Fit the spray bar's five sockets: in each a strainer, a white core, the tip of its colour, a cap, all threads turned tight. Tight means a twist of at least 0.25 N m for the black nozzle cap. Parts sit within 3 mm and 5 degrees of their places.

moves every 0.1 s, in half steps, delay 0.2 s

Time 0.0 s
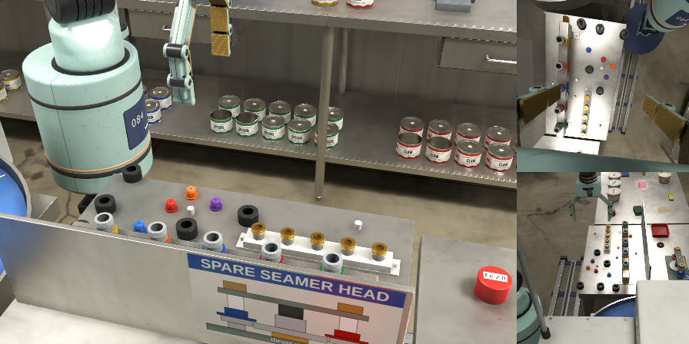C536 R474615476500600500526500596176e419460553

hold
B495500500
B483500500
B467500500
B455500500
B450500500
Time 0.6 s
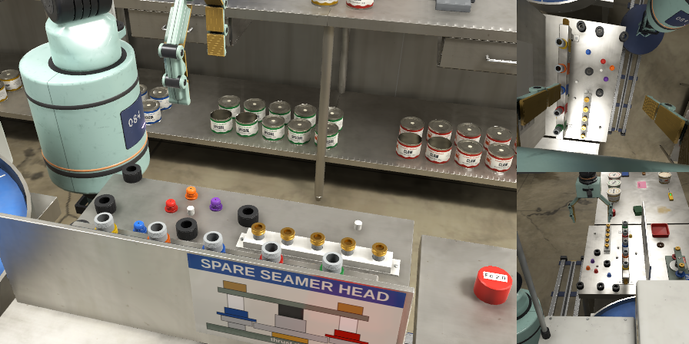C536 R470615477499600500526500596176e416460553

B454500500
B464500500
B479500500
hold
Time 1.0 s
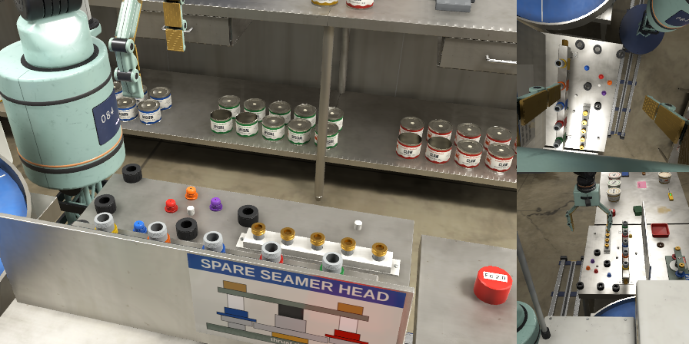C536 R450615482500600500527500596176e398460558

hold
hold
hold
hold
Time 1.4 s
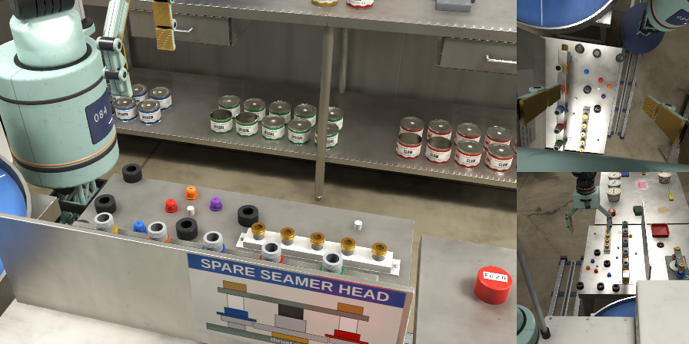C536 R448615483500600500527500596176e392459560

hold
R514510493500504500460
R534520484500512500460
R561538471500524500460
R581548463500532500460
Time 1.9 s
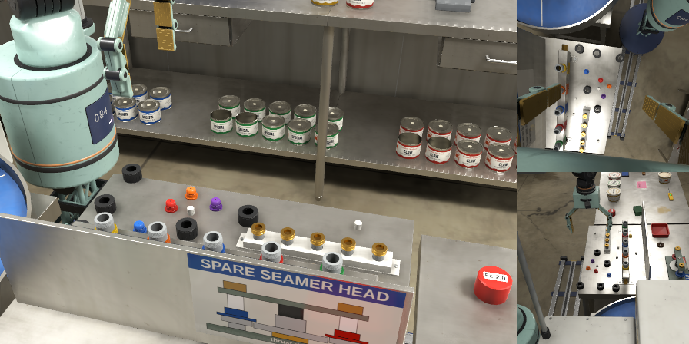C536 R448615483500600500527500596176e393460559

R590556458500536500460
R593558458498538499460
R593556458497538497460
R593556458498538496460
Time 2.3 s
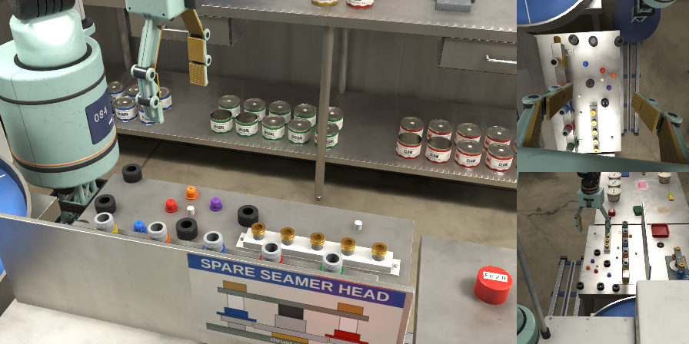C536 R463625475499600501547500588130e406467547

R591558457498538496460
R591558457497540495460
R593556458495540496465
R594556457495538496500
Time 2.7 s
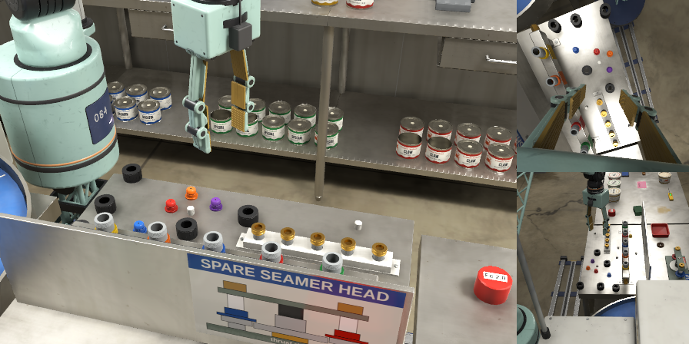C536 R483637466498600502570500571074e423478534

R593558455497538495500
R591558457497538495500
R593556458497538495500
R594556457495538496500
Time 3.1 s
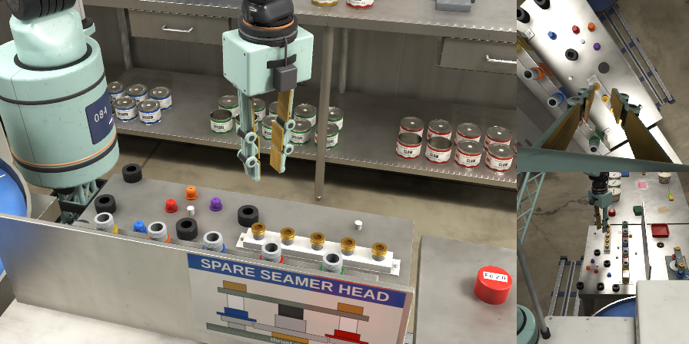C536 R502649457498600501588501548039e438492523

R593556455495540496500
R590556458498538496500
R582554462497534495500
R567548467497528495500
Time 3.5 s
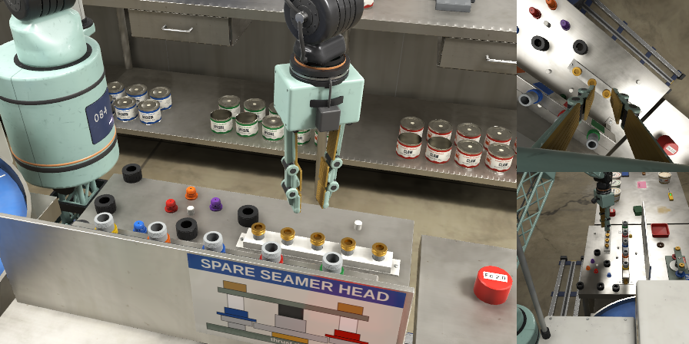C536 R521660448498600501598502522039e453509514

R542536481497518495500
R522526490497510495500
R508512496
R501502498497502497500
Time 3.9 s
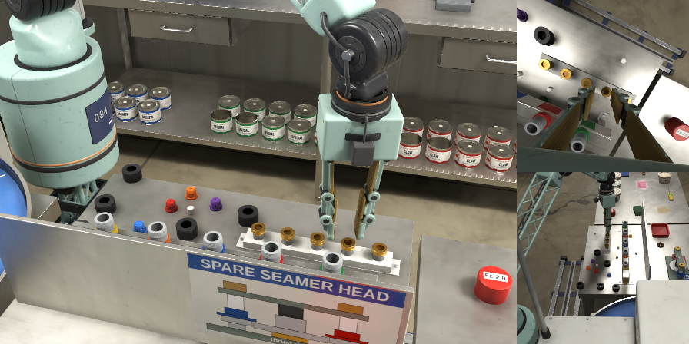C536 R535671441498600502600502501039e463524508

hold
hold
R503506503
R505514504
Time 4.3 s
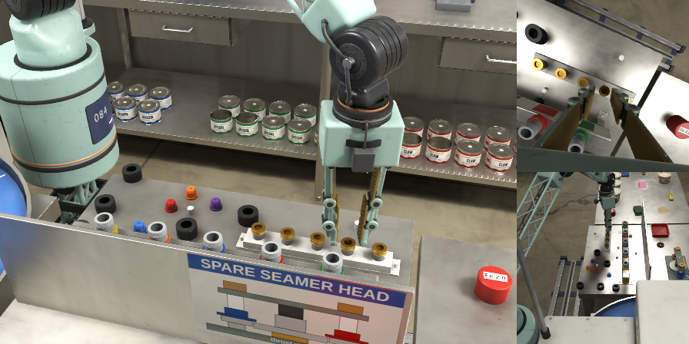C536 R536672441499600500600501499039e463525508

R505520504
R502518501500500500480
R500512500
R500508500
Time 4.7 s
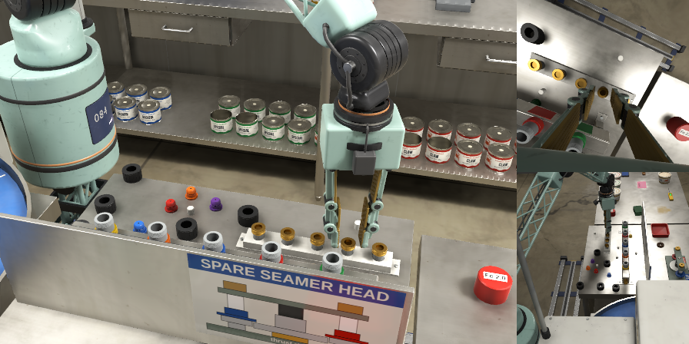C536 R537674441500600500600500499039e464526508

hold
hold
hold
hold
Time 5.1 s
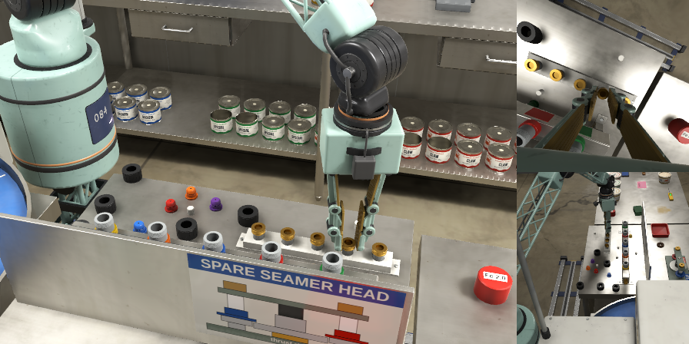C536 R537676441500600500600500499025e464527508

R500502500500500500492
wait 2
R500484500
R498462499
R495428493500506500500
R493410484500514500500
R485404461502518501500
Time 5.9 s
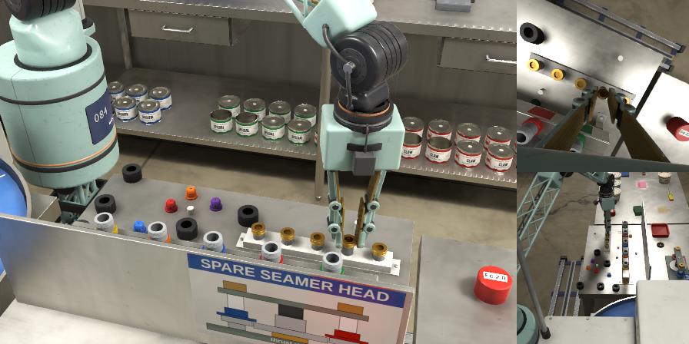C536 R537673441500600500600500499025e463525509

R478416442502518501500
R469438422502518501500
R464454412500518500500
R467470415500516500500
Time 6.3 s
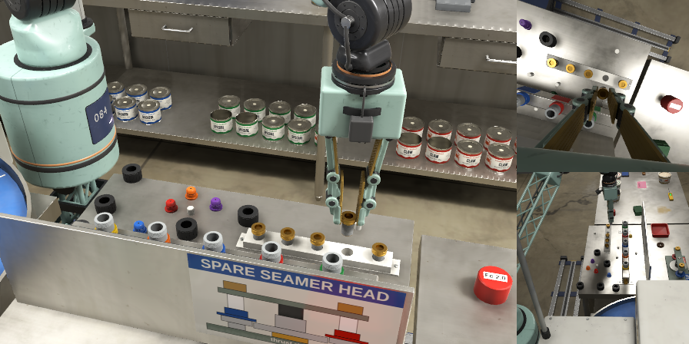C536 R534654434500600500599500488025e458518509

R473478427500514500500
R482494450497510500500
R489508473497506500500
R496510489
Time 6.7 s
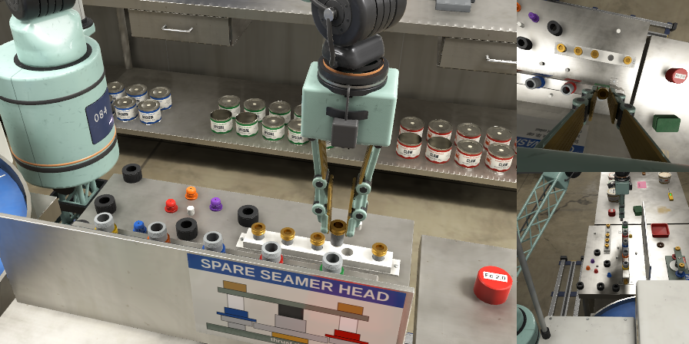C536 R527646418500600501597500476025e453523500

hold
hold
hold
R500510500
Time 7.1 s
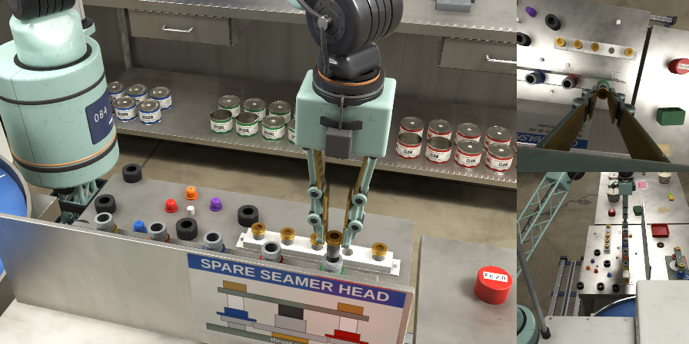C536 R526647414500600500596500474025e452524498

R500520500
R500528500
R500530500
R500530500
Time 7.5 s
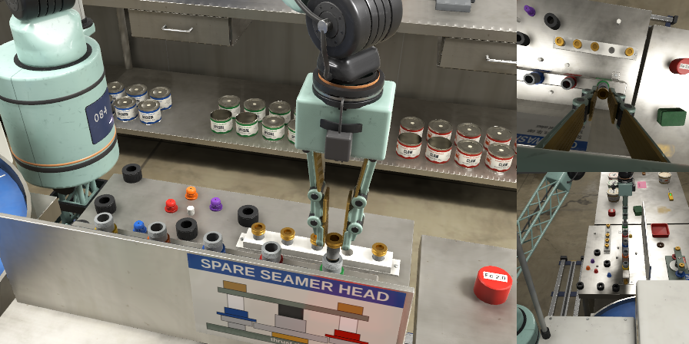C536 R526649414500600500596500474025e453525498

R500530500500500500514
R500520500
R500510500
hold
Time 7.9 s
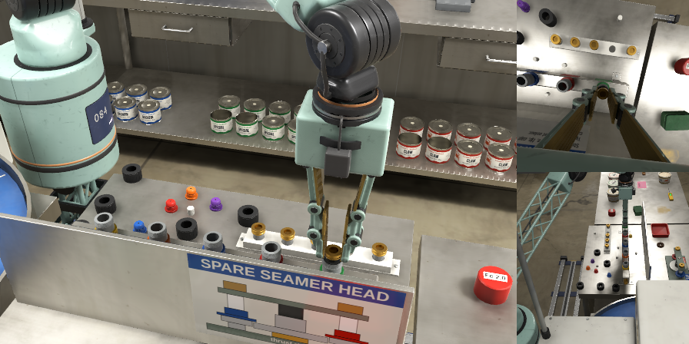C536 R526656414500600500596500474025e454527497

hold
R500500500
hold
hold
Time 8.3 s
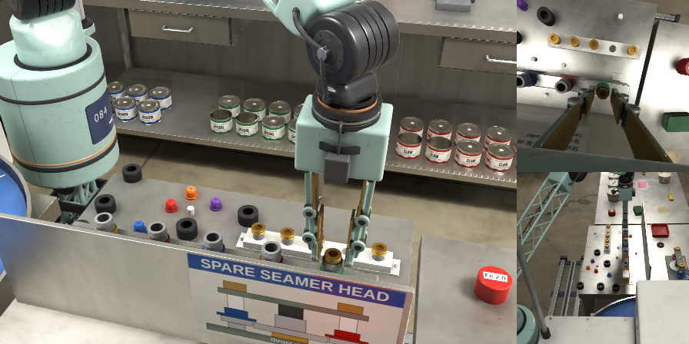C536 R526657414500600500596500474039e454528496

hold
R500486500
R502472501
R509464511
R523474522
R542498540
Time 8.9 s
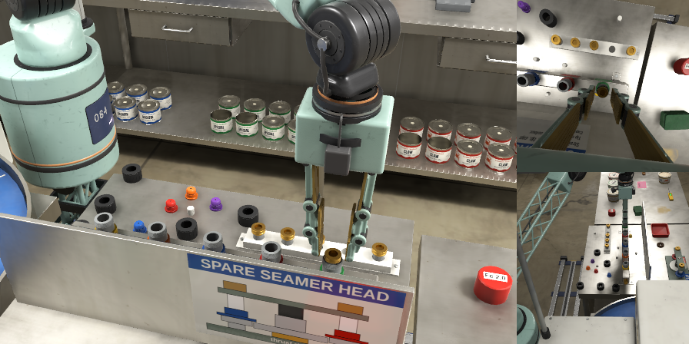C536 R526653414500600500596500474039e453526497

R557520556
R565536565
R565542563
R560550559
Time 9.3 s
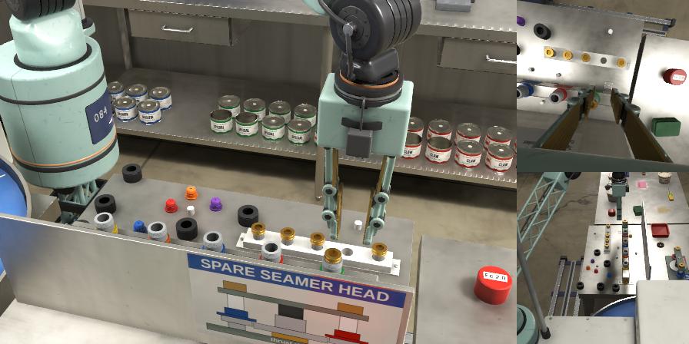C536 R534652422500600500596500474039e457526501

R554556554
R540558539
R525554523
R512540510
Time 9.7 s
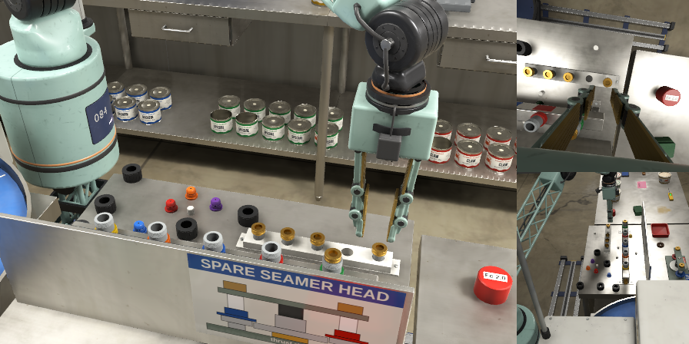C536 R548664435499600500596501474039e467531507

R503524505
R500512503
hold
hold
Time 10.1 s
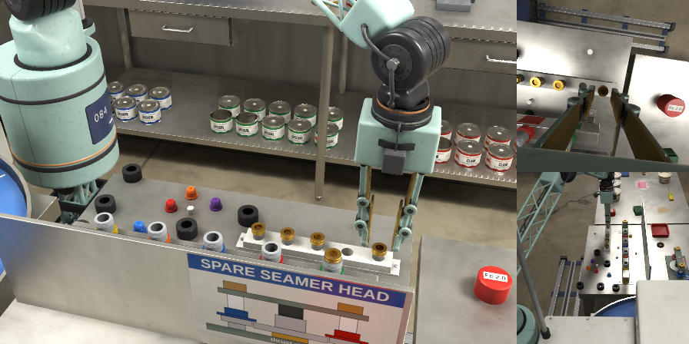C536 R550672438499600500596501474039e471535507

hold
R500508500
R500516500
R500520500
R500516500500500500479
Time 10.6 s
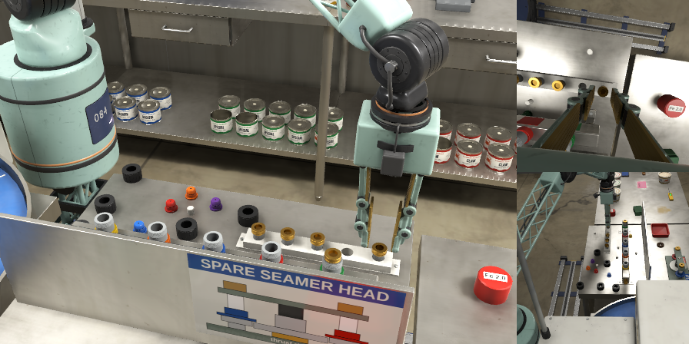C536 R550673438500600500596500474039e471535507

R500510500
R500506500
hold
hold
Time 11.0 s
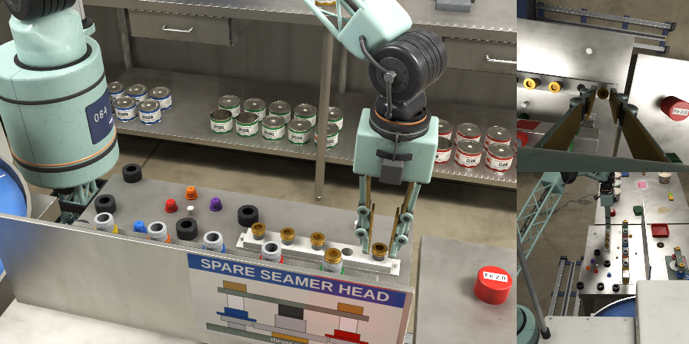C536 R550676438500600500596500474027e471537506

R500502500500500500491
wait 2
R500486500
R500468500
R494444498
R484436494
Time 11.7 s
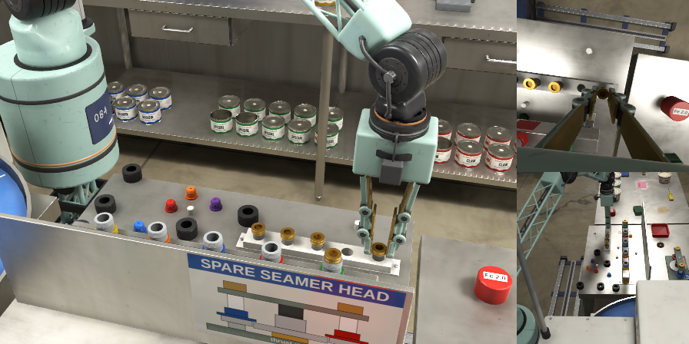C536 R550676438500600500596500474026e471537506

R456440484
R428448473
R411458466
R406460465
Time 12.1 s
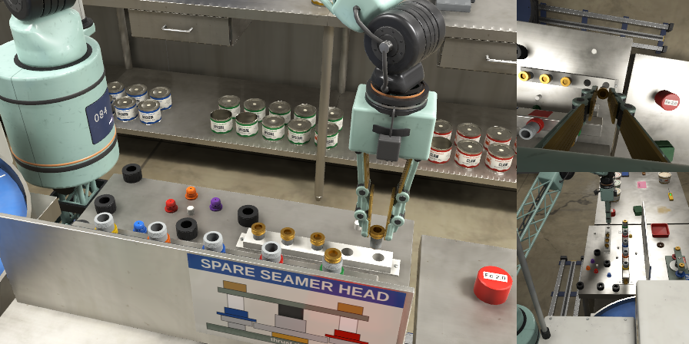C536 R546663436500600499596500474026e466529508

R406462465
R405462467
R408462467
R409462465
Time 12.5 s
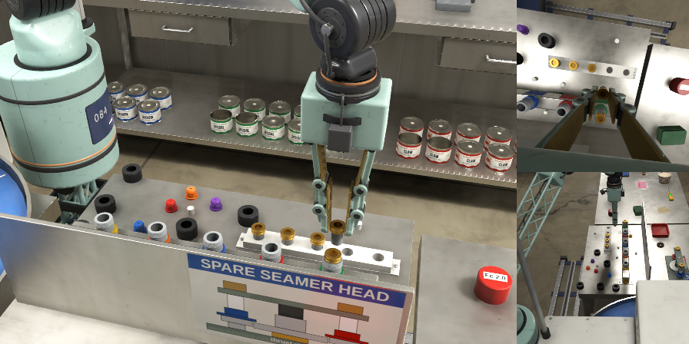C536 R527655429501600500596499474026e453517506

R419470468
R434478476
R456494484
R477504491
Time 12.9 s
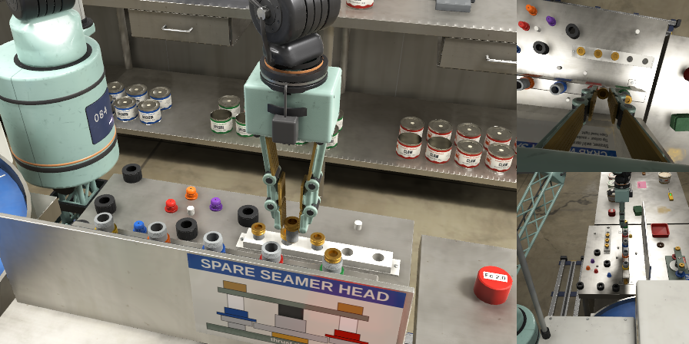C536 R508647423502600500596499474026e441508504

R491508495
hold
hold
hold
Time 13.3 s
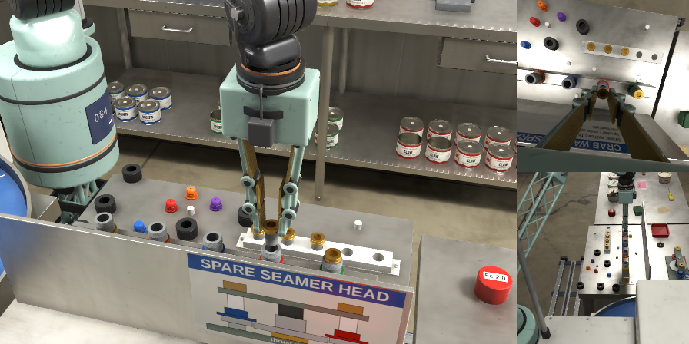C536 R501647421500600500596500474026e438507503

hold
hold
R500510500
R500520500
R500528500
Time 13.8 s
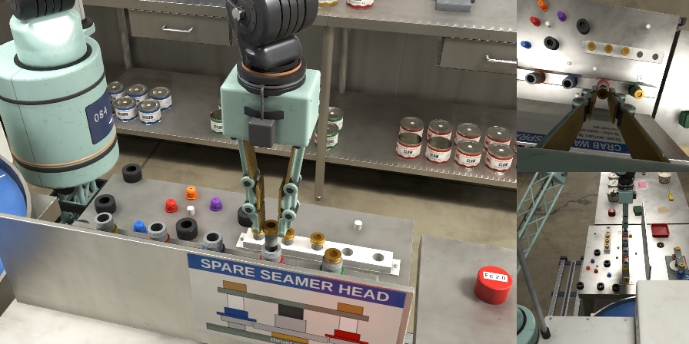C536 R501647421500600500596500474026e438507503

R500530500
R500530500
R500530500500500500513
R500520500
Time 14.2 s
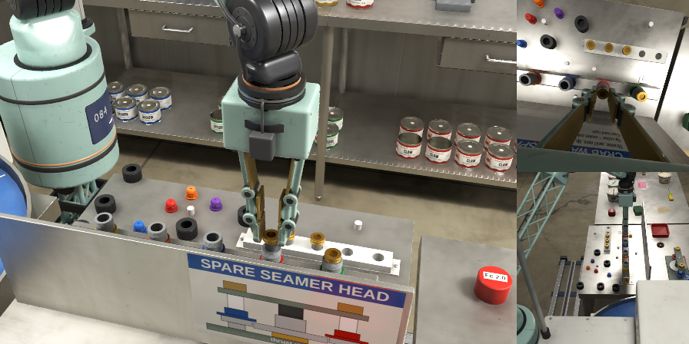C536 R501653421500600500596500474026e439509502

R500510500
hold
hold
hold
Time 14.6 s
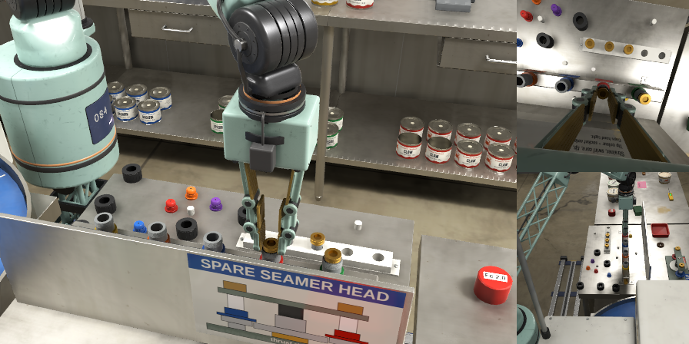C536 R501657420500600500596500474026e440511500

hold
hold
hold
R502484501
R503468505
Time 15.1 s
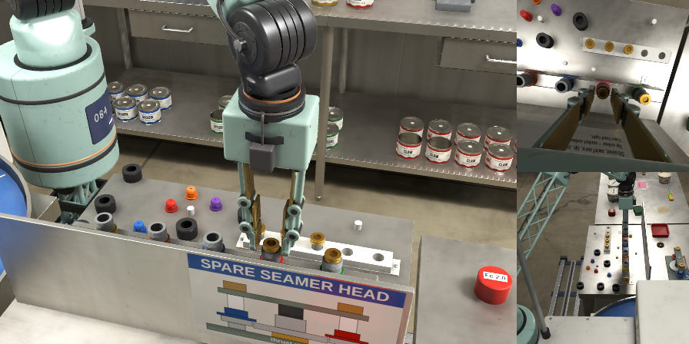C536 R501657421500600500596500474039e440511500

R517464520
R533482538
R552512559
R564534573
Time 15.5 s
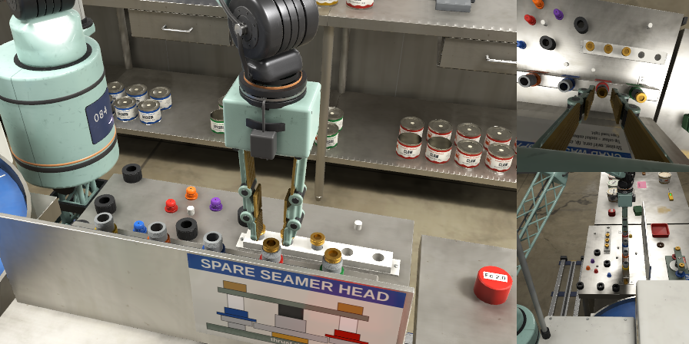C536 R503651422500600500596500474039e440509503

R567552575
R561560573
R549564557
R535566540
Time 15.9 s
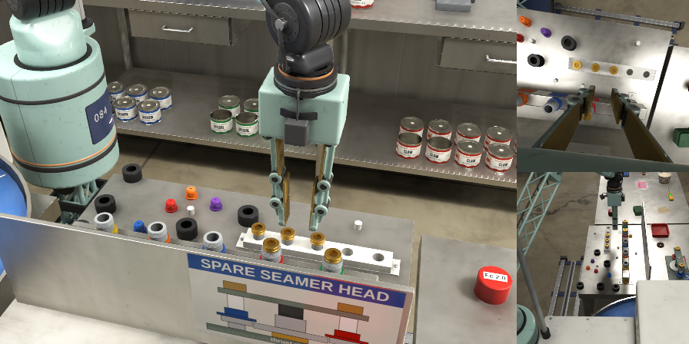C536 R515657436499600500596501474039e448509509

R516552519
R506534508
R502514501
hold
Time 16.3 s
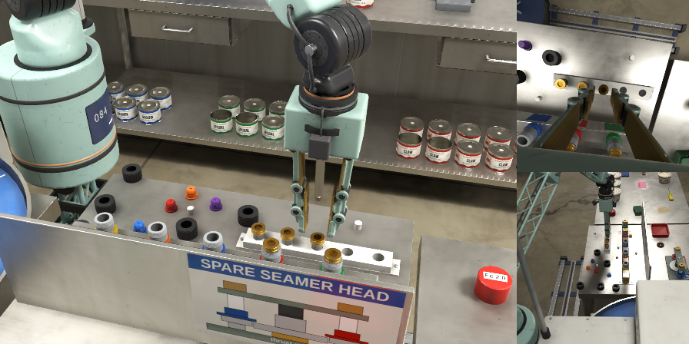C536 R523670445499600500596501474039e456515511

hold
hold
R500508500
R500516500
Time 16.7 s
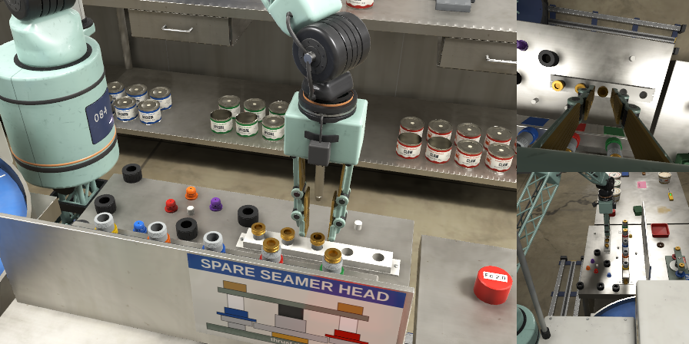C536 R523672445500600500596500474039e456516510

R500520500
R500516500500500500480
R500512500
R500508500
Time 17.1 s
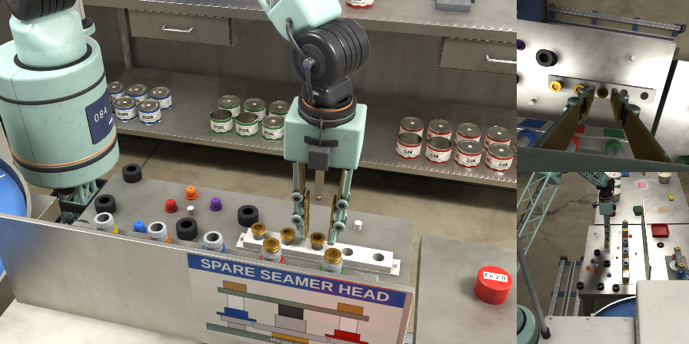C536 R523675445500600500596500474039e457517509

hold
hold
hold
R500500500500500500491
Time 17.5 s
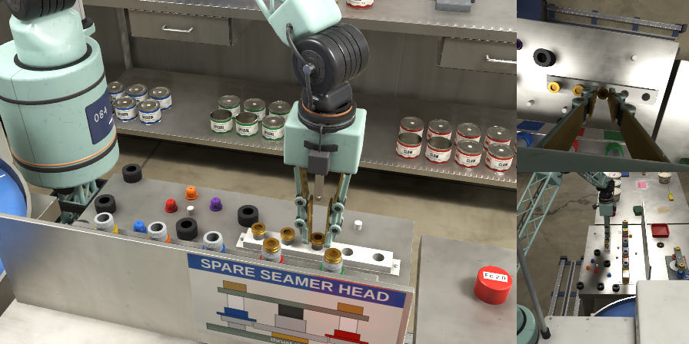C536 R523676445500600500596500474026e457518509

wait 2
R500484500
R497468500
R493446499
R487438494
R462438483
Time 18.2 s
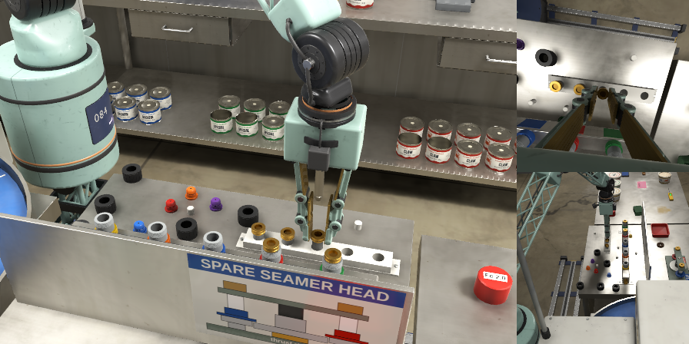C536 R523673445500600500596500474026e456516510

R434450473
R416458466
R410460464
R409462465
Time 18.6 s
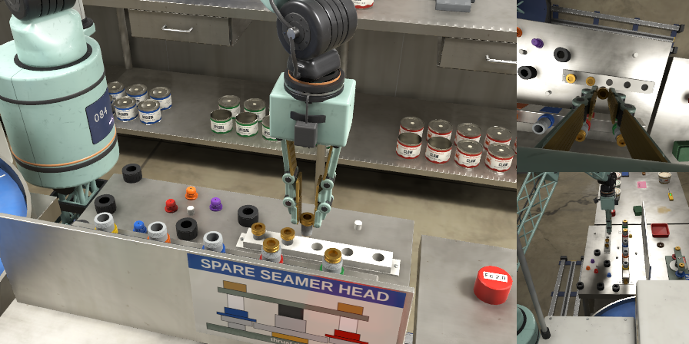C536 R515661442500600500596500474026e449508511

R410462464
R412462465
R415464465
R424470470
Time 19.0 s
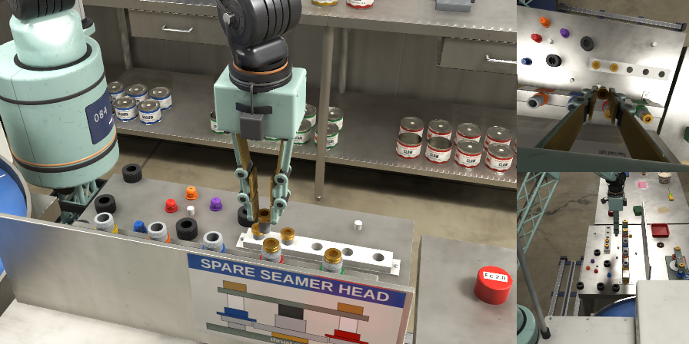C536 R496653435501600500596499474026e435500510

R438478474
R460492482
R477506491
hold
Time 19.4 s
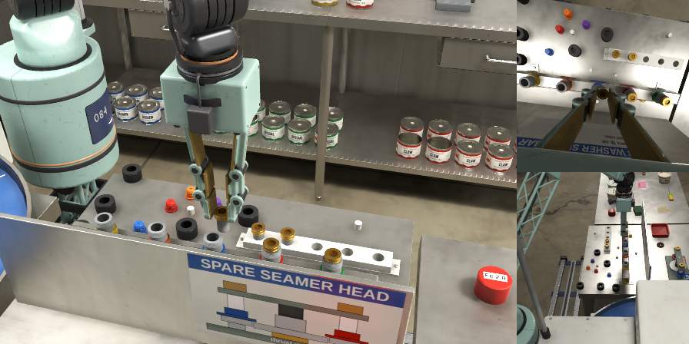C536 R482647429501600500596499474026e425495509

R498504499
hold
hold
R500510500
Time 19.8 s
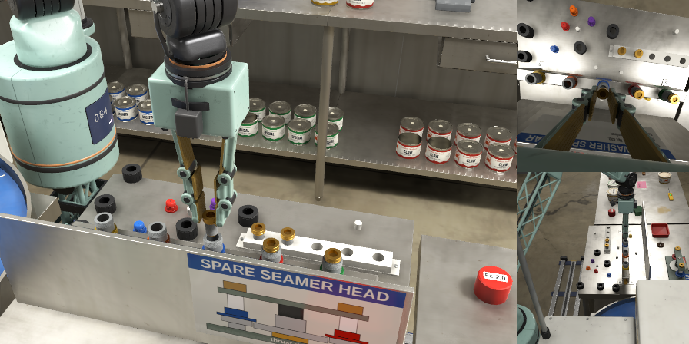C536 R477647427500600500596500474026e424495508

R500520500
R500530500
R500530500
R500528500498500499500
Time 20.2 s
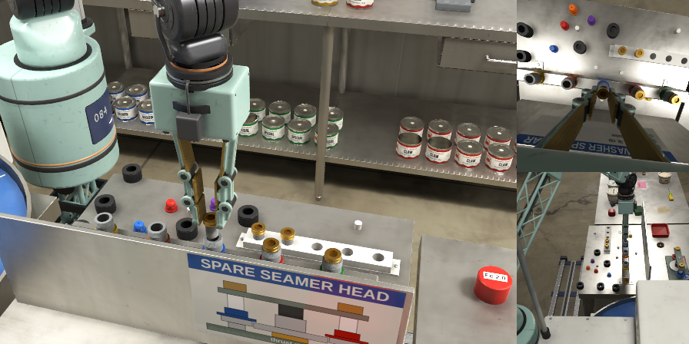C536 R477650427500600500596500474026e425496507

R500526500498500499513
R500518500
R500512500
hold
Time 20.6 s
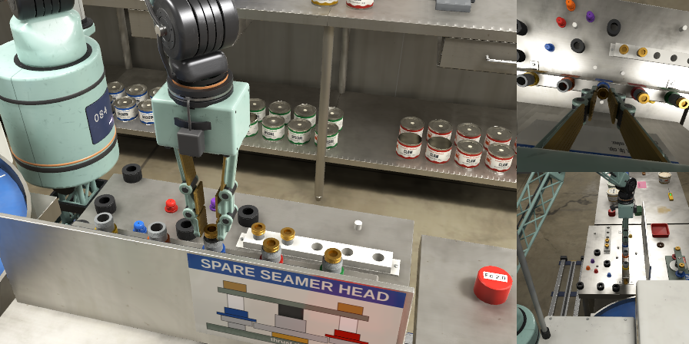C536 R477656427500600500596500474026e426498505

hold
hold
hold
hold
R502484501
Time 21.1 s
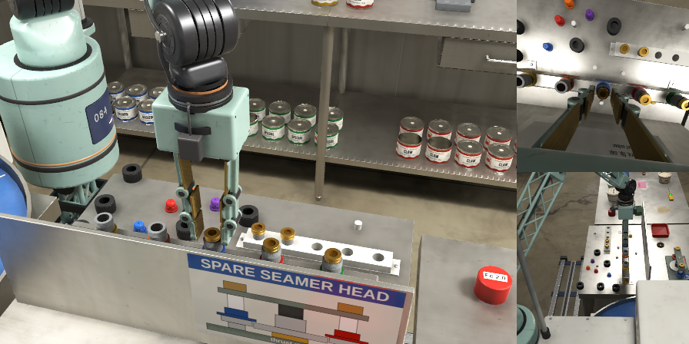C536 R477657427500600500596500474039e426499504

R503470503
R517464511
R533474523
R557496538
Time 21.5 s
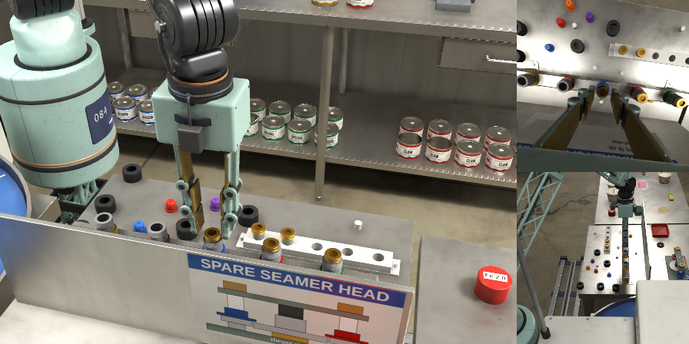C536 R478653428500600500596500474039e426497506

R572518548
R583536554
R581542556
R575548553
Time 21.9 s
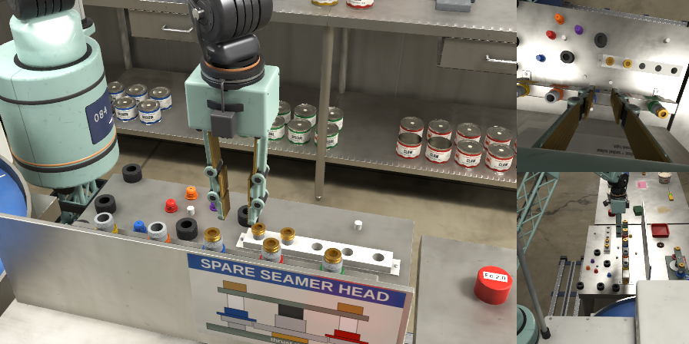C536 R490654436500600500596500474039e431497510

R569554548
R553556537
R536556525
R517544511
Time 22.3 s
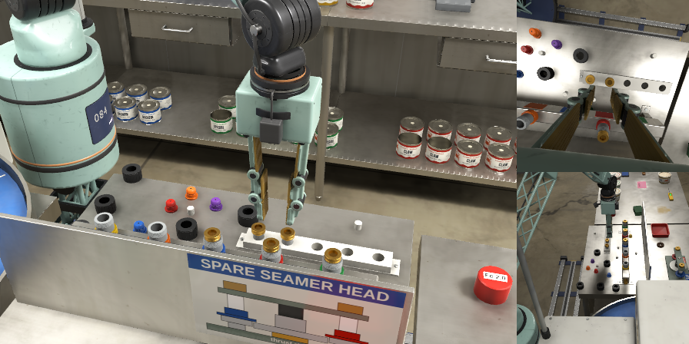C536 R506664446499600500596501474039e444503513

R506530505
hold
R500504500
hold
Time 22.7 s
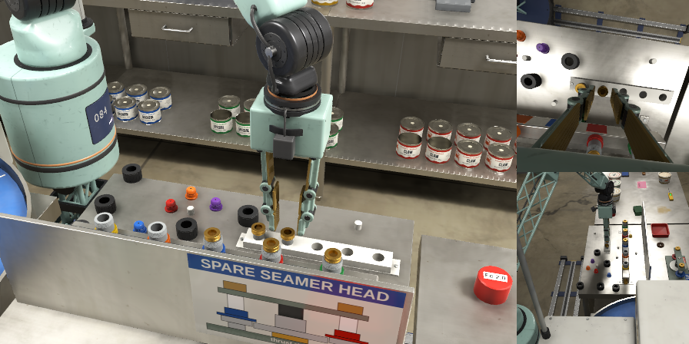C536 R510672449499600500596501474039e449508512

R500500500
R500500500
R500506500
R500514500
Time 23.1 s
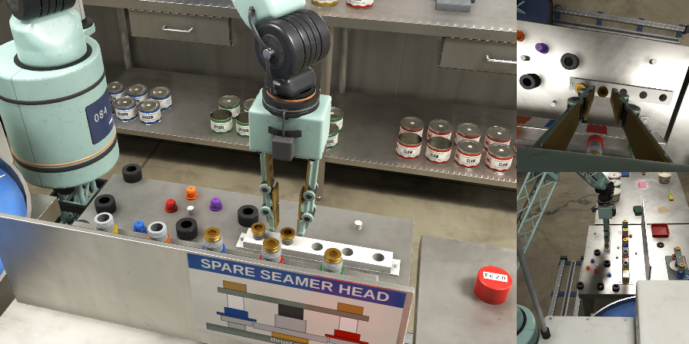C536 R510672449500600500596500474039e449508512

R500518500
R500518500500500500480
R500514500
hold
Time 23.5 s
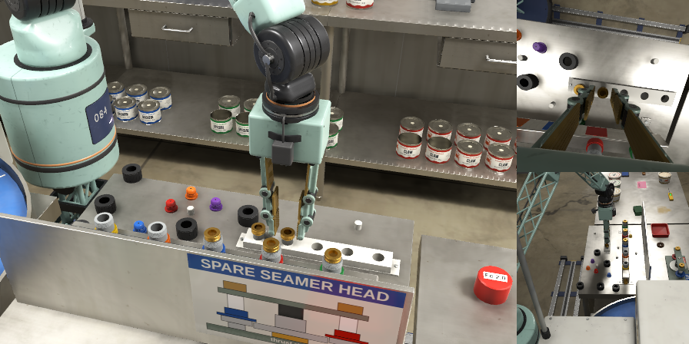C536 R510675449500600500596500474039e450509511

hold
R500500500
hold
hold
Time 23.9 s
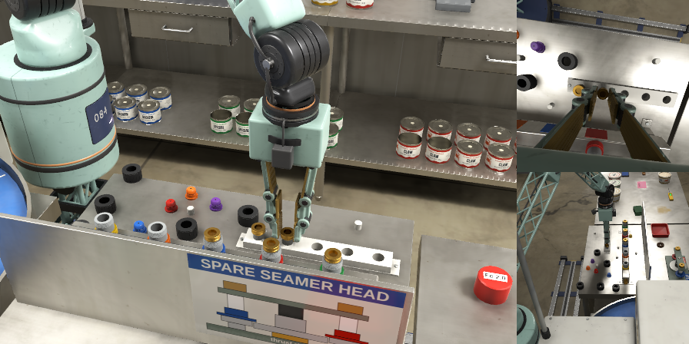C536 R510676449500600500596500474026e450510510

R500500500500500500491
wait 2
R500482500
R500462500
R491440498
R477436493
R443440483
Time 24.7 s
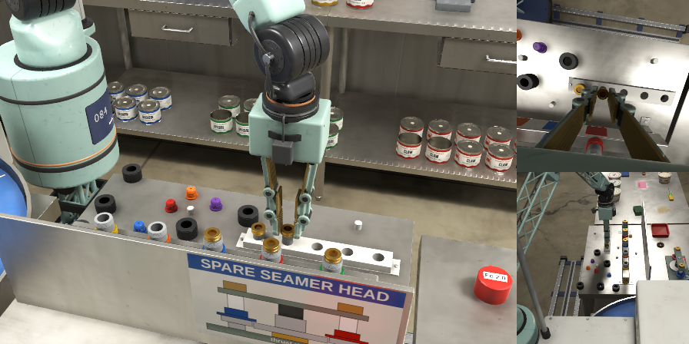C536 R510673449500600500596500474026e449508511

R414452477
R397462470
R394464471
R394464471
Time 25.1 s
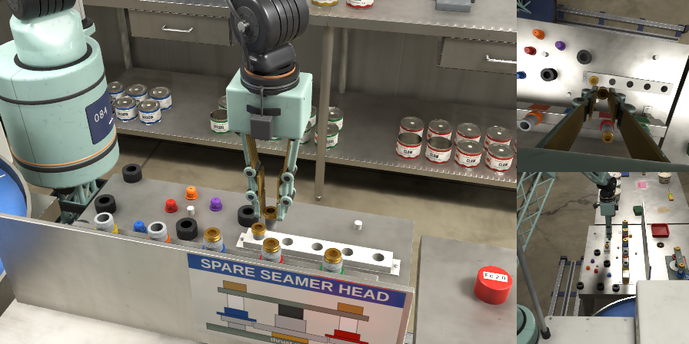C536 R499661446501600499597499474026e439499514

R395464472
R397464470
R397466470
R405468472
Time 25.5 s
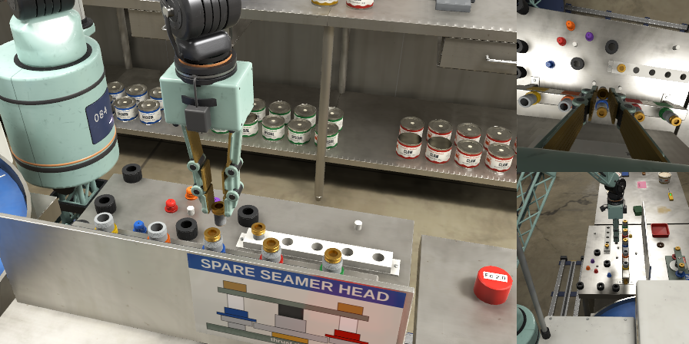C536 R477653440502600500596498474026e424491513

R420478480
R448494485
R471506491
R488510495
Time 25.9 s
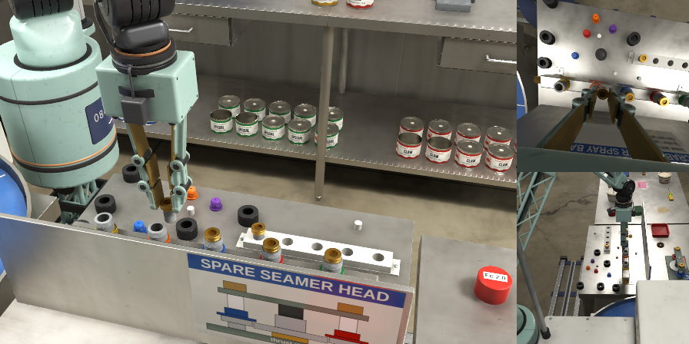C536 R457647435502600500596498474026e412486514

hold
hold
hold
R500510500
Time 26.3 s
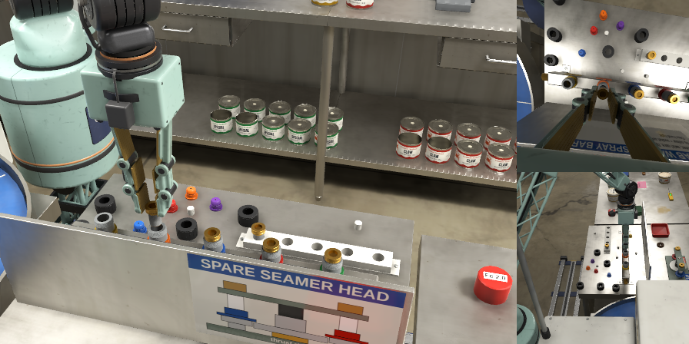C536 R453648434500600500596500474026e411486512

R500520500
R500528500
R500530500
R500530500
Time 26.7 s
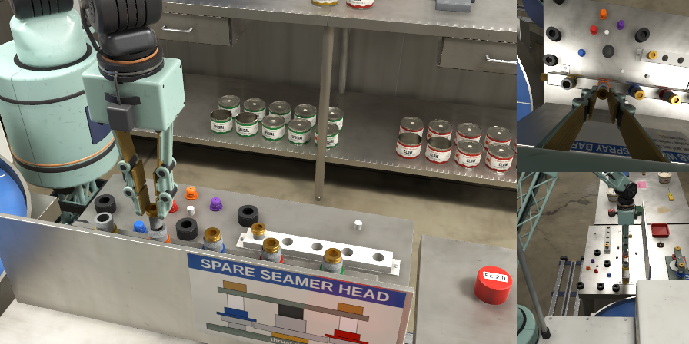C536 R453650434500600500596500474026e411487512

R500528500500500500513
R502518501
R500510500
hold
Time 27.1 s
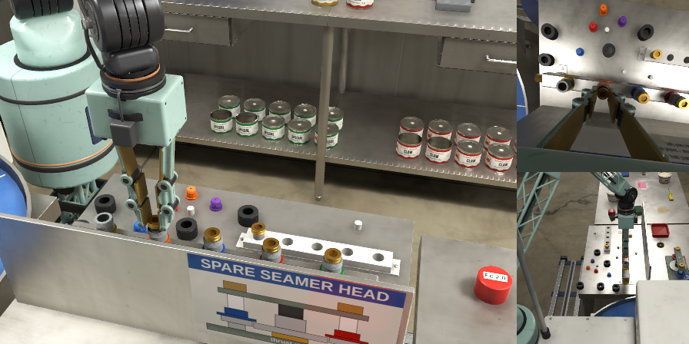C536 R453656434500600500596500474026e413489508

hold
hold
hold
hold
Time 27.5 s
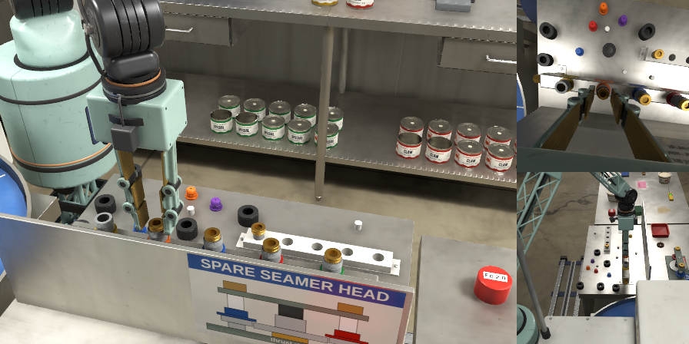C536 R453657434500600500596500474039e413490508

R503482500
R506466502
R525462511
R549476523
R577502533
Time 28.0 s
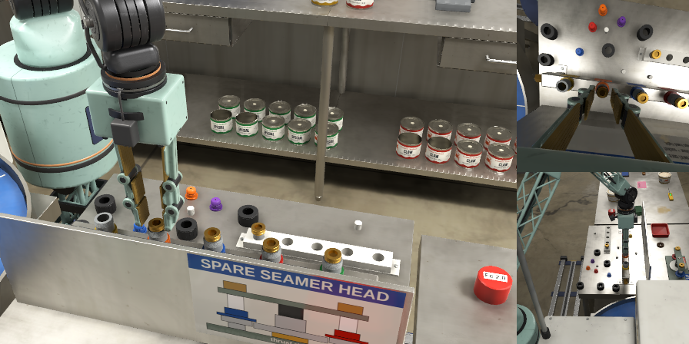C536 R454654434500600500596500474039e413488510

R593522542
R600536545
R600538545
R596542544
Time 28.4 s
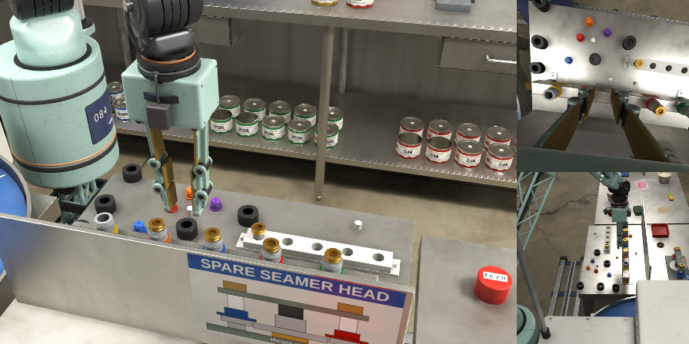C536 R468653440499600500596501474039e420489513

R591550541
R575558532
R553558524
R528548513
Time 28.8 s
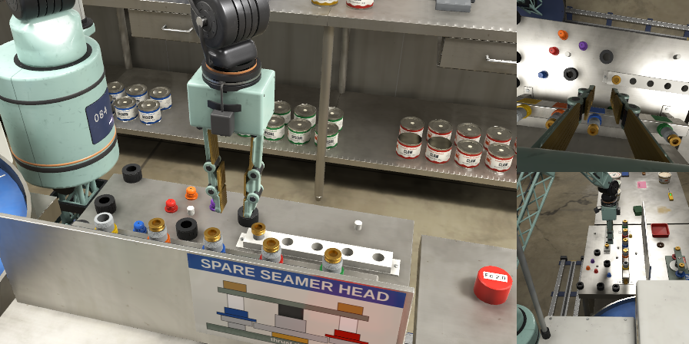C536 R488662449498600500596502474039e435496515

R512532505
R502516501
hold
hold
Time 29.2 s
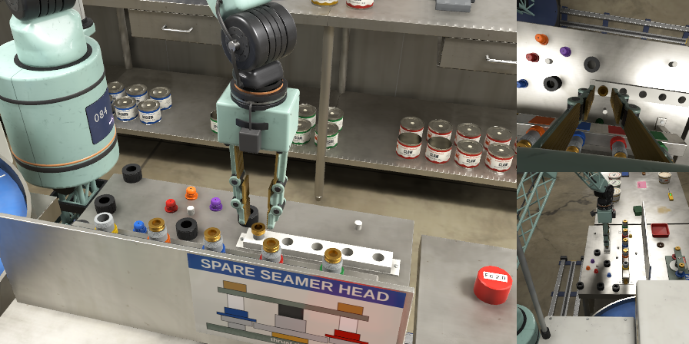C536 R496671452499600500596501474039e442502513

hold
hold
R501508498
R501514498
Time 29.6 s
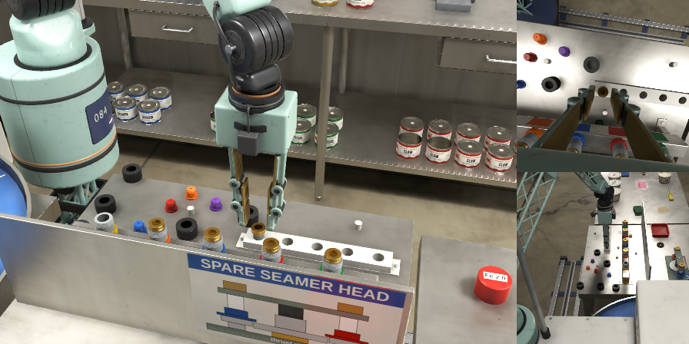C536 R496672453500600500596500474039e442502513

R500518500
R499516502500500500480
R500512500
hold
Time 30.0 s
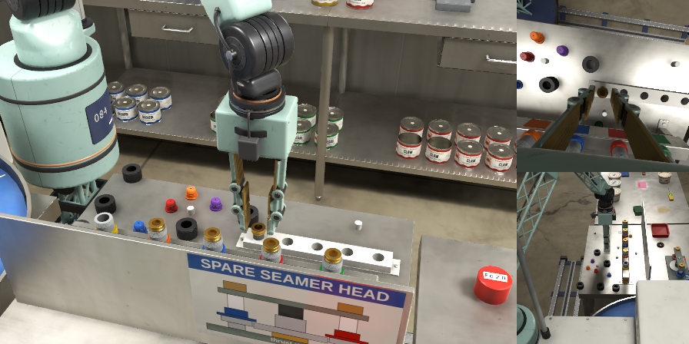C536 R496675452500600500596500474039e443503512

R500502500
hold
hold
R500500500500500500491
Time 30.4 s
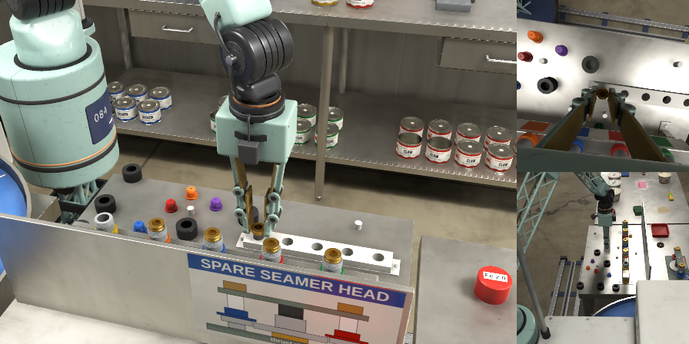C536 R496676452500600500596500474026e443504511

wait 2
R500484500
R498464499
R491442498
R480438496
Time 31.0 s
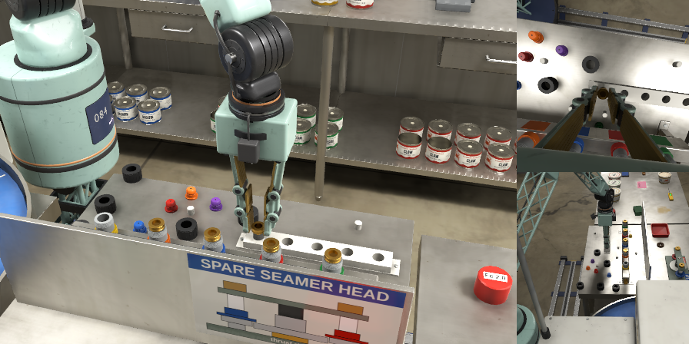C536 R496674452500600500596500474026e443504511

R448446490
R416456484
R397466479
R393468481
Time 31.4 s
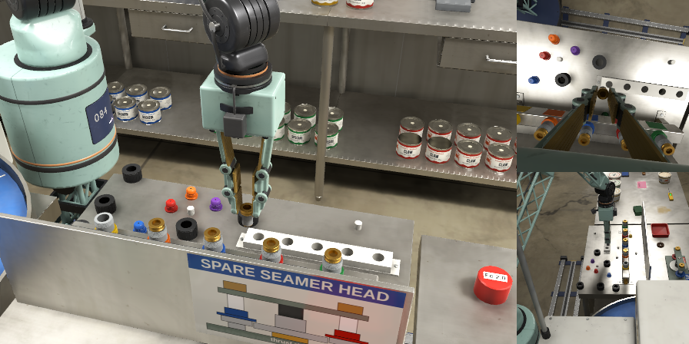C536 R489663451500600499597500474026e436496515

R393470481
R393468481
R395468479
R395470479
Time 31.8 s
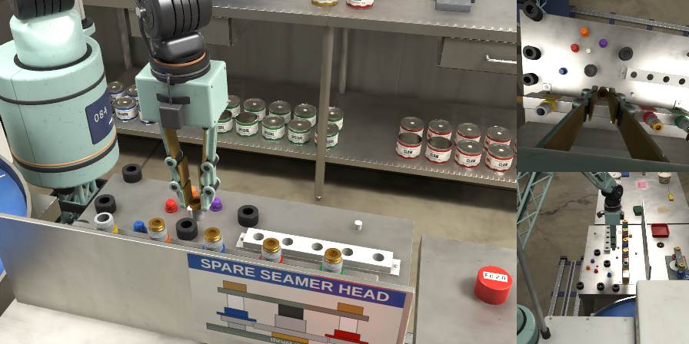C536 R466656447502600500596498474026e421488516

R395470479
R397470479
R408476482
R422484487
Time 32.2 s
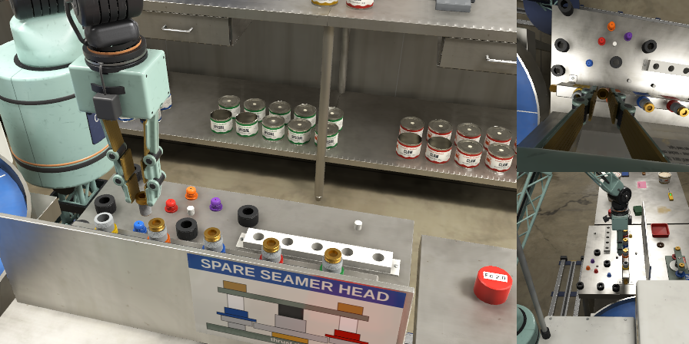C536 R444649443502600500596498474026e407481517

R448496490
R471508494
R490510497
hold
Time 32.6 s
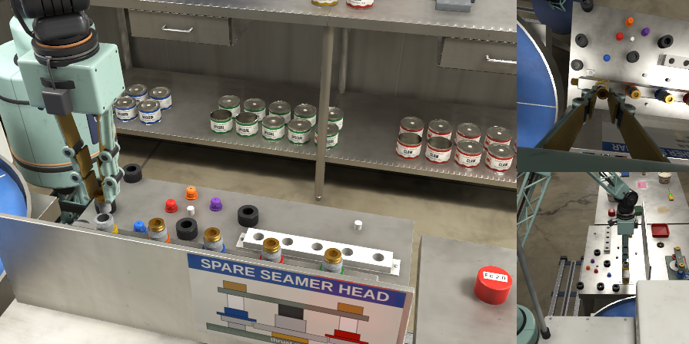C536 R430646441501600500596499474026e397478518

hold
hold
hold
hold
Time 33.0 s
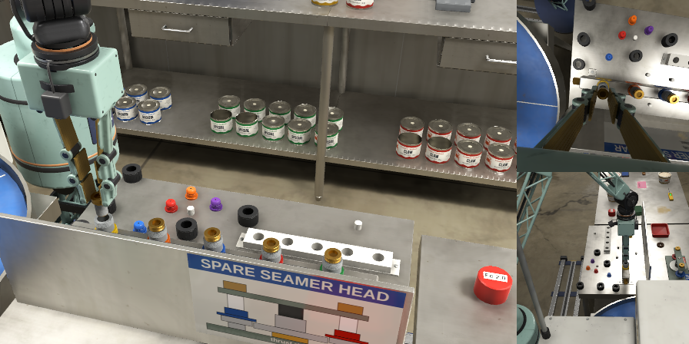C536 R429647441500600500596500474026e398479517

R500510500
R500520500
R501530498
R500530500
R500530500
R499526502498500499513
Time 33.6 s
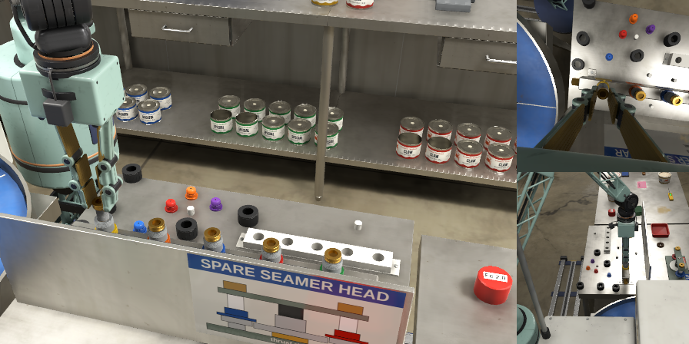C536 R429651440500600500596500474026e399481515

R500520500
R500510500
hold
hold
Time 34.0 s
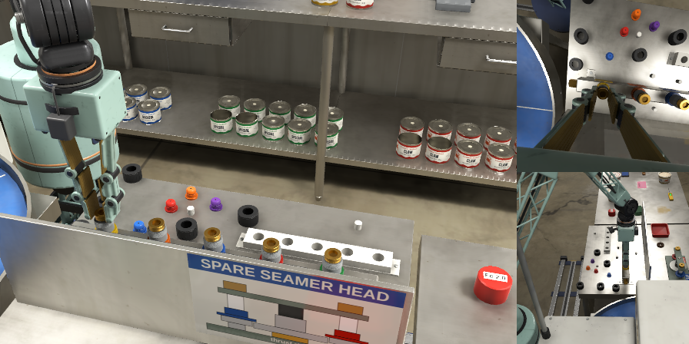C536 R429657441500600500596500474026e400483512

hold
hold
hold
R500484500500500500488
R503470503
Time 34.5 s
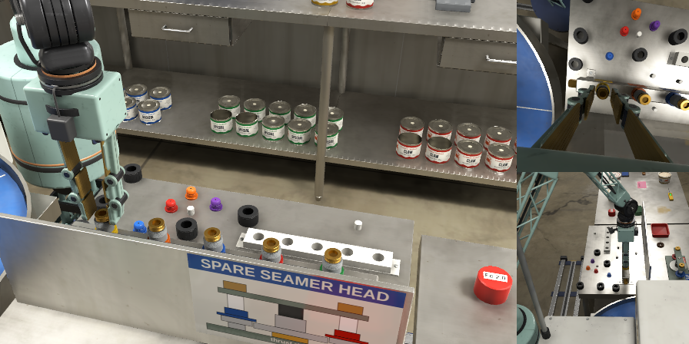C536 R429657441500600500596500474039e400483512

R514462517
R530472533
R549492554
R563514569
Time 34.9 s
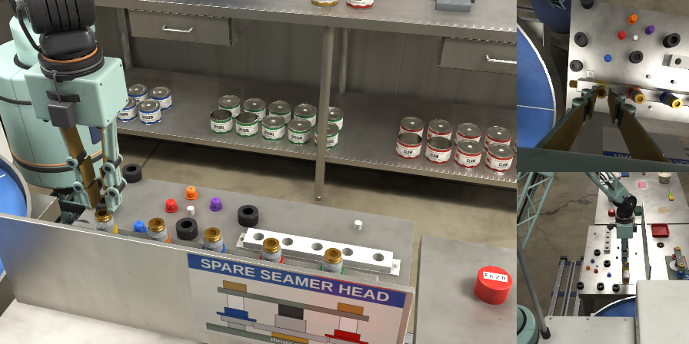C536 R431651443500600500596499474027e399480515

R569530577
R569532577
R567538575
R564544573
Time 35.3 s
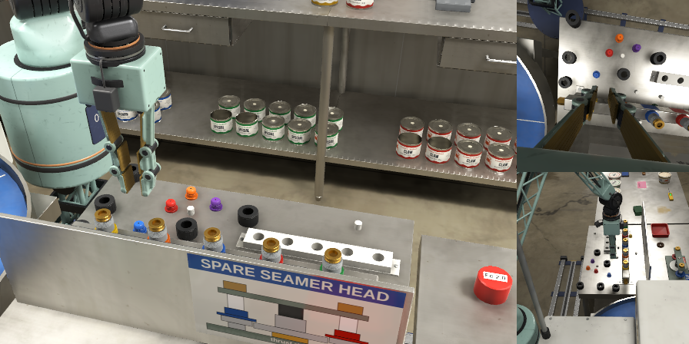C536 R444654457499600499596500474027e406478522

R558558565
R549568557
R536572538
R521566525
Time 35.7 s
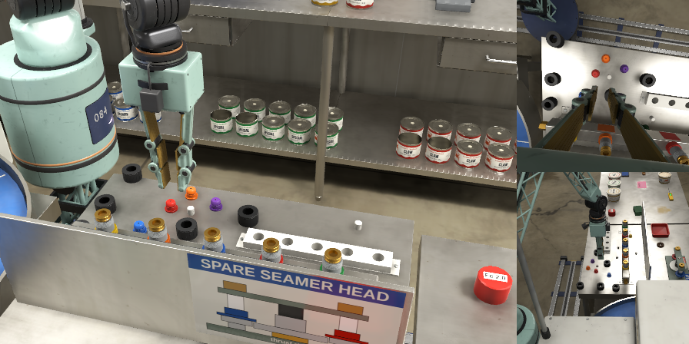C536 R458665471499600499596501474027e418481525

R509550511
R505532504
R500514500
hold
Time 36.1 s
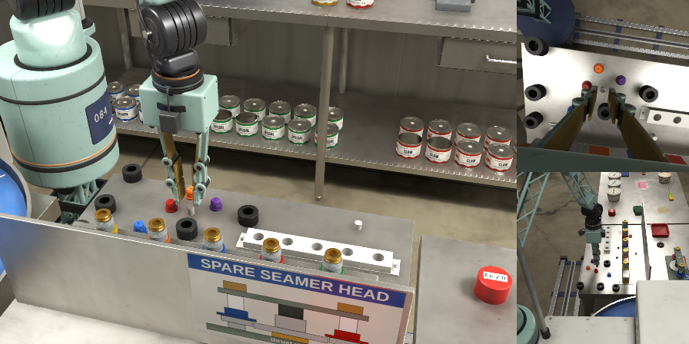C536 R462677476499600499596500474027e427488520

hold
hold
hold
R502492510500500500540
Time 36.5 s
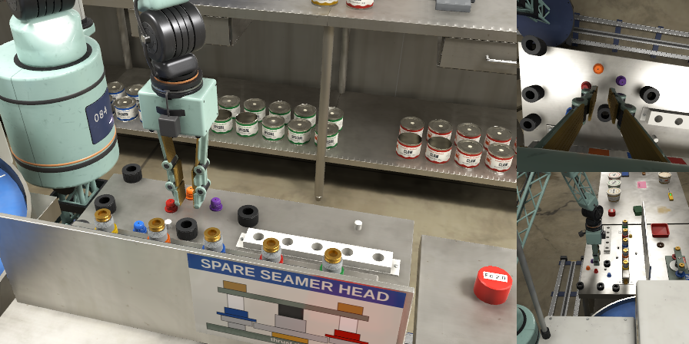C536 R462678476500600500596500474027e428489519

R505484522500500500540
R510472540500500500540
R513466553500500500540
R514466554500500500540
R511476546502500501540
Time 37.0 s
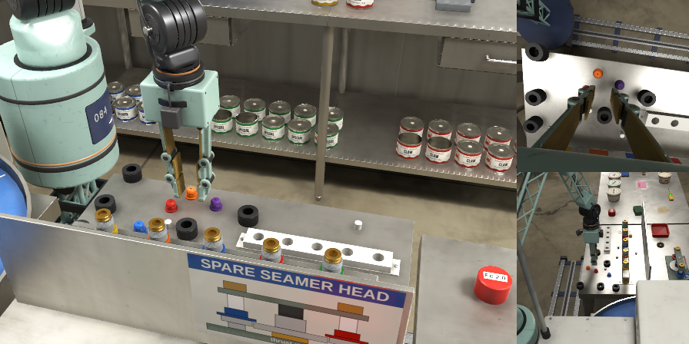C536 R463675480500600500596500474045e427486523

R508492528502500501536
R506502515
R500506506503500500500
hold
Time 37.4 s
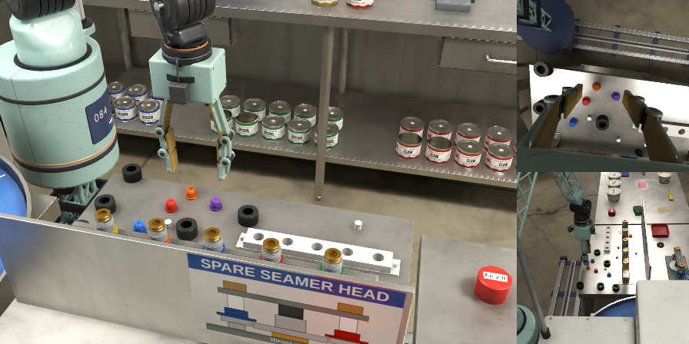C536 R466670489500600499596500474103e427481532

R500500500
hold
hold
hold
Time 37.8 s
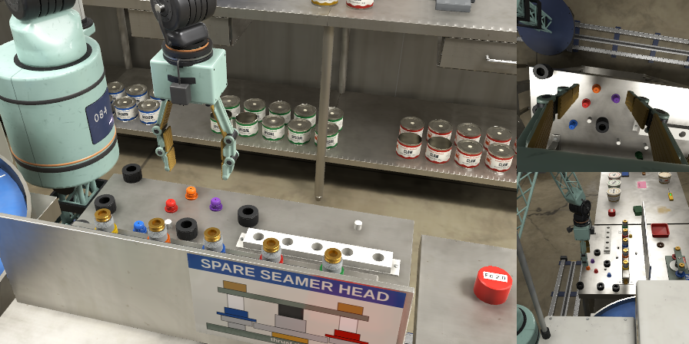C536 R466670490500600500596500474110e428482531

R495502490500490500460
R488506480500478500460
R480508462500460500460
R473510451500444500460
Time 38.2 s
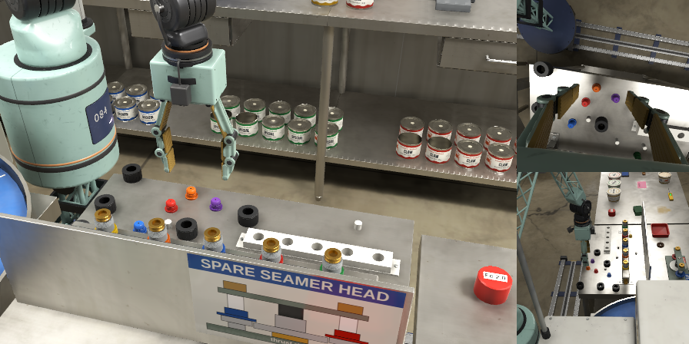C536 R465671489500600500598500478110e428482531

R468510442500434500460
R467512440500430500460
R467512440499430502460
R468512444497434500466
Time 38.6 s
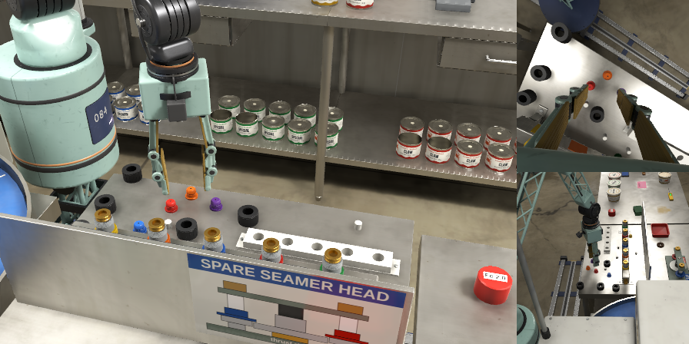C536 R459673479500600501598500520067e425484524

R473514454497442500500
R480514462497454500500
R489516475497468500500
R493514489499482502500
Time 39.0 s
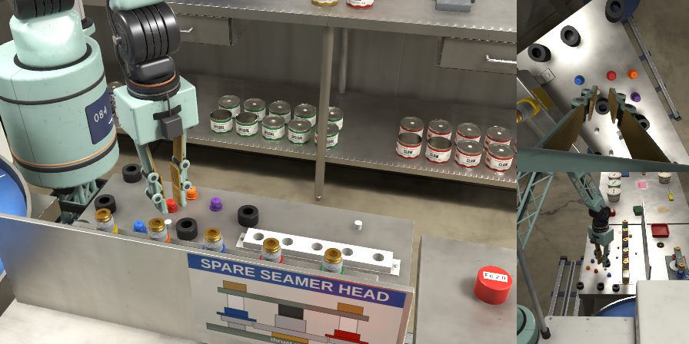C536 R453676468501600501579499561027e421488516

R497508497499492502500
hold
R500500500497500500500
hold
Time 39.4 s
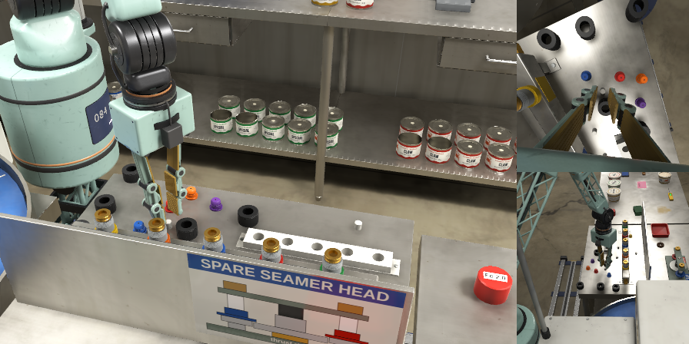C536 R452678465500600501571499570027e420490512

hold
R500510500
R500520500
R500526500
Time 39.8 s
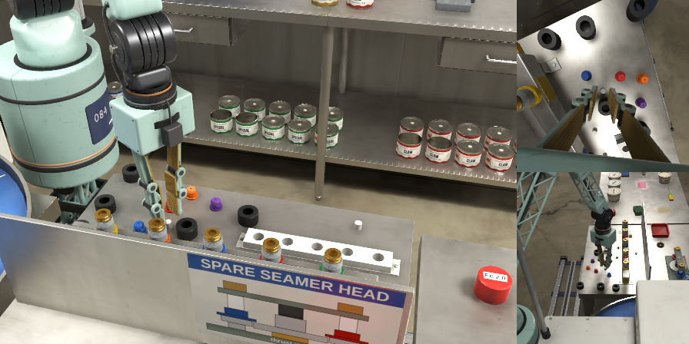C536 R452678465500600500571500570027e421490513

R500522500500500500481
R500516500
R500510500
hold
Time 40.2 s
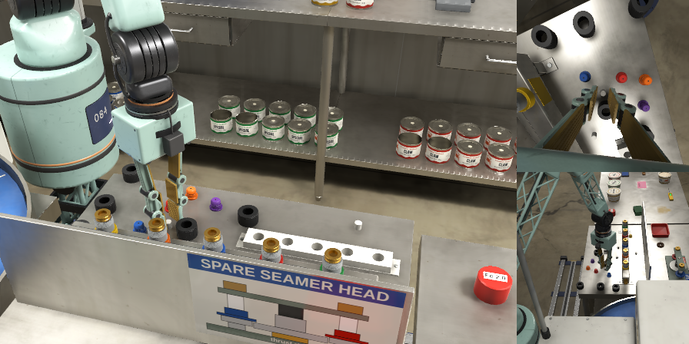C536 R452683465500600500571500570027e422493510

hold
hold
R500500500500500500495
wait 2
R500486500500504500500
R500470500500508500500
R497446497500518500500
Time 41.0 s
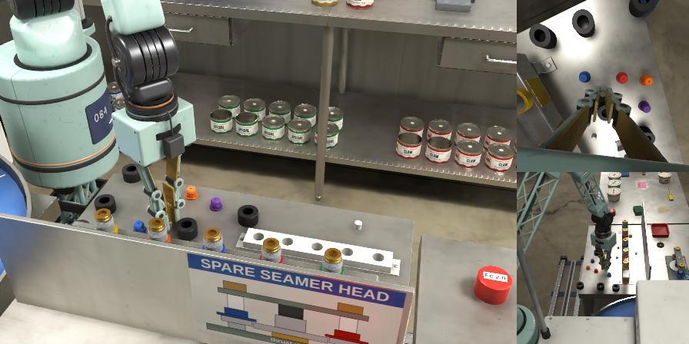C536 R452684465500600500571500570012e423493509

R494432492500528500500
R488422487502534501500
R481424479502534501500
R473432467502534501500
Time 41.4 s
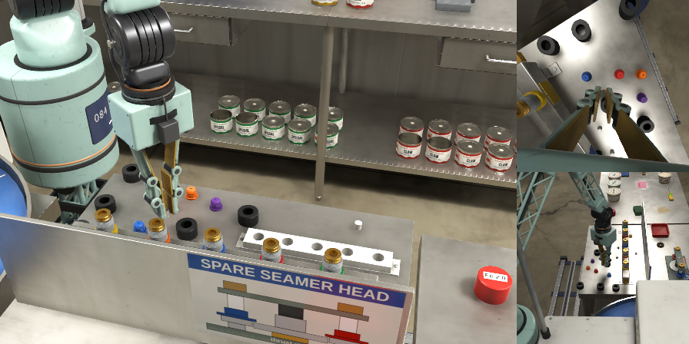C536 R451674465500600499580500561012e418487515

R465438458502536501500
R456452450502536501500
R451462443500536500500
R448472441499536502500
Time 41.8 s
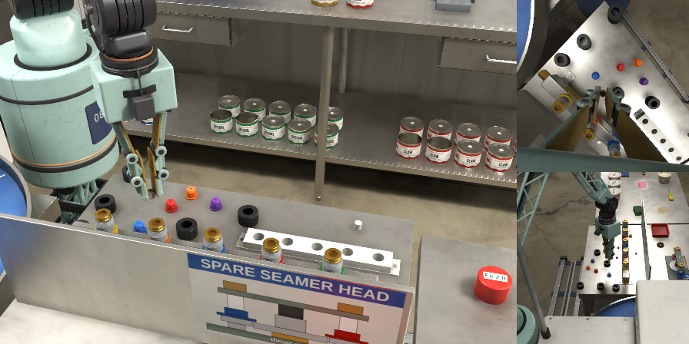C536 R446659459500600500592500538012e410480521

R448474443499534502500
R454482448497530503500
R462488458497524503500
R476500472499516502500
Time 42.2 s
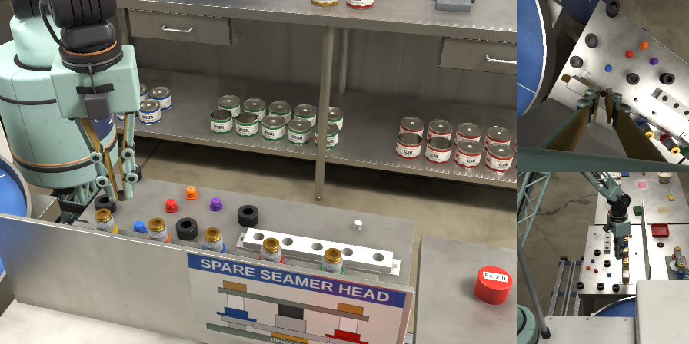C536 R435651447501600501599499513012e401479518

R487508484499510502500
R495510493
hold
hold
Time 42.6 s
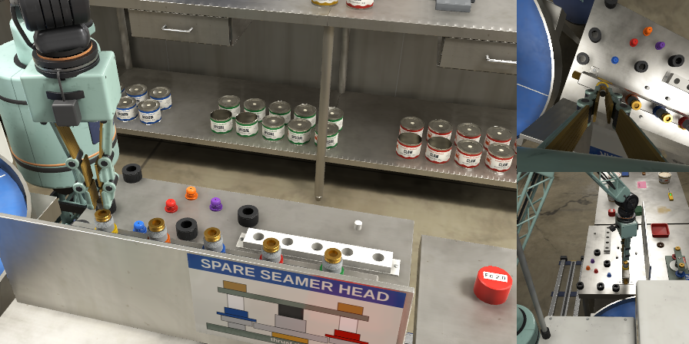C536 R429651441501600501600499500012e398480515

hold
R500500500
hold
R500504500
R500510500
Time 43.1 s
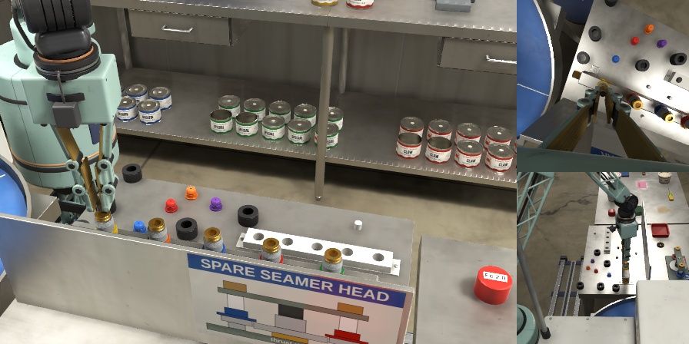C536 R429651440500600500600500499012e398480515

R500514500
R500514500
R500512500500500500514
R500508500
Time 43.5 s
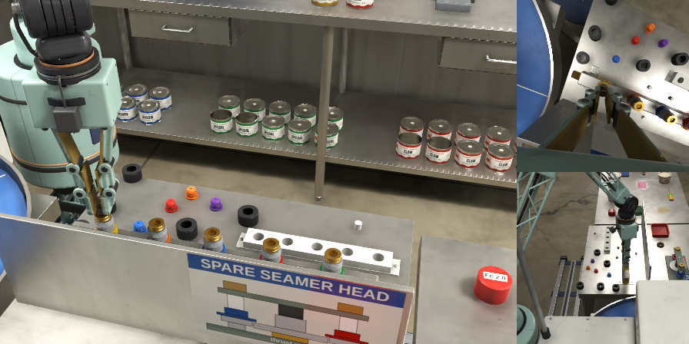C536 R429653440500600500600500499012e399481514

R500504500
R500502500
hold
hold
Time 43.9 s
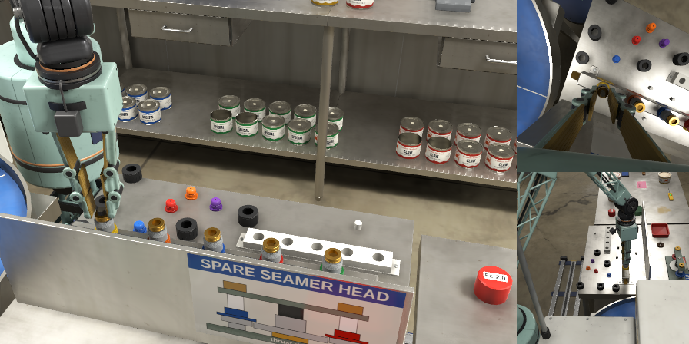C536 R429655440500600500600500499027e399482513

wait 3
R502482501
R506466500500502500500
R527456502500506500500
R554464501500508500500
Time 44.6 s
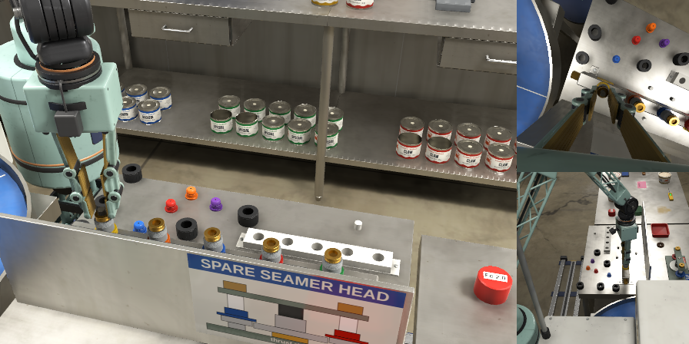C536 R429654440500600500600500499027e399481513

R584482503500510500500
R601500504500512500500
R611514505500514500500
R609522508500514500500
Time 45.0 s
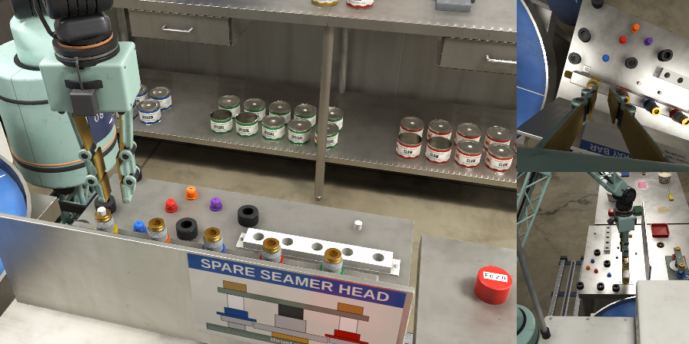C536 R439646441500600500600500494027e403480518

R600540506500514497500
R588562504500514497500
R566584503500512497500
R544596501498512496500
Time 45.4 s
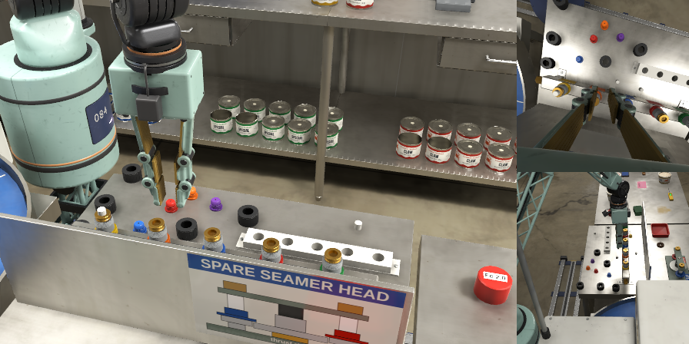C536 R462651442498600500599502484027e417486515

R521594500500510494500
R507582501500506494500
R500558500
R497536500
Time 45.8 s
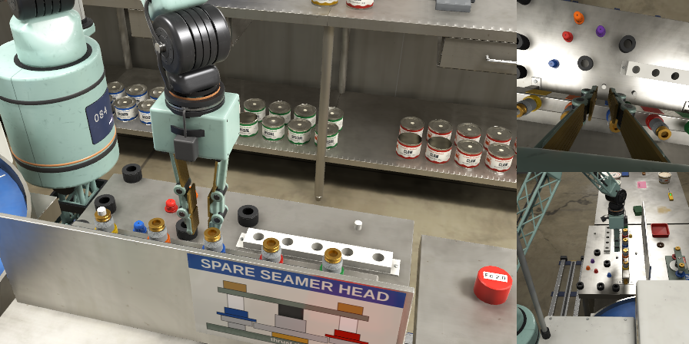C536 R472669442498600501597502475027e428498507

R499514502
hold
hold
hold
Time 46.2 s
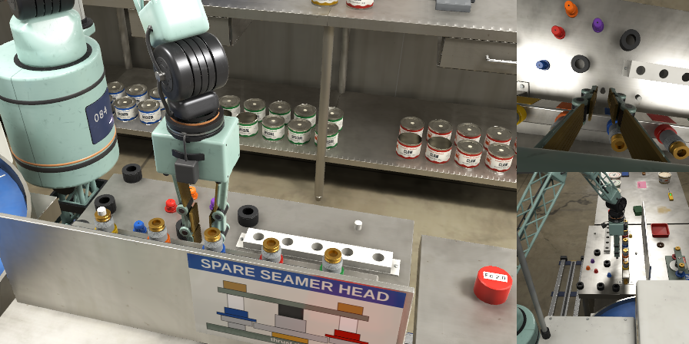C536 R472678442500600500597500474027e430502503

R500512500
R500522500
R500526500
R500520500500502500481
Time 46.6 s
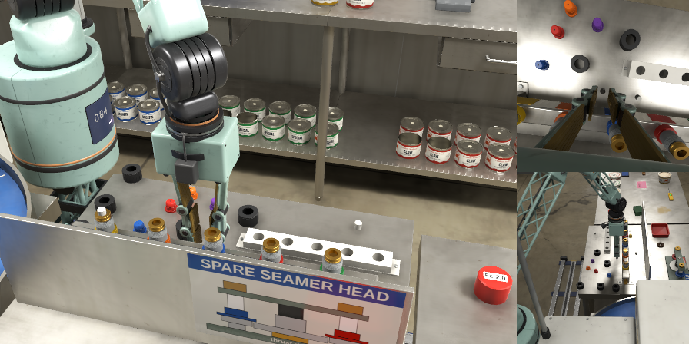C536 R472679442500600500597500474027e430502503

R500514500
R500510500
R500504500
hold
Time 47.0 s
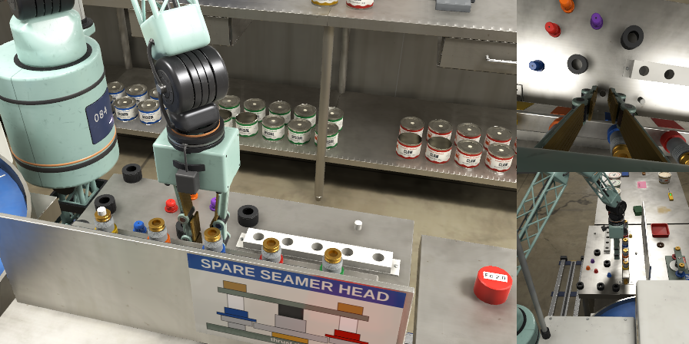C536 R472683442500600500596500473023e432505501

hold
R500502500500500500495
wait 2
R500484500
R498462499
R494430498
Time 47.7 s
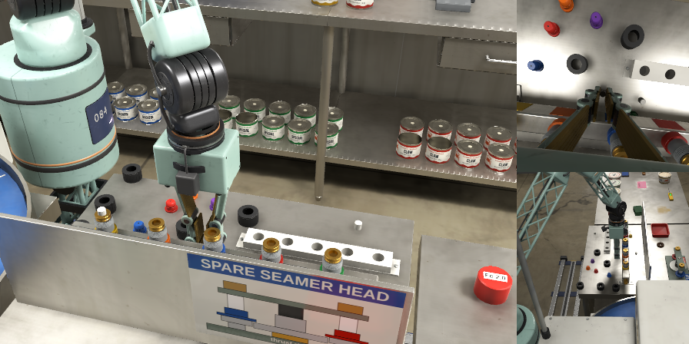C536 R472684442500600500596500473012e432505501

R490408494
R478396492
R466398484
R450414476
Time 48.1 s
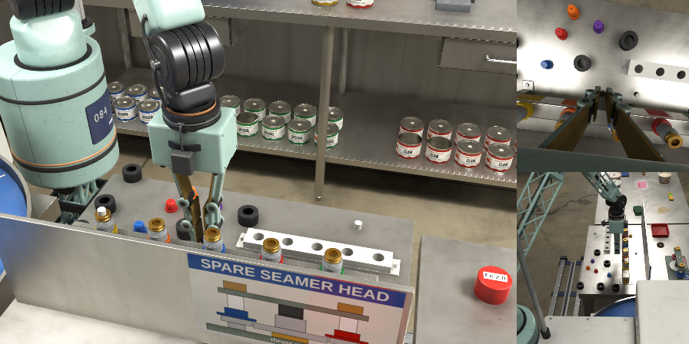C536 R471671442501600500596499473012e427498506

R438432471
R435456471
R444478476
R465502483
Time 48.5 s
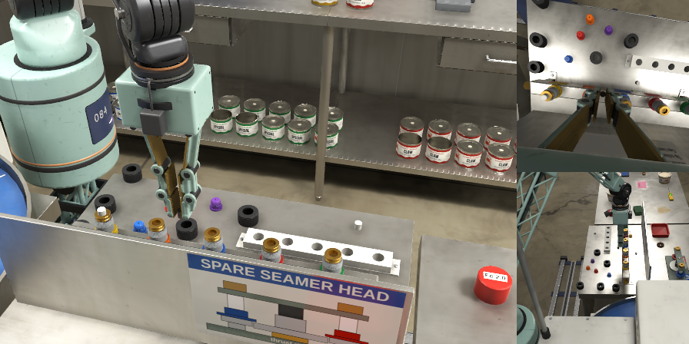C536 R462652437501600500596499473012e416488512

R484514491
R494512498
hold
hold
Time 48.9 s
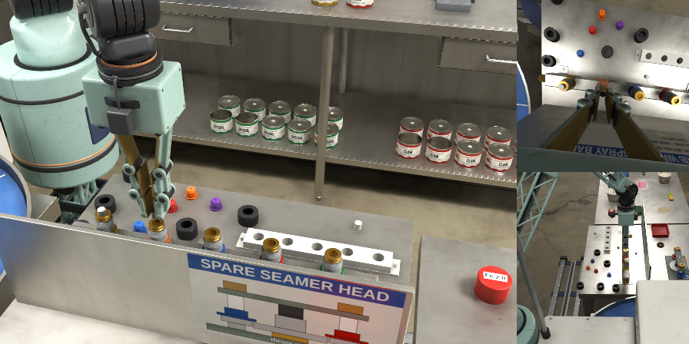C536 R453651434501600501596499473012e411487511

hold
R500508500
R500514500
R501516498
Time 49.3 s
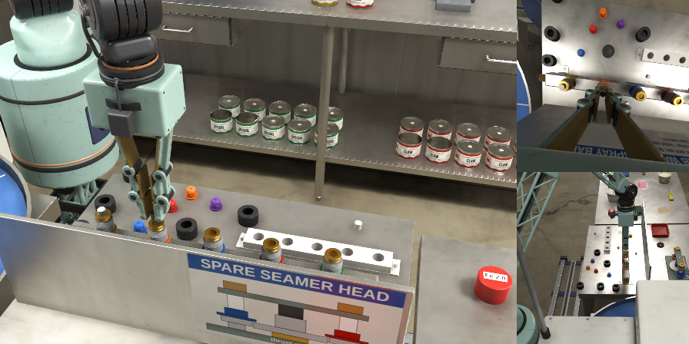C536 R453651434500600500596500473012e412487511

R500514500500500500514
R500510500
R500506500
hold
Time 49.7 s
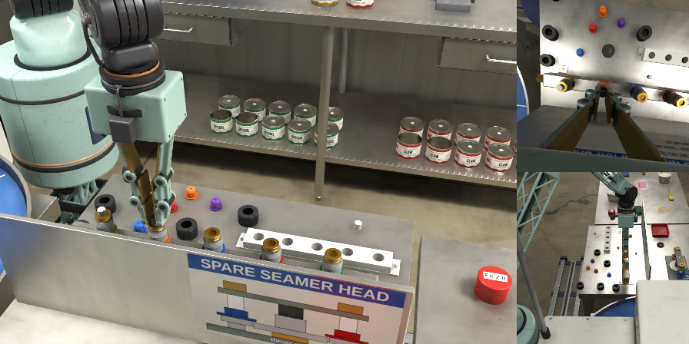C536 R453654434500600500596500473012e412489509

hold
hold
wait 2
R500484500499500502496
R503470497
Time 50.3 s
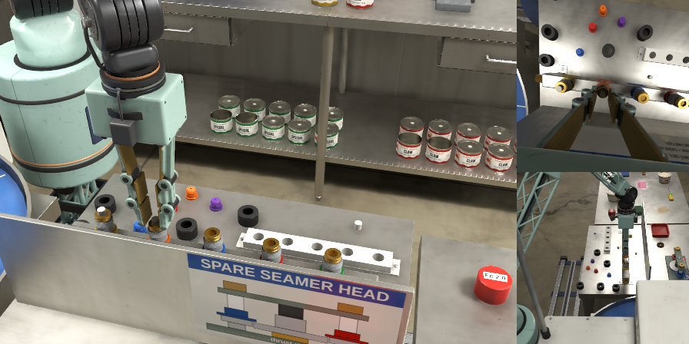C536 R453655434500600500596500473027e413489509

R516462484497500500500
R531474466497500500500
R550496448496500502500
R562520432493500502500
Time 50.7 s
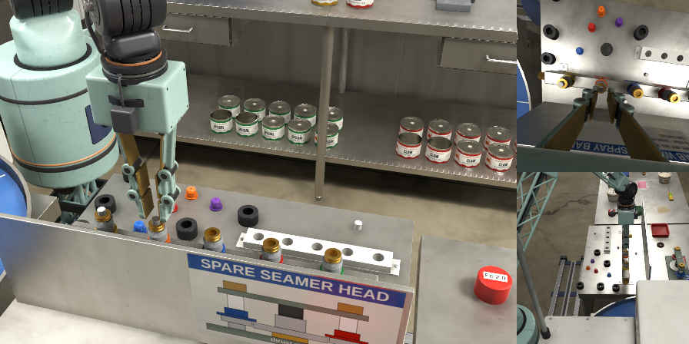C536 R455649432500600499596500473023e412487511

R567544431492500501500
R561558437492498501500
R545576449489498501500
R534592463489500501500
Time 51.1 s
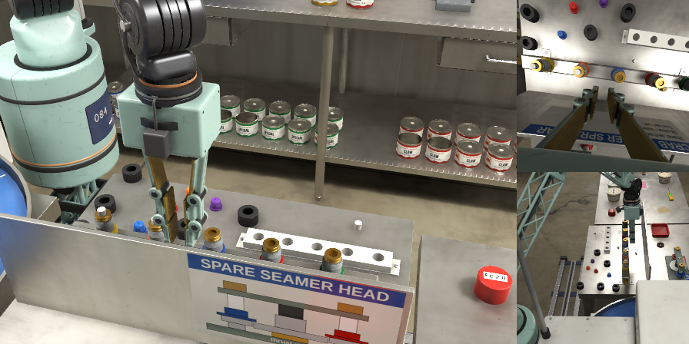C536 R468654418498600496596501473023e420496504

R521588481488500498500
R512576489491500498500
R503552497491500498500
R500534500
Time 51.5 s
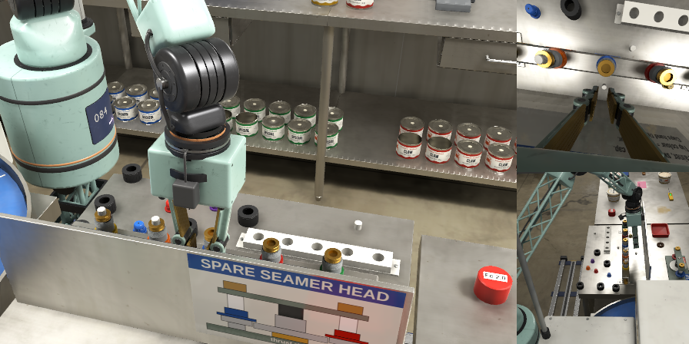C536 R474671411496600491596501474023e429509495

R499514502
hold
hold
hold
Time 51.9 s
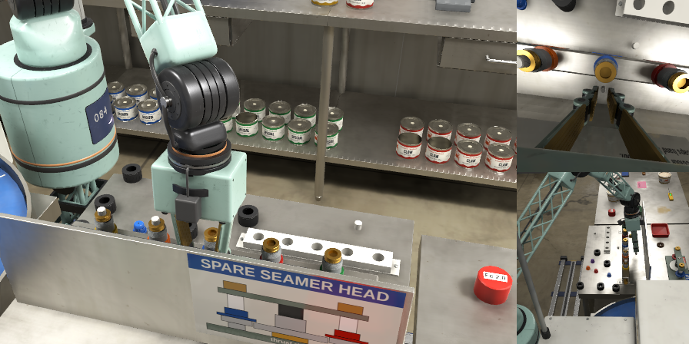C536 R474677411497599488596500473023e431512493

R500510500
R501522498
R501528498
R500526500500500500485
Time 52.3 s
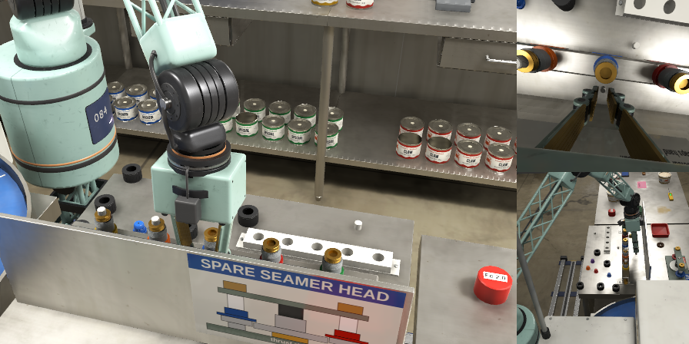C536 R474678411497599488596500473023e431512493

R499518502
R500510500
hold
R500500500
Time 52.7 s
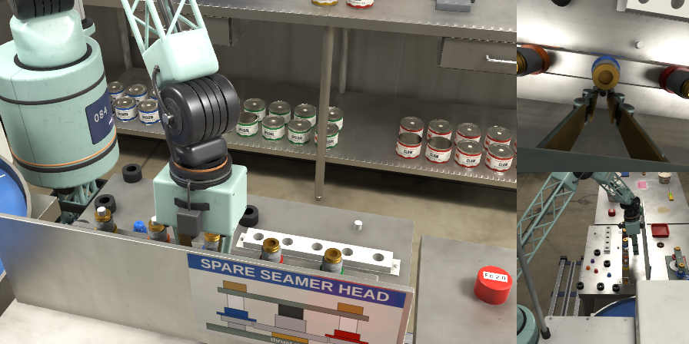C536 R474683411497599488596500473018e432515491

hold
R500500500500500500495
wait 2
R500484500
R500464500
R500432506
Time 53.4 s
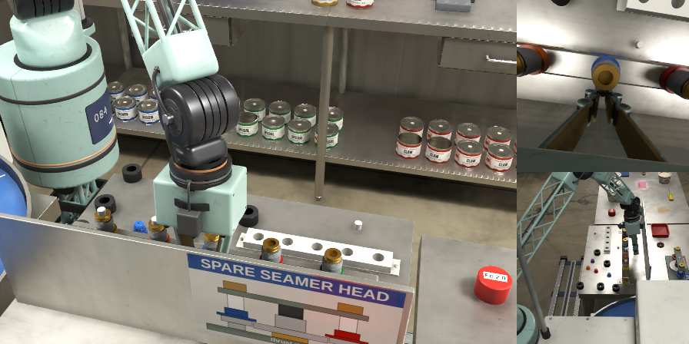C536 R474683411497599488596500473013e432515491

R502412510
R503398518
R505398528
R508412543
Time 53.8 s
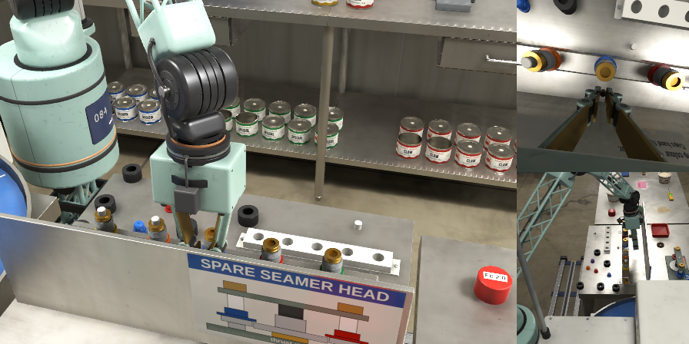C536 R474671412497599487596499473013e429508497

R512428557
R512454557
R508478549
R507502532
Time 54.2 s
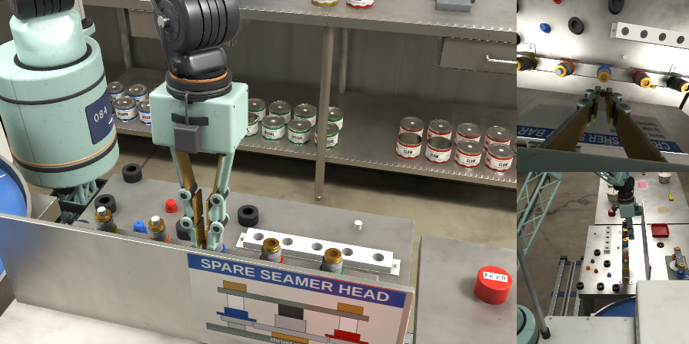C536 R476652421498599487596499474013e426495508

R503514515
R502514504
hold
hold
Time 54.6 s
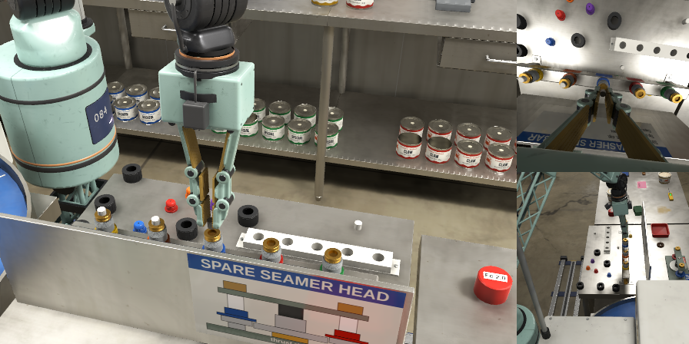C536 R477650428497599487596500473013e426492513

hold
R498506499
R500512500
R500516500
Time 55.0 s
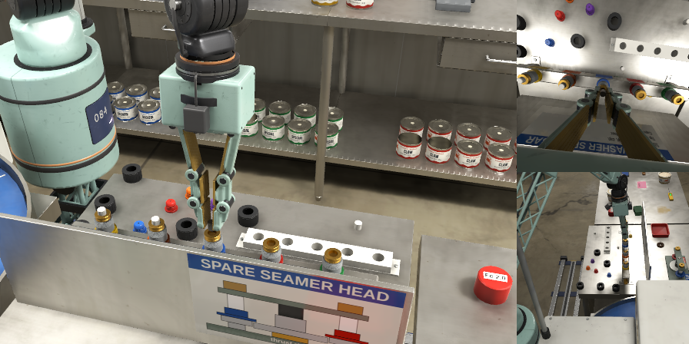C536 R478651428497599488596500473013e427493512

R500514500500500500514
R500510500
R500508500
hold
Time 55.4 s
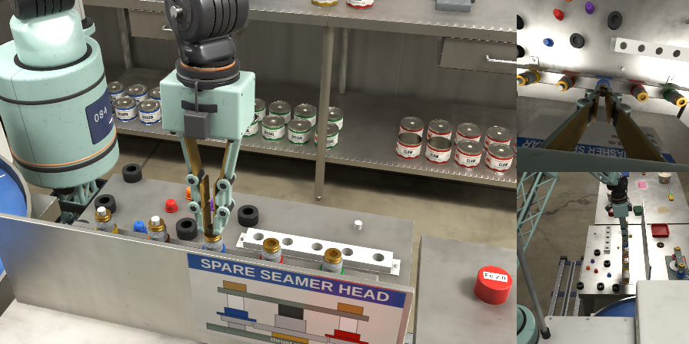C536 R478654428497599488596500473013e427494511

hold
hold
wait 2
R500484500
R504470501
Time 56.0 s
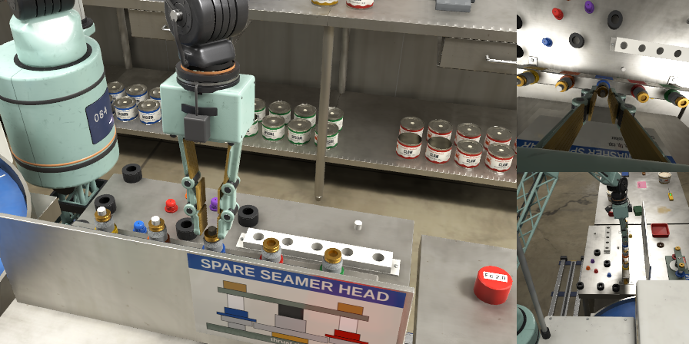C536 R477654428497599488596500473027e428494511

R518460507503500500500
R534466513506500500500
R553488518507500498500
R566516524507500498500
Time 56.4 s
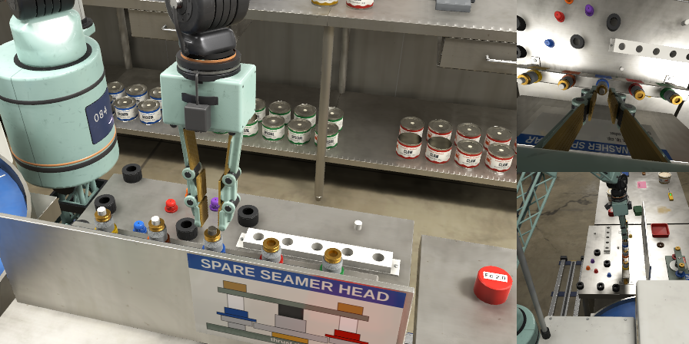C536 R479649429497599489596500473027e427493513

R563550522508500499500
R548576517510500498500
R528592510508500496500
R515598507507500495500
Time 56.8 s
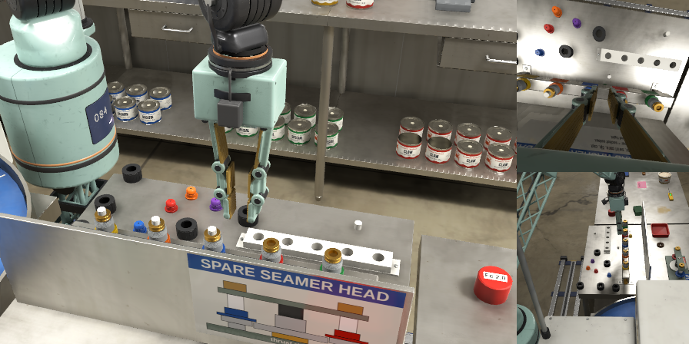C536 R491651433497600494596501473027e434497512

R506588502505500494500
R500572500504500495500
R498548499
R499530502
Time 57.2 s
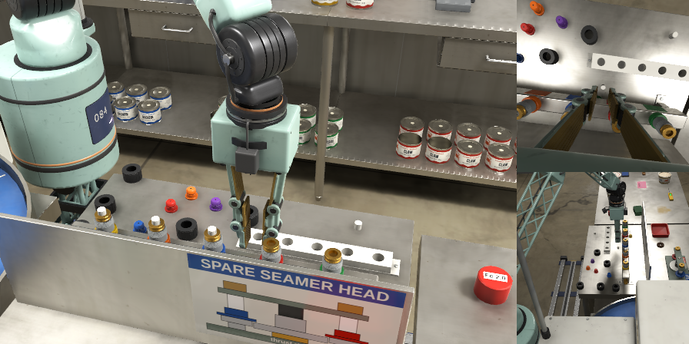C536 R495671434499600499596501473027e441508504

hold
hold
R500500500
hold
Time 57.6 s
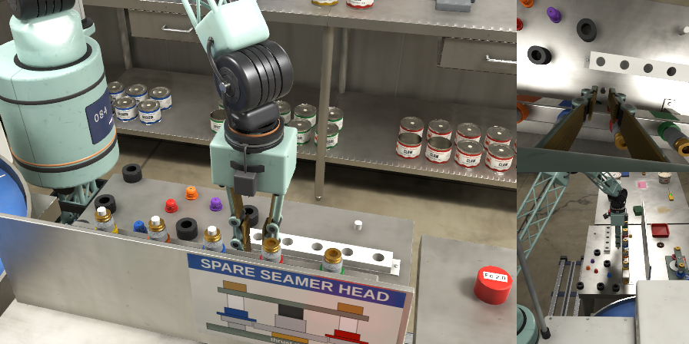C536 R495678434500600500596500473027e442512501

hold
hold
R500510500
R500520500
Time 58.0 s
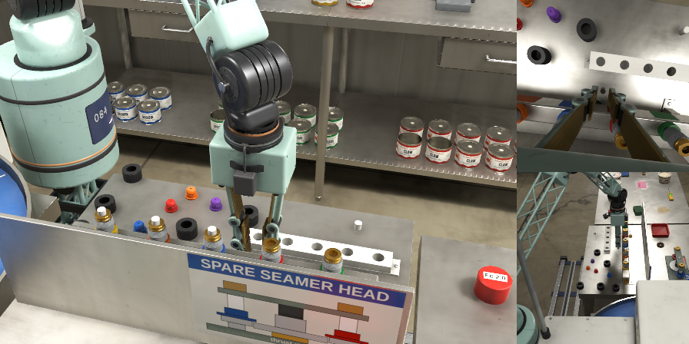C536 R495678434500600500596500473027e442512501

R502526501
R502522501500500500481
R500516500
R498510499
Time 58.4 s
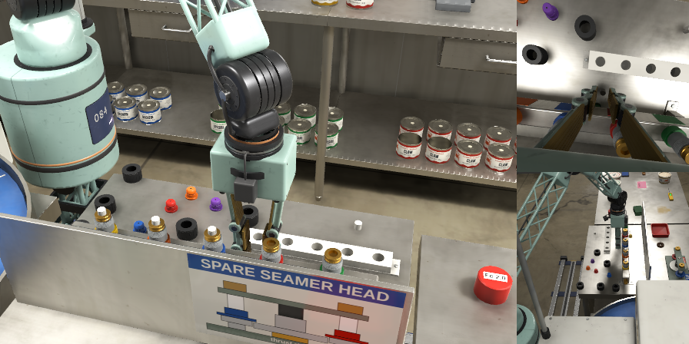C536 R495682434500600500596500473027e443514500

hold
hold
hold
R500500500500500500495
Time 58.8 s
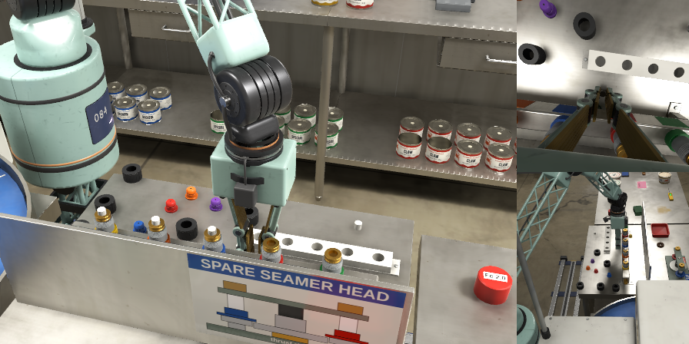C536 R495684434500600500596500473013e444515499

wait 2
R502482501
R502458501
R500422500
R500402497
R501388496
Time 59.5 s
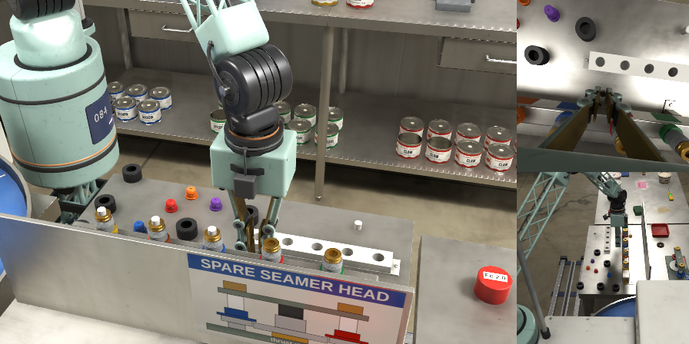C536 R495678434500600500596500473012e442513501

R506390490
R511406478
R517430465
R524468450
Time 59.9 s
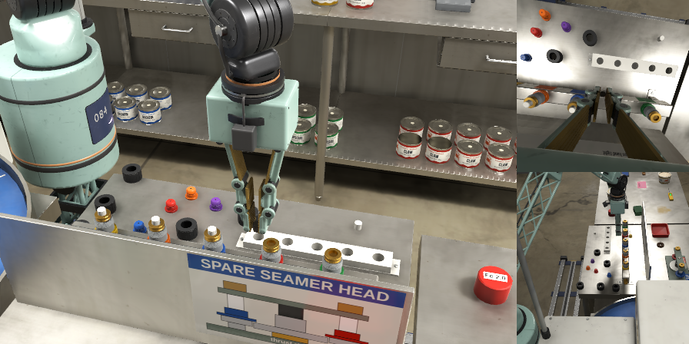C536 R496655433501600499596499473012e437502508

R528498442
R520518454
R512522473
R505514488
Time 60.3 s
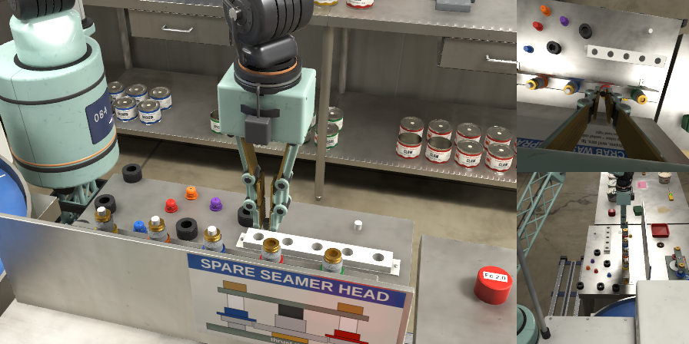C536 R501649423499600501596501473012e437506505

hold
hold
hold
R500508500
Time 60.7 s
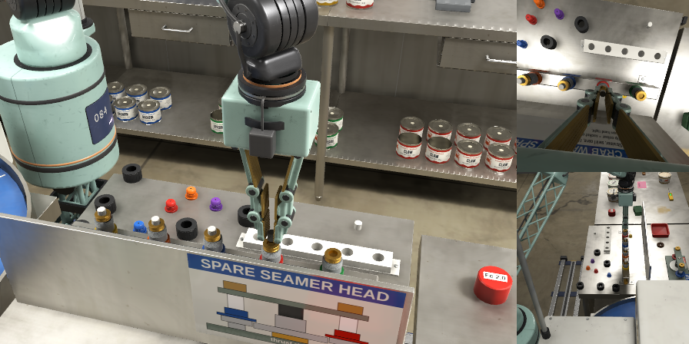C536 R502651421500600500596500473012e439509502

R500514500
R500516500
R500514500500500500514
R500510500
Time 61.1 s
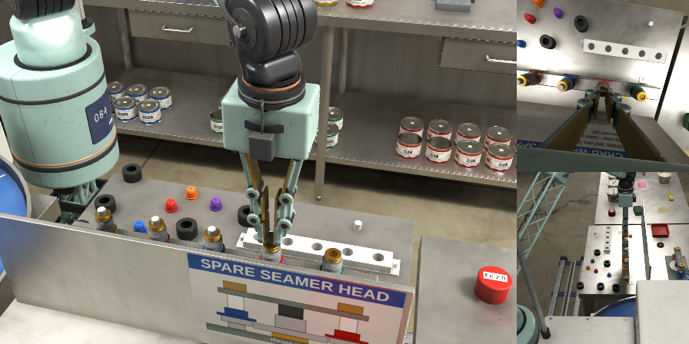C536 R501653421500600500596500473012e439509502

R500508500
hold
hold
hold
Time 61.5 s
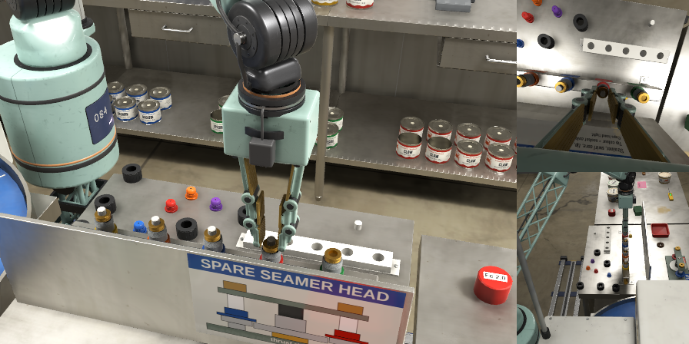C536 R501655421500600500596500473027e440510501

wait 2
R500484500
R502468501
R506460508
R517470517
R536498535
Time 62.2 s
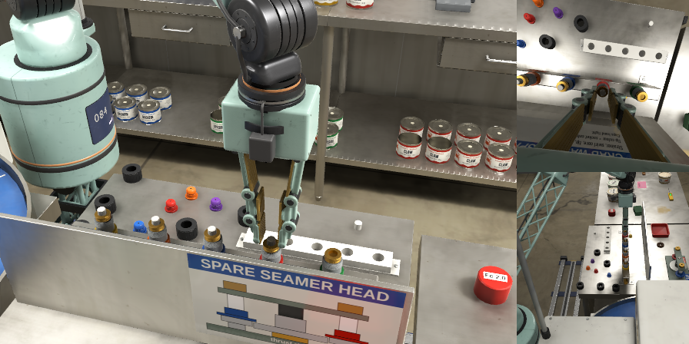C536 R502652421500600500596500473027e439509502

R554524554
R566544564
R568546568
R570546569
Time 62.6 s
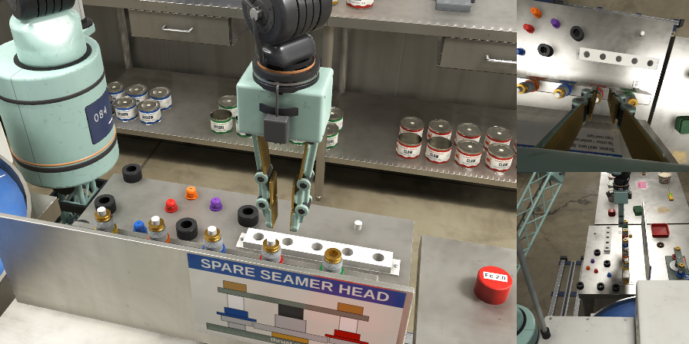C536 R508650427500600500596500473027e442508506

R570550569
R570550569
R568548568
R568546568
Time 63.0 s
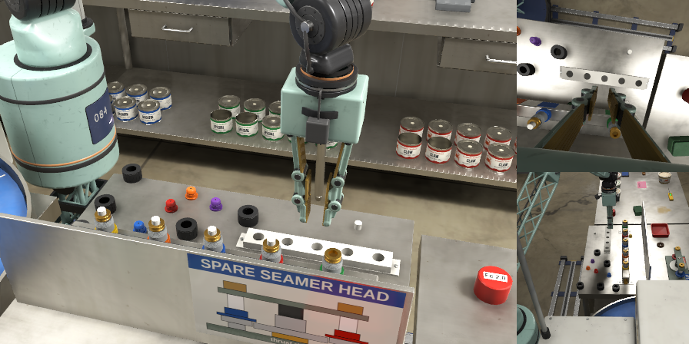C536 R523660442499600500596501473027e453512511

R567548567
R557544559
R547538547
R529530527
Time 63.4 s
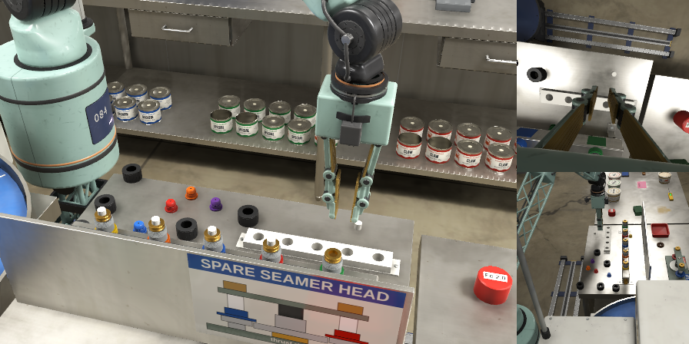C536 R538671456499600500596501473027e464518517

R514522514
hold
R502506501
hold
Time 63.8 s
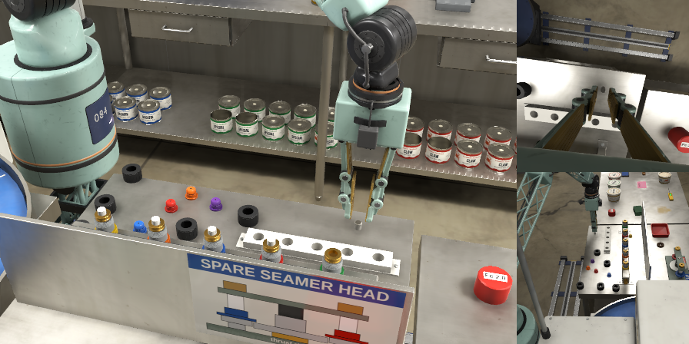C536 R545677463499600500596501473027e470522520

hold
hold
hold
R500510500
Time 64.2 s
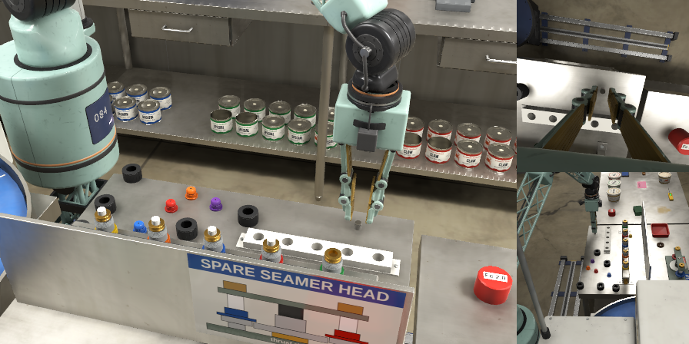C536 R545678463500600500596500473027e470522519

R500520500
R500526500
R499522502500500500481
R499514502
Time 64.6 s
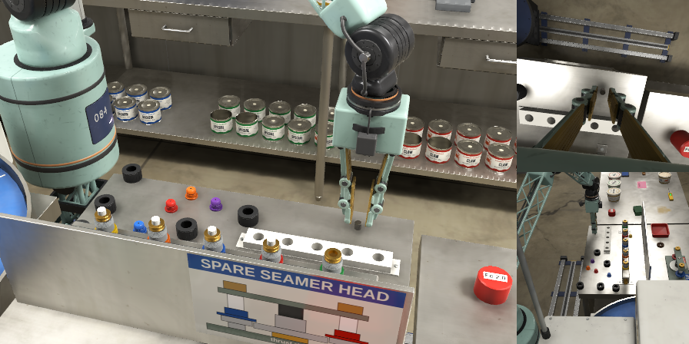C536 R545681463500600500596500473027e471523519

R500508500
hold
hold
hold
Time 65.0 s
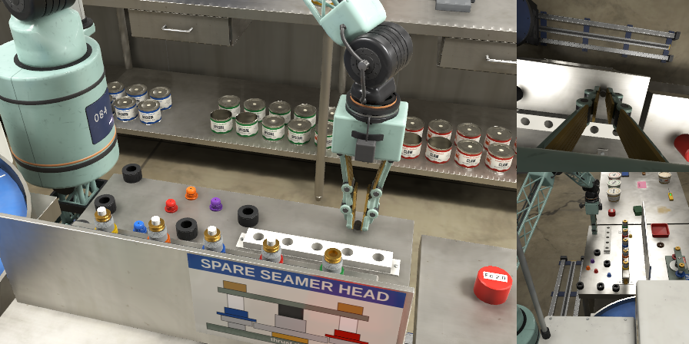C536 R545684463500600500596500473013e472525518

hold
R500500500500500500495
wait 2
R500486500
R498468496
R493440481
R485426461
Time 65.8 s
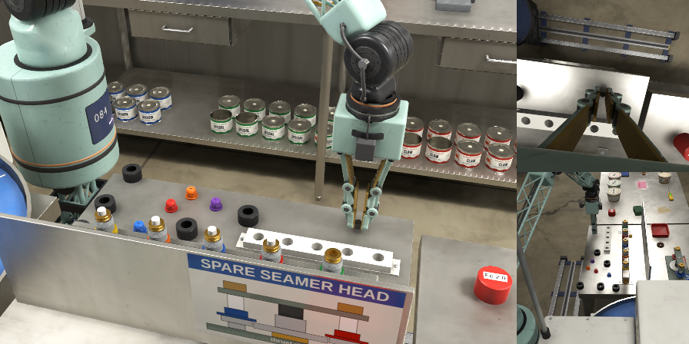C536 R545682463500600500596500473012e471524518

R477428441
R471440426
R467452415
R465458411
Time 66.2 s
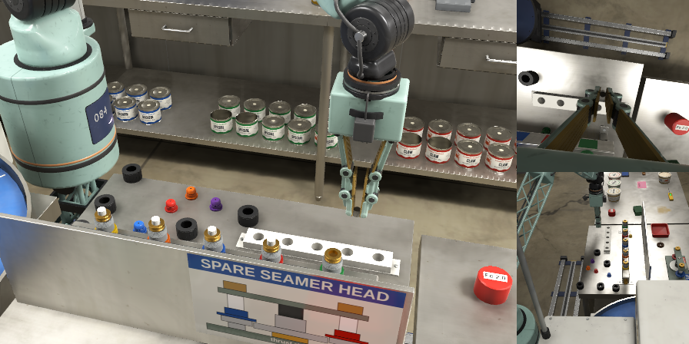C536 R541667454500600500596500473012e466519517

R465460408
R465460408
R465460411
R469464413
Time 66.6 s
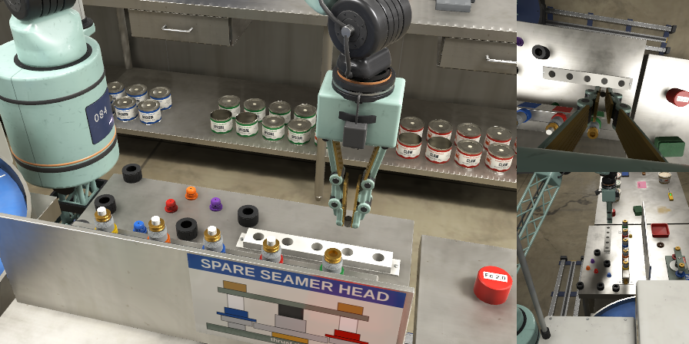C536 R534658435500600501596500473012e459520509

R471470423
R475480437
R485494459
R492506478
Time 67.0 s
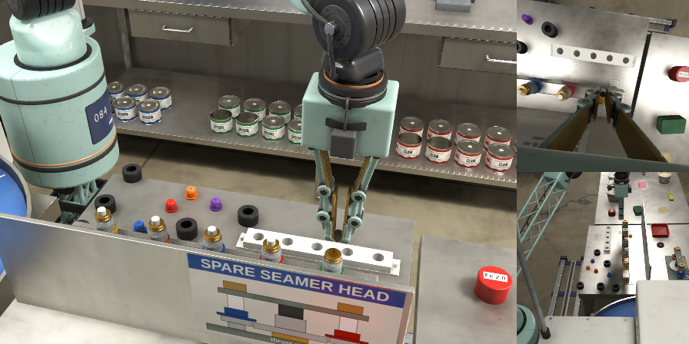C536 R527651418500600501596500473012e454523500

R496510492
hold
hold
hold
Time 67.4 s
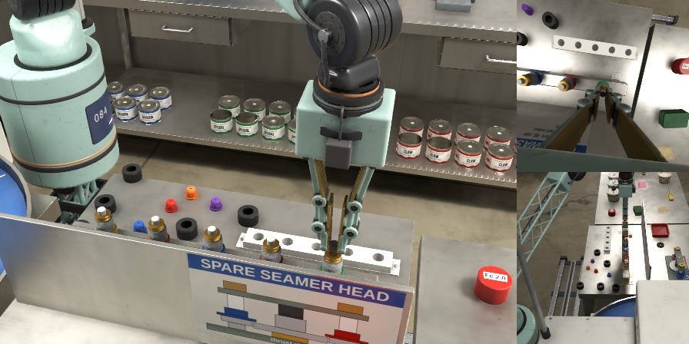C536 R526651414500600500596500473012e453526497

R500508500
R500514500
R500516500
R500514500500500500514
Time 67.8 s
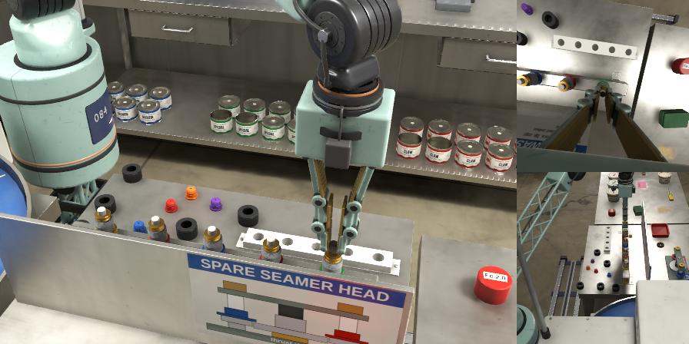C536 R526652414500600500596500473012e453526497

R500510500
hold
R500502500
hold
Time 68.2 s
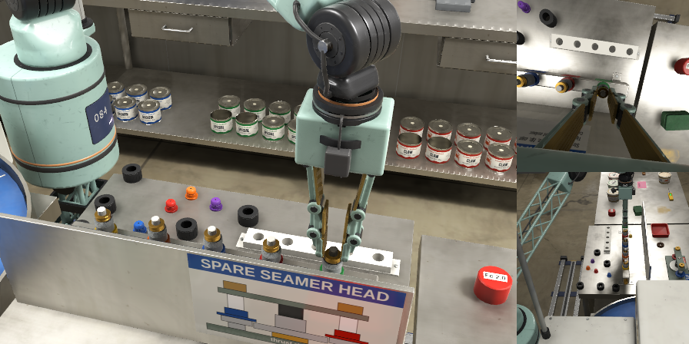C536 R526655414500600500596500473027e454527497

hold
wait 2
R500484500500500500504
R498468496
R489456483
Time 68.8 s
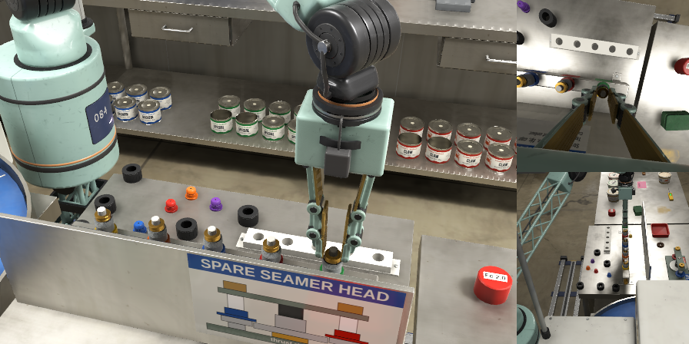C536 R526655414500600500596500473027e454527497

R480462468
R476482464
R480506468
R485548474
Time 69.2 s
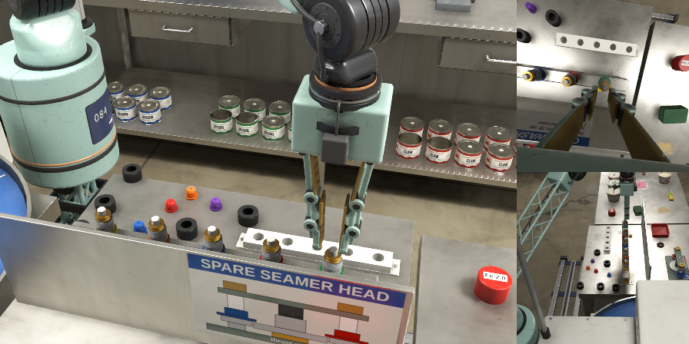C536 R523647411500600500596500473027e451525496

R489580483
R494600492
R498600496
R501588498
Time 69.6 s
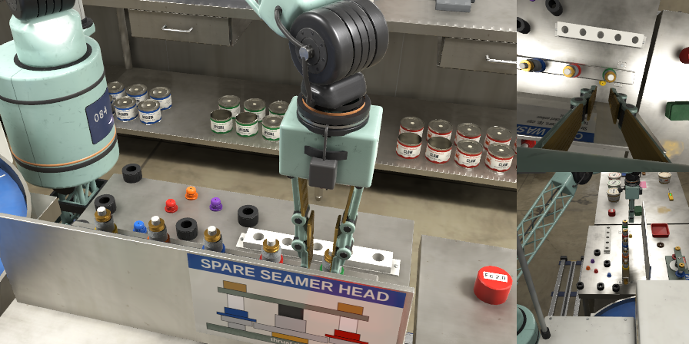C536 R520655405500600501596501473031e451531491

R500572500
R500546503
R500528500
R500512500
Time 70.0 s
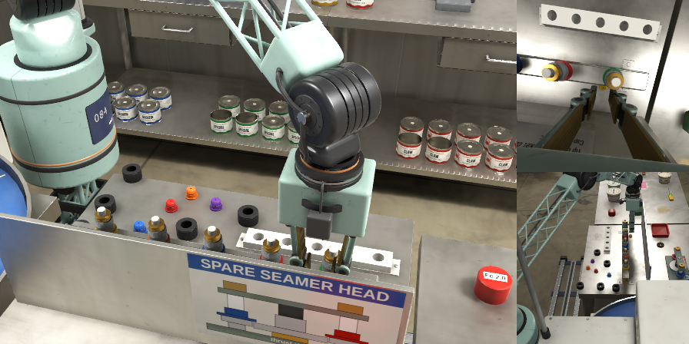C536 R519674405499600501596501473031e453539487

R500504500
hold
hold
R500512500
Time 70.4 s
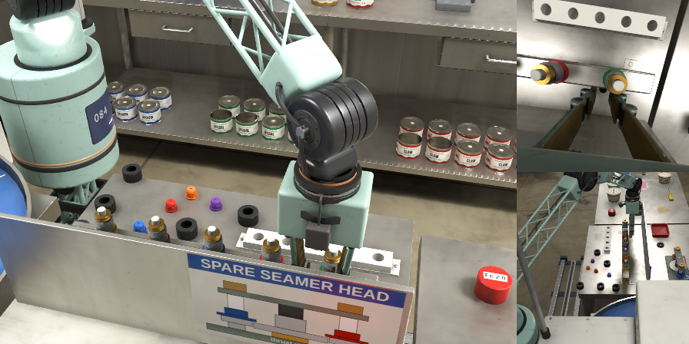C536 R519678405500600500596500473030e454540487

R499522502
R500526500
R500520500500500500482
R500514500
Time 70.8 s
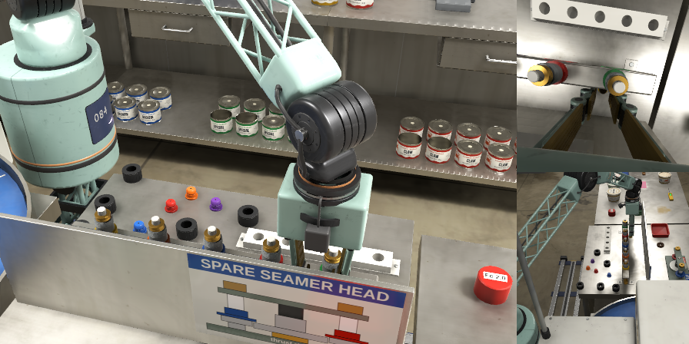C536 R519680405500600500596500473031e454541487

R500510500
R500504500
hold
hold
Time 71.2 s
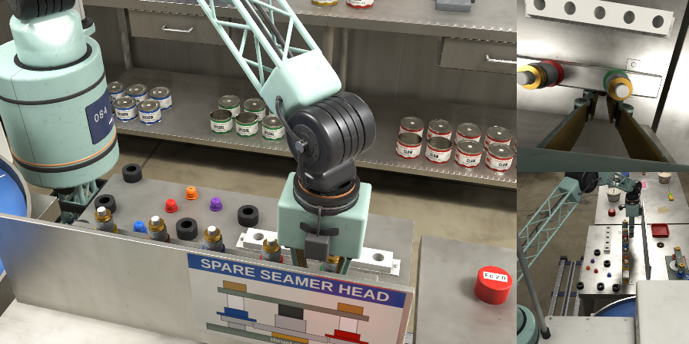C536 R519683405500600500596500473020e455543486

R500504500498500499492
hold
hold
R500486500
R500462500
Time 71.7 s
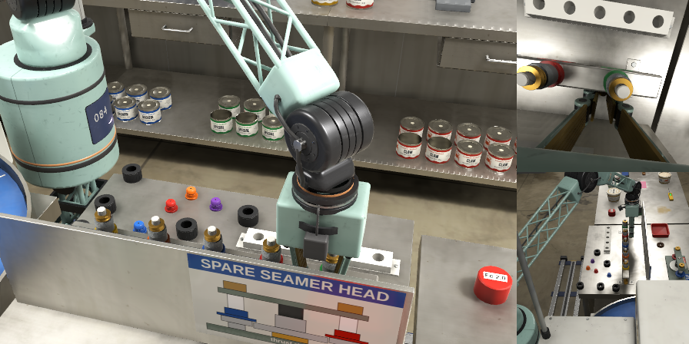C536 R519683405500600499596499473019e454542486

R500424500
R499400502
R484392507
R466396513
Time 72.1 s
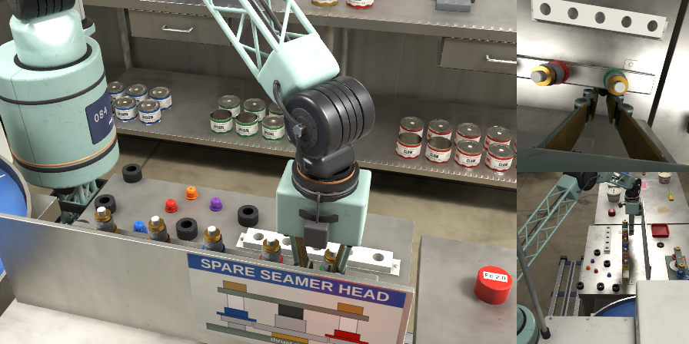C536 R519675405501600499596499473019e453538488

R438414521
R417432530
R403454534
R398468537
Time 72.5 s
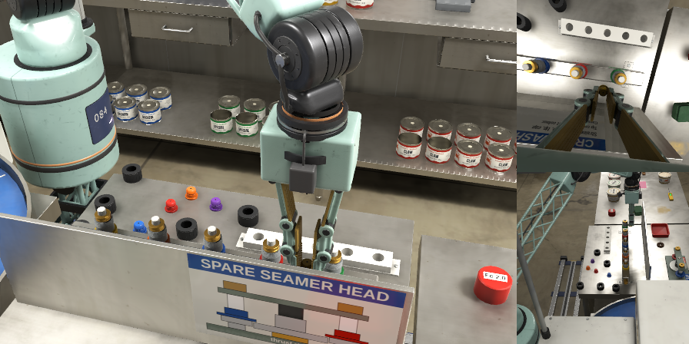C536 R512654408501600498596499473019e445522494

R394484539505500504500
R391490539
R391496539
R391498539
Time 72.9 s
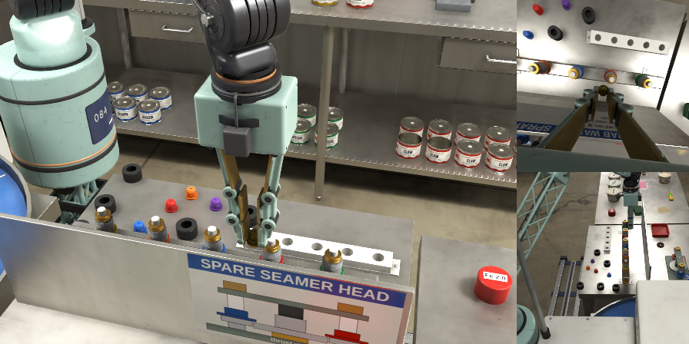C536 R492647415502600498596498474019e432505501

R393500540
R391500539
R391498539
R391498539
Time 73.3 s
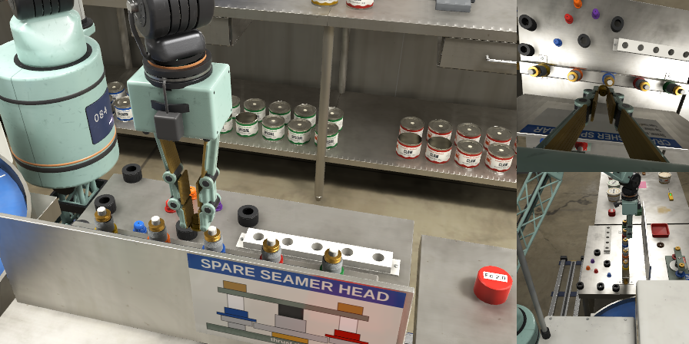C536 R469646424502600499596498473019e419493507

R392498537
R395500537
R403502534
R420504529
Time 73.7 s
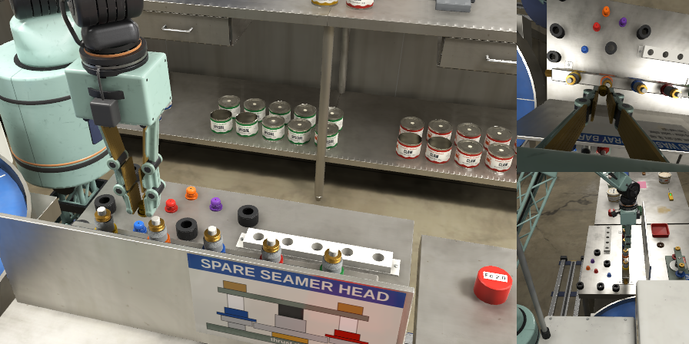C536 R447646433502600499596498474019e406484513

R448510519
R471516510
hold
hold
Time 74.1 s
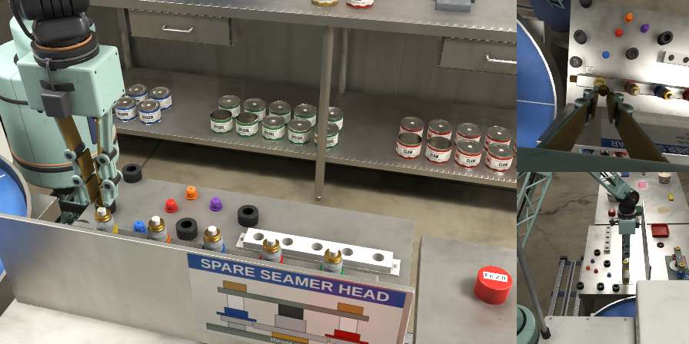C536 R430646439502600499596498473019e397479517

hold
hold
R500510500
R500518500
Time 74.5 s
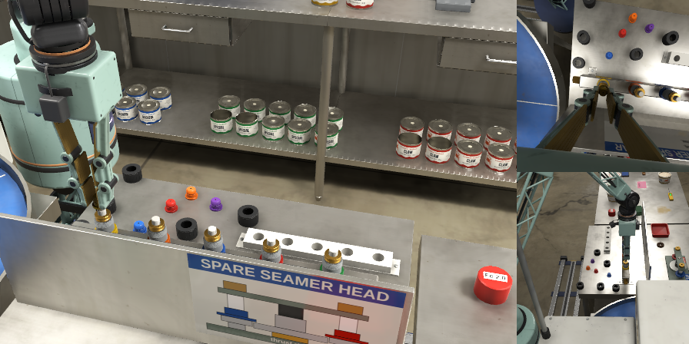C536 R429648439500600500596500473019e398480516

R500522500
R500516500500500500516
R500512500
R500508500
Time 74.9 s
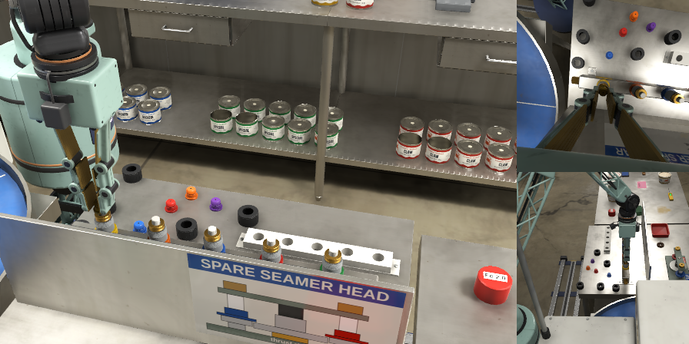C536 R429651439500600500596500473019e398481514

hold
hold
hold
hold
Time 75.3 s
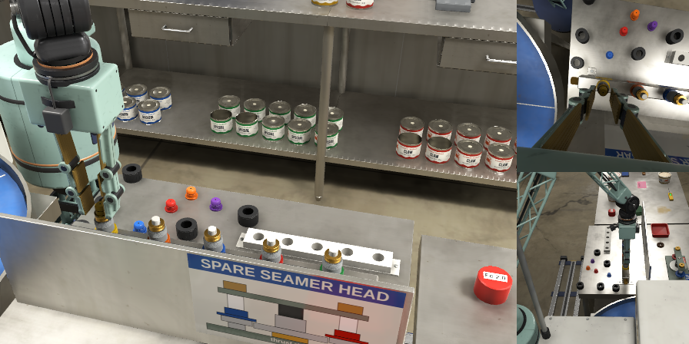C536 R429653439500600500596500473035e399482513

R500482500
R502466501
R505456507
R511464515
R523492538
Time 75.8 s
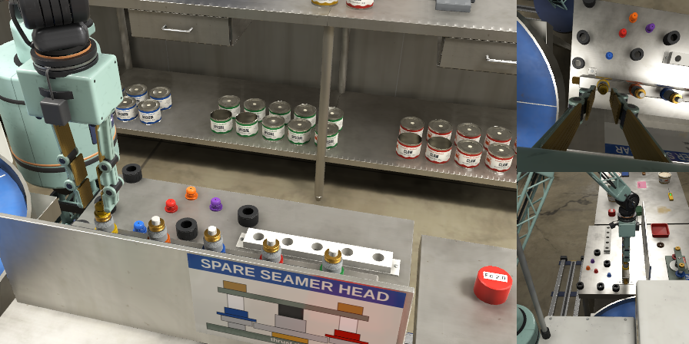C536 R429648440500600500596500473035e398480515

R536522559
R546544576
R549550581
R551554582
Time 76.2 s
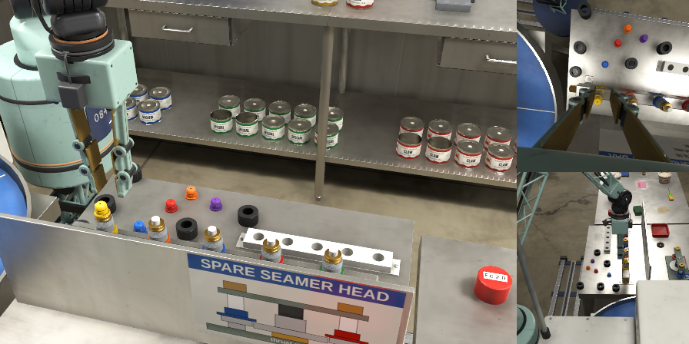C536 R434647447500600500596500473035e400477521

R551554582
R552554584
R551552585
R551554582
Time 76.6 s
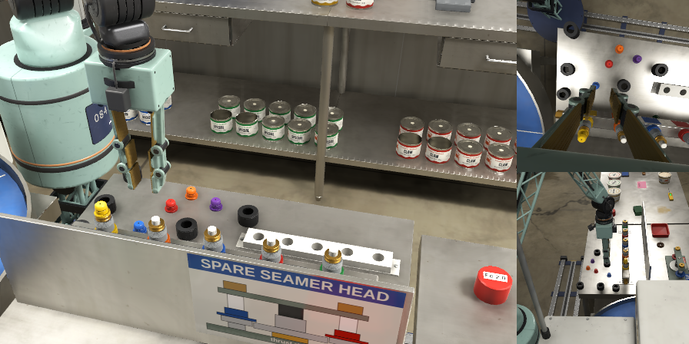C536 R446660466499600499596501473035e409478524

R549554581
R544550571
R535544558
R522534537
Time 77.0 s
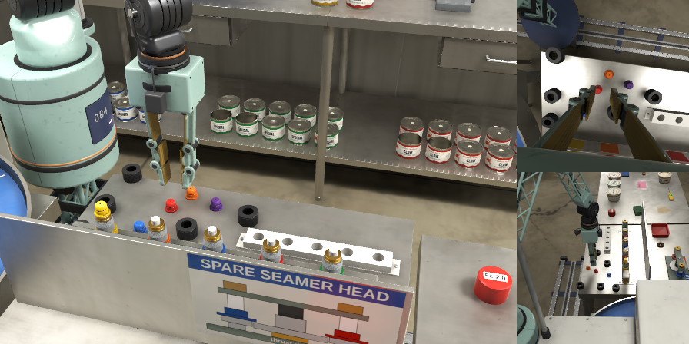C536 R457671483499600499596501473035e421482526

R511524517
R502512507
hold
R500500500
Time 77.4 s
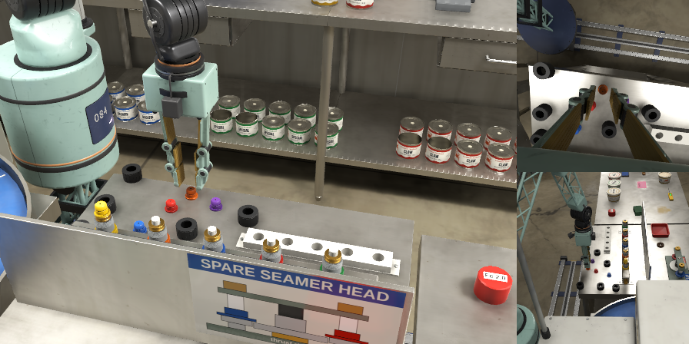C536 R461678490499600499596501474035e429485527

hold
hold
hold
R500510500
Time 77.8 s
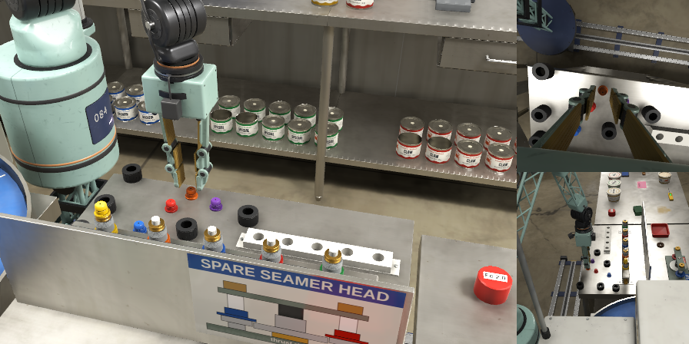C536 R461678490500600500596500474035e429485526

R500520500
R498526499
R498522499500500500477
R500516500
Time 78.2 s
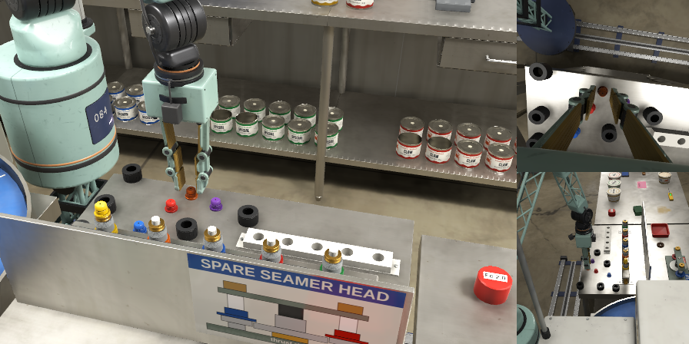C536 R461681490500600500596500473035e430487525

R502510501
hold
R500502500
hold
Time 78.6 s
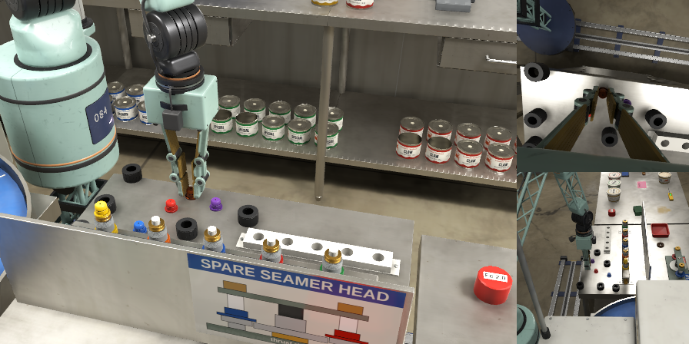C536 R461683490500600500596500473020e432489522

R500502500500500500492
hold
hold
R500486497
R499466492
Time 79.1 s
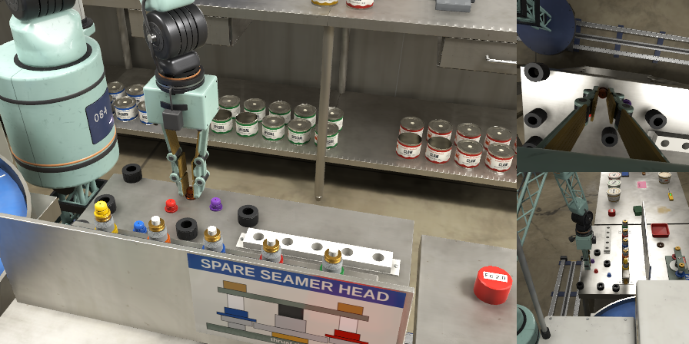C536 R461683490500600500596500473019e432489522

R496444471
R493434447
R491436421
R490444410
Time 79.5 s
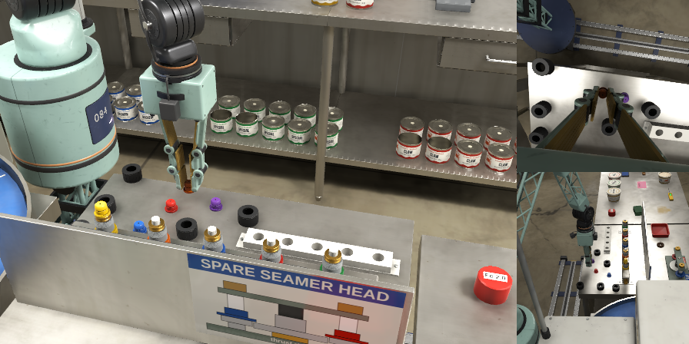C536 R460675486500600500596500474019e428485525

R488450403
R488452403
R489452402
R489452402
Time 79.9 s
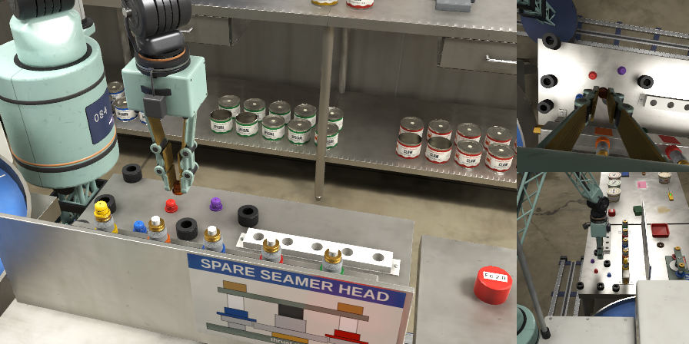C536 R458663468500600502596500474019e419482523

R488452403
R488454406
R490460416
R491470430
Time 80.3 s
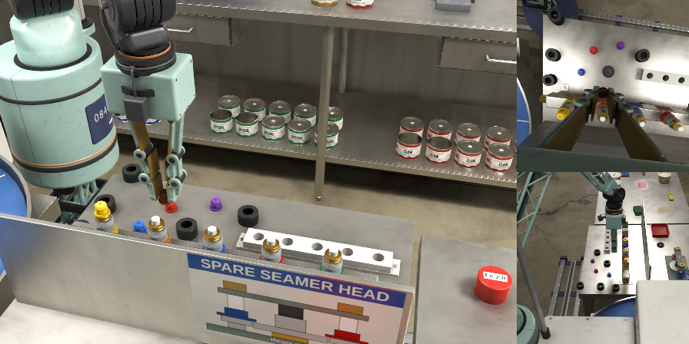C536 R455653448500600502596500473019e413483518

R496488452
R498504472
hold
hold
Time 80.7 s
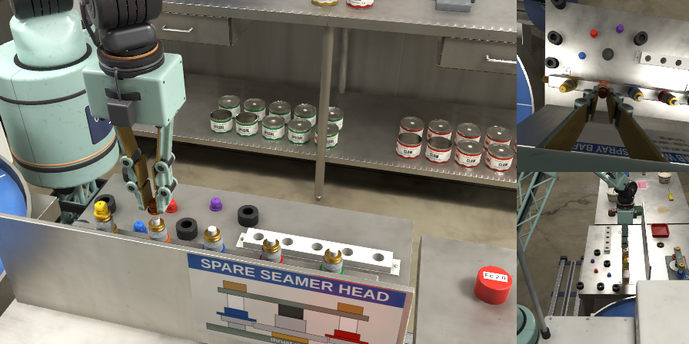C536 R454647435500600501596500473019e411486513

R500500500
hold
hold
hold
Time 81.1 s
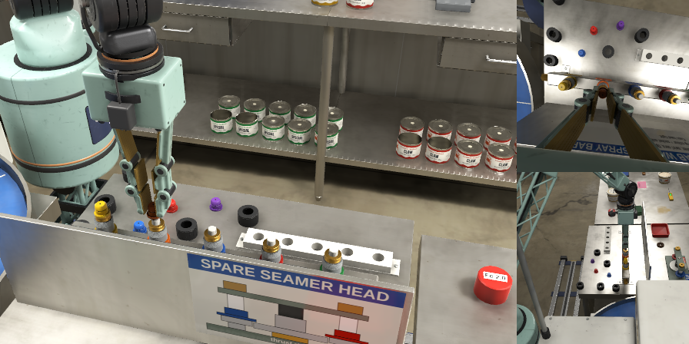C536 R453648434500600500596500474019e411486512

R500508500
R500516500
R501520498
R500518500500500500515
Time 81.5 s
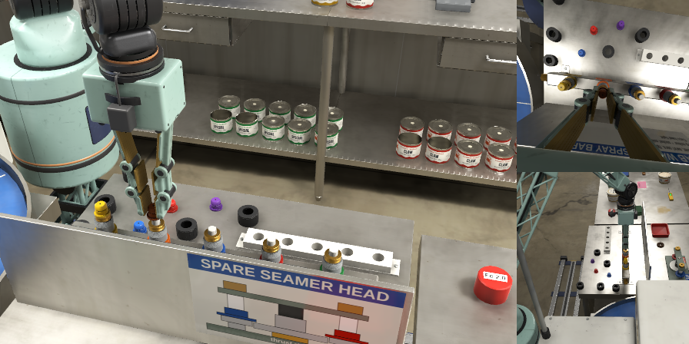C536 R453649434500600500596500474019e411487512

R500512500
R500508500
hold
R500502500
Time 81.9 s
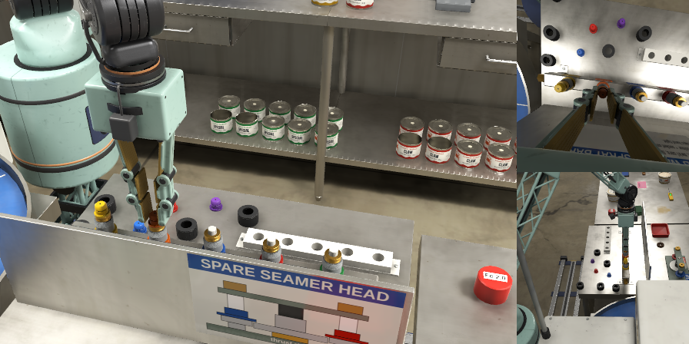C536 R453653434500600500596500474029e412488510

hold
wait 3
R500482500
R497464503
R490458518
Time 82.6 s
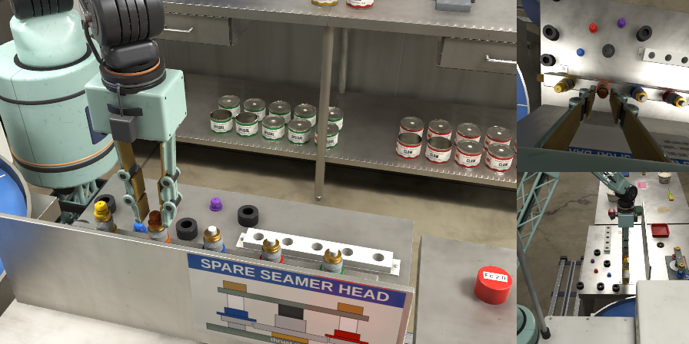C536 R453653434500600500596500474035e412488510

R479470537
R466496563
R454522582
R452546588
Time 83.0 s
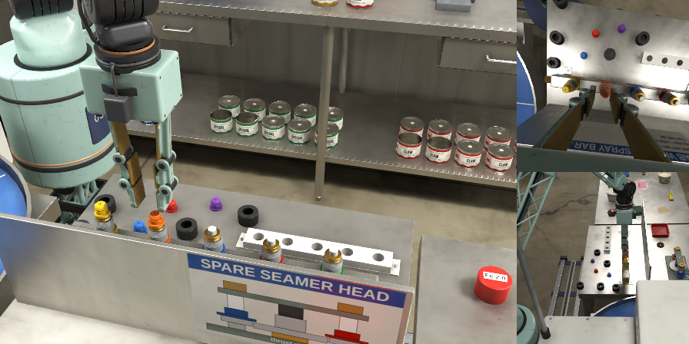C536 R451646438500600500596500474035e409483515

R454560582
R463580566
R473594551
R484594531
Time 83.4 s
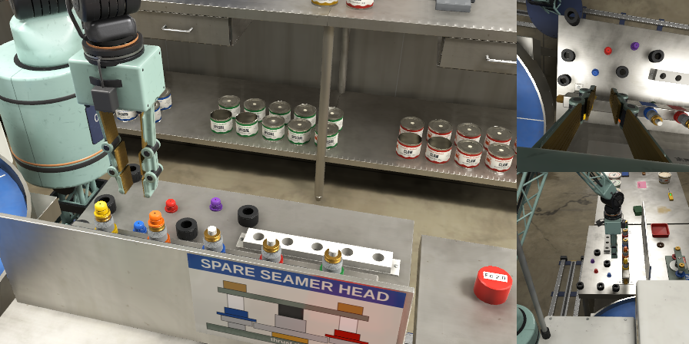C536 R442654455500600499596499474035e406479522

R490580518
R495556506
R497536503
R500514500
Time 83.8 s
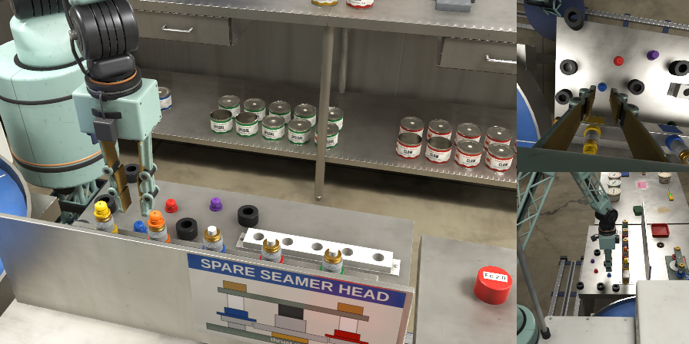C536 R438673463500600500596500474035e411485513

hold
R500500500
hold
R500502500
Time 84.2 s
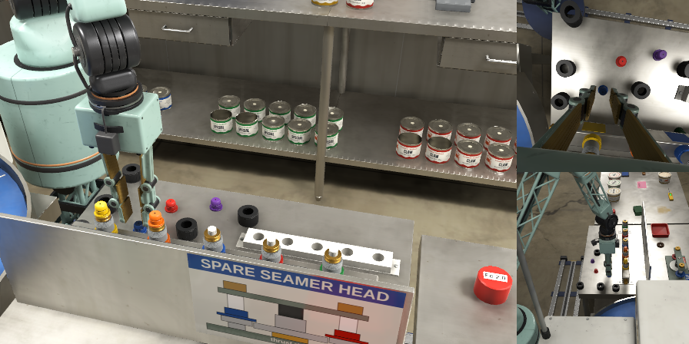C536 R438678463500600500596500474035e412488510

R500510500
R500520500
R500524500
R500522500498500499478
R501514498
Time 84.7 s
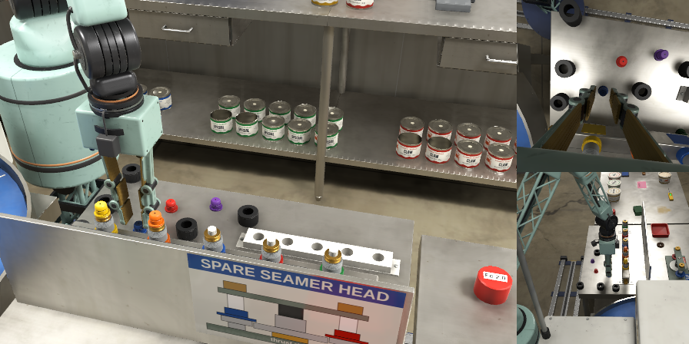C536 R438679463500600500596500474035e413490508

R500510500500500500500
hold
hold
hold
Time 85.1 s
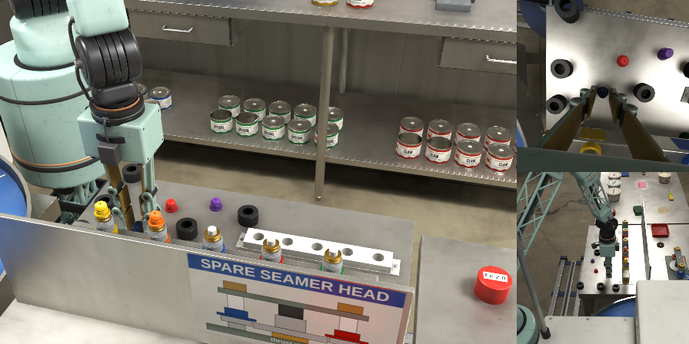C536 R438683463500600500596500473026e414492506

hold
R500500500500500500492
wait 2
R501482498
R503462497
R509432492
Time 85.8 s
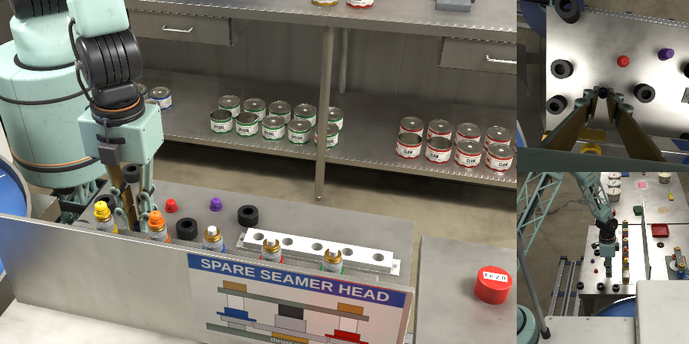C536 R438684463500600500596500474019e414492506

R520412483
R535406472
R550416456
R563434444
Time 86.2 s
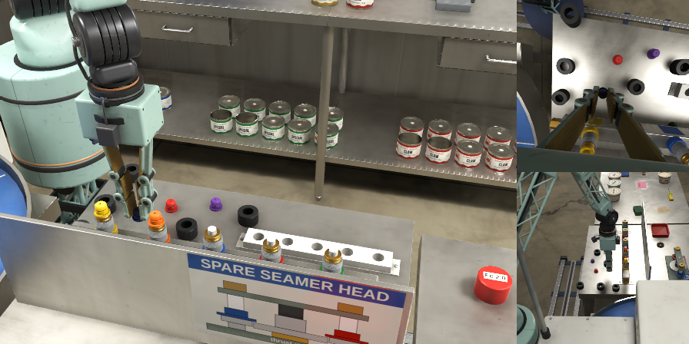C536 R440671461500600500596500474019e411485514

R571446437
R578460432
R582470428
R583474429
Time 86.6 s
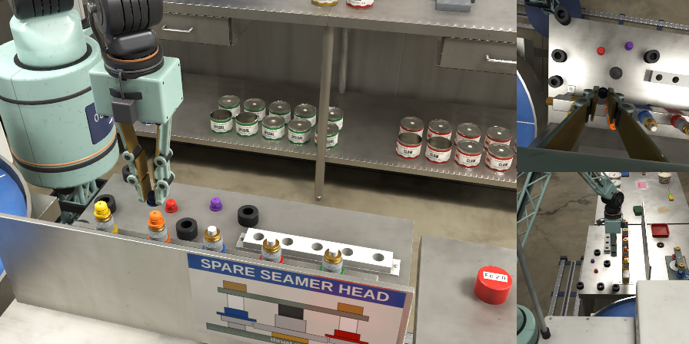C536 R450657452499600501596501473019e412483518

R581478429
R571480437
R559488448
R541500467
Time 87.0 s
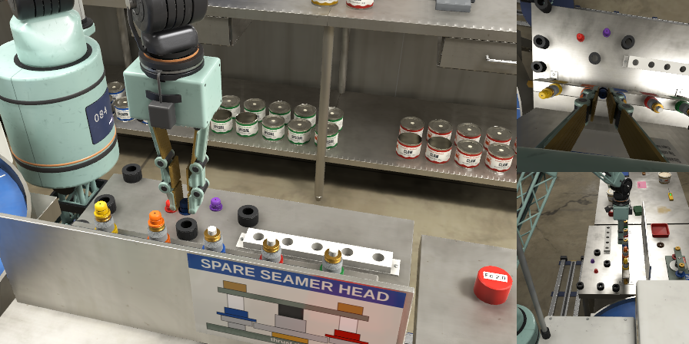C536 R468649436499600501596502474019e420490512

R524510481
R509512492
hold
hold
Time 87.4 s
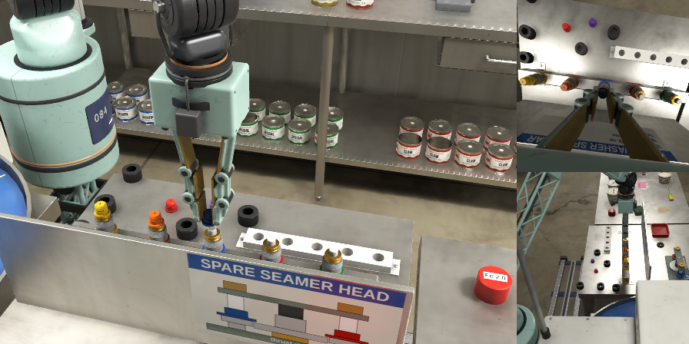C536 R477648428499600501596501473019e425496507

hold
R500508500
R500516500
R500522500
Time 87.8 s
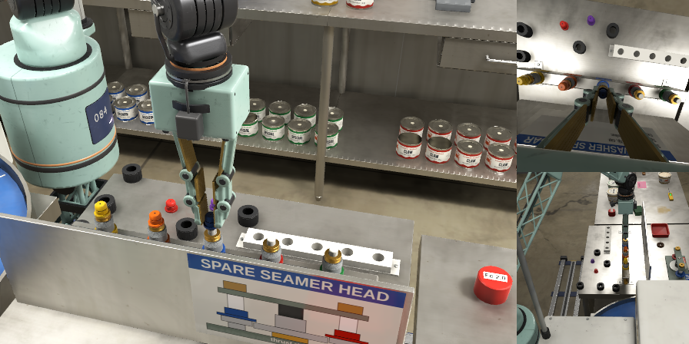C536 R477649427500600500596500474019e424495508

R500520500500500500515
R500512500
R500506500
hold
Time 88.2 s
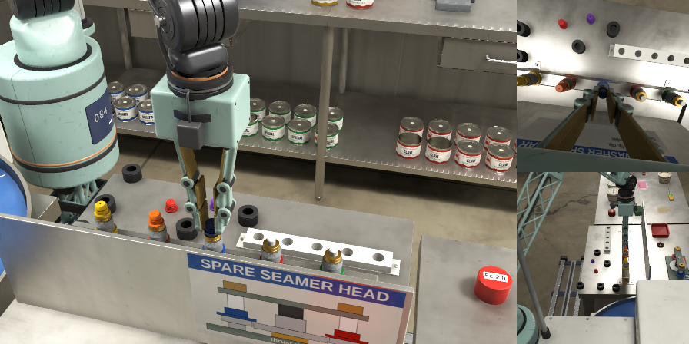C536 R477652427500600500596500474019e425497506

hold
hold
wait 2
R500484500
R500466500
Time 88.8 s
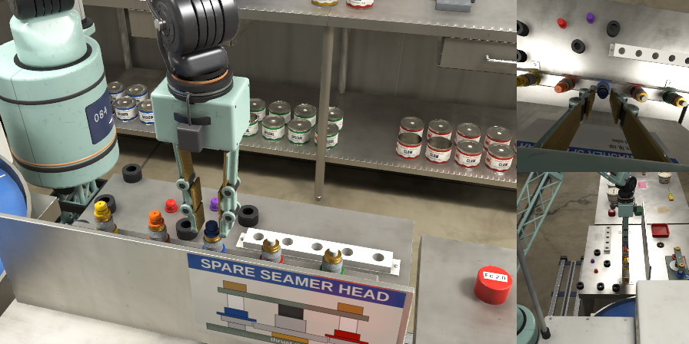C536 R477653427500600500596500474035e426497506

R496456507
R491464516
R481492539
R471520559
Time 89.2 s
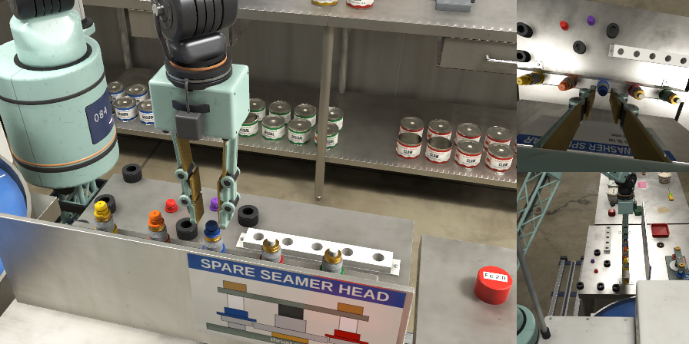C536 R477647428500600500596500474035e424495508

R461542577
R456550583
R455552585
R456552586
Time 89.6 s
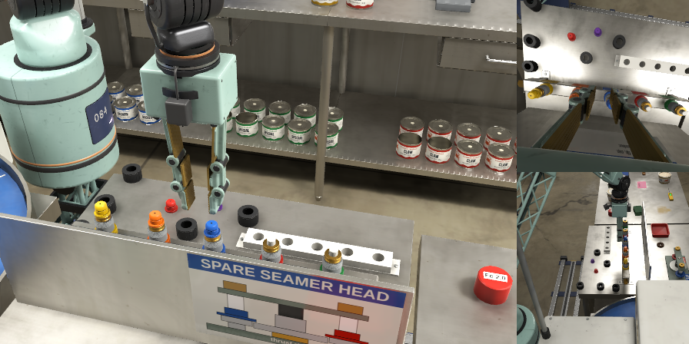C536 R472650439500600499596500474035e421489514

R456554586
R455552588
R456552586
R459552583
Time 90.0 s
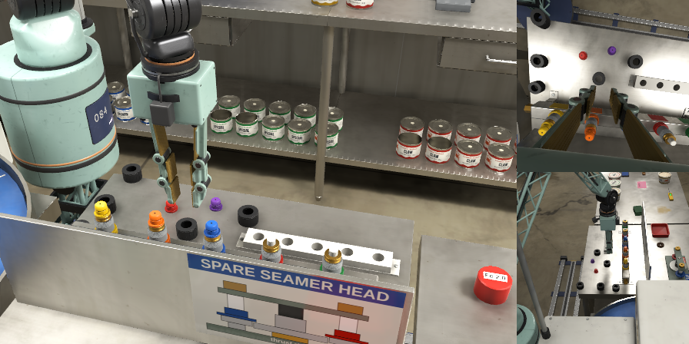C536 R462661457501600499596499473035e420485519

R463548571
R469542558
R480532536
R490524518
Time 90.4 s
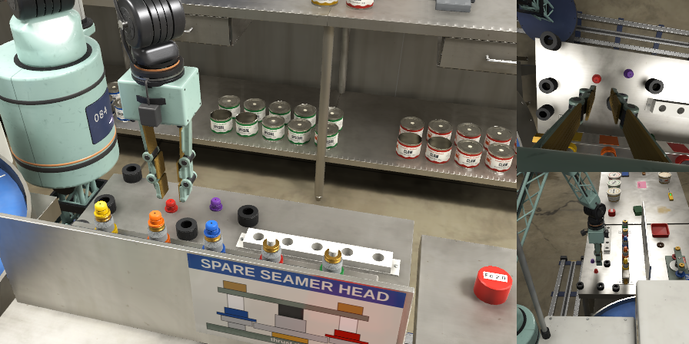C536 R454672474501600499596499474035e420484521

R498514506
hold
hold
hold
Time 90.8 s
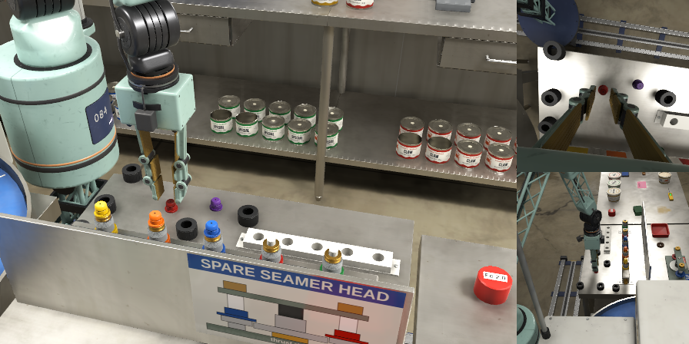C536 R451678480500600500596500474035e422486520

R500510500
R500520500
R500526500
R500522500500500500478
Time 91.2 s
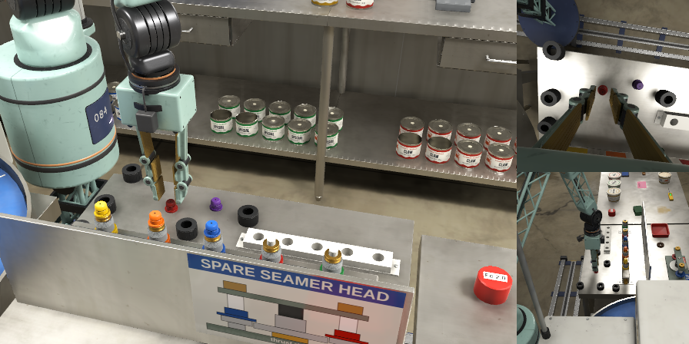C536 R451678480500600500596500474035e423486519

R500516500
R500510500
hold
hold
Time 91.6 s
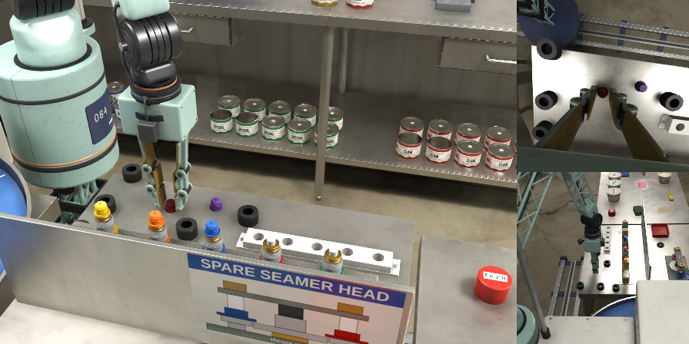C536 R451683480500600500596500474026e425490516

hold
R498502499500500500492
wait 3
R503484497
R509468489
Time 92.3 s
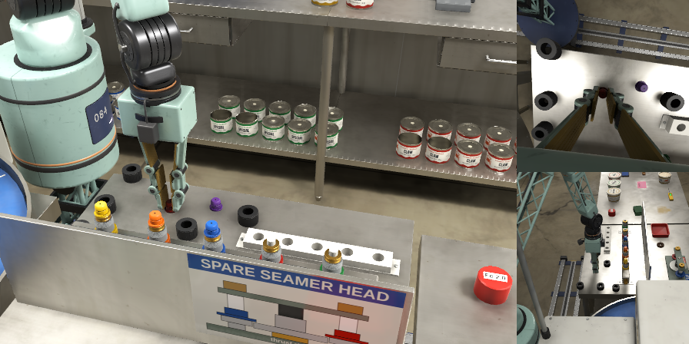C536 R451683480500600500596500474019e425490516

R530454468
R551454443500500500500
R565454426
R570454420
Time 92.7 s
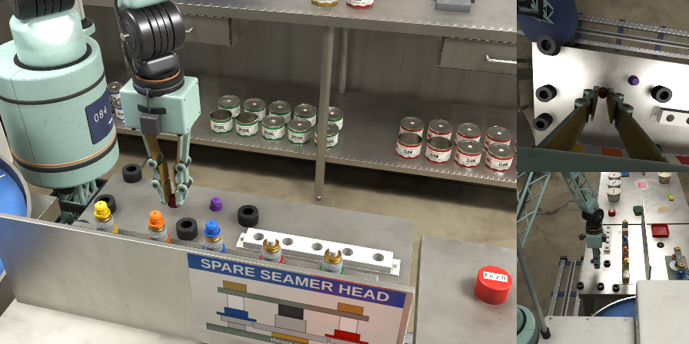C536 R455676475500600500596500473019e423487518

R572456417
R572456417
R572456417
R571456419
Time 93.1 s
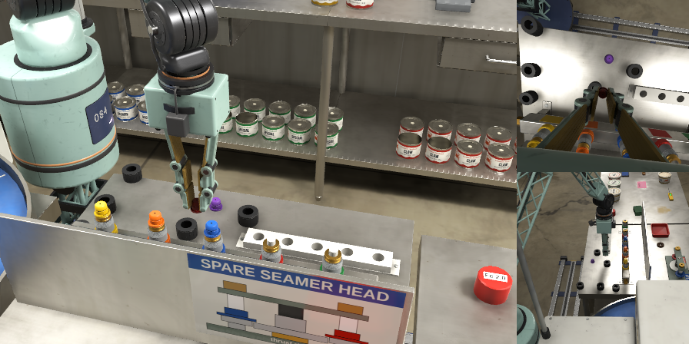C536 R469667458499600501596501473019e426489517

R571458419
R572458417
R572458417
R571458419
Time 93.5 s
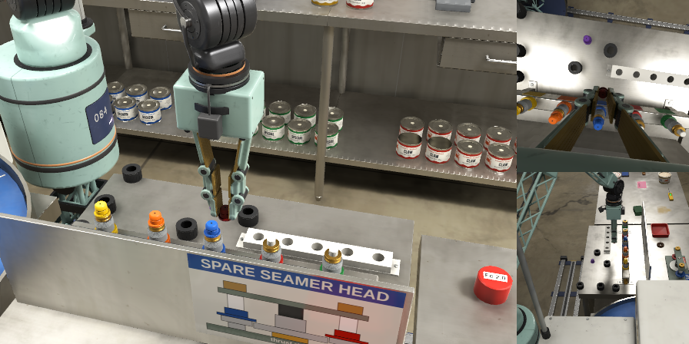C536 R484657441499600501596501473019e430495512

R563464428
R552472439
R535490459
R521504476
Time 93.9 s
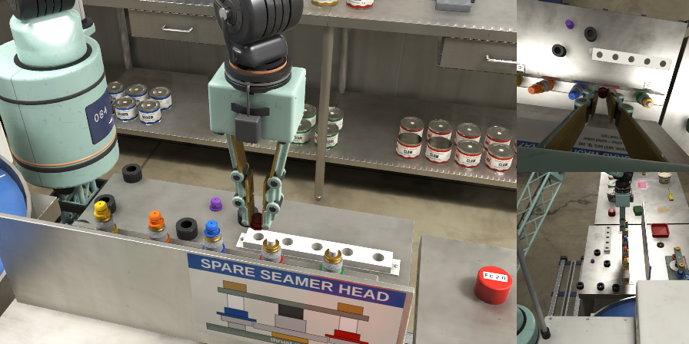C536 R498648425499600502596502474019e436503506

R509510489
hold
hold
hold
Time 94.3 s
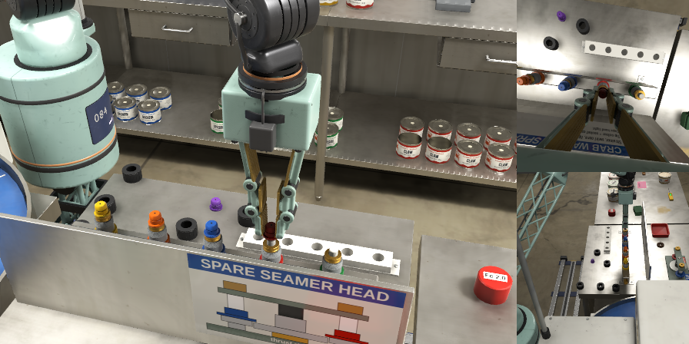C536 R501649421500600500596500474019e438508503

R500510500
R500518500
R500522500
R500518500500500500515
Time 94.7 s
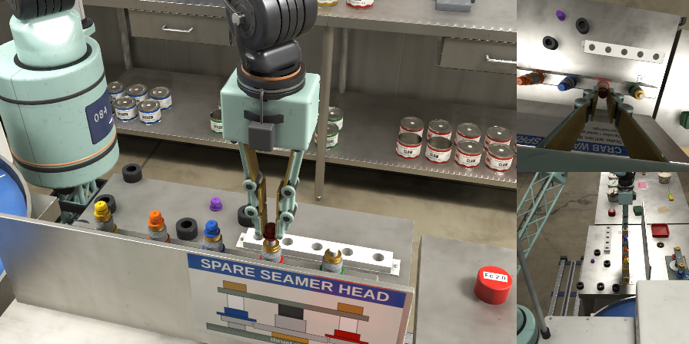C536 R501649421500600500596500474019e438508503

R500512500
R500508500
hold
R500502500
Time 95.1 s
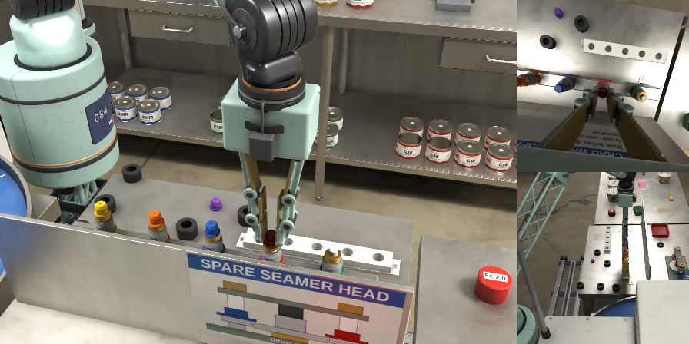C536 R501653421500600500596500474025e439509502

hold
hold
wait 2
R500482500500496500519
R497462503500490500500
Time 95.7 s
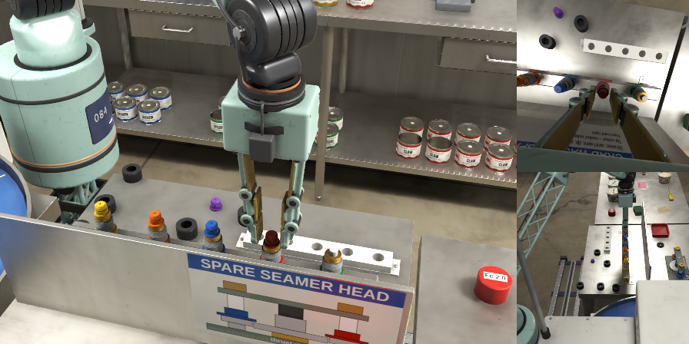C536 R501653421500600500596500474035e439509502

R480450514500478500500
R458458528500464500500
R433476545500448500500
R416496560500438500500
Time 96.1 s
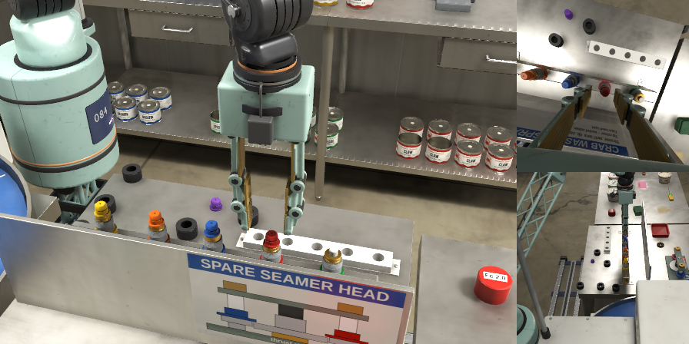C536 R500647422500600500598500481054e437506504

R406508565502434501500
R405512566503434503500
R406512565502434504500
R405514566502434504500
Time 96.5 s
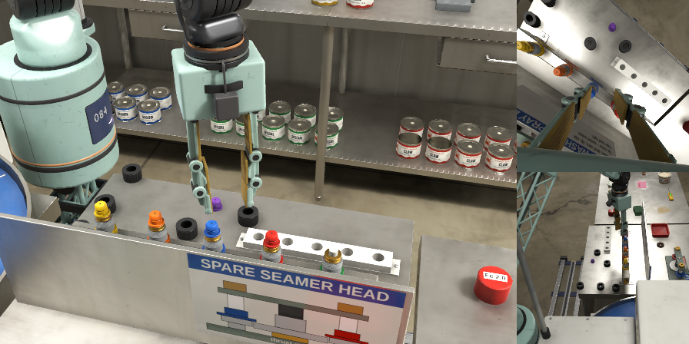C536 R481645435501600499595499530054e426493513

R405512566502434504500
R405514563503434503500
R406514565505434504500
R406518565503434505500
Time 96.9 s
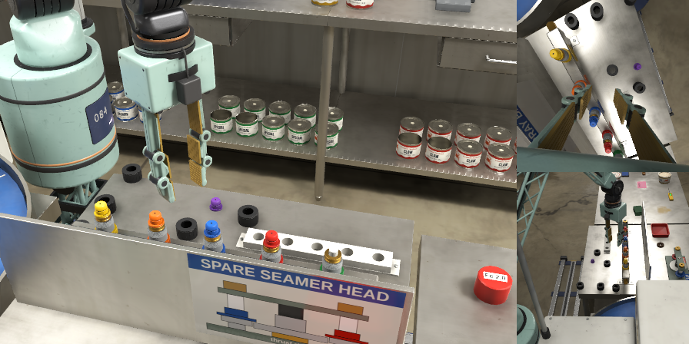C536 R462648449502600498570500571054e416482521

R406522565502434504500
R407526563502434504500
R409534562502434504500
R413544560502434504500
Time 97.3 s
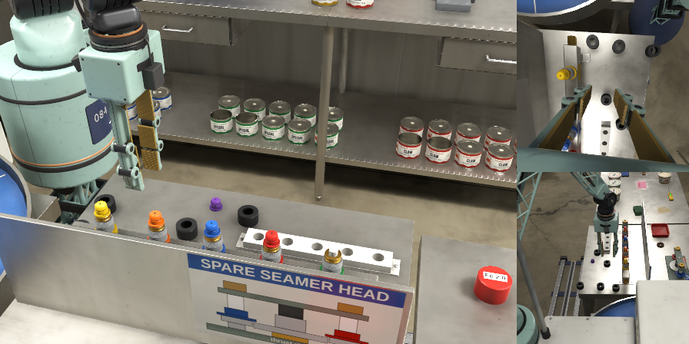C536 R442652463502600499529501596054e406476527

R418556557502434504500
R429568550502436504500
R448574537502442504500
R465572523502452504500
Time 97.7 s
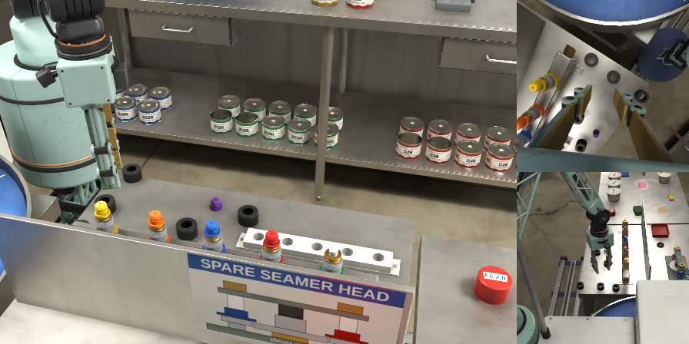C536 R424662475502600499480502598054e399473527

R483554511502470504500
R493534505503484503500
R500514503502492501500
hold
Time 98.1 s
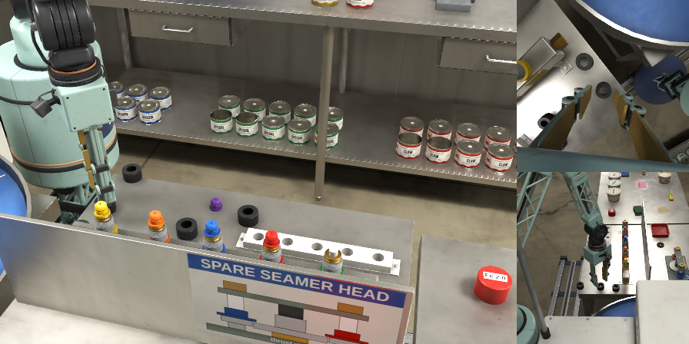C536 R418676480501600500452501588054e400479517

hold
R500500500
hold
hold
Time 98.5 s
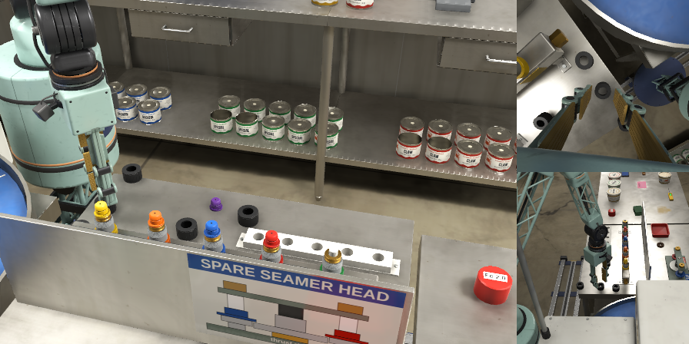C536 R418677480500600500450500587054e401481516

R498512499
R500524500
R501530498
R500524500500500500479
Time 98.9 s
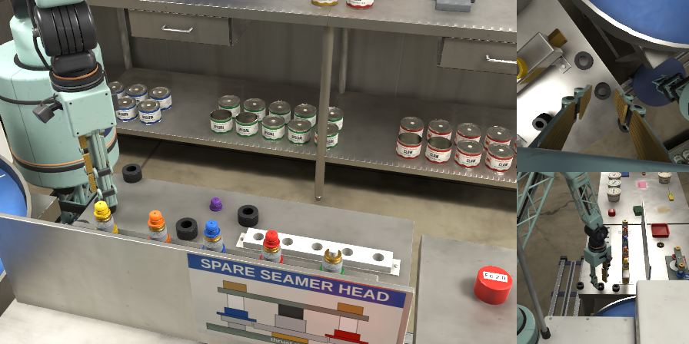C536 R418678480500600500450500587054e402481515

R500516500
R500510500
hold
hold
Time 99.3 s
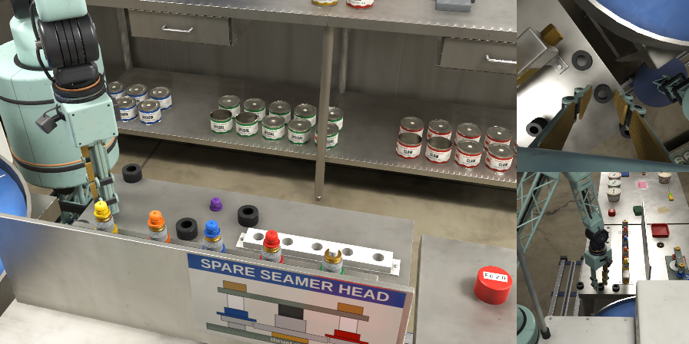C536 R418683480500600500450500587050e404485510

hold
hold
R500502500500500500492
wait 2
R500486500
R500466500500498500500
R500436500500486500500
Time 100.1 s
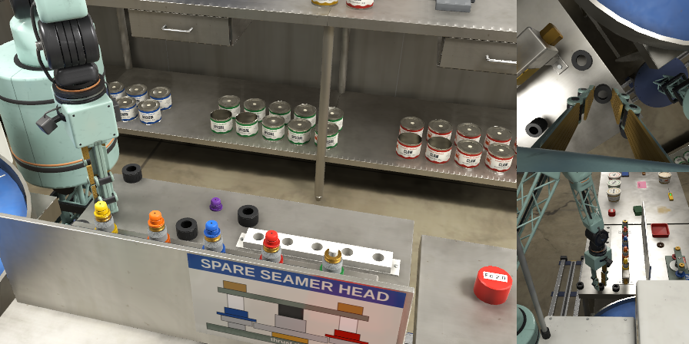C536 R418683480500600500450500587040e404485510

R502414494500470500500
R506404484502452501500
R507406470502442501500
R514416449502436501500
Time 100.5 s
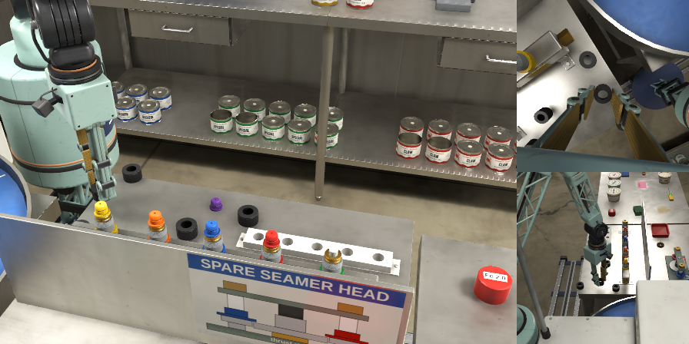C536 R418671479501600500441501581040e399477520

R520426433500436500500
R527444418500436500500
R529460410500436500500
R529472404498438499500
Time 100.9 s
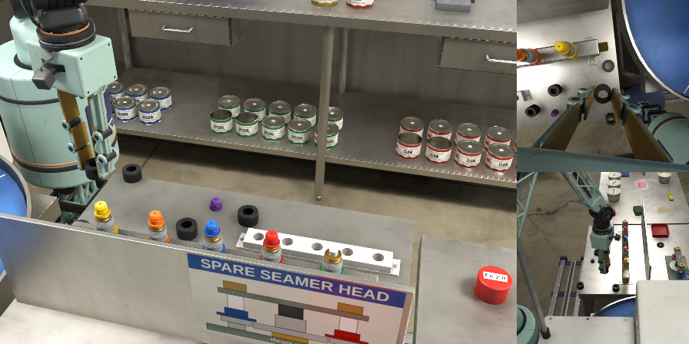C536 R420653470500600500412500547040e394471530

R528478405498440499500
R524482416496446499500
R521490432496456499500
R513502456496472499500
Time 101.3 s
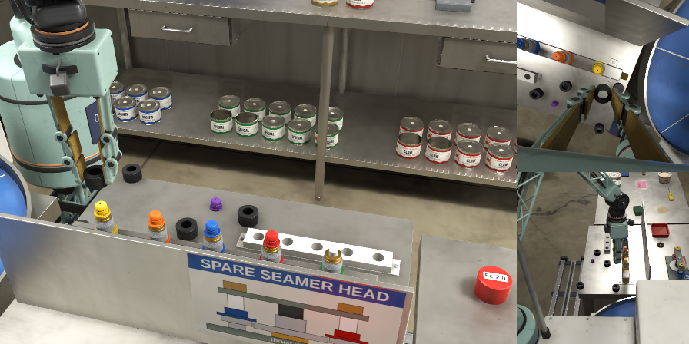C536 R426645451500600502400500503040e395474524

R508510475497484497500
R503510490
hold
hold
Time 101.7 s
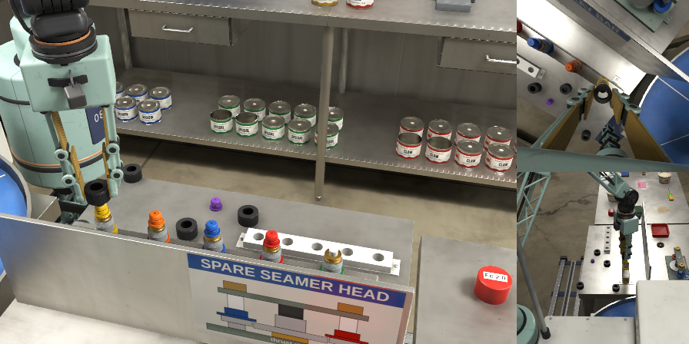C536 R429645441500600501402500480040e397478518

hold
R500510500
R500522500
R500532500
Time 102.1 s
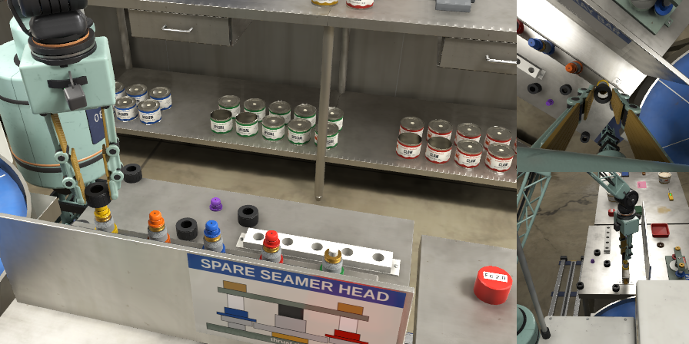C536 R429645440501600500402501480040e397478518

R500534500
R500532500499500502500
R500528500
R499520502
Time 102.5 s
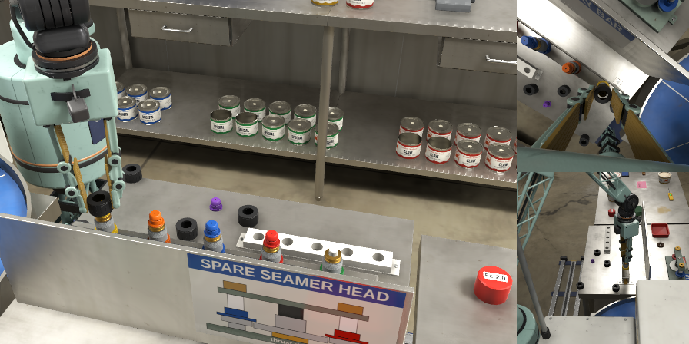C536 R429651440500600500402501480040e398480515

R500512500500506500500
R500504500500534500500
R500504500500564500500
R500504500500580500500
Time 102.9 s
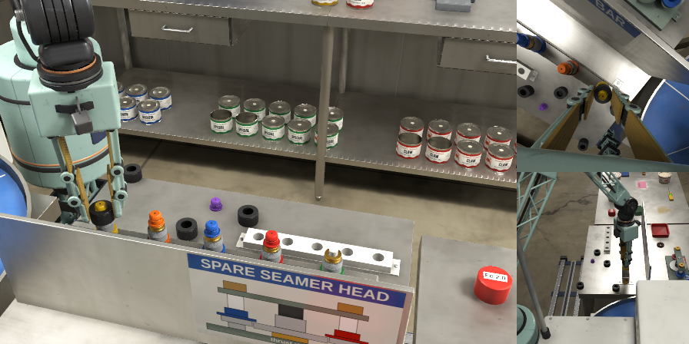C536 R429655441500600500402500481040e400482512

R500504500500582500500
R500504500500584500500
R500504500500584500500
R500504500500584500500
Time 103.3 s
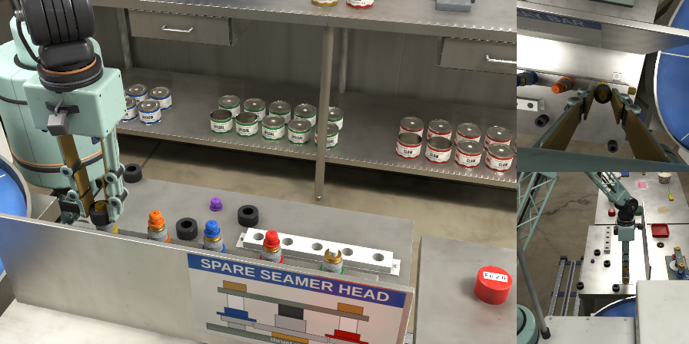C536 R429655441500600500405500532040e400482512

R500504500500582500500
R500504500500582500500
R500504500500584500500
R500504500500584500500
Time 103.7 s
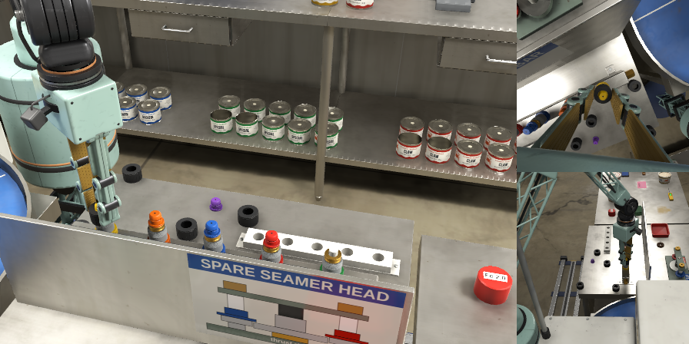C536 R429656441500600500441500580040e400482512

R500504500500584500500
R500504500500584500500
R500504500500584500500
R500504500500582500500
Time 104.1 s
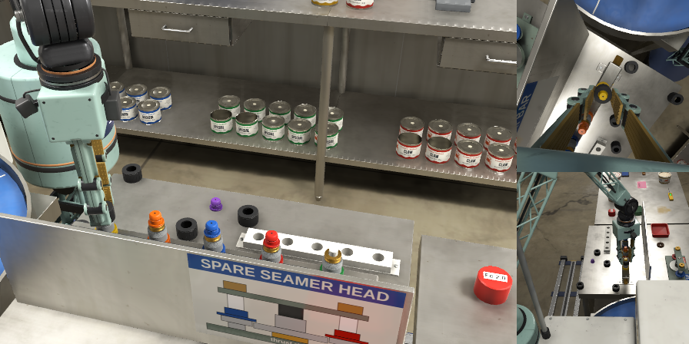C536 R429656440500600500497500600040e400482512

R500504500500584500500
R500504500500584500500
R500504500500584500500
R500504500500582500500
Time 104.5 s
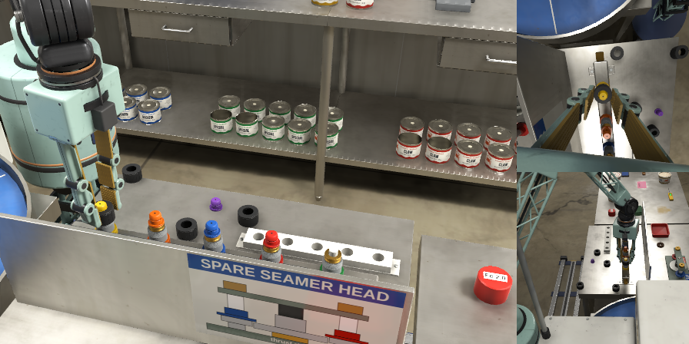C536 R429656440500600500555500584040e400482512

R500504500500584500500
R500504500500584500500
R500504500500584500500
R500504500500584500500
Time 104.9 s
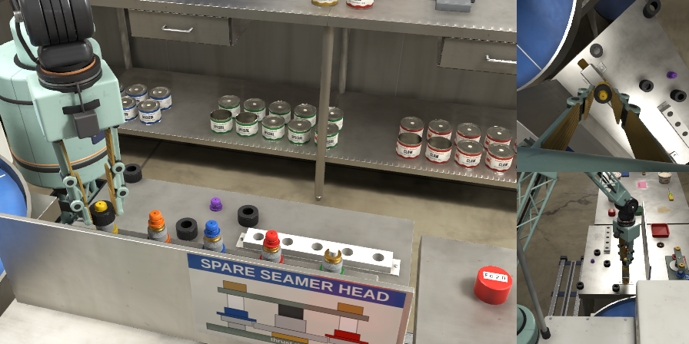C536 R429656440500600500593500538040e399482512

R500504500500584500500
R500504500500582500500
R500504500500582500500
R500504500500584500500
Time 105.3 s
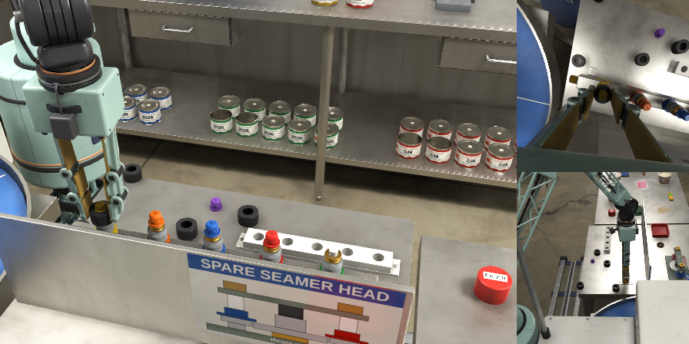C536 R429656440500600500597500478040e399482512

R500504500500584500500
R500504500500584500500
R500504500500584500500
R500504500500582500500
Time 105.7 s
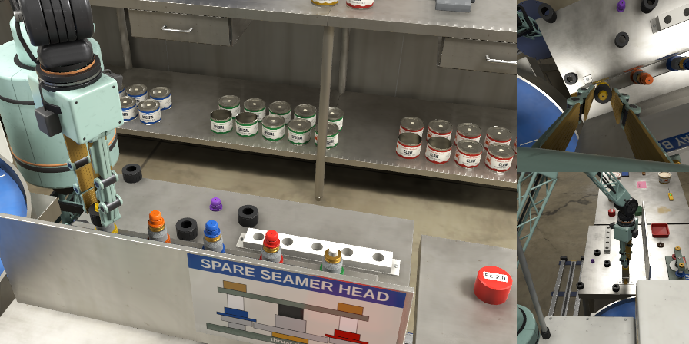C536 R429656440500600500568500426040e399482512

R500504500500582500500
R500504500500584500500
R500504500500584500500
R500504500500584500500
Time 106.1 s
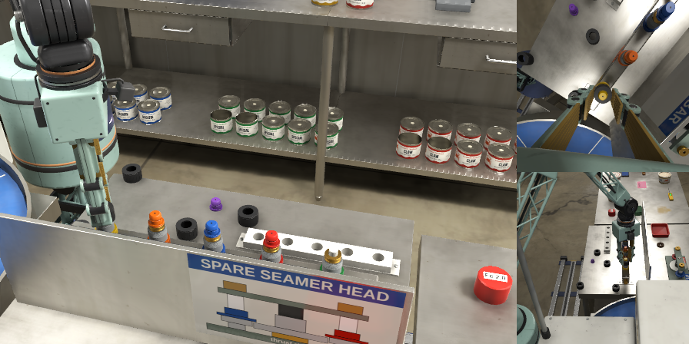C536 R429656440500600500514500401040e400482512

R500504500500584500500
R500504500500584500500
R500504500500582500500
R500504500500578500500
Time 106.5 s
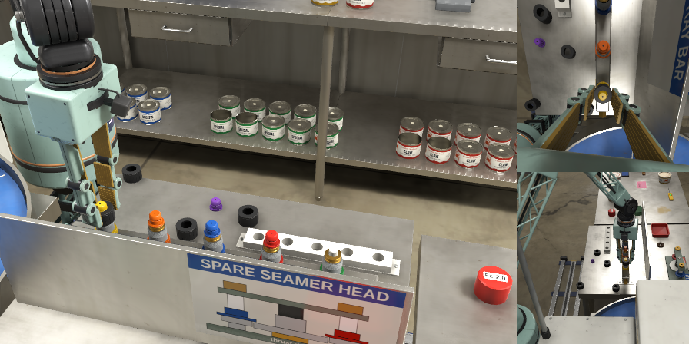C536 R429656441500600500454500411040e400482512

R500504500500550500500
hold
hold
hold
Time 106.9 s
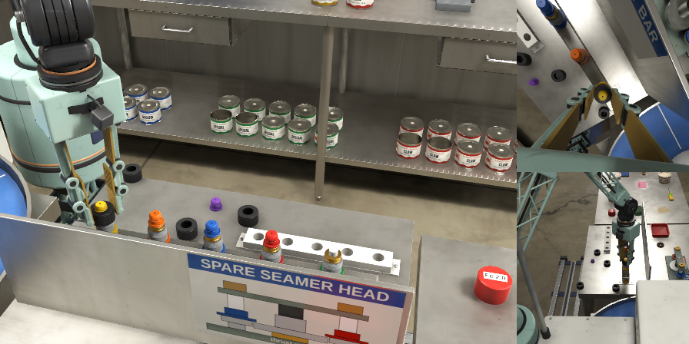C536 R429656441500600500417500444040e400482512

R500504500500502500512
hold
hold
hold
R500498500500482500500
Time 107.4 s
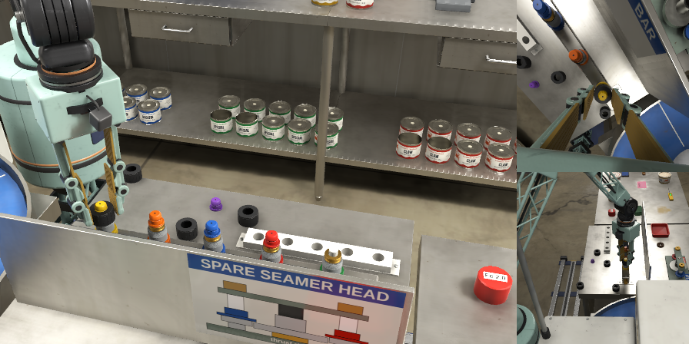C536 R429656441500600500416500446047e400483512

R501498498500448500500
R501498498500424500500
R500498500500418500500
R500498500500418500500
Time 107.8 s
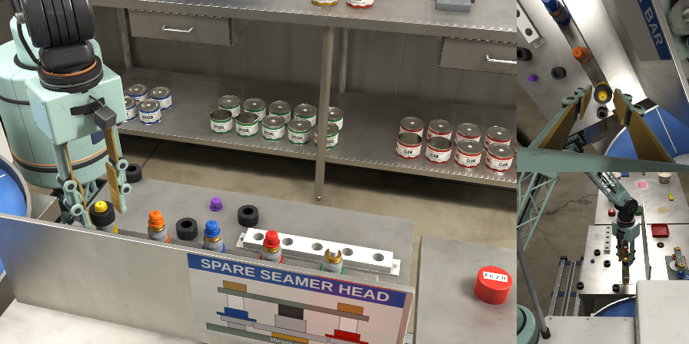C536 R429656440500600500426500433052e400483512

R500500500500418500500
R500500500500418500500
R500500500500418500500
R500500500500418500500
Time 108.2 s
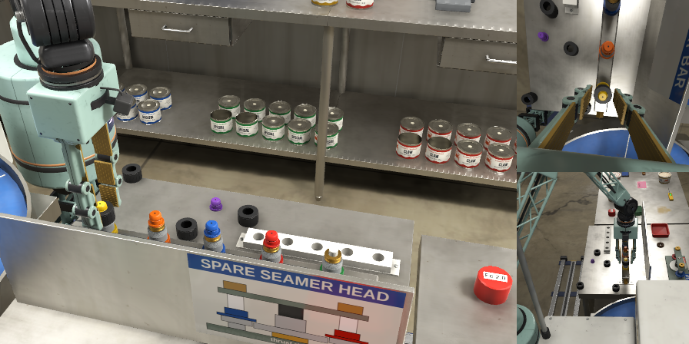C536 R429656440500600500478500403052e400482512

R500502500500418500500
R500500500502418501500
R500500500502418501500
R500500500500418500500
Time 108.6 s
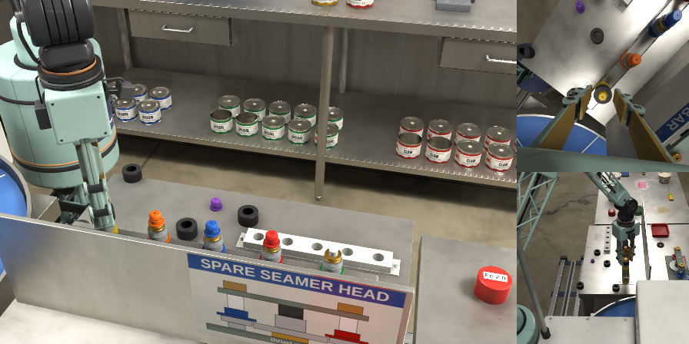C536 R429656440500600500537500407052e400482512

R500500500500418500500
R500500500500418500500
R500500500500418500500
R500500500500418500500
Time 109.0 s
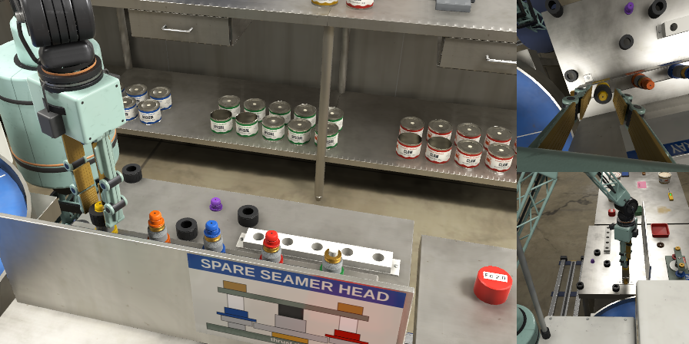C536 R429656440500600500584500445052e400483512

R500500500500420500500
R500502500500420500500
R500500500500418500500
R500498500500418500500
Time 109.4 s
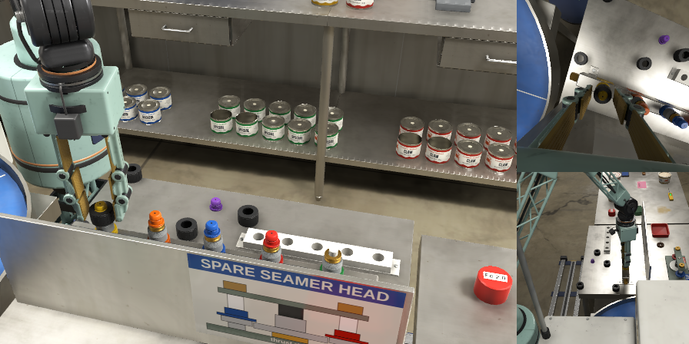C536 R429656440500600500600500502052e400482512

R500500500500418500500
R500502500500418500500
R500500500500418500500
R500500500500418500500
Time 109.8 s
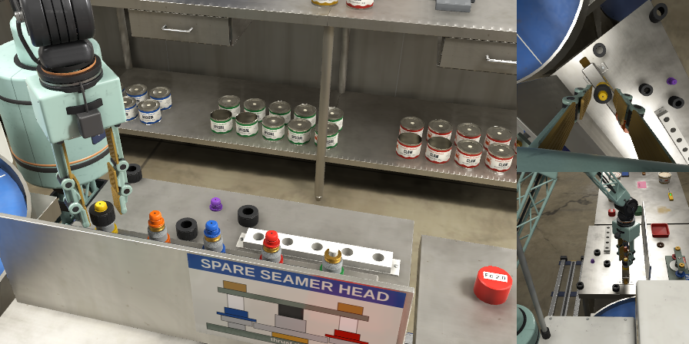C536 R429656440500600500581500559052e400482512

R500500500500418500500
R500500500500418500500
R500500500500418500500
R500500500500418500500
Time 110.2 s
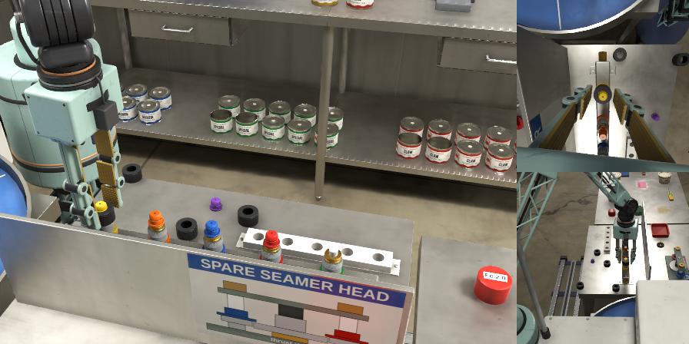C536 R429656440500600500533500595052e400483512

R500500500500418500500
R500500500500418500500
R500500500500418500500
R500500500500418500500
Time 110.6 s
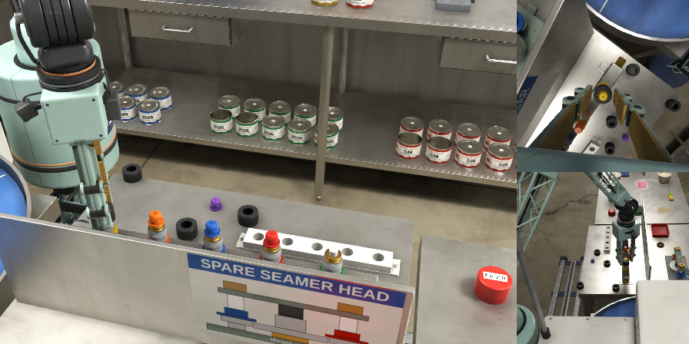C536 R429656440500600500473500596052e400483512

R500500500500418500500
R500500500500420500500
R500500500500420500500
R500500500500418500500
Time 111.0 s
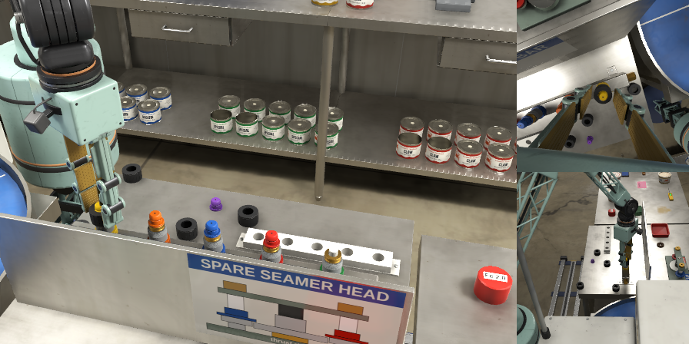C536 R429656440500600500423500563052e400483512

R500500500500418500500
R500500500500418500500
R500500500500436500481
R500500500500468500500
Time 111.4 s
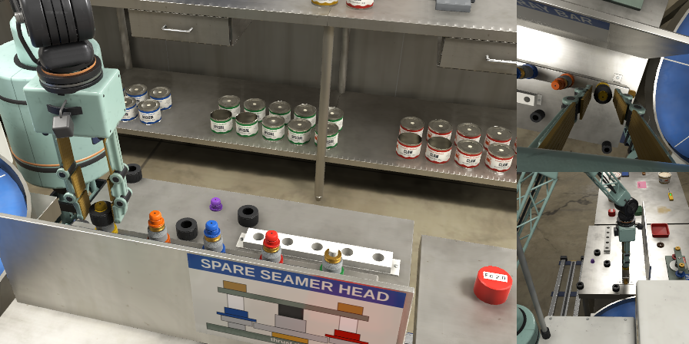C536 R429656440500600500400500509052e400483512

hold
R500500500
hold
R500500500500500500492
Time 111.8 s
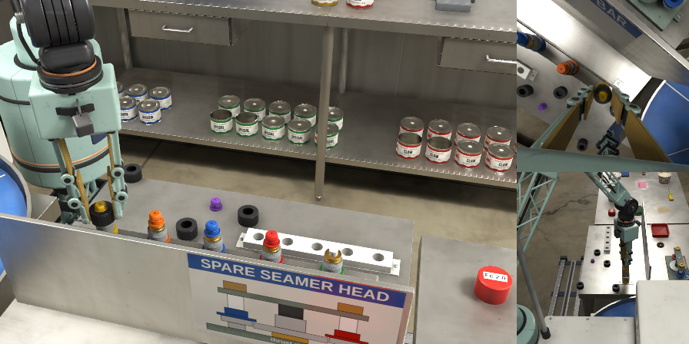C536 R429656440500600500402500479040e400483512

R500500500500518500500
R500500500500550500500
R500500500500574500500
R500500500500582500500
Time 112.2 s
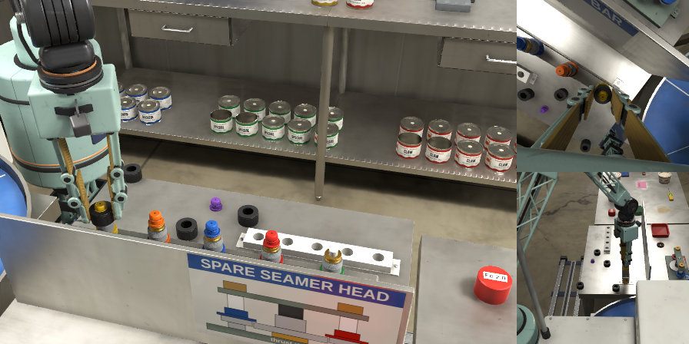C536 R429656440500600500401500489039e400483512

R500500500500582500500
R500500500500582500500
R500500500500582500500
R500500500500582500500
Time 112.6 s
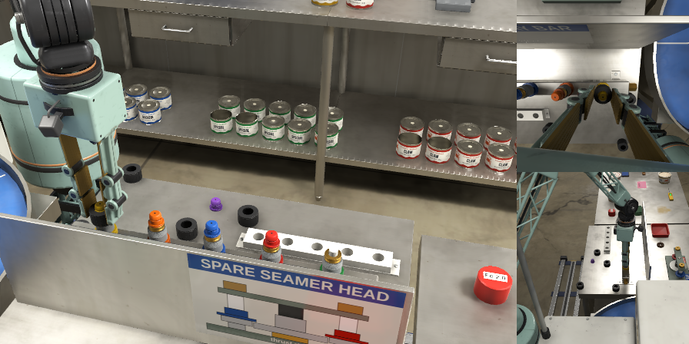C536 R429656440500600500411500546039e400483512

R500500500500582500500
R500500500500582500500
R500500500500582500500
R500500500500582500500
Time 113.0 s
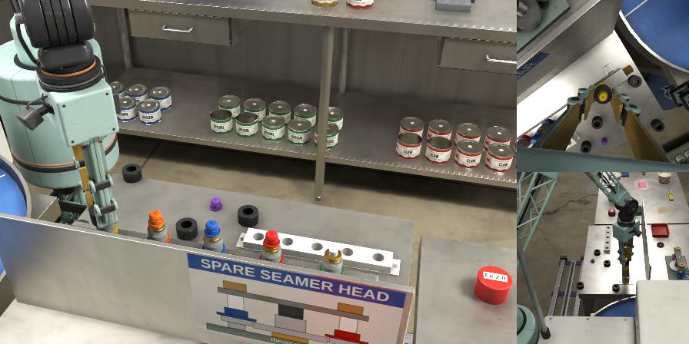C536 R429656440500600500454500589039e400483512

R500500500500584500500
R500500500500582500500
R500500500500582500500
R500500500500582500500
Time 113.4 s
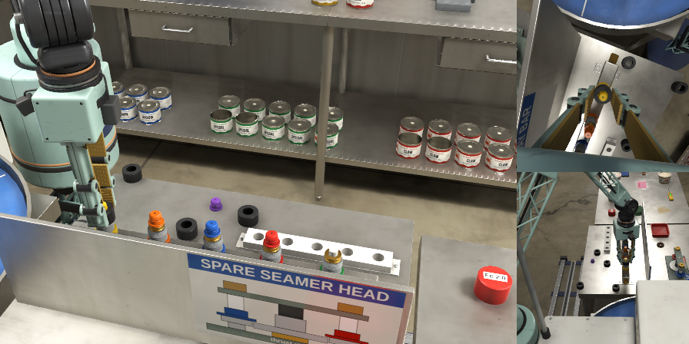C536 R429656440500600500513500599039e400483512

R500500500500582500500
R500500500500582500500
R500500500500582500500
R500500500500582500500
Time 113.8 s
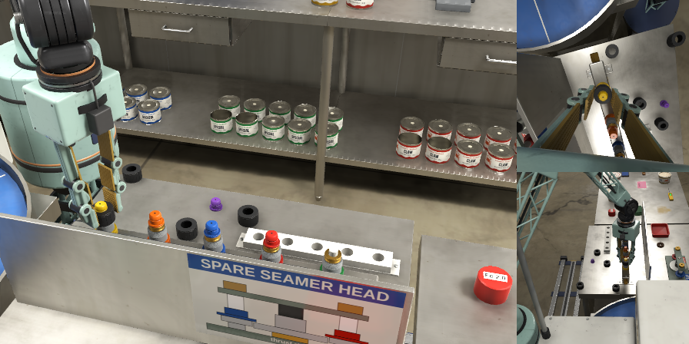C536 R429656440500600500567500574039e400483512

R500500500500582500500
R500500500500582500500
R500500500500582500500
R500500500500582500500
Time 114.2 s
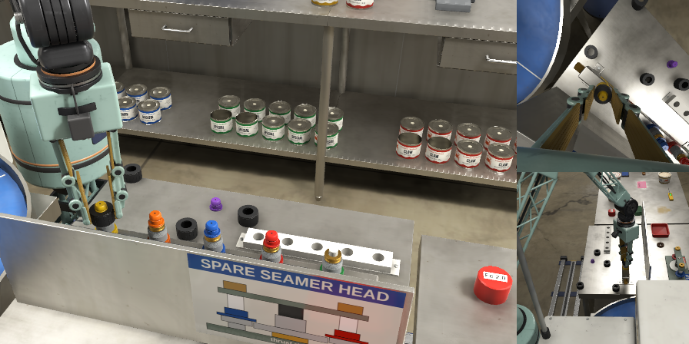C536 R429656440500600500597500523039e400483512

R500500500500582500500
R500500500500584500500
R500500500500582500500
R500500500500582500500
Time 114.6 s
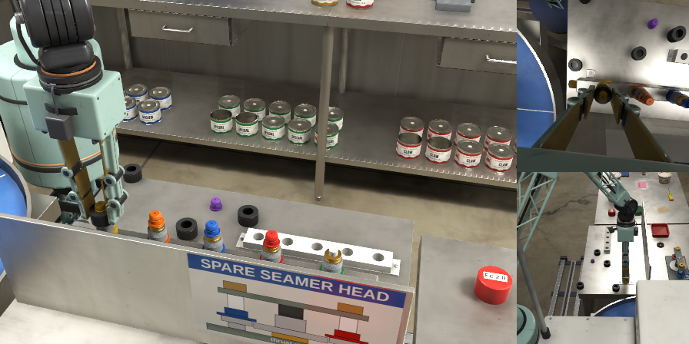C536 R429656440500600500593500463039e400483512

R500500500500582500500
R500500500500582500500
R500500500500582500500
R500500500500582500500
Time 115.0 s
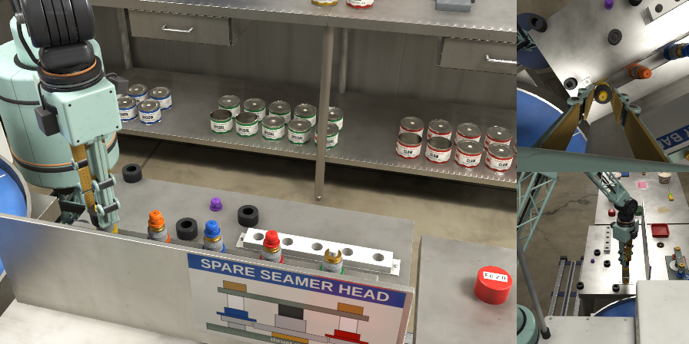C536 R429657440500600500555500417039e400483512

R500500500500582500500
R500500500500582500500
R500500500500582500500
R500500500500582500500
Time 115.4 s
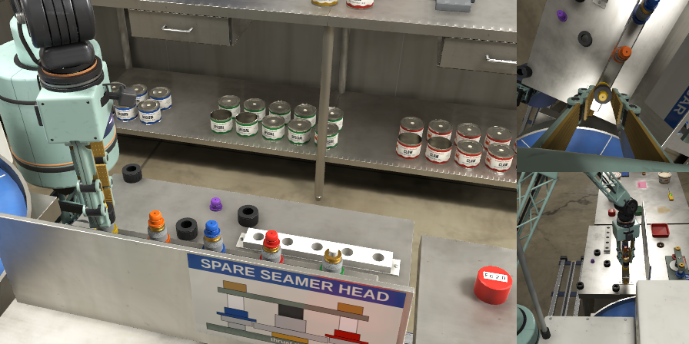C536 R429657440500600500498500400039e400483512

R500500500500582500500
R500500500500582500500
R500500500500582500500
R500500500500564500500
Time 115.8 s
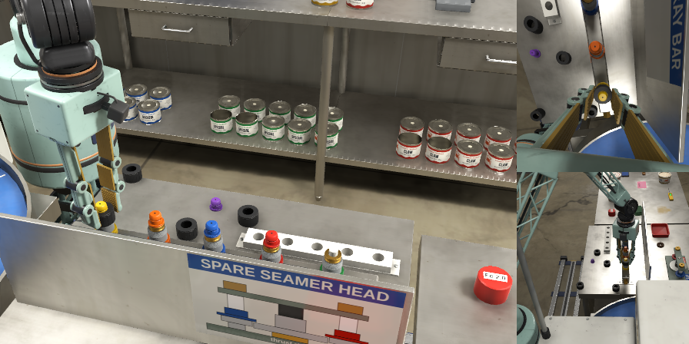C536 R429657440500600500448500415039e400483512

R500500500500532500500
hold
hold
R500500500500500500512
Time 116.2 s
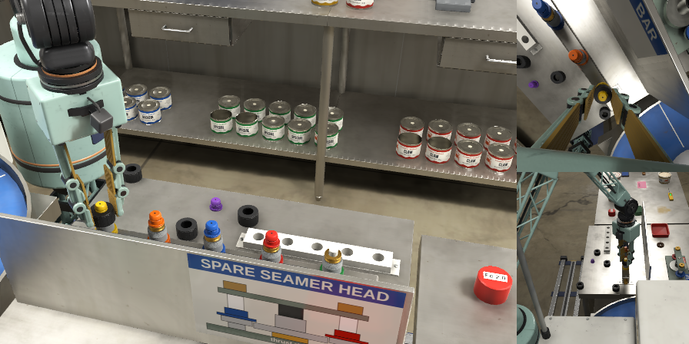C536 R429657440500600500416500446039e400483512

hold
hold
hold
R500500500500494500500
R500500500500466500500
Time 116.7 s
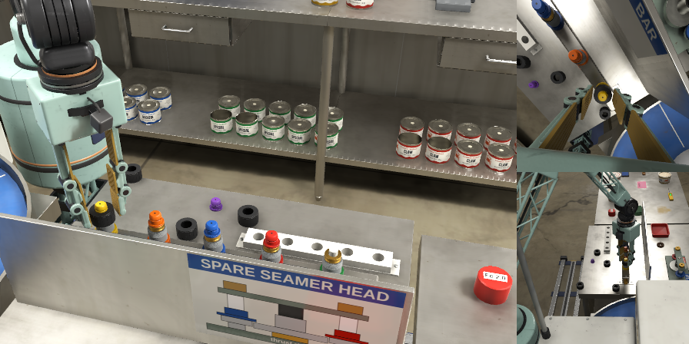C536 R429657440500600500416500446052e400483512

R500500500500436500500
R500500500500420500500
R500500500500418500500
R500500500500418500500
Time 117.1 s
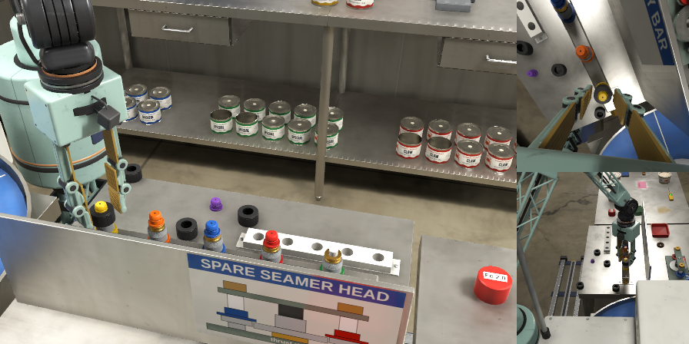C536 R429657440500600500431500427051e400483512

R500500500501418498500
R500500500501418498500
R500500500500418500500
R500500500500418500500
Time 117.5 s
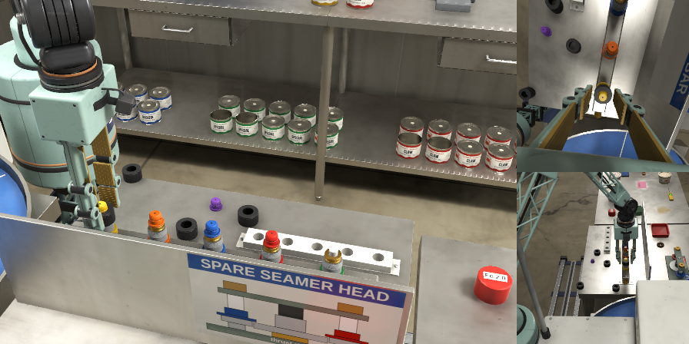C536 R429657440500600500485500401051e400483512

R500500500500418500500
R500500500500418500500
R502500501500418500500
R500500500500418500500
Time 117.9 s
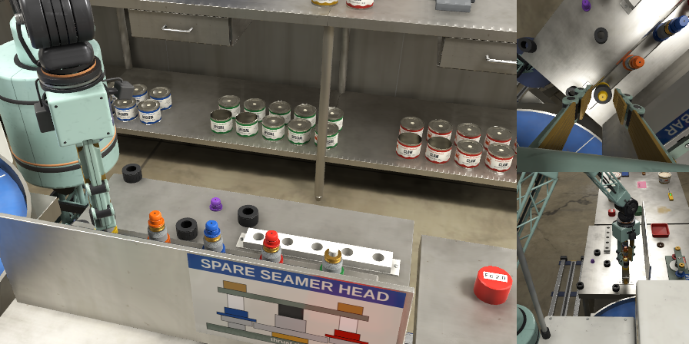C536 R429657440500600500544500410051e400483512

R498500499500418500500
R500500500500418500500
R500500500500418500500
R500500500500418500500
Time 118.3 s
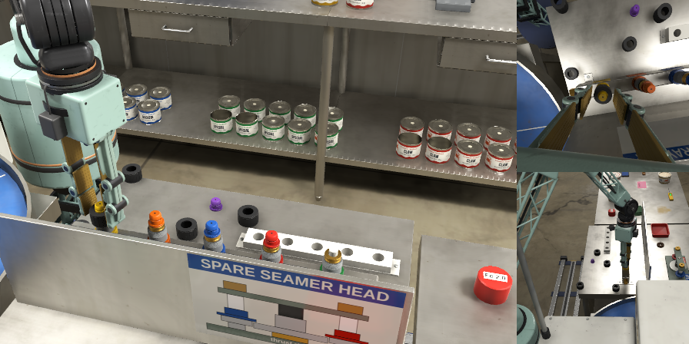C536 R429657440500600500587500452051e400483512

R500500500500420500500
R500500500500420500500
R500500500500418500500
R500500500500418500500
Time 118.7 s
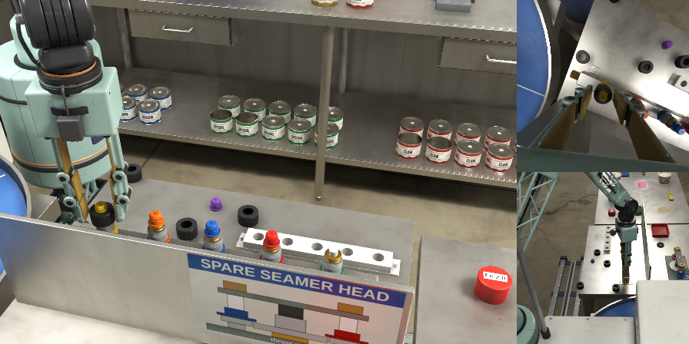C536 R429657440500600500600500510051e400483512

R500500500500418500500
R500500500500418500500
R500500500500418500500
R500500500500418500500
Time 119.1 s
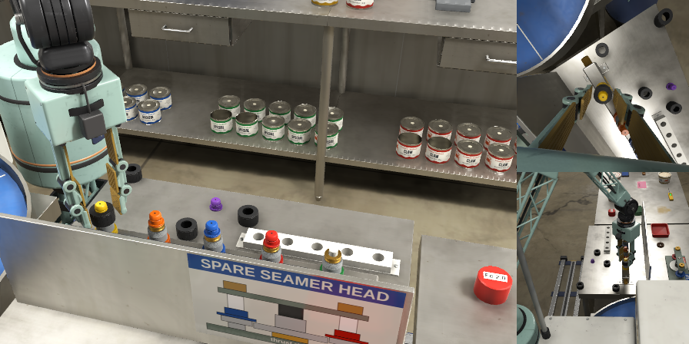C536 R429657440500600500576500565051e400483512

R500500500500418500500
R500500500500418500500
R500500500500418500500
R500500500500418500500
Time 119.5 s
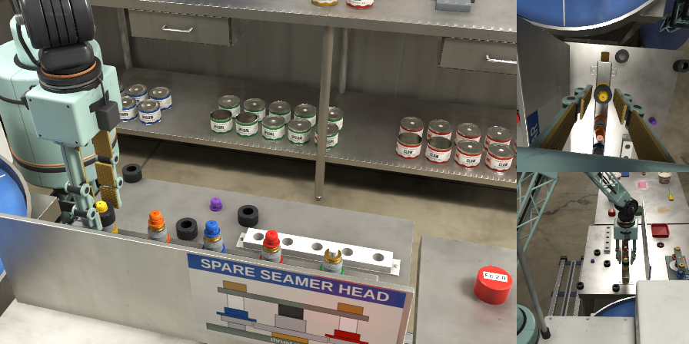C536 R429657440500600500525500597051e400483512

R500500500500418500500
R500500500500418500500
R500500500500418500500
R500500500500418500500
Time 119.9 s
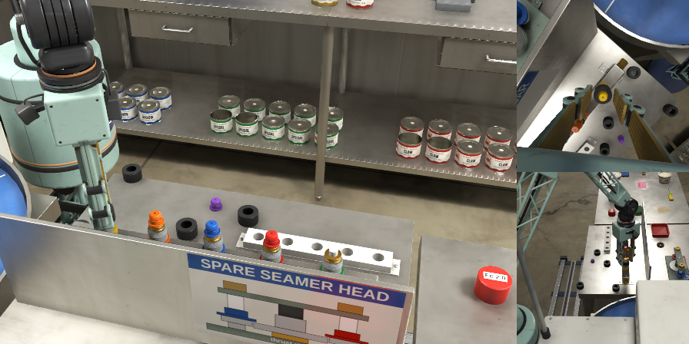C536 R429657440500600500466500594051e400483512

R500500500500418500500
R500500500500418500500
R500500500500418500500
R500500500500418500500
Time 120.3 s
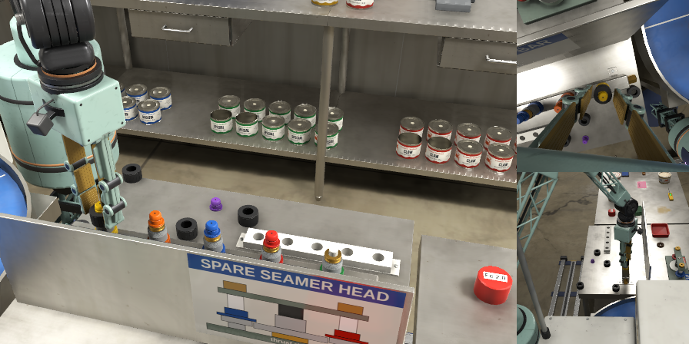C536 R429657440500600500418500557051e400483512

R500500500500420500500
R500500500500424500500
R500500500500452500500
R500500500500482500500
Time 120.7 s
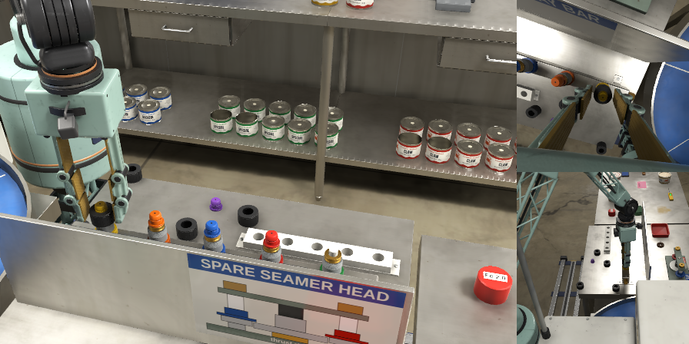C536 R429657440500600500400500501051e400483512

hold
R500500500500502500481
hold
hold
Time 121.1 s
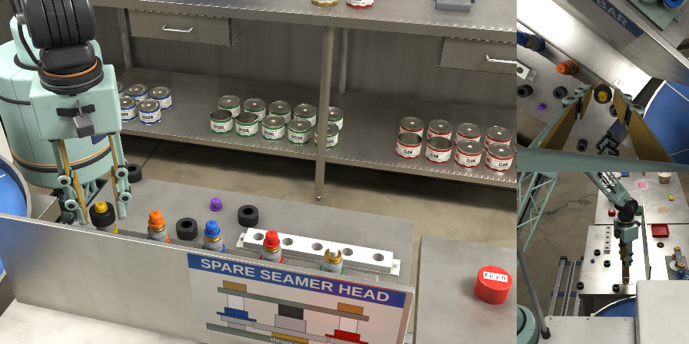C536 R429657440500600500402500479051e400483512

hold
hold
hold
R500500500500506500492
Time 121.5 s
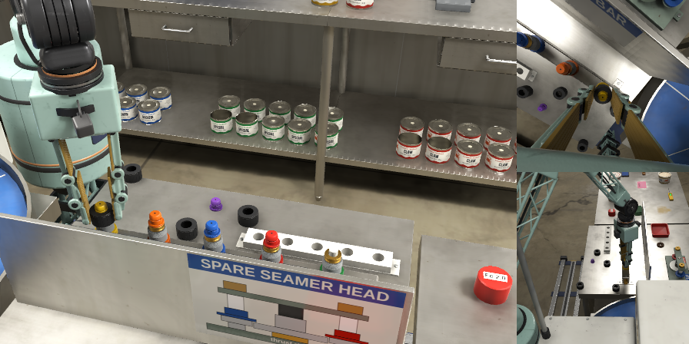C536 R429657440500600500402500480039e400483512

R500500500500534500500
R500500500500564500500
R500500500500578500500
R500500500500582500500
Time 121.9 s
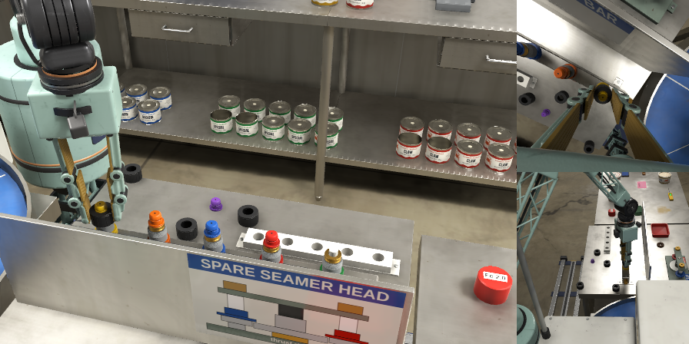C536 R429657440500600500400500496039e400483512

R500500500500582500500
R500500500500582500500
R500500500500582500500
R500500500500582500500
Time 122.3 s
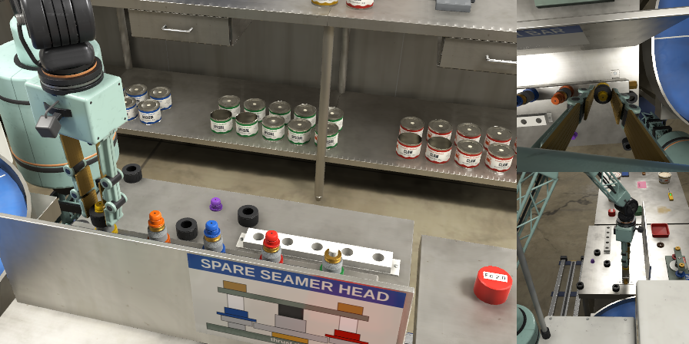C536 R429657440500600500415500553039e400483512

R500500500498582499500
R500500500498582499500
R500500500500582500500
R500500500500582500500
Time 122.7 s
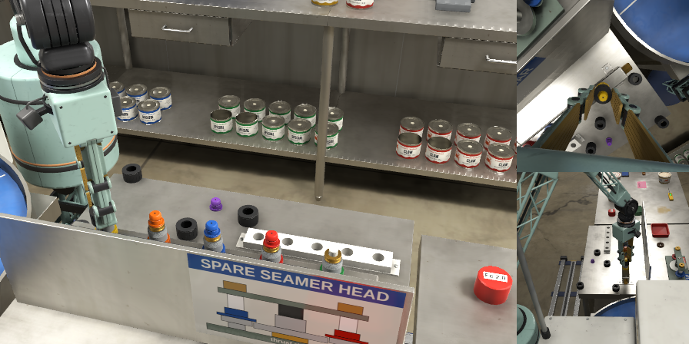C536 R429657440500600500461500592039e400483512

R500500500500582500500
R500500500500582500500
R500500500500582500500
R500500500500582500500
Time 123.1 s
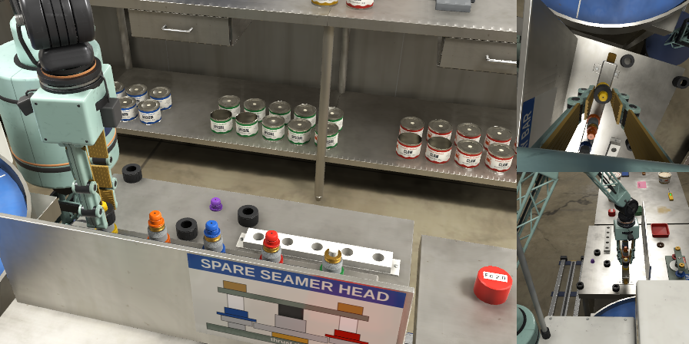C536 R429657440500600500520500598039e400483511

R500500500500582500500
R500500500499582502500
R500500500500584500500
R500500500500582500500
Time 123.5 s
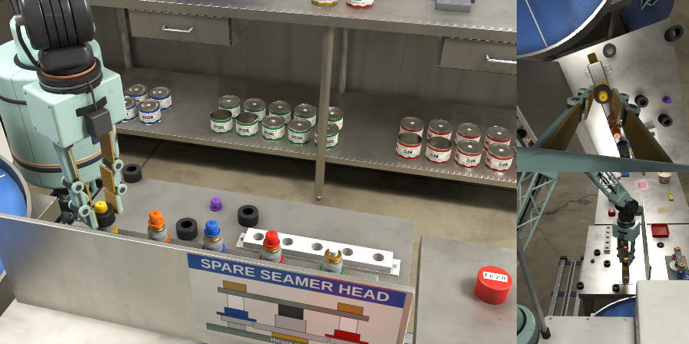C536 R429657440500600500572500569039e400483511

R500500500499582502500
R500500500499582502500
R500500500500582500500
R500500500500582500500
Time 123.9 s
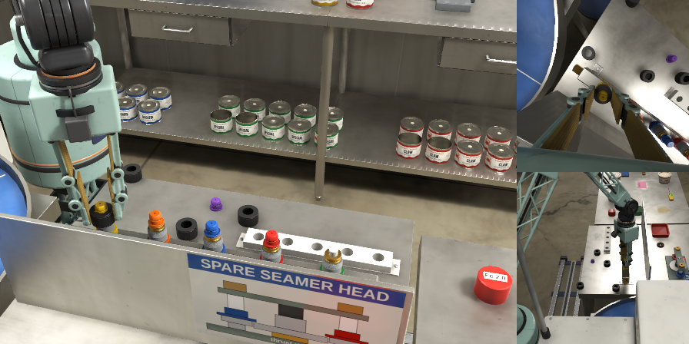C536 R429657440500600500599500515039e400483511

R500500500500582500500
R500500500500582500500
R500500500500582500500
R500500500500582500500
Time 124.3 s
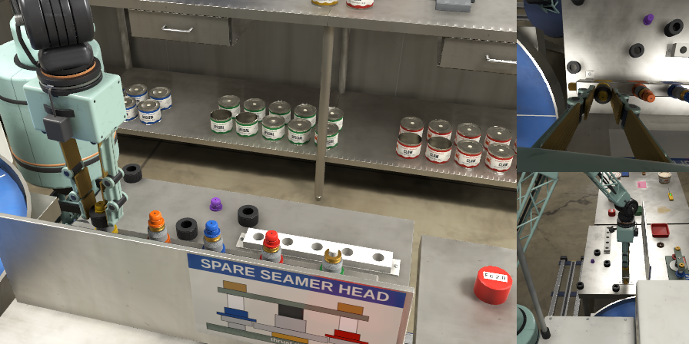C536 R429657440500600500590500456039e400483512

R500500500500582500500
R500500500500582500500
R500500500500582500500
R500500500502582501500
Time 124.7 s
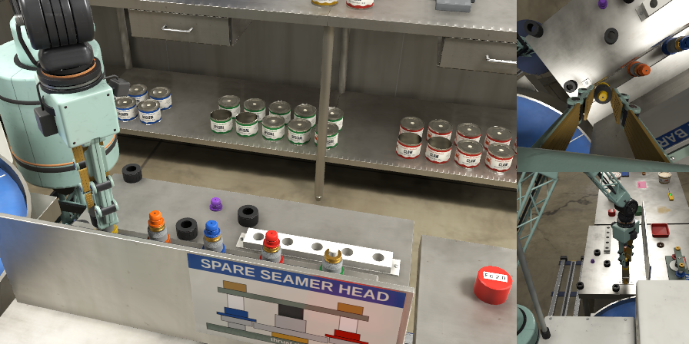C536 R429657440500600500549500413039e400483512

R500500500502582501500
R500500500500582500500
R500500500500582500500
R500500500500582500500
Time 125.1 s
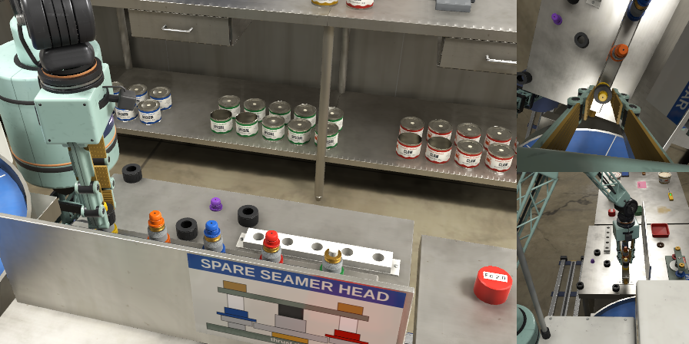C536 R429657440500600500491500400039e400483512

R500500500500582500500
R500500500500582500500
R500500500500578500500
R500500500500550500500
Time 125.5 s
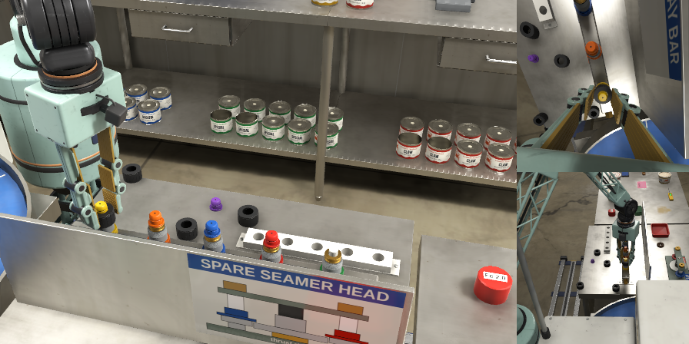C536 R429657440500600500435500424039e400483512

hold
hold
hold
R500500500500500500513
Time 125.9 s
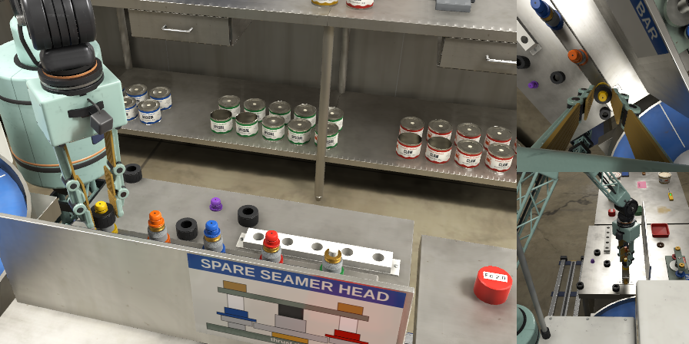C536 R429657440500600500416500446039e400483511

hold
hold
hold
hold
hold
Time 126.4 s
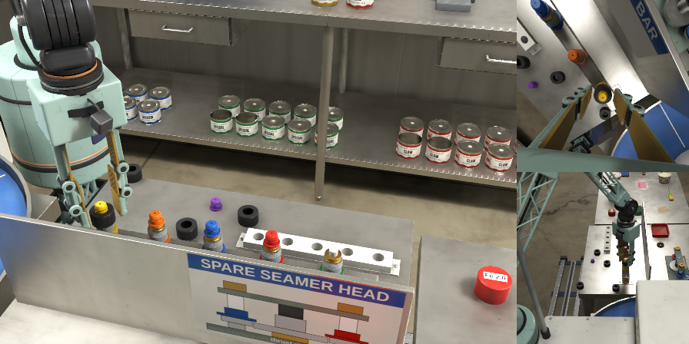C536 R429657440500600500416500446052e400483511

R500500500500482500500
R500500500500450500500
R500500500500426500500
R500500500500418500500
R500500500500416500500
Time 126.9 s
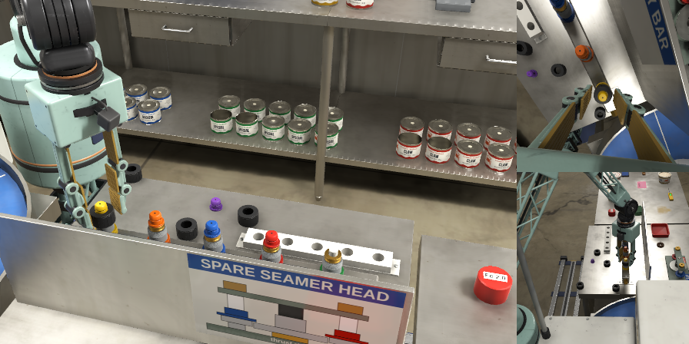C536 R429657440500600500431500428052e400483511

R500500500500416500500
R500498500500418500500
R500500500500420500500
R500500500500418500500
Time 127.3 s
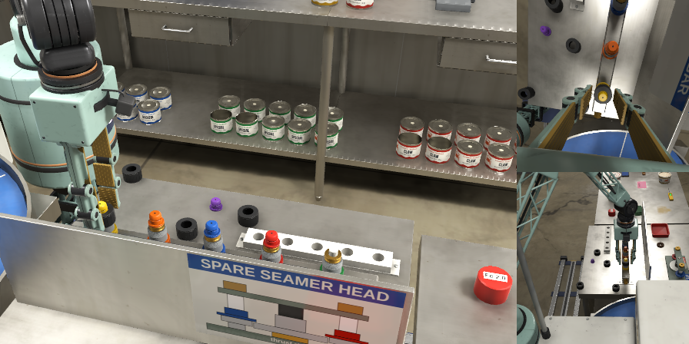C536 R429657441500600500485500401052e400483512

R501500498500418500500
R500500500500418500500
R500500500502418501500
R500500500502418501500
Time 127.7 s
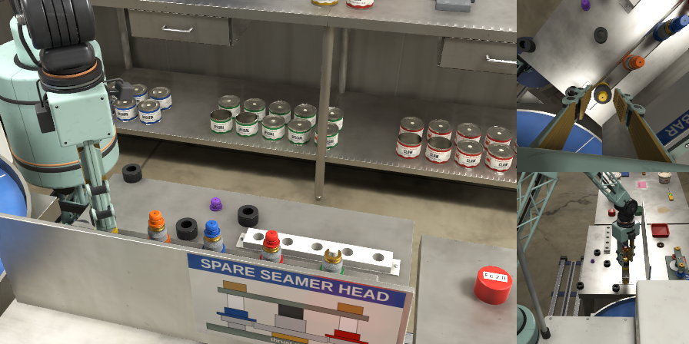C536 R429657440500600499544500410052e400483512

R500500500500418500500
R500500500500418500500
R500500500500418500500
R500500500500418500500
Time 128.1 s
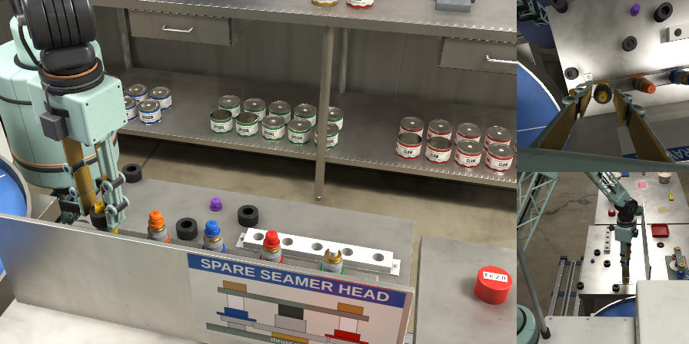C536 R429657441500600500587500452052e400483512

R500500500500418500500
R500500500500418500500
R500500500500418500500
R500500500500418500500
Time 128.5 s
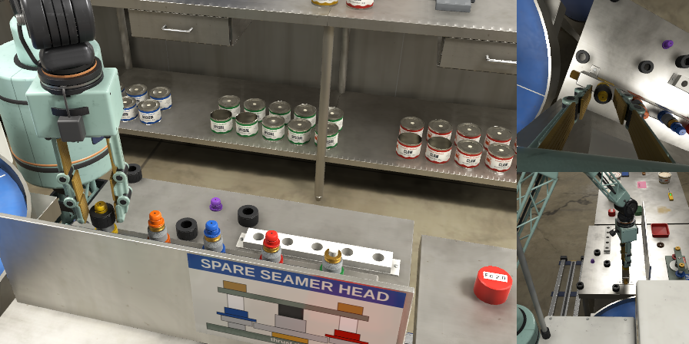C536 R429657440500600500599500510052e400483512

R500500500500420500500
R500500500500420500500
R500500500500418500500
R500500500500418500500
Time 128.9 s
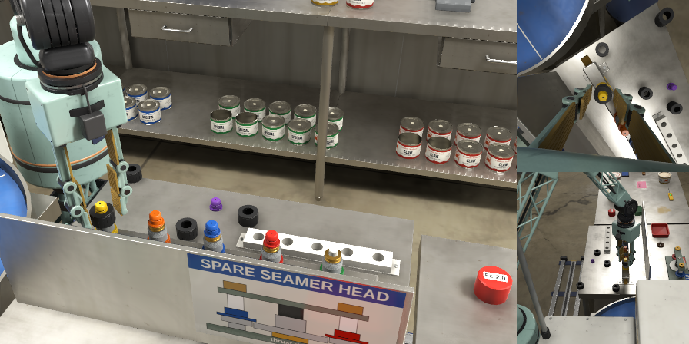C536 R429657440500600500576500565052e400483512

R500500500500418500500
R500500500500418500500
R500500500500418500500
R500500500500418500500
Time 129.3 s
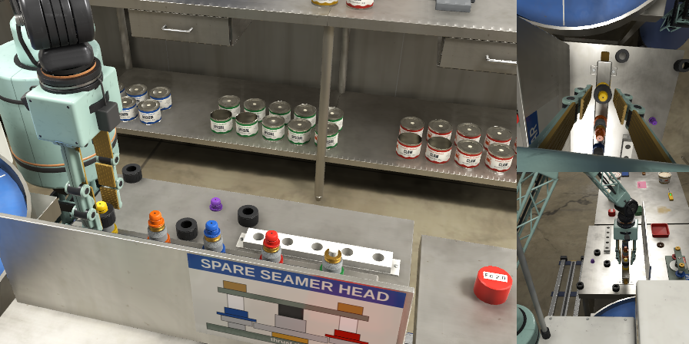C536 R429657441500600500526500597052e400483512

R500500500500418500500
R500500500500418500500
R500500500500418500500
R500500500500418500500
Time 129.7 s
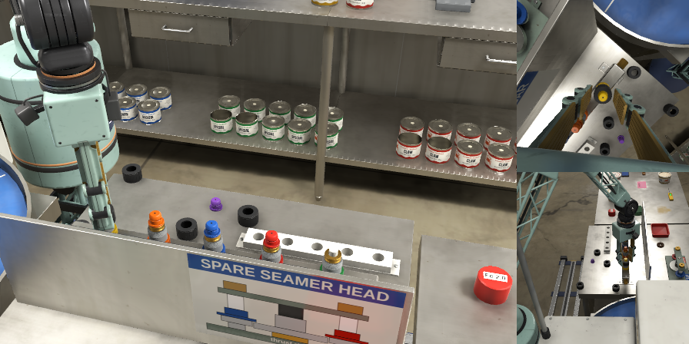C536 R429657440500600500466500594052e400483511

R500500500500418500500
R500500500500418500500
R500500500500418500500
R500500500500418500500
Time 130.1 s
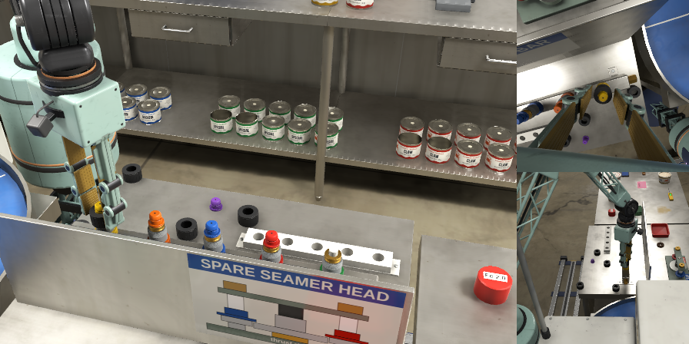C536 R429657440500600500418500558052e400483511

R500500500500418500500
R500498500500418500500
R500500500500436500500
R500500500500470500500
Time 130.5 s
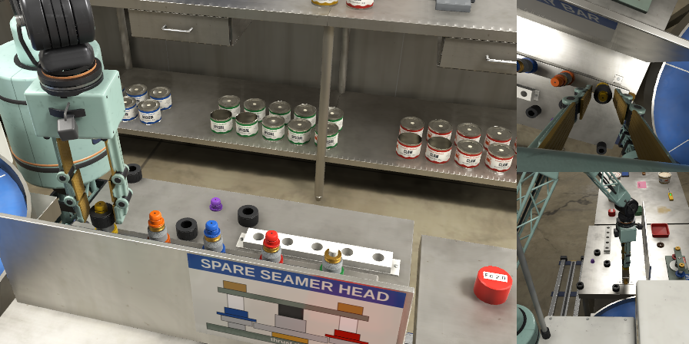C536 R429657440500600500400500501052e400483511

R500500500
hold
R500500500500500500474
hold
R500500500
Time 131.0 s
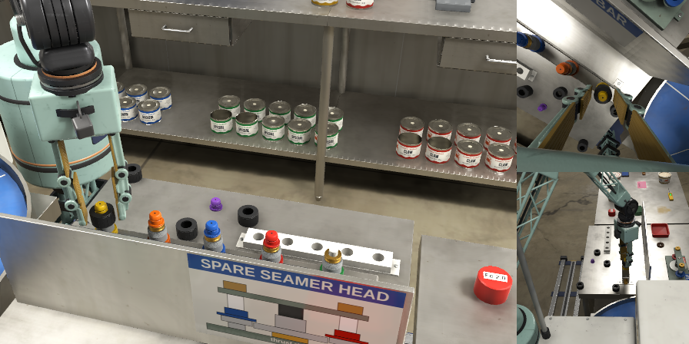C536 R429657440500600500402500480052e400483511

hold
hold
hold
R500502500500518500500
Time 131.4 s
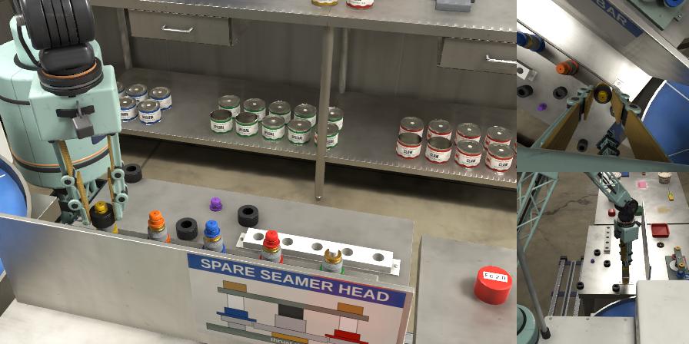C536 R429657440500600500402500479040e400483511

R500502500500550500500
R500502500500574500500
R500502500500582500500
R500502500500582500500
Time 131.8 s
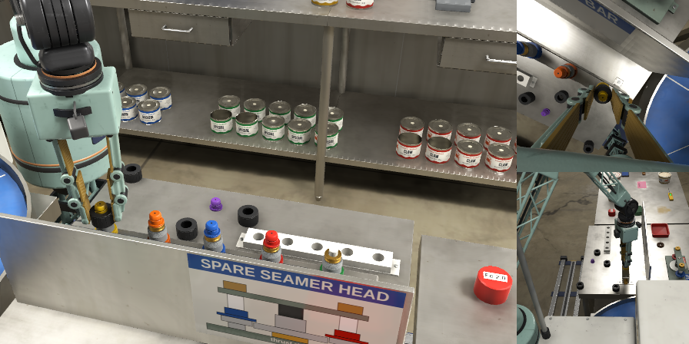C536 R429657440500600500400500495040e400483511

R500502500500582500500
R500502500500582500500
R500502500500582500500
R500502500500582500500
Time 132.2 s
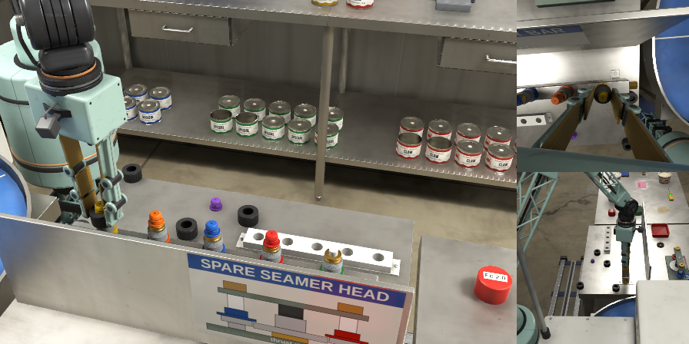C536 R429657440500600500415500553040e400483511

R500502500500582500500
R500502500500582500500
R500502500500582500500
R500502500500582500500
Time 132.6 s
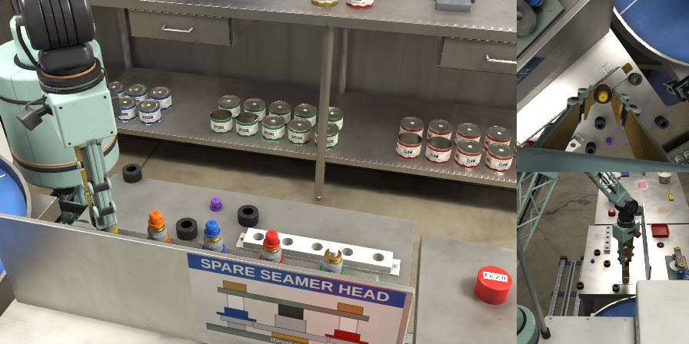C536 R429657440500600500460500592040e400483511

R500502500500582500500
R500502500500582500500
R500502500500582500500
R500502500500582500500
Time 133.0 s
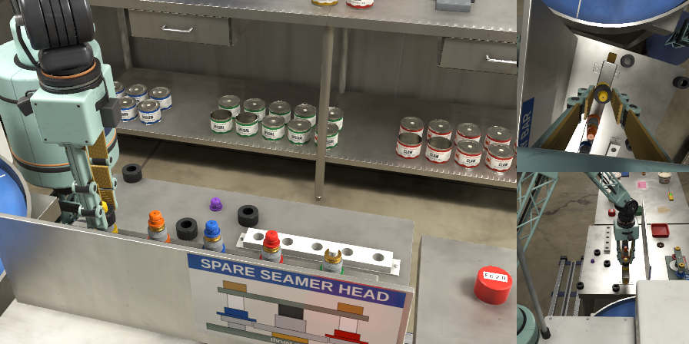C536 R429657440500600500520500598040e400483511

R500502500500580500500
R500502500500582500500
R500502500500582500500
R500502500500582500500
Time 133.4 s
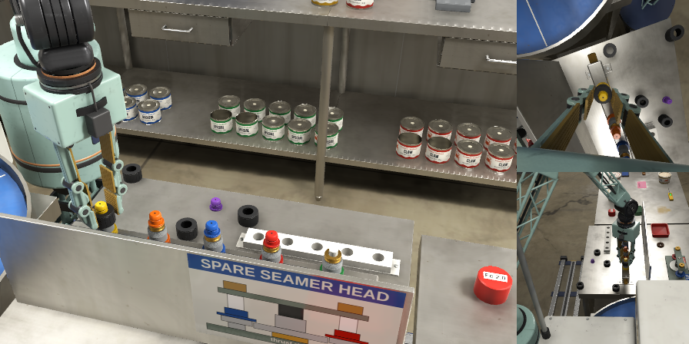C536 R429657440500600500572500570040e400483512

R500502500500582500500
R500502500500582500500
R500502500500582500500
R500502500500580500500
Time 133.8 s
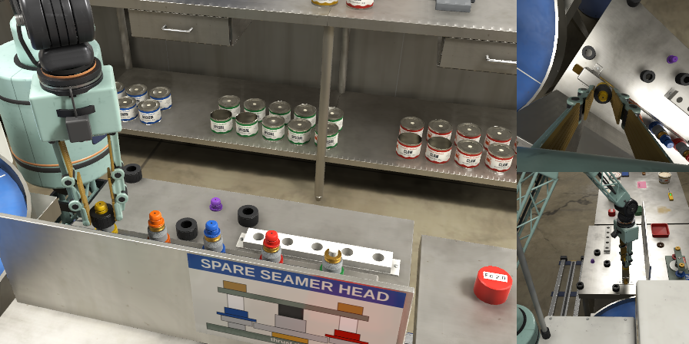C536 R429657440500600500599500516040e400483512

R500502500500580500500
R500502500500582500500
R500502500500582500500
R500502500500582500500
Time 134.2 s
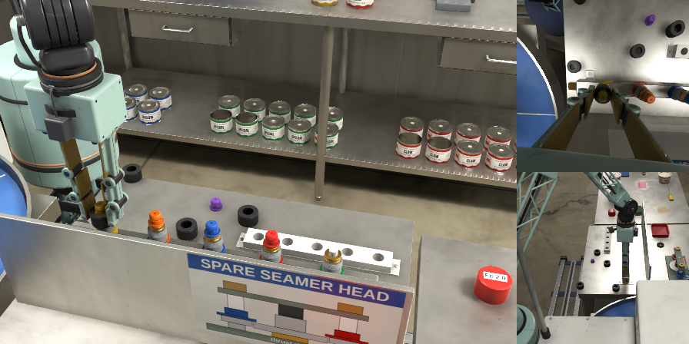C536 R429657440500600500591500458040e400483512

R500502500500582500500
R500502500500582500500
R500502500500584500500
R500500500500586500500
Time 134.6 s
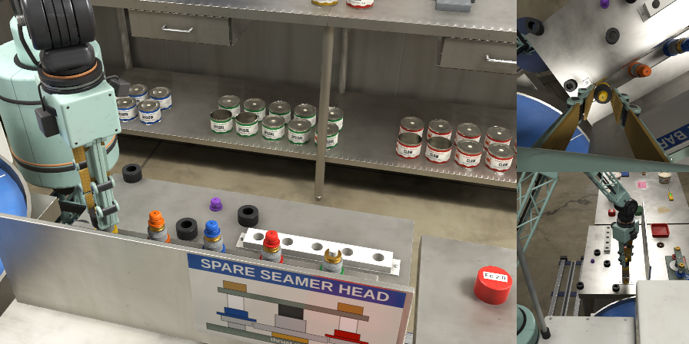C536 R429657440500600500551500414040e400483512

R500500500500584500500
R500500500500588500500
R500500500500590500500
R500500500500580500500
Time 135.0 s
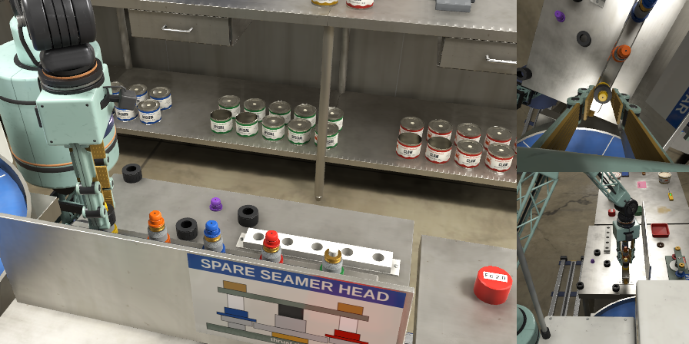C536 R429657440500600500496500400040e400483511

R500500500500550500500
hold
hold
R500500500500506500514
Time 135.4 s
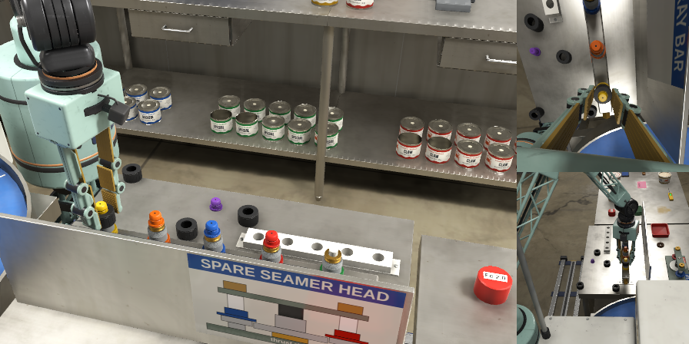C536 R429657440500600500448500414040e400483511

hold
hold
hold
hold
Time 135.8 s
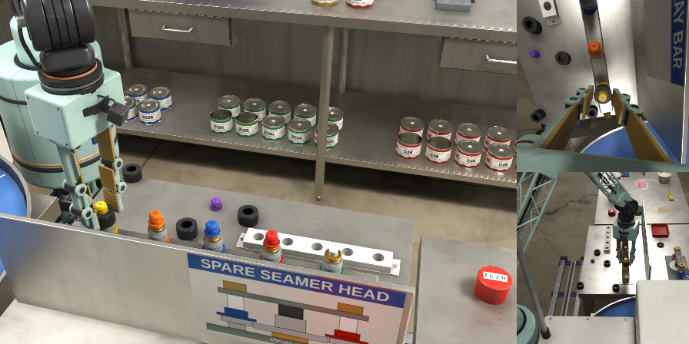C536 R429657440500600500446500416051e400483511

R500490500
R500474500
R500456500500490500500
R499444502500476500500
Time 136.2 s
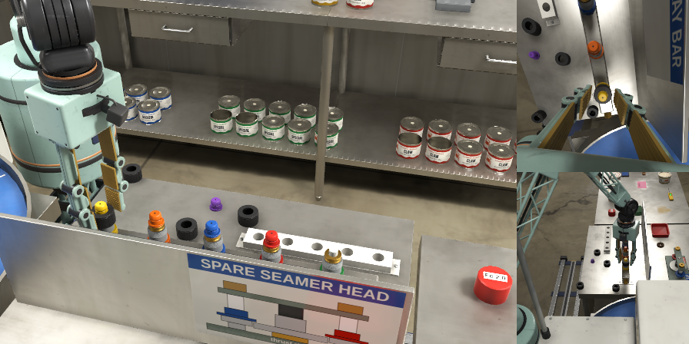C536 R429657440500600500445500416054e400483512

R494444508500458500500
R484450516500440500500
R474468525500430500500
R464486533502426501500
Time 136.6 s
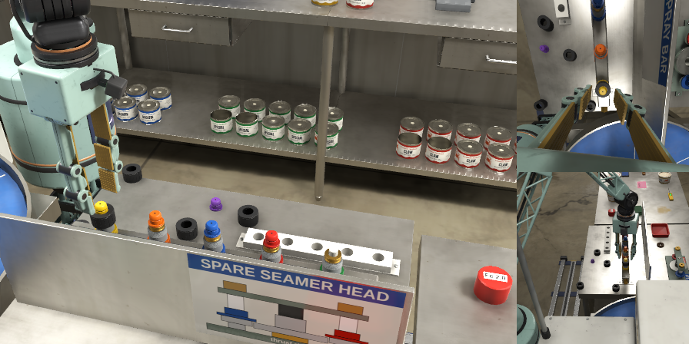C536 R429646441500600500460500408054e397478518

R461500537502424501500
R461512537502424501500
R462520536502426501500
R466526534502426501500
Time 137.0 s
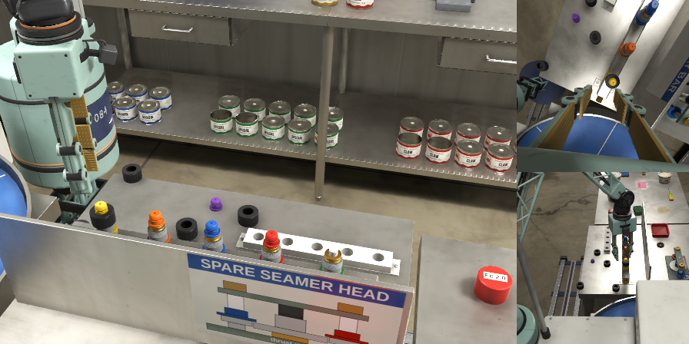C536 R422642447500600499513499401054e392473525

R469534531502424501500
R472540526502424501500
R476548522502426501500
R483550517502426501500
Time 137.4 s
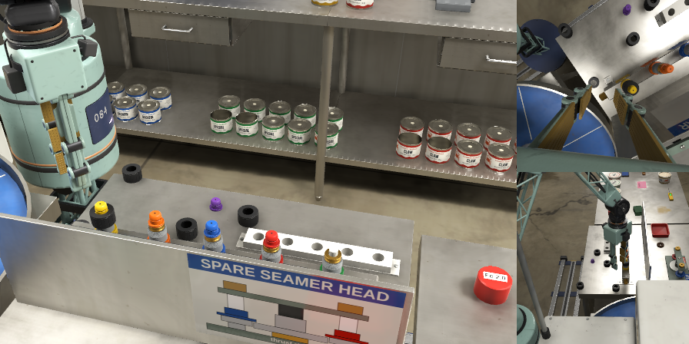C536 R415647455501600499563499422054e389472526

R486552514500424503500
R489554509500424503500
R494552508500428500500
R496550505500432500500
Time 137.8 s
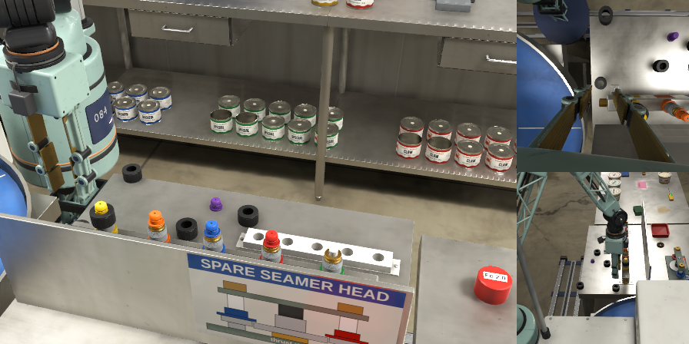C536 R411658459500600500595500467054e390475521

R497550503500444500500
R499552502500462500500
R498546499500480500500
R500534500
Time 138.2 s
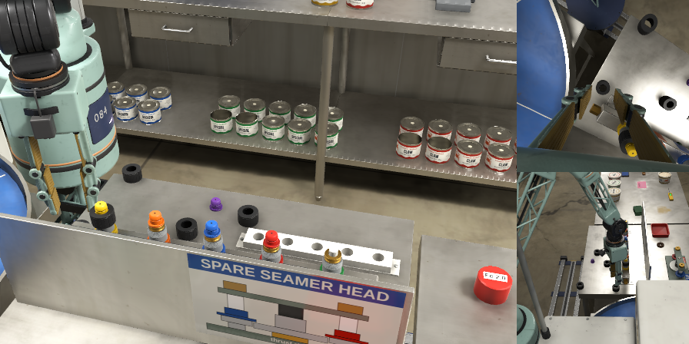C536 R410669460500600500599500516054e392481512

R500518500497498500500
hold
hold
R500500500
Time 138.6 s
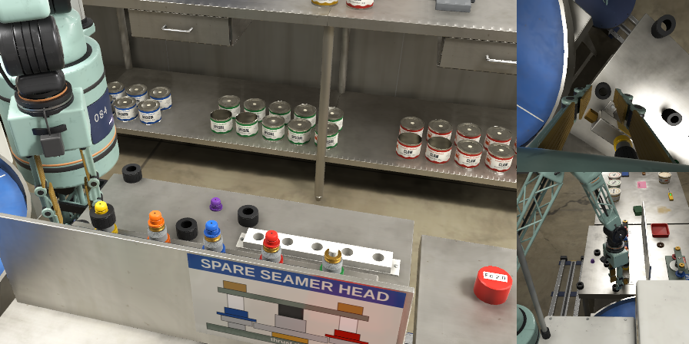C536 R409677460500600500597500525054e394485507

hold
hold
R502512501
R502524501
R501530498
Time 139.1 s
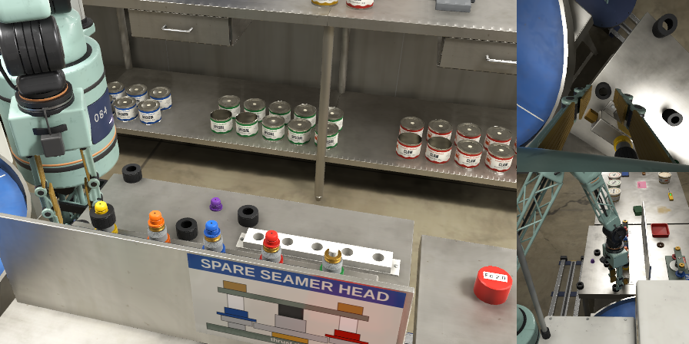C536 R409677460500600499597500525054e394485507

R500524500500500500479
R500516500
R500510500
R500504500
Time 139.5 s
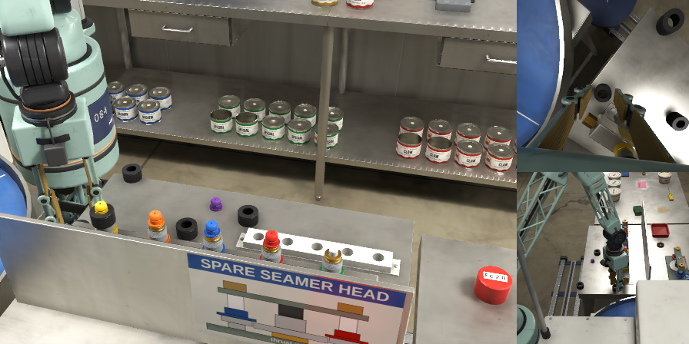C536 R410682460500600500597500525054e396488503

hold
hold
R500502500500500500492
hold
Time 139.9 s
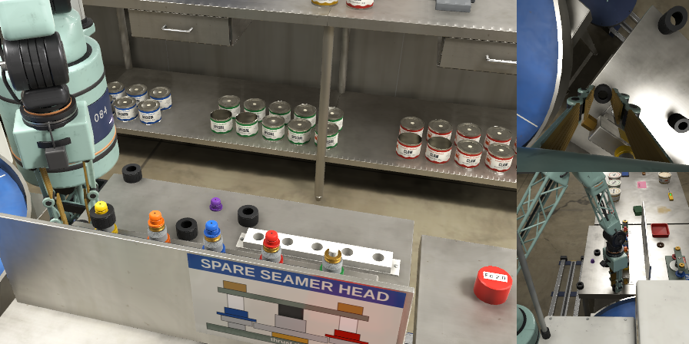C536 R410683460500600500597500525039e396489502

hold
R500482500
R500462500
R499436502500496500500
R500424500500488500500
R503424500503466500500
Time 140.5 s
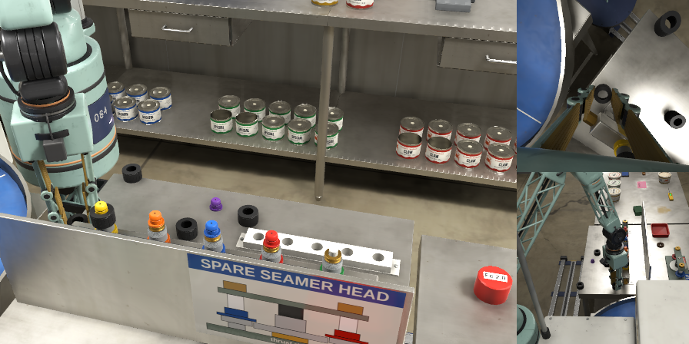C536 R410678460500600499597500526039e395487505

R505436497503444500500
R509446492502428501500
R513446490502422501500
R520448488500420500500
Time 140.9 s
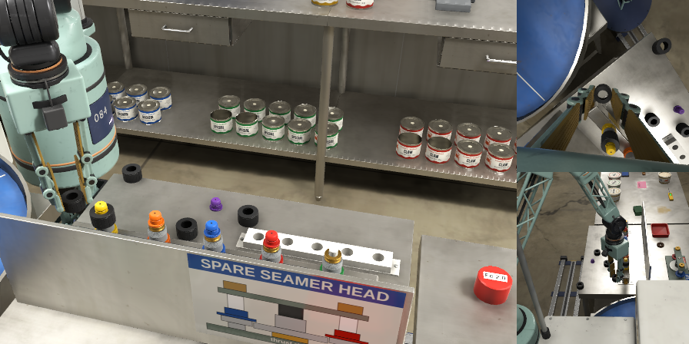C536 R410663459500600500585500553039e391478516

R527452484500422500500
R533456483500422500500
R537462478500422500500
R542470475501420498500
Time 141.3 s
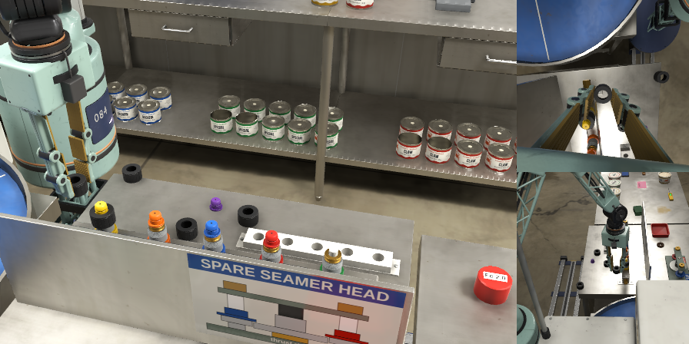C536 R415652457500600500542500591039e391474523

R544474472501420498500
R547480472500420500500
R547484472498422499500
R550488472498422499500
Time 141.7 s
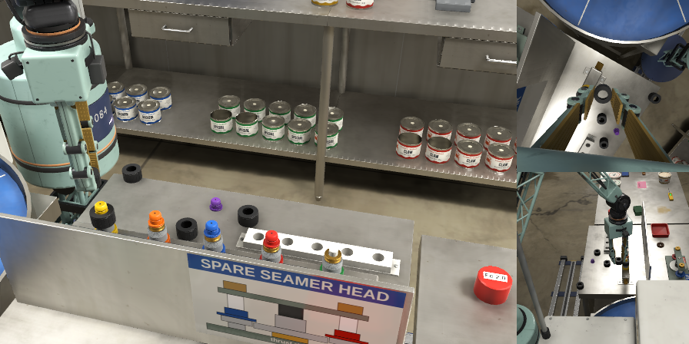C536 R424645451499600501484499599039e394473525

R549490470500422497500
R550492472500420497500
R550494472500420497500
R550494472498422499500
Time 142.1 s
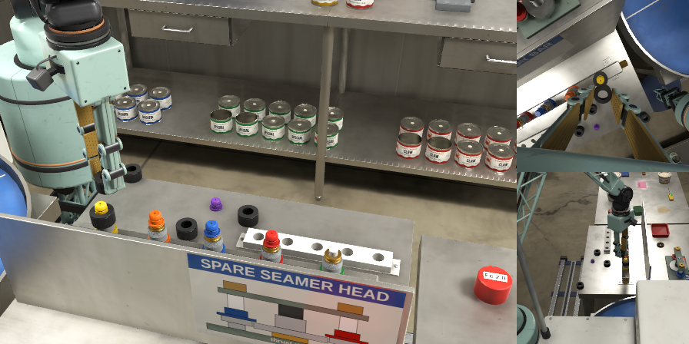C536 R434643445499600501432499574039e399476522

R549494470498422499500
R550496472500422497500
R549502470500422497500
R542510475500430497500
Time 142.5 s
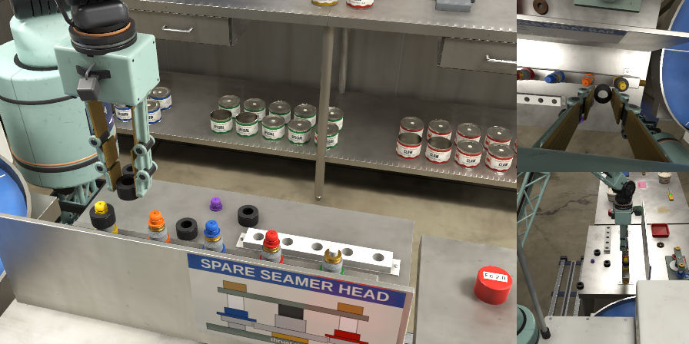C536 R444641439499600501403499524039e404479519

R534516482497442497500
R520518488497460497500
R510516495498476499500
R503510497500490497500
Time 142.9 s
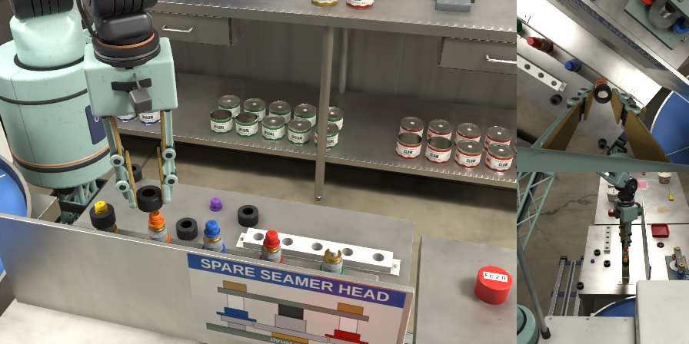C536 R453644434499600501403499476039e409484514

hold
hold
hold
R500512500
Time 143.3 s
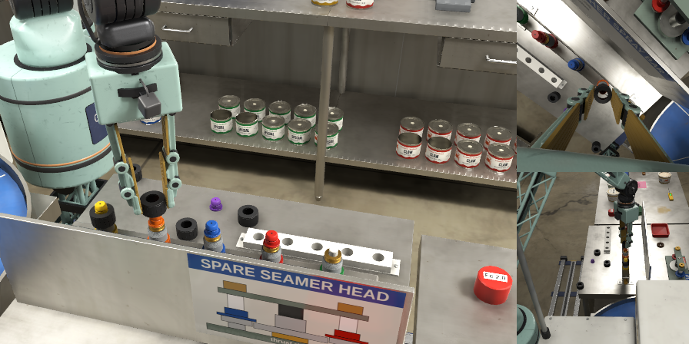C536 R453645434500600500405500470039e410485513

R500522500
R500532500
R500532500
R500532500
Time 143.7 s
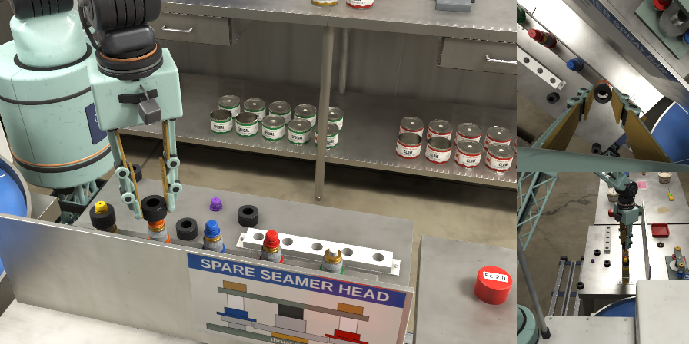C536 R453649434500600501405500470039e411486512

R499530502
R500522500
R500512500500504500500
R500504500500532500500
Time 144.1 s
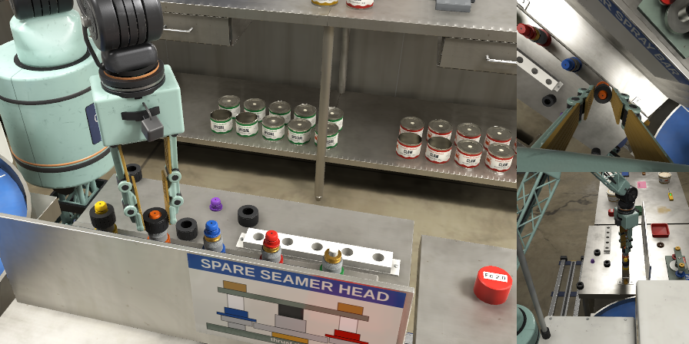C536 R453655434500600500405500470039e412489509

R500504500500564500500
R500504500500580500500
R500504500500584500500
R500504500500584500500
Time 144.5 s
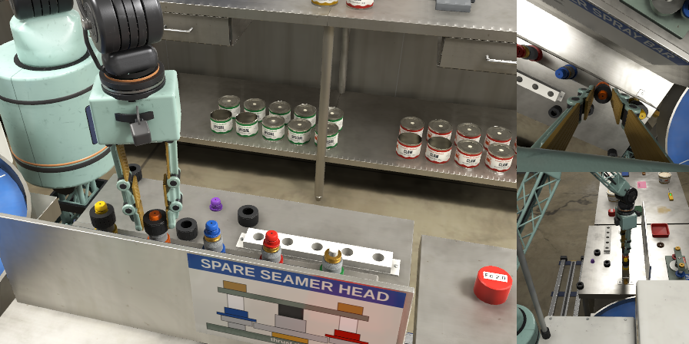C536 R453655434500600500400500500039e413489509

R500504500500584500500
R500504500500584500500
R500504500500582500500
R500504500500582500500
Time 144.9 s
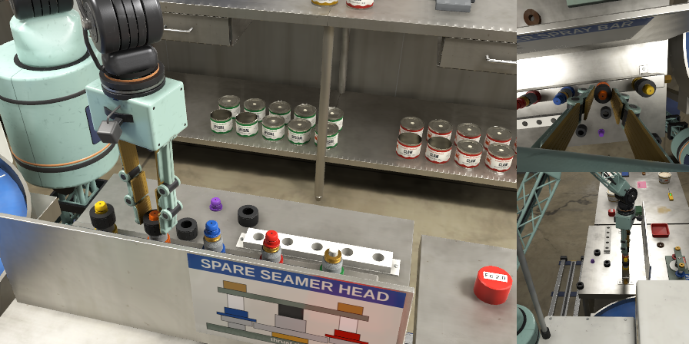C536 R453656434500600500418500557039e413489509

R500504500500584500500
R500504500500584500500
R500504500500584500500
R500504500500584500500
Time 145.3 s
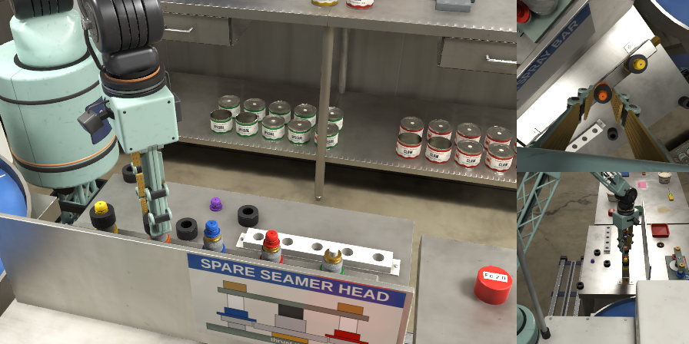C536 R453656434500600500465500594039e413489509

R500504500500584500500
R500504500500582500500
R500504500500582500500
R500504500500584500500
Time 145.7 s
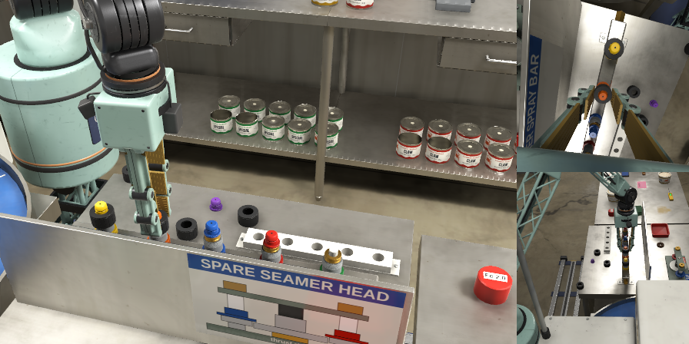C536 R453656434500600500525500597039e413489509

R500504500500584500500
R500504500500584500500
R500504500500584500500
R500504500500584500500
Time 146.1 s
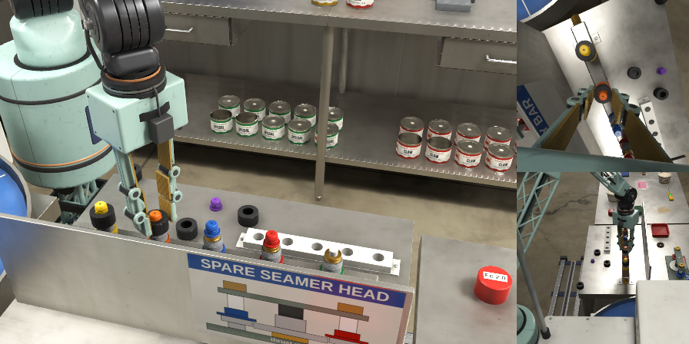C536 R453656434500600499575500566039e413489509

R500504500500582500500
R500504500501582498500
R500504500501584498500
R500504500500584500500
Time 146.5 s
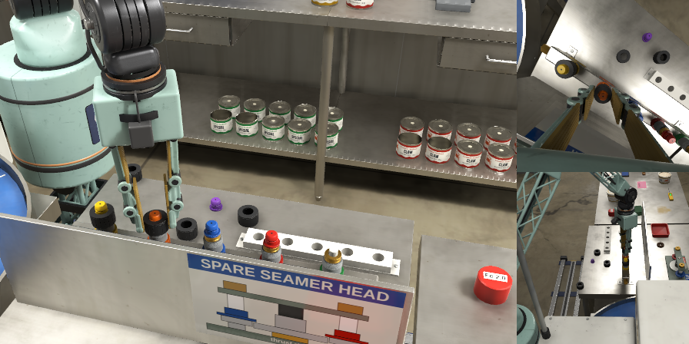C536 R453656434500600500599500511039e413489509

R500504500500584500500
R500504500500584500500
R500504500500584500500
R500504500500582500500
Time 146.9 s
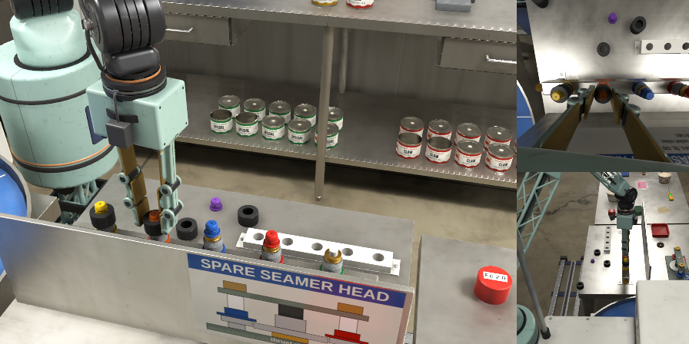C536 R453656434500600500588500452039e413490509

R500504500500582500500
R500504500500584500500
R500504500500584500500
R500504500500584500500
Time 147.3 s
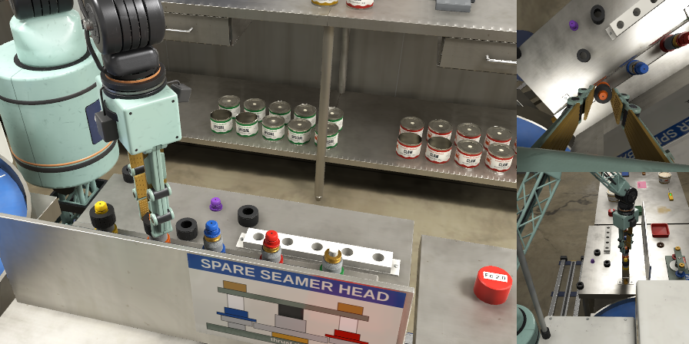C536 R453656434500600500545500411039e413490508

R500504500500584500500
R500504500500584500500
R500504500500582500500
R500504500500582500500
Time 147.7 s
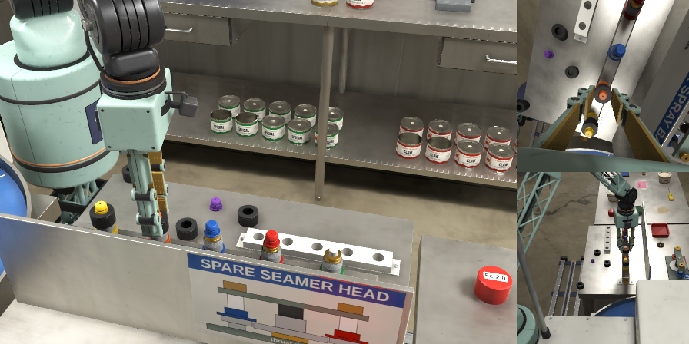C536 R453656434500600500486500401039e413490508

R500504500500584500500
R500504500500578500500
R500504500500550500500
R500504500500520500500
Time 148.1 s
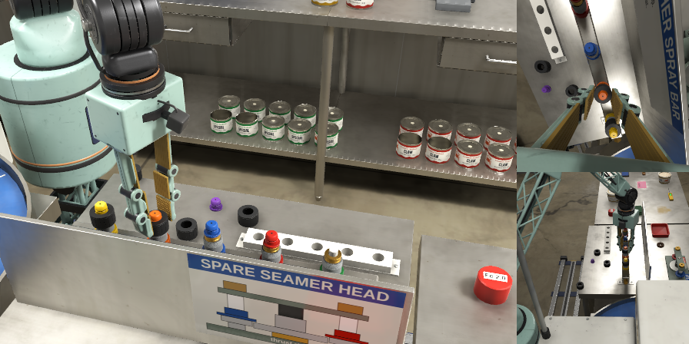C536 R453656434500600500432500426039e413490508

hold
hold
R500504500500500500512
hold
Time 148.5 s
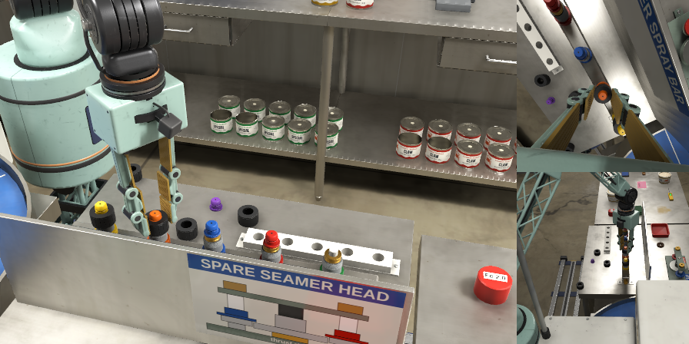C536 R453656434500600500422500437039e413489508

hold
hold
R501498498500494500500
R501498498500466500500
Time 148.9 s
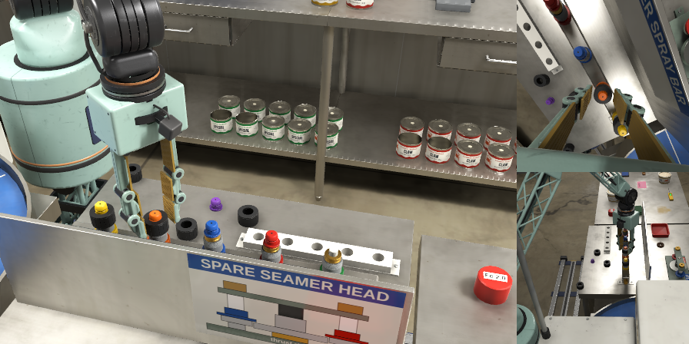C536 R453657434500600500422500437052e413490508

R500498500500436500500
R500498500500420500500
R500498500500418500500
R500500500500418500500
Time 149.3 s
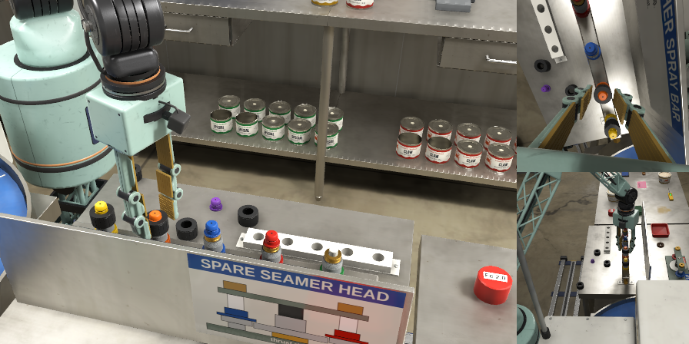C536 R453656434500600500445500416052e413490508

R500500500500418500500
R500500500500418500500
R500500500500418500500
R500500500500418500500
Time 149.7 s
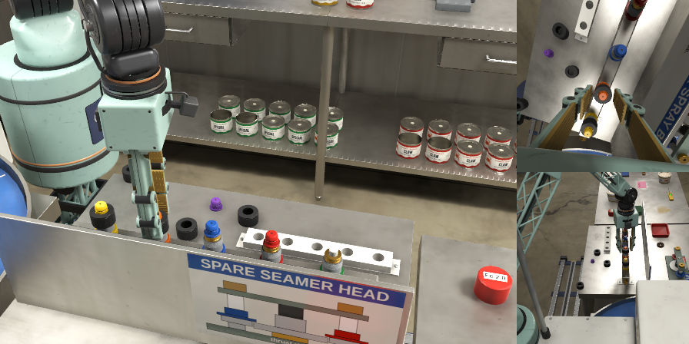C536 R453656434500600500503500400052e413490508

R500500500500418500500
R500500500500418500500
R500500500500418500500
R500500500500418500500
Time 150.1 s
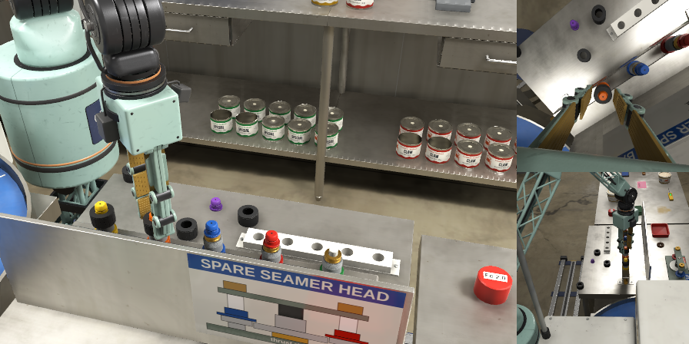C536 R453656434500600500560500420052e413490509

R500500500500418500500
R500500500500418500500
R500502500500418500500
R500502500500418500500
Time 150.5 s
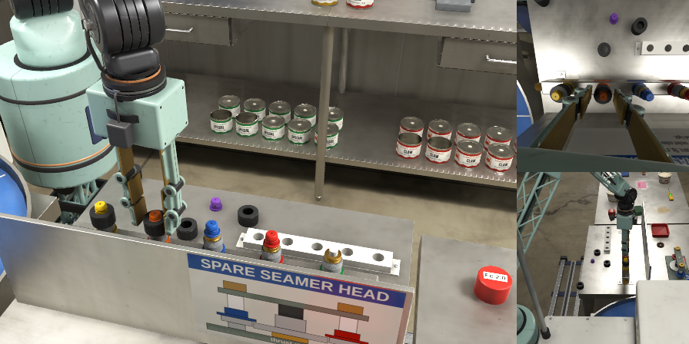C536 R453656434500600500595500468052e413489509

R500500500500420500500
R500498500500420500500
R500500500500418500500
R500500500500418500500
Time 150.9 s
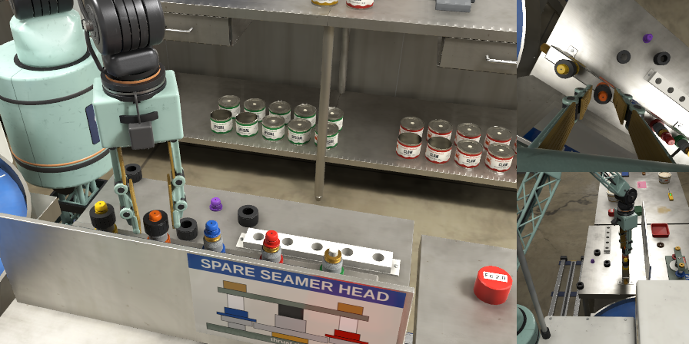C536 R453656434500600500596500527052e413489509

R501500498500418500500
R500500500500418500500
R500500500500418500500
R500500500500418500500
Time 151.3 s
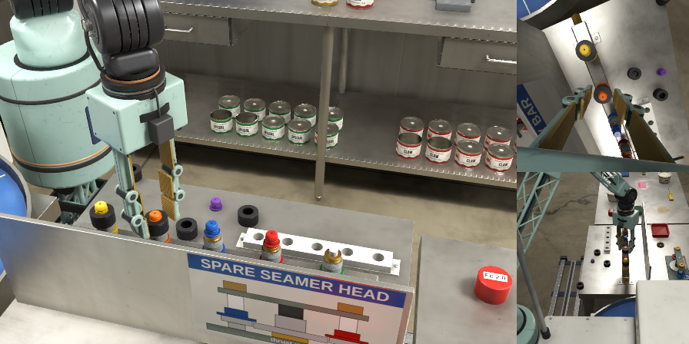C536 R453656434500600500563500577052e413489509

R500500500500418500500
R500500500500418500500
R500500500500418500500
R500500500500418500500
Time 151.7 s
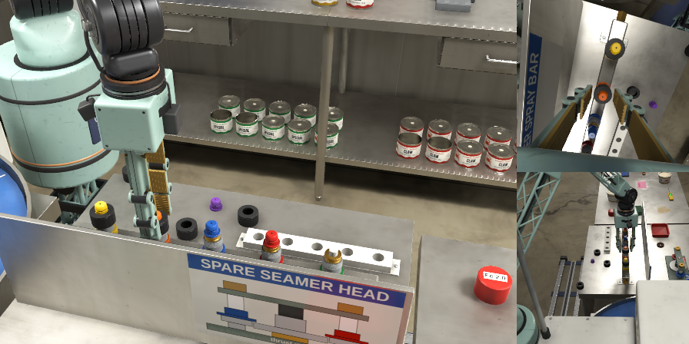C536 R453656434500600500508500600052e413489508

R500500500500418500500
R500500500500418500500
R500500500500418500500
R500500500500418500500
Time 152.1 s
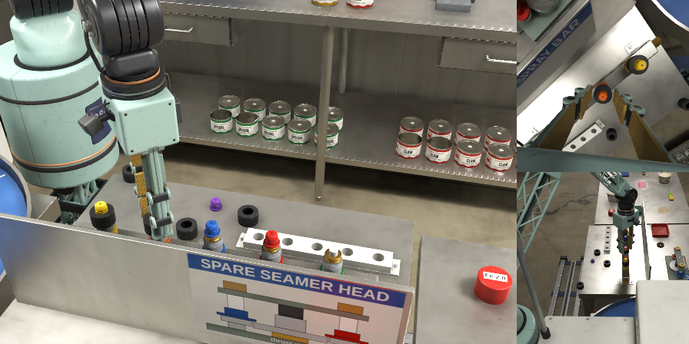C536 R453656434500600500449500586052e413490508

R500500500500418500500
R500500500500418500500
R500500500500418500500
R500500500500418500500
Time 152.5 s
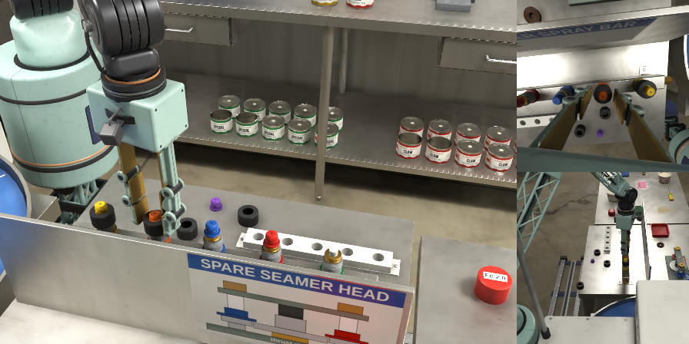C536 R453656434500600500409500542052e413490508

R500500500500420500500
R500500500500424500481
R500500500500452500500
R500500500500482500500
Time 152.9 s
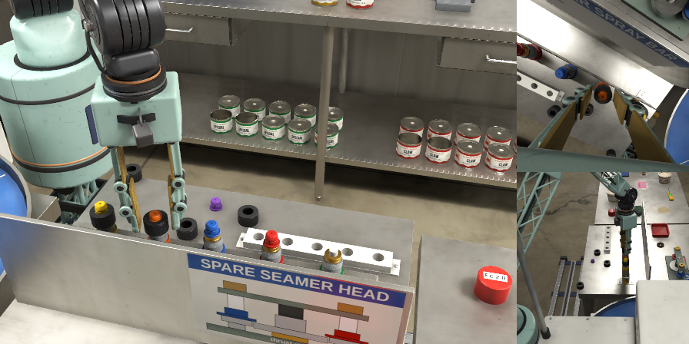C536 R453656434500600500401500483052e413490508

hold
R500500500
hold
R500500500500506500492
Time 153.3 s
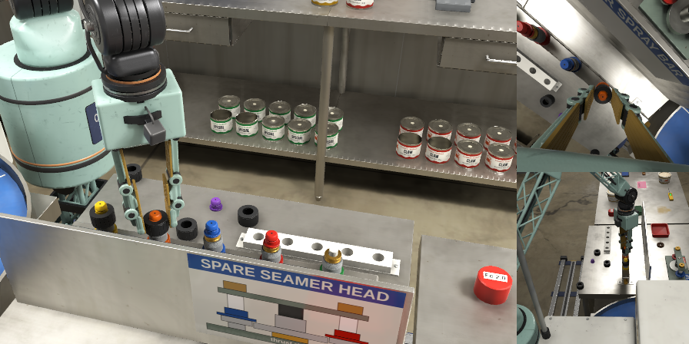C536 R453656434500600500405500469040e413490508

R500500500500534500500
R500500500500564500500
R500500500500580500500
R500500500500582500500
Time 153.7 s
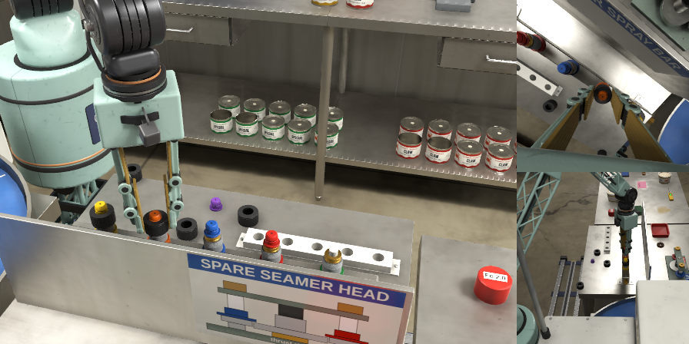C536 R453656434500600500401500485040e413490508

R500500500498582499500
R500500500500582500500
R500500500500582500500
R500500500500582500500
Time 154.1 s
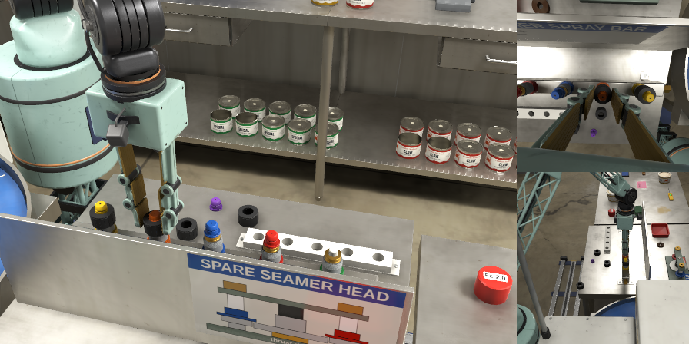C536 R453656434500600500410500544040e413490508

R500500500500584500500
R500500500500582500500
R500500500500582500500
R500500500500582500500
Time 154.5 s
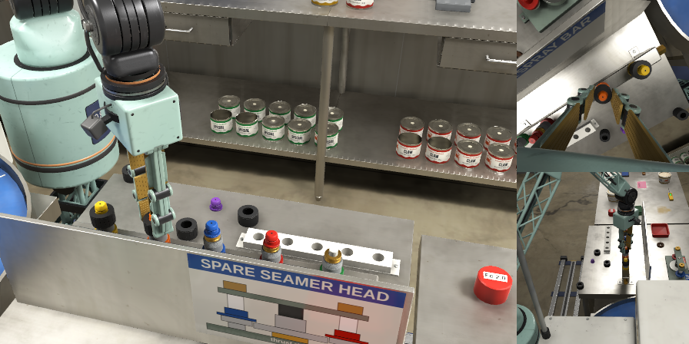C536 R453656434500600500452500588040e413490508

R500500500500582500500
R500500500500582500500
R500500500500582500500
R500500500500582500500
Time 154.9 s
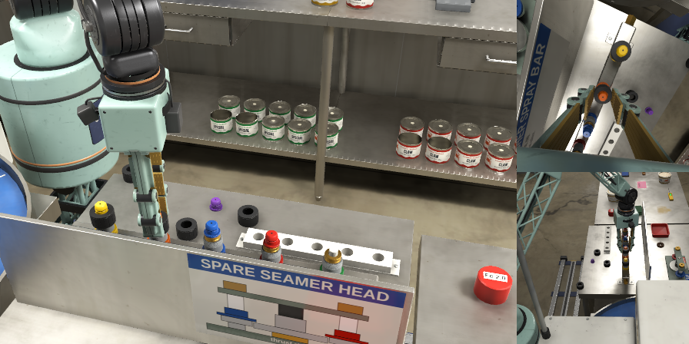C536 R453656434500600500502500600040e413490508

R500500500500582500500
R500500500500582500500
R500500500500582500500
R500500500500582500500
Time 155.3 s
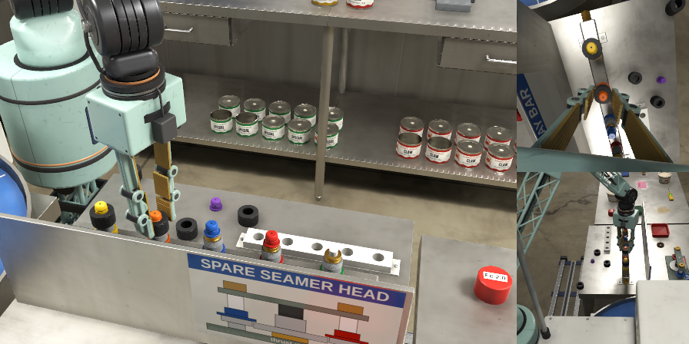C536 R453656434500600500565500576040e413490508

R500500500500582500500
R500500500500584500500
R500500500500584500500
R500500500500582500500
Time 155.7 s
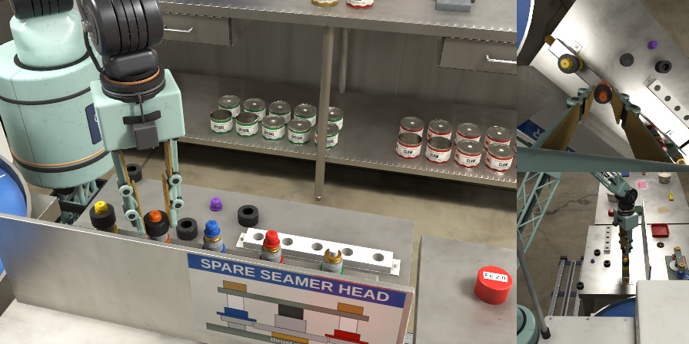C536 R453656434500600500597500526040e413490508

R500500500500582500500
R500500500500582500500
R500500500500582500500
R500500500502582501500
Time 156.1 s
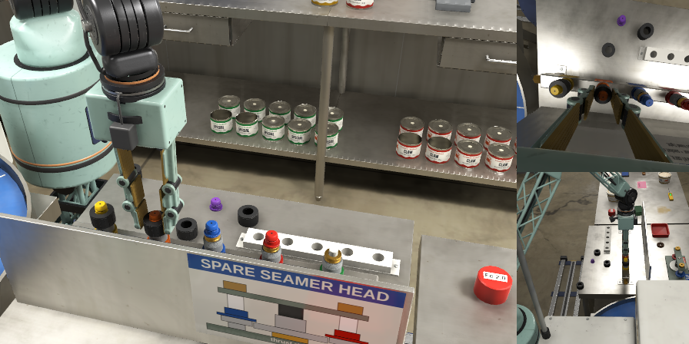C536 R453656434500600500594500465040e413490508

R500500500502582501500
R500500500500582500500
R500500500500582500500
R500500500502582501500
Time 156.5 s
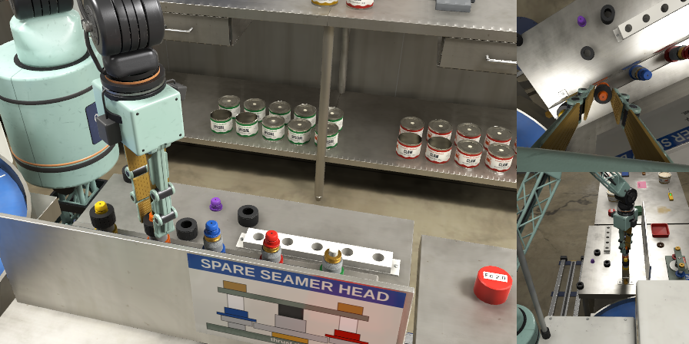C536 R453656434500600500558500418040e413490508

R500500500500582500500
R500500500500582500500
R500500500501582498500
R500500500500582500500
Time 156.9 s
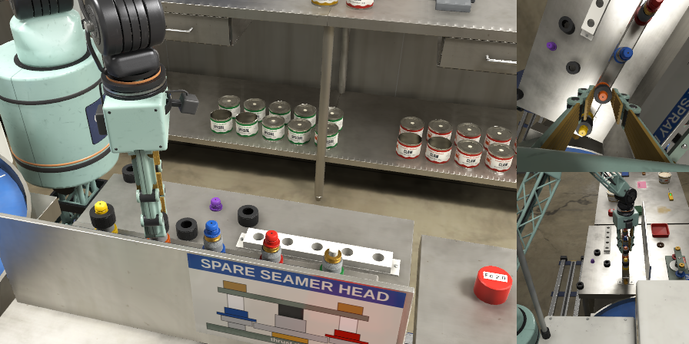C536 R453657434500600499508500400040e413490509

R500500500500582500500
R500500500500582500500
R500500500501576498500
R500500500500548500500
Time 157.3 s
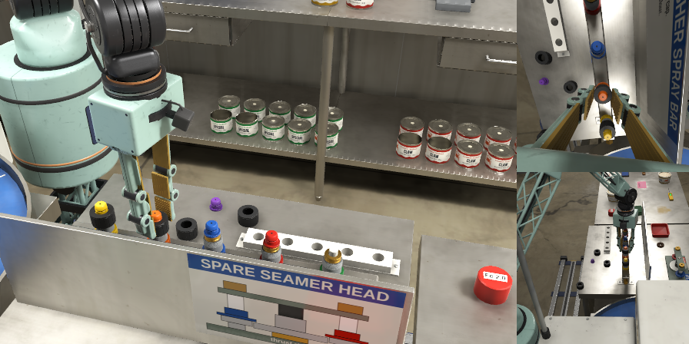C536 R453657434500600500444500417040e413490508

R500500500500518500500
hold
hold
R500500500500500500512
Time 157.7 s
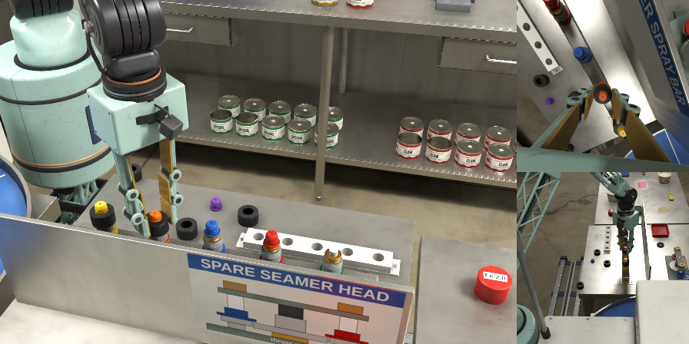C536 R453657434500600500422500437040e413490508

hold
hold
hold
R500500500500494500500
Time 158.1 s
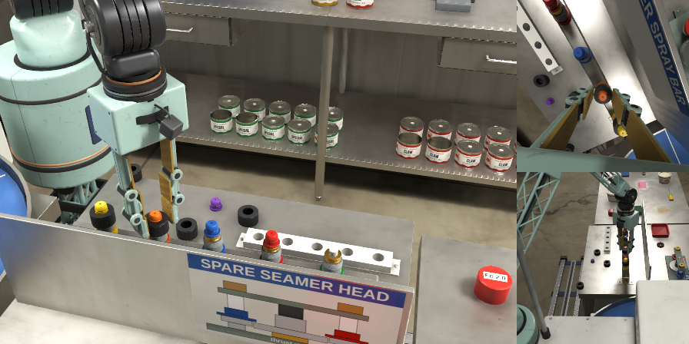C536 R453657434500600500422500437050e413490508

R500500500500466500500
R500500500500436500500
R500500500500420500500
R500500500500418500500
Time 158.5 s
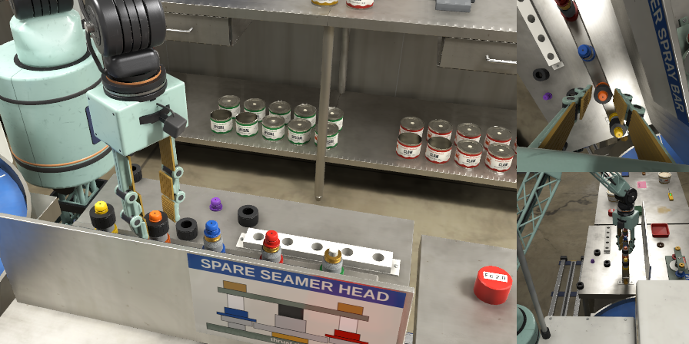C536 R453657434500600500433500425052e413490508

R500500500500418500500
R500500500500418500500
R500500500500418500500
R500500500500418500500
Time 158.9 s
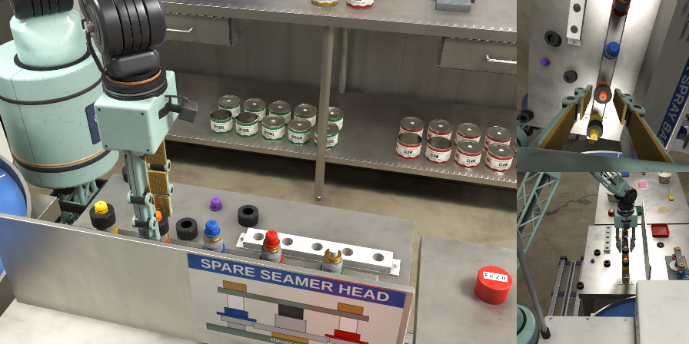C536 R453657434500600500488500401052e413490508

R500500500500418500500
R500500500500418500500
R500500500502418501500
R500500500502418501500
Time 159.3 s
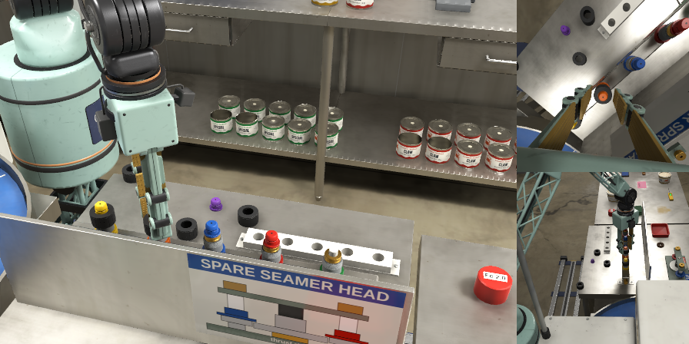C536 R453657434500600499547499412052e413490508

R501500498500418500500
R500500500500418500500
R500500500500418500500
R500500500500418500500
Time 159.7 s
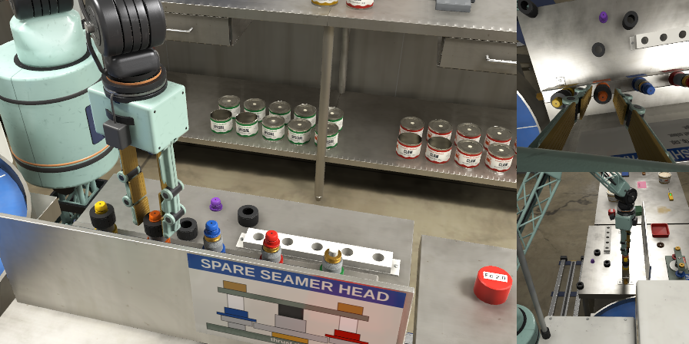C536 R453657434500600500589500454052e413490508

R500500500500418500500
R500500500500418500500
R500500500500418500500
R500500500500418500500
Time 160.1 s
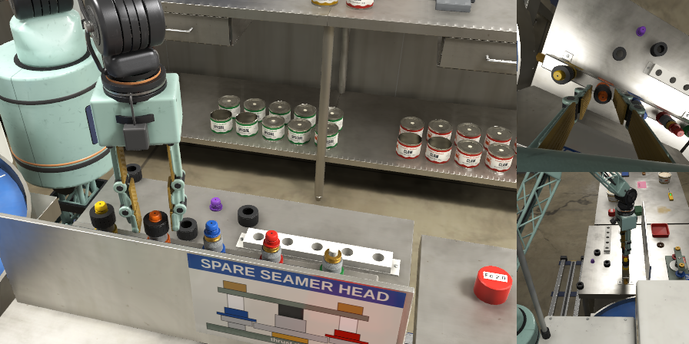C536 R453657434500600500599500513052e413490508

R500500500500418500500
R500500500500420500500
R500500500500420500500
R500500500500418500500
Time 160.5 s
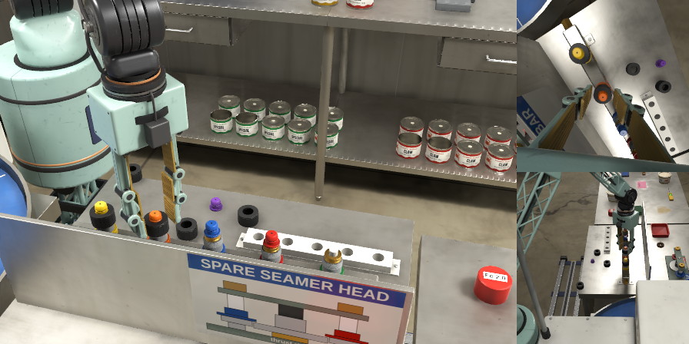C536 R453657434500600500574500567052e413490508

R500500500500418500500
R500500500500418500500
R500500500500418500500
R500500500500418500500
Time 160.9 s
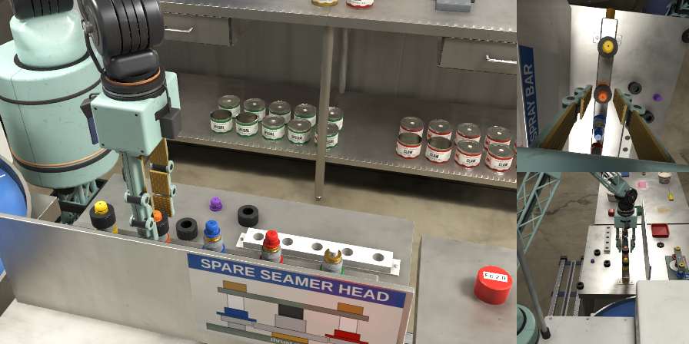C536 R453657434500600500523500597052e413490508

R500500500500418500500
R498500499500418500500
R500500500500418500500
R500500500500418500500
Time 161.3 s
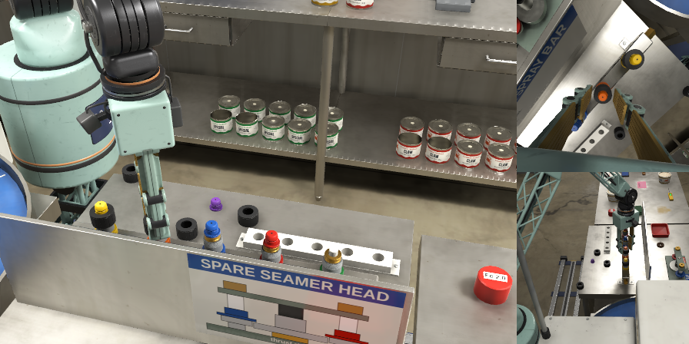C536 R453657434500600500463500593052e413490508

R500500500500418500500
R500500500500418500500
R500500500500418500500
R500498500500418500500
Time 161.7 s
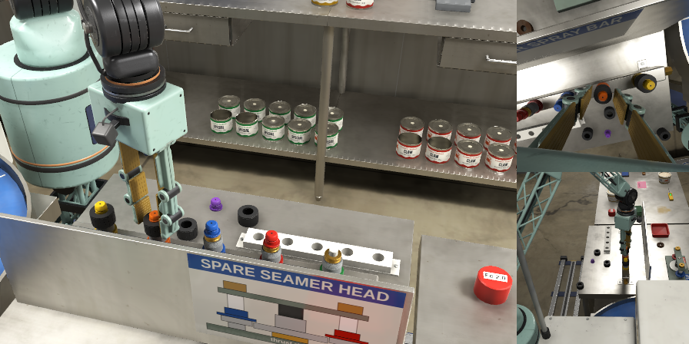C536 R453657434500600500417500555052e413490508

R500500500500418500500
R500500500500418500500
R500500500500424500500
R500500500500452500500
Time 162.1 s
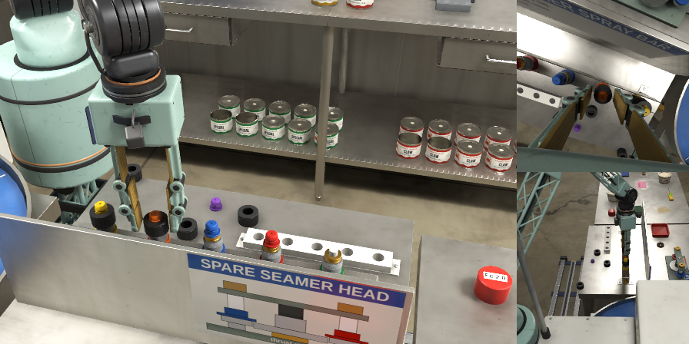C536 R453657434500600500400500498052e413490508

R500500500
hold
R500500500500502500481
hold
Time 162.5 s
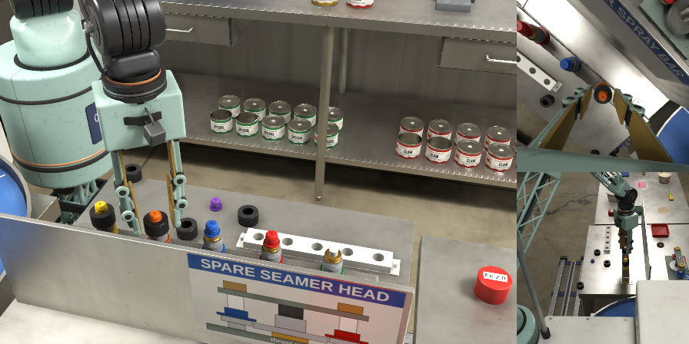C536 R453657434500600500405500469052e413490508

hold
hold
hold
hold
R500500500500504500500
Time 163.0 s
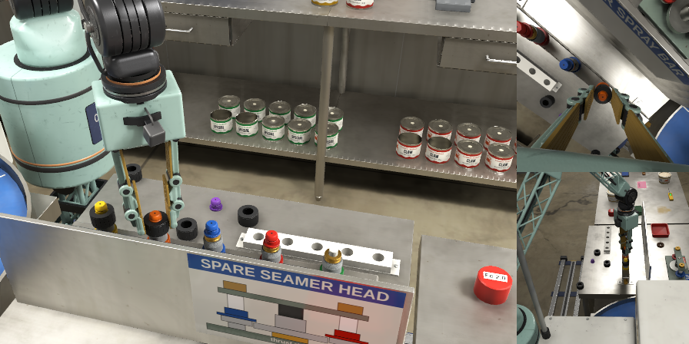C536 R453657434500600500405500469040e413490508

R500500500500534500492
R500500500500564500500
R500500500500580500500
R500500500500582500500
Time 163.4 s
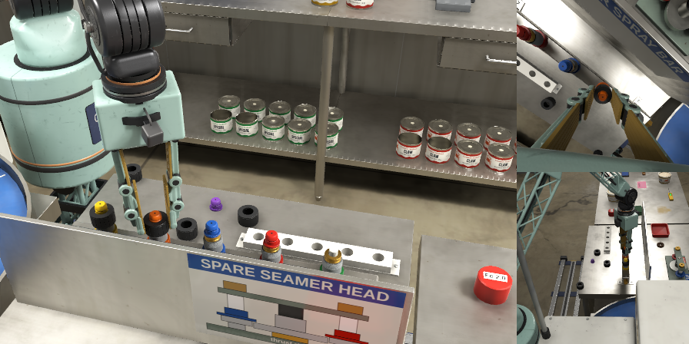C536 R453657434500600500402500479039e413490508

R500500500500582500500
R500500500500582500500
R500500500500582500500
R500500500500582500500
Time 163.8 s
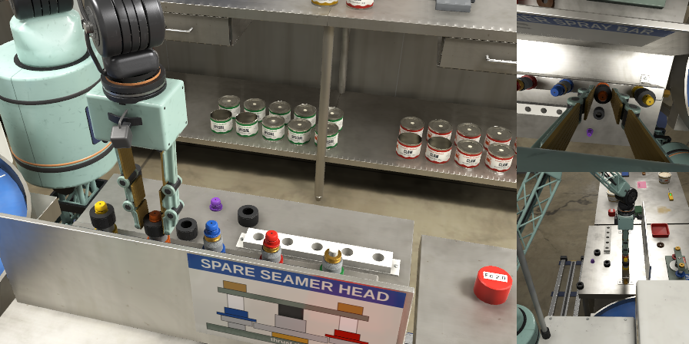C536 R453657434500600500407500537039e413490508

R500500500500582500500
R500500500500582500500
R500500500500582500500
R500500500500582500500
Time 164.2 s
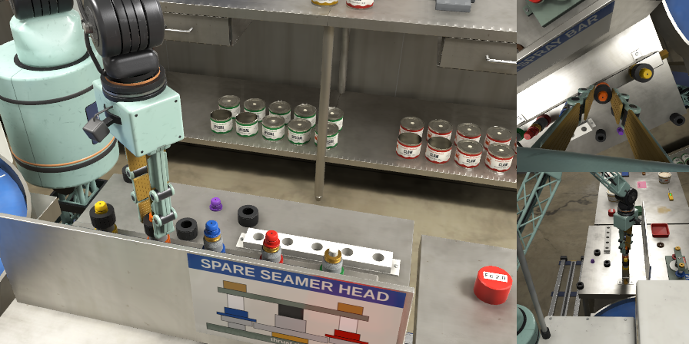C536 R453657434500600500445500583039e413490508

R500500500500582500500
R500500500500582500500
R500500500500582500500
R500500500500582500500
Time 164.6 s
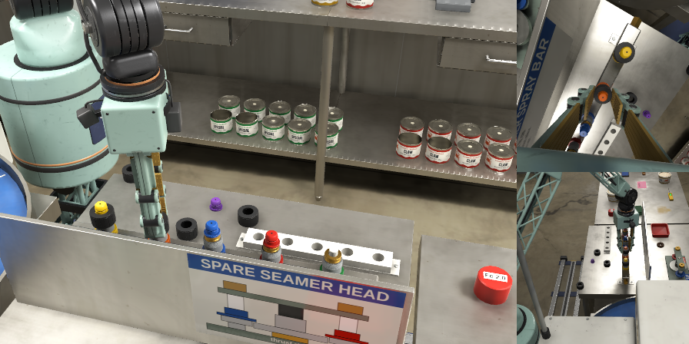C536 R453657434500600500502500600039e413490508

R500500500500582500500
R500500500500582500500
R500500500500582500500
R500500500500582500500
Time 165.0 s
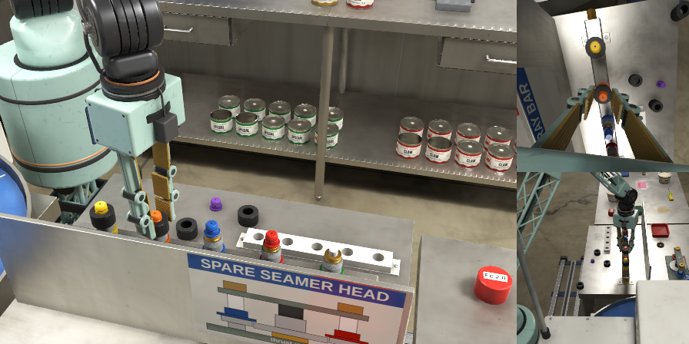C536 R453657434500600500559500581039e413490508

R500500500500582500500
R500500500500582500500
R500500500502582501500
R500500500502582501500
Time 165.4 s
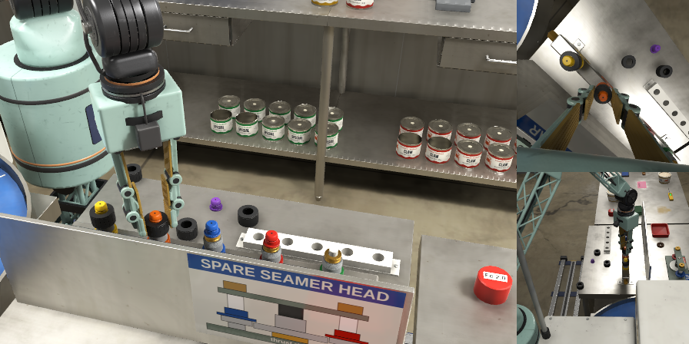C536 R453657434501600500594500533039e413490508

R500500500500582500500
R500500500500582500500
R500500500502584501500
R500500500502582501500
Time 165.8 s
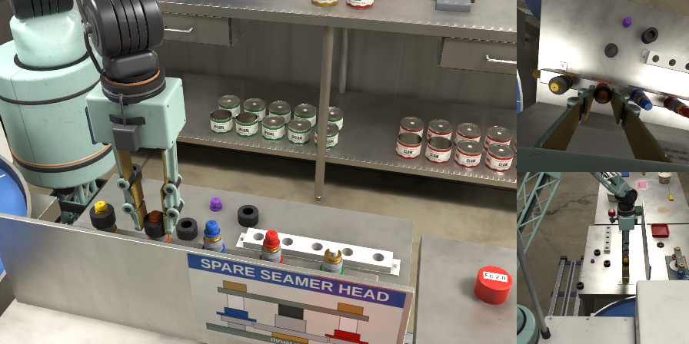C536 R453657434500600500596500473039e413490508

R500500500500582500500
R500500500500582500500
R500500500502582501500
R500500500502582501500
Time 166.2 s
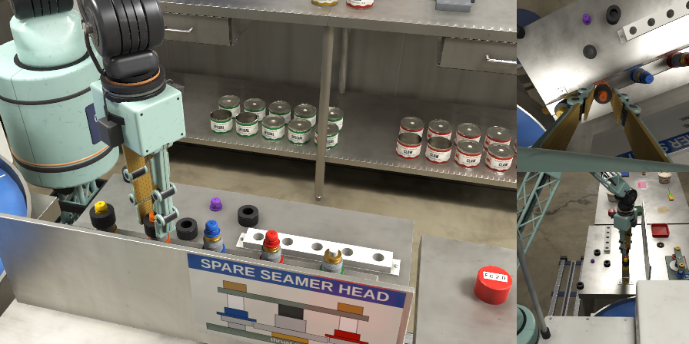C536 R453657434500600500564500423039e413490508

R500500500500582500500
R500500500500582500500
R500500500500582500500
R500500500500582500500
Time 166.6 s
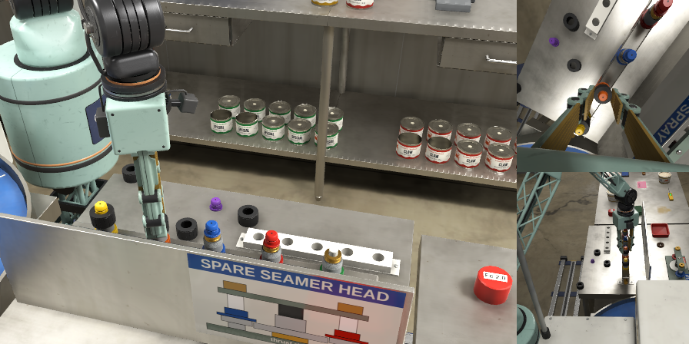C536 R453657434500600499509499400039e413490508

R500500500500582500500
R500500500501582498500
R500500500501578498500
R500500500500550500500
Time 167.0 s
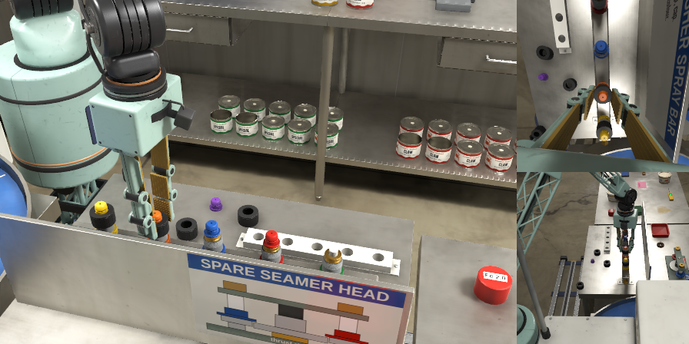C536 R453657434500600500450500413039e413490508

hold
hold
hold
R500500500501500498512
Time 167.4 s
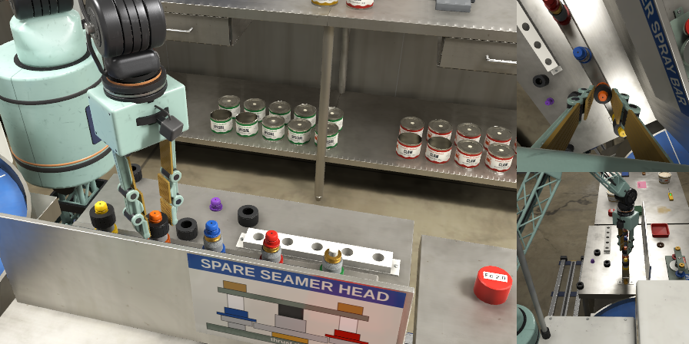C536 R453657434500600500422500437039e413490508

hold
hold
hold
R498500499500500500500
R500500500
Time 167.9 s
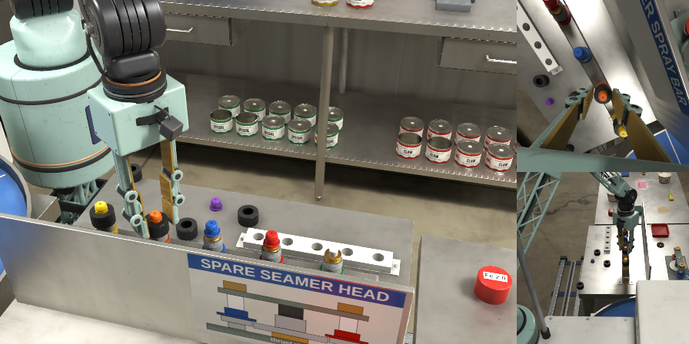C536 R453657434500600500422500437051e413490508

R500500500500482500500
R500500500500450500500
R500500500500426500500
R500500500500418500500
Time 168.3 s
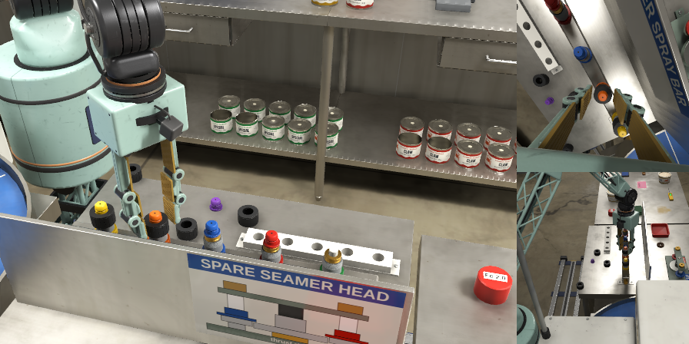C536 R453657434500600500425500434052e413490508

R500500500500418500500
R500500500500418500500
R500500500500418500500
R500500500500418500500
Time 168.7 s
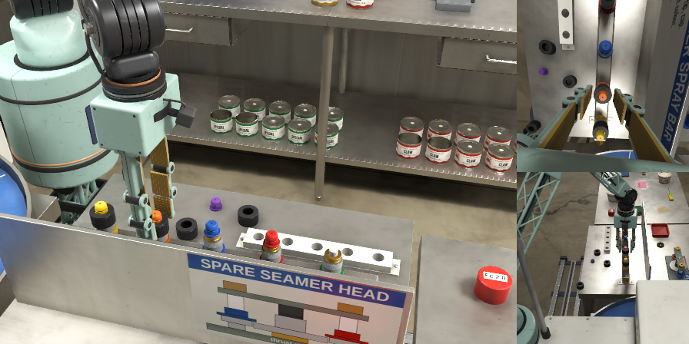C536 R453657434500600500473500404051e413490508

R500500500500418500500
R500500500500418500500
R500500500500418500500
R500500500500418500500
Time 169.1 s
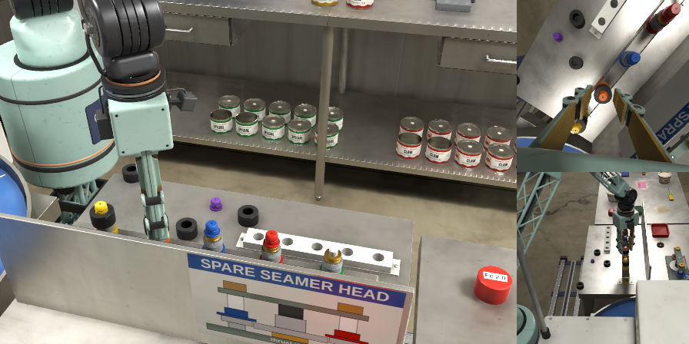C536 R453657434500600500532500405051e413490508

R500500500500418500500
R500500500500418500500
R500500500500418500500
R500500500500418500500
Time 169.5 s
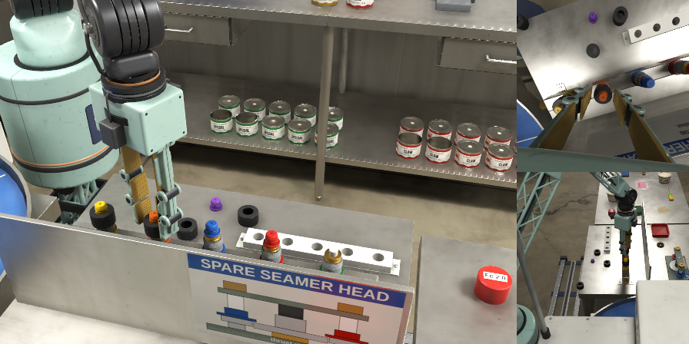C536 R453657434500600500581500441051e413490508

R500500500500418500500
R500500500500418500500
R500500500500418500500
R500500500500418500500
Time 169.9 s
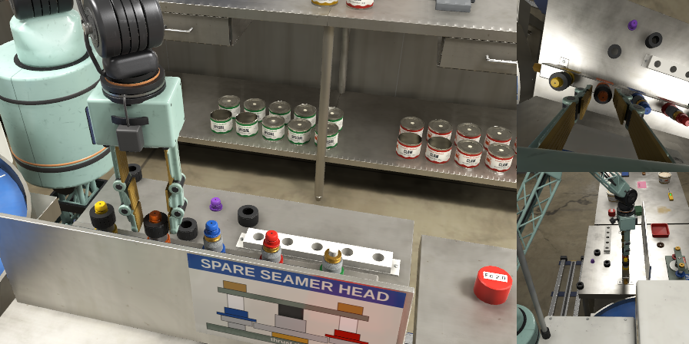C536 R453657434500600500600500498051e413490508

R500500500500418500500
R500500500499418502500
R500500500499418502500
R500500500500418500500
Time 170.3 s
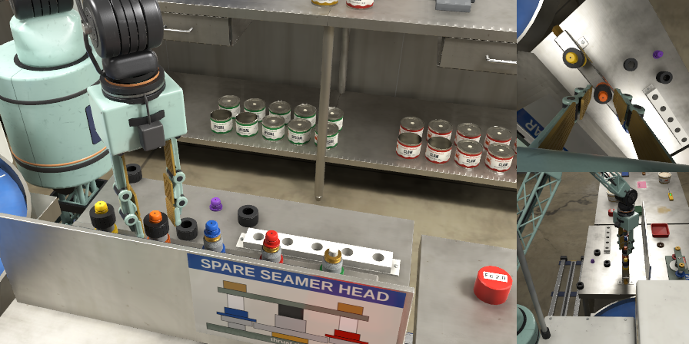C536 R453657434501600500587500549051e413490508

R500500500500418500500
R500500500500418500500
R500500500500418500500
R500500500500418500500
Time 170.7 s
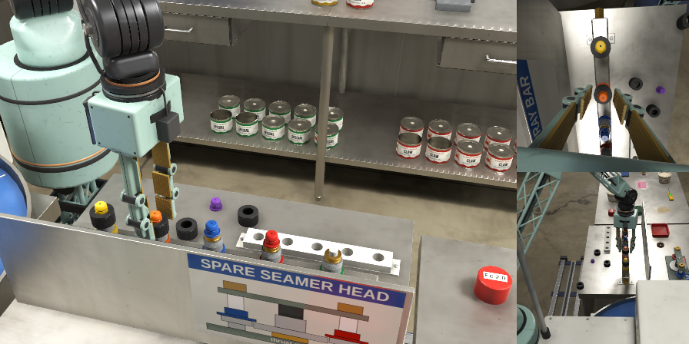C536 R453657434500600500537500593051e413490508

R500500500500420500500
R500500500500420500500
R500500500500418500500
R500500500500418500500
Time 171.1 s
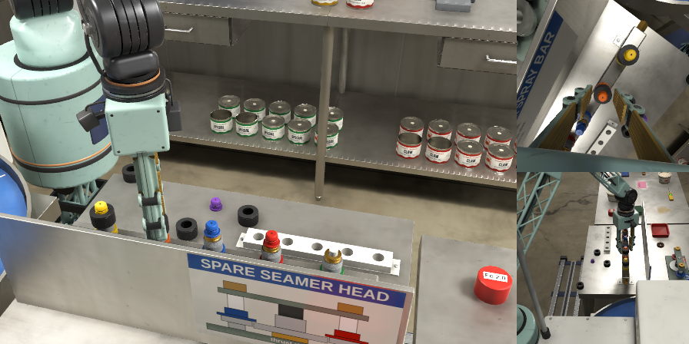C536 R453657434500600500485500599052e413490508

R500500500500418500500
R501500498500418500500
R500500500500418500500
R500500500500418500500
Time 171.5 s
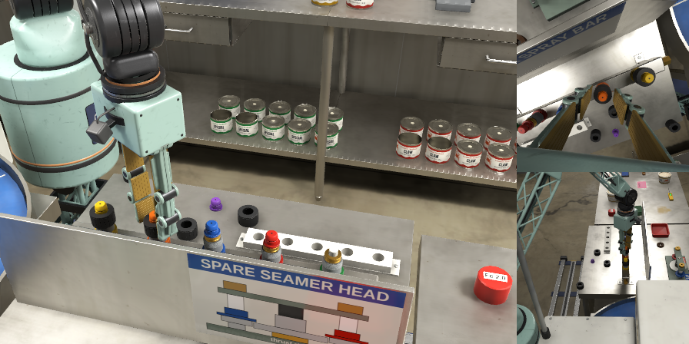C536 R453657434500600500426500567051e413490508

R500500500500418500500
R500500500500418500500
R500500500500418500500
R500500500500436500500
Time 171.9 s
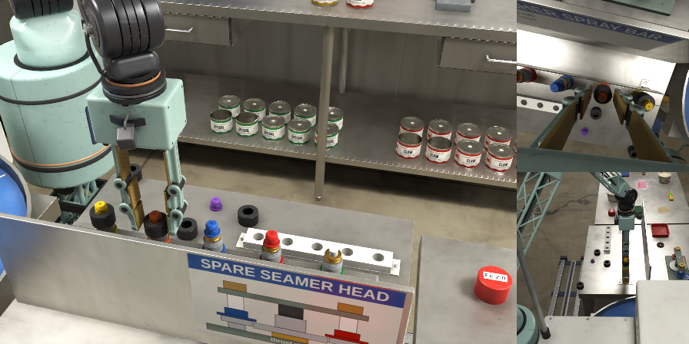C536 R453657434500600500401500513051e413490508

R500500500500470500500
hold
R500500500500500500500
R500500500500500500475
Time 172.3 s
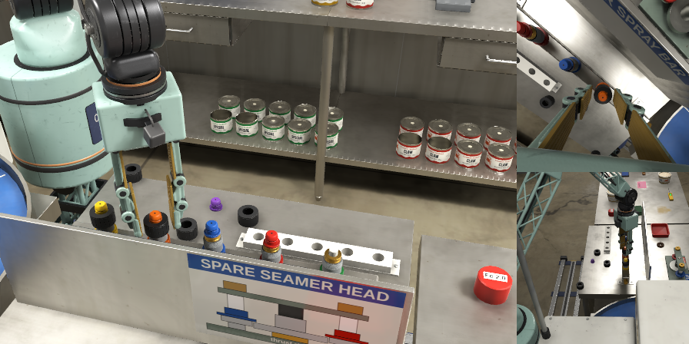C536 R453657434500600500405500470051e413490508

hold
hold
hold
hold
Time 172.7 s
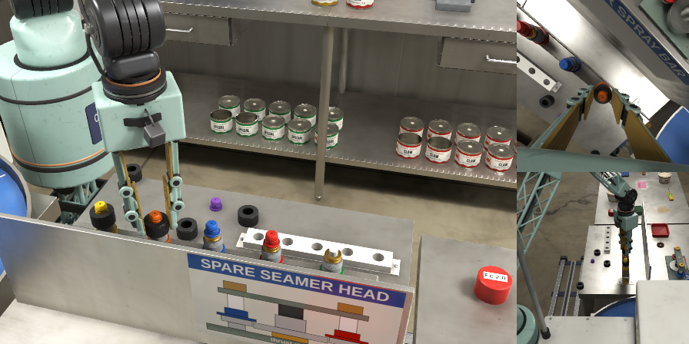C536 R453657434500600500405500469040e413490508

hold
R500500500500518500500
R500500500500550500500
R500500500500574500500
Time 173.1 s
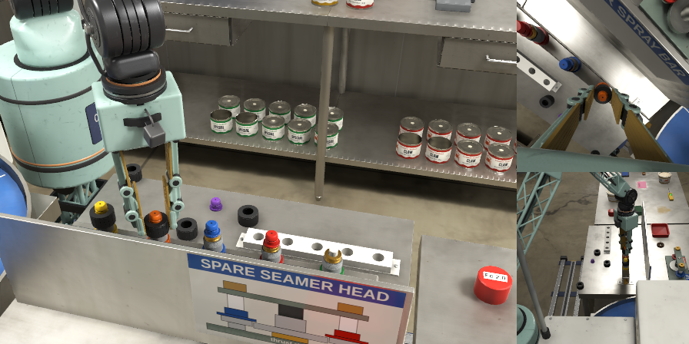C536 R453657434500600500405500470039e413490508

R500500500500582500500
R500500500500582500500
R500500500500582500500
R500500500500582500500
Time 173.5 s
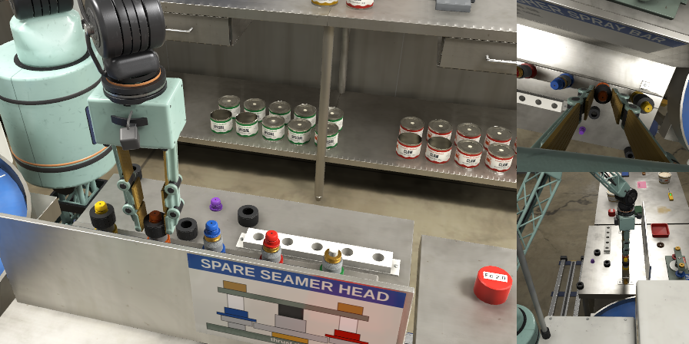C536 R453657434500600500403500523039e413490508

R500500500500582500500
R500500500500582500500
R500500500500582500500
R500500500500582500500
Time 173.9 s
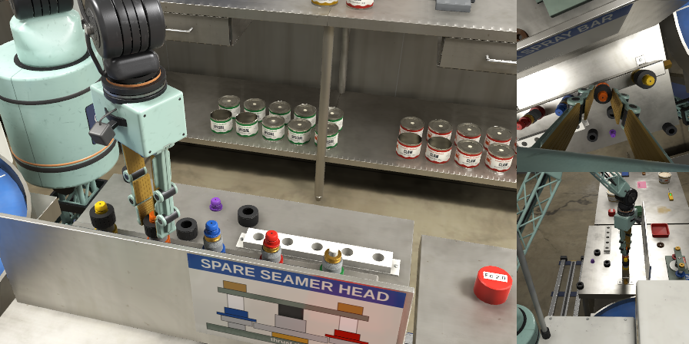C536 R453657434500600500433500574039e413490508

R500500500500582500500
R500500500500580500500
R500500500500582500500
R500500500500582500500
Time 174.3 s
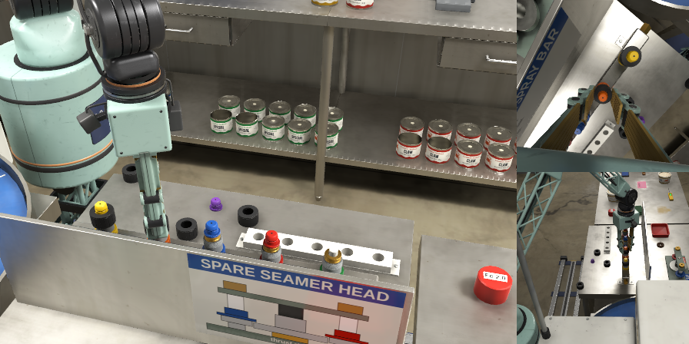C536 R453657434500600500487500599039e413490508

R500500500500582500500
R500500500499582502500
R500500500499582502500
R500500500500580500500
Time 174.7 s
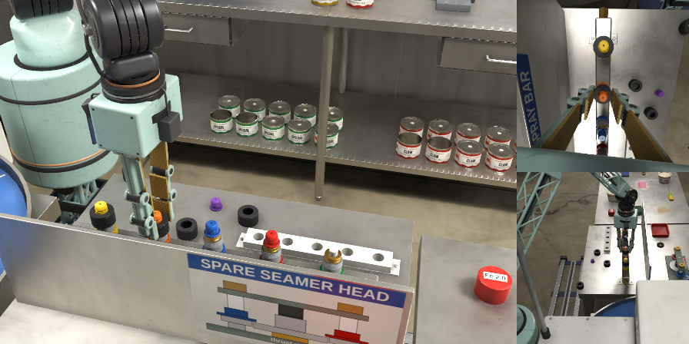C536 R453657434500600500545499589039e413490508

R500500500498582499500
R500500500499582502500
R500500500499582502500
R500500500500582500500
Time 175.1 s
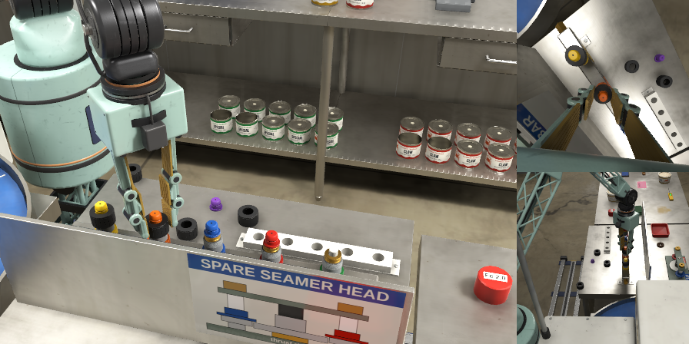C536 R453657434500600500588500548039e413490508

R500500500500582500500
R500500500500582500500
R500500500500582500500
R500500500500582500500
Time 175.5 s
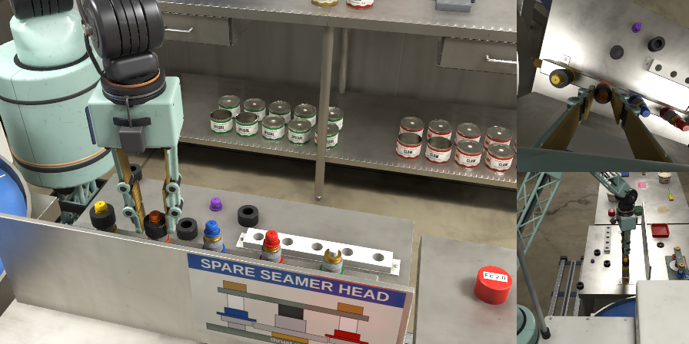C536 R453657434500600500599500489039e413490508

R500500500500582500500
R500500500500582500500
R500500500500582500500
R500500500500582500500
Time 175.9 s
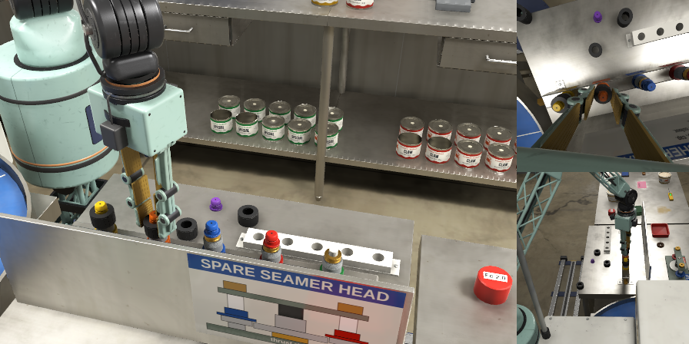C536 R453657434500600500576500435039e413490508

R500500500500582500500
R500500500500584500500
R500500500500588500500
R500500500500590500500
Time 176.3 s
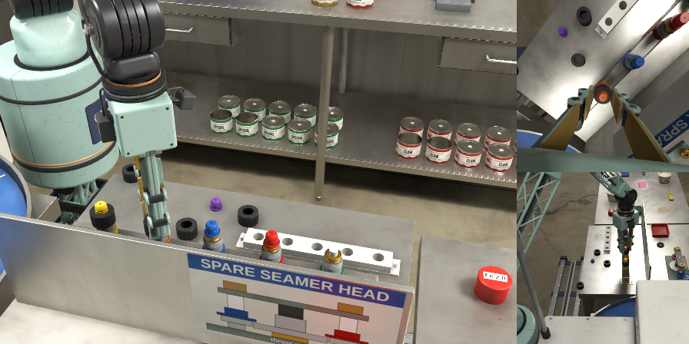C536 R453657434500600500529500404040e413490508

R500500500500588500500
R500500500500580500500
R500500500498550499500
hold
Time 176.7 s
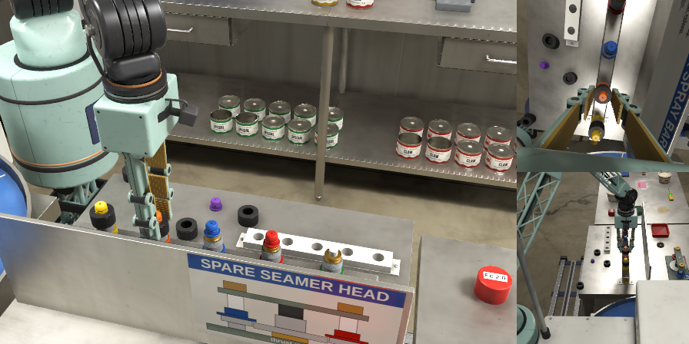C536 R453657434499600500469500405040e414490508

R500500500500506500500
hold
R500500500500504500514
hold
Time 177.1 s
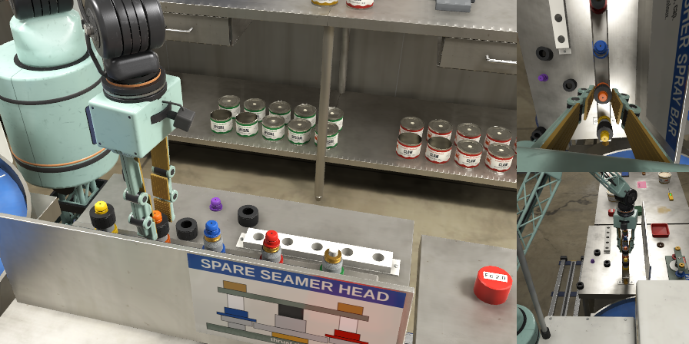C536 R453657434500600500456500410039e413490508

hold
hold
hold
hold
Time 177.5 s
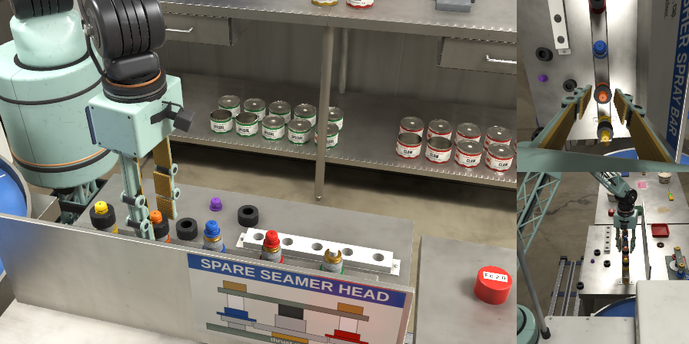C536 R453657434500600500455500411054e413490508

R500496500
R500482500
R500466500500498500500
R502446501500486500500
R502438507502472501500
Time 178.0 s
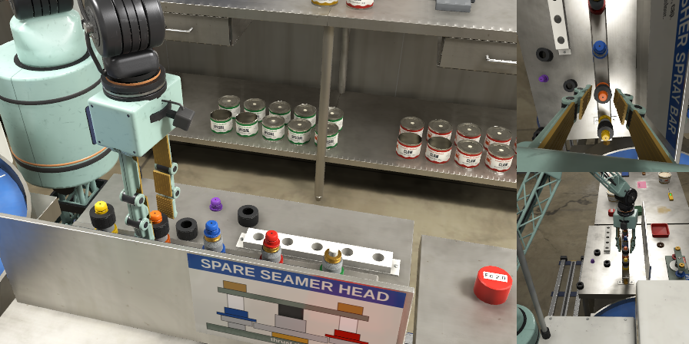C536 R453656434500600500455500411054e413489509

R506442524502454501500
R510460540502440501500
R516484558500432500500
R520506566500428500500
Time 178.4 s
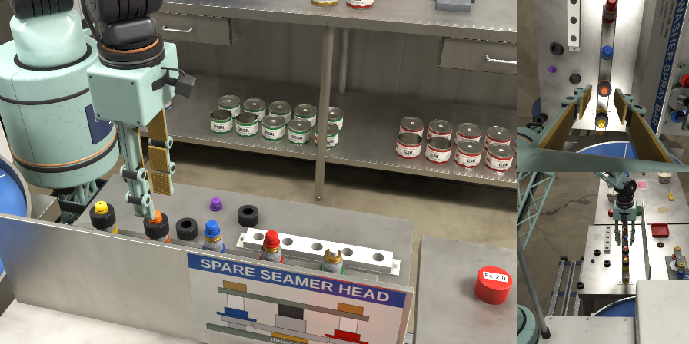C536 R454644436500600500473500404054e410484515

R521524568502426501500
R519536561503426500500
R516548553503426500500
R511558543503428500500
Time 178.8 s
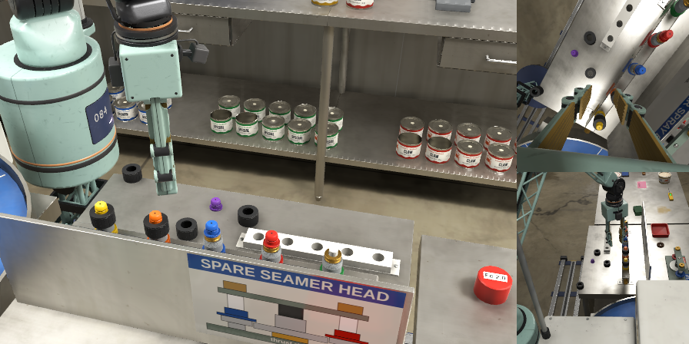C536 R458644449500600499525499403054e412480523

R508566533503428500500
R506570524503428500500
R504568514501430498500
R504566508500436500500
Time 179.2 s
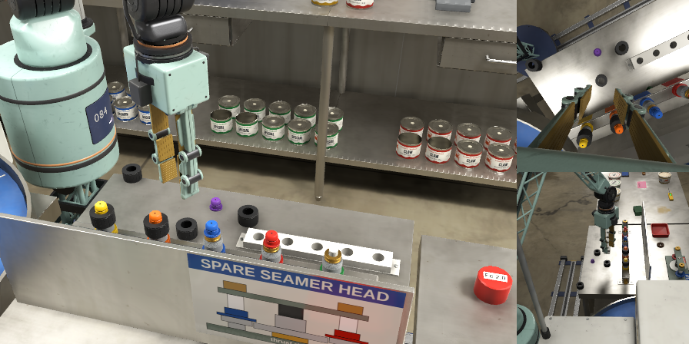C536 R461656458500600500571500430054e417482522

R500562506500452500500
R502558501500470500500
R500544500
R500526500
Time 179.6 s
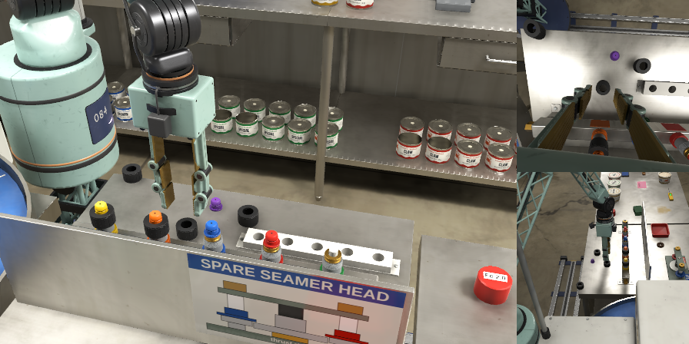C536 R461670460499600500595501468054e423489516

R499510502498500499500
hold
hold
R500500500
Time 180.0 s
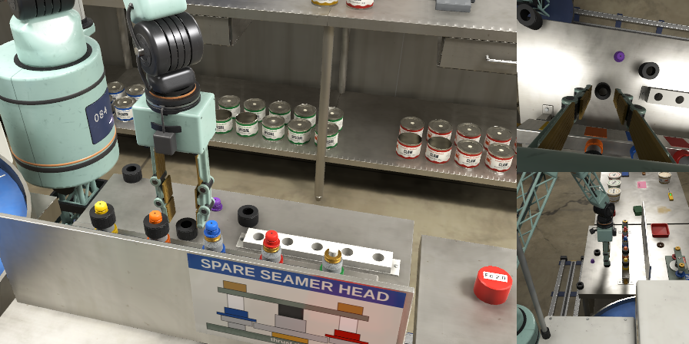C536 R461677460499600500596501474054e426493512

R500504500
R500514500
R500522500
R501528498
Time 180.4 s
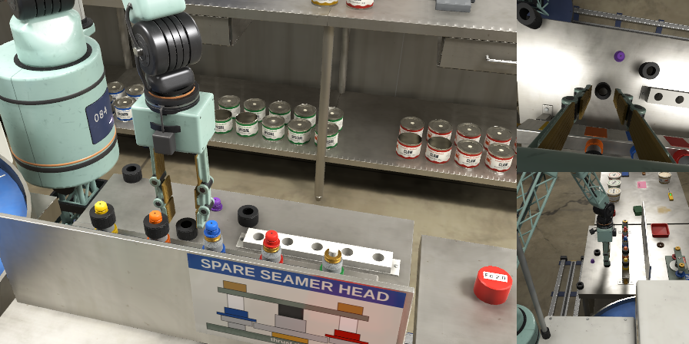C536 R461677460500600500597500474054e425493512

R500524500500500500479
R500518500
R500510500
hold
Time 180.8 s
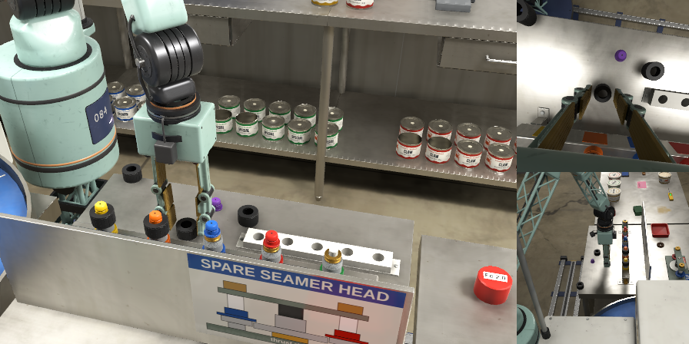C536 R461682460499600500596500474054e427496509

hold
hold
hold
R500482500500500500493
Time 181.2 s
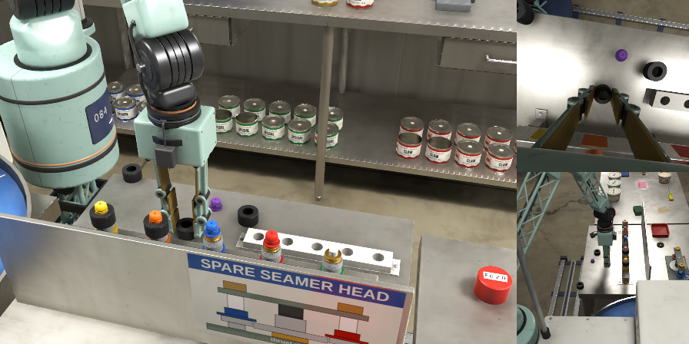C536 R461683460500600500597500474039e428497509

R500464500500498500504
R499452502500484500500
R500454500500468500500
R501456498502448501500
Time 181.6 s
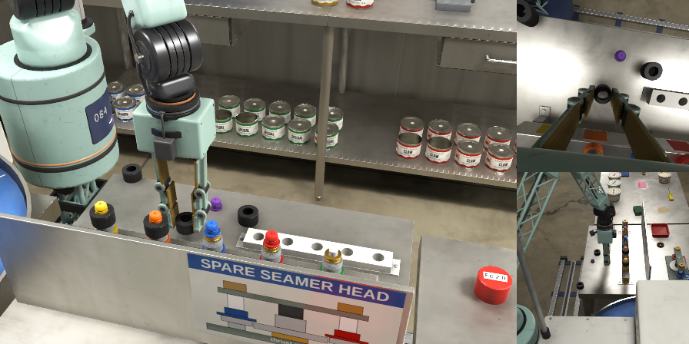C536 R461678460500600499597500475039e427494511

R501458496502432501500
R502462494502424501500
R502462494501424498500
R505464491500424500500
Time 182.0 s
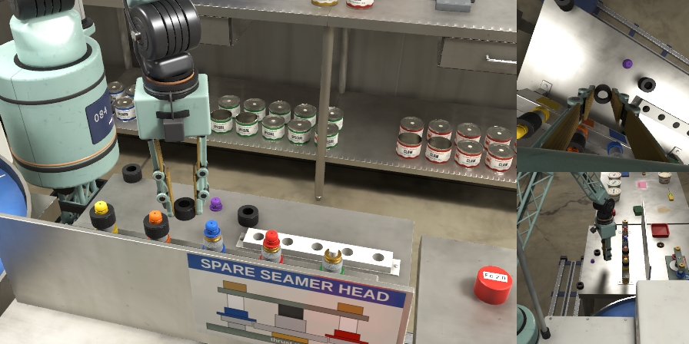C536 R462669460500600500599500517039e423489516

R506464490500424500500
R508464488500424500500
R507466485500424500500
R508468481500422500500
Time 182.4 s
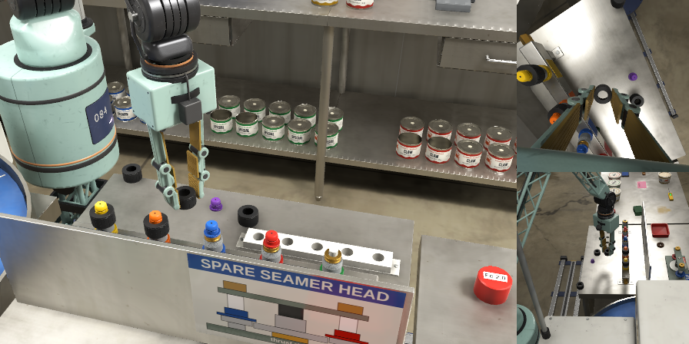C536 R463661458500600500574500567039e420485519

R511470478500422500500
R512472476500424500500
R513474475500424500500
R513478472500422500500
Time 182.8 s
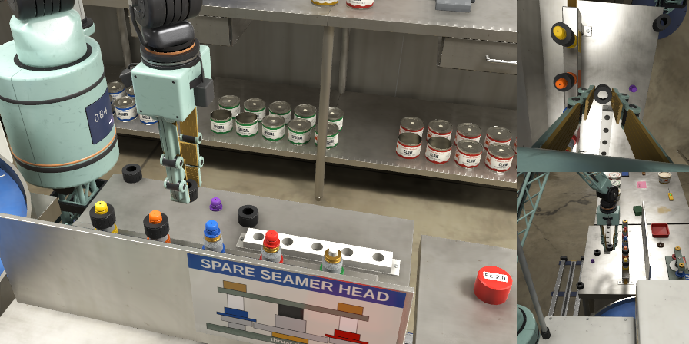C536 R464654454500600500526500597039e418484520

R515482470500422500500
R517484467498424499500
R514486468498424499500
R514488468498424499500
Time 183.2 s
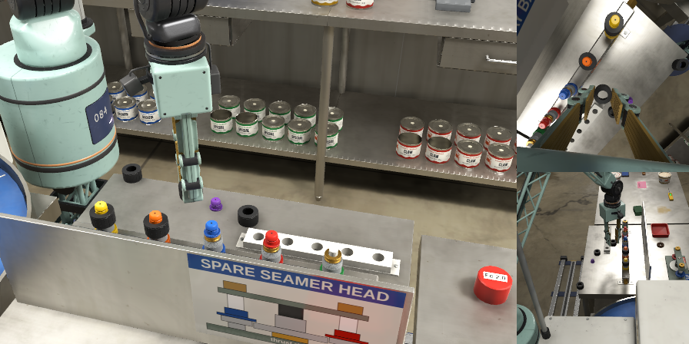C536 R467650448500600501470499595039e419485519

R516490466498424499500
R518490466497424500500
R517490465497422500500
R518490466498422499500
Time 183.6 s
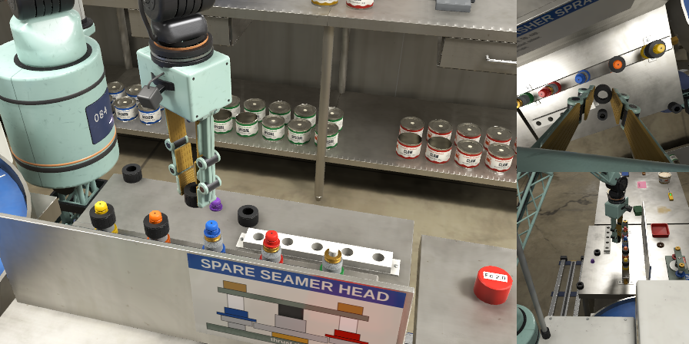C536 R471647441500600501424500564039e420487516

R516492466500424500500
R516492466498424499500
R517492467498426499500
R515496470498434499500
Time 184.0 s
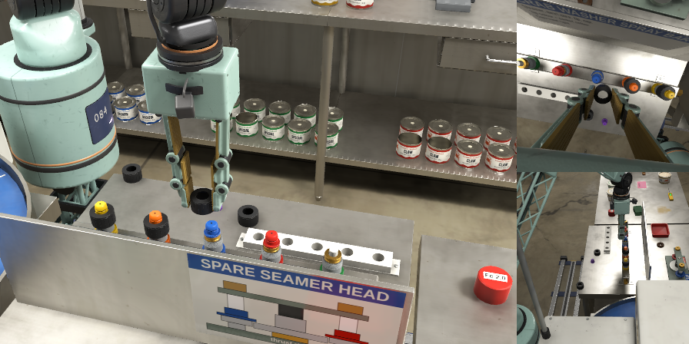C536 R474645435500600501402499520039e422490513

R512502476498446499500
R509506484498462499500
R505508491498476499500
R503506497500488500500
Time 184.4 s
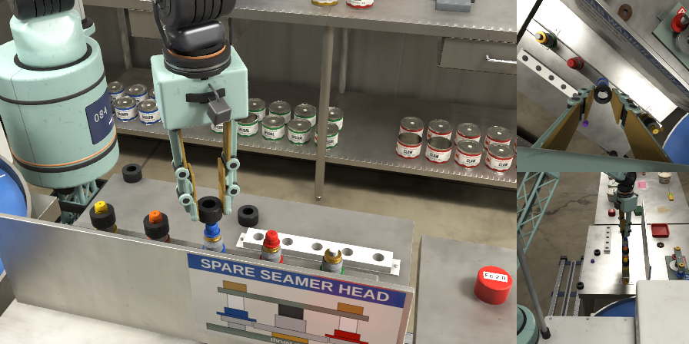C536 R477645428500600500405500468039e423494509

R500502500500496500500
hold
R500500500
hold
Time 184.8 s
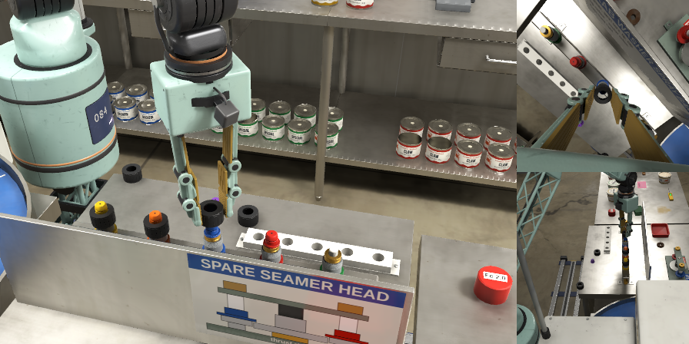C536 R477646427500600500408500461039e424495508

hold
R500510500
R500522500
R500532500
R500534500
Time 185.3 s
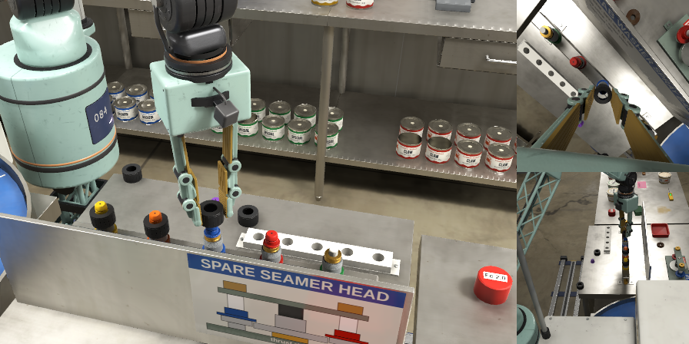C536 R477646427500600500408500461039e424495508

R500532500
R500528500
R500520500
R500512500500506500500
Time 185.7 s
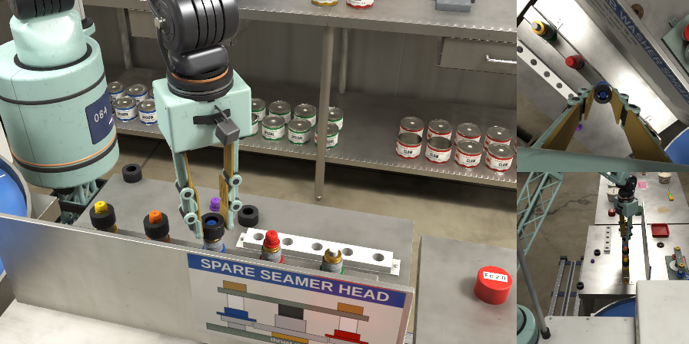C536 R477653427500600500408500461039e426498506

R500506500498534499500
R500504500500564500500
R500504500500580500500
R500504500500584500500
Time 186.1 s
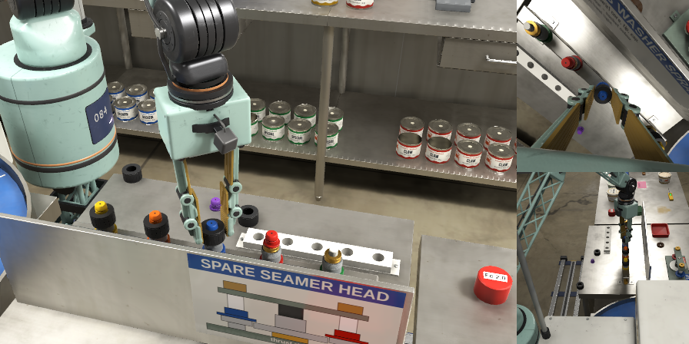C536 R477656427500600500405500470039e426499505

R500504500500584500500
R500504500500582500500
R500504500500582500500
R500504500500584500500
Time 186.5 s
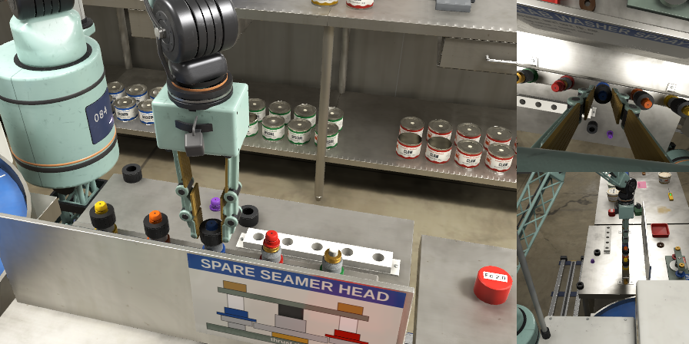C536 R477656427500600500404500529039e426499505

R500504500500584500500
R500504500500582500500
R500504500500582500500
R500504500500584500500
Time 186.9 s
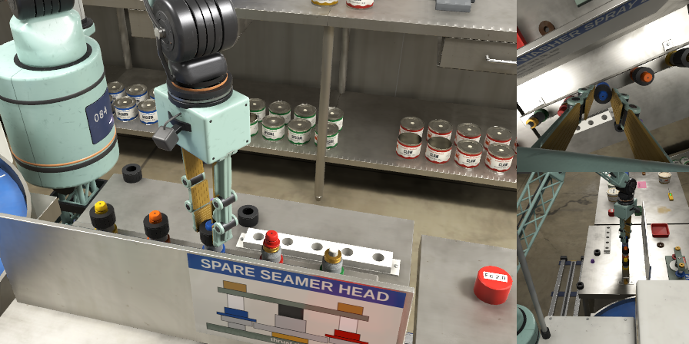C536 R477656427500600500438500578039e426498505

R500504500500584500500
R500504500500584500500
R500504500500584500500
R500504500500582500500
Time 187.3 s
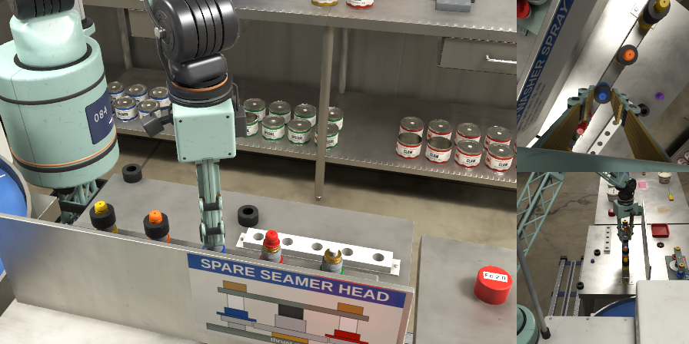C536 R477656427500600500493500600039e426498505

R500504500500582500500
R500504500500584500500
R500504500500584500500
R500504500500582500500
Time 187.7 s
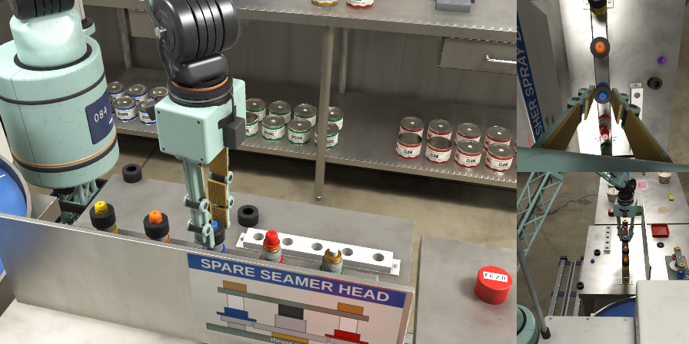C536 R477656427500600500551500586039e426498505

R500504500500582500500
R500504500500584500500
R500504500500584500500
R500504500500584500500
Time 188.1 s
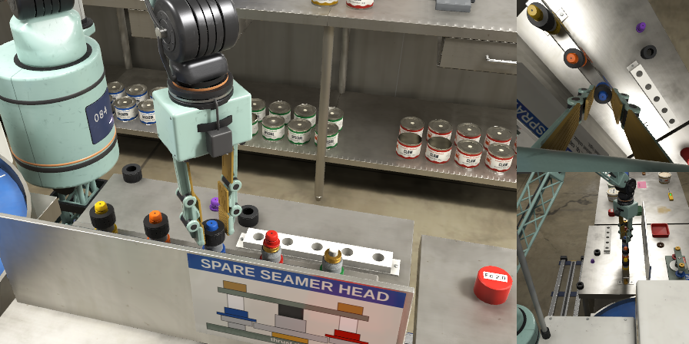C536 R477656427500600500591500542039e426498505

R500504500500582500500
R500504500500582500500
R500504500500584500500
R500504500500584500500
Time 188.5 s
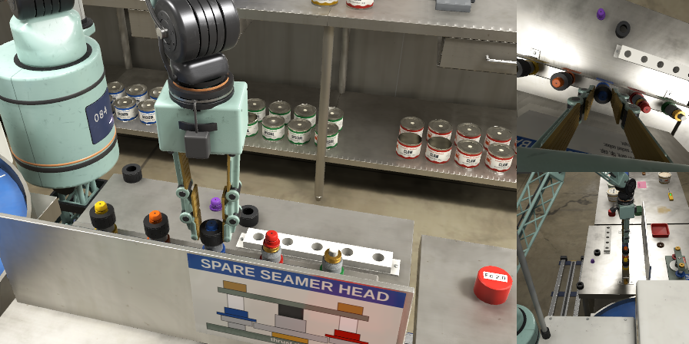C536 R477656427500600500598500482039e426499505

R500504500501582498500
R500504500500582500500
R500504500500584500500
R500504500500584500500
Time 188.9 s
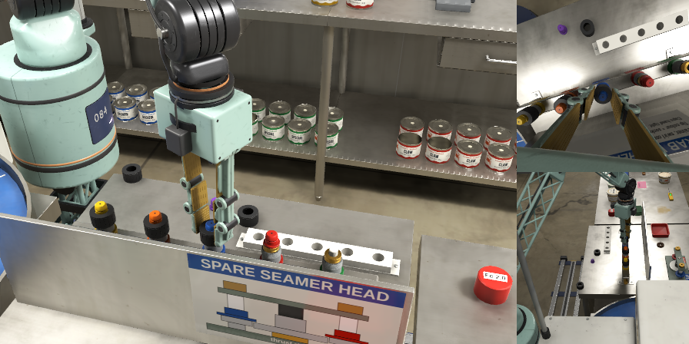C536 R477656427500600500571500429039e426499505

R500504500500584500500
R500504500500584500500
R500504500500584500500
R500504500500582500500
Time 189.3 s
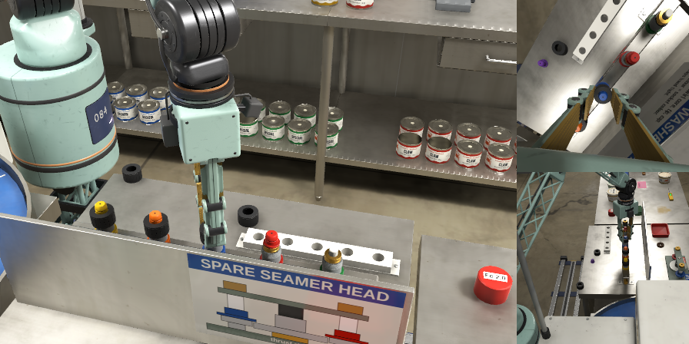C536 R477656427500600500517500402039e427499505

R500504500500582500500
R500504500500584500500
R500504500500578500500
R500504500500550500500
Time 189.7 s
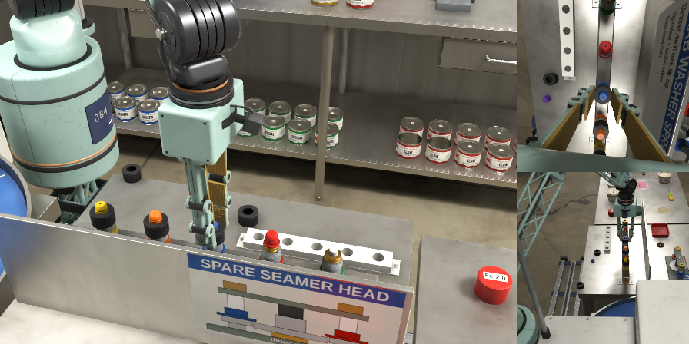C536 R477656427500600500458500409039e426499504

hold
hold
hold
R500504500500500500513
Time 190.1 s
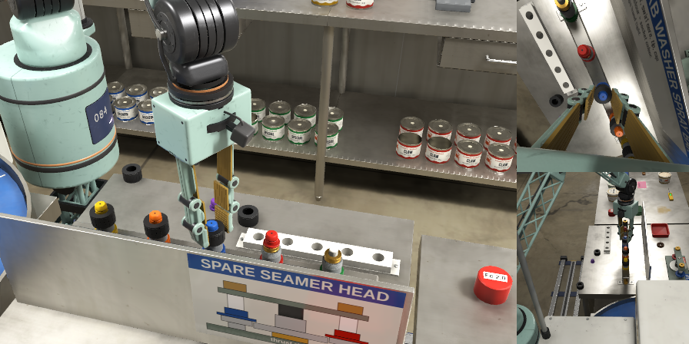C536 R477656427500600500428500431039e426499504

hold
hold
hold
R500498500500482500500
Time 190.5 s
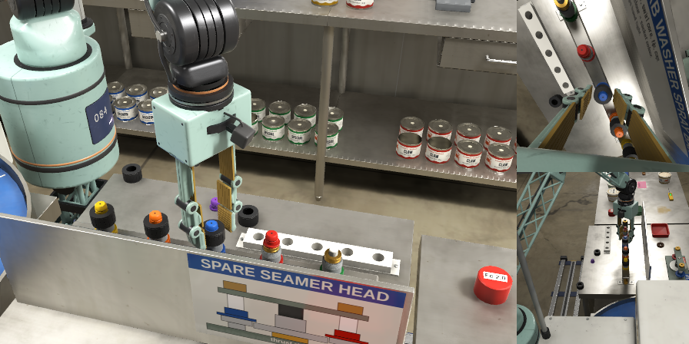C536 R477657427500600500428500431052e426499504

R500498500500450500500
R500496500500426500500
R500498500500418500500
R500500500500418500500
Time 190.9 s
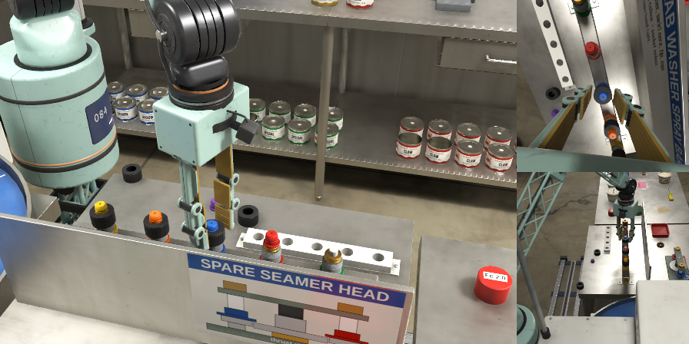C536 R477656427500600500446500416052e426499504

R500500500500418500500
R500500500500418500500
R500500500500418500500
R500500500500418500500
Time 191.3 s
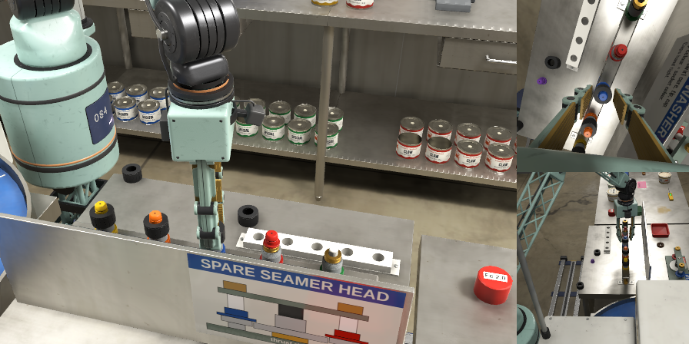C536 R477656427500600500504500400052e426499505

R500500500500418500500
R500500500500418500500
R500500500500418500500
R500500500500418500500
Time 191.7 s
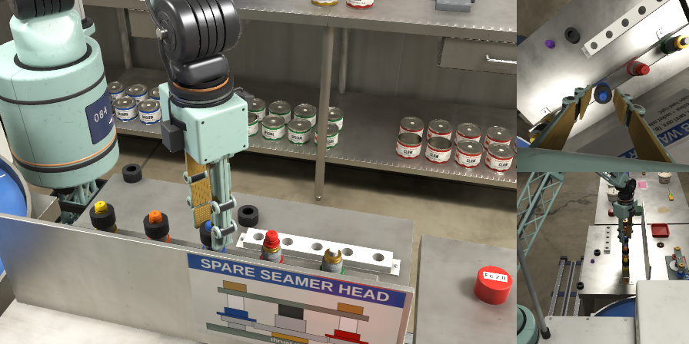C536 R477656427500600500560500420052e426499505

R500500500500418500500
R500500500500418500500
R500500500500418500500
R500500500500418500500
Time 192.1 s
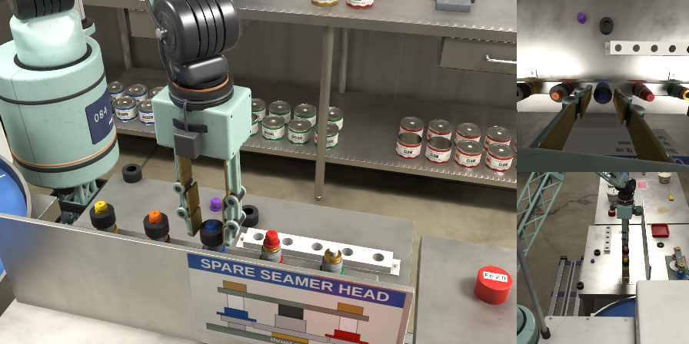C536 R477656427500600500595500469052e426499505

R501500498500418500500
R500500500500418500500
R500500500500418500500
R500500500500418500500
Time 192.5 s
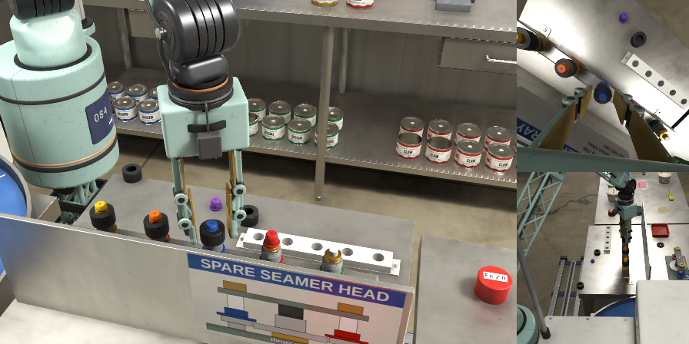C536 R477656427500600500596500529052e426499505

R500500500500418500500
R500500500500418500500
R500500500500418500500
R500500500500420500500
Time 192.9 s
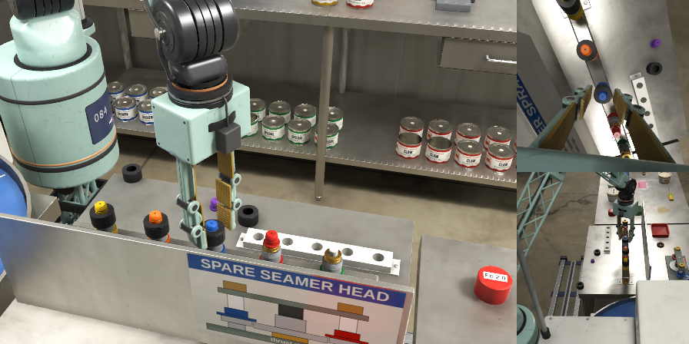C536 R477656427500600500562500578052e426499505

R500500500500420500500
R500500500500418500500
R500500500499418502500
R500500500499418502500
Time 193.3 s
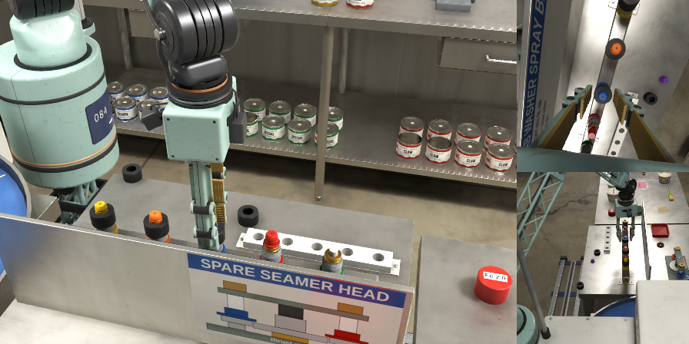C536 R477656427500600500507500600052e426499505

R500500500500418500500
R500500500500418500500
R500500500500418500500
R500500500500418500500
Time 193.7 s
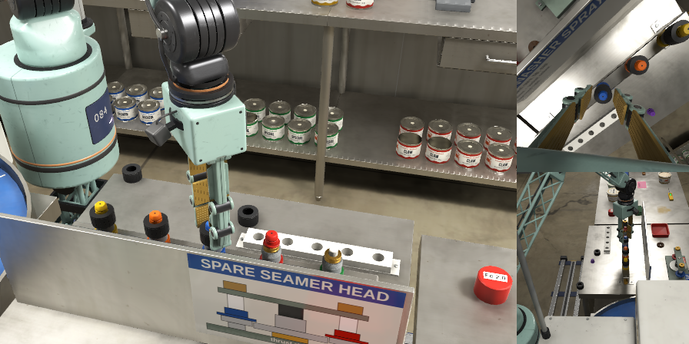C536 R477656427500600500448500586052e426499505

R498500499500418500500
R500500500500418500500
R500500500500418500500
R500500500500418500500
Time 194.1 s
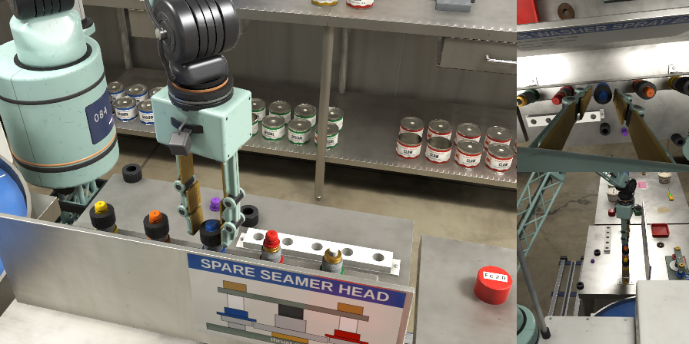C536 R477656427500600500409500541052e426499505

R500500500500418500500
R500500500500418500500
R500500500500436500481
R500500500500470500500
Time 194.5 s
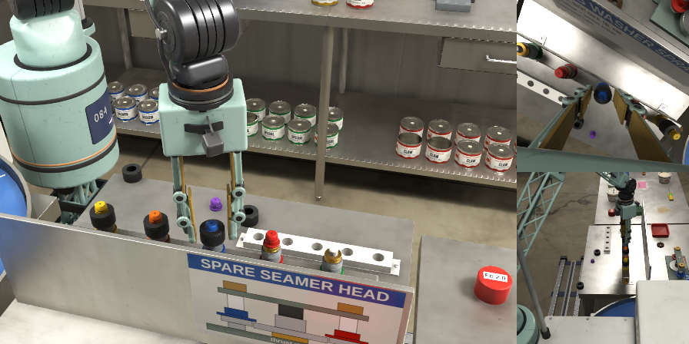C536 R477656427500600500402500481052e426499505

hold
R500500500500500500500
hold
hold
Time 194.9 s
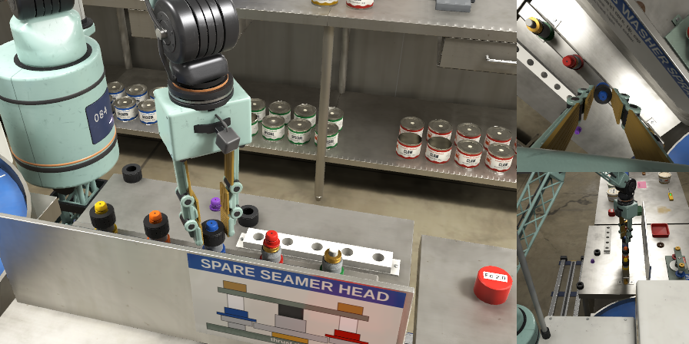C536 R477656427500600500408500461040e426499505

R500500500500520500492
R500500500500552500500
R500500500500574500500
R500500500500580500500
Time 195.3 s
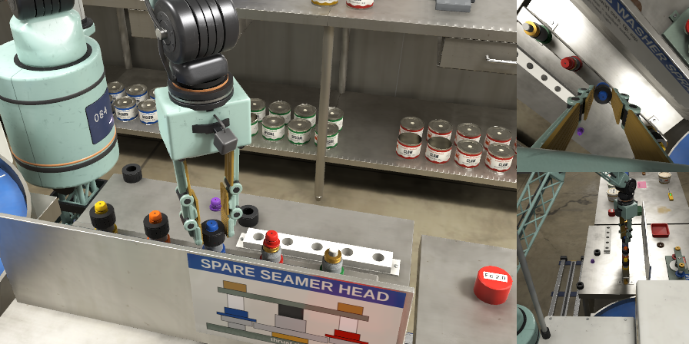C536 R477656427500600500404500470039e426499505

R500500500500582500500
R500500500500582500500
R500500500500582500500
R500500500500582500500
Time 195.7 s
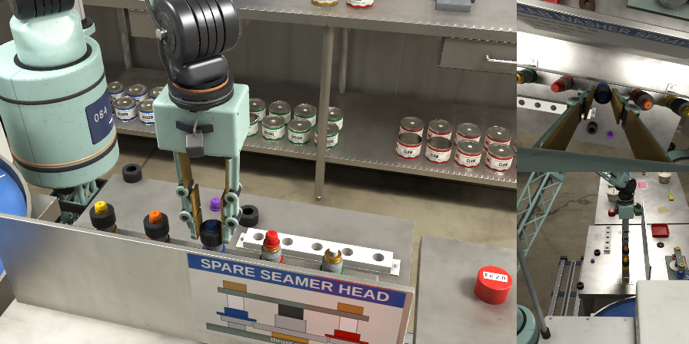C536 R477656427500600500404500529039e426499505

R500500500500582500500
R500500500500582500500
R500500500500582500500
R500500500500584500500
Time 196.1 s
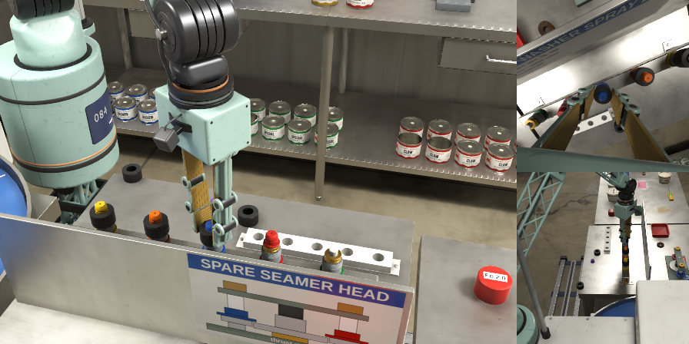C536 R477656427500600500438500578039e426499505

R500500500500582500500
R500500500500582500500
R500500500500582500500
R500500500500582500500
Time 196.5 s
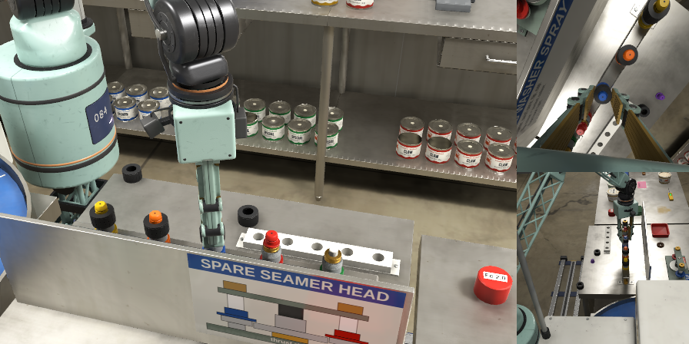C536 R477656427500600500493500600039e426499505

R501500498500582500500
R501500498500582500500
R501500498500582500500
R501500498500582500500
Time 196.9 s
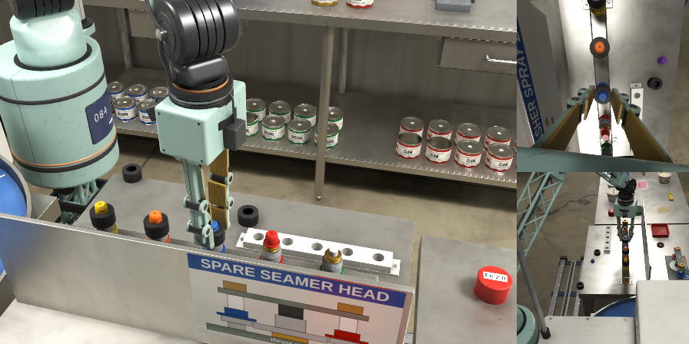C536 R477656427500600500552500586039e426499505

R501500498500582500500
R501500498500582500500
R501500498500582500500
R501500498500582500500
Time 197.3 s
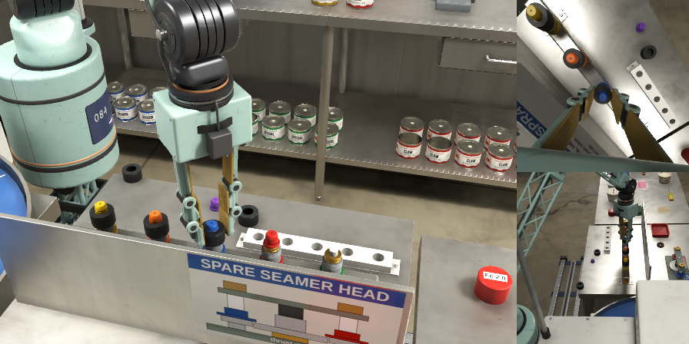C536 R477656427500600500591500541039e426499505

R500500500500582500500
R500500500500582500500
R500500500500582500500
R500500500500582500500
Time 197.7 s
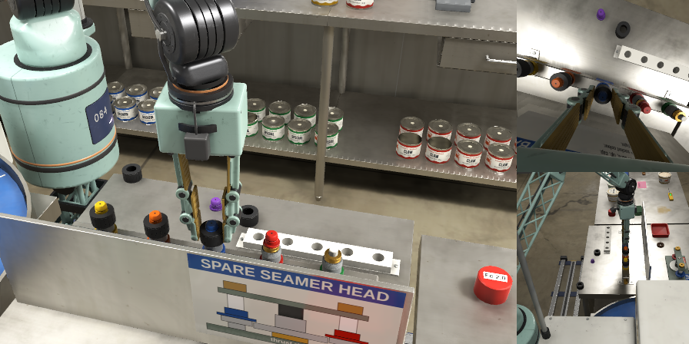C536 R477656427500600500598500482039e426499505

R500500500500582500500
R500500500500582500500
R500500500500582500500
R500500500500582500500
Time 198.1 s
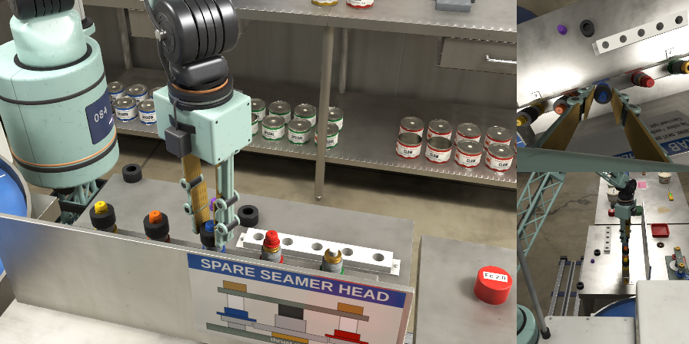C536 R477656427500600500570500429039e426499505

R500500500500584500500
R500500500500584500500
R500500500500582500500
R500500500500582500500
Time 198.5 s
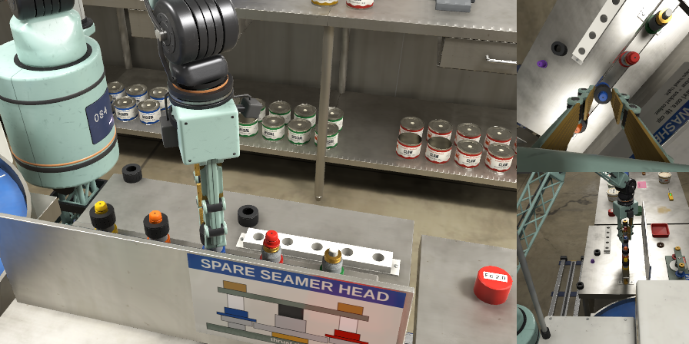C536 R477657427500600500517500401039e426499505

R500500500500582500500
R500500500500582500500
R500500500500582500500
R500500500500564500500
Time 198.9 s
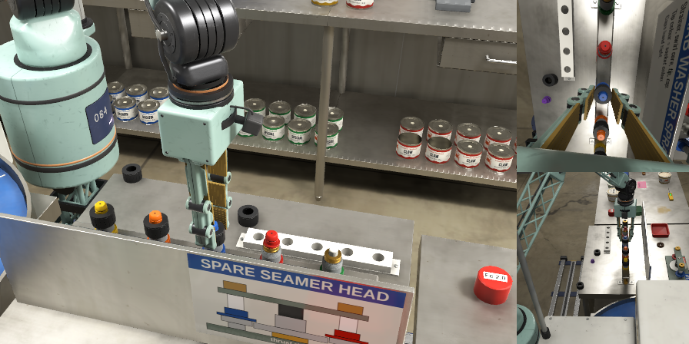C536 R477657427500600500458500409039e426499505

R500500500500532500500
hold
hold
R500500500500500500512
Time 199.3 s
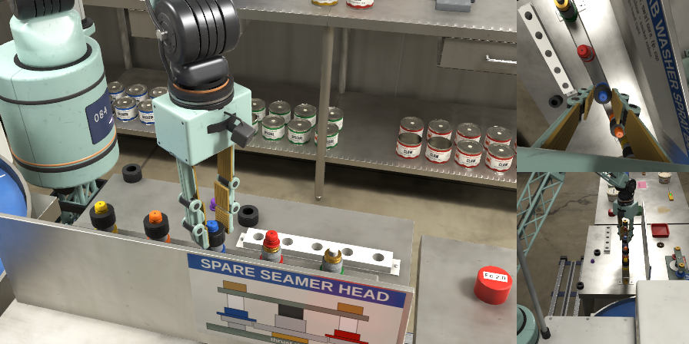C536 R477657427500600500428500431039e427499505

hold
hold
hold
R500500500500494500500
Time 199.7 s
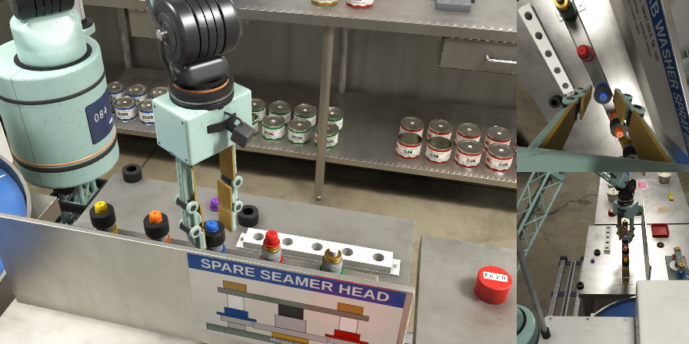C536 R477657427500600500428500431052e427499505

R500500500500466500500
R500500500500436500500
R500500500500420500500
R500500500500416500500
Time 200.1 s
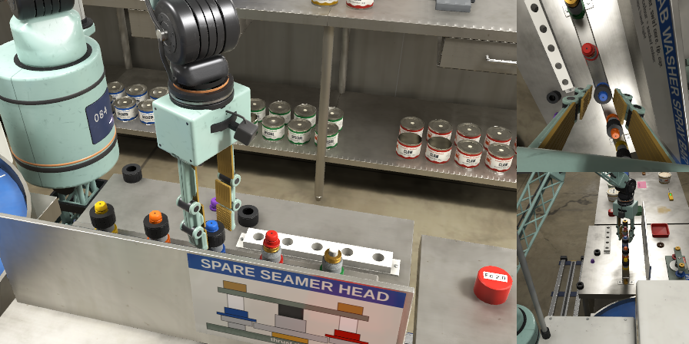C536 R477657427500600500440500420052e427499505

R500500500502418501500
R500500500502418501500
R500500500500418500500
R500500500500418500500
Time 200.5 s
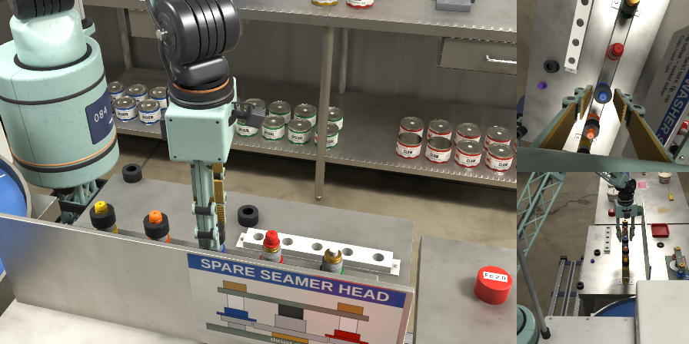C536 R477657427500600500496500400052e427499505

R500500500500418500500
R500502500500418500500
R499500502500418500500
R500498500500418500500
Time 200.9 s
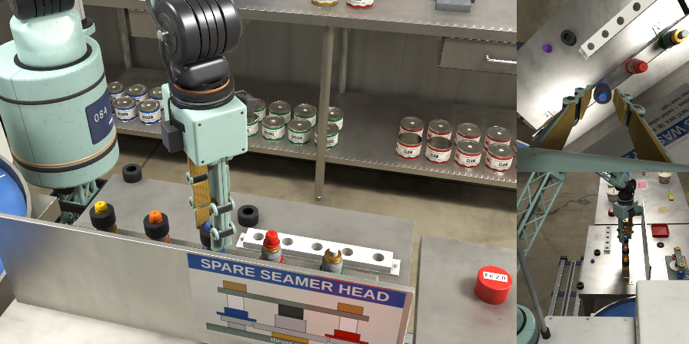C536 R478657427500600500554500416052e427499505

R501500498500418500500
R500500500500418500500
R500500500500418500500
R500500500500418500500
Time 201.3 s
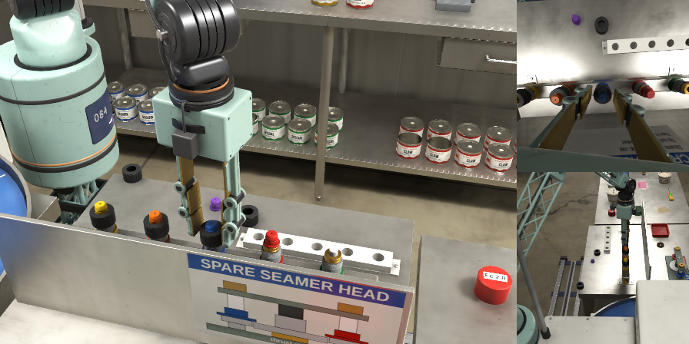C536 R477657427500600500593500462052e427499505

R500500500500418500500
R500500500500418500500
R500500500500420500500
R500500500500418500500
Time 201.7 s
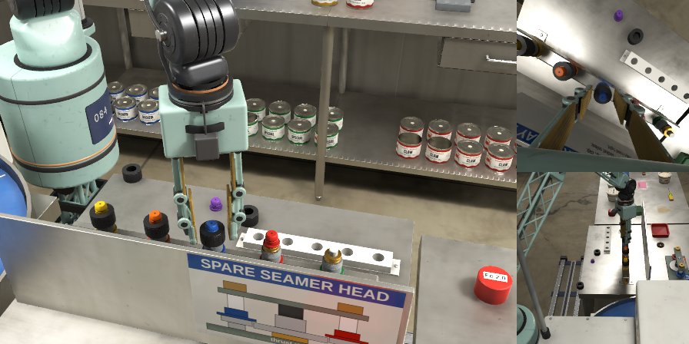C536 R477657427500600500598500522052e426499505

R500500500500418500500
R500500500500418500500
R500500500500418500500
R500500500500418500500
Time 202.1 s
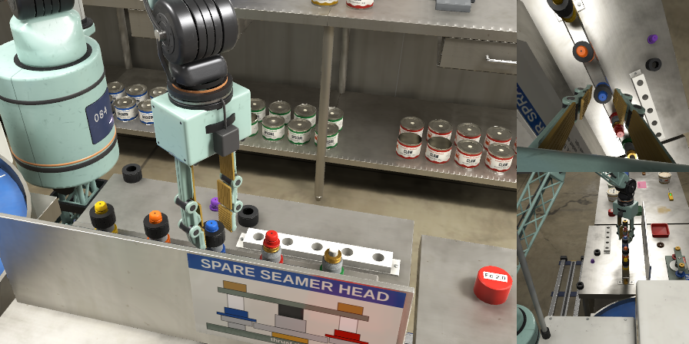C536 R477657427500600500568500573052e426499505

R500500500500418500500
R500500500499418502500
R500500500499418502500
R500500500500418500500
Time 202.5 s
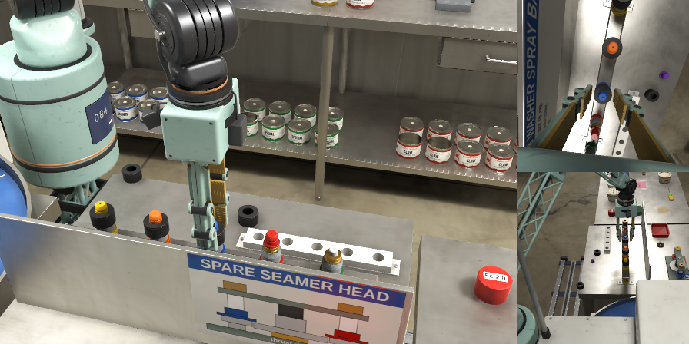C536 R477657427500600500514500599052e426499504

R498500499500418500500
R500500500500420500500
R502500501500418500500
R500500500500418500500
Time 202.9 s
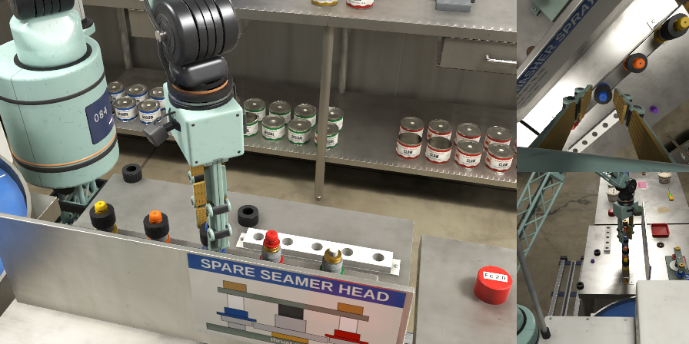C536 R477657427500600500455500589052e426499505

R498500499500418500500
R500500500500418500500
R500500500500418500500
R500500500500418500500
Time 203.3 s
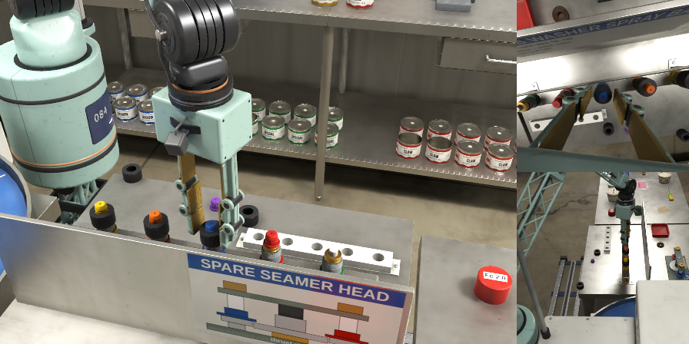C536 R477656427500600500412500548052e426499505

R500500500500420500500
R500500500500420500500
R500500500500424500500
R500500500500452500500
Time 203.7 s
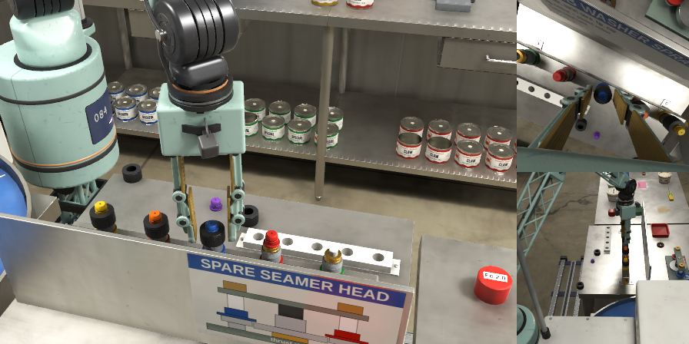C536 R477657427500600500401500489052e426499505

R500500500500482500500
hold
R500500500500500500481
hold
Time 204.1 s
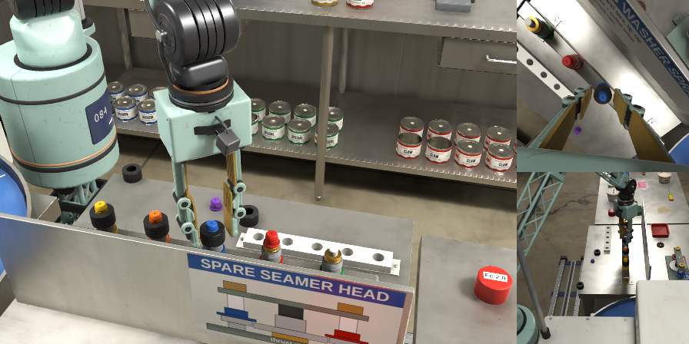C536 R477657427500600500408500461052e426499504

hold
hold
hold
hold
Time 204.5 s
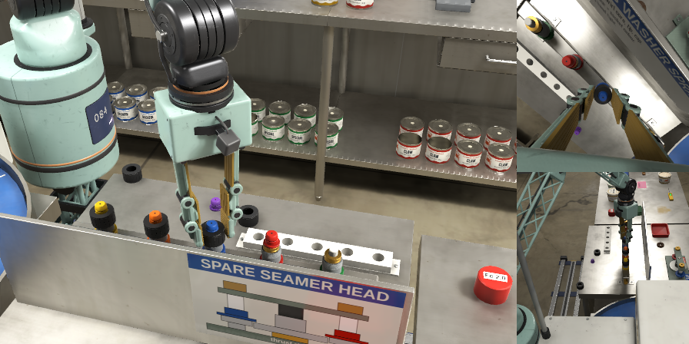C536 R477657427500600500408500461040e427499504

R500498500500506500492
R500498500500534500500
R500498500500564500500
R500498500500580500500
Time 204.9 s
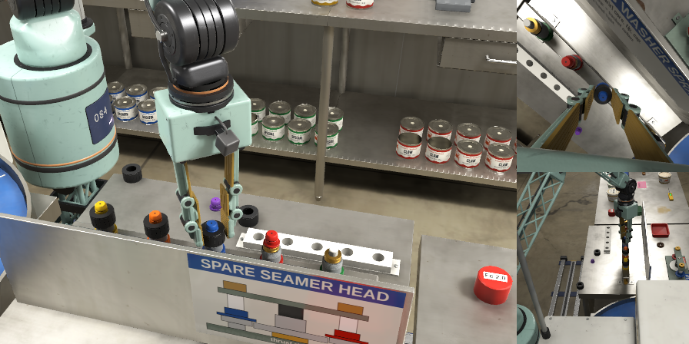C536 R477657427500600500407500465040e426499504

R500498500500582500500
R500498500500582500500
R500498500500582500500
R500498500500582500500
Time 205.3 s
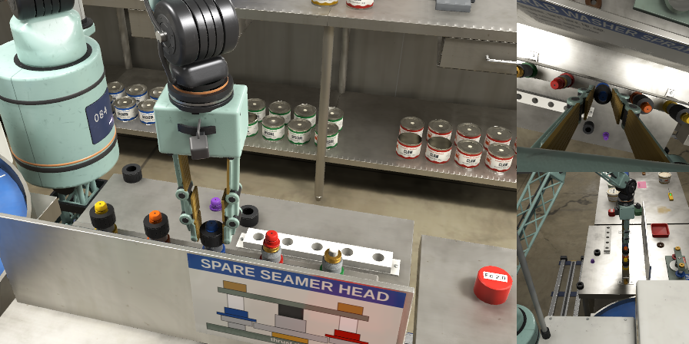C536 R477657427500600500401500514040e426499504

R500498500500582500500
R500498500500584500500
R500498500500582500500
R500498500500582500500
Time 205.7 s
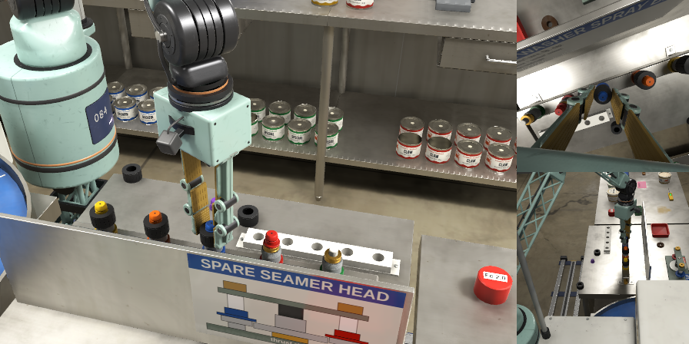C536 R477657427500600500432500573040e426499504

R500498500500582500500
R500498500500582500500
R500498500500582500500
R500498500500582500500
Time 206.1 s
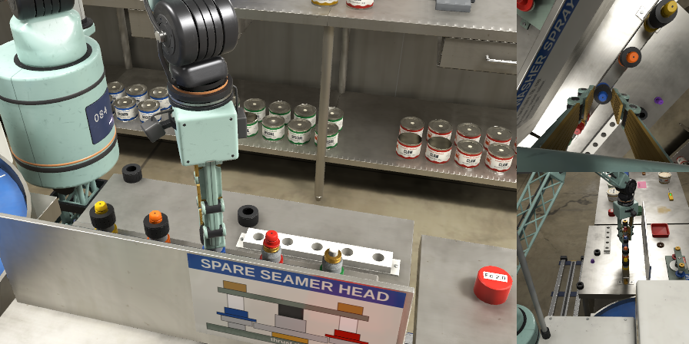C536 R477657427500600500486500599040e426499504

R501498498500582500500
R501498498500582500500
R501498498500582500500
R501498498500582500500
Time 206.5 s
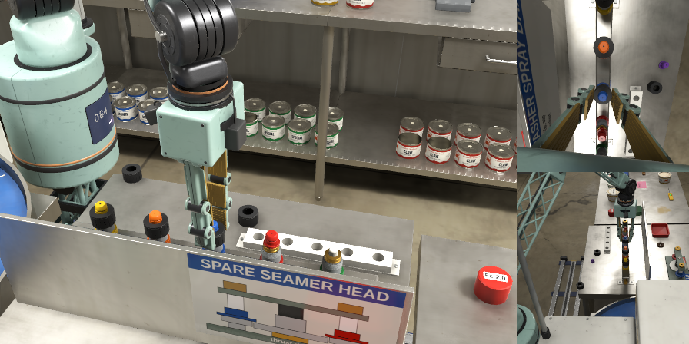C536 R477657427500600500545500589040e426499504

R501498498500582500500
R501498498500582500500
R501498498500582500500
R501498498500582500500
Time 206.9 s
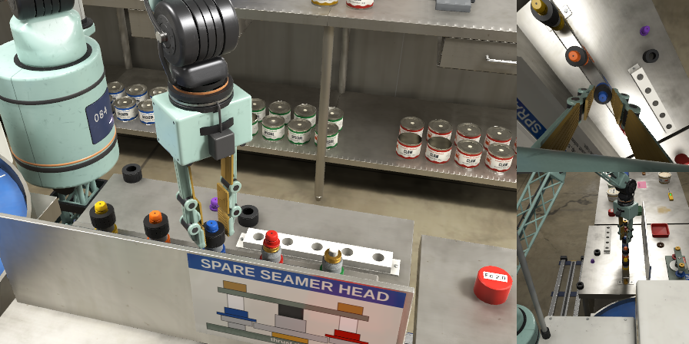C536 R477657427500600500588500548040e427499504

R501498498500582500500
R501498498500584500500
R501498498500584500500
R500498500500582500500
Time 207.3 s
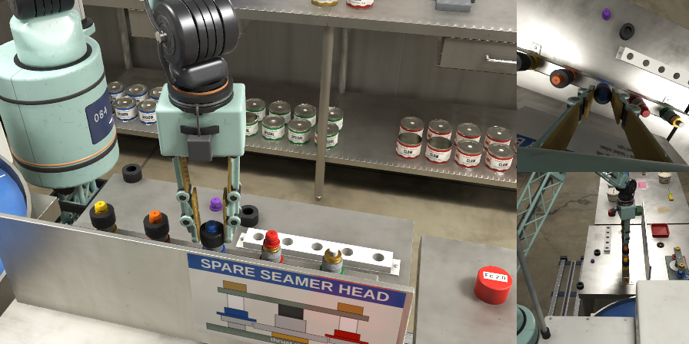C536 R477657427500600500599500489040e426499504

R500498500499582502500
R500498500499582502500
R500498500500582500500
R498498499501582498500
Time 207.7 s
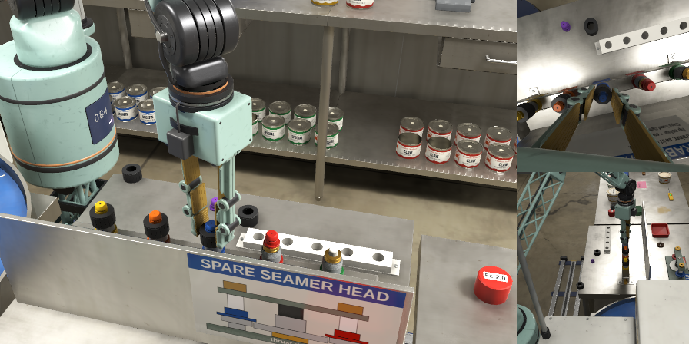C536 R477657427500600500575500434040e427499504

R498498499501582498500
R500498500500582500500
R500498500500582500500
R500498500500582500500
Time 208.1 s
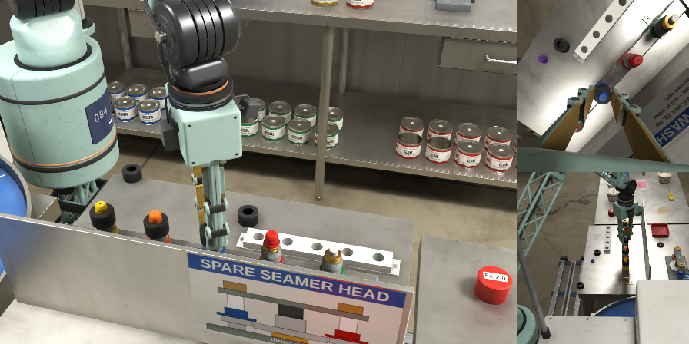C536 R477657427500600500532500405040e426499504

R500498500500582500500
R500498500500582500500
R500498500500582500500
R500498500500576500500
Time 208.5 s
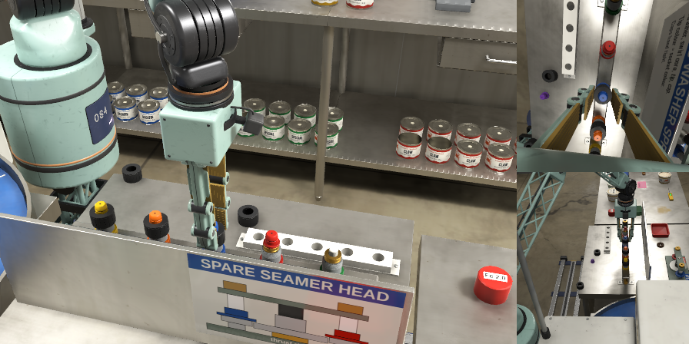C536 R477657427500600500465500406040e426499504

R500498500500548500500
R500498500500518500500
hold
hold
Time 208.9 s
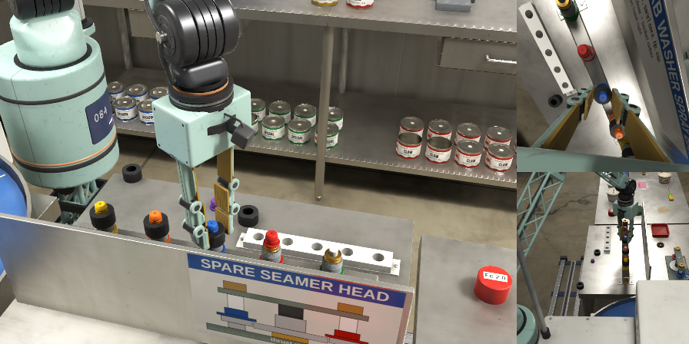C536 R477657427500600500428500430040e427499504

hold
hold
hold
R500496500
hold
hold
R500496500500500500512
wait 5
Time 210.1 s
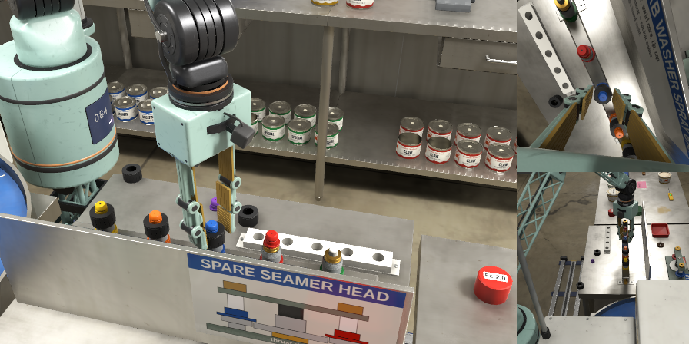C536 R477657427500600500428500431052e426499505

R500502500500482500500
R500500500500450500500
R500500500500426500500
R500500500500418500500
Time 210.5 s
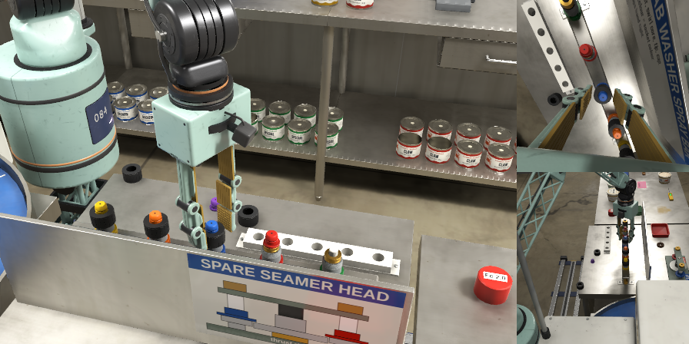C536 R477657427500600500435500424052e426499504

R500500500500418500500
R500500500500418500500
R500500500500418500500
R500500500500418500500
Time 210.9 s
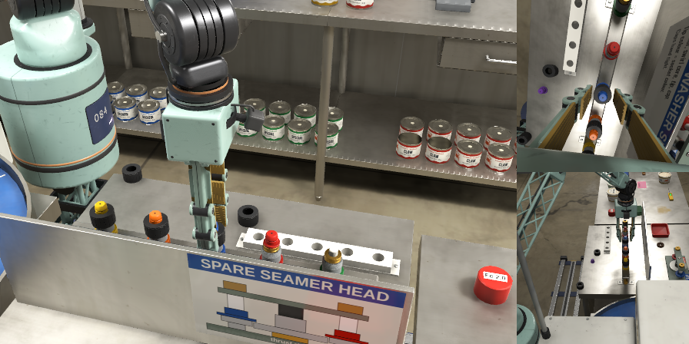C536 R477657427500600500489500401052e426499504

R500500500500418500500
R500500500500418500500
R500500500500418500500
R500500500500418500500
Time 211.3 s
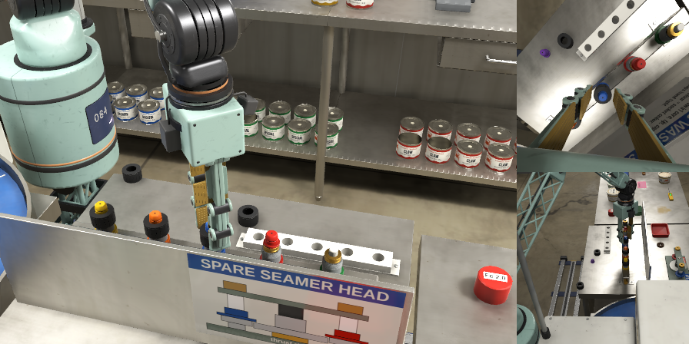C536 R477657427500600500548500412052e426499504

R500500500500418500500
R500500500500418500500
R500500500500418500500
R500500500500418500500
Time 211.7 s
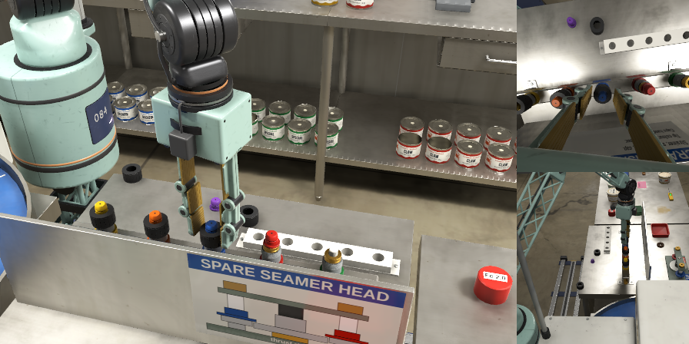C536 R477657427500600500589500455052e426499504

R500500500499418502500
R500500500499418502500
R502498501500418500500
R500500500500420500500
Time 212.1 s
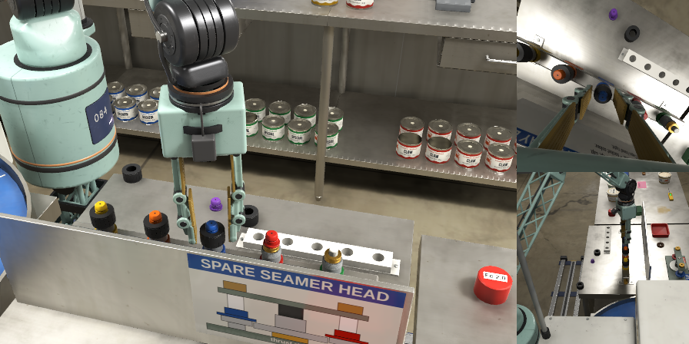C536 R477657427500600500599500514052e427499504

R500502500500420500500
R500500500500418500500
R500500500500418500500
R500500500500418500500
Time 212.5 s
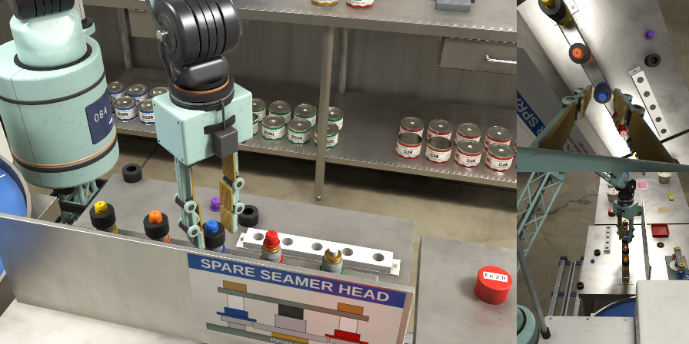C536 R478657427500600500574500568052e427499505

R500500500500418500500
R500500500500418500500
R500500500500418500500
R500500500500418500500
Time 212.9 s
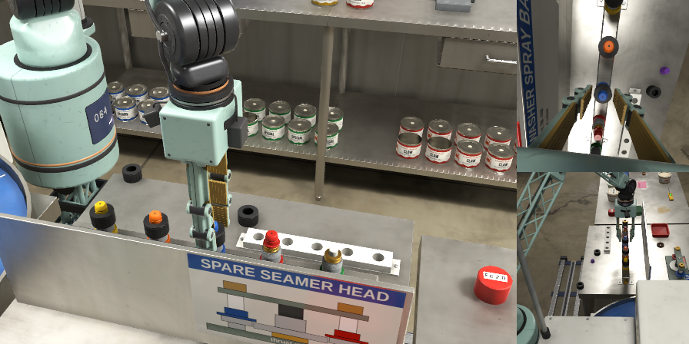C536 R478657427500600500522500598052e427499505

R500500500500418500500
R500500500500418500500
R500500500500418500500
R500500500500418500500
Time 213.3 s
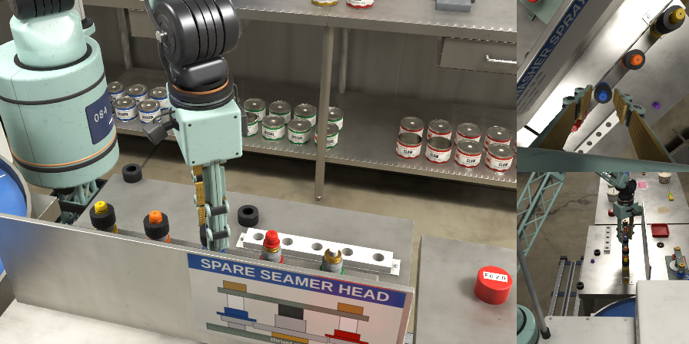C536 R478657427500600500462500592052e426499504

R500500500500418500500
R500500500500418500500
R500500500500418500500
R500500500500418500500
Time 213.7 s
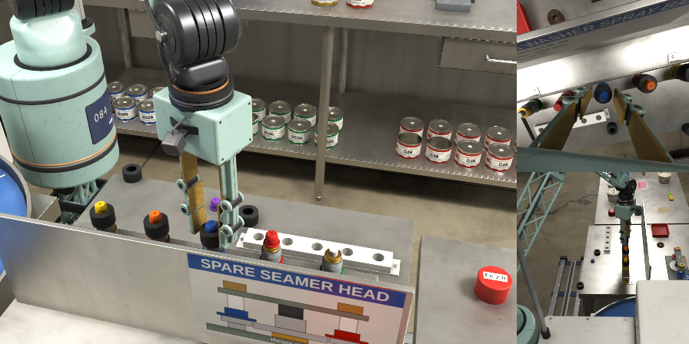C536 R478657427500600500416500554052e426499504

R500500500500418500500
R500500500500418500500
R500500500500420500500
R500500500500438500500
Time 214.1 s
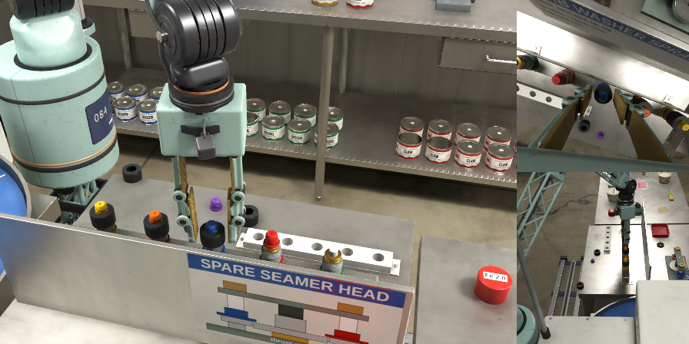C536 R478657427500600500400500496052e427499504

R500500500500468500500
hold
hold
R500500500500502500474
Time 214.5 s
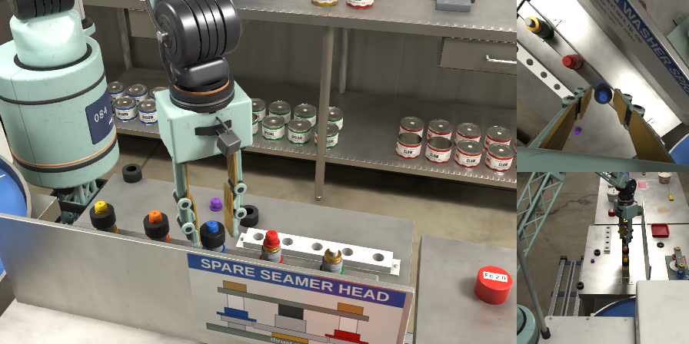C536 R478657427500600500408500460052e427499504

hold
hold
hold
hold
hold
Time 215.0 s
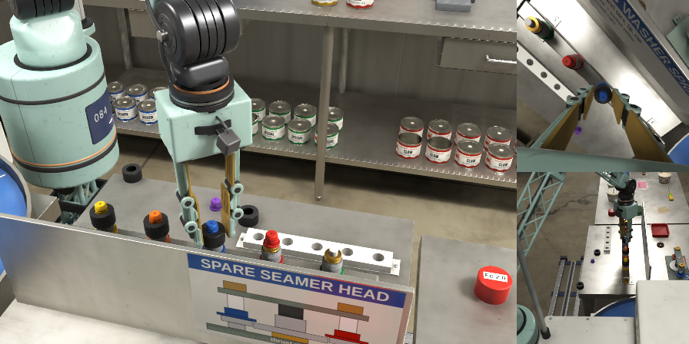C536 R477657427500600500408500461039e427499504

R500500500500518500500
R500500500500550500500
R500500500500574500500
R500500500500582500500
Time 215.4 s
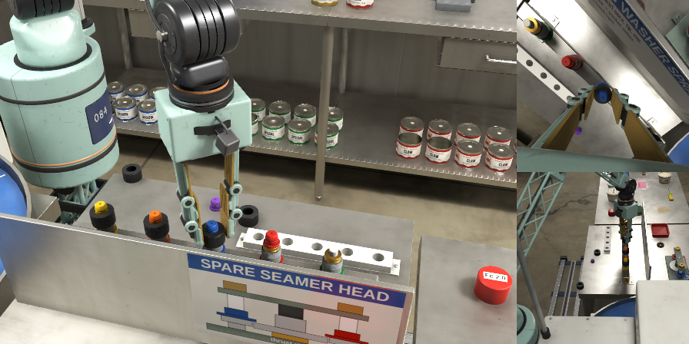C536 R477657427500600500406500465039e427499504

R500500500500582500500
R503500500500582500500
R503500500500582500500
R501500498500582500500
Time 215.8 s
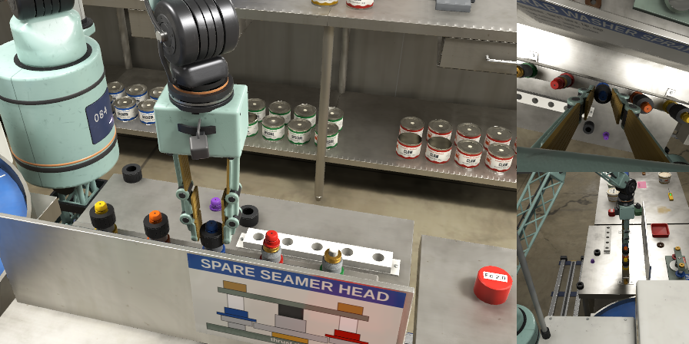C536 R477657427500600500402500522039e426499504

R500500500500580500500
R501500498500580500500
R503500500500582500500
R503500500500582500500
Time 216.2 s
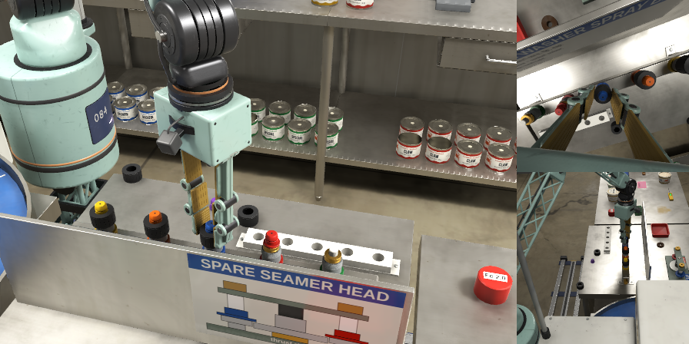C536 R477657427500600500432500573039e426499504

R503500500500582500500
R501500498500582500500
R501500498500582500500
R501500498500582500500
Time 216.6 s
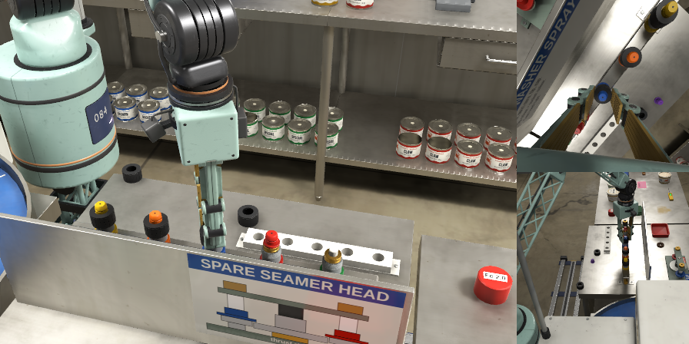C536 R477657427500600500485500599039e426499504

R503500500500582500500
R503500500500582500500
R501500498500582500500
R501500498500582500500
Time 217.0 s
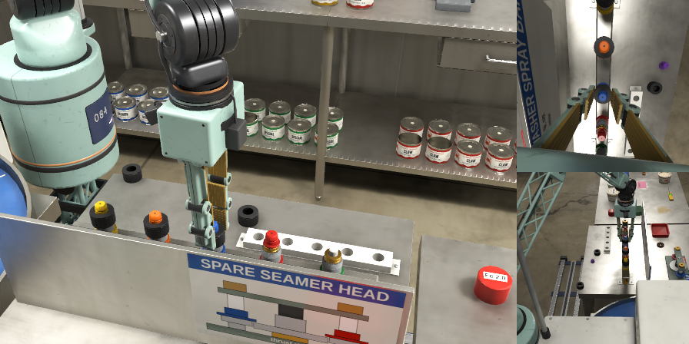C536 R477657427500600500544500590039e427499504

R501500498500582500500
R501500498500582500500
R501500498500582500500
R501500498500582500500
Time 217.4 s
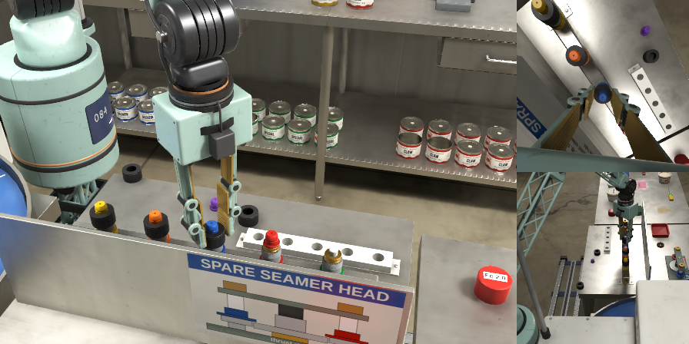C536 R477657427500600500587500549039e427499504

R501500498500582500500
R501500498500580500500
R501500498500580500500
R501500498500582500500
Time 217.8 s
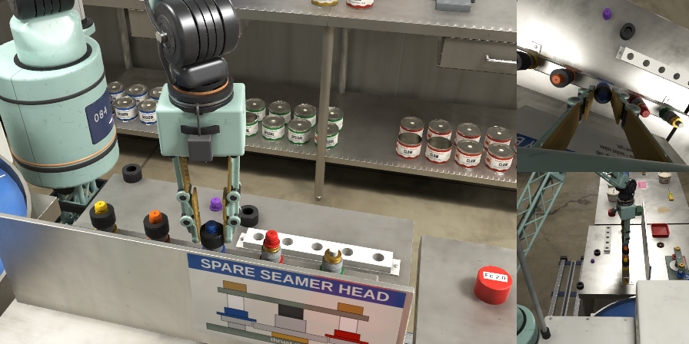C536 R477657427500600500600500490039e427499504

R501500498500582500500
R501500498500582500500
R501500498500582500500
R501500498500584500500
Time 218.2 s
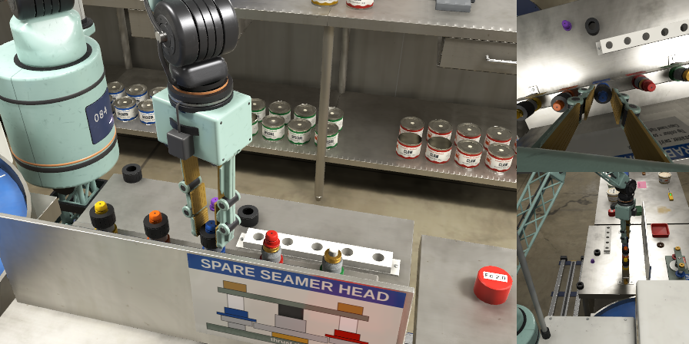C536 R477657427500600500581500442039e426499504

R501500498500588500500
R501500498500588500500
R501500498500588500500
R500500500500586500500
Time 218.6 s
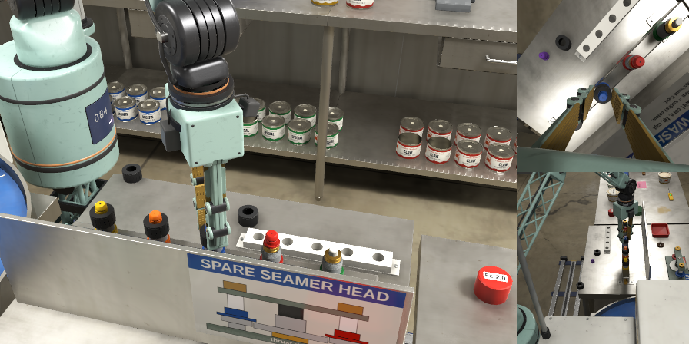C536 R477657427500600500536500407041e427499504

R500500500498580499500
R500500500498550499500
R500500500500520500500
hold
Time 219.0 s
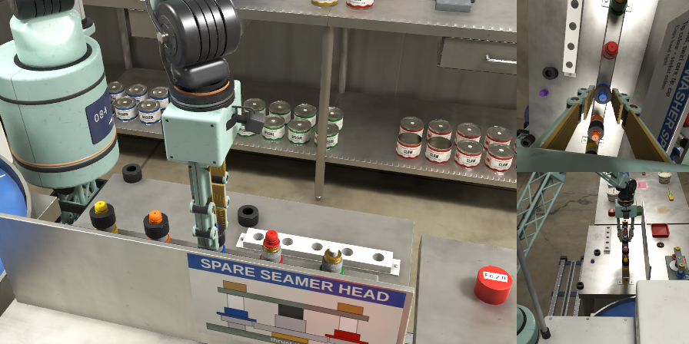C536 R478657427500600500471500404040e427499504

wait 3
R500502500
hold
hold
R500502500500502500515
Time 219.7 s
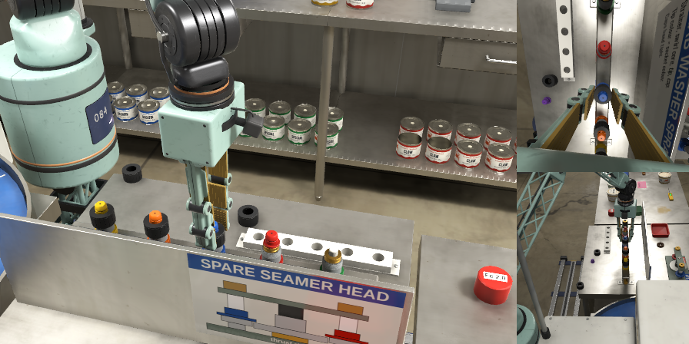C536 R478657427500600500463500407039e427499504

hold
hold
hold
R500496500
R500482500
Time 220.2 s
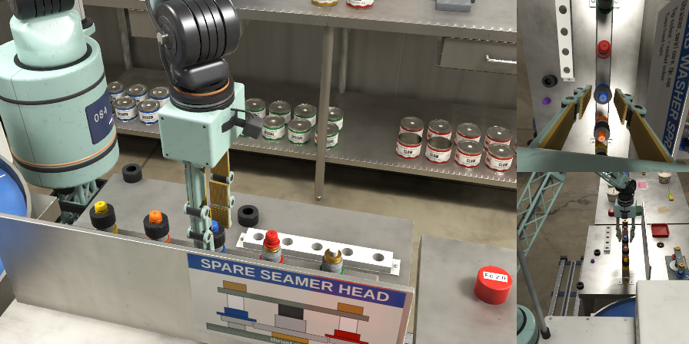C536 R478657427500600500463500407054e427499504

R500462500
R499442502500494500500
R502438507500482500500
R508454525502466501500
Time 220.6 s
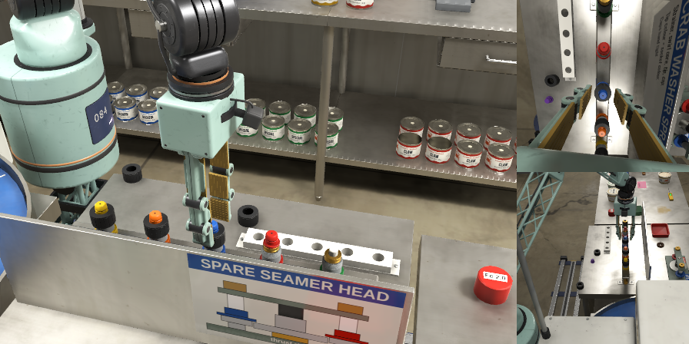C536 R478654427500600500462500407054e426498506

R514480546502450501500
R521504562502434501500
R523514572500426500500
R525522576500422500500
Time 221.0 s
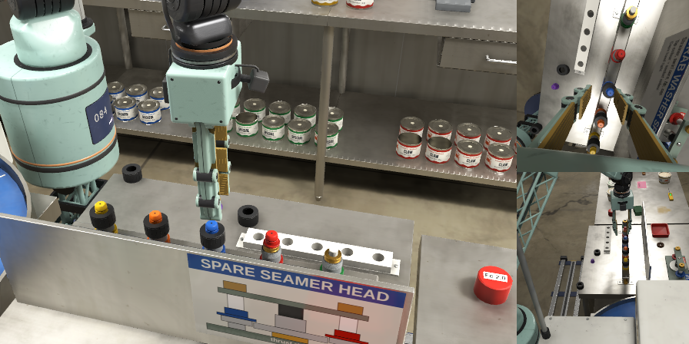C536 R480644434500600500491500400054e424492512

R522522576502422501500
R523520575503422500500
R523522575503424500500
R522522573503424500500
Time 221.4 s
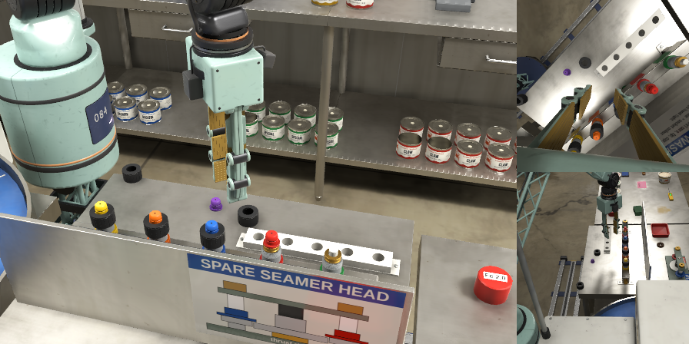C536 R485649450500600499546499411054e428488520

R520524572503424500500
R519530561503432500500
R515540547503442500500
R508560528503460500500
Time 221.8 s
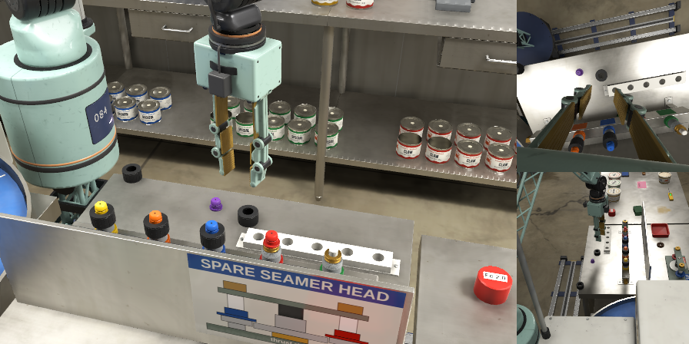C536 R489654465500600499587500450054e431486526

R502576510503478500500
R500582500
R500572500
R499550502
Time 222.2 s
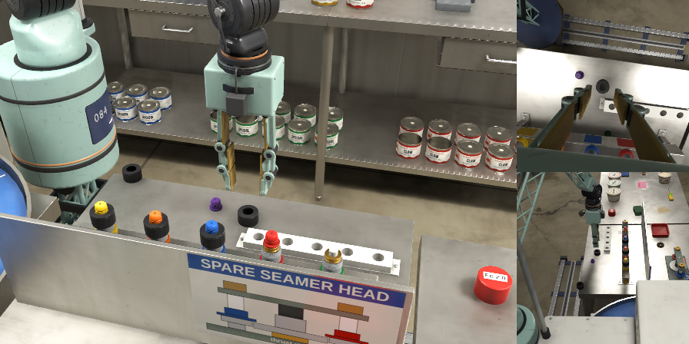C536 R491667470499600500596501474054e438491525

R500530500498500499500
R500512500
hold
hold
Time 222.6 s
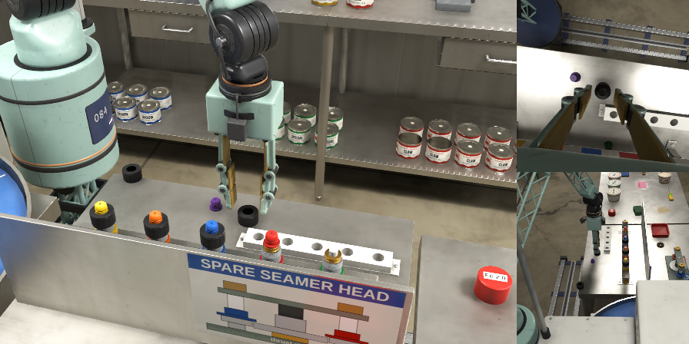C536 R491677470500600500596501474054e442497520

R500500500
R500512500
R498522499
R498528499
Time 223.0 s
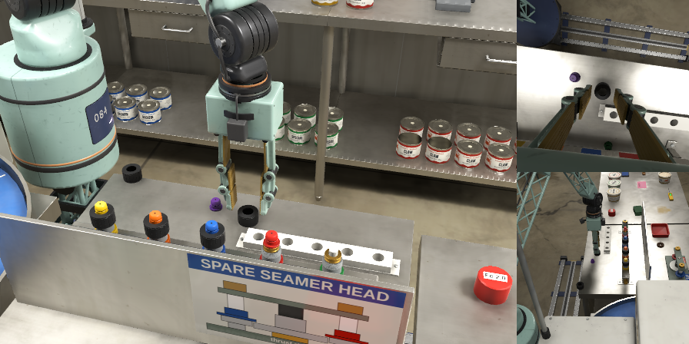C536 R491677470500600500596500474054e442497520

R500526500500500500478
R502518501
R501510498
hold
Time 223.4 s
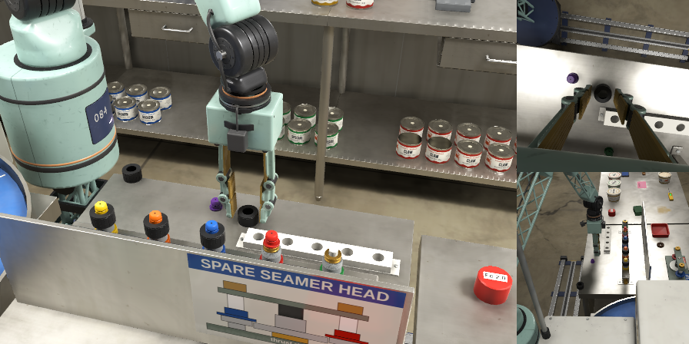C536 R491683470500600500596500474054e444500517

R500502500
hold
R499502502500500500492
hold
hold
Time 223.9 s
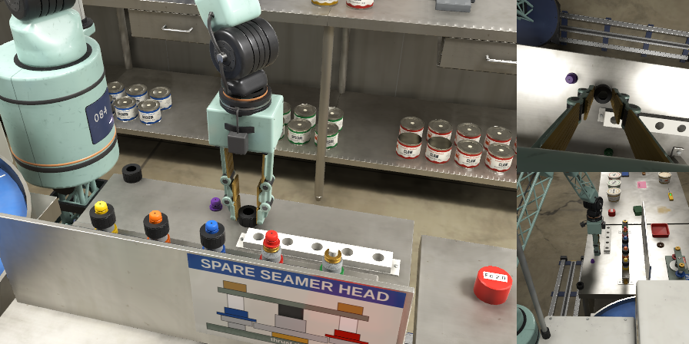C536 R491683470500600500596500474040e445501517

R500488500500488500500
R500474500500472500500
R500458497500452500500
R502454494500434500500
R502454491502424501500
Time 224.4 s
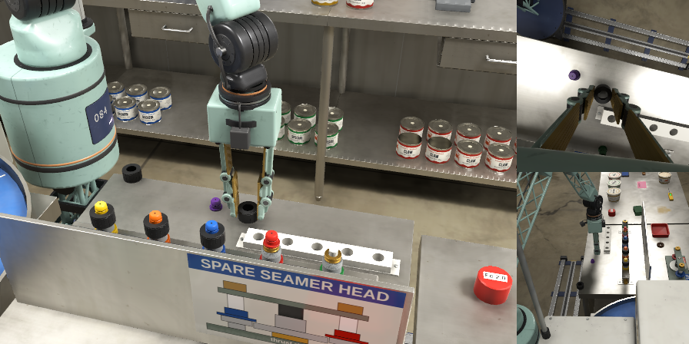C536 R491680470500600500599500487040e444499518

R503454487502422501500
R504454483502422501500
R505458478500422500500
R506460474500420500500
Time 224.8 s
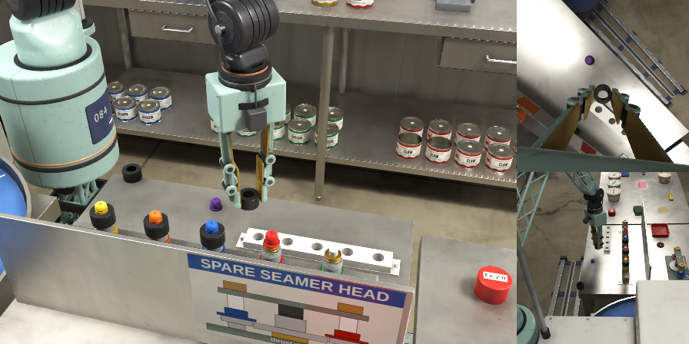C536 R492670467500600500591500541040e440495521

R506462471500420500500
R509464468500422500500
R508468465500422500500
R508472462500420500500
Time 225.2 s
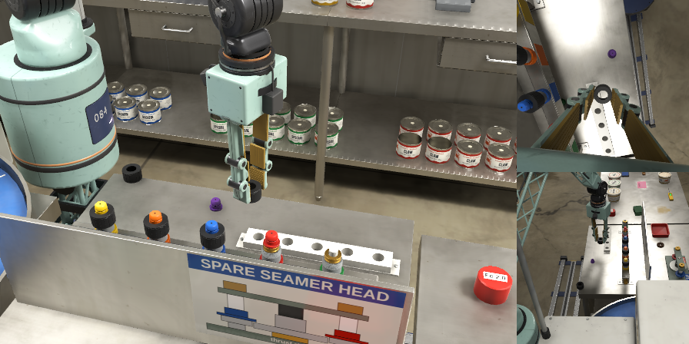C536 R493661462500600500553500585040e437492522

R508474460498420499500
R509476458498422499500
R509478458498422499500
R511482457498420499500
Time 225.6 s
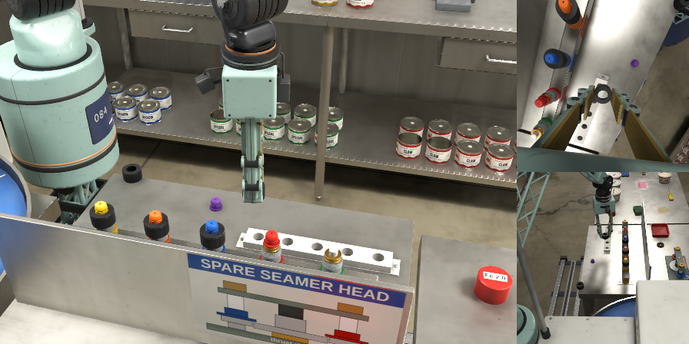C536 R494655454500600501497499600040e435493520

R509484455498420499500
R510484454497422500500
R510486454497422500500
R512486455498420499500
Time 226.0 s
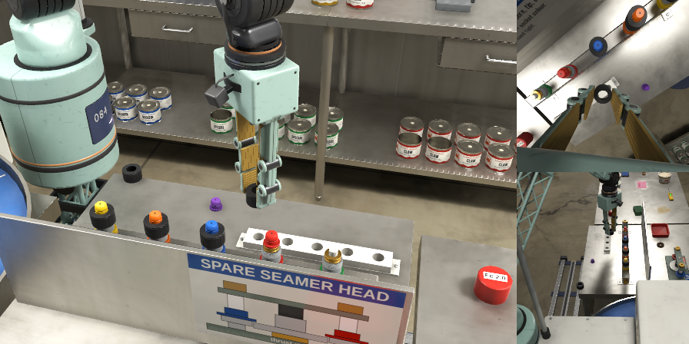C536 R496651444500600501442499582040e435495516

R510486454498420499500
R509486455498422499500
R509486455498422499500
R510484454498422499500
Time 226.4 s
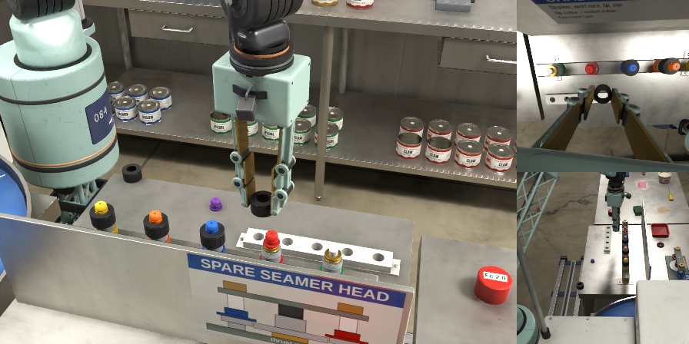C536 R499648435500600501407500536040e436499512

R512486455498422499500
R511492459498430499500
R508498465497442500500
R505502475497460500500
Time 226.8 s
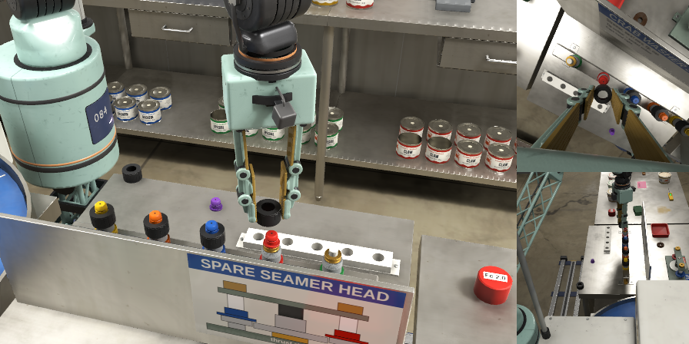C536 R501645425500600501402500480040e437503507

R503508487498476499500
R500508494498490499500
hold
R500500500500500500500
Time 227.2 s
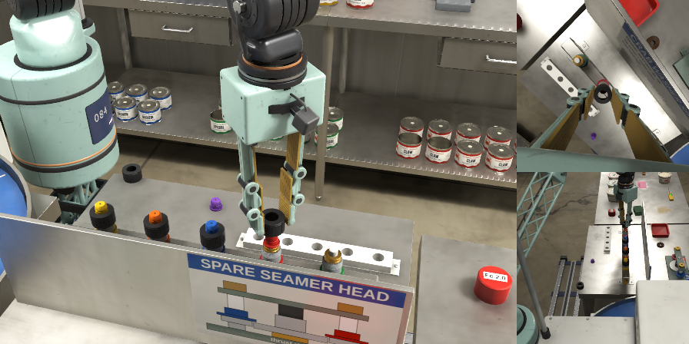C536 R502645421500600500411500455040e438507504

hold
hold
R500510500
R500520500
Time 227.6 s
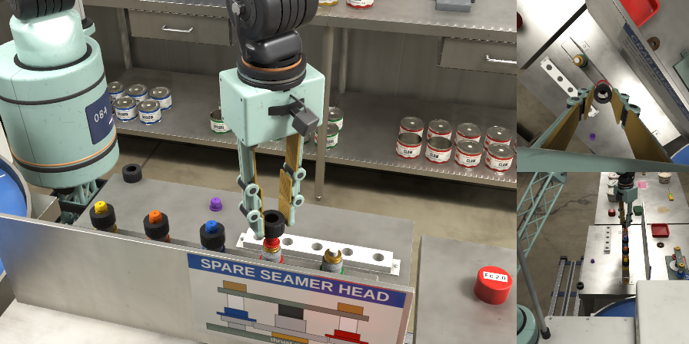C536 R502646421500600500411500455040e438507504

R500530500
R500532500
R500532500
R500532500
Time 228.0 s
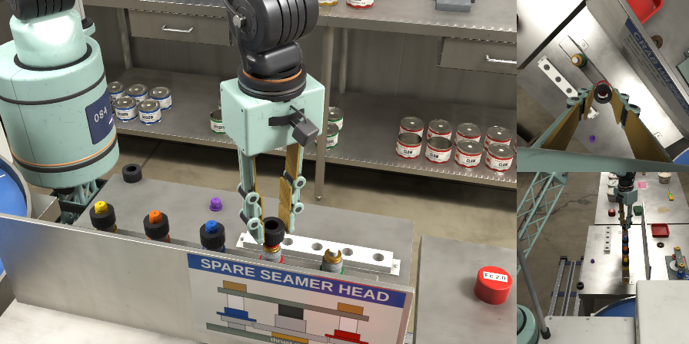C536 R502650421500600501411500455040e439508502

R500522500
R500512500498504499500
R500504500498532499500
R500504500500564500500
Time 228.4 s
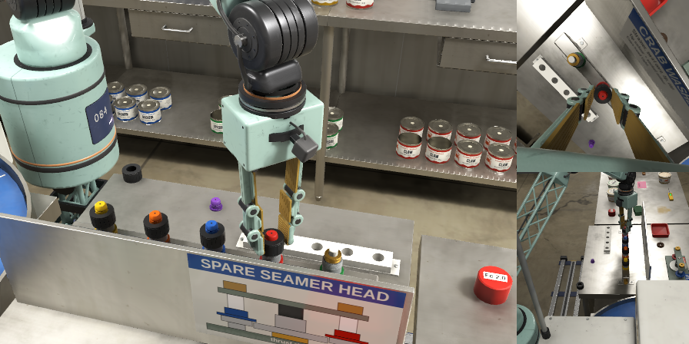C536 R501655421500600500411500455040e440511501

R501504498500580500500
R500504500500584500500
R500504500500584500500
R500504500500584500500
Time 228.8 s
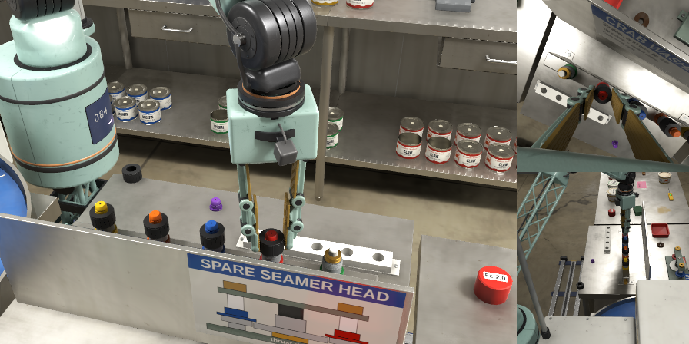C536 R501655421500600500400500491040e440510501

R500504500500584500500
R500504500500584500500
R500504500500584500500
R500504500500582500500
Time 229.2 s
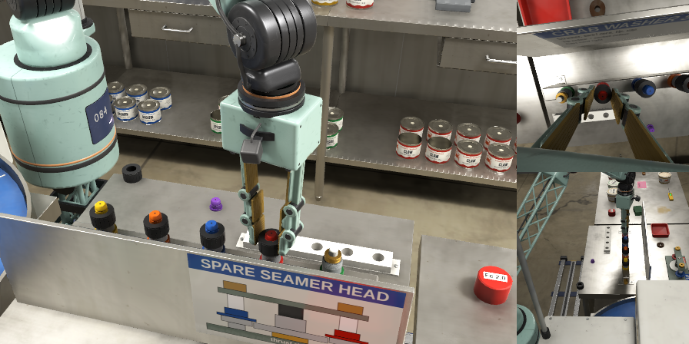C536 R501655421500600500417500556040e440510501

R500504500500582500500
R500504500500584500500
R500504500500584500500
R500504500500584500500
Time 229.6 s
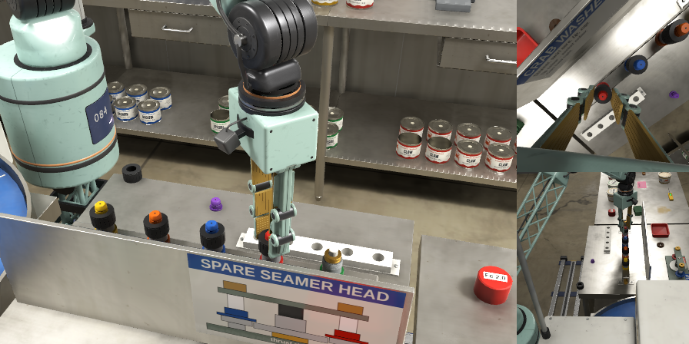C536 R501656421500600500464500593040e440510501

R500504500500584500500
R500504500500584500500
R500504500500582500500
R500504500500582500500
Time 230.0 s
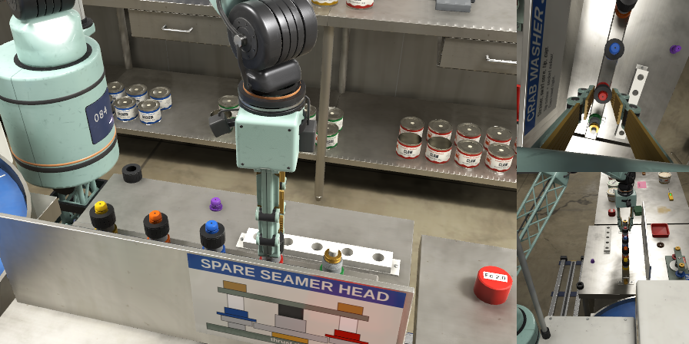C536 R501656421500600500524500597040e440511501

R500504500500584500500
R500504500500584500500
R500504500500584500500
R500504500500584500500
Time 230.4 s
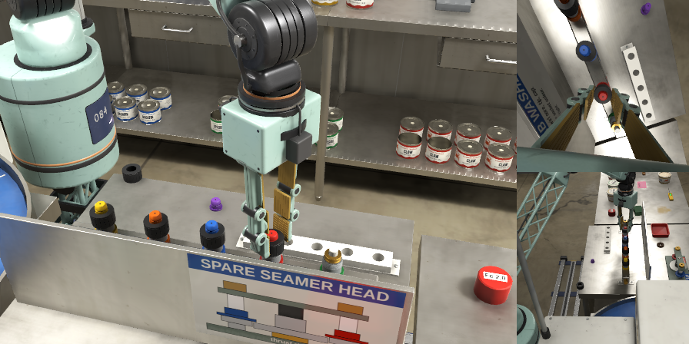C536 R501656421500600500575500566040e440511501

R500504500500584500500
R500504500500582500500
R500504500500582500500
R500504500500584500500
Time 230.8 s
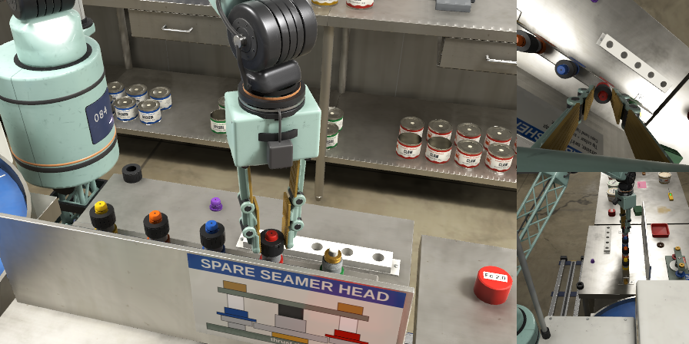C536 R501656421500600500599500512040e440511501

R500504500500584500500
R500504500500584500500
R500504500500584500500
R500504500500584500500
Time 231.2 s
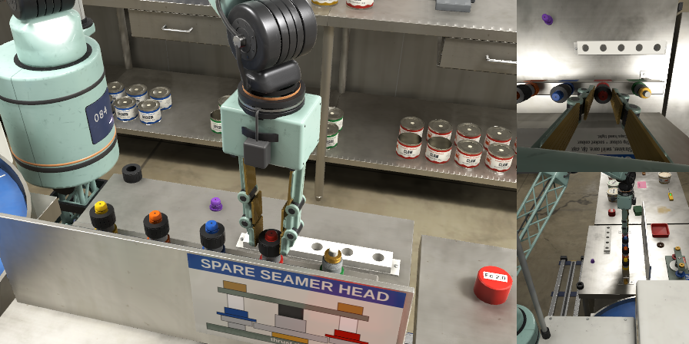C536 R501656421500600500592500460040e440511501

R500504500500582500500
R501504498500582500500
R501504498500584500500
R501504498500584500500
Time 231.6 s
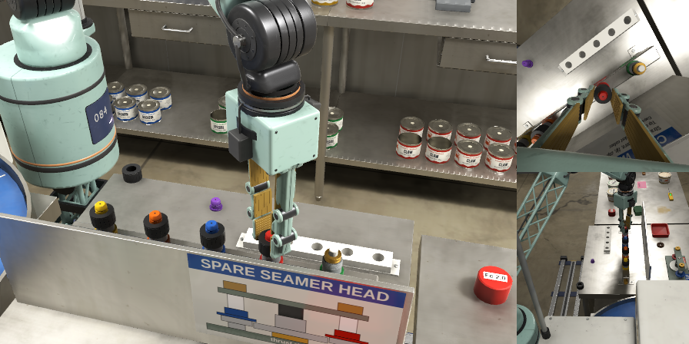C536 R501656421500600500546500411040e440511501

R501504498500584500500
R501504498500584500500
R501504498500584500500
R501504498500582500500
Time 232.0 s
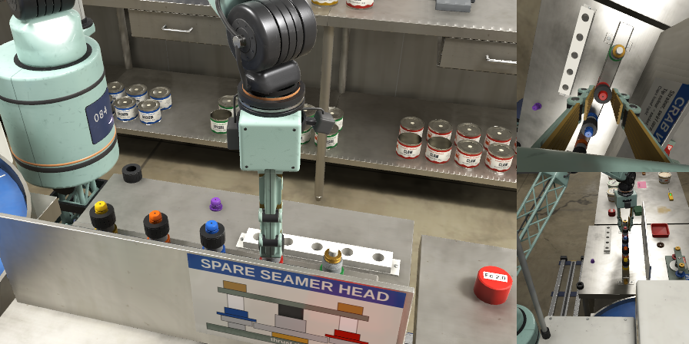C536 R501656421500600500487500401040e440511501

R501504498500578500500
R501504498500550500500
hold
R501504498500504500500
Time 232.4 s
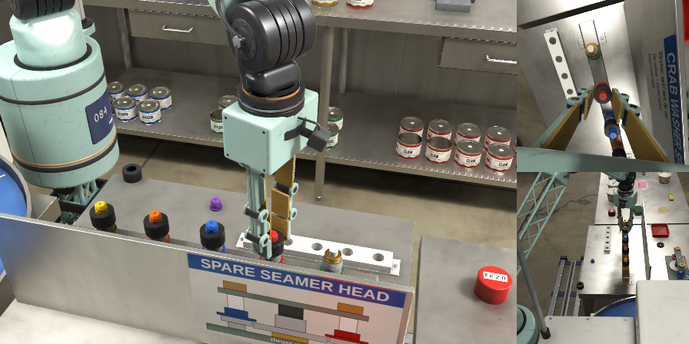C536 R501656421500600500436500423040e440511501

hold
hold
R501504498500500500512
hold
hold
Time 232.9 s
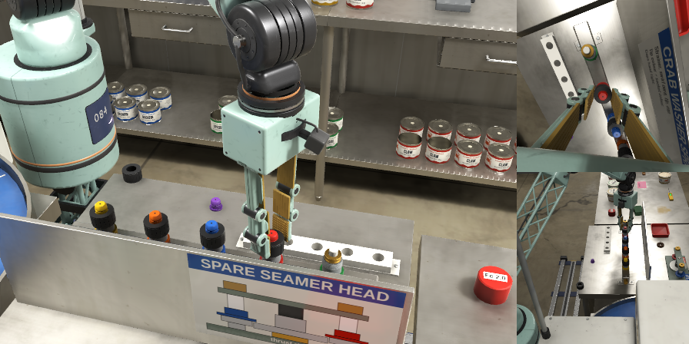C536 R501656421500600500433500426040e440511501

hold
R500498500500494500500
R499498502500466500500
R500498500500436500500
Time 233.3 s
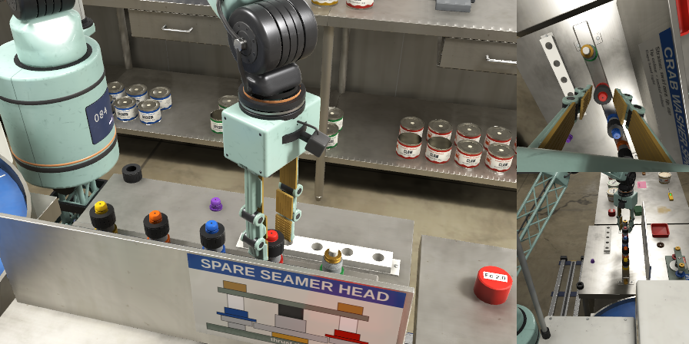C536 R502657420500600500433500426052e440511500

R500498500500420500500
R500498500500418500500
R500500500500418500500
R500500500500418500500
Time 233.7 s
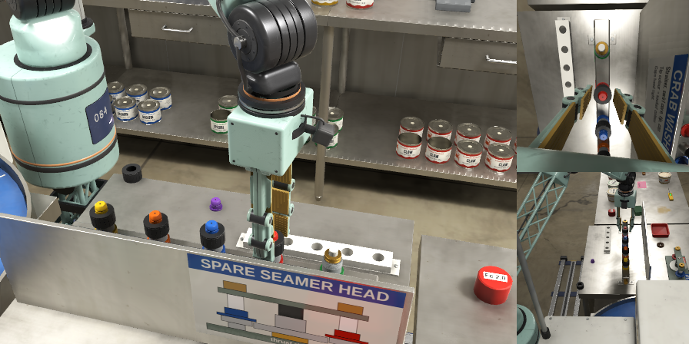C536 R502656420500600500466500406052e440511501

R500500500500418500500
R500500500500418500500
R500500500500418500500
R500500500500418500500
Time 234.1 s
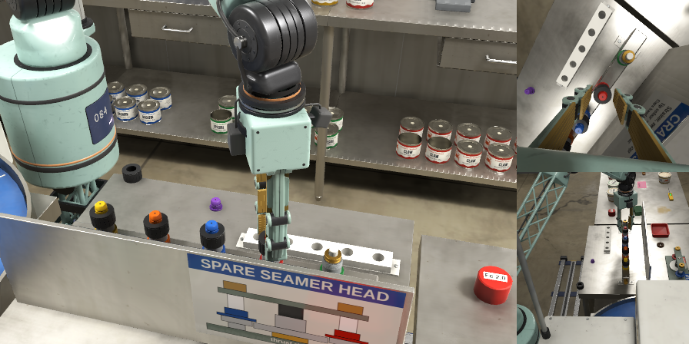C536 R502656421500600500526500403052e440511501

R500500500500418500500
R500500500500418500500
R500502500500418500500
R500502500500418500500
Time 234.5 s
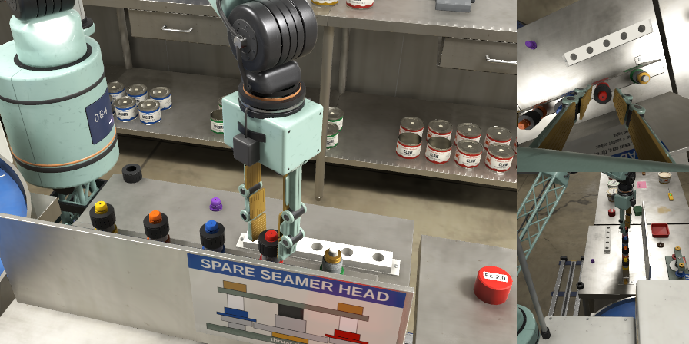C536 R502656421500600500577500436052e440511501

R500500500500418500500
R500500500500418500500
R500500500500418500500
R500500500500418500500
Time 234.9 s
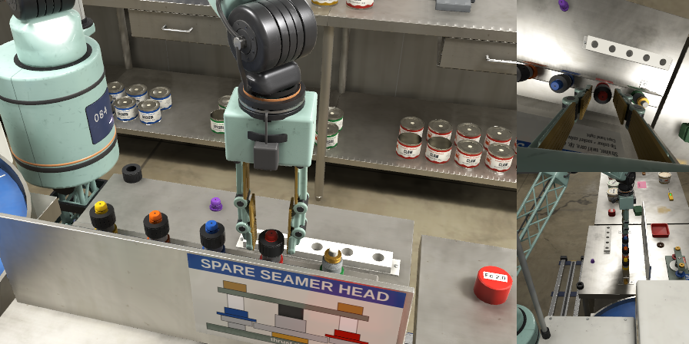C536 R502656421500600500600500491052e440511501

R500500500500418500500
R500500500500418500500
R500500500500418500500
R500500500500420500500
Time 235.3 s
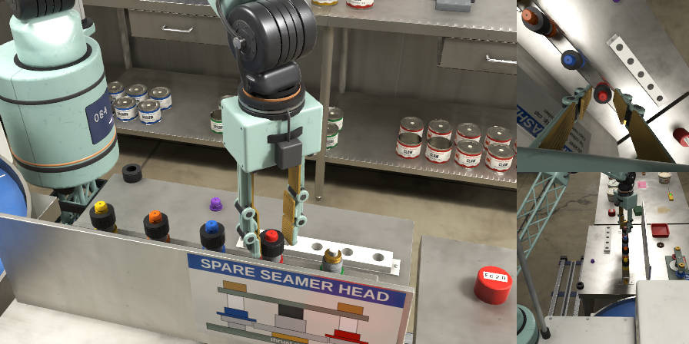C536 R502656421500600500590500543052e440511501

R500500500500420500500
R500500500500418500500
R500500500500418500500
R500500500500418500500
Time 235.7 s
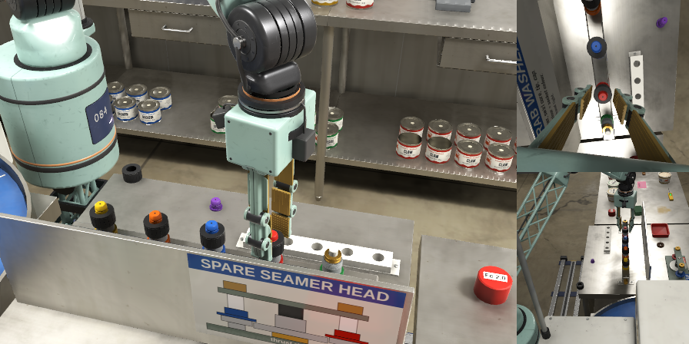C536 R502656421500600500544500590052e440511501

R500500500500418500500
R500500500500418500500
R500500500500418500500
R500500500500418500500
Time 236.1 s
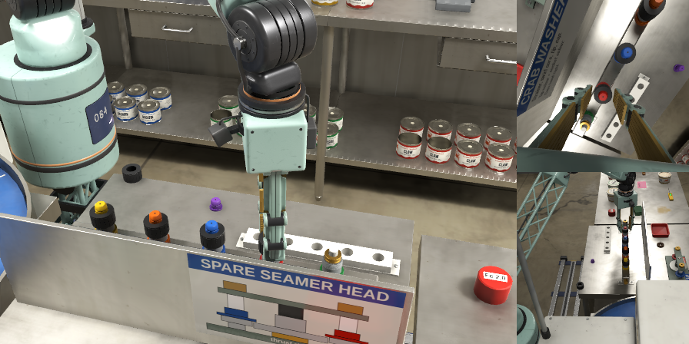C536 R502656421500600500484500599052e440511501

R500500500500418500500
R500500500500418500500
R500500500500418500500
R500500500500418500500
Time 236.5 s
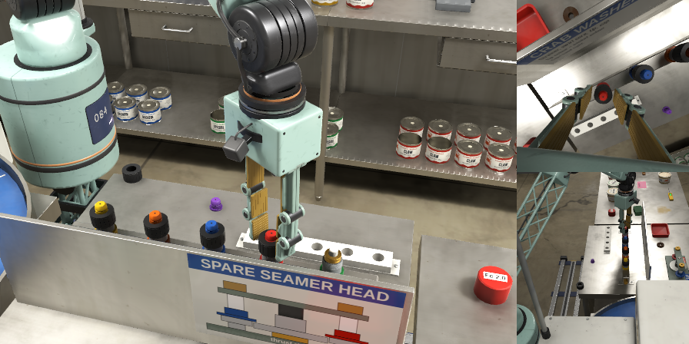C536 R502656421500600500431500572052e440511501

R500500500500418500500
R500500500500418500500
R500500500500418500500
R499500502500418500500
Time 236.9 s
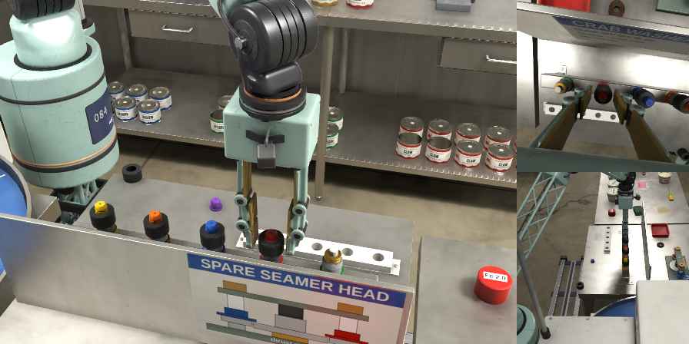C536 R502656421500600500404500527052e440511501

R500500500500424500481
R500500500500452500500
hold
hold
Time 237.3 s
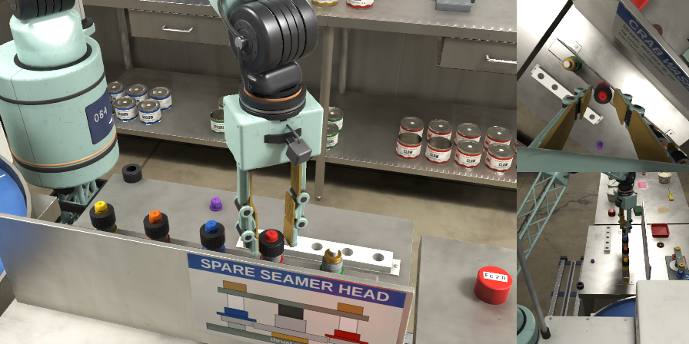C536 R502656421500600500408500461051e440511501

hold
R500500500501500498492
R500500500501506498500
R500500500500534500500
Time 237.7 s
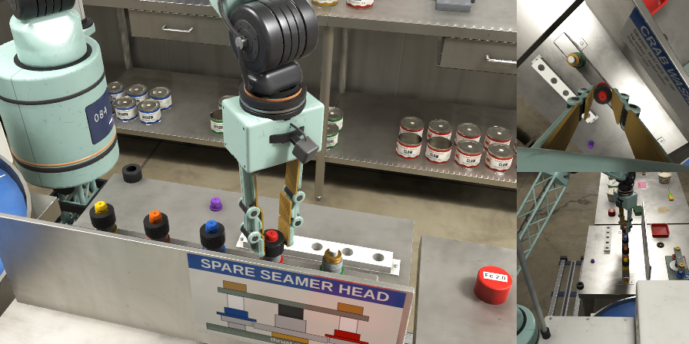C536 R502656421500600500411500454039e440511501

R500500500500564500500
R500500500500580500500
R500500500498582499500
R500500500498582499500
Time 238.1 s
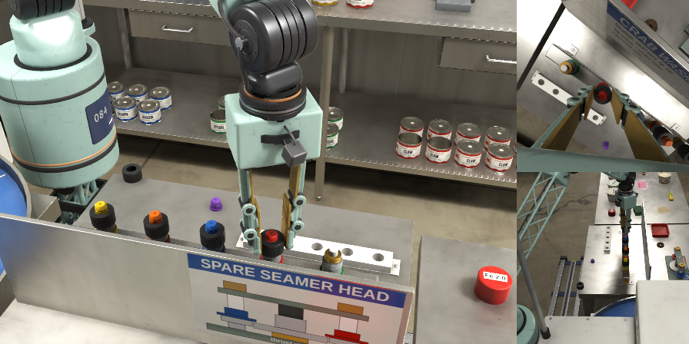C536 R502656421500600500401500484039e440511501

R500500500500582500500
R500500500501582498500
R500500500501582498500
R500500500500582500500
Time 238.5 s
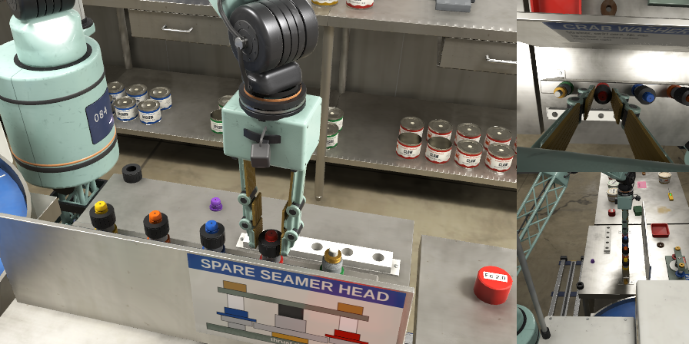C536 R501656421499600500410499543039e440511501

R502500501498582499500
R502500501500582500500
R500500500500584500500
R500500500500582500500
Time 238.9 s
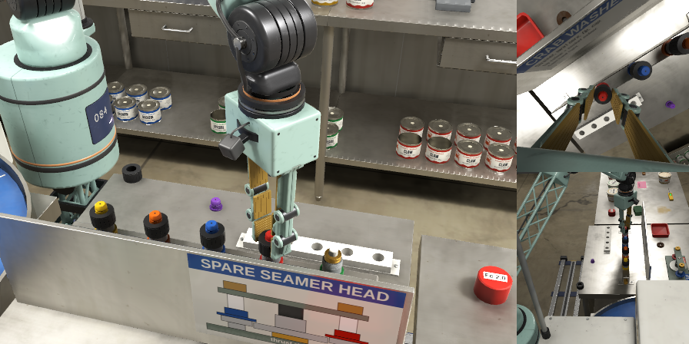C536 R501656421500600500450500587039e440511501

R500500500500582500500
R503500500500582500500
R503500500500582500500
R501500498500582500500
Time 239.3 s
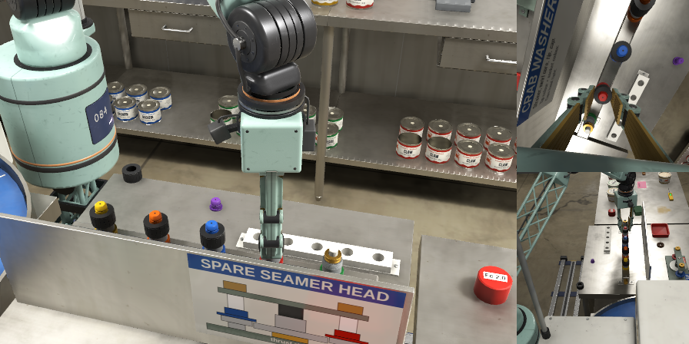C536 R501656421500600500509500600039e440511501

R501500498500582500500
R501500498500582500500
R501500498499582502500
R501500498499582502500
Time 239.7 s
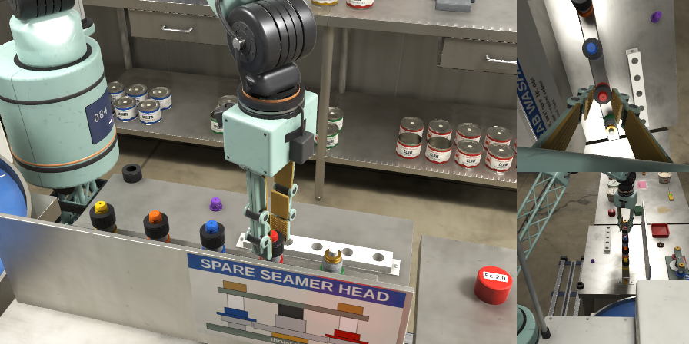C536 R501656421500600500564500577039e440511500

R501500498500582500500
R501500498499582502500
R501500498499582502500
R501500498500582500500
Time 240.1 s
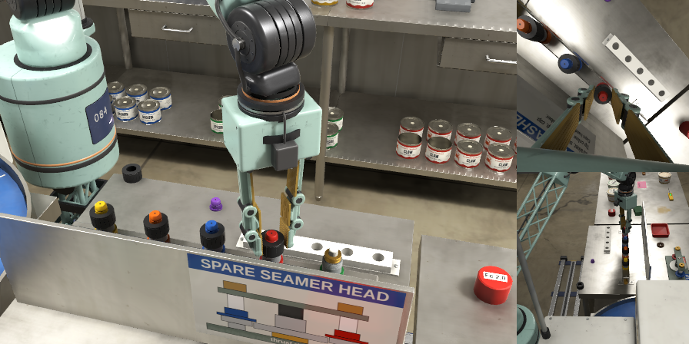C536 R501657421500600500594500534039e440511500

R501500498500582500500
R501500498500584500500
R501500498500582500500
R501500498500582500500
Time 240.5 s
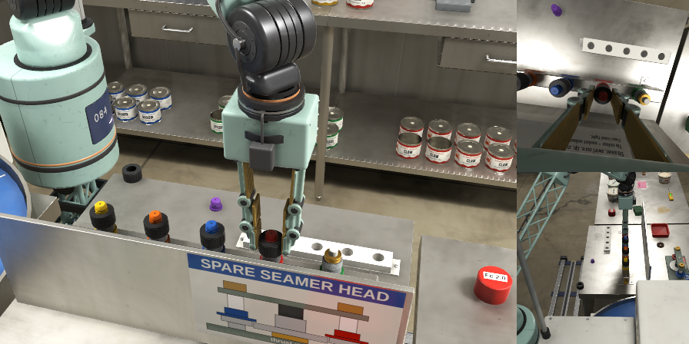C536 R501657421500600500594500467039e440511501

R500500500500582500500
R500500500500582500500
R500500500500582500500
R500500500500582500500
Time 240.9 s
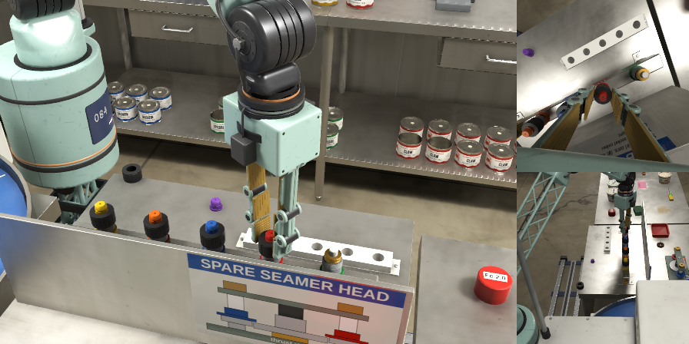C536 R502657421500600500558500419039e440511501

R500500500500582500500
R500500500500582500500
R500500500500582500500
R500500500500582500500
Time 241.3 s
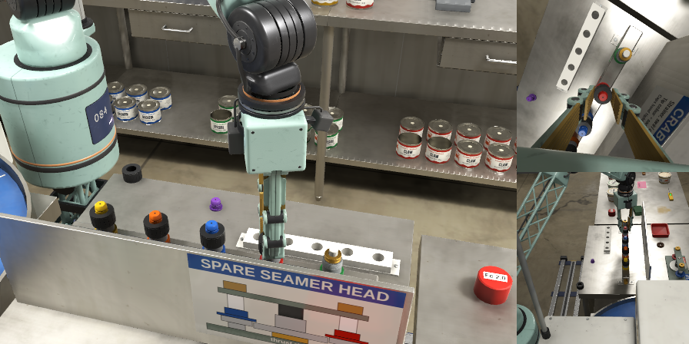C536 R502657421500600500502500400039e440511501

R500500500500582500500
R500500500500578500500
R500500500500548500500
R500500500500518500500
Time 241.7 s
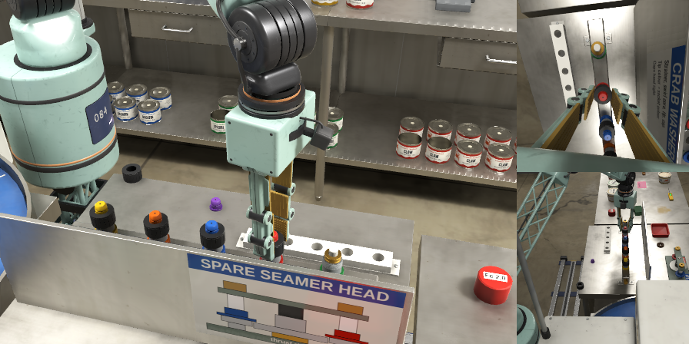C536 R502657421500600500445500417039e440511501

hold
hold
R500500500500500500512
hold
hold
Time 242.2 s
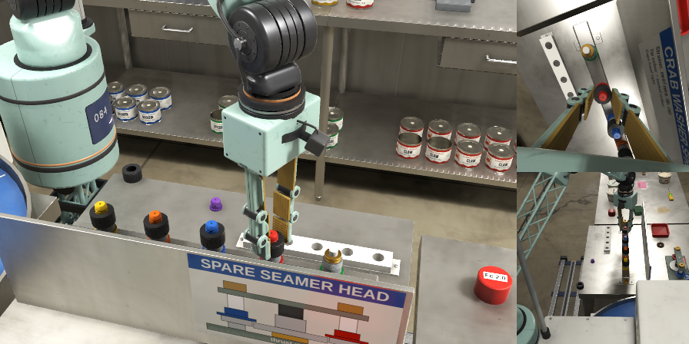C536 R502657421500600500433500426039e440511501

hold
R500500500500494500500
R500500500500466500500
R500500500500436500500
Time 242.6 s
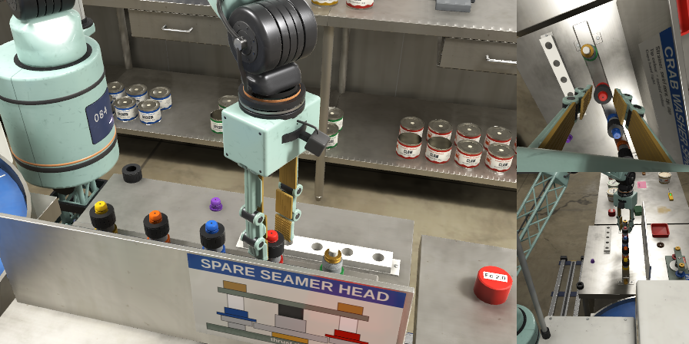C536 R502657421500600500433500426051e440511501

R500500500500420500500
R500500500500418500500
R500500500500418500500
R500500500500418500500
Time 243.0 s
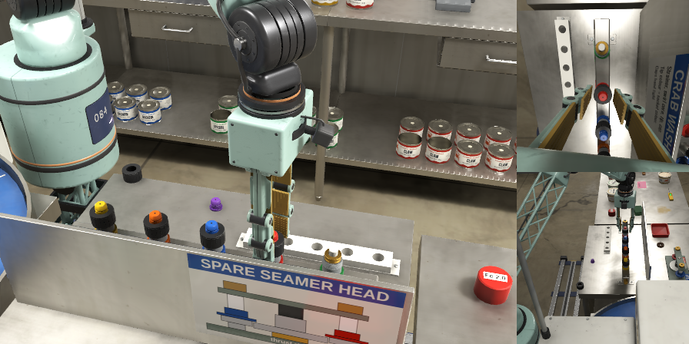C536 R502657421500600500466500406051e440511501

R500500500500418500500
R500500500502418501500
R500500500502418501500
R500500500500418500500
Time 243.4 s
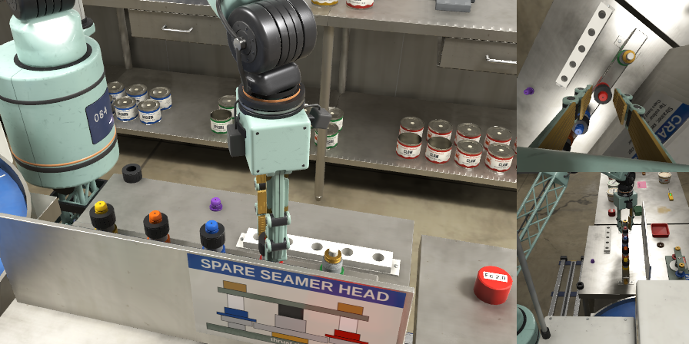C536 R502657421500600500526500403051e440511501

R500500500500418500500
R500498500500418500500
R500500500500418500500
R499500502500418500500
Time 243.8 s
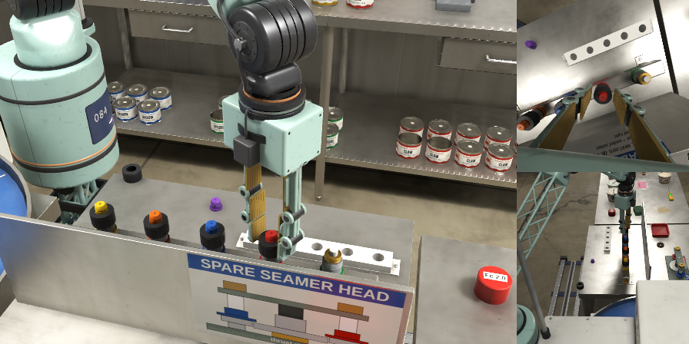C536 R502657421500600500577500436052e440511501

R500500500500418500500
R501500498500418500500
R500500500500418500500
R500500500500418500500
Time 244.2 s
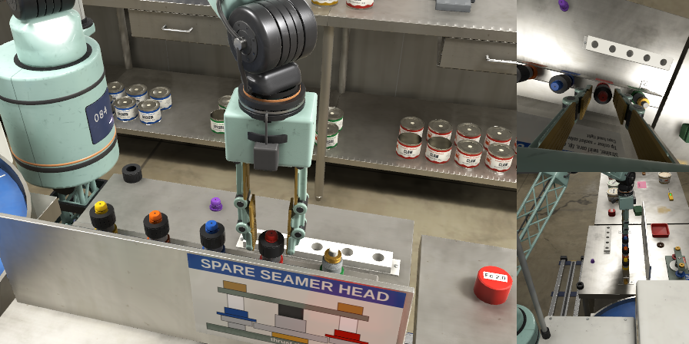C536 R502657421500600500600500491051e440511501

R500500500500418500500
R500500500500418500500
R500500500500418500500
R500500500500420500500
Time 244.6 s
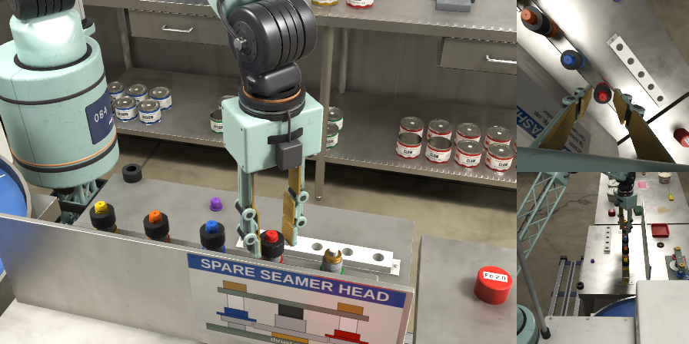C536 R502657421500600500587500550051e440511501

R500500500500418500500
R500500500500418500500
R500500500500418500500
R500500500500418500500
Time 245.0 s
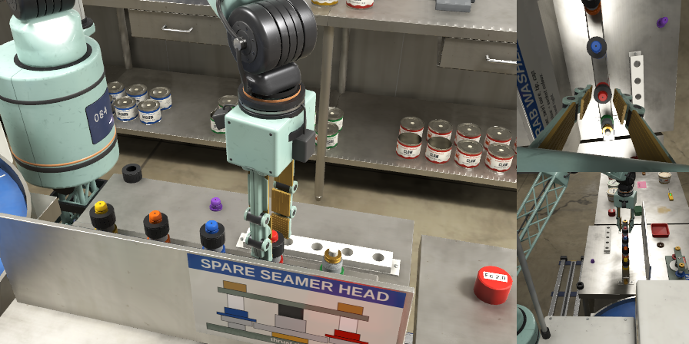C536 R502657421500600500543500590051e440511501

R500500500500418500500
R500500500500418500500
R500500500500418500500
R500500500500418500500
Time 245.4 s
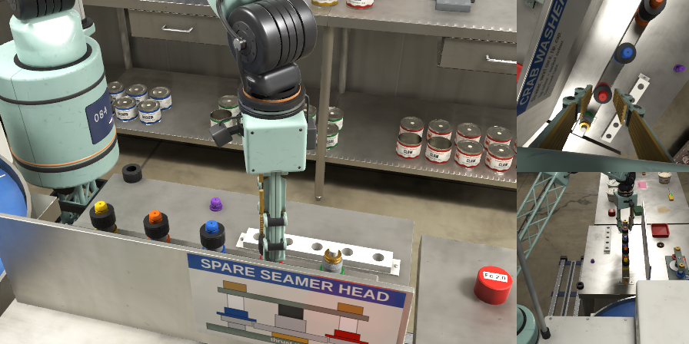C536 R502657421500600500484500599051e440511501

R500500500500418500500
R500500500500420500500
R500500500500418500500
R500500500500418500500
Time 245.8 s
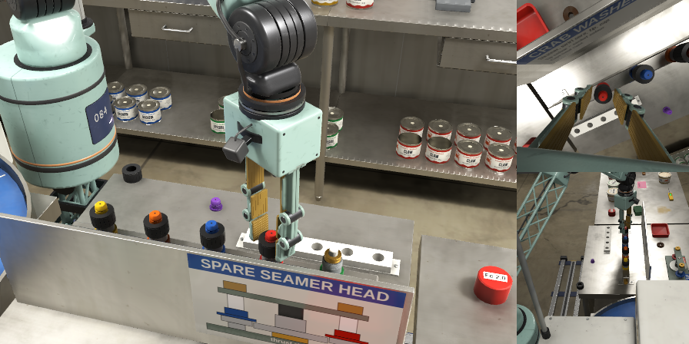C536 R502657421500600500430500572051e440511501

R500500500500418500500
R500500500500418500500
R500500500500418500500
R500500500500418500500
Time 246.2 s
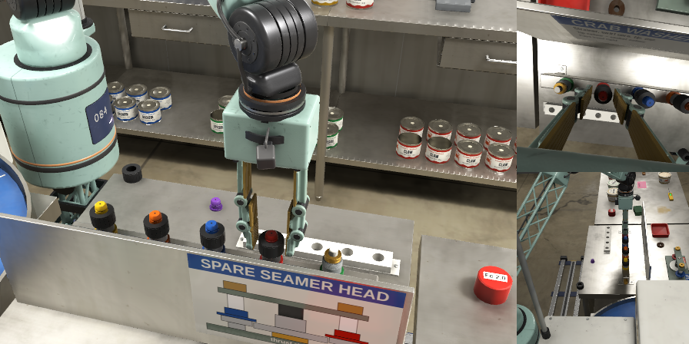C536 R502657421500600500402500520051e440511501

R500500500500424500500
R500500500500452500500
hold
hold
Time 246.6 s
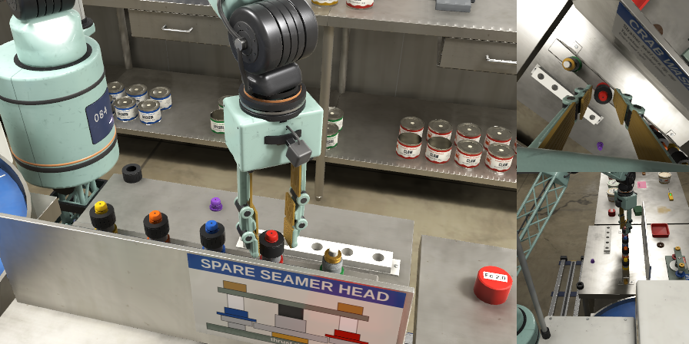C536 R502657421500600500408500461051e440511501

R500500500500502500481
hold
hold
hold
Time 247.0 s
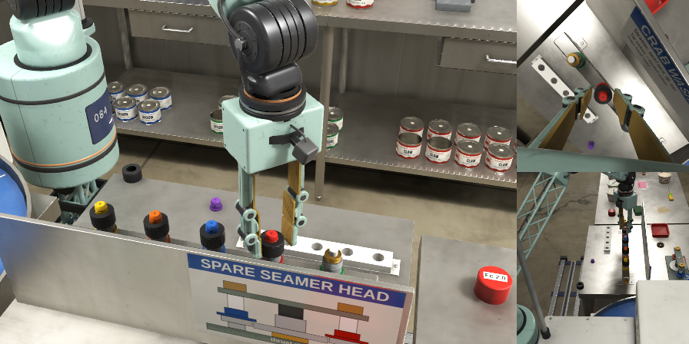C536 R502657421500600500411500454051e440511501

R500500500
hold
R500500500500506500492
R500500500500534500500
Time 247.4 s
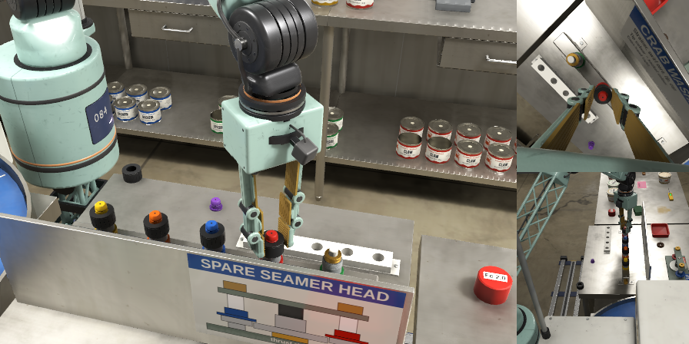C536 R502657421500600500411500455039e440511501

R500500500500564500500
R500500500500580500500
R500500500500582500500
R500500500500582500500
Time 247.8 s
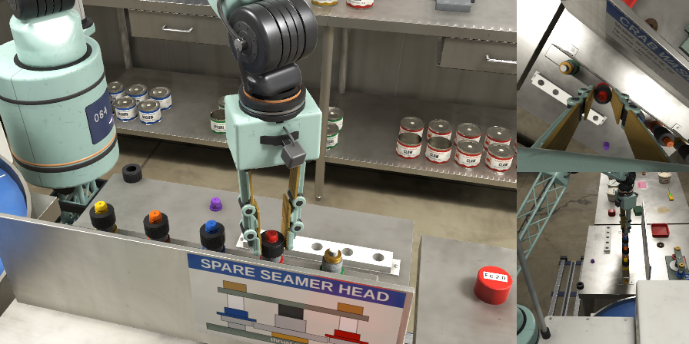C536 R501657421500600500401500484039e440511501

R500500500500582500500
R500500500500582500500
R500500500500582500500
R500500500500582500500
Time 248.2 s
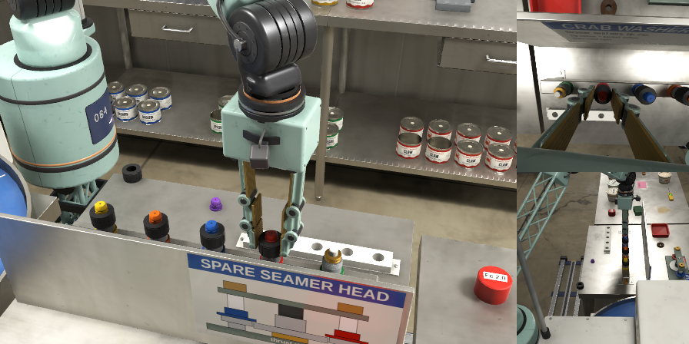C536 R501657421500600500410500544039e440511500

R500500500500582500500
R500500500500582500500
R500500500500582500500
R500500500500582500500
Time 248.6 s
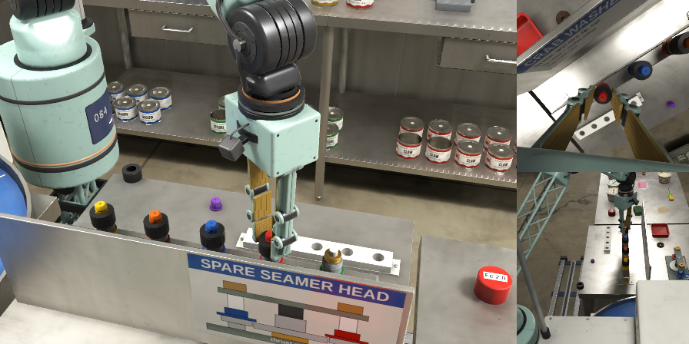C536 R501657421500600500451500587039e440511500

R500500500500582500500
R500500500500582500500
R501500498500582500500
R501500498500582500500
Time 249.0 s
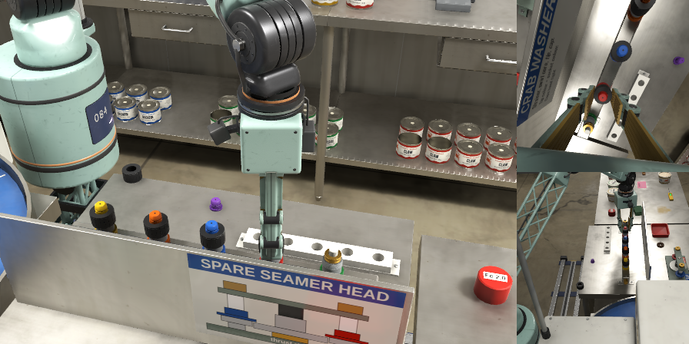C536 R501657421500600500509500600039e440511500

R501500498500582500500
R501500498500582500500
R501500498500582500500
R501500498500582500500
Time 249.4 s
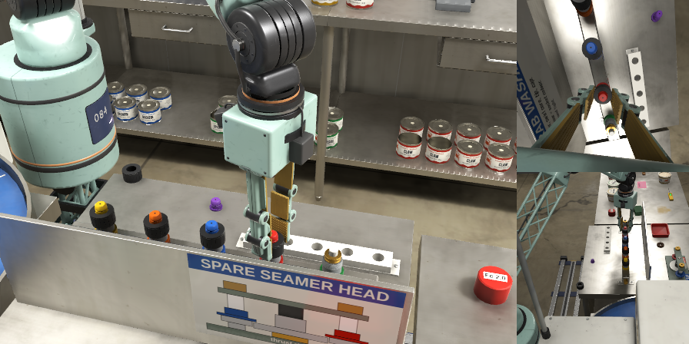C536 R501657421500600500564500577039e440511500

R501500498500582500500
R501500498500582500500
R501500498500582500500
R501500498500582500500
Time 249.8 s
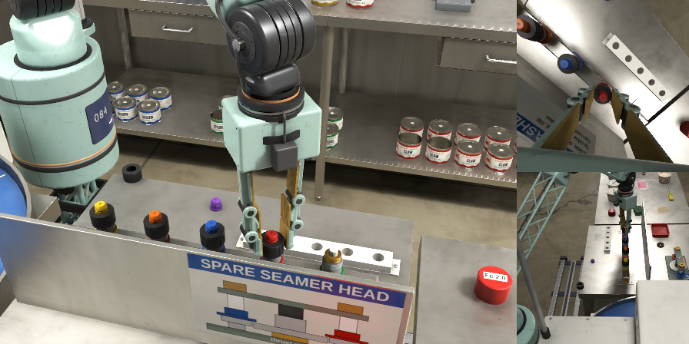C536 R501657421500600500596500526039e440511501

R501500498500582500500
R501500498500582500500
R501500498500582500500
R501500498500582500500
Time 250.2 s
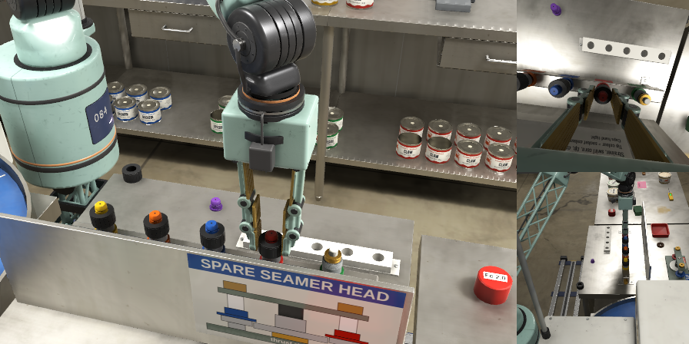C536 R501657421500600500594500467039e440511501

R500500500500582500500
R500500500500582500500
R500500500500582500500
R500500500500582500500
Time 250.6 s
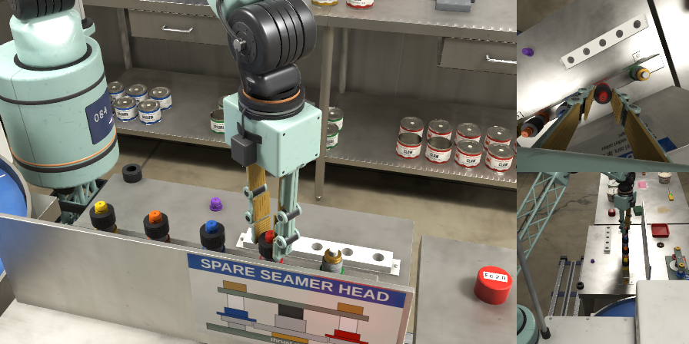C536 R502657421500600500559500419039e440511501

R500500500500582500500
R500500500500582500500
R500500500500582500500
R500500500500584500500
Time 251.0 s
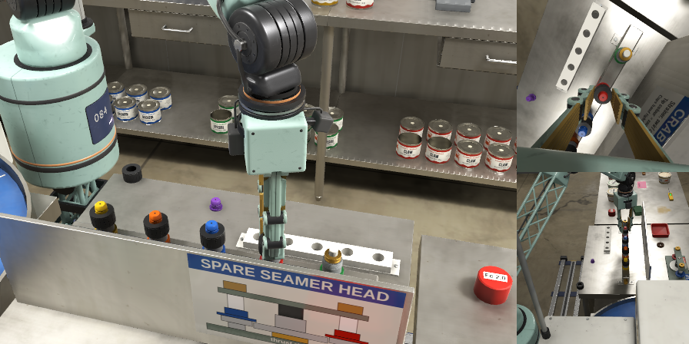C536 R502657421500600500502500400039e440511501

R500500500500584500500
R500500500500576500500
R500500500500548500500
hold
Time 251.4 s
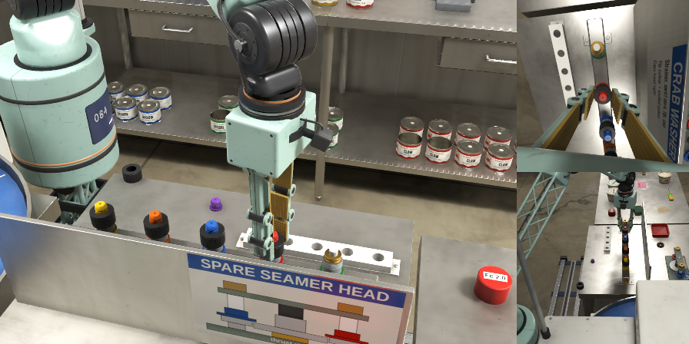C536 R502657421500600500444500417039e440511501

hold
hold
R500500500500500500513
hold
hold
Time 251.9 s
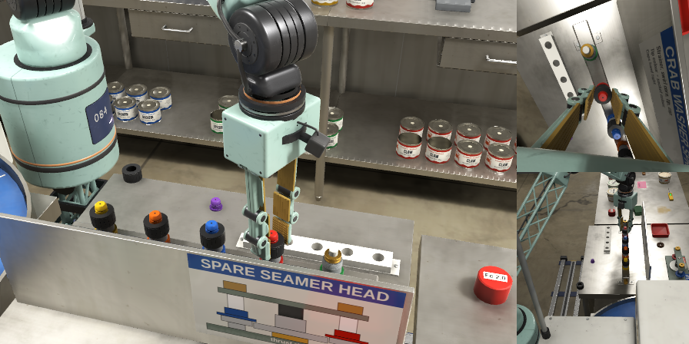C536 R502657421500600500433500426039e440511501

hold
R500500500500482500500
R500500500500450500500
R500500500500426500500
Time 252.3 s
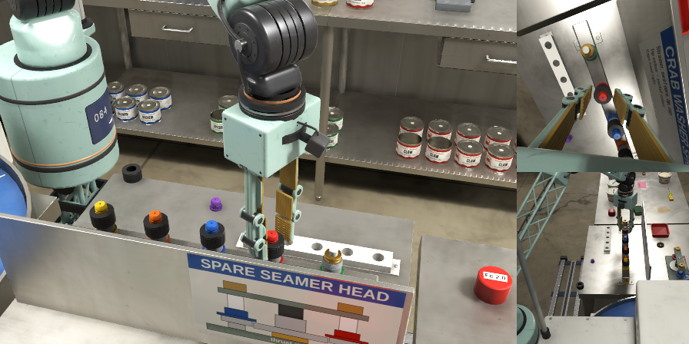C536 R502657421500600500434500425052e440511501

R500500500500418500500
R500500500500416500500
R500500500500416500500
R500500500500418500500
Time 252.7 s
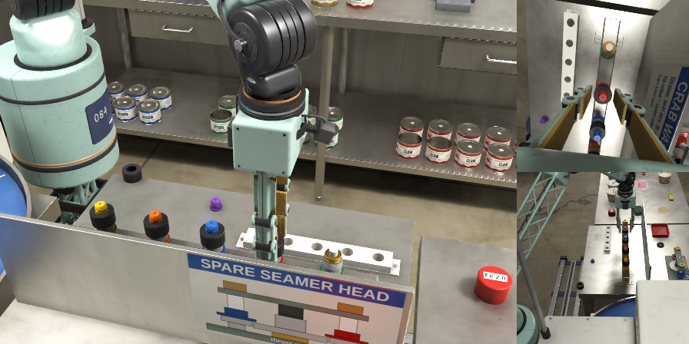C536 R502657421500600500481500402052e440511501

R500500500500418500500
R500500500500418500500
R500500500500418500500
R500500500500420500500
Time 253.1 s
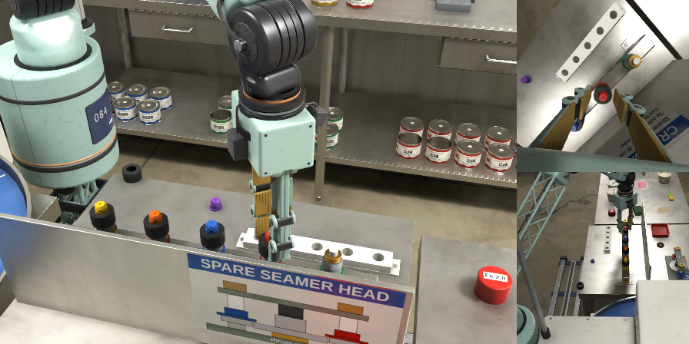C536 R502657421500600500541500409052e440511501

R500500500502418501500
R500500500502418501500
R501500498500418500500
R500498500500418500500
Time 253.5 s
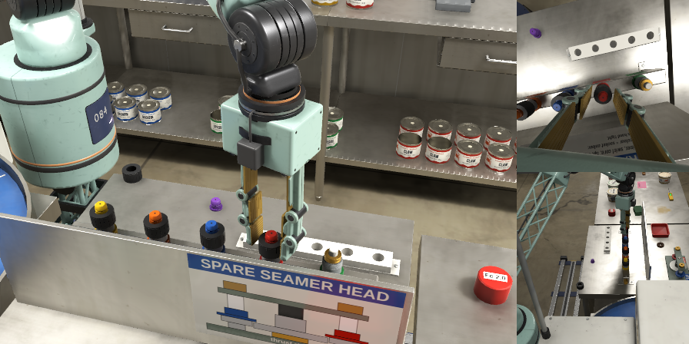C536 R502657421500600500586500448052e440511501

R500498500500418500500
R500500500500418500500
R500502500500418500500
R500500500500418500500
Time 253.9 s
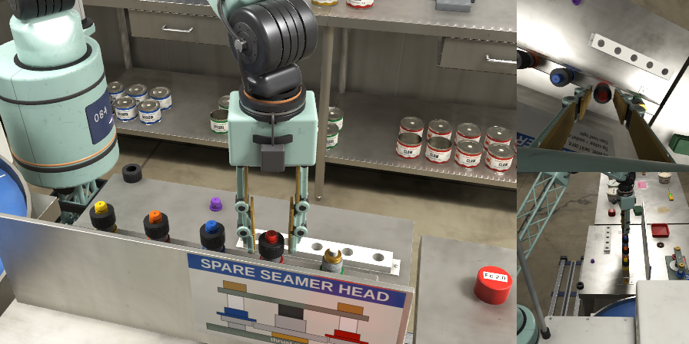C536 R502657421500600500600500506052e440511500

R500500500500418500500
R500500500500420500500
R500500500500420500500
R500500500500418500500
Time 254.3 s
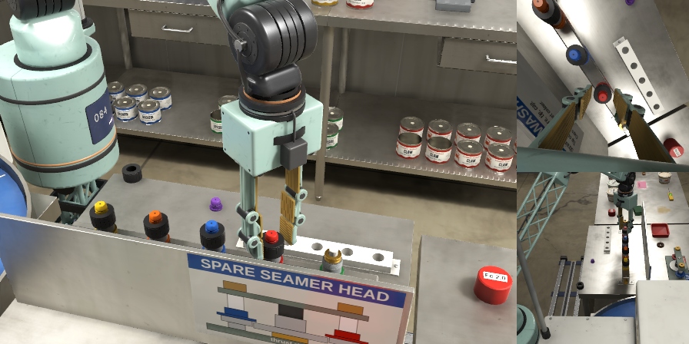C536 R502657421500600500578500562052e440511501

R500500500500418500500
R500500500500418500500
R500500500500418500500
R500500500500418500500
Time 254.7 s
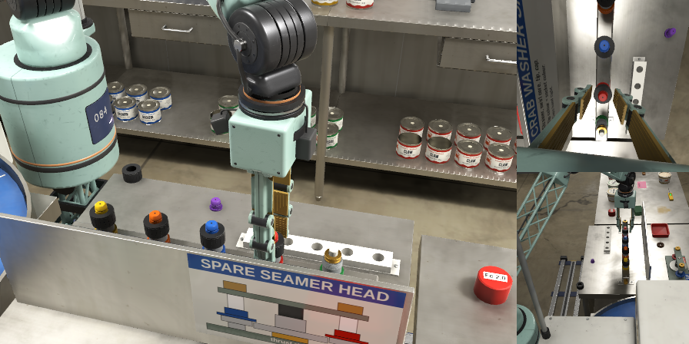C536 R502657421500600500529500596052e440511501

R500500500500418500500
R500500500500418500500
R500500500500418500500
R500500500500418500500
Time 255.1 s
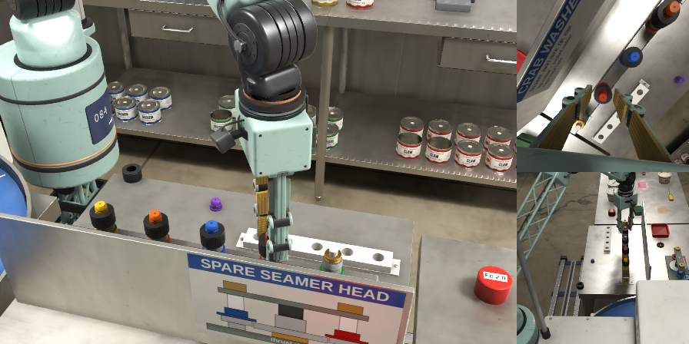C536 R502657421500600500469500595052e440511500

R500500500500418500500
R500500500500418500500
R500500500500418500500
R500500500500418500500
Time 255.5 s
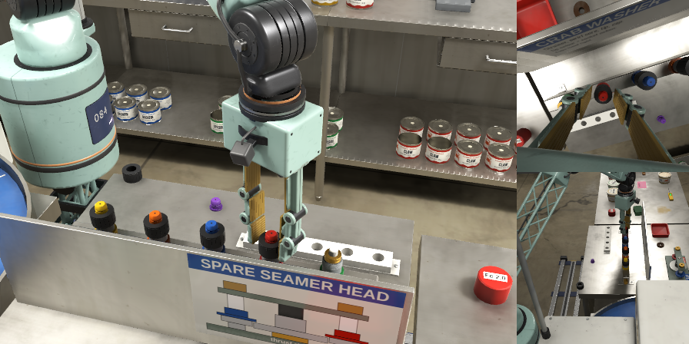C536 R502657421500600500420500561052e440511500

R500500500500420500500
R500500500500420500500
R500500500500418500500
R500498500500418500500
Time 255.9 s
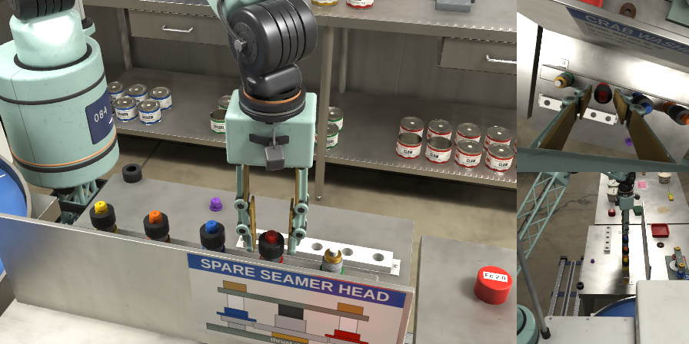C536 R502657421500600500400500505052e440511500

R500500500500436500500
R500502500500468500500
hold
hold
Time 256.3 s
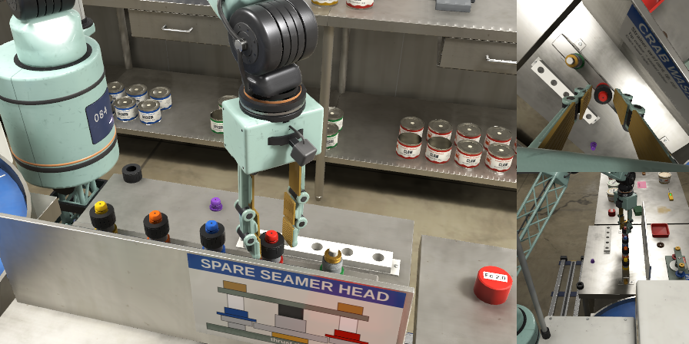C536 R502657421500600500411500455052e440511501

R500498500500502500474
hold
hold
hold
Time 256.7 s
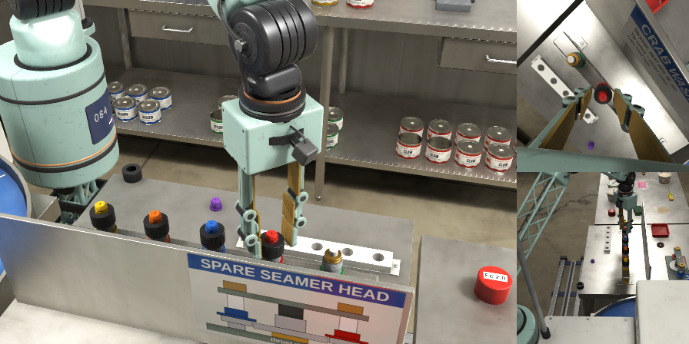C536 R502657421500600500411500455046e440511501

hold
hold
R500500500500518500500
R500500500500550500500
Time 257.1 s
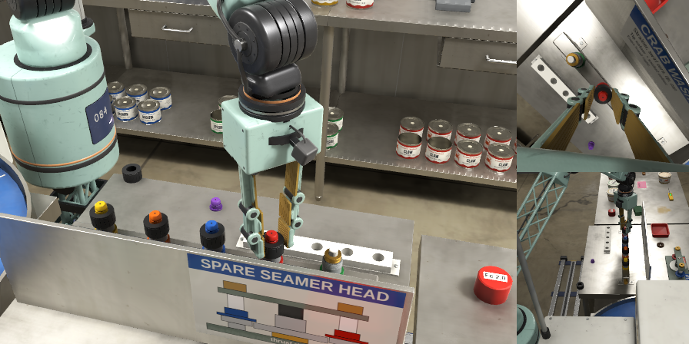C536 R501657421500600500411500455039e440511501

R500500500500574500500
R500500500500580500500
R500500500500582500500
R500500500500582500500
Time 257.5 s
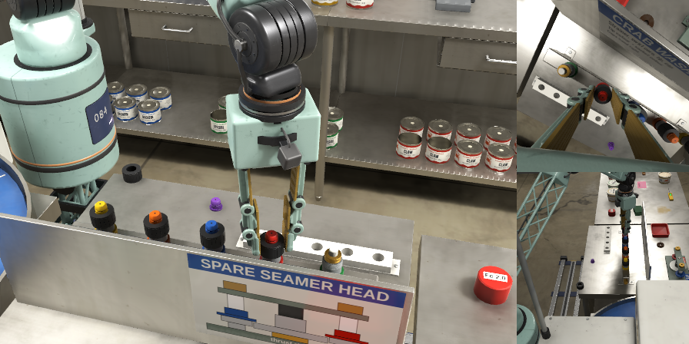C536 R501657421500600500400500492039e440511501

R500502500500582500500
R500502500500582500500
R500502500500582500500
R500502500500582500500
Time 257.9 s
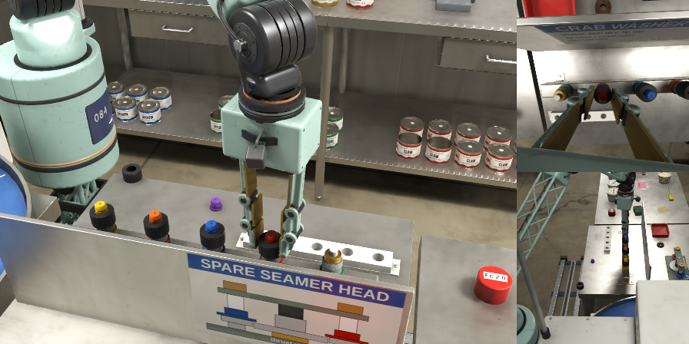C536 R501657421500600500413500550039e440511500

R500502500500582500500
R500502500500580500500
R500500500500580500500
R500500500500582500500
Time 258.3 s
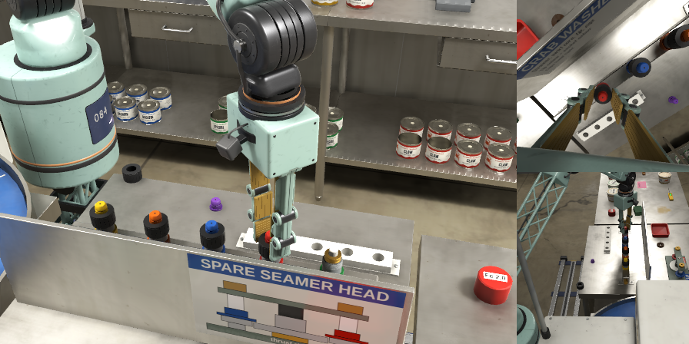C536 R501657421500600500457500590039e440511500

R500500500500582500500
R500500500500582500500
R500500500500582500500
R500502500500582500500
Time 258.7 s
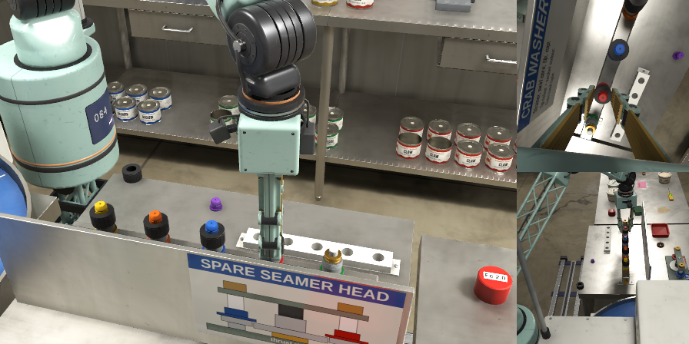C536 R501657421500600500516500599039e440511500

R501502498500582500500
R501502498500582500500
R501502498500582500500
R501502498500582500500
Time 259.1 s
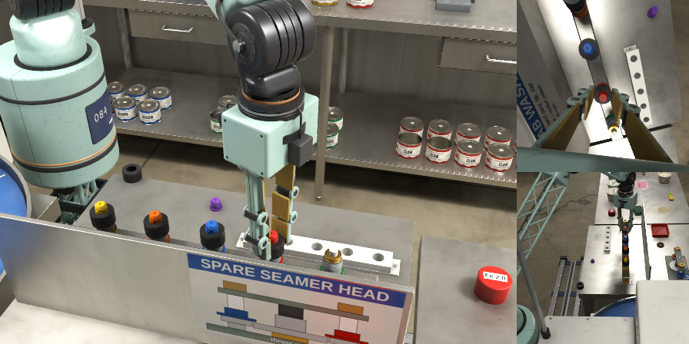C536 R501657421500600500569500572039e440511500

R501502498500582500500
R501500498500582500500
R501500498500582500500
R501500498500582500500
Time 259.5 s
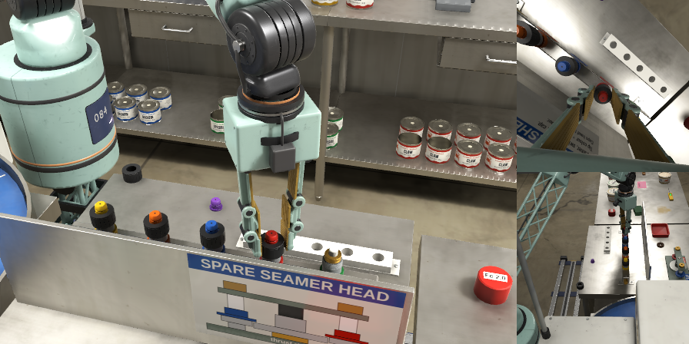C536 R501657421500600500598500520039e440511500

R501500498500582500500
R501500498500580500500
R500500500500580500500
R500500500500582500500
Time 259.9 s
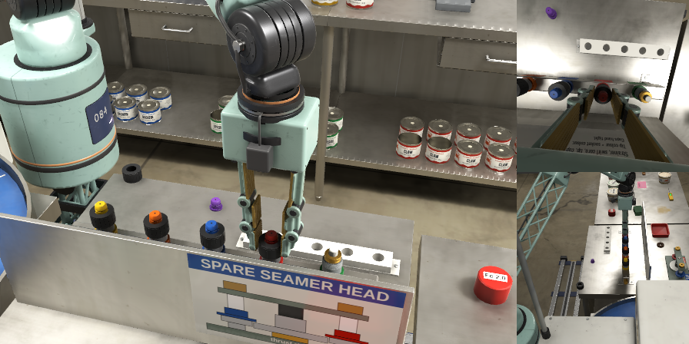C536 R501657421500600500592500461039e440511500

R500500500500582500500
R500500500500584500500
R500500500500584500500
R500500500500586500500
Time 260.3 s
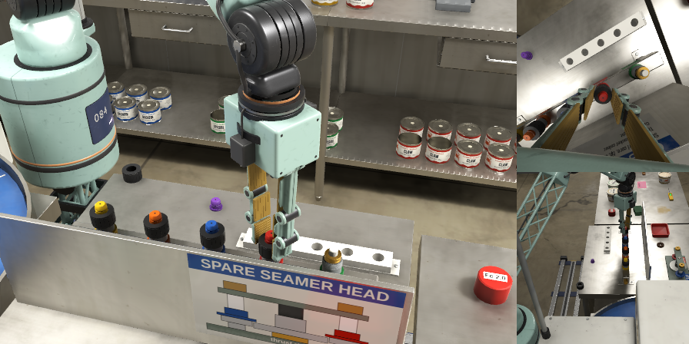C536 R502657421500600500555500416039e440511501

R500500500500590500500
R500500500500590500500
R500500500500580500500
R500500500500550500500
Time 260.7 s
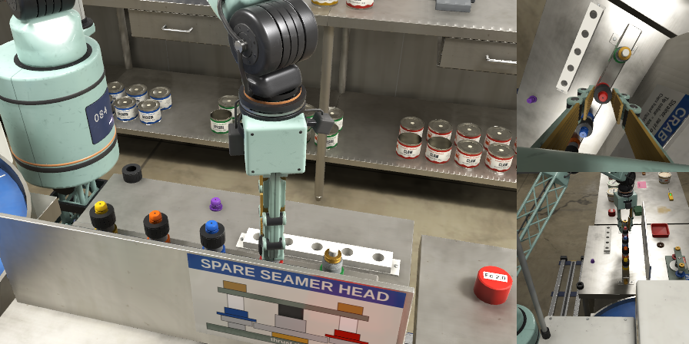C536 R502657421500600500507500400041e440511500

hold
hold
R500500500500506500515
hold
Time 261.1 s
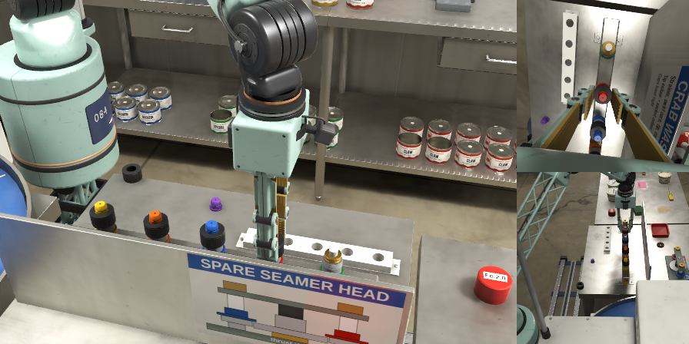C536 R502657421500600500472500404039e440511500

hold
R500500500500504500500
hold
R500490500
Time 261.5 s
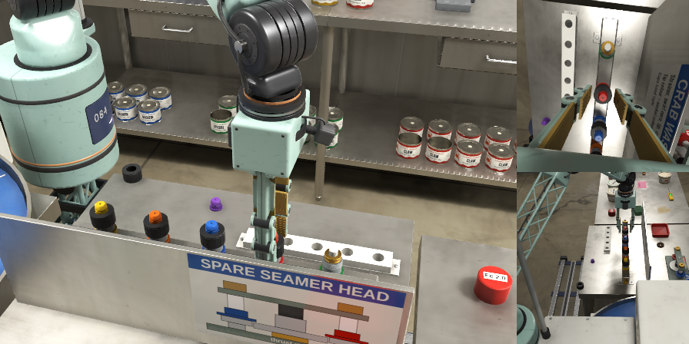C536 R502657421500600500470500405054e440511500

R500472500500500500540
R500458500500494500540
R499454502500484500540
R498462509500464500540
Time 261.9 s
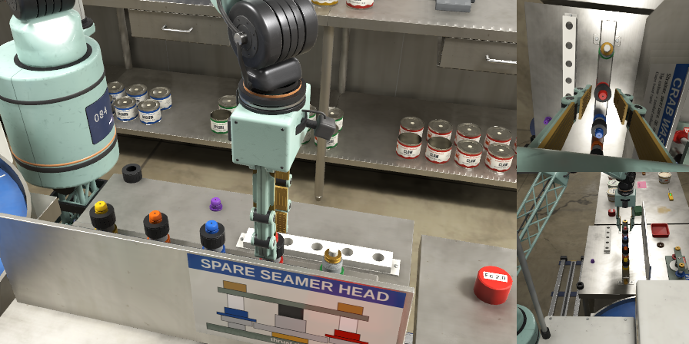C536 R502653421500600500470500405057e440510501

R498472521500442500540
R497484531500428500540
R496494536502422501540
R493498539502420501540
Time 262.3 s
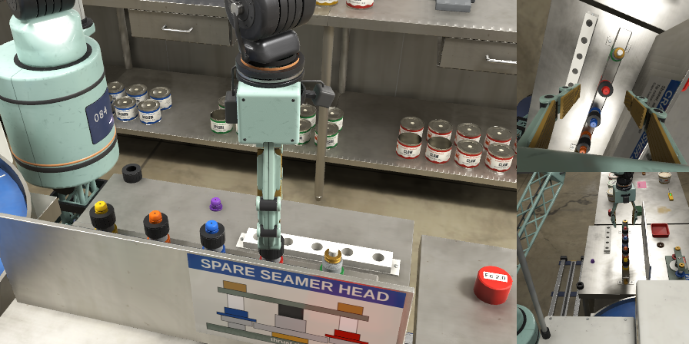C536 R501646424500600499501499400112e437505505

R493500539502420501527
R493502539502422501500
R495502537502422501500
R495500537502422501500
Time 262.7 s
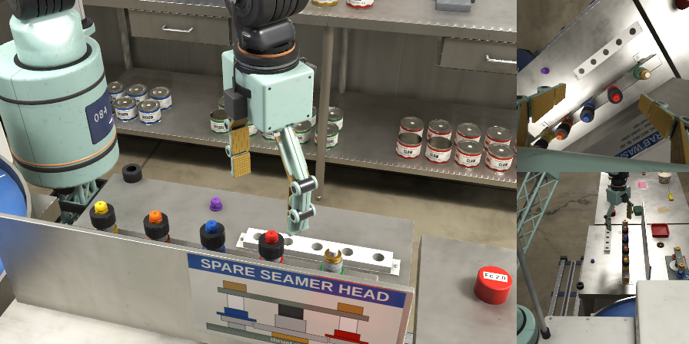C536 R500646432500600499557500418160e436501510

R493500539502422501500
R493502539502422501500
R495500540502422501500
R495500540502422501500
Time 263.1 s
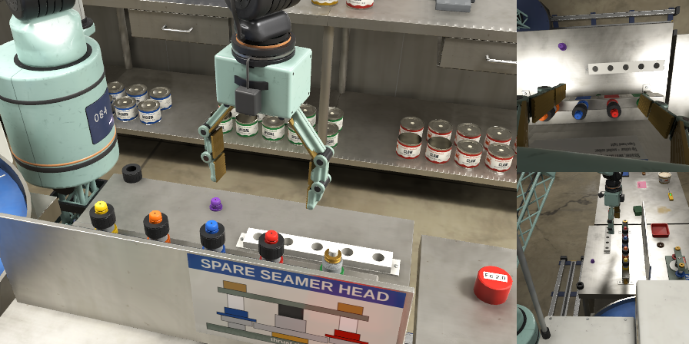C536 R499646440500600499593500462160e436497514

R495502537503422500500
R493504533503428500500
R494508529502438501500
R498510521500452500500
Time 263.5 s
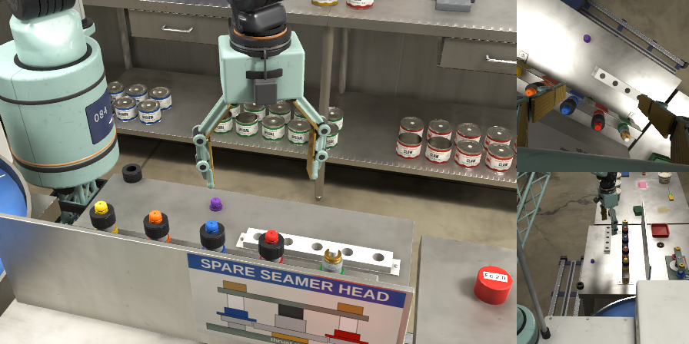C536 R498647448500600499598500520160e435493519

R500512513502470501500
R499508504499482502500
R501506498493486502500
R498502496484482507500
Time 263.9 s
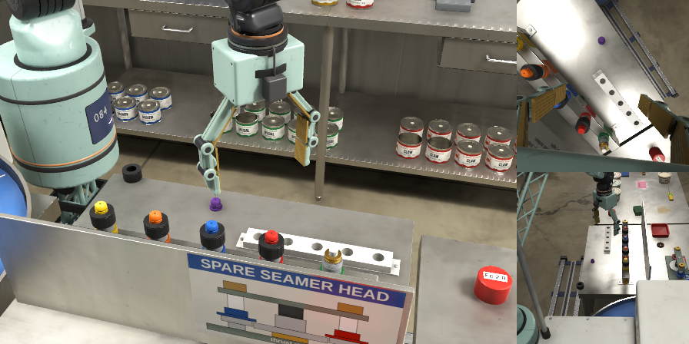C536 R497649452500600499587500549160e435491521

R497502495475476511500
R496504492470470514500
R498502487467468514500
R499504483467470517500
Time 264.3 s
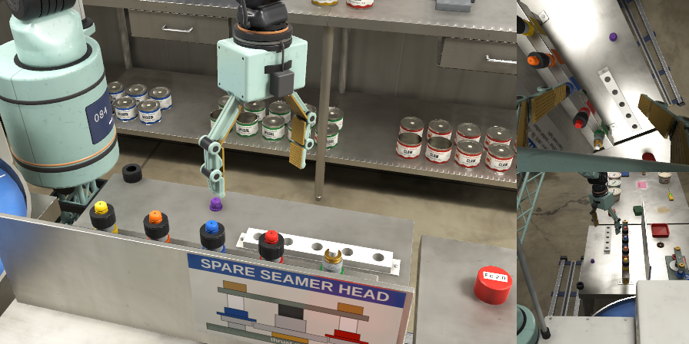C536 R497650451496599487578512561160e436490525

R497506482468470520500
R495510478469470521500
R494510474468472523500
R492512469468472523500
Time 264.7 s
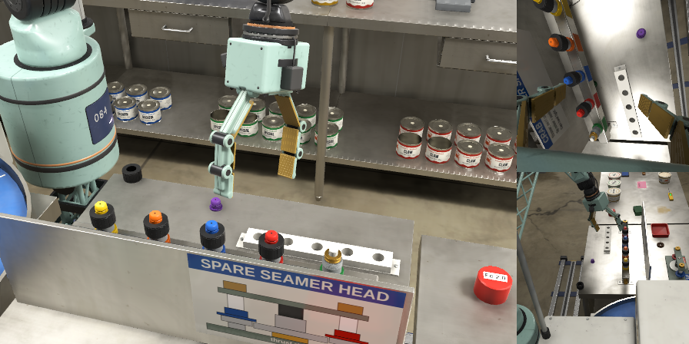C536 R496651447489593464560535572160e441489532

R493512468468472525500
R490516463468474528500
R489520454465478528500
R487524444462482526500
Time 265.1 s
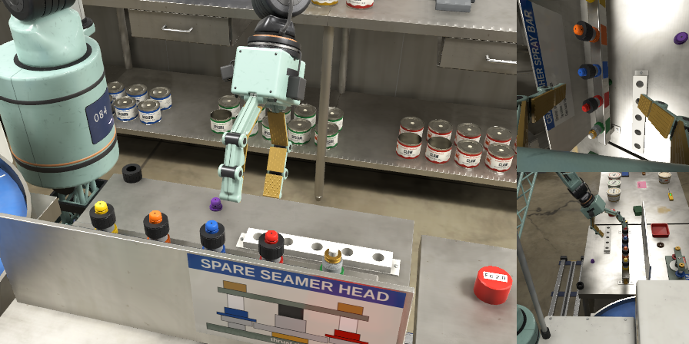C536 R494654441484581444536558573160e448492534

R485528440458488522500
R488540443463494516500
R490552450472498508500
R491548464482500503500
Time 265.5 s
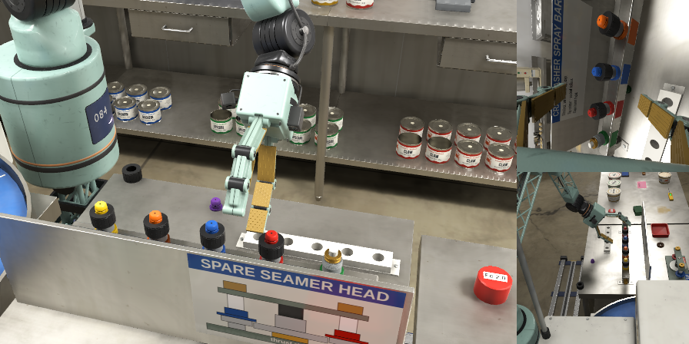C536 R491659430479562424517579559160e459503530

R494536479
R496520492
hold
hold
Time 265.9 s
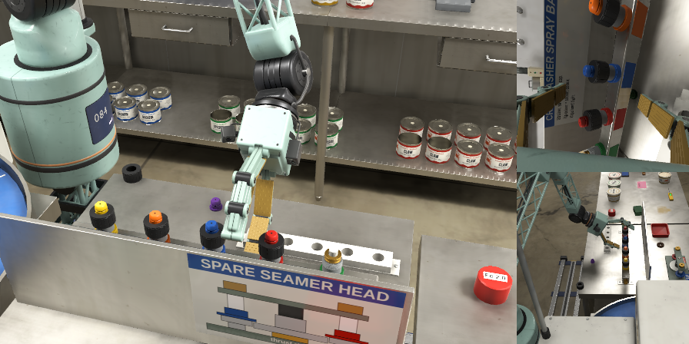C536 R489668423477553418514585551160e467516523

hold
R500502497
R499504492
R497506485
R494508479
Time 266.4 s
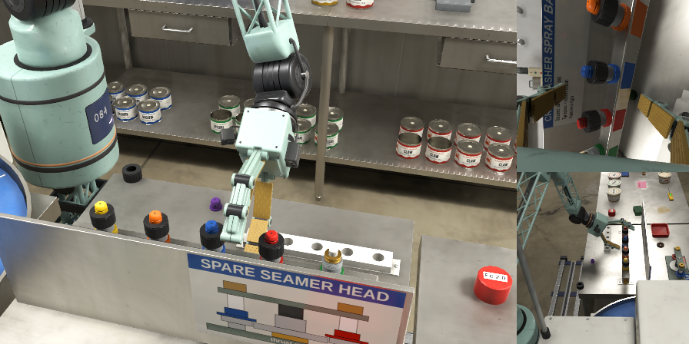C536 R489669423478553418514585551160e468517522

R492506475496500502500
R494502474490500502500
R495498475486498504500
R492494475482498506500
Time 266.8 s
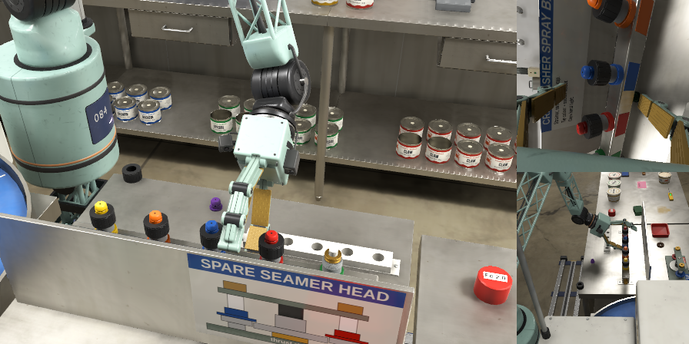C536 R488670419477552418514585550160e468519519

R492496478482500506500
R496498481485500503500
R498496487489500501500
R498498493493500502500
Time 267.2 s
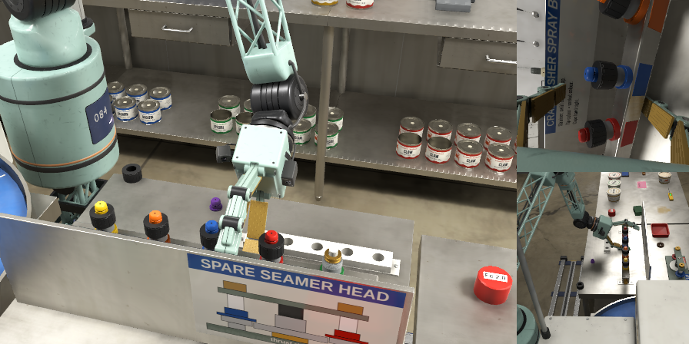C536 R487669414476543413511590541160e470525516

R500500497496500502500
hold
hold
hold
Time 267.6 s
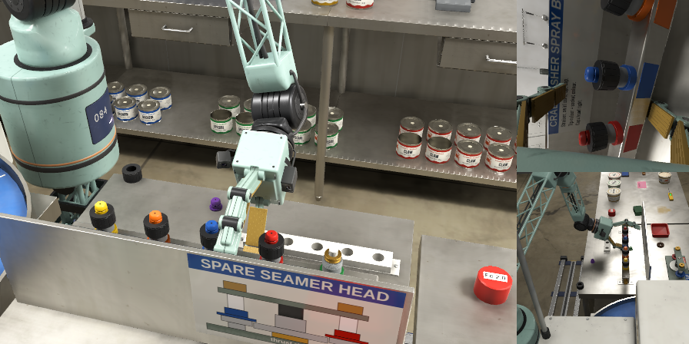C536 R486669412476538411510593537160e472528515

R504498517
R509494536
R518478562
R521466578503500500500
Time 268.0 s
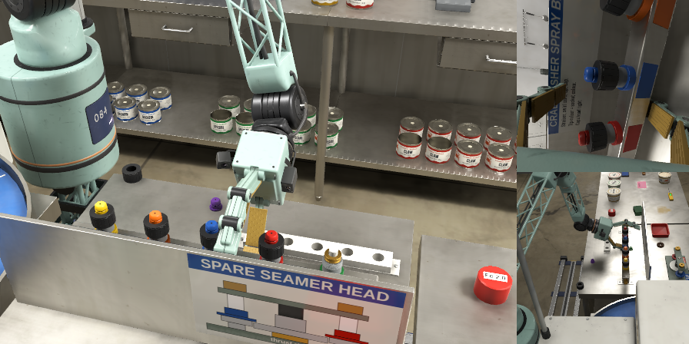C536 R486669413476538411510593536160e472528516

R519452579510502498500
R516446568522502495500
R513454558535502493500
R513464556545502491500
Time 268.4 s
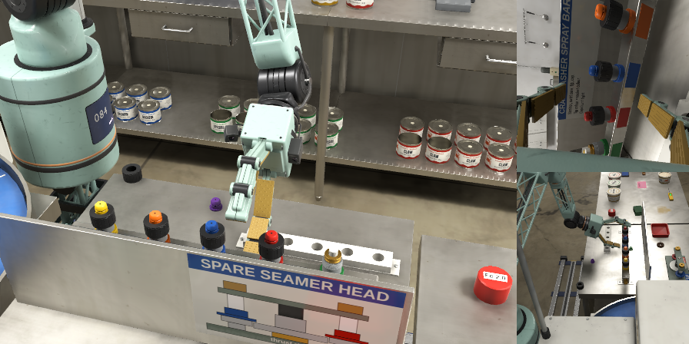C536 R491662427477540411510592538160e473519527

R514476548549502489500
R512480544550502487500
R513484537548502486500
R511486530546500486500
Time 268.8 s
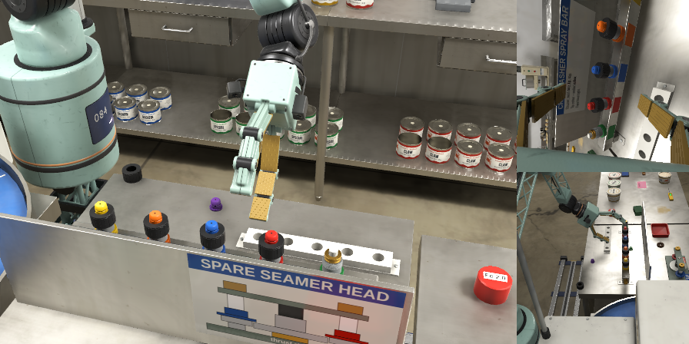C536 R493654439479563425516578561160e460500536

R509488523542500488500
R506490521539500488500
R507492519539500488500
R506492515537500490500
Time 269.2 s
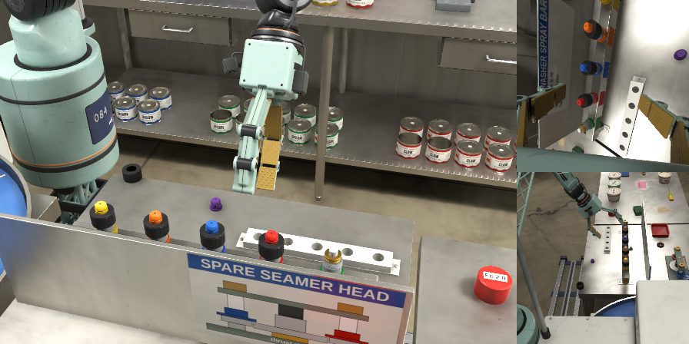C536 R495651446485583447522555581160e448491536

R507492514539500488500
R505496512539500488500
R504498508539500488500
R504498508537500490500
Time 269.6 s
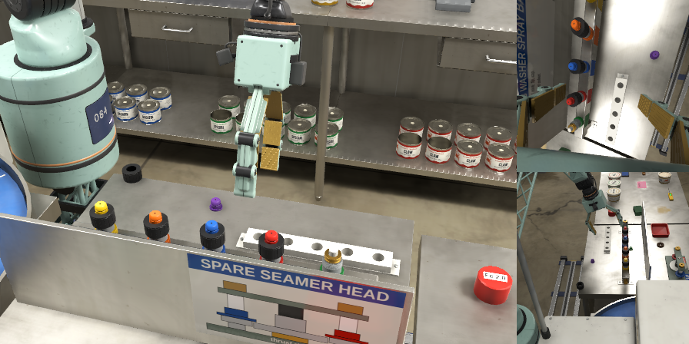C536 R497650450491595470525532592160e440488532

R502498504532500490500
R502498501523500491500
R501498493515506494460
R496498481507518498460
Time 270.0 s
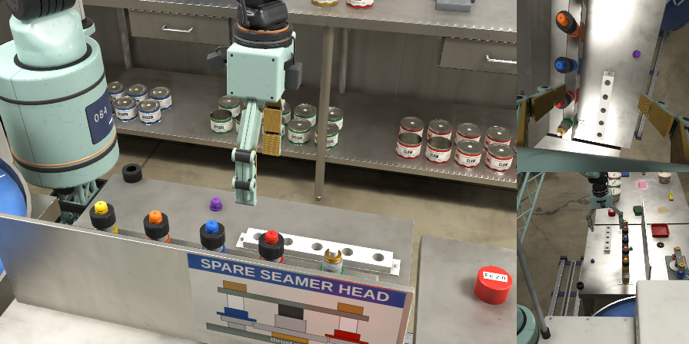C536 R497649451497600491526509596160e436490524

R491496464501536498460
R486492449500558500460
R485490435500574500460
R483490430500578500460
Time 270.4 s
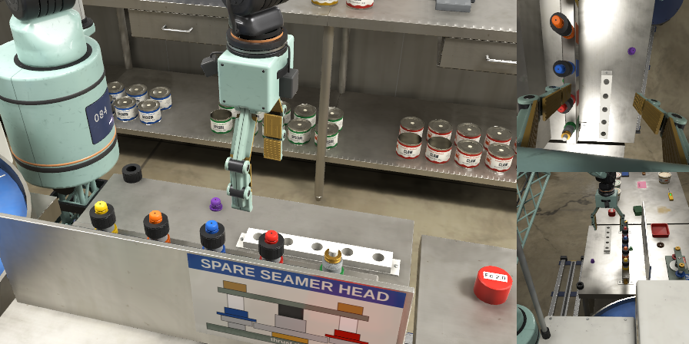C536 R496648448500600500539500592135e434493519

R483490430498580499460
R481490429498580499460
R481490429497580500460
R481492429497578500468
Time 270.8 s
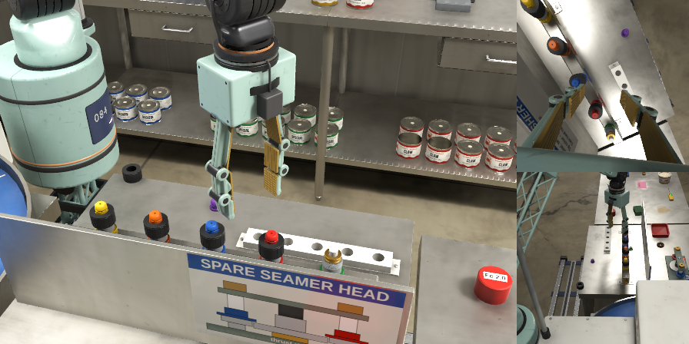C536 R492646434500600501582500557077e432497511

R483498436497574500500
R485506443497568500500
R490526460499554502500
R495554478497534500500
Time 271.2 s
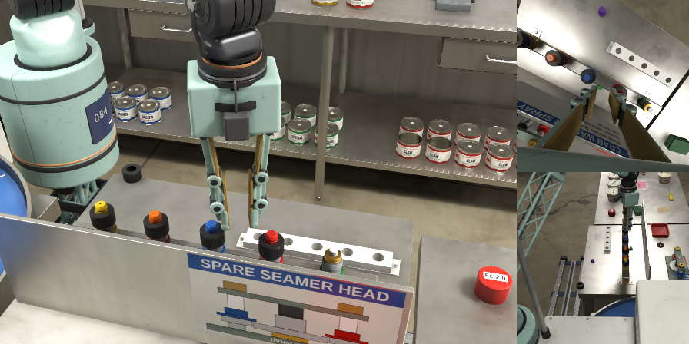C536 R488644419500600501600500503031e430502503

R498582493497518500500
R500600500
R500606500
R500596500
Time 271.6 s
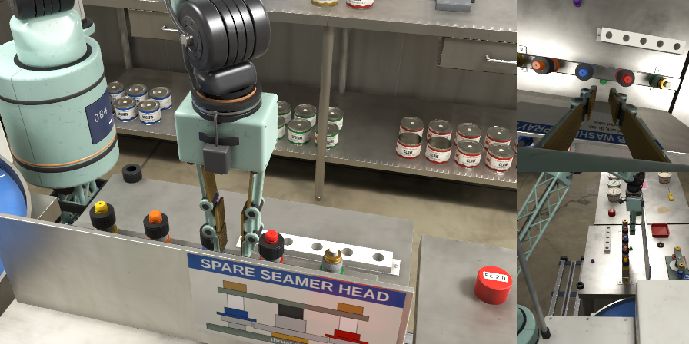C536 R487655414500600501597501474031e432509497

R500572503
R500548503
R499526502
R500510500
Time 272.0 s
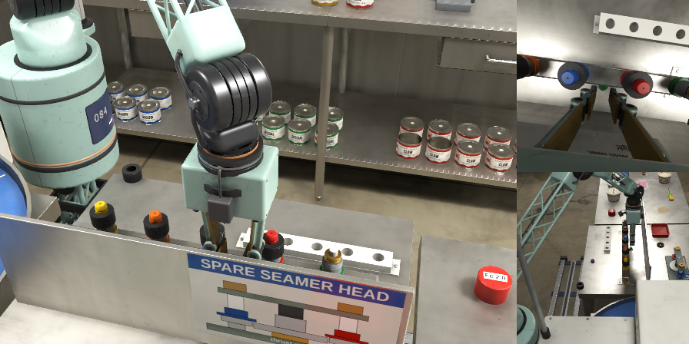C536 R487674414499600501596501473031e436518491

hold
hold
hold
R500510500
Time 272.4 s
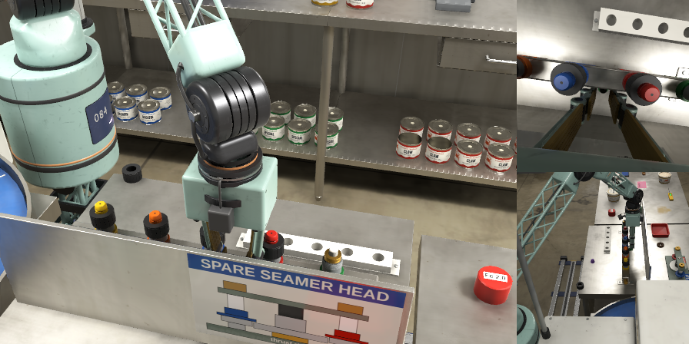C536 R487678414500600500596500474031e436519490

R500520500
R500526500
R500522500500500500482
R500516500
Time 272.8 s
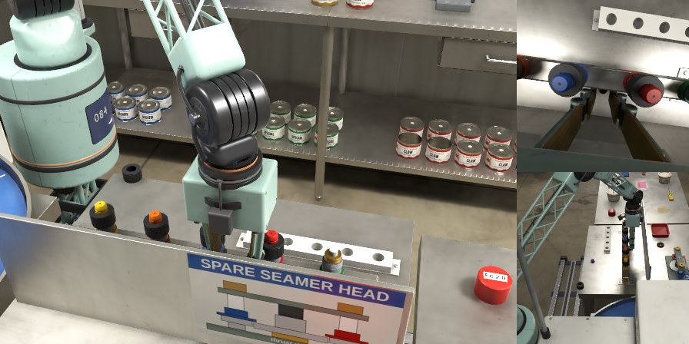C536 R487680414500600500596500474031e437520490

R500512500
hold
hold
hold
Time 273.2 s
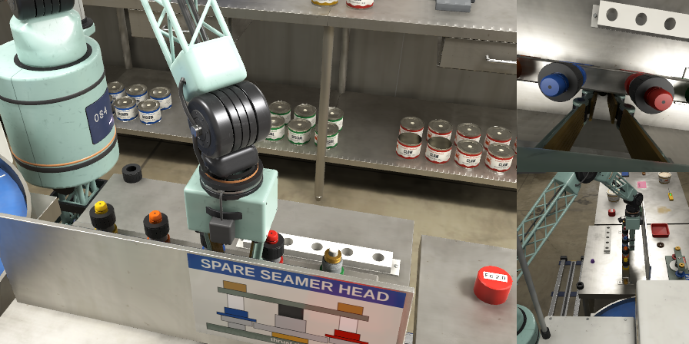C536 R487683414500600500596500474020e438522488

R500502500500500500492
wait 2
R500482500
R500460500
R499426502
R500404500
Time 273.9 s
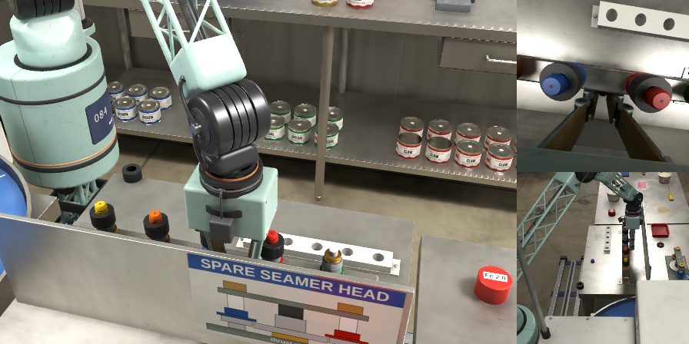C536 R487681414500600500596500474019e437522489

R503386500
R508386499
R524394499
R543406499
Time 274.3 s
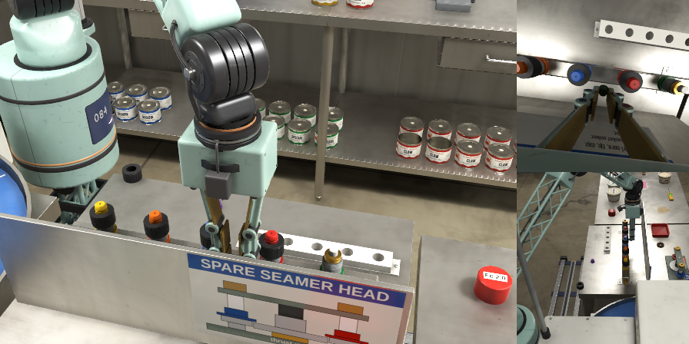C536 R487661414500600499596499474019e433512495

R572434498
R596466498
R612498498
R612514498
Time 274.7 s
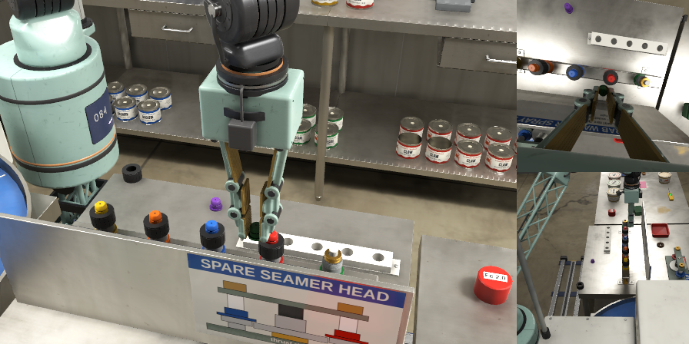C536 R498643414500600500596500474019e434507500

R601520499
R585522499
R555524500
R530524499
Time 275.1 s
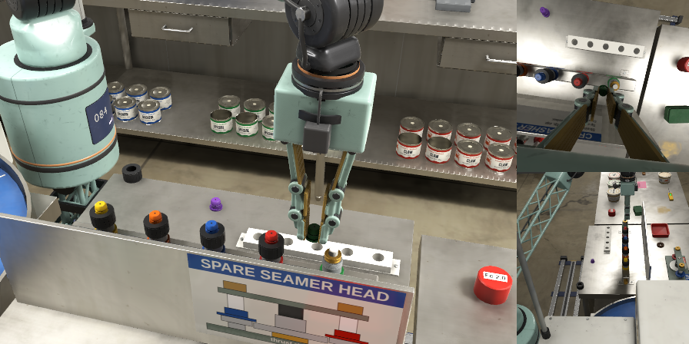C536 R517644413498600501596502474019e448520498

R511514499
hold
hold
hold
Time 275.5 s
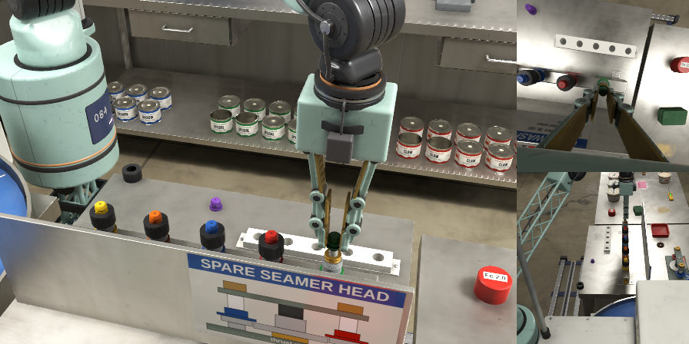C536 R525648413499600500596501474019e453526497

R500510500
R500516500
R501522498
R501518498500500500515
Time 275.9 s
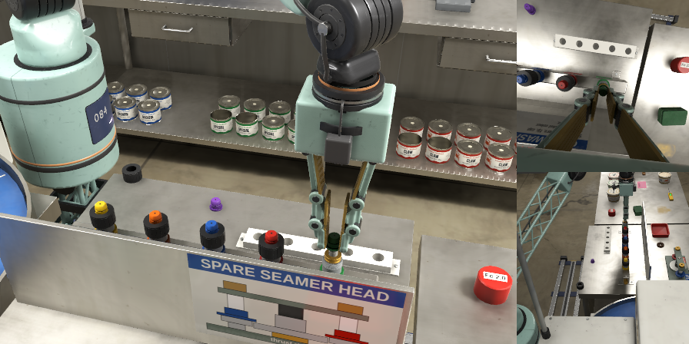C536 R525649413500600500596500474019e453525497

R500514500
hold
R500502500
hold
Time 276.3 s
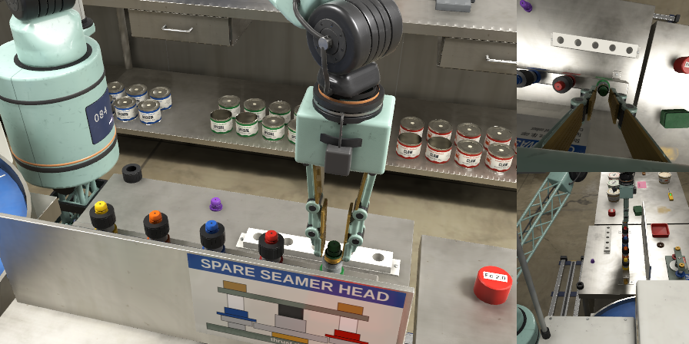C536 R525653413500600500596501474035e453527496

hold
hold
hold
R500482500500500500519
R499464502
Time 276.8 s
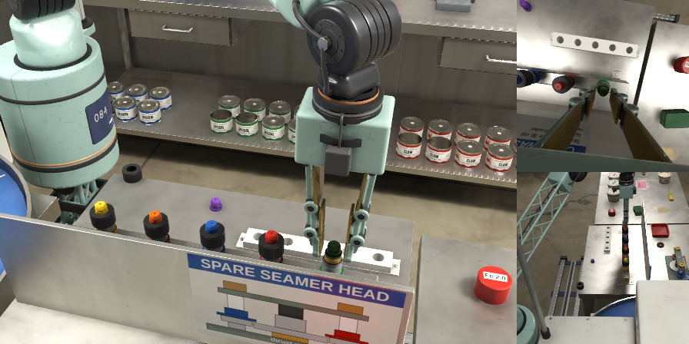C536 R525653413500600500596500474035e453527496

R492452506
R481460516500498500500
R461480537500496500500
R438500558500496500500
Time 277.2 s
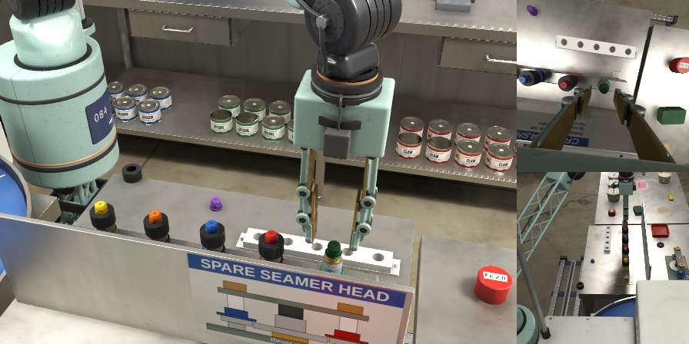C536 R524646414500600500597500474054e452524498

R425518570500494500500
R422522573502494501500
R421522575503494503500
R421524575503494503500
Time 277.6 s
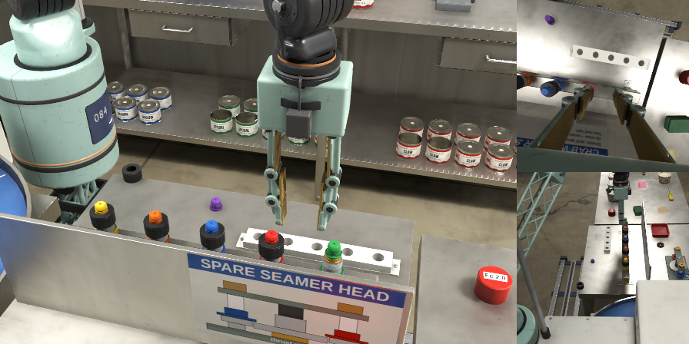C536 R511647426501600499597499478054e444510505

R421524575503494503500
R421524575503494503500
R421524575503494503500
R420524573503494503500
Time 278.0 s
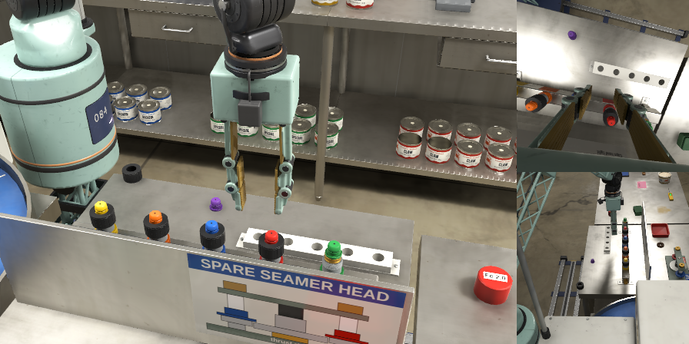C536 R495652442501600498598498482054e435497514

R421524572
R421524572505496504500
R421524575505494504500
R421524575505494504500
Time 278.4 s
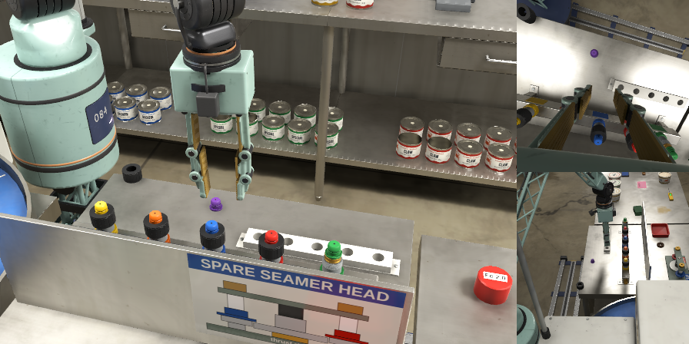C536 R478658458502600498599498485054e427488521

R421526575502494504500
R422526573502494504500
R421526575503494503500
R420524573503494503500
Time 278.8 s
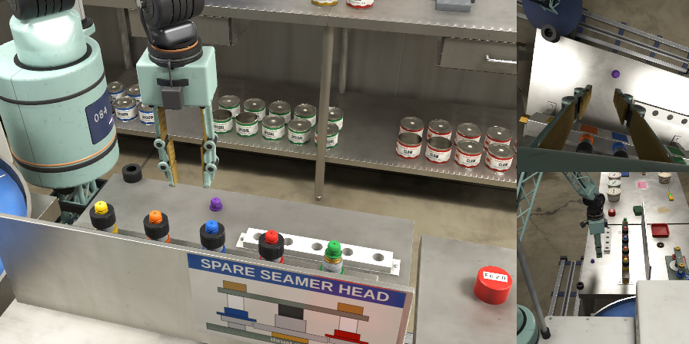C536 R462663474501600498599499490054e421481526

R420524573503494503500
R422524573503494503500
R422524573505494504500
R424526572503494505500
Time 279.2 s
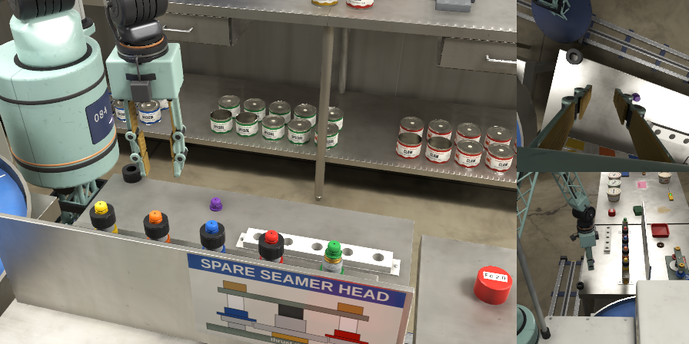C536 R445668489502600498600498495054e415477530

R433524564502496504500
R445522553503496503500
R464522533
R481520516503498503500
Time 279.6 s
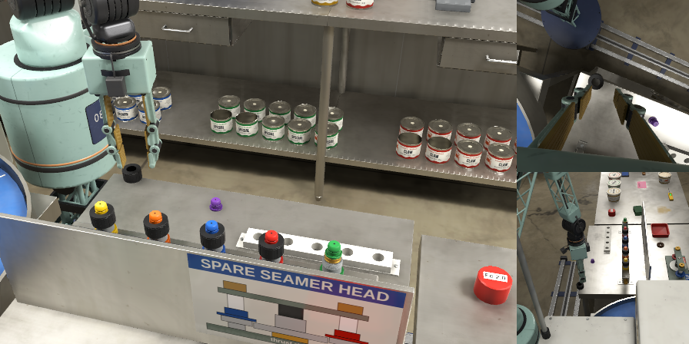C536 R430673504501600499600499498054e412475531

R495514506
hold
hold
hold
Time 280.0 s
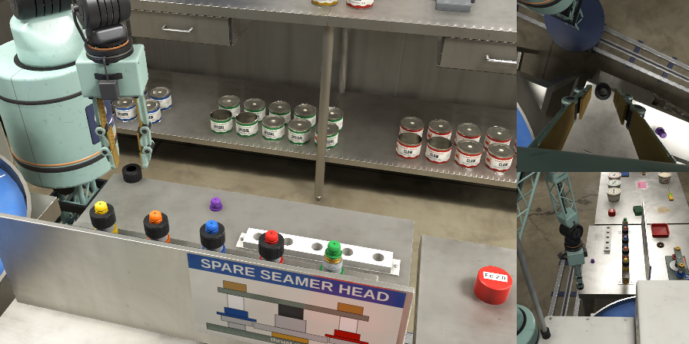C536 R426677508501600500600499500054e412477528

R500510500
R498522499
R500528497
R500526500500500500479
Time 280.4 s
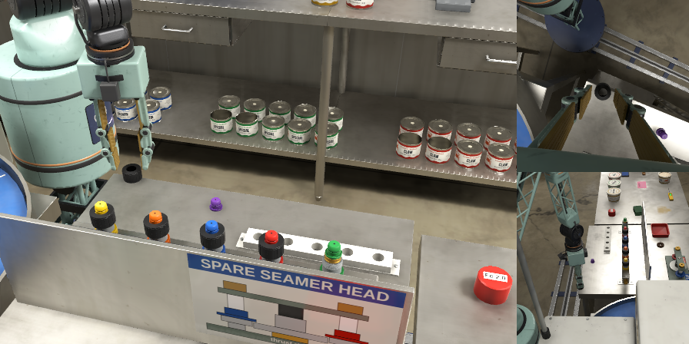C536 R427678507500600500600500500054e413478527

R500518500
R500510500
R500504500
hold
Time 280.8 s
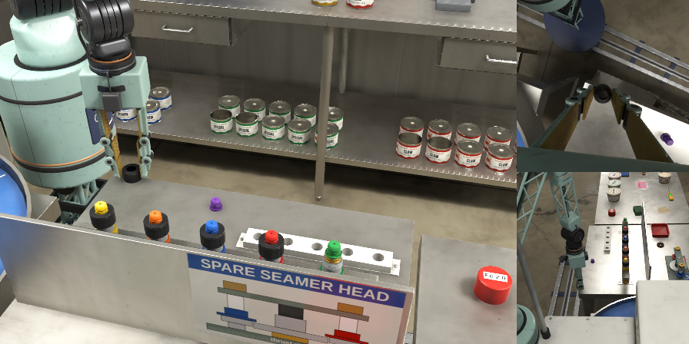C536 R427683507500600500600500500039e416482522

hold
R500504500500500500493
R500504500500500500504
hold
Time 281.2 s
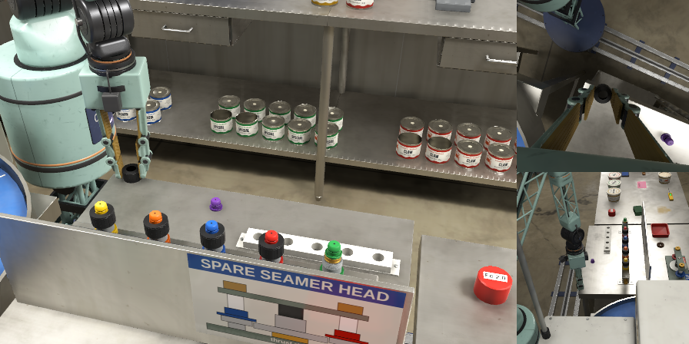C536 R427683507500600500600500500039e416482522

hold
R501486498500494500500
R507468495500482500500
R524452478500462500500
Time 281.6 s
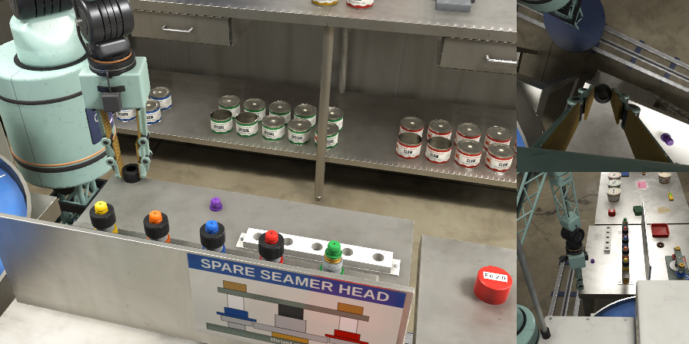C536 R427683507500600500600500500039e416482522

R545448459500442500500
R562458442502430501500
R573468436500424500500
R578478430498422499500
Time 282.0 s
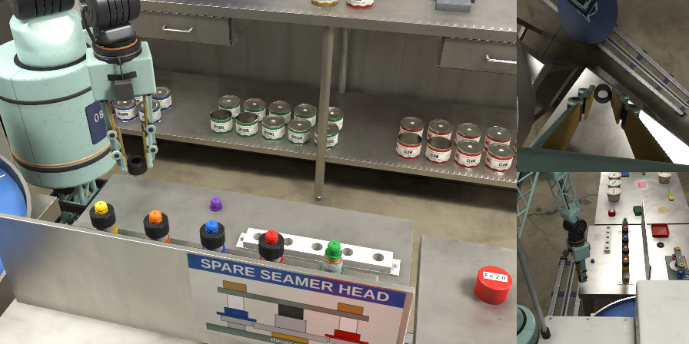C536 R433673501500600500595500532039e413476529

R577476431500422497500
R575478430498424496500
R575478430498424496500
R577478431497424497500
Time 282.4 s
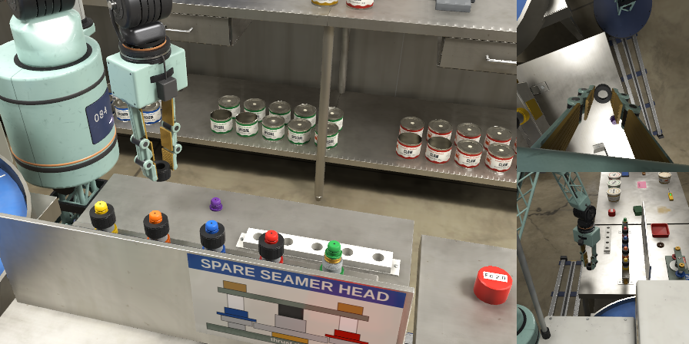C536 R448668487499600501563500578039e416478529

R577476431497424497500
R577476431498422496500
R575478430498422496500
R575478430498424496500
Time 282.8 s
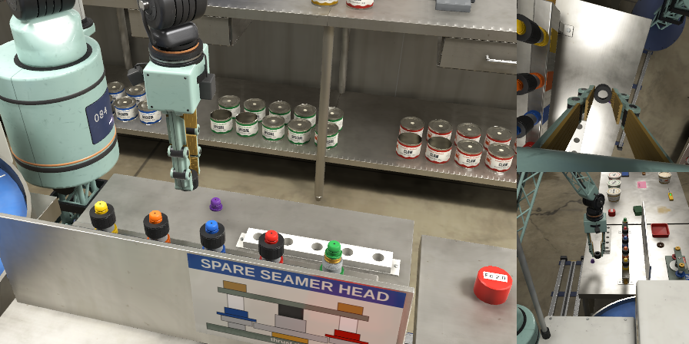C536 R464662472499600501511499599039e422482526

R577478431497424497500
R577478431497422497500
R575478430497422497500
R575478430498424496500
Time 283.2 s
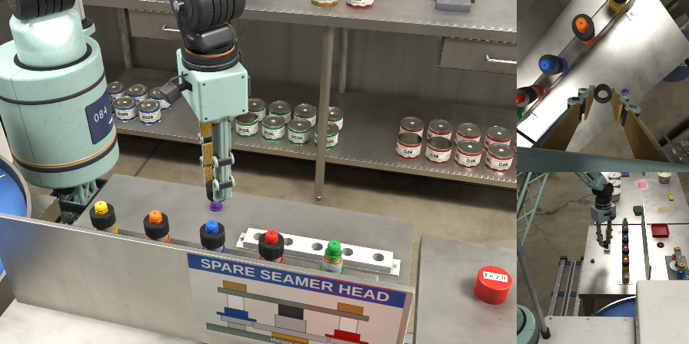C536 R480657457499600501455498589039e428488521

R574478431498424496500
R575478430498424496500
R575478430498424496500
R577478431498422496500
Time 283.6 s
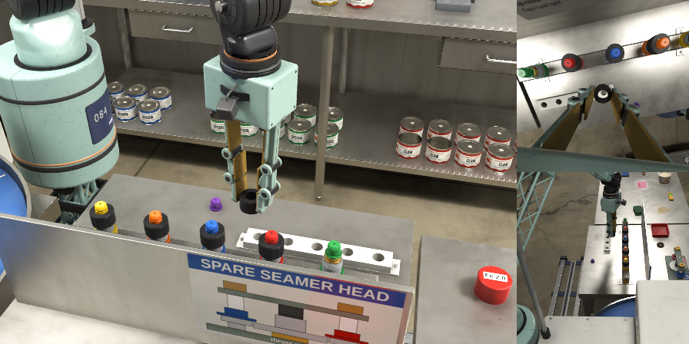C536 R495652442499600502414498551039e435496514

R577478431497422497500
R577478431495424496500
R574480431497426495500
R564484439498434496500
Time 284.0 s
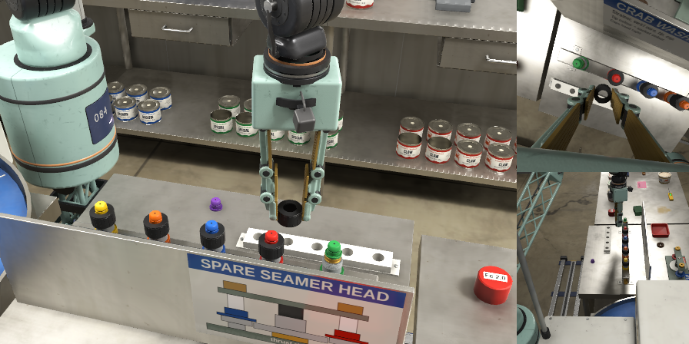C536 R511647428498600502400498497039e443507507

R555490450497446497500
R537504466497466497500
R520510480497482497500
R508510491498492496500
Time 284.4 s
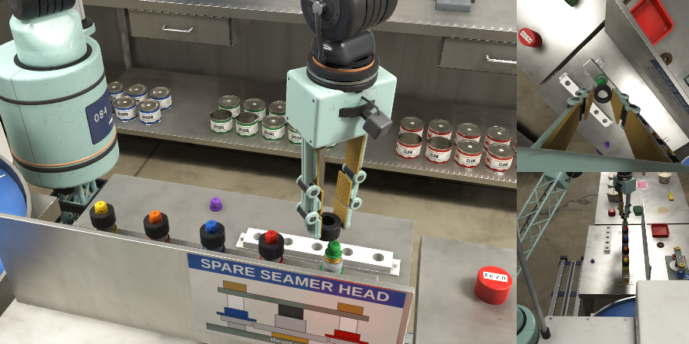C536 R524644416499600501411499454039e451521500

hold
R500500500
hold
R500502500
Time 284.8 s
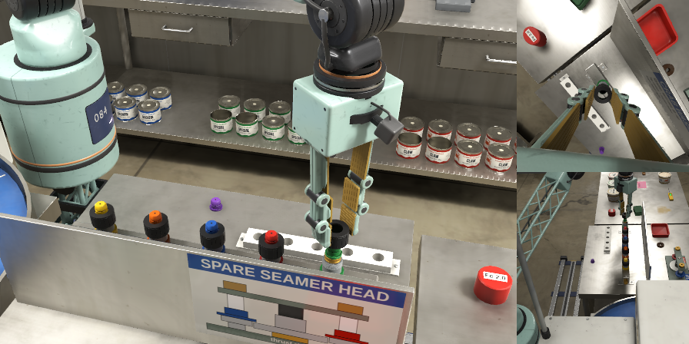C536 R526645414500600500414500449039e452524498

R500510500
R500522500
R500532500
R500532500
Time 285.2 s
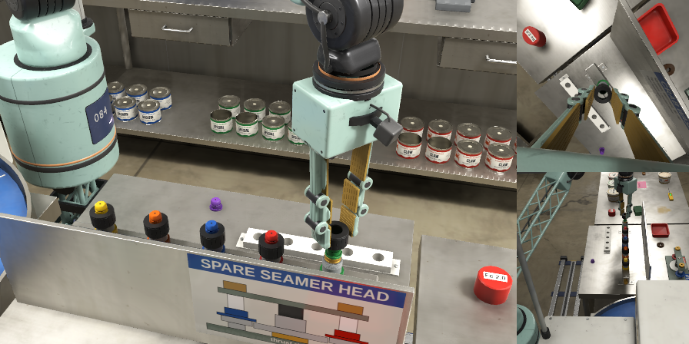C536 R526647414500600500414500449039e452524498

R500532500
R500530500
R500522500
R500512500500506500500
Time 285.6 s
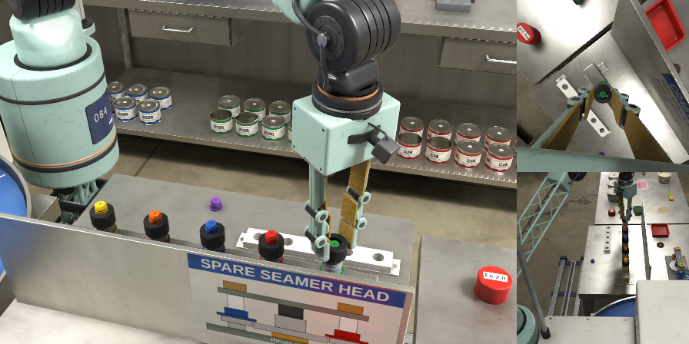C536 R526653414500600500414500449039e453526497

R500504500498534499500
R500504500500564500500
R500504500500580500500
R500504500500584500500
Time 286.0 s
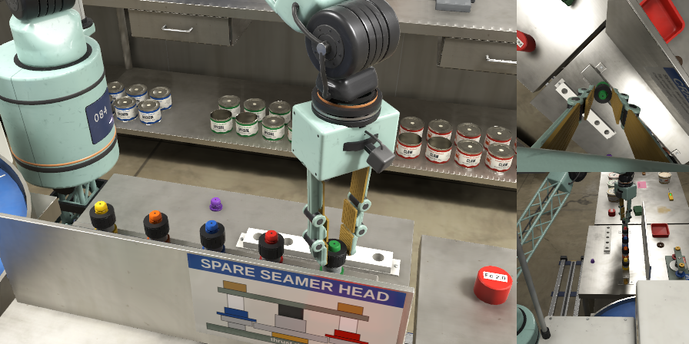C536 R526655414500600500407500464039e453527497

R500504500500584500500
R500504500500582500500
R500504500500582500500
R500504500500584500500
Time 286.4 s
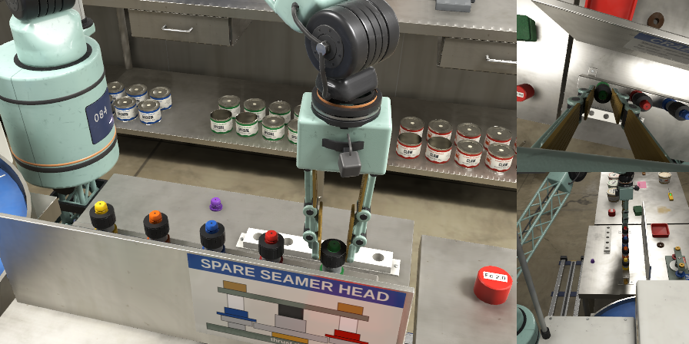C536 R526655414500600500403500523039e453527497

R500504500500584500500
R500504500500584500500
R500504500500582500500
R500504500500582500500
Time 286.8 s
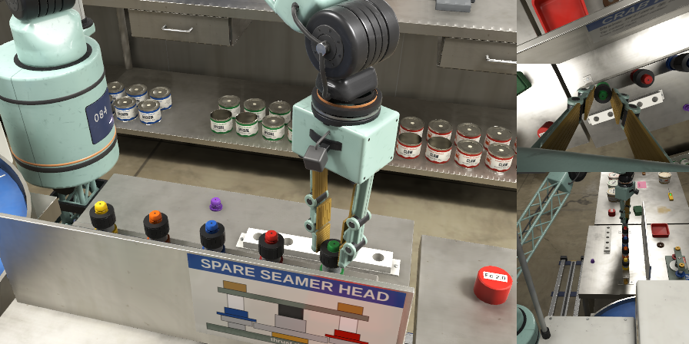C536 R526655414500600500433500574039e453527497

R500504500500584500500
R500504500500584500500
R500504500500584500500
R500504500500582500500
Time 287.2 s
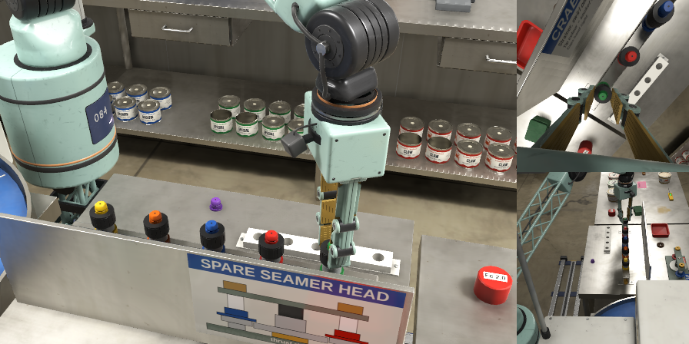C536 R526655414500600500488500599039e453527497

R500504500500582500500
R500504500500584500500
R500504500500584500500
R500504500500582500500
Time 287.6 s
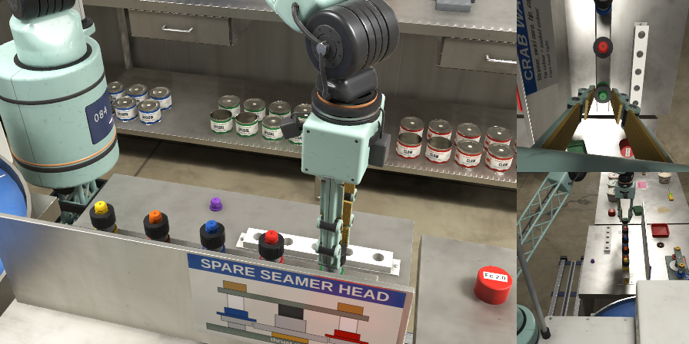C536 R526655414500600500546500589039e454527497

R500504500500582500500
R500504500500584500500
R500504500500584500500
R500504500500584500500
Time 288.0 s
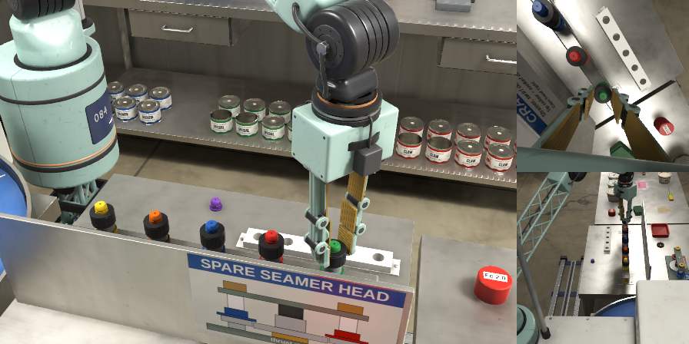C536 R526655414500600500588500547039e454527497

R500504500500584500500
R500504500500582500500
R500504500500582500500
R500504500500584500500
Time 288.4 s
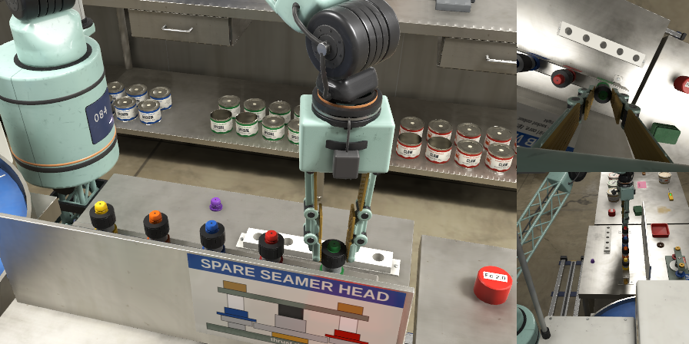C536 R526655414500600500599500487039e454527497

R500504500500584500500
R500504500500584500500
R500504500500582500500
R500504500500582500500
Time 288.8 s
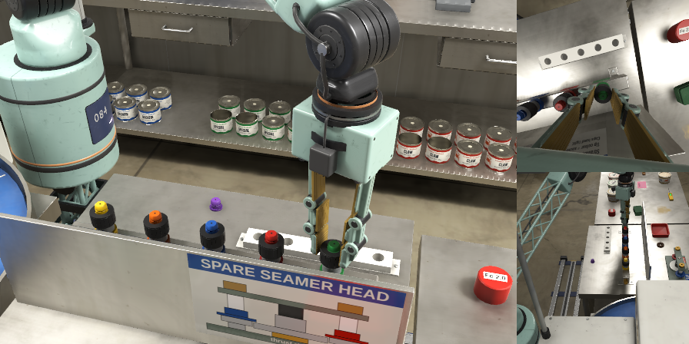C536 R526656414500600500574500433039e454527497

R500504500500584500500
R500504500500584500500
R500504500500582500500
R500504500500582500500
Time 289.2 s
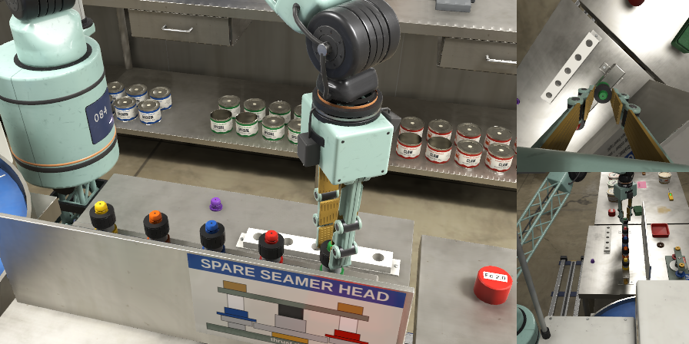C536 R525656414500600500523500403039e454527497

R500504500500584500500
R500504500500584500500
R500504500500578500500
R500504500500550500500
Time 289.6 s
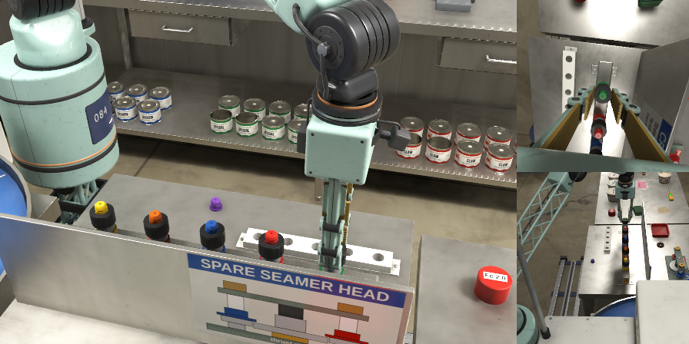C536 R525656414500600500463500407039e454527497

hold
hold
hold
R500504500500500500513
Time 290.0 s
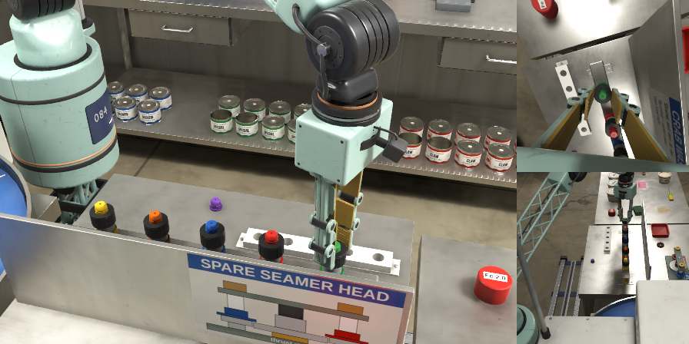C536 R525656414500600500438500422039e454527497

hold
hold
hold
R500498500500482500500
R500498500500450500500
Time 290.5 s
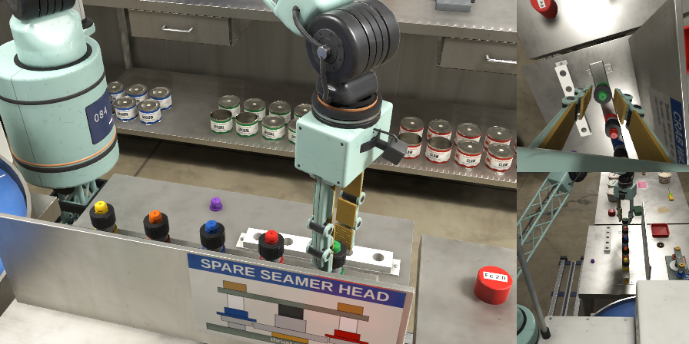C536 R525656414500600500438500422052e454528496

R500498500500426500500
R500498500500418500500
R500500500500418500500
R500500500500418500500
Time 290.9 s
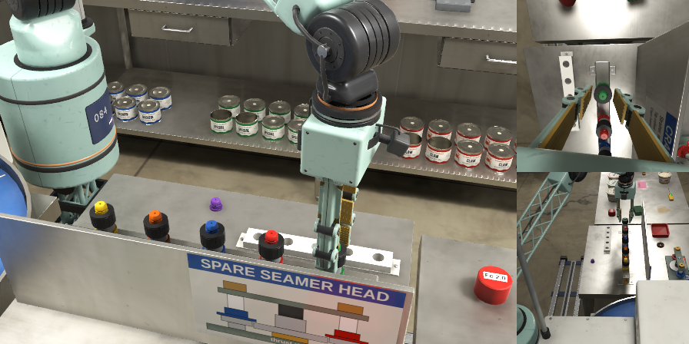C536 R525656414500600500465500406052e454527497

R500500500500418500500
R501500498500418500500
R500502500500418500500
R500500500500418500500
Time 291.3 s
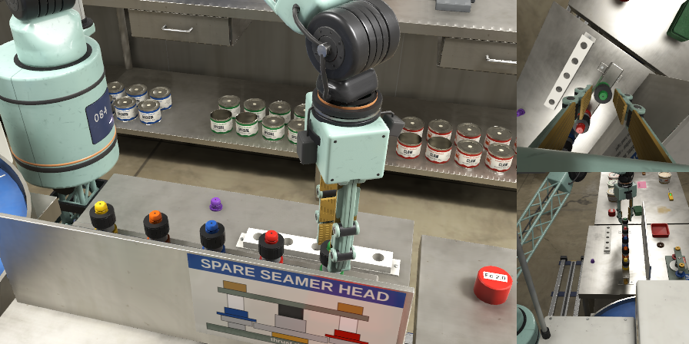C536 R525656414500600500525500403052e454527497

R500500500500418500500
R500500500500418500500
R500502500500418500500
R500500500500418500500
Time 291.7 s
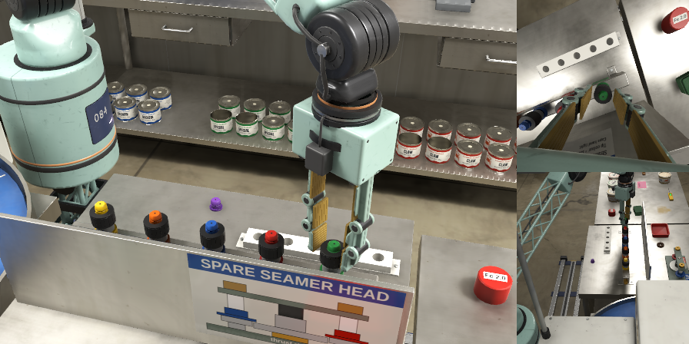C536 R526656414500600500576500435052e454527497

R500500500500418500500
R500500500500418500500
R500500500500418500500
R500500500500418500500
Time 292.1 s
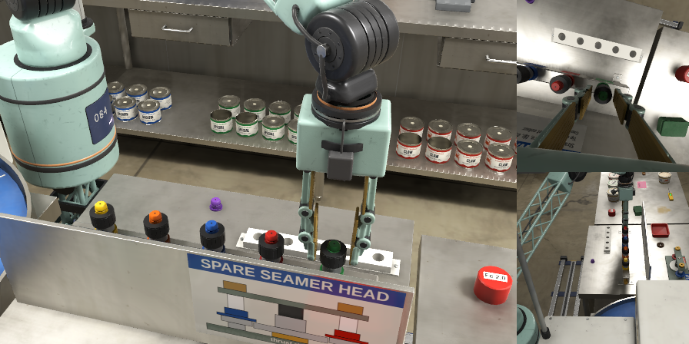C536 R526656414500600500599500490052e454527497

R500500500500418500500
R500500500500418500500
R500500500500418500500
R500500500500418500500
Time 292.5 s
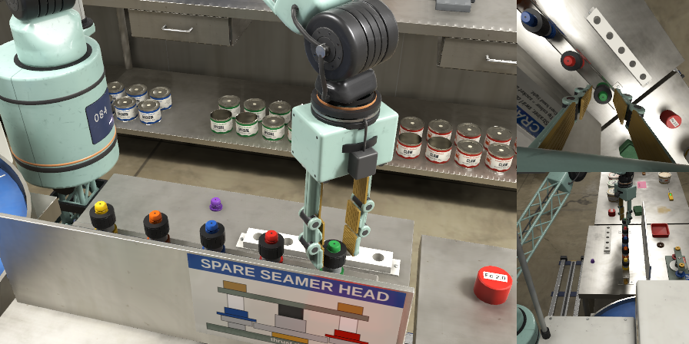C536 R526656414500600500588500548052e454527497

R500500500500418500500
R500500500500420500500
R500500500500420500500
R500500500500418500500
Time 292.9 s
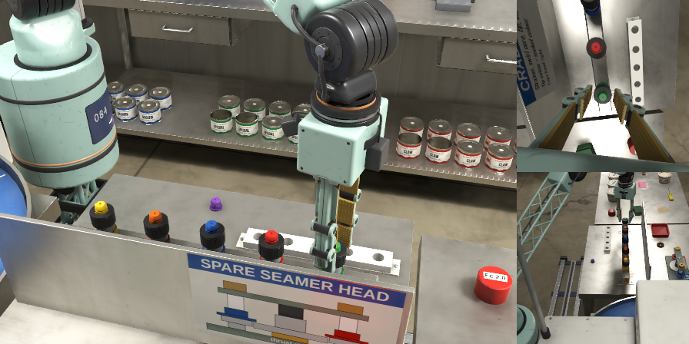C536 R526656414500600500544500590052e453527497

R500500500500418500500
R500500500500418500500
R500500500500418500500
R500500500500418500500
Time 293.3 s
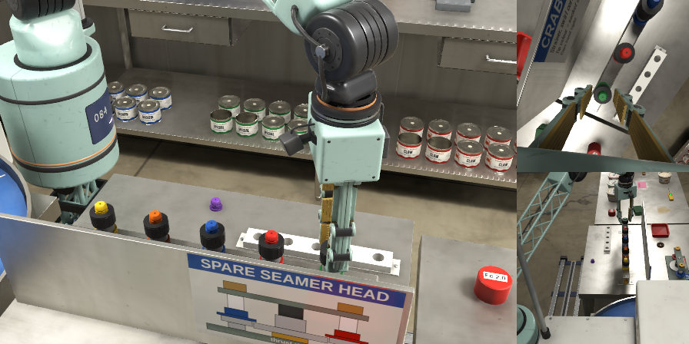C536 R526656414500600500486500599052e454527496

R500500500500418500500
R500500500500418500500
R500500500500418500500
R500500500500418500500
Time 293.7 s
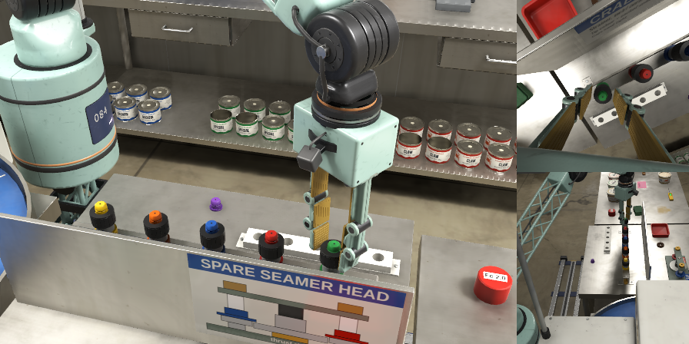C536 R526656414500600500432500573052e454527496

R500500500498418499500
R500500500498418499500
R500500500500418500500
R500500500500418500500
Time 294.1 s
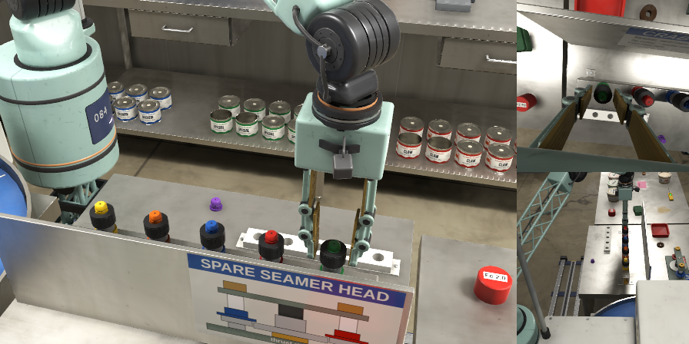C536 R526656414500600500402500521052e454527496

R500502500500418500500
R500500500500438500481
R501500498500470500500
R500500500500492500500
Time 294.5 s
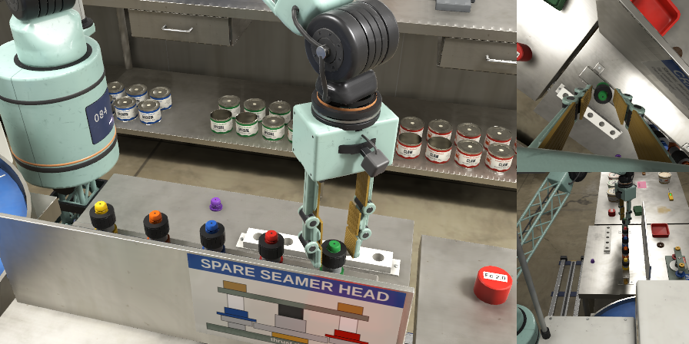C536 R526656414500600500408500461052e454527497

hold
hold
hold
R500498500500520500492
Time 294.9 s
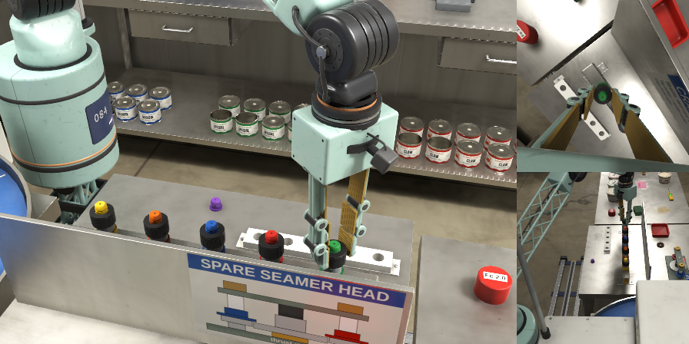C536 R526656414500600500414500449040e454527496

R500498500500552500500
R500498500500574500500
R500498500500580500500
R500498500500582500500
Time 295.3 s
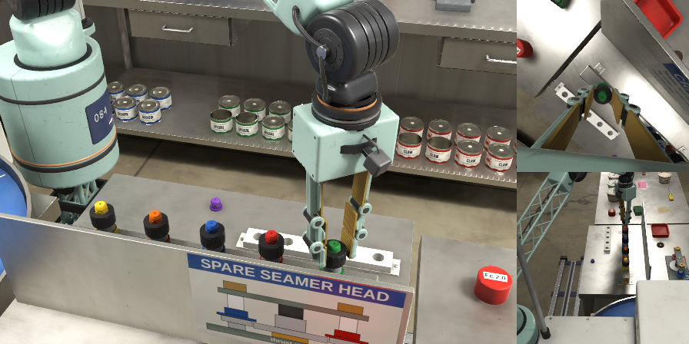C536 R526656414500600500404500471039e454527496

R500498500500582500500
R500498500500582500500
R500498500500582500500
R500498500500582500500
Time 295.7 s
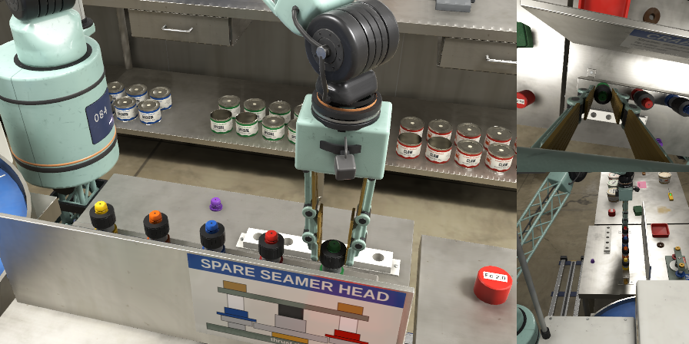C536 R526656414500600500405500530039e454527496

R500498500500582500500
R500498500500582500500
R500498500500582500500
R500498500500582500500
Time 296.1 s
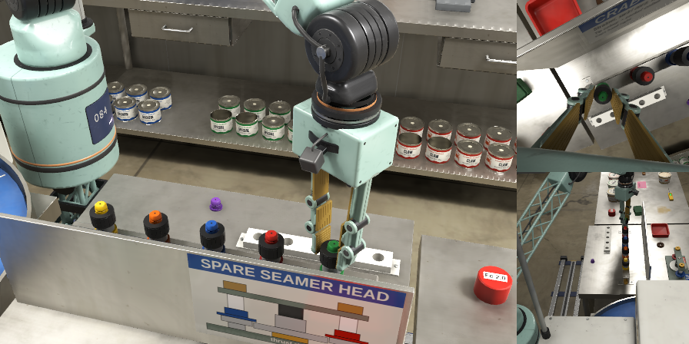C536 R526656414500600500439500579039e454527496

R500498500500582500500
R500498500500582500500
R500498500500582500500
R500498500500582500500
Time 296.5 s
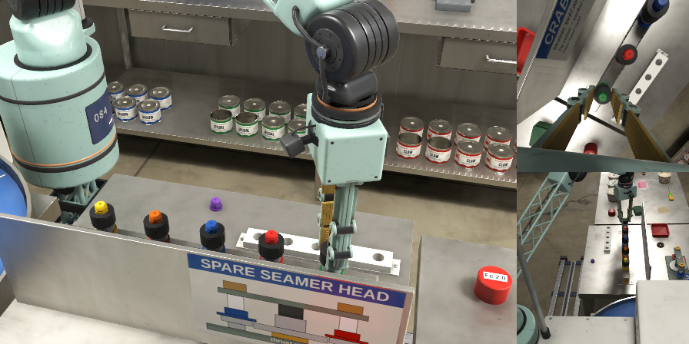C536 R525656414500600500495500600039e454527497

R500498500500582500500
R500498500500582500500
R500498500500582500500
R500498500500582500500
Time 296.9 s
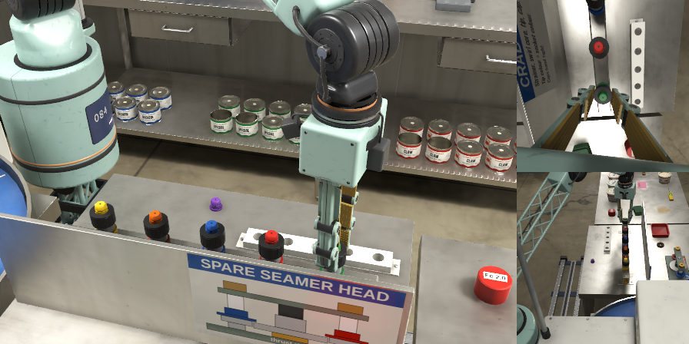C536 R526657414500600500553500585039e454527497

R500498500500582500500
R500498500500584500500
R500498500500582500500
R500498500500582500500
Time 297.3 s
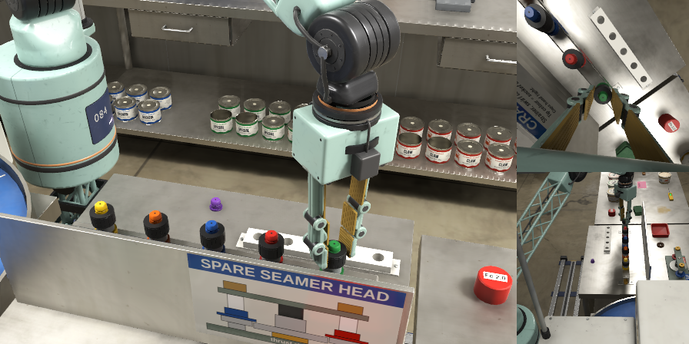C536 R526657414500600500592500539039e454528497

R500498500498582499500
R500498500498582499500
R500498500500582500500
R500498500500582500500
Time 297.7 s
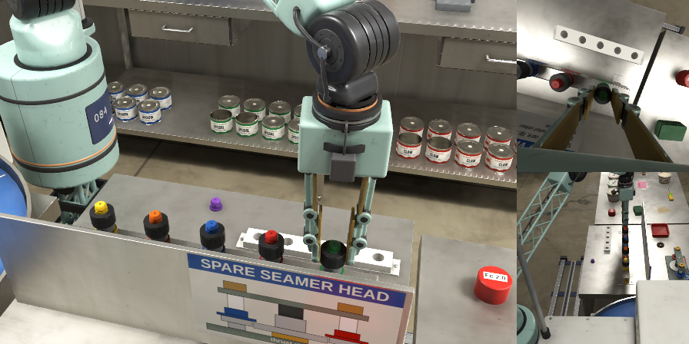C536 R526657414500600500598500480039e454528497

R498498499500582500500
R500498500500582500500
R500498500500582500500
R500498500500582500500
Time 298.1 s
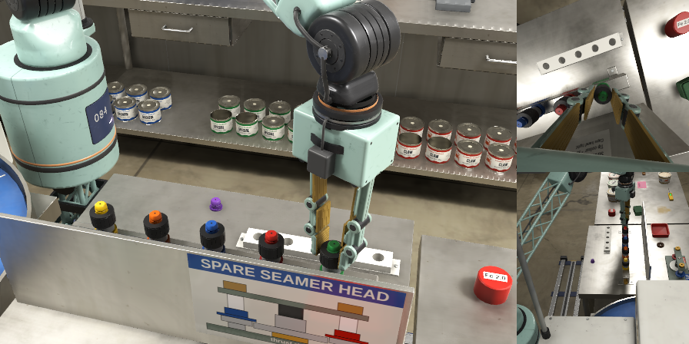C536 R526657414500600500569500428039e454528496

R498498499500582500500
R498498499500582500500
R500498500500582500500
R500498500500582500500
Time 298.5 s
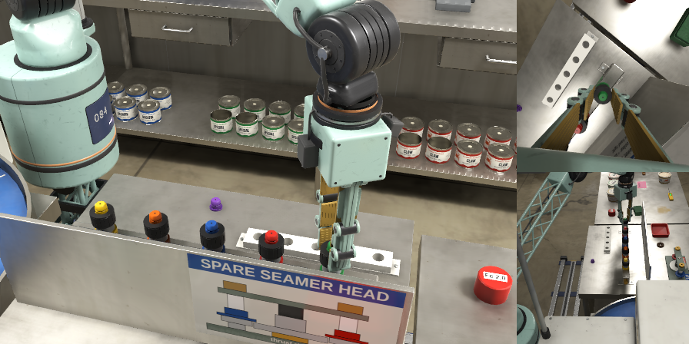C536 R526657414500600500516500401039e454528496

R500498500500582500500
R500498500500582500500
R500498500500564500500
R500498500500532500500
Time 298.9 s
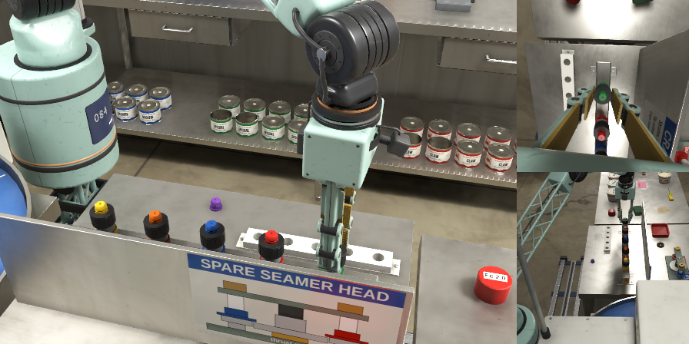C536 R526657414500600500456500410039e454528496

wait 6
R500496500
hold
hold
R500496500500500500512
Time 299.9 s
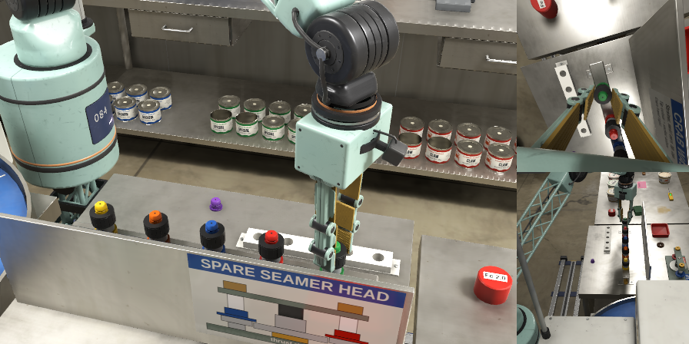C536 R526657414500600500438500421039e454528496

hold
hold
hold
R499502502500482500500
R499502502500450500500
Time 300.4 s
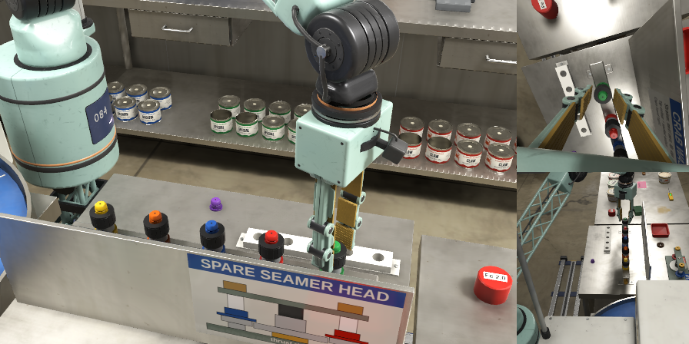C536 R526656414500600500438500421052e454527496

R500500500500426500500
R500500500500418500500
R500500500500418500500
R500500500500418500500
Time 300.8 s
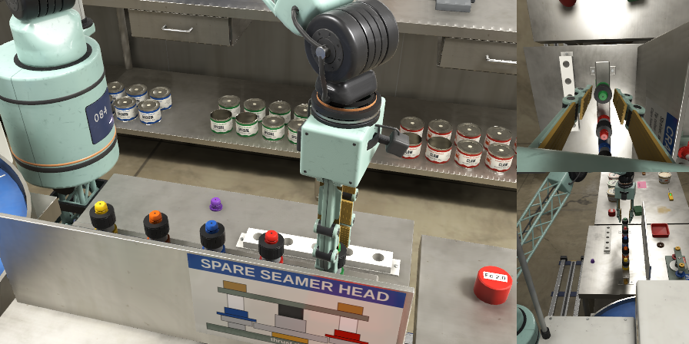C536 R526656414500600500465500406052e454527496

R500502500500418500500
R500500500500418500500
R500500500500418500500
R500500500500418500500
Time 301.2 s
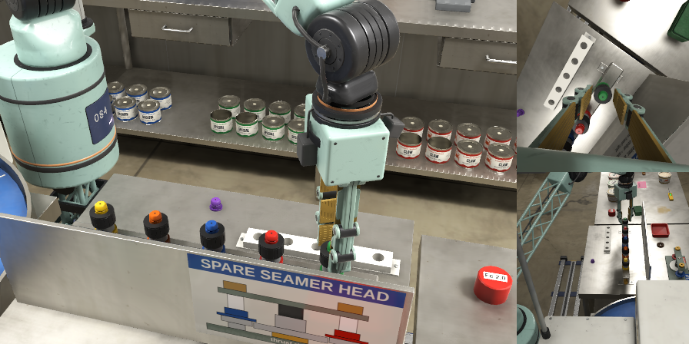C536 R526656414500600500525500403052e454528496

R500500500500418500500
R500498500500418500500
R500500500500420500500
R500500500500420500500
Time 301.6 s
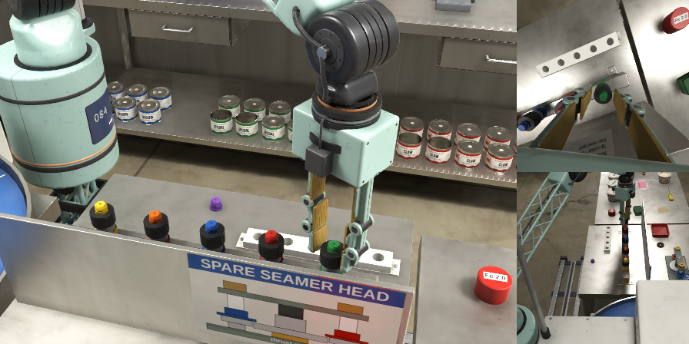C536 R526657414500600500571500429052e454528496

R500500500500418500500
R500500500500418500500
R500500500500418500500
R500500500500418500500
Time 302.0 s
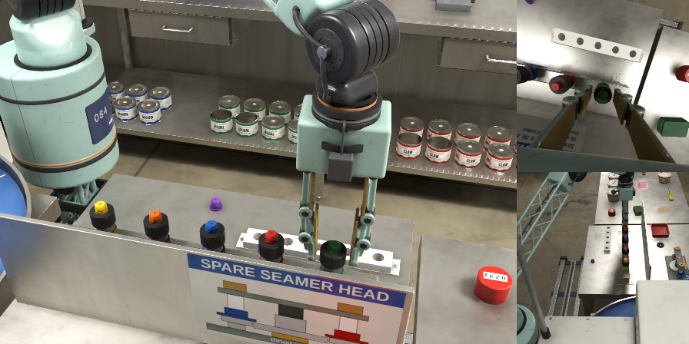C536 R526656414500600500599500489052e454527496

R500500500500418500500
R500500500500418500500
R500500500500418500500
R500500500500418500500
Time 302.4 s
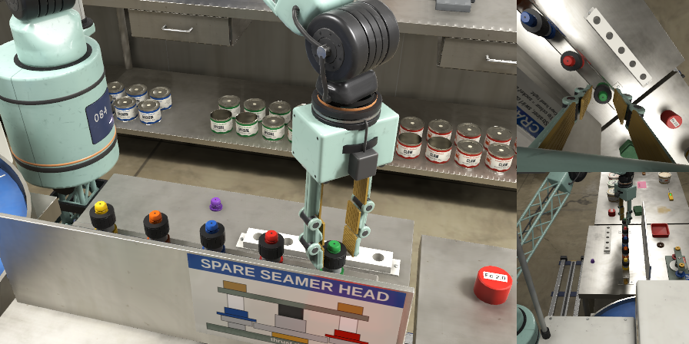C536 R526656414500600500588500548052e454527497

R500500500500418500500
R500500500500418500500
R500500500500418500500
R500500500500418500500
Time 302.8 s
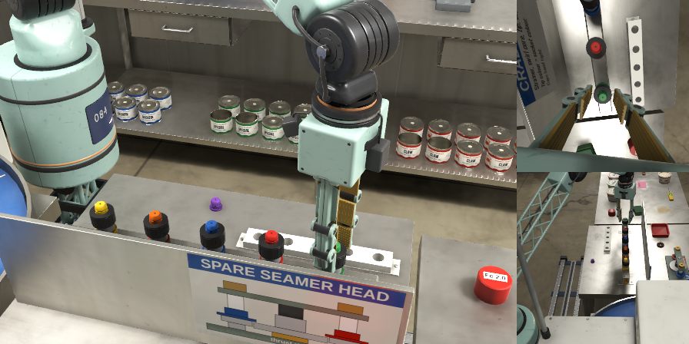C536 R526656414500600500544500590052e454527497

R500500500500418500500
R500500500500418500500
R500500500500418500500
R500500500500418500500
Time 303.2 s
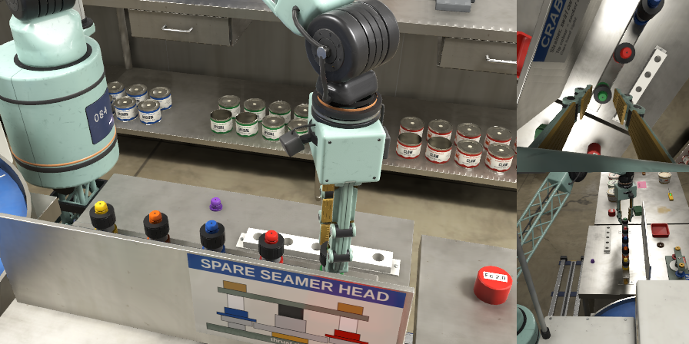C536 R526656414500600500485500599052e454527496

R500500500500420500500
R500500500500418500500
R500500500500418500500
R500500500500418500500
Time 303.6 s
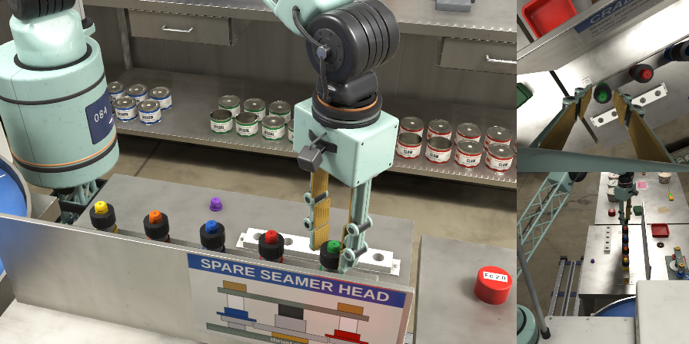C536 R526656414500600500432500573052e454527496

R500500500500418500500
R500500500500418500500
R500500500500418500500
R500500500500418500500
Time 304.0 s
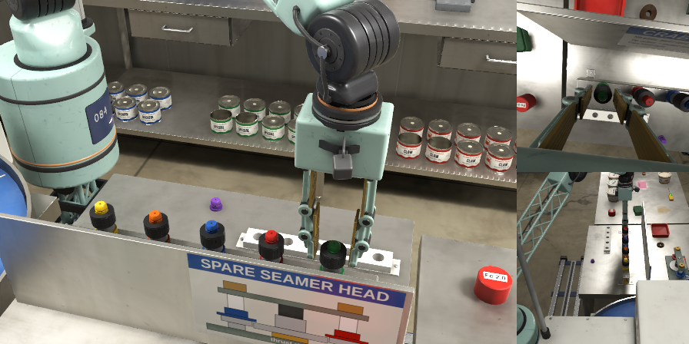C536 R526656414500600500402500521052e454528496

R500500500500418500500
R500500500500436500500
R500500500500470500500
hold
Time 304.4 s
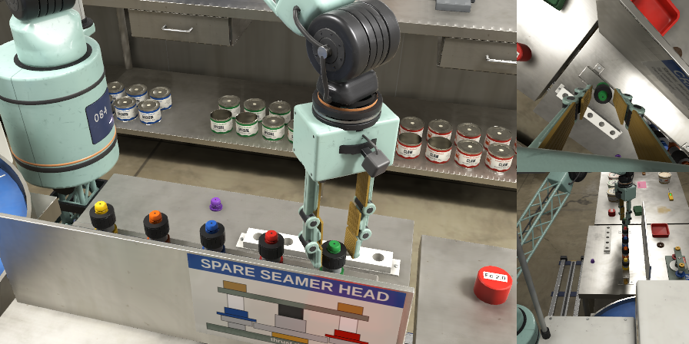C536 R526656414500600500408500461052e454527497

hold
R500500500500500500481
hold
hold
hold
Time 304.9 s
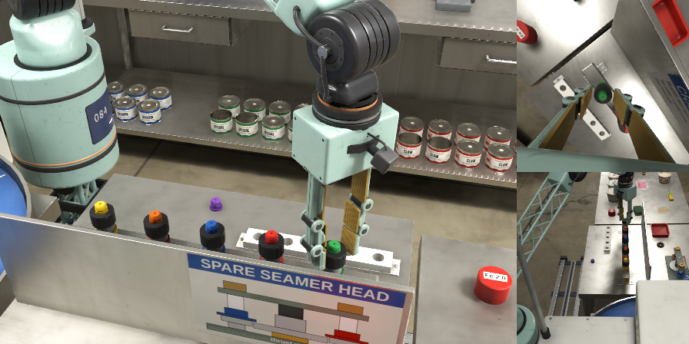C536 R526656414500600500414500449051e454527497

hold
hold
R500500500500518500492
R500500500500550500500
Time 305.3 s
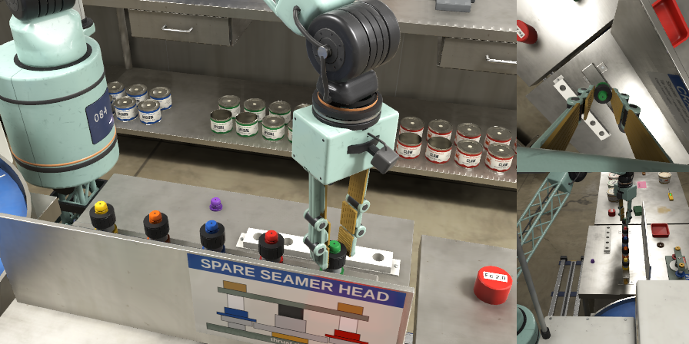C536 R526656414500600500414500449040e454527497

R500500500500574500500
R500500500500582500500
R500500500500582500500
R500500500500582500500
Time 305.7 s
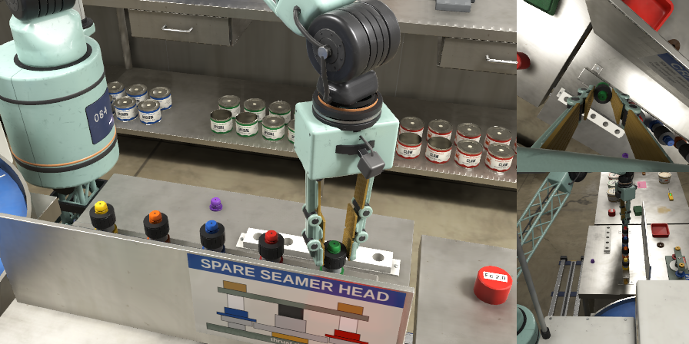C536 R526657414500600500401500485040e454528497

R500500500500582500500
R500500500500584500500
R500500500500582500500
R500500500500582500500
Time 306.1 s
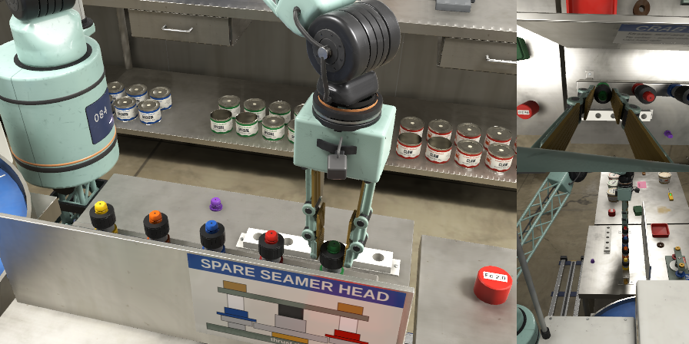C536 R526657414500600500410500544040e454528496

R500500500500582500500
R500500500500582500500
R500500500500582500500
R500500500500582500500
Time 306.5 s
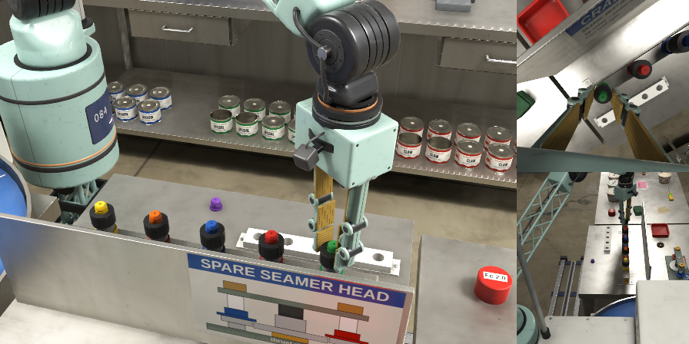C536 R526657414500600500452500588040e454528496

R500500500500582500500
R500500500500582500500
R500500500500582500500
R500500500500582500500
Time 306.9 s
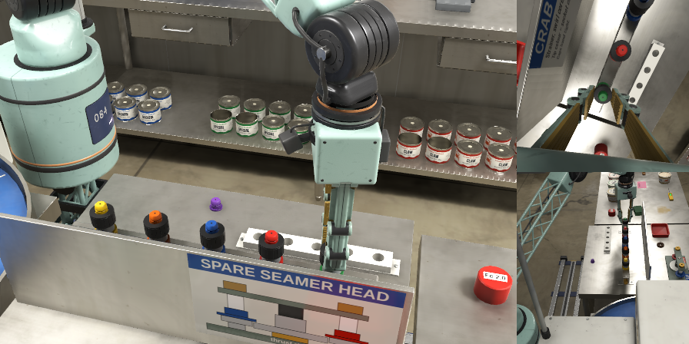C536 R526657414500600500510500599040e454528496

R500500500500582500500
R500500500500582500500
R500500500500582500500
R500500500500582500500
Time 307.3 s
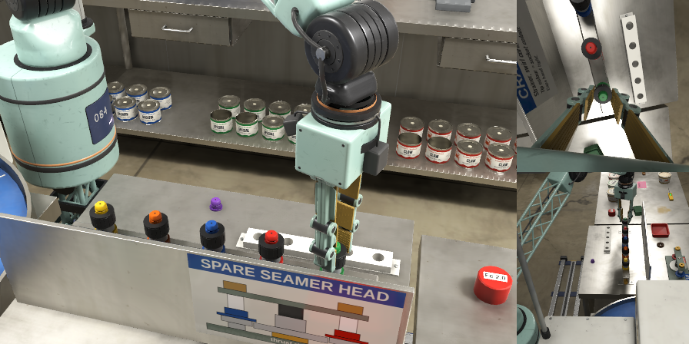C536 R526657414500600500565500576040e454528496

R500500500499582502500
R500500500499582502500
R500500500500584500500
R500500500500582500500
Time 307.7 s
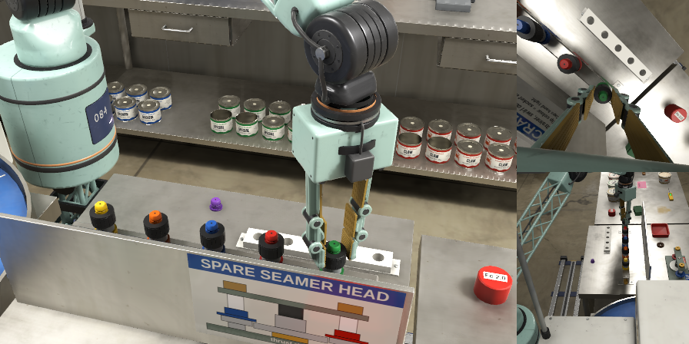C536 R526657414500600500597500525040e454527496

R500500500502582501500
R500500500502582501500
R500500500500582500500
R500500500500582500500
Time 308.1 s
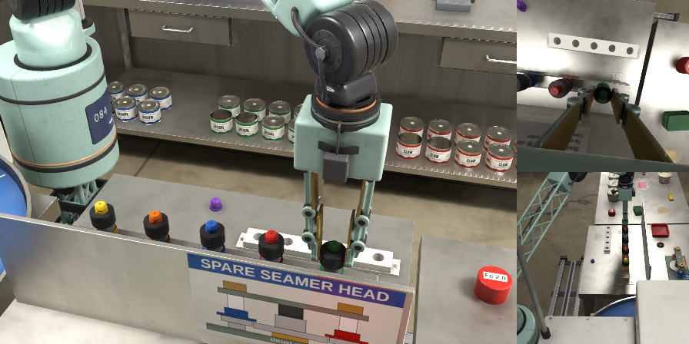C536 R526657414500600500594500465040e454527496

R500500500500582500500
R500500500500582500500
R500500500502582501500
R500500500502582501500
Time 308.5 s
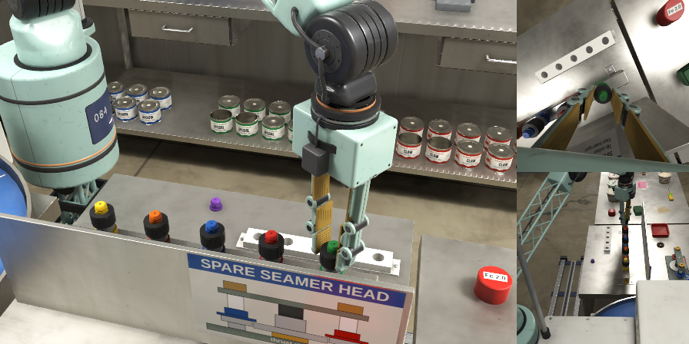C536 R525657414500600500557500418040e454527497

R500500500500582500500
R500500500500582500500
R500500500500582500500
R500500500500582500500
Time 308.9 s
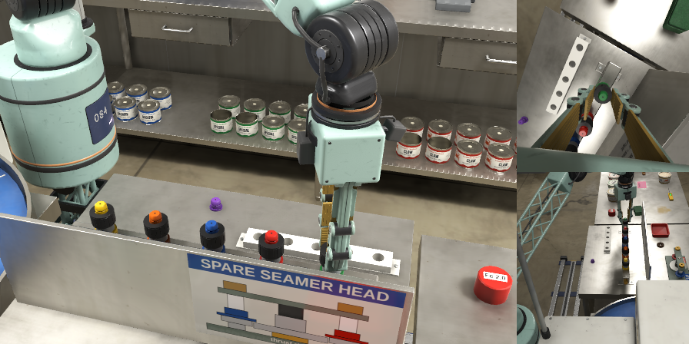C536 R525657414500600500500500400040e454527497

R500500500500582500500
R500500500500564500500
R500500500500532500500
hold
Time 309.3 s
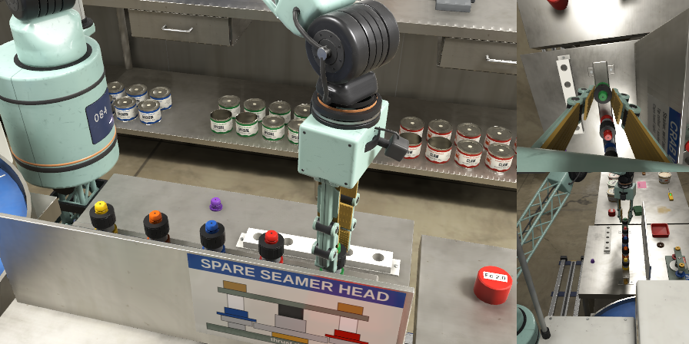C536 R526657414500600500444500417040e454528497

hold
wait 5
R500502500500500500512
hold
hold
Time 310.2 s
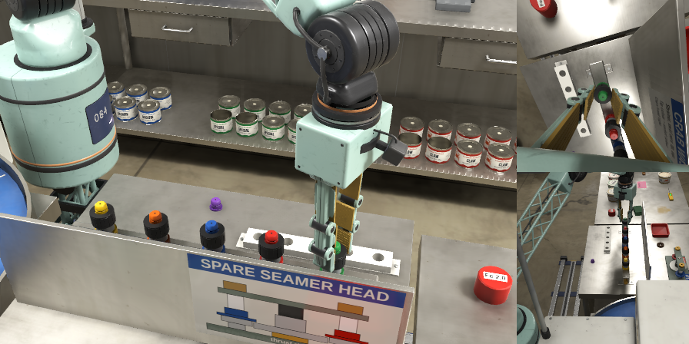C536 R526657414500600500438500421040e454528497

hold
hold
hold
R500500500500482500500
R500498500500450500500
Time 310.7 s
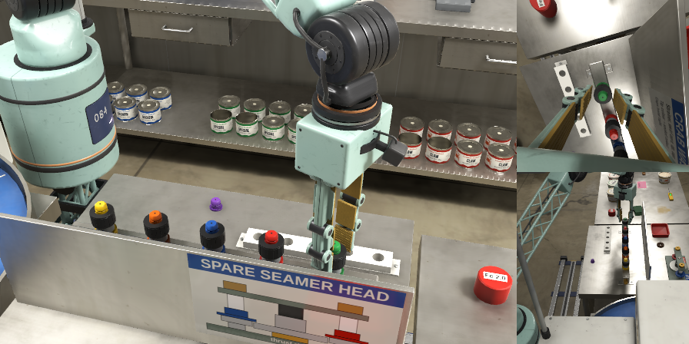C536 R526657414500600500438500421052e454528496

R500498500500426500500
R500500500500418500500
R500502500500418500500
R500500500500418500500
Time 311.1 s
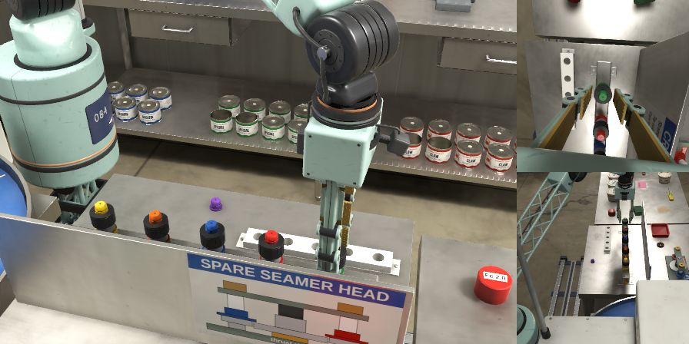C536 R526657414500600500472500404052e454527497

R500500500500418500500
R500500500500418500500
R500500500502418501500
R500500500502418501500
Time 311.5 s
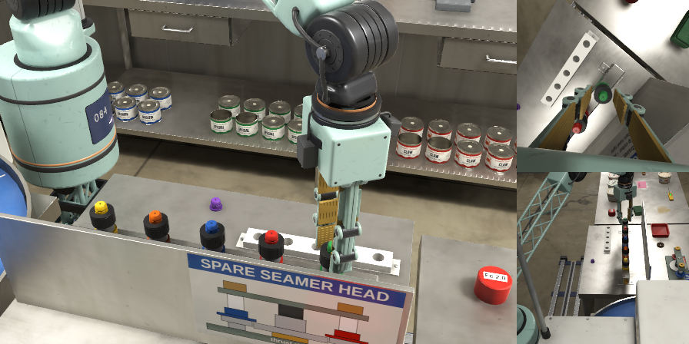C536 R526657414500600499532500405052e454527497

R501500498500418500500
R500500500500418500500
R500498500500418500500
R500500500500418500500
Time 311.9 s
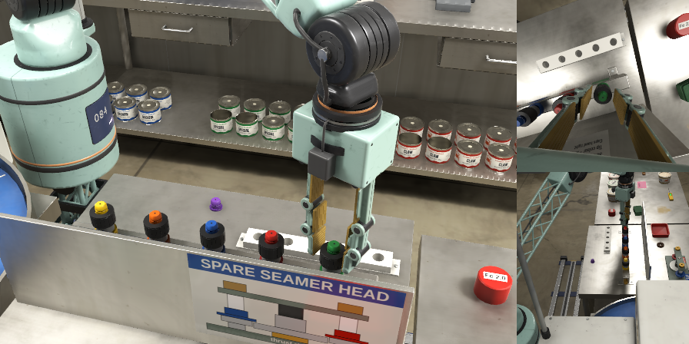C536 R526657414500600500581500441052e454528496

R500500500500420500500
R500500500500420500500
R500500500500418500500
R500500500500418500500
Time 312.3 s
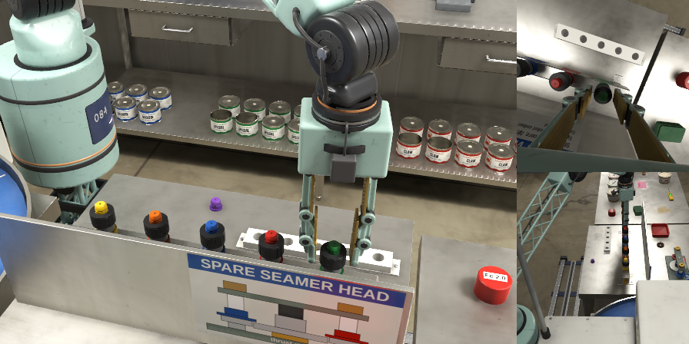C536 R526657414500600500600500497052e454528496

R500500500500418500500
R500500500500418500500
R500500500500418500500
R500500500500418500500
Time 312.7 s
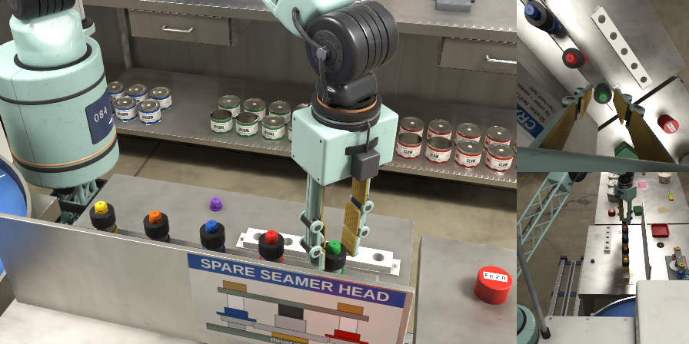C536 R526657414500600500584500555052e454527497

R500500500500418500500
R500500500500418500500
R498500499500418500500
R500500500500418500500
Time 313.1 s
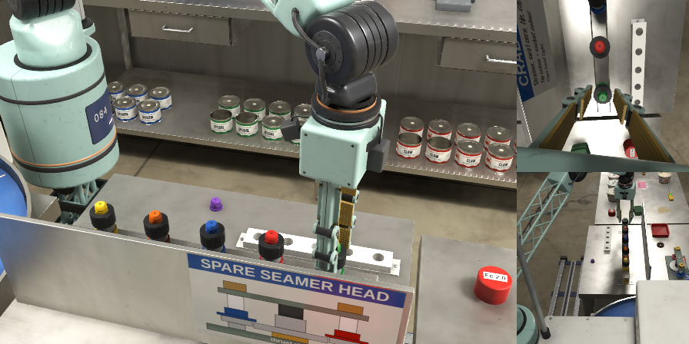C536 R526657414500600500538500593052e454527496

R500500500500418500500
R500500500500418500500
R500500500500418500500
R500500500500418500500
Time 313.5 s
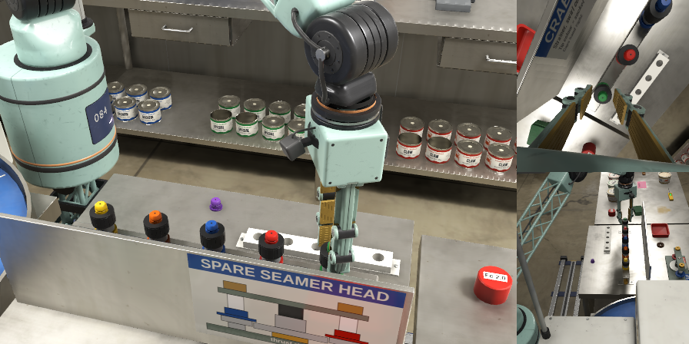C536 R526657414500600500478500598052e454528496

R500500500500418500500
R500500500500420500500
R500500500500420500500
R500500500500418500500
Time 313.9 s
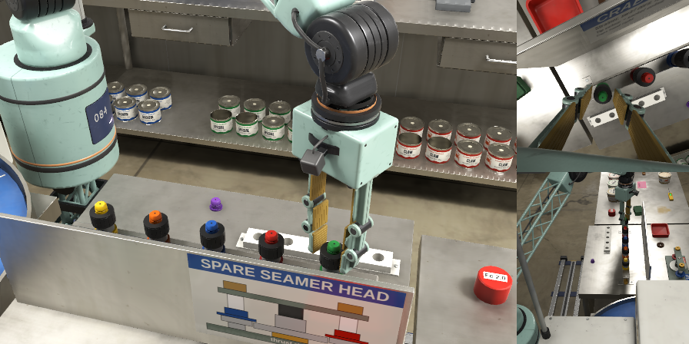C536 R526657414500600500431500573052e454528496

R500500500500418500500
R500500500500418500500
R500500500500418500500
R500500500500418500500
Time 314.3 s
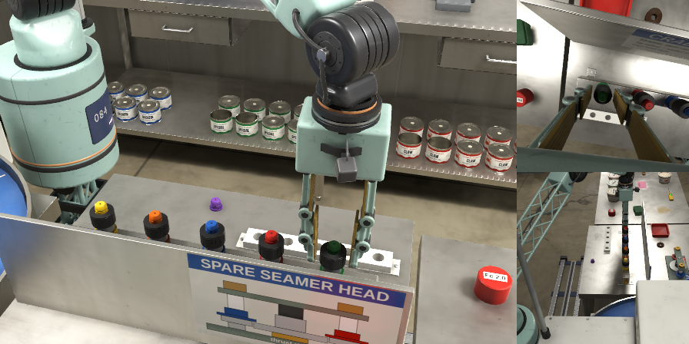C536 R526657414500600500401500514052e454528496

R500500500500418500500
R500500500500436500500
R500500500500468500500
hold
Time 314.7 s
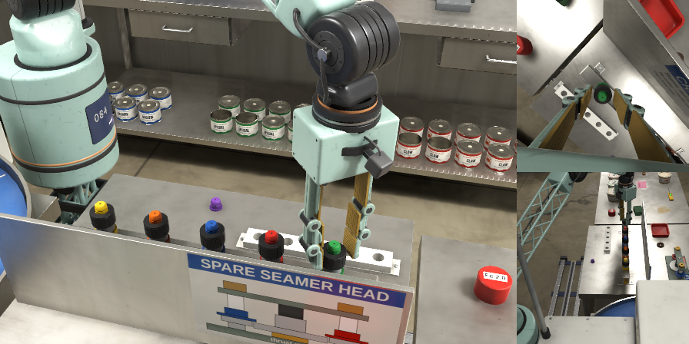C536 R526657414500600500410500456052e454528496

hold
R500500500500502500474
hold
hold
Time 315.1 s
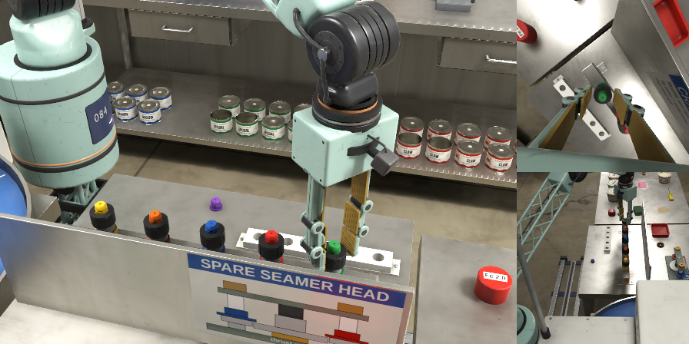C536 R526657414500600500414500449052e454528496

hold
hold
hold
R500500500500518500500
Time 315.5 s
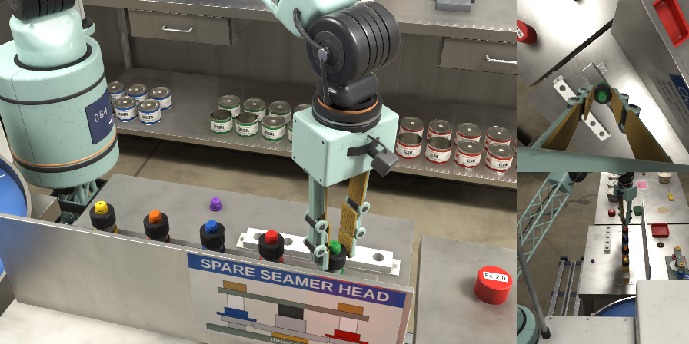C536 R526657414500600500414500449039e454528496

R500500500500550500500
R500500500500574500500
R500500500500582500500
R500500500500582500500
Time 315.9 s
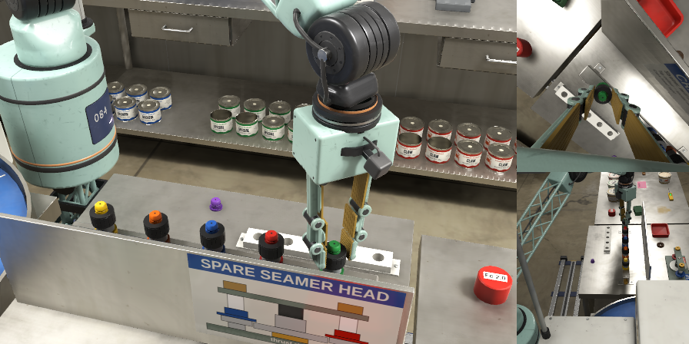C536 R526657414500600500404500471039e454528496

R500500500500582500500
R500500500500582500500
R500500500500582500500
R500500500500582500500
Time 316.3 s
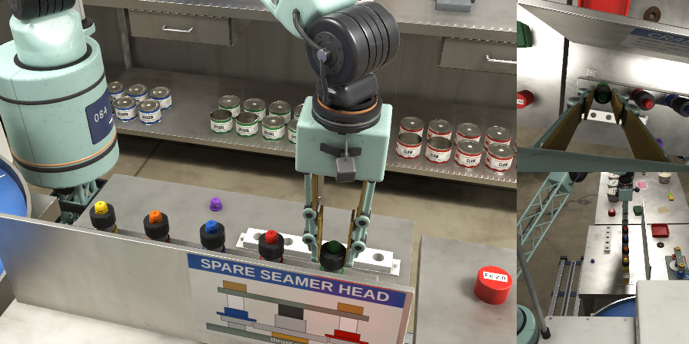C536 R526657414500600500405500531039e454528496

R500500500500580500500
R500500500500580500500
R500500500500582500500
R500500500500582500500
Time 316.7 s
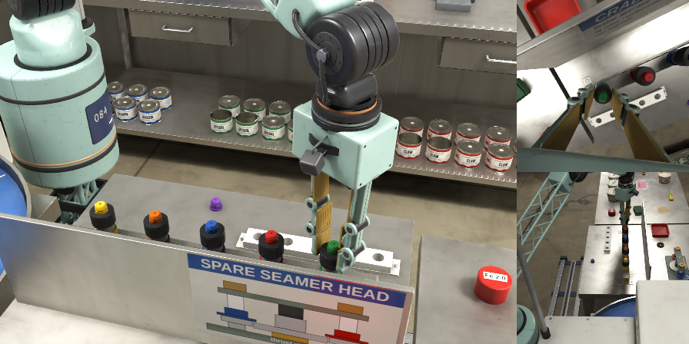C536 R526657414500600500439500579039e454528496

R500500500500582500500
R500500500500582500500
R500500500499582502500
R500500500499582502500
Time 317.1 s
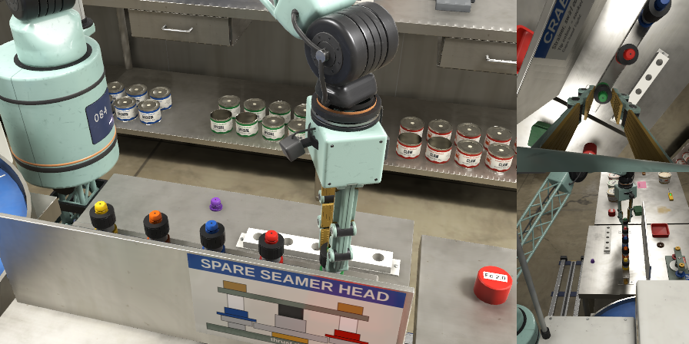C536 R526657414500600500495500600039e454528496

R500500500500582500500
R500500500500582500500
R500500500499582502500
R500500500499582502500
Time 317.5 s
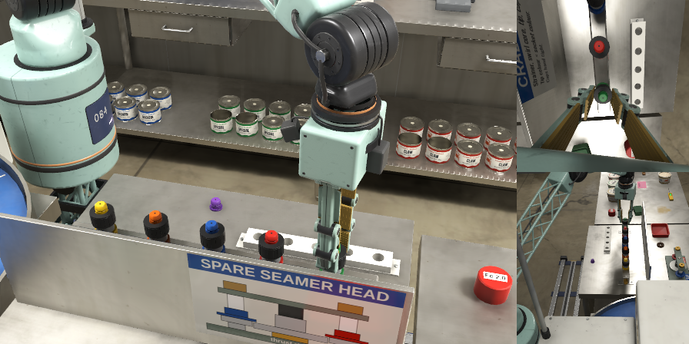C536 R526657414500600500552500585039e454528496

R500500500499582502500
R500500500499580502500
R500500500499582502500
R500500500500582500500
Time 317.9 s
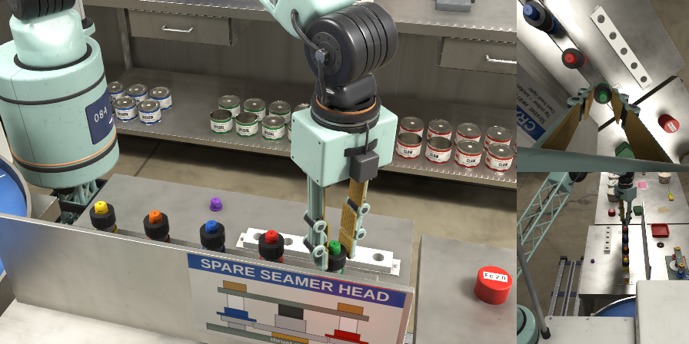C536 R526657414500600500592500540039e454528496

R500500500500582500500
R500500500500582500500
R500500500502582501500
R500500500502582501500
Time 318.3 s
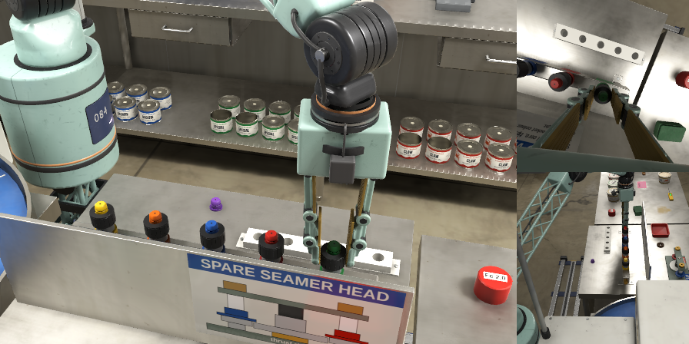C536 R526657414500600500598500481039e454527496

R500500500502582501500
R500500500502582501500
R500500500502584501500
R500500500500586500500
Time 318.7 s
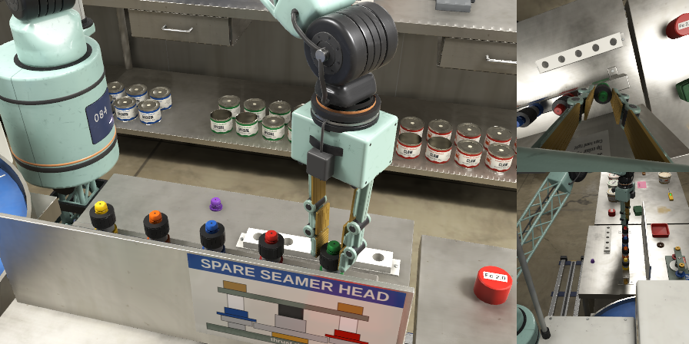C536 R526657414500600500571500430039e454527496

R500500500500588500500
R500500500498588499500
R500500500500586500500
R500500500500578500500
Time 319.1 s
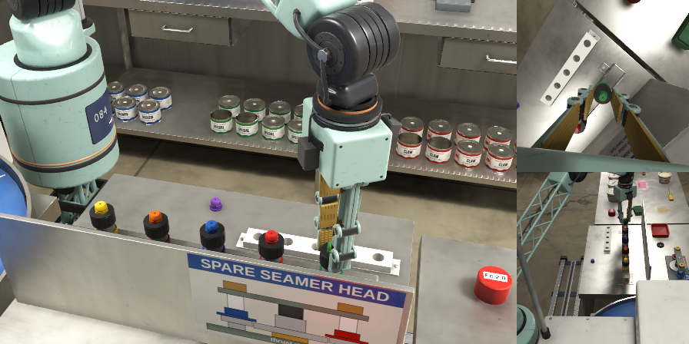C536 R526657414500600500519500402040e454528496

R500500500500550500500
hold
R500500500500506500500
hold
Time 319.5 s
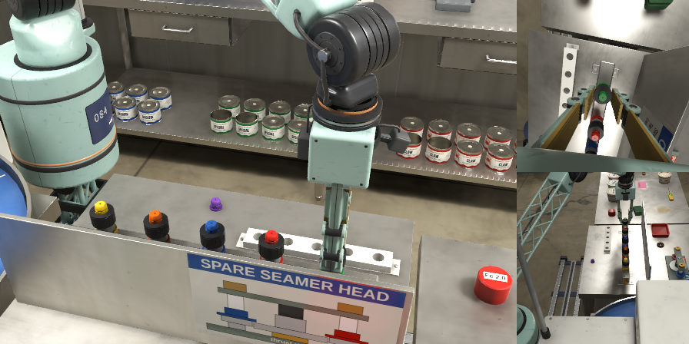C536 R526658414500600500477500403039e454528496

hold
R500500500500504500515
hold
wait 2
R500496500
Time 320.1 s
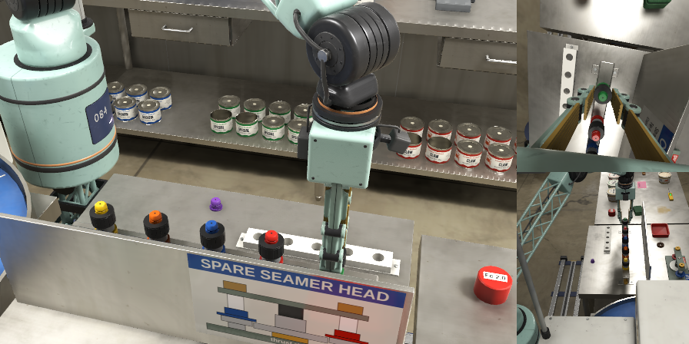C536 R526658414500600500476500403046e454528496

R500484500
R500468500500498500540
R500442500500494500540
R499420502500490500540
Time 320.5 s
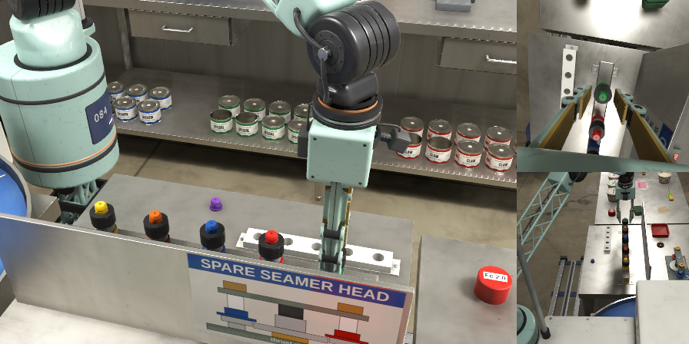C536 R526656414500600500475500403054e454528497

R499406502500486500540
R500404500500480500540
R502408501502478501540
R502412504502480501540
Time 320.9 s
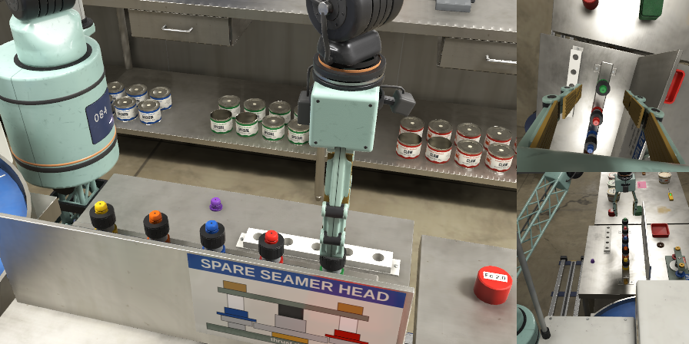C536 R526641414500600499482499402106e451521500

R502424507502482501540
R501442508502486501527
R500468506502492501500
R502486504502496501500
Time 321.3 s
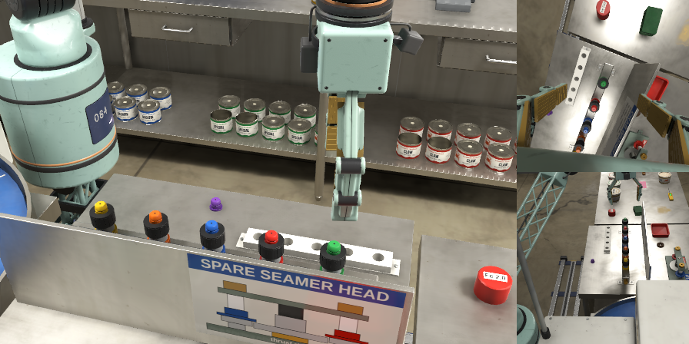C536 R526622415500600499496499400163e449516503

hold
hold
hold
hold
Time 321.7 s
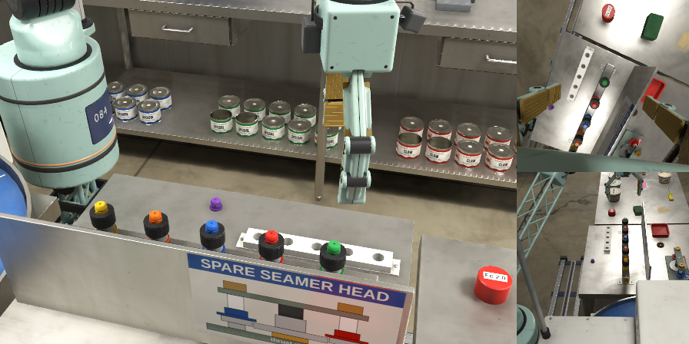C536 R526618416500600500501500400176e449515503

hold
hold
hold
hold
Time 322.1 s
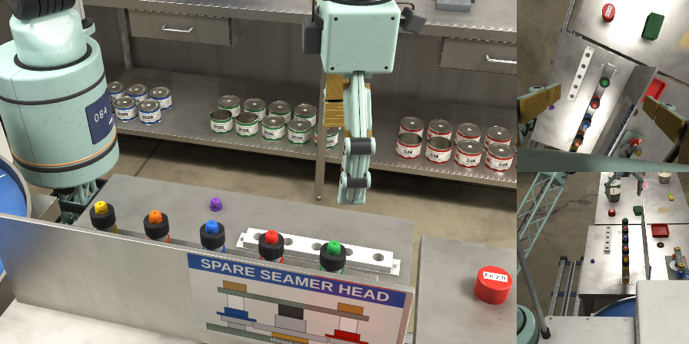C536 R526618416500600500501500400176e449516503

hold
hold
hold
hold
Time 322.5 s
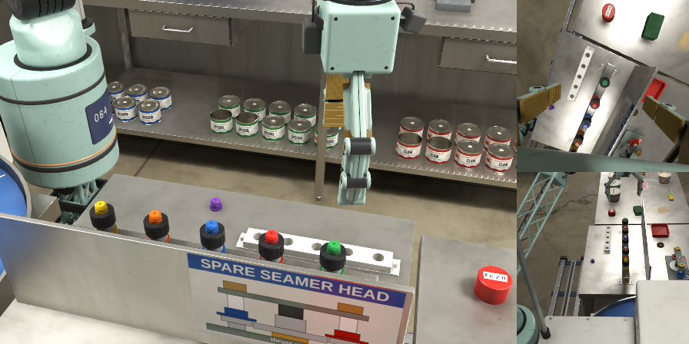C536 R526618416500600500501500400176e449516503

done
